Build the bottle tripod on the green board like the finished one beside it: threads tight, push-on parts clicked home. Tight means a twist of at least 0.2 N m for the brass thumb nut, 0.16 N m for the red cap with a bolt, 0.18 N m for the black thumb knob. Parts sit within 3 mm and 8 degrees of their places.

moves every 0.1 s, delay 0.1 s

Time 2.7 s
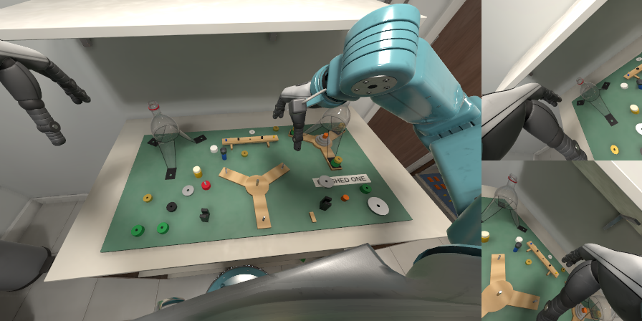C553 R528568327500600500475500597096t515488623i521606624m504606625e600552307 L423545310500600500526500403096t515512623i521394624m504394625e374524246 E485553

hold
R506498502500498500500
R515495505500495500500e523491485
R520494506500485500500
R521493506500472500500
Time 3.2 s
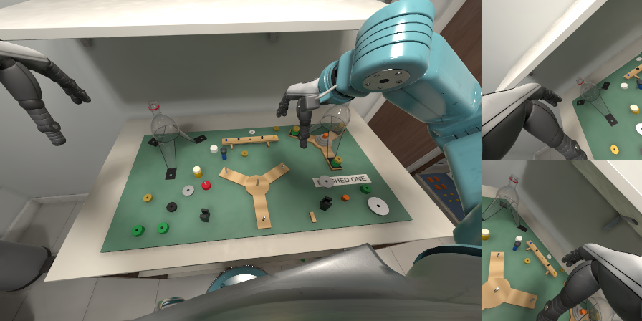C553 R532567328500600500469500595096t515488623i521606624m504606625e604550305 L423545310500600500526500403096t515512623i521394624m504394625e374524246 E485553

R521494507500466500500
R521493507500466500500
R520493507500474500500
R518494506500486500500
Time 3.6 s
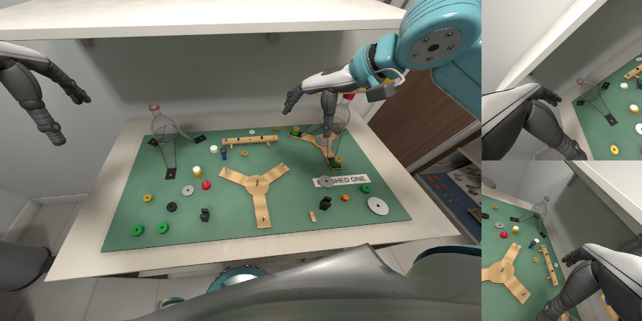C553 R540564331500600500429500571096t515488623i521606624m504606625e618546291 L423545310500600500526500403096t515512623i521394624m504394625e374524246 E485553

R513496504500494500500
R506498502
hold
hold
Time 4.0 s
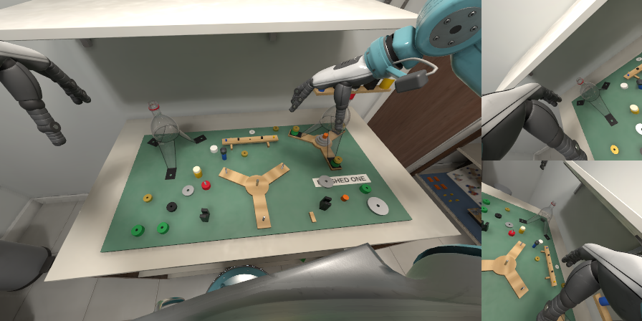C553 R545563333500600500423500564096t515488623i521606624m504606625e622544287 L423545310500600500526500403096t515512623i521394624m504394625e374524246 E485553

B498500498
B489499487
B475498470
B463497457
B460497453
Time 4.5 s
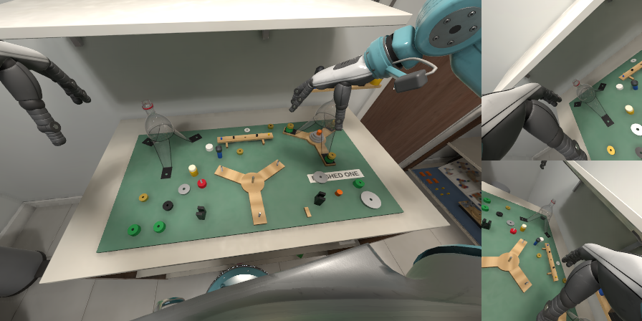C553 R545563332500600499423501564096t515488623i521606624m504606625e622544286 L423546310500600500526500403096t515512623i521394624m504394625e375524245 E485553

B466498460
R498501501500500500500 B480499476
hold
hold
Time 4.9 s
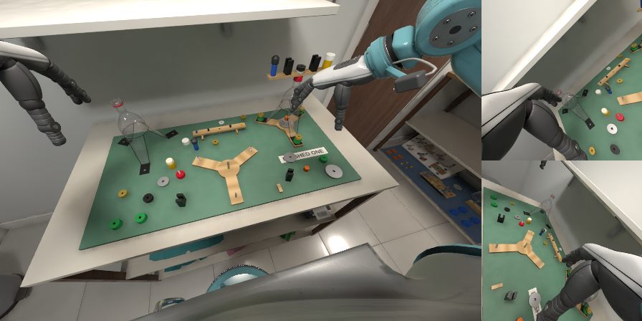C553 R545562333500600500423500564096t515488623i521606624m504606625e621544287 L423545310500600500526500403096t515512623i521394624m504394625e373524247 E485553

hold
hold
hold
hold
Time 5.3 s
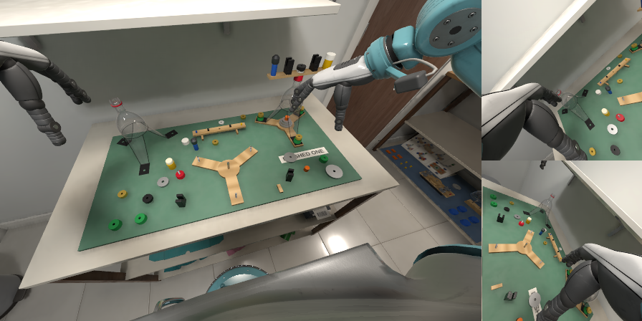C553 R545563332500600500423500564096t515488623i521606624m504606625e622544287 L423545310500600500526500403096t515512623i521394624m504394625e374524246 E485553

hold
E505493
E516474
E528455
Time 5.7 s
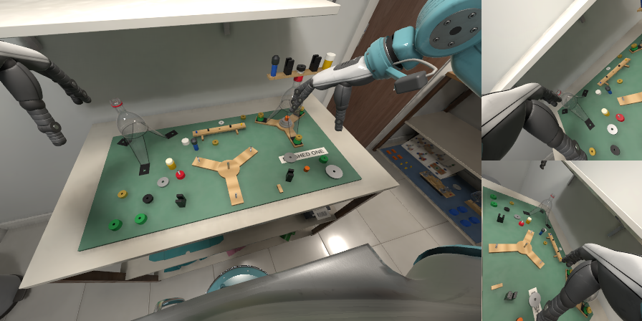C553 R545563332500600500424500565096t515488623i521606624m504606625e622544286 L423546310500600500525500403096t515512623i521394624m504394625e374524247 E486553

E530451
E522465
hold
hold
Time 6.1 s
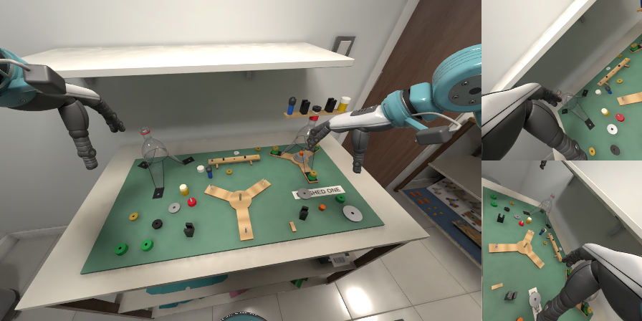C542 R556566324500600500431500573096t515488623i521606624m504606625e627548270 L433549316500600500514500401096t515512623i521394624m504394625e376528259 E492542

hold
hold
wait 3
Ri499500500m500491500
Ri497500500m500470494
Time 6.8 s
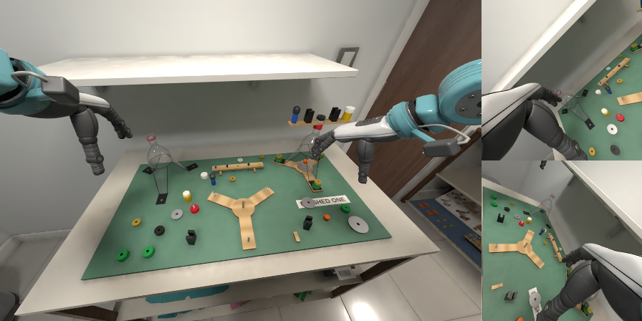C541 R558567323500600500433500574096t515488623i521606624m504606625e628548267 L434549317500600500513500401096t515512623i521394624m504394625e377528260 E493541

Ri495500500m501447474
Ri495500500m502449453
Rm502469457
Rm501490474
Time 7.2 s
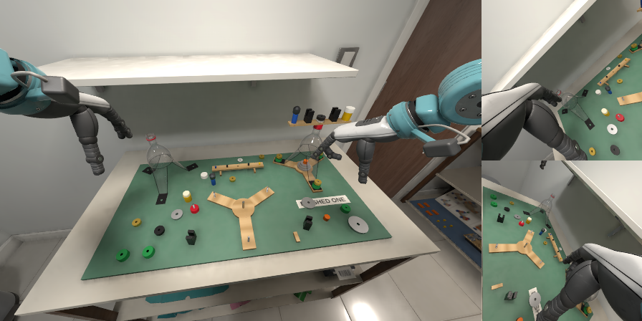C541 R558567323500600500433500574074t515488623i516605624m505548591e628548267 L434549317500600500513500401096t515512623i521394624m504394625e377528260 E493541

Rm501498491
Rm500499497
hold
hold
R504496499t500504501i500490501
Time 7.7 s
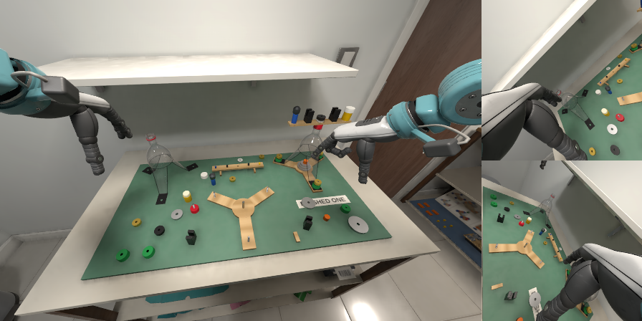C541 R558567323500600500433500574072t515488623i515605624m506543574e628548267 L434549317500600500513500401096t515512623i521394624m504394625e377528260 E493541

R508495498t500510501i500485501
R517504497500499500500t500511501i500484496
R526516495t500512500i500492497
R534529493500498500500t500510495i500496495
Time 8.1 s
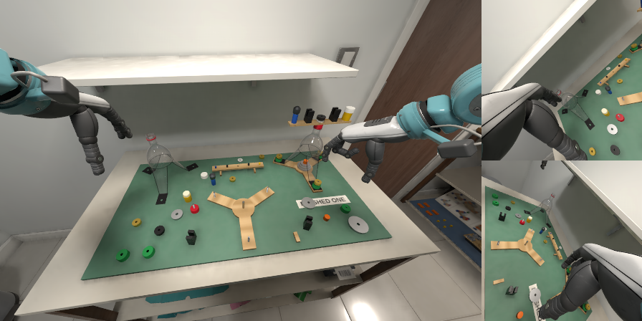C541 R563567322500600500432500573053t515498624i515588623m506543574e630546263 L434549317500600500513500401096t515512623i521394624m504394625e377528260 E493541

R538538492500498500500t500508499i500495499
R539543492500498500500t500518501i501482496m500500498
R538545493500498500500t500499500i500500499m500501500
R536547494t500503498i500501500m500500501
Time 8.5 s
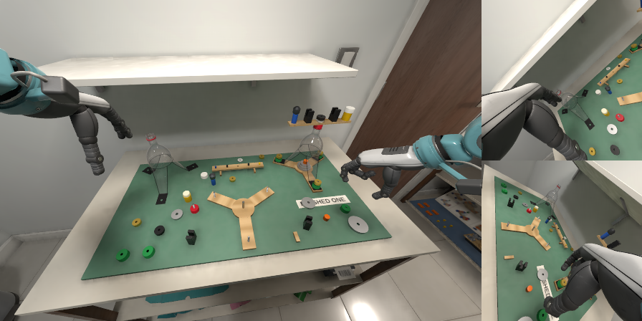C541 R579584319500600500430500571033t515512624i516577619m506543573e634533244 L434549317500600500513500401096t515512623i521394624m504394625e377528260 E493541

R533549494500499500500t501510498i501494499m500500498
R527550494t500497496i500505499m500500501
R522549496501498500500t500501500i500499499m500500499
R515545497t500507500i500493498m500500498
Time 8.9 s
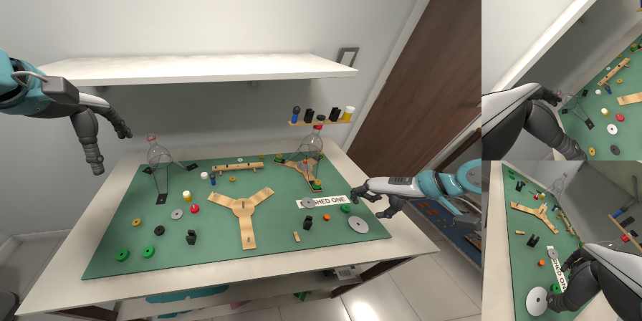C541 R592605316499600500429500570032t516514621i516579619m506544573e634529239 L434549317500600500513500401096t515512623i521394624m504394625e377528260 E493541

R508538498500499499500t498494499i499505500m500500501
R503528499t499493497
R501519500m500500502
R501510500
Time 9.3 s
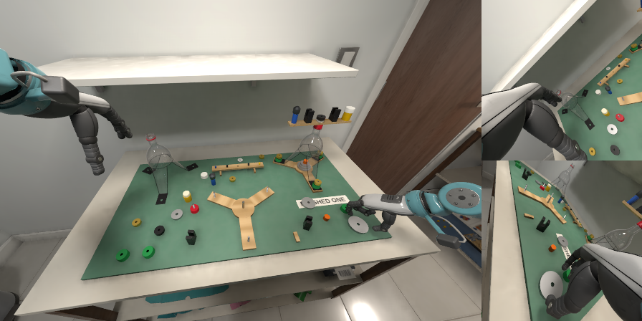C541 R595620316500600500428500569039t515510620i515584619m506544574e634534243 L434549317500600500513500401096t515512623i521394624m504394625e377528260 E493541

Rt500499499
hold
hold
hold
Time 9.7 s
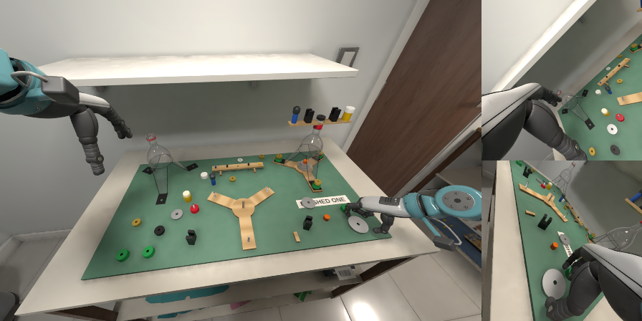C541 R595621316500600500428500569042t515508618i515586619m506544574e634536244 L434549317500600500513500401096t515512623i521394624m504394625e377528260 E493541

R499503500
R499507500
R500510500
R500510500
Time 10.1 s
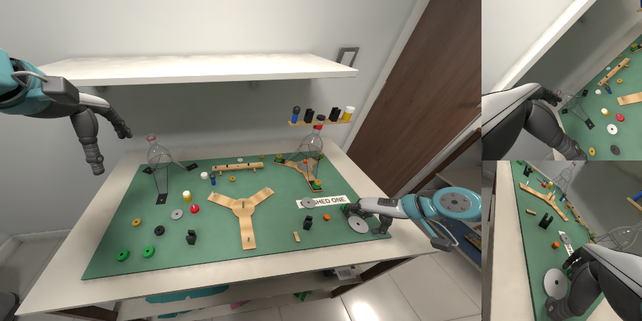C541 R595623316500600500428500569042t515508618i515586619m506544574e634536244 L434549317500600500513500401096t515512623i521394624m504394625e377528260 E493541

R500508500
R500506500
R500505500
Rt500499500
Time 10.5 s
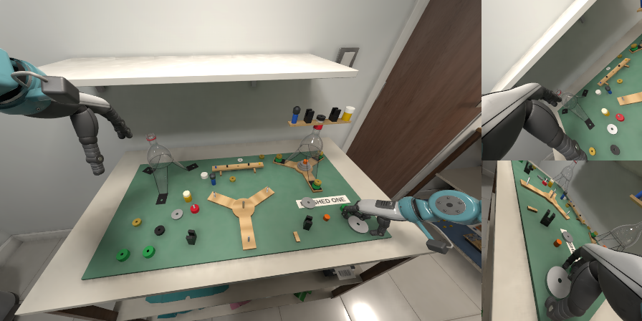C541 R595625316501600500428500569042t515508618i515586619m506544574e635538245 L434549317500600500513500401096t515512623i521394624m504394625e377528261 E493541

hold
Rt500499500i500500501
R500506500t500502497i500497496
R500509500t500505493i500495493
R500513500t500506492i500495492
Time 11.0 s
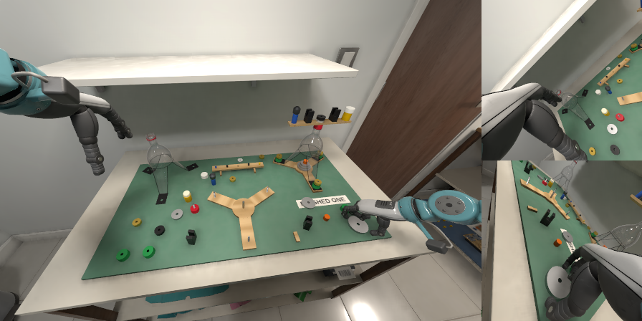C541 R596626316501600500428501569041t515508616i515584617m506544574e634538246 L434549317500600500513500401096t515512623i521394624m504394625e377528261 E493541

R498511501t500507493i500501500
R497509501t500507495
Rt500501501i500501502
Rt500508501i501492498m500500498
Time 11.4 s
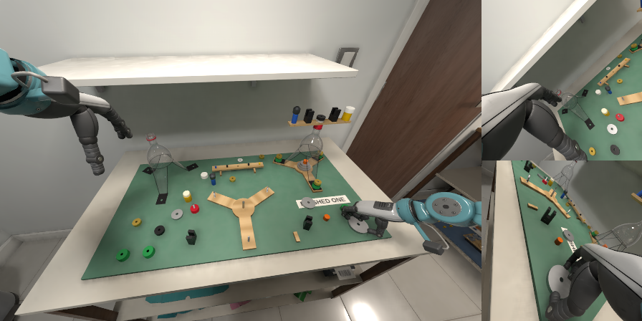C541 R595627317500600501428499569032t516514608i515579611m506544574e634539246 L434549317500600500513500401096t515512623i521394624m504394625e377528261 E493541

R499506499t501517498i503483494m500500497
R500504498t502526494i504477491m500500497
R500503499m500500497
R500500499t503524493i504479491m500500497
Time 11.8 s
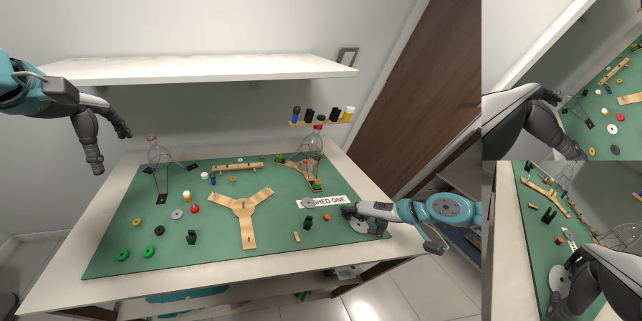C541 R595628316500600500428500569031t515515609i516577610m506544571e634539246 L434549317500600500513500401096t515512623i521394624m504394625e377528260 E493541

R500493499m500500497
R498484500m500500497
R492476501
R483472503500501500500t502524492i502480492m500500497
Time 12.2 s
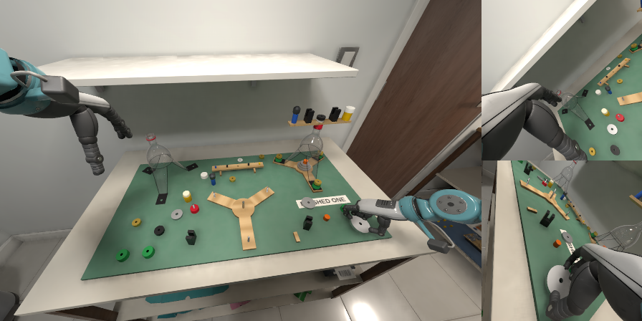C541 R594623316500600500428500569030t516515610i517576609m506544568e634537245 L434549317500600500513500401096t515512623i521394624m504394625e377528260 E493541

R468475506500502500500
R454480508500503500500m500500497
R447486508500503501500
R445489509500503501500
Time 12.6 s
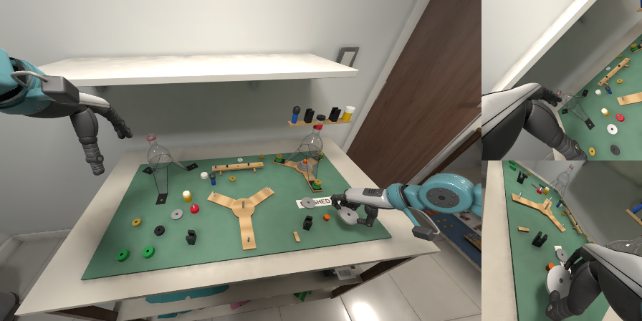C541 R579614318501600500430501571030t516515610i516576609m506544564e634537246 L434549317500600500513500401096t515512623i521394624m504394625e377528260 E493541

R445491510500503501500i503480493m500501499
R445492510501503500500e487537535
R445493509501503500500e481537539
R444494509500503500500e474536543
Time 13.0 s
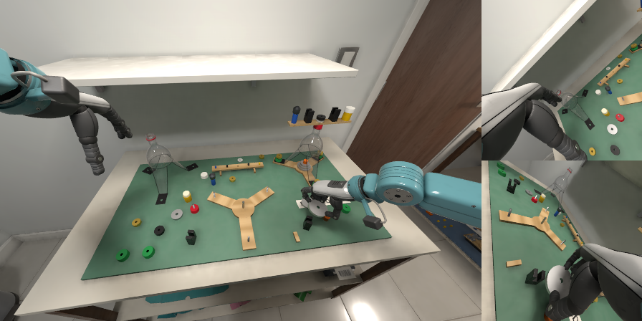C541 R556610322500600500433500574030t516515610i516576609m506545563e631552259 L434549317500600500513500401096t515512623i521394624m504394625e377528260 E493541

R444496509500503501500
R445496509500503501500
R445498509500503500500
R444498509500503500500
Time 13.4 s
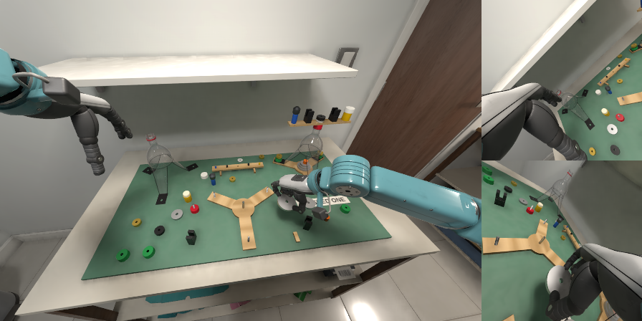C541 R532609326500600500436500577030t516515610i516576609m506545563e617567277 L434550317500600500513500401096t515512623i521394624m504394625e377528260 E493541

R445499509500503500500
R447502508501503500500
R455506507501502500500e457511522
R464509505500502501500e467507515
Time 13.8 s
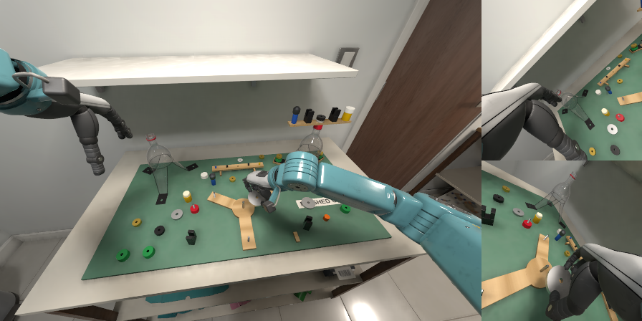C541 R509609330500600500440500580030t516515610i516576609m506545563e596576292 L434550317500600500513500401096t515512623i521394624m504394625e377528260 E493541

R479512503
R490513501
R497508500
R500503500
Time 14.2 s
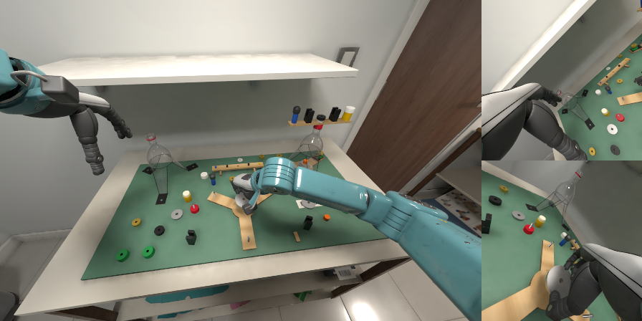C541 R501614331500600500441500581030t516515610i516576609m506545563e586579295 L434549317500600500513500401096t515512623i521394624m504394625e377528260 E493541

Rt502524491i503481494
hold
R500499500499500499500
R499501501495500497500
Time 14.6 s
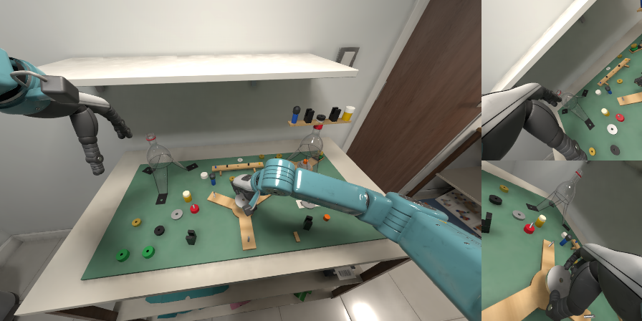C541 R501614331500600500441500581030t516516610i516577610m506545563e586580295 L434549317500600500513500401096t515512623i521394624m504394625e377528260 E493541

R499502502491500496500
R500502502492500497500
R500502500
R500505499
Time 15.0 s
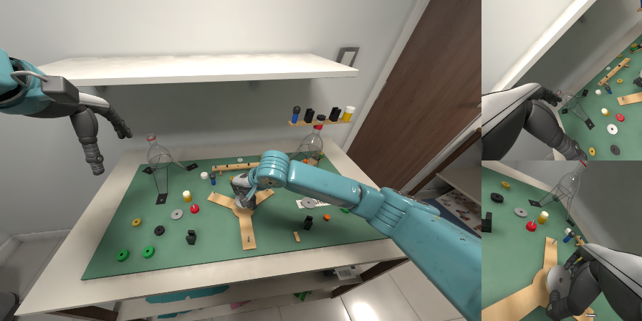C541 R501615331504599490441511580030t516516610i516577610m506545563e583578297 L434549317500600500513500401096t515512623i521394624m504394625e377528260 E493541

R500507500
R500505500
hold
hold
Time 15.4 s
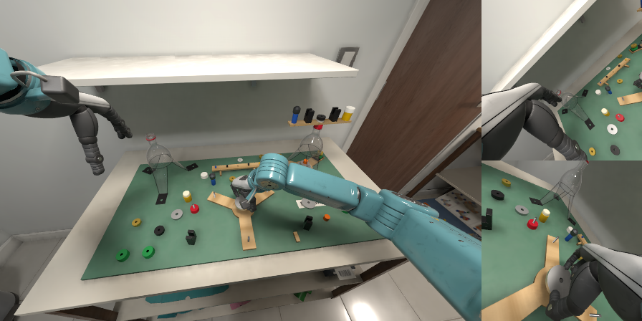C541 R501618331504599490441511580030t516516610i516577610m506545563e583579297 L434549317500600500513500401096t515512623i521394624m504394625e377528260 E493541

hold
R500506500
R500513500
R500516500
R500515500
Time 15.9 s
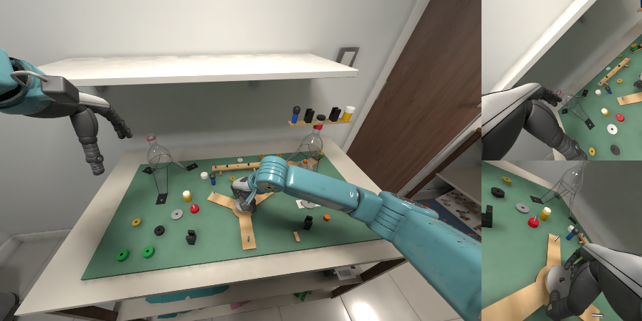C541 R501620331504599490441511580030t516516610i516577610m506545563e583580296 L434549317500600500513500401096t515512623i521394624m504394625e377528260 E493541

R500509499
hold
hold
hold
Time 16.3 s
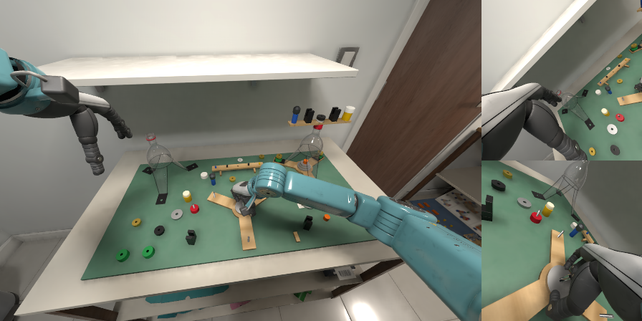C541 R501625331504599490441511580030t516516610i516577610m506545563e583582295 L434549317500600500513500401096t515512623i521394624m504394625e377528260 E493541

Rt501513496i502489498
R500499500t501500500i500499500
Rt500499502i500501502
Rt499499503i499502503
R500499500t499498505i500502505
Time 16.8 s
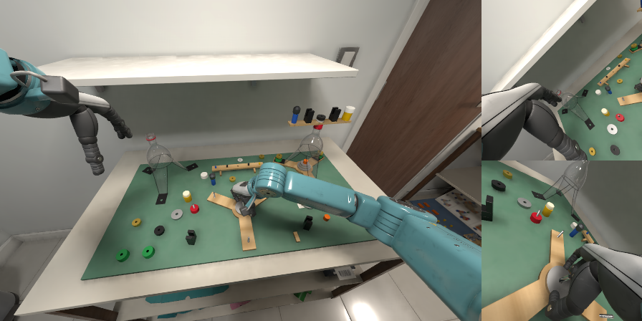C541 R501624331504599490441511580032t516515610i516578610m506545563e583582295 L434549317500600500513500401096t515512623i521394624m504394625e377528260 E493541

R500499500i500503505
R500499500t500493509i500505510m500499504
R500498500t500495506i500508509m500498507
R501493500t500495504i500514508m500498507
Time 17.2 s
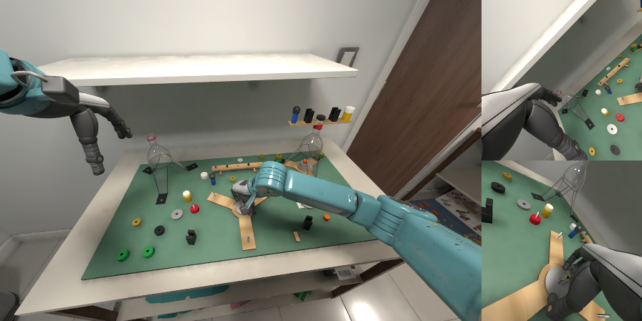C541 R501623331503599490441510580035t516512617i516578616m506544564e583582295 L434549317500600500513500401096t515512623i521394624m504394625e377528260 E493541

R502489500t499498501i500515504m500500506
R508485501t500498500i500512501m500501505
R516482501500501500500t500499500i500500499
R532482503501502500500t498499500i499496498
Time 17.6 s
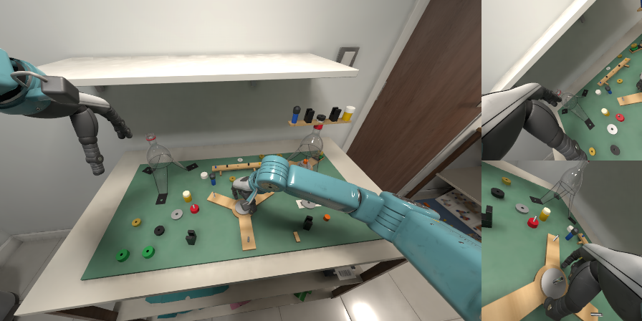C541 R502618331504599490441510580046t515507621i516593624m506543572e584580296 L434549317500600500513500401096t515512623i521394624m504394625e377528260 E493541

R545484507502503500500i499495498
R555488511502504501500e545482482
R559492512502504501500i500499499
R561498513502506501500
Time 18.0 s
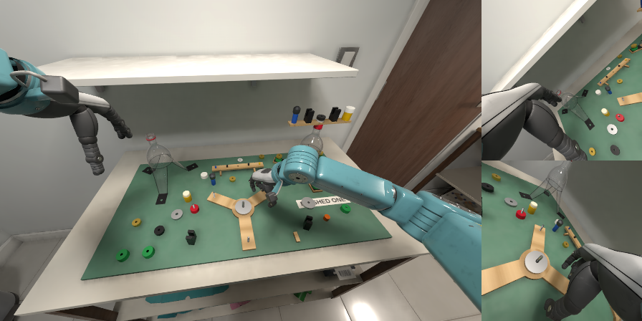C541 R520611334503600492445508583045t513506621i515588622m506544574e599574291 L434549317500600500513500401096t515512623i521394624m504394625e377528260 E493541

R560505513503507500500
R558512510503510500500
R554518505503512501500
R544520498503513501500t501500500
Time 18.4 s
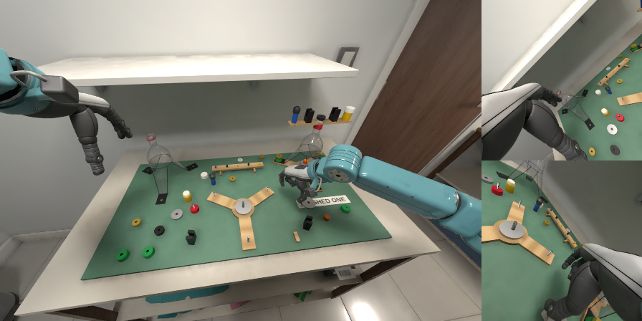C541 R545613339501600496454504589045t513506621i515588622m506544574e616568278 L434549317500600500513500401096t515512623i521394624m504394625e377528260 E493541

R533520493503512500500
R520517493502509500500t502500500
R511513494501506500500
R505507496
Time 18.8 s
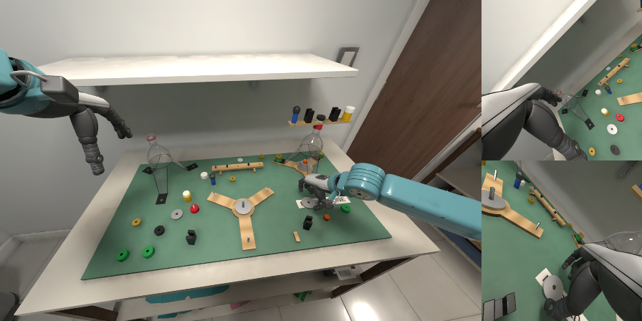C541 R560621338499600500469500595045t514506621i515588621m506544574e624565267 L434549317500600500513500401096t515512623i521394624m504394625e377528260 E493541

R501503498500501499500
hold
hold
hold
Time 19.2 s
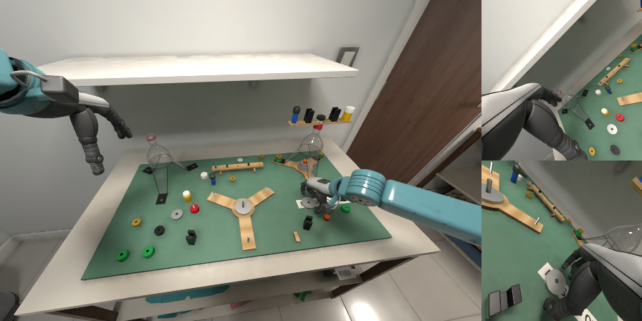C541 R561623337500600500472500596045t515506621i515588621m506544574e624565266 L434549317500600500513500401096t515512623i521394624m504394625e377528260 E493541

hold
R500503501t500504494i500495492
R500506501t500505491
R500509500i500496493
R500510500t500504492i500497494
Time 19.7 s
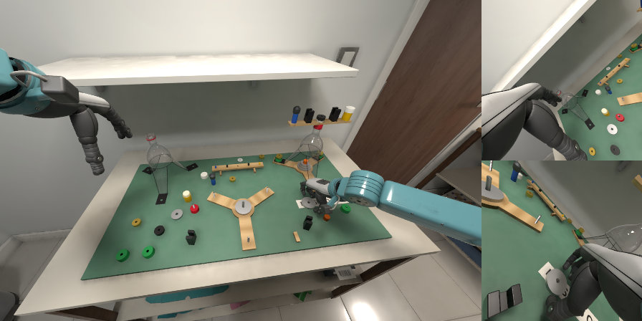C541 R561625337500600500472500596037t515511615i515582614m506544574e624566266 L434549317500600500513500401096t515512623i521394624m504394625e377528260 E493541

R500510500t500506500i501494498m500500499
R500507500t500502498i500499497m500500501
R500504500t501506499i501495499m500500499
Rt501513497i501489497m500500497
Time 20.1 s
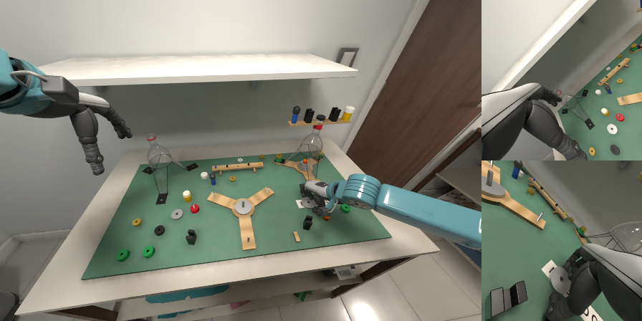C541 R561627337500600500472500596032t515514610i516578610m506544574e623567267 L434549317500600500513500401096t515512623i521394624m504394625e377528261 E493541

Rt501500499i500502500m500500501
Rm500500501
Ri499508500m500500502
Rt500496500i499506500
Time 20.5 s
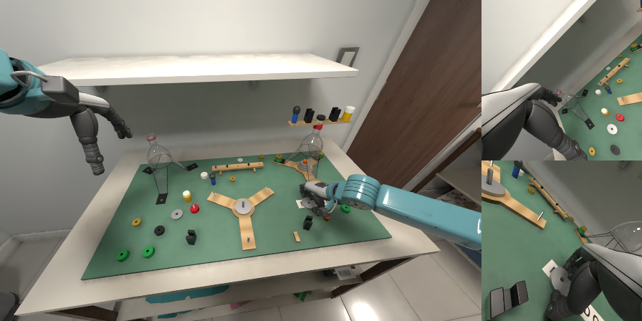C541 R561628337500600500472500596029t515516608i516577609m506544574e623568267 L434549317500600500513500401096t515512623i521394624m504394625e377528260 E493541

Rt501501498i500501498
R501503499t501504498i501496498
R501503499i501494499
R500502500t501504499
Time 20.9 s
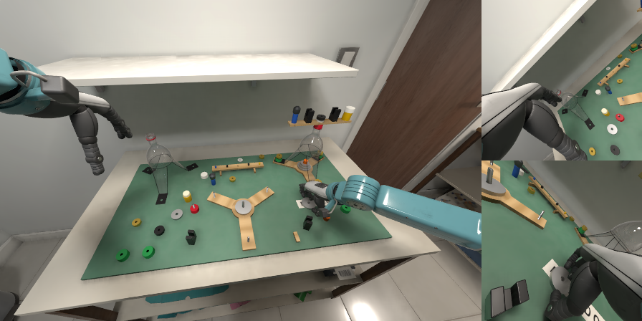C541 R561628337500600500472500596029t516516607i516577607m506544574e623568266 L434549317500600500513500401096t515512623i521394624m504394625e377528260 E493541

Rt501505500i501495500
Rt500501500i500499500
Rt500506499i501494499m500500498
R500501499t500512497i501489496m500500497
Rt501516496i503485495m500500497
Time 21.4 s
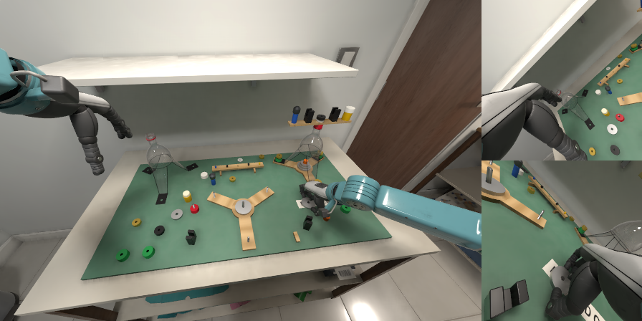C541 R561628337500600501472500596025t516519606i516575607m506544573e623568266 L434549317500600500513500401096t515512623i521394624m504394625e377528260 E493541

Rm500500497
R500499500i502484494m500500497
R500491500i502484494m500500497
R499482500t501515495m500500497
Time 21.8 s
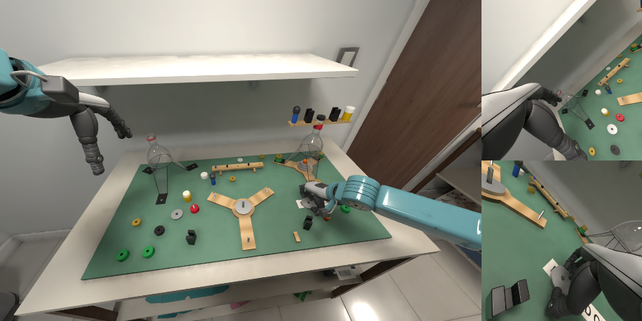C541 R561628337500600500472500596024t516520607i516574607m506544569e623568266 L434549317500600500513500401096t515512623i521394624m504394625e377528260 E493541

R493474500t501516495m500500497
R482471499500499500500e496495511
R466474497500497500500m500500497
R453480496499496500500
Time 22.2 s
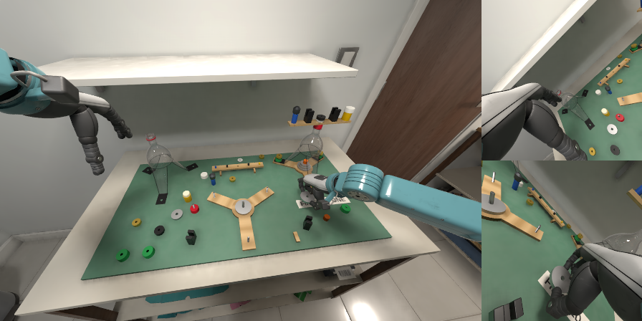C541 R556617336500600500471500596024t517520607i517574607m506544566e623566269 L434549317500600500513500401096t515512623i521394624m504394625e377528260 E493541

R446485495499495500500
R444489495500495500500m500501498
R444492495500495500500
R443494495500496501500e458515530
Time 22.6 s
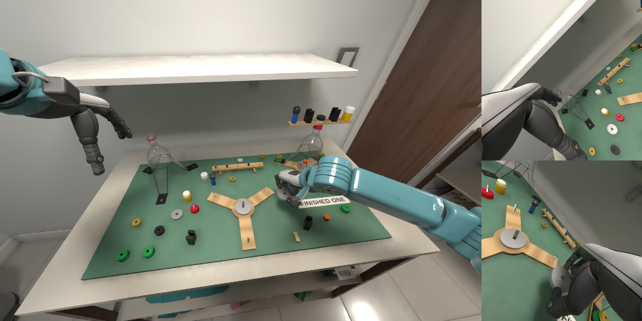C541 R533612334500600500464500593024t517520607i517574607m506544563e611573281 L434550317500600500513500401096t515512623i521394624m504394625e377528260 E493541

R444496495500496501500e456512528
R446499495501495500500e456510523
R453503496501495500500
R463508496500497500500
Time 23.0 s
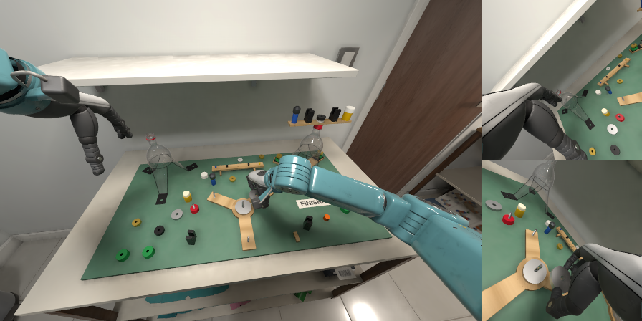C541 R510611332500600500458500591024t517520607i517574607m506545563e592579293 L434549317500600500513500401096t515512623i521394624m504394625e377528260 E493541

R478513497
R491514499500499501500
R498509500
hold
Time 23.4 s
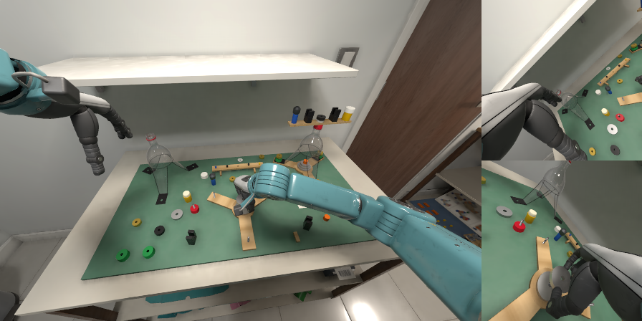C541 R502616331500600500456500590024t517520607i517574607m506545563e583582295 L434550317500600500513500401096t515512623i521394624m504394625e377528260 E493541

hold
R500501500
R500502500
R500502500
R500503500
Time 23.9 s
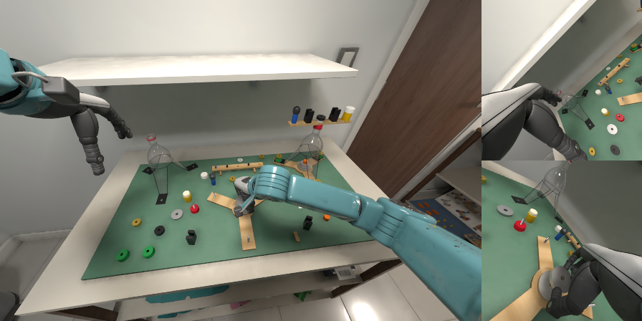C541 R501617331500600500456500590024t517520607i517574607m506545563e583583294 L434549317500600500513500401096t515512623i521394624m504394625e377528260 E493541

R500505500500500499500
R500507500
R500505499500500500500
hold
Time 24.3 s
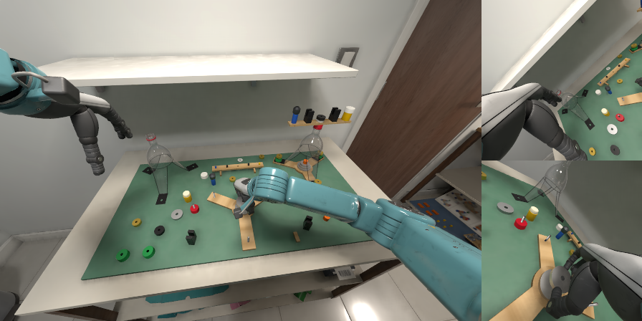C541 R502619331500600500456500590024t517520607i517574607m506545563e583584294 L434549317500600500513500401096t515512623i521394624m504394625e377528260 E493541

hold
hold
R500505500
R500509500
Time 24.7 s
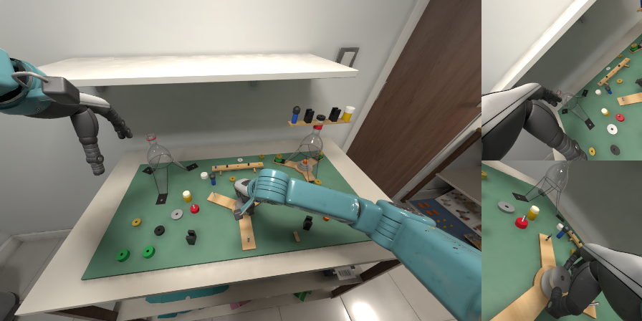C541 R501619331500600500456500590024t517520607i517574607m506545563e583584293 L434549317500600500513500401096t515512623i521394624m504394625e377528260 E493541

R500511500
R500510500
R500506500
R500502500
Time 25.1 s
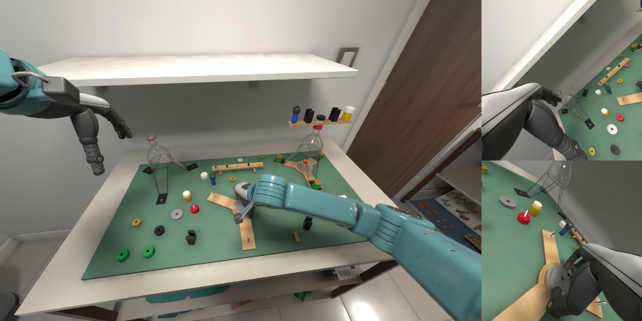C541 R502624331500600500456500590024t517520607i517574607m506545563e583586292 L434549317500600500513500401096t515512623i521394624m504394625e377528260 E493541

hold
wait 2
Li499500500m500507500
Li497500500m500533494
Li495500500m501556473
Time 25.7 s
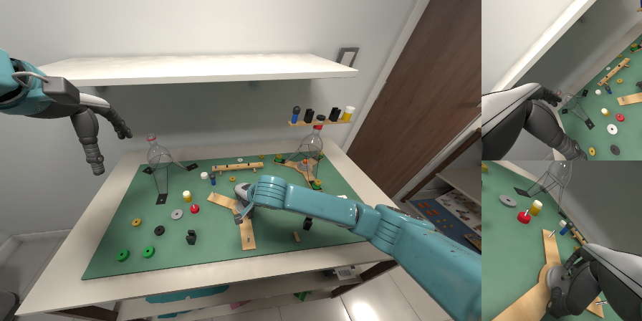C541 R502624331500600500456500590024t517520607i517574607m506545563e583586292 L434549317500600500513500401096t515512623i521394624m504398625e377528260 E493541

Li495500500m502552457
Lm502529460
hold
Lm500502491
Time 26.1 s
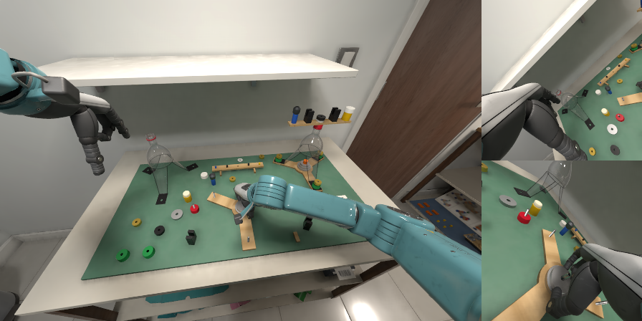C541 R502624331500600500456500590024t517520607i517574607m506545563e583586292 L434549317500600500513500401072t515512623i515395624m506456582e377528260 E493541

Lm500501494
hold
hold
hold
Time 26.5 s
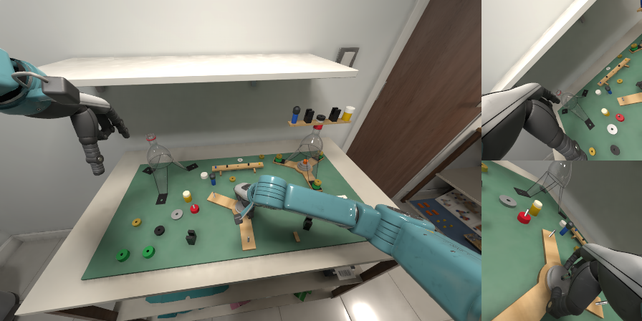C541 R502624331500600500456500590024t517520607i517574607m506545563e583586292 L434549317500600500513500401072t515512623i515395624m506457575e377528260 E493541

Rt501511497i502489497 L501498501t500497501i500509502
R500499500t500503499i500497499 L502498502500499500500t500491502i500514502
Rt500499500i500501500 L505508503500498500500t500489501i500516497
Rt500498500 L506522504500497500500t500488500i500512493
R500499500t499498500i500502500 L508537506500496500500t500491498i500511486
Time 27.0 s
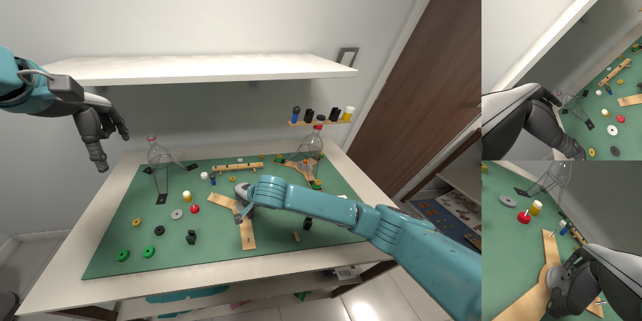C541 R502624331500600500456500590025t516519607i517575607m506545563e583586292 L435550318500600500514500401057t515505625i515409625m506457574e378528262 E493541

R500498500t498498500i500502500 L509547507500496500500t500491493i501511485
R500498500t499493504i499506506m500499502 L510553508500496500500t500488486
R500496500t500493506i499506507m500499506 L510555508500496500500t500489484i500503495
R500490500t500495504 L509556507500496500500t500491489e505523508
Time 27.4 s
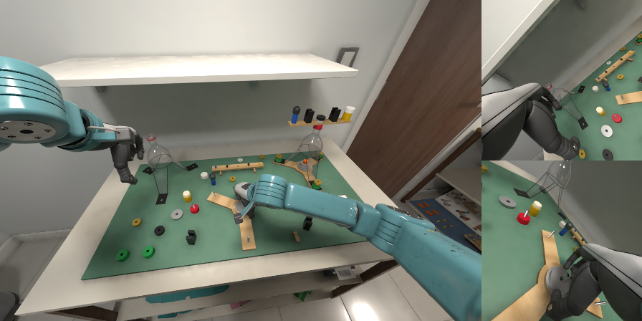C541 R502623331500600500456500590030t515516608i516578609m506545563e583586292 L439569321500600500520500402036t516491618i516423608m506457574e379537265 E493541

R501482500t500498503m500500506 L508556506500496500500t500494499i501507498m500500499e505523507
R504473500m500500506 L507556505501497500500t500501499i500501500m501500500e506526506
R511468502 L506557505501497500500t500499499i500502500e507528505
R527467504500498500500m500500503 L505555504t501490495i501507498m500500498e507527503
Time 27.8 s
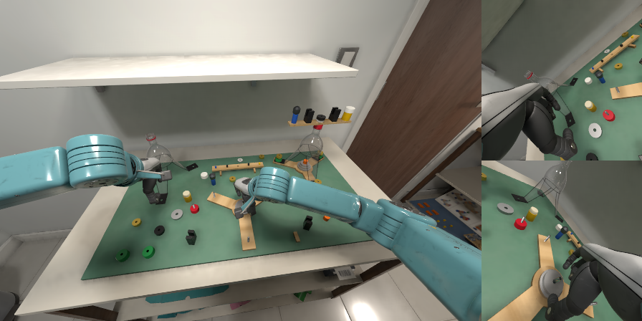C541 R502616331500600500456500590037t515511613i516583614m506544571e584583294 L442593323500600500525500403025t516482610i517428606m506457574e382547269 E493541

R543469505500497500500 L504551503500499500500t500500499i500498501m500499500e507525502
R554474506500496500500m500500501 L503544501500499500500t500501499e506522501
R557479507499496500500 L502536501m500500501e504518499
R556483507499496500500 L501527500e503513499
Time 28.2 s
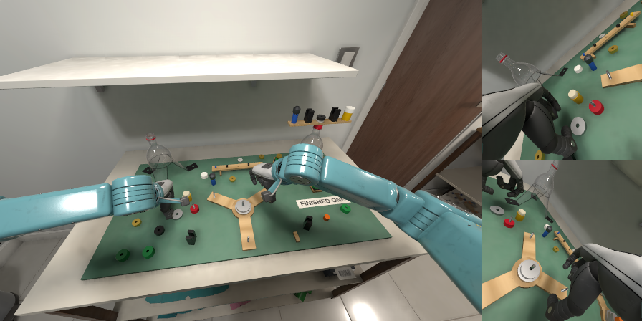C541 R518603333500600501452499588037t515511613i516583614m506544574e598574292 L444615325500600500528500404024t516480607i517427607m506456574e385558270 E493541

R553487506500497500500 L500519500e502508499
R547493505500497500500 L500510500
R538497505
R525504503500499500500 L500500500
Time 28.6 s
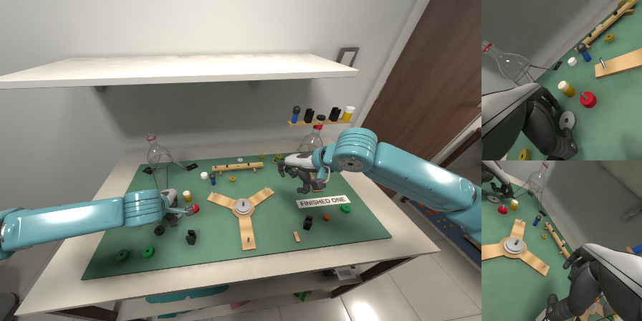C541 R541597336500600500448500585037t515511613i516583614m506544574e616565280 L444624325500600500528500404026t516482606i517425608m506457574e386562270 E493541

R514508502500499499500
R506507501
hold
hold
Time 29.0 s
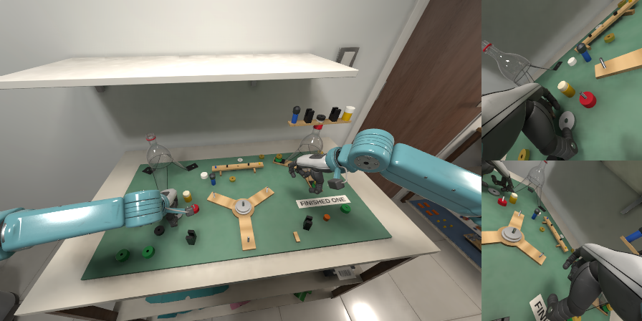C541 R548599337500600500447500585037t515511613i516583614m506544574e620563275 L444624325500600500528500404026t516482606i517425608m506457574e386562269 E493541

R500500500
hold
L499503500
L499506500
L500509500
L500511500
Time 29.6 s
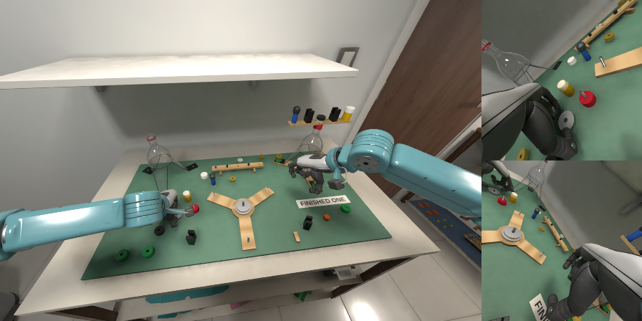C541 R549599337500600500447500585037t515511613i516583614m506544574e620563275 L444625325500600500528500404026t516482606i517425608m506457574e386562269 E493541

L500509500
L500507500
hold
hold
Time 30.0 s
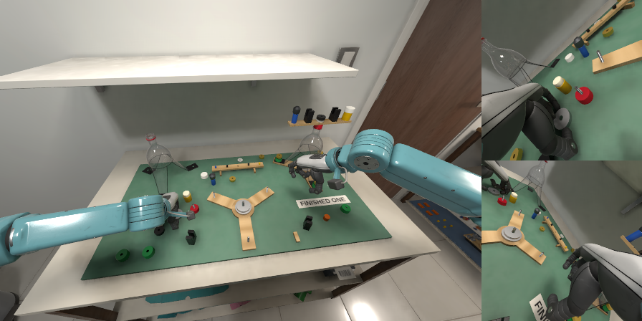C541 R548599337500600500447500585037t515511613i516583614m506544574e620563275 L444628325500600500528500404026t516482606i517425608m506457574e386564269 E493541

hold
Lt500495500i500505500
L500503499
Lt501496500
Lt500501500i500505500
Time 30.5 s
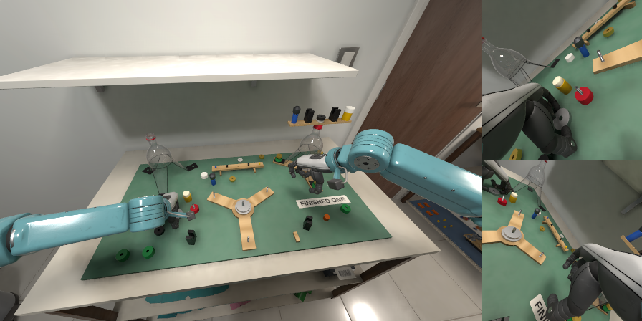C541 R548599337500600500447500585037t515511613i516583614m506544574e620563275 L444629325500600501528501404021t516478606i517428607m506457574e386564269 E493541

L500502499t500503500
Li500504500
Lt500499500i500502500
L501501498t501492499i501506498m500500497
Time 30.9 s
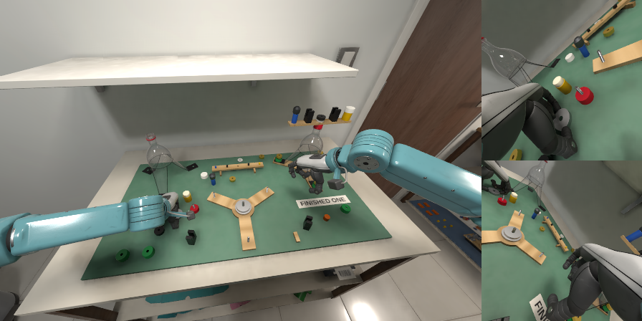C541 R548599337500600500447500585037t515511613i516583614m506544574e620563275 L444629325500600500528500404021t516480606i517431607m506457574e386564269 E493541

Lt501487497i502511496
L500500499t501487496i502512495m500500497
L500493500t501486496i502514495m500500497
L501485500m500500497
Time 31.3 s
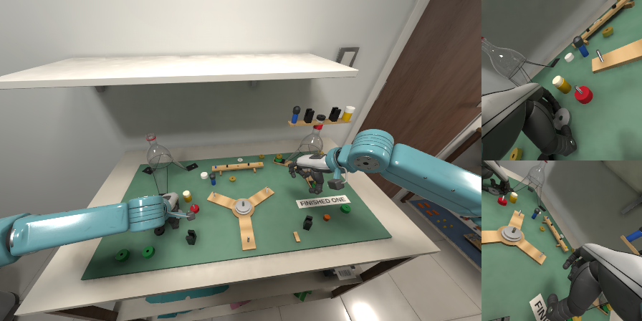C541 R548599337500600500447500585037t515511613i516583614m506544574e620563275 L444628325500600500528500404018t516477606i517431607m506456571e386564269 E493541

L503476500t502486495m500500497
L508471500m500500497
L522472500e512489517
L537476501500501500500i503514493m500500497e524492526
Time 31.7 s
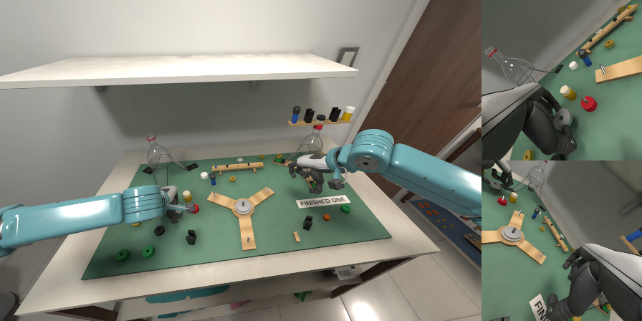C541 R549599337500600500447500585037t515511613i516583614m506544574e620563275 L447618325500600500528500404018t517477607i517432608m506456567e386561270 E493541

L546482501500502500500e533497529
L550486501500503500500e538500528
L551490502500505500500t500486494m500499498e540500526
L552493504500507500500e541500523
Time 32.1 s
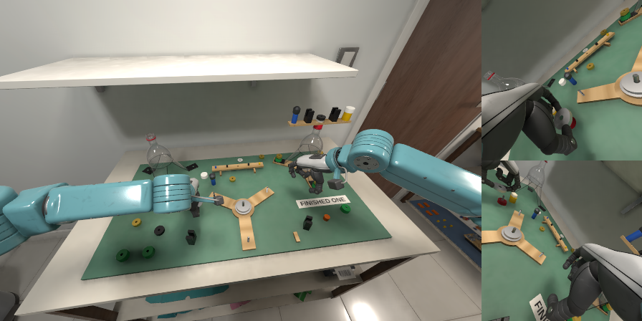C541 R548599337500600500447500585037t515511613i516583614m506544574e620563275 L466611325500600500524500403018t517477607i518432608m506456565e399559282 E493541

L552497505500509500500e540501519
L551500507500511499500e538501515
L546504508500513499500e533502511
L540507508500513500500e528503507
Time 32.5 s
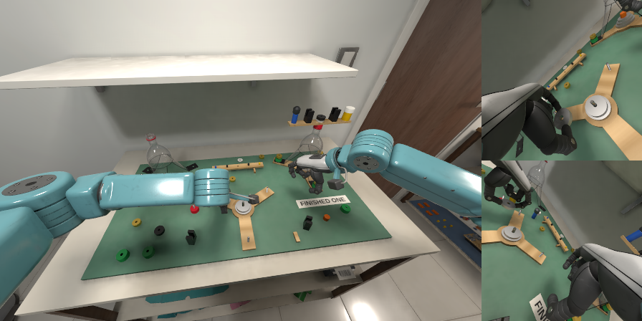C541 R548599337500600500447500585037t515511613i516583614m506544574e620563275 L488610328500600500510500401018t517477607i518432608m506455563e416560290 E493541

L531509507501511500500e522503504
L523509506501509499500
L513510504500506499500
L505509502
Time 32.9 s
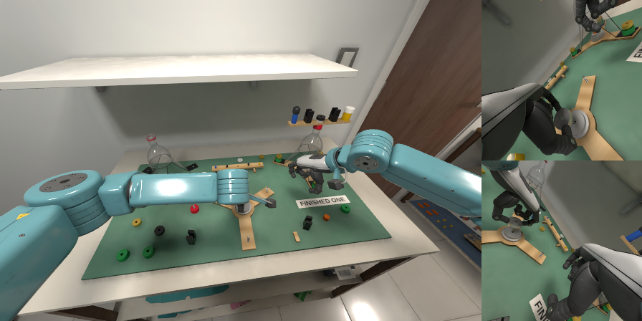C541 R548599337500600500447500585037t515511613i516583614m506544574e620563275 L501614331500600500495500400018t517477607i518432608m506455563e426561293 E493541

L501506501500501500500
hold
hold
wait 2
L498501500
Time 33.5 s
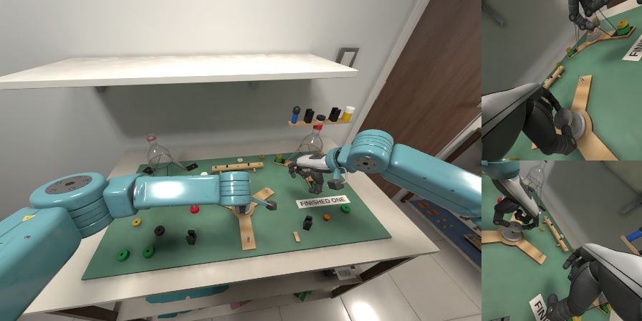C541 R548599337500600500447500585037t515511613i516583614m506544574e620563275 L501616331500600500493500400018t517477607i518432608m506455563e427562292 E493541

L497502501
hold
hold
L500501500
L500503500
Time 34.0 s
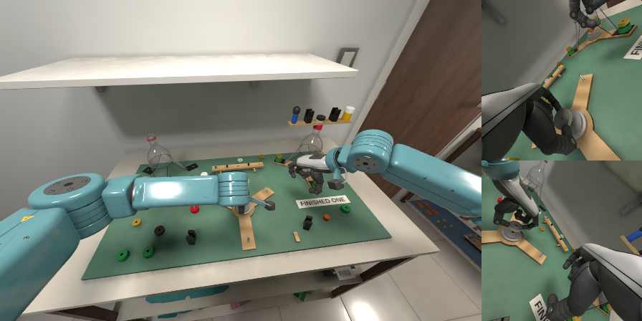C541 R548599337500600500447500585037t515511613i516583614m506544574e620563275 L501617331500600500493500400018t517477607i518432608m506455563e427562292 E493541

L500506500
L500507500
L500505499
hold
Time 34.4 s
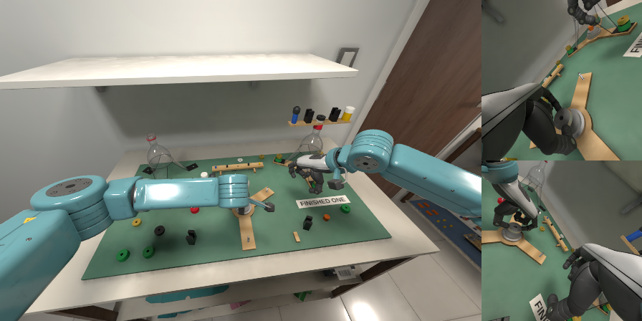C541 R548599337500600500447500585037t515511613i516583614m506544574e620563275 L500619332500600500493500400018t517477607i518432608m506455563e427564292 E493541

L500500500
hold
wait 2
L500505500
L500510500
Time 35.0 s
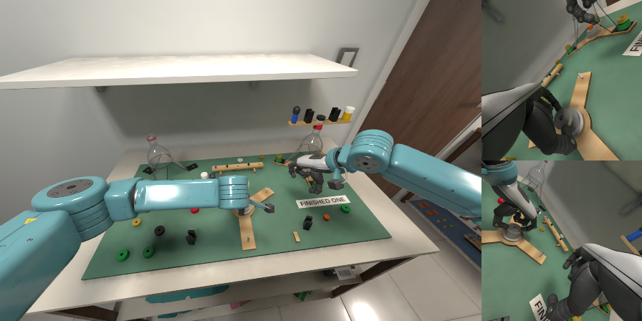C541 R548599337500600500447500585037t515511613i516583614m506544574e620563275 L500619331500600500493500400018t517477607i518431608m506455563e427564292 E493541

L500508499
hold
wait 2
Rt500498502i500503503m500500504
Rt501492508i502511509m499505523
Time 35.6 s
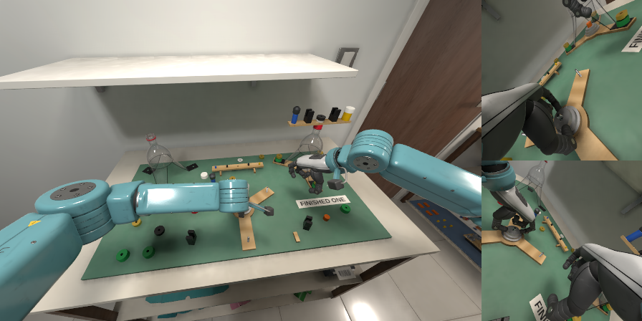C541 R548599337500600500447500585037t515511613i516583614m506544574e620563275 L500622331500600500493500400018t517477607i518431608m506455563e427566291 E493541

Rt501484510i506518510m498522542
Rt501482507i505516506m499554544
Rt500486502i506510501m500553528
Rt500493500i504504500m503541509
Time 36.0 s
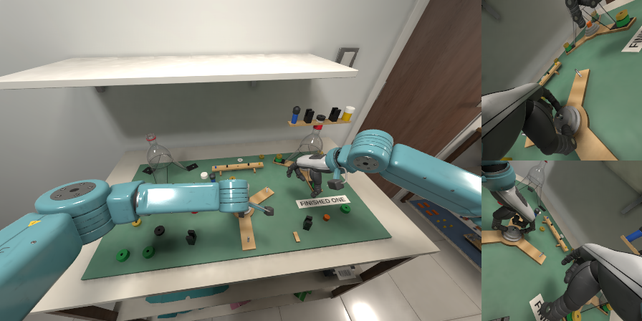C541 R548599337500600500447500585071t516496623i520601625m504564616e620563275 L500622331500600500493500400018t517477607i518431608m506455563e427566291 E493541

Rt499496500i503503500m502519501
Ri501501500m501508500
hold
hold
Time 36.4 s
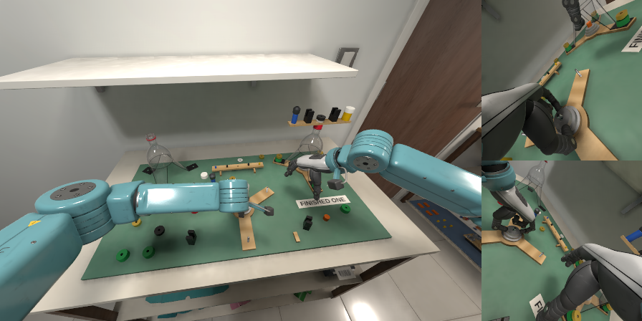C541 R548599337500600500447500585096t516488623i524605624m506606626e620563275 L500622331500600500493500400018t517477607i518431608m506455563e427566291 E493541

R501498499t500507502i500498501m500498500 Lt500489496i501512495
R502496499t500513502i500492501m500493500 L500499500t500496499i500505499
R504496497t500516501i500488501m500489500 Lt500501500i500499500
R506498495500501501500i500488500m500489500 L499499500
R509501493t499509500i500490500m500489500 Lt500502500i501498500
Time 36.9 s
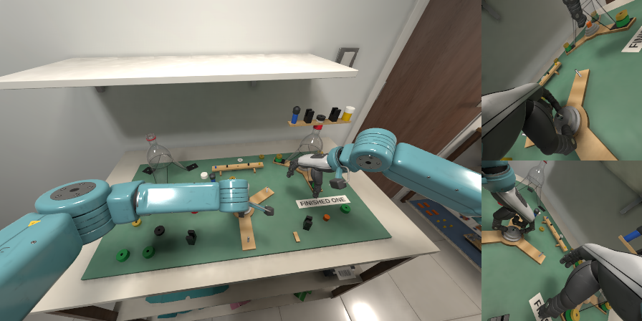C541 R549598336500600500447500585084t516500625i524597626m506600626e621562274 L501622331500600500493500400019t517477607i517431608m506455563e427566291 E493541

R513503492500502500500t499510500i500489500m500489500 L500498500t499503500i500498500
R515506490500502500500t500513500i500489500m500488500 L500497500t499506500i499494500m500500501
R517508489499502500500i500489500m500488500 L500496500t499506500i499493499m500501505
R518510488499502500500t500509500i500489500m500488500 L500490500i499495499m500500506
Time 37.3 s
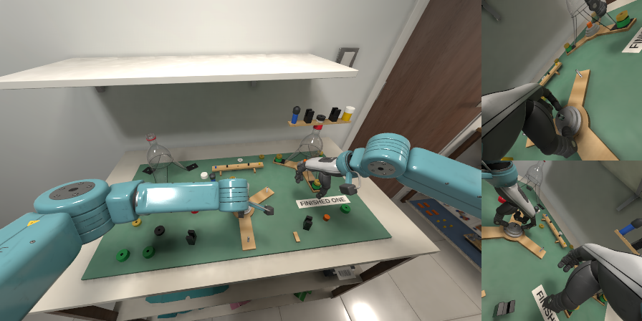C541 R554599333500600500449500586057t515512625i524583626m506586626e625559268 L500621331500600500493500400024t516481607i518427608m506455563e427565291 E493541

R519512487500503500500t500509500i500488500m500487500 L500482500t500501500m500500506e499488504
R520513487500503500500t500509500i500494500m500489500 L496474500501499500500i499499500m500500506e495484504
R519514487500503500500t500503500i500494500m500494500 L489469499500498500500m500501505e489483502
R516514489t500501500i500499500m500499500 L473468497500497500500e475483498
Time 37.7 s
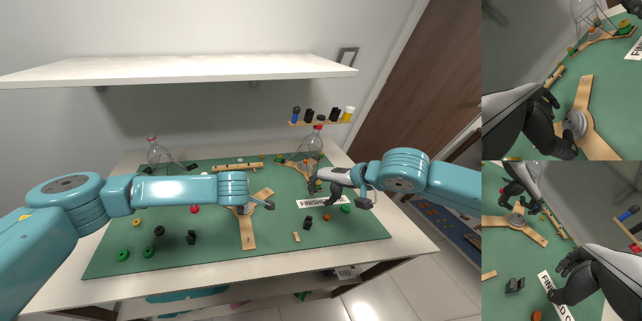C541 R563604327500600500452500588032t515523625i524570626m506570626e630552259 L500614331500600500494500400030t516484607i517422607m506456571e426561292 E493541

R514514490500502500500t500507498i500494499m500496498 L457471494500495500500e462484493
R512514492t500503500i500498500m500499500 L447477493500494500500e455487487
R510513494500501499500t500507498i500496499m500496499 L443481493499493500500e453489482
R508513495t500499500i500501500m500501500 L444485493499493501500e454490478
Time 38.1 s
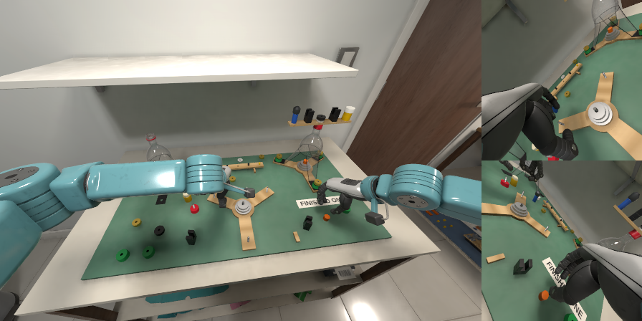C541 R569610323499600500455500589023t515528624i524566625m506566625e633546253 L484602329501600501500501400030t516484607i516422607m506457574e411554289 E493541

R506512496500501500500t500498500 L447489493499494501500e458492476
R504511498 L454494493499495500500e464494476
R502510499 L463499495500495500500
R501507500 L475504497
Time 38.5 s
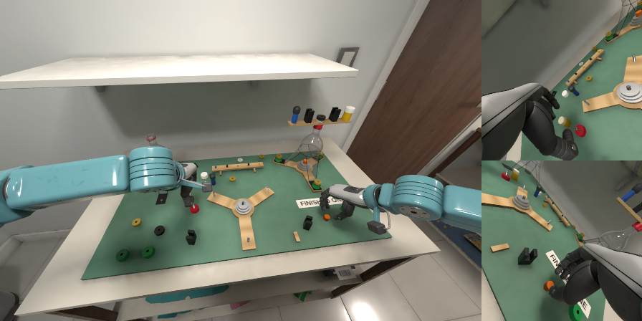C541 R572615321500600500456500590024t515527624i524567625m506567625e633545252 L461597326501600500509500400030t516484607i516422607m506457574e393551279 E493541

R500505500 L486508498500498501500
R500503500 L494507499
R500501500
hold
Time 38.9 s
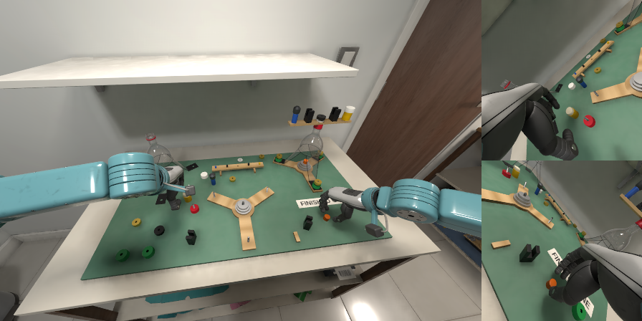C541 R572618321500600500456500590025t515527624i524567625m506567625e633546252 L454599325500600500513500401030t516484607i516422607m506457574e388552275 E493541

hold
R500503500
R500506500
R500508500
R500509500
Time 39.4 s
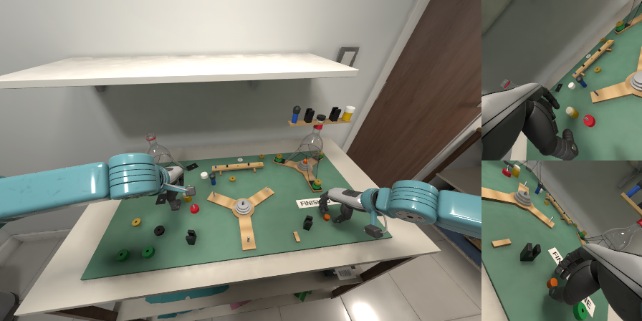C541 R572619321500600500456500590025t515527624i524567625m506567625e633547252 L454599325500600500513500401030t516484607i516422607m506457574e388552275 E493541

R500509500
R500507500
R500504500
hold
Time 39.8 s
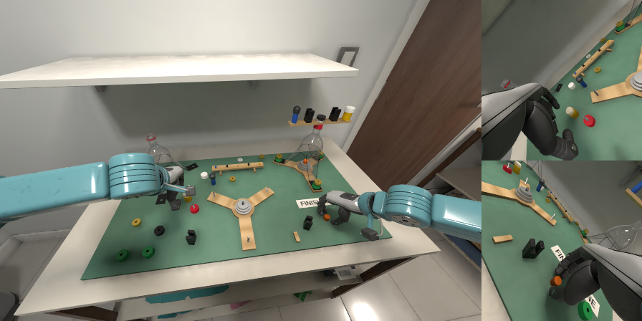C541 R572622321500600500456500590025t515527624i524567625m506567625e633548253 L454599325500600500513500401030t516484607i516422607m506457574e388552275 E493541

hold
hold
R500500500t500504500i500496500m500496500
R500501500
Ri500496500
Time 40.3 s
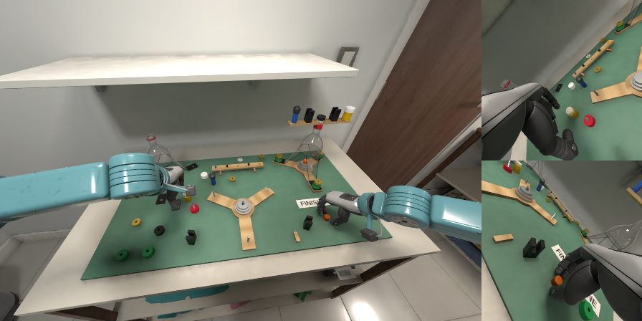C541 R572623321500600500456500590022t515528624i524565625m506565625e633549253 L454599325500600500513500401030t516484607i516422607m506457574e388552275 E493541

Rt500503500i500495500m500496500
Rt500503500m500496500
Ri500495500m500496500
Rt500503500i500495500m500496500
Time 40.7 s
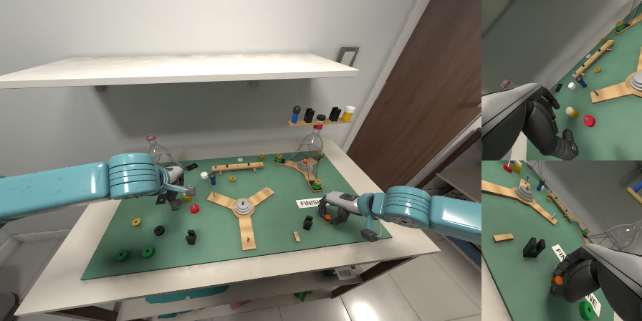C541 R572623321500600500456500590014t515532624i524560625m506561625e633549253 L454599325500600500513500401030t516484607i516422607m506457574e388552275 E493541

Rt499500500i500499500m500501500
Rt500506498i499498499m500498499
R500499500t501512496i499496498m500496498
R500492500t502516495i499494497m500493497
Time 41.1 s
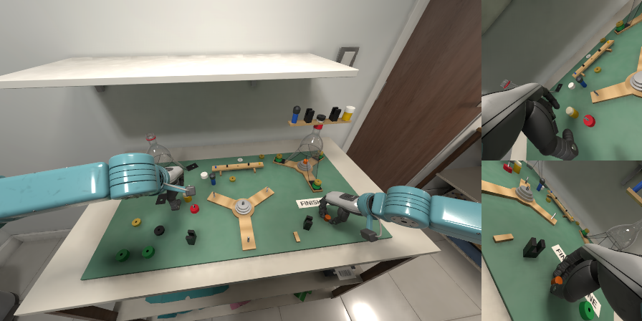C541 R572623321500600500456500590012t515533624i524559625m506560625e633549253 L454599325500600500513500401030t516484607i516422607m506457574e388552275 E493541

R498485500500501500500t502514496i499493497
R491482503500503500500m499493497
R482481507500505500500i498493498
R468480512500505500500
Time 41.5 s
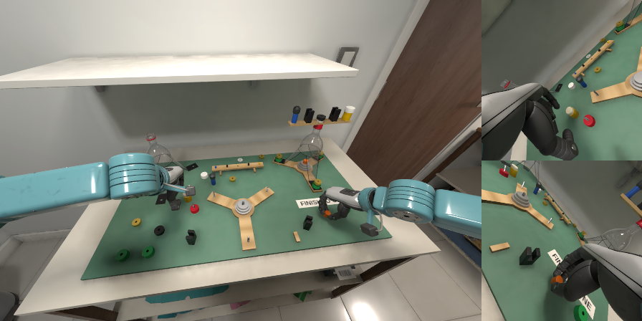C541 R569617322500600500458500591009t515534624i524558625m506559625e633548253 L454599325500600500513500401030t516484607i516422607m506457574e388552275 E493541

R456481516500504500500e481537536
R447484518500501500500e470541546
R443488518500499500500e463539548
R441493515500497500500e457534547
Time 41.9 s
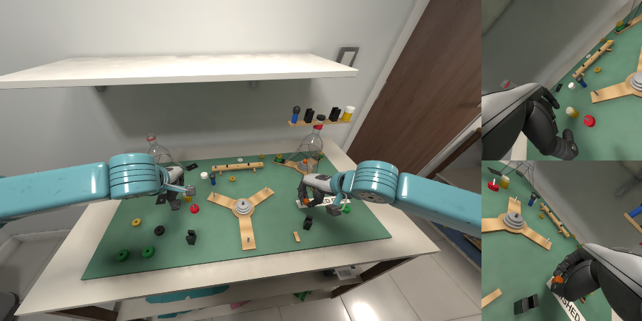C541 R550609329500600500462500592009t516534624i524559625m506559625e625562267 L454599325500600500513500401030t516484607i516422607m506457574e388552275 E493541

R440495512500496500500
R439497507500496500500
R440499503500496500500
R444501499501497500500
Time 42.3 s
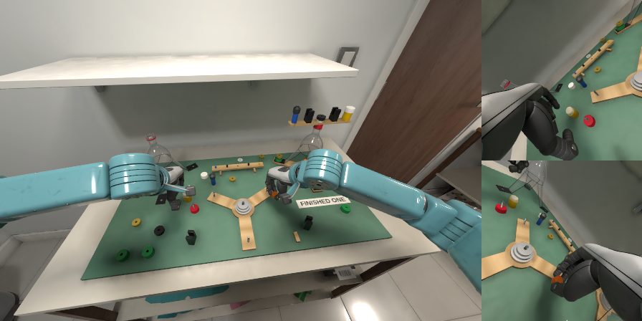C541 R524608333500600499457501590009t516534624i524559625m506559625e605575286 L454599325500600500513500401030t516484607i516422607m506457574e388552275 E493541

R451501496
R461502495
R470503494e474504509
R482506496
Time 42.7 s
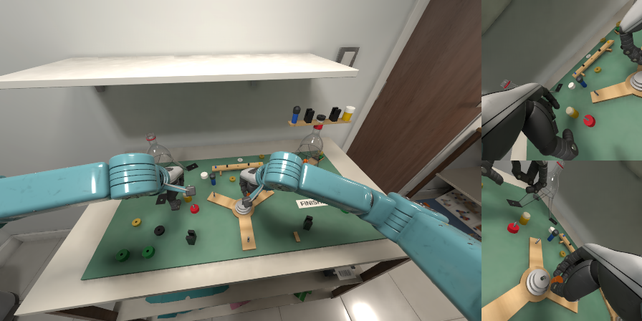C541 R505608332500600500456500590009t516534624i524559625m506559625e586580295 L454599325500600500513500401030t516484607i516422607m506457574e388552275 E493541

R492508498
R497507499
hold
R500500500t500513496
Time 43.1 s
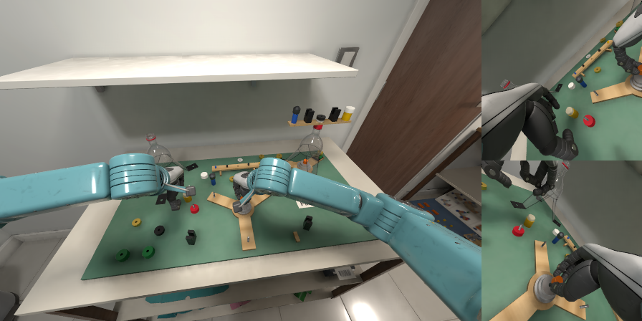C541 R501611331500600500456500590009t516534624i524559625m506559625e582581296 L454599325500600500513500401030t516484607i516422607m506457574e388552275 E493541

hold
R501500500499501500500
R501501500498501499500
R501502499498500499500
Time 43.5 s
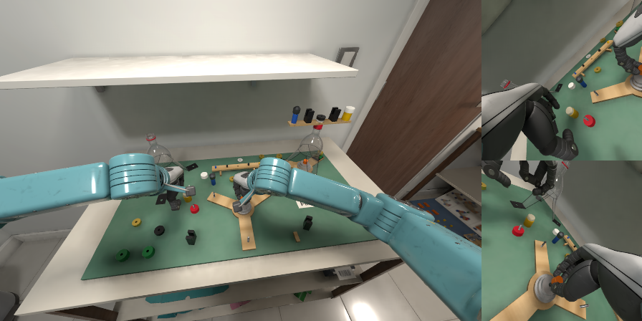C541 R501611331500600499456501590009t515534624i524558625m506559625e582581296 L454599325500600500513500401030t516484607i516422607m506457574e388552275 E493541

R501503499499500499500
R501503500
R500504500
R500506500
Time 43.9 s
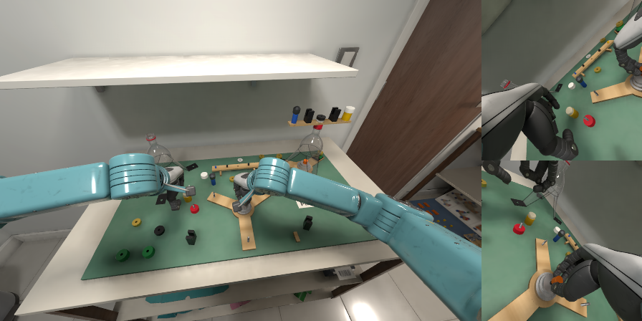C541 R501612331501600498456502590009t515534624i524558625m506559625e582582296 L454599325500600500513500401030t516484607i516422607m506457574e388552275 E493541

R500506500
R501506500
hold
hold
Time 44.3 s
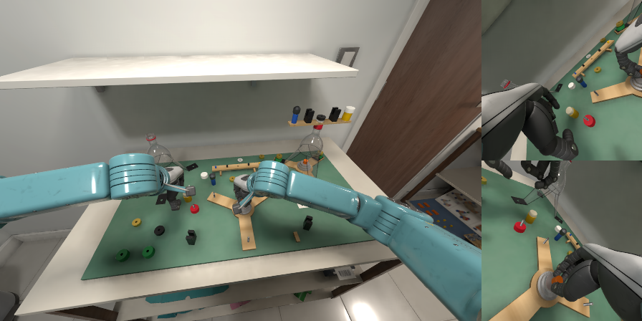C541 R502614331501600498456502590009t515535624i524559625m506559625e582583295 L454599325500600500513500401030t516484607i516422607m506457574e388552275 E493541

hold
Rt500506498i499496499m500497499
R500500500t500499500i500499500m500499500
R500499500i500501500m500501500
Rt500498500i500502500m500502500
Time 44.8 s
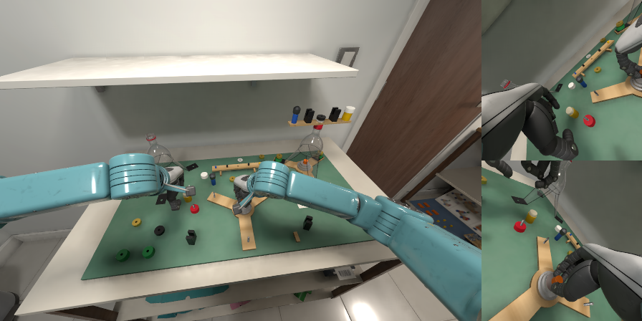C541 R502614331501600498456502590010t515534624i524559626m506560625e582583295 L454599325500600500513500401030t516484607i516422607m506457574e388552275 E493541

Rt500498500i500502500m500502500
R500499500t500497500i500503500m500503500
R500496500t500497500i500504500m500504500
R500492500i500503500m500503500
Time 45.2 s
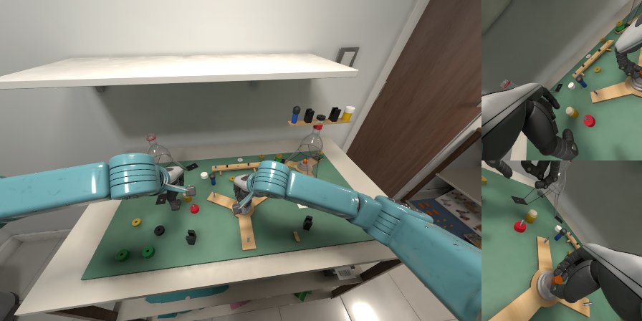C541 R502614331501600498456502590016t515531624i524562626m506562625e582583295 L454599325500600500513500401030t516484607i516422607m506457574e388552275 E493541

R500490499501500501500t500498500i500502500
R501491499502501502500i500501500
R501495500m501501500
R500499500500500500500
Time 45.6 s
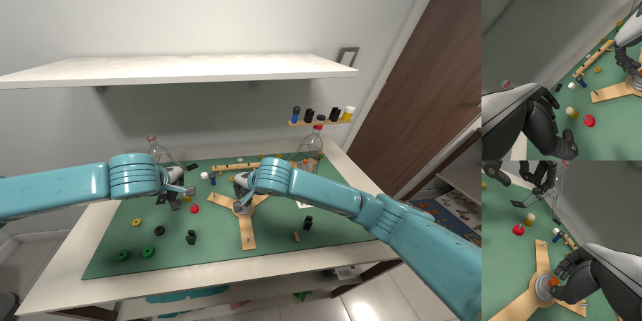C541 R502611330500600500457500590021t515529624i524565626m506565625e582582295 L454599325500600500513500401030t516484607i516422607m506457574e388552275 E493541

hold
hold
Rt500502500i500496499m500498500
R499501500t500504500i500494499m500495500
R499502500501500500500i500495500
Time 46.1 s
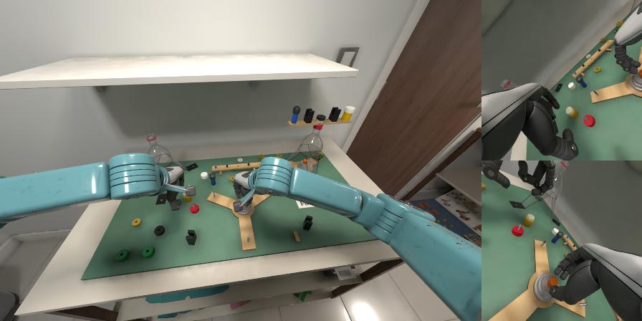C541 R502610330500600500457500590021t515529624i524565625m506565625e582582296 L454599325500600500513500401030t516484607i516422607m506457574e388552275 E493541

Rt500503500i500496500m500495500
R500501500t500503500i500496500m500495500
R500501500t500503500i500496500m500495500
R500502500t500503500
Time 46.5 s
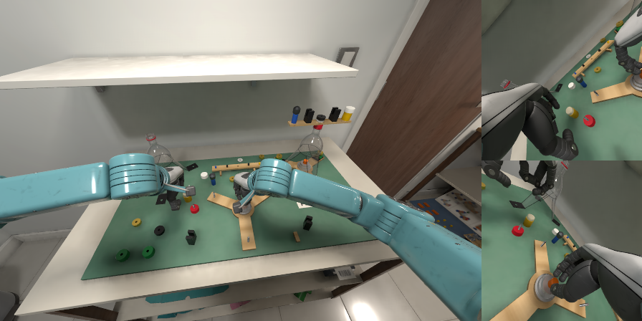C541 R501611330500600501457500590011t515533624i524558625m506559625e582582295 L454599325500600500513500401030t516484607i516422607m506457574e388552275 E493541

Rt500503500
R500502500i499498499m500498499
R500503500t501513496i498493498m499493497
R500505500t503523491i498488496m499489495
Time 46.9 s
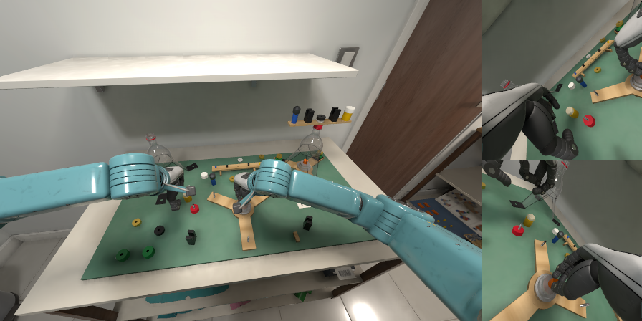C541 R501611331500600501457499590004t515536624i524556625m506556625e582582295 L454599325500600500513500401030t516484607i516422607m506457574e388552275 E493541

R500508500t503523489i498488495m499489495
R501510500t500495502i501502501m501505503
R501513500t500494503i500503501m501507503
R501515501t500493503i500504501
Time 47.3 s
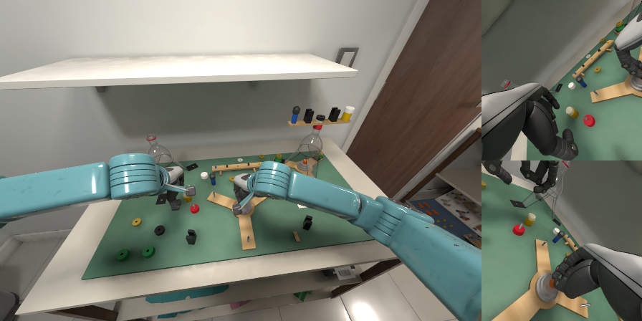C541 R501612331499600501457499590000t515543622i524553625m506549622e582583295 L454599325500600500513500401030t516484607i516422607m506457574e388552275 E493541

R501518500t500492503i500504501m501507504
Rt501491503i500504501m500507504
R501519500498500499500m501508504
Rt501490503m501509505
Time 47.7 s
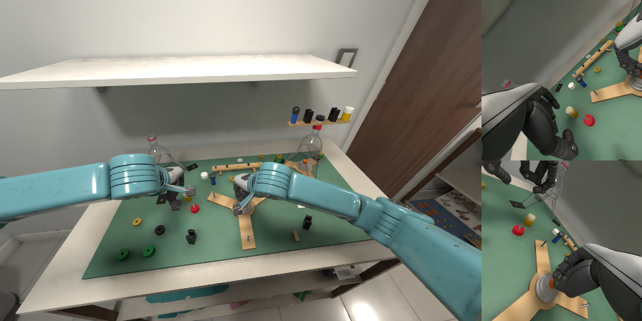C541 R501612331499600502457498590000t515542623i524556626m506551623e582583295 L454599325500600500513501401030t516484607i516422607m506457574e388552276 E493541

Rt501489503i500499499m501510505
Rt501488503m501512505
Rt501488504m501513506
R502518500t502487504m501514506
R502513500t501491503m501509505
R502508500t501501500i499498500m500502502
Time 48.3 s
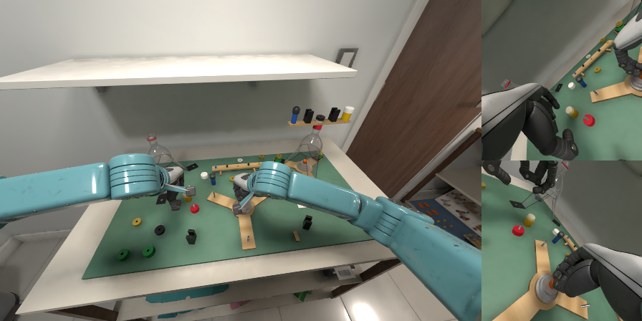C541 R501612331499600502457498590000t514542624i524556625m506552623e582583295 L454599325500600500513500401030t516484607i516422607m506457574e388552276 E493541

R501505500t502506497i499496498m500499500
R501503500t501505498i499496499
Rt501503499i500499500m500500501
R501502500
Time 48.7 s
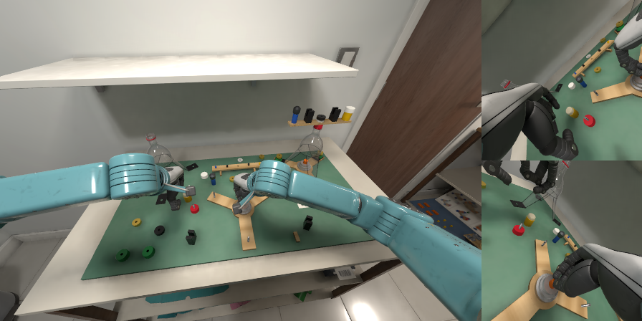C541 R501612331500600500457500590000t515542623i523554625m506552623e582583295 L454599325500600500513500401030t516484607i516422607m506457574e388552275 E493541

hold
Rt501501500
Rt501500500i500501500m500501501
Lt501502504i500497506m500500505
Ri500499500m500502501 Lt502509512i501488514m499495523
Ri500499500 Lt501518516i502479516m498472544
Lt497523512i504477510m499448544
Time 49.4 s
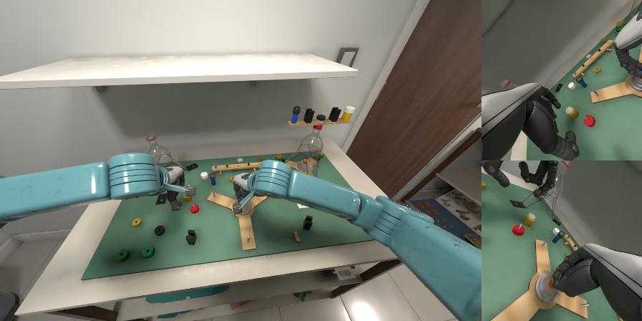C541 R501612331500600500456500590000t516542623i523554625m506552624e582583295 L454599325500600500513500401040t518489615i516413618m506456588e388552275 E493541

Lt499518505i505489504m500444528
Lt499511500i506496501m502461508
Lt500505499i504498500m502482500
hold
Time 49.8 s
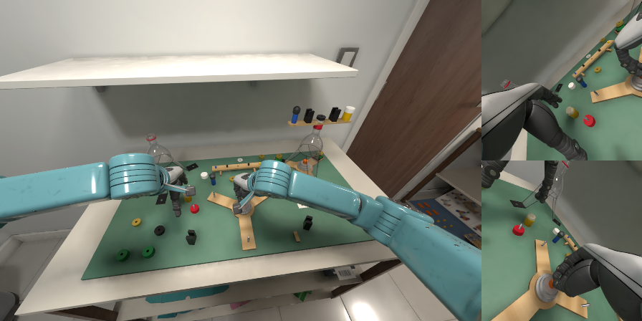C541 R501612331500600500457500590000t516542623i523554625m506552623e582583295 L454599325500600500513500401096t516511623i522396625m505398626e388552275 E493541

L499499501500500499500t499497501i501502501m501503500
Rt500494501i501505501m500507502 L495495503500499496500t499491501i500509501m500510500
R501502500t499483501i501515501m500517502 L488490506501496492500t500489501i500514501m500512500
R501501500t499476501i502519500m500521502 L476484510503492484500t500488500i500511500m500512500
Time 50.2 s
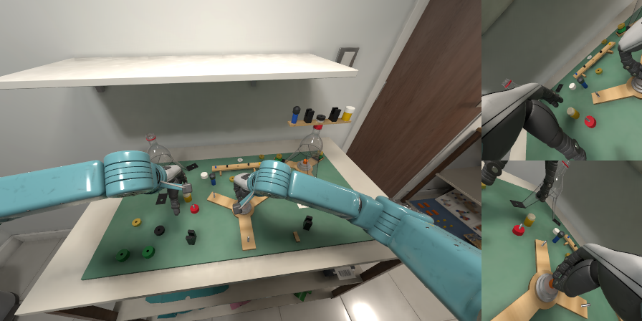C541 R501612331500600500457500590000t516540623i524556625m506554623e582583295 L453598326504600500514500401090t515506624i523402626m506401625e387552274 E493541

Ri500517500m500521502 L465481514505488476500t500489500i500510500m500512500
Rm500515501 L458480518508485470500t500488500i500511500m500512500
R500497500m500506500 L457480520511484468500t500488500i500511500m500511500
R501489500m500501500e501492505 L458481521513484467500t500495500i500503500m500505500
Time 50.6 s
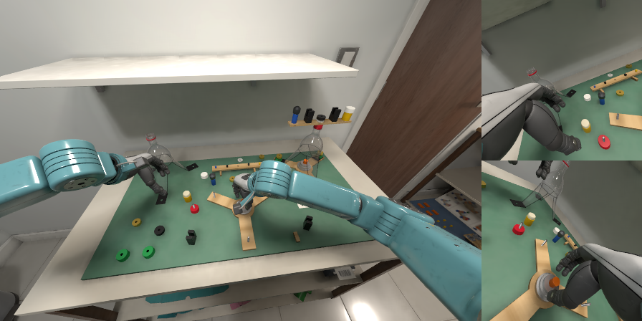C541 R502612330500600500457500590042t515519624i524575626m506577625e582583295 L439589333538591513532500405061t515492624i523416626m506416625e375552258 E493541

R505480501 L459484522515486466500t500496500i500503500m500503500
R520476503500499500500 L460488525517488466500t500499500
R536474505500497500500 L462491528518491467500t500491499i500506499m500505499e495505479
R552478507500496500500 L465495531519496467500t499500500i500500499m500501500
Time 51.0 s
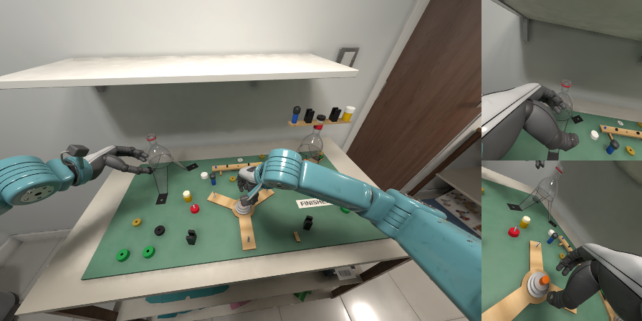C541 R507604331500600500456500590044t515518624i524576626m506577625e586579296 L423582344571557541550500414052t515487624i523420626m506420625e368553239 E493541

R559483508500496500500 L467499533519500468500t500490499i500505499m500505499
R560489508499496500500 L472503533517503473500t500502500i500499500m500498500e509506528
R557492508499496500500 L480502531513505479500e514509537
R551497507500497499500 L492504524508506486500e514509530
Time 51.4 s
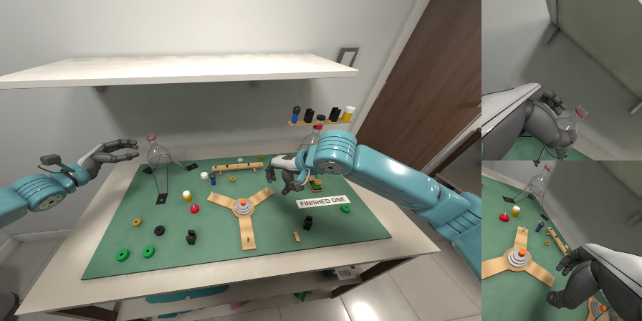C541 R532597334499600500450500587044t515518624i524576626m506577625e606570287 L410580357587512549549500413043t515482624i523423625m506423625e369555244 E493541

R543500506500497499500 L501503516504504492500
R529506504 L503502509502502497500
R516509503500499500500
R507508501
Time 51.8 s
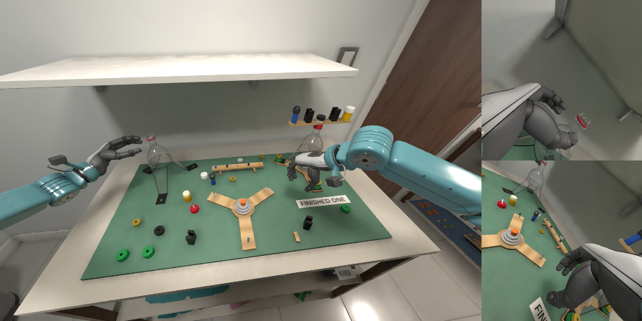C541 R547598337500600500447500585044t515518624i524576626m506577625e619564276 L410581363590500544544500410048t515485624i523422625m506421625e374558254 E493541

hold
hold
hold
hold
L506500503
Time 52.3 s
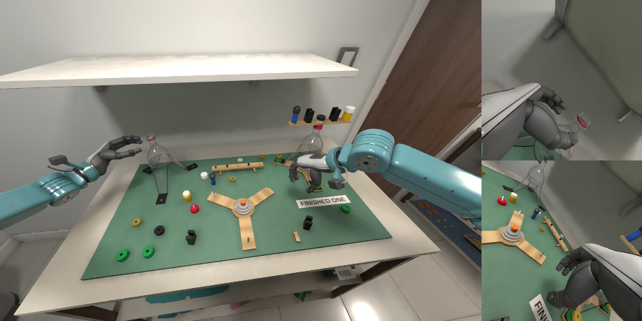C541 R548599337500600500447500585044t515518624i524576626m506577625e620564275 L410580363590500544544500410048t515485624i523422625m506421625e374558254 E493541

L512500506
L517500508
L518500508
L516499508
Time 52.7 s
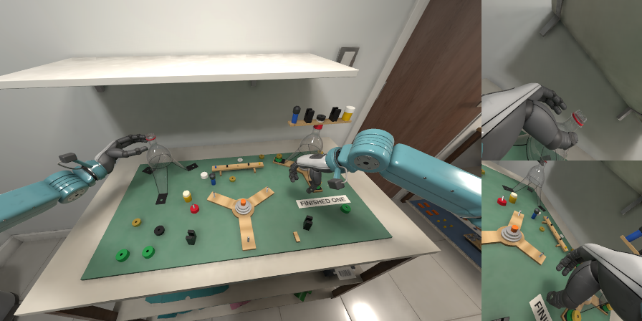C541 R548599337500600500447500585044t515518624i524576626m506577625e620564275 L415580366590500544544500410048t515485624i523422625m506421625e375559256 E493541

L513500506
L507500504
hold
hold
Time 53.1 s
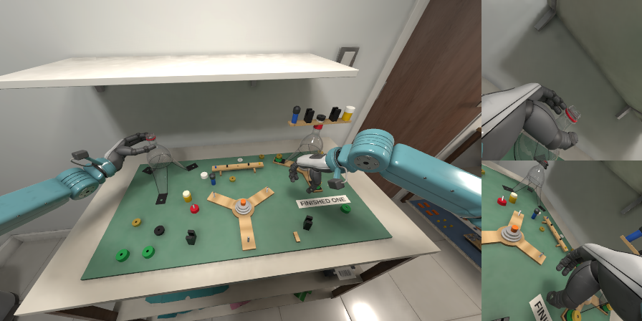C541 R548599337500600500447500585044t515518624i524576626m506577625e620564275 L420580368590500544544500410048t515485624i523422625m506421625e377561258 E493541

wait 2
L500501500t500497500i500502500m500502500
Lt500495500i500505500m500504500
hold
Lt500496500i500504500m500504500
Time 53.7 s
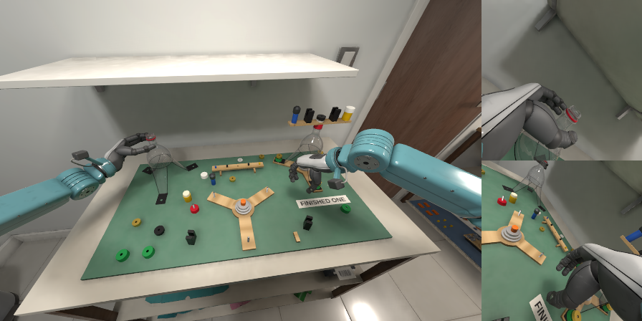C541 R548599337500600500447500585044t515518624i524576626m506577625e620564275 L420581368590500544544500410043t515482624i523425625m506424625e377561258 E493541

Lt500497500i500504500m500504500
Lt500497500i500504500m500504500
Lt500497500i500504500m500504500
Lt500497500i500504500m500504500
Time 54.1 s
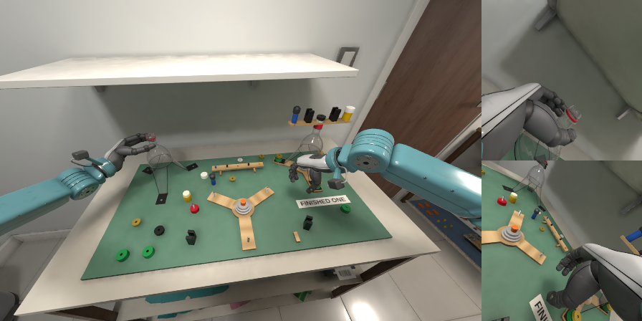C541 R548599337500600500447500585044t515518624i524576626m506577625e620564275 L420581368590500544544500410034t515478624i523430625m506428625e377561258 E493541

Lt500497500i500504500m500504500
Lt500497500i500504500m500504500
Lt500496500i500504500m500504500
Li500504500m500504500
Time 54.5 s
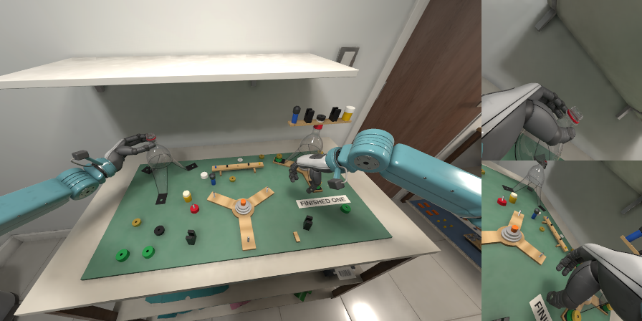C541 R548599337500600500447500585044t515518624i524576626m506577625e620564275 L420581368590500544544500410027t516475624i523434625m506433625e377561258 E493541

Lt500501500i500499500m500504500
L500499500t500497500i500501500m500501500
L500493500t500491498i500503499m500502499
L500487499t501487497i500505498m500503498
L503482498t500491498i500504499
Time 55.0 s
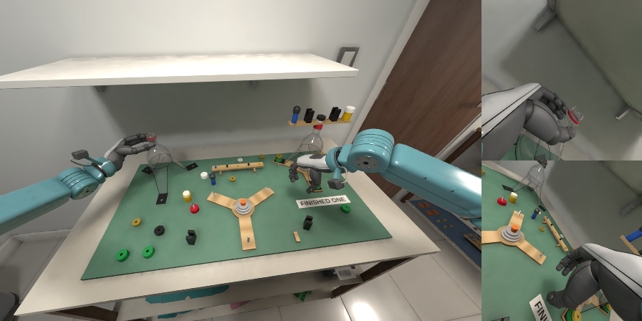C541 R548599337500600500447500585044t515518624i524576626m506577625e620564275 L420579368590500544544500410025t515475625i524435625m506435625e377560258 E493541

L508480496t501491498i499505499m500505498
L516479491
L525479486
L533480484
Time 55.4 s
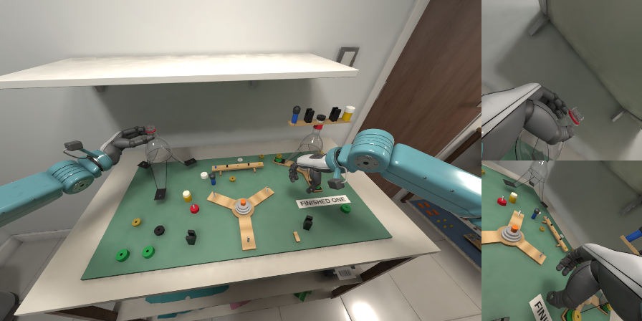C541 R548599337500600500447500585044t515518624i524576626m506577625e620564275 L423571366590500544544500410023t515473624i523436625m507435625e375559255 E493541

L536482483500501500500t501490498m499505499
L538485482t501488497i500505498m499506498
L538486482501501499500t501487497i500506499
L538490482501501499500
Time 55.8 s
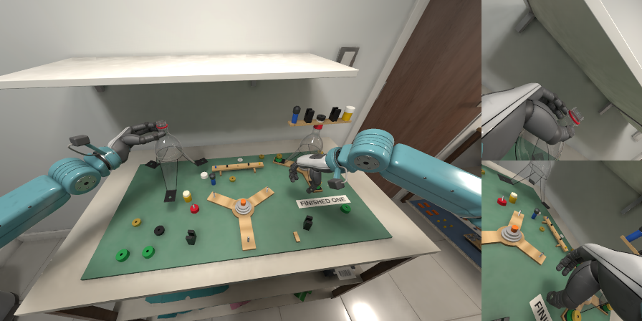C541 R548599337500600500447500585044t515518624i524576626m506577625e620564275 L439564359590501543543499410023t515473624i523436625m506435625e378573251 E493541

L539492483i499506499
L540495483
L540497483t501491498i499504499m500504499
L541499483500501500500e527523503
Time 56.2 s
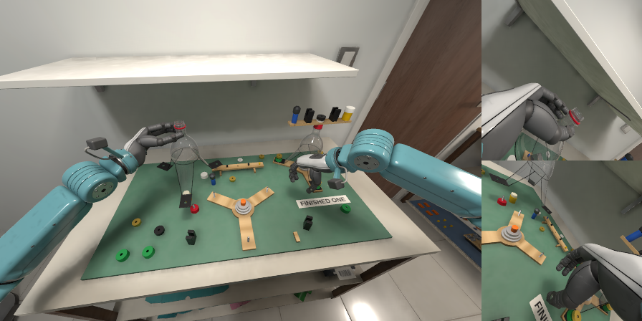C541 R548599337500600500447500585044t515518624i524576626m506577625e620564275 L456561351591500542542500409022t515473624i524436626m506435625e389589251 E493541

L541501482e528521503
L541503482e532522501
L541505482e535523499
L541506481e537522497
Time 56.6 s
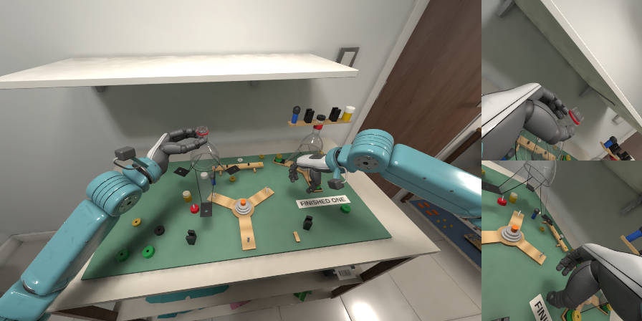C541 R548599337500600500447500585044t515518624i524576626m506577625e620564275 L473561344591500542542500409023t515473624i523436626m506435625e402599252 E493541

L541507481500499500500e538521495
L538507481
L534506482500499500500
L528507485e525510493
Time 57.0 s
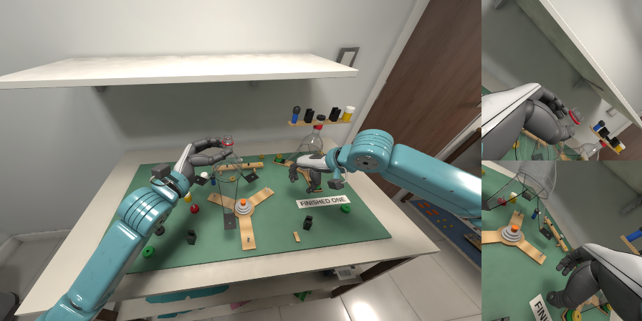C541 R548599337500600500447500585044t515518624i524576626m506577625e620564275 L490564336590500543543500410023t515473624i523436626m506435625e418608250 E493541

L522506489e513505496
L514507493500500500500e506502497
L507508496e503502495
L502506498500500500500e500502496
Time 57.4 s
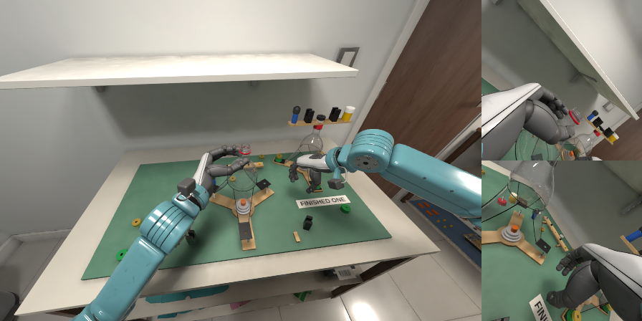C541 R548599337500600500447500585044t515518624i524576626m506577625e620564275 L500566331590500544544500410023t515473624i523436626m506435625e426611247 E493541

Le499500499
hold
hold
L499503501500500498500
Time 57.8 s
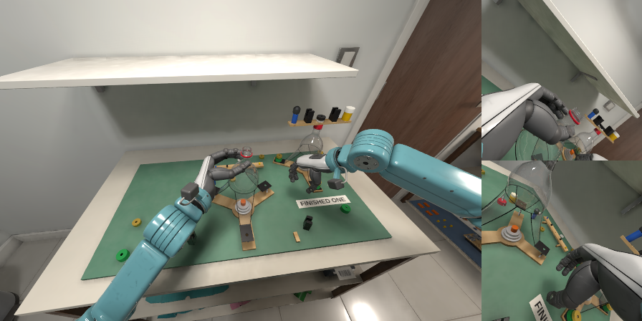C541 R548599337500600500447500585044t515518624i524576626m506577625e620564275 L500568330590500544544500410023t515473624i523436626m506435625e426611246 E493541

L498505501500501496500
L497506501500501495500
L497505501500501496500
L498503500
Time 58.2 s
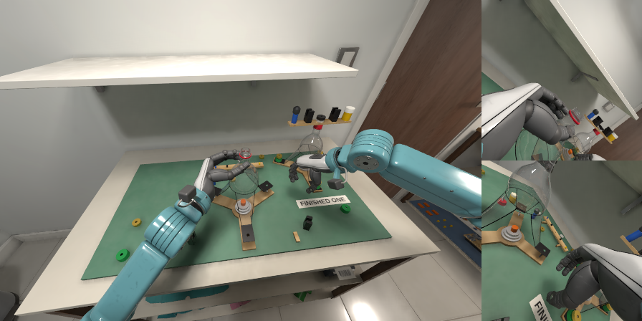C541 R548599337500600500447500585044t515518624i524576626m506577625e620564275 L499570331590496543543498410023t515473624i523436626m506435625e425612244 E493541

L499501500500500499500
L500500500
hold
hold
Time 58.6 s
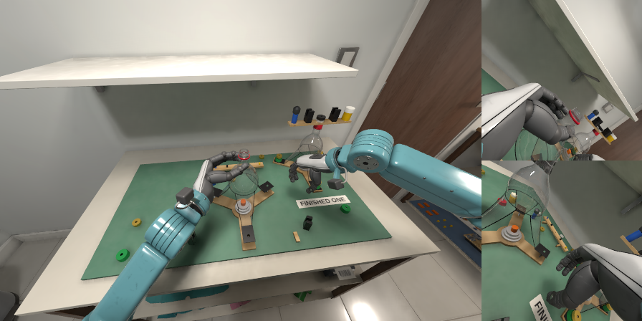C541 R548599337500600500447500585044t515518624i524576626m506577625e620564275 L499570331590494542542497409023t515473624i523436626m506435625e425612243 E493541

L500501500
L500503500
L500504500
L500504500
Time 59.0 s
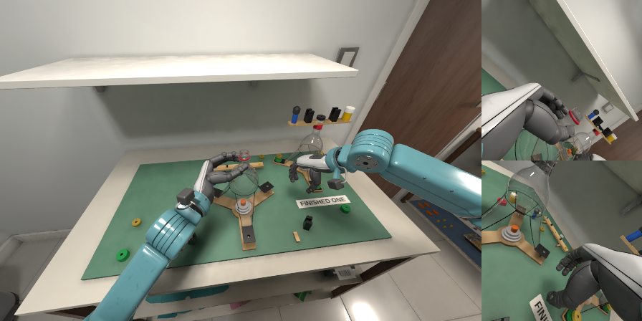C541 R548599337500600500447500585044t515518624i524576626m506577625e620564275 L499571331590494543542497409023t515473624i523436626m506435625e425613242 E493541

L500505500
L500507500
L500505500
hold
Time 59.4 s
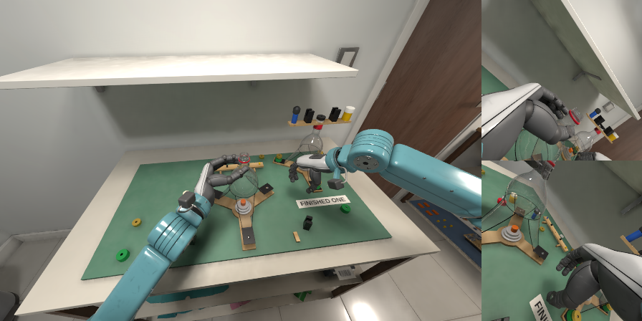C541 R548599337500600500447500585044t515518624i524576626m506577625e620564275 L499573331590494543542497410023t515473624i523436626m506435625e426613241 E493541

hold
L500503500500501500500
L500507500
L500509500500501500500
L500509500500502500500
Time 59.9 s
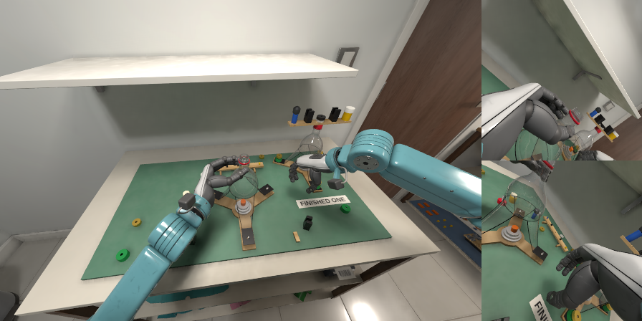C541 R548599337500600500447500585044t515518624i524576626m506577625e620564275 L499575331591494542542497409023t515473624i523436626m506435625e425613240 E493541

L500508501
L500507501500501500500
L500505500
L500502500
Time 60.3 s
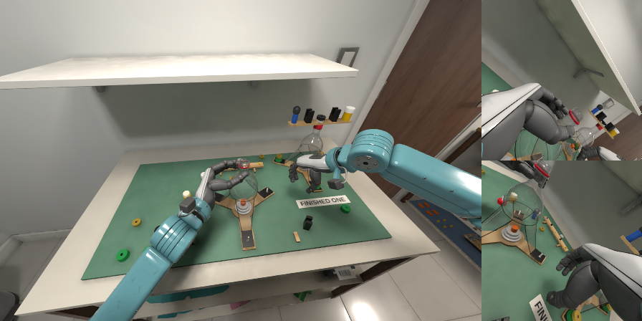C541 R548599337500600500447500585044t515518624i524576626m506577625e620564275 L499578331591494540540497408023t515473624i523436626m506435625e424613239 E493541

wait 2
Lt501492498m499505498
Lt501494499i500503499m500504499
L500500500t500498500i500501500m500501500
L499500500t500501500i500499500m500499500
Li500498500m500498500
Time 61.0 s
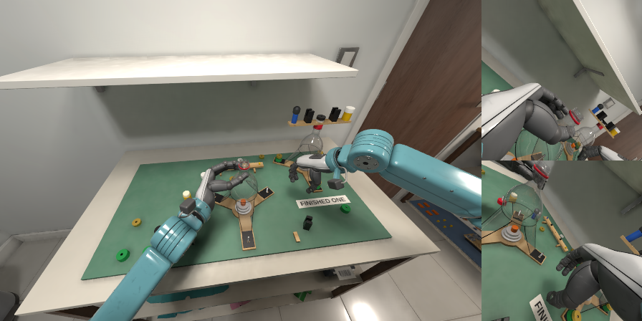C541 R548599337500600500447500585044t515518624i524576626m506577625e620564275 L499579331592494540540497408024t516474625i524436626m507435625e424613239 E493541

Lt500501500i500498500m500498500
Lt500502500i500497500m500497500
Lt500505500i500493500m500494500
L499500499t500509500i500489500m500491500
L497500499t500507500i500491500
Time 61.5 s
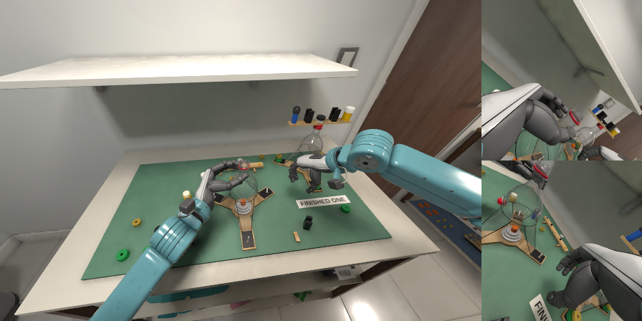C541 R548599337500600500447500585044t515518624i524576626m506577625e620564275 L499579331592494540540497408031t515477625i524432626m506431625e423613239 E493541

L491501496t500504500i500495500e487497497
L483502492m500498500e479496493
L476502489e474495487
L470502488499501500500e469492483
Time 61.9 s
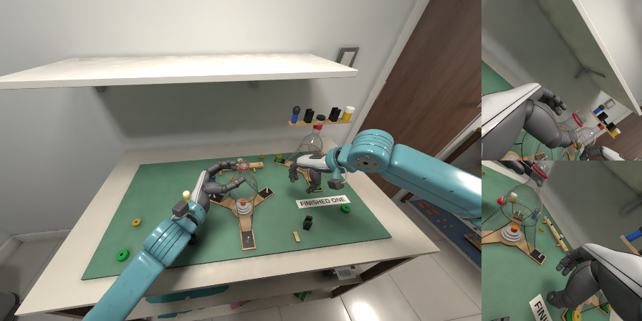C541 R548599337500600500447500585044t515518624i524576626m506577625e620564275 L495579329592494540540497408045t515483625i524423626m506424625e418612237 E493541

L461503484499503502500e453482481
L452505480498505506500e436469480
L446506477496508513500e423449482
L447507477494512518500e422429486
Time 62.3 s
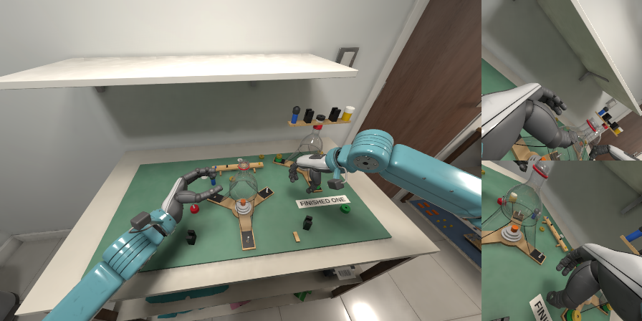C541 R548599337500600500447500585044t515518624i524576626m506577625e620564275 L478581322593498536536497407045t515483625i524423626m506423625e399604229 E493541

L457506482495512518500e438425493
L469505488496511516500e457431500
L475506491497510516500e469436504
L476506491497510516500e477439503
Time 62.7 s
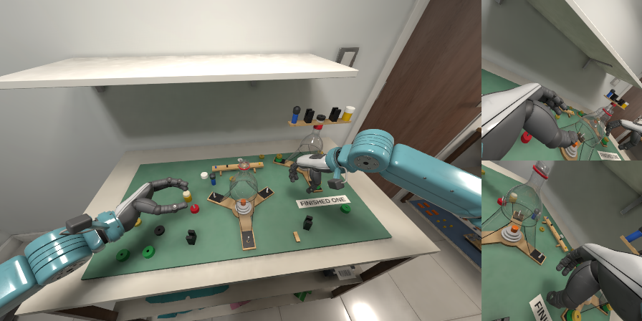C541 R548599337500600500447500585044t515518624i524576626m506577625e620564275 L460585313595524520521497402045t515483625i524423626m506423625e373575226 E493541

L476505491497510515500e485448501
L477505492499509515500e491461497
L480505492500510516500
L482505491499511516500
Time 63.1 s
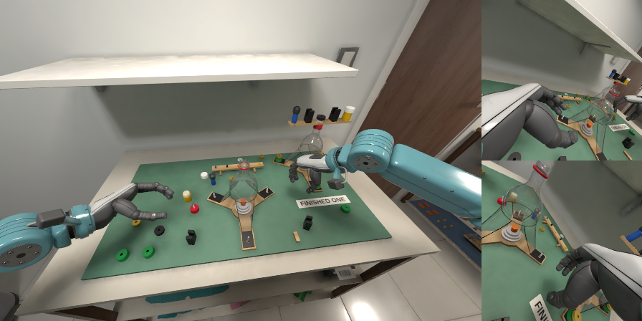C541 R548599337500600500447500585044t515518624i524576626m506577625e620564275 L450588309589546507509497400045t515483625i524423626m506423625e365553226 E493541

L481506490500512518500
L475509488502516525500
L468513484505520531500
L466517482507522534500
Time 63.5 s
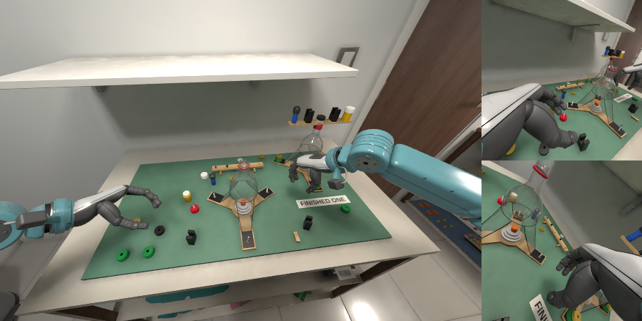C541 R548599337500600500447500585044t515518624i524576626m506577625e620564275 L440592304571570492491498400045t515483625i524423626m506423625e365548223 E493541

L467520482510522534500
L468526482513522533500
L470532482514521530500
L478535486512516523500
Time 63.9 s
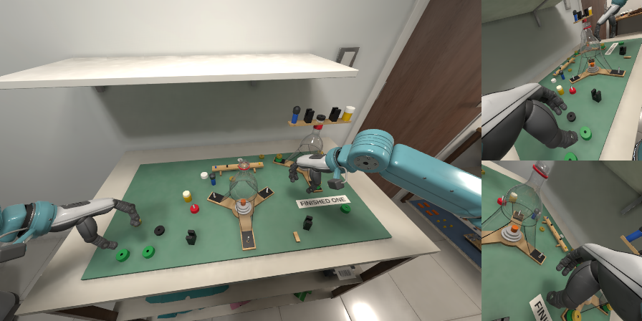C541 R548599337500600500447500585044t515518624i524576626m506577625e620564275 L424602296526596489460500408045t515483625i524423626m506423625e364544219 E493541

L485534491508511515500
L492528495505506507500
L497520498502502503500
L500510499
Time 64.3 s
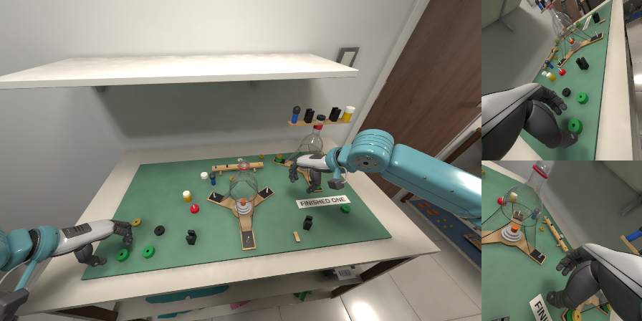C541 R548599337500600500447500585044t515518624i524576626m506577625e620564275 L415616292501600500445500417045t515483625i524423626m506423625e364543216 E493541

hold
hold
L500500500t500498500i500501500m500501500
L500502501
L500505501t500494499i500504499m500503499
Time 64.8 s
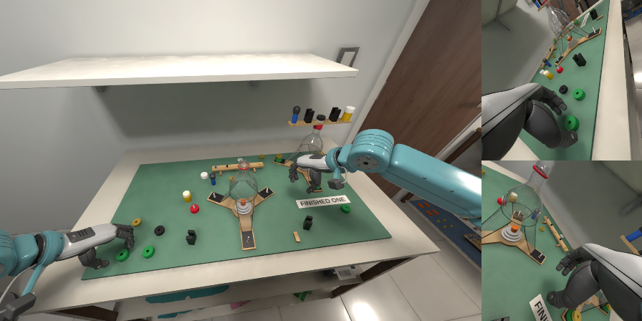C541 R548599337500600500447500585044t515518624i524576626m506577625e620564275 L415618292500600500444500417045t515483625i524423626m506423625e364544217 E493541

L500509500t500498500i500503500m500502500
L500510500t500497500i500502500
L500509500t500493499i500503499m500504499
L500506500t500499500i500501500m500501500
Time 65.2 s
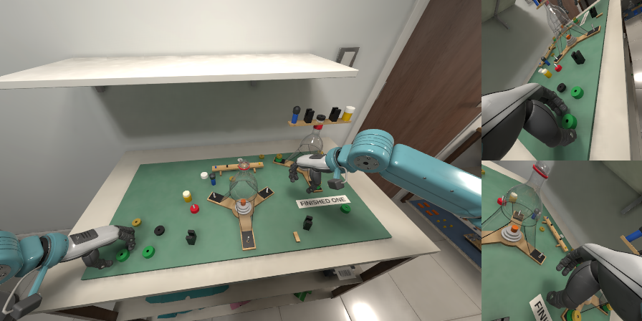C541 R548599337500600500447500585044t515518624i524576626m506577625e620564275 L415621292500600500444500417039t516480624i524426625m506425625e364545218 E493541

Lt500501500m500501500
L500501500
hold
hold
Lt500498500i500503500m500502500
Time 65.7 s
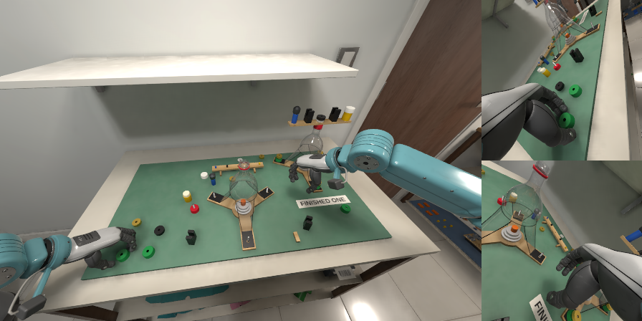C541 R548599337500600500447500585044t515518624i524576626m506577625e620564275 L415623292500600500444500417036t515478624i524427625m506427625e364546218 E493541

L500501500t500496500i500505500m500505500
Li500505500
Lt500496500i500505500m500505500
Lt500497500i500505500m500505500
Lt499497500i500505500m500505500
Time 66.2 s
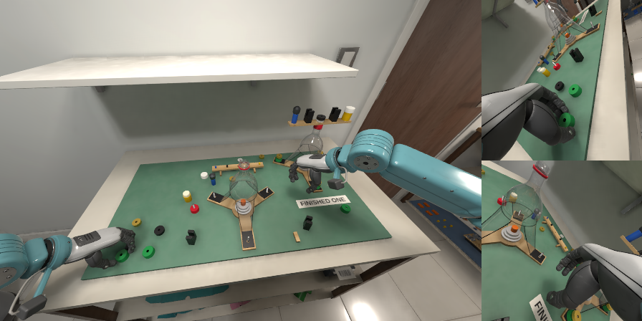C541 R548599337500600500447500585044t515518624i524576626m506577625e620564275 L415623292500600500444500417028t516475624i524432626m506432625e364546218 E493541

Lt500498500i500502500m500501500
Lt501490498i499504499m500503499
Lt502483495i499506497m500505497
L500498500t502481494i499508497m499507496
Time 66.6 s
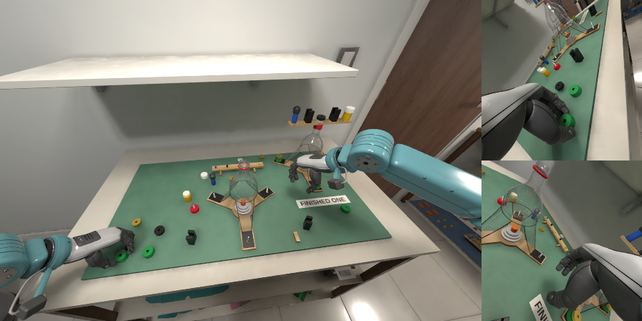C541 R548599337500600500447500585044t515518624i524576626m506577625e620564275 L415623292500600500444500417025t515475625i524435626m506434626e364546218 E493541

L500490501t502481495i499510497m499509497
L503480503t501483495
L514474512500499500500
L527474522500498500500
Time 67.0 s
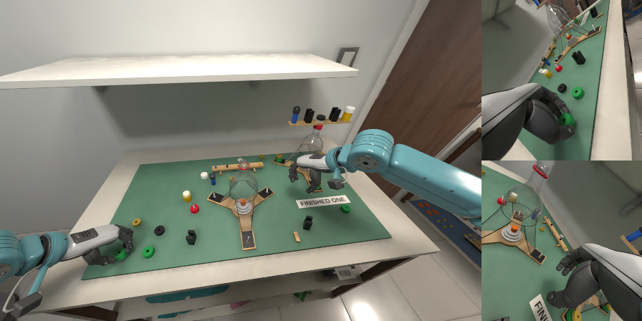C541 R548599337500600500447500585044t515518624i524576626m506577625e620564275 L416619293500600500444500417022t516472624i524435625m506434625e364545218 E493541

L540478533500497500500
L547483540500496500500e513540557
L551488543500495500500
L552491543501495500500
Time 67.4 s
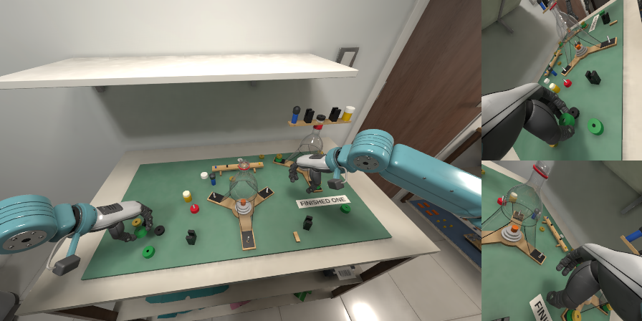C541 R548599337500600500447500585044t515518624i524576626m506577625e620564275 L431610306500600499448500415022t515472624i524435625m506434625e367558234 E493541

L553493543501495500500
L553495543500496500500
L553498543500496500500
L551500541501496500500
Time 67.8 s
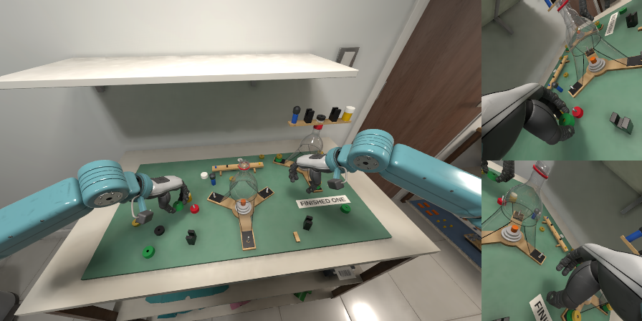C541 R548599337500600500447500585044t515518624i524576626m506577625e620564275 L453606324500600499454499411022t515472624i524435625m506434625e383570262 E493541

L544504535501497500500
L535509528501497500500e535503525
L521515518
L509517508
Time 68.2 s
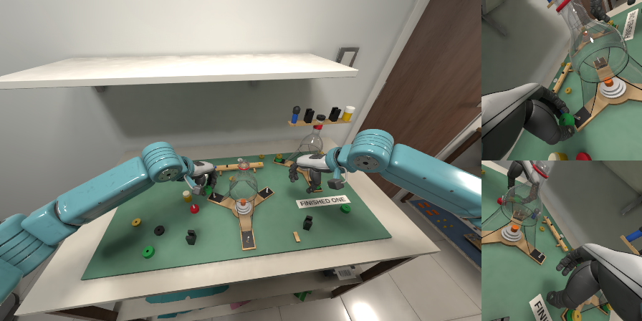C541 R548599337500600500447500585044t515518624i524576626m506577625e620564275 L472608340499600499459499409022t515472624i524435625m506434625e402573278 E493541

L503512502
hold
hold
hold
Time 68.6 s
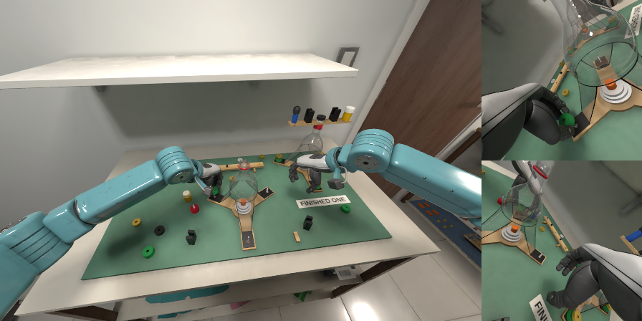C541 R548599337500600500447500585044t515518624i524576626m506577625e620564275 L475612342500600500460500408022t515472624i524435625m506434625e405575279 E493541

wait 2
L499502500
L498503501500500499500
L499504501
L500504500
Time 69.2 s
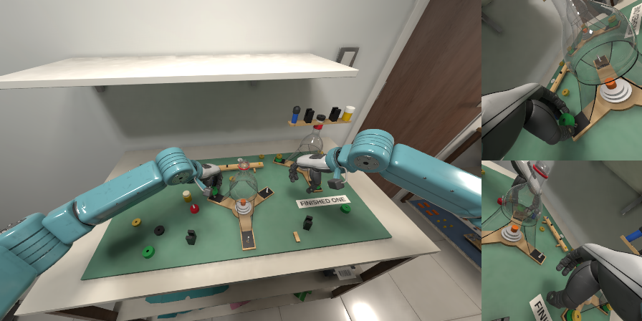C541 R548599337500600500447500585044t515518624i524576626m506577625e620564275 L474613342500600500460500409022t515472624i524435625m506434625e405575279 E493541

L500505500t502483495i498510497m500510496
L500506500
L500508500
L500511500
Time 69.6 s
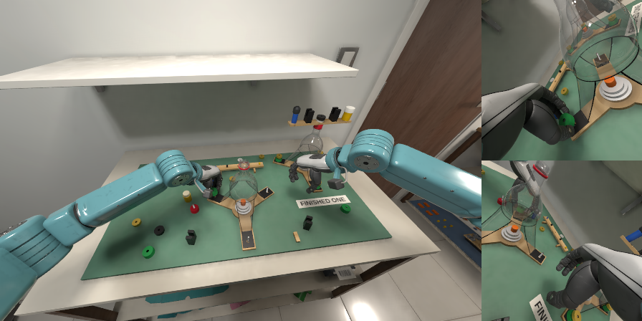C541 R548599337500600500447500585044t515518624i524576626m506577625e620564275 L474615342500600500460500408022t516472624i524435625m506435625e405576278 E493541

L500512500
L500512500
L500508500
hold
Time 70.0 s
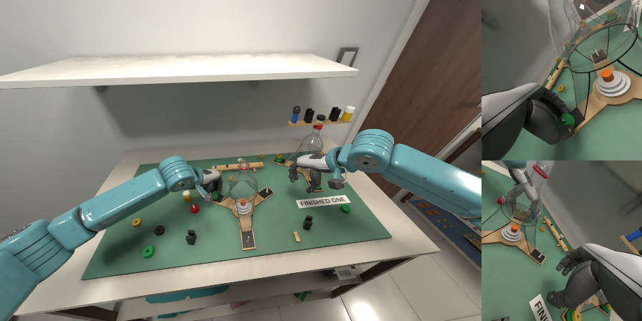C541 R548599337500600500447500585044t515518624i524576626m506577625e620564275 L474620342501600500460500409022t516472624i524435625m506435625e405578277 E493541

hold
R506496499t500503500i500497500m500497500 L500499500t500487497i499508498m500507498
R515493498500501500500t501505500m500498500 Lt500496499i499503499m500502499
R530497495500502500500t502518497i499491498m500492498 Lt500501500i500499500m500499500
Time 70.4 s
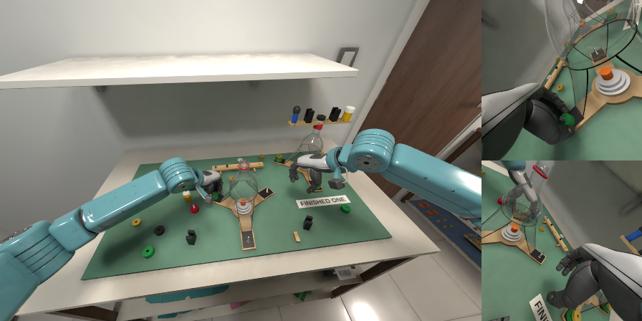C541 R549598337500600500447500585043t515518624i524575626m506576625e621563274 L474621342501600500460500409022t516472624i524435625m506435625e405579277 E493541

R543505493500503500500t500502500i500498500m500499500 L500499500t500501500i500498500m500499500
R553513492500504500500t500497500i500501500m500499500 Lt500501500i500498500m500498500
R557518492500504500500 Lt500502500i500498500m500498500
R556522491500504500500 L500499500t500505500i500494500m500494500
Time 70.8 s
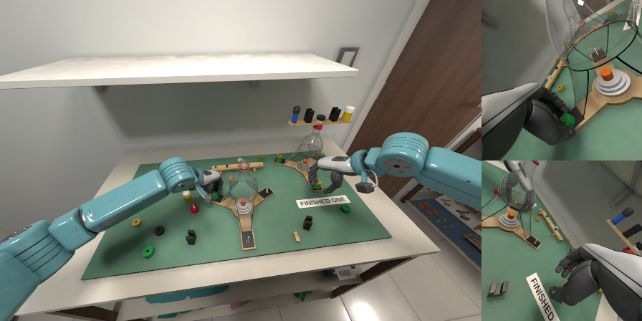C541 R566600334500600500450500587031t515525624i524571625m506572625e629554262 L474620342501600500460500409027t516475624i524433625m506433625e405579277 E493541

R551524492500504500500 L500497500t500508500i500491500m500492500
R541526494500503500500 L500490500
R530527496500502500500 L498481499
R517524497 L491470493500499500500
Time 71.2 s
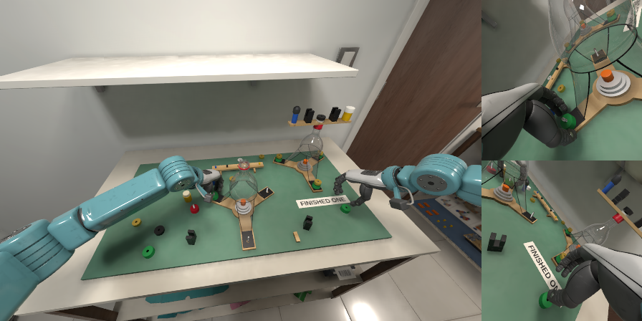C541 R587610331500600500455500589037t515521624i524573625m506572625e634541250 L474618342501600500460500408041t516481624i524425625m506425625e405578277 E493541

R507518498 L482464484500497500500m501499500
R501510499 L472465476500496500500
L466471471499495500500e467484482
L467479472499495501500
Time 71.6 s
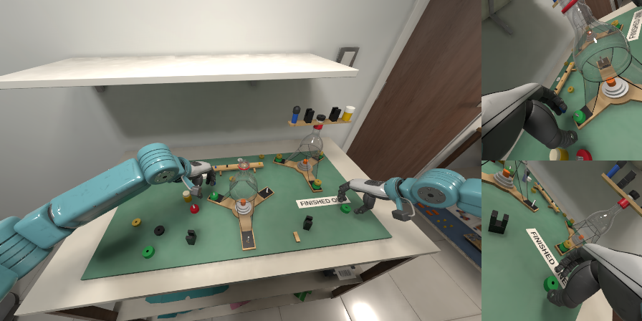C541 R592618330500600500456500590037t515521624i524573625m506572625e634541250 L467605336501600501463501407044t516483624i524424625m506424625e397573275 E493541

L472486476499496501500
L481495483499497500500
L488502490500498500500
L495504496500499500500
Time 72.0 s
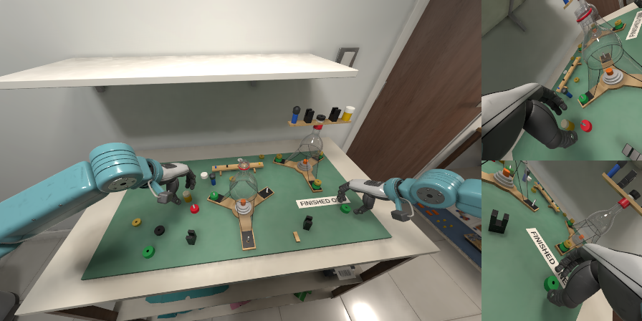C541 R592618330500600500456500590037t515521624i524573625m506572625e634542250 L455598326500600500469500405044t516483624i524424625m507424625e387569267 E493541

L498502499
hold
hold
R500503500
R500506500
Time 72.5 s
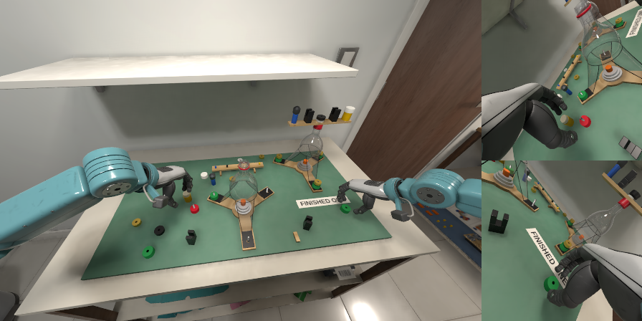C541 R592618330500600500456500590037t515521624i524573625m506572625e634542250 L454599325500600500470500405044t516483624i524424625m507424625e385569265 E493541

R500509500
R500510500
R500509500
R501506500
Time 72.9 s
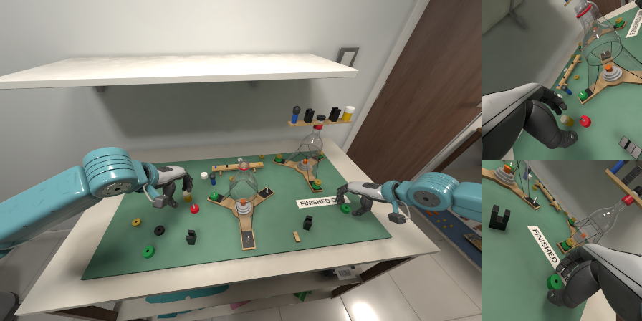C541 R592621330500600500456500590037t515521624i524573625m506572625e633543251 L454599325500600500470500405044t516483624i524424625m507424625e385569265 E493541

R501503500
R500501500
hold
hold
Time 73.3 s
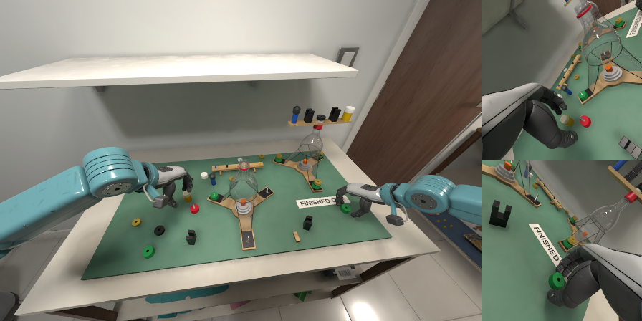C541 R592623330500600500456500590037t515521624i524573625m506572625e633544251 L454599325500600500470500405044t516483624i524424625m507424625e385569265 E493541

Rt500504500i500495500m500496500
R500501500
Ri500495500m500496500
Rt500503500i500495500m500496500
Rt500503500i500495500m500496500
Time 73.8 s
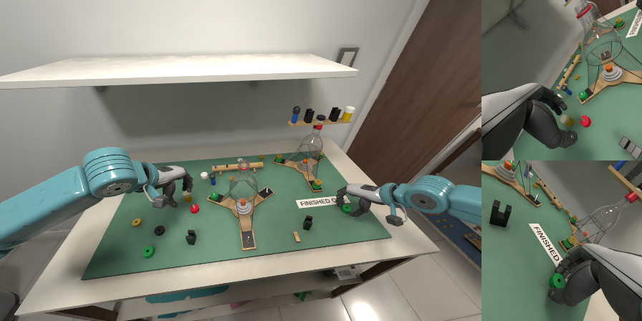C541 R592623330500600500456500590028t515525624i524568625m506568625e633544251 L454599325500600500470500405044t516483624i524424625m507424625e385569265 E493541

Ri500495500m500496500
Rt500498500i500501500m500499500
Rt500506499i499497499m500498499
Rt501513497i499494498m500496498
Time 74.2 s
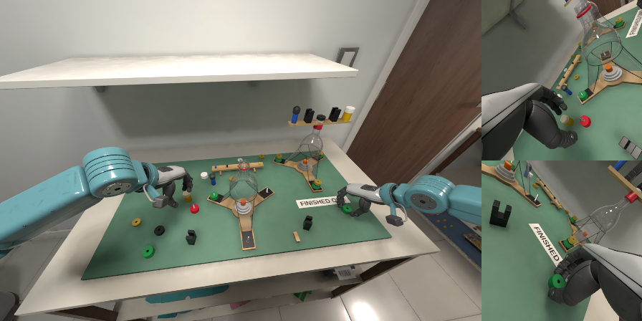C541 R592623330500600500456500590026t515524624i524565626m506566625e633544251 L454599325500600500470500405044t516483624i524424625m507424625e385569265 E493541

R500499500t501519495i499491497m500493497
R500491500
R497481501i499490497m500492497
R485474504t502517496
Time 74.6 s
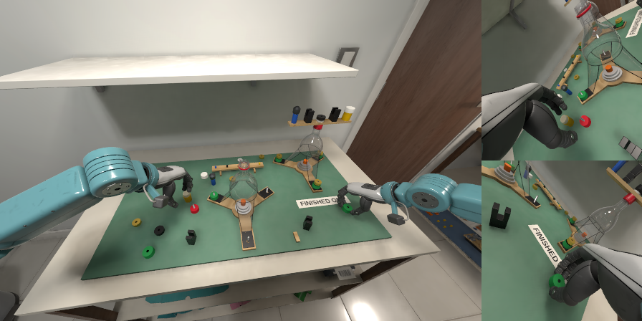C541 R592621330500600500456500590023t515527624i524564625m506565625e633544251 L454599325500600500470500405044t516483624i524424625m507424625e385569265 E493541

R471473508i498491498
R456478512
R445483515e488538530
R439487517e480542540
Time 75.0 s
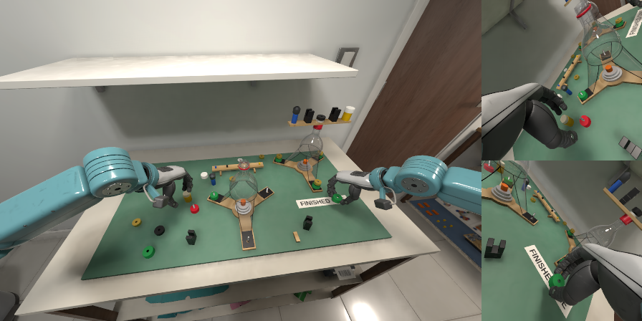C541 R578611334500600500456500590023t515527624i524564625m506565625e632547254 L454599325500600500470500405044t516483624i524424625m507424625e385569265 E493541

R438490517e473540545
R438493517
R439496517
R440498516
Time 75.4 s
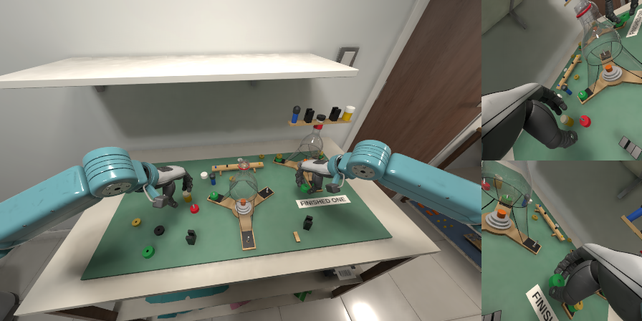C541 R551606341500600500456500590023t515527624i524564625m506565625e621564272 L454599325500600500470500405044t516483624i524424625m507424625e385569265 E493541

R442500515
R450505512
R461510510
R477514506
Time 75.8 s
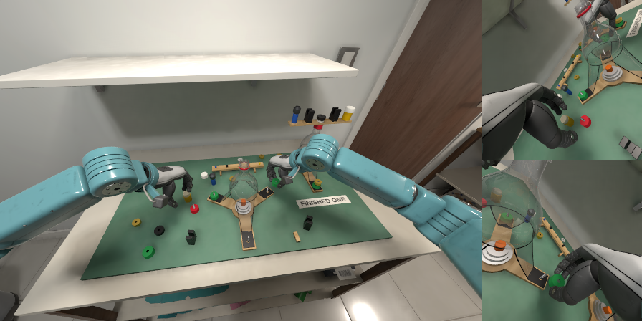C541 R529608347500600500456500590023t515527624i524564626m506565625e603574288 L454599325500600500470500405044t516483624i524424625m507424625e385569265 E493541

R490514502
R498510500
hold
hold
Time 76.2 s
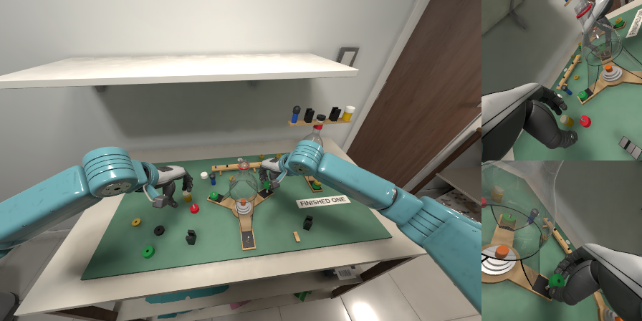C541 R524612348500600500456500590023t515527624i524564626m506565625e597578290 L454599325500600500470500405044t516483624i524424625m507424625e385569265 E493541

R500500500
hold
R500501501
R500503501499500500500
R500504501
R500504500
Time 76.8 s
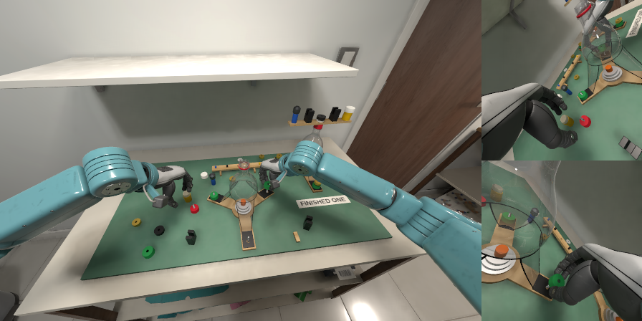C541 R524613349500600499456501590023t515527624i524564626m506565625e597578290 L454599325500600500470500405044t516483624i524424625m507424625e385569265 E493541

R500504500t503517495m500493498
R500505500
R500508500
R500511500
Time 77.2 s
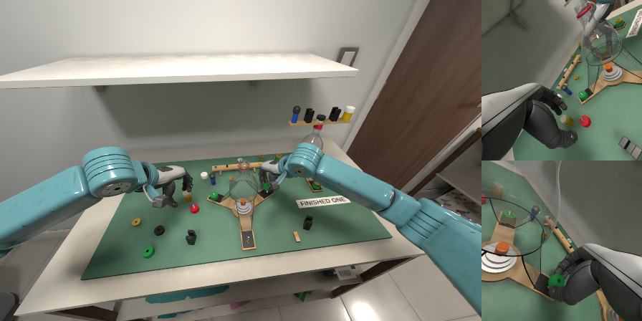C541 R524615349500600499456501590023t516527624i524564626m506565625e597579290 L454599325500600500470500405044t516483624i524424625m507424625e385569265 E493541

R500513500
R500512500
R500507499
R499502500
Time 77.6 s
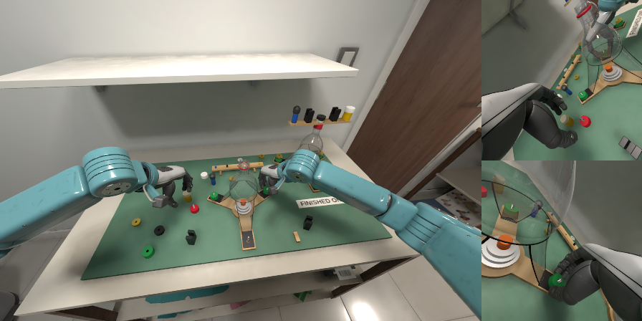C541 R524620348500600499456501590023t516527624i524565626m506565625e597581288 L454599325500600500470500405044t516483624i524424625m507424625e385569265 E493541

hold
hold
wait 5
R500500500t501513497i499493498m500494498 L497496496500502500500t500497500i500503500m500503500
R500499500t500504499i500497499m500498499 L493494490500506500500i500502500m500502500
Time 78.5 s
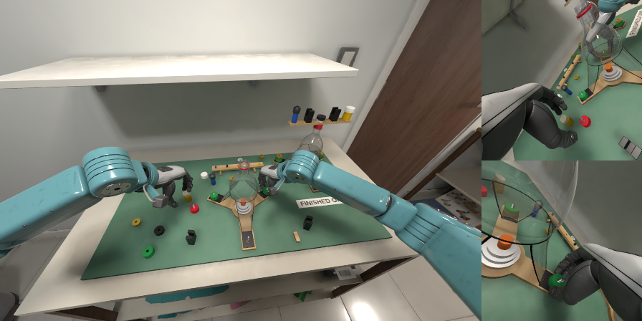C541 R524620349500600499456501590023t516527624i524564626m506565625e597581288 L454599325500600500470500405044t516483624i524424625m507424625e385569265 E493541

Rt500499500i500501500m500501500 L486499480500512500500t500491499i499505499m500504499
Rt500499500 L479507470500518500500t499499500i500501500m500501500
Rt500499500i500502500m500502500 L473513462500523500500t500493499i499504499m500504499
R500499500t500498500i500503500m500503500 L470519459500525500500t500502500i500500501m500500501
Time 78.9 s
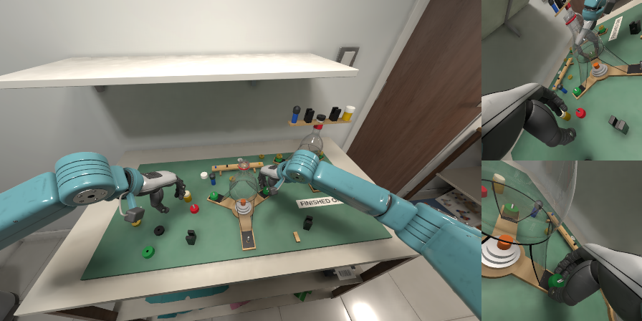C541 R524620348500600499456501590026t516525624i524566626m507566625e597581288 L448599317500600500454500411035t516477624i524427625m507427625e377566256 E493541

Rt500495500i500507500m500506500 L472523460499524500500
R500497500t500492500i500510500m500509500 L475525464499521500500
R500490500t500494500m500507500e502493503 L480526473500516500500t500502501
R502481499i500504500 L486526481500512500500
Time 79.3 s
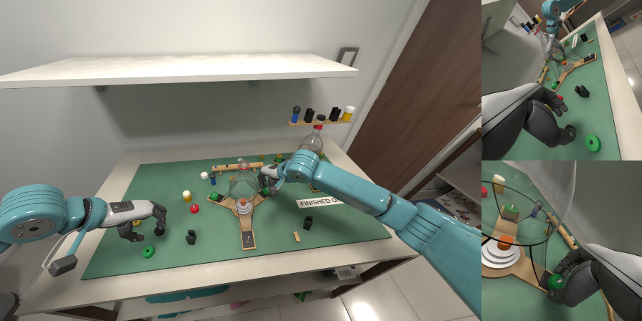C541 R524620348500600499456501590036t516521624i524572626m507572625e597581289 L437608300500600500427500432036t515478624i524427626m507427626e367558234 E493541

R512471495500499500500 L492522490499507500500
R523464490500497500500 L497517496499503500500
R534465484500496500500 L500509499
R540471481500495500500
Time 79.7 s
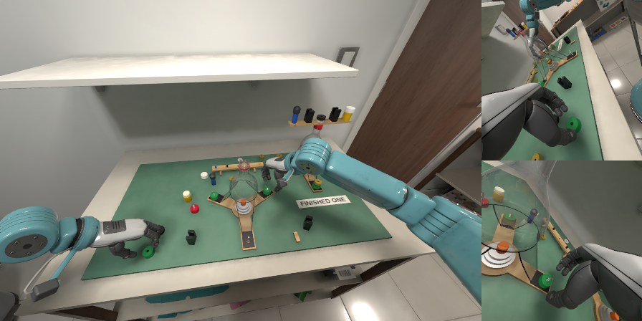C541 R529608346500600500454500589044t516518624i524576626m507576625e602575288 L433617295500600500419500441037t515479625i524427626m507427626e366556229 E493541

R539479481500495500500
R532486484499496500500
R523496489499497500500
R514502493
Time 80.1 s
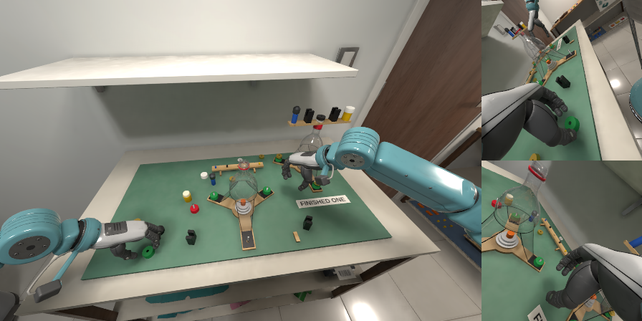C541 R544598339500600500448500586044t516518624i524576626m507576625e616566279 L433618295500600500419500441037t515479625i524427626m507427626e366557229 E493541

R507504497500499500500
hold
R500500500
hold
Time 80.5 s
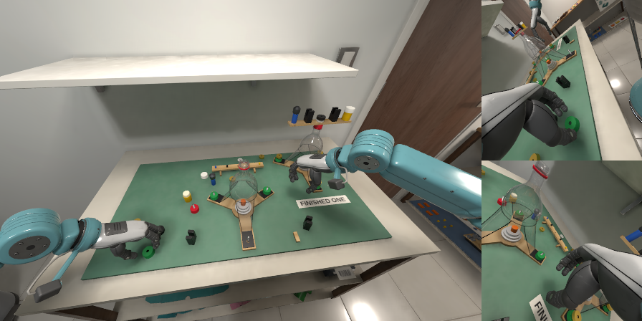C541 R548599337500600500447500585044t516518624i524576626m507576625e620564275 L433618295500600500419500441037t515479625i524427626m507427626e366557229 E493541

hold
L499503500
L499506500
L499509499
L499510499
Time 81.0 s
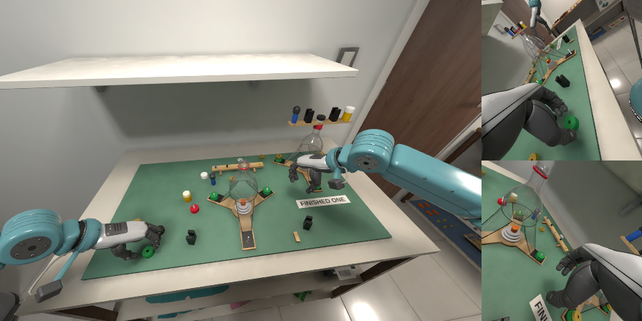C541 R548599337500600500447500585044t516518624i524576626m507576625e620564275 L433619295500600500419500441037t515479625i524427626m507427626e366557229 E493541

L499509500
L500506500
L500503500
hold
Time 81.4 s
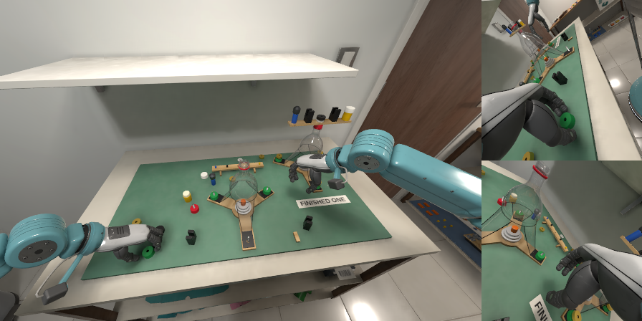C541 R548599337500600500447500585044t516518624i524576626m507576625e620564275 L432623294500600500419500441037t515479625i524427626m507427626e367558229 E493541

hold
L500501500t500496500i500505500m500504500
Lt500494500i500507500m500506500
Lt500494500i500507500m500506500
Lt500495500i500507500m500506500
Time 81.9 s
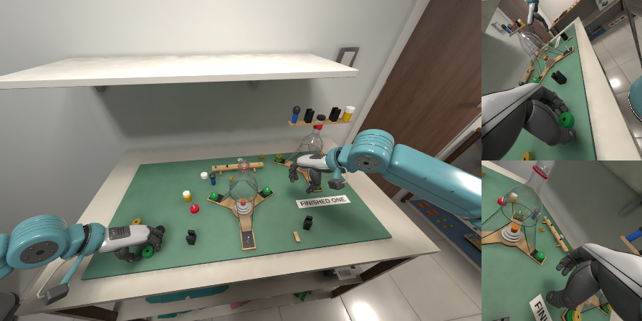C541 R548599337500600500447500585044t516518624i524576626m507576625e620564275 L432623294500600500419500441031t515476625i524431626m507430626e367558229 E493541

Lt500499500i500507500m500506500
Lt500496499i500503499m500503499
Lt501488497i499505498m499504498
Lt502479494i499507497m499506496
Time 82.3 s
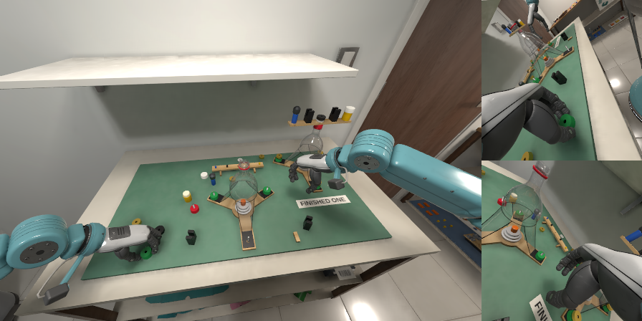C541 R548599337500600500447500585044t516518624i524576626m507576625e620564275 L432623294500600500419500441025t515476625i524437626m507435626e367558229 E493541

Lt502479494i499509497m499508496
L500499500i499510497m500509497
L501490500m500509497
L503479501i498510497
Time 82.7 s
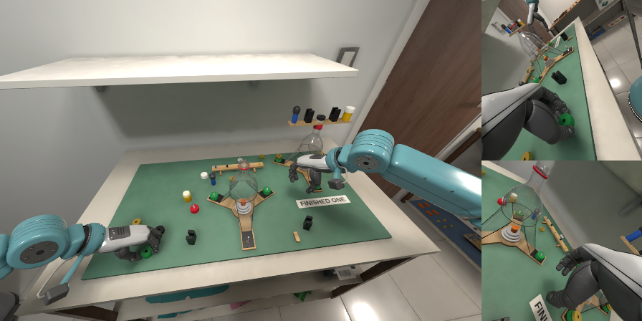C541 R548599337500600500447500585044t516518624i524576626m507576625e620564275 L432623294500600500419500441022t516473624i525436626m506435625e367558229 E493541

L516470505500502500500
L533467509500505500500e507509528
L550473508500506500500e514519543
L561482504500506500500
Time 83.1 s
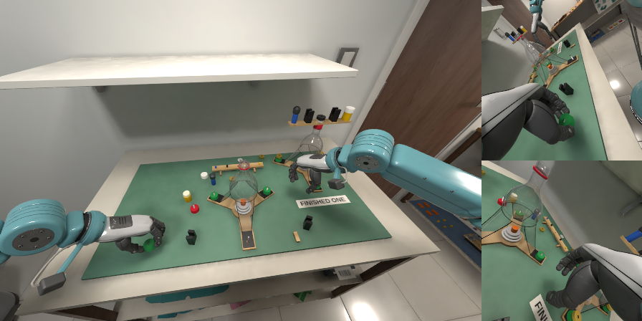C541 R548599337500600500447500585044t516518624i524576626m507576625e620564275 L439612297500600500418500443022t516473624i524436626m506435625e368559234 E493541

L566490499500504500500
L568494496500502500500
R500500500 L568497495
L568500496500499499500
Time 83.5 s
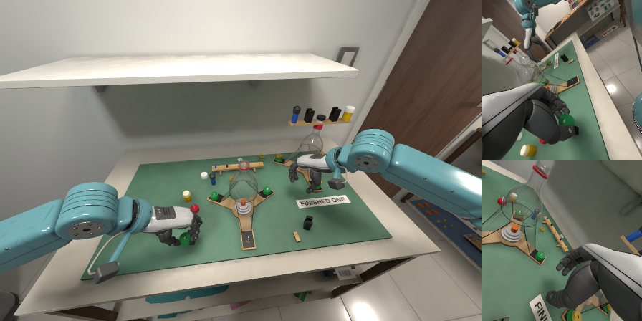C541 R548599337500600500447500585044t516518624i524576626m507576625e620564275 L467606297500600500414499449022t516473624i524437625m506434625e381571257 E493541

L565503501500496499500
L560506506501495500500
L549507511501495500500
L536508513500496499500
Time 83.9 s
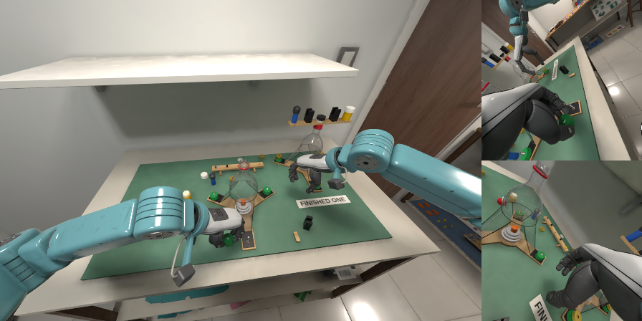C541 R548599337500600500447500585044t516518624i524576626m507576625e620564275 L494608297499600500417499445022t516473624i524437625m506434625e405581275 E493541

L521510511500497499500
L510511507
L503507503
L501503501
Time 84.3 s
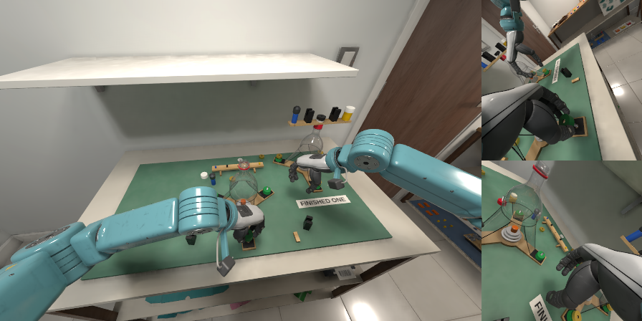C541 R548599337500600500447500585044t516518624i524576626m507576625e620564275 L505612302500600500419499441022t516472624i525438625m506434625e416584279 E493541

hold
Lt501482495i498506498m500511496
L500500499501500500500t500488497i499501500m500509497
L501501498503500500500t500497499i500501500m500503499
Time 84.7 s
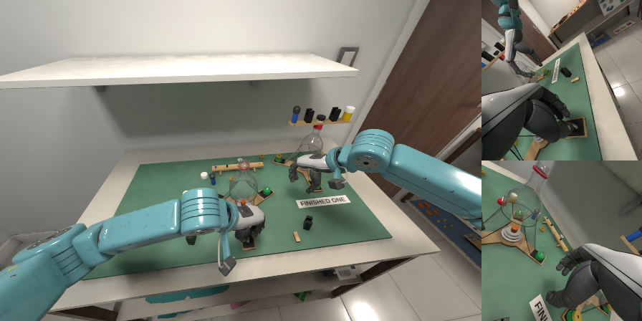C541 R548599337500600500447500585044t516518624i524576626m507576625e620564275 L505612302500600500419500441003t517461621i523445623m506440623e416584278 E493541

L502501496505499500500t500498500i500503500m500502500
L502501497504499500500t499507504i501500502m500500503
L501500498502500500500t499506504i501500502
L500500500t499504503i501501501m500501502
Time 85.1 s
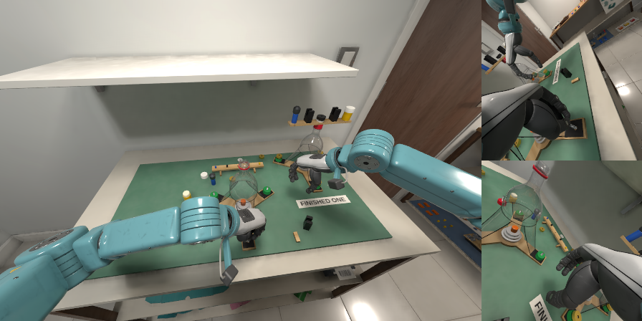C541 R548599337500600500447500585044t516518624i524576626m507576625e620564275 L506613301500600505420503441000t516458621i523445624m506444623e416585278 E493541

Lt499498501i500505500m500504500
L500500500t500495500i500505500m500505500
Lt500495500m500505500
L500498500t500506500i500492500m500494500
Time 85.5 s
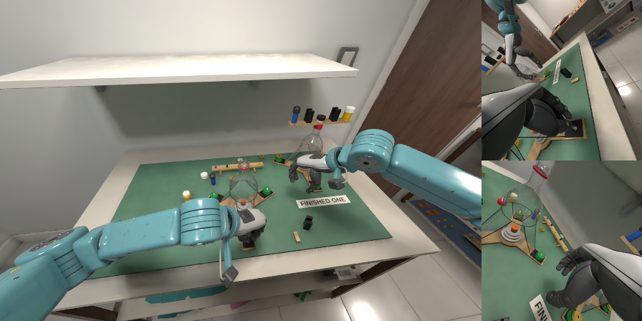C541 R548599337500600500447500585044t516518624i524576626m507576625e620564275 L506613301500600506420503441000t515461624i524448626m506446625e416585278 E493541

L500493500t500513500i500490499m500487500
L500488500t500518500i501482500m500482500
L500486500t500519500i500480500m500481500
L499487499t500519500i500479500m500481500
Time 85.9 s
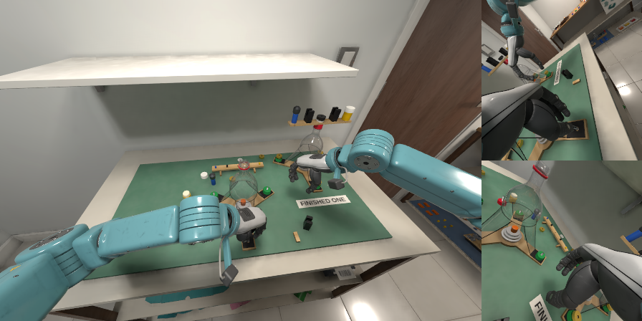C541 R548599337500600500447500585044t516518624i524576626m507576625e620564275 L506610301500600506420503441018t515470625i524439625m506436625e416584279 E493541

L497490497499500499500t500515500i499484500m500485500
L492494495496500498500
L485499493494499496500i500496500
L478501494492501495500
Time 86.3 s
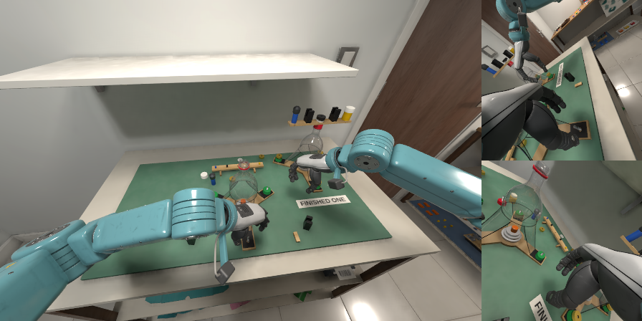C541 R548599337500600500447500585044t516518624i524576626m507576625e620564275 L504606300501600503420503441057t515489625i524417626m506417625e415583279 E493541

L470502497489503494500
L466502503487506493500
L465501511487508493500
L470500518488510494500
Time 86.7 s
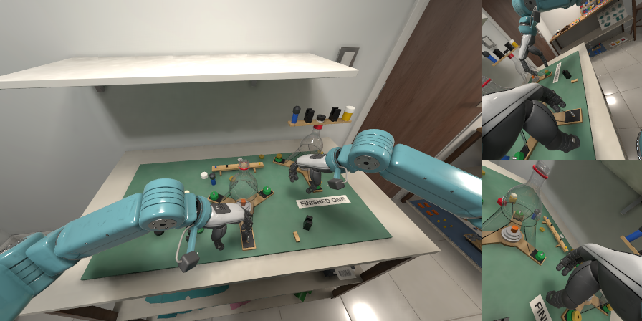C541 R548599337500600500447500585044t516518624i524576626m507576625e620564275 L493606298510599488417501444060t515491625i524416625m506416625e401582272 E493541

L477499521489511495500
L485499521491510496500
L491499519494509497500
L495499516496507498500
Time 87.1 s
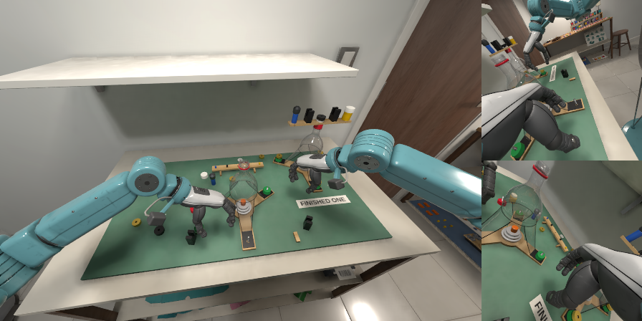C541 R548599337500600500447500585044t516518624i524576626m507576625e620564275 L482606305515595471410500456060t515491625i524416625m506416625e396578270 E493541

L497500512497505499500
L499500507
L500500503500501500500
hold
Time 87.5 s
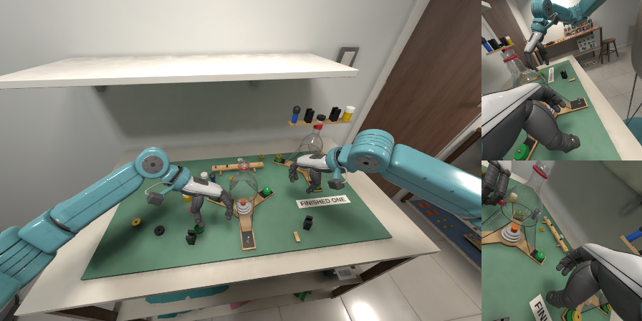C541 R548599337500600500447500585044t516518624i524576626m507576625e620564275 L481606310514593465407500463060t515491625i524416625m506416625e399577273 E493541

hold
hold
Lt500502500i499497500m500504499
Lt500508501i497490501m499518491
Lt500515500i494484500m499537471
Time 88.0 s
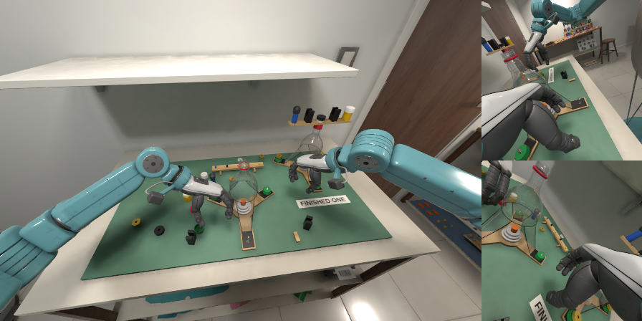C541 R548599337500600500447500585044t516518624i524576626m507576625e620564275 L481606311514593465407501464061t515492625i523414626m506418625e400577274 E493541

Lt500518498i494483498m500533459
Lt500514497i494489497m501521461
Lt500508498
hold
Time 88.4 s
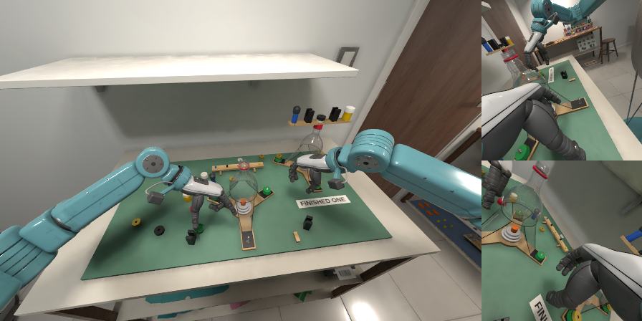C541 R548599337500600500447500585044t516518624i524576626m507576625e620564275 L481606311514593465407501464070t515510623i516396624m506455581e400577274 E493541

Lm500501496
Lm500500498
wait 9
L497501500499501500500t500495501i500504501
L494502500498503500500t500488502i500513502
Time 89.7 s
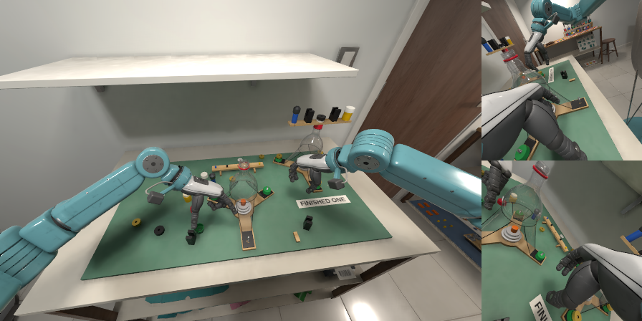C541 R548599337500600500447500585044t516518624i524576626m507576625e620564275 L481606311514593465407501464072t515513623i515395623m506456575e400577274 E493541

L490503501496504499500t500484501i500518502
L486504502495506498500t500486501i500515501
L482504503494507498500t500489500i500512500
L479503504493508498500t500488500i500511500
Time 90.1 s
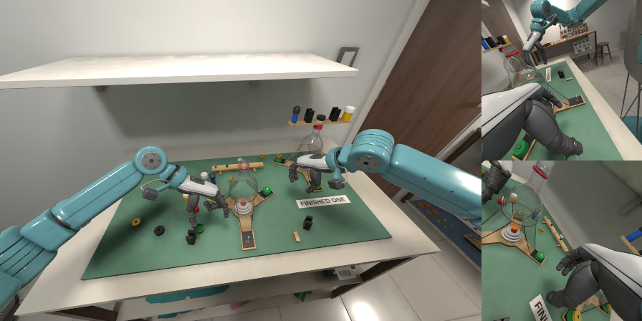C541 R548599337500600500447500585044t516518624i524576626m507576625e620564275 L477607311513591460405500469048t515497625i515411626m506456575e400577274 E493541

L479503505492509499500t500492500i500506500
L480504505491509499500t500494500i500504500m500500499
L484507505491507498500t500501500i500502500m500500499
L488509504492506498500t500498500i500504500m501500500
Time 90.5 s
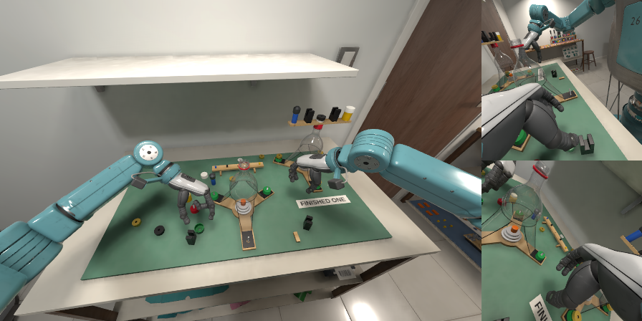C541 R548599337500600500447500585044t516518624i524576626m507576625e620564275 L468608312510585448402500481033t515487625i515421626m506456574e402576276 E493541

L494513502493505499500t500497500m500500501
L499515501494503500500t500496500
L502515500495502500500t500500499
L503512499497501500500t501493499i501508499m500500499
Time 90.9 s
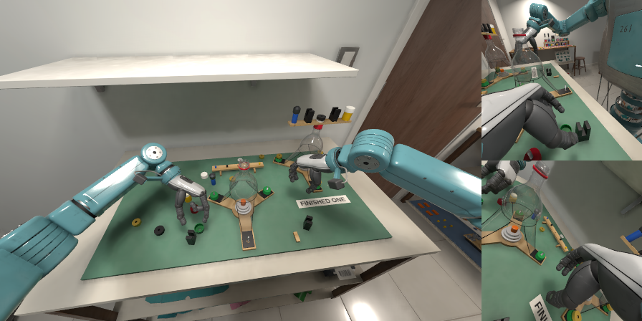C541 R548599337500600500447500585044t516518624i524576626m507576625e620564275 L465613313508579439401501488029t515484625i515424626m506456575e407577278 E493541

L503509499t500498500i500501500m500500499
L502506499t500495500i500505499
L501504500t499501500i499496500
Lm500500501
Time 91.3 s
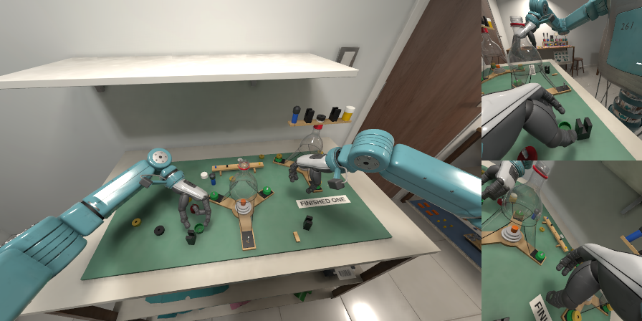C541 R548599337500600500447500585044t516518624i524576626m507576625e620564275 L466617312507577436401501489024t516481624i515428625m506456574e409579279 E493541

hold
hold
L500503501
L500507501
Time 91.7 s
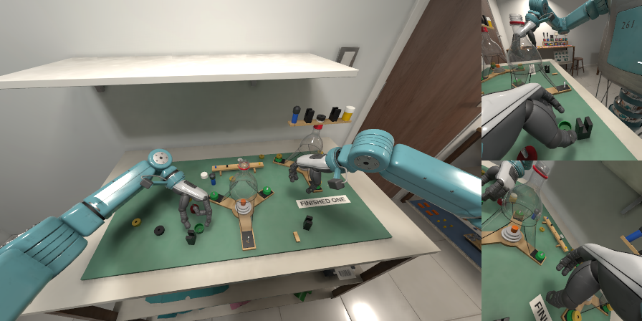C541 R548599337500600500447500585044t516518624i524576626m507576625e620564275 L466617313507577437401500489026t515482624i515425625m506457575e409579279 E493541

L500511501
L500512500
L500511500
L500508500
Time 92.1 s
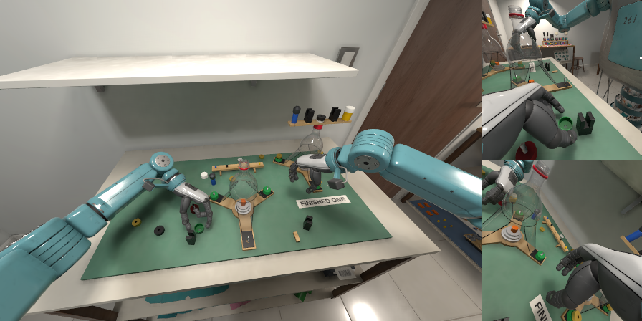C541 R548599337500600500447500585044t516518624i524576626m507576625e620564275 L466621313507577436401500489026t515482624i515425625m506457575e411580279 E493541

L500504500
hold
hold
L500500500t500497500i500502500
Lt500495500i500504500
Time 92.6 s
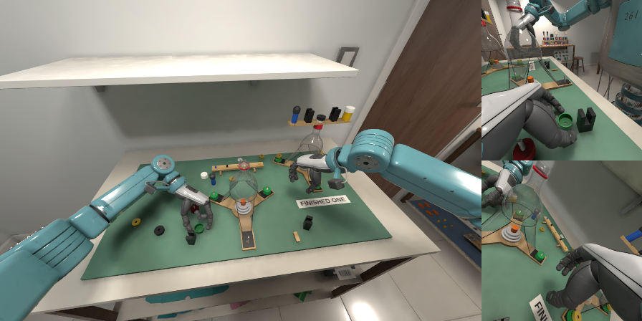C541 R548599337500600500447500585044t516518624i524576626m507576625e620564275 L466624313507577437401500489026t515482624i515425625m506457575e412581279 E493541

Li500504500
Lt500496500i500504500
Lt500497500i500504500
Lt500497500i500504500
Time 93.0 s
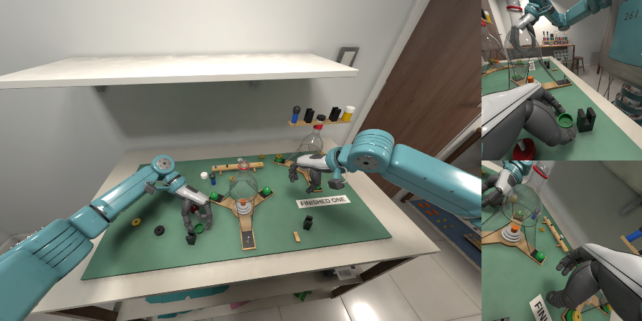C541 R548599337500600500447500585044t516518624i524576626m507576625e620564275 L466624313507577437401500489019t515477624i515429625m506457575e412581279 E493541

Lt500497500i500504500
Lt500497500i500504500
Lt500501500i500501500
Lt500496499i500504499m500500499
Lt500492498i501508498m500500497
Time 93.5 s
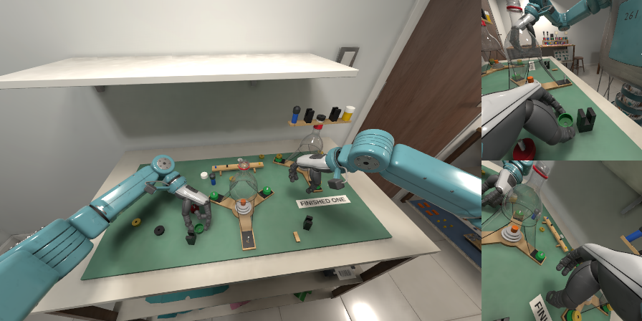C541 R548599337500600500447500585044t516518624i524576626m507576625e620564275 L466624313507577437401500489016t515475624i515432625m506457575e411581279 E493541

Lt501488497i502511497
L500499500m500500497
L500493500m500500497
L500487500m500500497e495493502
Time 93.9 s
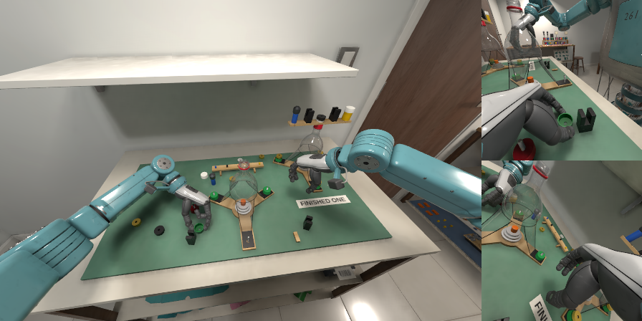C541 R548599337500600500447500585044t516518624i524576626m507576625e620564275 L466623313507577437401500489014t515473624i516433625m506456571e411581279 E493541

L501486501m500500497
L503489501503501500500m500500497
L509492503511501501500
L513493505519500502500m500500497
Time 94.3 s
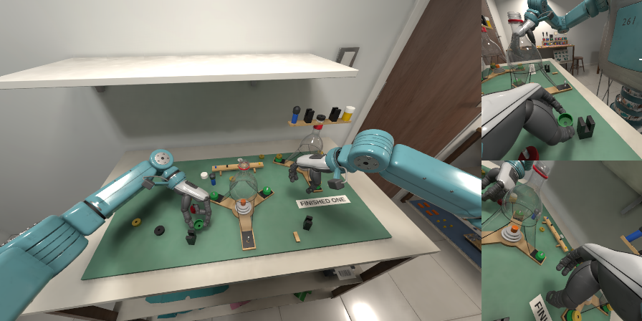C541 R548599337500600500447500585044t516518624i524576626m507576625e620564275 L467618313506579439401500490014t515473624i516433625m506456567e410578279 E493541

L515493503525498503500
L516494500530495504500m500500497
L514494496532493505500
L512494493532492505500
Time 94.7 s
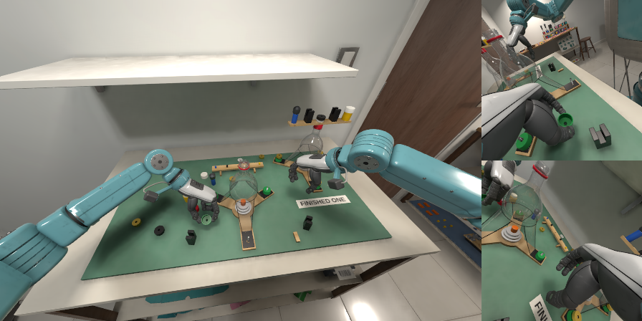C541 R548599337500600500447500585044t516518624i524576626m507576625e620564275 L473616316503597475401499485014t515473624i516433625m506456564e403578275 E493541

L510495491531492505500m500499499
L509497489530491507500
L508498489530490508500
L507500490530490509500
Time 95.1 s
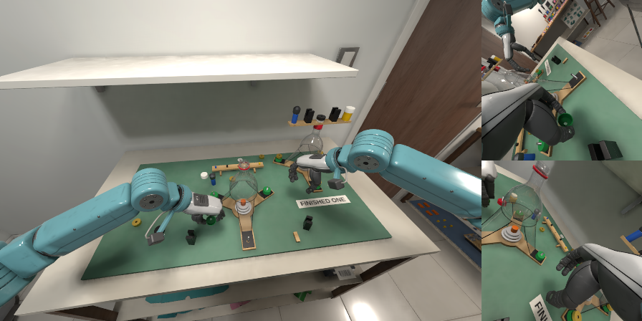C541 R548599337500600500447500585044t516518624i524576626m507576625e620564275 L477615314493598520404499472014t515473624i516433625m506455563e394580268 E493541

L506503491530489511500
L505505492529489511500
L504507495526490511500
L504510497522492511500
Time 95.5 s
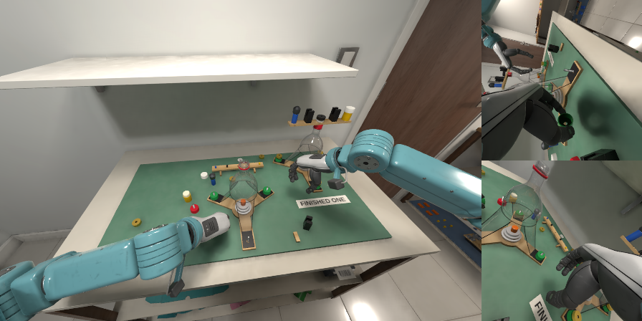C541 R548599337500600500447500585044t516518624i524576626m507576625e620564275 L478616311474579555410500457014t515473624i516433625m506455563e398589263 E493541

L503512499515495508500t502490498
L501512500508497504500
L500508501504499502500
hold
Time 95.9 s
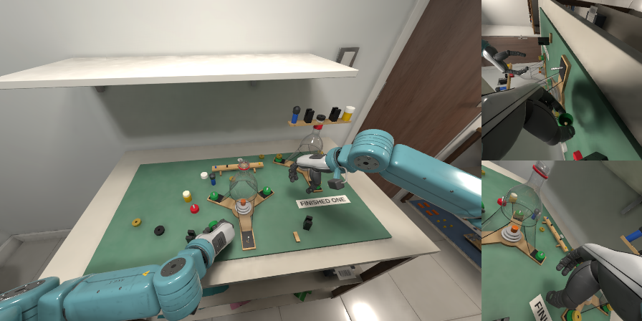C541 R548599337500600500447500585044t516518624i524576626m507576625e620564275 L479620311463565566413500451014t516473624i516433625m506455563e405597259 E493541

hold
hold
L500503500
L500506500
L499507500
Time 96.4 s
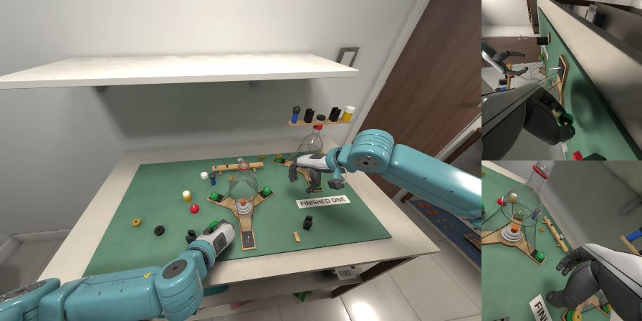C541 R548599337500600500447500585044t516518624i524576626m507576625e620564275 L479621311463564567413500451014t516473624i516433625m506455563e405597258 E493541

L499505500
L500503500
L500502500
hold
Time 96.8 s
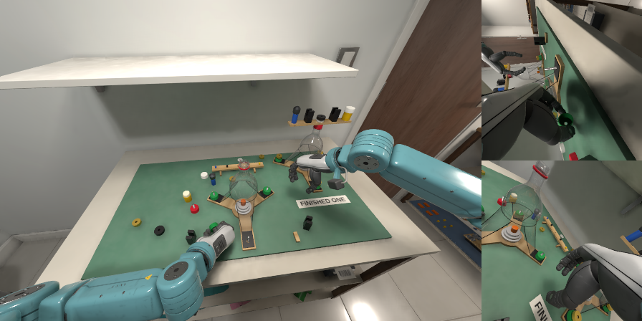C541 R548599337500600500447500585044t516518624i524576626m507576625e620564275 L479623311463564567413500451014t516473624i516433625m506455563e405597257 E493541

hold
Lt500492498i500508498
Lt500497500i500503500
Lt500501500i500499500
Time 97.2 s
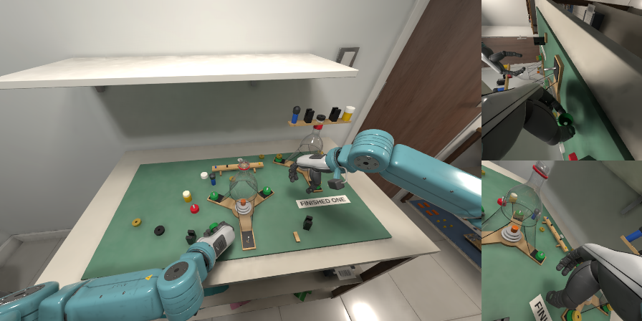C541 R548599337500600500447500585044t516518624i524576626m507576625e620564275 L479623311463564567413500451014t516473624i516433625m506455563e405598257 E493541

Lt500501500i501499500
Lt500502500i500498500
Lt500502500i500498500
Lt500506500i500495500m500500502
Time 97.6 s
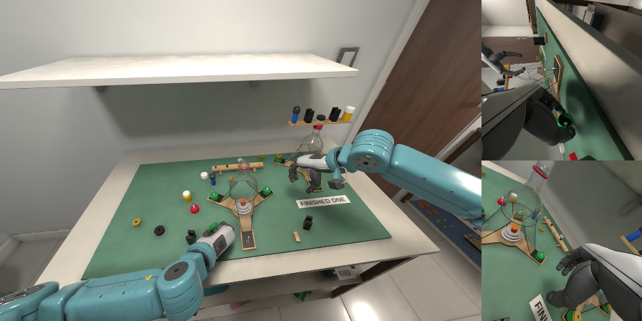C541 R548599337500600500447500585044t516518624i524576626m507576625e620564275 L479623311463564567413500451017t516475624i516431625m506455563e405598257 E493541

Li500495500m500501506
Lm500500506
Li499498500m500500506
Lt499501500m500500506
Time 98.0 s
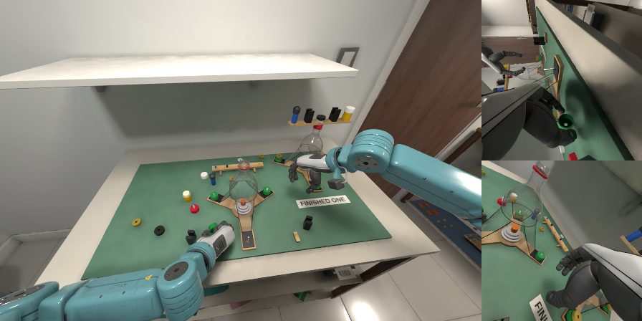C541 R548599337500600500447500585044t516518624i524576626m507576625e620564275 L479623311463564567413500451024t516481624i516426625m506456568e405597257 E493541

hold
L500500500498500499500i500499500
L500499502491500495500
L499497503482500490500m500500501e491487510
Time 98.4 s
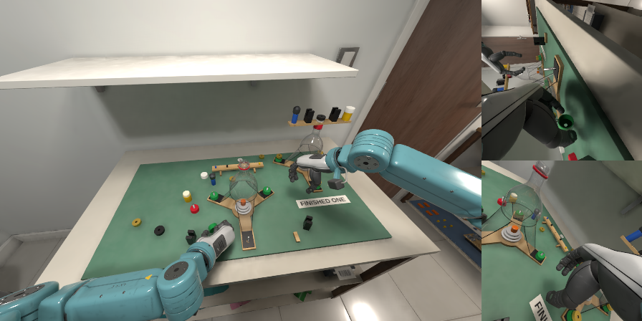C541 R548599337500600500447500585044t516518624i524576626m507576625e620564275 L479623311463565566413500451025t515481624i515425625m506456573e404597257 E493541

L497496504476500487500
L497496505474500485500
L497497505472500485500
L497498505472500485500
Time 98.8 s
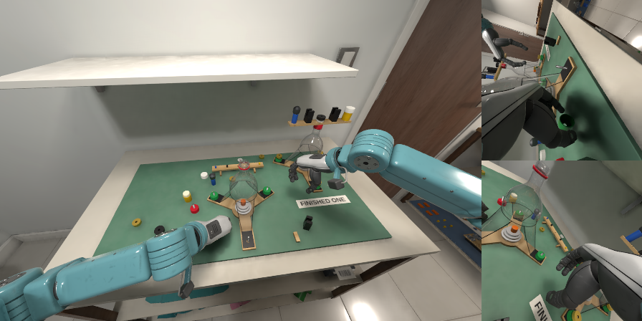C541 R548599337500600500447500585044t516518624i524576626m507576625e620564275 L479623312476587542413500451026t515481624i515425625m506456574e400591261 E493541

L497498505472500484500
L497499505472500484500
L497499505472500484500
L498500505472500484500
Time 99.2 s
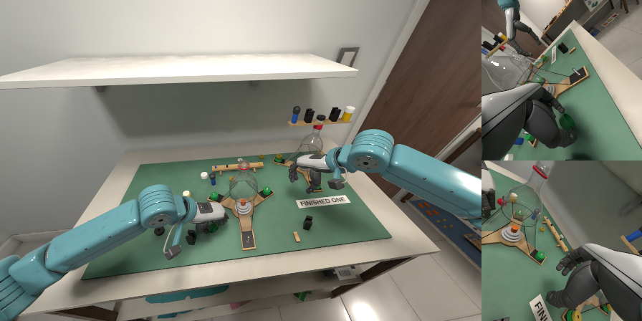C541 R548599337500600500447500585044t516518624i524576626m507576625e620564275 L478622313498600503413500451026t515481624i515425625m506456574e396585264 E493541

L498500504472500484500
L498501504472500484500
L498502504472500484500
L498503503473500485500
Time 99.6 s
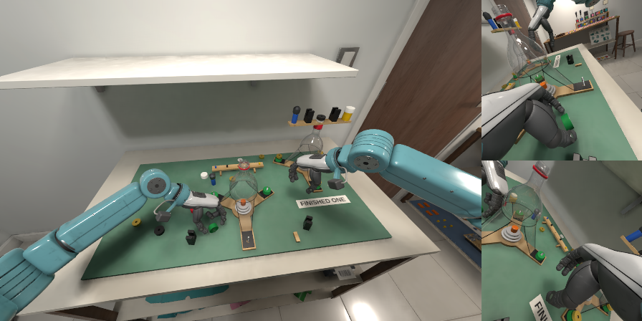C541 R548599337500600500447500585044t516518624i524576626m507576625e620564275 L478622313521591463413500451026t515481624i515425625m506456574e399585267 E493541

L499503503477500487500
L499503502481500490500
L499502501489500494500
hold
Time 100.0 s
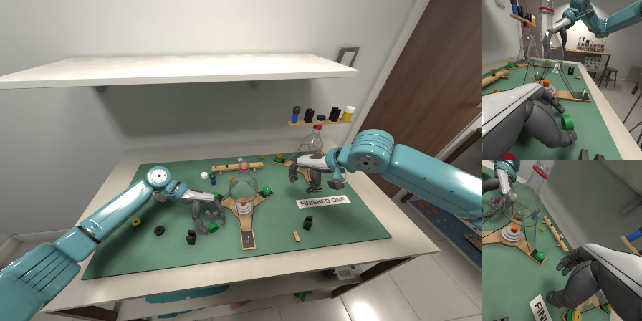C541 R548599337500600500447500585044t516518624i524576626m507576625e620564275 L478622313536567435413500451026t515481624i515425625m506456574e407588271 E493541

hold
hold
L499501499t500495500i500505500
L497501499
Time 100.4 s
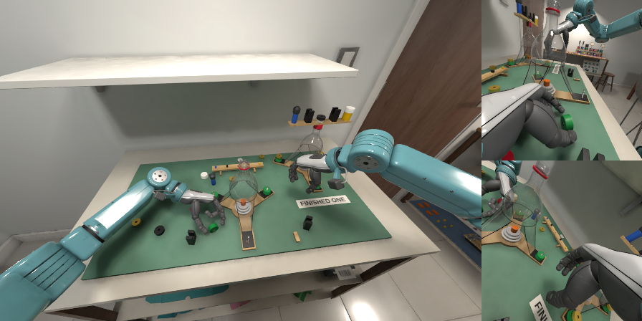C541 R548599337500600500447500585044t516518624i524576626m507576625e620564275 L477622313538564433413501451026t515481624i515425625m506456574e408588271 E493541

L498501499
Lt500496500i500505500
hold
Lt500497500i500505500
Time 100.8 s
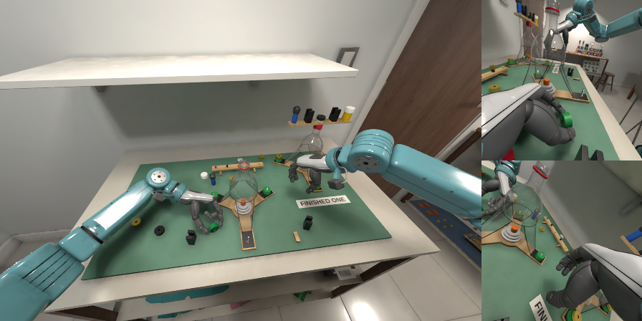C541 R548599337500600500447500585044t516518624i524576626m507576625e620564275 L477623313538564433413501451017t515476624i515431625m506456574e408588271 E493541

Lt500497500i500505500
Lt500499500i500502500
Lt501494499i501506498m500500498
L500499500t501490498i502510497m500500497
L500492500t501489497i502511497m500500497
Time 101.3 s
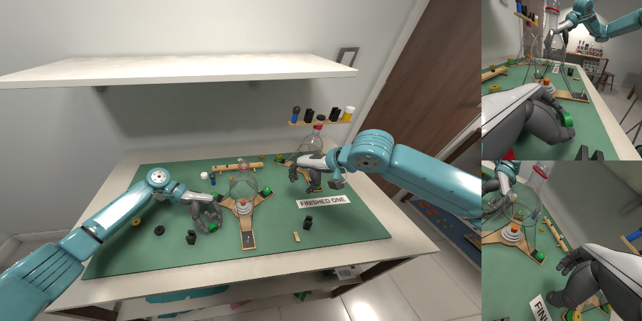C541 R548599337500600500447500585044t516518624i524576626m507576625e620564275 L477623313538564433413500451015t515475624i515434625m506456573e408588271 E493541

L500484499t501488497i501511497m500500497
L503478493502501501500m500500497
L507475486505502503500m500500497
L514475473511505506500m500500497
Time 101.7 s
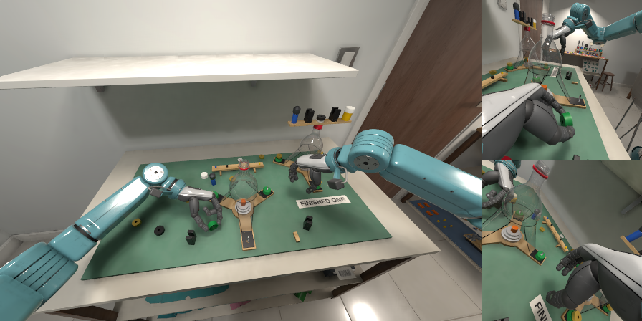C541 R548599337500600500447500585044t516518624i524576626m507576625e620564275 L478616311536566435412500452014t515474624i515434625m507456570e406587270 E493541

L521478463517508508500e483491496
L524483461523510510500m500500497e488490500
L524487466527511511500
L522490474529511510500m500500497
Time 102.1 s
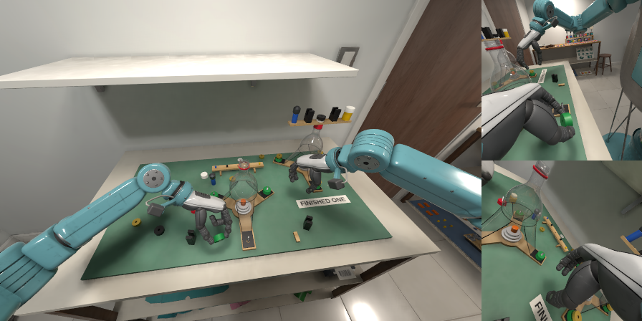C541 R548599337500600500447500585044t516518624i524576626m507576625e620564275 L486608297519586453407500463014t515474624i515434625m507456566e399583269 E493541

L519493482530511509500
L517496490531511508500
L516498497531511507500m500499498
L515499503531511506500
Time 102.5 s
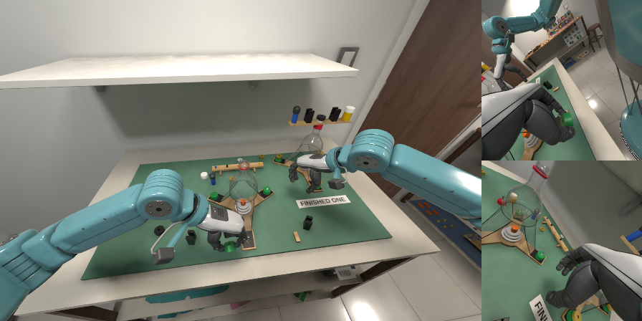C541 R548599337500600500447500585044t516518624i524576626m507576625e620564275 L493606292502600495402500479014t515474624i515434625m507456564e402580273 E493541

L515501506531511505500
L515503509532511503500
L516505511531511502500
L516510511528511500500
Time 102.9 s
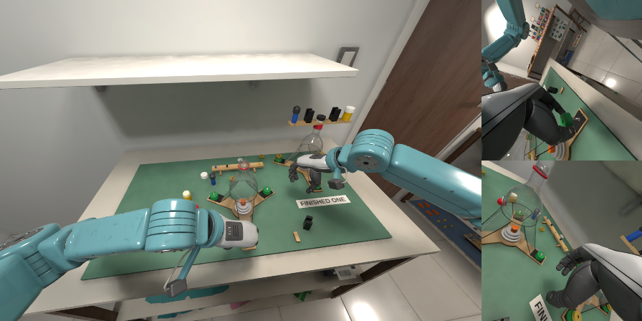C541 R548599337500600500447500585044t516518624i524576626m507576625e620564275 L499606297498592540400500495014t515474624i515434625m507455562e407581276 E493541

L515515509523509499500
L509516505514506499500
L504514502506503500500
L500509501
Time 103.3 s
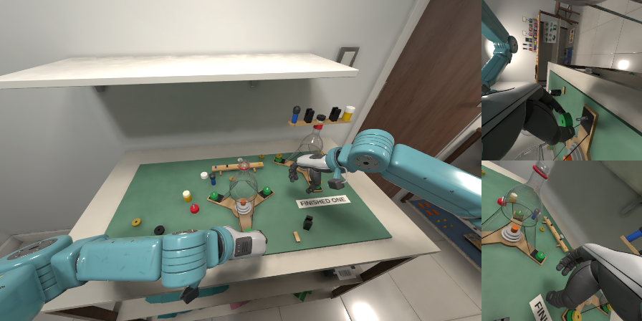C541 R548599337500600500447500585044t516518624i524576626m507576625e620564275 L505612301505577564400500507014t515474624i515434625m507455562e409586273 E493541

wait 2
L500500500
hold
L500502500500499500500
L500503501
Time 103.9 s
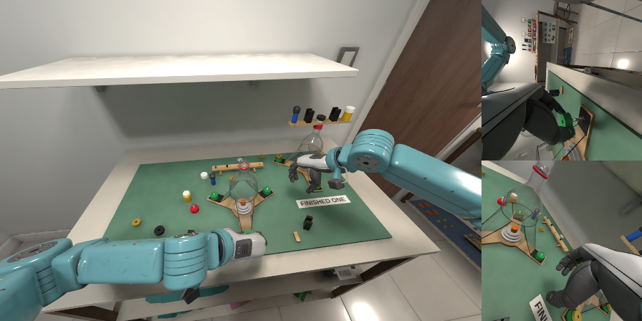C541 R548599337500600500447500585044t516518624i524576626m507576625e620564275 L505613301504577564400500507014t515474624i515434625m507455562e408587272 E493541

L500504501
L500505500
L500506500
L500507500
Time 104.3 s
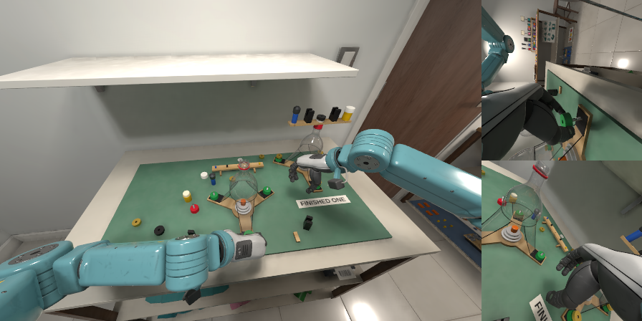C541 R548599337500600500447500585044t516518624i524576626m507576625e620564275 L505615301504577564400500506014t515474624i515434625m507455562e408588272 E493541

L500509500
L500511500
L500512500t500489497
L500512500
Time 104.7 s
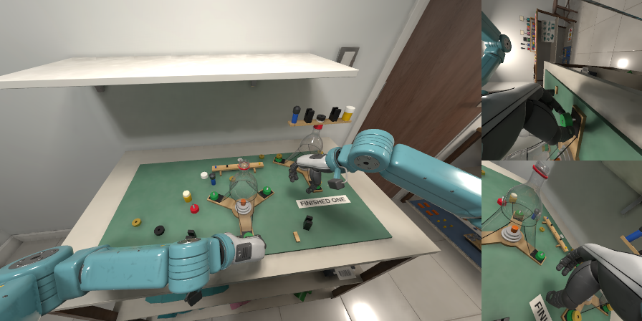C541 R548599337500600500447500585044t516518624i524576626m507576625e620564275 L505619301504577564400500506014t515474624i515434625m507455562e408589270 E493541

L500507500
hold
L500500500
hold
Le499497502
Le498490509
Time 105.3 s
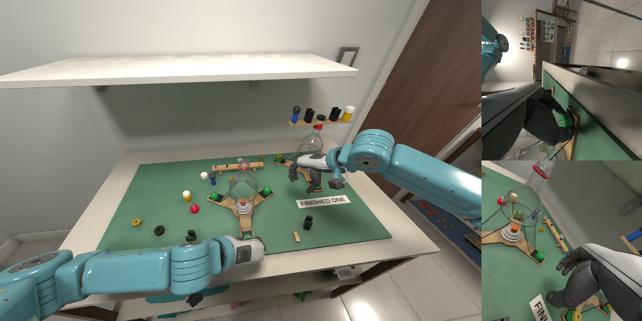C541 R548599337500600500447500585044t516518624i524576626m507576625e620564275 L505622301504577564400500506014t515474624i515434625m507455562e408590269 E493541

Le498482516
Le498477519
Le500475519
Le501477517
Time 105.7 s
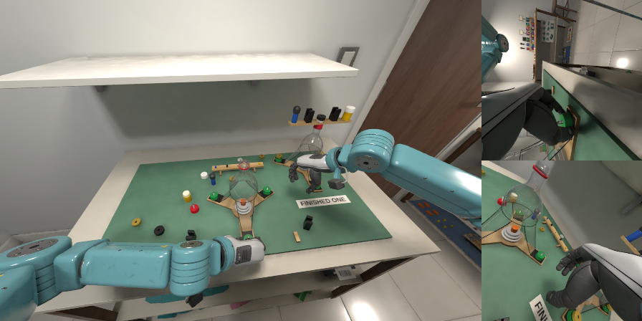C541 R548599337500600500447500585044t516518624i524576626m507576625e620564275 L505622301504577564400500506014t515474624i515434625m507455562e407584274 E493541

hold
Le501494503
hold
hold
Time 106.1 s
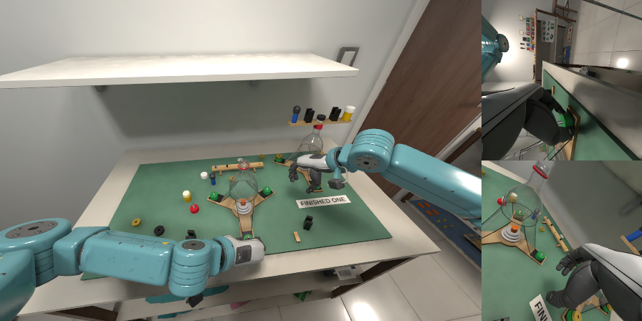C541 R548599337500600500447500585044t516518624i524576626m507576625e620564275 L505622301504577564400500506014t515474624i515434625m507455562e407578278 E493541

hold
R500491500 Lt500491498i501508498
R500479500 L500499500t500497500i500503500
R500466500 Lt500501500i500499500
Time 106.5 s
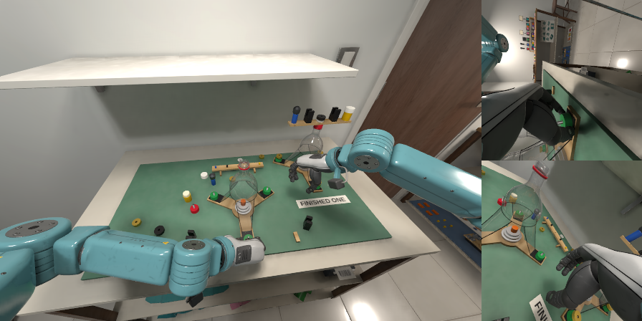C541 R548598337500600500447500585044t516518624i524576626m507576625e620564275 L505622301504577564400500506014t515474624i515434625m507455562e407578279 E493541

R499458500 L500499500t500501500i500499500
R499458500 Lt500502500i500498500
R500465500 Lt500502500i500498500
R500477500 L500499500t500506500i500494500m500501502
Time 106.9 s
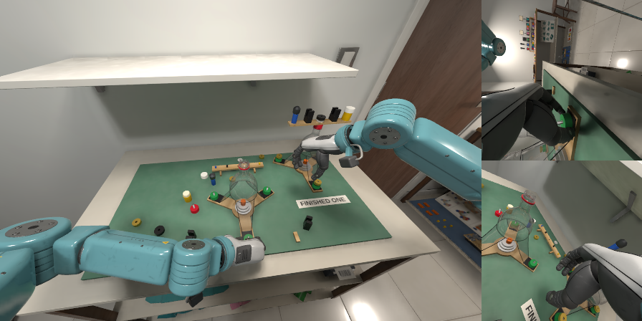C541 R548582337500600500447500585044t516518624i524576626m507576625e618559279 L505622301504577564400500506017t515476624i515432625m507455562e408577279 E493541

R500488500 L500497500t500506500i500493500m500501506
L500490500m500501508
R500499501 L499482500m500501507
L497471501499498500500t501501500m500500506
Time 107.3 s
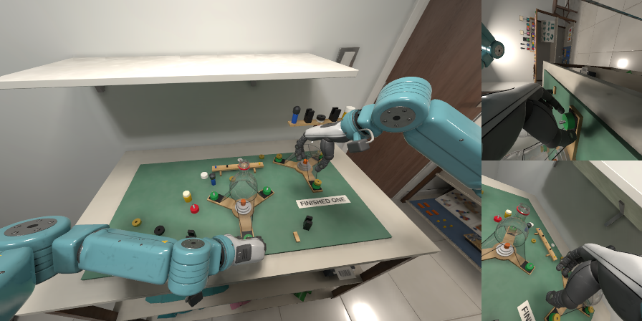C541 R548575337500600500447500585044t516518624i524576626m507576625e618557281 L505620301504577564400500506026t514481624i515425625m507456568e407577279 E493541

R500500500 L492461502497496500500
L482454503492491500500e491466511
L472451505488486500500t500501500e484460507
L463453507484482499500e477461499
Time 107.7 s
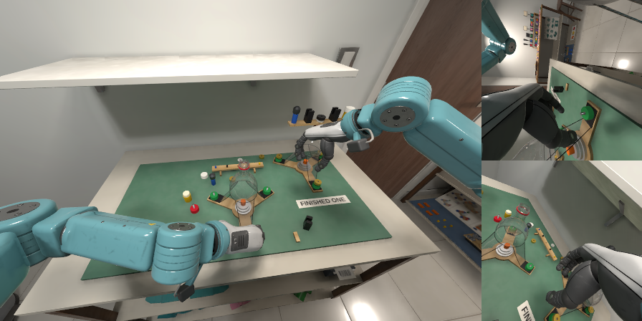C541 R548575337500600500447500585044t516518624i524576626m507576625e617557281 L501604302500580560400500500027t515482624i515424625m507456573e405567283 E493541

L458457508482479497500m500500501e471464490
L453461509481477495500
L451464510480477494500
L450468509481477492500
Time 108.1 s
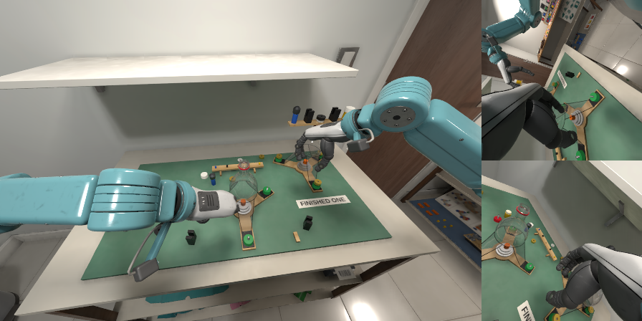C541 R548575337500600500447500585044t516518624i524576626m507576625e617557281 L483586304490593536404501471027t515483624i515424625m507456574e393552279 E493541

L452473509482478491500
L457480508485480492500
L465488506488484493500
L476498504492489494500
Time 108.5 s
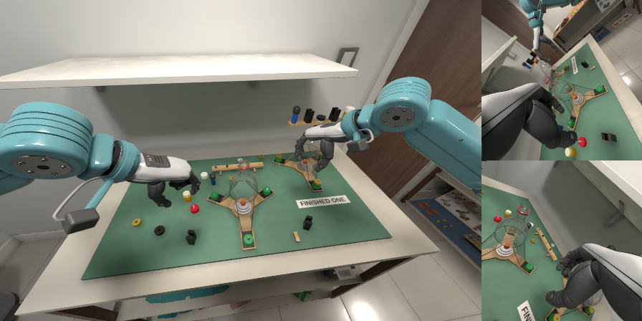C541 R548575337500600500447500585044t516518624i524576626m507576625e618557281 L463575307495599509419501442027t515483624i515424625m507456574e380545266 E493541

L486506502495493496500
L494506501
hold
hold
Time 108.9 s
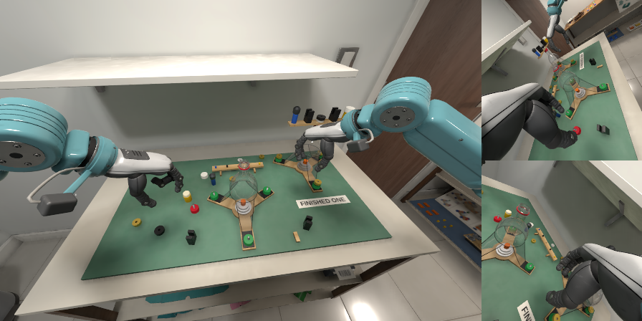C541 R548575337500600500447500585044t516518624i524576626m507576625e617557281 L456575307501600500426500433027t515483624i515424625m507456574e375546260 E493541

hold
R499502500 L500502500
R500509501e498512503 L500509501e501515504
R500518501e498523506 L500517501e502530508
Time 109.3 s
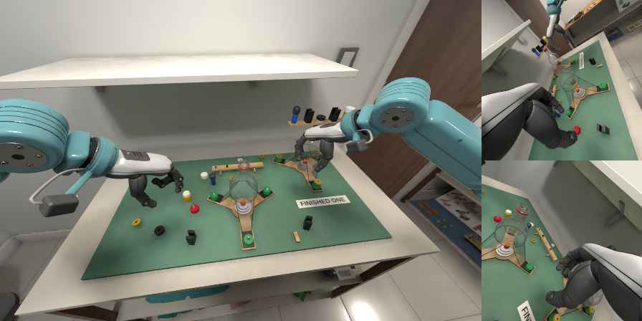C541 R548576337500600500447500585044t516518624i524576626m507576625e617557281 L456576307500600500426500433027t515483624i515424625m507456574e375546260 E493541

R500525502499500500500e498530506 L500525502499500500500e502539510
R500528501e499530504 L500528502e502539508
R500526500e500527503 L500526500e501534507
R500523499e501525504 L500522500e500530507
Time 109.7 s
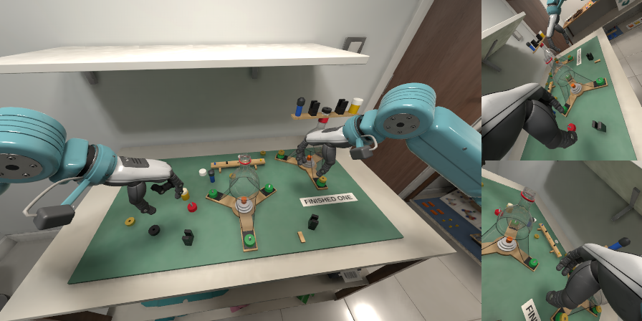C541 R549577333500600499447500585044t516518624i524576626m507576625e617559279 L457577304500600499426500433027t515483624i515424625m507456574e377552259 E493541

R500520500e500524505 L500521500e500529508
R500520500e500524505 L500521500e500529508
R500519499e501523505 L500519499e501528508
R500516499e501522506 L500516499e501527510
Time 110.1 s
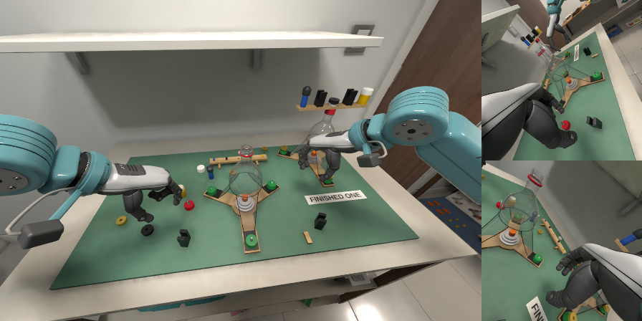C541 R549577329500600500447500585044t516518624i524576626m507576625e618560276 L457577299500600499426500433027t515483624i515424625m507456574e377555257 E493541

R500509499e500518507 L500510499e502522510
Re499509504 L500503499501500500500e502511506
R500499499501500500500 L500499499e501503501
hold
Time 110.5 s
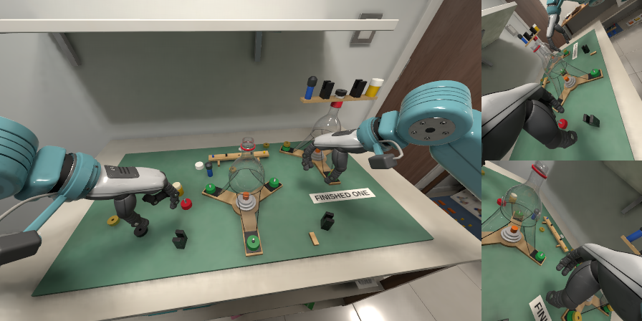C541 R550574325500600500447500585044t516518624i524576626m507576625e619561275 L458574295500600500426501433027t515483624i515424625m507456574e378558257 E493541

hold
hold
Li500499500
Lt500505501i501493501m499500508
Lt500515502i504482502m498491529
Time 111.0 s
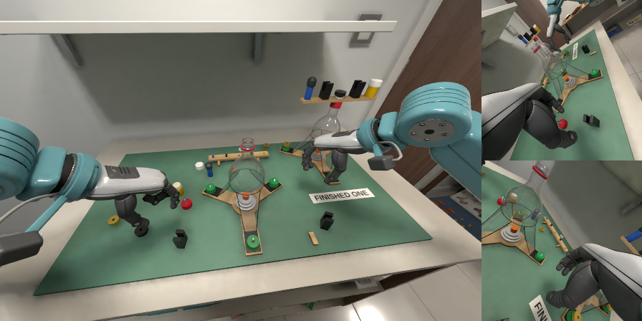C541 R550574325500600500447500585044t516518624i524576626m507576625e619561275 L458574296500600500426500433027t515483624i515424625m507456574e378558258 E493541

Lt500524500i506479500m499464546
Lt500524498i507481499m500440541
Li506487497m501453523
Lm502471504
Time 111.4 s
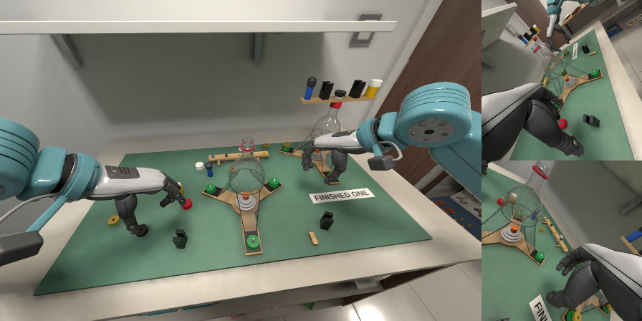C541 R550574325500600500447500585044t516518624i524576626m507576625e619561275 L458574296500600500426500433075t515505625i520403626m505426621e378558258 E493541

Lm501487499
hold
Li500499500m500496500
hold
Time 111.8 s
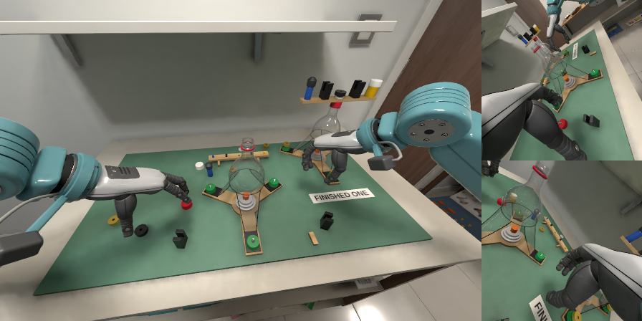C541 R550574325500600500447500585044t516518624i524576626m507576625e619561275 L458574296500600500426500433096t515512623i524395624m506395625e378558258 E493541

hold
hold
L501499506t500491501i500504501m500504500
L503498513500499500500t500486501i500510501m500510500
L506499524500498500500t500485501i500512501m500511500
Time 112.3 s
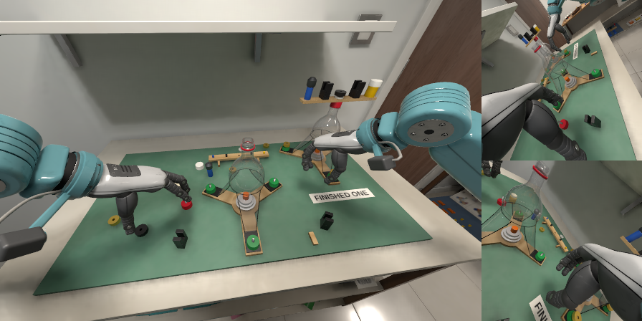C541 R550574325500600500447500585044t516518624i524576626m507576625e619561275 L458574297500600500426501433096t515507624i524397625m506396625e378558258 E493541

L508502533500497500500t500487500i500512500m500512500
L512506541500497500500t500487500i500511500m500512500
L517507546500497500500t500486500i500511500m500512500
L521508547t500485500i500512500m500512500
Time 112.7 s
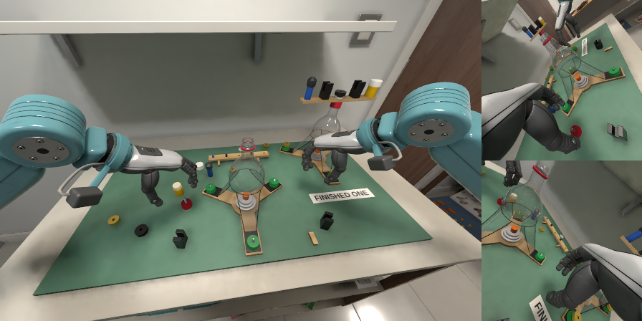C541 R550574325500600500447500585044t516518624i524576626m507576625e619561275 L462575312500600500429500430063t515490624i524412626m506411625e385559266 E493541

L524510546501498500500i500511500m500512500
L528511544t500498500i500512500m500512500
L531511541501500500500t500499500i500505500m500505500
L535512538501501500500t500502500m500502500
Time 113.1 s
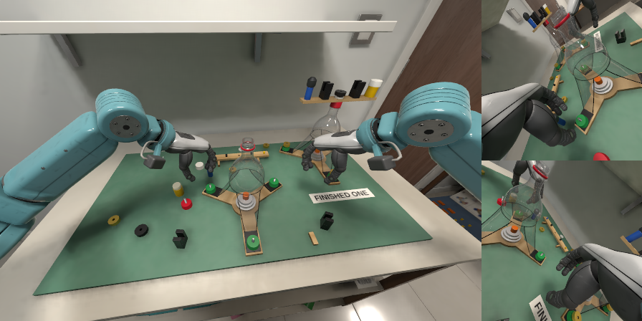C541 R550574325500600500447500585044t516518624i524576626m507576625e619561275 L473579331500600499430500428038t515480624i524426626m506426626e399561278 E493541

L537513535501503500500t500496499i500501499m500501499
L537514529501506500500t500499500i500502500m500503500
L535514523501508500500t500498500m500502500
L530514518501510500500t500495500i500503500m500503500
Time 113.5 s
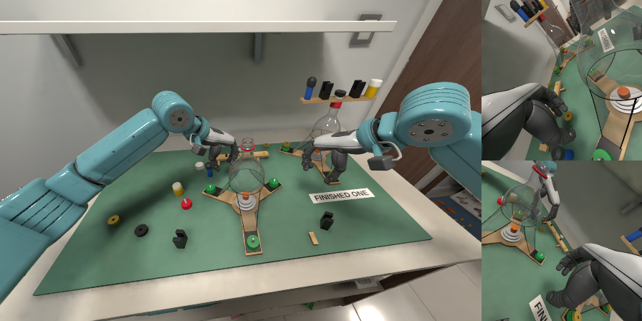C541 R550574325500600500447500585044t516518624i524576626m507576625e619561275 L488585345500600499426499433035t515478624i524428625m506428625e415561287 E493541

L522514514501513499500t500499500i500501500m500501500
L508513511501515499500
L496512510500515500500
L491510508500511500500
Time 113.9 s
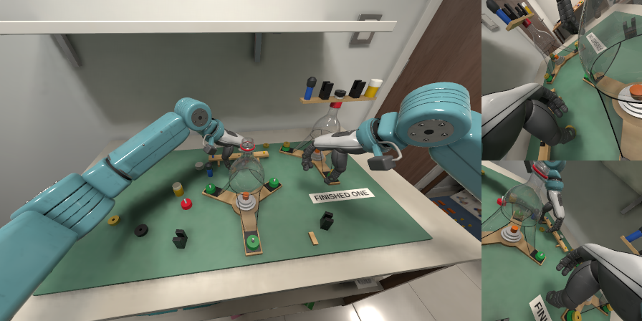C541 R550574325500600500447500585044t516518624i524576626m507576625e619561275 L495591351500600500414499449032t515477624i524430625m506429625e426561290 E493541

L491507506500506500500
L494504503
hold
hold
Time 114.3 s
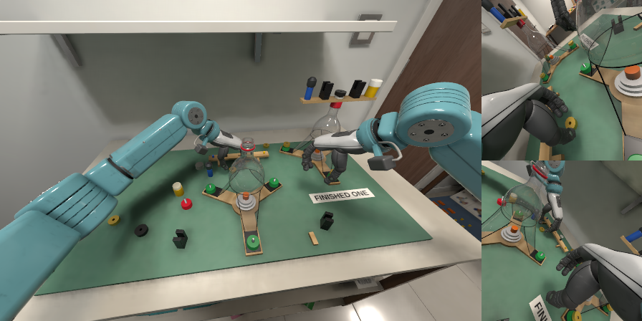C541 R550574325500600500447500585044t516518624i524576626m507576625e619561275 L492593353499600499410499456032t515477624i524430625m506429625e428561290 E493541

hold
L500503500
L499506500
L499508500
L500509500
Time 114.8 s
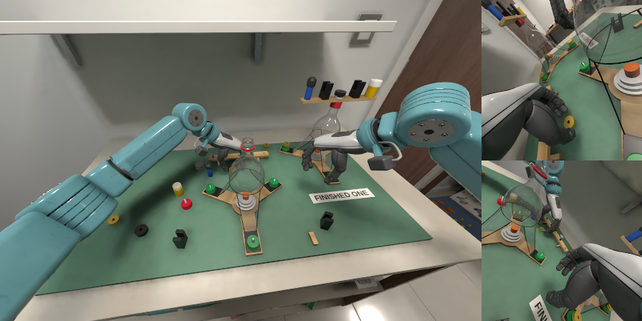C541 R550574325500600500447500585044t516518624i524576626m507576625e619561275 L491595353499600499410499456032t515477624i524430625m506429625e427561290 E493541

L500508500
L500507500
hold
hold
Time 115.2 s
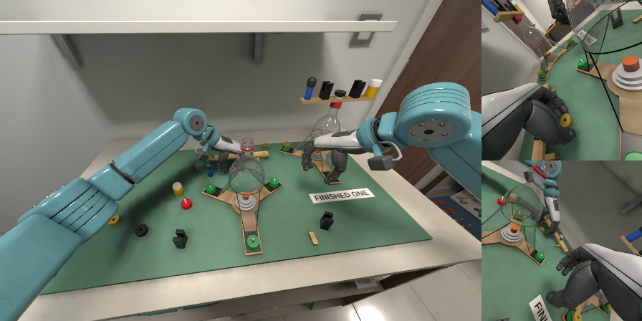C541 R550574325500600500447500585044t516518624i524576626m507576625e619561275 L491598353499600499410499456032t515477624i524430625m506429625e427563289 E493541

hold
L500500500t500496500i500505500m500505500
L500501500
Lt500496500i500505500m500505500
Lt500496500i500505500m500505500
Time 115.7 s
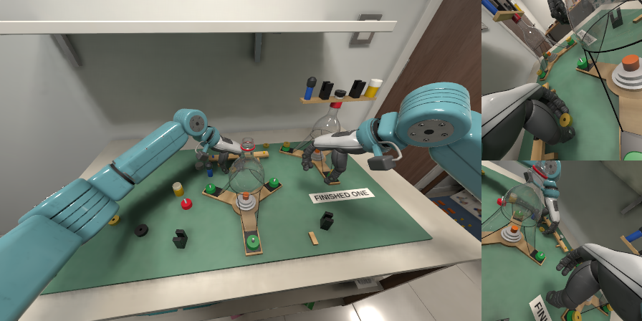C541 R550574325500600500447500585044t516518624i524576626m507576625e619561275 L491598353499600499410499456025t515474624i524434625m506434625e427563289 E493541

Lt500496500i500505500m500505500
Lt500496500i500505500m500505500
Lt500497499i500502499m500501499
Lt501490497i499504498m500504498
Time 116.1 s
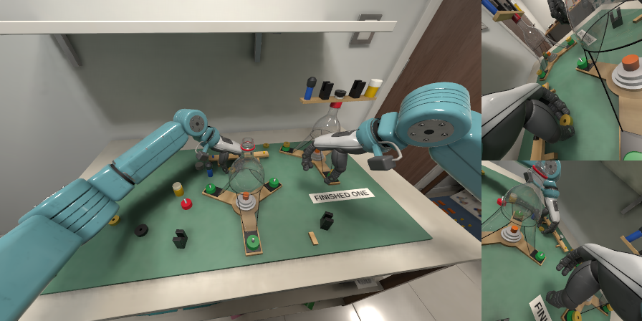C541 R550574325500600500447500585044t516518624i524576626m507576625e619561275 L491598353499600499410499456020t515472625i524438626m506438626e427563289 E493541

Lt502482494i498507497m500507496
L500499500t502481494i498509497m500509496
L500492500i498510497
L500483499500497500500
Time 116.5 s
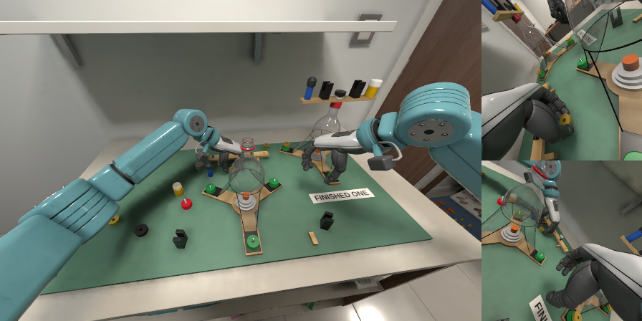C541 R550574325500600500447500585044t516518624i524576626m507576625e619561275 L491598353499600499410499456017t516470624i524437625m506438625e427563289 E493541

L499475495500486500500e486490500
L495472490500474500500i499510497
L487474478500464500500
L481478467500458500500
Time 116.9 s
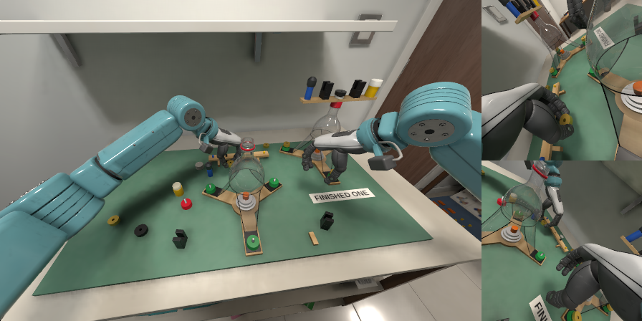C541 R550574325500600500447500585044t516518624i524576626m507576625e619561275 L490587350499600499425499434017t515470624i524438625m507438625e422560289 E493541

L476485462500455500500
L475493462500455499500
L478503469499459499500
L482509478499465500500
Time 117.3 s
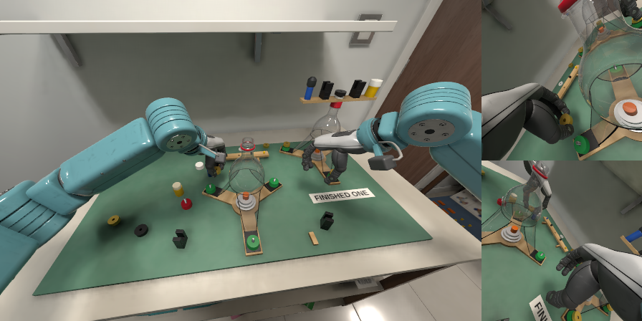C541 R550574325500600500447500585044t516518624i524576626m507576625e619561275 L480582334501600500480501402017t515470624i524438625m507438625e411560285 E493541

L489513489499476501500
L496514496499487501500
L499509500
L500504500499499500500
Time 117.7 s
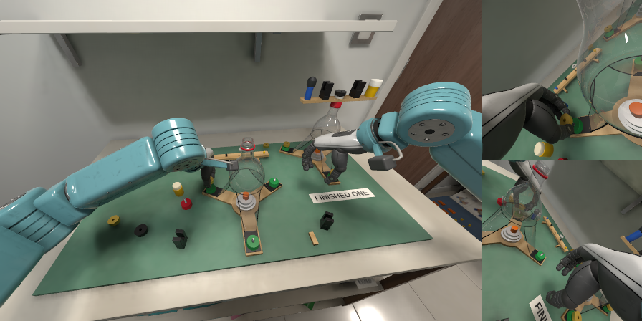C541 R550574325500600500447500585044t516518624i524576626m507576625e619561275 L476587330500600500510500401017t516470624i524438625m507438625e412564284 E493541

hold
hold
L501501500500500501500
L501502501
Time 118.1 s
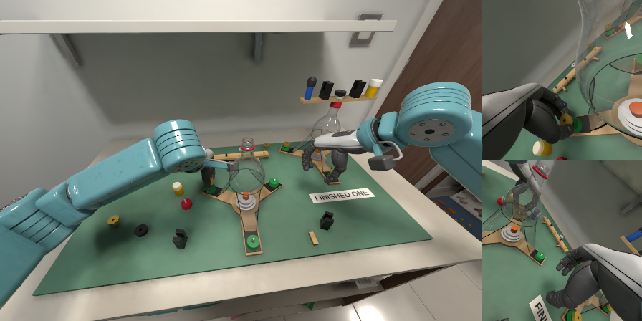C541 R550574325500600500447500585044t516518624i524576626m507576625e619561275 L476588330500600499510499401017t516470624i524438625m507438625e412564284 E493541

L501502501
L500503500
L500504500
L500505500501499500500
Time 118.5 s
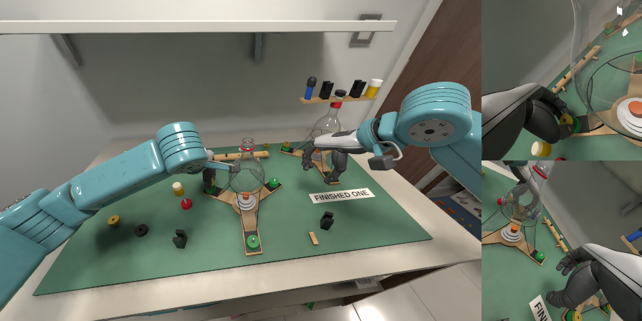C541 R550574325500600500447500585044t516518624i524576626m507576625e619561275 L476589330500600499511500401017t516470624i524438625m507438625e413565284 E493541

L500506500
L500506500500504500500
L500504500499525500500
L500502499499547500500e466495485
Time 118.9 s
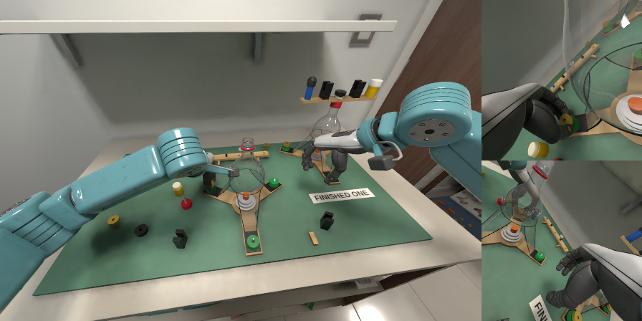C541 R550574325500600500447500585044t516518624i524576626m507576625e619561275 L476591331499600500505500400017t515470624i524439625m507438625e412566284 E493541

L500502499500557499500
L500502499500559499500
L500502499500558499500e487491495
L500501499500555500500
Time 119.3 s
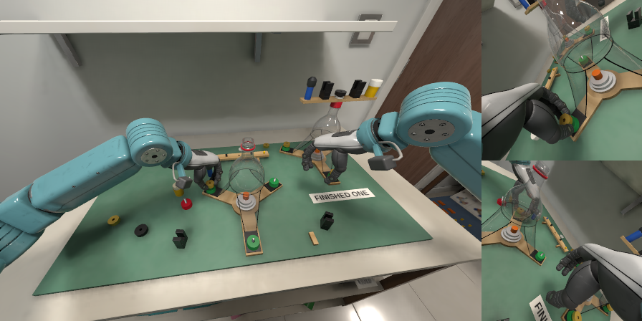C541 R550574325500600500447500585044t516518624i524576626m507576625e619561275 L476591330499600500431500428017t516470624i524438625m507438625e400564278 E493541

L500501499500539499500
L501501499500518499500
hold
hold
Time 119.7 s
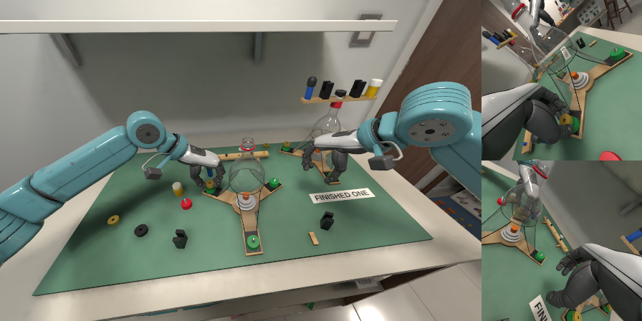C541 R550574325500600500447500585044t516518624i524576626m507576625e619561275 L476591330500600501406500466017t516470624i524439625m507438625e401562279 E493541

R497502509500503500500t499502500i499498500m500499500 Lt501484495i498508497m499507497
R493505519500506500500t499505500i499494500m500495500 L500500499t500493498i499504499m500503499
R487510533500512500500i500495500 Lt500501500i500499500m501500500
R482513545500518500500t500501500i500499500m500499500 Lm501499500
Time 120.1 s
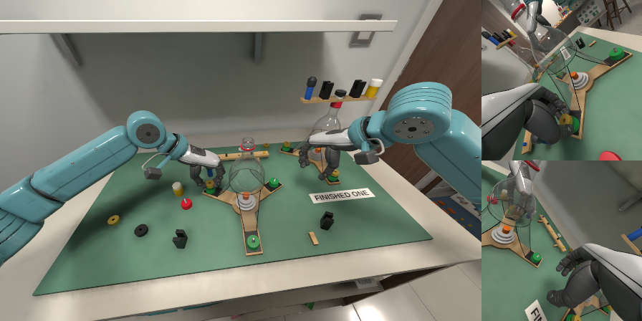C541 R548575331500600500452500588038t515520624i524573626m507574625e616563278 L476591330500600501406500466018t515471624i524438625m506438625e401562279 E493541

R477516554500522500500t501506499i500497499m500498499 L500500500t500501500i500498500m500498500
R475516558500525499500t500501500i500499500m500499500 Lt500502500i500498500m500498500
R474515560500525499500t501505499i500496499m500497499 Lt500504500i500496500m500496500
R475514561501524500500t501510498i499494499m500494499 L500498500t500511500i500489500m500489500
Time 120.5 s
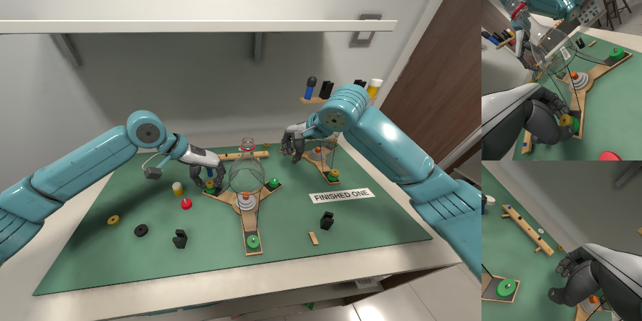C541 R538582354500600498483502599032t515524624i524570625m507571625e599567292 L476591330500600500406500466023t515473624i524436625m507435625e401561279 E493541

R477514562502522500500t500499500i500501500m500500501 L500492500t500508500
R480513560502520500500 L500487500m500493500
R484513552501516500500m500503501 L500491500m500498500
R488513542501511500500
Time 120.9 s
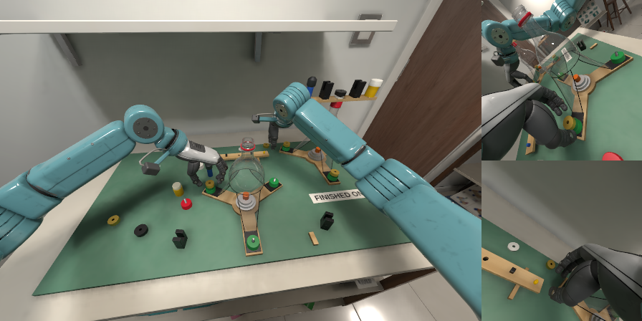C541 R528588379500600498514502599030t515525624i524570625m507570625e575564303 L476588330500600500406500466041t515481624i524425625m507425625e401560280 E493541

R493513529502507500500
R497512517502504500500 Li499500500
R499508508
hold
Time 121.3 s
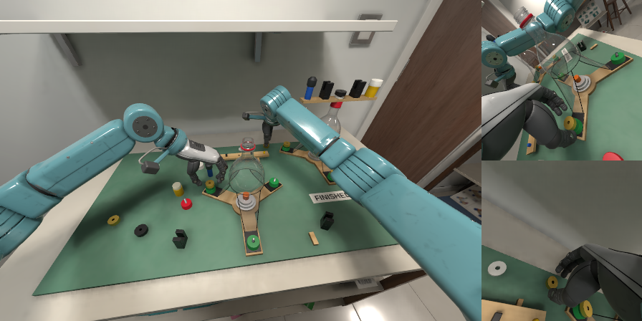C541 R526593389500600499523501597032t515523624i524571625m507571625e561559306 L476587330500600500406500466042t515482624i524425625m507425625e401560280 E493541

R501501500
hold
hold
R500503500
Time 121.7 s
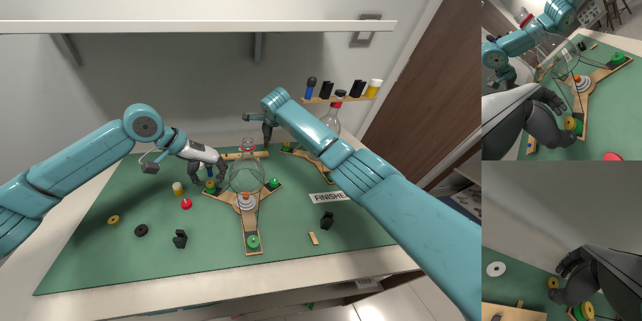C541 R526593390500600500523500597032t515523624i524571625m507571625e561559306 L476587330500600500406500466042t515482624i523425625m507425625e401560280 E493541

R501505500
R501508500
R501509500
R500509500
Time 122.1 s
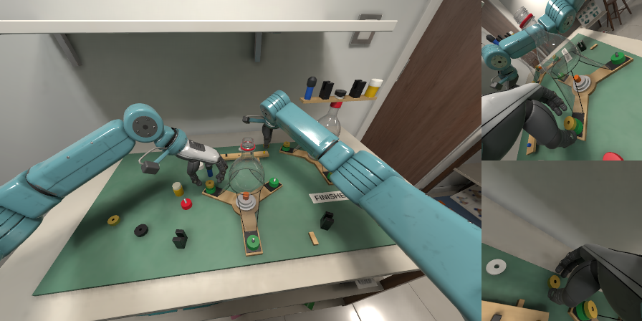C541 R526596390500600500523500597032t515523624i524571625m507571625e561561306 L476587330500600500406500466042t515482624i523425625m507425625e401560280 E493541

R500507500
hold
hold
hold
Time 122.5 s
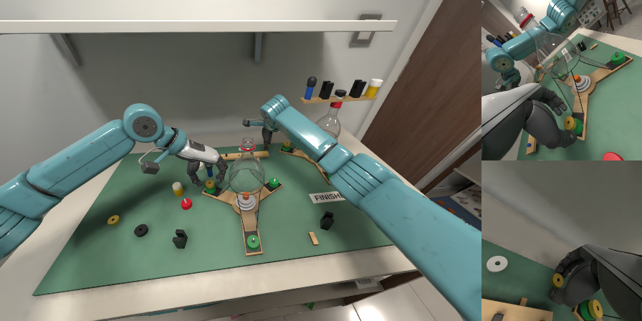C541 R526598390500600500523500597032t515523624i524571625m507571625e561562305 L476587330500600500406500466042t515482624i523425625m507425625e401560280 E493541

Re503493501
Re506489502
Re507487503
Re507487503
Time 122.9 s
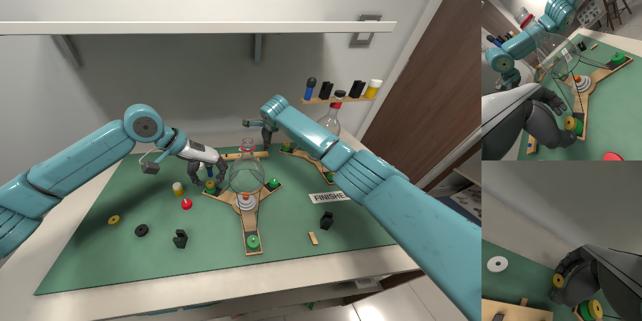C541 R526598390500600500523500597032t515523624i524571625m507571625e562560306 L476588331500600500406500466042t515482624i523425625m507425625e401560280 E493541

Re506486503
hold
Re503495501
hold
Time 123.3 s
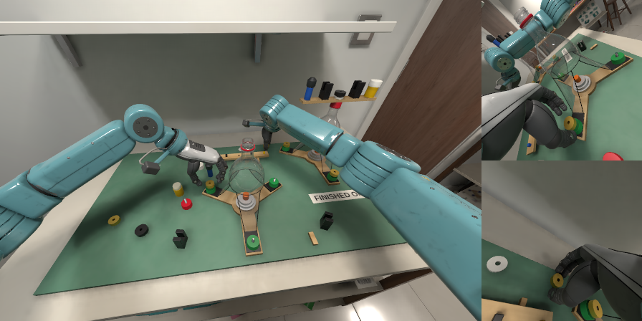C541 R526599390500600500523500597032t515523624i524571625m507571625e565555307 L476588330500600500406500466042t515482624i523425625m507425625e401560280 E493541

L500500500
hold
hold
R500501500t500504500i500496500m500495500
R500502500
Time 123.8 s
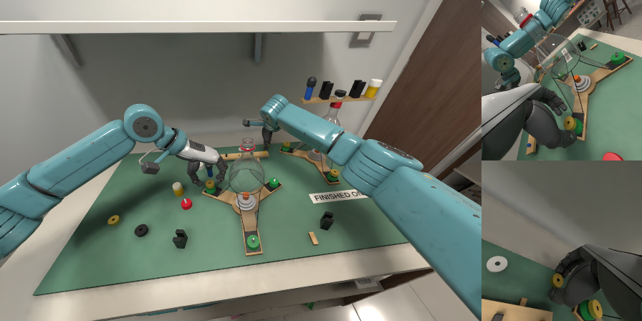C541 R526598390500600500523500597032t515523624i524571625m507571625e565554307 L476588330500600500406500466042t515482624i523425625m507425625e401560280 E493541

Ri500495500m500495500
Rt500503500i500495500m500495500
Rt500503500i500495500m500495500
Ri500495500m500495500
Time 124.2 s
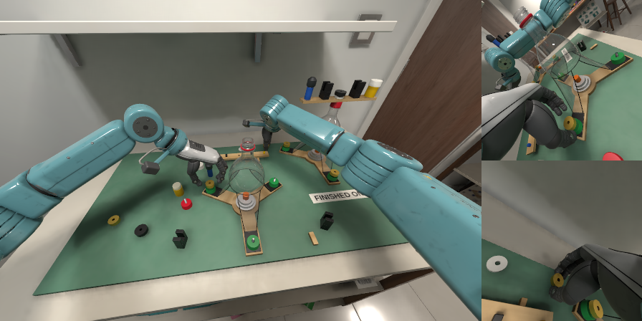C541 R526599390500600500523500597022t515528624i524565625m507565625e565554307 L476588330500600500406500466042t515482624i523425625m507425625e401560280 E493541

Rt500498501i500500499m500494500
Rt500501500i500499500m500499500
Rt501508498i499496499m500497498
R500499499t501517495i499492498m499494497
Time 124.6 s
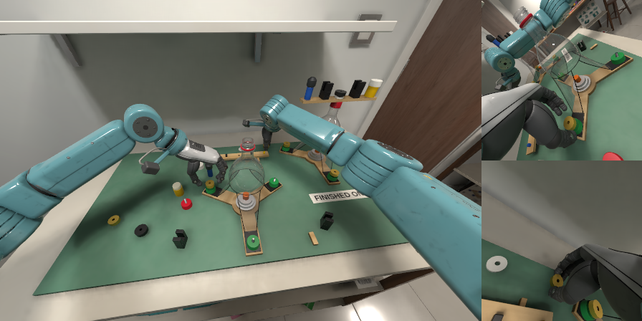C541 R526598390500600500523500597021t515527625i524563625m507562626e565554307 L476588330500600500406500466042t515482624i523425625m507425625e401560280 E493541

R500490499t501514496i499493498m499494497
R499479497500498500500t501513497i499492498
R496471484500487500500
R495470470500474500500
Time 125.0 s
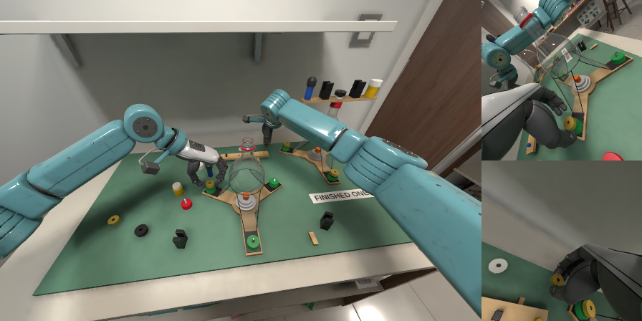C541 R526593388500600500520500598017t515529624i524563625m506561625e566553307 L476588330500600500406500466042t515482624i523425625m507425625e401560280 E493541

R495478461500463500500t501514496m500494498e547499490
R494488459499457500500t501516495i499491497e544501488
R495496459499455500500t502518494i498490496m500493497
R497500460499454500500t502519494m500492497
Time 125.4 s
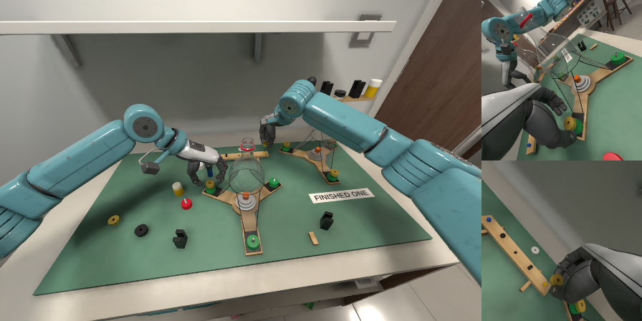C541 R523585372501600500466500594017t515530624i524562625m506561625e584552304 L476588330500600500406500466042t515482624i523425625m507425625e401560280 E493541

R500501460499454500500t502518494
R501502459499454500500
R503503456499455501500
R505502454499458501500
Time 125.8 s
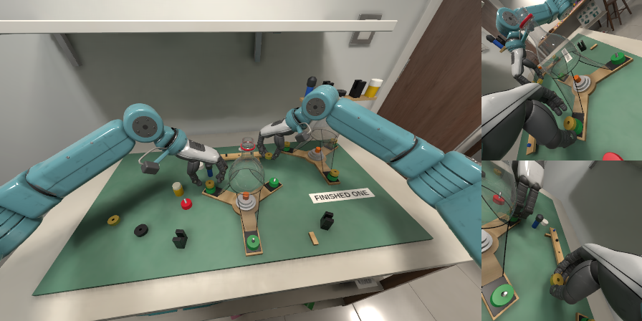C541 R523585355501600500415501553017t515530624i524563625m506561625e595555298 L476587330500600500406500466042t515482624i523425625m507425625e401560280 E493541

R507501458499465501500
R506501465499474500500
R504505478499485500500e507501494
R502507489499493500500e505500496
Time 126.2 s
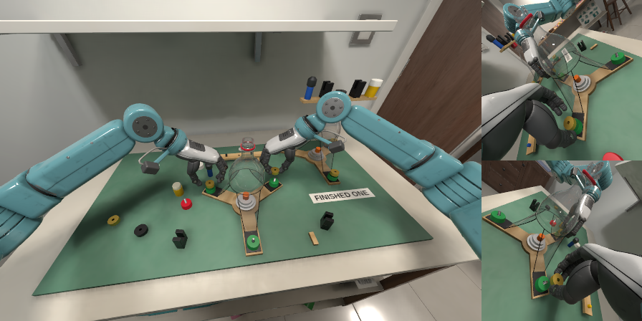C541 R526586338501600501400501510017t515530624i524563625m506561625e600558294 L476588330500600500406500466042t515482624i523425625m507425625e401560280 E493541

R500505495t501515495i499490497m500494497
Rt501512497i499492498m500495498
hold
R500500500
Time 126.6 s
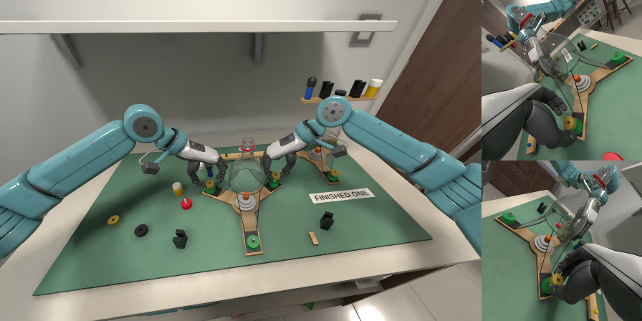C541 R526588337501600500400501506017t515530624i524562625m507561625e602558293 L476588330500600500406500466042t515482624i523425625m507425625e401560280 E493541

hold
R500501501
R500502502501500501500
R500503502
R500503501
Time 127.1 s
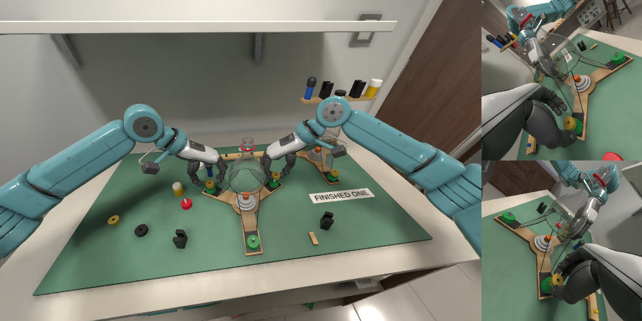C541 R526588337500600500400500506017t515529624i524562625m507561625e602558293 L476588330500600500406500466042t515482624i523425625m507425625e401560280 E493541

R500504500
R500505500
R501506500
R501505500500504500500
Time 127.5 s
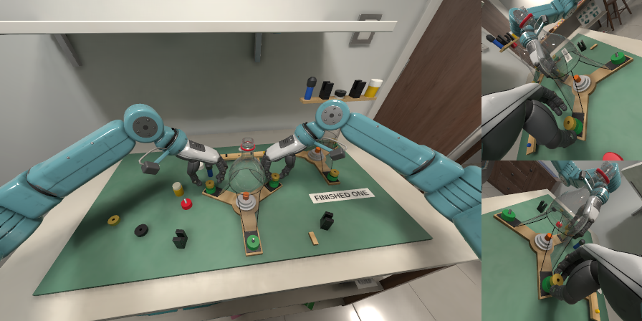C541 R526590337500600500400500506017t515529624i524562625m507561625e602559293 L476588330500600500406500466042t515482624i523425625m507425625e401560280 E493541

R501504500500522500500
R501502500500541500500t502513496
R501502499500550500500t502515495i498491497m499494497
R501502499500552500500t503517495i498490497m499493497e504505495
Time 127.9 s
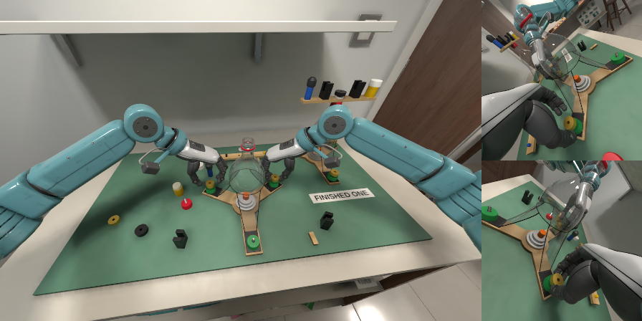C541 R526591337500600501407500536017t515530624i524562625m507561625e606559290 L476588330500600500406500466042t515482624i523425625m507425625e401560280 E493541

R501502499500554500500t503518494i498489496m499492497
R501502499500558500500
R501502499500550500500
R501501500500527500500
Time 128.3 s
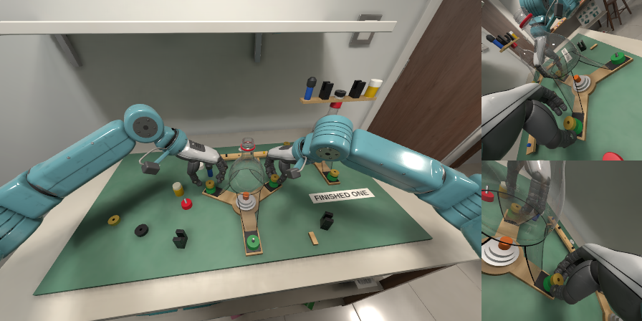C541 R526592337500600500460500592016t515530624i524562625m506561625e603562291 L476588330500600500406500466042t515482624i523425625m507425625e401560280 E493541

R501501500500508500500
hold
hold
Rt501510497i499494498m500496498 L494492498500498500500t500501500i500499500m500499500
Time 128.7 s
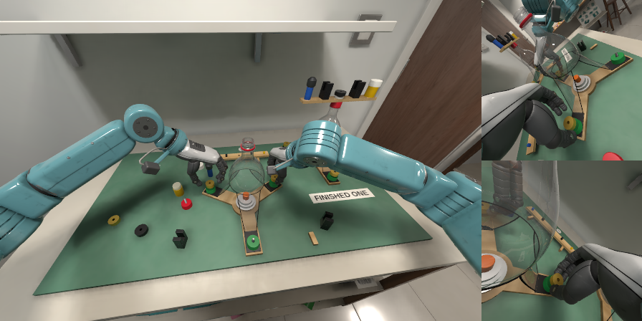C541 R526591337500600501483499598016t515530624i524562625m506560625e599563293 L476588330500600500406500466042t515482624i523425625m507425625e401560280 E493541

Rt500501500i500499500m500499500 L487485495500494500500
R500500500t500499500i500501500m500501500 L477483483500483500500
Rt500499500i500502500m500502500 L469485472499474500500
R500500499t500499500i500502500m500502500 L467489467499476500500
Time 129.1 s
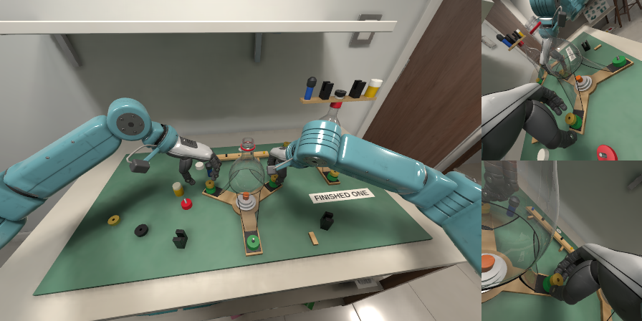C541 R526591337500600500483500598019t515528624i524563625m506561625e599563293 L471583327500600500411500455043t515482624i523424625m507424625e395558276 E493541

Rt500498500i500503500m500503500 L470492470499484500500
R500499500t500492500i500508500m500511500 L477495478499492500500
R500497500t500491500i500510500m500512500 L484497486499497500500
R500490500t500493500i500507500 L492499494e493494492
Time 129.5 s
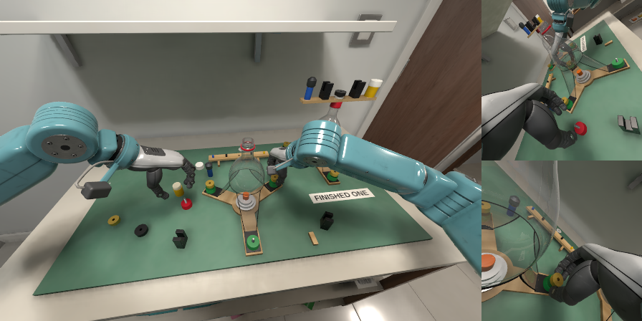C541 R527591337500600500483500598026t515526624i524568625m506566625e599563294 L458579315500600500425500433043t515482624i523424625m507424625e382556264 E493541

R502483499 Le497495498
R510477495500495500500 L500500500
R521476490500490500500 L500500500
R533478484500484500500
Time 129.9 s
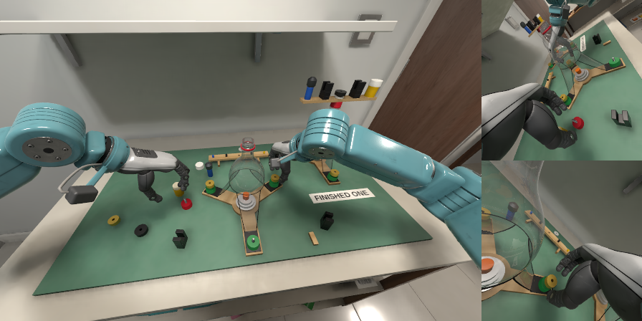C541 R528585336500600500480500598041t515519624i524574625m506575625e601560293 L456579313500600499426500433043t515482624i523424625m507424625e380554262 E493541

R540483480499481500500
R539490481499481500500
R532496484499484500500
R522501489499489500500
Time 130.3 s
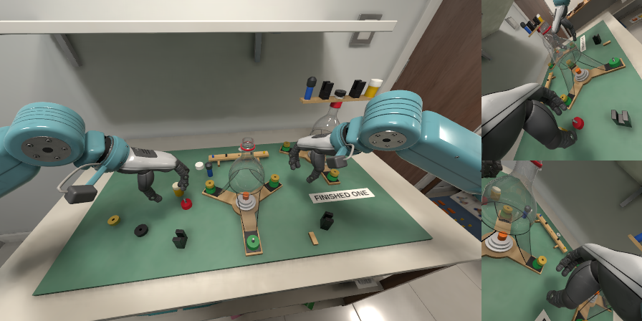C541 R543577328500600500456500590041t515519624i524574625m506575625e618554280 L456578313500600499426500433043t515482624i523424625m507424625e380554262 E493541

R513505494500494500500
R506505498
hold
R500500500
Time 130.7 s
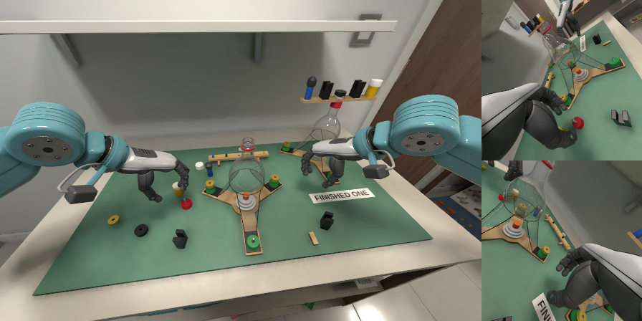C541 R550579325500600500446500584041t515519624i524574625m506575625e624552271 L456579313500600499426500433043t515482624i523424625m507424625e380554262 E493541

hold
R500499500
R500495500e499496500 L500495499e503500500
R500487499500499500500e497493499 L500487499501500500500e505497498
R500479499e496490499 L500479499e507491497
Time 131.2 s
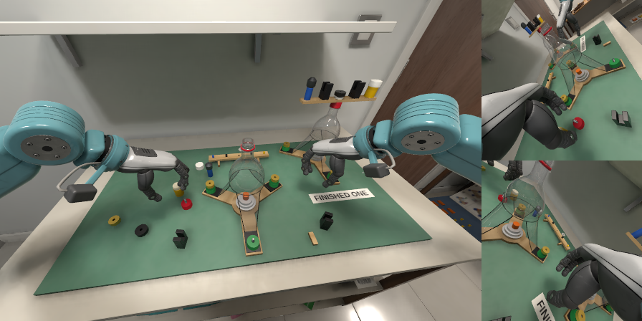C541 R550578326500600500446500584041t515519624i524574625m506575625e624552271 L456578313500600499426500433043t515482624i523424625m507424625e380555262 E493541

R500474499e494488500 L500474499e508486498
R500474500e494487500 L500474500e508484498
R500478500e495486498 L500478500e507484497
R500480500e496485497 L500480500e506483496
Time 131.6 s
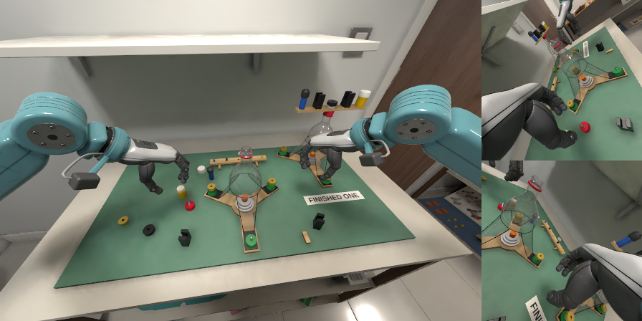C541 R550576330500600500446500584041t515519624i524574625m506575625e621556276 L455576318500600500426500433043t515482624i523424625m507424625e383559266 E493541

R500480500e496485498 L500480500e506483496
R500481500e495485498 L500480500e506484497
R500482501e495486498 L500482501e506485497
R500485501e495488498 L500485501e506487496
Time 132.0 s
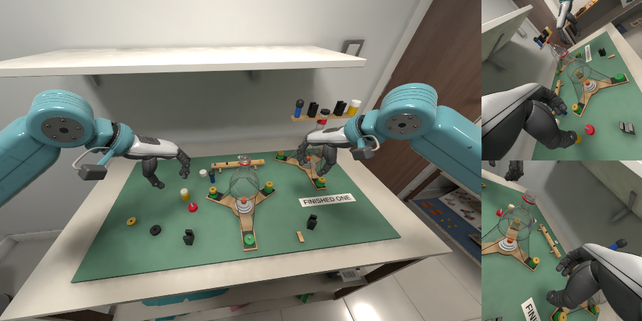C541 R549577334500600500446500584041t515519624i524574625m506575625e619559279 L455577322500600500426500433043t515482624i523424625m507424625e385561268 E493541

R500491501e495492497 L499491501e506492496
R500498501e497498498 L500498501499500500500e505498498
L500501501
hold
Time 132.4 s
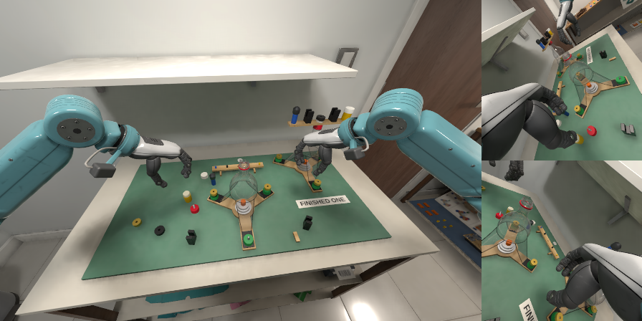C541 R549580337500600500446500584041t515519624i524574625m506575625e617562281 L455580325500600499426500433043t515482624i523424625m507424625e386564270 E493541

hold
hold
R494505503500496500500t500506500i500495500m500495500 L503497502500496500500t500495500i500505500m500505500
R487514507500490500500t500511500i500489500m500489500 L507497506500490500500t500490500i500510500m500510500
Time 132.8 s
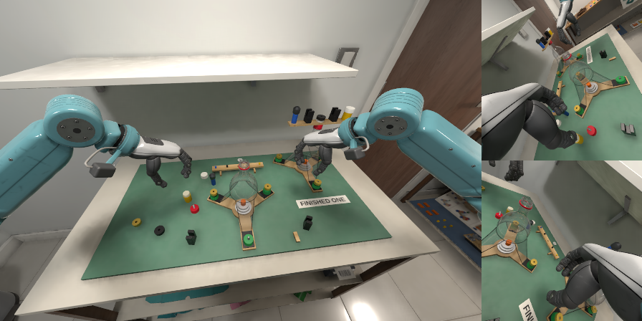C541 R549580337500600500445500584041t515519624i524574625m506575625e617562280 L455579325500600499426500432043t515482624i523424625m507424625e387564270 E493541

R479526513500480500500t500512500i500488500m500488500 L514506512501481501500t500489500i500511500m500512500
R473536517500471500500t500502500i500498500m500498500 L521517517501472501500t500490500i500511500m500511500
R469543519500464500500t500505499i499498499m500498499 L526527522500465500500t500492500i500505500m500505500
R469545519500461500500t500500501i500497500m500497500 L528533524500462500500t500498500i500504500m500503500
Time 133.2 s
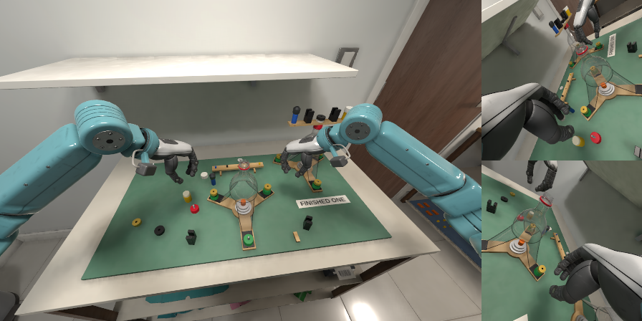C541 R539592343500600499421501561022t515528624i524565625m506566625e611567285 L461584331499600500452499412019t515471624i524437625m507437625e392565274 E493541

R471540514501464500500t500503500 L528539523501463500500t500498500
R475532508501469500500t500503500m500496500 L525541520501467500500t500501500m500502500
R481523503501478500500t500506498i500498499m500497499 L518539514501476500500t501494499i500504499m500504499
R487514501501486500500t501513496i499494498m500494497 L511535509501485501500t500501500i500501500m500501500
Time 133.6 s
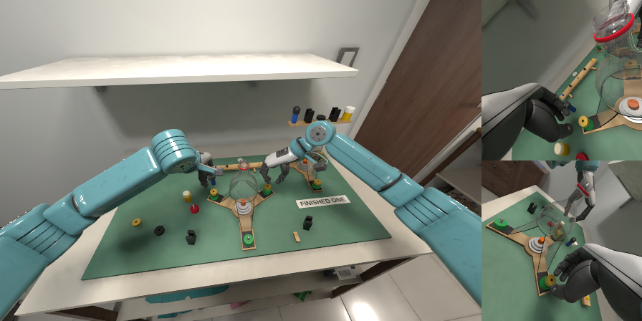C541 R527608348501600499401501516015t515532624i524561625m506561625e596574293 L472600340500600499500499400014t515468624i524439625m507439625e409573282 E493541

R493507500501493500500t500499500i500499500m501500500 L505528504501492501500t501493499i500504499m499503499
Rt500503500i499497500m500498500 L502519501500496500500t500501501i500498501m500498501
Rt501507498i499496499m500496499 L501510500
Rt500497502i500502501m500502501
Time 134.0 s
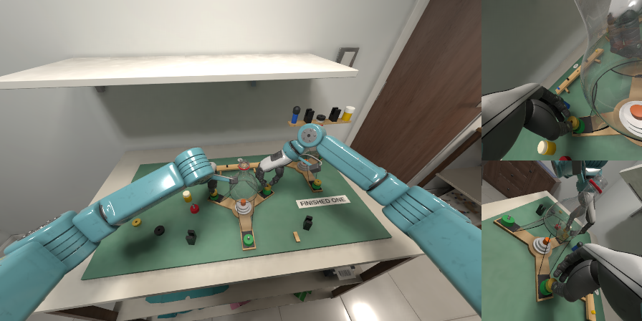C541 R524611348500600500400500507007t516537623i523558625m506559624e591575295 L474610342499600499512500401009t516465624i524441625m506441625e415578282 E493541

Rt499495502i501504501m500503501 Li500499500m500499500
L500500500
hold
R501501500 L500502500
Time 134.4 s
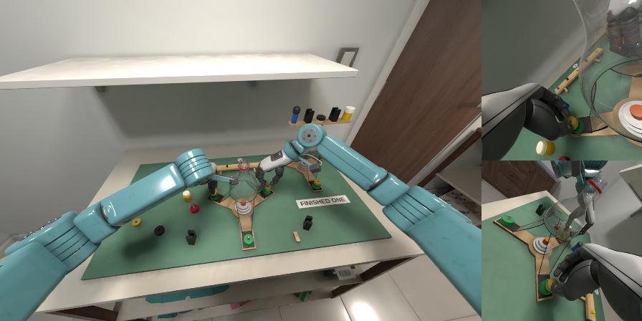C541 R524611348500600500400500507011t515534624i524560625m506560625e592575295 L474611342500600500511500401012t516467624i524439626m506439625e415579282 E493541

R501504500t500499500 L500504500
R501507500 L500507500
R500508500500504500500 L500508500500504500500
R500508500500523500500 L500508500500524500500
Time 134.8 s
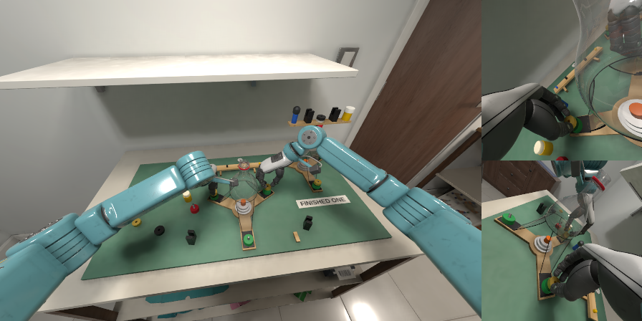C541 R525613348500600500400500508012t515533624i524561625m506560625e592576295 L475613342499600500511500401012t516467624i524439626m506439625e415580281 E493541

R500507499500544499500e514518480 L500507499500545500500e468490491
R501507499499554500500e504530476 L499506499500554500500
R501506500499555500500m500501502e494530481 L500506499499554500500t499500500
R502506499499553500500e487524488 L500505499499552500500m500497503e488482502
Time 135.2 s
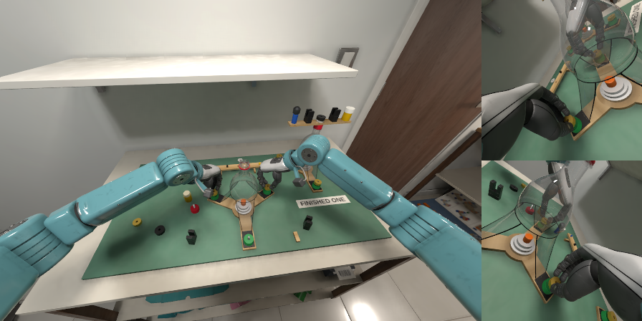C541 R524614349500600500423500564012t515533624i524561625m506560624e595583288 L474614342499600501450500413011t516467625i524439626m506442624e405576279 E493541

R502506499499551500500m500502503 L500505499499550500500m501496503
R502504499499541500500 L500503500499540499500m501495503
R501497499499506499500 L500496499499506499500i500501499e504506500
R501490499499471499500 L501488498499472500500m501494503e503522491
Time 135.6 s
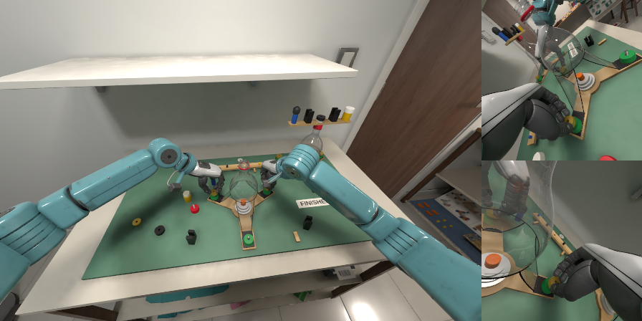C541 R524613348500600501474499596012t515533624i524561625m506560625e588591286 L474613342500600501410500456011t515467625i524439626m506442624e404570281 E493541

R502488500499452500500 L501487499500453501500e510531488
R501492501500446500500m500500499 L500492500500445500500i500500501m500501500e517526493
R501501501500443501500m500499499 L500502501500442500500m499502499
R500511501499442501500 L501511501500442500500
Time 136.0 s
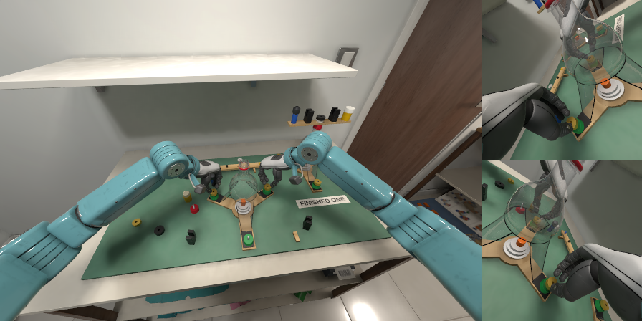C541 R525610348502600500418501557013t515533624i524561625m506561626e594584288 L474610342500600500458499409013t515467625i524440625m507437627e407580277 E493541

R500513501500464501500 L501514500501463500500m500501499
R499510500501508501500 L500511500501508501500
R501507499500542499500e511515482 L499507499500543501500
R501507499499555499500m500502501 L499506499499555501500m500499501
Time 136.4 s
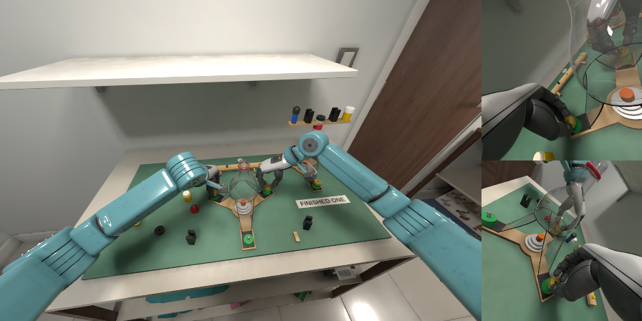C541 R524614349500600501407500537012t515533624i524561625m506560624e592581291 L474614342499600501480501402012t515467625i524440626m506440624e414585277 E493541

R501507499499556500500 L500506500499556500500
R501507499499555500500 L500506499499555500500i500500499m500498502
R501505499499551500500m500502502 L500505499499551500500
R501498499500519500500 L501498499499519500500m500497503e509505502
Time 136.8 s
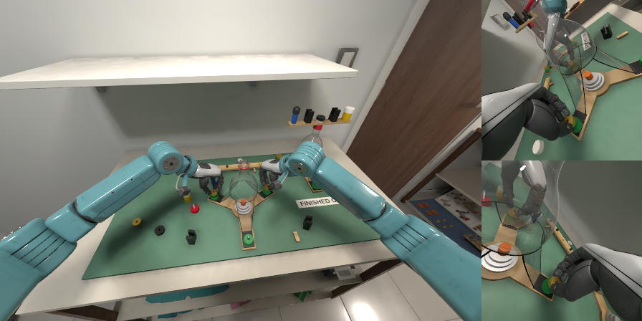C541 R524614349500600500461500592012t515533624i524561625m506560624e591588286 L474614343499600501416500445012t515467625i524439625m506442624e406578278 E493541

R502489499500477500500m501502503 L501489498499477500500m500496503e512526490
R502487499500451500500 L501486499500451500500m500496503e513529486
R501490500500442500500m500499500e513479508 L500491500500441500500m500499500e517522492
R500501501500441500500 L500502501500440500500m500501499
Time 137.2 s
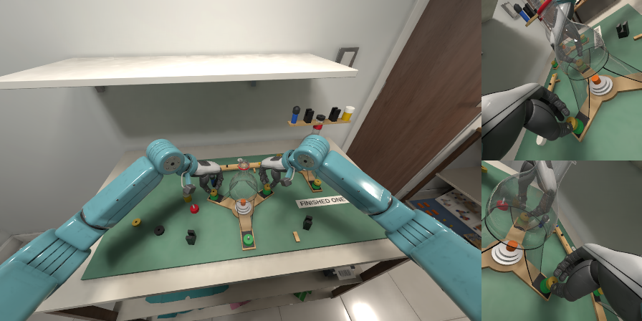C541 R525610348501600499431501572013t515533624i524561625m507562627e593585287 L474610342499600500440499420013t515467625i524439625m506438627e410584276 E493541

R500511502500442501500 L501512501501441500500
R500513501 L502513500501467500500
R500510500500512501500m500500499 L501510499501512501500
R500508498500545499500 L499507499500545501500
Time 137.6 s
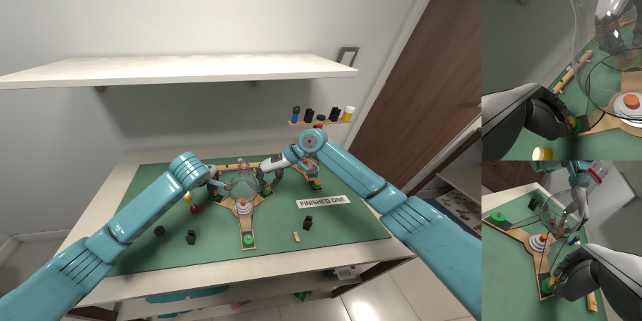C541 R524613348500600500402500522012t515533624i524561625m506560625e591580292 L475613342500600500496500400012t515467625i524439625m506440625e420591274 E493541

R501507498500557499500m500501501 L499507499499557501500
R501507499500558500500 L500506500499559500500
R501506499499559500500 L500506499499559500500m501496502
R501503499499545500500m500501502 L501502499499545499500e504488512
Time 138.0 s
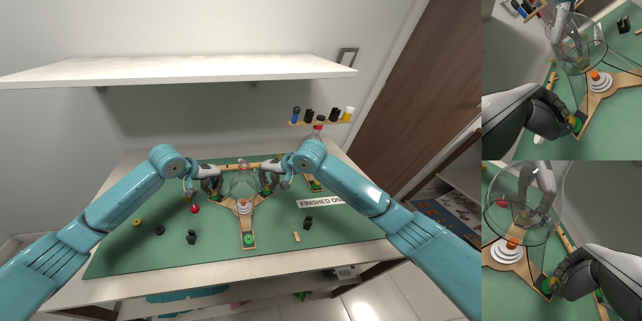C541 R524614349500600500448500585013t515533624i524561625m506560624e594586287 L474614343499600501425500434011t515467625i524439625m506442624e410585275 E493541

R502494499499503500500 L501493499499503499500i500501501m501495503e509507499
R502487498499463500500m500501502e517486502 L501486499499463500500m501495503e507517491
R502487499500445501500 L501488499500444501500m500498501e509517491
R500496500501441501500m500499500 L501497500500441500500m500501500e519516495
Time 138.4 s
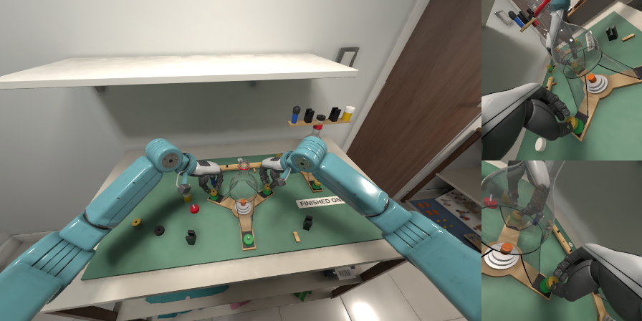C541 R525610348501600499439502579013t515533624i524561625m506561626e592586287 L474610342499600500433499426013t515467625i524440626m507437626e412586275 E493541

R500507502501441501500m500499499 L501508501500441500500m499502499
R501513501500449501500 L501514500500449500500
R500512500500489501500 L501513500501489500500i500499499m500501499e511510494
R499508500501532500500 L500509500500532501500
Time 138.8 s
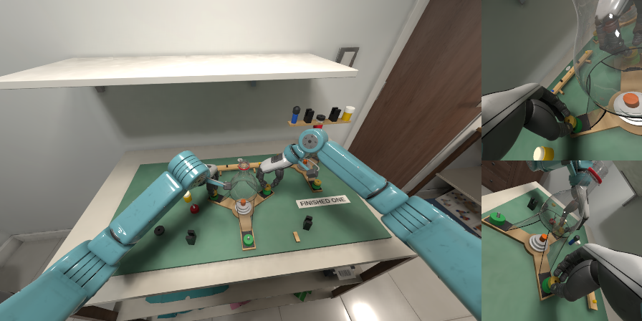C541 R525613348500600499402500518012t515533624i524561625m506560625e591580292 L474613342500600500500500400012t515467625i524440626m506440625e422593274 E493541

R501507499500553499500e511518480 L499507499500554501500
R501506499499558500500m500502502 L500506499499558500500
R501506499499560500500m500502502 L500506500499560500500m500497503
R501505499500558500500m500503503 L500504500499558500500i500501501m500496503
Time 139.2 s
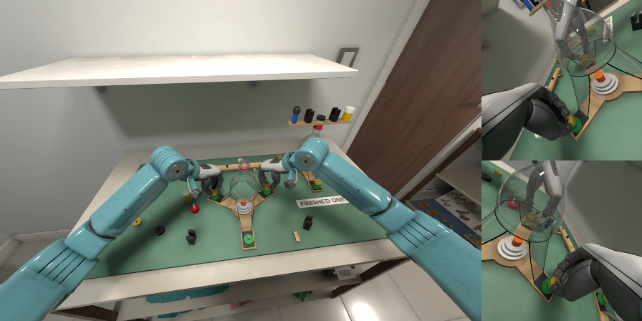C541 R524614349500600500439500580012t515533624i524561625m506559624e594585287 L474614342499600501433500426011t515467625i524439625m506442623e414589273 E493541

R501498499500523500500 L500497499499522499500m501495504
R501489499499477500500 L501488499499477499500m501494503
R502487499500449500500m501503502 L501486499500450500500
R502491500501441501500m500501500 L501492500500441500500m500500499e514516493
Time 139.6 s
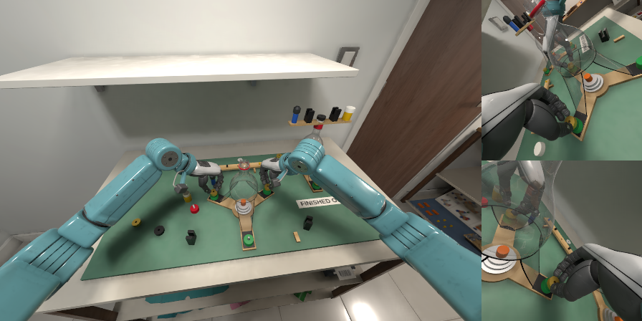C541 R525611348501600499446502584013t515533624i524561625m506562626e591587287 L474610342499600500426500433013t515467625i524440626m507438627e411584276 E493541

R501502501500441501500m500499499 L501504501500440500500
R500512502500442501500 L501513501500441500500m500502499e532514500
R499513500500471501500 L500514500501471500500e515508498
R499509499501517500500e505510489 L499510500501517500500e489501494
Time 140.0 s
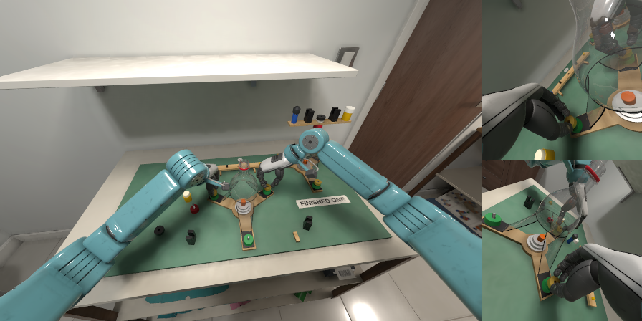C541 R525613348500600500402501519013t515533624i524561625m506561625e592580292 L475613342500600500499500400013t515467625i524440626m507439626e420591274 E493541

R501507498500548499500e512517480 L498507500499547501500
R502507499500557500500 L499507500499557501500
R502507500499558500500 L500506500499559500500i500500499m500498501
R501507499499559500500 L500506499499559500500m500497502
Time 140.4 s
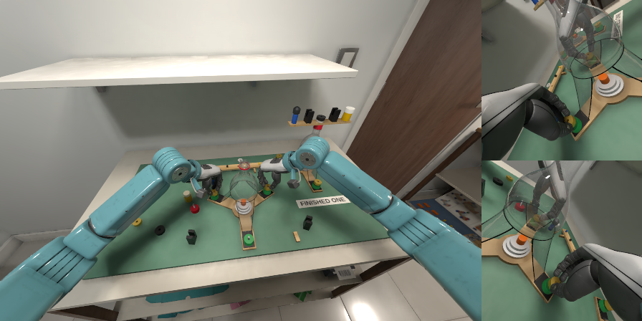C541 R524614349500600500433500574012t515533624i524561625m506560624e594585287 L474614342499600501439500421011t515467625i524439626m507442624e413588274 E493541

R501506499500551500500m500501502 L500505500499550499500
R502506498500529500500 L500505500499528499500m500496503
Lt501500500
Rm500501502 L500504499499502500500i501501500m500494504
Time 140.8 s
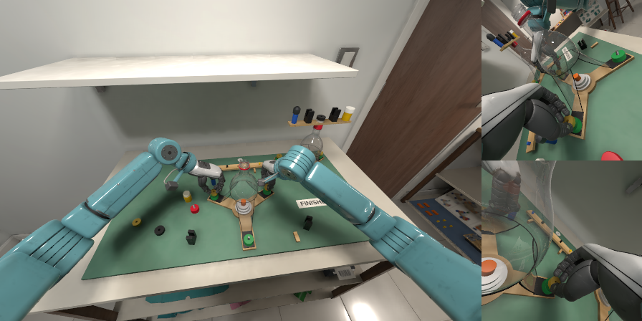C541 R524614349500600501483499598013t515533624i524561625m506560624e587591286 L474614342500600501406501465011t515467625i524439625m506442623e412581279 E493541

R501506499m500501502 Lm500493504
hold
R501503498499492500500 L501502499499492500500m501492504e503509495
R502494498498470500500m500502503 L501494499499470501500i499500500e502517489
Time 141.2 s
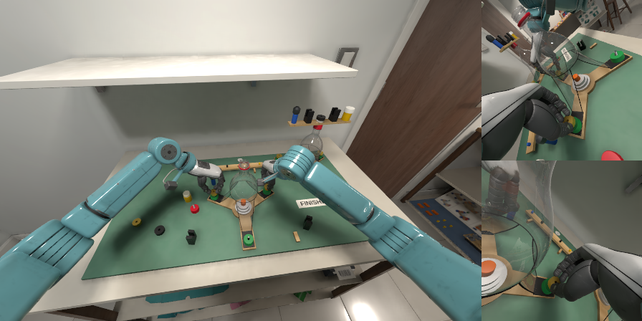C541 R524614349500600501481499598012t515533624i524561625m506560625e586591287 L474614342500600501407501464011t515467625i525440625m506442624e412581279 E493541

R502487499499451500500 L501488499499451501500m501492504e502518488
R501488500500443501500m500501501 L501489500500442500500m500496501e509516491
R500497500500441501500m500499499 L500497501500440499500m500503498
R501508501500441501500m500499498e492489513 L500509501500440500500m500505497
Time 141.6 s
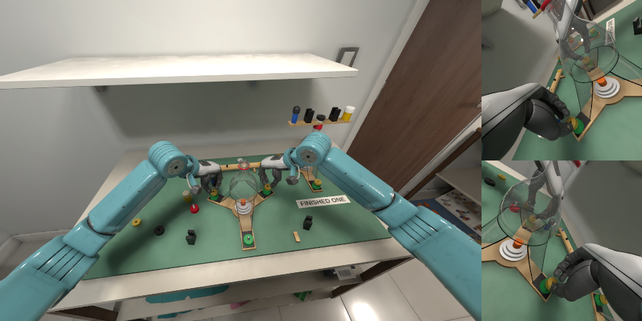C541 R525610348501600499422502563013t515533624i524561625m506562627e594583288 L474610342499600500452500412015t516467625i524440625m507434628e413588275 E493541

R500513502501452501500 L501515501500452500500e526510500
R500511501501494501500 L501513501500494500500e502504496
R500508499500535500500 L499508500500535501500e478497494
R501507499500554499500 L499507499500554501500
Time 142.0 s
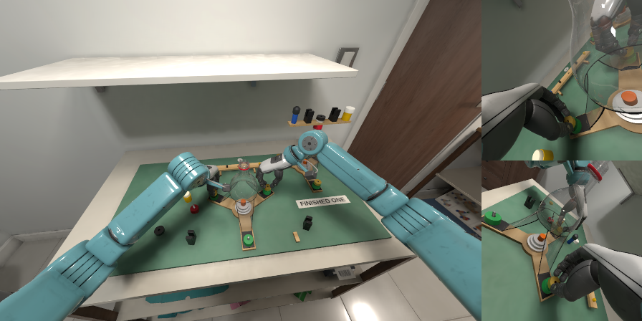C541 R524614349500600500405500532012t515533624i524561625m506560624e592581292 L475614342500600500486500401012t516467625i524440625m506441624e421592274 E493541

R501507499499558499500 L500507500499559500500m500498502
R502507499499560500500 L499507500498560500500t499500500
R501505499500556500500m500502502 L499505499499555499500m500496503
R501497499500518500500 L500497499499518499500e506500504
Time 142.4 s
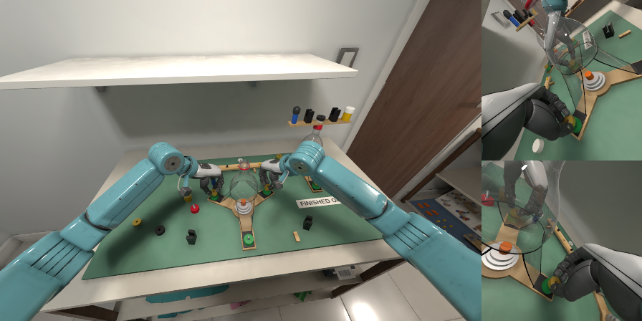C541 R524614349500600500459500591012t515533624i524561625m506560624e592587287 L474614342499600501417500444012t515467625i523440625m506442623e411585276 E493541

R501488499500473500500 L500488499499474500500m500495503
R502487499500449500500m501502502 L501487499500449500500
R502492500500444501500m500499500e511481507 L500493500500442500500m501500500e515516492
R500503501500443501500e498487510 L501505501500442499500m500502499
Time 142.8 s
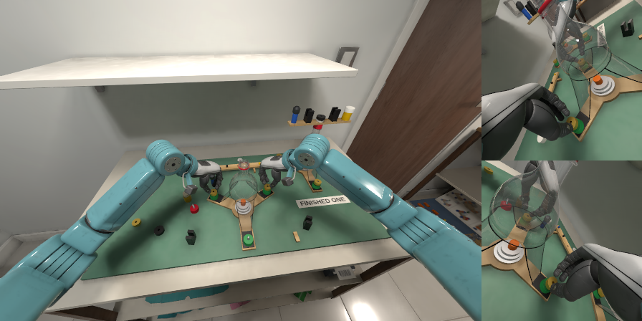C541 R525610348502600499429502570013t515533624i524561625m507562626e594584288 L474610342499600500443500418014t515467625i523440625m506437626e413587275 E493541

R500512501500443501500 L501513502500442500500m500502499e532514499
R500513500500471501500 L501514500500471500500e516508498
R500509500501516501500 L500511500500517501500e489501495
R501507499500547499500 L498508500500548501500e471493495
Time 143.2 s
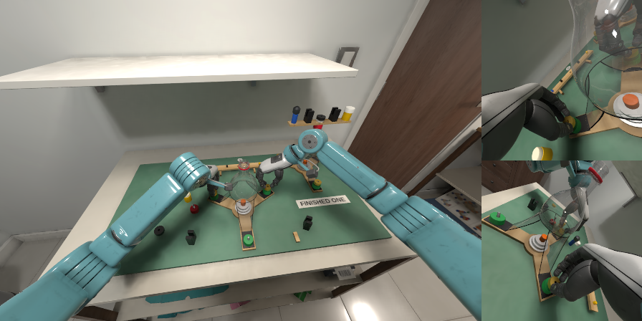C541 R524613348500600500403500523012t515533624i524561625m506559625e591580292 L475614342500600500494500400012t515467625i523440625m506440625e423593273 E493541

R501507499499557499500m500502501 L499507500499557500500
R501507499499559500500e492522488 L499507500499559500500m501497502
R501507499500561500500 L499506500499560500500m501496503
R501501499500540500500 L500501500499539499500m501495503
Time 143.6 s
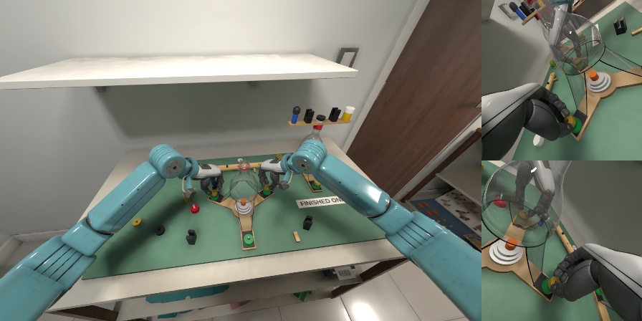C541 R524614349500600500450500587012t515533624i524561625m506560624e593586287 L474614342499600502423500436011t515467625i523440625m506442623e412587274 E493541

R502492499499495500500 L500492500499494499500i501500500
R502487499499459500500m501501502 L501487499499459500500m500494503
R502488500500445500500 L501489499500445500500m500498501
R501497500500442501500m500499500 L500499500500442500500m500501499
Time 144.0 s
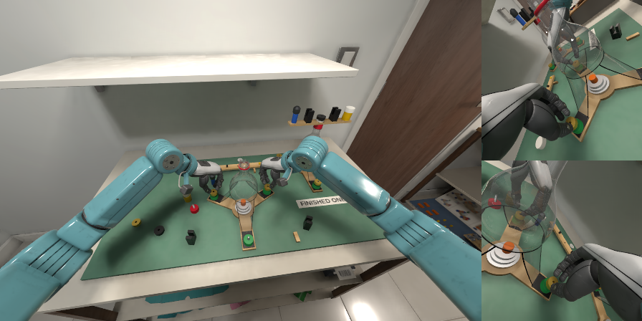C541 R525610348501600499437502577013t515533624i524561625m507562626e593586287 L474610342499600500435500424014t515467625i524440625m507437627e411585276 E493541

R500508501500442501500 L500509501500442500500i499500500m500502499
R500514501501453501500 L501514501500452500500
R500512500501494501500 L500513501500493500500
R500508499500535500500 L499509500500535500500
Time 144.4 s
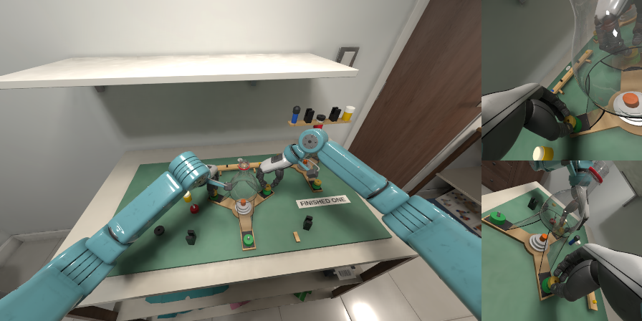C541 R524613348500600500402500519012t515533624i524561625m506559625e592580292 L475613342500600500500500400013t515467625i524440625m507440625e421591274 E493541

R501507499499554499500m500502501 L499508499499555500500
R501507499499558500500e499519485 L500507500499558500500
R501507499500559500500 L500507500499559500500m500497502
R501505499500556500500m500503502 L500505500499556500500m500496503e501483514
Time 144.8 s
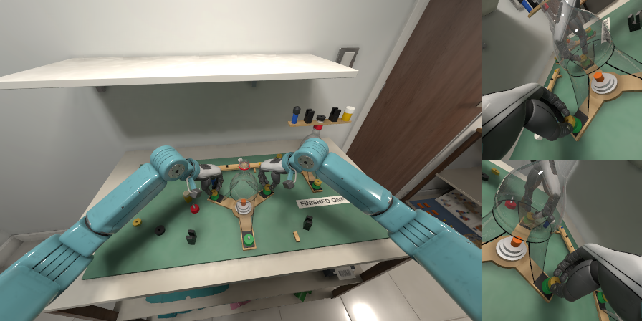C541 R524614349500600500441500581012t515533624i524561625m506559624e594585287 L474614342499600501431500428011t515467625i523440625m506442623e411587274 E493541

R501498499499521500500 L500498499499521499500t501499500i501500501m500495503e507500504
R502489499499476500500 L500489499499476500500m501494503
R502486499500450500500m500502502 L501487499500450500500m501494503e505515490
R501491500500444501500m500499500 L501492500500443500500m500499500
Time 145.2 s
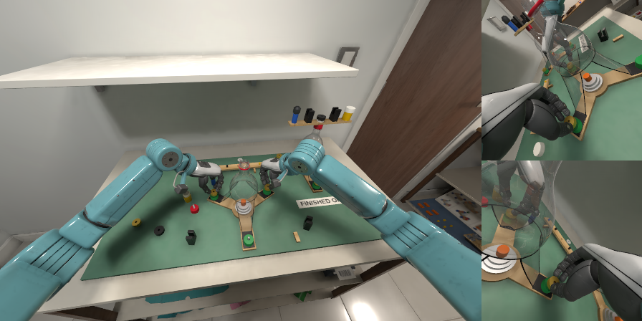C541 R525611348501600499447501584013t515533624i524561625m506562626e592587287 L474611342499600500426499433013t515467625i524440626m506438626e411585276 E493541

R500502501500443501500 L500503501500441499500m500502499
R501511502500442501500 L500512502500441500500e531514500
R500513500501467501500 L500514501501467500500i500500499
R499510500501512501500 L500511500500513501500
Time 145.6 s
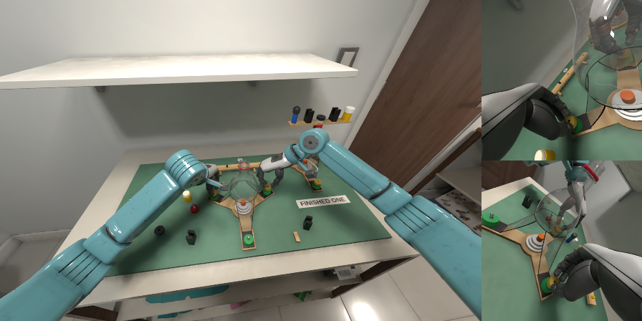C541 R525613348501600499402501520013t515533624i524561625m506561626e593579292 L475613342500600500498500400012t515467625i524440626m507439626e420591274 E493541

R500507498500545499500e512516481 L498508499499545501500
R501507498499557499500 L499507500499557500500m500499501
R501507499499559500500 L500507500499559500500
R501506499500559500500m500501502 L499507500499558500500m500497502e494483511
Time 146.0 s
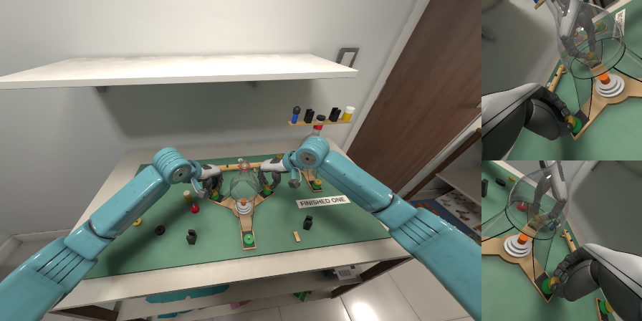C541 R524614349501600500431500573012t515533624i524561625m506560624e595584288 L474614342499600501440500420011t516467625i524440625m506442623e413588274 E493541

R502503499500545500500 L500503500499544499500t499500500i499499501m500496503e506491511
R502494499499503500500m500502502 L500494499499503499500m500495503e507505500
R502487499499463500500 L500487499499464500500t499500499e504513491
R501488500500446501500 L501488500500446500500
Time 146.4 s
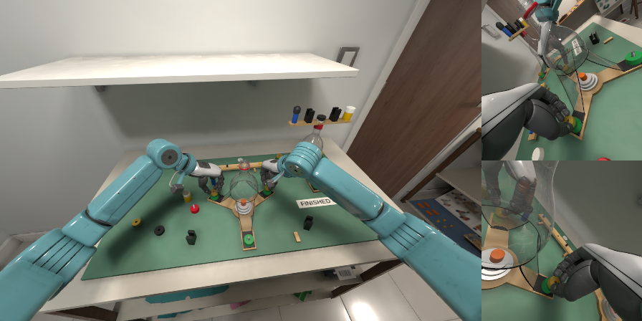C541 R525612348501600499457501590013t515533624i524561625m506561626e590588286 L474612341499600500418499442013t515467625i523439626m506439626e413585276 E493541

R501495500500443501500m500499499e507483508 L501496500500442500500m500501500
R501506501500442501500 L500508501500441500500m500502499
R500513501501447501500 L500514502500447500500t500500501i501501500e529512500
R500513501501485501500 L500514501500485500500e508507497
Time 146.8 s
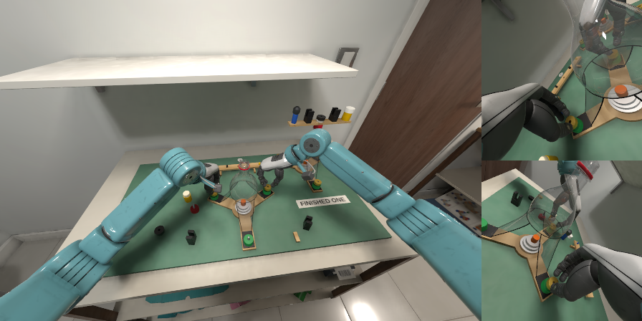C541 R525612348501600499404501529013t515533624i524561625m506561625e594580290 L474612342500600500488500401013t515467624i523439626m506439626e419592273 E493541

R499508500500529500500 L500509500500528501500
R501506499500552499500 L499507499500552501500
R501506499500557499500m500502502 L499507500499558500500m501497502
R501506499499559500500 L499507500499560500500i499500499
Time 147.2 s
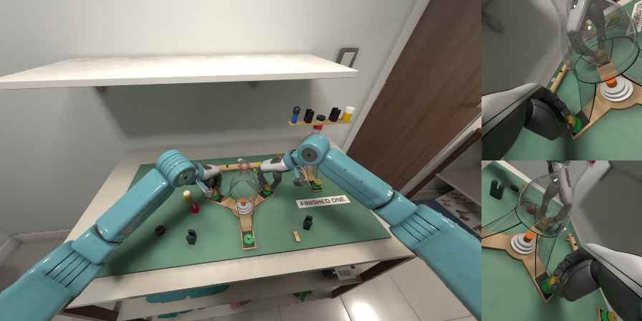C541 R525614349501600500423500563012t515533624i524561625m506559624e595582289 L474614342499600501451500413011t515467625i524439626m506442624e416591273 E493541

R500506499499560500500 L499506500499560500500t500500499m501496503
R501505499500544500500 L500506500499543499500m501495503
R501505499500521500500m501503503 L500505500499520499500
L500505499i500501500m501493504
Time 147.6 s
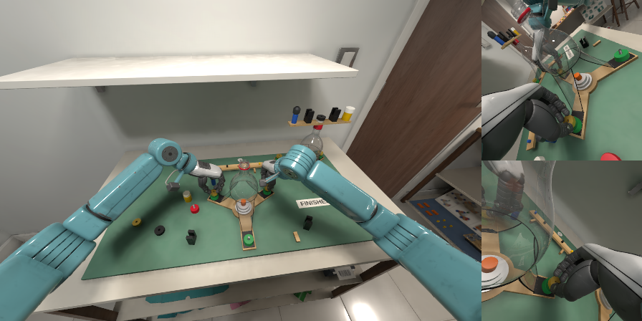C541 R524614349500600500481500598012t515533624i524561625m506559624e588589287 L474614343500600502407500464012t515468624i523439625m506443623e412582278 E493541

Li501500500
Lt501495499i500502500m500498502
R501499498499484500500m500504503 L500499499498484500500t501489497i499504499m500502500e499509493
R501490498499461500500 L500490499498461500500t501486496i499506498m500504499
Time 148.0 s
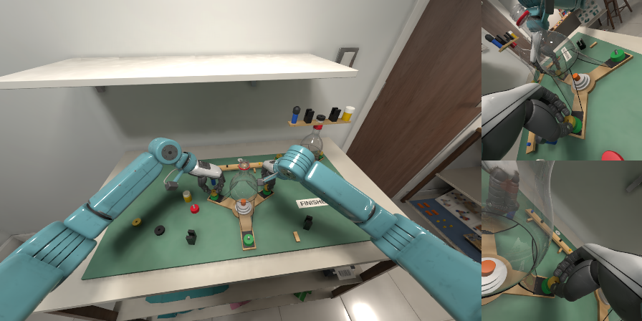C541 R524614349501600500480500598012t515533624i524561625m507559625e587589287 L474614342499600502407500463009t515466624i524440625m506442624e413582279 E493541

R501487499500446501500 L500487499500446500500t501490497m500503498e501516488
R501490501500443501500m500501500e514481506 L500491500501442500500t499508503i501497501m500496502e512516491
R501501501500443501500m500498498 L501502501500442499500
R500511501500442501500 L501512501500442499500m500495502
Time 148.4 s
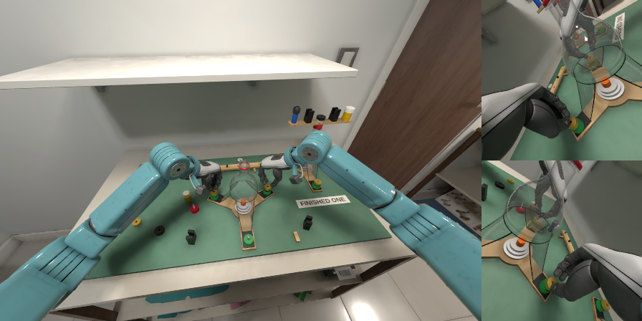C541 R525610348502600499418502557014t515533624i524561625m507563627e595582289 L474610342499600500459500409002t516460623i523442624m506443624e414588274 E493541

R499514501501463501500 L500515501500463500500
R500510500501508501500 L500512500500508501500t500502500e497505494
R501506499500530500500 L499508500500530501500e483499494
R499500500500496500500 L500500500500496500500e502500501
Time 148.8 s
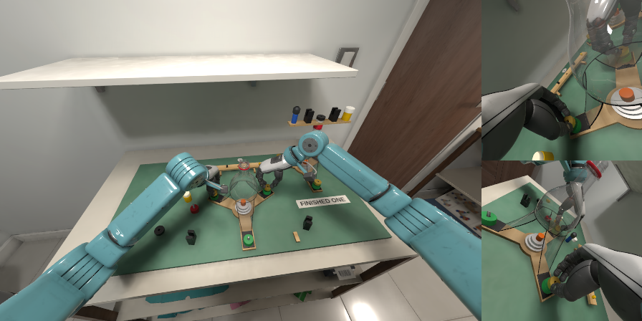C541 R525614349500600501406500535013t515533624i524561625m507560624e593580291 L475614342499600501482501402011t515466625i524439625m506441624e421593273 E493541

Lm500497502
Lm500497502
Lm500498501
hold
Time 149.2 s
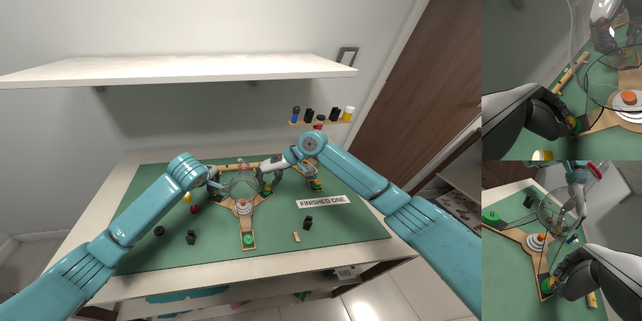C541 R524614348500600500403500525013t515533624i524561625m507561625e593580292 L475613342500600501493501400012t515467624i524439625m506440625e422593273 E493541

Lm500499501
R502499501500492500500 L500501500499493500500
R503497500500483500500 L499500500499483499500e506495506
R502500501499485500500 L500504500499485500500
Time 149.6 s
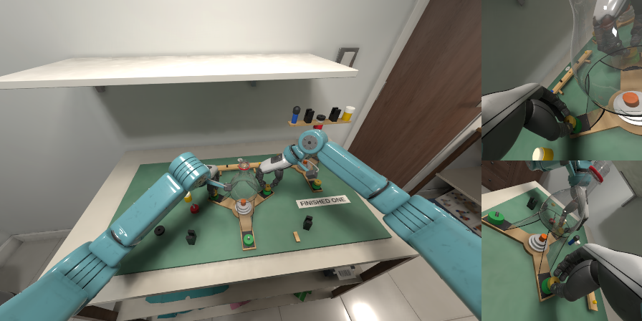C541 R525613349500600500401500517013t515533624i524561625m507562626e592579292 L475613342500600500500500400013t515467624i524439625m506439626e423593273 E493541

R500506500499495500500 L499508500499495500500
R500508500500518499500 L499510500499518500500
R501509499500541499500 L499512499499542500500
R501509499500554499500e510525476 L499511498499555500500
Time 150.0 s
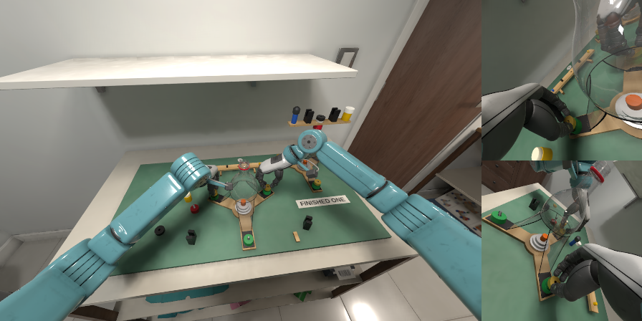C541 R525614349500600500403500526012t515533624i524561625m507560624e592579293 L475614343500600501491501400012t515467624i524439625m506441624e422592275 E493541

R501509499499558500500e496530479 L499511498498558501500m501496503
R501508499498559500500m500501503e486527486 L499511499498558501500e487485507
R501508499499559500500m500502503 L499511499498558500500m501495504
R501503499499534500500 L499505499499533499500e507496507
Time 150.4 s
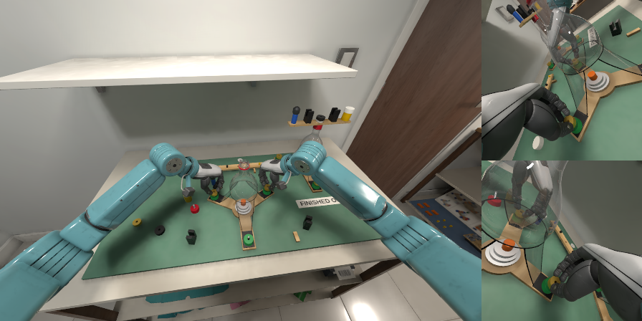C541 R524614349500600501454500589012t515533624i524561625m507559624e592589286 L475614343499600501421500439011t516467624i524439625m506442623e411585276 E493541

R502494499499489500500 L499496498499489500500m501494505e504510495
R502489499499455500500m500503503 L500491498499455501500t498500500m501494504e502516488
R501490500499442500500m500501501 L501492499499442500500t499500500m501495503e509517490
R500498501500440501500m500499499 L501499500500440499500m500500499
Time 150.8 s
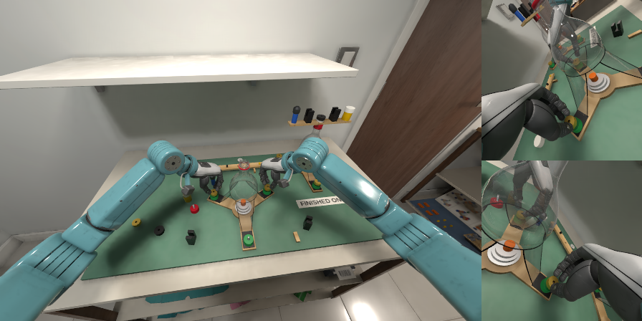C541 R525611348501600500435501576014t515533624i524561625m507562627e592587286 L474612342499600499437499422014t515467624i524439625m507436628e412587275 E493541

R500510502500441501500 L500510501501441500500t501500500m499503498
R501514501500460501500 L501514501501459500500
R500511500500503501500 L501511500500503500500e501506494
R501509499500540499500e510516481 L500510499499541501500m500502499
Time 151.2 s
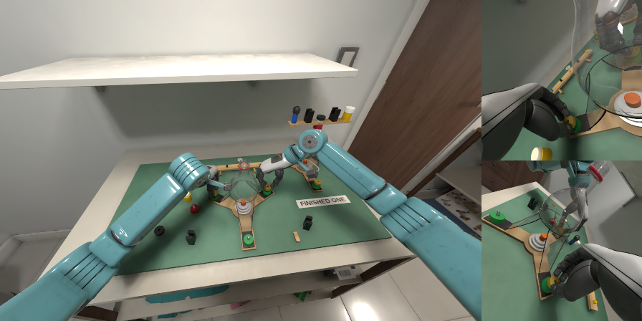C541 R525614349500600500402500521012t515533624i524561625m506559624e591581292 L475614342501600500497500400013t514467624i524440625m506438626e422593273 E493541

R501509499499556499500m500502502 L499510499499556501500
R501509499499559500500m500503502 L499510500499559500500
R501508499499560500500 L499509500499560500500m500502499
R501506499499550500500m500504503 L499506500499550500500
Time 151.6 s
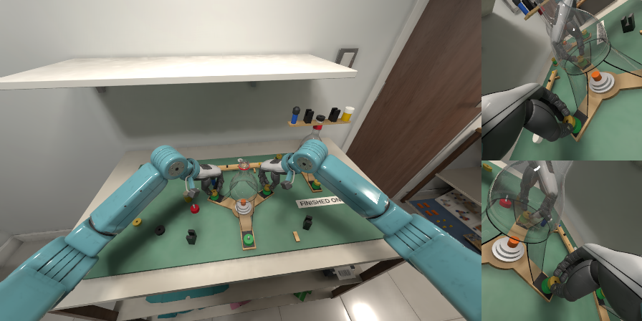C541 R525614349500600500445500584012t515533624i524561625m506559623e593587286 L474615343499600500427500432014t515468624i524440625m506439626e413588274 E493541

R501497499499509500500 L499498500499509500500
R501489499499467500500m500504504 L499490499499467500500t500498500i500499501m500502499
R501488500500446500500 L500490499500445500500e503516488
R501494500501441501500m500500499 L501495499501440499500t500499500e517519492
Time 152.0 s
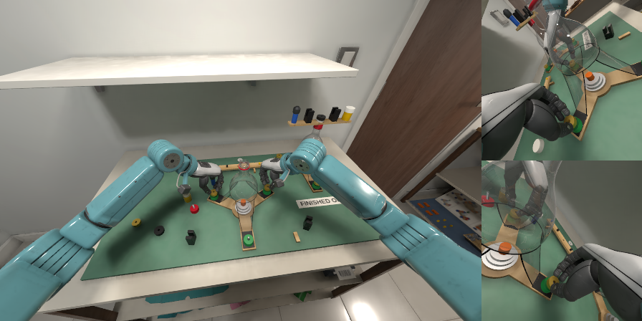C541 R525612348501600499442502581014t515533624i524561625m506563627e591588286 L474612342498600499430498429012t515467624i524439626m506440625e412585276 E493541

R501506501500441501500m500498498 L501506501501440499500t500501500i500501499m500500501
R501513502500447501500 L501514501500447500500m500499501e529513500
R499512501501484501500 L501513500500485500500e509506497
R500509499500528500500e508513485 L500511499500528501500
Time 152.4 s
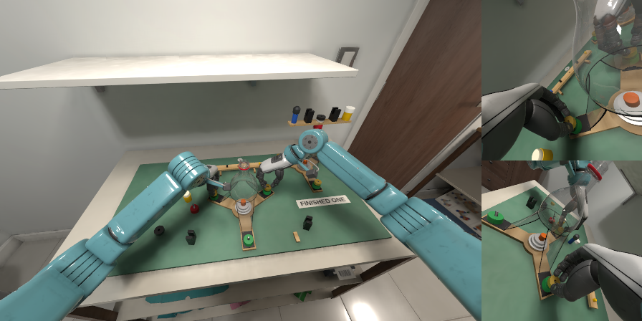C541 R525614349500600500402500518012t515533624i524561625m506560624e591581292 L475614342500600500499500400012t515467624i524440625m506441624e421592274 E493541

R501509498500552499500e511520478 L499511498499552501500m500497502
R501508499499558500500m500502502e502521482 L499511499498558500500t499500500
R501508499499559500500 L499511499498559500500t498500500m501496503
R501508499499558500500m501503503 L499510499498558500500
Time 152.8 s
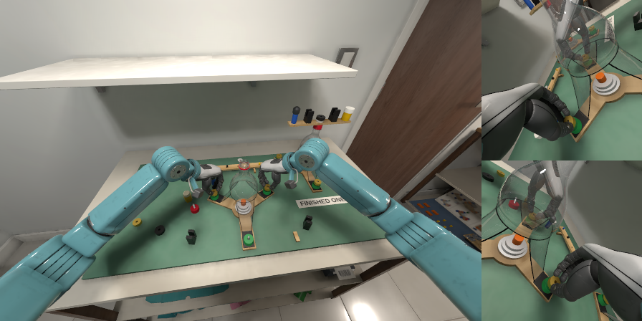C541 R525614349500600500438500578012t515533624i524561625m506559623e593586287 L475614343499600501434500425011t516467624i524440625m506442623e412587275 E493541

R501501499500529500500 L499504499499529500500m501495504e508498506
R501492499499484500500t501501500m501504504 L499495499499484500500e506513493
R501488499499453500500 L499491499499453500500t498501500m500495504e504518488
R501490500500443501500m500501501 L500492500500442500500m500497502e511516491
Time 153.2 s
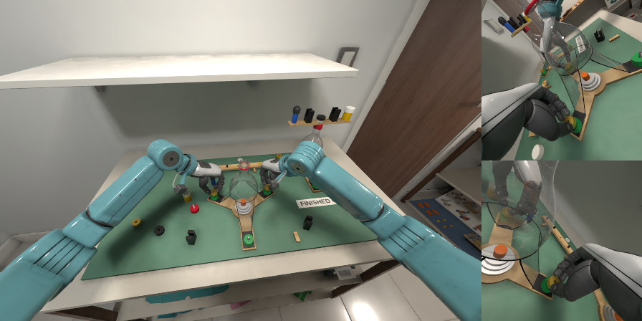C541 R525612348501600499450501587013t515533624i524561625m507562627e590589286 L474613342499600500423499436013t515467624i524440625m507438626e413585276 E493541

R501500501500441501500m499499499 L501501501500440499500t500501500m500501499
R501511502500441501500m499498498 L501511501500441499500t501500500m500503498e529514498
R500514501501463501500t500499500 L500515500500463500500
R499510500501508501500 L500512500500507501500
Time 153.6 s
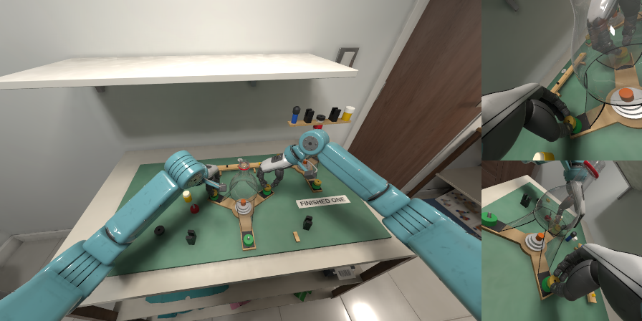C541 R525614349501600499402501522012t516534624i524561625m506560625e592581291 L475614342501600500495500400013t515467624i524440625m507439625e420592273 E493541

R500509499500543499500e512517480 L499512499499543501500
R501508499499556499500e507521479 L499511498498557501500e472489498
R501508499499559500500m501503503e495522484 L499511498498559500500
R501508499499560500500t500501500 L499511499498560500500
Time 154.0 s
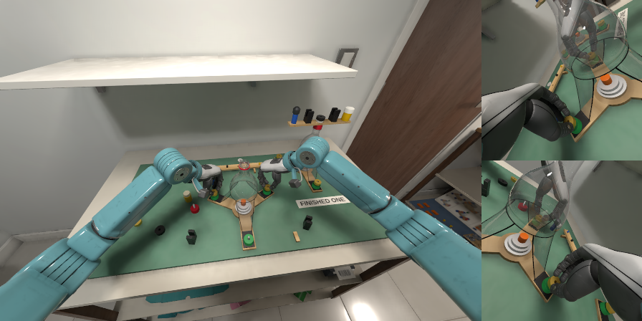C541 R525615349500600500430500571012t515533624i524561625m506558623e594585287 L475614343499600501441500419012t516467624i524440625m506441623e414589274 E493541

R501504499500547500500m501504504 L498507499498546500500t498500500m500498503e504488513
R501496499500504500500 L498499499498504500500e506506500
R501489499499464500500m500505504 L499491499498464500500m500497504
R501489499499445501500 L499491499499444500500
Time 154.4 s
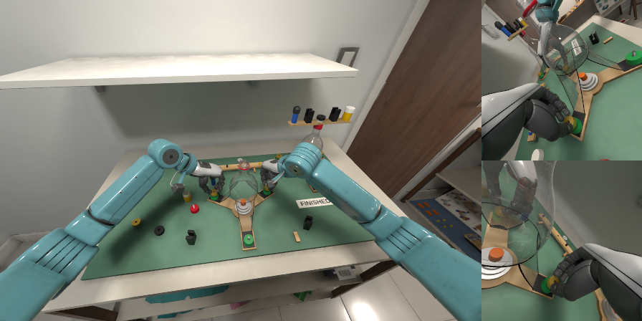C541 R525613348501600499457501590012t515533624i524561625m507561626e589590285 L474613342499600499418499443013t515467624i524440625m506439626e413585276 E493541

R501495500500441501500m500500499 L500497500500440500500m501500500
R501507501501441501500m500498498 L501508501500440500500t501500500m500501498
R500513502501450501500 L501514501501449500500
R500512501500489501500m500499499 L500513500501489500500
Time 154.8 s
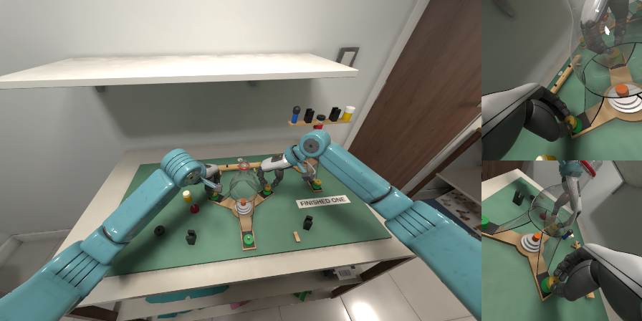C541 R525613348501600500404501528013t515533624i524561625m507562626e593581290 L475613342500600499489499401013t515467624i524440625m507439626e419592273 E493541

R500509499500531500500 L499512499499532501500
R501509499500553499500e511518478 L499511499498554501500
R501508499499558500500e500521482 L499511499498558501500
R501508499499560500500t501500500m500502503e487523489 L499510499498559500500t499500500m501498503
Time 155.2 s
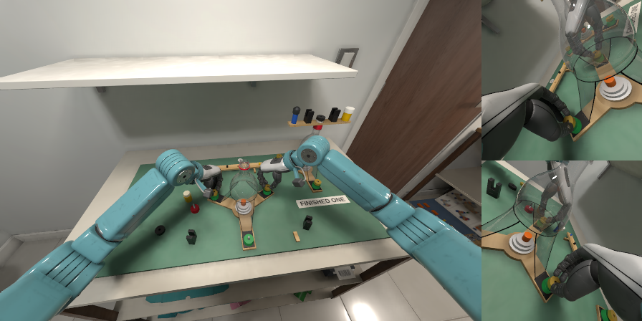C541 R525615349500600501424500565012t515533624i524561625m507559623e594584288 L475615343499600501449500414012t516467624i524440625m506441623e416591273 E493541

R501508499499559500500 L498510500498559500500m501497504
R501507499500542500500m500503503 L499509500499541499500t498500500
R501507498500519500500m500504503 L499509499499518499500i500500501m501496505
R501507498499505500500 Lm501494505
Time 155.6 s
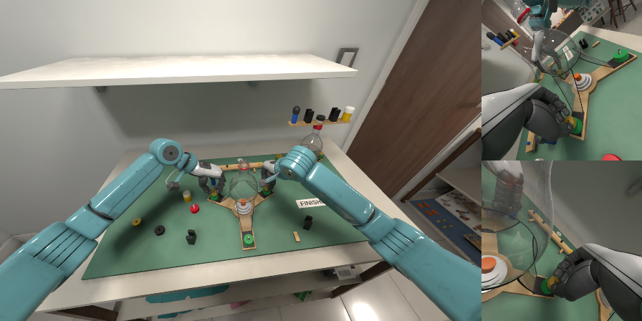C541 R525614349500600501482499598012t515533624i524561625m506559624e586592286 L475614343500600502406501465012t516468624i524440625m506442623e413582279 E493541

Rm500504504 L498510500498501501500t498499500
Rm500505504 Lm501493505
Rt500499500 Lm501492505
R501508499499499500500 L498510499498499501500m501491505
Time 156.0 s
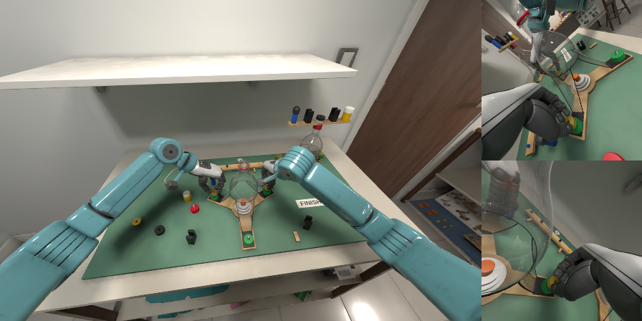C541 R525614349500600501483499599012t515533624i524561625m506559625e585592286 L475614343500600502406501466011t515467624i524440626m506443624e413582279 E493541

R501501499498481500500 L498503499498481501500m501490505e499512491
R501491499498459499500m500506504 L498494499498459501500
R501489500499446500500t500501500m500506503 L499492500498445500500t501500500m500491503e503518486
R501492501500441501500m500501500 L500494501499441500500m500496501
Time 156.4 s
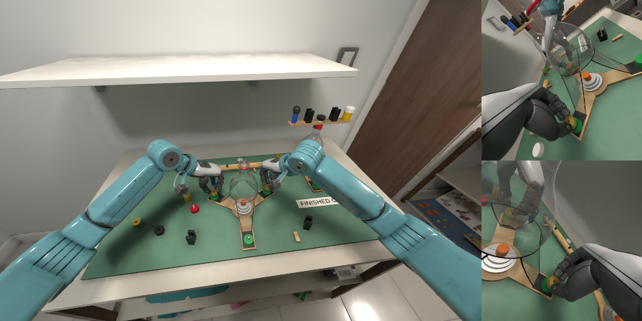C541 R525612348501600499447502585015t515532624i524561625m506563628e590588286 L474612342499600500426499433015t514467624i524440626m507435629e412585276 E493541

R501502501500441502500m500497498 L501503500500440500500m499504497
R501512501500442502500m500496498 L501513501501441500500m499506497
R500514501501471501500m500497498 L500515501501471500500
R500510500501517500500 L500510500500517500500i500500499m500503499e492503494
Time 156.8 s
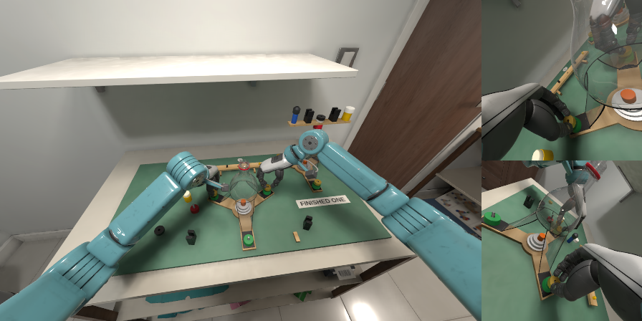C541 R525614349500600499402500519012t515533624i524561625m506560625e592581291 L475614342500600500498500400013t515467624i524440626m506437626e422593273 E493541

R501509499500548499500e513517479 L499509500499548501500
R501508499499557500500m501502502e505521480 L499509500499557501500i500499500
R501508499499559500500 L499509500499559500500m500503499
R501508499499560500500m501503502 L498509500498560500500i500499501
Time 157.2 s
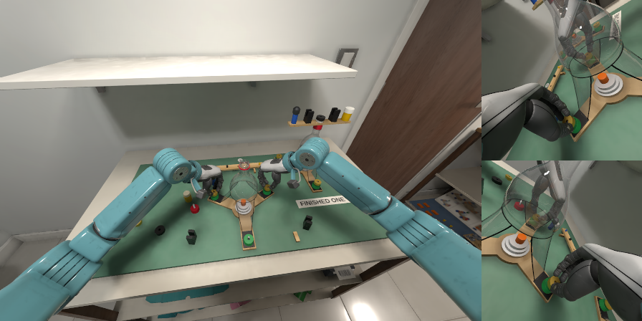C541 R525614349500600500433500574012t515533624i524561625m506559624e594585287 L475615343499600501438500421013t515467624i524440625m506438626e415590273 E493541

R501503498500540500500t501500500m500503503 L499504501499539500500i500498501
R501494498499495500500 L499494500499494500500
R501488499499458500500t501499500m500503503 L499489500499458500500m501503499e498512490
R502489500500443501500m500501501 L500490500500443500500
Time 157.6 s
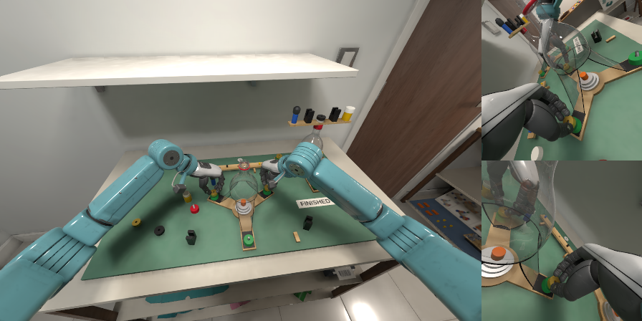C541 R525613348501600499454501589013t515533624i524561625m507562626e590589286 L474613342499600499421498439013t515467624i524439626m506439626e413584276 E493541

R501498501500441501500m500499499 L501499500501440500500i500501500m500501500
R501509502500441501500 L500510501501441500500m500499500
R500514501501456501500 L500515501500456499500e525512498
R500511500501498501500t500501500 L500512501500498500500e500504496
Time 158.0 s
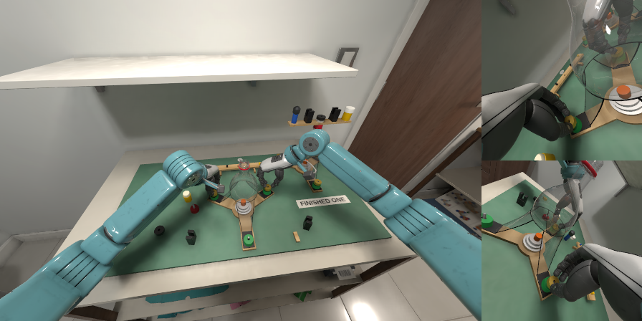C541 R525613348501600499403501525013t515533624i524561625m507561626e593581291 L475614342500600500492500400012t515467624i524439626m507441624e419592273 E493541

R500509499500538500500 L499511499499537501500m500498501
R501508499499555499500e509519479 L499510499499555501500m500497503
R501508499499558500500e497522484 L499510500499558501500i500500499m500496503
R501508499499559500500m500503502 L499510500498559500500m500496504
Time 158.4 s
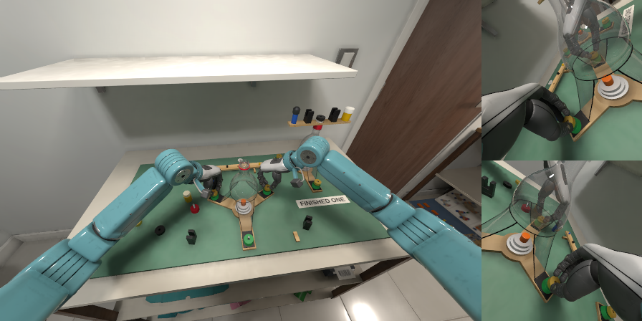C541 R525614349500600500427500568012t515533624i524561625m506559624e594584288 L475615343499600501445500416011t516467624i524439626m506442623e414590274 E493541

R501506499499554500500 L498508500498554500500m500495504e502484515
R501498499499516500500m500503503 L498500500499516499500m500494505e507501503
R501490499499473500500 L499492500499472500500i500501500m501493504
R501488499500449500500m500503503 L500490500499448500500t499500500m501493504e505516488
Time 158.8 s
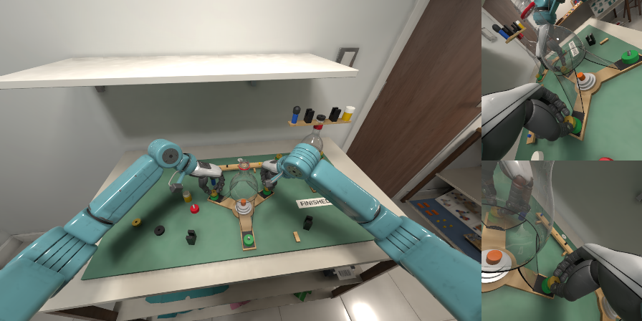C541 R525613348500600499462501592012t515533624i524561625m506561625e589590286 L474614342499600500415499447012t515467624i524439625m506441625e413584277 E493541

R501492500501443501500m500500499 L500494501500443500500m500498500e514517492
R501503501500442501500m500499499 L500504501500442500500m500502498
R501512502500443501500 L500513501500442500500m500503498e530514499
R500513501501472501500 L500514501501471500500e515508497
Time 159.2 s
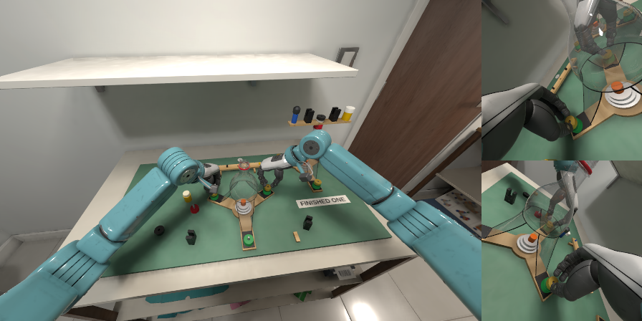C541 R525612348501600499406501535013t515533624i524561625m506561626e594581290 L474613342500600499482499402013t515467624i524440625m506438626e418591273 E493541

R500509500501517500500m500499500e505510489 L500511500500517500500m500501500e489501495
R501509499500547499500m500501501e512517479 L499511499499548501500
R501509499499557500500e506519481 L499511499498557501500
R501508498499559500500m500502502e494521487 L499511499498559501500m500499502
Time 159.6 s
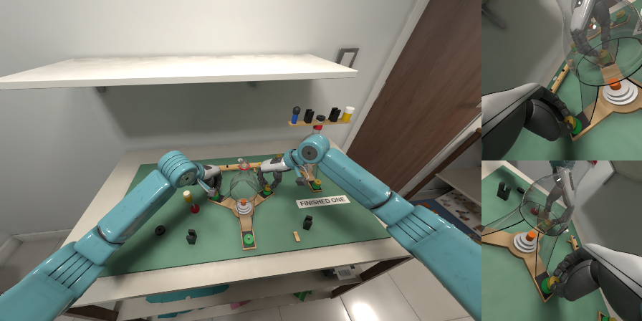C541 R525615349500600501419500558012t515533624i524561625m506559624e594583289 L475614343500600501456501410012t515467624i524440625m506440624e417592273 E493541

R501508498499560500500m500503502 L498511499498560500500
R501503499499540500500 L498505500498539500500e503489510
R501494499499495500500t500499500m500503503 L498496500498494500500m500498503e503505498
R501488499499459500500 L499491499499458500500e501513489
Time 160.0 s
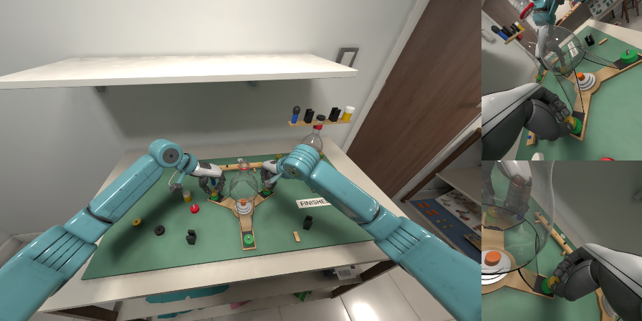C541 R525614348500600499469501595012t515533624i524561625m506560624e589590286 L475614342499600500412499453012t515467624i524440625m506440624e413584277 E493541

R501489500500445500500 L499492500500444500500e506515489
R501497500501443501500m500499499 L500498500500442500500m500501499
R501509501500442501500 L500509501500442500500
R501513501500453501500t500501500 L501514502501453500500
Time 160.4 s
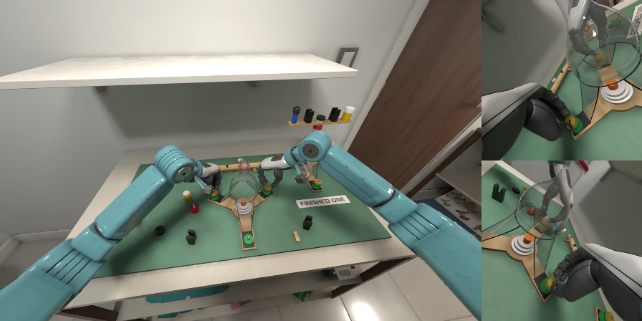C541 R525612348501600499411501545014t515533624i524561625m506562626e595582289 L474612342500600499472499404012t515467624i524440625m506439626e416590274 E493541

R499511500501494501500 L501512501500494500500e507508495
R500509499500534500500e510515483 L499511499499535501500e481499494
R501508499499554499500 L499511499499554501500m501497502
R501508499499558500500 L499510499498558500500
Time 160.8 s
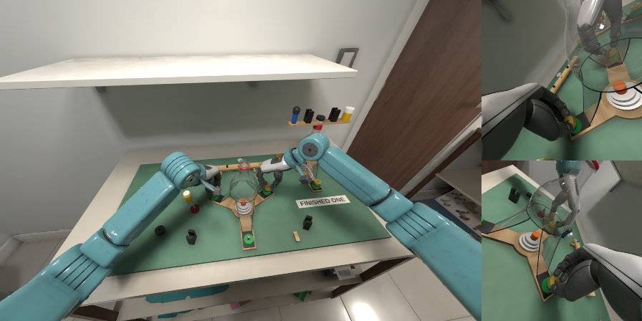C541 R525614349500600500413500550012t515533624i524561625m506559624e594582290 L475615343500600501466501406011t515467624i524440625m506442623e419593273 E493541

R501508499500560500500m501502502 L499510499498560500500m501496503
R501506499500556500500m501503503 L499509500499556500500
R501498499499518500500 L499500500499518500500m501495504
R500490499499473500500m500503503 L499491499498473500500i500499500
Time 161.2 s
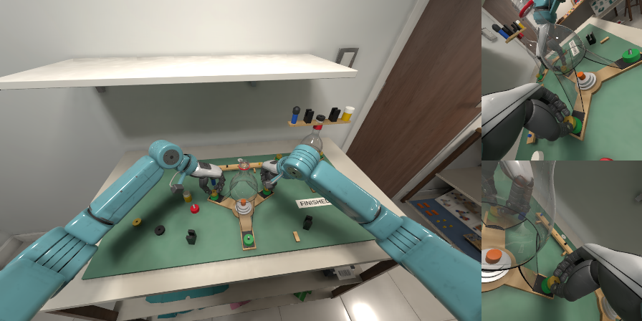C541 R525614349500600500472500596012t515533624i524561625m507559624e589590286 L475614343499600501410500456011t515467624i524440625m506442623e413584277 E493541

R501488499500449500500m500503503 L500490499499448500500m501495504
R501492500500444501500m500501500 L500494500500443499500m500499500
R501503501500443501500m500499499 L500504501500442499500m499502498
R500512502500443501500 L500513502500442500500
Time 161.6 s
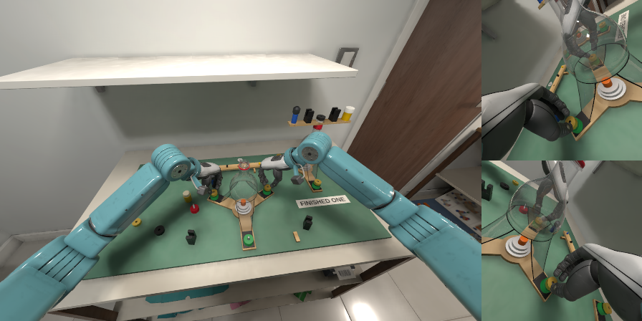C541 R525611348501600499416501554013t515533624i524561625m507562627e595583288 L474612342500600499461499408014t515467624i524439625m507437627e413588274 E493541

R500513501500471501500m500499499 L501514501500471500500
R500509499501516501500 L500511500500517501500
R501509498500547499500e513517479 L499511499499548501500
R501508499499557499500e505520481 L499510499499557501500m501499502
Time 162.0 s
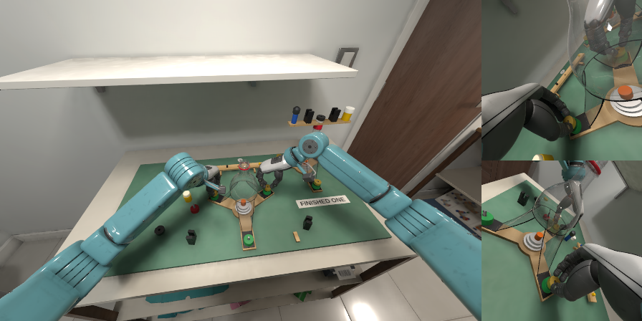C541 R525614349500600501409500540012t515533624i524561625m507560624e593581291 L475615343500600501476501403012t515467624i524439625m506440623e419592274 E493541

R501508499499559500500e493521487 L499510499498558500500m501499503
R501508499499559500500m500502502 L498510499498558500500e496483513
R501507499500550500500m500502503 L498509500499550500500m501498504
R501507499500529500500 L498509500499528500500
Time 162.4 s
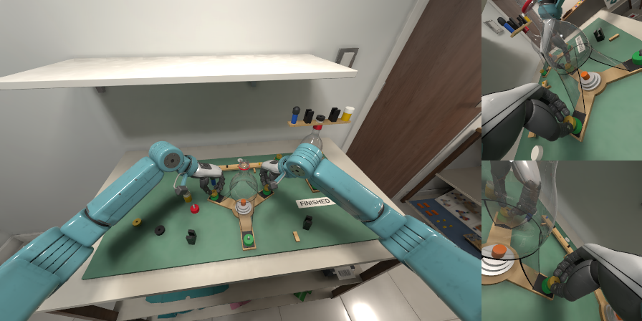C541 R525615349500600500468500595012t515533624i524561625m507559623e591589286 L475615343500600501412500452012t515467624i524439625m506441623e411584277 E493541

Rm500503503 L498509499498509500500m500496504
Rt501500500m500504503 Lm500495504
Lm500494504
R501504499499492500500m500505504 L498506499498492501500e501508495
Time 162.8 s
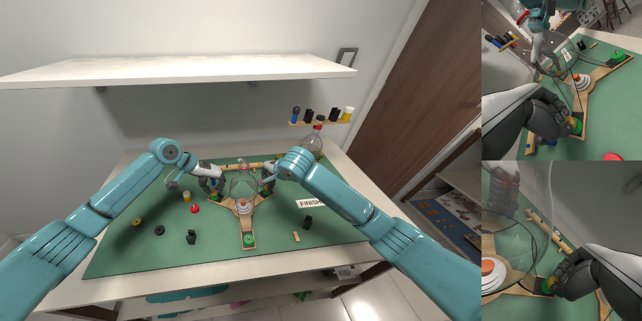C541 R525614349500600501483499599012t515533624i524561625m506559624e586591286 L475614343500600501406501466012t515467624i524439625m506442624e413582279 E493541

R501495499498470500500 L498498499498470501500m501493504e500516488
R501489499499451500500 L498491500498451501500
R501490500500444500500m500505502 L499492501499444500500m501495502
R501496500500443501500t499500500m500499499 L500498501500442500500m500501499
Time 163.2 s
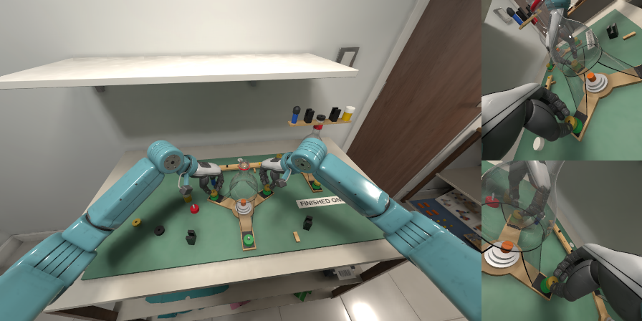C541 R525612348501600499438501578014t516533624i524561625m506563628e593586287 L474612342499600499433499426015t515467624i524439625m507436628e413586275 E493541

R501507501500443501500m500497498 L501508501500442500500m499503497
R500513501501450502500m500497498 L501514501501450500500m499504497
R499512500501489501500 L500513500501489500500
R500510499500531500500 L498511499499531501500
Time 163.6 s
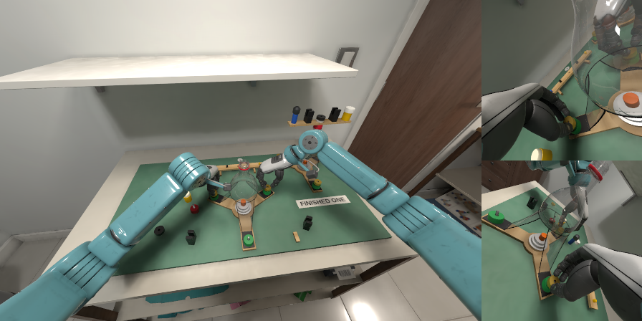C541 R525614349500600500402500518012t515533625i524561625m506560625e592580292 L475614342500600501499501400013t515467624i524439625m506439624e422593273 E493541

R501509499499553499500e511518480 L498511499498553501500
R501508499499558499500e500522483 L499510500498558501500m501500502
R501508498499560500500t501501500 L499510499498560500500
R501507498499558500500m501503503 L498509499499558500500m501499503e500483514
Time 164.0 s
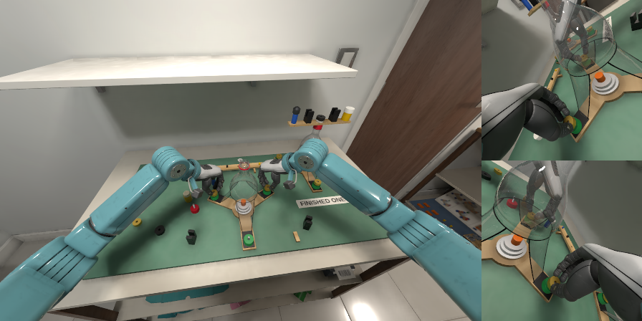C541 R525615349500600500439500580012t514533625i524561625m506559624e594585287 L475615343499600501432500427012t515467624i524439625m506441623e413588274 E493541

R501499499499523500500 L498501499499522500500e507500504
R501490499499477500500m501503503 L498492499498477500500m500498503
R501488499500450500500m500503502 L499490499498450500500m500498502e504517488
R501491500501443501500m500501500 L500493500500443500500
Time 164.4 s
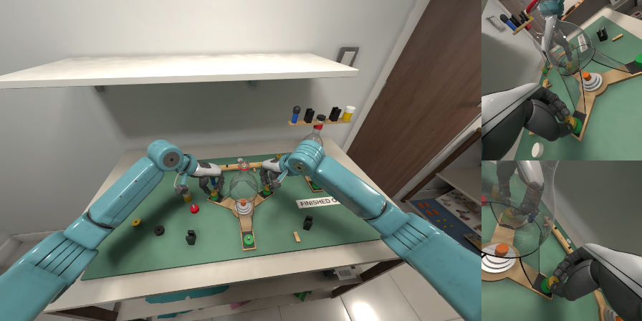C541 R525612348501600499447501585013t515533625i524561625m507562626e591587286 L474612342499600499425499433013t515467624i524439625m507439626e413586275 E493541

R501502501500443501500m499499499 L501504501500442500500m500501499
R501512502500443501500 L501513502500442500500e530514498
R499514500500467501500m500499499 L500514501501467500500
R499510499500512501500 L499511500501512500500
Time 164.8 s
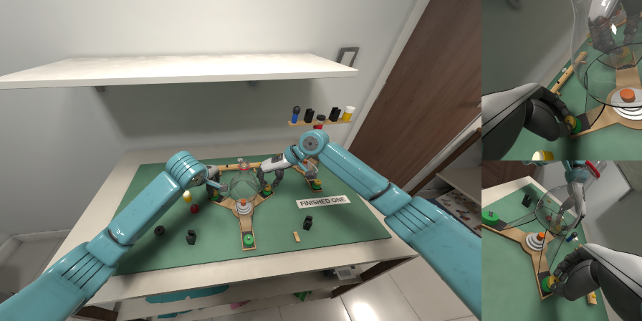C541 R525614349500600500402500521012t515533625i524561625m506560625e593580291 L475614342500600500496500400012t515467624i524439625m507440625e422593273 E493541

R501509498500545499500 L498511499499545501500
R501508498500557499500m500502502e507519480 L499511499498557501500m500498501
R500508499499559500500t500499500e493523486 L498511500498559501500m500498502e482484506
R500508499499560500500 L498510500498560500500e495483513
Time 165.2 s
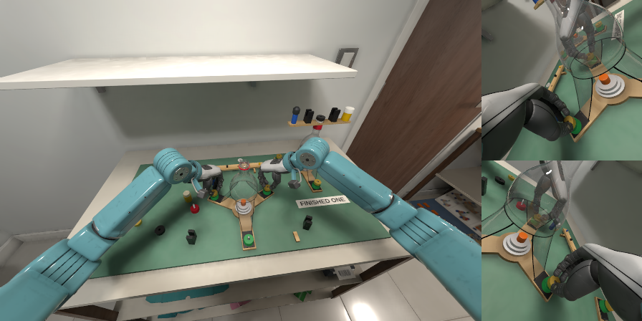C541 R525615349501600501432500573012t515533624i524561625m506560624e595584288 L475615343499600501440500420012t516466624i524439625m506441624e414590274 E493541

R500504499499543500500t501500500m500502503 L498506500499543500500m500497503e500486513
R501495499499500500500t501500500m500503503 L498497500499499500500
R501488499499461500500 L498490500499461500500
R501489499500445501500 L499491500500445500500m500497502
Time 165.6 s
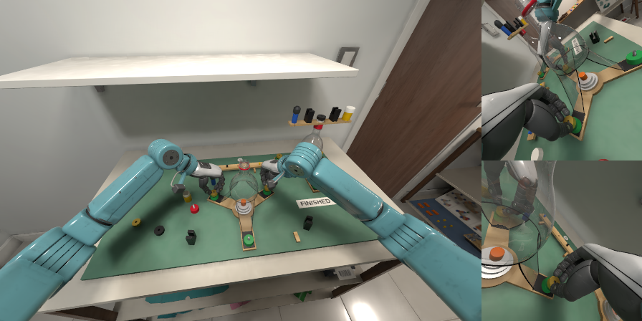C541 R525613348501600499456502590013t515533624i524561625m506561626e590588286 L474613342499600500419499441013t515467624i524439625m506439626e412584277 E493541

R501496500501443501500m500500499 L501497501500442499500m500500499
R501507501500443501500m500499499 L501508501500441499500m500501499
R500513502500450501500 L500515501500449500500m500502499
R499512500500489501500 L500513501500489500500
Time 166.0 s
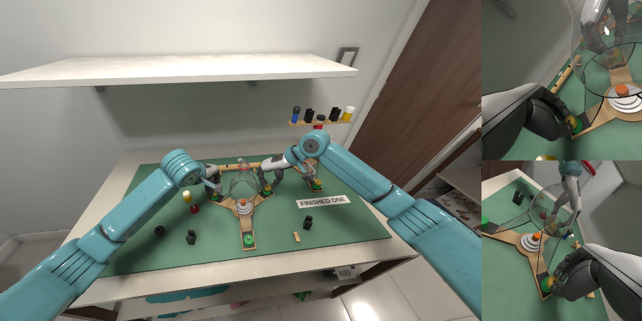C541 R525613348501600499404501528013t515533624i524561625m506561626e594580290 L475613342501600499489499401013t515467624i524439625m506438626e418591274 E493541

R500509499500532500500e509514483 L499511500500532501500
R501508498500554499500e506526475 L499511499499555501500
R501508499500560500500e495529479 L499510499498560501500
R501508499499560500500m501502502e484526487 L498510499498560501500m501498502
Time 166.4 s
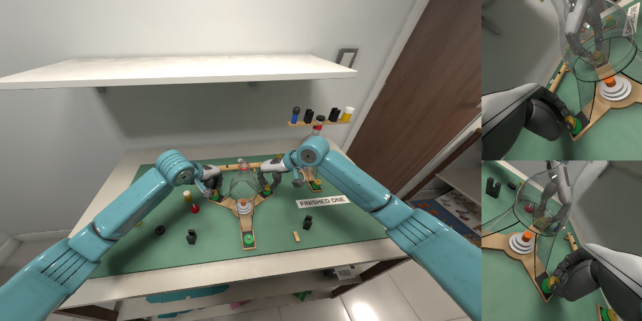C541 R525615349500600500425500566012t515533624i524561625m506559624e594585288 L475615343499600501448500415012t515467624i524439625m506441624e414589274 E493541

R501507499499557500500 L498509500499556500500e502485514
R501499499499522500500m501503503 L498502500499521499500m501497503e508502503
R501490499499476500500m500503503 L498492500498476500500
R502488499500449500500 L499490499498449500500m500496503
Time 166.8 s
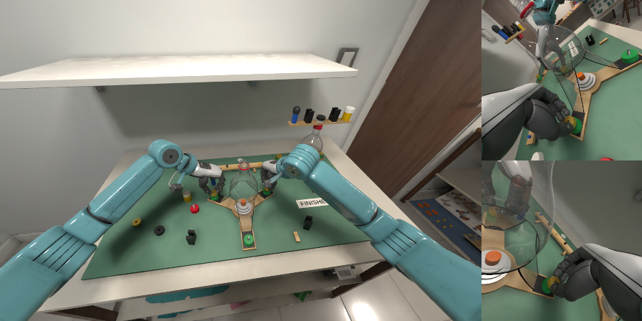C541 R525614348500600499464501593013t515533624i524561625m507560625e587591285 L475614342499600500414500449012t515467624i524439625m507440625e413584277 E493541

R502491500501442501500m499500500 L500493500500441500500m500499500e513517491
R501502501500441501500 L501504501500440500500m500501499
R500512502500442501500m500499499 L501513502500441500500e531515499
R499514501500472501500m500499499 L500514501501471500500e515509498
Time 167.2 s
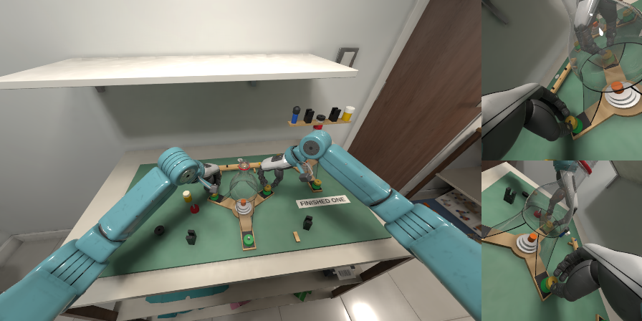C541 R525613348501600499406501535013t515533624i524561625m506562626e593583289 L474613342500600499481499402013t515467624i524439625m507438626e418591274 E493541

R500510500501519500500 L499511500501518501500e488501494
R501509499500549499500e512518478 L498511499499549501500
R502508499500558500500e504522479 L498510499498559501500
R502508500499559500500m500501502e491523486 L499510500498559500500t500501500m500498502
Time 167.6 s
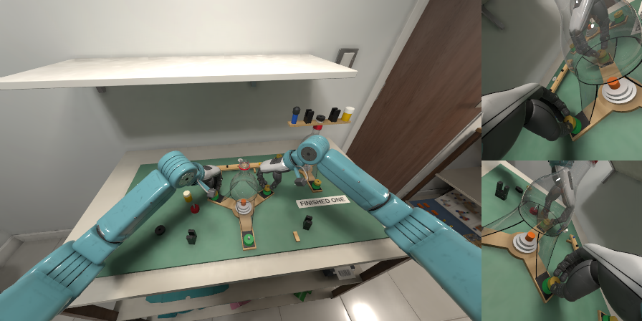C541 R524615349500600500420500560012t515533624i524561625m506560624e593585289 L475615343499600501454501411012t515466624i524439625m506441624e416591273 E493541

R502508499499559500500m500502502 L498510500498558500500m500498503
R502503499499538500500m500502503 L498505500498537500500m500497503e507493509
R503494500499494499500 L498495500498493500500m500496504e507510496
R504489500500458499500 L499490499499458500500e504517488
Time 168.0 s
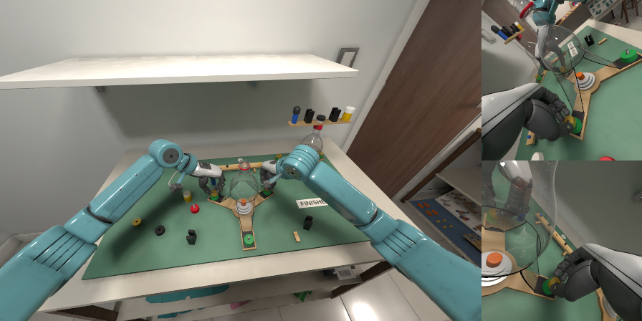C541 R524614348500600500468500595013t515533624i524561625m506561625e587592285 L475614342499600500412500453012t516467624i524439625m506441624e413584277 E493541

R503489500500444500500 L500491500500443500500
R501497500500441501500m500499499 L500499501500440500500m500501499
R501509502500441501500 L501510501500440500500
R500514502501456502500 L501515501500455500500e524510499
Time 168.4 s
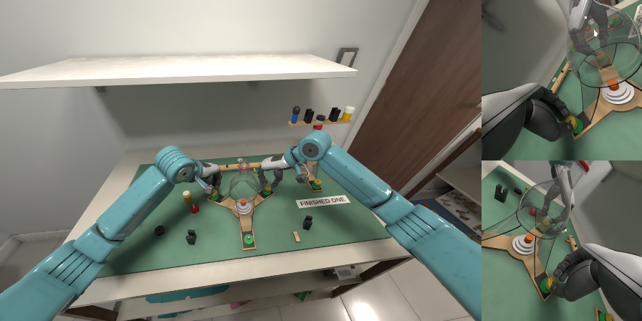C541 R525612348501600499410502543013t515533624i524561625m506561626e593583289 L474613342500600499473499404014t516467624i524439625m506438627e417591273 E493541

R500511500501499501500 L500512501501498500500m500501499e499503497
R500509498500537499500e510516482 L499511499499538501500e477496495
R501508499499555499500 L499510499498555501500
R502508500499559500500 L499510499498559500500m501498502
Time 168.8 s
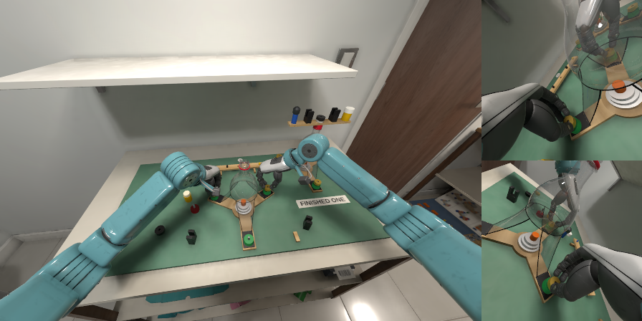C541 R524615349500600500414500551012t515533624i524561625m506560624e593584289 L475615343499600501464500407012t516467624i524439625m506441623e419593273 E493541

R503508500499560500500 L499509499498560500500m501497503
R503508500499557500500m500502502 L499509500499556500500t498500500m501496503
R503507500500538499500 L499508500499536499500t498500501m501496504
R504507499500516499500 L499508500499515499500i500501500m501495504
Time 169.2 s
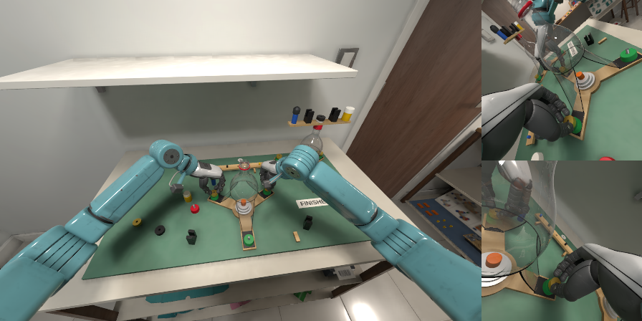C541 R524614349499600500477499597013t515533624i524561625m507560624e588591285 L475615343500600501408500461012t516467624i524439625m506442623e413584278 E493541

Rm499502503 Lm501494504
Lt498500500m501494504
R504508500 L499509500498500501500m501493504
R504505500498499499500 L499506500498498501500m500493505
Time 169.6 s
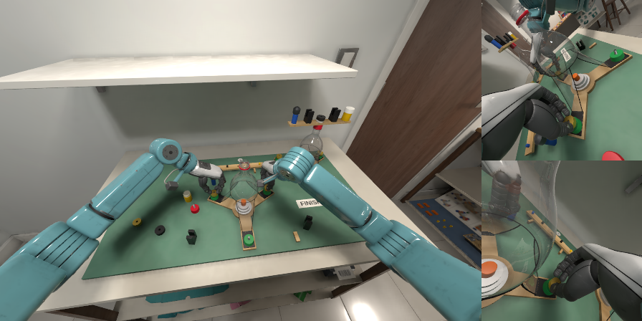C541 R524614349499600501483499598013t515533624i524561625m507561625e585593286 L475615343501600501406501467011t515467625i524440625m507442624e414582279 E493541

R505498500498494499500 L499499500498493501500m500492505
R505493500499483499500 L499494500499482500500
R503493500500466500500 L499495500499465500500m500493503
R502496499500453501500m500499499 L500498499499452500500t501500500m500499500
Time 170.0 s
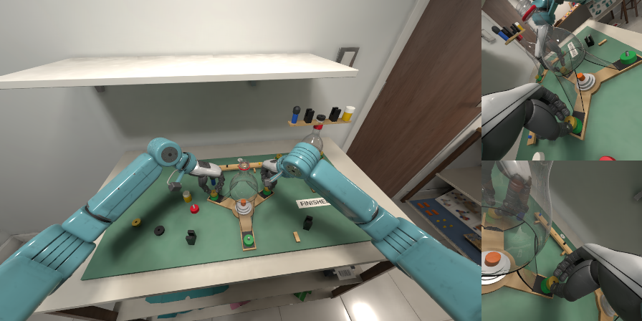C541 R525612348501600499464501593014t515533624i524561625m506562627e587591285 L474613342499600500414499449014t514467625i524440625m507435629e412583277 E493541

R502504499500448501500 L500505499500448500500m500504497
R501509501500455501500 L501510501501455500500m500505497
R500514501500475501500m500499499 L500514501500474500500
R499514500500501500500 L499515500500500500500
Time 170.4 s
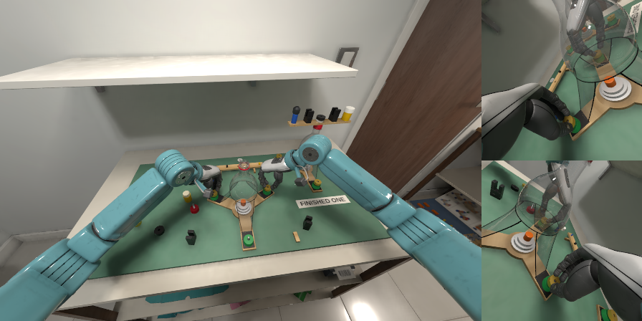C541 R525614349500600500414500552012t515533624i524560625m506560625e594584287 L475615342500600500464500407013t515467625i524440625m507438626e414589273 E493541

R500517498499530499500m501501500 L498517500499530501500m500502500
R501518498498549498500m501502501e491524485 L498518500498550501500m500502500
R501518499498557499500i500505502 L497517501497557501500e494485511
R502517500498554499500m500502502 L497516501498552501500m500503499
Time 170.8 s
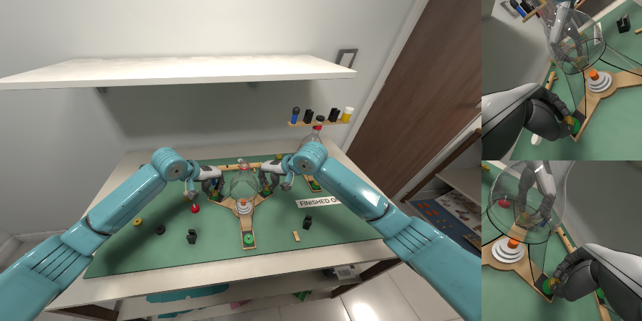C541 R524615349499600501446498584010t515533624i523556623m507560624e593589286 L475616343499600501426500433018t515470625i524438625m506437626e411587275 E493541

R503517499498534499500i501508503 L498507502499532499500t500496499i499502500
R504517498i501510504 L498505502499512499500i499502500m500505499
Rt502502500i502511504m500503503 L498505502499503500500t498494498i499503500m500506499
R504517498497502498500i502512504
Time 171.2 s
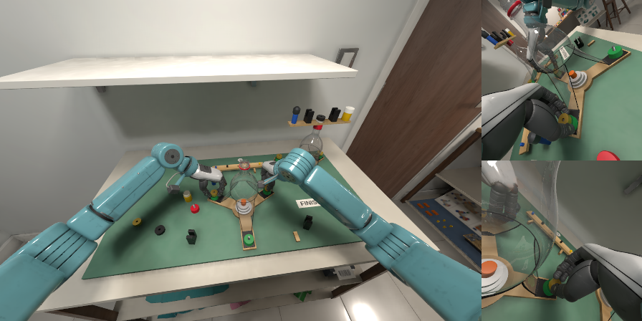C541 R524614349498600503482497598010t514532624i523555624m507560624e585594285 L475618343500600501406500466018t517470625i524437626m506437626e413583279 E493541

R504517499t502501500i502513504 Lt498493498i499504499m500507499
Rt502501500i502514504m500502503 Lt498492498
Ri503515503 Lt497496498i500500499m500503499
Lt497502498i500493499m500496498
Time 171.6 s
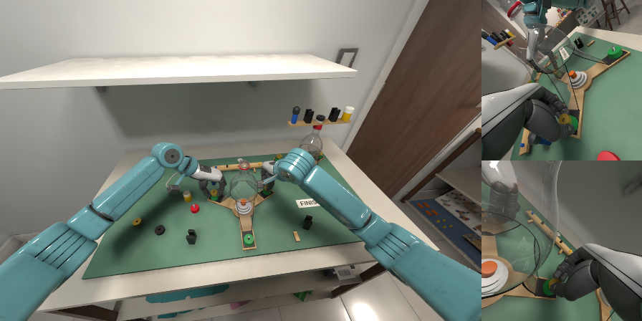C541 R524615349499600503483497598013t516533625i524563627m507560624e584594285 L475618343500600501406501467018t516471625i524438626m506437626e413583279 E493541

Ri500497499 L497504501t497504498i500491499m500494498
Ri499492498m499504504 Lt497505499i499491499m500493499
Rm499505505 L499501502t500505500i500496500m500494500
Ri499496499 Lt501503501m500496501
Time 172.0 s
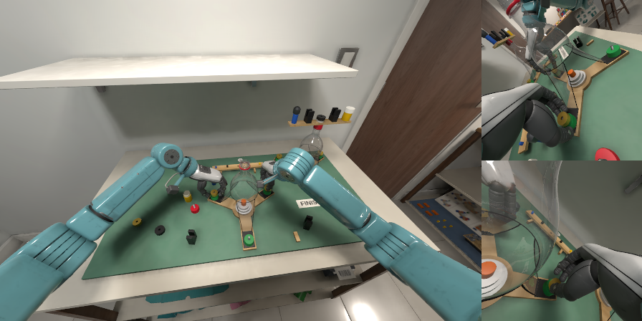C541 R524615349499600502483497598014t516532625i525563626m507559624e584594285 L474619342500600500406500467030t513475623i523429625m506431624e413583279 E493541

Lm500499501
Rt501502499m500506505 Lt501501501
Rm500507506 L501499502i500501500
Rt500503499 L502493502
Rm500508506 L502487502500498500500
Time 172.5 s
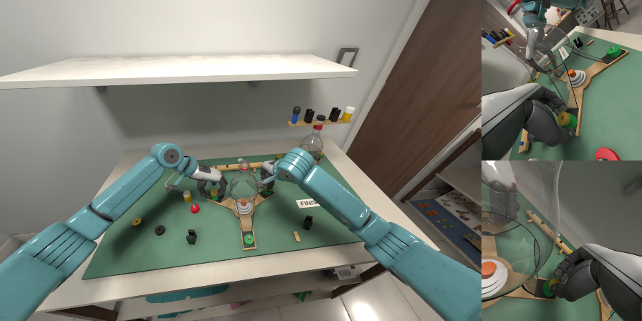C541 R524614349499600503483497598013t515532624i524561625m506559624e584594285 L474618342500600500406500467033t515477624i524429625m506429625e413582279 E493541

R505517497 L501487501500489500500
Rm500509506 L500490501500483500500
Rm500510506 L501495501500488500500
hold
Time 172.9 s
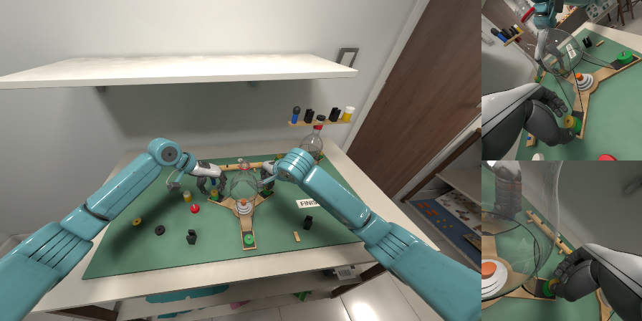C541 R524614349499600503483497598012t515533624i524561625m506559624e584594285 L474613342500600500411500454033t515477624i524429625m506429625e411582278 E493541

Rm500510506
Rm500511506
hold
Rm500512506
L501502502
L501503503
Rm500513507
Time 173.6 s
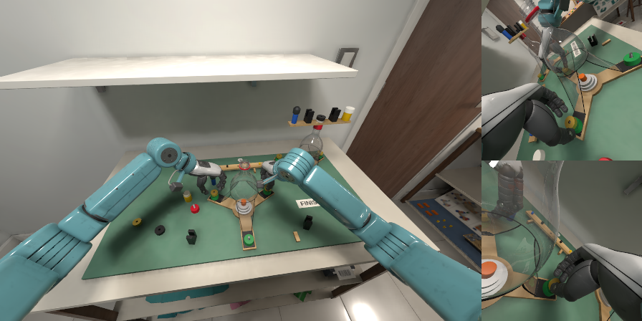C541 R524614349499600503483497598011t516534624i524561625m506559624e584594285 L474613342500600500413500451033t515477624i524429625m506429625e411582278 E493541

Rt499501500
hold
Rm500514507 Lt500499500i500499500
Lt500494500i500505500m500506500
Lt500495500i500510500m500510500
Rm500515507 Lt500495500m500505500
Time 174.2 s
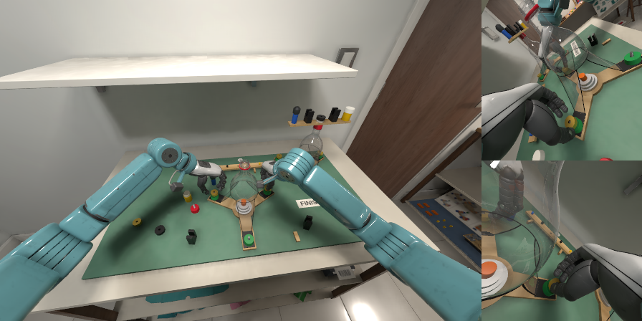C541 R524614349499600503483497598011t515534624i524561625m506559625e584594285 L475613343500600500413500451028t515475624i524431625m506432625e411582278 E493541

Rt499500500 Lt500496500i500504500m500505500
Lt500496500i500502500
Rm500516507 Lt500496500
Lt501495498i500503499m500502499
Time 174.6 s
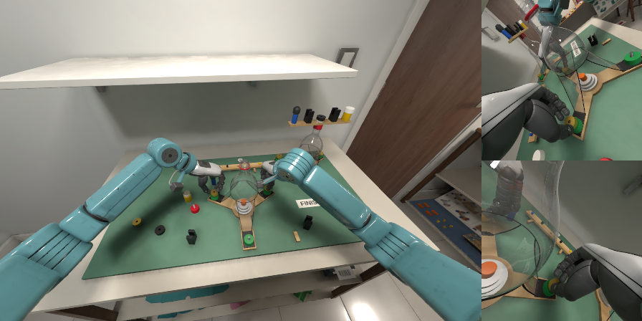C541 R524614349499600503483497598011t515534624i524561625m506559625e584594285 L475613343500600500413500451016t515470624i524439625m506438625e411582278 E493541

Lt502484495i499508498m499508497
Rm500517507 Lt500496499i500501499m500502499
Rt500499500 Lt500491498i499503499m500504499
Lt499508503i501495502m501496502
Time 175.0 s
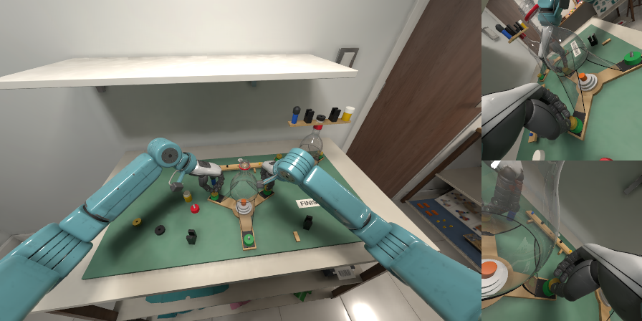C541 R524614349499600503483497598011t515534624i524561625m506559625e584594285 L474613343500600500413500451002t516460622i523443624m506443623e411582278 E493541

Rm500518507
hold
R505510499497497499500 L501501502499496500500i500499500
R505497499497492499500t500499501m500519507 L501501501499490500500
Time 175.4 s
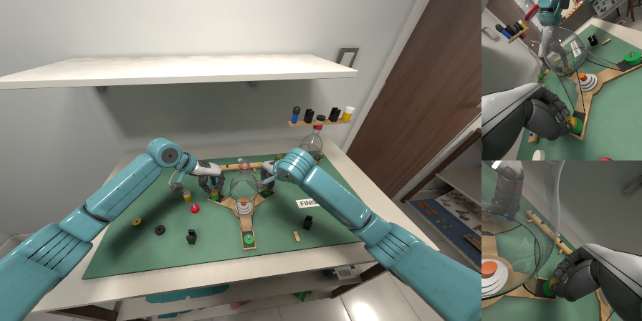C541 R524614349499600503482497598012t515533624i524561625m506560625e584594285 L474613343500600500413500451012t515466624i524439626m507440625e411582278 E493541

R505493500497478499500t500499500 L500500501500480501500
R502493500498461500500m500505501 L499499500500468501500
R501498499499451501500m500488496 L500502498500461500500
R501506500500448501500m500485494 L501508498500459500500
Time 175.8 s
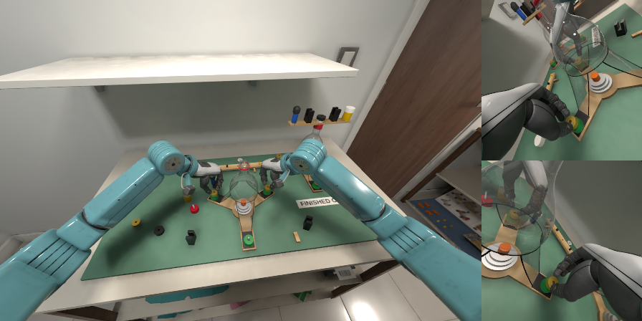C541 R525612348501600499444501583021t515532624i524561625m506575631e590589285 L474612342499600500436499423012t515467624i524439625m507440625e410584276 E493541

R501512502501461501500m500489495 L501513500500469500500
R500514501501481501500 L500515501
R499513499500509500500m500498499 L498517499499511500500
R500516498498537499500t501501499i500500501 L498519499498537501500m500497503
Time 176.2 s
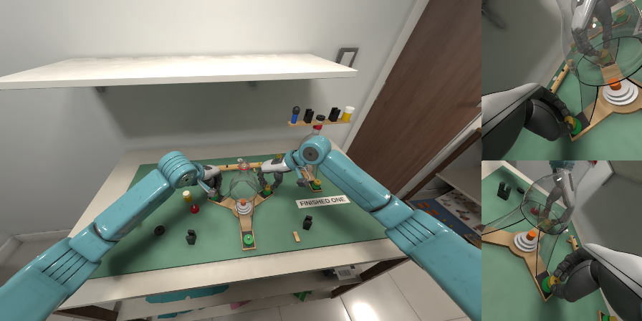C541 R525615349499600501414499551013t515532624i523559625m506562625e593585288 L475615343500600501464501407012t515467625i524439625m507442623e414589274 E493541

R500516498498552499500t501506498i500499500m500497499 L498520499498552501500m500496503
R501516499498556499500 L497520500497556501500t499500500m500495504
R502514500498549499500t502506499 L497519500498548501500
R503514500498529499500 L497519500498527500500t498500500m500494505
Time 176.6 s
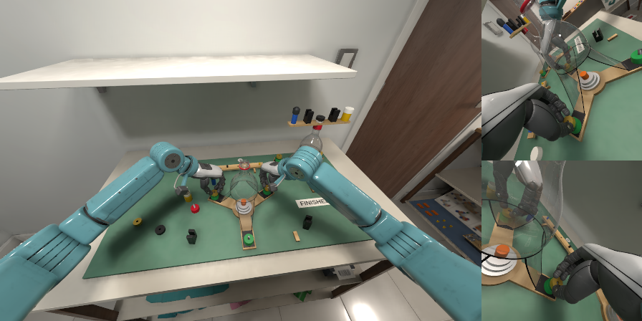C541 R524616349499600501468498595012t511532623i524556624m507564625e589592285 L475615344500600501412500453012t517467624i524439625m506442623e410582278 E493541

Lm500493505
R504513500 Lt498498499i500502499m500495503
Lt499494499i499503499m500498502
R504508500498499498500 L497514501498498501500
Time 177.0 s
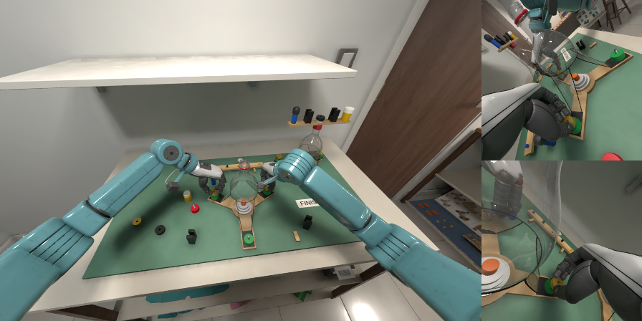C541 R524616349499600501482498598012t510533623i524556624m507564625e585594285 L475615343501600502406501466011t516467624i524440625m506442622e412580281 E493541

R504497501498494498500 L498502501498493501500
R504489502499484499500 L498494501498482501500
R503489501500467500500 L498493500499466500500t500495499i500503500m500500501
R501494498500453500500t501496502i500503501m500500501 L500496499500453500500t500496498i500503499m500502499
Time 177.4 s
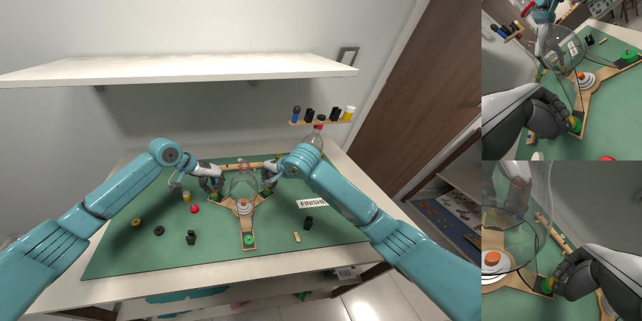C541 R525612348500600500464500593007t515537623i523558625m506560625e587592284 L474613342499600499414499449006t516462623i523441625m506440624e410580278 E493541

R501503499500448500500 L501505499500447500500t499506501i501497501m501499501
R501511501500455501500t500496501 L501510501501454499500
R501515501500475501500 L500514501501474499500
R500515500500501500500m500501500 L499517500500501500500m500498501
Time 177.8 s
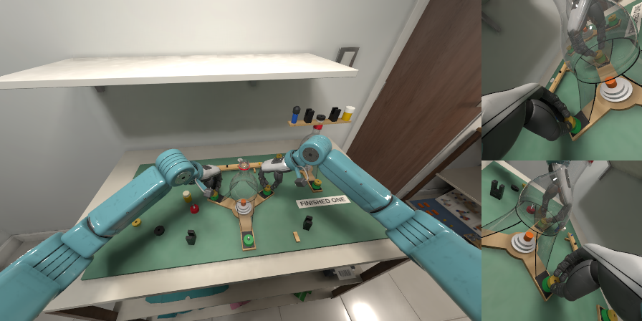C541 R525614348500600500414499552012t515533625i524561625m506559625e593585287 L475614342500600501464501407009t515466624i523443624m506441624e411586275 E493541

R500516499499519499500 L498518500498519501500i501494502
R500500502499496500500m500503502 L500501501499496500500i501493502m500496502
Rt501501500m500504503 Li501492502m500495502
R501501502 Li501494502
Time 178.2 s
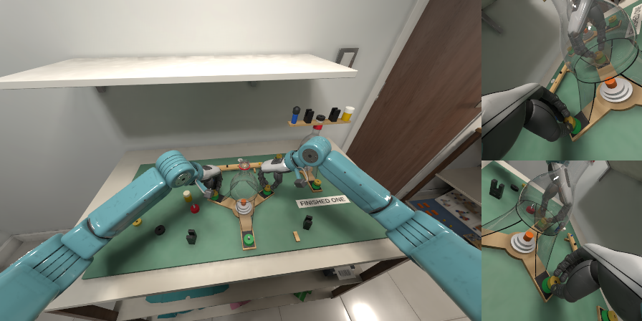C541 R525614349499600501414499551013t515532624i524561626m506560625e594585287 L475614342501600502464502407013t515467624i524440625m506440625e411586274 E493541

Rm500500501 Li500500501m500499500
Rm500499500 Li500502500m500501500
R499500500500499500500 L499500501500498500500
R499495498500493499500 L498496500499493501500i500502499
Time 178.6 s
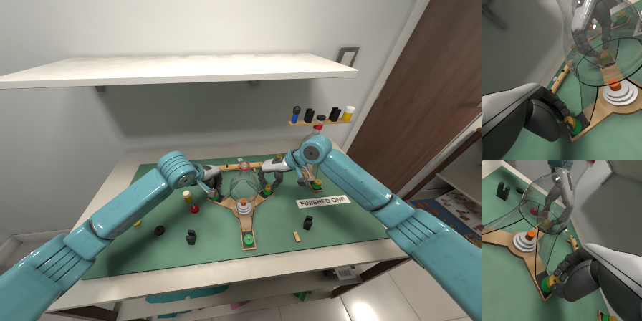C541 R525614349499600501413499550013t515533624i524561626m506561626e594585287 L475614342501600501466502406014t515467624i524438626m506438626e412587274 E493541

R499493497499491499500 L498496498498492501500
R500499498499499499500 L499501498499499501500
R500508499500507500500 L499508499500506501500
R500514499500506500500 L499513499500506500500
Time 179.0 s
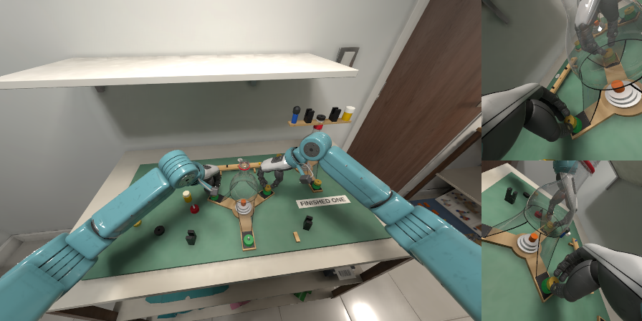C541 R525613348500600500411500546013t515533624i524561626m506561626e593584288 L474614342500600500471500404013t515468624i524440625m506439626e413587275 E493541

R500516500500509500500 L499516499499510500500
R501518499499529499500 L499518499498529501500
R502519498498548498500 L499519498497547501500
R502519499497555499500m500502503 L498519498497555501500t500499500
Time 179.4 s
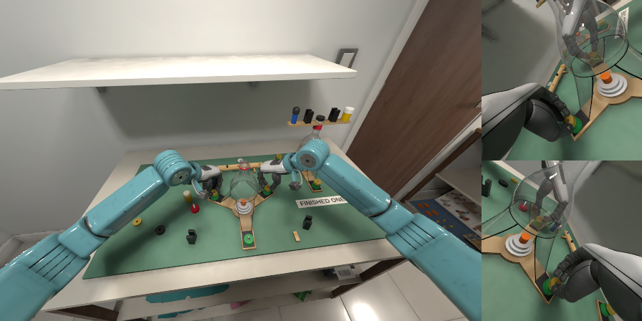C541 R524615349499600502429498570013t512532624i524561626m506560623e594587287 L474615344500600502443502418012t515468624i524440625m506441623e410586275 E493541

R503519499497554500500t504501501 L498518498497554501500i500499500m501496504
R505518499497537500500m500502504 L498518498498536501500m501496505e505490510
R505518498t506502500 L498517498m501495505
Rt507502500m499501503 Lt498498500m501493506
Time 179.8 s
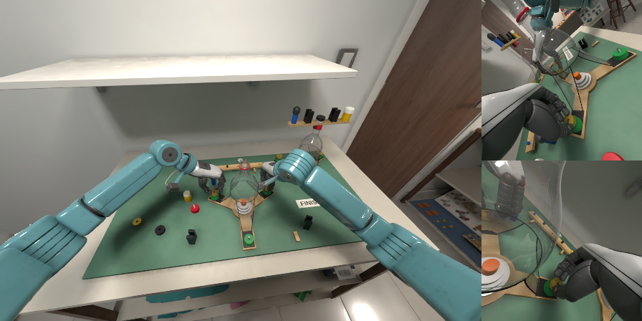C541 R524615349499600503482497598015t511532625i524561626m507562624e585594285 L475615344501600503406502465013t516468624i524439625m506443622e409578280 E493541

hold
Rt508502500m499500503 L498516497t498501500i500497501m502488507
Rm499500503 L498506497497496502500t497503500i500495501m502484507
Rt509502500 L499495498497490502500i500494500m502483506
L501494499498492501500t499503500m502483505
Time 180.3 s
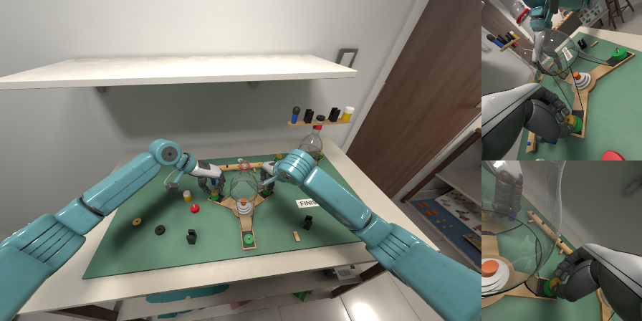C541 R524615349499600503482497598014t512532624i524561626m507562625e585594285 L474615343501600502407501464016t515469625i524436626m506441624e409577280 E493541

Rt509503500m498500504 L502497501499497500500t501501500i500499500
Rt509503500 Li500501500m499504498
Rt505503499 Lm498509497
Rt501502499 L501500501m498509497
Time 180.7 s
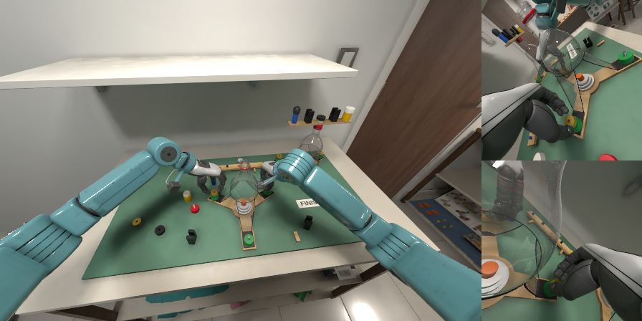C541 R523615349499600503482496598013t520533625i524561626m506560625e585594284 L474613342500600501410500457027t515472625i524433626m508426629e408577280 E493541

Rt499502499
Rt497501500m500503504 L501500501
Rt496501500 L501500500
Rt496500500 L502500500
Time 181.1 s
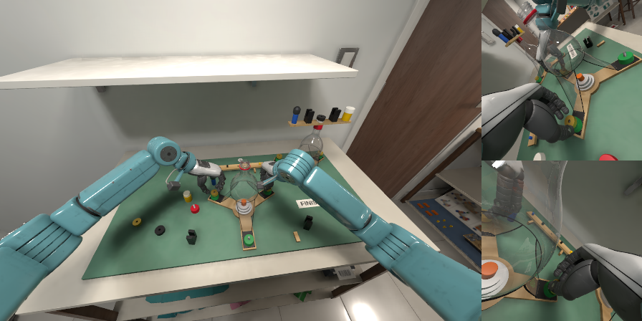C541 R523615349499600504482496598011t521534624i524561626m506559625e585594284 L474613342500600500410500457023t515472625i524434625m506434626e408577280 E493541

Rt495500500m500504504 L501501501
Rt495500500
Rt494500500
R505513497496499498500t494494500i500504500m500510504 L499498501t500505500i500496500m500496500
R505500497496493498500t494487499i500510500m500517503 L496494500500499500500i500495500m500495500
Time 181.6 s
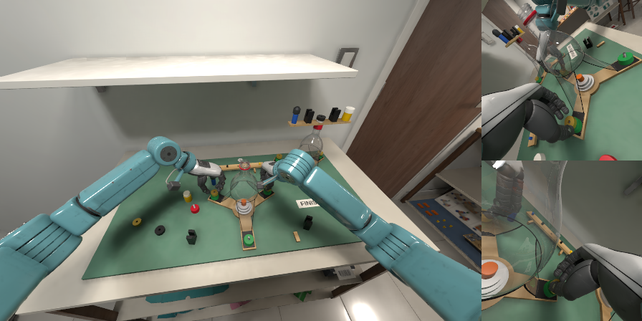C541 R523615349499600504482496598011t518534624i524561626m506560625e585594284 L474612342500600500410500457022t515472625i524434625m506434626e408577280 E493541

R506489498497491499500t495479499i500515500m500524502 L487490496500498500500
R505481500t499485500m500520500 L473489489500495500500
R508478496499500500500t502494501m500504498 L458490481499490500500
R518477491499503500500m500495498 L447493474499485500500
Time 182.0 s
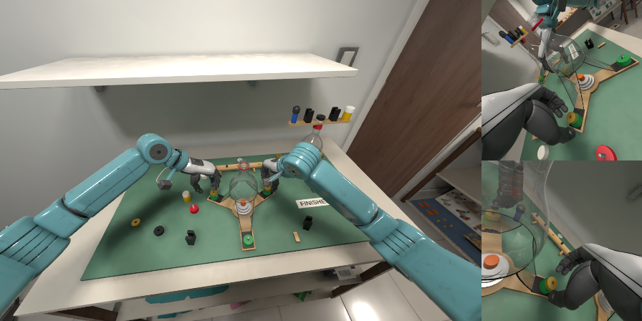C541 R525610348500600501474499596046t512517624i524574626m506582628e586591285 L468608339500600501411500454032t515476625i524429625m506430626e402576276 E493541

R530477486500505500500t502502500 L442497470500481500500
R537480482500506500500 L441504469500477500500
R537485482499507499500 L440511471499476500500
R532491485499506499500 L441518475499476500500
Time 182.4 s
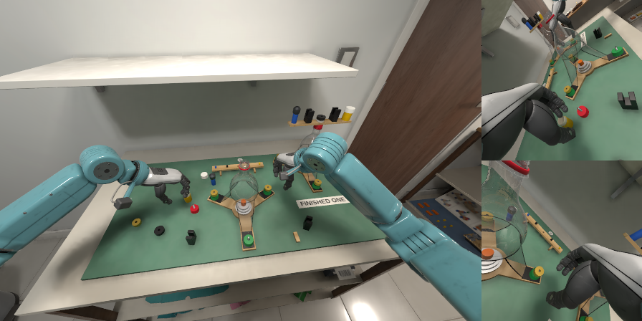C541 R536601342500600501480499598045t515517624i524576626m506577626e595588283 L444607328500600501427500431032t515477625i524429625m506430626e382575257 E493541

R525496489500505500500 L445520480499479500500e473481452
R516502492 L453519485500483501500
R509505496499502500500 L463516490500487501500
R504504499 L474513494500492500500
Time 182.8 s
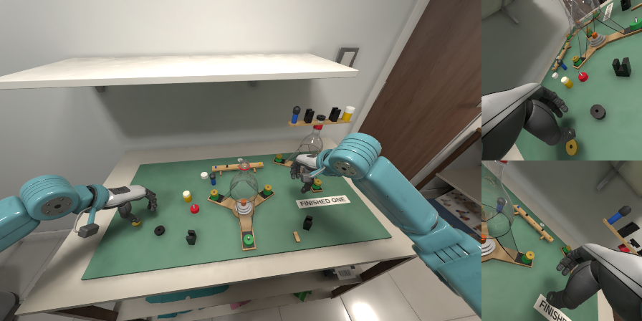C541 R547598337500600501487499599044t515517624i524576626m506577626e603587277 L421614319500600500452500412032t515477625i524429625m506430626e371567237 E493541

L484509497499496500500
L493505499499498500500
hold
hold
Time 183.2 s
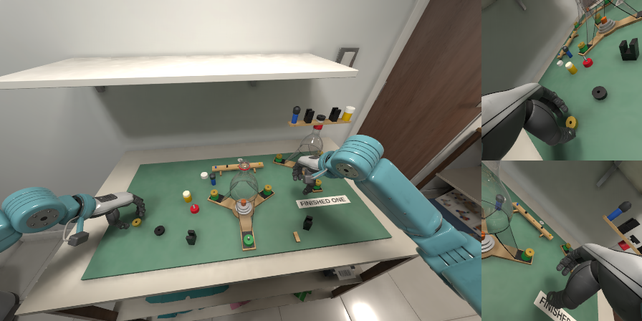C541 R548599337500600500488500599044t515517624i524576626m506577626e604587276 L413618317500600500460500409032t515477625i524429625m506430626e369565232 E493541

hold
hold
hold
L499500499
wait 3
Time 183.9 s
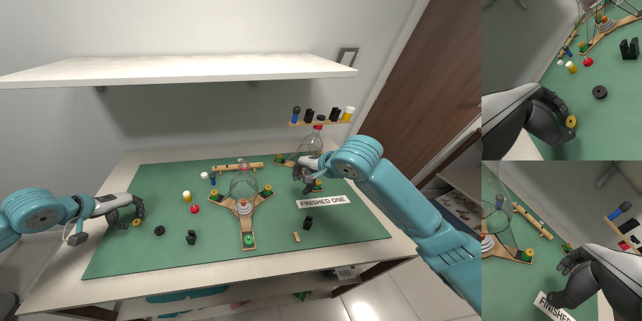C541 R548599337500600500488500599044t515517624i524576626m506577626e604587277 L413618316500600500460500408032t515477625i524429625m506430626e369564232 E493541

L501504500
L502507500
L501509500
L501510500
L501509500
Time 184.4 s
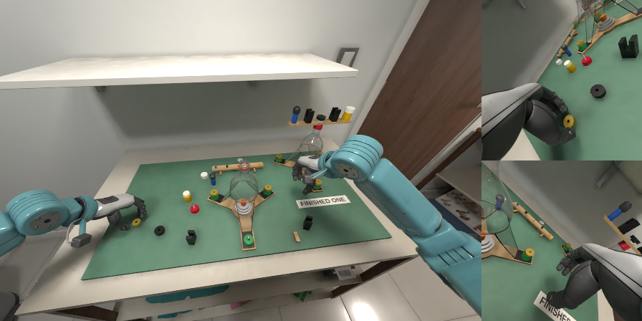C541 R548599337500600500488500599044t515517624i524576626m506577626e604587277 L414621316500600500460500408032t515477625i524429625m506430626e369566232 E493541

L500507501
hold
hold
hold
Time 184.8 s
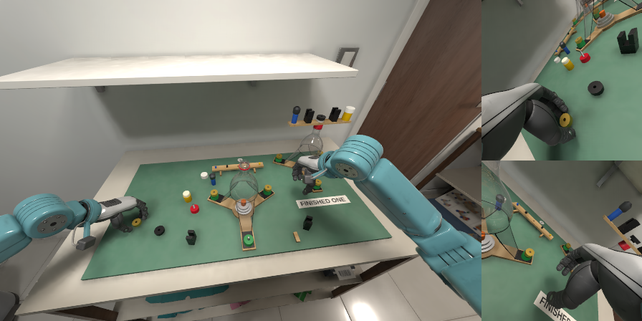C541 R548599337500600500488500599044t515517624i524576626m506577626e604587277 L414623317500600500460500408032t515477625i524429625m506430626e370567232 E493541

L500501500t500492500i500505500m500506500
hold
Li500505500m500506500
Lt500494500i500506500m500506500
Lt500499499i500506500m500502499
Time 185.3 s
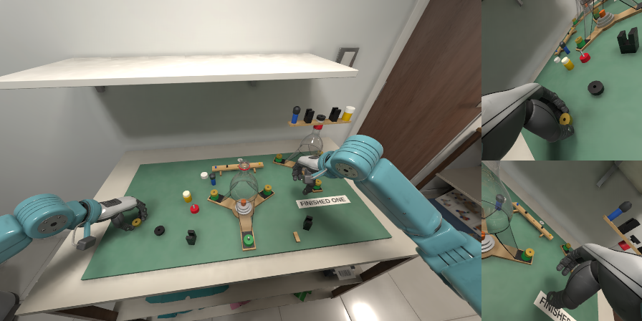C541 R548599337500600500488500599044t515517624i524576626m506577626e604587277 L414624317500600500460500408021t515470625i524434626m506434626e370567232 E493541

Lt500497499i500501500m500503499
Lt501490497i499503499m500505498
Lt502481495i499505498m500508497
Lt503478493i498509497m500510496
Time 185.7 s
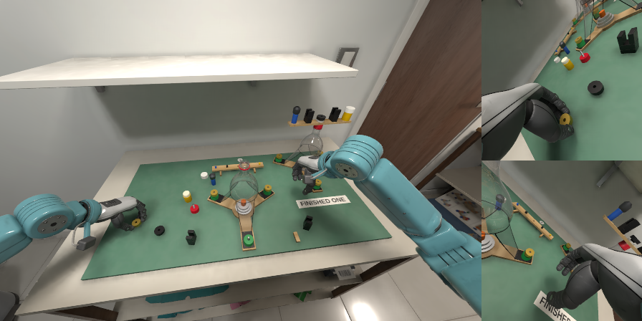C541 R548599337500600500488500599044t515517624i524576626m506577626e604587277 L414624317500600500460500408019t515470625i524436626m506436626e370567232 E493541

L500499500t502480493
L501491500t502480493i498511496m500511495
L504482500
L516478500501503500500
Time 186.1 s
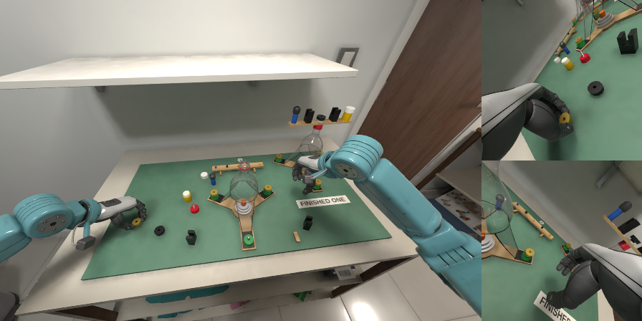C541 R548599337500600500488500599044t515517624i524576626m506577626e604587276 L414622317500600499460499408016t515467624i524436626m506436626e369567232 E493541

L530478499500505500500
L546478497500506500500
L557478494500507500500
L562481490500506500500
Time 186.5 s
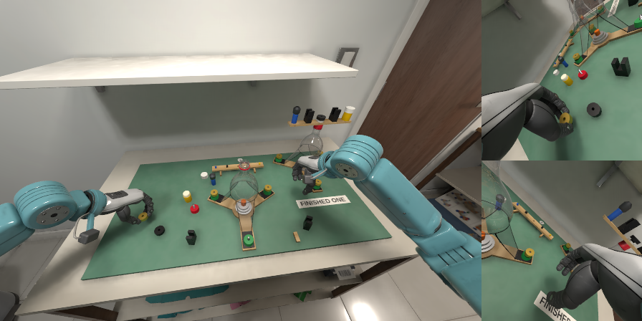C541 R548599337500600500488500599044t515517624i524576626m506577626e604587277 L426613316500600500454500411016t515468624i524436625m506436625e371569237 E493541

L563484488500505500500
L564487485500504500500
L564489483500503500500
L563491481e541518540
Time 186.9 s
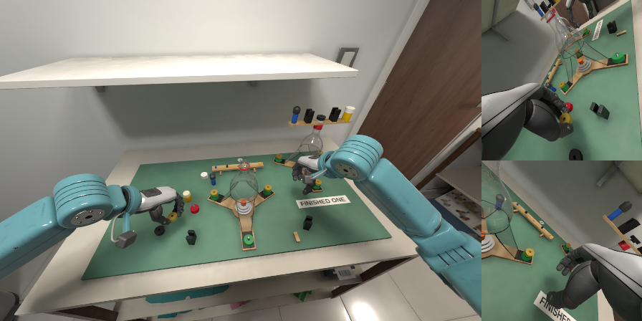C541 R548599337500600500488500599044t515517624i524576626m506577626e604587277 L453606311499600500448500415016t515468624i524436625m506436625e382578252 E493541

L562494479e547516539
L563498478500499499500
L562502479499496499500
L558507484499494500500
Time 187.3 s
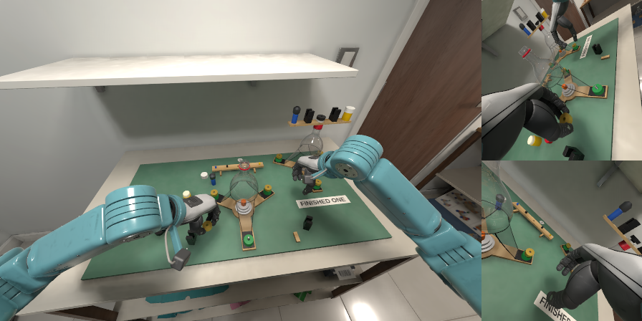C541 R548599337500600500488500599044t515517624i524576626m506577626e604587277 L480603302500600500447500415016t515468624i524436625m506436625e402586269 E493541

L552512490500493500500
L539516501500493500500e535500512
L524517509500494500500e517494510
L511514511501496499500e506497504
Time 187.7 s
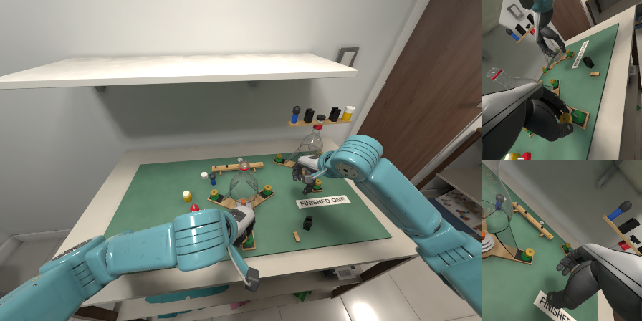C541 R548599337500600500488500599044t515517624i524576626m506577626e604587277 L501608298499600499456499410016t515468624i524436625m506436625e424590276 E493541

L504511506
L500506503
L499503501500500500500
hold
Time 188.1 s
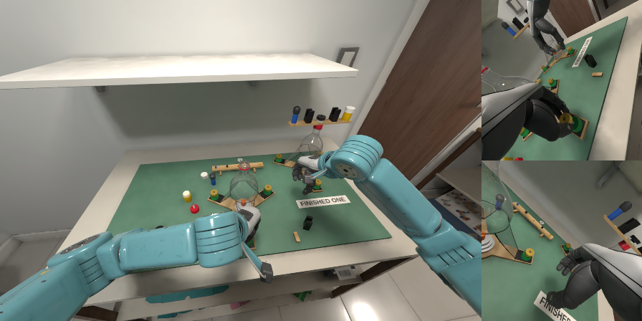C541 R548599337500600500488500599044t515517624i524576626m506577626e604587277 L504613302500600500459500409016t515468624i524436625m506436625e425590277 E493541

L500500500
hold
hold
L500499500
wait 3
L501501500
L501502500
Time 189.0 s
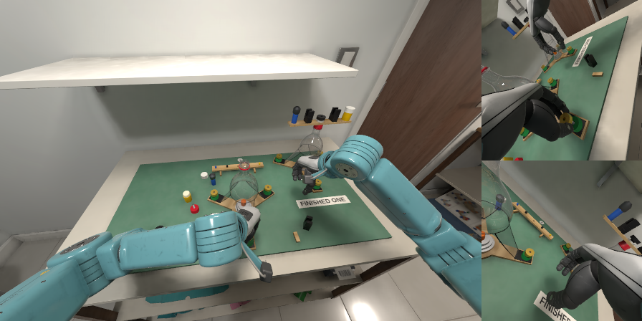C541 R548599337500600500488500599044t515517624i524576626m506577626e604587277 L504613302500600500459500409016t515468624i524436625m506436625e425590277 E493541

L500504500
L500504500499499500500
L500505500
L500505500
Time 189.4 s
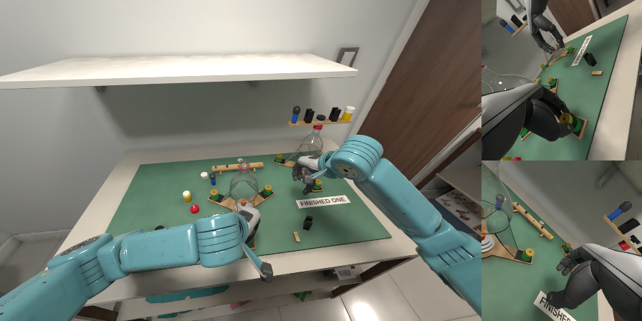C541 R548599337500600500488500599044t515517624i524576626m506577626e604587277 L505614302500600499460499408016t515468624i524436625m506436625e426590277 E493541

L500506500
L500505500501504500500
L500504500500525500500
L500502500500548500500
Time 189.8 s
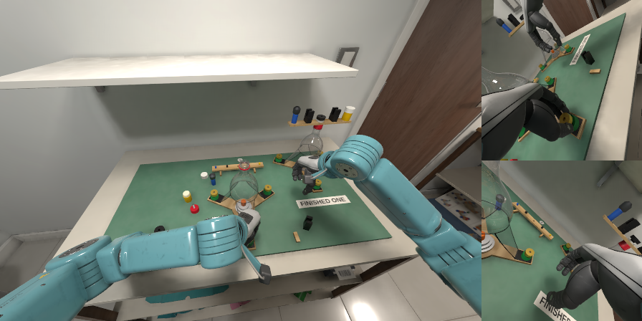C541 R548599337500600500488500599044t515517624i524576626m506577626e604587277 L505617302499600500454500411016t515468624i524436625m506436625e425591276 E493541

L500502500499557500500
L500501500499558499500t501480493i499509497m499510497
L500501500499557499500e490468516
L500501500500554499500
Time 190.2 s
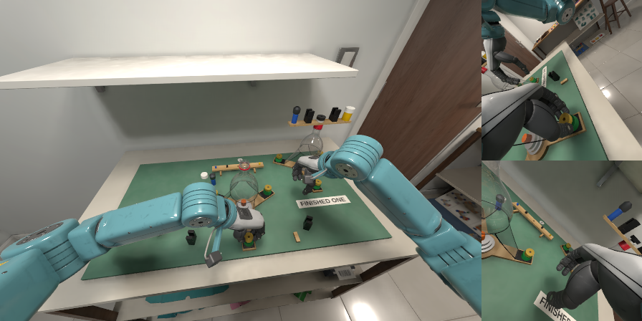C541 R548599337500600500488500599044t515517624i524576626m506577626e604587276 L504617302499600500404499472016t515468624i524437625m506437625e413581279 E493541

L501501500500539499500
L501501500499519499500
hold
hold
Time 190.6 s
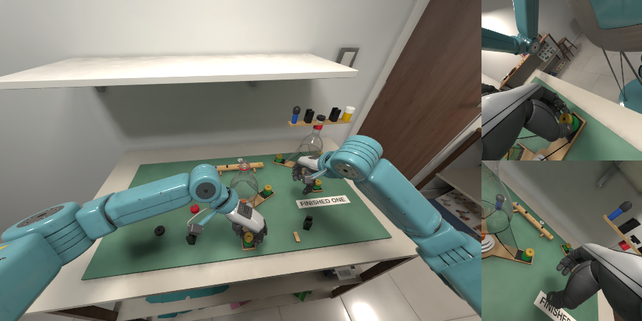C541 R548600337500600500488500599044t515517624i524576626m506577626e604587276 L504617302500600500402500518016t515468624i525437625m505437626e415574284 E493541

L501501499500500500500i498508498m500509497
Lt501491497i499504499m500504498
Lt500501500i501500500m499500500
Li500499500m500499500
Lt500501500i500498500m500498500
Lt500501500i500497500m500497500
Lt500502500i500496500m500496500
Lt500507500i500494500m501493500
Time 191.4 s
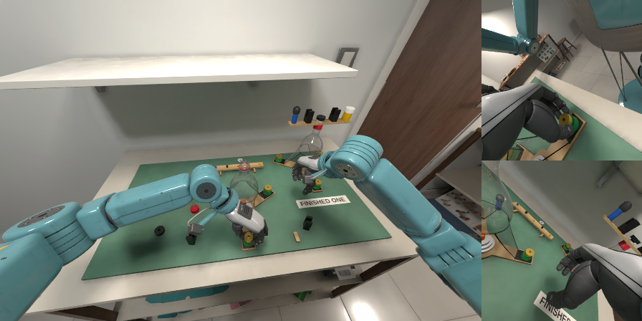C541 R548600337500600500488500599044t515517624i524576626m506577626e604587276 L505617302500600500402500518021t514471625i525435625m505435626e415574284 E493541

Lt501507500m501495500
Lt501505500
Lt501501500i499499501
L499497500
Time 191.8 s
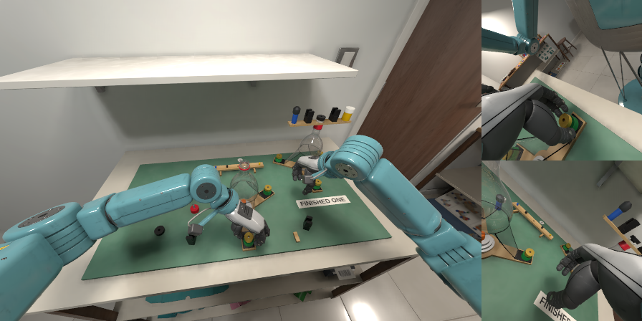C541 R548599337500600500488500599044t515517624i524576626m506577626e604587276 L505617302500600500402500518034t515478625i525429625m506429626e415574284 E493541

L498492499i499500500
L499489499501494500500
L500488499501485500500
L500491500500484500500e492494500
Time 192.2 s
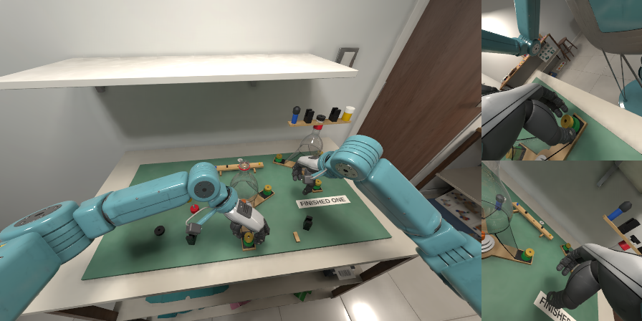C541 R548600337500600500488500599044t515517624i524576626m506577626e604587276 L504614302500600500401500515033t515477625i524429625m506429626e414573284 E493541

Le496495501
L500499501500498500500
hold
Lt500498500m500501500
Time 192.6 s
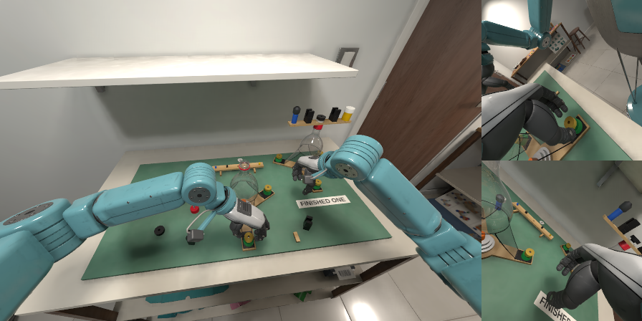C541 R548599337500600500488500599044t515517624i524576626m506577626e604587276 L504612302500600500400500500033t515477625i524429625m506429626e412572284 E493541

L499500499500493500500t500494500i500506500m500506500
L500501499500480500500i500510500
L500501500500472500500t500494500i500507500m501506500
L500500500500470500500t500495500i500505500m501506500
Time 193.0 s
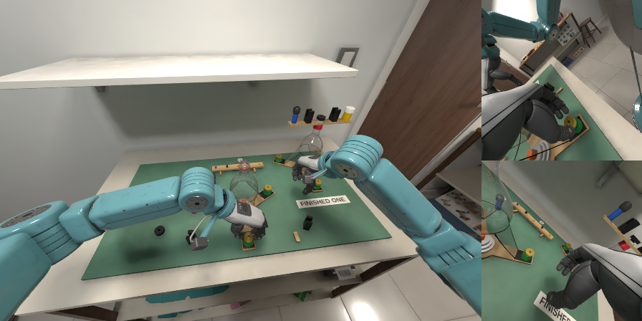C541 R548599337500600500488500599044t515517624i524576626m506577626e604587277 L504612302500600500402500481022t515472625i524436625m506434626e411572283 E493541

L500500500500470500500t500499500i500501500m500501500
L501500499500470500500t501488496i499507498m499506497
L501500500500470500500t500498500i500502500m500502500
L500500500500470500500t500489497i499505499m500506498
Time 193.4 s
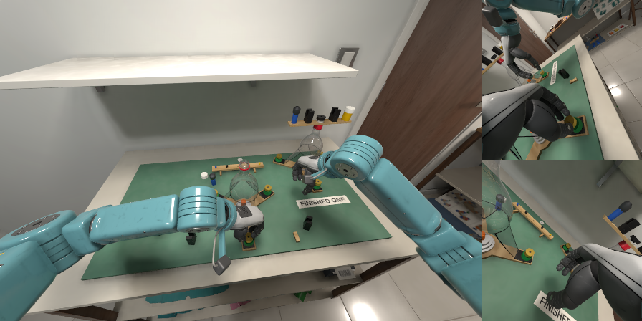C541 R548599337500600500488500599044t515517624i524576626m506577626e604587277 L504612302500600500419500441010t516465623i523441624m506439624e413577282 E493541

L500500500500470500500t501483493i499507497m500509496
L500500500500470500500t499503501i501498501m500499501
L501501499500470500500m500496502
L501501499500470500500i501495502
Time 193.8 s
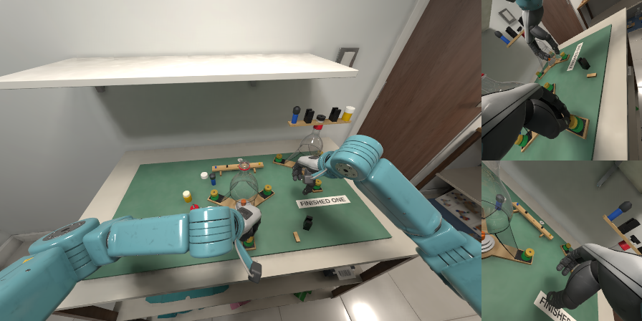C541 R548599337500600500488500599044t515517624i524576626m506577626e604587277 L504612302500600500452500412000t516458622i523443624m506443624e420583281 E493541

L500503500500478500500
L500506500
L500508500500514501500e486495501
L500508500500539501500e464484502
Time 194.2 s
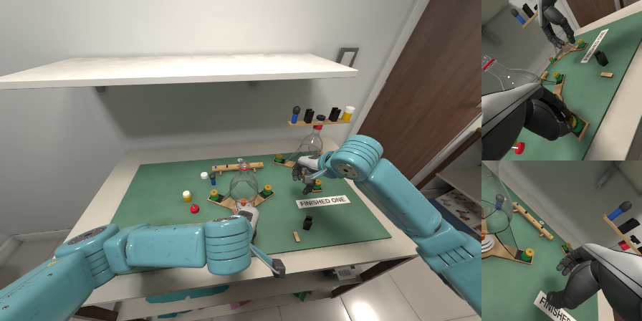C541 R548599337500600500488500599044t515517624i524576626m506577626e604587277 L505613302500600500474500404011t515466624i524440625m506440625e428587280 E493541

L499508499499556501500
L498508498499561501500
R500501500 L498508498499559501500i501497501m500499501e474469507
L497508499499555501500i501496501e488469511
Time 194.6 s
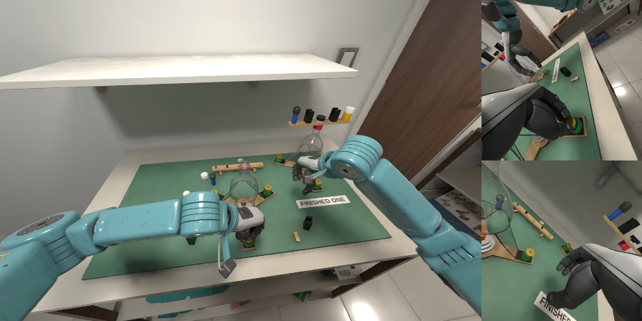C541 R548600337500600500488500599044t515517624i524576626m506577626e604587277 L505614302500600501413500450010t515467624i523442624m506440625e413578282 E493541

L497508500499552501500m500498501e502478511
L498508500499551501500i501495502e514490511
L498507500499548501500m501498501
L498500500499517500500i501494503
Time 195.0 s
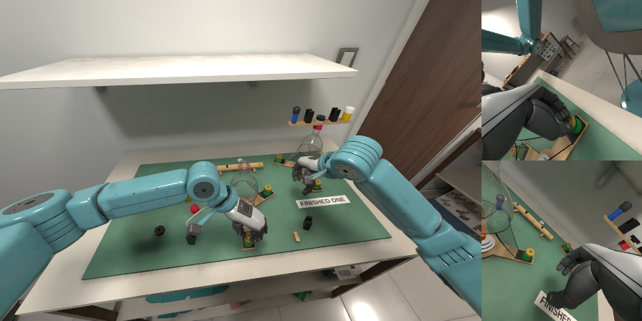C541 R548600337500600500488500599044t515517624i524576626m506577626e604587277 L505613302500600501403500523010t515467624i523442624m506440624e413567287 E493541

L499492499499479501500i502494502m501498502
L499488498500456501500i502494502e482507489
L501490499501448500500i500501499m499500500e492533481
L501497500500444499500i499503499m499501499e504542481
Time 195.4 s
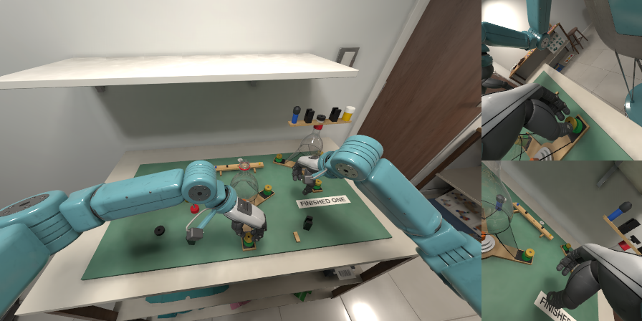C541 R548599337500600500488500599044t515517624i524576626m506577626e604587277 L504610301499600500400499492015t515467624i525436627m507438626e412568286 E493541

L500500501500441499500
L500502501501440500500
L501509501501439500500
L501514501501453500500e537527490
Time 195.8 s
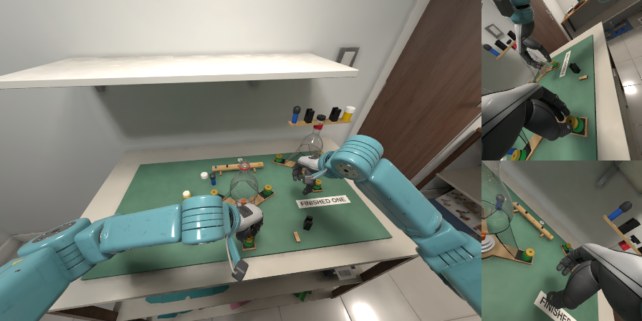C541 R548599336500600500488500599044t515517624i524576626m506577626e604587277 L504611301500600500441499419013t515467624i524439626m506439625e417582280 E493541

L500512500500498500500e502510492
L499508500500540501500e469489499
L498507499500558501500e460476504
L499507499499561501500e469472507
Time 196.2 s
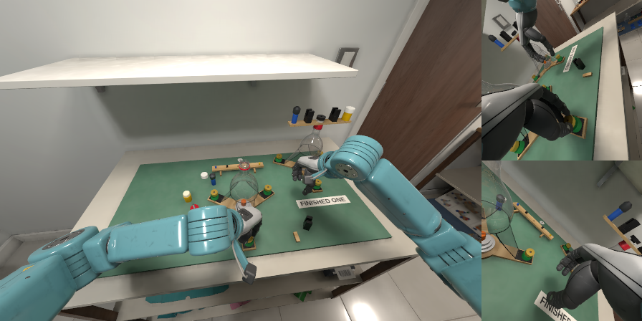C541 R548599337500600500488500599044t515517624i524576626m506577626e604587277 L505614302500600501433500426011t515467624i524439626m506442623e420586278 E493541

L499506499499559501500m501496503e483473509
L499506499499557500500i500501500e498479512
L499506499498556500500m501495504e512485514
L499505499498553500500i500501499m501494504
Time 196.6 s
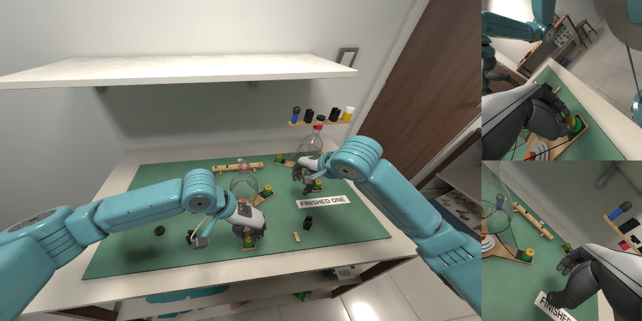C541 R548600337500600500488500599044t515517624i524576626m506577626e604587276 L504614302500600501400500501011t515467625i524439626m506443623e412575283 E493541

L499498498499520500500m501493505
L499489498499477500500m501492505e488502494
L499487498500452500500m501492504e486521483
L500492500500444500500i500500501m500500499e494529481
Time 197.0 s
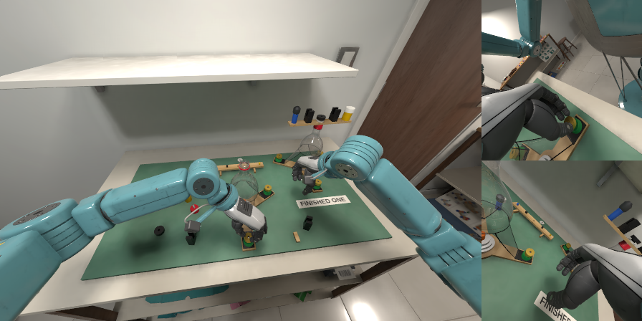C541 R548599337500600500488500599044t515517624i524576626m506577626e604587276 L504611302499600500400499508014t515467625i524440625m507436628e415573285 E493541

L500498501500441500500m499503498e505526486
L501499501500440500500m499504498
L501504500500439500500m500503499
L501512501500439500500e540521496
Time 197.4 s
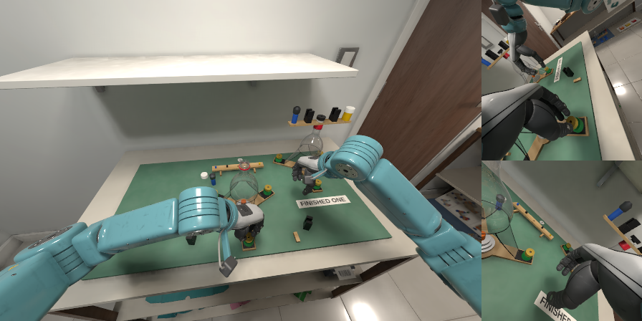C541 R548599337500600500488500599044t515517624i524576626m506577626e604587276 L504610301499600499429499430013t515467624i524440626m506438626e416584279 E493541

L501514501501465500500e524516494
L500511500501513500500
L498509500500548501500m500499500
L498507499500560501500
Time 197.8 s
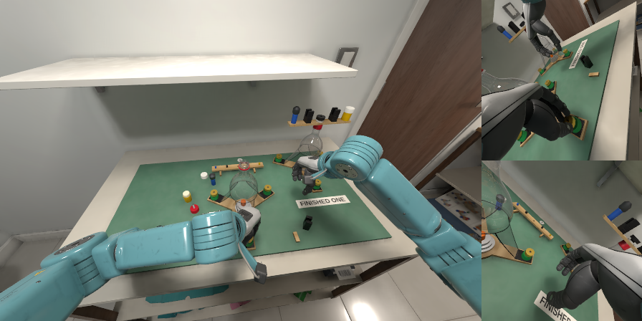C541 R548600337500600500488500599044t515517624i524576626m506577626e604587277 L504614302500600500445501417011t515467624i524439626m506442624e423589277 E493541

L499507499499560501500m500496502
L499506499499558501500i500500499m500495503
L499506499499557501500i500500499
L499506500499556500500m500494504
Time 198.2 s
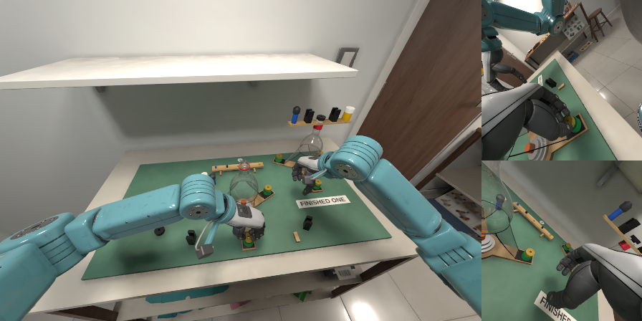C541 R548600337500600500488500599044t515517624i524576626m506577626e604587276 L504614302499600501401500487011t515467625i524439625m506443623e412578281 E493541

L499505500499551500500t501500500m501493504
L499505499499531500500m501492505
L500505499499512500500m501491505
Lm501490505
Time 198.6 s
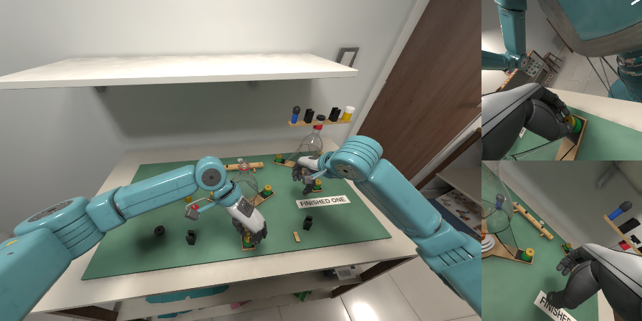C541 R548600337500600500488500599044t515517624i524576626m506577626e604587276 L504614302501600501410500543011t515468625i524439625m506443623e419573286 E493541

Lm501489505
L499503499499495501500i500501501m501488506
L499496499499476501500m501487506
L499489498499456501500m501487505e480510488
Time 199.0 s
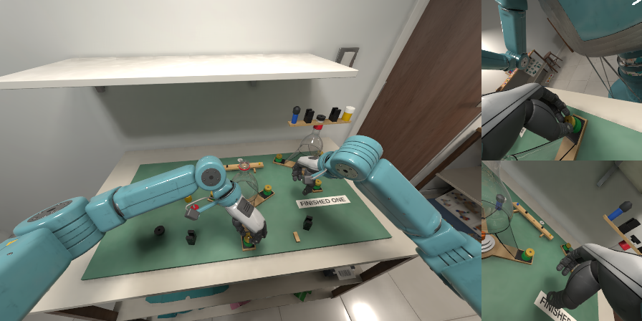C541 R548600337500600500488500599044t515517624i524576626m506577626e604587276 L504614302500600501407500537012t515467625i524439625m506442625e419573286 E493541

L500489499499446500500m501490503e486523482
L501494500500443500500m500503499e497525483
L501499501500441500500i500499500m500508497e508523488
L501500501500440500500m499508497
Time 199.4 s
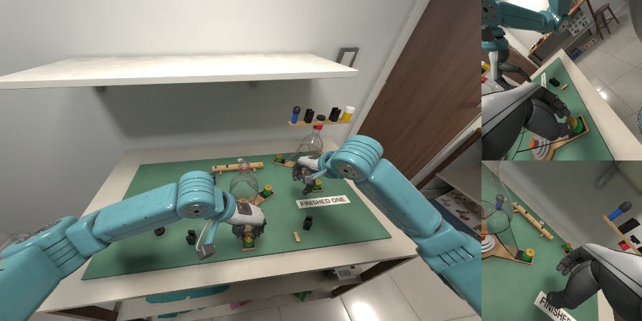C541 R548599337500600500488500599044t515517624i524576626m506577626e604587276 L504610301499600500408499461016t515467624i524440626m507433628e414580280 E493541

L501507501501439500500
L501514501501442500500
L500514500501479500500m500501499e516517490
L500510500501526501500
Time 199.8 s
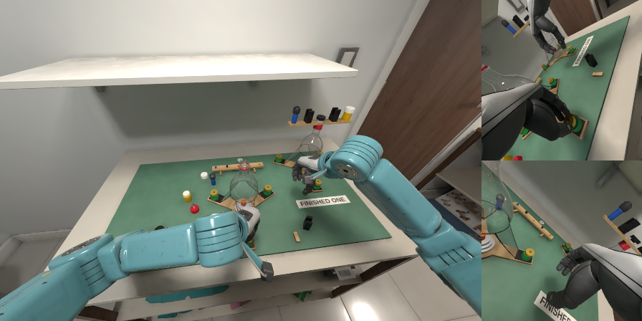C541 R548600337500600500488500599044t515517624i524576626m506577626e604587277 L505613301501600500465500406013t515467624i524439626m506439625e426591277 E493541

L498509500500554501500
L499507499499561501500
L499507499499560501500t499500500m501497503
L499507499499557501500i500501499
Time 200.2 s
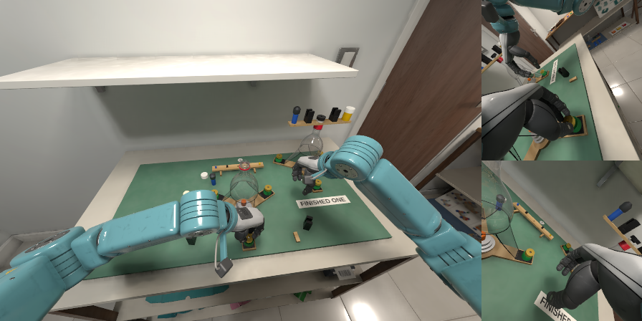C541 R548600337500600500488500599044t515517624i524576626m506577626e604587276 L505614302500600501411500454012t516467625i524439626m506442623e415585277 E493541

L498507500498556501500m501496504
L498507500498558501500m501495504
L499501499499534500500
L499493499499490500500m501493504e495501498
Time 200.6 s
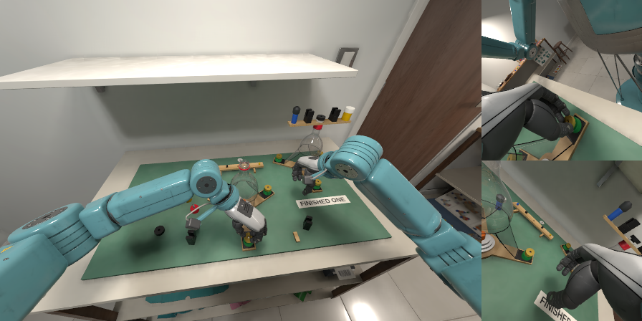C541 R548600337500600500488500599044t515517624i524576626m506577626e604587276 L504614302500600501405500531011t515468625i524439625m506443624e416575284 E493541

L498488498499458501500t500499499m501493504e486513487
L499490500500445500500t500499500m500497501e489518484
L501496501500442500500m499502499e499519487
L501499501500441500500m499503498e513521491
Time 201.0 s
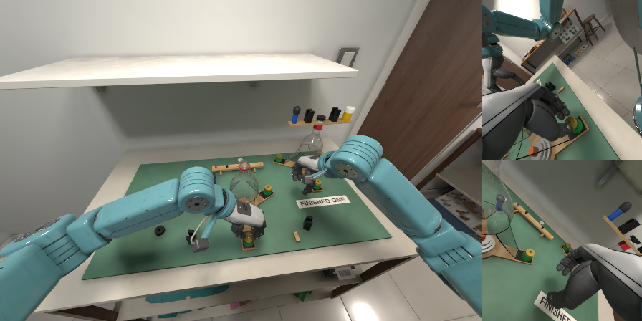C541 R548599337500600500488500599044t515517624i524576626m506577626e604587277 L504611301499600500404499472014t515467624i524440625m507436627e413579281 E493541

L501502500500439500500
L501510501500439500500e537521497
L501515501501454500500e531515497
L500513501501498500500e499503497
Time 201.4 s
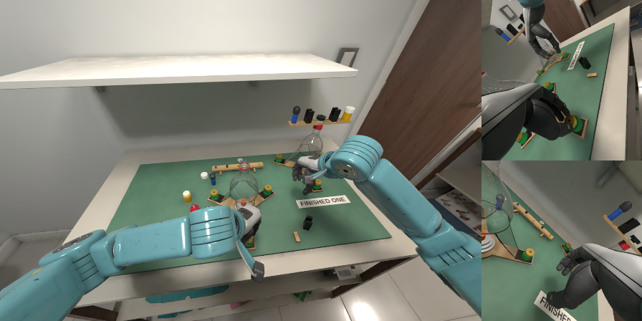C541 R548599337500600500488500599044t515517624i524576626m506577626e604587277 L504613301500600499458499409012t515467625i524440625m506439626e423588278 E493541

L499509500500539501500e469490498
L498508499499558502500
L499507499499561501500i500500501
L499507499499559500500m501496503
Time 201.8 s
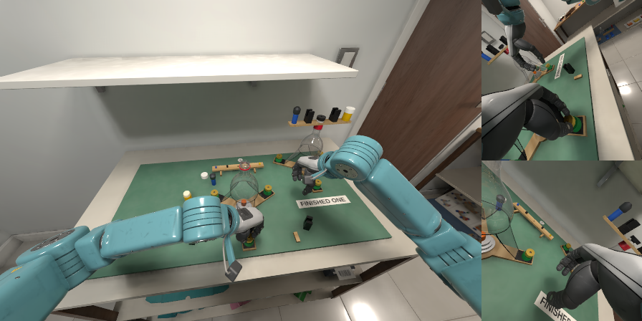C541 R548600337500600500488500599044t515517624i524576626m506577626e604587277 L505614302499600501418500443011t515467625i524439625m506443623e417585278 E493541

L499507499499557500500m501495504
L499506499499556501500t500500499m501493504
L499506500499553501500
L499499499498520500500m501491505
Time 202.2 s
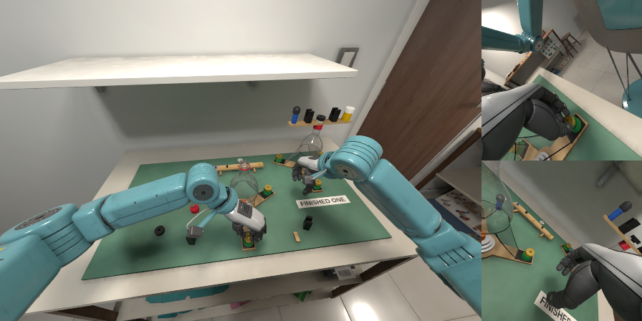C541 R548600337500600500488500599044t515517624i524576626m506577626e604587276 L504614302500600502402499521011t515467624i524440626m506443623e414575284 E493541

L499490499499477500500e490506494
L499487499500451500500m501491504e486520484
L500492500500444500500t500500501m500499500e493524482
L501498501500442500500m500504498e504523486
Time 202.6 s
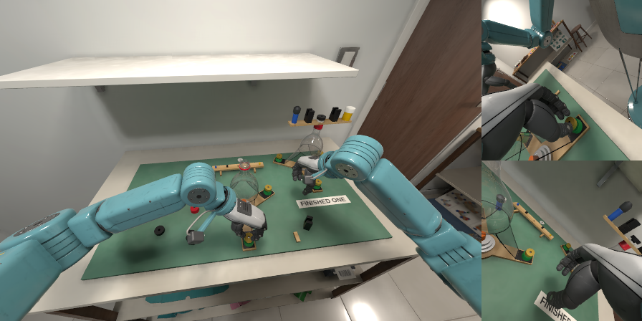C541 R548599336500600500488500599044t515517624i524576626m506577626e604587277 L504610301499600501401499487015t515467624i524439626m507434628e414577282 E493541

L501500501500440500500
L501504501500439500500
L501512501501439500500
L501514500501465500500e527522489
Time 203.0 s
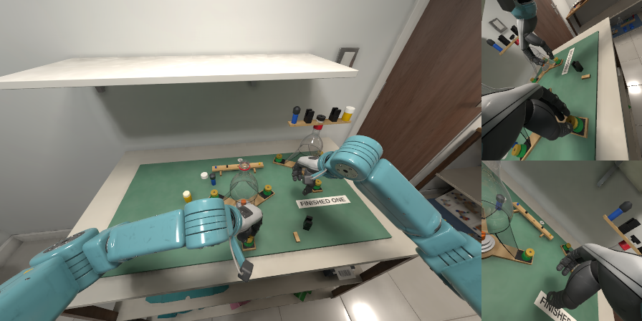C541 R548600337500600500488500599044t515517624i524576626m506577626e604587276 L504612301500600499446499416013t515467625i524439626m507439626e420587278 E493541

L500511500501513500500
L498509500500548501500
L498508499499560502500
L499507499499561502500i500501499m500497502
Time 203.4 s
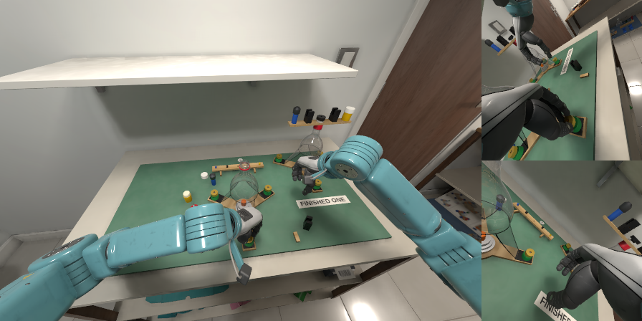C541 R548600337500600500488500599044t515517624i524576626m506577626e604587277 L505614302500600501428501431011t515467625i524439626m506442623e420589276 E493541

L499507499498560501500i500501499m500496503
L498507500498559500500m500495503
L499507500499558500500m500494504
L499506499499549500500t500500499
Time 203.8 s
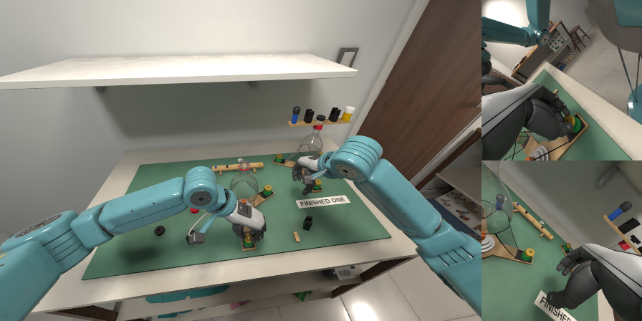C541 R548600337500600500488500599044t515517624i524576626m506577626e604587276 L504614302500600501400500510011t515467625i524439625m506443623e414578282 E493541

L499506499499528500500i500501500m501492505
Lm501491505
L499505499499502501500m501490506
Lm501489506
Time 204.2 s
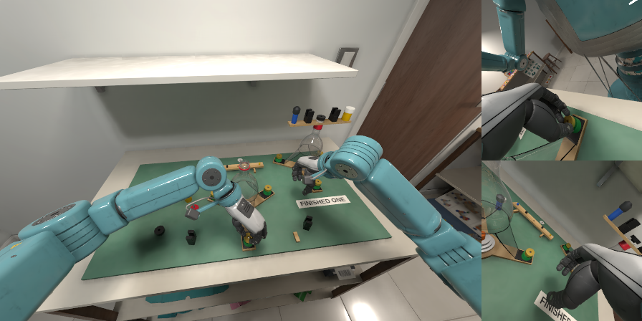C541 R548600337500600500488500599044t515517624i524576626m506577626e604587277 L504614302501600501410500543011t515468624i524440625m506443623e420575286 E493541

L499506499m501488506
hold
L499501499499487501500m502487505
L499492499499465501500m502486506e481506491
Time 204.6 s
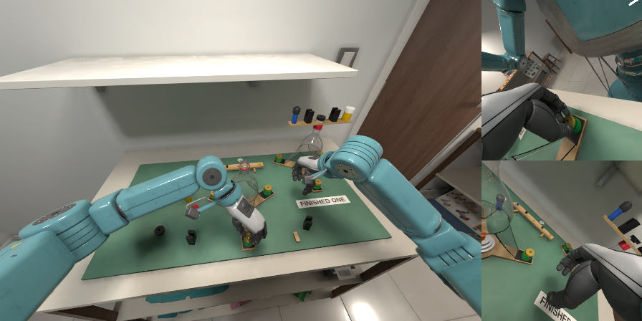C541 R548600337500600500488500599044t515517624i524576626m506577626e604587276 L504614302500600501409500541011t515467624i524440625m506443624e420575286 E493541

L499488499499450501500m502486505e482515485
L500492500500444500500m500497500e489519484
L501497500500442500500t500500501m499507497e500520487
L501500501500440499500m499509496
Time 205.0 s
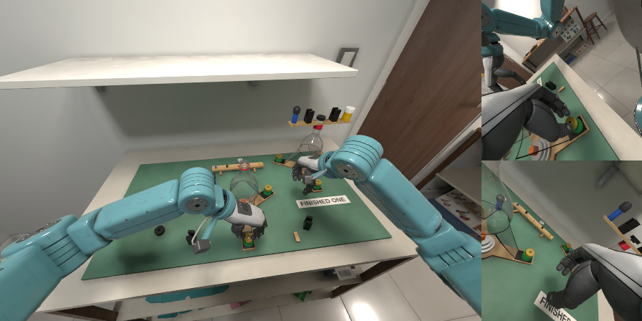C541 R548599337500600500488500599044t515517624i524576626m506577626e604587277 L504611301499600500404499471017t515467624i524440625m508431629e414580281 E493541

L501503501500439499500m499507497
L501510501500439500500e538521496
L501514501501457500500e529513497
L500512501501503501500e495501497
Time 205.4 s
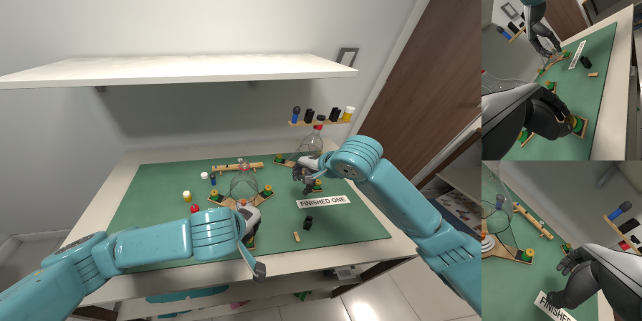C541 R548599337500600500488500599044t515517624i524576626m506577626e604587277 L504613301500600499460499409013t515467625i524440625m506439625e423589277 E493541

L499509500500543502500e468489499
L498508499499559501500m500498502
L498507499499560501500
L498507499499558501500t499499499m501497503
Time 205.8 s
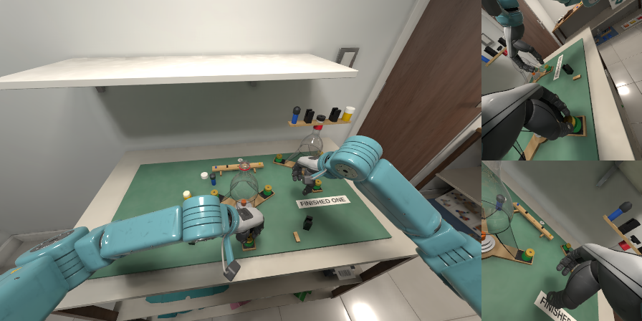C541 R548600337500600500488500599044t515517624i524576626m506577626e604587276 L505614302500600501417500444012t516467625i524440625m506441623e416586278 E493541

L498507500499557500500m501497504
L498507500498556500500m501496504
L499506499499551501500m501495504
L499498499499516501500t499499500m501494505
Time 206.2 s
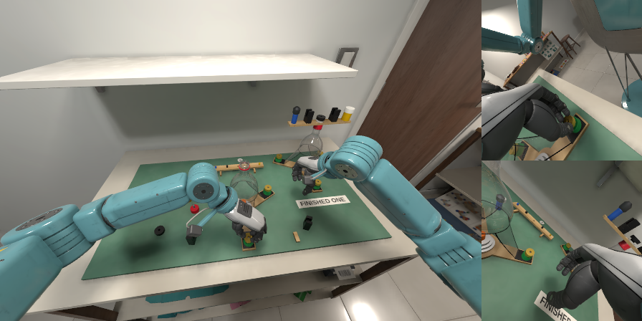C541 R548600337500600500488500599044t515517624i524576626m506577626e604587276 L504614302500600501402500522011t515467624i524440625m506442623e414575284 E493541

L498489499499474501500i500499500m501493505e489507493
L499488499499450500500m501493504e484516485
L500493500500443500500m500500499e491519485
L501498501500441500500t500501500m499503497
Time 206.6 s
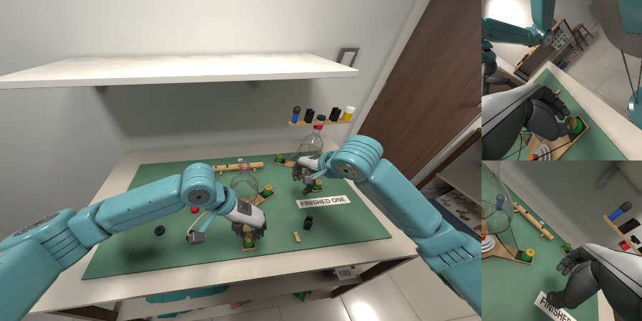C541 R548599337500600500488500599044t515517624i524576626m506577626e604587277 L504611301499600500401499485014t515466624i524439625m507436628e414577282 E493541

L501500501500440499500i500501500
R500500500 L501505501501439499500
L501513501501439500500e541522497
L501514500500470500500
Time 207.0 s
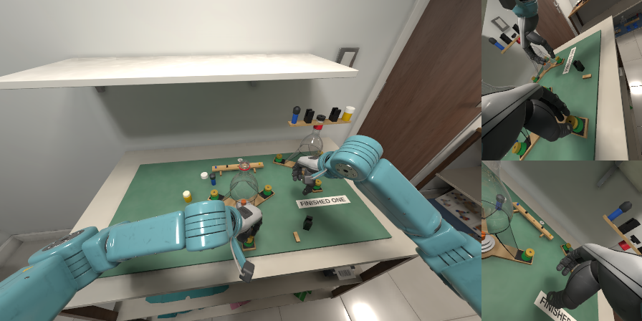C541 R548599337500600500488500599044t515517624i524576626m506577626e604587276 L504612301500600499448500414013t515467624i524440625m506439625e420587278 E493541

L500510500500518501500e485497497
L498509500500550502500
L498508499500560501500
L499507499499560501500m501497503
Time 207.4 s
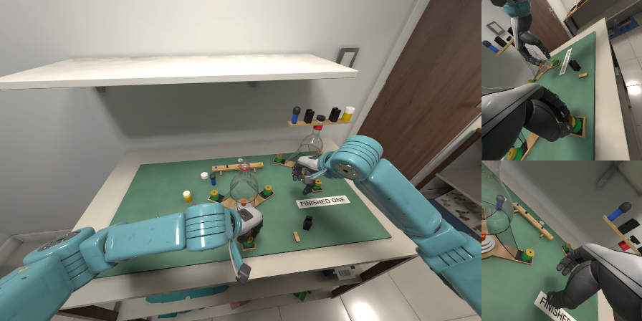C541 R548600337500600500488500599044t515517624i524576626m506577626e604587277 L505614302500600501426501432012t515467624i524440625m506442623e418586278 E493541

L499507500498558501500t501496499i499502500m501498502
L498507500498556501500t501490497i499505498m500500501
L498507500499556500500t502485496i499507498m500502500
L499504500499543500500t501489497i499505498m500501500
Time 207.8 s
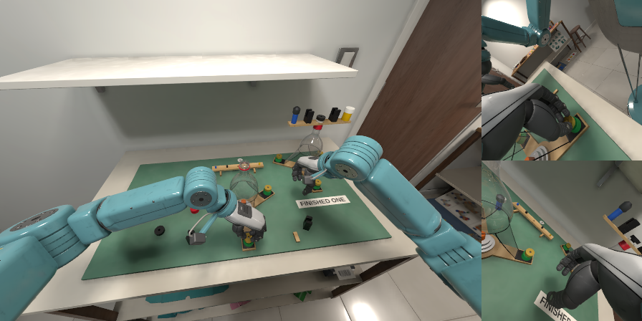C541 R548600337500600500488500599044t515517624i524576626m506577626e604587277 L504614302500600501400500509006t515463623i523441625m506443623e413575283 E493541

L499495500499502500500t501493498
L500488499500465501500t501496499i500502500m500498501e487512489
L500487499500447500500t501499500i500502500e490528481
L500494500500442500500t500508502i501496501m500496502e499530482
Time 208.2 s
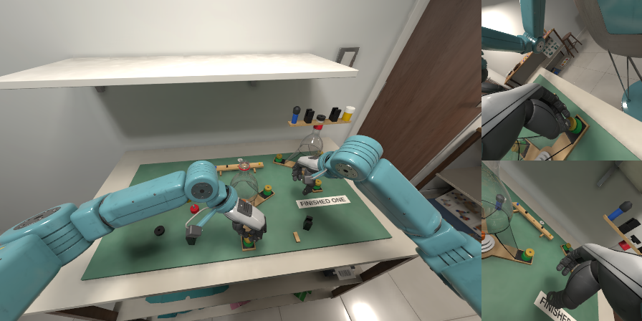C541 R548599337500600500488500599044t515517624i524576626m506577626e604587276 L504611301499600501400499500000t515459622i523443624m506443623e414574284 E493541

L500499502500441500500e510525487
L501500501501440500500
L501507500500439500500e534521496
L501514501501444500500
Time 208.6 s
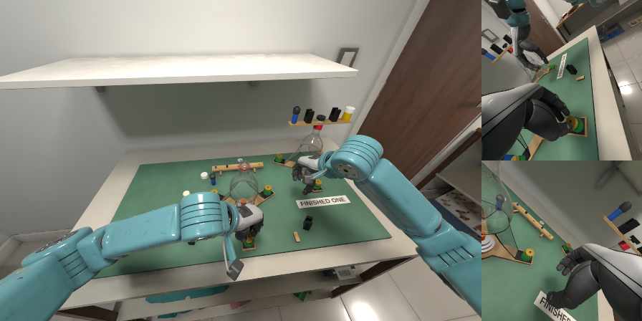C541 R548599337500600500488500599044t515517624i524576626m506577626e604587277 L504611301499600499436499423012t515466624i524439625m506440625e418586278 E493541

L500514501501484500500
L500510500500530501500
L499508500500555502500
L499507499499561501500m501496503
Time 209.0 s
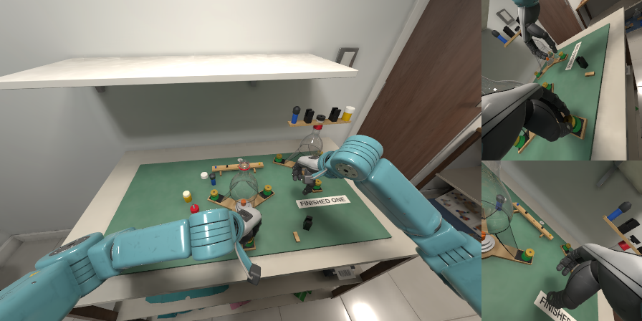C541 R548599337500600500488500599044t515517624i524576626m506577626e604587277 L505614302500600501438500422011t515467624i524439625m506443623e422589277 E493541

L499506499499560501500i500501500m501495504
L499506500499557500500m501494504
L499506500499556500500m501492505
L499506500499556500500m501491505e522489515
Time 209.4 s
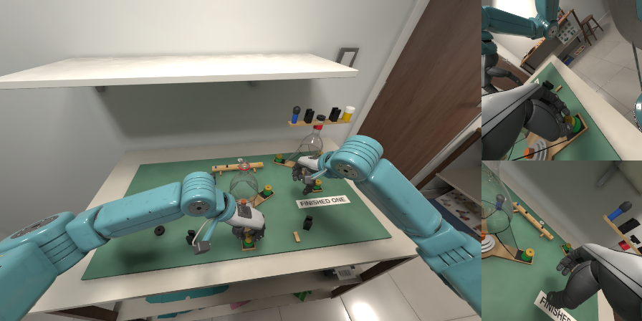C541 R548599337500600500488500599044t515517624i524576626m506577626e604587277 L504614302500600501400500495011t515467624i524439625m506444622e412578281 E493541

L500506500499544500500m501490505
L500506499498523500500t500500501i499501500m502489506
L500505499499507501500m502488506
Lm502487507
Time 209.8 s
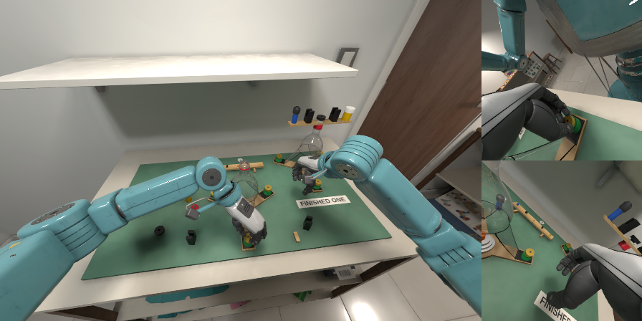C541 R548599337500600500488500599044t515517624i524576626m506577626e604587277 L504614302501600501410501543011t515468625i524440625m506444623e420574286 E493541

Li500501500m501486507
L499506499499499501500m501485506
L499500499499482501500t501499499m501484506
L499491499499461501500m501484506e480505490
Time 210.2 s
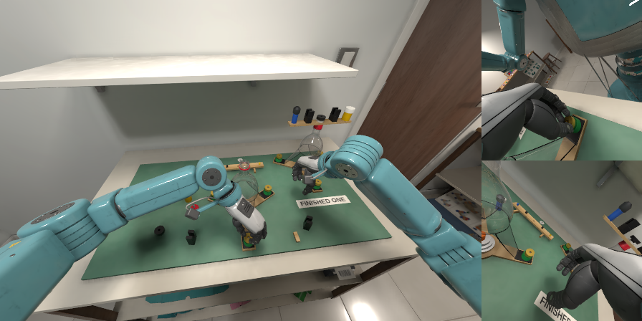C541 R548599337500600500488500599044t515517624i524576626m506577626e604587277 L504614302500600501408500540011t515468625i523440625m506442624e420574286 E493541

L500489499499448500500i500499500m501486505e482514485
L501493500500443500500m500499500e491518485
L501498501500442500500m499509496e503520489
L501499501500441500500m499511496
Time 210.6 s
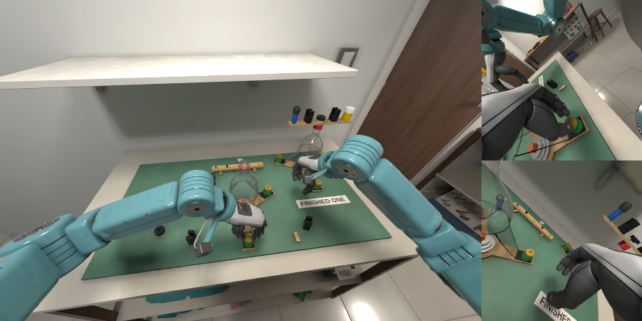C541 R548599337500600500488500599044t515517624i524576626m506577626e604587277 L504611301499600500406499466017t515467624i523440625m507429629e413579281 E493541

L501504501500439500500
L501512501501438500500e540522496
L500515501501465500500e522512496
L500511501501513500500e487500496
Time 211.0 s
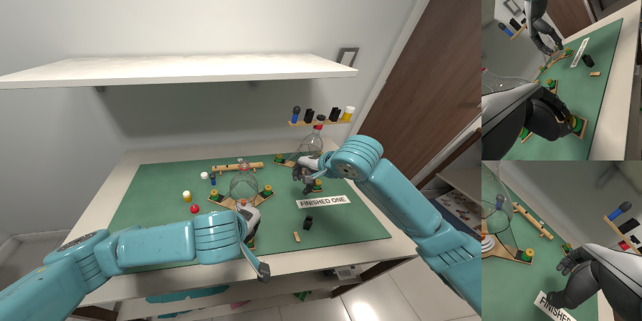C541 R548599337500600500488500599044t515517624i524576626m506577626e604587277 L505614301500600500463500407012t515467624i523439625m506439625e424589278 E493541

L498509500500548501500
L498508499499560501500
L499507499499560501500
L499507499499558501500m501495504
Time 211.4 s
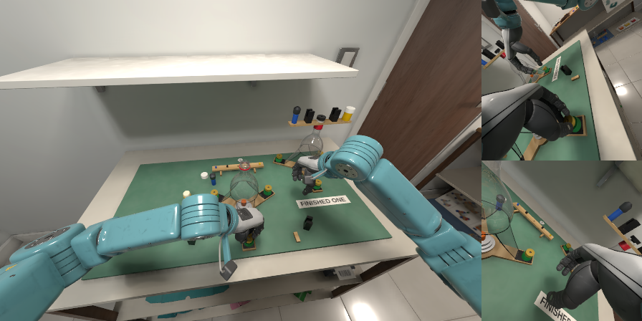C541 R548599337500600500488500599044t515517624i524576626m506577626e604587277 L505614302500600501415500448011t516467624i524439626m506443623e415584278 E493541

L499507500499557501500t499500500m501494504
L499507500498556501500i501501500m501492505
L499504500498546500500m501491505
L499496500499507500500i500501500m501490506
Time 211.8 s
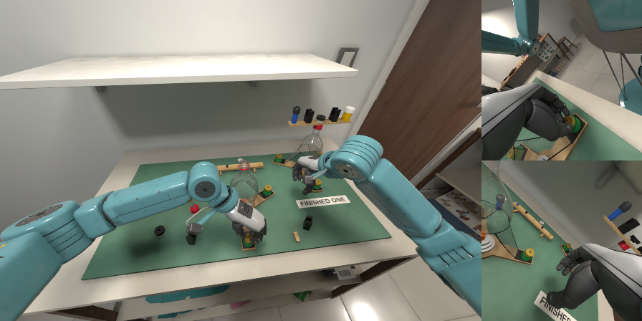C541 R548599337500600500488500599044t515517624i524576626m506577626e604587277 L504614302500600501403499525011t515467624i524439626m506444623e415574285 E493541

L499488499499468500500i500501500m501489506e487510490
L500489498500448500500m501491504e489528480
L500495500500442500500m500502498e498531480
L500499502500440500500m499505497e509525486
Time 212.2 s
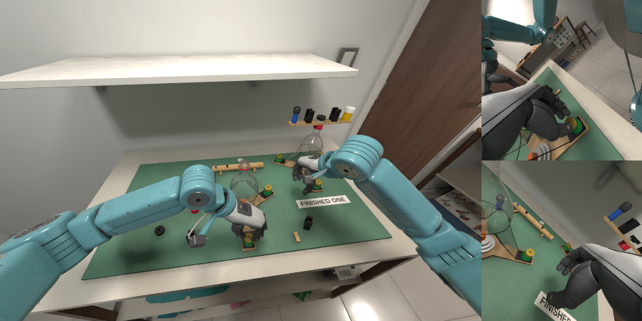C541 R548599337500600500488500599044t515517624i524576626m506577626e604587277 L504611301499600500402499481015t515467624i524440626m507433629e414578282 E493541

L501499502500440500500i500499500m499505497
L501506501500439500500e533521496
L501514500501442500500e540522494
L501514500501479500500m500501500e515513493
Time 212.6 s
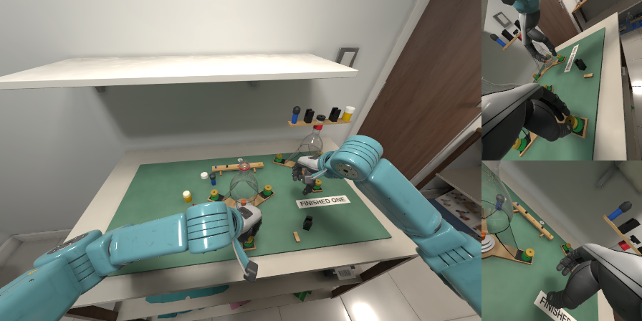C541 R548599337500600500488500599044t515517624i524576626m506577626e604587277 L504613301500600499452499412013t515467624i524439626m506439625e421588277 E493541

L500510501501526501500
L498509500500554502500
L498508499499561501500m501497503
L499507499499560501500m501495503
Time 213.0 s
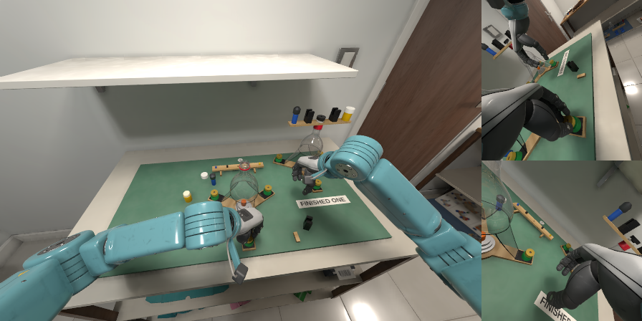C541 R548599337500600500488500599044t515517624i524576626m506577626e604587277 L505615302500600501423501436011t515467624i524439626m506443623e418588277 E493541

L499507500499557501500i499501500m501494504
L499507500498556501500
L499507500498556501500m501492505
L499502500499536500500i500501499
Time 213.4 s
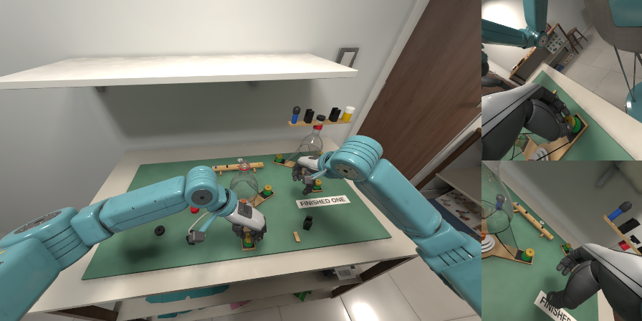C541 R548600337500600500488500599044t515517624i524576626m506577626e604587277 L504615302499600501401499513011t515467624i524439626m506444623e414576283 E493541

L499493499499494500500i500501499m501490505e496500499
L499488499499460500500m501490505e485513488
L499490500500445500500m500495502e487518484
L500496501500442500500m500503498e498519486
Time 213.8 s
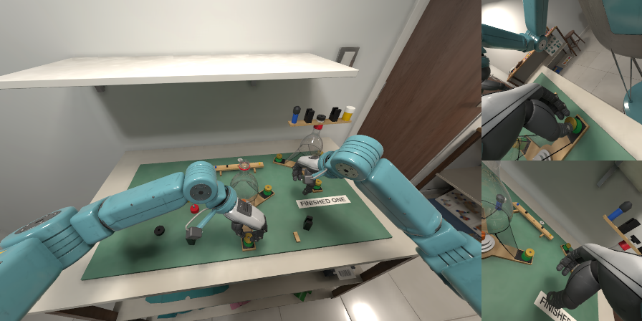C541 R548599336500600500488500599044t515517624i524576626m506577626e604587277 L504611301499600500400499496015t515467624i524440625m507434628e414576283 E493541

L501499501500441500500m499505497
L502502500500440500500i500499501
L501509501501439500500e537522497
L501514501501450500500m500501500e534518497
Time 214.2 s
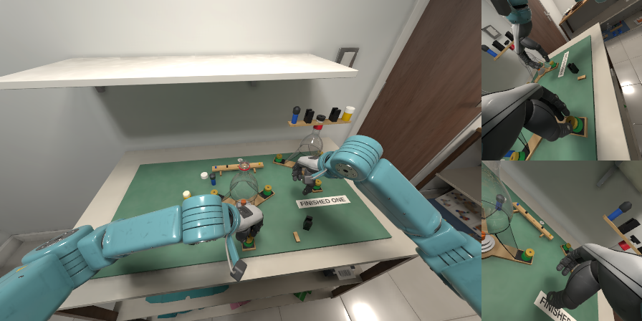C541 R548600337500600500488500599044t515517624i524576626m506577626e604587276 L504612301500600499439499421013t515467624i524439625m506439625e418585278 E493541

L500512501501493500500e503506496
L499509500500536501500e471491498
L498508499499557501500
L499508499499561501500
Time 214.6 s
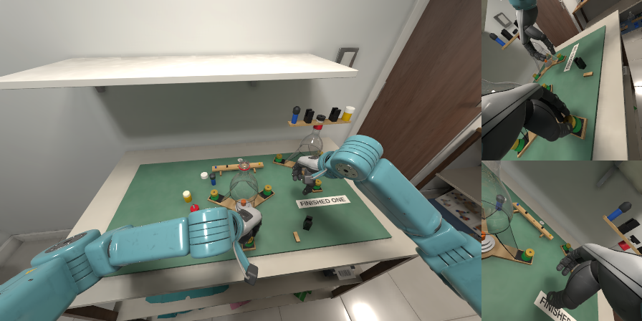C541 R548599337500600500488500599044t515517624i524576626m506577626e604587277 L505614302500600501435501424012t515467624i524439626m506442623e421588277 E493541

L499507499499559501500t501500500i500501499m501496503
L498507499499557501500
L498507499499556500500i500501499m501494504
L499507499498555500500
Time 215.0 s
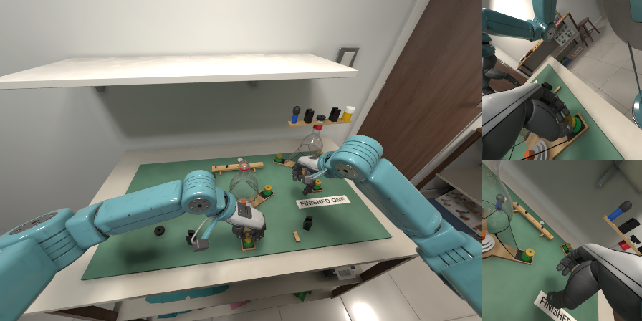C541 R548599337500600500488500599044t515517624i524576626m506577626e604587277 L504615302500600502400500499012t515467624i524438625m506443623e412576282 E493541

L499506499498540500500i501502500m501493505
L499506499499519500500m501492505
Lm501490506
Li500501500
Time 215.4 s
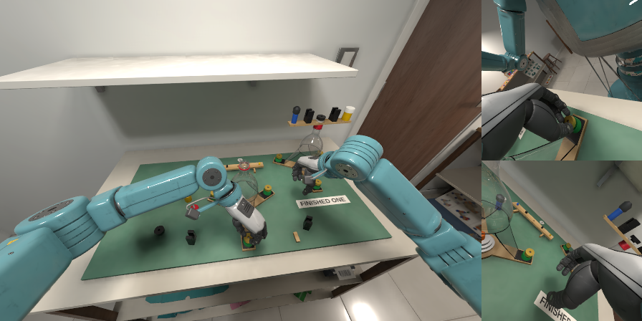C541 R548599337500600500488500599044t515517624i524576626m506577626e604587277 L505614302501600501410501543011t515468624i525440625m506443623e419573287 E493541

Lm501489506
L499505499499497501500i499501500m501488506
L498498499499478502500t500499500m501487506
L499490498499458502500i499500500m501486505e480510487
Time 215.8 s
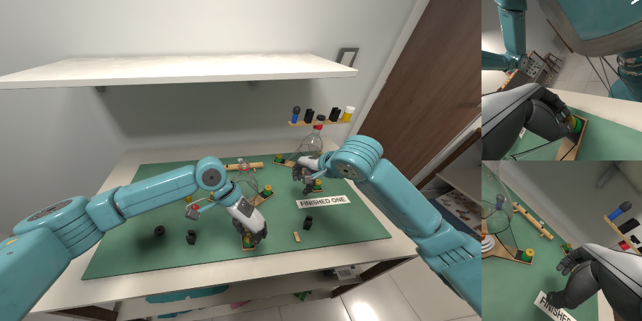C541 R548599337500600500488500599044t515517624i524576626m506577626e604587277 L504614302501600501408500538011t515467624i524440625m506442625e419572286 E493541

L500490498499447500500i500499500m501488504e487528479
L500494500500443499500m500501499e497531480
L500498502500440500500m499508497e507526486
L501499502500439500500m499509496
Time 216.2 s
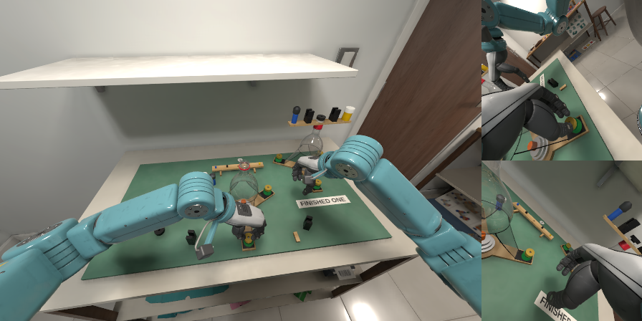C541 R548599337500600500488500599044t515517624i524576626m506577626e604587276 L504611301499600500407499463016t515467624i524440625m507432629e414581279 E493541

L501505501500439500500e532521495
L501513501501441500500e540521495
L501515501501475500500e518514493
L500511500501522501500
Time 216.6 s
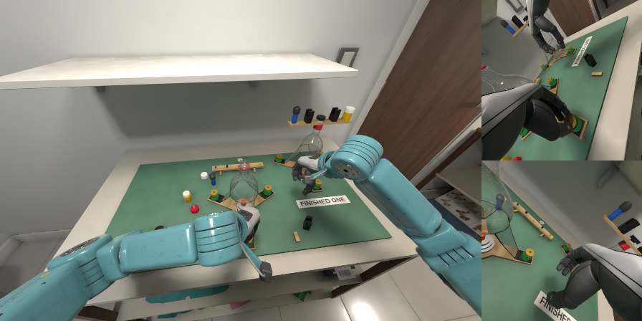C541 R548599337500600500488500599044t515517624i524576626m506577626e604587276 L505614301501600500464500407012t515467624i524440625m506440625e425591276 E493541

L498509500500552502500
L498508499499561501500
L498507500499560501500m501496503
L498507500499557501500m501495504
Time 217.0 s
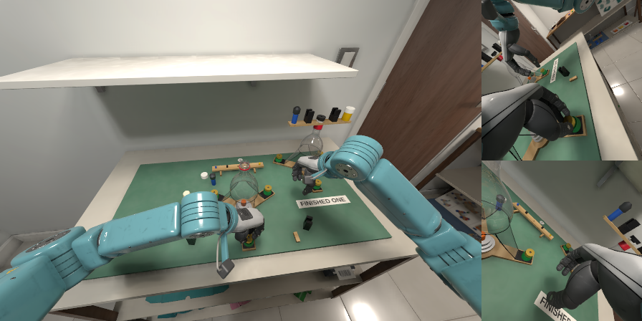C541 R548599337500600500488500599044t515517624i524576626m506577626e604587277 L505615302500600501412500452011t515467624i524439625m506442623e415585277 E493541

L499507500499556501500
L499507500499556500500m501494504
L499503500499539500500t499500500m501493505
L499494500499498500500m501492505
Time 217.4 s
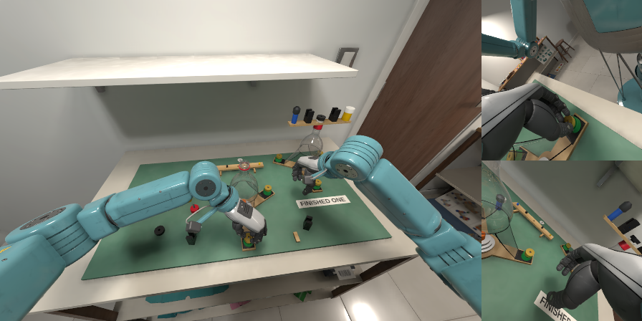C541 R548599337500600500488500599044t515517624i524576626m506577626e604587277 L504615302500600501404500528011t515467624i524440625m506443623e416575284 E493541

L499488499499463501500m501491505e487511489
L499490499499446500500m500495502e488519484
L500496500500442500500m500502498e497520486
L501499501500441500500m499504497e510521490
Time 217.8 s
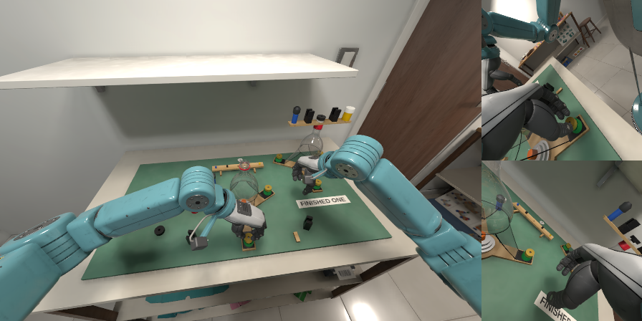C541 R548599337500600500488500599044t515517624i524576626m506577626e604587277 L504611301499600500403499476015t515467624i524440625m507435628e413579281 E493541

L501501501500440500500m500504498
L501508501500439500500e535521496
L501514501501447500500t501500500m500501500e537518496
L501513501501488500500e507508496
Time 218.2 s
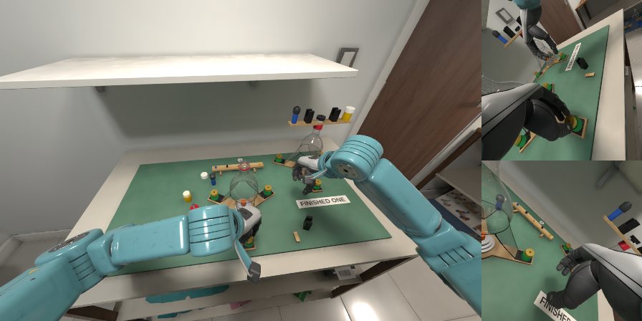C541 R548599337500600500488500599044t515517624i524576626m506577626e604587277 L504613301500600499455499411013t515467624i524440625m507439626e422588278 E493541

L499510500500533501500e474493498
L498509499500556502500
L499508499499561501500m500496503
L499507500499560501500t499500500
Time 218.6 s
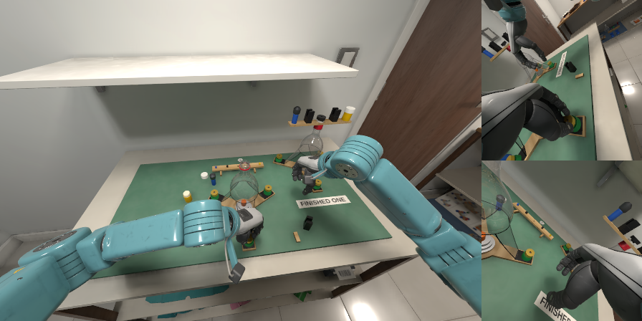C541 R548599337500600500488500599044t515517624i524576626m506577626e604587277 L505615302499600501421500439011t516467624i524439625m506443623e417586278 E493541

L498507500499557500500m501493504
L499506500499556500500m501492505
L499506500499555501500m501491505
L499500500499528500500m501490506
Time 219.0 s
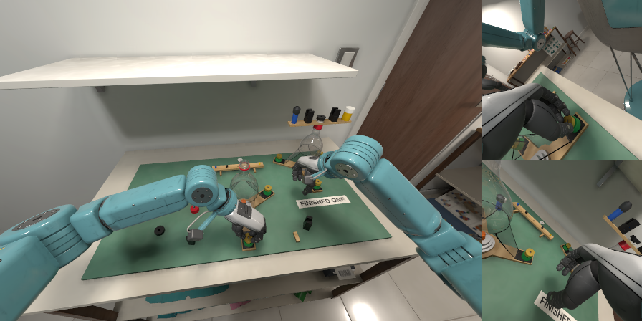C541 R548599337500600500488500599044t515517624i524576626m506577626e604587277 L504615302500600502401500517011t515467624i524439625m506444623e414575283 E493541

L499491499498485500500t499499500i500501500m501489506e493502496
L500488498499455500500m501489505e488521484
L500491500500445500500m501497501e494530480
L500497502500442500500m500504498e504527483
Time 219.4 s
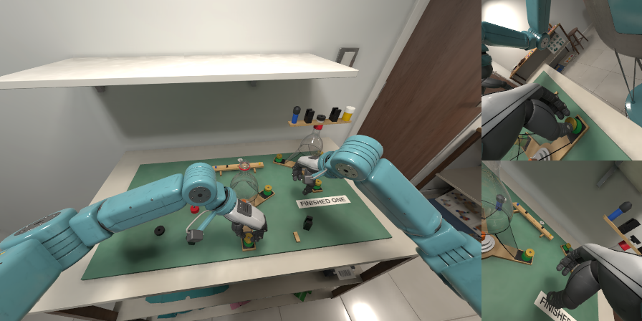C541 R548599337500600500488500599044t515517624i524576626m506577626e604587277 L504611301499600500400499491015t515467624i524440625m507433628e414577282 E493541

L501499502500440500500m499506497
L501503500500439500500t501500500
L501511500501439500500e538521496
L501515501501457500500e531518494
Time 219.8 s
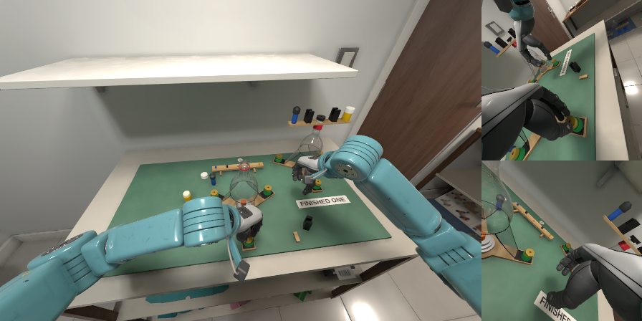C541 R548600337500600500488500599044t515517624i524576626m506577626e604587277 L504612301500600499443499418012t515467624i524440625m506439626e420588277 E493541

L501512501501503501500e497504495
L499509500500543502500e467487501
L498508499499559501500m501498502
L498508500499560501500t499501500m501497503
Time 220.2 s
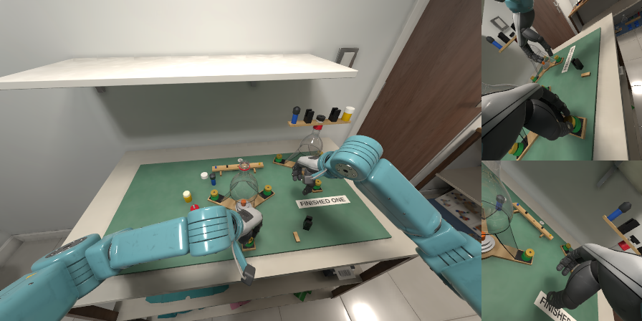C541 R548599337500600500488500599044t515517624i524576626m506577626e604587277 L505615302500600501431501428011t516466624i524440625m506442623e421589276 E493541

L498507500499559501500
L498507499499557501500m501495504
L498507500498557501500t498500500
L499507500498554500500i500499500m501494504
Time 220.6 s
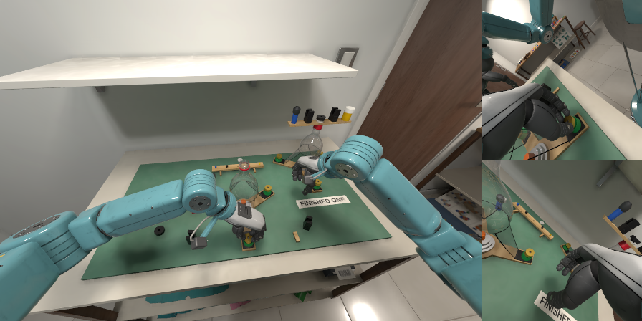C541 R548599337500600500488500599044t515517624i524576626m506577626e604587277 L504615302500600502400500503011t516467624i524440625m506442623e413578281 E493541

L499507500499535500500m501493505
L499506499499514500500m501492505
Lm501491505
Lm501490505
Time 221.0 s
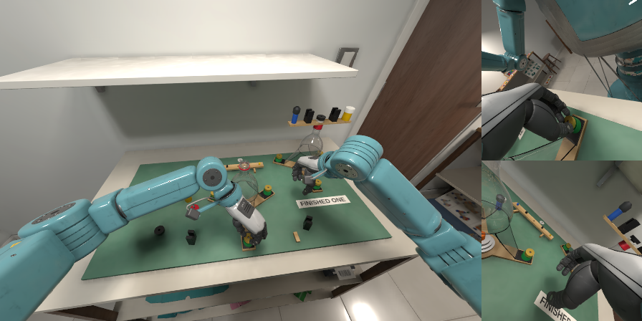C541 R548599337500600500488500599044t515517624i524576626m506577626e604587277 L505615302501600501410501543012t515468625i524439625m506443624e420574286 E493541

L499505500499497501500i500501500m501489505
L498498500499478502500
L499489499499457502500m501488505e480510488
L500489499500446500500m501490504e483518483
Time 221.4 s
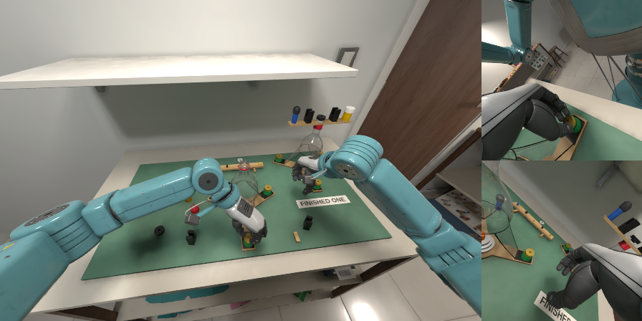C541 R548599336500600500488500599044t515517624i524576626m506577626e604587276 L504613302499600500403499523014t514467625i524440625m507437627e417574285 E493541

L500494501500443500500t501500500m500502499e492519484
L500499501500442500500m499507497e505520488
L501500501500440500500m499508497
L501506501501439500500m499504498e532522496
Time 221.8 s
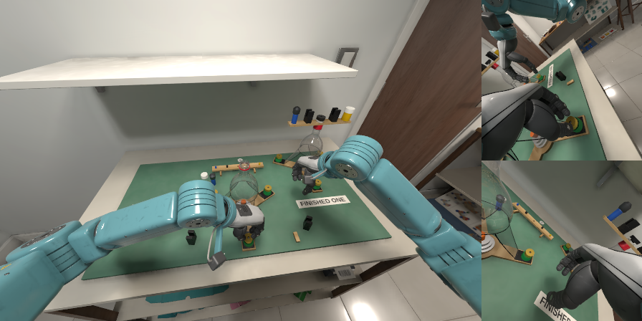C541 R548600337500600500488500599044t515517624i524576626m506577626e604587276 L504611301499600499418499443014t515467624i524440625m507436627e414582279 E493541

L501513501501440500500e540521496
L500514500501474500500e517511496
L500510500501522501500e481497497
L499509500500552501500
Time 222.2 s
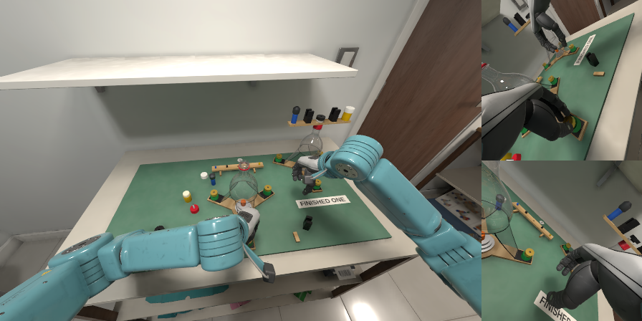C541 R548599337500600500488500599044t515517624i524576626m506577626e604587277 L504615302500600501458501409012t515467624i524440625m506441624e425590277 E493541

L499508499499561501500
L498507499499560501500m501497503
L498507500499558501500t499499500m501496504
L499507500498556501500m501495504
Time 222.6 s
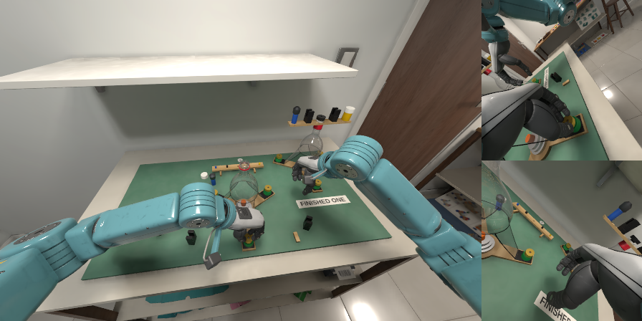C541 R548600337500600500488500599044t515517624i524576626m506577626e604587276 L504615302500600502404500471012t516468625i524440625m506442623e412581279 E493541

L499507500498556501500i500499500m501494504
L499503500499539500500
L498495499499498500500m501492505
L499488499499462501500e486512488
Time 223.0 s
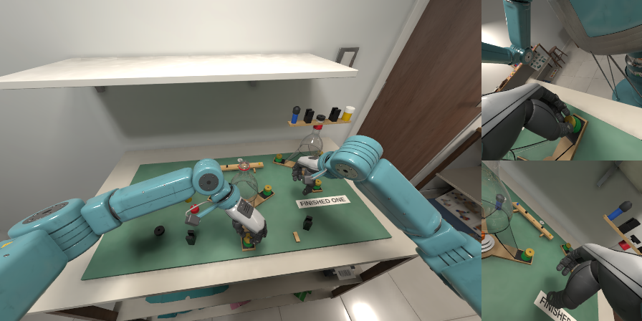C541 R548600336500600500488500599044t515517624i524576626m506577626e604587276 L504614302500600501405500531012t515467625i524439625m506442624e417573285 E493541

L500489499500446500500e489525482
L500495501500442500500i500501500m500502499e499526484
L500499502500441500500m500504498e511524489
L501501501500440500500m499504498
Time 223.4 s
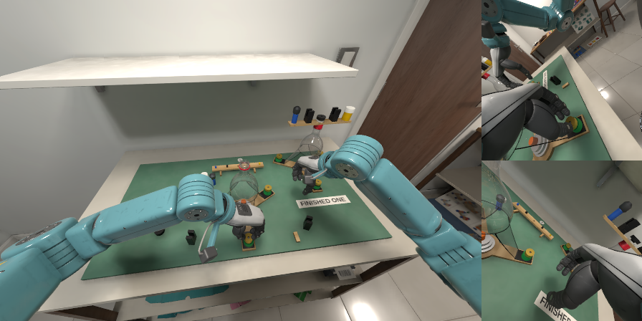C541 R548599336500600500488500599044t515517624i524576626m506577626e604587276 L504611301499600500410499456014t515467625i524439625m507436627e413581280 E493541

L501508500501439500500
L501514501501447500500m500501499
L501513501501488500500e509512491
L500510500500533501500
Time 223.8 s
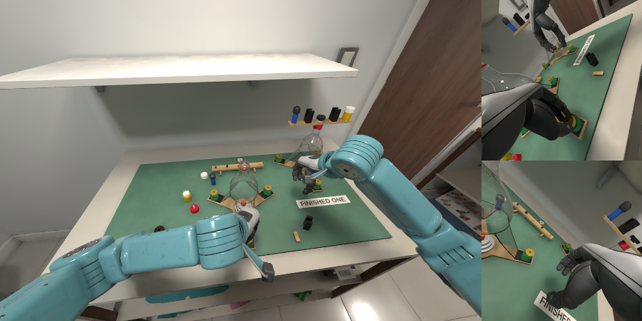C541 R548599336500600500488500599044t515517624i524576626m506577626e604587277 L504614301501600500465500406012t515467625i524440625m506440625e426591276 E493541

L498508499500557501500m500498501
L498508499499561501500m500496502
L499507500499559501500t500501500m500496503
L499507500499557501500m501495504
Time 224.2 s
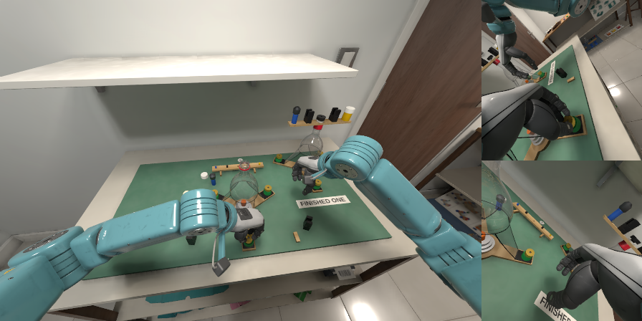C541 R548600337500600500488500599044t515517624i524576626m506577626e604587277 L504615302500600501410500457011t515466625i524439625m506442623e414585277 E493541

L499507500499557500500
L499507500499557500500m501494504
L499506500499542500500m501492505
L499506500499519500500
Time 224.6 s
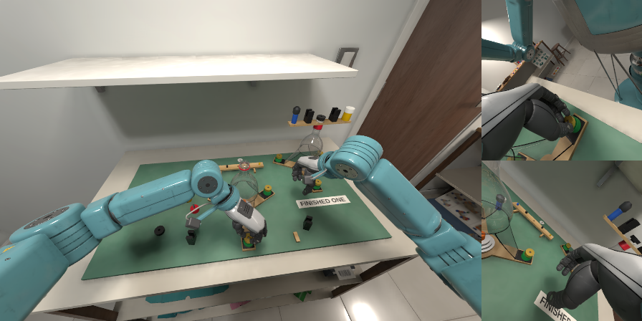C541 R548600337500600500488500599044t515517624i524576626m506577626e604587277 L504615302500600501406500535011t515467625i524440625m506443623e417575284 E493541

L499506500499505501500m501490505
Li500499500m501489505
Lm501488505
L499501499499496501500
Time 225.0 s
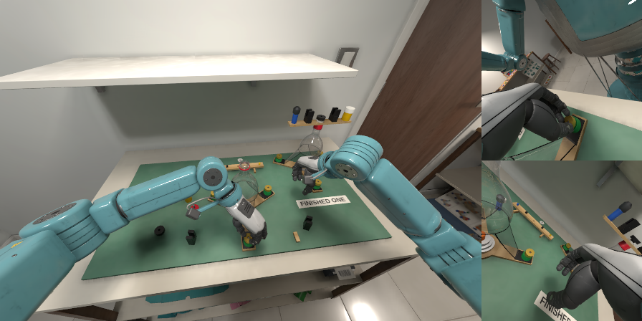C541 R548599337500600500488500599044t515517624i524576626m506577626e604587277 L505615302501600501410500543011t515468625i524440625m506443624e420574286 E493541

L499494499499490501500m501487506
L499491499499476500500m501487505
L499494501500459500500m500496501
L499501500500449500500m499506497e481511486
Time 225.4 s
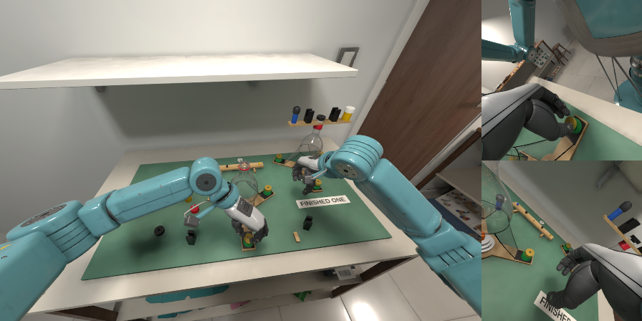C541 R548599337500600500488500599044t515517624i524576626m506577626e604587276 L504612302499600500402499519018t515468625i524439625m507430629e416574285 E493541

L500507499500448500500m499508497
L501511500500462499500m500507497
L500514501
L498516501500511501500
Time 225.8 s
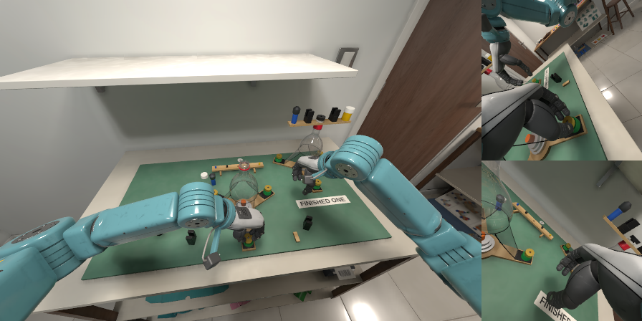C541 R548599337500600500488500599044t515517624i524576626m506577626e604587277 L504614301501600501409501459014t515468625i524439625m507438625e412580280 E493541

L496516501499536502500e498483510
L496516501498549503500t499498500m500497503
L496516502498552502500t499492498i499503499m500499502
L496515502499548501500t499484495i499507498m500502501
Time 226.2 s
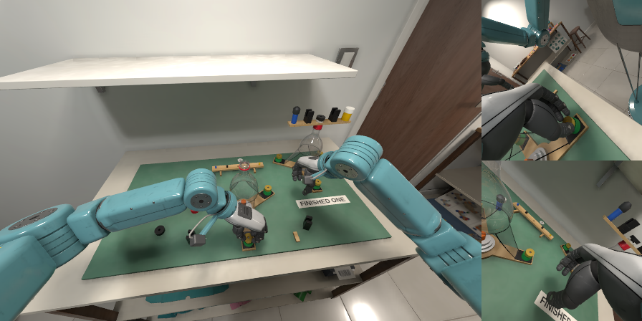C541 R548599337500600500488500599044t515517624i524576626m506577626e604587277 L505615302500600501400500509013t518468625i524439625m506441622e412574284 E493541

L497515502499530501500
Lt497489497i499505499m500500502
Lt497490497i499505498m500500501
Lt497489496
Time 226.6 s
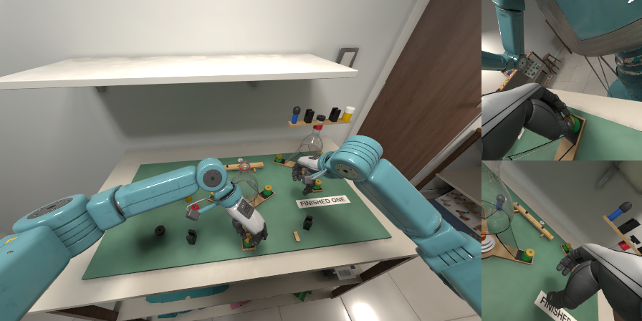C541 R548599337500600500488500599044t515517624i524576626m506577626e604587277 L504615302501600501410500543006t520463623i524441625m506443622e419572287 E493541

L499512501499499501500t497488496i499506498m500500501
L499501501499494501500m500501501
L500490500499485501500t497486495i499507498
L500488501500469500500i499506498
L499493501501455500500t500496499i499503499
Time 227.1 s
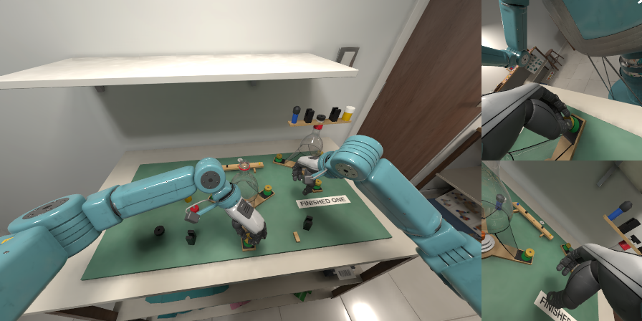C541 R548599336500600500488500599044t515517624i524576626m506577626e604587276 L504614301499600500406499533000t517458622i523443624m506443622e417571286 E493541

L499504499500448500500t499514505i501495502m501496503
L500509499500451499500
L501512500500470498500t499511503
L500514501500494499500i500498500
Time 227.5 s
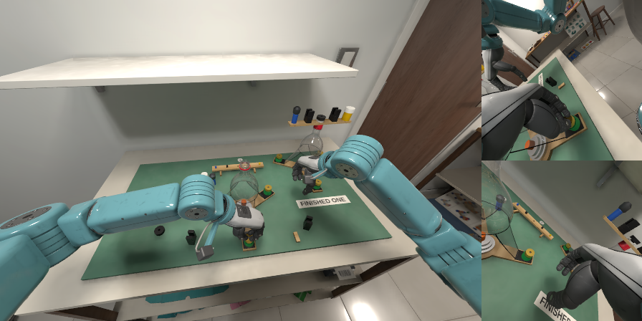C541 R548599337500600500488500599044t515517624i524576626m506577626e604587277 L504614301499600500406499466007t515463624i524442625m507441625e411574282 E493541

L499515502499516501500i500495501m500498501e498493503
R500501501 L500500501500499500500i501493502m500496502e500500500
Li501491503m500494503
Lm500495502
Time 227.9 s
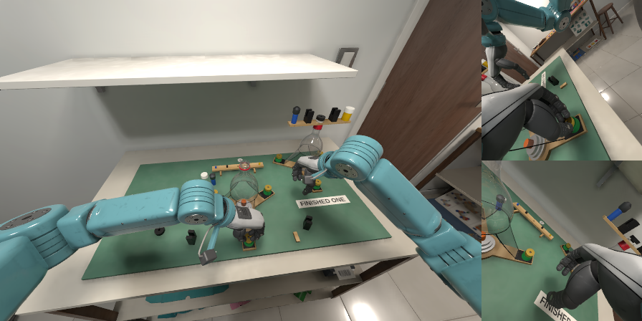C541 R548599337500600500488500599044t515517624i524576626m506577626e604587277 L504614301501600501407501464010t515467624i523443624m506442624e410574282 E493541

R500499500 Li500499500m500498500
Li500502500
Lm500498501
L499498502499495501500i500502500
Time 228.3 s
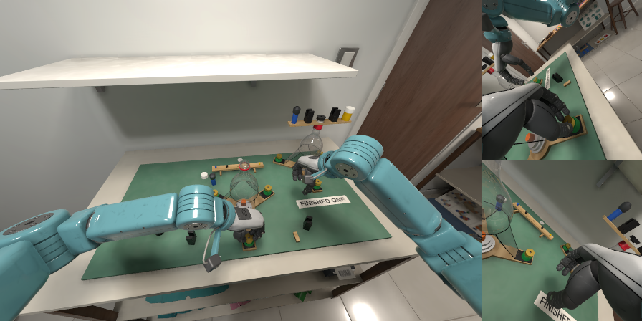C541 R548599337500600500488500599044t515517624i524576626m506577626e604587277 L505614301502600501409502459014t515467624i524437626m506439625e410576281 E493541

L499495503498490502500
L500498502499496502500
L500505501500505501500m500501500
L499511500500506500500
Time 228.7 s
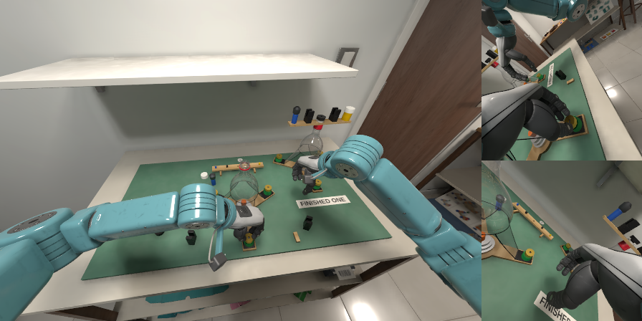C541 R548599337500600500488500599044t515517624i524576626m506577626e604587277 L504613302500600500412499452014t515467624i524439626m506438626e412576282 E493541

L499515500500505500500
L498517499499519501500e497492503
L496517499499536502500m500499502
L496518499499546503500m501497503
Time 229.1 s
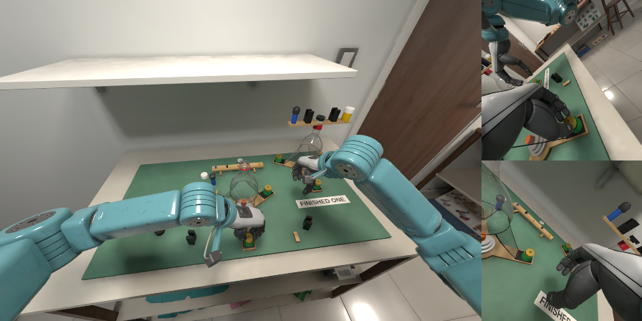C541 R548599337500600500488500599044t515517624i524576626m506577626e604587277 L505615303501600501405501467013t516468625i524439626m506441623e411574283 E493541

L496518499499550503500m501496504
L496517499498548502500t496499500i500501499m501495505
L496516499498531501500t494499500i500502499m501494506
Lm501492507
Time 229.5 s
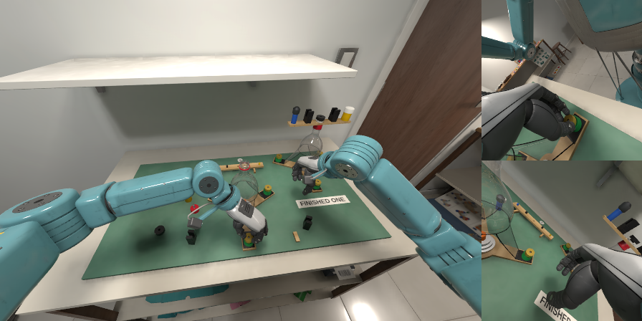C541 R548599337500600500488500599044t515517624i524576626m506577626e604587277 L505615303500600502406500534012t520468624i524437626m506444622e417568288 E493541

Lt491499500i500503499m501490507
Lt490499499m502488507
L496515500499500502500i499504499m502486507
L497504500499495502500t489499499m502485508
L497493499499487502500t489499500m502484508
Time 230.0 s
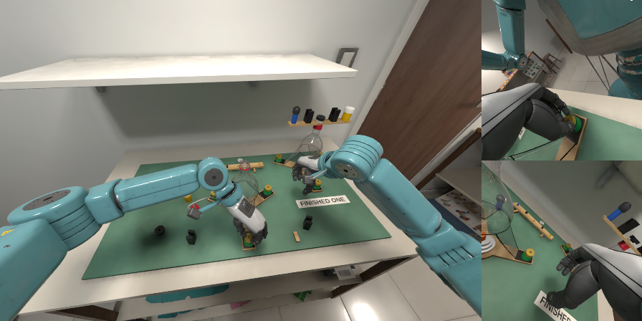C541 R548599337500600500488500599044t515517624i524576626m506577626e604587277 L505615303501600501410500543010t519467624i524438625m506445622e419568289 E493541

L498492498499472501500t496500500m502484507
L499495498499458500500t504501501i500501500e479507489
L499502499500451500500t506501501i500498501m499505498e484517486
L500508500500450500500m498510496
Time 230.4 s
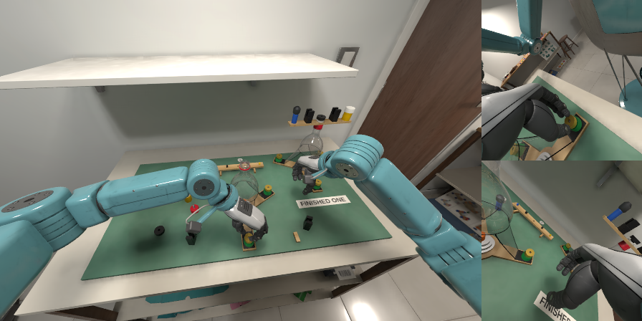C541 R548599337500600500488500599044t515517624i524576626m506577626e604587277 L504613302499600500400499506016t510466624i523441625m508429630e412567286 E493541

L501511500500465499500m498509496
L500514500m499505497
L498516501500513501500i501496501m500503498
L497518501499535502500i501493502
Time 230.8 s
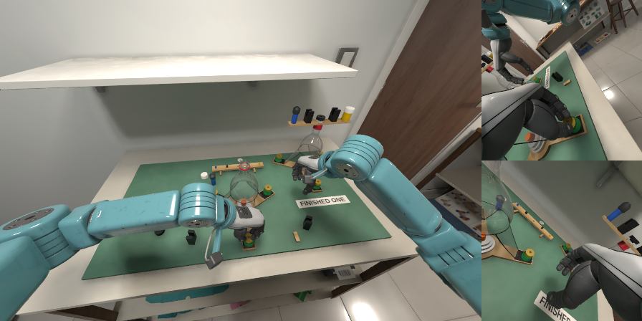C541 R548599337500600500488500599044t515517624i524576626m506577626e604587277 L505615302501600501409501458011t515468625i523444624m506438626e411574283 E493541

L496519501499546503500t500499499i502492503
L496519501499550503500i502491503
L496519501500549502500i503490504
L495518499500533502500i503489504
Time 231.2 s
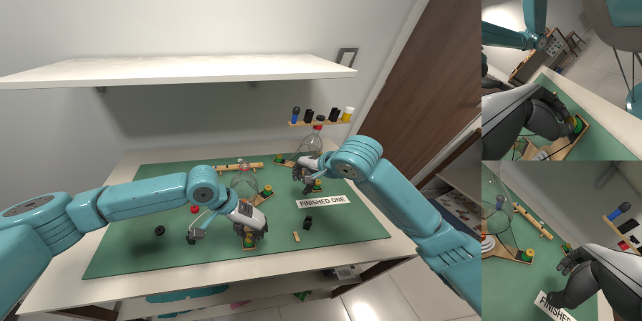C541 R548599337500600500488500599044t515517624i524576626m506577626e604587277 L505615303501600501401501516011t517468624i522444623m506440625e414568287 E493541

L495518499500514502500t497498500i503489505
Lt496498500i504488505
Lt495499500i504487505
R500499501 L495518499t496502500i504483505m500497501
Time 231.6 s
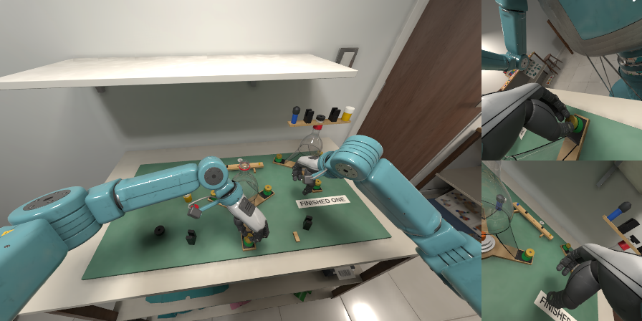C541 R548599337500600500488500599044t515517624i524576626m506577626e604587277 L506615303502600501410502543010t517467624i523444624m506440625e419568289 E493541

R500492501500499500500 L495508498500496503500t496510500i504475503m500491500
R501482501500498500500 L495496497500490503500t498516500i504468502m500488500
R503468501500493500500 L493490494500488502500t501511500i504467501
R507455501500486500500e510472514 L490485495500487500500t503505500i499494499
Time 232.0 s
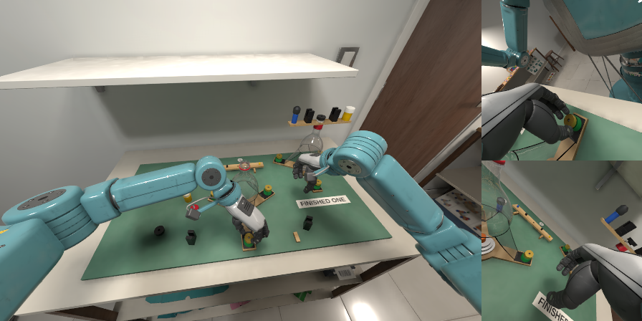C541 R548596336500600500486500599044t515517624i524576626m506577626e604585278 L504614302500600500407500536030t512474624i526426627m506432625e417567288 E493541

R512449502500475500500e519462511 L475486495500478500500i497510499
R516447503500466500500 L460487497500467500500i497514499
R517450502500462500500 L451489504500459500500i499509499
R517455502500462500500e505471510 L449492514499456500500
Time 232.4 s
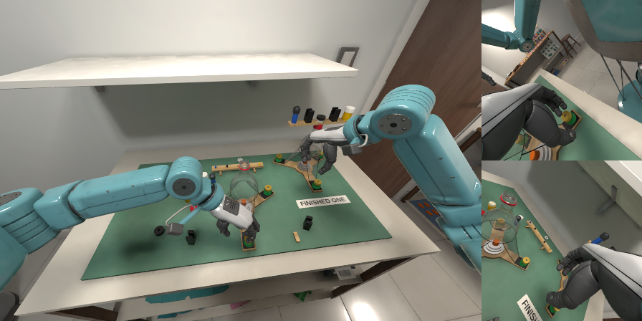C541 R553575337500600500454500589044t515517624i524577626m506577626e610572283 L494608300499600501400499504039t515479624i524423626m506427625e402563283 E493541

R516466502500466500500e505472508 L452496524499455500500
R513477502500472500500e504476506 L455498532499455500500
R509490501500480500500e503485502 L459500538500455500500
R505499501500488500500e503492499 L463502542500455500500
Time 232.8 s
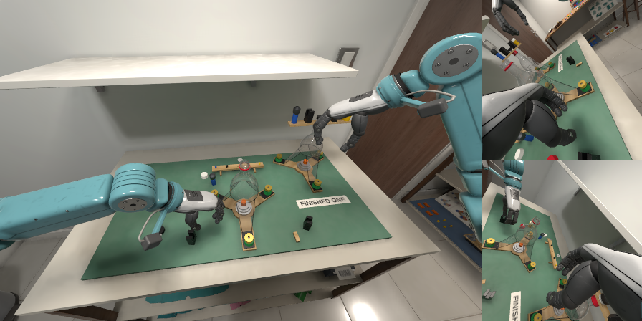C541 R560559338500600500417500556044t515517624i524577626m506577626e612561287 L473606309500600499419499442037t515479624i524427625m506427625e386561270 E493541

R503503501500495500500e503497498 L470508541500459500500
L477513538500465501500
L486517527500477501500
L494518514500488500500
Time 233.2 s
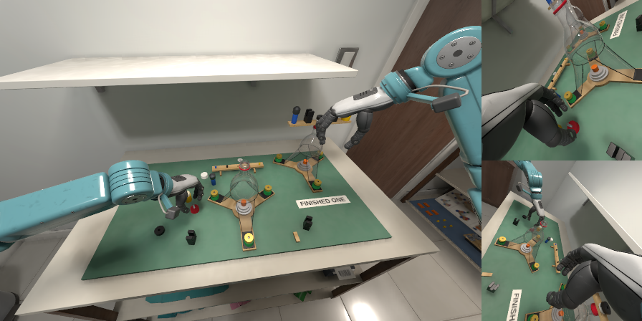C541 R561559338500600500411500546044t515517624i524577626m506577626e613559286 L460608326500600499465499406037t515479624i524427625m506427625e386563269 E493541

L499513504500495500500
L500505501
hold
hold
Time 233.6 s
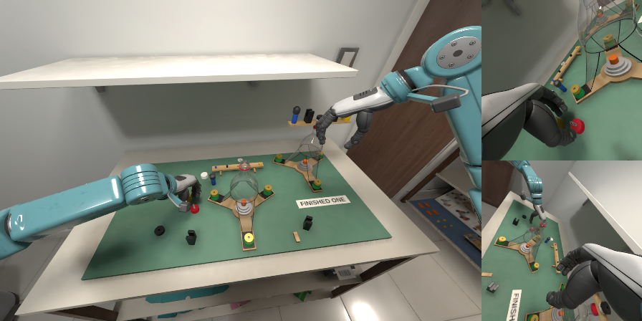C541 R561559338500600500412500547044t515517624i524577626m506577626e613559286 L458613330500600499476500403037t515479624i524427625m506427625e388566270 E493541

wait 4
L500501500
hold
hold
hold
L501506500
L501512499
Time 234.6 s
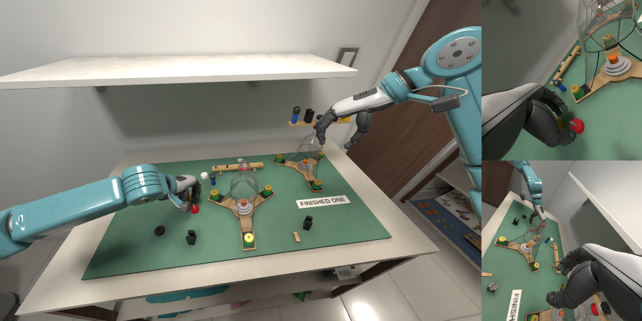C541 R561559338500600500412500547044t515517624i524577626m506577626e613559286 L458614330500600499476499403037t515479624i524427625m506427625e388566270 E493541

L500517499
L500518500
L500517500
L500513500
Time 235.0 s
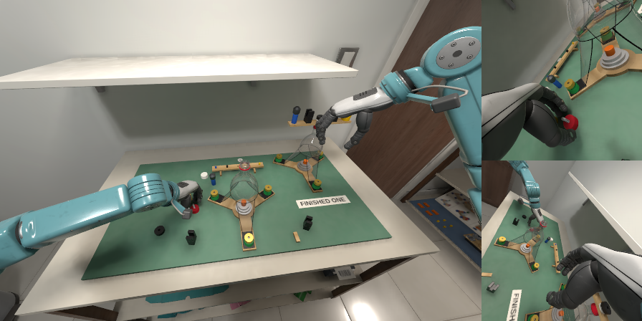C541 R561559338500600500412500547044t515517624i524577626m506577626e613559286 L458621330500600499476499403037t515479624i524427625m506427625e389570269 E493541

L500507500
hold
L500500500
hold
Lt500498500i500502500m500502500
L500501500t500496500i500504500m500505500
Li500504500
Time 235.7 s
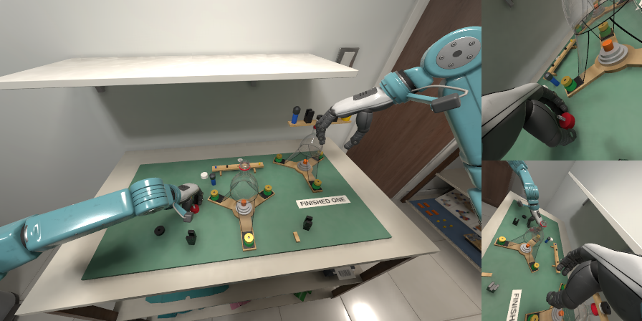C541 R561559338500600500412500547044t515517624i524577626m506577626e613559286 L458623330500600499476499403035t515478624i524428625m506428625e389571268 E493541

Lt500496500i500504500m500505500
Lt500496500i500504500m500505500
Lt500496500i500504500m500505500
Lt500501500i500504500m500499500
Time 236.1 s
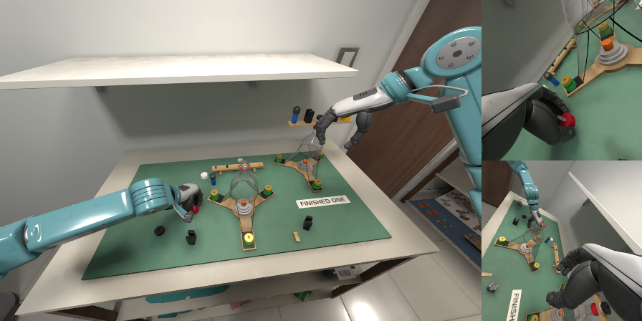C541 R561559338500600500412500547044t515517624i524577626m506577626e613559286 L458624330500600499476499403026t515475624i524433625m506434625e389571268 E493541

Lt500499500i499500500m500501500
Lt500491498i499502499m500504498
Lt501484496i499505498m500507497
L500499500t501486497m500506498
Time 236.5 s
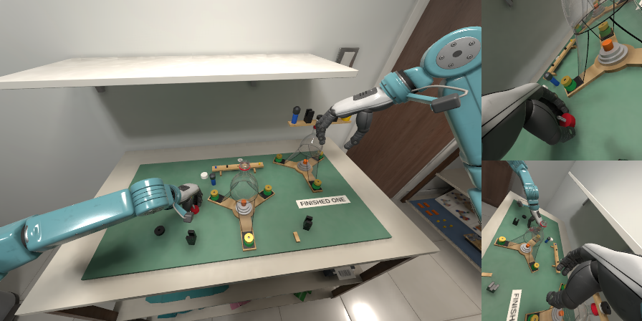C541 R561559338500600500412500547044t515517624i524577626m506577626e613559286 L458624330500600499476499403025t515474624i523434625m506434625e389571268 E493541

L500490500t501487497m500506498
L502479500i499506499
L509464501500499500500m499507498
L518453502500498500500e511480520
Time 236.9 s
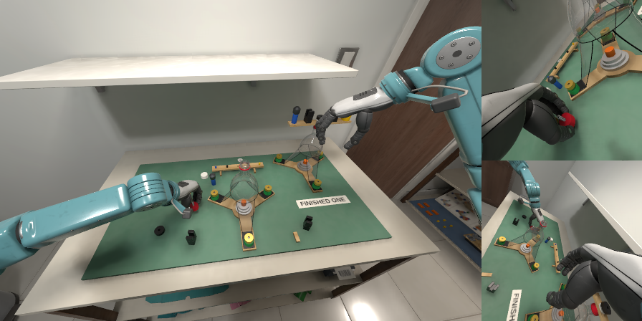C541 R561559338500600500412500547044t515517624i524577626m506577626e613559286 L459618330500600499476499403024t515473624i524434625m507434625e389570269 E493541

L526446502500496500500e520476528
L532444501500494500500e528476532
L534444500499492500500e535475533
L534443499499491500500e539471531
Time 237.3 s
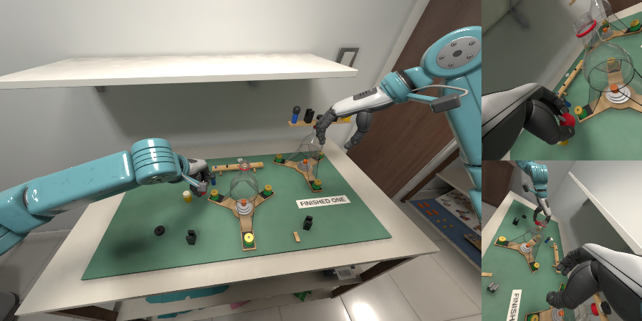C541 R561559338500600500412500547044t515517624i524577626m506577626e613559286 L471594330500600500483500401023t515473624i524434625m506435625e396560280 E493541

L534442498500489501500e542468528
L535444497500488501500e545459524
L538453498500488500500e543449517
L540465499500489500500t501485496i499507498m500507497e541446510
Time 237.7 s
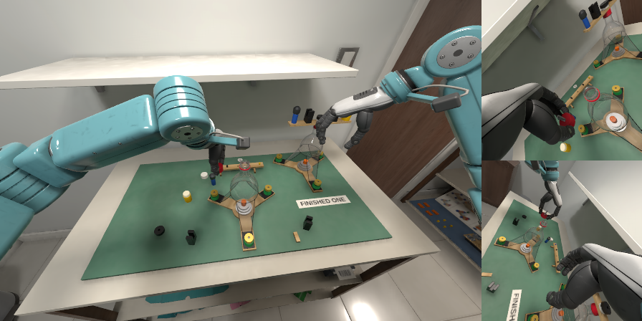C541 R561559338500600500412500547044t515517624i524577626m506577626e613559286 L485570330500600499500499400023t515473624i524434625m506435625e414546292 E493541

L537482501500492500500t501483495i499508498m500508497e538457505
L531496503500495500500t501482495m500509497e529470501
L520505503e517486500
L509508501
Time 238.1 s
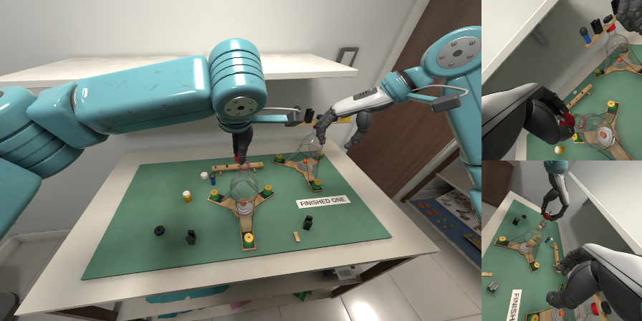C541 R561559338500600500412500547044t515517624i524577626m506577626e613559286 L500564330499600499511499401023t515473624i524434625m506435625e430528294 E493541

L503506500t501486496i499507498m500508497
Lt500489497i499506498m500506497
hold
Lt500488497m500506498
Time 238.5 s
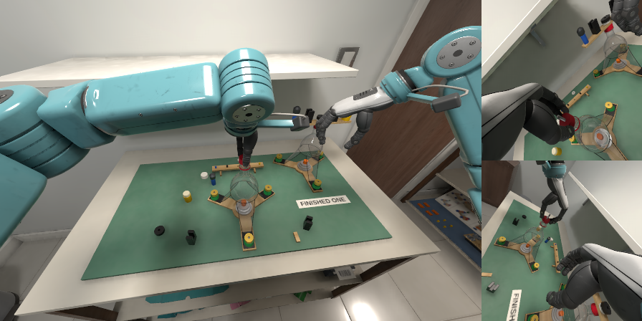C541 R561559338500600500412500547044t515517624i524577626m506577626e613559286 L502566330500600499510499401023t515473624i524435625m506435625e432527295 E493541

Li499505499
L500501501501500500500
L501502502502499499500
hold
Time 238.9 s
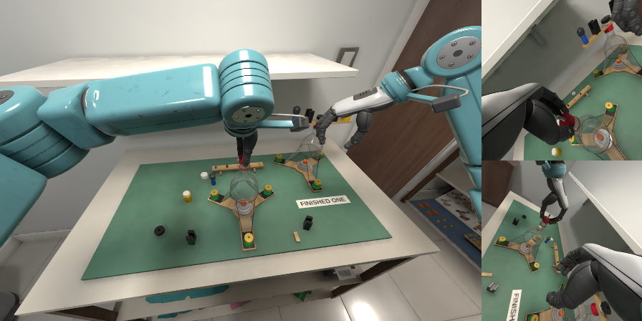C541 R561559338500600500412500547044t515517624i524577626m506577626e613559286 L502566331500600500511500401024t515473624i524434625m506435625e432527295 E493541

L501501501500500500500
L501501500
L500503500
L500504500
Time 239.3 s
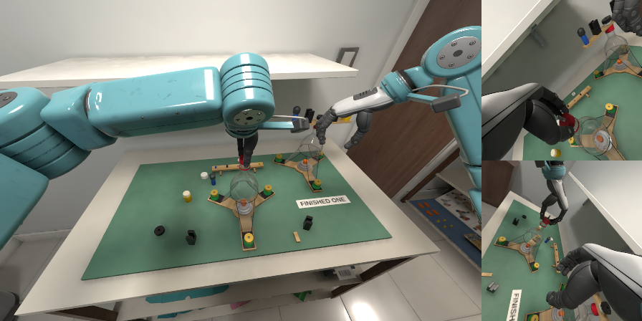C541 R561559338500600500412500547044t515517624i524577626m506577626e613559286 L502567331500600500511500401024t515473624i524434625m506435625e432528295 E493541

L500505500
L500506500
L500506500500504500500
L500503500500524500500
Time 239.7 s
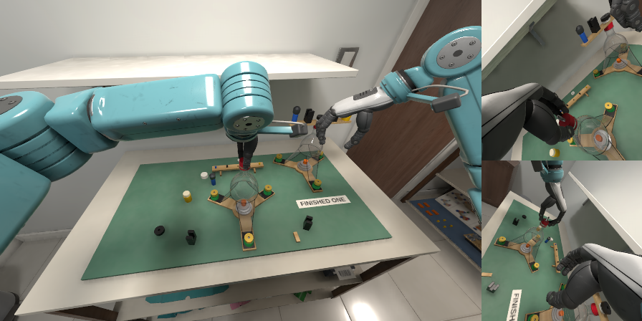C541 R561559338500600500412500547044t515517624i524577626m506577626e613559286 L502569331500600500510500401023t514473624i524435625m506435625e432529295 E493541

L500502500500547500500t502487497
L500502500500558500500t502485496i499506498m500508497e460515493
L500503500500559500500t502482495i499508498m500509497
L501502500499556500500
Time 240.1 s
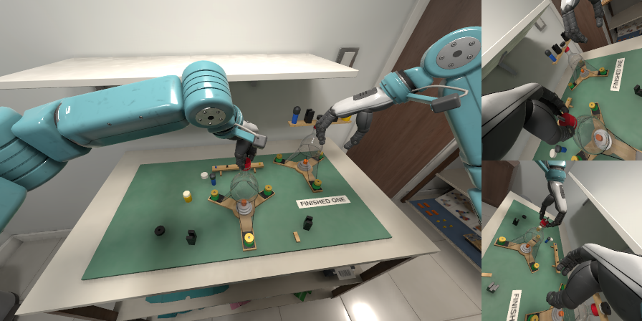C541 R561559338500600500412500547044t515517624i524577626m506577626e613559286 L502569331500600500447500415023t515473624i524435625m506435625e421533293 E493541

L501502500499554499500
L501502500500540499500i499507498
L501502500500520499500
hold
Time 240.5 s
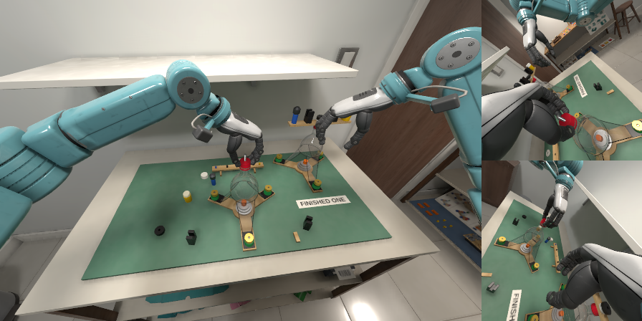C541 R561559338500600500412500547044t515517624i524577626m506577626e613559286 L502569331500600500407500464023t516473624i524436625m506436625e417540293 E493541

hold
L501501500500500500500t500483495m500507497
Lt500492498i499503499m500504499
Lt500501500i500499500m500500501
Lm500499500
Lt500501500i500498500m500498500
Lt500501500i500498500m500497500
L500501500t500502500i500496500m500496500
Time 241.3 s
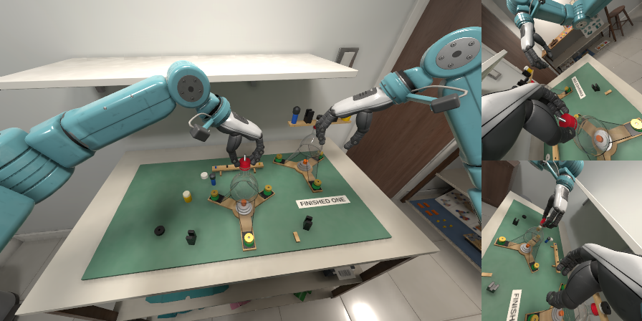C541 R561559338500600500412500547044t515517624i524577626m506577626e613559286 L502570331501600500406500466027t515476624i524434625m506435625e418541293 E493541

Lt500504500i500494500m500494500
Lt500504500
Lt500502500
Lm501498500
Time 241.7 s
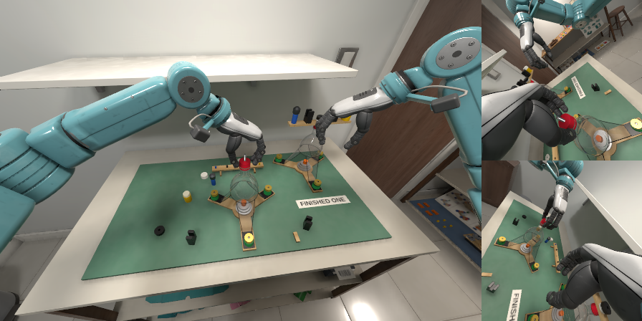C541 R561559338500600500412500547044t515517624i524577626m506577626e613559286 L502570331501600500406500466036t515479624i524429625m506429625e418541293 E493541

L499498500t500499500
L498494500500500501500
L498491500500494501500
L500489500500484501500
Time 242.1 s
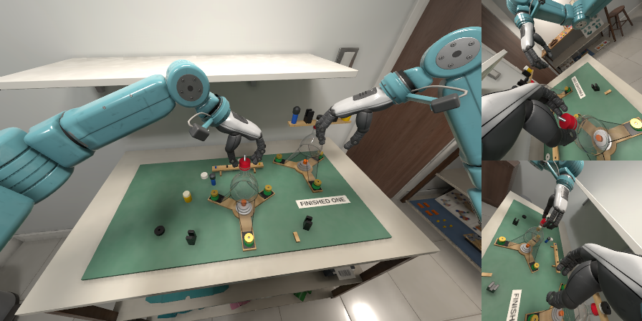C541 R561559338500600500412500547044t515517624i524577626m506577626e613559286 L502569331500600500406500466037t515479624i524428625m507427625e418540293 E493541

L500491500500484500500
hold
L500500500500498500500
hold
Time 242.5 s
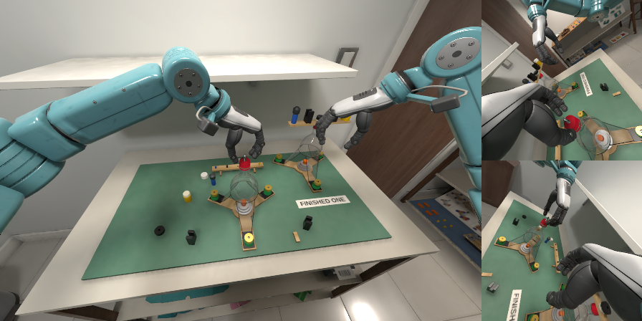C541 R561559338500600500412500547044t515517624i524577626m506577626e613559286 L501565331500600500413500450037t515479624i524428625m507427625e417537293 E493541

hold
L500500500500499500500t500499500i500499500m500501500
L500500500500488500500t500494500i500505500m500506500
L500500500500476500500t500490500i500510500m500511500
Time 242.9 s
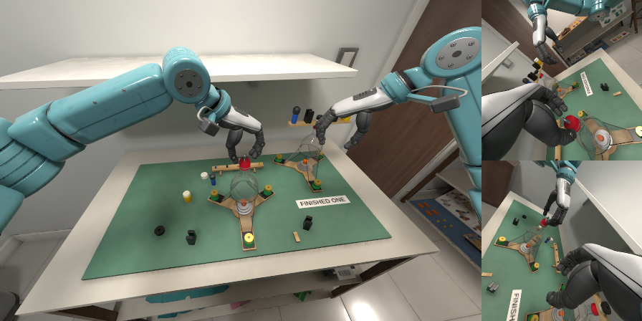C541 R561559338500600500412500547044t515517624i524577626m506577626e613559286 L502565331500600500414499449037t515479624i524428625m507427625e417537293 E493541

L500500500500471500500t501490498i500504500m500505499e501486499
L500500500500471500500t500499500m500501500
L501500500500470500500t500498500i500503500m500503500
L501500500500470500500t500490498i499507499m499507498
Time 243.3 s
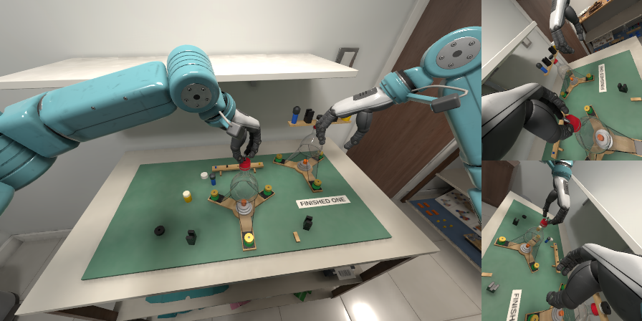C541 R561559338500600500412500547044t515517624i524577626m506577626e613559286 L501565331500600499439499421021t516470623i524433625m507434625e418532292 E493541

L501501499500470500500t503473490i498515496m499515494
L500500500500470500500t500500501i500501500m500501500
L500500500500470500500t500495499i500502500m500502500e522488502
L501500501500470500500t499512504i501494503m501493504
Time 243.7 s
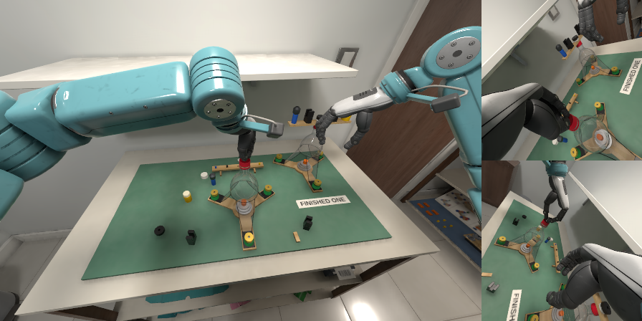C541 R561559338500600500412500547044t515517624i524577626m506577626e613559286 L502566331500600499479499402000t516457621i522444623m506444622e425528294 E493541

L501501500500470500500t499509502i501497501m500496502
L501501500500472500500t499511503e524491500
L500504500500482500500t500504501e515488498
L500507500500498501500t500499500e502492498
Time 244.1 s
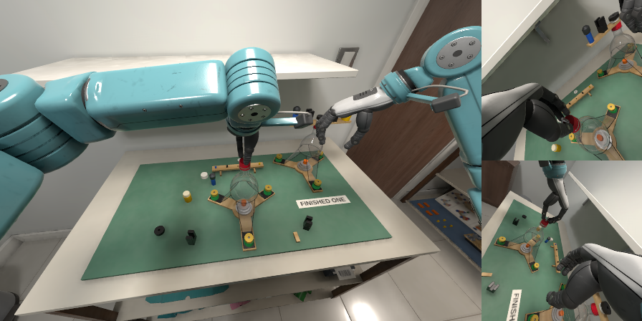C541 R561559338500600500412500547044t515517624i524577626m506577626e613559286 L502566331501600499522499403016t515469625i524438625m506438625e435524294 E493541

L500509499499524500500e480502499
L499510499499548500500
L499509499499559500500t500498499
L500509499499561500500
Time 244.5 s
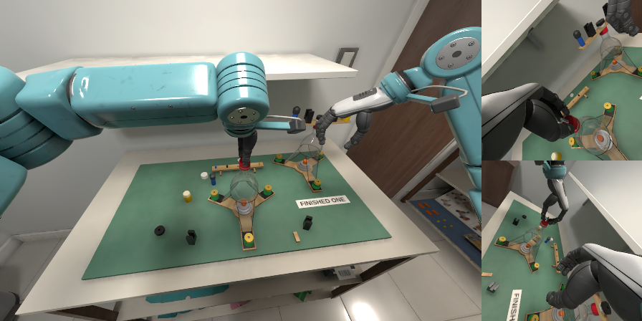C541 R561559339500600500412500547044t515517624i524577626m506577626e613559286 L502567331500600500494500400016t516470625i524438625m506440623e428523293 E493541

L499509499499559500500t498498499m501497503
L499508499499556500500m501495503
L499508500499554500500t499493498i499502499m500498501
L499508500499554500500t500487497i499506499m500502500
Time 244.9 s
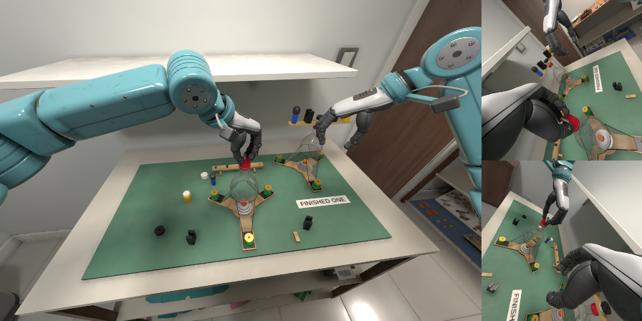C541 R561559338500600500412500547044t515517624i524577626m506577626e613559286 L502567331499600500422500438016t516469624i524437625m506440623e416532292 E493541

L499504500499535500500t501481494i498509498m500505499
L500496500499494500500t502481493i499510497m500506498
L500489500500462500500t502484494i499508497m500504499
L500488500501450500500t502490497i499506498m500499501
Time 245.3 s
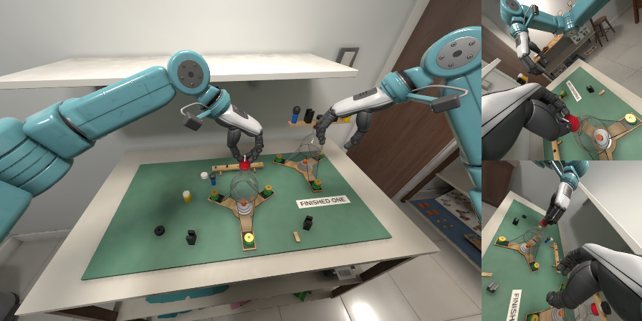C541 R561559338500600500412500547044t515517624i524577626m506577626e613559286 L501566331498600499404498473008t514464623i524438625m506444622e419536293 E493541

L501493499501447499500t500501501i500501500m500497502e503465495
L502498500500444499500t500504502i500500501m500497502e517466498
L502500500500441499500t500503501i500499501m500498501
L502506500500440500500t500509502i501495501m500495502
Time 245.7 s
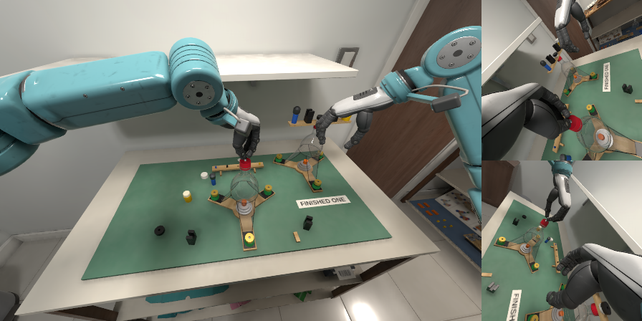C541 R561559338500600500412500547044t515517624i524577626m506577626e613559286 L502564331499600499450499414003t515460623i523443624m506443624e419523291 E493541

L501514500500443500500t500510502e546488504
L500514500500479500500e516503503
L499510500500525500500t500502500e479517502
L498510499498552500500i500497501m501498501e457523499
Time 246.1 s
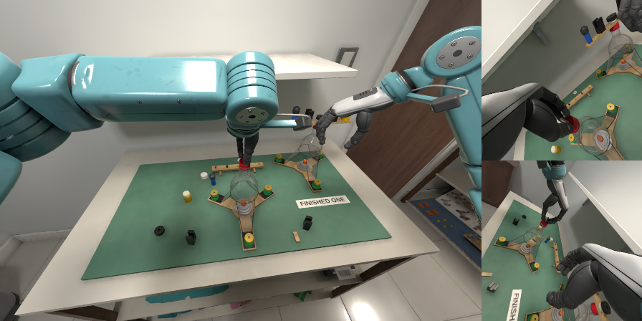C541 R561559339500600500412500547044t515517624i524577626m506577626e612559286 L502566331500600500513500401014t515469625i524441624m506439625e432519293 E493541

L499510499498559501500i500496502e459525497
L500510499498557501500t500499500e468526497
L499510499498554501500m500497501
L498510500498552501500i501495502m500497501
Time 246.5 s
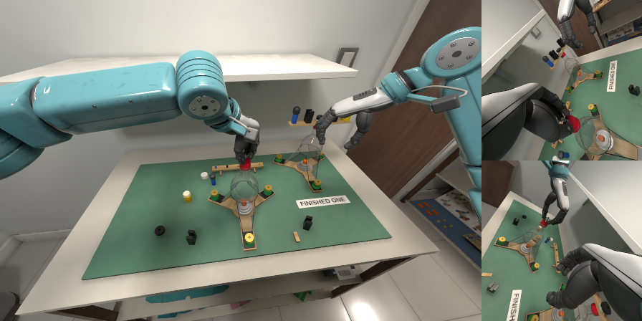C541 R561559339500600500412500547044t515517624i524577626m506577626e613559286 L502566331500600501440500420014t515469624i523440625m507439625e417527292 E493541

L499510500498552501500
L499509500499547500500m500498501
L499502500499514500500i501495501
L499494500499474501500
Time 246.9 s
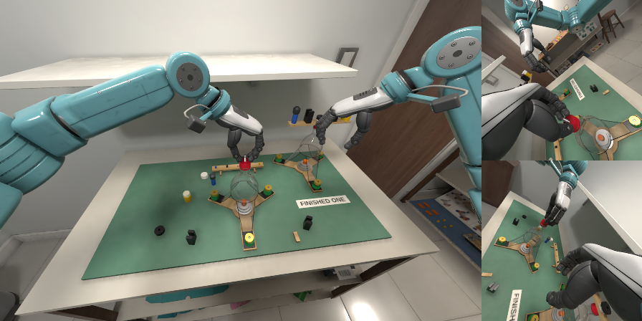C541 R561559338500600500412500547044t515517624i524577626m506577626e613559286 L502566331500600501402500480015t515468624i523440625m507437625e419536293 E493541

L500491499499453501500i502495501
L500492498500448499500i500501500m500501500e498478496
L501498499500446499500i500503499e511482500
L501500501500443499500
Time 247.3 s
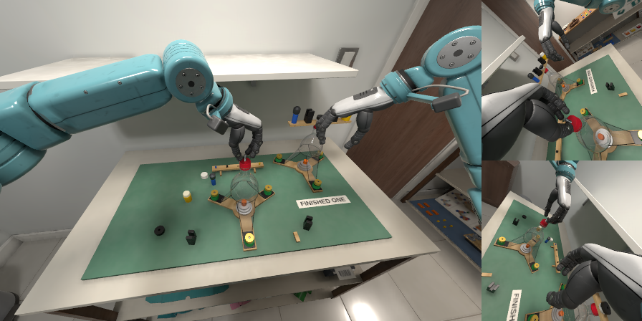C541 R561559338500600500412500547044t515517624i524577626m506577626e613559286 L501564331499600500426499433018t515468624i525435626m507436626e416528292 E493541

L501503501500440499500
L501510500500439500500
L501514500500457500500
L501512500500503500500
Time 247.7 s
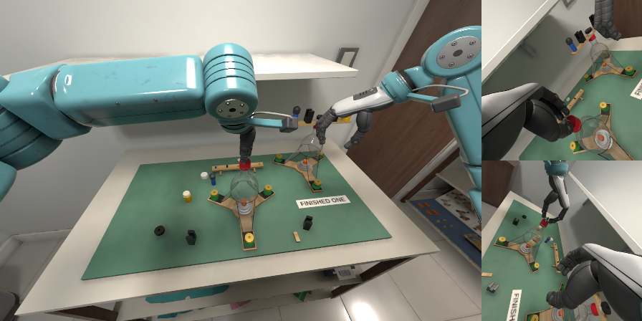C541 R561559338500600500412500547044t515517624i524577626m506577626e613559286 L502566331500600499502499400016t515468624i524438625m507437626e430522293 E493541

L499511499499542500500
L499510498498559500500m500499501
L499510499498560501500
L499510500498556500500t498501500m500499502
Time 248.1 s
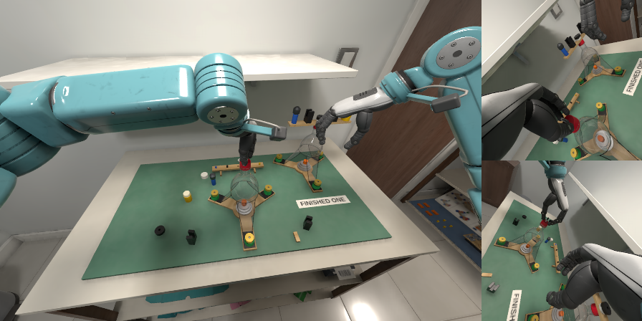C541 R561559338500600500412500547044t515517624i524577626m506577626e613559286 L502567331500600501466500406014t517468624i524438625m506439624e422526293 E493541

L498509500498553500500t497501500
L498509500499552500500
L499509500499552500500m501498503
L499509500498541500500m501497503
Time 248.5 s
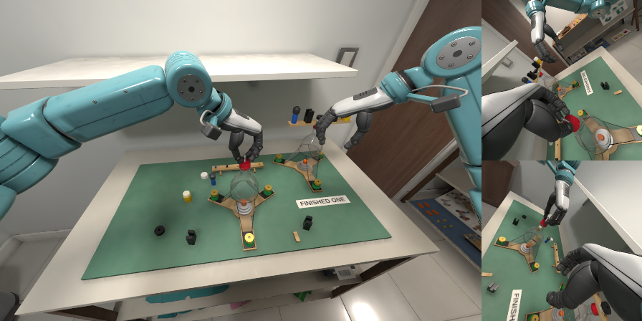C541 R561559338500600500412500547044t515517624i524577626m506577626e613559286 L502567331499600501410499457014t516468624i524438625m506439624e417535293 E493541

L499508500498521499500t497502500
Lt497502501m501496504
Lm501495504
hold
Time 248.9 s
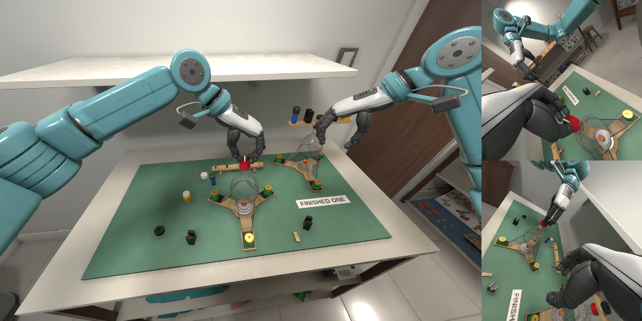C541 R561559338500600500412500547044t515517624i524577626m506577626e613559286 L502567331500600501400500493014t514468624i524438625m506440624e421539294 E493541

L498504500498489501500t499501500m501494503e493494498
L498496500498468501500t500501500
L498490500499453501500m500494503
L499491500500461499500t502500500m500498501
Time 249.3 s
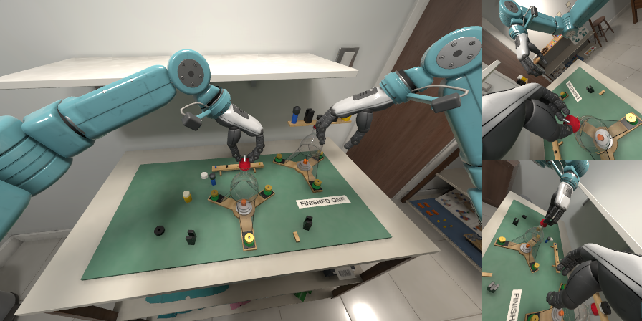C541 R561559338500600500412500547044t515517624i524577626m506577626e613559286 L502566331499600500404499472017t513469625i524438625m507437626e418535293 E493541

L501496500500482499500t502499500m499502499
Lm499503498
Lm499503498
Lm500502499
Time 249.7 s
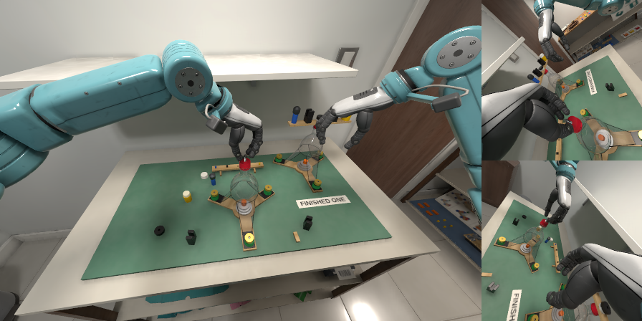C541 R561559338500600500412500547044t515517624i524577626m506577626e613559286 L502564331499600500419499441017t515469625i524438625m506436627e416530292 E493541

L500500500500498500500
R500500500 L500502499500482500500
L500505498500464499500
L501504498501451499500
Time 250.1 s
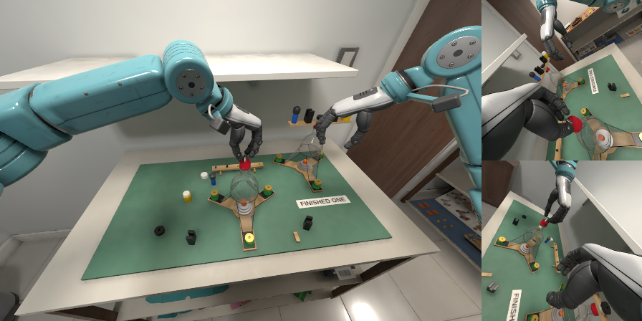C541 R561559338500600500412500547044t515517624i524577626m506577626e613559286 L502564331499600500426499433016t515469625i524438625m506438626e416529291 E493541

L501502499500444500500
L501501500500440500500e543480504
L501502501501442500500
L500504500501462500500
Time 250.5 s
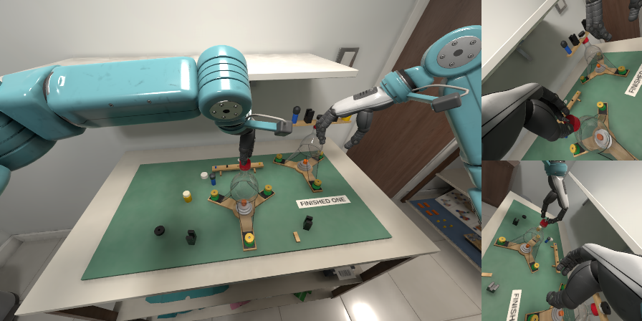C541 R561559338500600500412500547044t515517624i524577626m506577626e613559286 L502565330500600499494499400016t515469625i524438625m506438626e428521293 E493541

L500507499500488500500
L499508500499519500500e483505500
L499509500499545500500e461510498
L500508499499557500500m500498501e452517496
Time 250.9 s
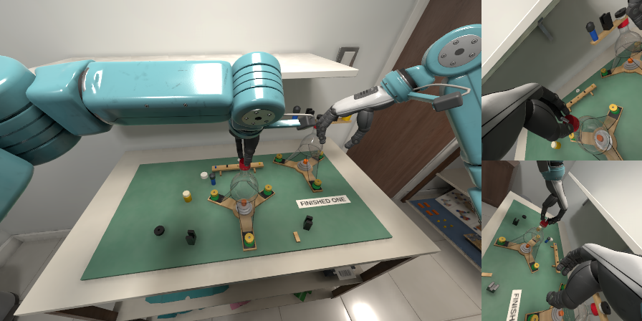C541 R561559338500600500412500547044t515517624i524577626m506577626e613559286 L502566331500600500516500401015t515469625i524438625m506440624e433520293 E493541

L500507499499559500500m500496502e458524496
L500507499499557500500e469526497
L500507499499554500500t498500500m501496503e482524499
L500507500499552500500i499501500m501495503
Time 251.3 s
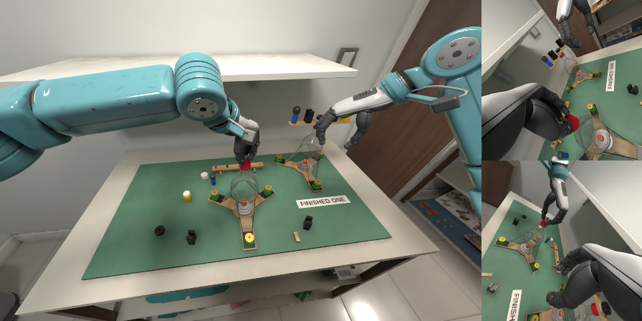C541 R561559338500600500412500547044t515517624i524577626m506577626e613559286 L502567331500600501439500421014t516468625i524437625m506440623e417527292 E493541

L500507500499552500500i499501501
L500505500499545499500m501494504e515527507
L500498500499510500500e505513502
L500490500499471500500m501493504
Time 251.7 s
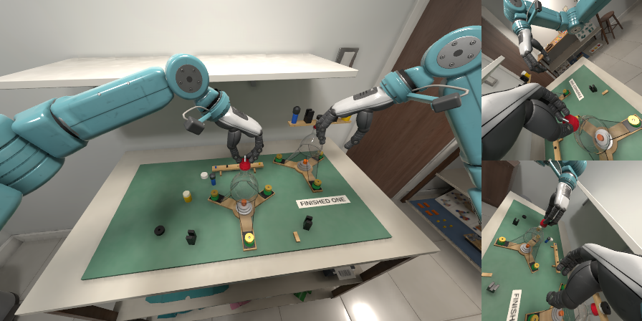C541 R561559338500600500412500547044t515517624i524577626m506577626e613559286 L502567331500600501402500480014t515468625i523438626m506440624e418537293 E493541

L500488499500452500500
L500492499500448500500t501500500m500501499e499478497
L501498499500446499500m499504498e512482501
L502500500500443499500m499504498
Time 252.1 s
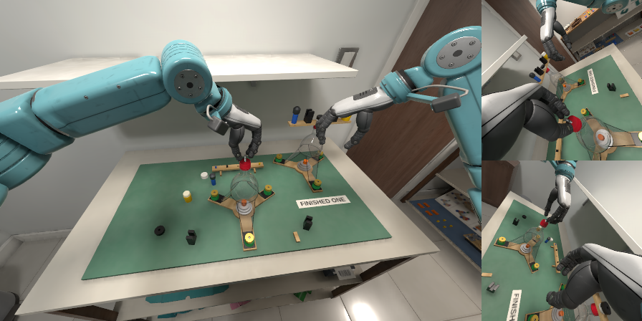C541 R561559338500600500412500547044t515517624i524577626m506577626e613559286 L501564331499600500427499431017t514468625i523438626m507434628e417531292 E493541

L501503500500440500500
L501511500500439500500i501500499m500501499
L501515500501461500500
L500512500500508500500
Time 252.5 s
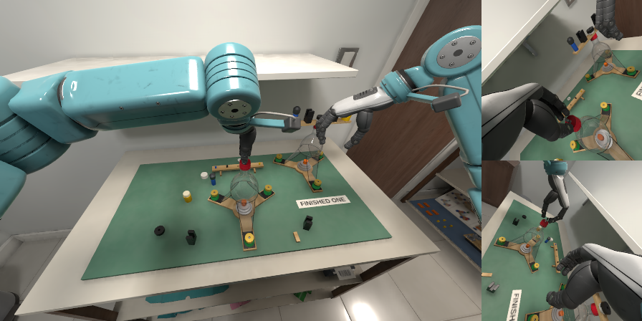C541 R561559338500600500412500547044t515517624i524577626m506577626e613559286 L502565330500600500505500400015t515468625i523439626m506438626e431524294 E493541

L499508500499545500500
L498508500498559500500i500498501
L499508500498560501500i500497501m500498501
L499508499499557501500
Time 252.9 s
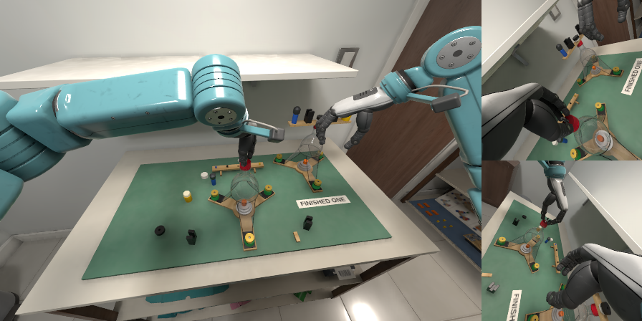C541 R561559338500600500412500547044t515517624i524577626m506577626e613559286 L502567331500600501464501407014t515468625i524440624m506439625e422529293 E493541

L499508499499555500500m500498501
L499508500498554500500i501497502
L500508501498552500500
L500507500499537500500i501497502m500498501
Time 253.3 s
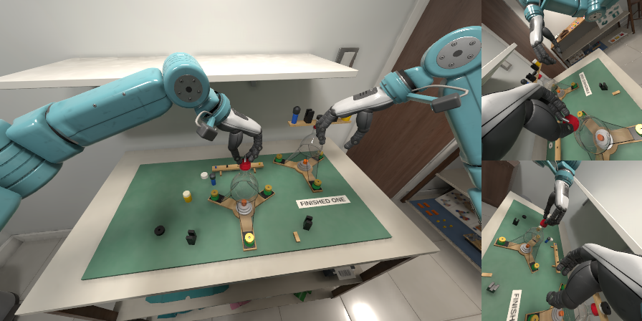C541 R561559338500600500412500547044t515517624i524577626m506577626e613559286 L502567331500600501408500461015t515468625i523439625m506438625e417538293 E493541

hold
L500508500499504500500i501495501
L500508500i501495501
L500508500499501501500i502494501
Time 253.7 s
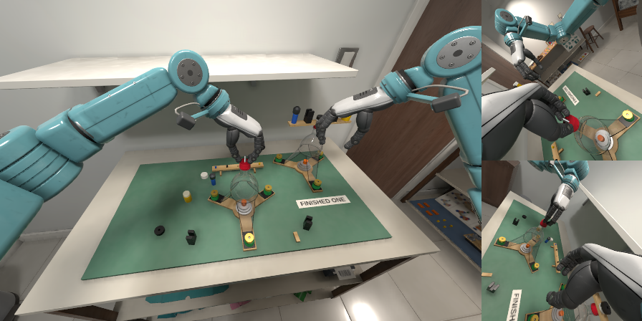C541 R561559338500600500412500547044t515517624i524577626m506577626e613559286 L502567331501600501400501492014t515468625i523440625m506438625e421541294 E493541

L500507500m501499501
L500500500499496501500i502493502
L499492499499489501500e492488497
L499490499500474500500i500498501
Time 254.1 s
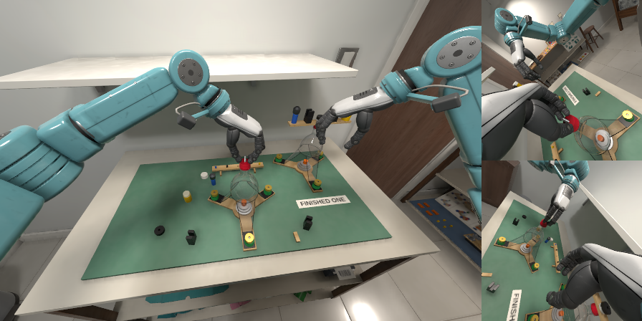C541 R561559338500600500412500547044t515517624i524577626m506577626e613559286 L502567331500600500400500490016t515468625i524437626m507437625e421540294 E493541

L499493499500458500500i499503499m499501500
L500501499500450500500i499504499
L501507499500449499500
L501511500500463499500
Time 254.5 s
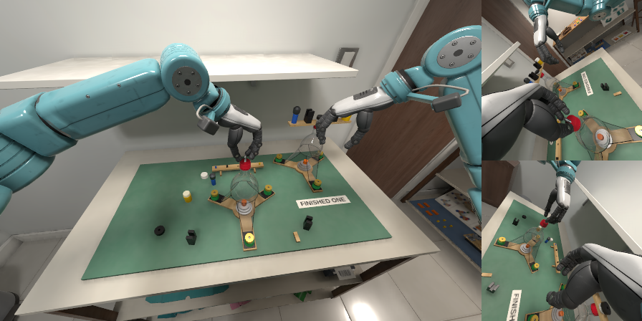C541 R561559338500600500412500547044t515517624i524577626m506577626e613559286 L501565330499600500419499441016t515468625i524437626m506437626e416532292 E493541

L501514500
L500514501499511500500
L498516500498534501500m501499500
L498517500498547501500
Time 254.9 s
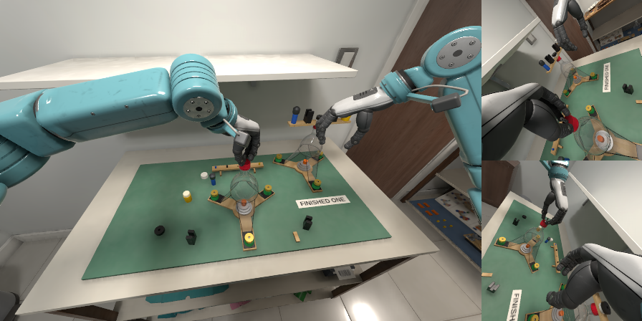C541 R561559338500600500412500547044t515517624i524577626m506577626e613559287 L502567331501600502437502423014t515468625i524440625m506440625e416531292 E493541

L497517501498551502500i500497501m501497501
L497517501498549502500
L498517500498533502500m500497501
L499516499498514502500
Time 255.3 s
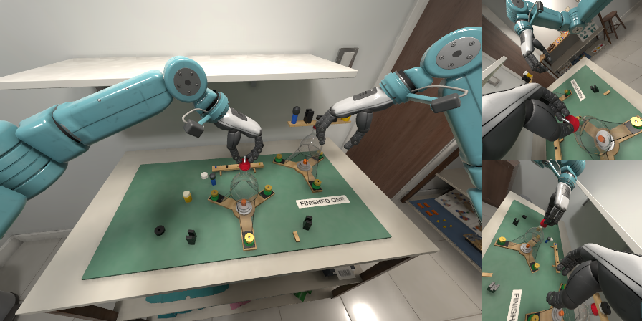C541 R561559338500600500412500547044t515517624i524577626m506577626e613559287 L502567331502600502402502480014t516468624i523439625m507440624e418539293 E493541

L499516499t497501500i501498501m500496502
Li502498501m500495503
L499514499t496501500
L499503499499496501500m500494503e498496500
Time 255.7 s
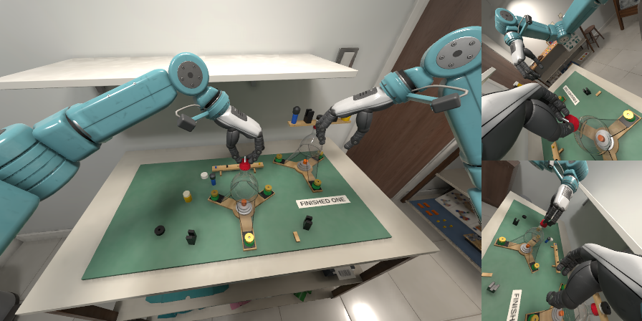C541 R561559338500600500412500547044t515517624i524577626m506577626e613559287 L502567331501600501400501491014t517468624i523438625m506440624e420540294 E493541

L499491499499489501500t496501500
L499488500499474501500m501494504
L500491499499459500500t500501500i500501500m501499501
L500500498500451499500t502500500i499501500m500503499
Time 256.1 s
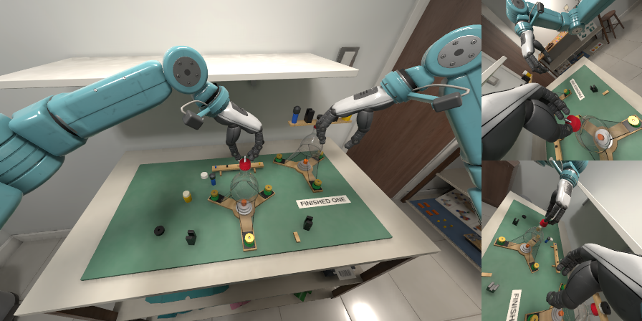C541 R561559338500600500412500547044t515517624i524577626m506577626e613559286 L501564331499600500406499465018t513469624i525437626m506434627e418535293 E493541

L501507499500450499500e500476496
L501512500500464499500e505485499
L501515501500484499500m500501499
L500514500499510500500
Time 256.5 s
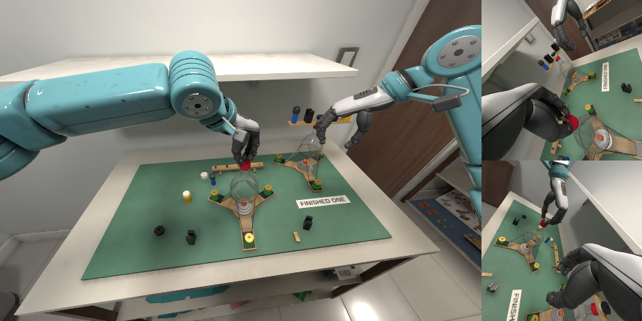C541 R561559338500600500412500547044t515517624i524577626m506577626e613559286 L502567330500600501442501419016t515469624i524439626m506438625e416527291 E493541

L498516500498534501500i500499500
L498517500498548502500i501498500
L499516500498551502500
L499516499498549502500t498500500m500496502
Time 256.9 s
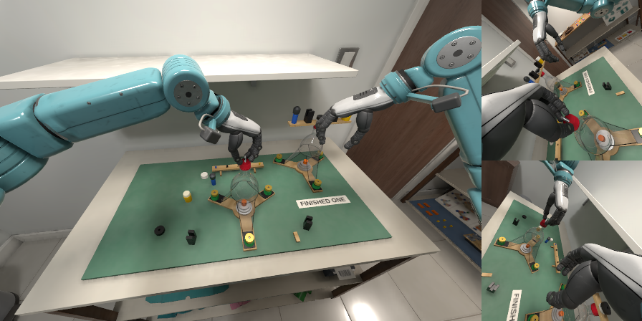C541 R561559338500600500412500547044t515517624i524577626m506577626e613559287 L502567331501600502411502455014t517469624i523437625m506441623e415532292 E493541

L499515499498534501500m501495503
Lt495501501i501501501m501493504
Lt494501501i500502501m501492505
Lt493501501m501491506
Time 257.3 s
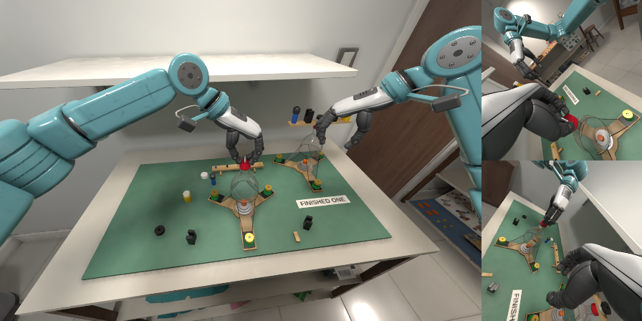C541 R561559338500600500412500547044t515517624i524577626m506577626e613559287 L502568331501600501400501491013t519467624i524436626m506442622e419538294 E493541

R500500502t500501500i500498500m500497500 L499513500t493505501i500500499m501487506
R495498506500502500500t501506500i500496500m500496499 L500503501498496501500t492512500i500493499m501479505
R488496510500505500500t500501500i500498500m500498500 L500490501498491501500t492520499i501486499m501470504
R477503518500511500500t501507499i500496499m500496499 L501481501499493500500t497518499i500486500m501468503
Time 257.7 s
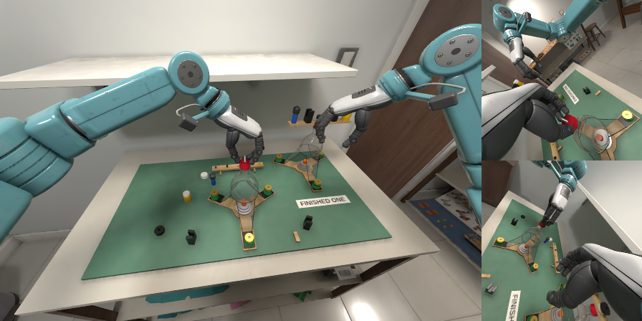C541 R559558340500600500413500549039t515520624i524574626m506574625e612558287 L501567331500600500401500487025t513474625i524433625m506435625e419537293 E493541

R466512525500516500500t500499500i500501500m500501500 L500477500500497499500t502507500i500493500m500488499
R458522531500520500500m500501500 L494479499500497499500t504499500i499499500m499505498
R453529535500521500500 L485481499500495500500t504497500m499511498
R452533536501522500500 L470485497500490500500m500509499
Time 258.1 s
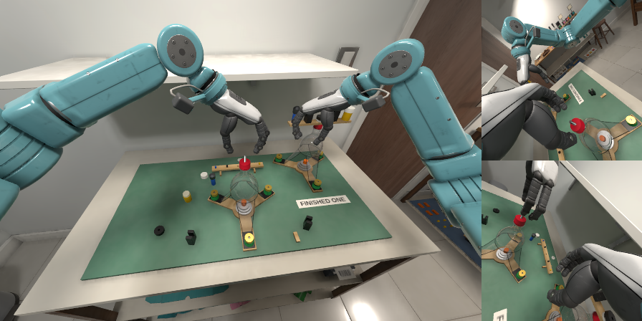C541 R545564351500600500427501568039t515521624i524574625m506574625e603560294 L500558330500600500402500480049t513484624i524423625m507417626e419532293 E493541

R453534535501522500500 L456489494500485500500t501499500
R454536534501521500500 L446495493500482500500m500502500
R454538533501521500500 L442499493499481500500
R456541532501520500500 L444501493499481500500e454502469
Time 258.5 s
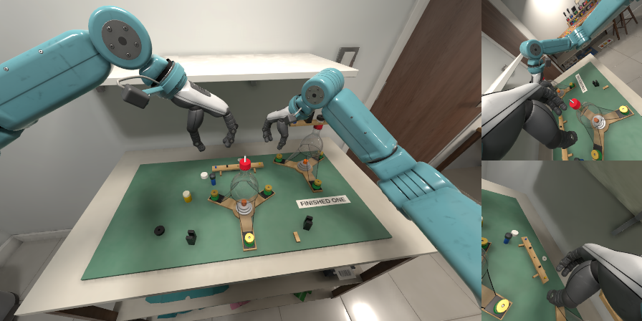C541 R525579365500600499452501587040t515520624i524574626m506574625e587565302 L481554328500600501409500458044t515483624i524424625m507424625e404531286 E493541

R458543531501519500500 L447503493500482500500e460500468
R462546529501518500500 L456506494500485500500
R466549525501516500500 L465508495499488500500
R475549519501512500500 L477510497499492500500
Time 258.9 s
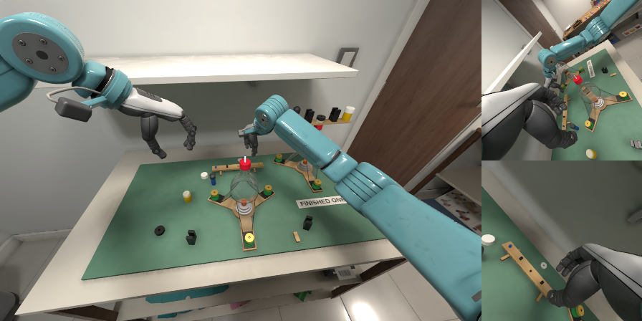C541 R508597378501600499477501597040t515520624i524574626m506574625e567568306 L460556325501600501422501437044t515483624i524424625m506424625e386532273 E493541

R484545513501508500500 L487511499500496501500
R492536507 L495508500
R497527502501502501500
R499515500 L500500500500500500500
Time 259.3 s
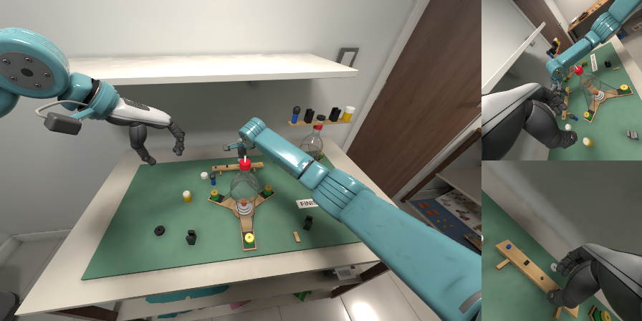C541 R501614383500600500487500599040t515520624i524574626m506574625e554572305 L454559324500600500426500433044t515483624i524424625m506424625e382534268 E493541

R500506500
hold
hold
R501503500 L501500500
R501506500
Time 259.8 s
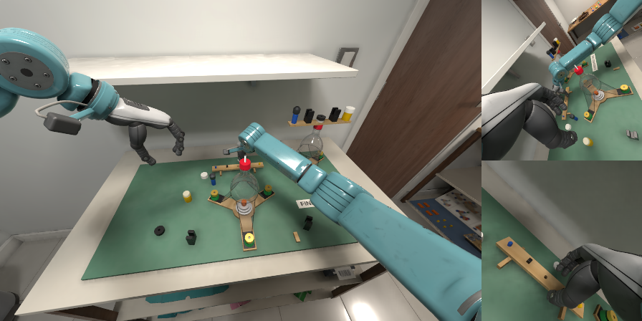C541 R501617383500600500487500599040t515520624i524574626m506574625e553574304 L454559324500600500426500433044t515483624i524424625m506424625e381534268 E493541

R501508500
R500509500
R500509500
R500507500
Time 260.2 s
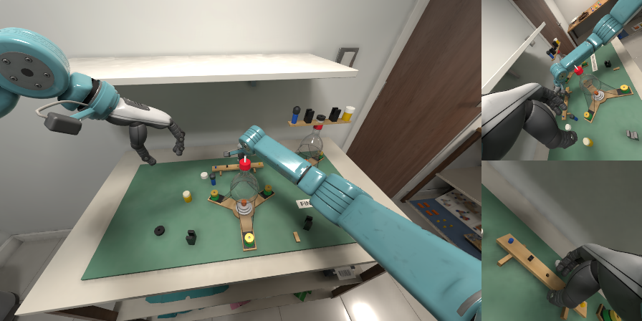C541 R501620383500600500487500599040t515520624i524574626m506574625e553575303 L455559324500600500426500433044t515483624i524424625m506424625e382534268 E493541

hold
R500501500
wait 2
R500501500t500504500i500495500m500495500
hold
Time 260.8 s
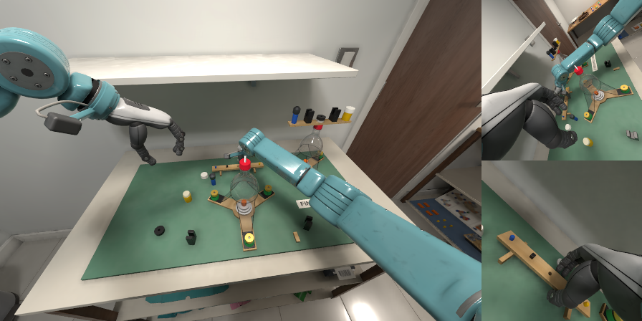C541 R501621383500600500487500599040t515520624i524574626m506574625e553575303 L455559324500600500426500433044t515483624i524424625m506424625e382534268 E493541

Rt500504500i500495500m500495500
Rt500504500i500494500m500495500
Ri500495500m500495500
Rt500503500i500494500m500495500
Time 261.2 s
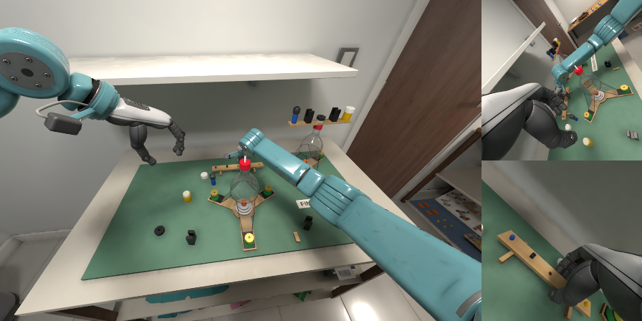C541 R501622383500600500487500599029t515524624i524569626m506569625e553575303 L455559324500600500426500433044t515483624i524424625m506424625e382534268 E493541

Rt500499500i500499500m500495500
Rt500503499i500498499m500499499
Rt501512497i499495498m500497498
R500499500t501520495i499491497m500494497
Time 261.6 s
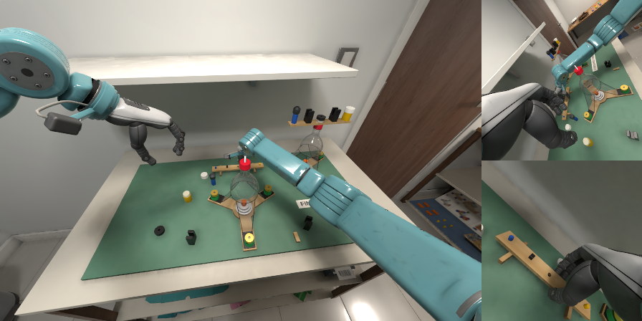C541 R501622383500600500487500599026t515524624i524565626m506564626e552575303 L455559324500600500426500433044t515483624i524424625m506424625e382534268 E493541

R500492500t501520495i499491497m500492497
R500482499i499490497
R501471495500501500500t502518495m500491497
R502462490500503499500e511490506
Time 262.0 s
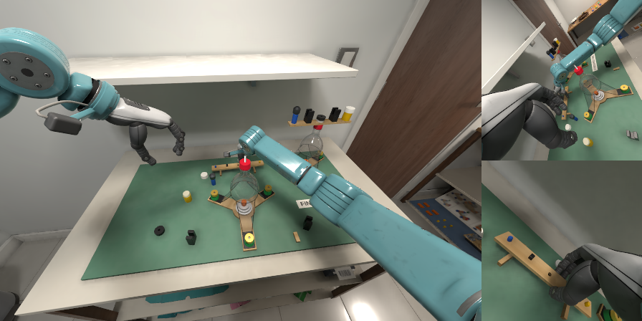C541 R501618383500600500487500599023t515527624i524565625m506565625e553574303 L455559324500600500426500433044t515483624i524424625m506424625e382534268 E493541

R504456482500505500500m499491497
R507455474499506500500
R510456469499505500500
R511457466499504500500
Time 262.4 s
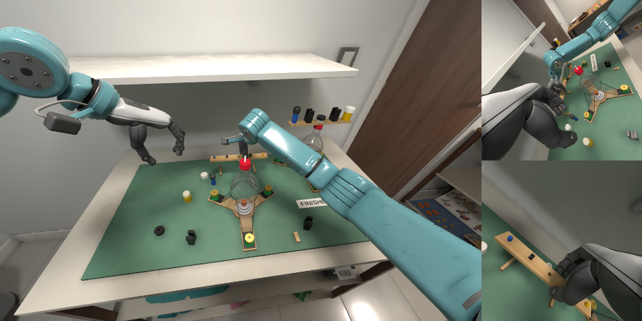C541 R503600375500600500494500600023t515527624i524564625m506565625e559571305 L455559324500600500426500433044t515483624i524424625m506424625e382534268 E493541

R512458466499503500500
R513458466
R513458466e514485504
R512458467499498499500e518475506
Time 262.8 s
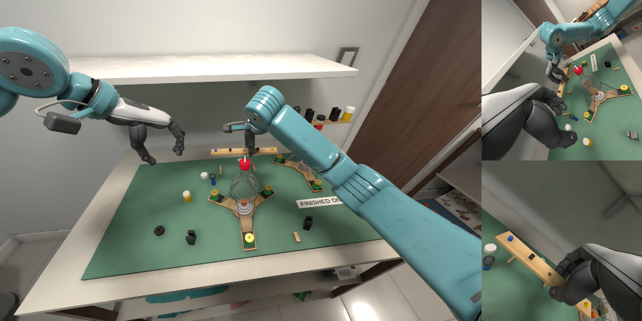C541 R508582361500600500498500600023t515527624i524564625m506565625e566569306 L455559324500600500426500433044t515483624i524424625m506424625e382534268 E493541

R509458466499496499500e521466507
R506460464499495500500e520461506
R499466463499495500500e516460505
R493473464499495500500e510462503
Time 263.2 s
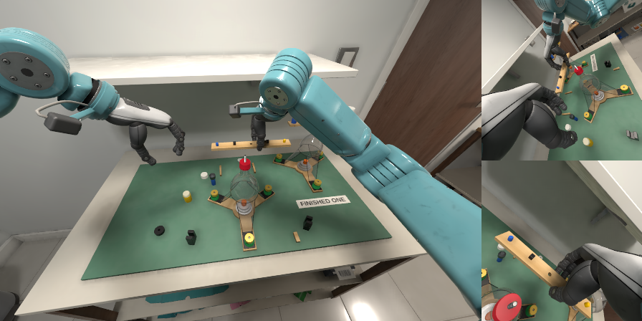C541 R512565346500600501493499600023t515527624i524564625m506565625e574556308 L455559324500600500426500433044t515483624i524424625m506424625e382534268 E493541

R489484469e503471502
R488494476e498480502
R491503486e498490501
R495507494e501496500
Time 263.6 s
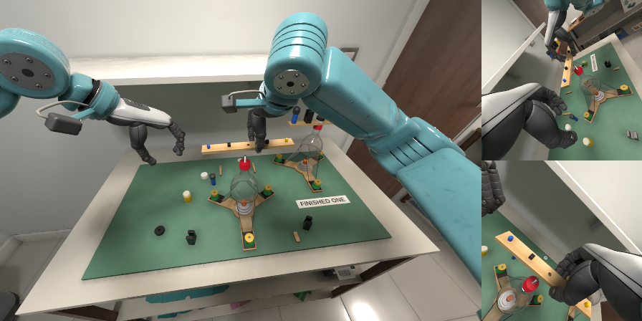C541 R509558333500600501489499599023t515527624i524564625m506565625e576544310 L455559325500600500426500433044t515483624i524424625m506424625e382534268 E493541

R498505497
hold
hold
hold
R500502502499500501500e503498499
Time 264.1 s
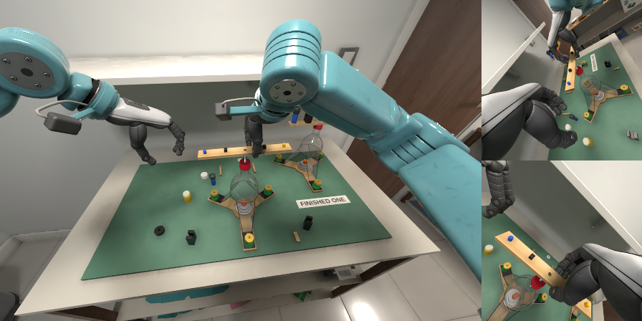C541 R507559331500600500489500599023t515527624i524564625m506565625e576543309 L455559324500600500426500433044t515483624i524424625m506424625e382534268 E493541

R501504503e506497499
R501506502e506498499
R500507500e506498499
R499507500500500501500e506497498
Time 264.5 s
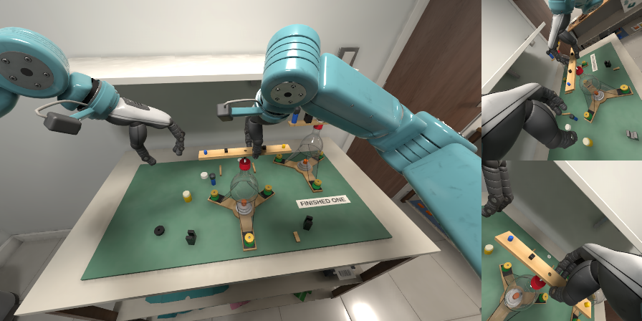C541 R508561332499600499489501599023t515527624i524564625m506565625e578542309 L455559324500600500426500433044t515483624i524424625m506424625e382534268 E493541

R500508500t503519495e505498498
R500506500
hold
R500500500
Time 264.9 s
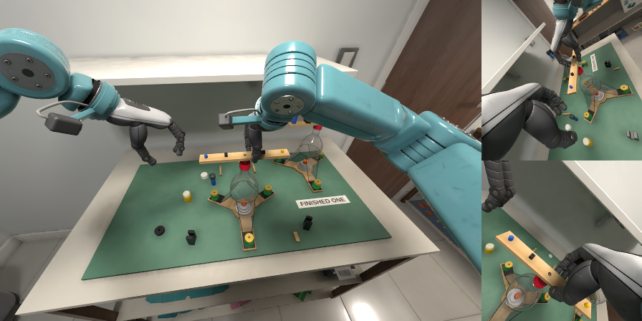C541 R507564332499600499489501599023t516527624i524564625m506565625e580542309 L455559325500600500426500433044t515483624i524424625m506424625e381534268 E493541

hold
R500500500
R500503500e502498500
R500507500e503497499
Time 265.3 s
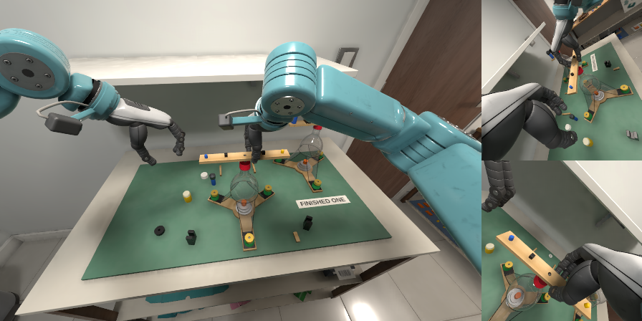C541 R507564332499600499489501599023t516527624i524564625m506564625e580542308 L455559325500600500426500433044t515483624i524424625m506424625e382534268 E493541

R500509501e504497499
R500507501e503497499
R500505500e503498499
Re499500500
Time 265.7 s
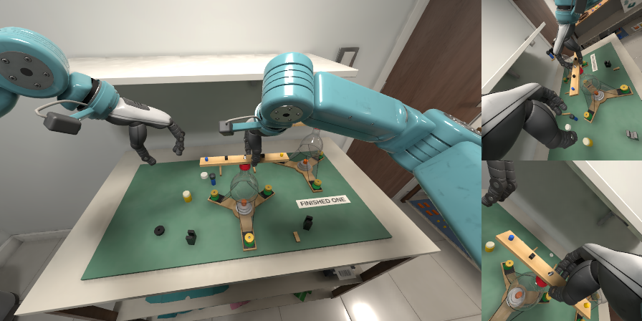C541 R507567332499600499489501599023t516527624i524564625m506564625e581540308 L455559324500600500426500433044t515483624i524424625m506424625e382534268 E493541

hold
hold
R500499501t501514496i499493498m500494498e501495499
Rt500505499i500498499m500498499e502493499
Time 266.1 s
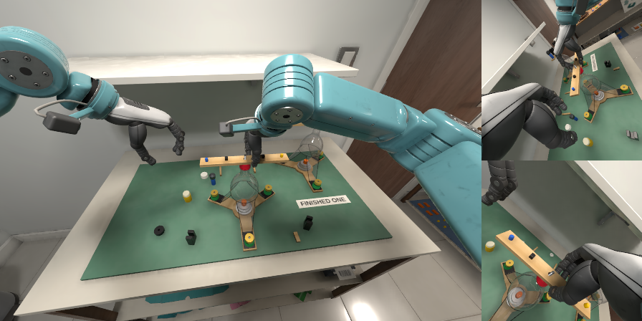C541 R507567332499600499489501599023t516527624i524564625m506564625e581540308 L455559324500600500426500433044t515483624i524424625m506424625e382534268 E493541

R500499500t500499500i500501500m500501500e502491499
Rt500499500i500501500e502492499
Rt500499500i500502500m500502500
R500499500t500498500i500503500m500502500
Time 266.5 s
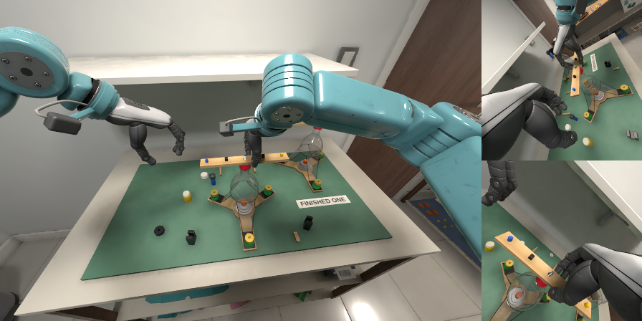C541 R507567332499600499489501599026t516525624i524566625m506566625e582537307 L455559324500600500426500433044t515483624i524424625m506424625e382534268 E493541

R500499500t500495500i500506500m500506500
R500497500t500493500i500508500m500509500
R500490500
R502483500t500497500
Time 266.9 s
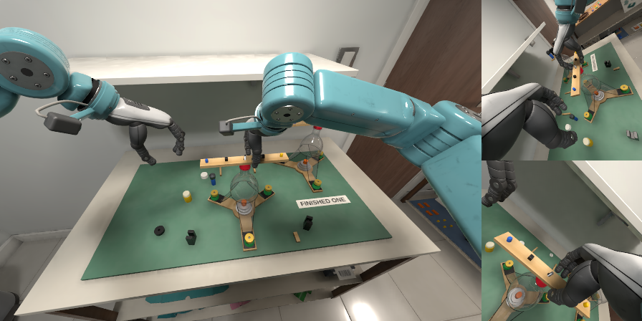C541 R507567332499600499489501599036t515520624i524571625m506571625e582537307 L455559324500600500426500433044t515483624i524424625m506424625e382534268 E493541

R514481502i500502500
R529482503
R544486504500499499500
R554490505
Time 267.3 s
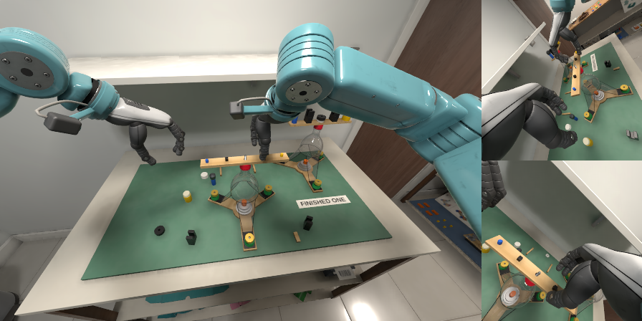C541 R513559333498600499489501599043t515517624i524575625m506576625e587534306 L455559324500600500426500433044t515483624i524424625m506424625e382534268 E493541

R558495506e550503471
R555498506501500499500
R547501504
R538504504
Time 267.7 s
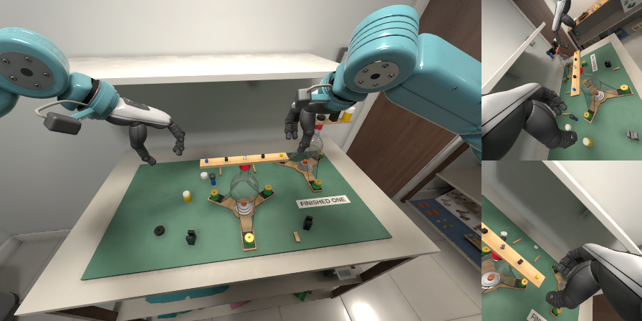C541 R537556335500600500488500599043t515517624i524576625m506576625e606535294 L455559324500600500426500433044t515483624i524424625m506424625e381534268 E493541

R525508503
R513510502500499500500
R505506501
R501502500
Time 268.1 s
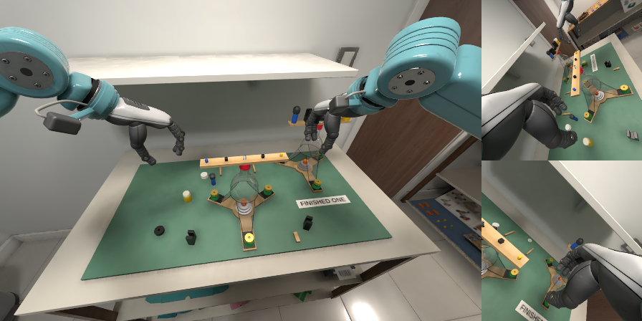C541 R548559336500600500487500599043t515517624i524576625m506576625e615538286 L455559324500600500426500433044t515483624i524424625m506424625e381534268 E493541

hold
hold
L500501500
R500504501e499506502 L500504500e500507502
R500510501e498517506 L500510501e501519506
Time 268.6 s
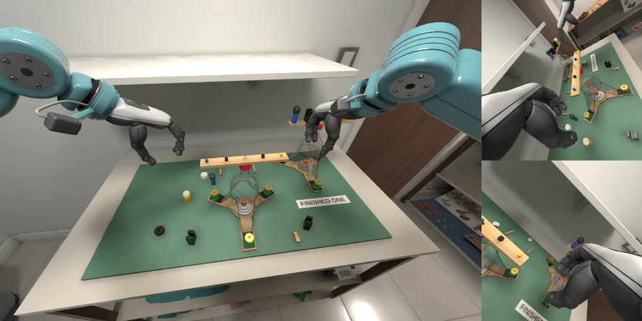C541 R549560336500600500487500599043t515517624i524576625m506576625e616538286 L455559324500600500426500433044t515483624i524424625m506424625e382534268 E493541

R500517501499500500500e497526508 L500518502499500500500e501530509
R500523502e497531509 L499523502e501535509
R500527501e498533508 L499526501e500537508
R500526500e498532508 L500526500e499535508
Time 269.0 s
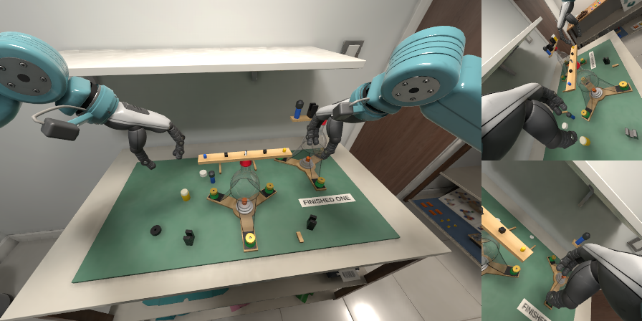C541 R549561334500600499487501599043t515517624i524576625m506576625e615541285 L455561322500600500426500433044t515483624i524424625m506424625e382538268 E493541

R500524500e498530508 L500524501e499532508
R500522500e498527508 L500522500e499529508
R500522500e498526508 L500521500e499528508
R500521500e498526509 L500521500e499528508
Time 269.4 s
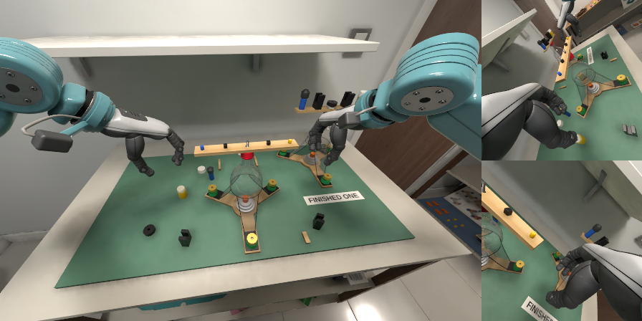C541 R550562329500600499487501599043t515517624i524576625m506576625e616545284 L455561317500600500426500433044t515483624i524424625m506424625e382543267 E493541

R500522500e498527509 L500523500499500500500e499529509
R500522500e498527510 L500522500e499529509
R500523500e498528509 L500522500e499530509
R500521500e498526509 L500521500e499529509
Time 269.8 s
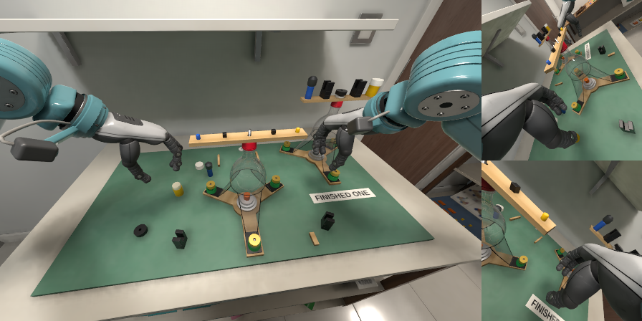C541 R550561324500600499487500599043t515517624i524576625m506576625e616546282 L456561312500600499426499433044t515483624i524424625m506424625e382545266 E493541

R500520499e498526510 L500521499e499528509
R500520499e497526511 L500520499e500528510
R500518499e497525512 L501517499501500500500e501527511
R500511499e496520511 L501511499e502522511
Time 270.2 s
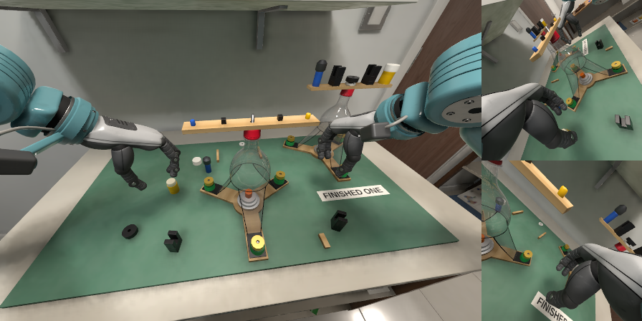C541 R551560319500600499487501599043t515517624i524576625m506576625e616548281 L457560307500600499426500433044t515483624i524424625m506424625e383547264 E493541

R500504499e496512508 L500504498e502513507
R500500499501500500500
hold
hold
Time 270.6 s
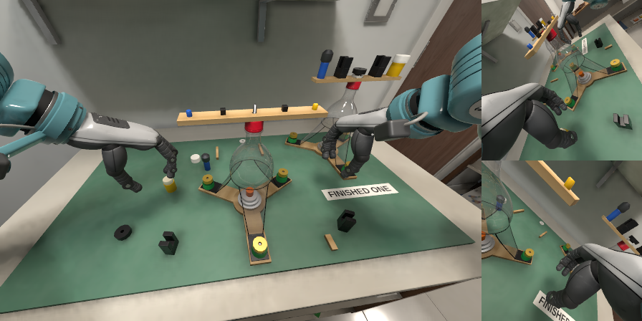C541 R551558316500600500487499599043t515517624i524576625m506576625e615549282 L457557304500600500426500433044t515483624i524424625m506424625e384549265 E493541

hold
hold
Rt500499500i499503501m500498499
Rt499491501i497511502m499486492
Rt499481501i495521501m499475477
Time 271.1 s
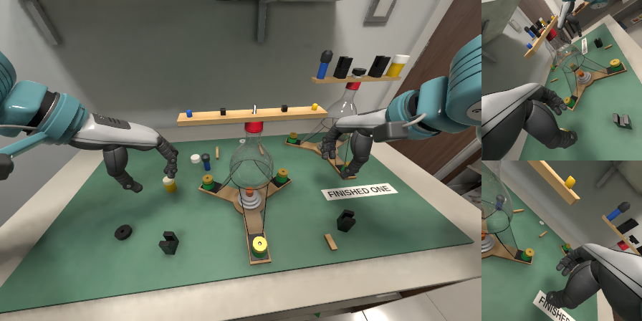C541 R551558316500600500487500599044t515517624i524578626m506575624e615550282 L457557304500600500426500433044t515483624i524424625m506424625e384549265 E493541

Rt500474499i493523498m500471460
Rt501479498i494519497m500483461
Rt501488497i498510497m501493473
Ri498505499m501499489
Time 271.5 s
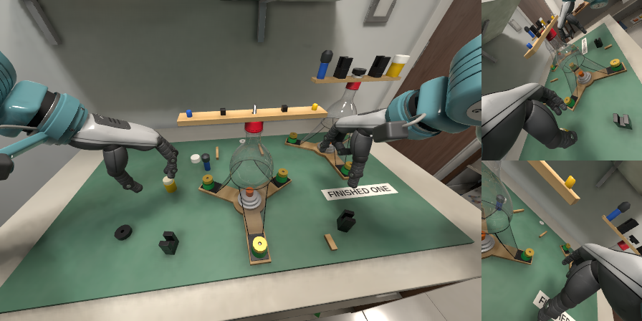C541 R551558316500600500487500599068t515491624i517603624m506544582e615550282 L457557304500600500426500433044t515483624i524424625m506424625e384549265 E493541

Rm501499495
hold
Rm500500499
Re504491496
Re509481491
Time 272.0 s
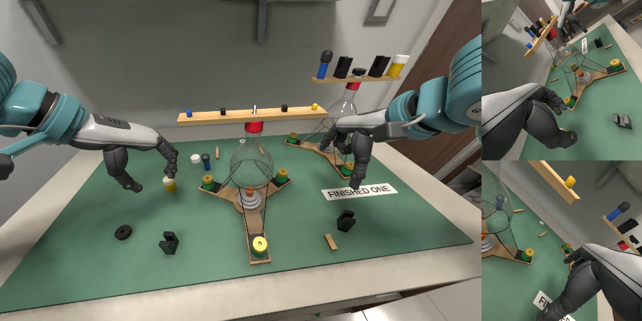C541 R551558316500600500487500599072t516488623i515606623m507543574e615550282 L457557304500600500426500433044t515483624i524424625m506424625e384549265 E493541

Re512478488
Re511479488
R500500500500500500500e508480490
Re506481491
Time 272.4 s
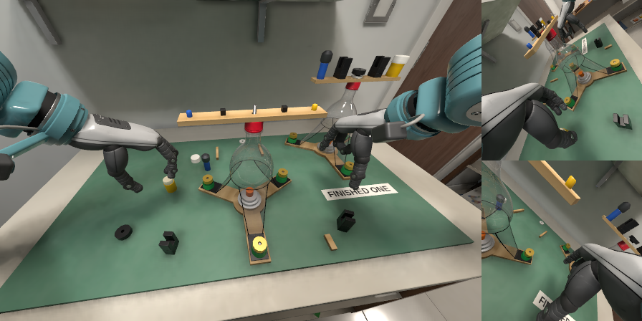C541 R551558316500600500487500599072t516488623i515606623m506544574e619541278 L457557304500600500426500433044t515483624i524424625m506424625e384549265 E493541

Re506481490
Re505484491
Re503487493
hold
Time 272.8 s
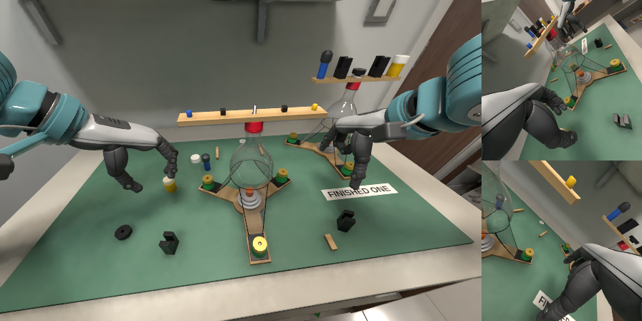C541 R551558316500600500487500599072t516488623i515606623m506544574e622534274 L457557304500600500426500433044t515483624i524424625m506424625e384549265 E493541

hold
hold
hold
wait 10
R498496505t500512502i500488502
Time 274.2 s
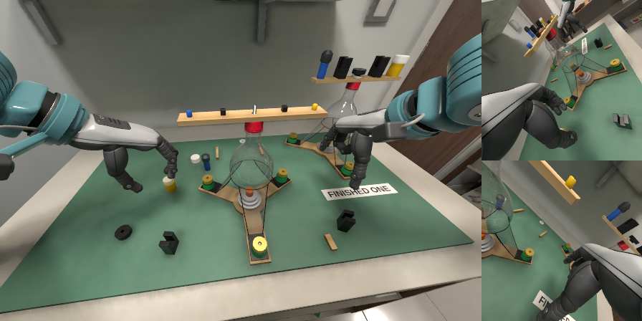C541 R551558316500600500487500599072t516488623i515606623m506544574e622532273 L457557304500600500426500433044t515483624i524424625m506424625e384549265 E493541

R495491511t500516501i500483500
R488488521500499500500t500517496i500484497
R480487530500497500500t500513489i500488489
R473490538500494500500t500513484i500488484
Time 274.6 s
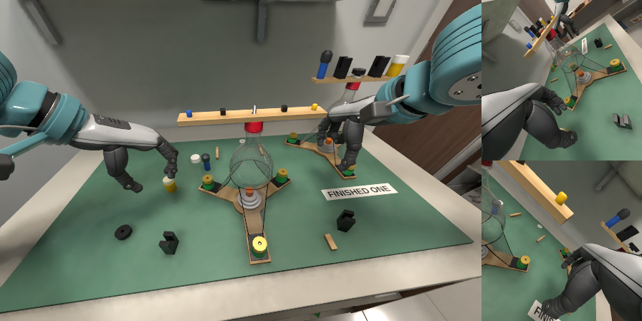C541 R548554323500600500486500599045t516505622i515588623m506544574e619531277 L457557304500600500426500433044t515483624i524424625m506424625e384549265 E493541

R468493543500491500500t501510487i501489487e470495529
R465499544500488500500t501512492i501490493e467496528
R463503544501487500500t500501498i500501501e466499526
R462508543501487500500t500507498i501495498m500500498
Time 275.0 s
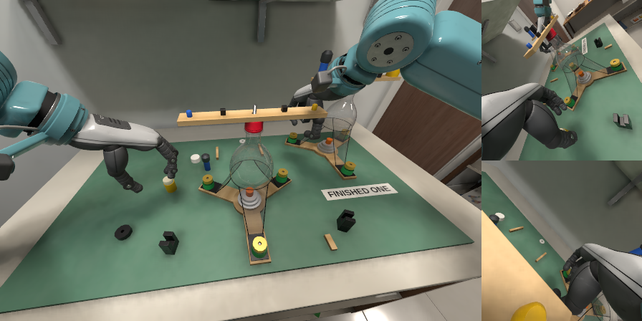C541 R534552340501600499472501596025t517519607i516574608m506544574e606528289 L457557304500600500426500433044t515483624i524424625m506424625e384549265 E493541

R462512542501487500500t500503499i501496499m499500500
R463517541501487501500i500499498m500500501
R464521540501487501500t500501500i500498500m500500501
R466526538501489500500t500501500
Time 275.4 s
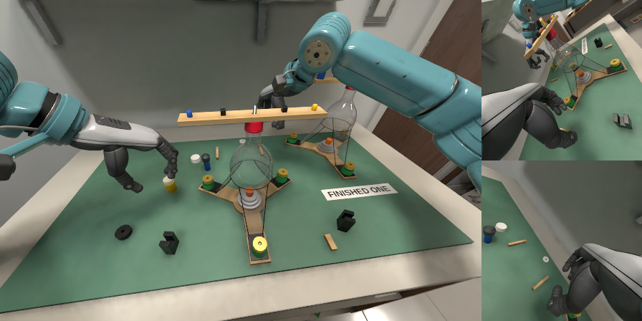C541 R518558358500600499454502589020t517523606i517572607m506544574e590531300 L457558304500600500426500433044t515483624i524424625m506424625e384549265 E493541

R467530535502490500500t500500499i501495499m500500499
R472535531502492501500t500501500i500499500
R477536527501494501500t500502499i500497499
R484534520t500500501i499501501e475512504
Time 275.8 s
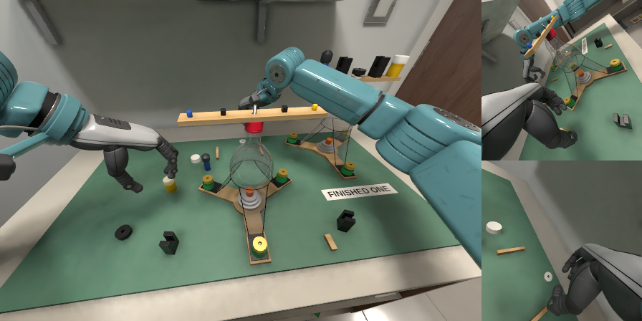C541 R505571372500600499443501582018t516524606i517569607m506544574e573537305 L457558304500600500426500433044t515483624i524424625m506424625e384549265 E493541

R489531513501499500500i500501501m500500501
R495524507
R498518504i500501500
hold
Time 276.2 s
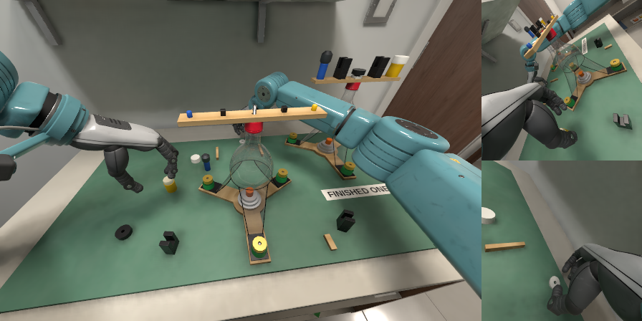C541 R501583377501600500441501581018t516524607i517570608m506544574e565542306 L457558304500600500426500433044t515483624i524424625m506424625e384549265 E493541

R500503500
hold
hold
R500502500
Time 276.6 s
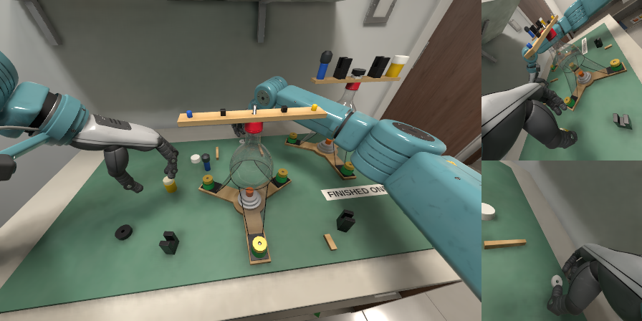C541 R501584378501600500441500581018t516524607i517570608m506544575e565544306 L457558304500600500426500433044t515483624i524424625m506424625e384549265 E493541

R501505499
R501507499
R501508500
R500507500
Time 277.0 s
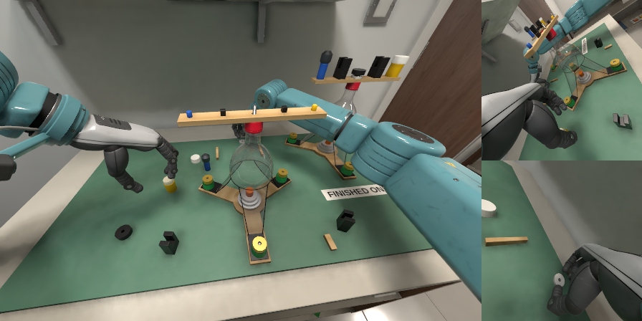C541 R501586377500600500441500581018t516524607i517570608m506544575e565545306 L457558304500600500426500433044t515483624i524424625m506424625e384549265 E493541

R500506500
hold
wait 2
Rt501505500i500496501
R500502500
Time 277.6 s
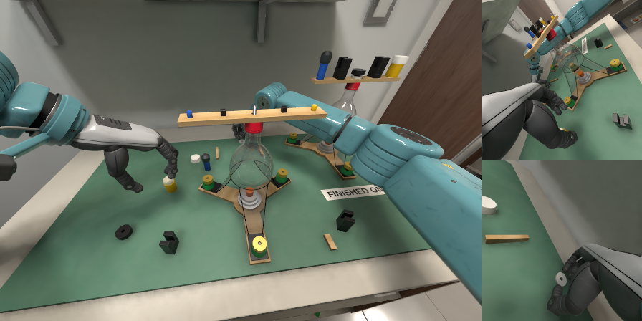C541 R501588378500600500441500581018t516524606i517570607m506544575e565546306 L457558304500600500426500433044t515483624i524424625m506424625e384550265 E493541

hold
Ri501495500
Rt500501500
Rt500501500i500495500
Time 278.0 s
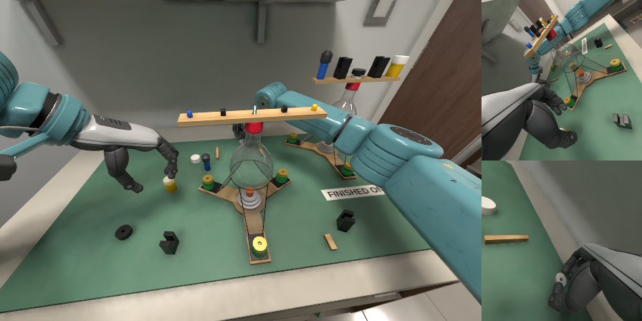C541 R501588378500600500441500581011t517528607i517566608m506544575e565546306 L457558304500600500426500433044t515483624i524424625m506424625e384550265 E493541

R501502499t500502500i500495500
Rt500503500
Rt500500499i500499499
R501501499t500502498i500497498m500500498
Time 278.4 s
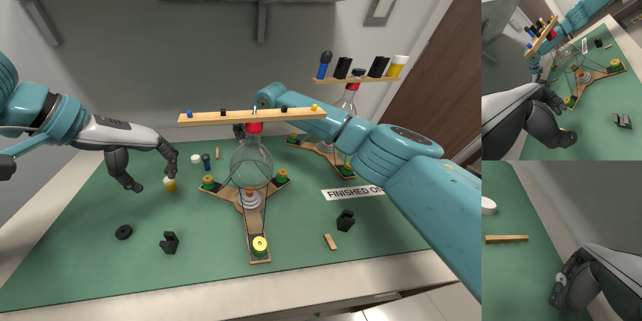C541 R501588377500600500441500581009t517529607i518564608m506544575e565546306 L457558304500600500426500433044t515483624i524424625m506424625e384549265 E493541

R500493499m500500497
R500483499t501503499m500500497
R501472495500501500500t501503499i501496499m500500497
R504466490500502500500t501504499i501495499m500500497
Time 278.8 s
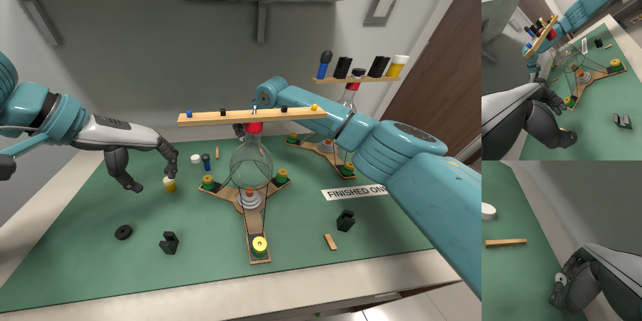C541 R501583377500600500441500581009t518530606i518564607m506544572e565544306 L457558304500600500426500433044t515483624i524424625m506424625e384549265 E493541

R509460480500505500500t500505498m500500497e521479498
R512458470500507500500t500506498i501494498m500500497e528477495
R514458465500507500500t500507497i501493497m500500497e529478493
R514459463499507500500e525479492
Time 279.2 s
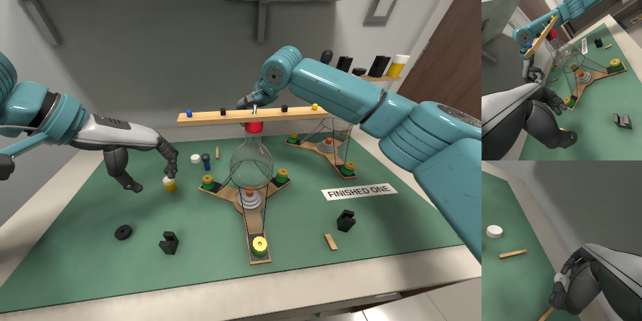C541 R505566367500600501448500585009t518529607i518563608m506544568e574536305 L457557304500600500426500433044t515483624i524424625m506424625e384549265 E493541

R514460462499506500500m500500497e523480491
R514459462499504500500e520478490
R513459462499502500500
R511458463m500501498
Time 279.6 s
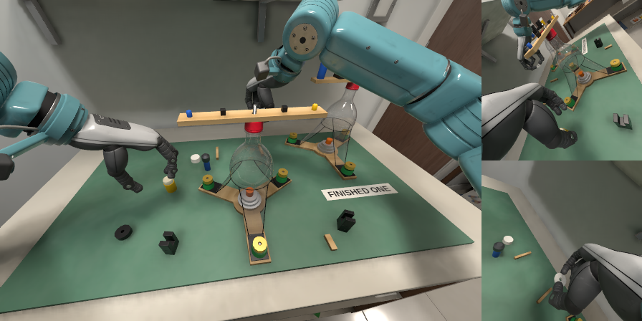C541 R511548351500600501454499589009t518529607i518563608m506544565e584527301 L457557304500600500426500433044t515483624i524424625m506424625e384549265 E493541

R508458463499498500500
R505457462499495499500
R499459461499492499500
R491463459499489500500
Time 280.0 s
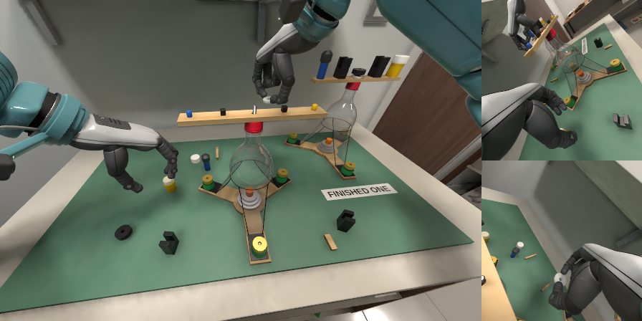C541 R514530335501600500451500587009t518529607i518563608m506545563e588518297 L457558304500600500426500433044t515483624i524424625m506424625e384549265 E493541

R484474458499490500500e493481495
R481485459500493500500
R482495464
R487502472499500500500
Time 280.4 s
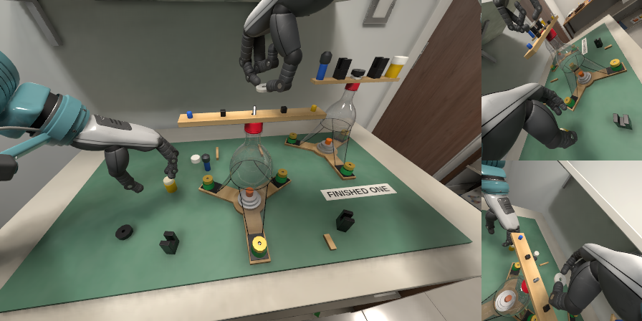C541 R508521318501600501440500580009t518529607i518563608m506545563e586511296 L457558304500600500426500433044t515483624i524424625m506424625e384550265 E493541

R492507483
R496508492
R499506497
hold
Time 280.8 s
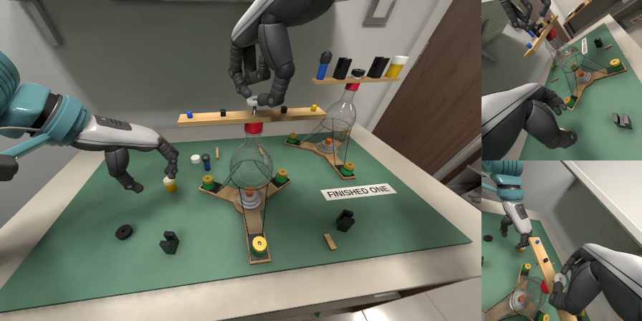C541 R505524311501600500441500581009t518529607i518563608m506545563e584510296 L457558304500600500426500433044t515483624i524424625m506424625e383550265 E493541

hold
hold
R500500501496501506500
R500501502492501512500
R501503502494500509500
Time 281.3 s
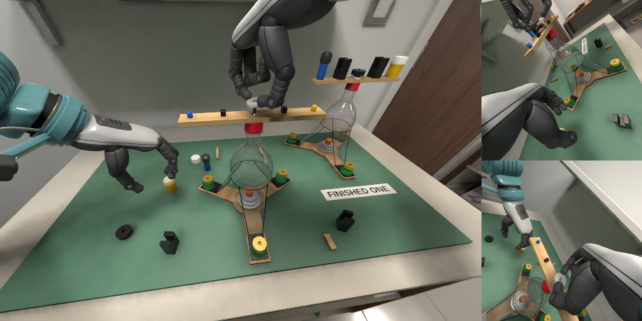C541 R505524311497600498441500581009t518529607i518563608m506545563e585511296 L457558304500600500426500433044t515483624i524424625m506424625e384550265 E493541

R500503500
R499503499
R500504500
hold
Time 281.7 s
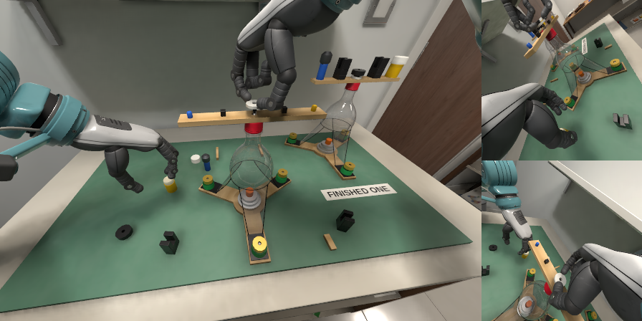C541 R504525311490599493441500581009t518529607i518563608m506545563e587514296 L457558304500600500426500433044t515483624i524424625m506424625e384550265 E493541

hold
hold
R500505500
R500509501
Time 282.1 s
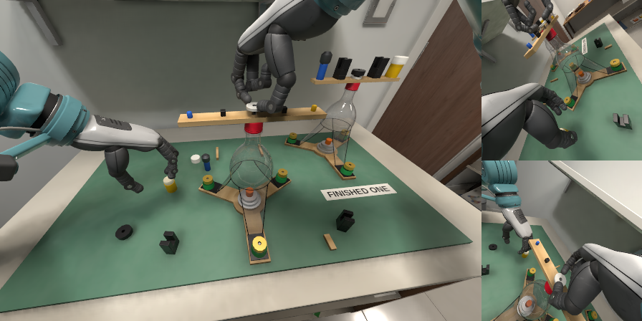C541 R504526311490599493441500581009t518529607i518563608m506545563e588515296 L457558304500600500426500433044t515483624i524424625m506424625e384550265 E493541

R500507501
hold
hold
Rt500505498i501495498 L496498497500502500500t500498500i500503500m500502500
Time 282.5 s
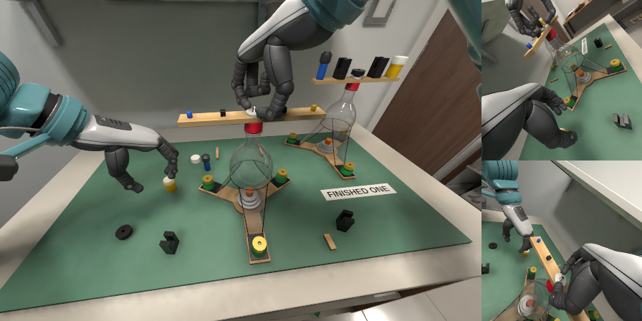C541 R504528311490599493441500581009t518529607i518563608m506545563e588516297 L457558304500600500426500433044t515483624i524424625m506424625e383550265 E493541

R500499500t500502499i500498499 L490498493500504500500t500496500i500502500
Rt500499500i500501500 L480505487500507500500t501482497i499509499m500508498
Rt500498500i500502500 L473515481500511500500t500497500i500502500m500503500
R500499500t500497500i500503500 L468524477500513500500t501487497i499508498m500507498
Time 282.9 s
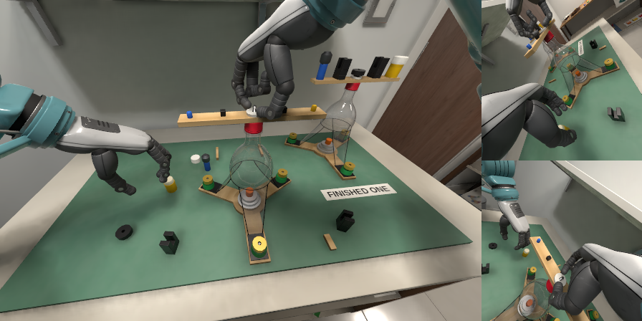C541 R504528311490599493441500581010t518529607i518563608m506545563e588516297 L453558301500600500422500437036t515477624i524427625m506427625e380550260 E493541

Rt499495500i499506500m500499503 L467530477500513500500t500507501i501498500m500498501
R500498500t499491501i499510500m500499507 L473532481500511500500t500506501
R500496500i499508500m500498507 L482530487500508501500
R500491500t499496499m500500506 L490524494i500498501
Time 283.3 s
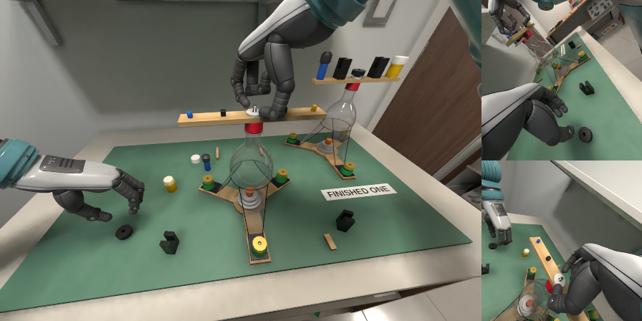C541 R505528311490599493441500581018t517524607i517569608m506544566e588516297 L440570292501600500412501452031t516475624i524430625m506429625e370554240 E493541

R500486500m500500505 L496517498499502500500
R503486498 L499509499
R509489496500498500500
R520493490501493499500
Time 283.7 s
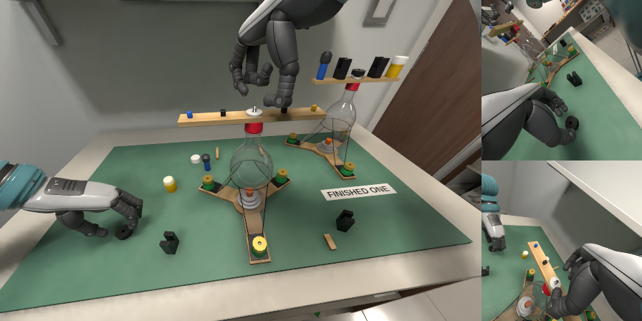C541 R505523311490599493441500581024t516520606i517574608m506543573e587513296 L437578290500600500410500456036t515479624i524427626m506428625e368555234 E493541

R530497484502488498500e527506489
R540505478503481496500
R545512475504476496500 L500500500
R545520478504477496500
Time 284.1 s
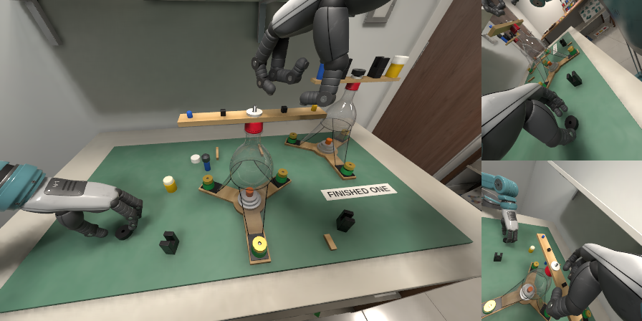C541 R517522304494600494428499569024t516520606i517574608m506543574e597516292 L437578290500600500410500456036t515479624i524427626m506428625e368555234 E493541

R541526484503482496500
R533528490502488497500
R524526495502494498500
R515520499
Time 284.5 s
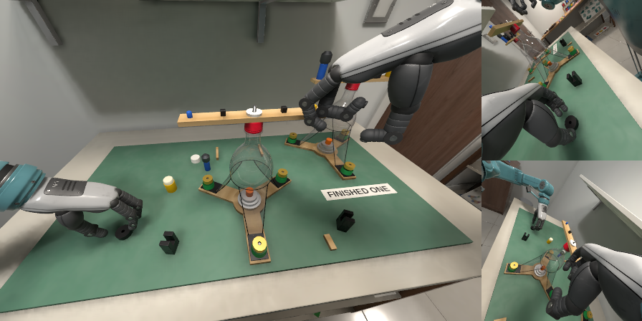C541 R534532297499600499412500548024t516520606i517574608m506543574e613528283 L437578290500600500410500456036t515479624i524427626m506428625e368555234 E493541

R509514500500500499500
R504508500
hold
hold
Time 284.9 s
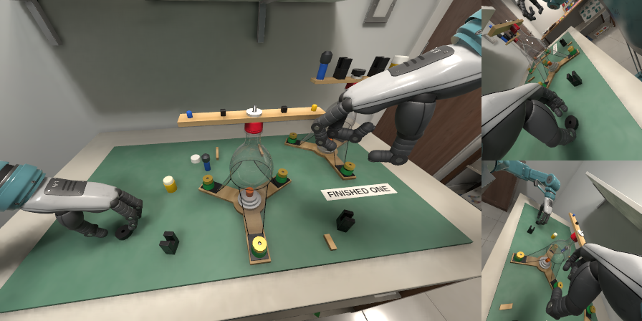C541 R539538297500600500411500546024t516520606i517574608m506543574e618532278 L437578290500600500410500456036t515479624i524427626m506428625e368555234 E493541

hold
L500503500
L500506500
L500508500
L500509500
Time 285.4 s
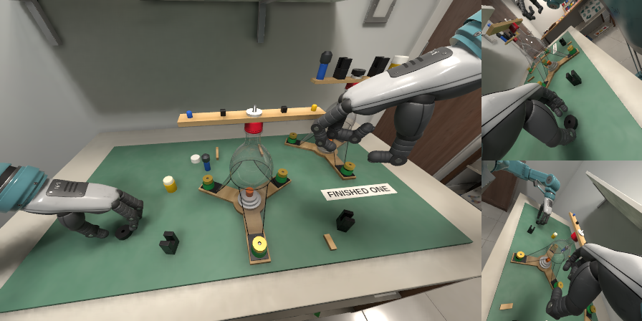C541 R539538297500600500411500546024t516520606i517574608m506543574e618532278 L437579290500600500410500456036t515479624i524427626m506428625e368555233 E493541

L500508500
L500506500
L500503500
hold
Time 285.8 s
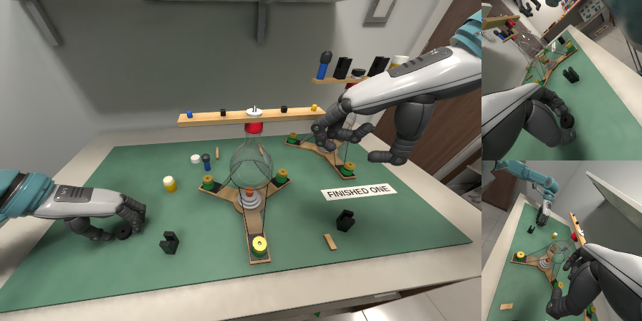C541 R539538297500600500411500546024t516520606i517574608m506543574e618532278 L437582290500600500410500456036t515479624i524427626m506428625e368556232 E493541

hold
L500501500t500497500i500504500m500502500
Lt500495500i500506500m500504500
Li500506500m500504500
Lt500496500i500506500m500504500
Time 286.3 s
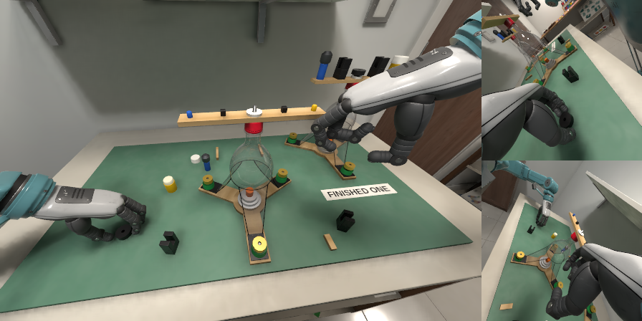C541 R539538297500600500411500546024t516520606i517574608m506543574e618532278 L437583290500600500410500456032t515476624i524431626m506429625e368556232 E493541

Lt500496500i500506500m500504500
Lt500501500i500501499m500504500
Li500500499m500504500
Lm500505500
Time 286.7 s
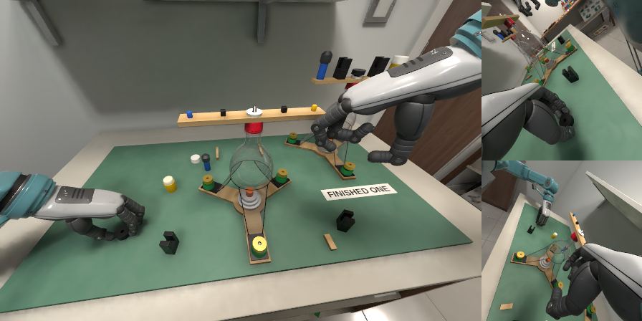C541 R539538297500600500411500546024t516520606i517574608m506543574e618532278 L437583290500600500410500456025t515474625i524435626m506434625e368556232 E493541

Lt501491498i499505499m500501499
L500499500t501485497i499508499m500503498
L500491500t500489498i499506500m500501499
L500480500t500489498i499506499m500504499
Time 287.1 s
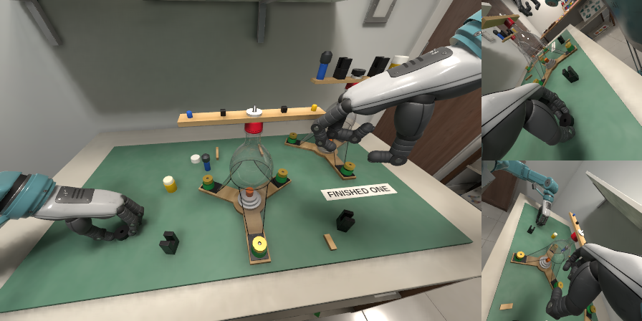C541 R539538297500600500411500546024t516520606i517574608m506543574e618532278 L437583290500600500410500456023t515473624i524436625m506435625e368556232 E493541

L500471500t501488497i499508498m500505498
L500467500t502487496m500507497
L500474500t502487497
L500485500
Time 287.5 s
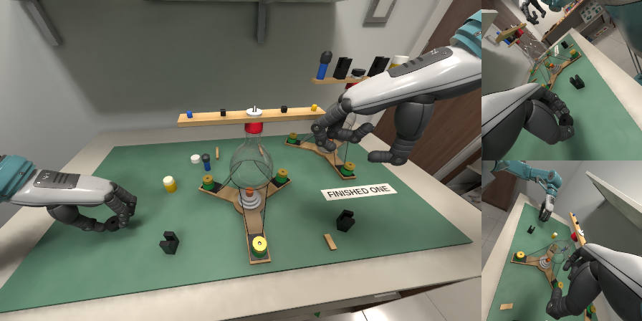C541 R539538297501600500411500546024t516520606i517574608m506543574e618532278 L437572290500600500410500456021t515472624i524437626m507435625e369554236 E493541

L500494500
L500498500
Lt501486496i498508497m499506498
hold
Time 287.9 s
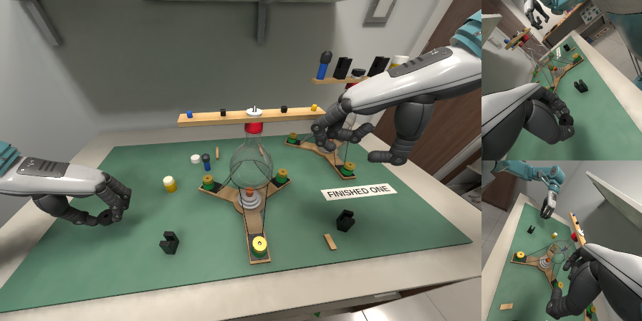C541 R539538297500600500411500546024t516520606i517574608m506543574e618532278 L437568290500600500410500456021t515472624i524437626m507435625e369553238 E493541

L500500500t502485496m499507498
R500496500 L500496500
R500490499501500500500e497494501 L500490499501500500500e502494500
R500483498e496489500 L500483499e504489498
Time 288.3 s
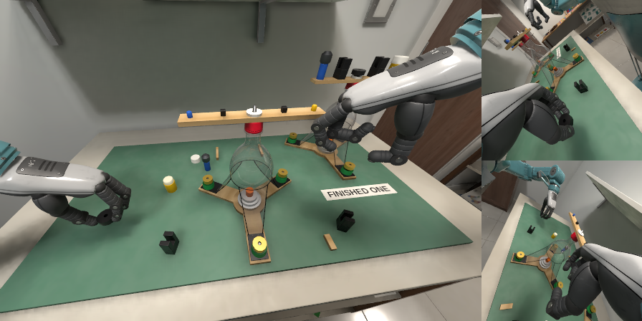C541 R539538297501600500411501546024t516520606i517574608m506543574e618532279 L437567290500600500410500456021t515472624i524437625m506435625e369553239 E493541

R500477498e495484499 L500477498e505484498
R500473499e493482500 L500474499e506482501
R500474500e493481500 L500474500e506481502
R500477500e495482498 L500476500e505481500
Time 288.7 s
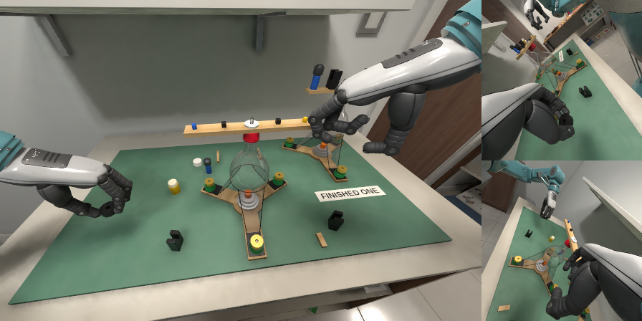C541 R538536301500600501411500546024t516520606i517574608m506543574e615534283 L437566294500600501410501456021t515472624i524437625m506435625e371555243 E493541

R500479500e496482496 L500478500e505482498
R500479500e497482495 L500480500e505481497
R500478500e497481495 L500478500e505480497
R500478500e497480495 L500478500e504479497
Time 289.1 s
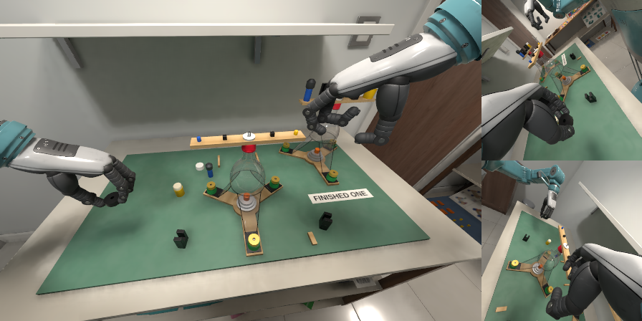C541 R538536306500600501411500546024t516520606i517574608m506543574e612536287 L436566299500600501410500456021t515472624i524437625m506435625e372557248 E493541

R500478501e497481496 L500478501e504480498
R500480501e497482496 L500480501t501485496e504481498
R500481501e497483496 L500480500e504482498
R500481500e497483496 L500481500e504483498
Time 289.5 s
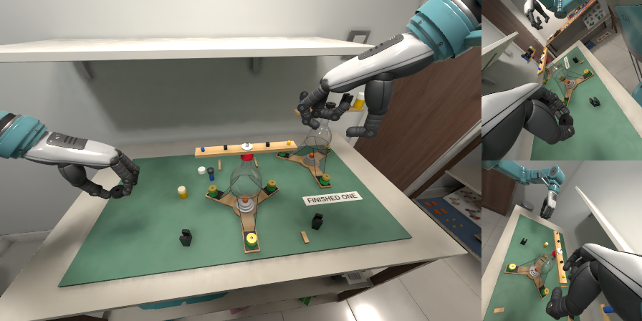C541 R537536311500600501411500546024t516520606i517574608m506543574e610537290 L435566304500600501410500456021t515472624i524437625m506435625e374558252 E493541

R500481501e496484497 L500481501e505483498
R500482501e496484497 L500483501e505482497
R500486501e498486495 L500487501e504484496
R500493501e498493498 L500493501e503491497
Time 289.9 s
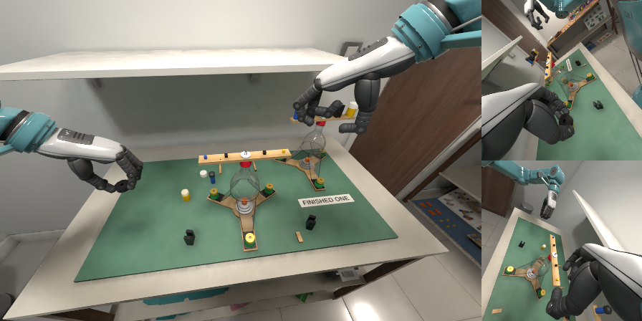C541 R537538315500600501411500546024t516520606i517574608m506543574e608539293 L435567308500600501410500456021t515472624i524437625m506435625e375560255 E493541

R499499502499500500500 Le502498500
hold
hold
L500498499500500500500
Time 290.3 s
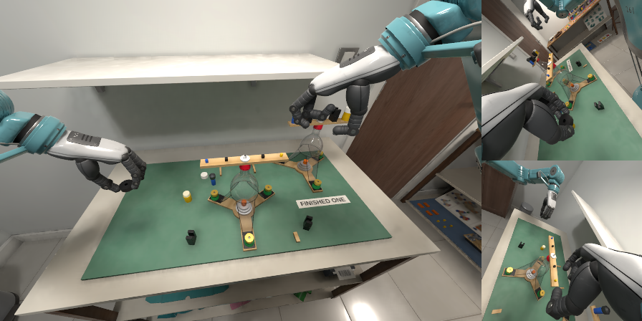C541 R536540317500600500411501546024t516520606i517574608m506543574e607541294 L435569310500600500410500456021t515472624i524437625m506435625e376561256 E493541

L500499499
B500496500
B500485500
B500471500
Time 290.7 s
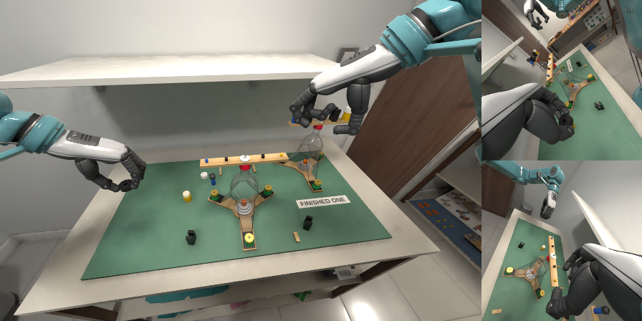C541 R536539317501600500411501546024t516520606i517574608m506543574e608541294 L435569310500600500410500456021t515472624i524437625m506435625e376561256 E493541

B500464500
Lt500486496 B500468500
B500482500
hold
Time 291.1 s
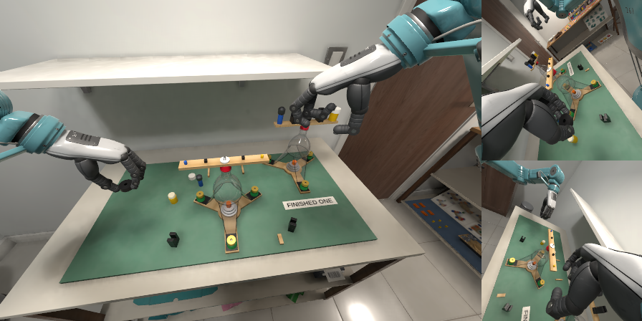C541 R536540317500600500411500546024t516520606i517574608m506543574e606541294 L434569310500600500410500456021t515472624i524437625m506435625e375561256 E493541

hold
Lt502485496i499508497
R502500500 Li499509497
Lm500507497
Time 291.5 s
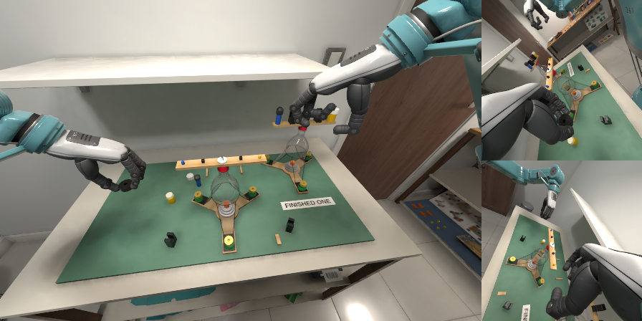C541 R536539317500600500411501546024t516520606i517574608m506543574e608541294 L435569310500600500410500456021t514472624i524438625m506435625e376561256 E493541

Lt502484496
hold
hold
L503492501500498500500
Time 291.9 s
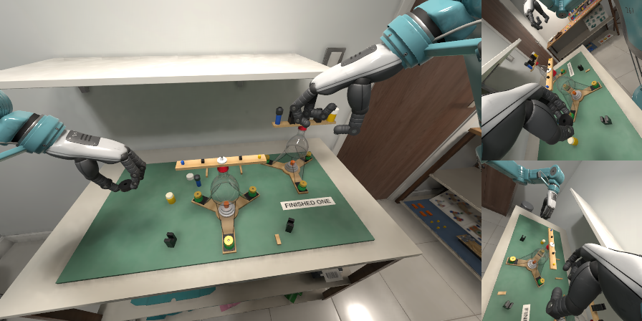C541 R537539317500600500411500546024t516520606i517574608m506543574e608541294 L435569310500600500410500456021t514472624i524438625m506435625e376561256 E493541

L508484503500493500500
L522478508500483500500t502483495
L536477512500473500500i498509497m500508497
L547480516500466500500t503482495
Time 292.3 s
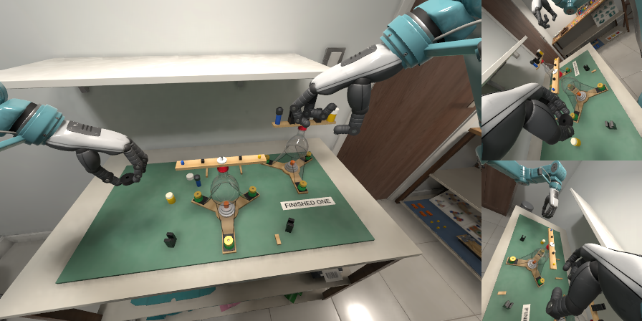C541 R537539317501600500411501546024t516520606i517574608m506543574e608541294 L439563312500600500416500445021t514472624i524438625m506435625e378558261 E493541

L552485517500461500500
L555488518500459499500e542469545
L555490518500458499500e545454540
L554493518500459500500e550443533
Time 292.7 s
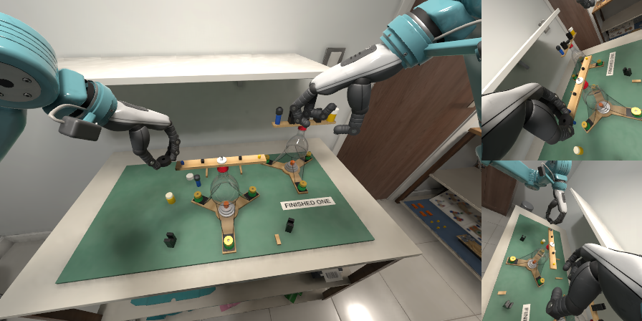C541 R537539317501600500411501546024t516520606i517574608m506543574e607541294 L460556319500600499457499410021t515472624i524438625m506435625e392549279 E493541

L551496517501461500500e555442525
L544501515501465500500e553451516
L535507512501472499500e549466510
L521511508500483499500e530480504
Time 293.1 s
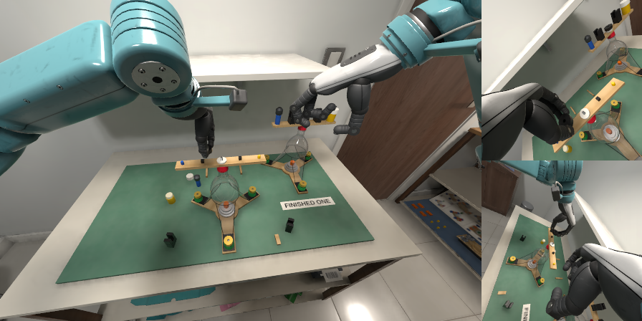C541 R536540317501600500411501546024t516520606i517574608m506543574e607541294 L481555326499600500512500401021t515472624i524438625m506435625e415526290 E493541

L509513504500492499500e513488500
L502509501e502495499
hold
hold
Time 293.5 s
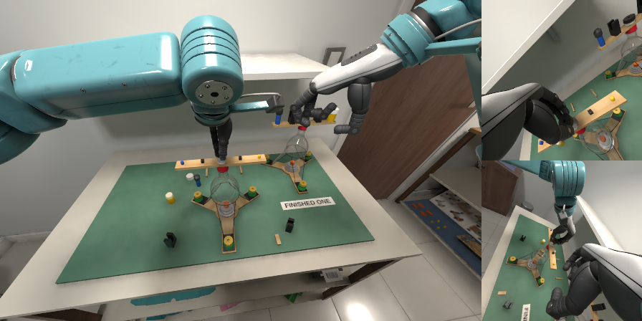C541 R537539317500600500411501546024t516520606i517574608m506543574e607541294 L487559328500600500528500404021t515472624i524438625m506435625e423519291 E493541

hold
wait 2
L499500500
hold
hold
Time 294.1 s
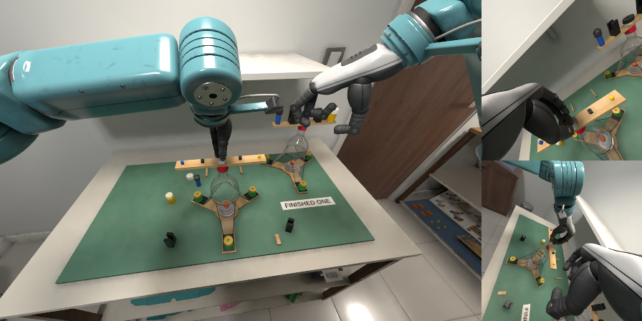C541 R537539317500600500411500546024t516520606i517574608m506543574e607541294 L487559328500600500528500404021t515472624i524438625m506435625e422520291 E493541

hold
L501501502
L501502504e502495499
L501502503500500501500e502495499
L500501501e501496499
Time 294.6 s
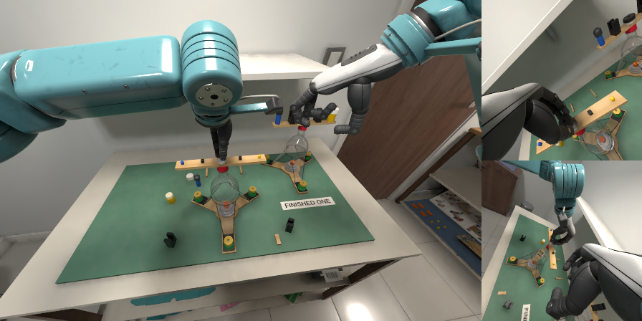C541 R537539317500600500411500546024t516520606i517574608m506543574e607541294 L487560329500600500528500404021t515472624i524438625m506435625e423519291 E493541

L500502500e500497499
L500503500e499496498
L500506500e500499500
L500508500500504500500e495502499
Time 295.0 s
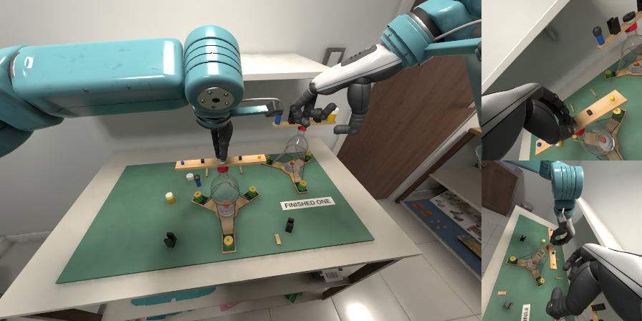C541 R537539317500600500411500546024t516520606i517574608m506543574e607541294 L487561329499600500528500404021t515472624i524438625m506436625e423517290 E493541

L500507500500525500500e477511497
L500503500500547499500e462522494
L500502499500557499500
L500502499500558500500
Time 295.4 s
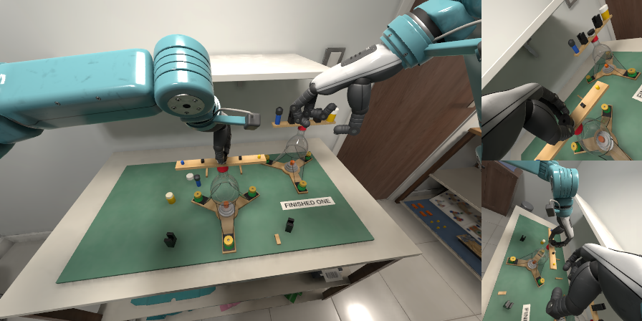C541 R537540317500600500411500546024t516520606i517574608m506543574e608541294 L488563329500600500483500401020t515472624i524438625m506436625e414522289 E493541

L500502499500557500500
L500502499500555500500
L500502500500540499500
L501502500500519499500
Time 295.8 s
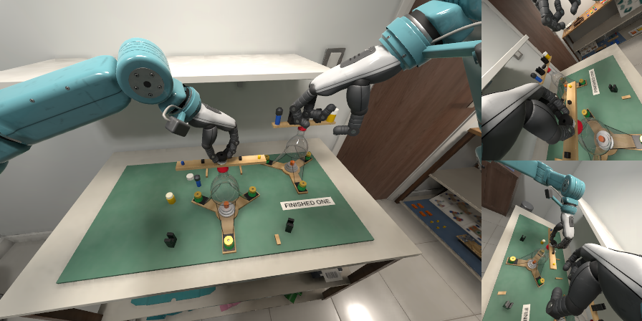C541 R537540317500600500411500546024t516520606i517574608m506543574e608541294 L487563329500600500418500443020t515472624i524438625m506436625e404532287 E493541

L501502500
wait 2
Rt500499502i499502503m500500502
Rt501494510i500509511m499502514
Rt501484516i502520516m499512534
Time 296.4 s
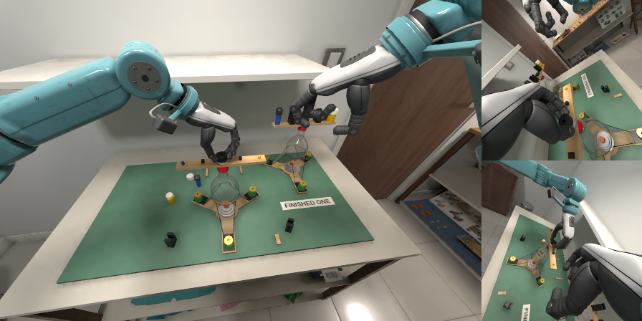C541 R537540317500600500411500546025t516519607i517575609m506543574e608541294 L487563329500600500413500450020t515472624i524438625m506436625e404534287 E493541

Rt499474515i506526513m499542547
Rt501475508i507521505m501555536
Rt500484501i504508501m501550517
Rt499493498i503503499m501529502
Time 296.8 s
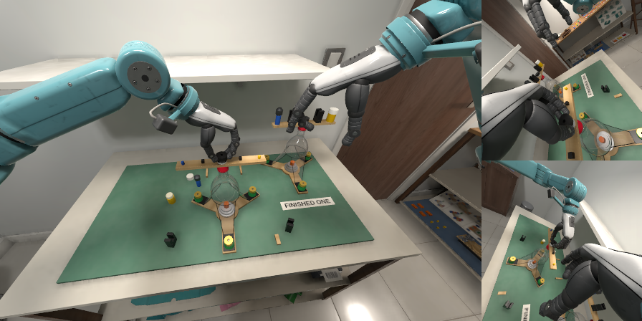C541 R537540317500600500411500546080t516495625i521603625m505577623e608541294 L487563329500600500413500450020t515472624i524438625m506436625e404534287 E493541

Rt498497499
hold
Lt500485496i499508498m500505498
Lt500494498i500503499m500502499
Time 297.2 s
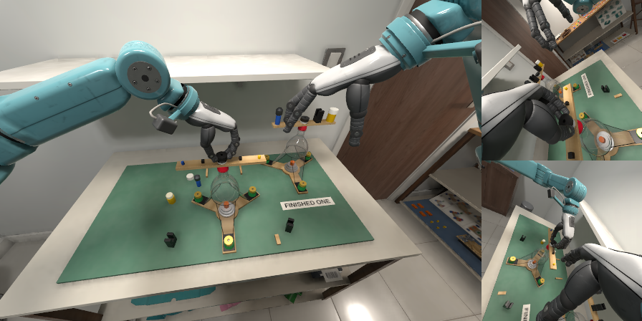C541 R537540317500600500411500546096t515488623i524606624m506606625e608541294 L487563329500600500413500450020t515472624i524438625m506436625e404534287 E493541

Lt500501500i500499500m500499500
Lm500499500
Lt500501500i500498500m500498500
Lt500501500i500497500m500497500
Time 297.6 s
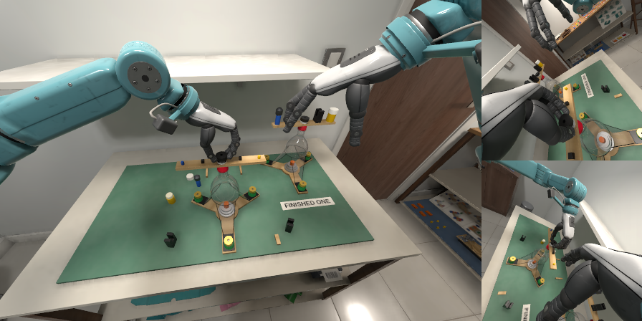C541 R537540317500600500411500546096t515487623i524606624m506606625e608541294 L487563329500600500413500450024t515475624i524437625m506435625e404534287 E493541

Lt500504500i500494500m500495500
Lt500505500i500493501m500495501
Lm500496501
Lt500501500i500497500
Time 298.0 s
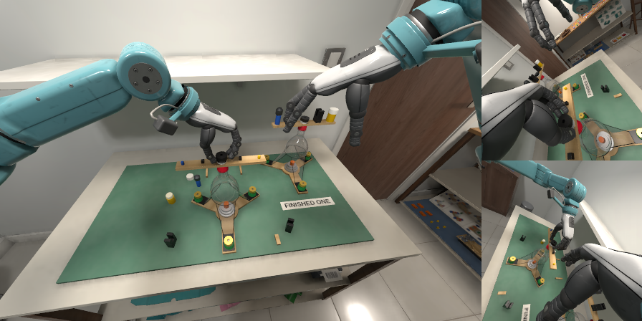C541 R537540317500600500411500546096t515487623i524606624m506606625e608541294 L488563329500600500413500450032t515478624i524432625m506430625e404535287 E493541

Li500498500
L498496500m500499500
L496491500500499500500
L497488501500491500500
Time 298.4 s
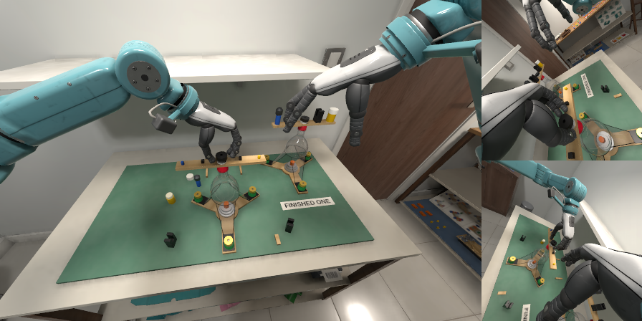C541 R537540317500600500411500546096t515487623i524606624m506606625e608541294 L487562329500600500413500450036t515479624i524428625m506428626e404534287 E493541

L499489500500483500500e500484498
L501493500500486500500e500487498
L500497500
hold
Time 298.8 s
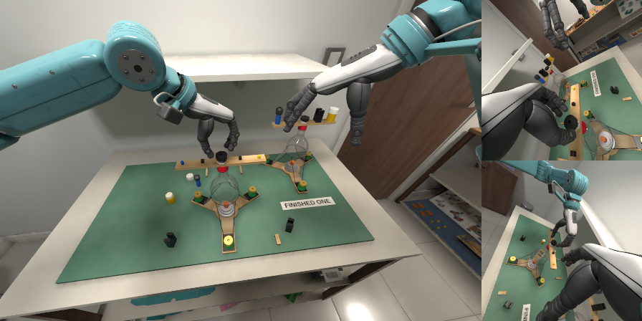C541 R537539317500600500411500546096t515487623i524606624m506606625e607541294 L487558329500600500423500436036t515479624i524428625m506428626e403529286 E493541

hold
hold
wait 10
R498498503498504501500t500509501i500492501m500495500 L500500500500491500500t500496500i500504500m500504500
R495497507495510503500t500514501i500486501m500490500 L500500500500481500500t500490500i500505500m500505500
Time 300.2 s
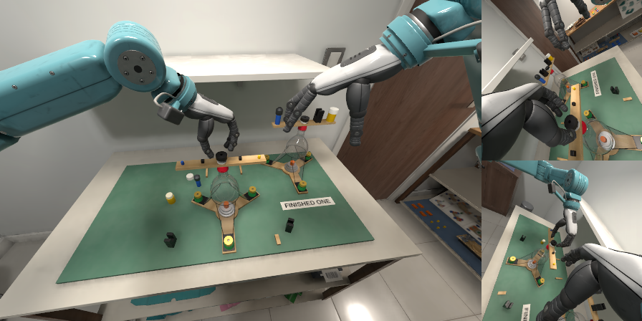C541 R537540317500600500411500546096t515487623i524606624m506606625e608541294 L487558329500600500423500436036t515479624i524428625m506428626e404529286 E493541

R491502512491518507500t500516501i500485501m500487500 L501500500500478500500t500495500i500506500m500505500
R488510516488525510500t500513500i500487500m500487500 L500500500500478500500t500495500i500506500m500506500
R487517518487529513500t500513500i500488500m500487500 L500500500500478500500t500496500i500506500m500506500
R486520518488530514500t500513500i500488500m500488500 L500500500500477500500t500495499i500503499m500503499
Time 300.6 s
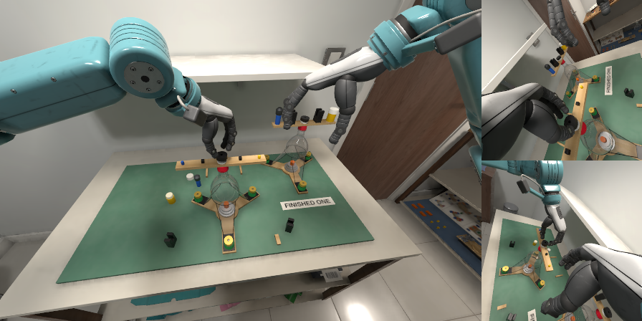C541 R533541322490599489425500567072t516504624i524590625m506593625e606542295 L487558329500600500445500416023t515472624i524434626m506434626e405526286 E493541

R485523517490531516500t500506500i500495500m500488500 L501500500500477500500t502481494i499509497m500508496e512486502
R484525516492530517500t500504500i500495500m500495500 L500500500500478500500t500497499i500502499m500502499
R480531514494528517500t500503500i500497500m500495500 L500501499500478500500t501488496i499507498m500507498
R477535512496525515500t500498500i500499500m501500500 L500501500500478500500t499509503i500496502m500497502
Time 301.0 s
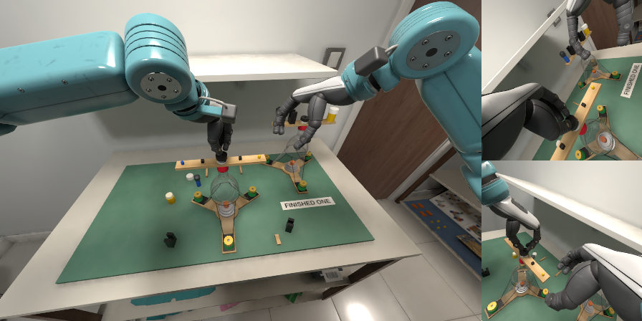C541 R525550329461591484462500592050t516514624i524580625m506579625e608549292 L487558329500600500475500403003t516460621i523442624m506441623e410520287 E493541

R477535506498517510500t500510499i499495499m500494499 L501500500500478500500
R480531501499508505500t500501500i500499500m500498500 L501500500500480500500
R484523499500503502500t500511498i500494499m500495499 L500504500500488501500
R489516499t500498501i500501501m500501501 L500507500500500501500
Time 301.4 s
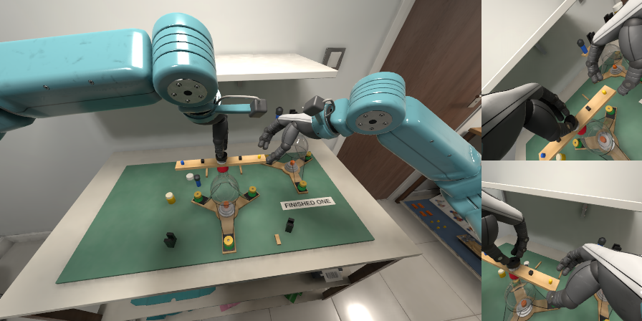C541 R515564332445583493487500599041t516520624i523575625m506576625e607559292 L487558329501600500507500400014t515467624i523438625m506439625e417518289 E493541

R494509499 L500508500499524500500
L500507499499547500500e465519492
Rt500498500i500501500 L499507499499557500500i501500500e462524490
L499507499499557500500m501498502e472527493
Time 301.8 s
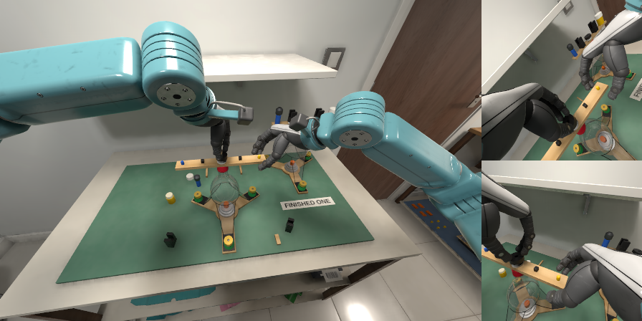C541 R512568332444583493487500599043t515518625i523576626m506576625e605562292 L487560329500600500477500403015t515468624i523438626m506439624e410521287 E493541

L500507499499556500500e485527498
L500507499499555500500m501497503
L499507499499555500500
L499507499499557500500
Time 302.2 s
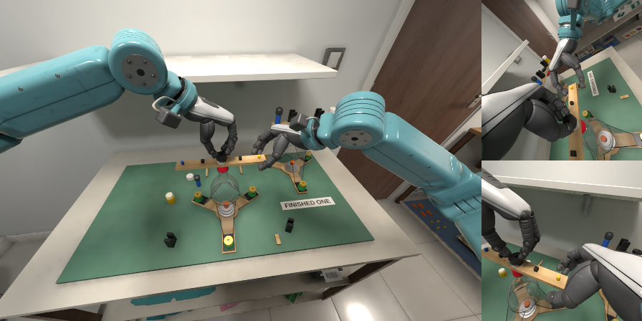C541 R512568332444583493487500599044t515518624i523576626m506576626e605562292 L487560329500600501414500449015t515468624i524438626m506439624e404531286 E493541

L500502499499537500500m500496503
L500493499499493501500
L499487498499458501500e482478489
L499489498500446500500e479472485
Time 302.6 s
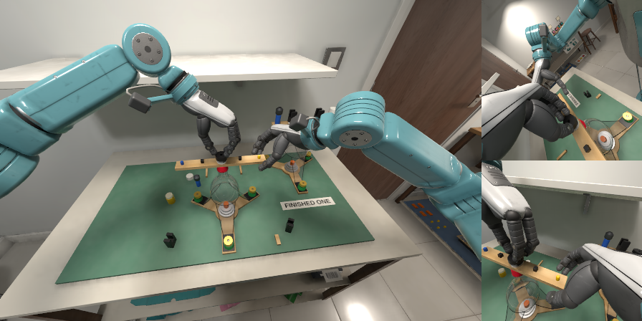C541 R512568332445583493487500599044t515518624i523576626m506576626e605562292 L487559329499600500401499488016t515469624i524438626m506438626e409534289 E493541

L501496499500445499500m500501499e492472490
L502500500500445499500m500502498e505471495
L501501500500445499500
L500507500500443499500
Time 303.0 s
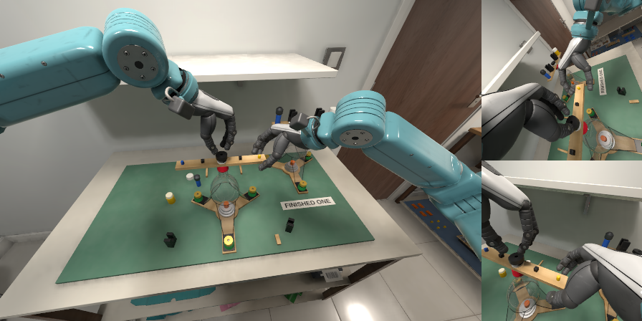C541 R512568332444583493487500599044t515518624i523576626m506576626e605562292 L487556328499600500440499420016t515469624i524438626m506437626e405522285 E493541

L501514500500446500500
L501513501500484500500
L500509500500529500500e479514496
L498507499499552500500i500499500e466522492
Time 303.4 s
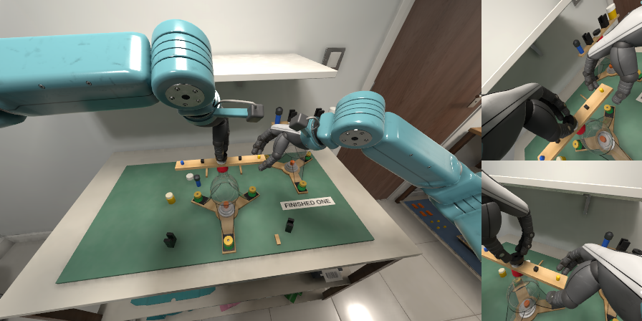C541 R512568332444583493487500599044t515518624i523576626m506576626e605562292 L487560329499600500495500400015t515469624i524439625m506439624e413517287 E493541

L499506499499555500500m500498502
L500506500498554500500t499500500m500498503
L500506500498554499500i499501500m500497503
L500506500499555499500
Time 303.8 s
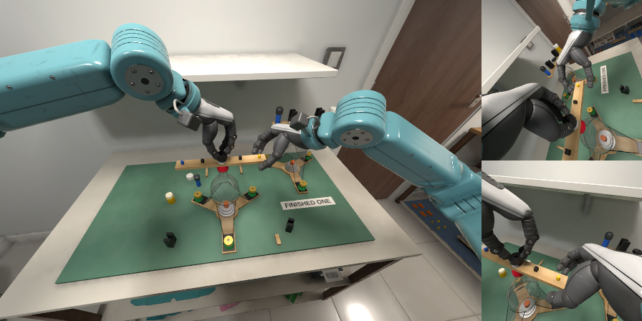C541 R512568332444583493487500599044t515518624i523576626m506576626e605562292 L487560329499600501428499430015t516469624i524437625m506440623e404525285 E493541

R500500501 L500506500499558500500m501495503e524532516
L500503499498543500500t499500500i500502500e522521512
L500494499498499499500t499500500i500502499m501494504
L499487499499461500500
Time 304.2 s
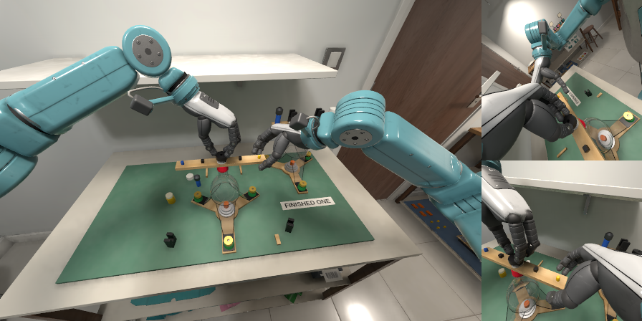C541 R512568332445583493487500599044t515518624i523576626m506576626e605562292 L487560329499600501400499497015t515469624i523437626m506440624e410535290 E493541

L499488499500447499500
L501495499500445499500i500499500m500502498
L501500500500445499500
L501500500500444499500
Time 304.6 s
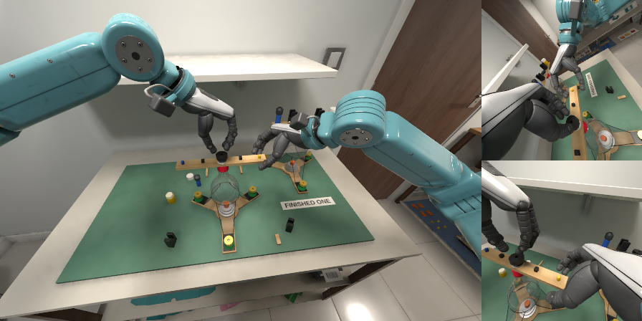C541 R512568332444583493487500599044t515518624i523576626m506576626e605562292 L487556329499600500423499436017t515469624i523439625m507435627e404527286 E493541

L501506500500443499500t501500500e527475505
L501514500500444499500e534480508
L501514501501479500500e513495504
L500509501500526500500
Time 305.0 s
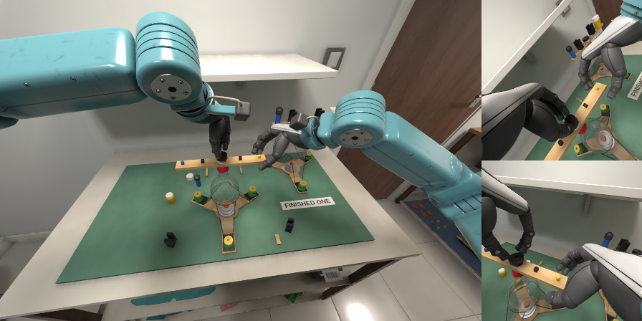C541 R512568332445583493487500599044t515518624i523576626m506576626e605562292 L487559329500600499494499400016t515469624i523438625m507437625e414517287 E493541

L499507499499552500500m500499501
L499507499499557499500m500498502
L500506500498556500500t499500500
L500506500498554500500m500497503
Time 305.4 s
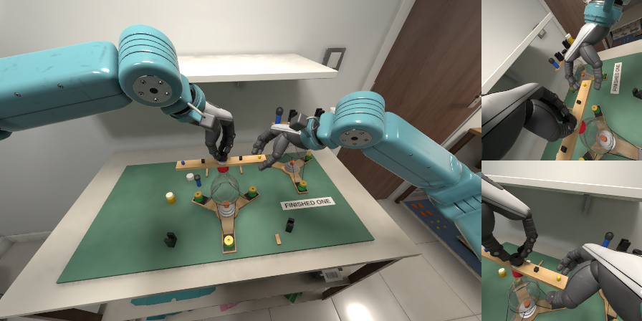C541 R512568332445583493487500599044t515518624i523576626m506576626e605562292 L487560329499600501443500418015t516469624i523437625m506440623e405525286 E493541

L500506500499555499500i501501500m500496503
L499506500499558499500t499499500m500495504e522530515
L499506499498552499500i501502501m501495504
L500506499498530499500m501494504
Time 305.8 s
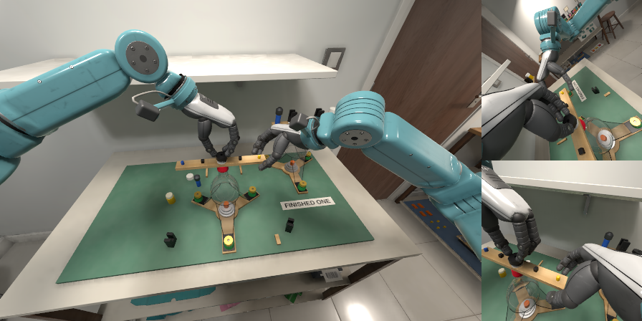C541 R512568332445583493487500599044t515518624i523576626m506576626e605562292 L487560329499600501401499483015t515469624i524437625m506440624e408535289 E493541

L500506499499510500500
Li499500500m501492504
Lt501500500
Rt500502500i500498500m500498500 Lm501492504
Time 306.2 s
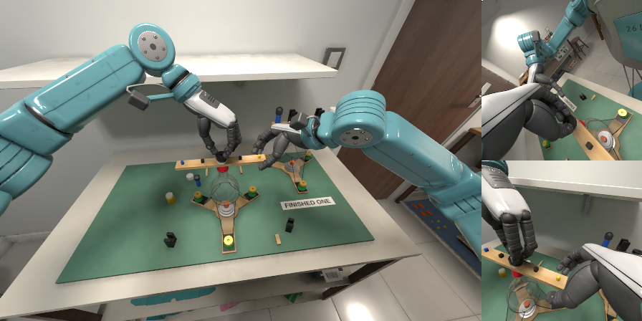C541 R512568332444583493487500599044t515518624i523576626m506576626e605562292 L487560329500600501400500510013t515468624i524439626m506440625e413537291 E493541

Rt500505500i500494500m500495500 L498500500499484500500
Rt500505500m500495500 L498491499499461500500i500499500m501491504
Rt500505500i500494500m500495500 L499488499499447500500
Rt500504500i500495500m500495500 L501492499500444499500m500500499
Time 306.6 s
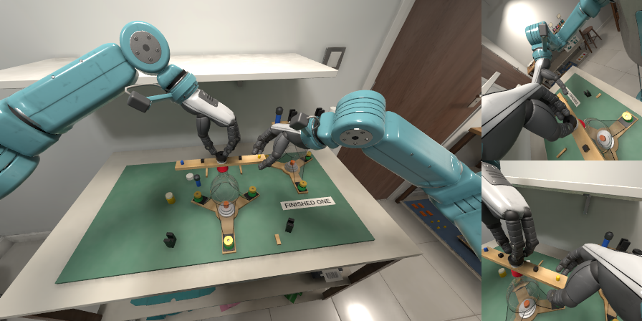C541 R512568332444583493487500599036t515521625i523572626m506572626e605562292 L486558329499600500401499483017t515468624i523439626m507434628e408535289 E493541

Rt500501500i500499500m500499500 L501497500500444499500m500505498e494471491
Rt500510498i500495499m500495498 L501499500500445499500m499505497
Rt500503500i500499500m500498500 L501502500500444499500m499504498
Rt500509498i500494499m500495499 L501510500500442499500
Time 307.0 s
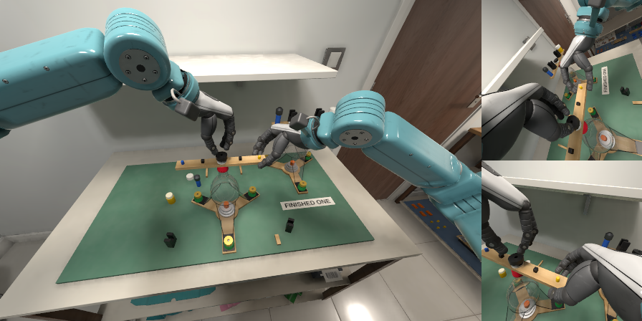C541 R512568332445583493487500599028t516525624i523568625m506568625e605562292 L486556329499600500444499417016t515468624i524438626m507436626e406524286 E493541

Rt501516495i499490497m500492497 L501514501501455499500m500501500
Rt501517495 L501512501500498499500e500503501
Rt501511497i499494498m500495498 L499508500499539500500
Rt501507498i499496499m500497499 L498507499499556500500
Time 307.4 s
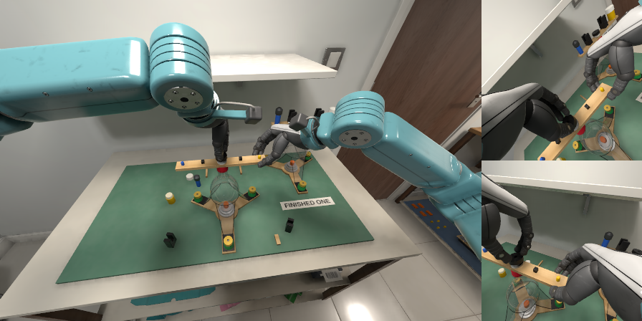C541 R512568332444583493487500599023t515528624i524566625m507566624e605562292 L487560329500600501492501400014t516468625i524438626m506440624e413519288 E493541

Rt501506499m500498500 L500507499499557500500t499500500m501497502
Rt501505499i500497500 L500507499498555500500i500501499
L500507499498554500500m501496503
R500500500t501505499m500498499 L500507499499555500500
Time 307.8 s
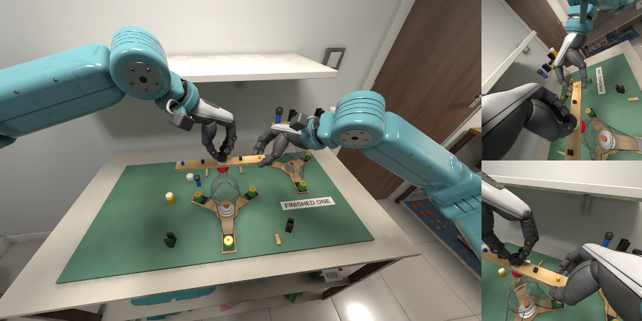C541 R512568332444583493487500599024t515527624i524566625m507566625e605562292 L487560329499600501423500436015t515468624i524437626m506440624e403529286 E493541

Rt500503499i499498499m500499499 L500506499499557500500t499501500m500495503
Rt500501500 L500500499498530499500i500502500
Ri500499500m499500500 L499491499498485499500m501494504e492488495
Rt500503500i500498500 L499487498499454500500e478474486
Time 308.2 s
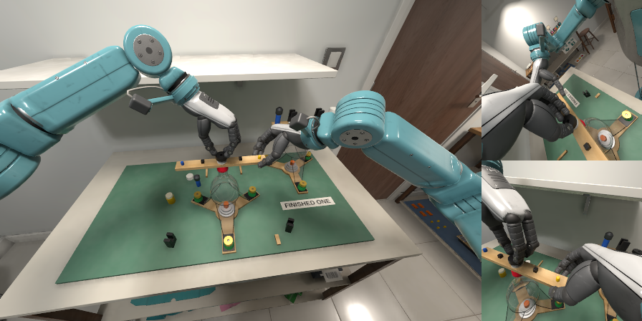C541 R512568332444583493487500599025t516526624i523566625m507567625e605562292 L487560329499600501400499497015t515469625i524438625m506440624e410535290 E493541

Rt501508498i500496499m500498499 L500490498500445499500t501499500m500499500
Rm500497499 L501497500500444499500i500499500m500502498
Rt501506499 L501499501500445499500m499503498
Rt500505499 L501501500500445499500
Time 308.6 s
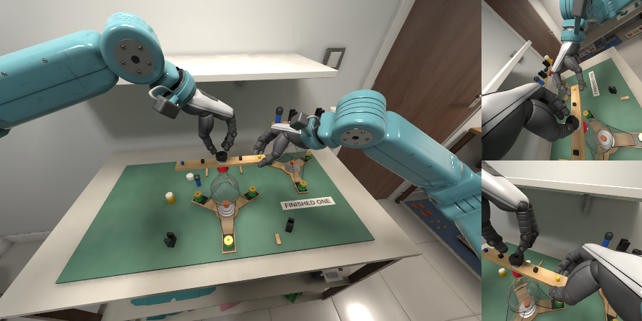C541 R512568332444583493487500599024t516527624i524566625m506566625e605562292 L486556328499600500428499431016t515469625i524439625m507436626e404524285 E493541

Rt500507499i499495499m500496499 L501508500500442499500
L501515500500451499500e531485508
Rt501507499m500497500 L501513501500493500500e503501502
Rt501505499i500497500m500498500 L500508500500536500500e476515495
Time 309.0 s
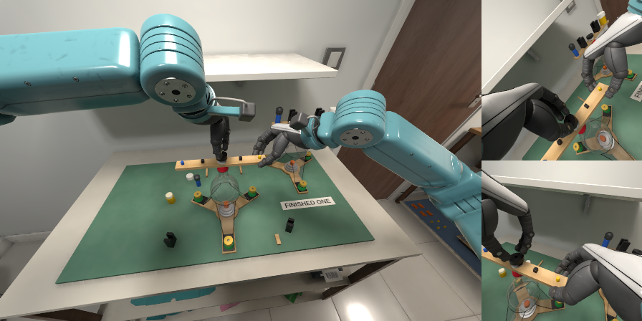C541 R512568332444583493487500599024t515527624i524566625m506566625e605562292 L487559328500600500497500400015t515468625i524438625m506438625e414515287 E493541

Rt501504499m500499500 L499507499499554500500
Rt500502500i500498500 L499507499499555500500t499500500m501498502
L500507499498554500500m501497502
Rt500502500m500500499 L499507499498554500500i500501500
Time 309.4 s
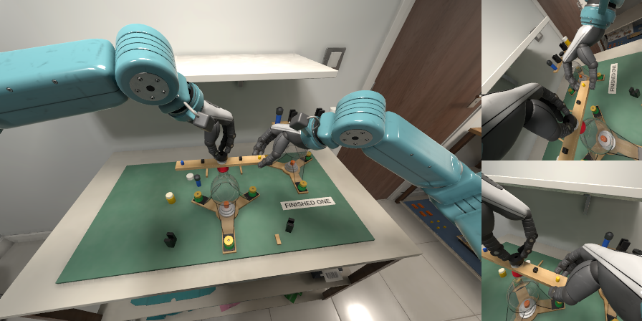C541 R512568332444583493487500599025t516526624i524566626m506566625e605562292 L487560329499600501440500420015t516468625i524437625m506440624e404523285 E493541

Rt500502500 L500507500498555500500i500502500e513534513
Ri500499499 L500507500498558500500m501496503e526532517
Rt500501499 L499501499
L499492499499490499500
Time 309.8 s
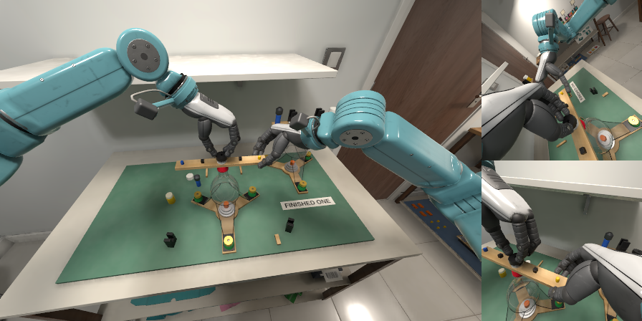C541 R512568332445583493487500599026t515525625i524566626m506566625e605562292 L487560329499600501401499488015t515468625i524437625m506440624e409535289 E493541

Rm500500501 L499487498500457500500m501495503
Rt500503500 L500490498500446499500m500499500
Rt501508499i499497500m500497500 L501496500500445499500i500499500m499502499
Rt501512497i499494499m500495498 L501499501500445499500e504471495
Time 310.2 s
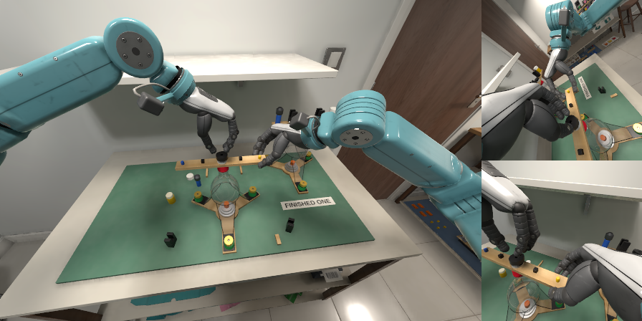C541 R512568332445583493487500599026t515525624i524566625m506567625e605562292 L486556328499600500414499449016t515468625i524439625m507435627e405529287 E493541

Rt501510498i499494499 L501501500500444499500m499502499
Rt501506499i499496499m500497499 L501508500500442499500m500501499
Rt500504499m500498499 L501515500500448499500e533485509
Rt500503499i500497499m500499499 L501513501500488500500e506500503
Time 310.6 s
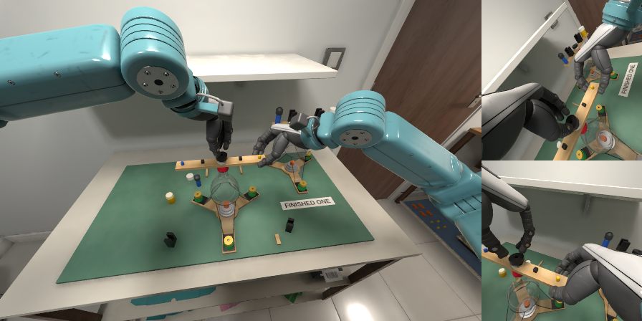C541 R512568332445583493487500599024t516527624i524566626m506566625e605562292 L487558328500600500479500402015t515468625i524438625m506438626e411518287 E493541

Rt500502500i500498500m500499500 L500508500500533500500e476516495
Rm500500501 L499507499499554500500e465525492
Rt500502500i500499500 L499507499498557500500m500497502
L500507500498556500500
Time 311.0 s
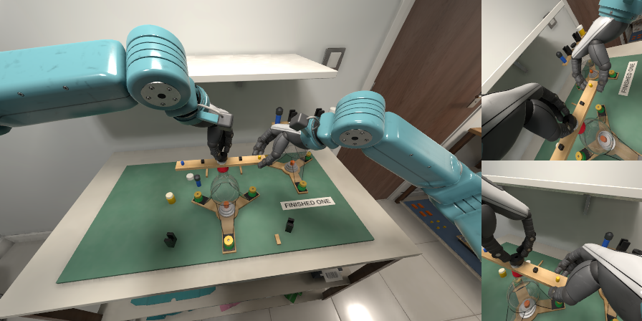C541 R512568332445583493487500599025t516526625i524566626m506566625e606562292 L487560329499600501458501409015t515468625i524437625m506440624e407521286 E493541

Rt500501499m500500499 L500506500498555499500m500497503
L500506500499555500500i500501500m501496503e512533512
L500506500499558500500i500502500e525530516
Rt500501500 L500506499498548499500m501495503
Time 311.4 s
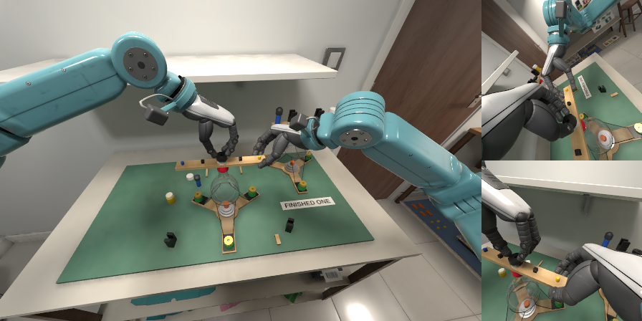C541 R512568332445583493487500599026t516525624i524566626m506567625e605562292 L487560329499600501406499467015t515468625i524437625m506440624e405533288 E493541

Rt500505500m500498500 L500506499498526499500m501494504
Rt501508499i499496499m500497499 L499506499
Rt501507499 Lt501500500m501493504
Rt500505499 Lm501492504
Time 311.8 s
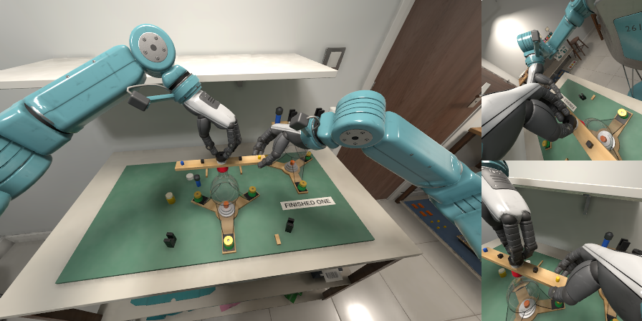C541 R512568332444583493487500599025t516526624i524566626m506566625e605562292 L487560329500600501400500510014t515468625i524439626m506440624e413537291 E493541

Rt500503499i500497499m500498500 L499506499499499500500
Rm500499500 L499499499499481500500
Rt500502500i500498500 L499490499499459501500m501491504
L499488500499447500500i500499500
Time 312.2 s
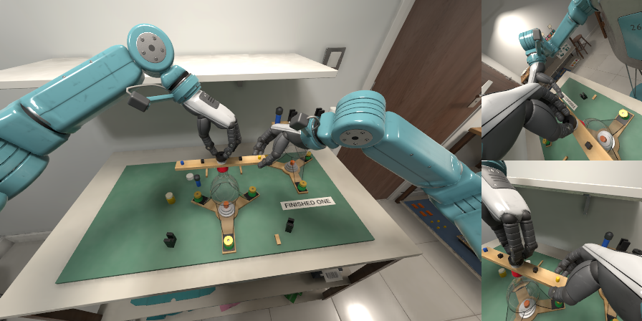C541 R512568332444583493487500599025t516526624i524566625m507566625e605562292 L487559329499600501400499499015t515468625i524439625m507439625e411536290 E493541

L501492500500444499500m500501499
L501498499500444499500m499505498e495473492
Rt500502499 L501499500500445499500m499506498
Ri500499499 L501503500500444499500m499503498
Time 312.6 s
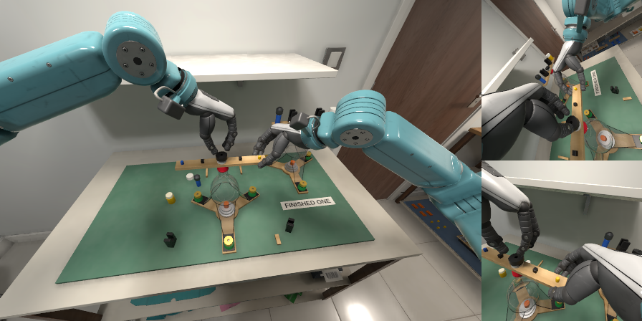C541 R512568332444583493487500599025t515525625i524566626m507566625e605562292 L487556328498600500430499428017t515468625i524438625m507434627e405526286 E493541

L501510500500442499500e531478507
Rt500502500 L501514500501458499500e527487507
L501511501501503500500e496505500
Rt500503500 L499508500499541500500e472519494
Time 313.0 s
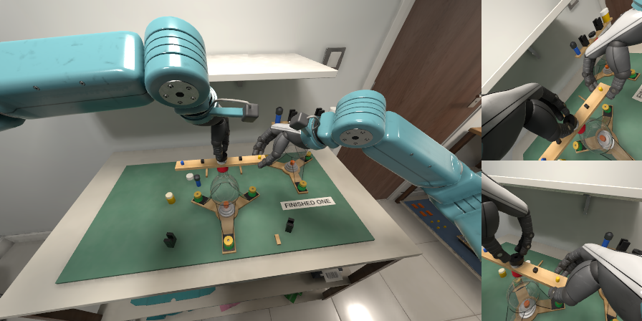C541 R512568332444583493487500599026t515525624i524566625m507566625e605562292 L487560328500600500498500400016t515468625i524438626m506438625e414517288 E493541

L498507499498556500500m501499502
L499506500499557500500t499500500
L500506500499555500500m501497503
Rt500502499 L500506499498554499500i500501500
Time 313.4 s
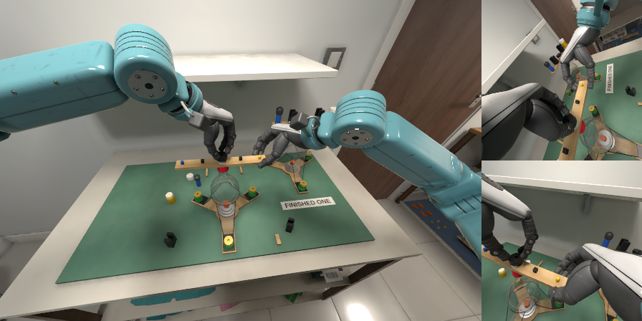C541 R512568332444583493487500599025t515525625i524566625m507566625e605562292 L487560329499600501435500424015t516469625i524437626m506440623e404526285 E493541

L500507499498555499500m501496503
L500507500499556500500i500502499m501495503
Rt500502500 L500500499499528500500m501495504
Rt500505500i500498500 L499491499499483500500m500494504e491487494
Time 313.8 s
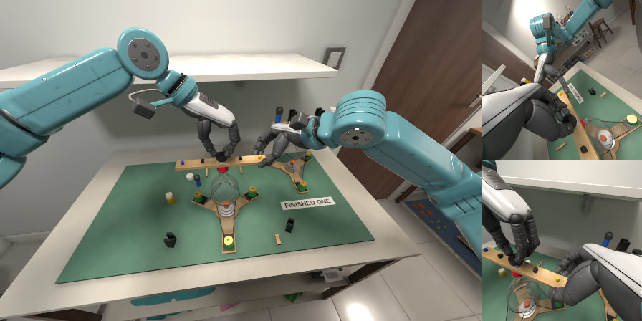C541 R512568332445583493487500599026t515525624i524566625m507566625e605562292 L487560329499600501400499492015t515469625i524437626m506440624e409535289 E493541

Rt501507499i499497500m500498500 L499487499499453500500m500493504e477475485
Rt501505499 L500490498500445499500m500498500e483472486
Rt500503499m500499499 L501497499500445499500i500499501m500502498e495473491
Ri500498499m500499499 L501499501500445499500m500503498
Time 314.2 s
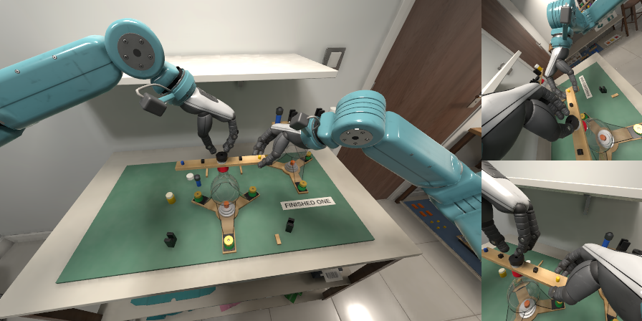C541 R512568332445583493487500599025t516526624i524566626m507566626e605562292 L486557329498600500415499447017t515469625i524439625m507434628e404527286 E493541

Rt500502500 L501502500500444499500
L501508500500442499500e531476506
L501514500501452499500e532485508
Ri500499500 L501513501501494499500e503502502
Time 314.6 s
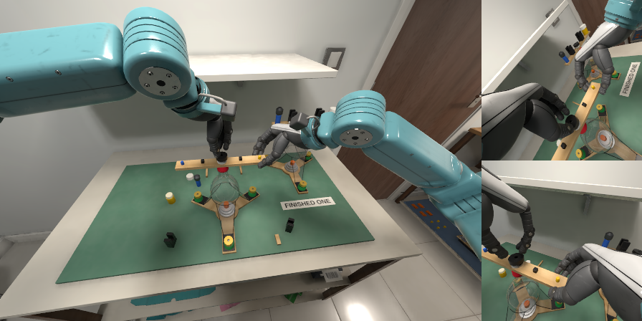C541 R512568332445583493487500599025t515525625i524566625m507566625e605562292 L487558328499600499481499402016t515469625i524438626m507437626e411516286 E493541

L500509500499535500500e473517495
Rt500502499 L499507499498553500500e467527494
L499507499499555500500e475528496
L500507499499554500500i500501499m500497502
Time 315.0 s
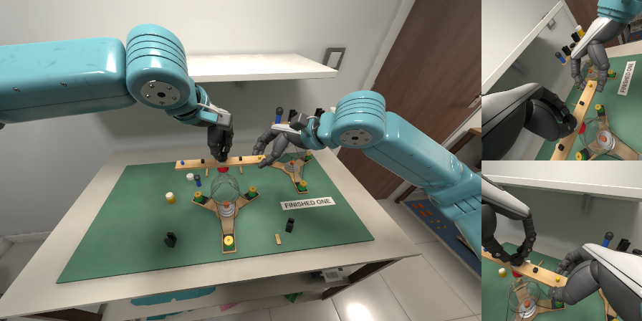C541 R512568332445583493487500599025t515525625i524566625m507566625e606562292 L487560329499600501457500410015t515469625i524437626m506440624e407520285 E493541

Rt500502500 L500507499498554500500
Rt500503500 L500506500498556500500i500502499m500496503e512535513
Ri500498500 L500506500498559500500e525534517
L499501499498535499500e517517510
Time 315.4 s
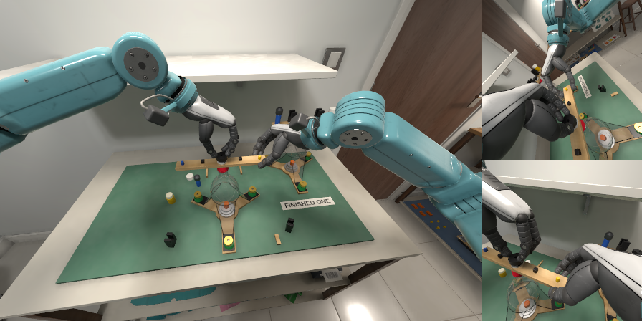C541 R512568332445583493487500599026t515525624i524566625m507566625e605562292 L487560329498600501406499467015t515468625i524437625m506440624e405531287 E493541

L499492499499490499500m501495504
L499487499500457500500
Rt500502499 L500489499500446499500m501498501
L501496499500444498500i500499501m500502499
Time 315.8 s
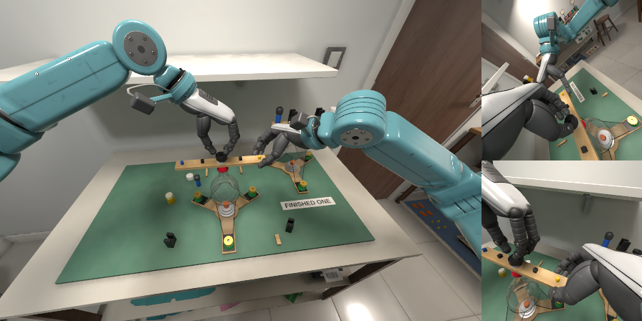C541 R512568332444583493487500599025t515525625i524566626m507566625e605562292 L486557329498600501405498467016t515469625i524439625m507436627e406531287 E493541

L501500500500444499500m500502498
Rt500502500 L501501500500444499500e519470500
L502508500500443499500m500501499
L501514500500449499500
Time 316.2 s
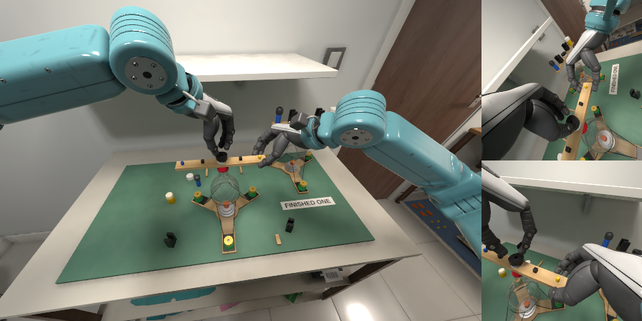C541 R512568332445583493487500599026t515525624i524566626m507566625e605562292 L487557328499600500459499409016t515469625i524438626m507437626e407520285 E493541

L500513501500489499500
L500508501500532500500e476515495
L499507499499553500500e467522492
L499507499499555500500m500497502
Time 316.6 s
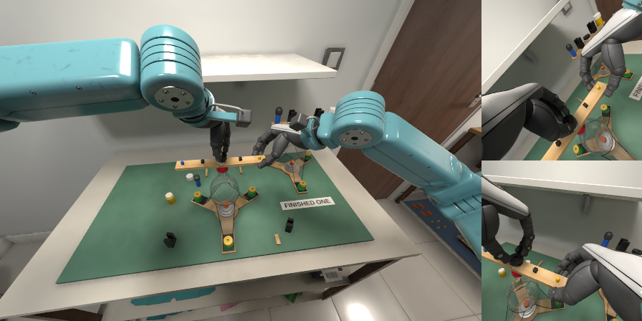C541 R512568332444583493487500599026t515525625i524566626m507566625e605562292 L487560329500600501477501403015t515469625i524438626m506440624e410519286 E493541

L500507500498554500500i500501499
L500506500498554500500i500502499m500496503
L500506500499555499500m500495503e509535511
L499506500499558499500m500495504e523533516
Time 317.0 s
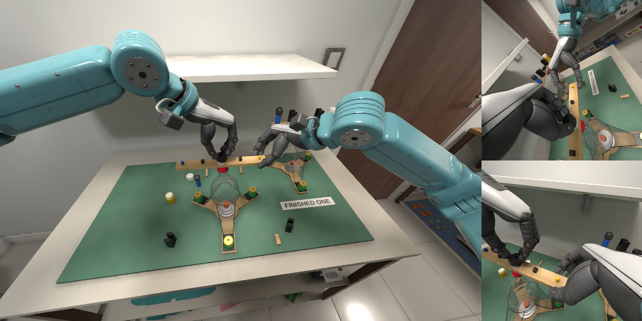C541 R512568332444583493487500599026t515525625i524566626m507566625e605562292 L487561329499600501415499447015t515469625i524437625m506440623e404529286 E493541

L499506500498550499500m501494504
L500506499498528499500m501493504
L500506499499509500500i499502499
Lt500499499m501492504
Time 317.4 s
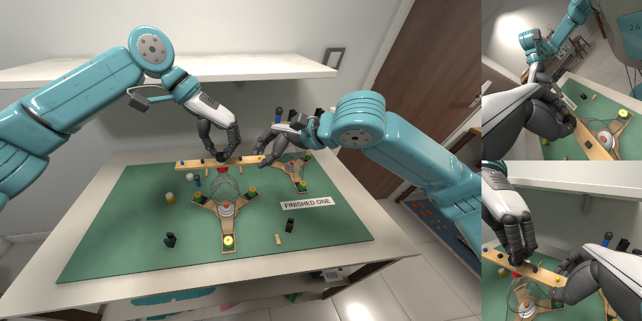C541 R512568332444583493487500599026t515525625i524566626m507566625e605562292 L487560329500600501400500509014t515469625i524438625m506441624e412537291 E493541

Lm501491505
L499506499499500500500i500500501
L499500499499484500500m501490505
L499491499499461500500m501490505
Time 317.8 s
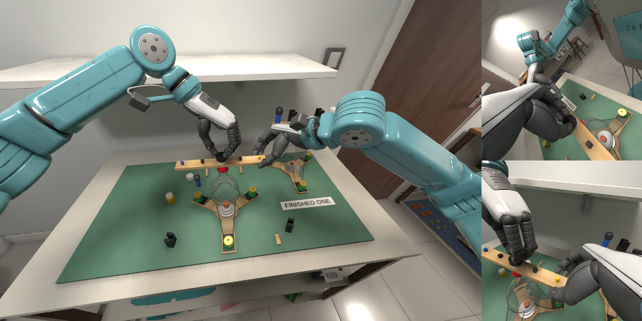C541 R512568332444583493487500599026t515525625i524566626m507566625e605562292 L487560329500600501400500510013t515468624i523439625m506441624e413537291 E493541

L500488499499447500500t500501501i500499500m501490504
L500492500499444499500m500499500e483472487
L501497500500444499500m500505497
L501499500500445499500m499507497
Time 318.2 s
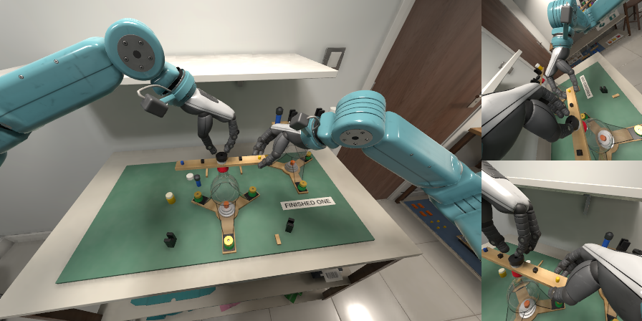C541 R512568332444583493487500599026t515525625i524566626m507566625e605562292 L487557329499600500416499445019t515469624i523438625m507431629e404529286 E493541

L501502500500444499500
L501510500500442499500
L501514500501455499500m500501499
L501512500500498500500e500503501
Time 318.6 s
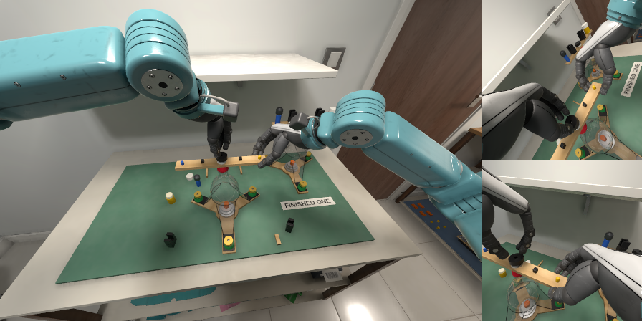C541 R512568332445583493487500599026t515525625i524566626m507566625e605562292 L487558328500600499483499401016t515469625i523438625m506437626e412518287 E493541

L499509500499539500500e472516493
L498508499498556500500
L499507499499557500500
L500507499499555500500i501502500m501498503
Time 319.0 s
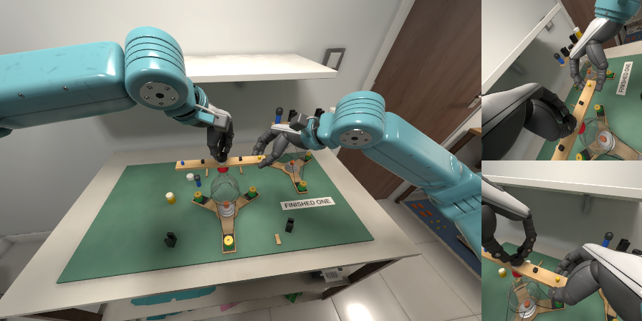C541 R512568332445583493487500599026t515525625i524566626m507566625e606562292 L487561329499600501454500411016t515469625i523437626m506440623e406523286 E493541

L500507499498554500500t500499499m501497503
L500507500498556500500e516533513
L500507499498558500500m500496503e528529517
L499500499498527499500
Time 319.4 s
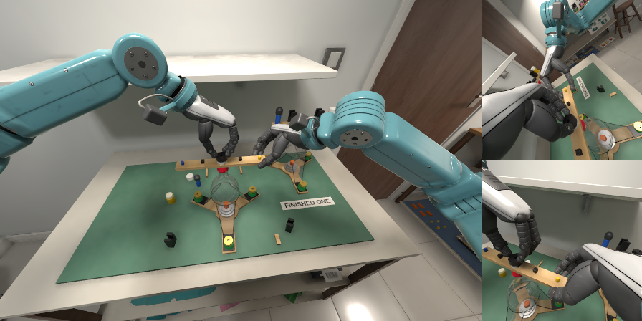C541 R512568332445583493487500599026t515525625i524566626m507566625e605562292 L487560329499600501404499471014t515468624i524438626m507440624e406534288 E493541

R500500500 L499491499499481500500m500495503
L499487498500452500500m501494503
L500491498500445499500t500500501m500499500
L501498500499445499500m500502499
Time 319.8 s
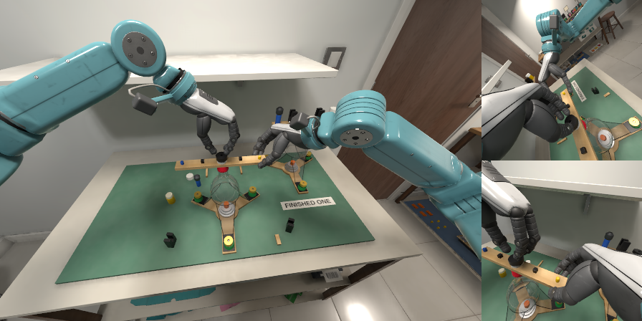C541 R512568332445583493487500599026t515525625i524566626m507566625e605562292 L487557329498600501407499463016t516468624i524439626m507436627e406532288 E493541

L501500501499445499500i499499500m500503498
L501502500500444499500m500502499e519472502
L501509500501442499500
L501514500501455500500
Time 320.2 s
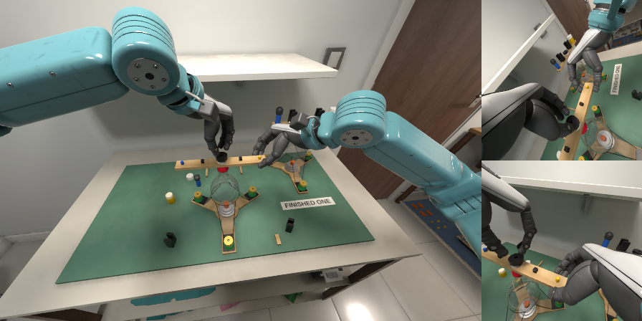C541 R512568332445583493487500599026t515525625i524566626m507566625e605562292 L487557328499600499462499407015t515468625i524438626m507438625e408521286 E493541

L501512501500498500500
L499508500499538500500e473518494
L498508499498555499500e465525491
L499507499498557500500m500497502
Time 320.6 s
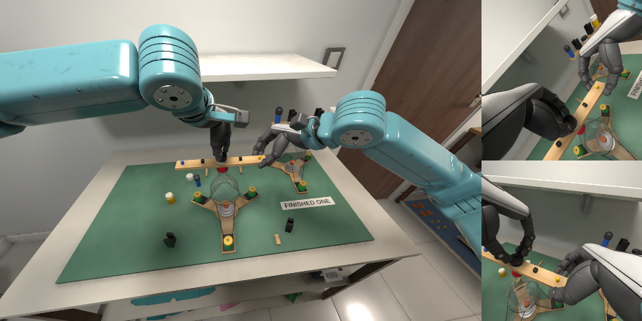C541 R512568332444583493487500599026t515525625i524566626m507566625e605562292 L487560329499600501473500404014t516468625i523437626m506440624e409521287 E493541

L500507500499556500500t499500499
L500507500499555499500i501502499
L500507500498554499500t498501499m500495503
L500507500498555500500
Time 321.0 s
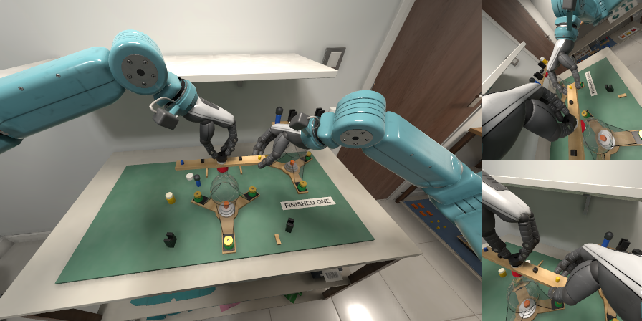C541 R512568332444583493487500599026t515525625i524566626m507566625e605562292 L487560329499600501412500452015t516468624i524437626m506440624e404531286 E493541

L500501499499532500500t499500500i500501500
L499492499499488500500t501493498i499503499m501499501e494490496
L499487499499456500500t502484496i498507498m500503499e480475487
L500489499500445499500t502481493i498508497m500508496
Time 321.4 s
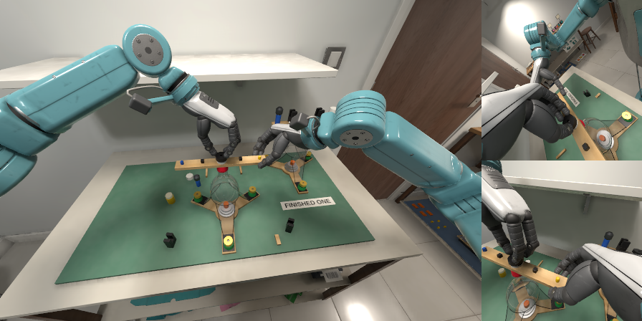C541 R512568332444583493487500599026t515525625i524566626m507566625e605562292 L486559329498600500401498486014t515468624i524439625m506438625e408533289 E493541

L501496499500444499500t500506502i500497501m500498501
L501500500500445499500
L501501500500445499500
L501507500500442499500
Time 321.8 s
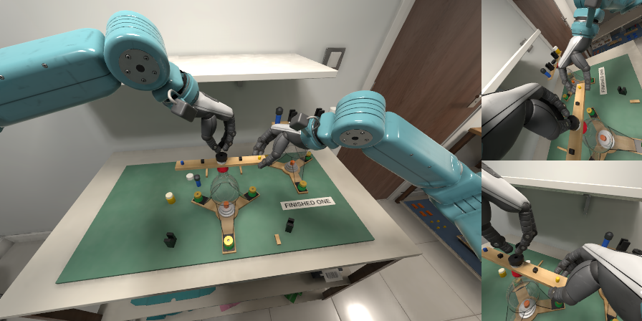C541 R512568332444583493487500599026t515525625i524566626m507566625e605562292 L486557328499600499441499419008t516463623i523440624m506440624e405522285 E493541

L501514500501448499500
L501513501501489500500e508499503
L500509500500533500500e478513495
L498508499498553500500i501498501
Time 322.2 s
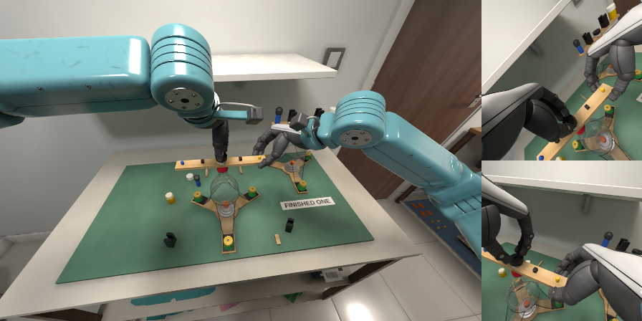C541 R512568332444583493487500599026t515525625i524566626m507566625e605562292 L487560329500600501494501400014t515468624i523440624m506439625e413516287 E493541

L499508500498555500500
L500508500498554500500i501499501
L499508500498553500500m500498501
L499508500499555500500e511533512
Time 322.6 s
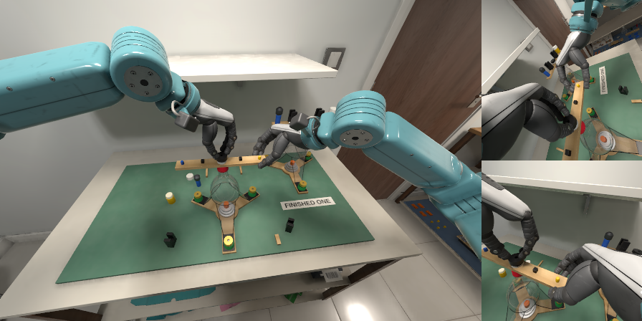C541 R512568332444583493487500599026t515525625i524566626m507566625e605562292 L487560329500600501427500432015t515469624i523439625m506439625e403526285 E493541

L499508500499558501500i501497501e525532517
L500508500499550500500i501497502e529521516
L500508500499528500500
L499508500499509500500m501498501
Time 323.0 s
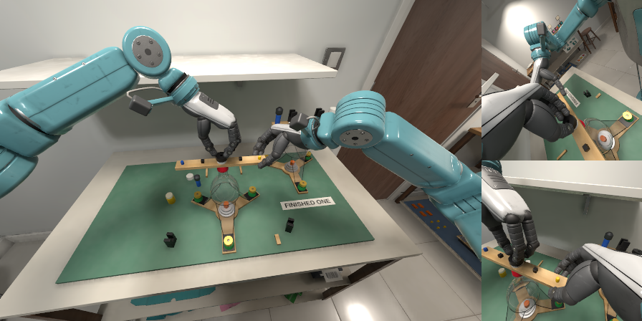C541 R512568332445583493487500599026t515525625i524566626m507566625e605562292 L487560329500600501400500502014t515469624i523440625m506439625e411536290 E493541

Li501495502
Li502494501
L499508500499499501500i502493501
L499500500499481501500
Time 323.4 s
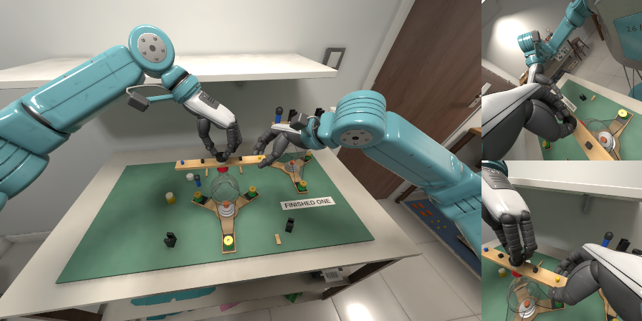C541 R512568332444583493487500599026t515525625i524566626m507566625e605562292 L487560329501600501400501510014t515469624i523441625m507438625e412536291 E493541

L499490500499459501500i502493502
L499487500500447500500i500498501m499499501
L500491499500445499500i499503499m499501500
R500500501 L501498499500445499500e495471491
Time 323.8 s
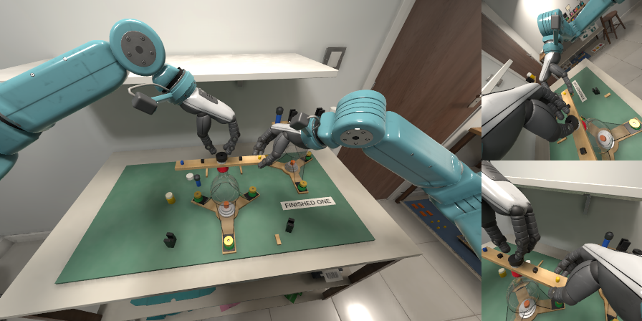C541 R512568332444583493487500599026t515525625i524566626m507566625e605562292 L487557328499600500408499462018t515469624i525434627m507436626e406531287 E493541

L501500500500444499500i499503499
R500500501500499500500 L501503500500444499500
L501510501500442500500
L501514501500458500500
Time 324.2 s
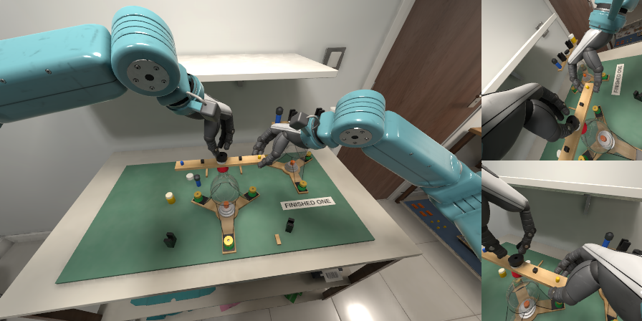C541 R512568332445583493487500599026t515525625i524566626m507566625e605562292 L487557328500600500464499407016t515469624i524438625m506437626e408519286 E493541

R500501500 L501512501500503499500e497504501
L499508500499541500500e470518493
L498507498499554500500e467524492
L500506499499555500500
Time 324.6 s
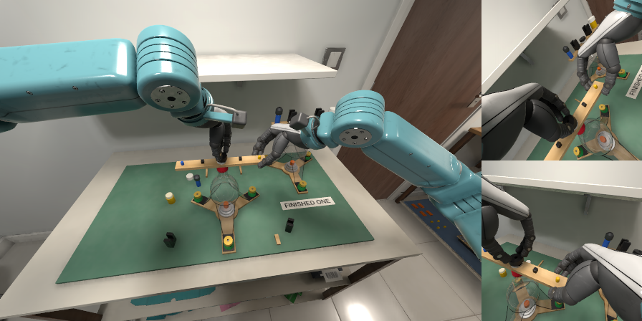C541 R512568332445583493487500599026t515525625i524566626m507566625e605562292 L487561329499600500471500404015t516469624i524438625m506440624e409520286 E493541

L501506500498554500500t499500500m501497502
L500506499498554499500m501496503
L500506499499556499500i500501500m501495503e514534513
L500506499499558500500t500499500m501495503e528530517
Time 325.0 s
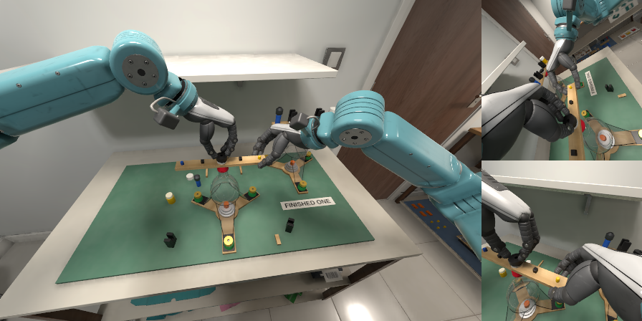C541 R512568332445583493487500599026t515525625i524566626m507566625e605562292 L487560329499600501412500452015t515469624i524437625m506440624e404530286 E493541

L500499499498527500500m501494503
L500490499498481500500
L499486499500452500500m501494503
L500491499500445499500m499500500
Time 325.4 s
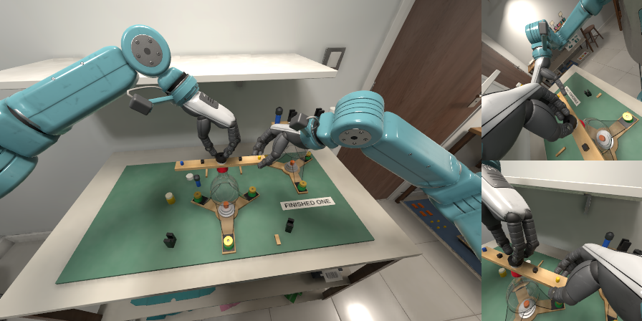C541 R512568332445583493487500599026t515525625i524566626m507566625e605562292 L486559329498600500402498482016t515468624i524438625m507436626e408534289 E493541

L502498499500445499500t500501500m499503499
L501500500500445499500m499503498e507472497
L501502500500444499500m500502499
L501509500500442499500
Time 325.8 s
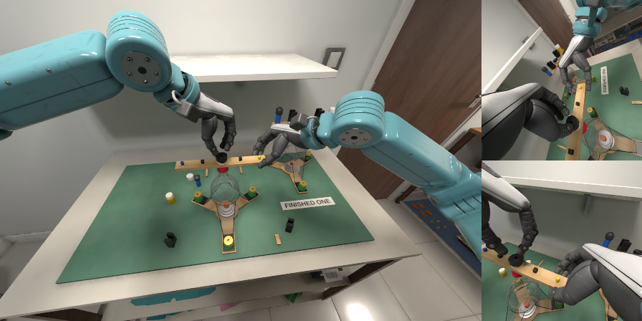C541 R512568332445583493487500599026t515525625i524566626m507566625e605562292 L487557328499600499444499417016t515468624i524438625m506437626e406524286 E493541

L501514501501455499500
L501512501501498500500e501502501
L499508500499539500500e473515493
L498507498498555500500
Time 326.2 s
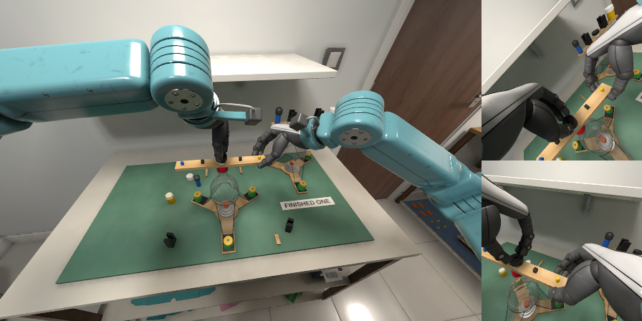C541 R512568332444583493487500599026t515525625i524566626m507566625e605562292 L487561329500600501492501400015t515469624i524438625m506439624e413519288 E493541

L500506499499557500500
L501506499499556500500m500497502
L500506499498554499500
L500506499498554499500m501496503
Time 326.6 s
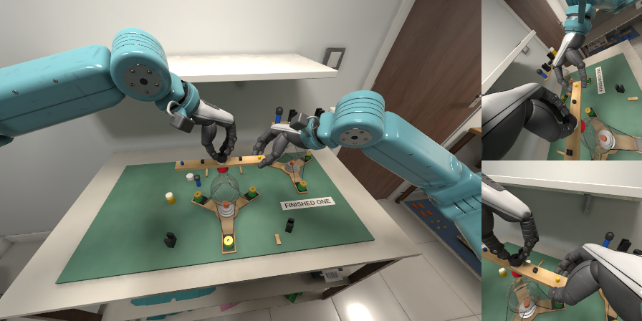C541 R512568332445583493487500599026t515525625i524566626m507566625e605562292 L487561329499600501423500436015t515469624i524437626m506440624e403528286 E493541

L500506500499556500500m501496503
L500501499499532500500m501495503
L500491498499488500500e494489496
L499486498499456500500i500501499m501494503e480476487
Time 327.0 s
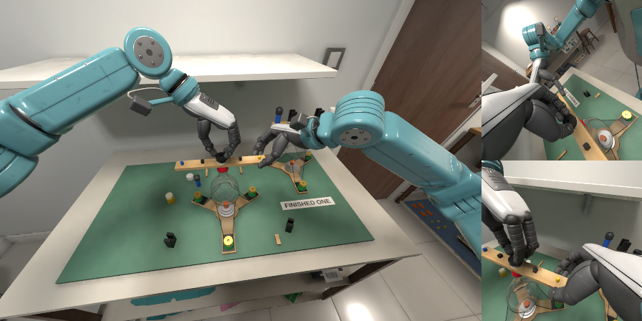C541 R512568332445583493487500599026t515525625i524566626m507566625e605562292 L486560329499600501400499497015t515469624i524438626m506440624e410535290 E493541

L500489499500447499500m500499501e482473486
L501497500500447499500i500499500m500502499e492474490
L501500500500446499500
L501500500500445499500i500499501
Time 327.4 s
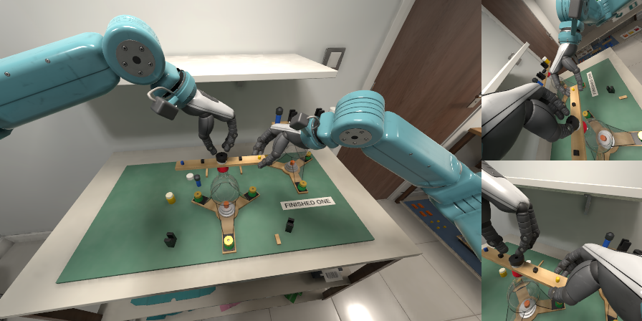C541 R512568332445583493487500599026t515525625i524566626m507566625e605562292 L486557328498600500425499434017t515469624i524439625m507436627e404524285 E493541

L501506500500443499500
L501514500500446499500e535481508
L501514501500483499500e510496503
L500509500500529500500e480515497
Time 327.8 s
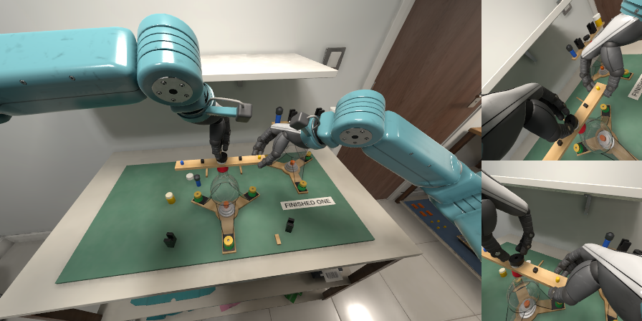C541 R512568332445583493487500599026t515525625i524566626m507566625e605562292 L487560328500600499495499400017t515469624i524437626m507437626e414515286 E493541

L499507499499552500500m500499501e466527494
L500507499499555500500e472528495
L500506499498554500500i500502499m500497502
L500506499498554500500i500502499
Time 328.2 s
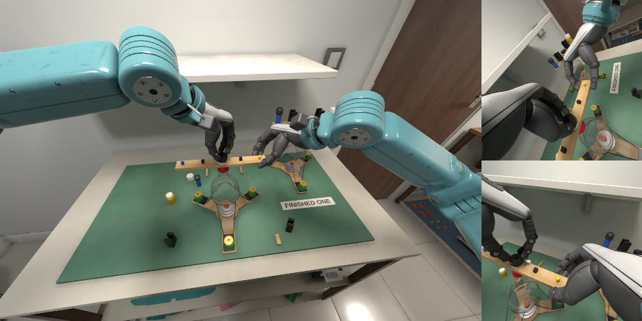C541 R512568332445583493487500599026t515525625i524566626m507566625e605562292 L487561329499600501443500418015t515469624i524437626m506440624e405522285 E493541

L500506500499555499500e509536512
L500506500499557499500m500496503e521534516
L500506499498551499500i500502500m500495503
L500506499498531499500
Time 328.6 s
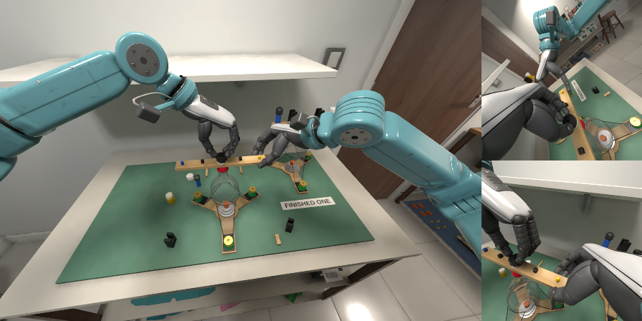C541 R512568332445583493487500599026t515525625i524566626m507566625e605562292 L487560329499600501401499483015t515469624i524437625m506440624e407534289 E493541

Lt500499500i500502500m501493504
hold
Lm501492504
Lm501492504
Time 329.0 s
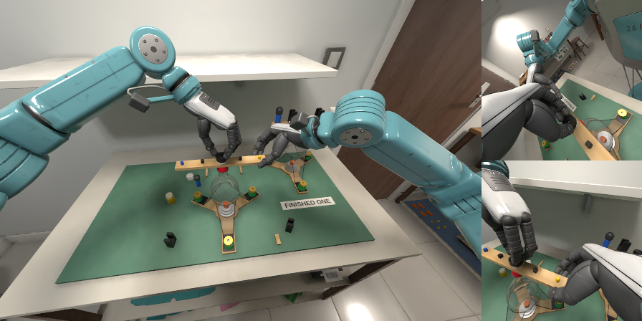C541 R512568332445583493487500599026t515525625i524566626m507566625e605562292 L487560329500600501400500509014t515469624i524439625m506441624e412536291 E493541

L499501499499488501500m501491505
L499492499499465501500t501499500m501490505
L499488499500449500500i500499500
L500490500500445499500m500498500e480472485
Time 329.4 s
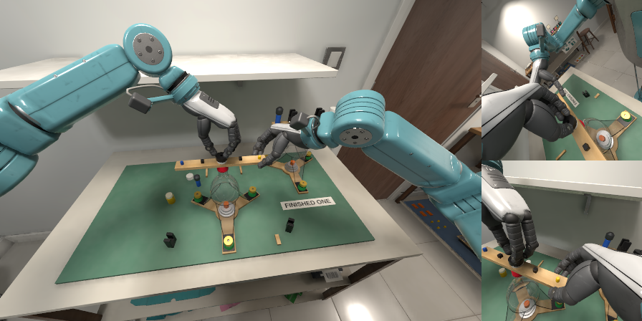C541 R512568332445583493487500599026t515525625i524566626m507566625e605562292 L487559328498600500401498487016t515468624i524439625m507435627e409534289 E493541

L501496500500445499500m500505497
L501499500500445499500t500501500m500506497
L501501500500444499500
L501508500500442499500
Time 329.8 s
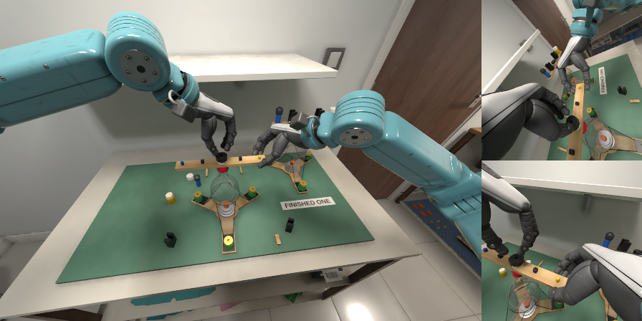C541 R512568332445583493487500599026t515525625i524566626m507566625e605562292 L487557328499600500441499419016t515468624i524438625m507436626e405522285 E493541

L501514500501449499500
L500513500501489499500e506499502
L500509500499533500500e475514494
L499508499498553500500m500499501
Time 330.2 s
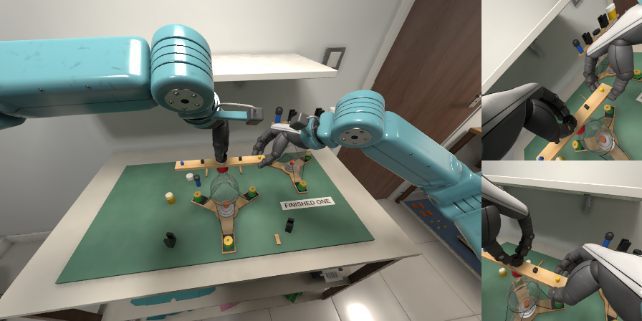C541 R512568332444583493487500599026t515525625i524566626m507566625e605562292 L487560329500600501494501400015t515469624i524438625m507439624e413516287 E493541

L500507499498555500500
L500507499499554500500m500498502
L500507499499554500500m500497503
L500506499498555500500t499499500e510532511
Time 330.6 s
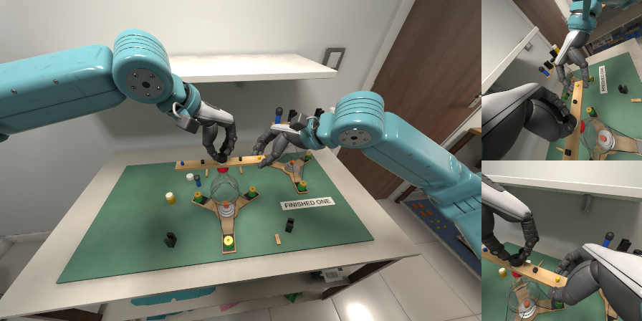C541 R512568332445583493487500599026t515525625i524566626m507566625e605562292 L487561329499600501427500432015t516469624i524437625m506440624e403526285 E493541

L500506500498558500500m500496503e524531516
L500502499498539499500
L499493499499495499500m501495503
L499487498499459500500m501494503
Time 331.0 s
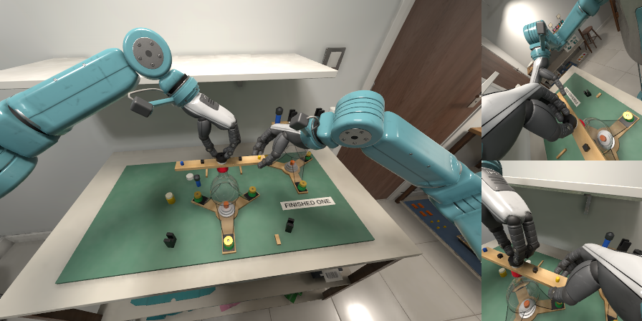C541 R512568332445583493487500599026t516525625i524566626m507566625e605562292 L487561329499600501400499496014t515468625i524438625m506440624e410536290 E493541

L500489499500446499500m500497501
L501496500500445499500m500501499
L501499500499445499500m500503499
L501500500500444499500m500502499e515471500
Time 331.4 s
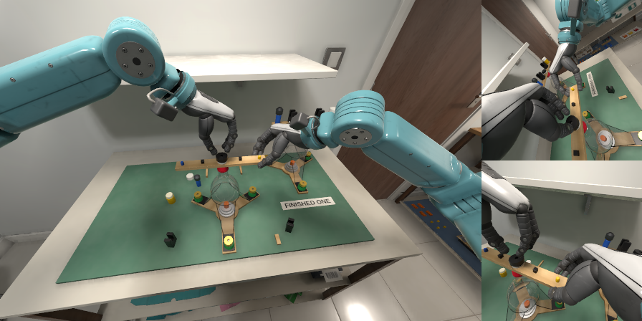C541 R512568332445583493487500599026t516525625i524566626m507566625e605562292 L486557328499600500425499434016t515468624i524438625m506435627e404527286 E493541

L501507500500442499500
L501514500500446499500
L501514501500484500500
L500509501500529500500e478513495
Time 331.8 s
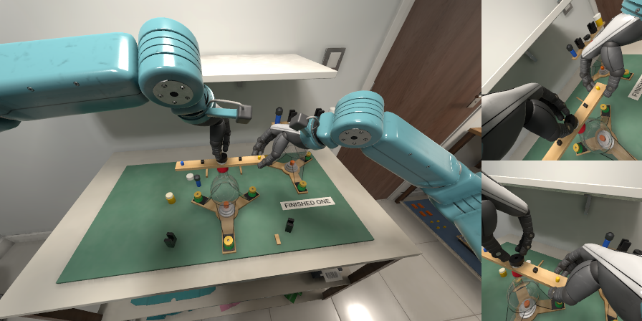C541 R512568332445583493487500599026t516525625i524566626m507566625e605562292 L487560328500600499496499400015t515468624i524438625m506438626e414518288 E493541

L499508499499552500500i500498501e465522491
L499508499499555500500
L500508500498554500500i500498501
L499508500498554500500i501498501
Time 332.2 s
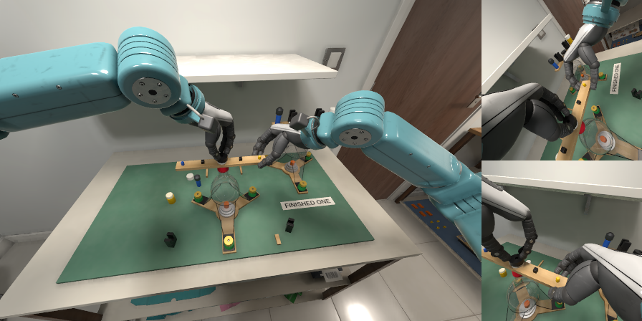C541 R512568332445583493487500599026t515525625i524566626m507566625e605562292 L487561329500600501443501418014t515468624i523439625m506439625e404524285 E493541

L499508500499555500500m500498501e510532511
L500508500499558501500i501498501e524531516
L500508500499552500500i501497501
L500508499498531500500
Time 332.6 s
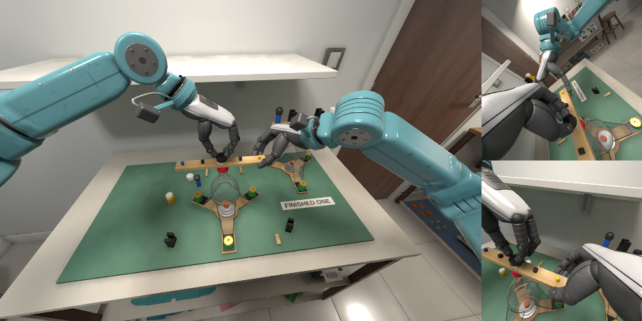C541 R512568332445583493487500599026t515525625i524566626m507566625e605562292 L487560329500600501401500483014t515468624i523439625m506439625e408535289 E493541

hold
Lt501500500i501500500m501497502
Li500501500m501496503
L499504500499498500500t501501500m501495503
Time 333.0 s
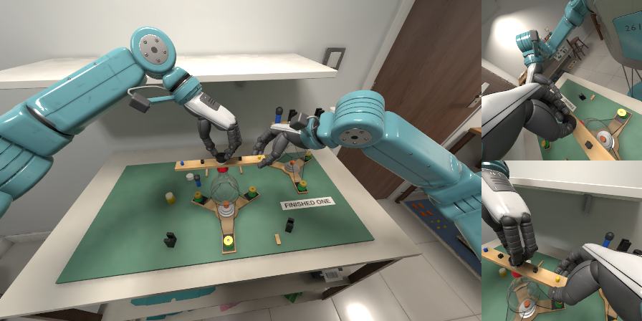C541 R512568332445583493487500599026t516525625i524566626m507566625e605562292 L487561329500600501400500510015t514468624i524436626m506440624e413537291 E493541

L499496500499493500500
L499491500499482500500t502501500m501494503
L499492499500465500500t501500500
L499497499500452500500m500501499
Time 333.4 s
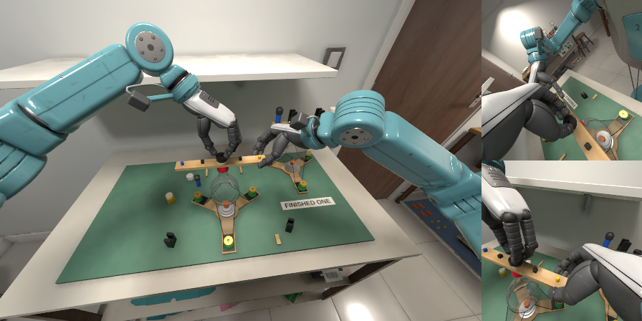C541 R512568332445583493487500599026t516525625i524566626m507566625e605562292 L487559328499600500400499497017t515469624i524437626m507435627e411536290 E493541

L499504499500448499500t499500500m499503499e480481487
L501509500500455498500m499503499
L501513500500475498500
L500513500500500499500
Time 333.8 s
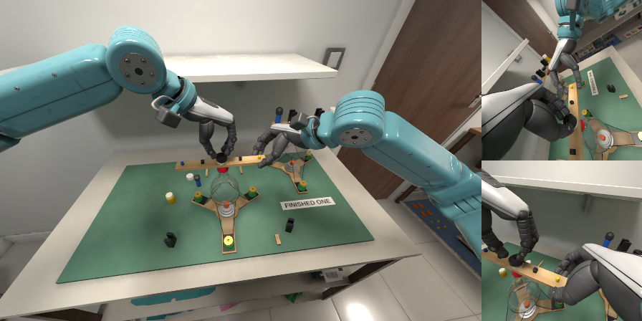C541 R512568332445583493487500599026t516525625i524566626m507566625e605562292 L486560328499600500425500434017t515469624i524437626m506437626e403529286 E493541

L498514500499526501500
L498515500498545502500
L498515500497553502500t499500500
L498514500497554501500i499501499m501496503
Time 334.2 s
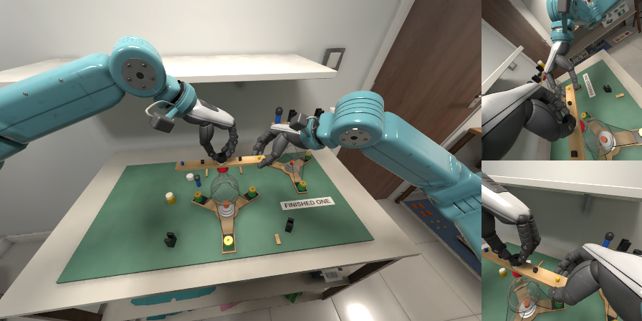C541 R512568332445583493487500599026t516525625i524566626m507566625e605562292 L487561329500600502410501457015t517469624i524437626m506440623e404533287 E493541

L498514500498539500500t497500500m501495504
L498514500498518501500t496500500i500502499
Lm501492505
L499513500498501501500t497494499i500504499m501497503
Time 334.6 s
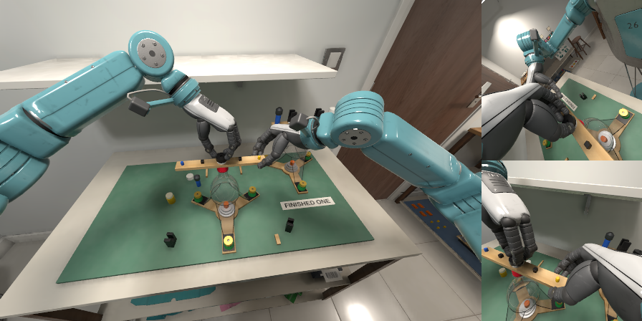C541 R512568332445583493487500599026t516525625i524566626m507566625e605562292 L487561329501600502400501509015t518469624i523436625m506442622e412538291 E493541

Lt498494498m500497502
hold
L499504500498496501500
L500492500498490501500t498495499e495490497
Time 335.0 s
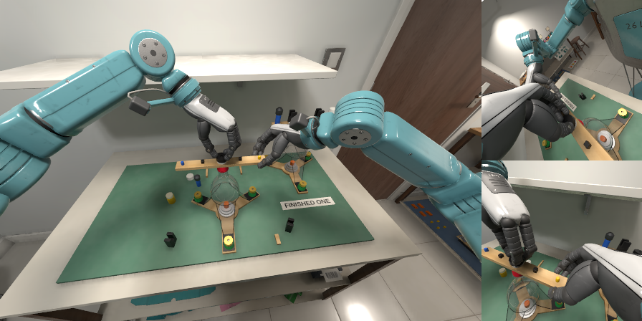C541 R512568332445583493487500599026t516525625i524566626m507566625e605562292 L487561329501600502400500509013t518467624i524436625m506442622e412537291 E493541

L500489500499474500500t499495499m500498502
L499491499500458500500t500497499i500503499m501500500
L499500499500449499500t499506502i500498501m501498501
L500507500500448499500
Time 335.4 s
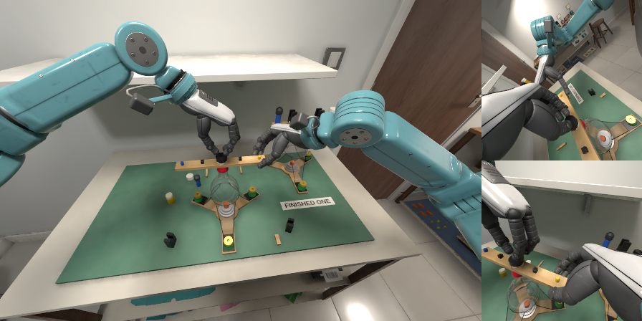C541 R512568332445583493487500599026t516525625i524565626m507566625e605562292 L486558328499600501404499473008t516462622i523440624m506439624e406532288 E493541

L501512500500464499500i500498501m500498501
L501513500500487499500e497498498
L499514500499514500500
L498515500498533501500i501497501
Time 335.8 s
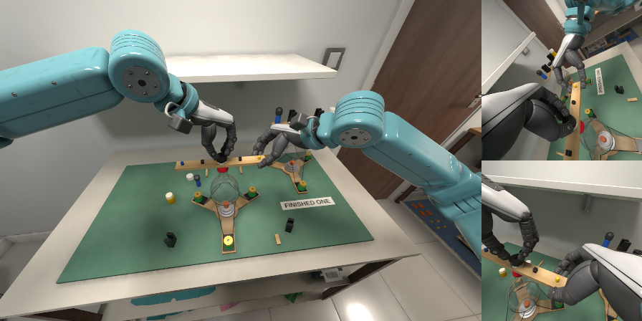C541 R512568332445583493487500599026t516525625i524565626m507566625e605562292 L487561329500600502429502430014t515469625i523440625m507438625e403527285 E493541

L500501501500496500500m500499501
hold
Li501496502
Li500499500
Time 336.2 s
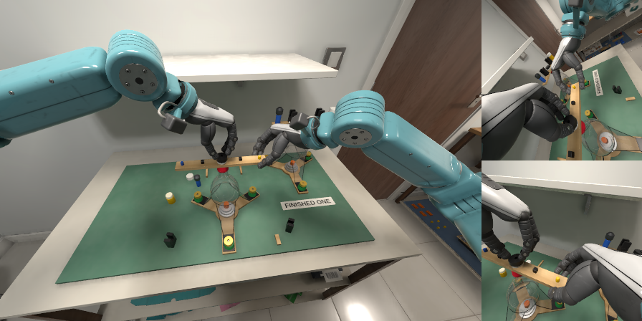C541 R512568332444583493487500599026t516525625i524565626m507565625e605562292 L487560329501600503426503433016t515469625i524438625m507438625e402528285 E493541

Li500501500
L499501500
L499498500498495501500
L499495500496490501500
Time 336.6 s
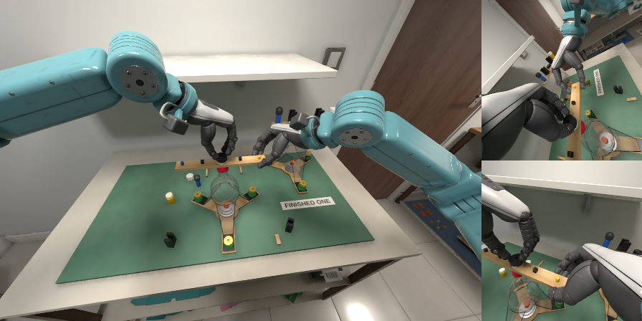C541 R512568332445583493487500599026t516525625i524565626m507565625e605562292 L487560329501600503426502432017t515469625i524438626m507437625e402528285 E493541

L500497500497494500500
L500504499499501500500
L499511499499504500500
L499513500500505500500
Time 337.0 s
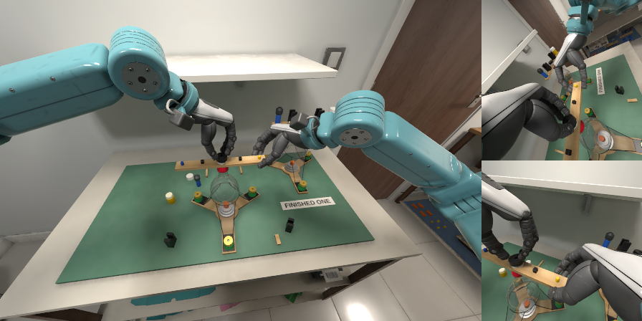C541 R512568332445583493487500599026t516525625i524565626m507565625e605562292 L487560328500600500430500428016t515469625i524438626m506438625e403526285 E493541

L499515500499520501500
L498516500498539502500i500499500
L498517500498551502500m500497502
L499516499498555502500m500495503
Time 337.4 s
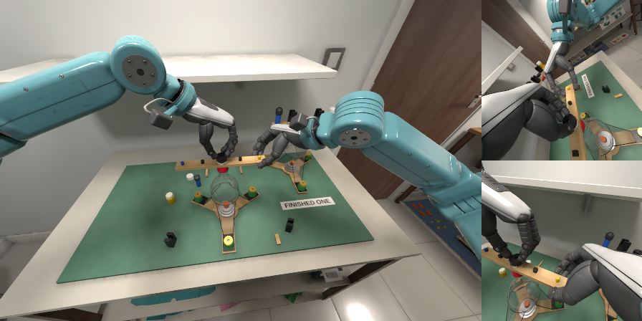C541 R512568332445583493487500599026t516525625i524565626m507565625e605562292 L486561329501600501409501459015t516469625i524437625m506442623e403531286 E493541

L499515498498546502500m501493504
L499514499498526501500t497499499m501491505
L499514499m501488506
Lt495498499i500504499m501486507
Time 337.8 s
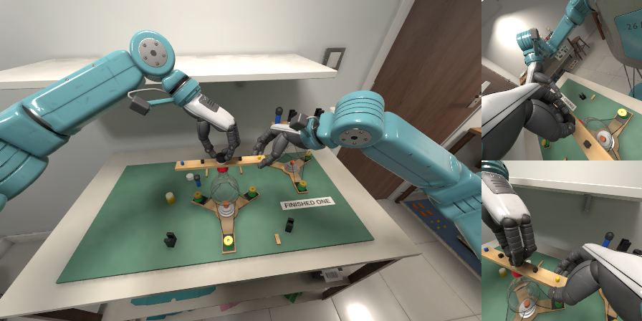C541 R512568332445583493487500599026t516525625i524565626m507566625e605562292 L486562329501600501400501509015t518469624i524435626m506445621e412537291 E493541

Lt495498500m501485508
L499508501499498502500t495498500i499505499m502483508e498498499
L500497501499493502500t494498500i499505499m502482509
L500490500499481501500i499506499m502481508
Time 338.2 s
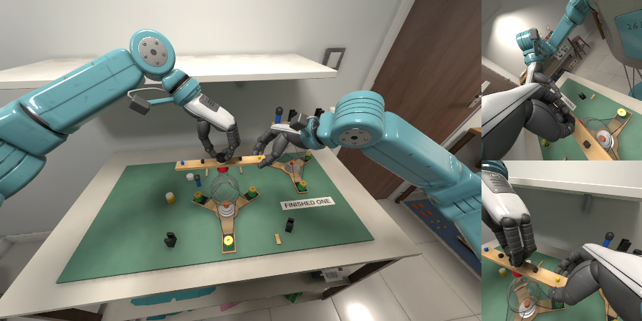C541 R512568332445583493487500599026t516525625i524565626m507565625e605562292 L486561329499600501400499507015t516469624i524435626m506443623e412536291 E493541

L500492500499464500500t499500500m501484506
L499498499499452500500t502501500i500499500m500499500
L500505499500449500500t503501500m499509496e483478487
L501510499500457499500m499511495
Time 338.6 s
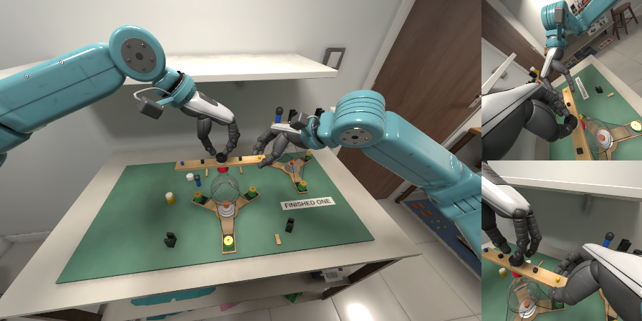C541 R512568332445583493487500599026t515525625i524565626m507565625e605562292 L486559328498600499411498454020t513468624i523440625m507427630e405530287 E493541

L501513500500476499500i500499500
L499515500499500499500m500504499
L498517500498527501500i501496501m500503499
L497518500498545502500i501495502m500503499
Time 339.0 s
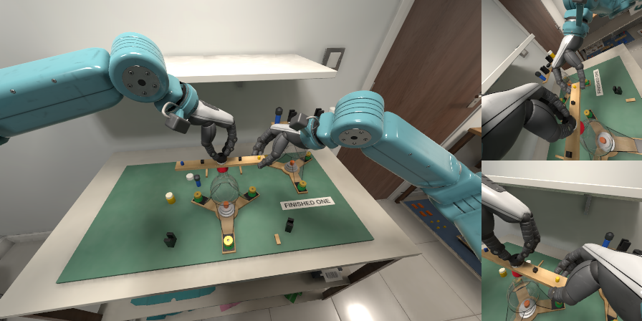C541 R512568332444583493487500599026t516525625i524566626m507566625e605562293 L487561329501600501423502436015t515469624i523441623m507436626e402526285 E493541

L498518500498554502500i501495503e519535515
L498518499498556503500i502494503
L498518498498539502500i502494503
L497519497498517502500i503493503
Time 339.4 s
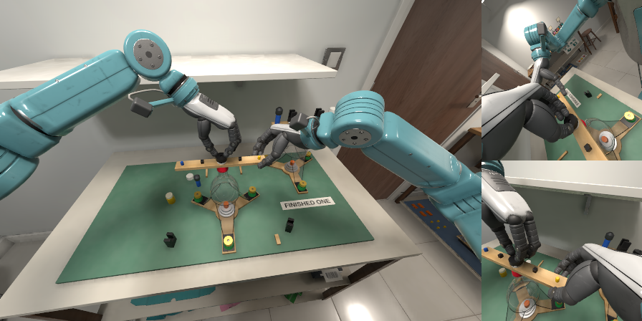C541 R512568332444583493487500599026t516525625i524565626m507565625e605562292 L487561330502600501400501503015t516469624i522441624m507438625e409536290 E493541

Li503492504m500499501
Li503491504
L497517498
L497507498498497504500t499499501i504489504
L498496498498489503500
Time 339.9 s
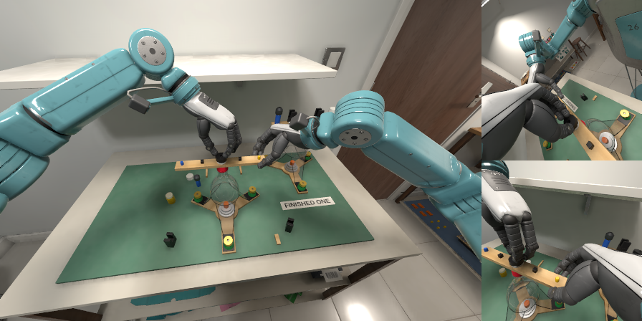C541 R512568332444583493487500599026t516525625i524565626m507565625e605562292 L487561330502600501400502509015t515469624i523441625m507437626e412537291 E493541

L499493497499473502500i504490502m500501499
L499494498500457501500i500499500
L499501499500449500500t500500499i498505498
L501508499500449499500i497506498e488480490
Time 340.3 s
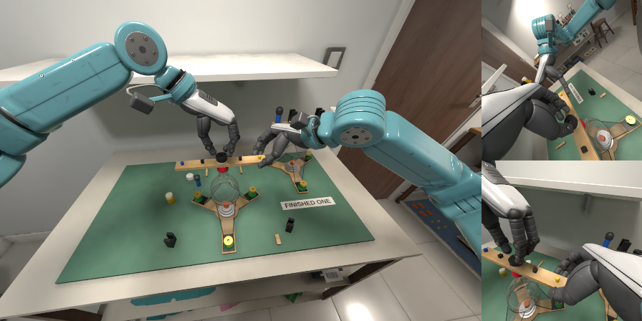C541 R512568332445583493487500599026t516525625i524565626m507565625e605562292 L486558329499600499404499471019t515468625i526431628m507438625e406533288 E493541

Ri500499500 L501512499500466499500e496487495
L501514500500489499500e498501499
L499516500499517500500e498516502
L498517500498539502500e502523505
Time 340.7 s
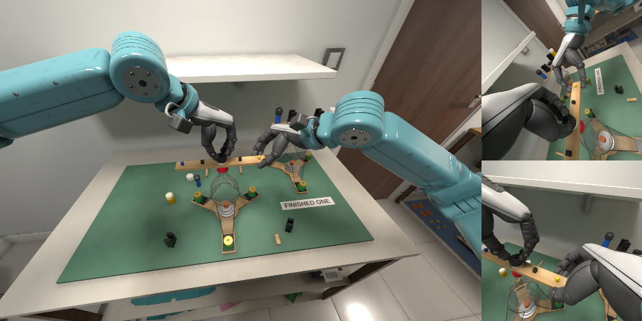C541 R512568332444583493487500599026t516525625i524566626m507566625e605562292 L487561329501600501429501430015t515468624i524437626m506439623e403528285 E493541

L498517500497551502500i500501500m500497504
L498517500497555502500m500495504
L498516501497547501500t495501501m501492506
L499515501498526500500t493502501i500505499m501489507
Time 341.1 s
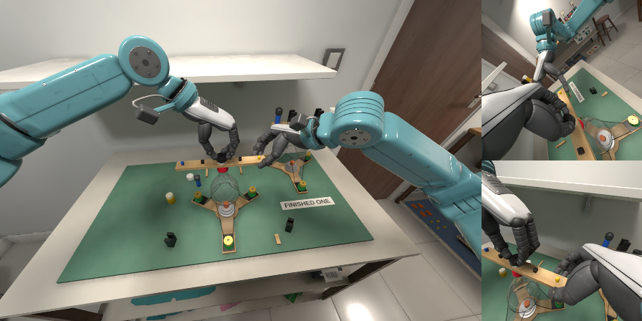C541 R512568332445583493487499599026t515525625i524566626m507566625e605562293 L487562329499600501401499487013t520467624i524434626m506445621e408535289 E493541

L499515501t492502501i500505498m501487508
Lt491500500i500506498m501483509
Lm502481510
L498508501497499501500t494497499m502478510
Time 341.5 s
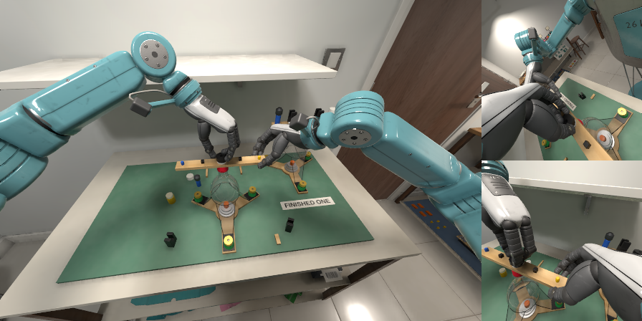C541 R512568332445583493487500599026t515525625i524566626m507566625e605562293 L487562329500600502400500509015t516472625i525436626m506447620e412537291 E493541

L499496501497493501500m502476511
L499489501498481501500t496496498i498506498m502474510
L500491500499465500500t502498499m502477507e480484489
L499498499499452499500t504500500i500499501m500497500e477480486
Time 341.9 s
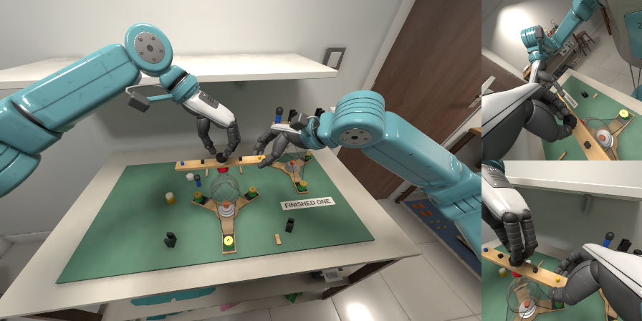C541 R512568332445583493487500599026t515525625i524565626m507565625e605562292 L486559329498600500400498495020t510469624i524440624m507429630e410534290 E493541

L499505499499447499500i500497502m499512496
L501510499500457499500m499515495
L502514500500477499500t501500500i500498500m499511496
L500516501499503500500t501500500
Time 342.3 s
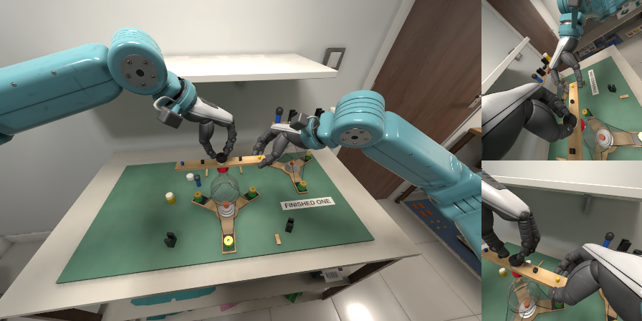C541 R512568332445583493487500599026t515525625i524565626m507565625e605562292 L486560329499600500425499434018t514469624i523440625m507432627e403526285 E493541

L498518501498529501500i501495501
L497518501498546502500i501494502
L497518500498555503500i502493503e519534514
L498519499498555503500
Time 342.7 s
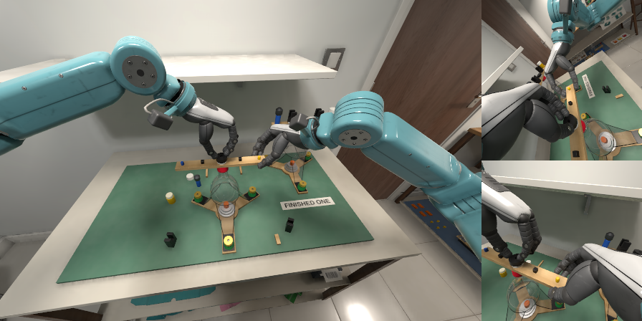C541 R512568332445583493487500599026t515525625i524566626m507566625e605562292 L487561330501600501409502459016t516469624i523440624m506437626e403532287 E493541

L498519497498537502500i502495503
Li503494503
hold
Li504493503
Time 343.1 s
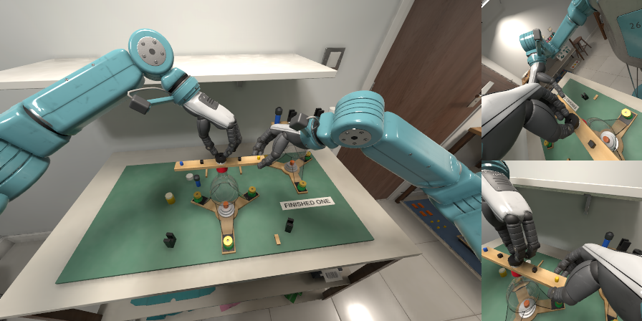C541 R512568332444583493487500599026t516524625i524565626m507565625e605562292 L487561330503600502400502508016t516469624i522440624m506437626e412537291 E493541

Rt500502499 L497517496t499503500i504489503m500497500
Rt500501500i500499500 L497506495498497504500t499508500i505483503m500493500
R500499501t500499500i500501500m500501500 L498494494498492504500i505482503
Rt500499500i500502500m500502500 L498485493t500505500i503486501
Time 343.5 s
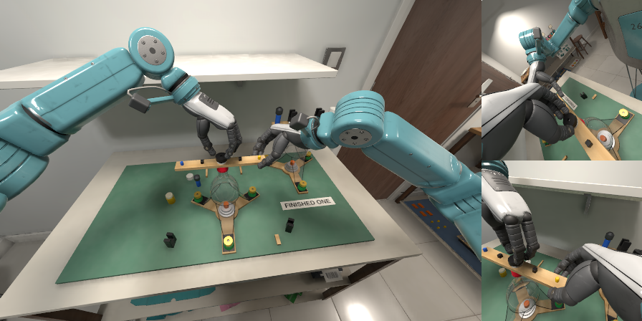C541 R512568332445583493487500599026t516524625i524565626m507565625e605562292 L486561329500600500400500504028t515474624i526429627m506433626e412536291 E493541

Rt500498500i500503500m500503500 L494481489t501501500i498502499
Rt500498500i500503500m500503500 L482490478500500500500i497507498
Rt500495500i500507500m500506500 L470500468e460503479
R500500500t500494500i500510500m500508501 L461515463499499500500i499504499
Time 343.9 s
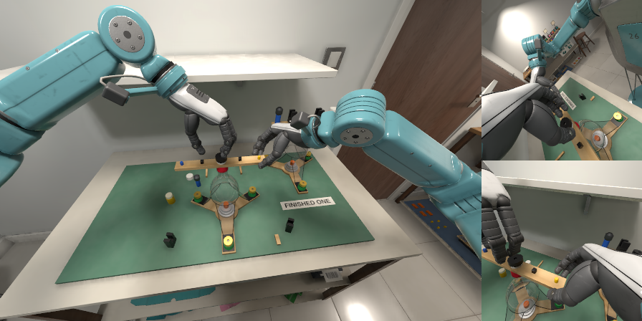C541 R512568332444583493487500599032t516522625i524568626m507568625e605562292 L481555322499600500400499500033t515476624i525428626m506430626e406534288 E493541

R501498500t500496500i500508500 L457527465
R506492501i500504499 L457538471499501500500
R512484502500500499500 L460545477
R522477503501497496500t499500500 L464552482499503500500
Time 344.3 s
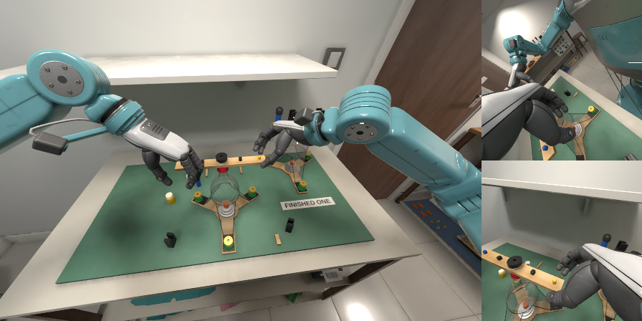C541 R514565332445583493487500599044t516517625i524577625m507576626e606561292 L464568308499600500400499500031t515476624i524430625m506430626e387541275 E493541

R531474504502493490500 L468555486499504500500e477523467
R541479506505485480500 L474558490499504500500e483520472
R548487506508479471500 L479558493500504500500e489519478
R547496505509478470500m500501500 L485553496500504500500
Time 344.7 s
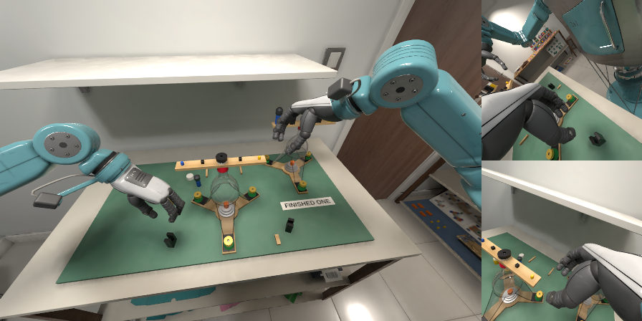C541 R529556335465593491471498596044t515517625i524577625m507576626e610552291 L451592303499600499400499505031t515476624i524430625m506430626e377552261 E493541

R539502504510480475500 L491545498
R527508502508486482500 L496534499
R515511501505492489500 L498524500
R506508501503497495500 L499513500
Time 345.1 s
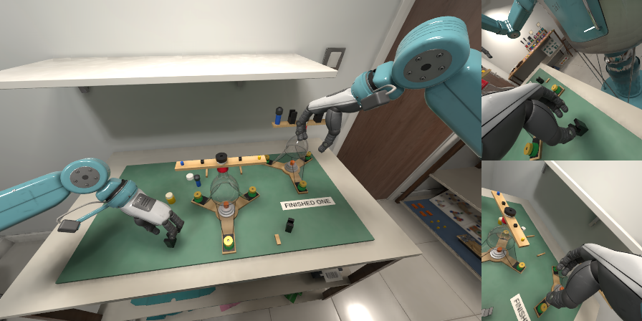C541 R545558336498600498448500586045t515517625i524577625m507577626e614547288 L447609302499600499400499508031t515476624i524430625m506430626e375559256 E493541

R501503500501499499500
R500500500
hold
R500500500
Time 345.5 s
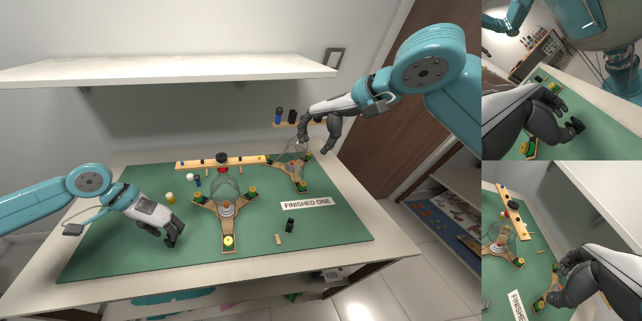C541 R546559336500600500447500585045t515517625i524577625m507577626e615548287 L447611302499600500400499508031t515476624i524430625m506430626e375560256 E493541

L500500500500501500500
L500504500500500500500
L500510501500499500500
L500516501500498500500
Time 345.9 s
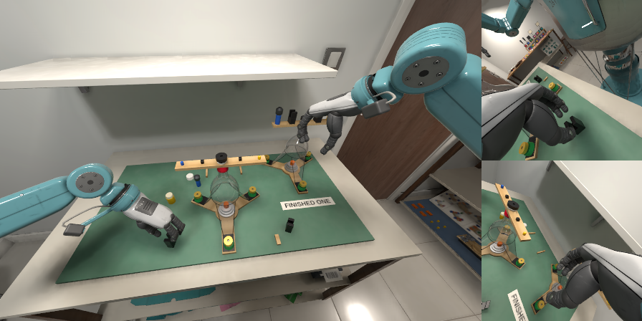C541 R546559336500600500447500585045t515517625i524577625m507577626e615548287 L447612302499600500400499508031t515476624i524430625m506430626e375560256 E493541

L500520501
L500520500
L500517500
L500512500
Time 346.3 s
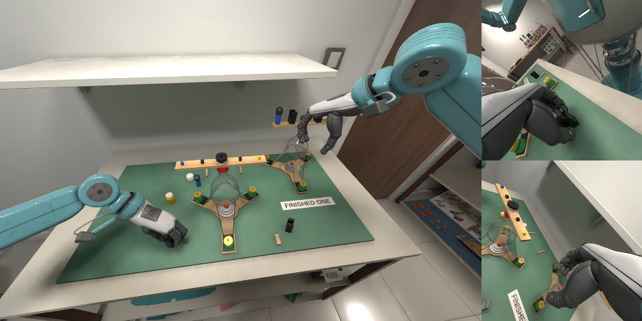C541 R546559336500600500447500585045t515517625i524577625m507577626e615548287 L447620302499600499400499506031t515476624i524430625m506430626e376563255 E493541

L500506500
hold
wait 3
Lt500498500i500502500m500503500
L500501500t500495500i500505500m500506500
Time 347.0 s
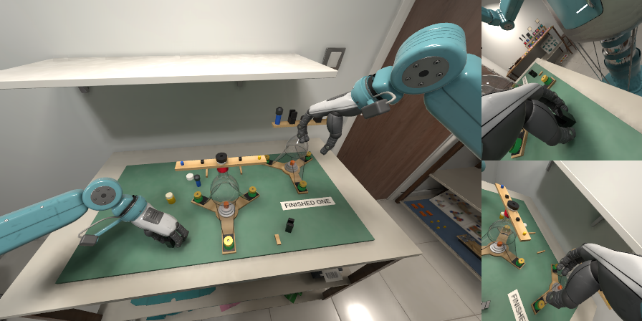C541 R546559336500600500447500585045t515517625i524577625m507577626e615548287 L447622302499600500400499506031t515476624i524430625m506430626e377565255 E493541

hold
Lt500496500i500505500m500506500
Lt500496500i500505500m500506500
Lt500496500i500505500m500506500
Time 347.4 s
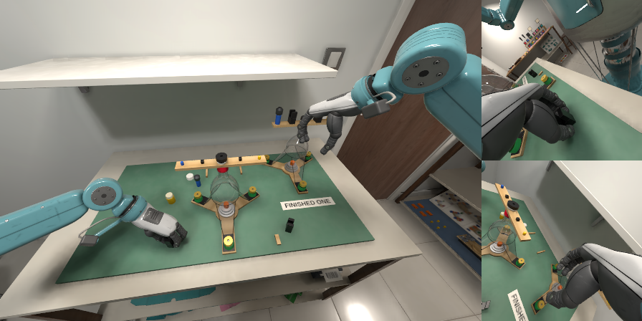C541 R546559336500600500447500585045t515517625i524577625m507577626e615548287 L447623302499600500400499506020t516471624i524436625m506437626e377565255 E493541

Lt500496500i500505500m500506499
Lt499501500i500505500m500501499
Lt501488496i499505498m500506497
Lt502474490i497510495m499512494
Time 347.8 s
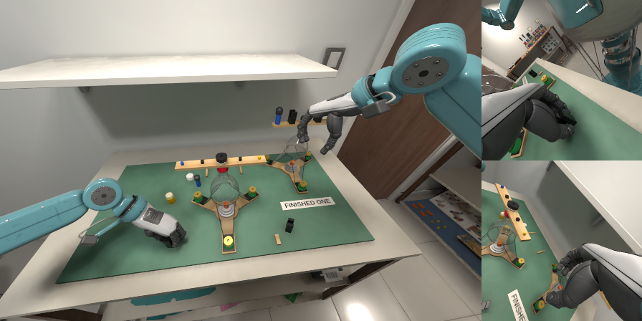C541 R546559336500600500447500585045t515517625i524577625m507577626e615548287 L447623302499600500400499506016t515471625i525440626m506441626e377565255 E493541

Lt504464484i497514494m499516492
L500498500t504467485i497515494
L500490500m498517492
L500478500
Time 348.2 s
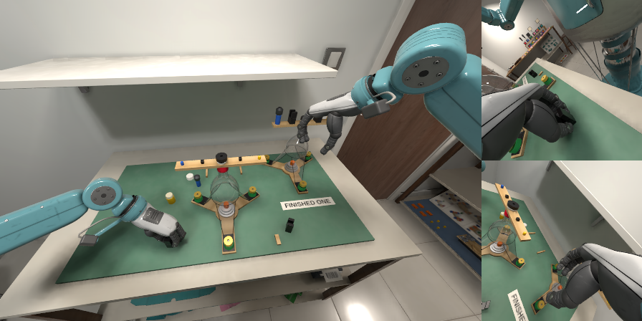C541 R546559336500600500447500585045t515517625i524577625m507577626e615548287 L447622302499600500400499506012t516467624i524440625m508441625e377565255 E493541

L502463501e497483504
L506449503500499500500e498478508
L511441505500498500500
L517438507500497500500
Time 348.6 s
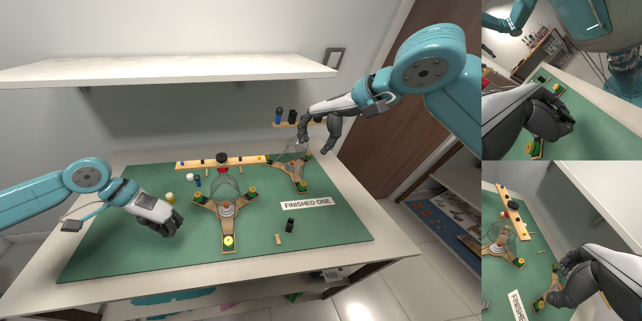C541 R546559336500600500447500585045t515517625i524577625m507577626e615548287 L449604303499600500400499505011t516467624i523439625m502442625e375558257 E493541

L521439509499496500500
L525440511499495500500t502468486i498517493m503515492
L528442516500494500500e521473531
L530445521500494500500e526470532
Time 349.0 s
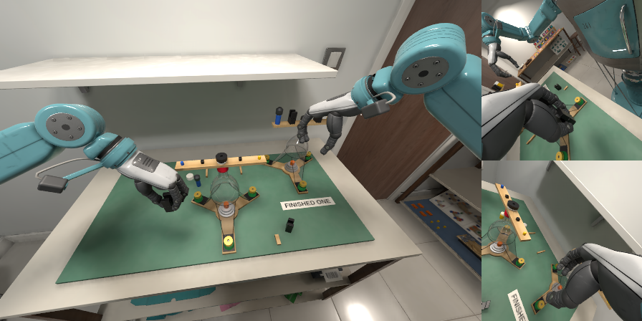C541 R546559336500600500447500585045t515517625i524577625m507577626e615548287 L459578307499600499400499499012t516467624i523440625m505442625e380550266 E493541

L531452527500494500500e531472532
L529460532500494500500
L523474534
L516488531501498499500
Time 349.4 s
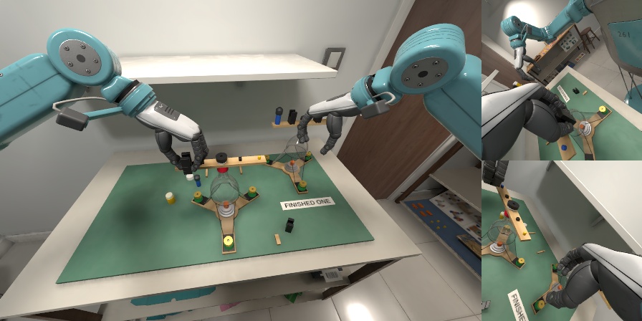C541 R546559336500600500447500585045t515517625i524577625m507577626e615548287 L471559319499600499400499490012t516468624i523440625m508441625e393538280 E493541

L509502521501498500500
L504510510
L501509504
Li498515494
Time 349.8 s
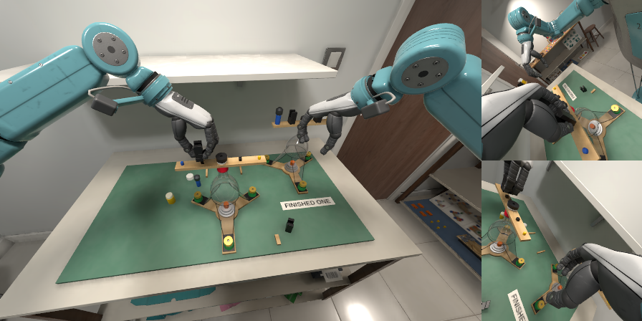C541 R546559336500600500447500585045t515517625i524577625m507577626e615548287 L474560327499600499401499488012t516468624i523440625m508441625e400537285 E493541

hold
hold
L501502500500504499500
L503503500501507498500
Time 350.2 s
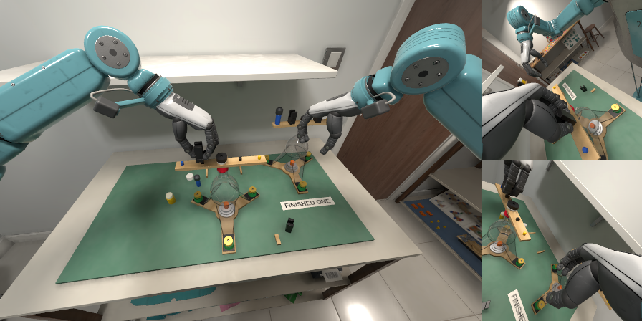C541 R546559336500600500447500585045t515517625i524577625m507577626e615548287 L474560327499600500401499489012t516468624i525441625m508441625e400537285 E493541

hold
hold
L500501500
L500503500
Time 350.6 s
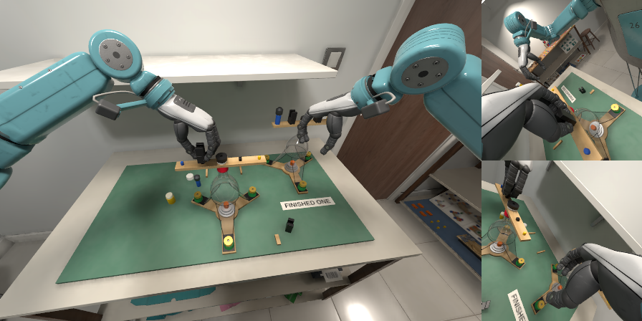C541 R546559336500600500447500585045t515517625i524577625m507577626e615548287 L475561327501600500400501495012t515468624i525441625m508441625e401538286 E493541

L500507500
L500508500
L500506500
hold
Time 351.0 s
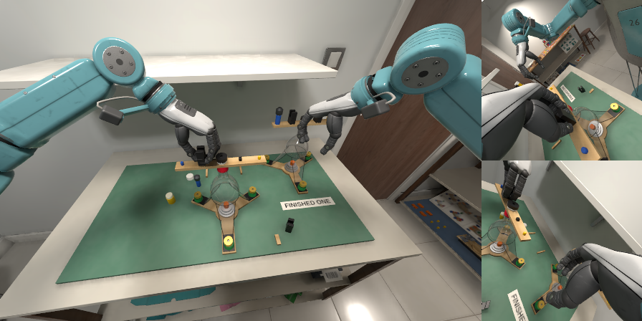C541 R546559336500600500447500585045t515517625i524577625m507577626e615548287 L475564327501600500400501495012t515468624i525441625m508441625e401540285 E493541

hold
L500502500
L500504500
L500506500
L500508500t504468485m497517491
L500510500
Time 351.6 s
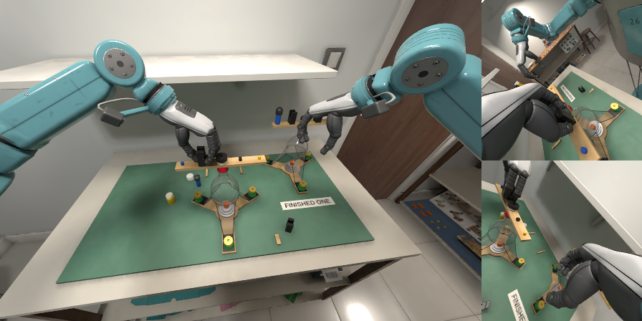C541 R546559336500600500447500585045t515517625i524577625m507577626e615548287 L475564327501600501400501494012t515468624i525441625m508441625e400540285 E493541

L500513500499501501500
L500515501
L500517501
L499518501
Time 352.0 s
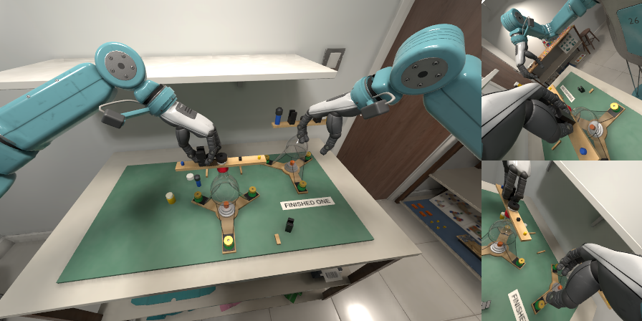C541 R546559336500600500447500585045t515517625i524577625m507577626e615548287 L475564328501600501400501495011t515468624i524441624m503443624e400541286 E493541

L500518501
hold
hold
L499512501e498501499
L499507501
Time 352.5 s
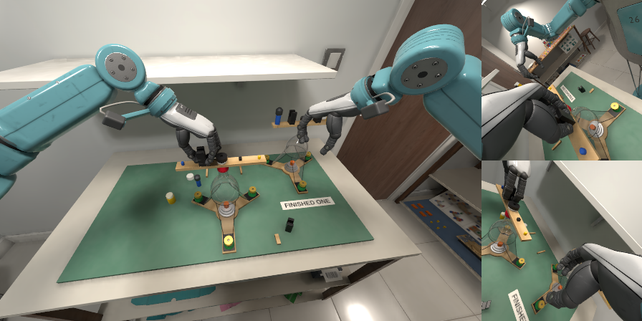C541 R546559336500600500447500585045t515517625i524577625m507577626e615548287 L476565328502600502400502495011t515469624i524442624m503443624e400541286 E493541

L500504501
L500502500
L499501500
hold
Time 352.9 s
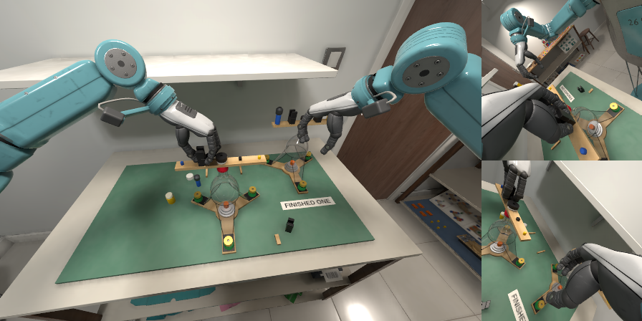C541 R546559336500600500447500585045t515517625i524577625m507577626e615548287 L475564327500600500400500495012t515469624i524441624m503443624e401539285 E493541

hold
R498498497500498500500t500504500i500498501m500496500 L500501501t503475490i497511496m502512494
R497498494500494500500t500506500i500496501m500494500 L500500501t501491498i499504499m501504499
R495508487500489500500i500495500 Lt500501500i500499500m499500500
R494523481500485500500t500502500i499498500m500499500 L500500500t500501500i501499500m499499500
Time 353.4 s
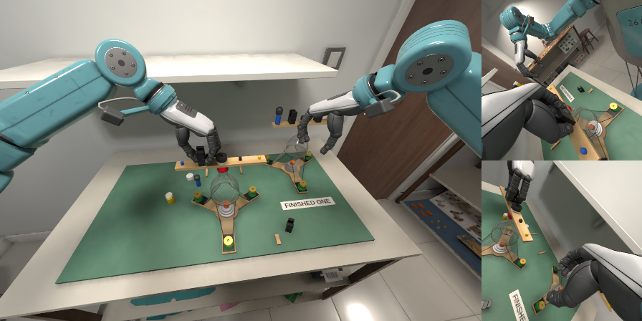C541 R546558335500600500443500582040t515520625i524575626m507573626e615547287 L475564327500600500400500495013t515469624i523441625m505442625e401539285 E493541

R491538476500480500500t501510498i499494499m500495498 Lt500501500i501498500m499498500
R490547473500477500500t500502500i500497500m500499500 Lt500502500i500498500m499497500
R490553472500477500500t501507498i500496499m500496499 L500499500t500505500i500494500m499492500
R490555473499479500500t500497500i501500500m500501500 L500497501t500507500i500491500m500487500
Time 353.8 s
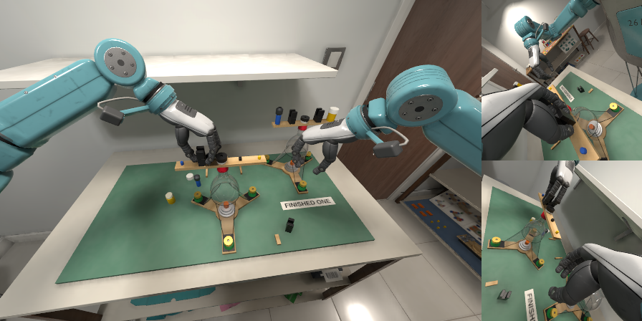C541 R542573325501600500423500564027t515527624i524570625m507569625e620553280 L475564327500600500400500495017t515471624i525438625m503441625e401539285 E493541

R492556477499482500500i500501500m500501500 L500490501t500505500m501486500
R494554482500485501500e504512486 L501482500i500496500m504487500
R496548488500490501500e502510490 L501476500m503497500
R498541493500495500500 L499474499500499500500m502502500
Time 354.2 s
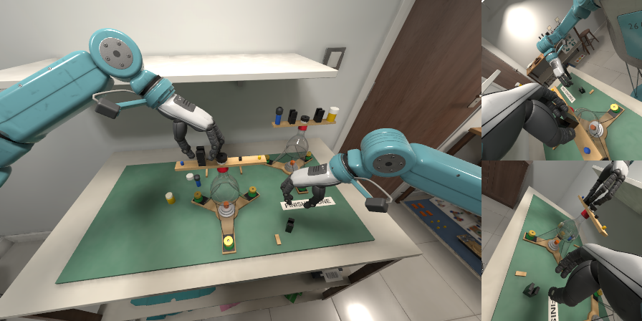C541 R539596315500600500408500540030t515525624i524570625m507570625e623560272 L475560327500600500400500495034t515477624i524430625m504427625e401537286 E493541

R499531497500497500500 L492477494500497500500m501504501
R499521499 L483482488500493500500
R499511500 L468492480500483500500
R500503500 L455502474499472501500e449501459
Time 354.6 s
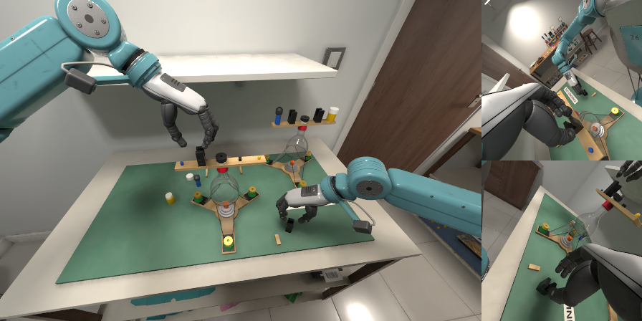C541 R538610313500600500406500535030t515524624i524570625m507570625e623564270 L472550325500600500400500490033t515478624i524430625m507429625e399533284 E493541

L450512471499467500500e446503448
L452518472499468500500e453505445
L460518474499474500500
L468515478499482501500
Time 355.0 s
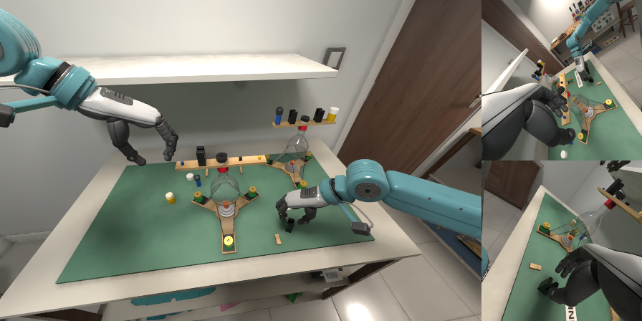C541 R538611313500600500406500535030t515524624i524570625m507570625e623564270 L452554313500600500414500449033t515478624i524430625m507429626e378534264 E493541

L478512484499489501500
L487509490499495500500
L494504495500498500500
hold
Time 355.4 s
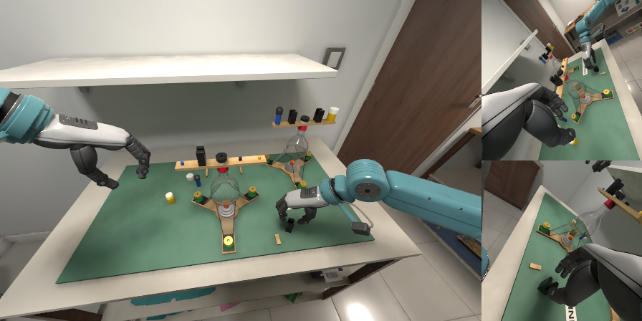C541 R538611313500600500406500535030t515524624i524570625m507570625e623564270 L442559306500600499426499433033t515478624i524430625m507429626e370536250 E493541

L500500500
hold
hold
hold
R500507500
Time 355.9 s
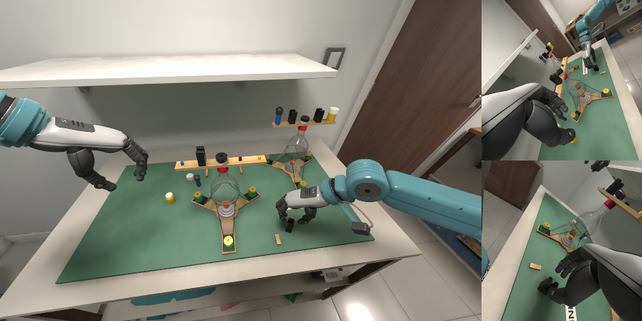C541 R538611313500600500406500535030t515524624i524570625m507570625e623564270 L442559305500600499426499433033t515478624i524430625m507429626e370536249 E493541

R500515500
R500520500
R500521500
R500519500
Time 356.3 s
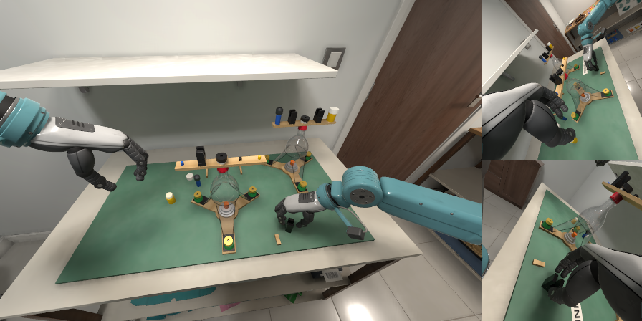C541 R538617313500600500406500535030t515524624i524570625m507570625e622566270 L442559305500600499426499433033t515478624i524430625m507429626e370536249 E493541

R500515500
R500508500
hold
R500500500
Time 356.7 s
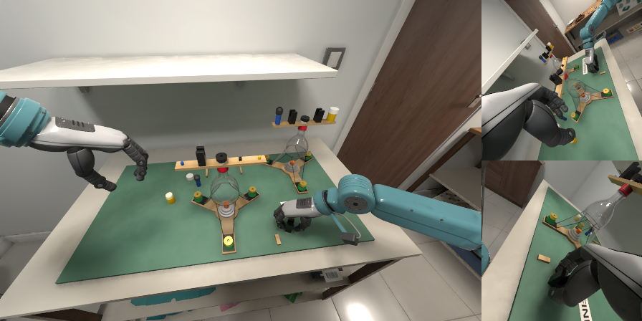C541 R538622313500600500406500535030t515524624i524570625m507570625e622568269 L442559305500600499426499433033t515478624i524430625m507429626e370536249 E493541

hold
Rt500501500i500498500m500498500
R500501500t500504500i500496500m500496500
Ri500496500m500496500
Ri500496500m500496500
Rt500503500i500496500m500496500
Ri500495500m500496500
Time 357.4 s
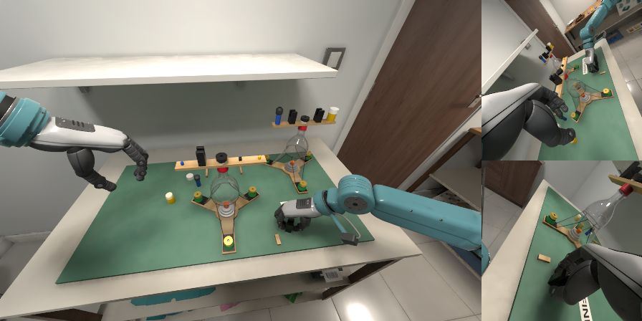C541 R538623313500600500406500535022t516528624i524565625m507565625e622568269 L442559305500600499426499433033t515478624i524430625m507429626e370536249 E493541

Rt500503500i500495500m500495500
Rt500503500i500495500m500495500
Rt499500500i500495500m500495500
Rt500505499i499498499m500498499
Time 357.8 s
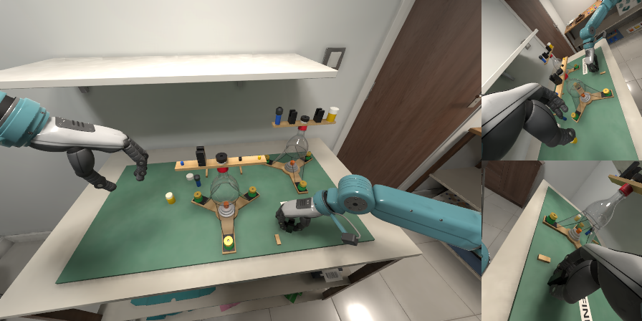C541 R538623313500600500406500535016t516530624i524560626m507560625e622568269 L442559305500600499426499433033t515478624i524430625m507429626e370536249 E493541

Rt501518494i498492497m499493496
Rt503531487i497488494m499488493
R500499500t504533486i498485494m499486493
R500490500i498484493m499485492
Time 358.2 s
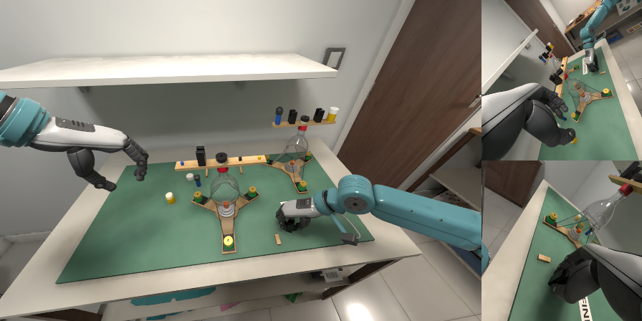C541 R538623313500600500406500535012t515532623i523559625m507559625e622568269 L442559305500600499426499433033t515478624i524430625m507429626e370536249 E493541

R499478500
R492462499500499500500m498485493
R484450498
R475444498500498500500
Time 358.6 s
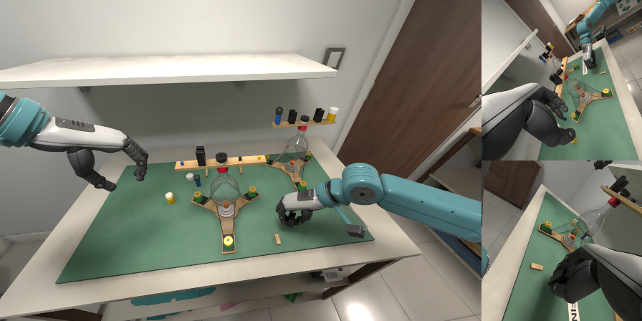C541 R536611313500600500406500534012t515532624i524559625m507559625e622566271 L442559305500600499426499433033t515478624i524430625m507429626e370536249 E493541

R468443498500495500500
R465442499500492500500e468491543
R464442502500489500500e462484545
R465442507499485500500
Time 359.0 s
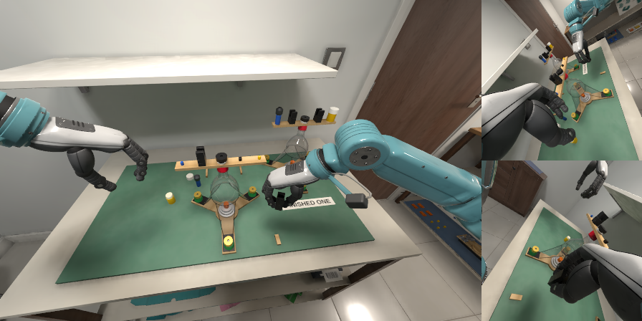C541 R522586312500600501403500526012t515532624i524559625m506559625e612563285 L442559305500600499426499433033t515478624i524430625m507429626e370536249 E493541

R466444513499482500500
R467449521500482500500
R468456528500483500500
R471470530500486500500
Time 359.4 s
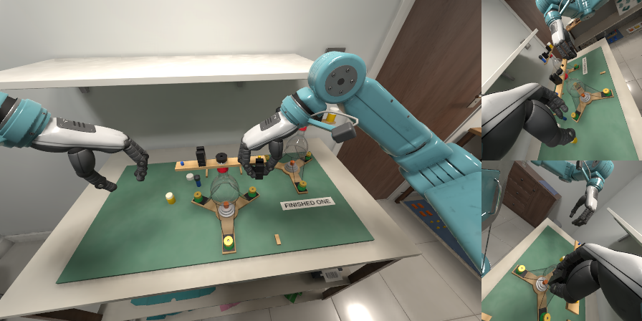C541 R508563319500600500400500501012t515532624i524559625m506559625e592554302 L442560305500600499426499433033t515478624i524430625m507429626e370536249 E493541

R475486529501490500500
R484501520501495501500
R492509511
R498509504
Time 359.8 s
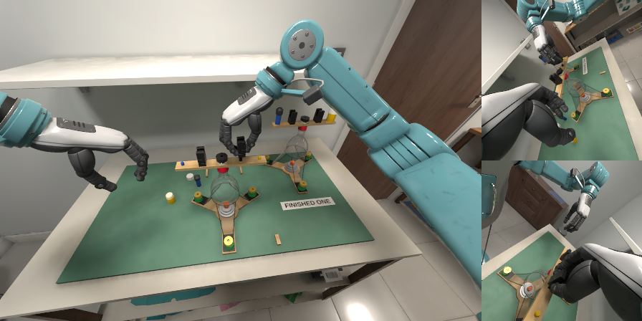C541 R499559329500600500401500488012t515532624i524559625m506559625e577548309 L442560305500600499426499433033t515478624i524430625m507429626e370536249 E493541

hold
hold
hold
R500502500
R500503500500499499500
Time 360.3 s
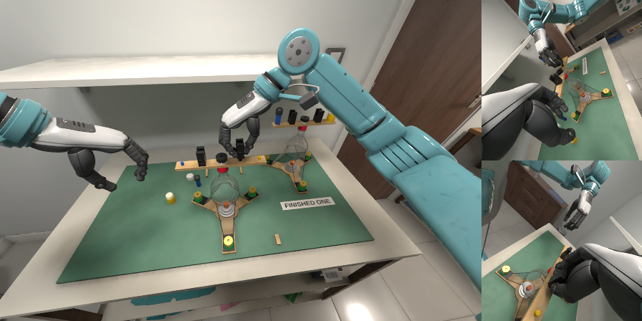C541 R498560330500600500401500488012t515532624i524559625m506559625e576549309 L442560305500600499426499433033t515478624i524430625m507429626e370536249 E493541

R500504499
R500504499
R500506500
R500507500
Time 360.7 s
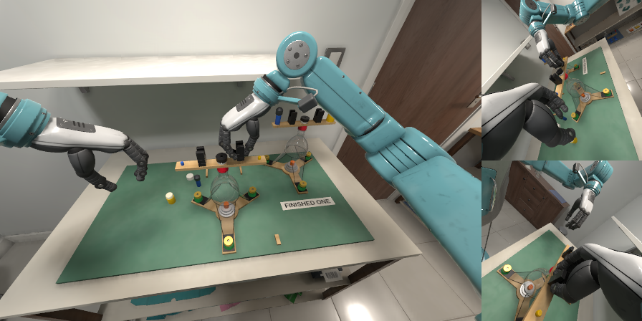C541 R498562330501600500401501487012t515532624i524559625m506559625e576550309 L442560305500600499426499433033t515478624i524430625m507429626e370536249 E493541

R500505500
hold
hold
R500503500
R500504500
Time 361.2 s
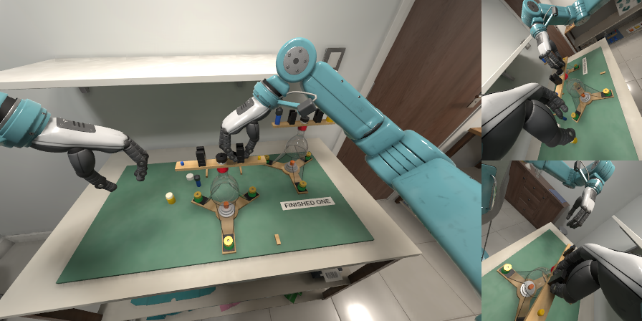C541 R498563330500600500401500487012t515532624i524559625m506559625e577551309 L442560305500600499426499433033t515478624i524430625m507429626e370536249 E493541

R500506500
R499508500
R499510500
R500513500
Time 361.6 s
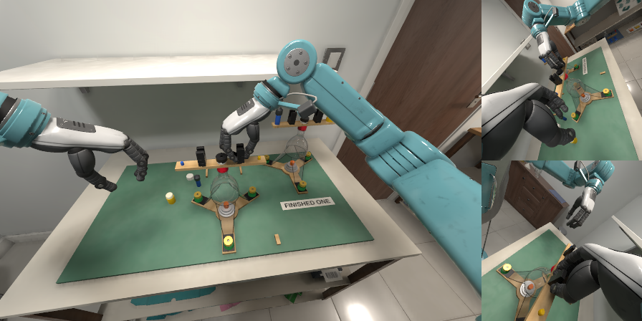C541 R498564330499600501401499488012t516532624i524559625m506558625e577551309 L442560305500600499426499433033t515478624i524430625m507429626e370536249 E493541

R500515500
R499517500
R499518500
R500518500
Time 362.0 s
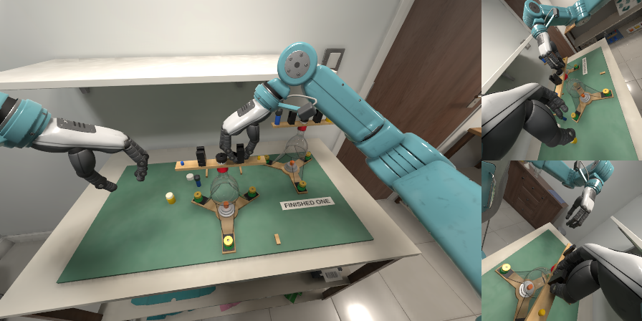C541 R498564330498600501401498488011t516532624i524558624m506558624e578552309 L442560305500600500426499433033t515478624i524430625m507429626e370536250 E493541

R500518500
hold
hold
R500512500
R500507500
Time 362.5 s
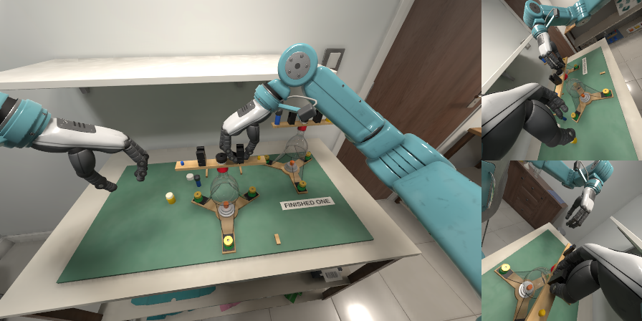C541 R498564330498600501401498488011t516532624i524558624m506558624e578552309 L441560305500600499426499433033t515478624i524430625m507429626e370536250 E493541

R500504500
R500501500
hold
hold
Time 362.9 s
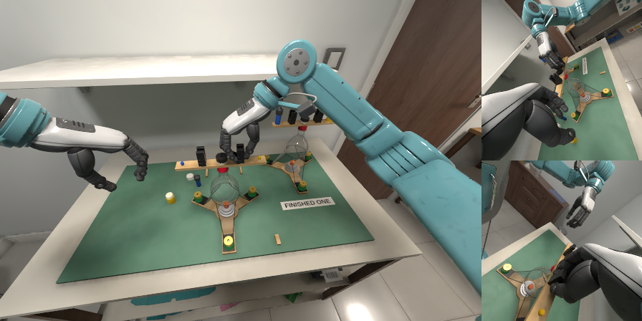C541 R499564330500600500401500488011t516532624i524559625m506558625e577551308 L442559305500600499426499433033t515478624i524430625m507429626e370536249 E493541

R500500499t502524491i497488496m500489495 L500504507t500498501i499501501m500502500
Rt500509498i499496499m500496499 L499509516500501500500t501496500i499501500m500503499
R500500500t500499500i500501500m500501500 L498518526t502485497i499507499m499508498
Rt500499500 L498525533500501500500t500499500i500501500m500501500
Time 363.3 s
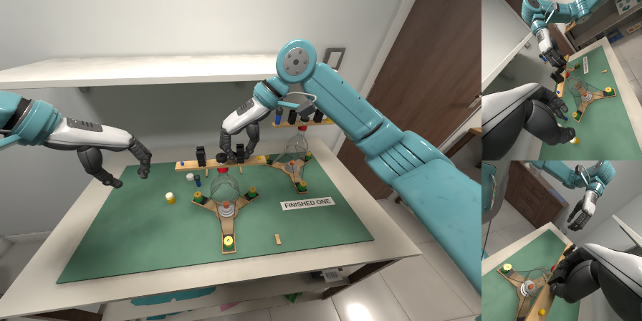C541 R499564330500600500401500488013t516531624i524560625m506559625e577551308 L441562310500600499425499433029t515475624i524431625m507431625e371537251 E493541

R500500500t500498499i500501499m500502499 L498533540500502500500
Rt500498499i500502499m500503499 L498539543500503500500
R499499500t500495500i500505500m500508500 L502542543m500498500
R499497499t499493500i500510500m500513500 L506542542501502500500e518515526
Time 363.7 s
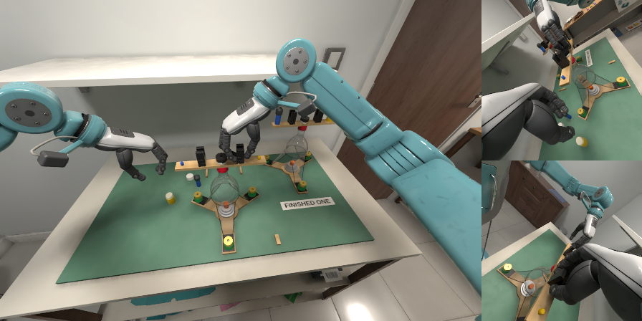C541 R499564330500600500401500488018t516529623i524563624m506560624e577551308 L440577327500600498423499436028t515474624i524431625m507432625e375543259 E493541

R499490499t499494501i500508501m501514501 L512541542501503500500
R500483500t499497501i500504501m501512501 L518540542501503500500
R501475501500501500500m501504501 L523536540501503500500
R502473500500503500500m500498500e499480501 L524532537
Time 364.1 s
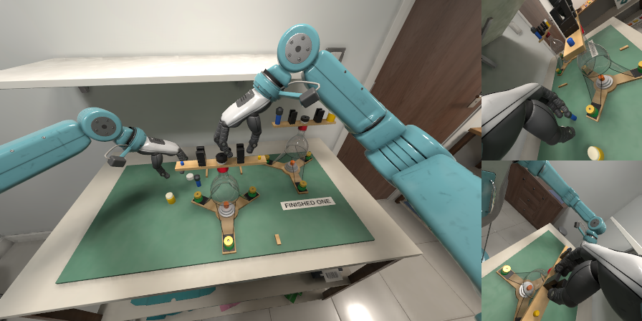C541 R499558330501600500401501488035t515523624i524571626m506575625e576548309 L446594345500600498421499439029t515475625i524431625m506431625e385550272 E493541

R509476501500513500500m500496500 L522527531501502500500
R519483503500525500500 L518522525
R533492505500534500500m500498500 L512518516
R543499507500539501500 L507513509
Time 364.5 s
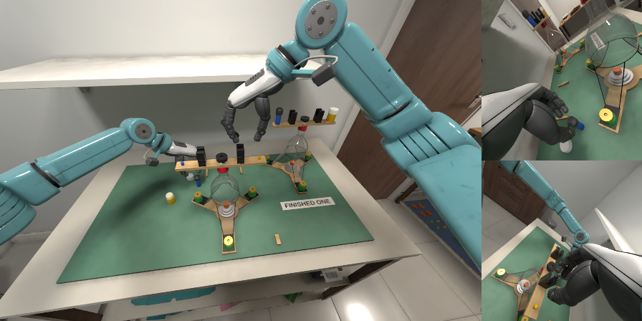C541 R504549331501600500401501513033t515523625i524571626m506572625e580542308 L455605357500600499419499441029t515475625i524431625m506431625e399556282 E493541

R549508508500541501500 L503507504
R551515507500539500500
R545518505500534500500
R535519503500529500500
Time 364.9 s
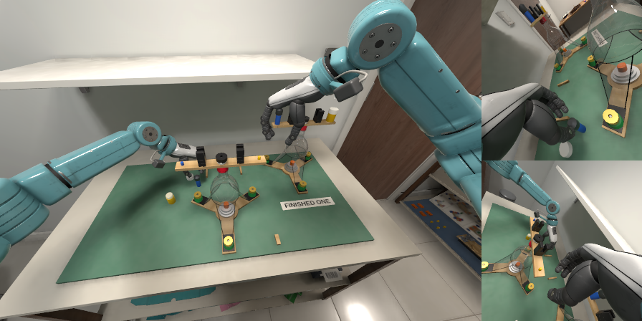C541 R525553334500600501424500565033t515523625i524571626m506571625e599543300 L456608359500600499419499441029t515475625i524431625m506431625e402558284 E493541

R524516502499522500500
R515512501499515500500
R507506501
R502502500500502499500
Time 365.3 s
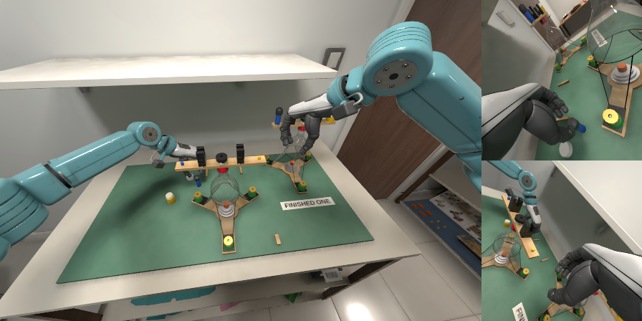C541 R534559334499600500446500584033t515523625i524571626m506571625e608546293 L456608359500600499419499441029t515475625i524431625m506431625e402558284 E493541

hold
R499500500
L500501500
L500508500
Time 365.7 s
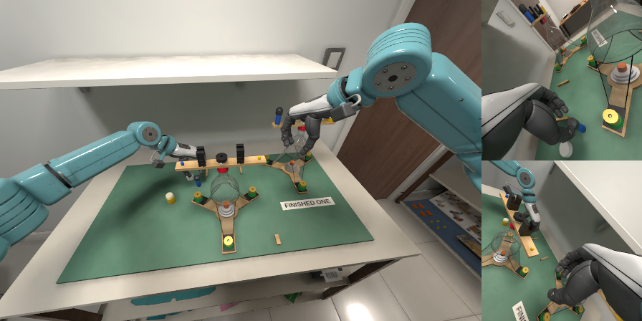C541 R534559334500600500447500585033t515523625i524571626m506571625e608546293 L456608359500600499419499441029t515475625i524431625m506431625e402558284 E493541

L500516500
L500522500
L500523501
L499522500
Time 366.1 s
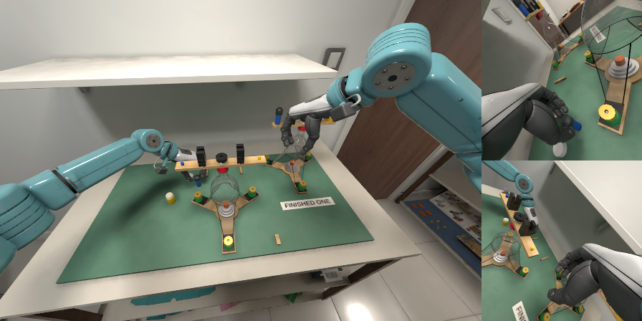C541 R534559334500600500447500585033t515523625i524571626m506571625e608546293 L456615359500600499419499441029t515475625i524431625m506431625e403561284 E493541

L500518500
L500510500
hold
hold
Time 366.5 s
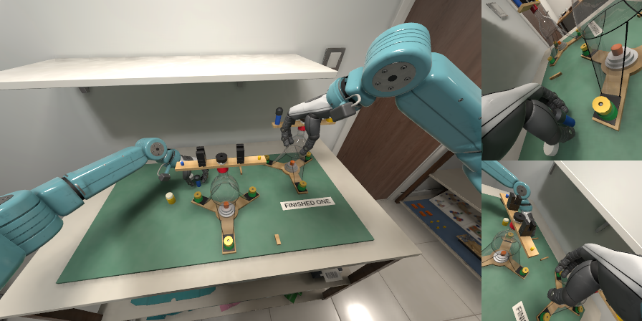C541 R534559334500600500447500585033t515523625i524571626m506571625e608546293 L456621359500600499419499441029t515475625i524431625m506431625e404564283 E493541

L500501500t500496500i500503500m500502500
Lt500494500i500505500m500504500
Li500505500m500504500
Lt500495500i500506500m500505500
Lt500495500i500506500m500505500
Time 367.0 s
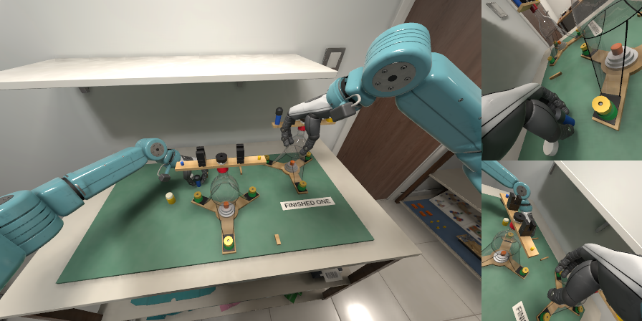C541 R534559334500600500447500585033t515523625i524571626m506571625e608546293 L456621359500600499419499441019t515470625i524436626m506435625e404564283 E493541

Li500506500m500505500
Lt500495500i500506500m500505500
Lt500500499i500501499m500505500
Lt501495499i499503499m500501500
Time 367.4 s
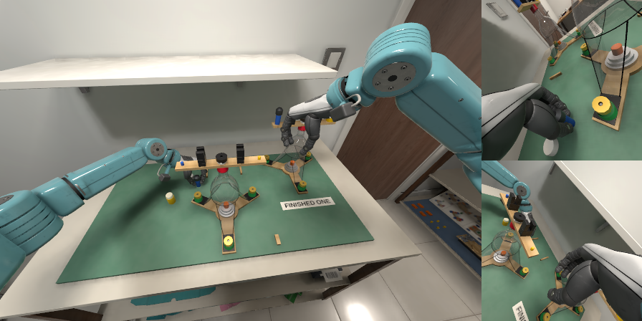C541 R534559334500600500447500585033t515523625i524571626m506571625e608546293 L456621359500600499419499441012t515467625i524441626m506440626e404564283 E493541

L500499500t501487496i499506498m500503498
L500491500t502483495i498508498m499504497e497492502
L501479499m499506497
L503463496i498509497
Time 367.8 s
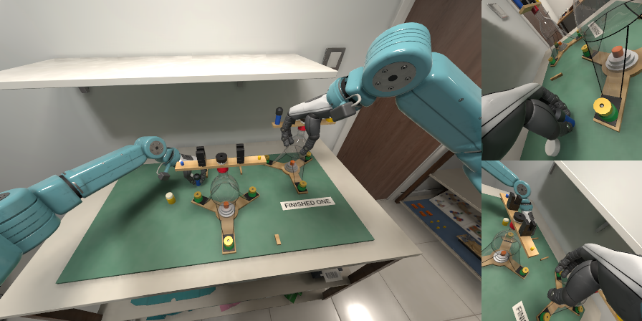C541 R534559334500600500447500585033t515523625i524571626m506571625e608545293 L456618359500600499419499441010t515465624i524441626m506440625e404563283 E493541

L505451491500499500500
L506442486500497500500t502485495i499510496m500507497
L506439481499495500500e484469495
L504439477499491500500t502482494i498511496m500508497e483466493
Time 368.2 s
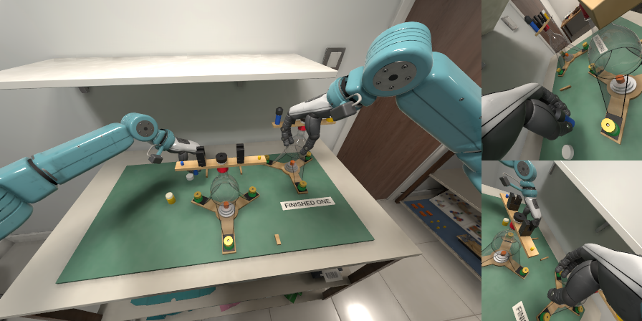C541 R534559334500600500447500585033t515523625i524571626m506571625e608546293 L458597354500600500421500438009t515465624i524442626m506441625e398554283 E493541

L501440474500488500500t502480493i497511496m500508496
L497440472500484500500
L496443469499480500500
L500452466499479500500
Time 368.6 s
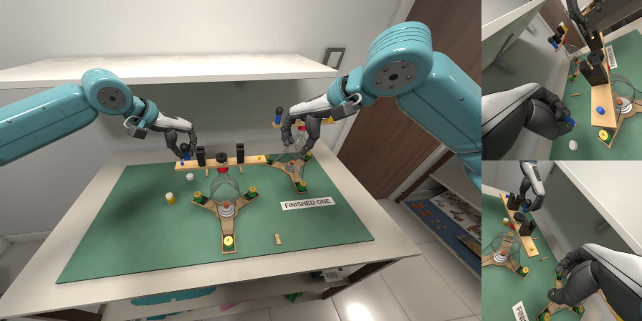C541 R534559334500600500447500585033t515523625i524571626m506571625e608545293 L458571343500600500435500424009t515465624i524442626m506441625e391540278 E493541

L505462464499480500500
L509477468499485500500
L512490474499490499500e501487498
L510500484500495499500e501493499
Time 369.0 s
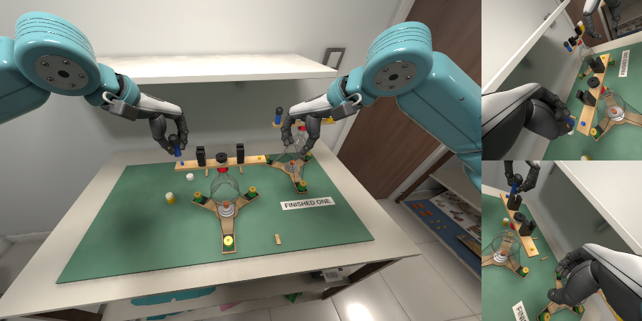C541 R534559334500600500447500585033t515523625i524571626m506571625e608545293 L460557328500600499456499410009t515465624i524442626m506441625e388530274 E493541

L506505492500498500500
Lt502483494i498510497m500507497
L501502500499500500500t502486495i498509497m500505498
hold
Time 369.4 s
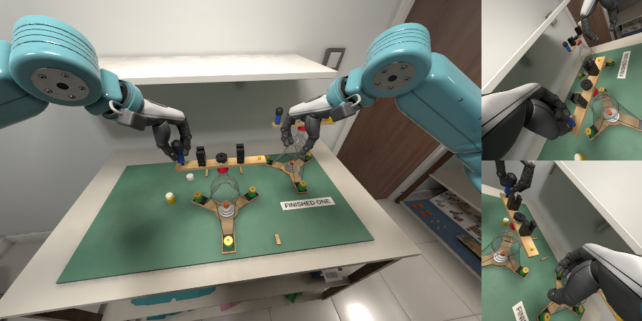C541 R534560334500600500447500585033t515523625i524571626m506571625e608546293 L462558325500600499460499409009t515465624i524441626m506441625e388529274 E493541

hold
L500501500501500500500
L500503501
L499503501501500499500
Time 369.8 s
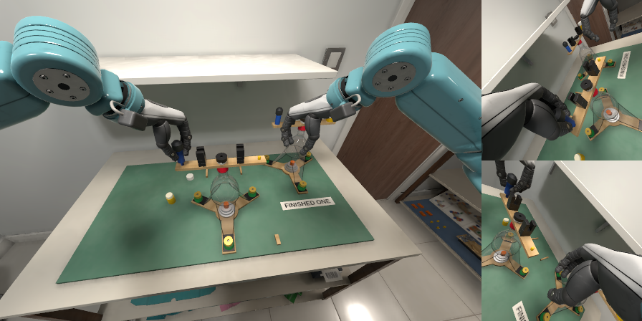C541 R534559334500600500447500585033t515523625i524571626m506571625e608546293 L463559325500600500460500409010t515466624i524441626m507440625e388529274 E493541

L499504500
L500506500
L500507500
L500505500
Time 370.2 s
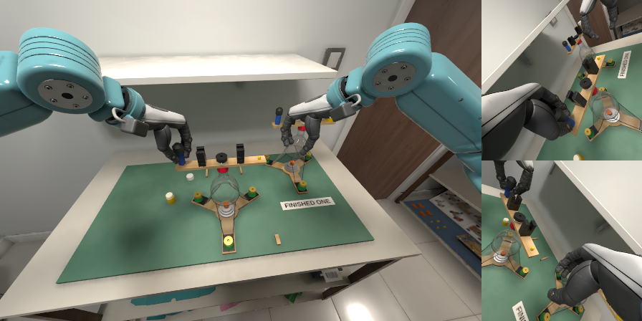C541 R534559334500600500447500585033t515523625i524571626m506571625e608546293 L462561325501600500460501409010t515466624i524441626m507440625e387530274 E493541

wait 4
L500501500
hold
hold
Lt501493498i499504499m500503499
L501500500t500499500i500500501m500501500
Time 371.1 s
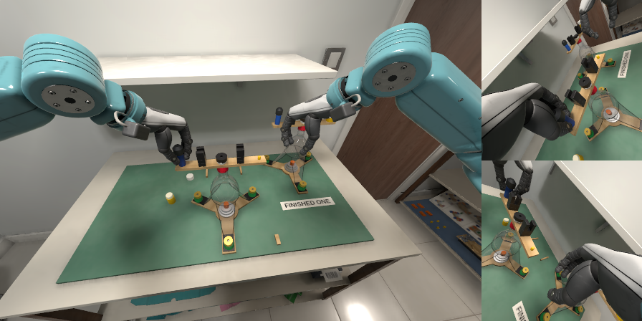C541 R534559334500600500447500585033t515523625i524571626m506571625e608546293 L462562325501600500460501409010t515466624i524441626m507441625e387531274 E493541

Lt500501500i500499500m500499500
Lt500501500i500498500m500498500
Lt500502500i500498499m500497500
L500498500t500502500i500497500m500497500
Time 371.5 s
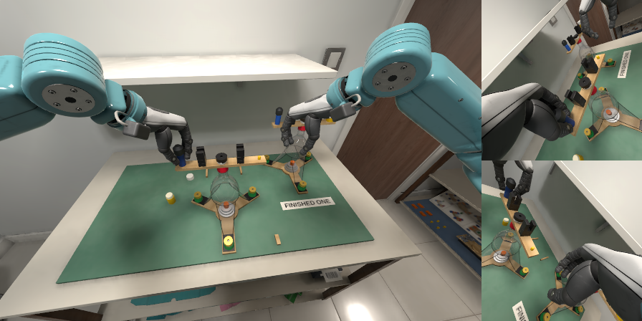C541 R534559334500600500447500585033t515523625i524571626m506571625e608546293 L463562325501600500460501409013t514468625i524440626m506439625e387531274 E493541

L500487500t501508500i500492500m500492500
L500476501t501506500i500493500m500494500
L500471500500500501500m500496500
L500474499
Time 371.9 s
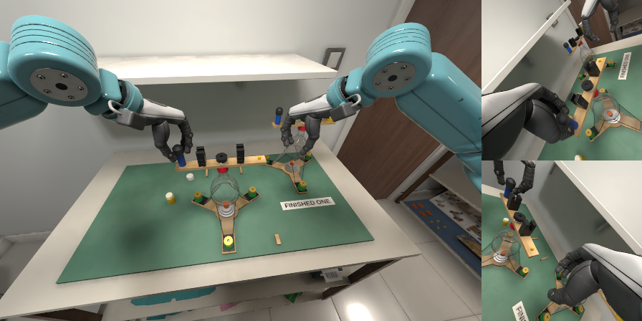C541 R534559334500600500447500585033t515523625i524571626m506571625e608546293 L463557326501600500460501409026t515473625i524433626m507432625e388529274 E493541

L500484499
hold
hold
hold
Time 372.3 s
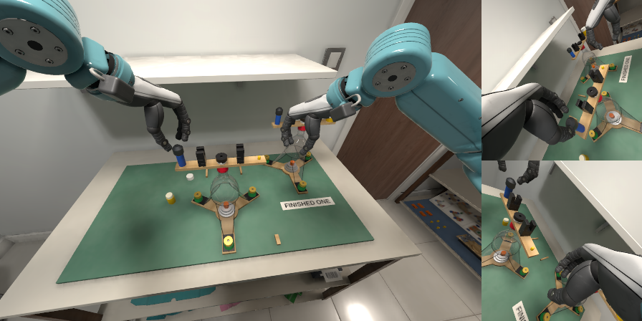C541 R534559334500600500447500585033t515523625i524571626m506571625e608546293 L463549325500600500460500409028t515474625i524432626m507432625e389525275 E493541

L500500500500519500500t500495500i500505500m500503500
L500501501500539500500t500493500i500507500m500508500
L498501501500548500500i500507500m500511500
L499501501500550500500t500494500i500507500m500505500e507512509
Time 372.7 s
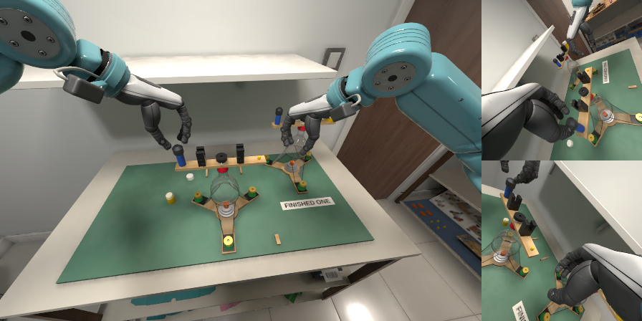C541 R534559334500600500447500585033t515523625i524571626m506571625e608546293 L462550325500600500430500429018t515470625i524437626m507436625e388529274 E493541

L500501501500548500500t500495500i500506500m500505500
L500501501500542500500t500499499i500503499m500501499
L500501500500526500500t501490497i499506498m499507498
L500502500t500498500i500501500m500501500
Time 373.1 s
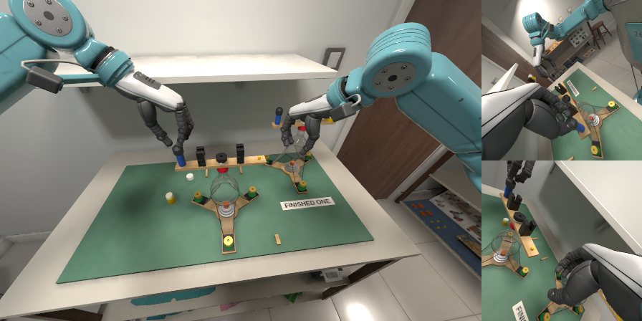C541 R534559334500600500447500585033t515523625i524571626m506571625e608546293 L462550326500600499401500485007t515465624i524443625m507442625e393533279 E493541

L500504500
L500506500
L500508500i500499500
L500510501
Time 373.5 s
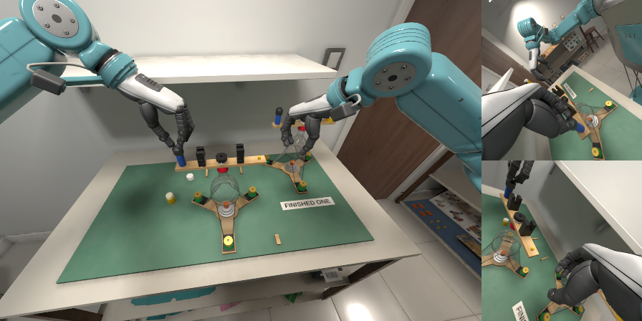C541 R534559335500600500447500585033t515523625i524571626m506571625e608546293 L462551326500600500401500489003t515463624i524444626m506446623e394534281 E493541

L500512501m500496503
L501515502m500495504
L500517502m500493505
L500519502m501492506
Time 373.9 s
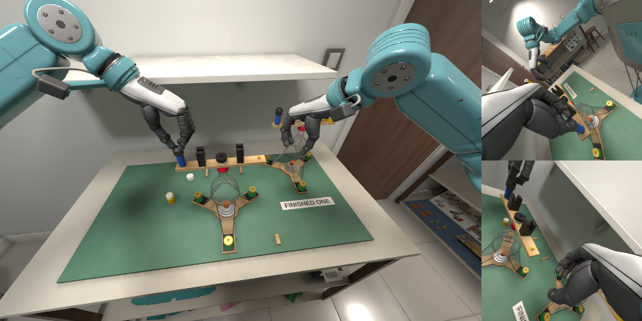C541 R534559335500600500447500585033t515523625i524571626m506571625e608546294 L463552326501600501401501488005t515465625i524443626m506448622e394535281 E493541

L499519503499500501500t500497499m501490506
L499519503t501496499m501488507
Lt501495499m501487508
Lm501486508
Lt501494499m501484509
Lm501483509
L499518502t501493499m501482510
L500513502m501481510
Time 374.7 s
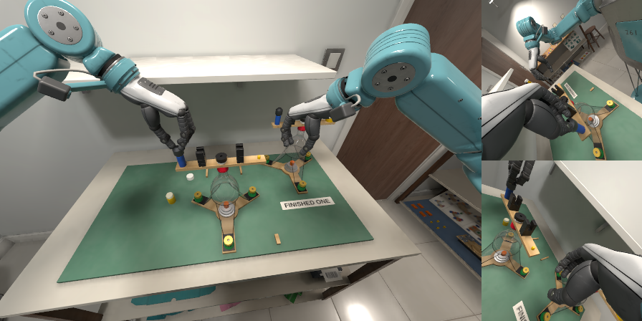C541 R534559335500600500447500585033t515523625i524571626m506571625e608546294 L463552326501600502401501489005t515465625i524443626m506448622e394536281 E493541

L500507501t501493499m501480510
L501501501m501479510
L502495500t501494498m501479509
L502494500t500497499m500496501
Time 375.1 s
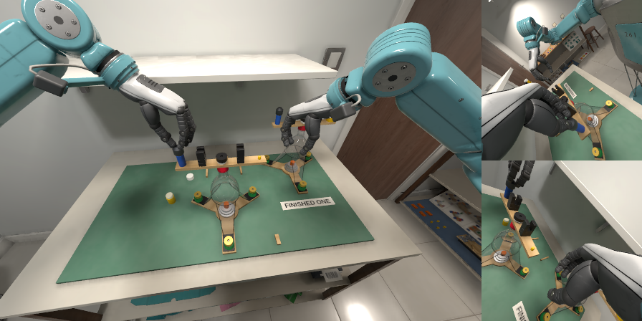C541 R534559334500600500447500585033t515523625i524571626m506571625e608546293 L463551326500600500401500489009t516461624i524443626m507431631e395535281 E493541

Lt500500499m500512495
L499499500t499504501m499514494
Lt499505501m500510495
hold
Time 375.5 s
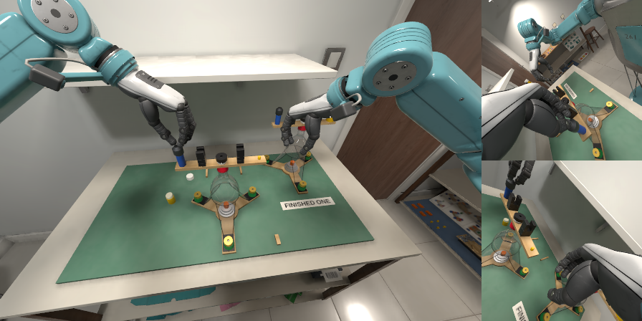C541 R534559334500600500447500585033t515523625i524571626m506571625e608545293 L463550326500600500401500488004t516460624i524443626m507440627e395534281 E493541

R500501500 Lm500502499
R503499500t500495500i500505500m500505500 L500497502500499500500t500506500i500495500m500495500
R509496501i500506500 L500492506500496500500t500511500i500489500m500489500
R518495503t500495500m500505500 L496494515500488500500t500516500i500484500m500485500
R526497504 L490503527500477500500i500488500e496493496
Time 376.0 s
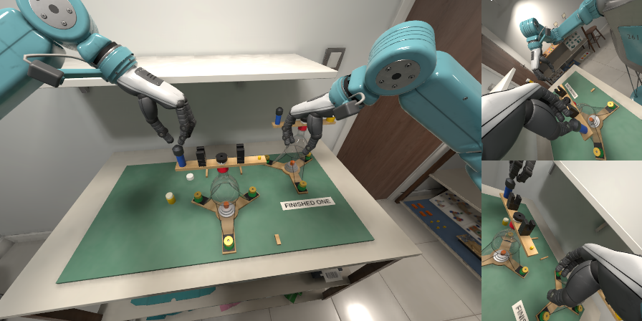C541 R536559335500600500447500585040t515520625i524574626m506574625e609545292 L463548327500600500401500486014t515467624i524439626m507438625e396533281 E493541

R525502503 L483521530500469500500
R518505502 L476540524500467500500
R509505501 L472553514500471500500
R503503501 L471559505500477500500
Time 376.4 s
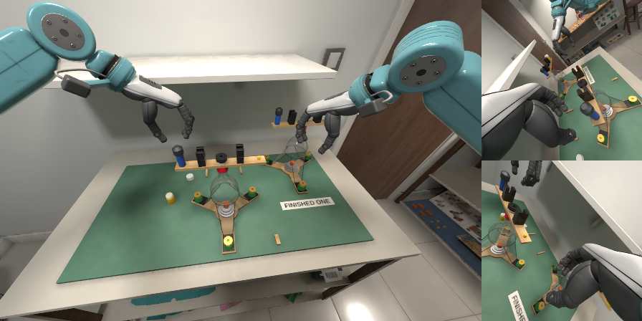C541 R545559336500600500447500585044t515517625i524576626m506577625e615546286 L456556338500600499414500448037t515479624i524427626m507427625e391535278 E493541

L473560498500482500500
L474561495500485500500e479523476
Re501498499 L475560496500488500500e483520478
L476559498500491500500
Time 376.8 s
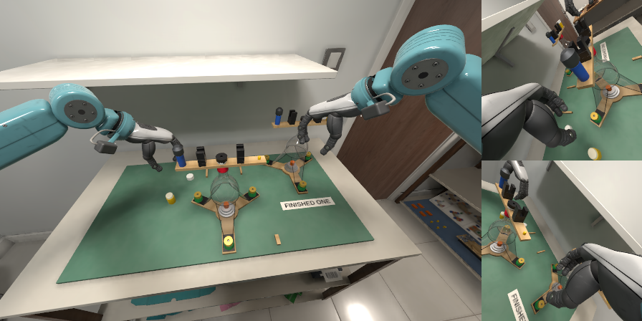C541 R546559336500600500447500585044t515517625i524576626m506577625e616546286 L445581338500600499433499426038t515480624i524427626m507427625e381545268 E493541

L480554501500493500500
L485548504500494501500
L491537505500496501500
L495527504500498500500
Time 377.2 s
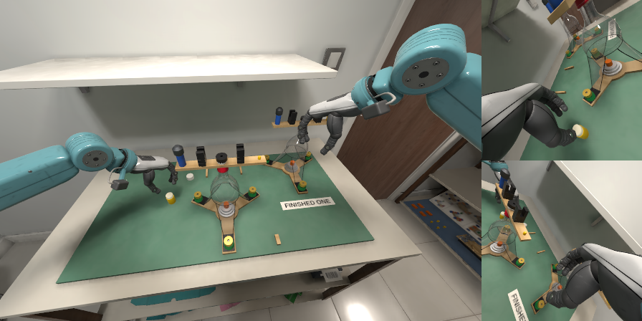C541 R546559336500600500447500585044t515517625i524576626m506577625e616545285 L436604338500600499442499418038t515480624i524427626m507427625e378554262 E493541

L498516502
L499507501500499500500
hold
hold
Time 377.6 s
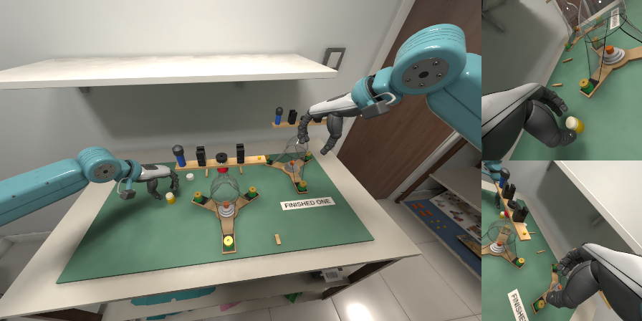C541 R546559336500600500447500585044t515517625i524576626m506577625e616545285 L434612339500600499444499417038t515480624i524427626m507427625e379557262 E493541

hold
hold
L501499500
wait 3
L500505500
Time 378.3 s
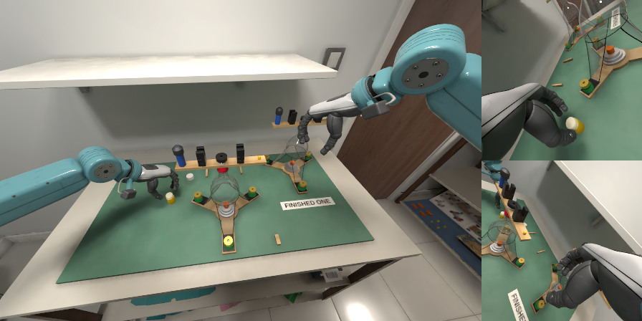C541 R546559336500600500447500585044t515517625i524576626m506577625e616545285 L435612339500600499444499417038t515480624i524427626m507427625e379557262 E493541

L499511499
L499516499
L500518499
L500516500
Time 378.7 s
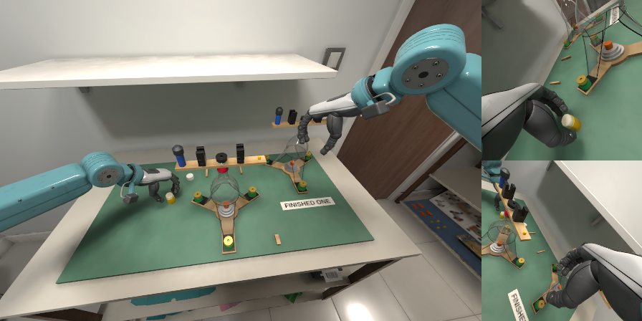C541 R546559336500600500447500585044t515517625i524576626m506577625e616545285 L434617339500600499444499417038t515480624i524427626m507427625e379559262 E493541

L500512500
L500507500
hold
hold
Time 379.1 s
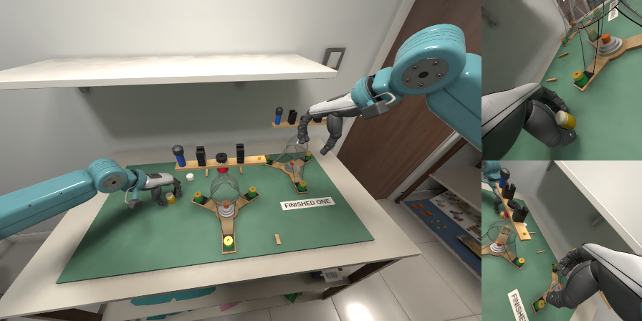C541 R546559336500600500447500585044t515517625i524576626m506577625e616545285 L435621339500600499444499417038t515480624i524427626m507427625e380561262 E493541

hold
Lt500495500i500506500m500505500
L500501500
Lt500495500i500506500m500505500
Lt500496500i500506500m500506500
Lt500496500i500506500m500505500
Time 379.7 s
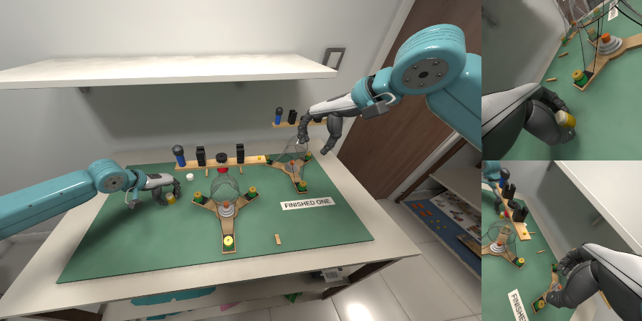C541 R546560336500600500447500585044t515517625i524576626m506577625e616545285 L435622339500600499444499417028t515475624i524433626m507432625e380561262 E493541

Lt500496500i500506500m500506500
Lt500501500m500503500
Lt501493498i499504498m500503498
Lt501485496i498506498m499506497
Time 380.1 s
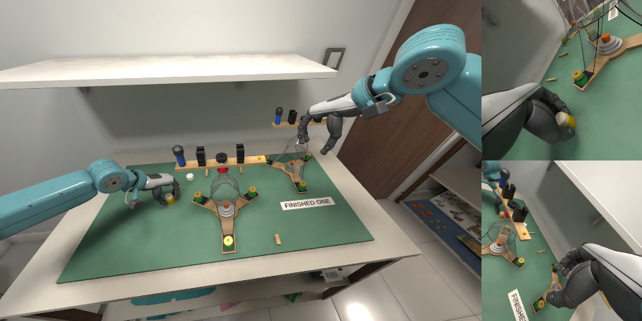C541 R546560336500600500447500585044t515517625i524576626m506577625e616545285 L435622339500600499444499417022t515474625i524438626m507437626e380561262 E493541

L500499500t502478494i498508497m499508496
L500490500t502480494e498492501
L500479500i499511496m500509496
L500464500t502481494
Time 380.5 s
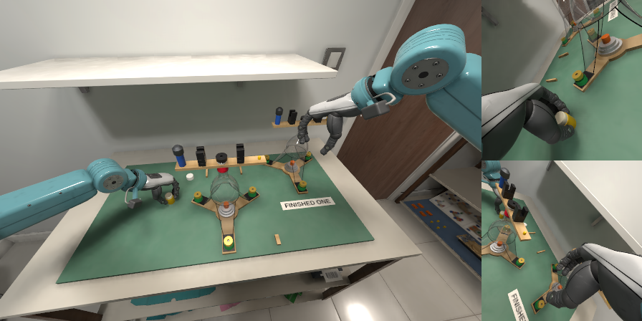C541 R546559336500600500447500585044t515517625i524576626m506577625e616545285 L435620339500600499444499417019t515472624i524438626m506437625e379560262 E493541

L501451501500501500500i498511497
L504441502
L507438502500502500500
L511438502500503500500e505474512
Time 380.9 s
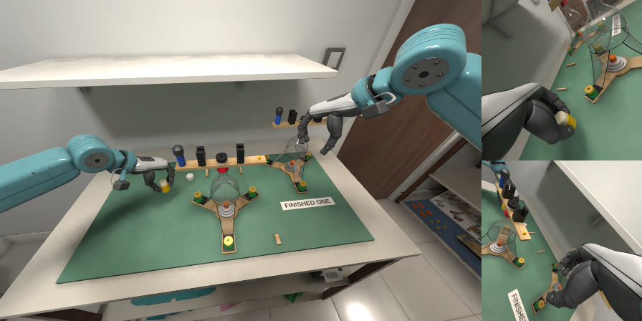C541 R546559336500600500447500585044t515517625i524576626m506577625e616545285 L435601339500600499444499417019t515472624i524438626m506437625e378552263 E493541

L515438502500503500500e508473514
L521439503500503500500e513474518
L526441502e517474520
L531445502499502500500e521474522
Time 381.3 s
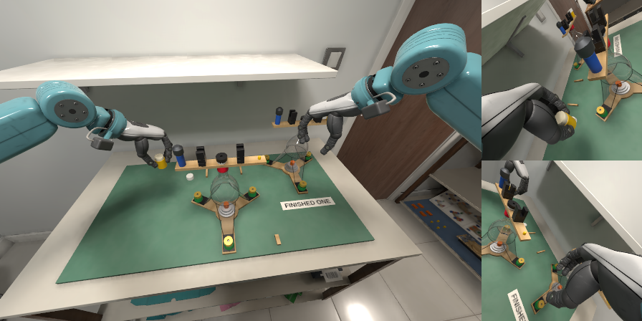C541 R546559336500600500447500585044t515517625i524576626m506577625e616545286 L442574340500600499440499420019t515472624i524438626m506437625e381542268 E493541

L536448501499502500500e525472522
L542452500500502500500
L546455498
L550461496
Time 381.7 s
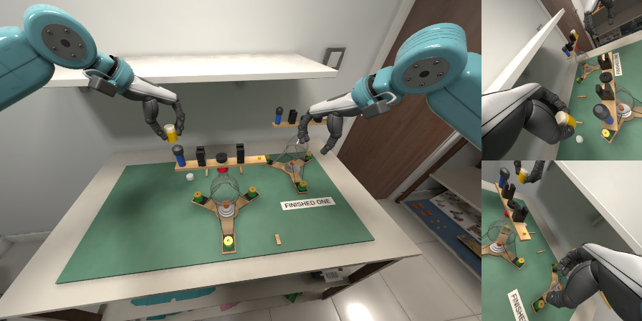C541 R546559336500600500447500585044t515517625i524576626m506577625e616545285 L457551341500600499438499422019t515472624i524438626m506437625e392530278 E493541

L553466495500499500500
Re500500500 L557473493500498500500t501481494i498511496m500507498e541474514
L559481491e543477512
L560495488501497500500e541484510
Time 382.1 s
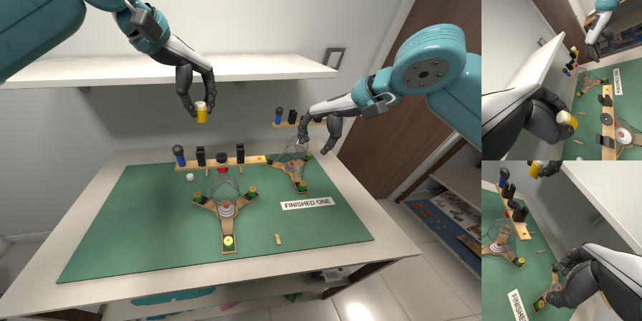C541 R546559336500600500447500585044t515517625i524576626m506577625e616545285 L479536338500600498439498421018t515472624i524437626m506439624e409518286 E493541

L559509487501496499500e539493510
L551526488500497499500e532503510
L539539490500497500500e522511509
Re500501500 L525543492e510516508
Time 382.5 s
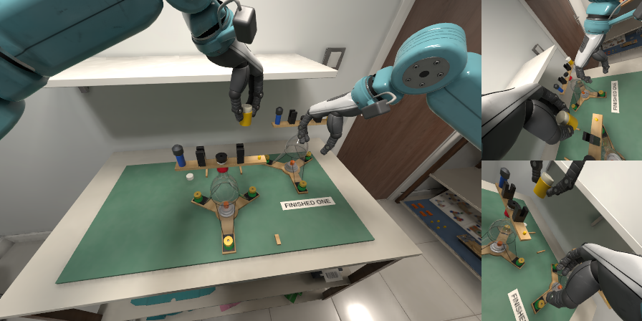C541 R546559336500600500447500585044t515517625i524576626m506577625e616545286 L504539333500600499443499418018t514471624i524437626m507439625e425515290 E493541

L513540495500499499500e501519506
L505531498e498514504
L501522499e496510502
L500511500e497506501
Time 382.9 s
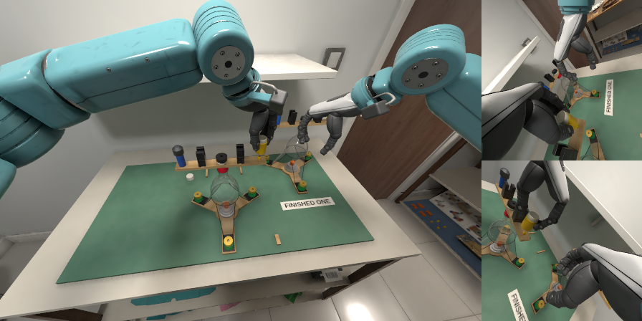C541 R546559336500600500447500585044t515517625i524576626m506577625e616545286 L511556331500600499444499417018t514471624i524437626m507439625e428521293 E493541

hold
hold
hold
L499499502501500501500t503481494i498512496
L499499503502500501500
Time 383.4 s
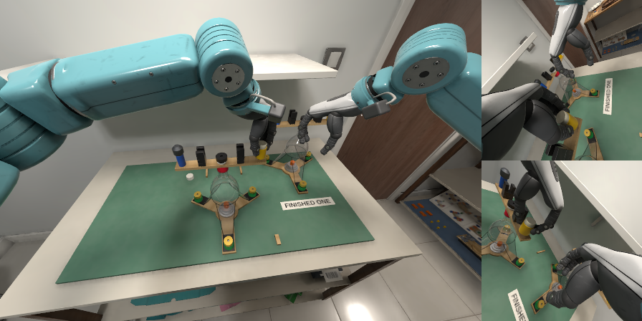C541 R546559336500600500447500585044t515517625i524576626m506577625e616545286 L511559331500600499444499417018t514471624i524437626m507439625e427523293 E493541

L499499502502500501500
L499499501
L499499501501500500500
hold
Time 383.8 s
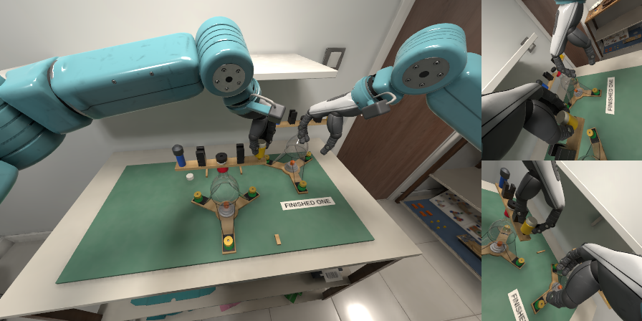C541 R546559336500600500447500585044t515517625i524576626m506577625e616545286 L511558332499600501444500417018t515471624i524437626m507439625e427522293 E493541

hold
L500501500502500500500
L500503499503500500500
L500504499
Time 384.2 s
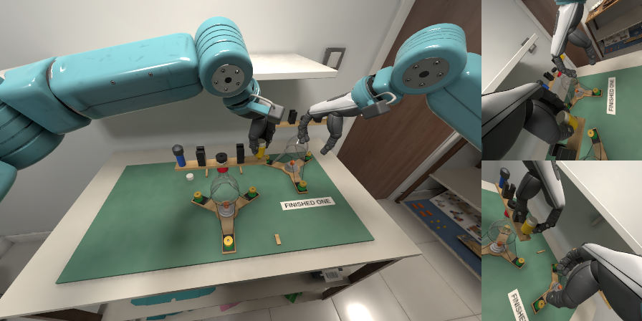C541 R546559336500600500447500585044t515517625i524576626m506577625e616545286 L511558332499600503444502417018t515471624i524437626m507439625e427522293 E493541

L500504499501499500500
L500506500
L500508500
hold
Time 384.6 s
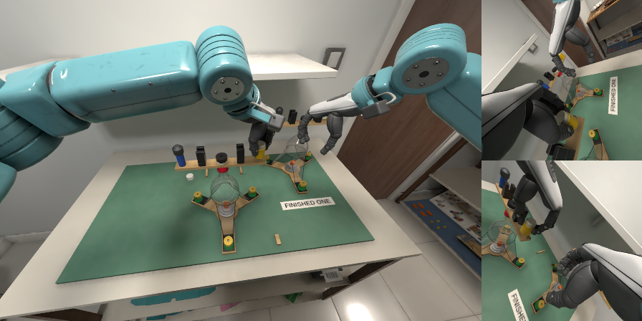C541 R546559336500600500447500585044t515517625i524576626m506577625e616545286 L511560332499600505445504417018t514471624i524437626m507439625e427523293 E493541

L500507500
hold
hold
L500505499t504481494i498513495m499506498
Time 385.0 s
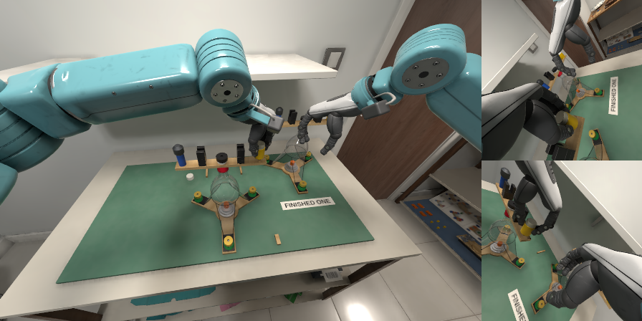C541 R546559336500600500447500585044t515517625i524576626m506577625e616545286 L511560332500600506445504417018t514471624i524437626m507439625e426523293 E493541

L500503500
hold
L500504501
hold
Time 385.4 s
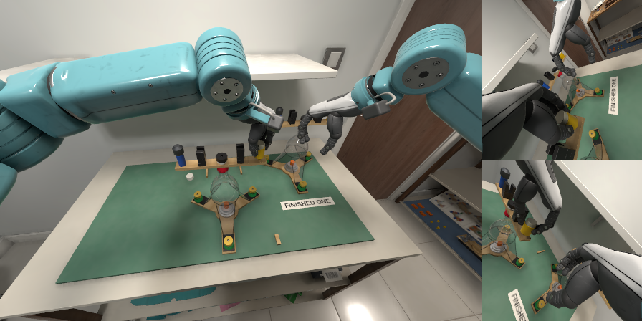C541 R546559336500600500447500585044t515517625i524576626m506577625e616545286 L510560332499600505445504417018t515471624i525437625m506439625e426523293 E493541

L499504500
L499504499
L500504498
hold
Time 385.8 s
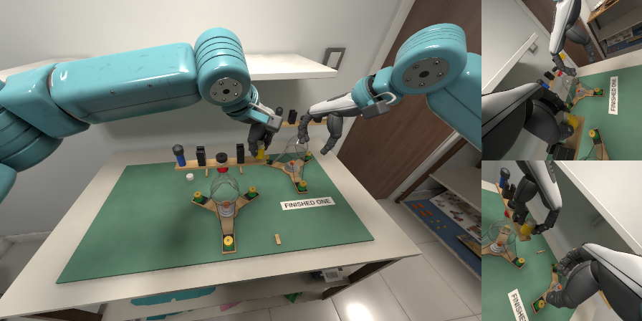C541 R546559336500600500447500585044t515517625i524576626m506577625e616545286 L510560332499600505445504417018t515471624i525437625m506439625e426523293 E493541

L501504498
L502504499
hold
L502504500
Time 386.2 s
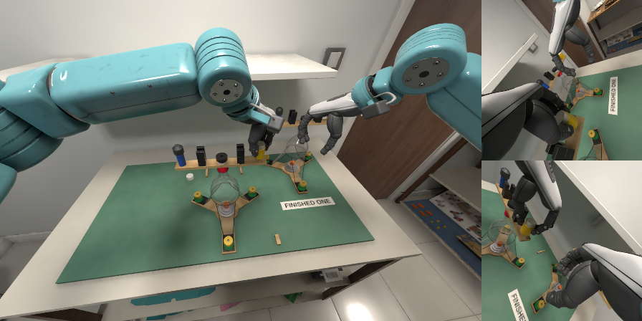C541 R546559336500600500447500585044t515517625i524576626m506577625e616545286 L511560332500600505445504416018t515471624i525437625m506439625e426523293 E493541

L502504501
L501504501
L500501502
L499499501
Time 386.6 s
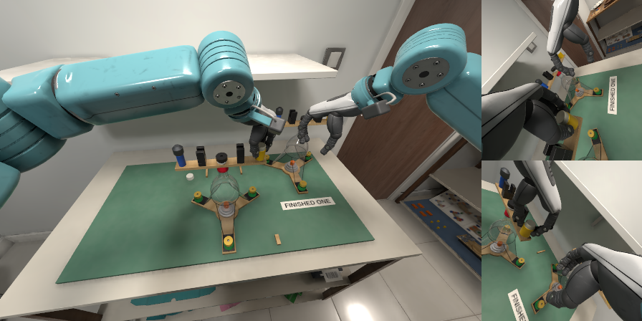C541 R546559336500600500447500585044t515517625i524576626m506577625e616545286 L511561332499600505445503417018t515471624i525437625m506439625e427523293 E493541

L499500501
hold
L500500500m500505498
hold
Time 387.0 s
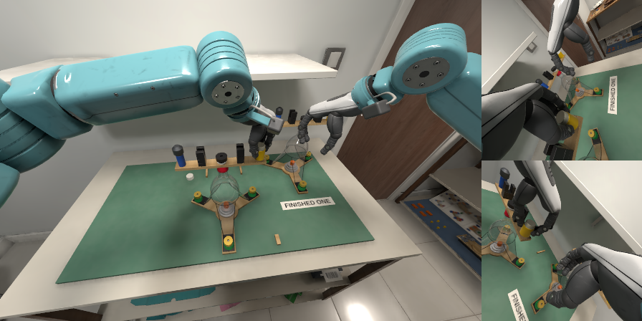C541 R546559336500600500447500585044t515517625i524576626m506577625e616545286 L511561332499600505445504417018t515471624i525437625m506439625e427524293 E493541

hold
L500501500
L500503500
hold
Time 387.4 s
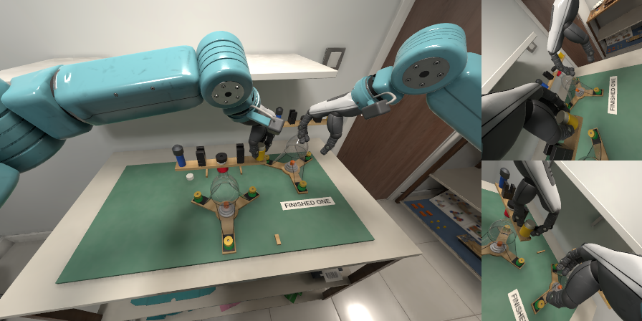C541 R546559336500600500447500585044t515517625i524576626m506577625e616545286 L511561332499600505445504417018t515471624i525437625m506439625e427524293 E493541

hold
hold
L499500501t501490498i498507498m500502500
Lt500501500i500501500m500501500
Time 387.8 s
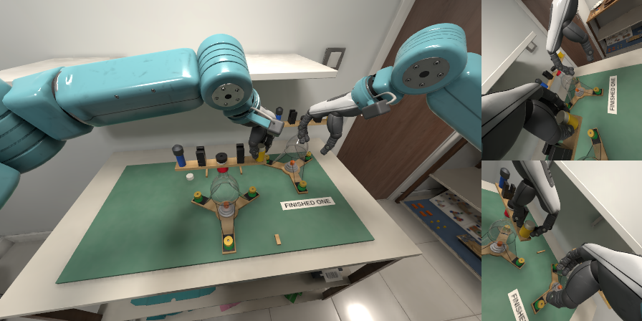C541 R546559336500600500447500585044t515517625i524576626m506577625e616545286 L511562332499600505445504417018t515471624i525437625m506439625e426524293 E493541

L500499501i500499500m500499500
R500500500 Lt500501500i500498500m500498500
L500500500t500501500i500498500m500497500
L500499500t500502500i500497500m500497500
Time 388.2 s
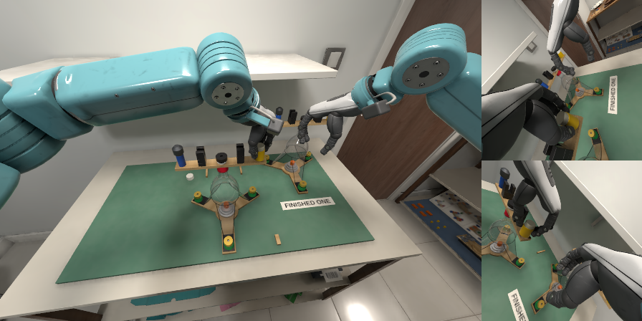C541 R546559336500600500447500585044t515517625i524576626m506577625e616545286 L511561332499600505445504417023t515474624i525435626m506437625e427524293 E493541

L500492500t500505500i500495500m500494500
L500484499t500504500i499496500m500494500
L501482498497500499500t500501500i499497500
L501484497495500499500
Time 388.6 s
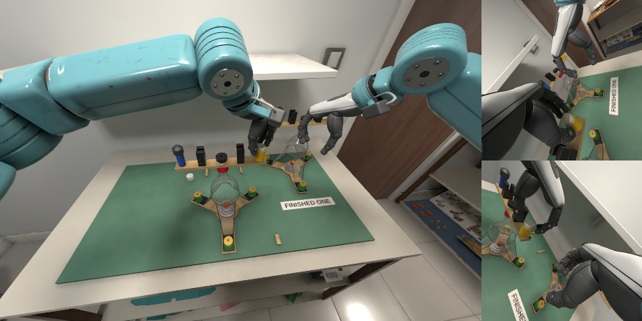C541 R546559336500600500447500585044t515517625i524576626m506577625e616545285 L510557332499600505445503417032t515478624i525431626m506431625e427522293 E493541

L501491497496500500500
hold
hold
hold
L500500501500511500500t500494500i500506500m501506500
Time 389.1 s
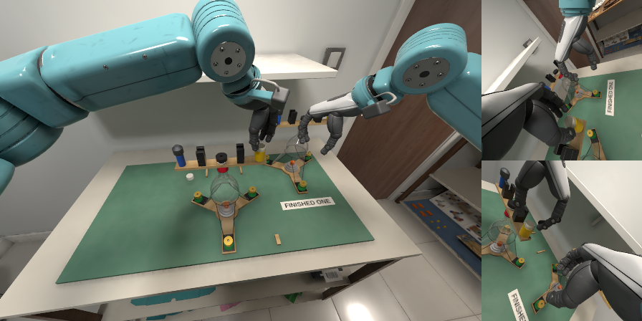C541 R546559336500600500447500585044t515517625i524576626m506577625e616545285 L511554331500600500445500416032t515477624i524430626m506430625e428520292 E493541

L500500501500523500500t500489500i500512500m501511500
L499501501500530499500t500488500i500512500m500512500e492513502
L499501501500533499500t501489497i499506498m499505498
L500501500500534500500t500501500i500503500m500502500
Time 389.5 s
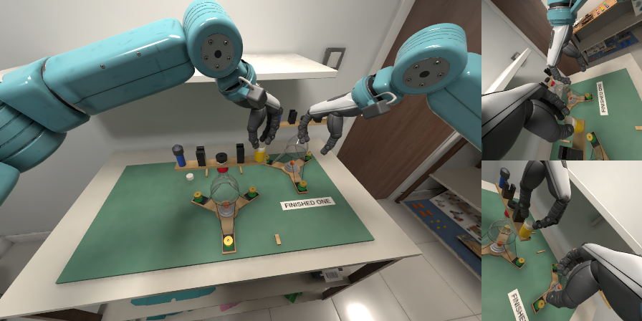C541 R546559336500600500447500585044t515517625i524576626m506577625e616545285 L511554331500600500424500435014t515468624i524439626m507439626e426524293 E493541

L501501500500533500500t500499500i500501500
L500501500500529500500t501487495i498509497m500508497
L499501501500524500500t500501501i500501500m500502500
L500501500500514500500t500499500i500501500m500501500
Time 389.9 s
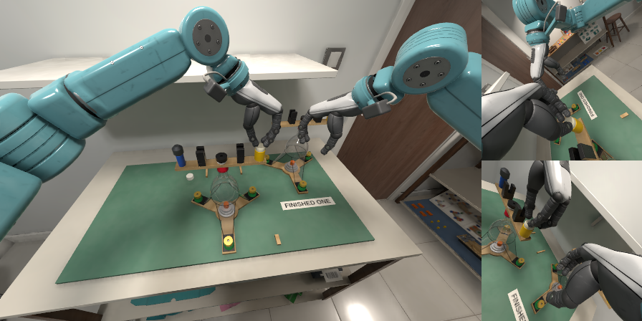C541 R546559336500600500447500585044t515517625i524576626m506577625e616545285 L511554331500600500403500476004t516463623i524444625m507442625e429530295 E493541

L500502500t501489496i499506498m499505498
L500502500t499502501i500498501m500499501
L499503500t499504502m500498501
L499505501
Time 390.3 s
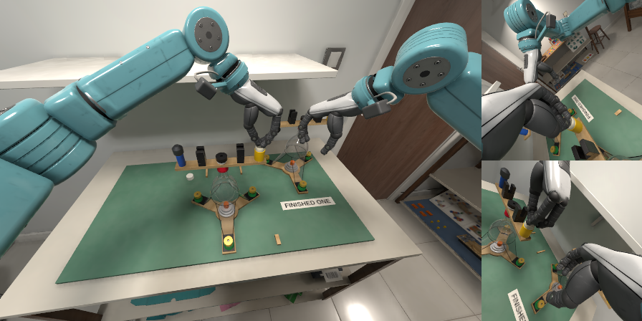C541 R546559336500600500447500585044t515517625i524576626m506577625e616545286 L511555331500600500401500488000t516457622i523447624m506447623e431532295 E493541

L499509501i501496501
L498512501i501496501m500498501
L497515502500500501500i501495501
L497517502m501497502
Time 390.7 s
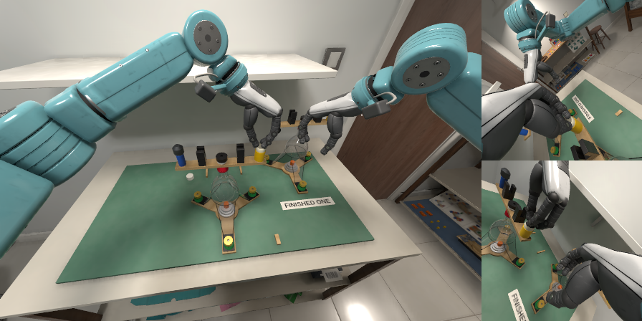C541 R546559336500600500447500585044t515517625i524576626m506577625e616545286 L511555331501600500401501488004t515464624i523446624m506444624e430533295 E493541

L497519502i502494502
Li502493503m501496503
L498519502i502492503m500495503
Lm500495503
Li502491503m500494503
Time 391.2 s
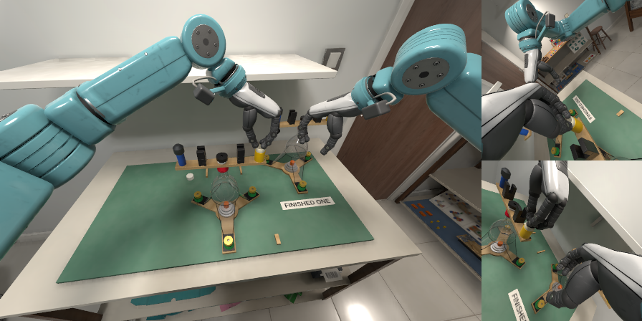C541 R546559336500600500447500585044t515517625i524576626m506577625e616545286 L511556332503600501401503488003t515464624i523446624m506445624e429534296 E493541

Li502490503
Lt501500500
L497518502i502489504m501493504
L498513502i503489504
L498507501i503489504m501493504
L499502500i503489503
L499497500t499500500e501492499
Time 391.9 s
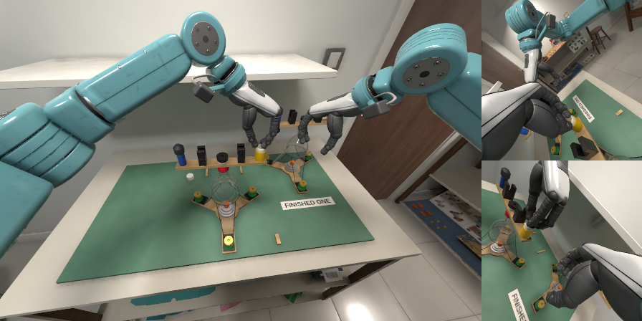C541 R547559336500600500447500585044t515517625i524576626m506577625e616545286 L510555332502600500401502488006t516464624i524443626m507442626e430533296 E493541

L500497500
Li499503499m500497501
Li498508498m499503498
Lm499505498
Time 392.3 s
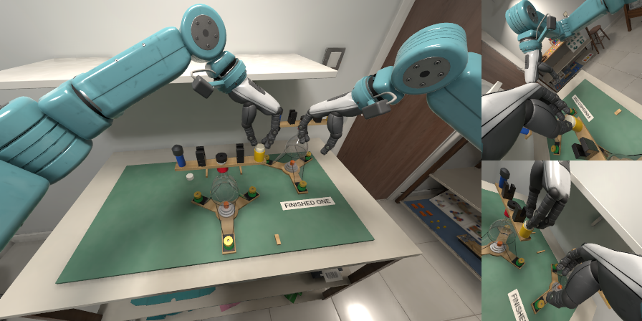C541 R546559336500600500447500585044t515517625i524576626m506577625e616545286 L510554331500600500401500488013t515464625i526435628m507438628e430531295 E493541

L500498500t500502500i499502499m500502498
L498491501t500508500i499494499m500494499
L493483503t500513500i500488499m500488499
L477481508500499500500t500513500i500487500m500487500
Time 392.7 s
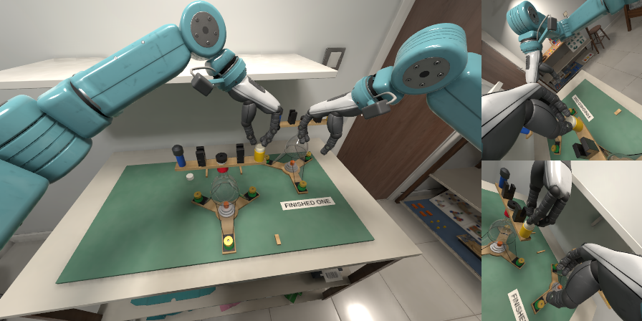C541 R546559336500600500447500585044t515517625i524576626m506577625e616545285 L509552331500600500401500488011t515466625i524440626m507440626e430530295 E493541

L460486513500498500500
L447498516500495500500
L441510517500492500500
L441520516500489500500e456513488
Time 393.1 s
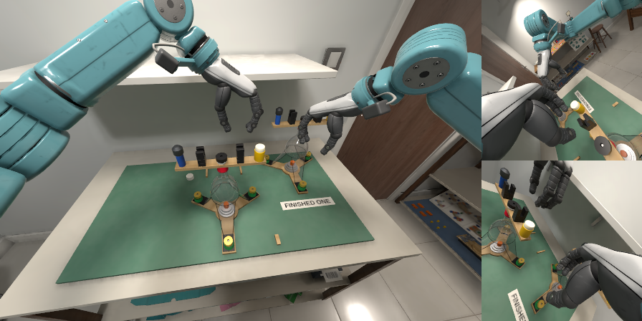C541 R546559336500600500447500585044t515517625i524576626m506577625e616545285 L495547336500600500401500485036t515478624i524427626m507427626e422529293 E493541

L444527515499487500500
L447533514499485501500
L449536515500484501500
L452540515500481501500
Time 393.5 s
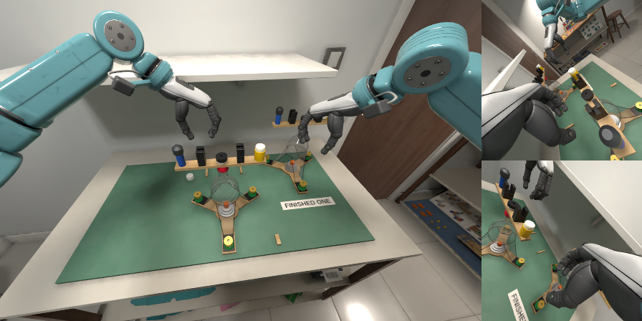C541 R546559336500600500447500585044t515517625i524576626m506577625e616545285 L470557342500600500406500466037t515479624i524427626m507427626e404536287 E493541

L455543516500479500500
L460547518500476500500e478517483
L464549520500474500500
L471551523500471501500
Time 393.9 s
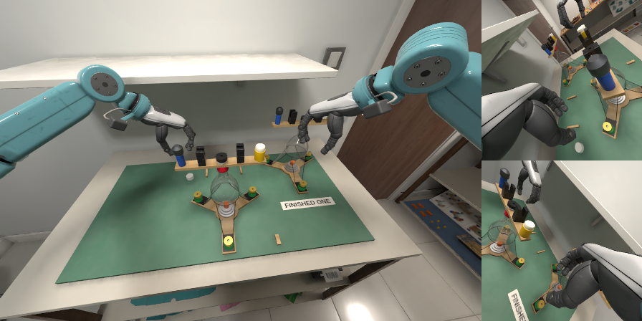C541 R546559336500600500447500585044t515517625i524576626m506577625e616545285 L451576350500600499421500439037t515479624i524427626m507427626e392545279 E493541

L479554527500469501500
L491553530500470500500
L502551531500472500500
L509546525500478500500
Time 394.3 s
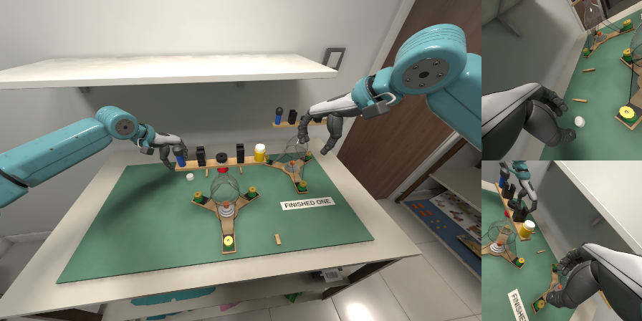C541 R546559336500600500447500585044t515517625i524576626m506577625e616545285 L441598361500600499454499411037t515479624i524427626m507427626e393553278 E493541

L510540517501486500500e522515512
L507531510501493500500
L504522505
L502512501
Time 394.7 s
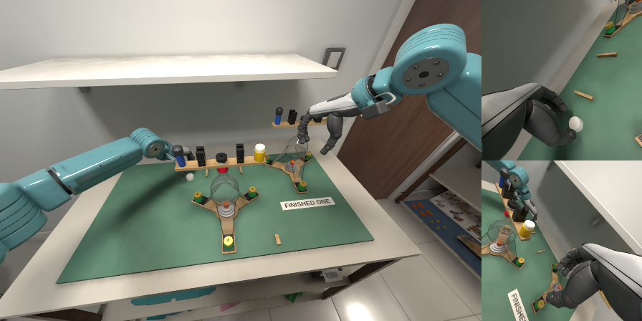C541 R546559336500600500447500585044t515517625i524576626m506577625e616545285 L444615369501600499475499403037t515479624i524427626m507427626e401560283 E493541

L501504500
hold
hold
L501502500
L501505500
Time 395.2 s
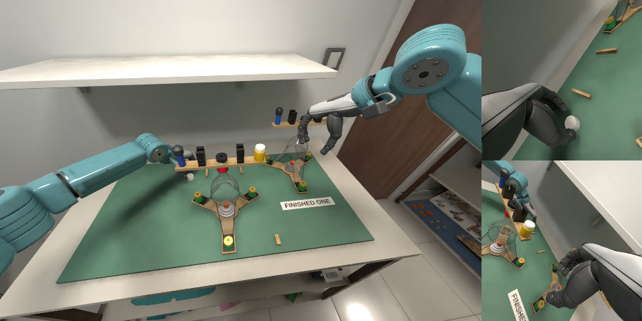C541 R546559336500600500447500585044t515517625i524576626m506577625e616545285 L445619369501600499476499403037t515479624i524427626m507427626e402561283 E493541

L500508500
L500510500
L500509499
L500506500
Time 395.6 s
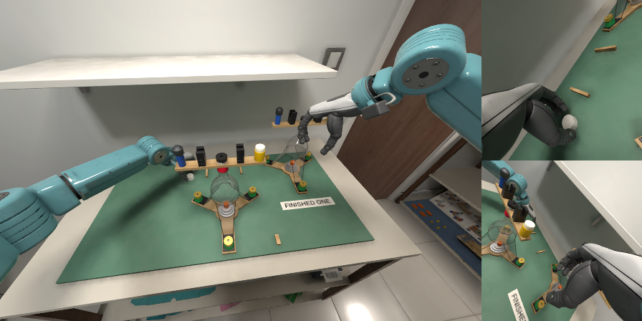C541 R546559336500600500447500585044t515517625i524576626m506577625e616545285 L445621369501600499475499403037t515479624i524427626m507427626e403563283 E493541

L500503500
hold
L500500500
hold
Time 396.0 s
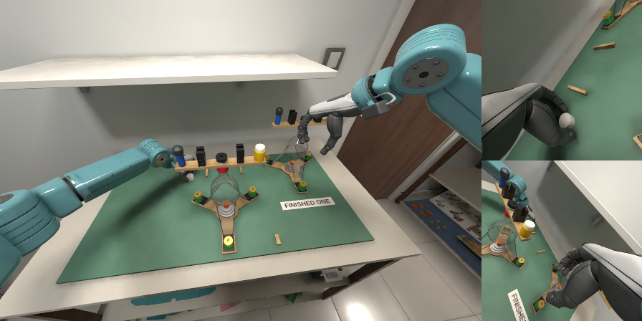C541 R546559336500600500447500585044t515517625i524576626m506577625e616545285 L445623369501600499476499403037t515479624i524427626m507427626e403564283 E493541

Lt501496500i500504500m500503500
L500500500t501494500i500506500m500506500
R500500500500499500500 L500501500t500494500i500506500
R500499500500495500500 Lt500495500i500506500m500506500
R500498500500490500500 Lt499500500i500506500m500506500
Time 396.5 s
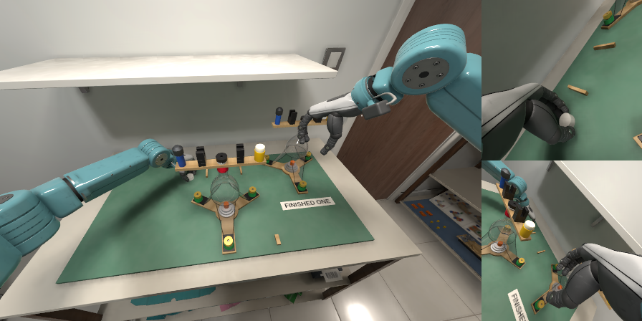C541 R546559336500600500446500584044t515517625i524576626m506577625e616545285 L445623369501600499476499403027t515474625i524433626m507432626e403564283 E493541

R500498500500482500500 Lt500497499i499502499m500502499
R500499501500476500500 Lt501489497i499504498m500504498
R500500501500475500500 Lt502480495i499506498m499506497
R499501500500478501500 Lt502480494i499508498m499508497
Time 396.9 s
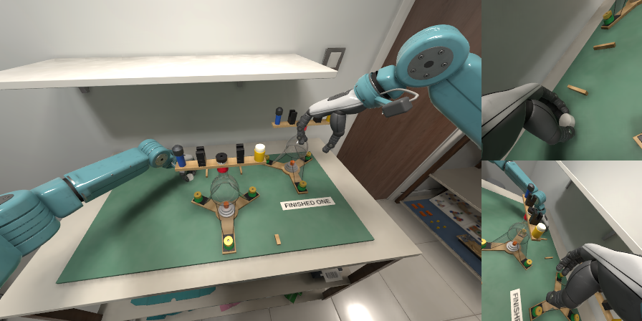C541 R546559336500600500424500565044t515517625i524576626m506577625e616546285 L445623369501600499476499403024t515473624i524435625m507434625e403564283 E493541

R499502500500483500500 Li499509498m499509497
R500502500500489500500 L500499500
R500501500500495500500 L500491500t501483495
L501480500
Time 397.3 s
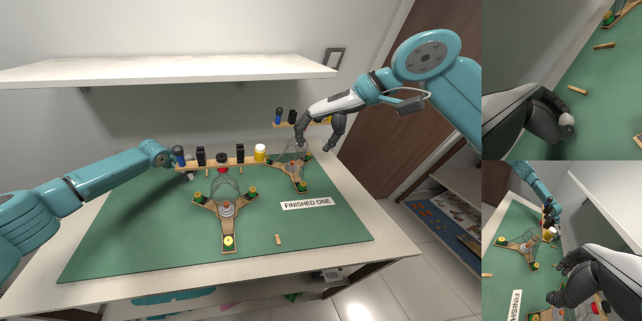C541 R546559336500600500412500547044t515517625i524576626m506577625e615548287 L445623369501600499475499403022t515471624i524435625m506433626e404564283 E493541

L505466502
R500500500500500500500 L512456503
L525451503500501500500e508475511
L536452501e515474514
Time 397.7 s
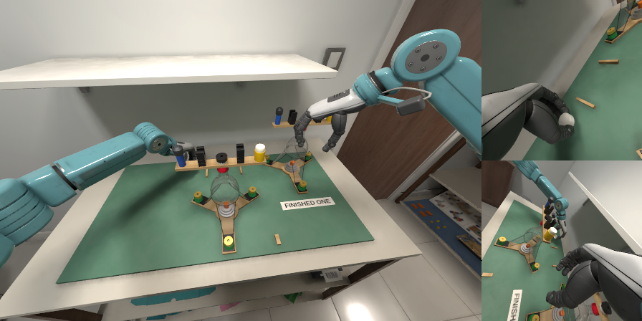C541 R546559336500600500412500547044t515517625i524576626m506577625e615548287 L449608370501600499476500403022t515471624i524435625m506434626e403558284 E493541

L541454497
L542454492499499500500
L542454487500498500500
L541455483500498500500
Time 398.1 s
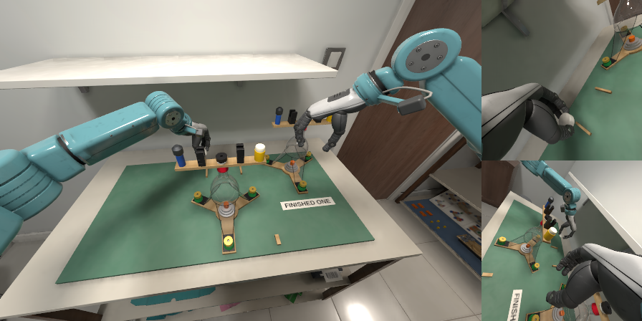C541 R546559336500600500412500547044t515517625i524576626m506577625e615548287 L466587367501600499476499403022t515471624i524435625m506434626e410548290 E493541

L539456479500498500500
L538456476e518472505
L537457473
L536459470
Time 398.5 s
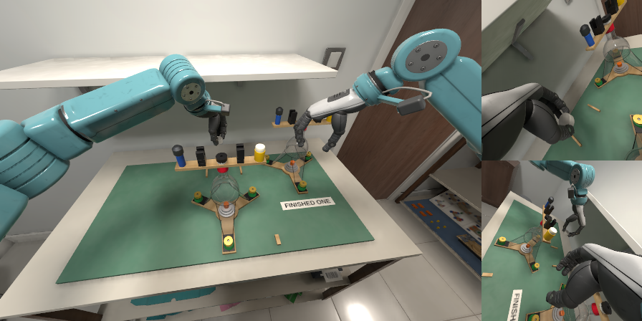C541 R546559336500600500412500547044t515517625i524576626m506577625e615548287 L483568358501600499478500402022t515471624i524435625m506434626e418538293 E493541

L536462467499503500500
L537463466499505500500
L537469464500507500500
L536477464500509500500
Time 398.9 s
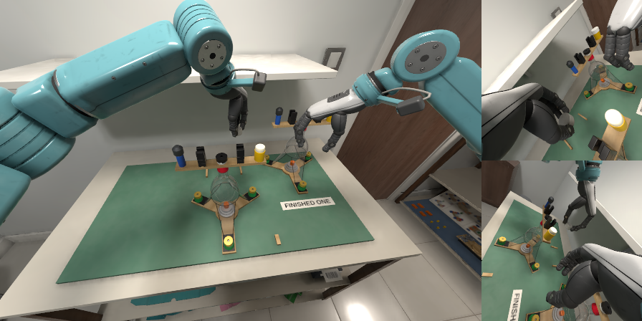C541 R546560336500600500412500547044t515517625i524576626m506577625e615548287 L498552344501600499473499404022t515471624i524435625m506434626e426528294 E493541

L531491469500510500500e515490500
L524503476500509500500
L514512486499506500500
L506515494499503500500
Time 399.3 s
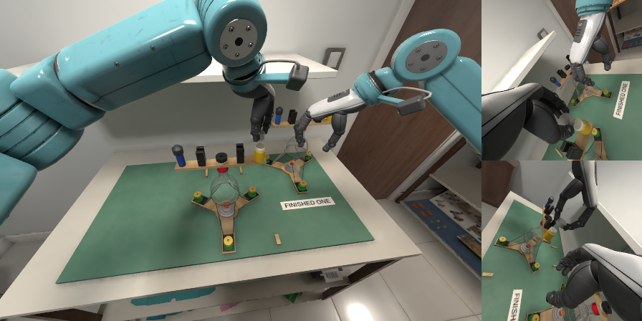C541 R546559336500600500412500547044t515517625i524576626m506577625e615548287 L510549332500600499461500408022t515471624i524435625m506434626e432523294 E493541

L501511499
hold
hold
Lt500483495i498510497m501510496
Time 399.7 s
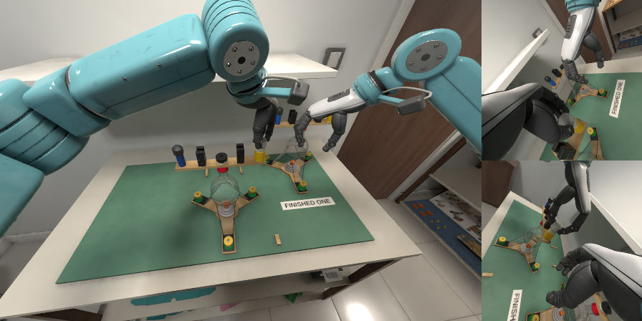C541 R546559336500600500412500547044t515517625i524576626m506577625e615548287 L511553331500600499460499409022t515471624i524435625m506433626e432526294 E493541

L500500500
L500501499502500499500
L500502499503500499500
L500503500502500499500
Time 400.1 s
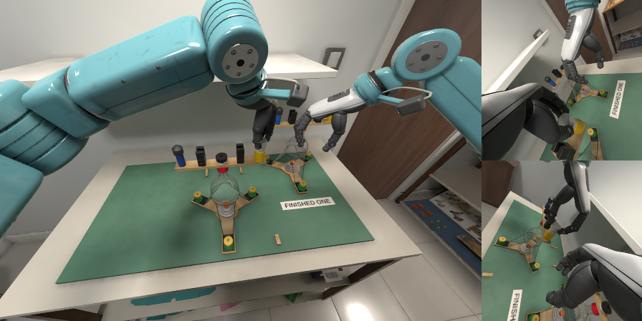C541 R546559336500600500412500547044t515517625i524576626m506577625e615548287 L511553331501600501460501409022t514472624i524435625m507433626e432526294 E493541

L500503500
L500504500
L500505500
L500506500t503483495
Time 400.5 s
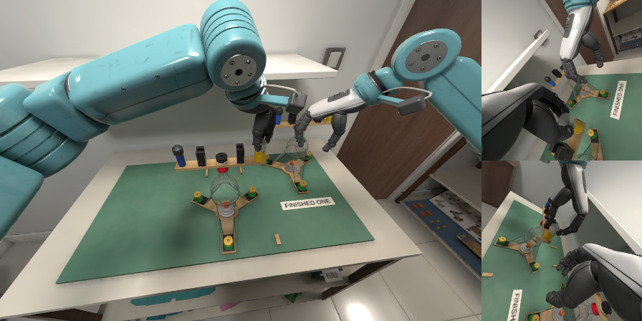C541 R546559336500600500412500547044t515517625i524576626m506577625e615548287 L511555331501600502459502409022t514472624i524435625m507433626e431527294 E493541

L500505500
L500503500
hold
hold
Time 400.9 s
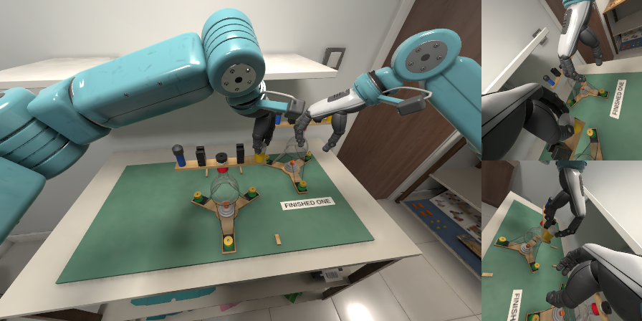C541 R546559336500600500412500547044t515517625i524576626m506577625e615548287 L511557331501600502460502409022t515472624i524435625m507434625e431528295 E493541

Lt501487496i498507498m499507497
L500499500t500495499i499502499m500502499
Lt500501500i500499500m500499500
L500499500t500501500m500499500
Lt500502500i500498500m500498500
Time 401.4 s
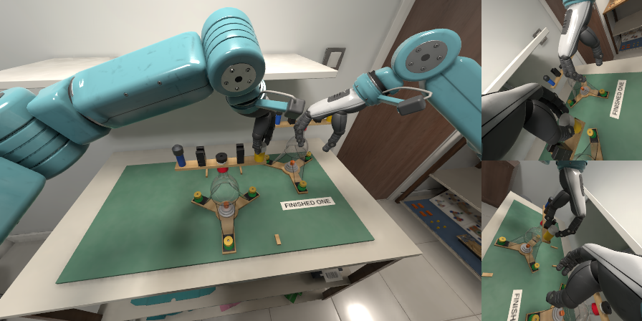C541 R546559336500600500412500547044t515517625i524576626m506577625e615548287 L511556331501600502460502409025t515473624i524434625m507433625e431528295 E493541

L500499500t500502500i500498500m500498500
L500496500t500504500i500495500m500495500
L500492500m500497500
L499491500499500501500
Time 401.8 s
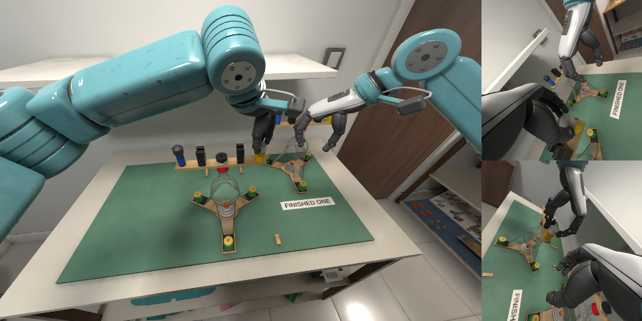C541 R546559336500600500412500547044t515517625i524576626m506577625e615548287 L511556331501600502459502409030t515476624i524431625m507430625e431528295 E493541

L499492500
L500495501499500501500
Lt501500500
L500500500
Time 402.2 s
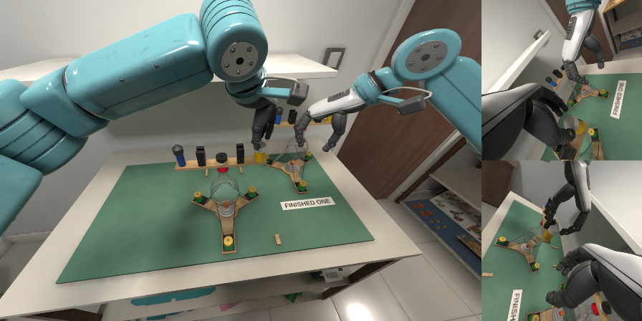C541 R546559336500600500412500547044t515517625i524576626m506577625e615548287 L511552331500600500459500409035t514478624i524428625m507428625e432526294 E493541

hold
hold
hold
L500500500500510500500t500495500i500506500m499506500
L500501500500521500500t500489500i500511500m499512500
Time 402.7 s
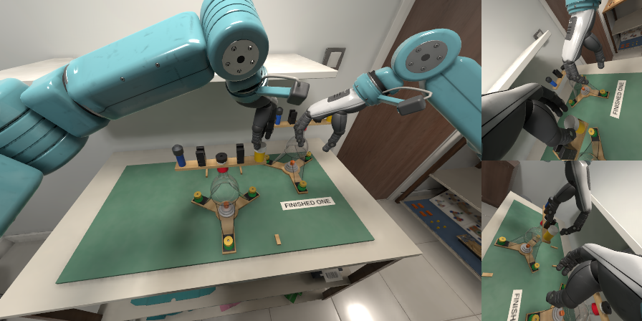C541 R546559336500600500412500547044t515517625i524576626m506577625e615548287 L511552331500600500458500409035t515478624i524428625m507428625e432526294 E493541

L499501501500527500500t500488500i500512500m500512500
L499501501500530500500t500490500i500506500m500506500
L500501500500531499500t500497500i500505500m500505500
L500501500500531499500t500499500i500501500m500501500
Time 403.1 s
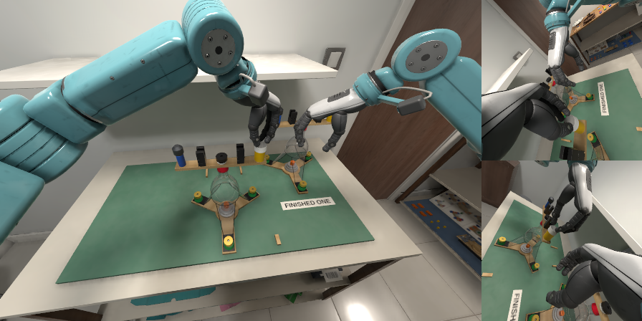C541 R546559336500600500412500547044t515517625i524576626m506577625e615548287 L511553331500600500425500433011t515466624i524440626m506440626e429530295 E493541

L500501500500531500500t501492497i499506498m500506498
L500501501500530501500t500498500i500502500m500501500
L500501501500527500500t500493498i499504499m500504498
L500500500500522500500t501486495i498507498m499507497
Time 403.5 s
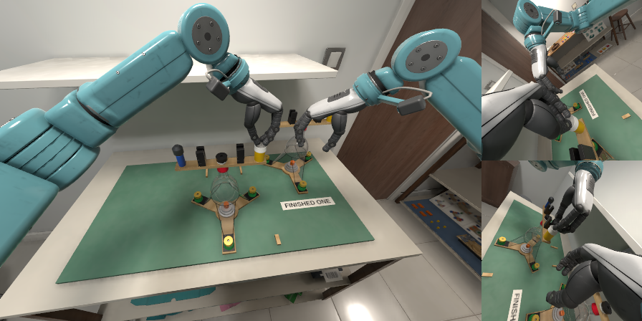C541 R546559336500600500412500547044t515517625i524576626m506577625e615548287 L511553331500600500404500472003t516462623i524444625m506444625e430535295 E493541

L499501500500513500500t499502501i500499500m500499500
L500502500
L500503500
L500503500t500504501e498498500
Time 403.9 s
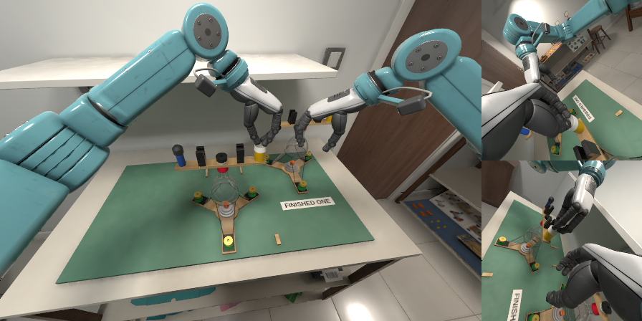C541 R546559336500600500412500547044t515517625i524576626m506577625e615548287 L511553331501600500401501488002t515461624i524444625m506444624e433536296 E493541

L499506500t500503501
L498509501t500504501i500498501
L498512501
L497515501m500500501
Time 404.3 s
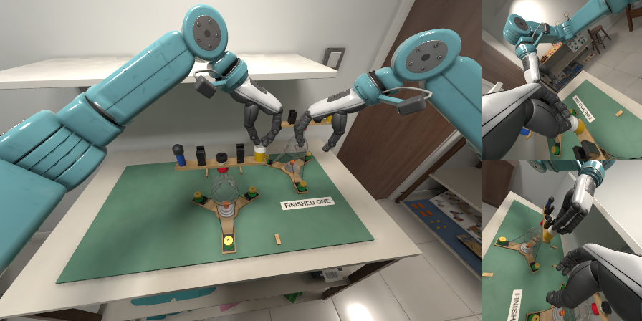C541 R546559336500600500412500547044t515517625i524576626m506577625e615548287 L511554331501600500401501488003t515461624i524443625m506443625e432536296 E493541

L497518502t501506502
L497520503i501498501m500499501
L497520502t501507502
Lt501508502
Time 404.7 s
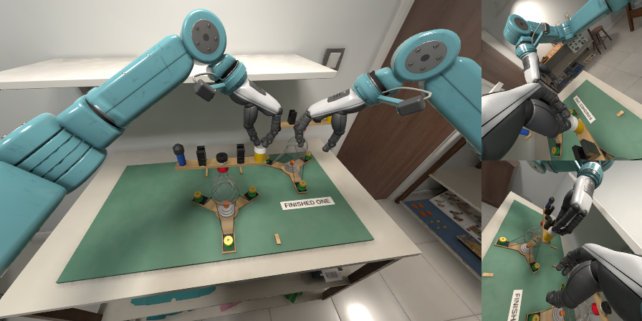C541 R546559336500600500412500547044t515517625i524576626m506577625e615548287 L511554332503600501401503488003t515460623i524443625m506442625e432537296 E493541

Lt501509502
L497520502
Lt501510503
Lt501511503
L497519502i501498500
L497514501t501512503
L497508501
L497501500t501513503i500498501m501499501
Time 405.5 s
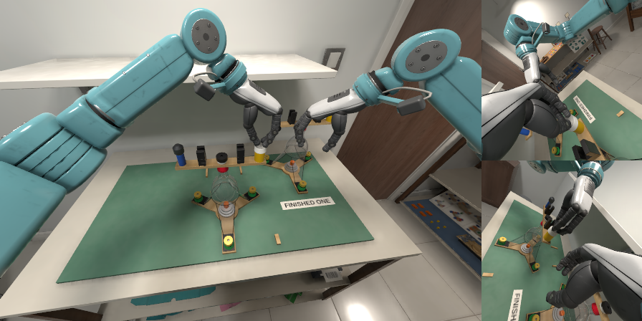C541 R546559336500600500412500547044t515517625i524576626m506577625e615548287 L511554332502600500401502488003t515461623i524443625m506443625e432537296 E493541

L497496500t501513503
L498496500t501508502
Lt500495499i500501500
Lt499492498m499501499
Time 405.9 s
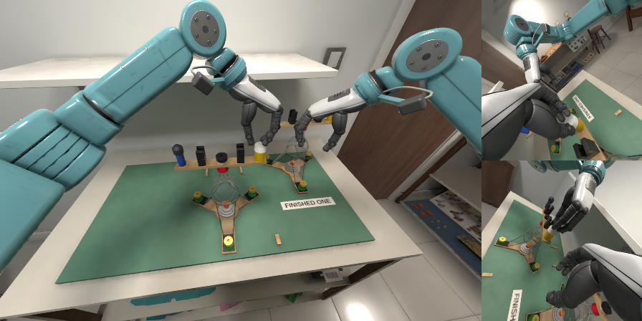C541 R546559336500600500412500547044t515517625i524576626m506577625e615548287 L510553331501600500401500488016t516473626i524441626m507442626e432535296 E493541

Lt499492498
L499499500t499498499i500499500m499498500
L497493498t500506499i500493499m500492500
L492488496500499500500t500512500i500487500m500487501
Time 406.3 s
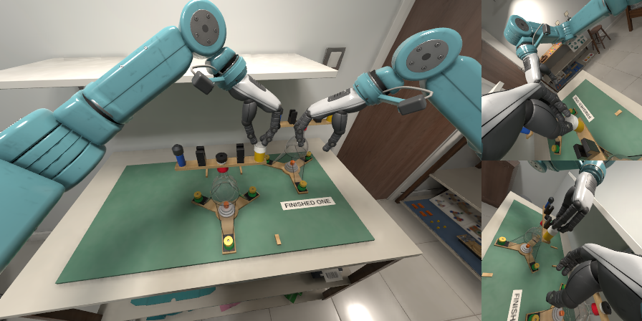C541 R546559336500600500412500547044t515517625i524576626m506577625e615548287 L510552331500600500401500488008t515465625i524442626m506442625e432535296 E493541

L480489489500497500500t500516500i500483500m500484500
L466493482500495501500m500488500
L454498476500492501500e450505488
L448501472499490500500t500503500e443507482
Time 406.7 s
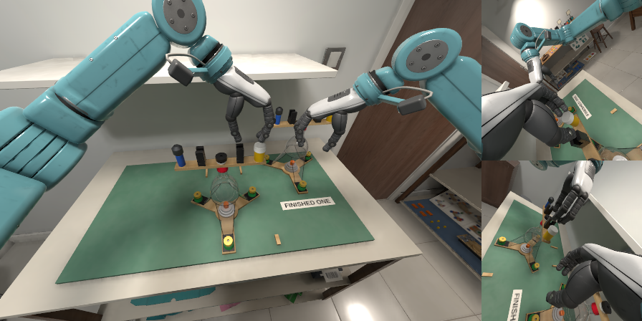C541 R546559336500600500412500547044t515517625i524576626m506577625e615548287 L502548327500600500401500483039t515479624i524426626m506426625e424535294 E493541

L445505470499488500500e441509476
L444508472499487500500e444510471
L443510474499485500500
L443511476499483501500
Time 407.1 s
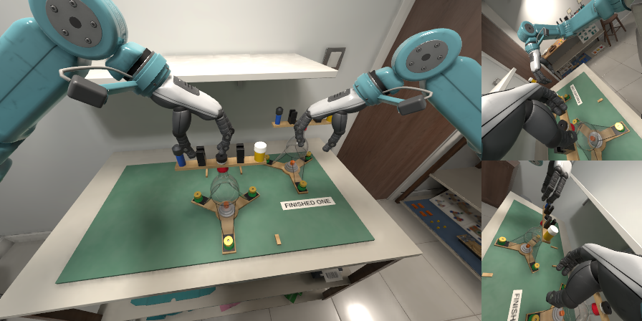C541 R546559336500600500412500547044t515517625i524576626m506577625e615548287 L479550314500600500406500467044t515482624i524423626m506424625e399538284 E493541

L444513480499482501500
L446514486499483501500
L453513492499485500500
L462511496499488500500
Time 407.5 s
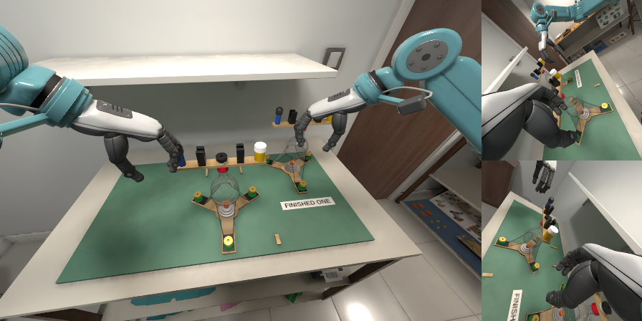C541 R546559336500600500412500547044t515517625i524576626m506577625e615548287 L455555306500600500417500444044t515482624i524423626m506424625e379542266 E493541

L474509499499492501500
L483508501499495501500
hold
L497501501500499500500
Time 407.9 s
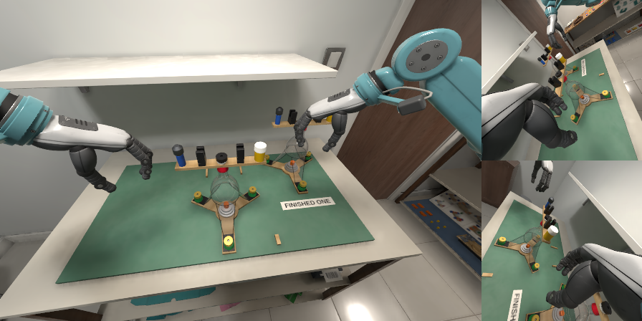C541 R546559336500600500412500547044t515517625i524576626m506577625e615548287 L443559305500600499425499434044t515482624i524423626m506424625e372544254 E493541

hold
hold
hold
hold
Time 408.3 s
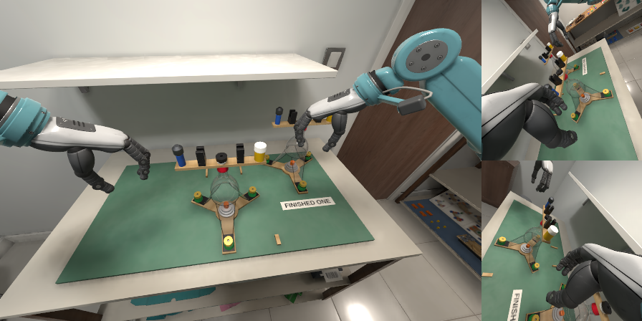C541 R546559336500600500412500547044t515517625i524576626m506577625e615548287 L442559305500600499426499433044t515482624i524423626m506424625e372544254 E493541

hold
hold
hold
hold
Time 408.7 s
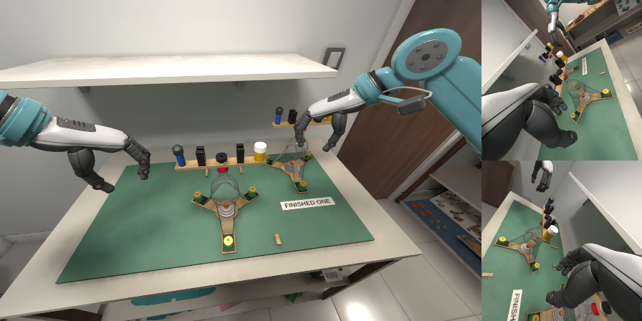C541 R546559336500600500412500547044t515517625i524576626m506577625e615548287 L442559305500600499426499433044t515482624i524423626m506424625e372544254 E493541

done
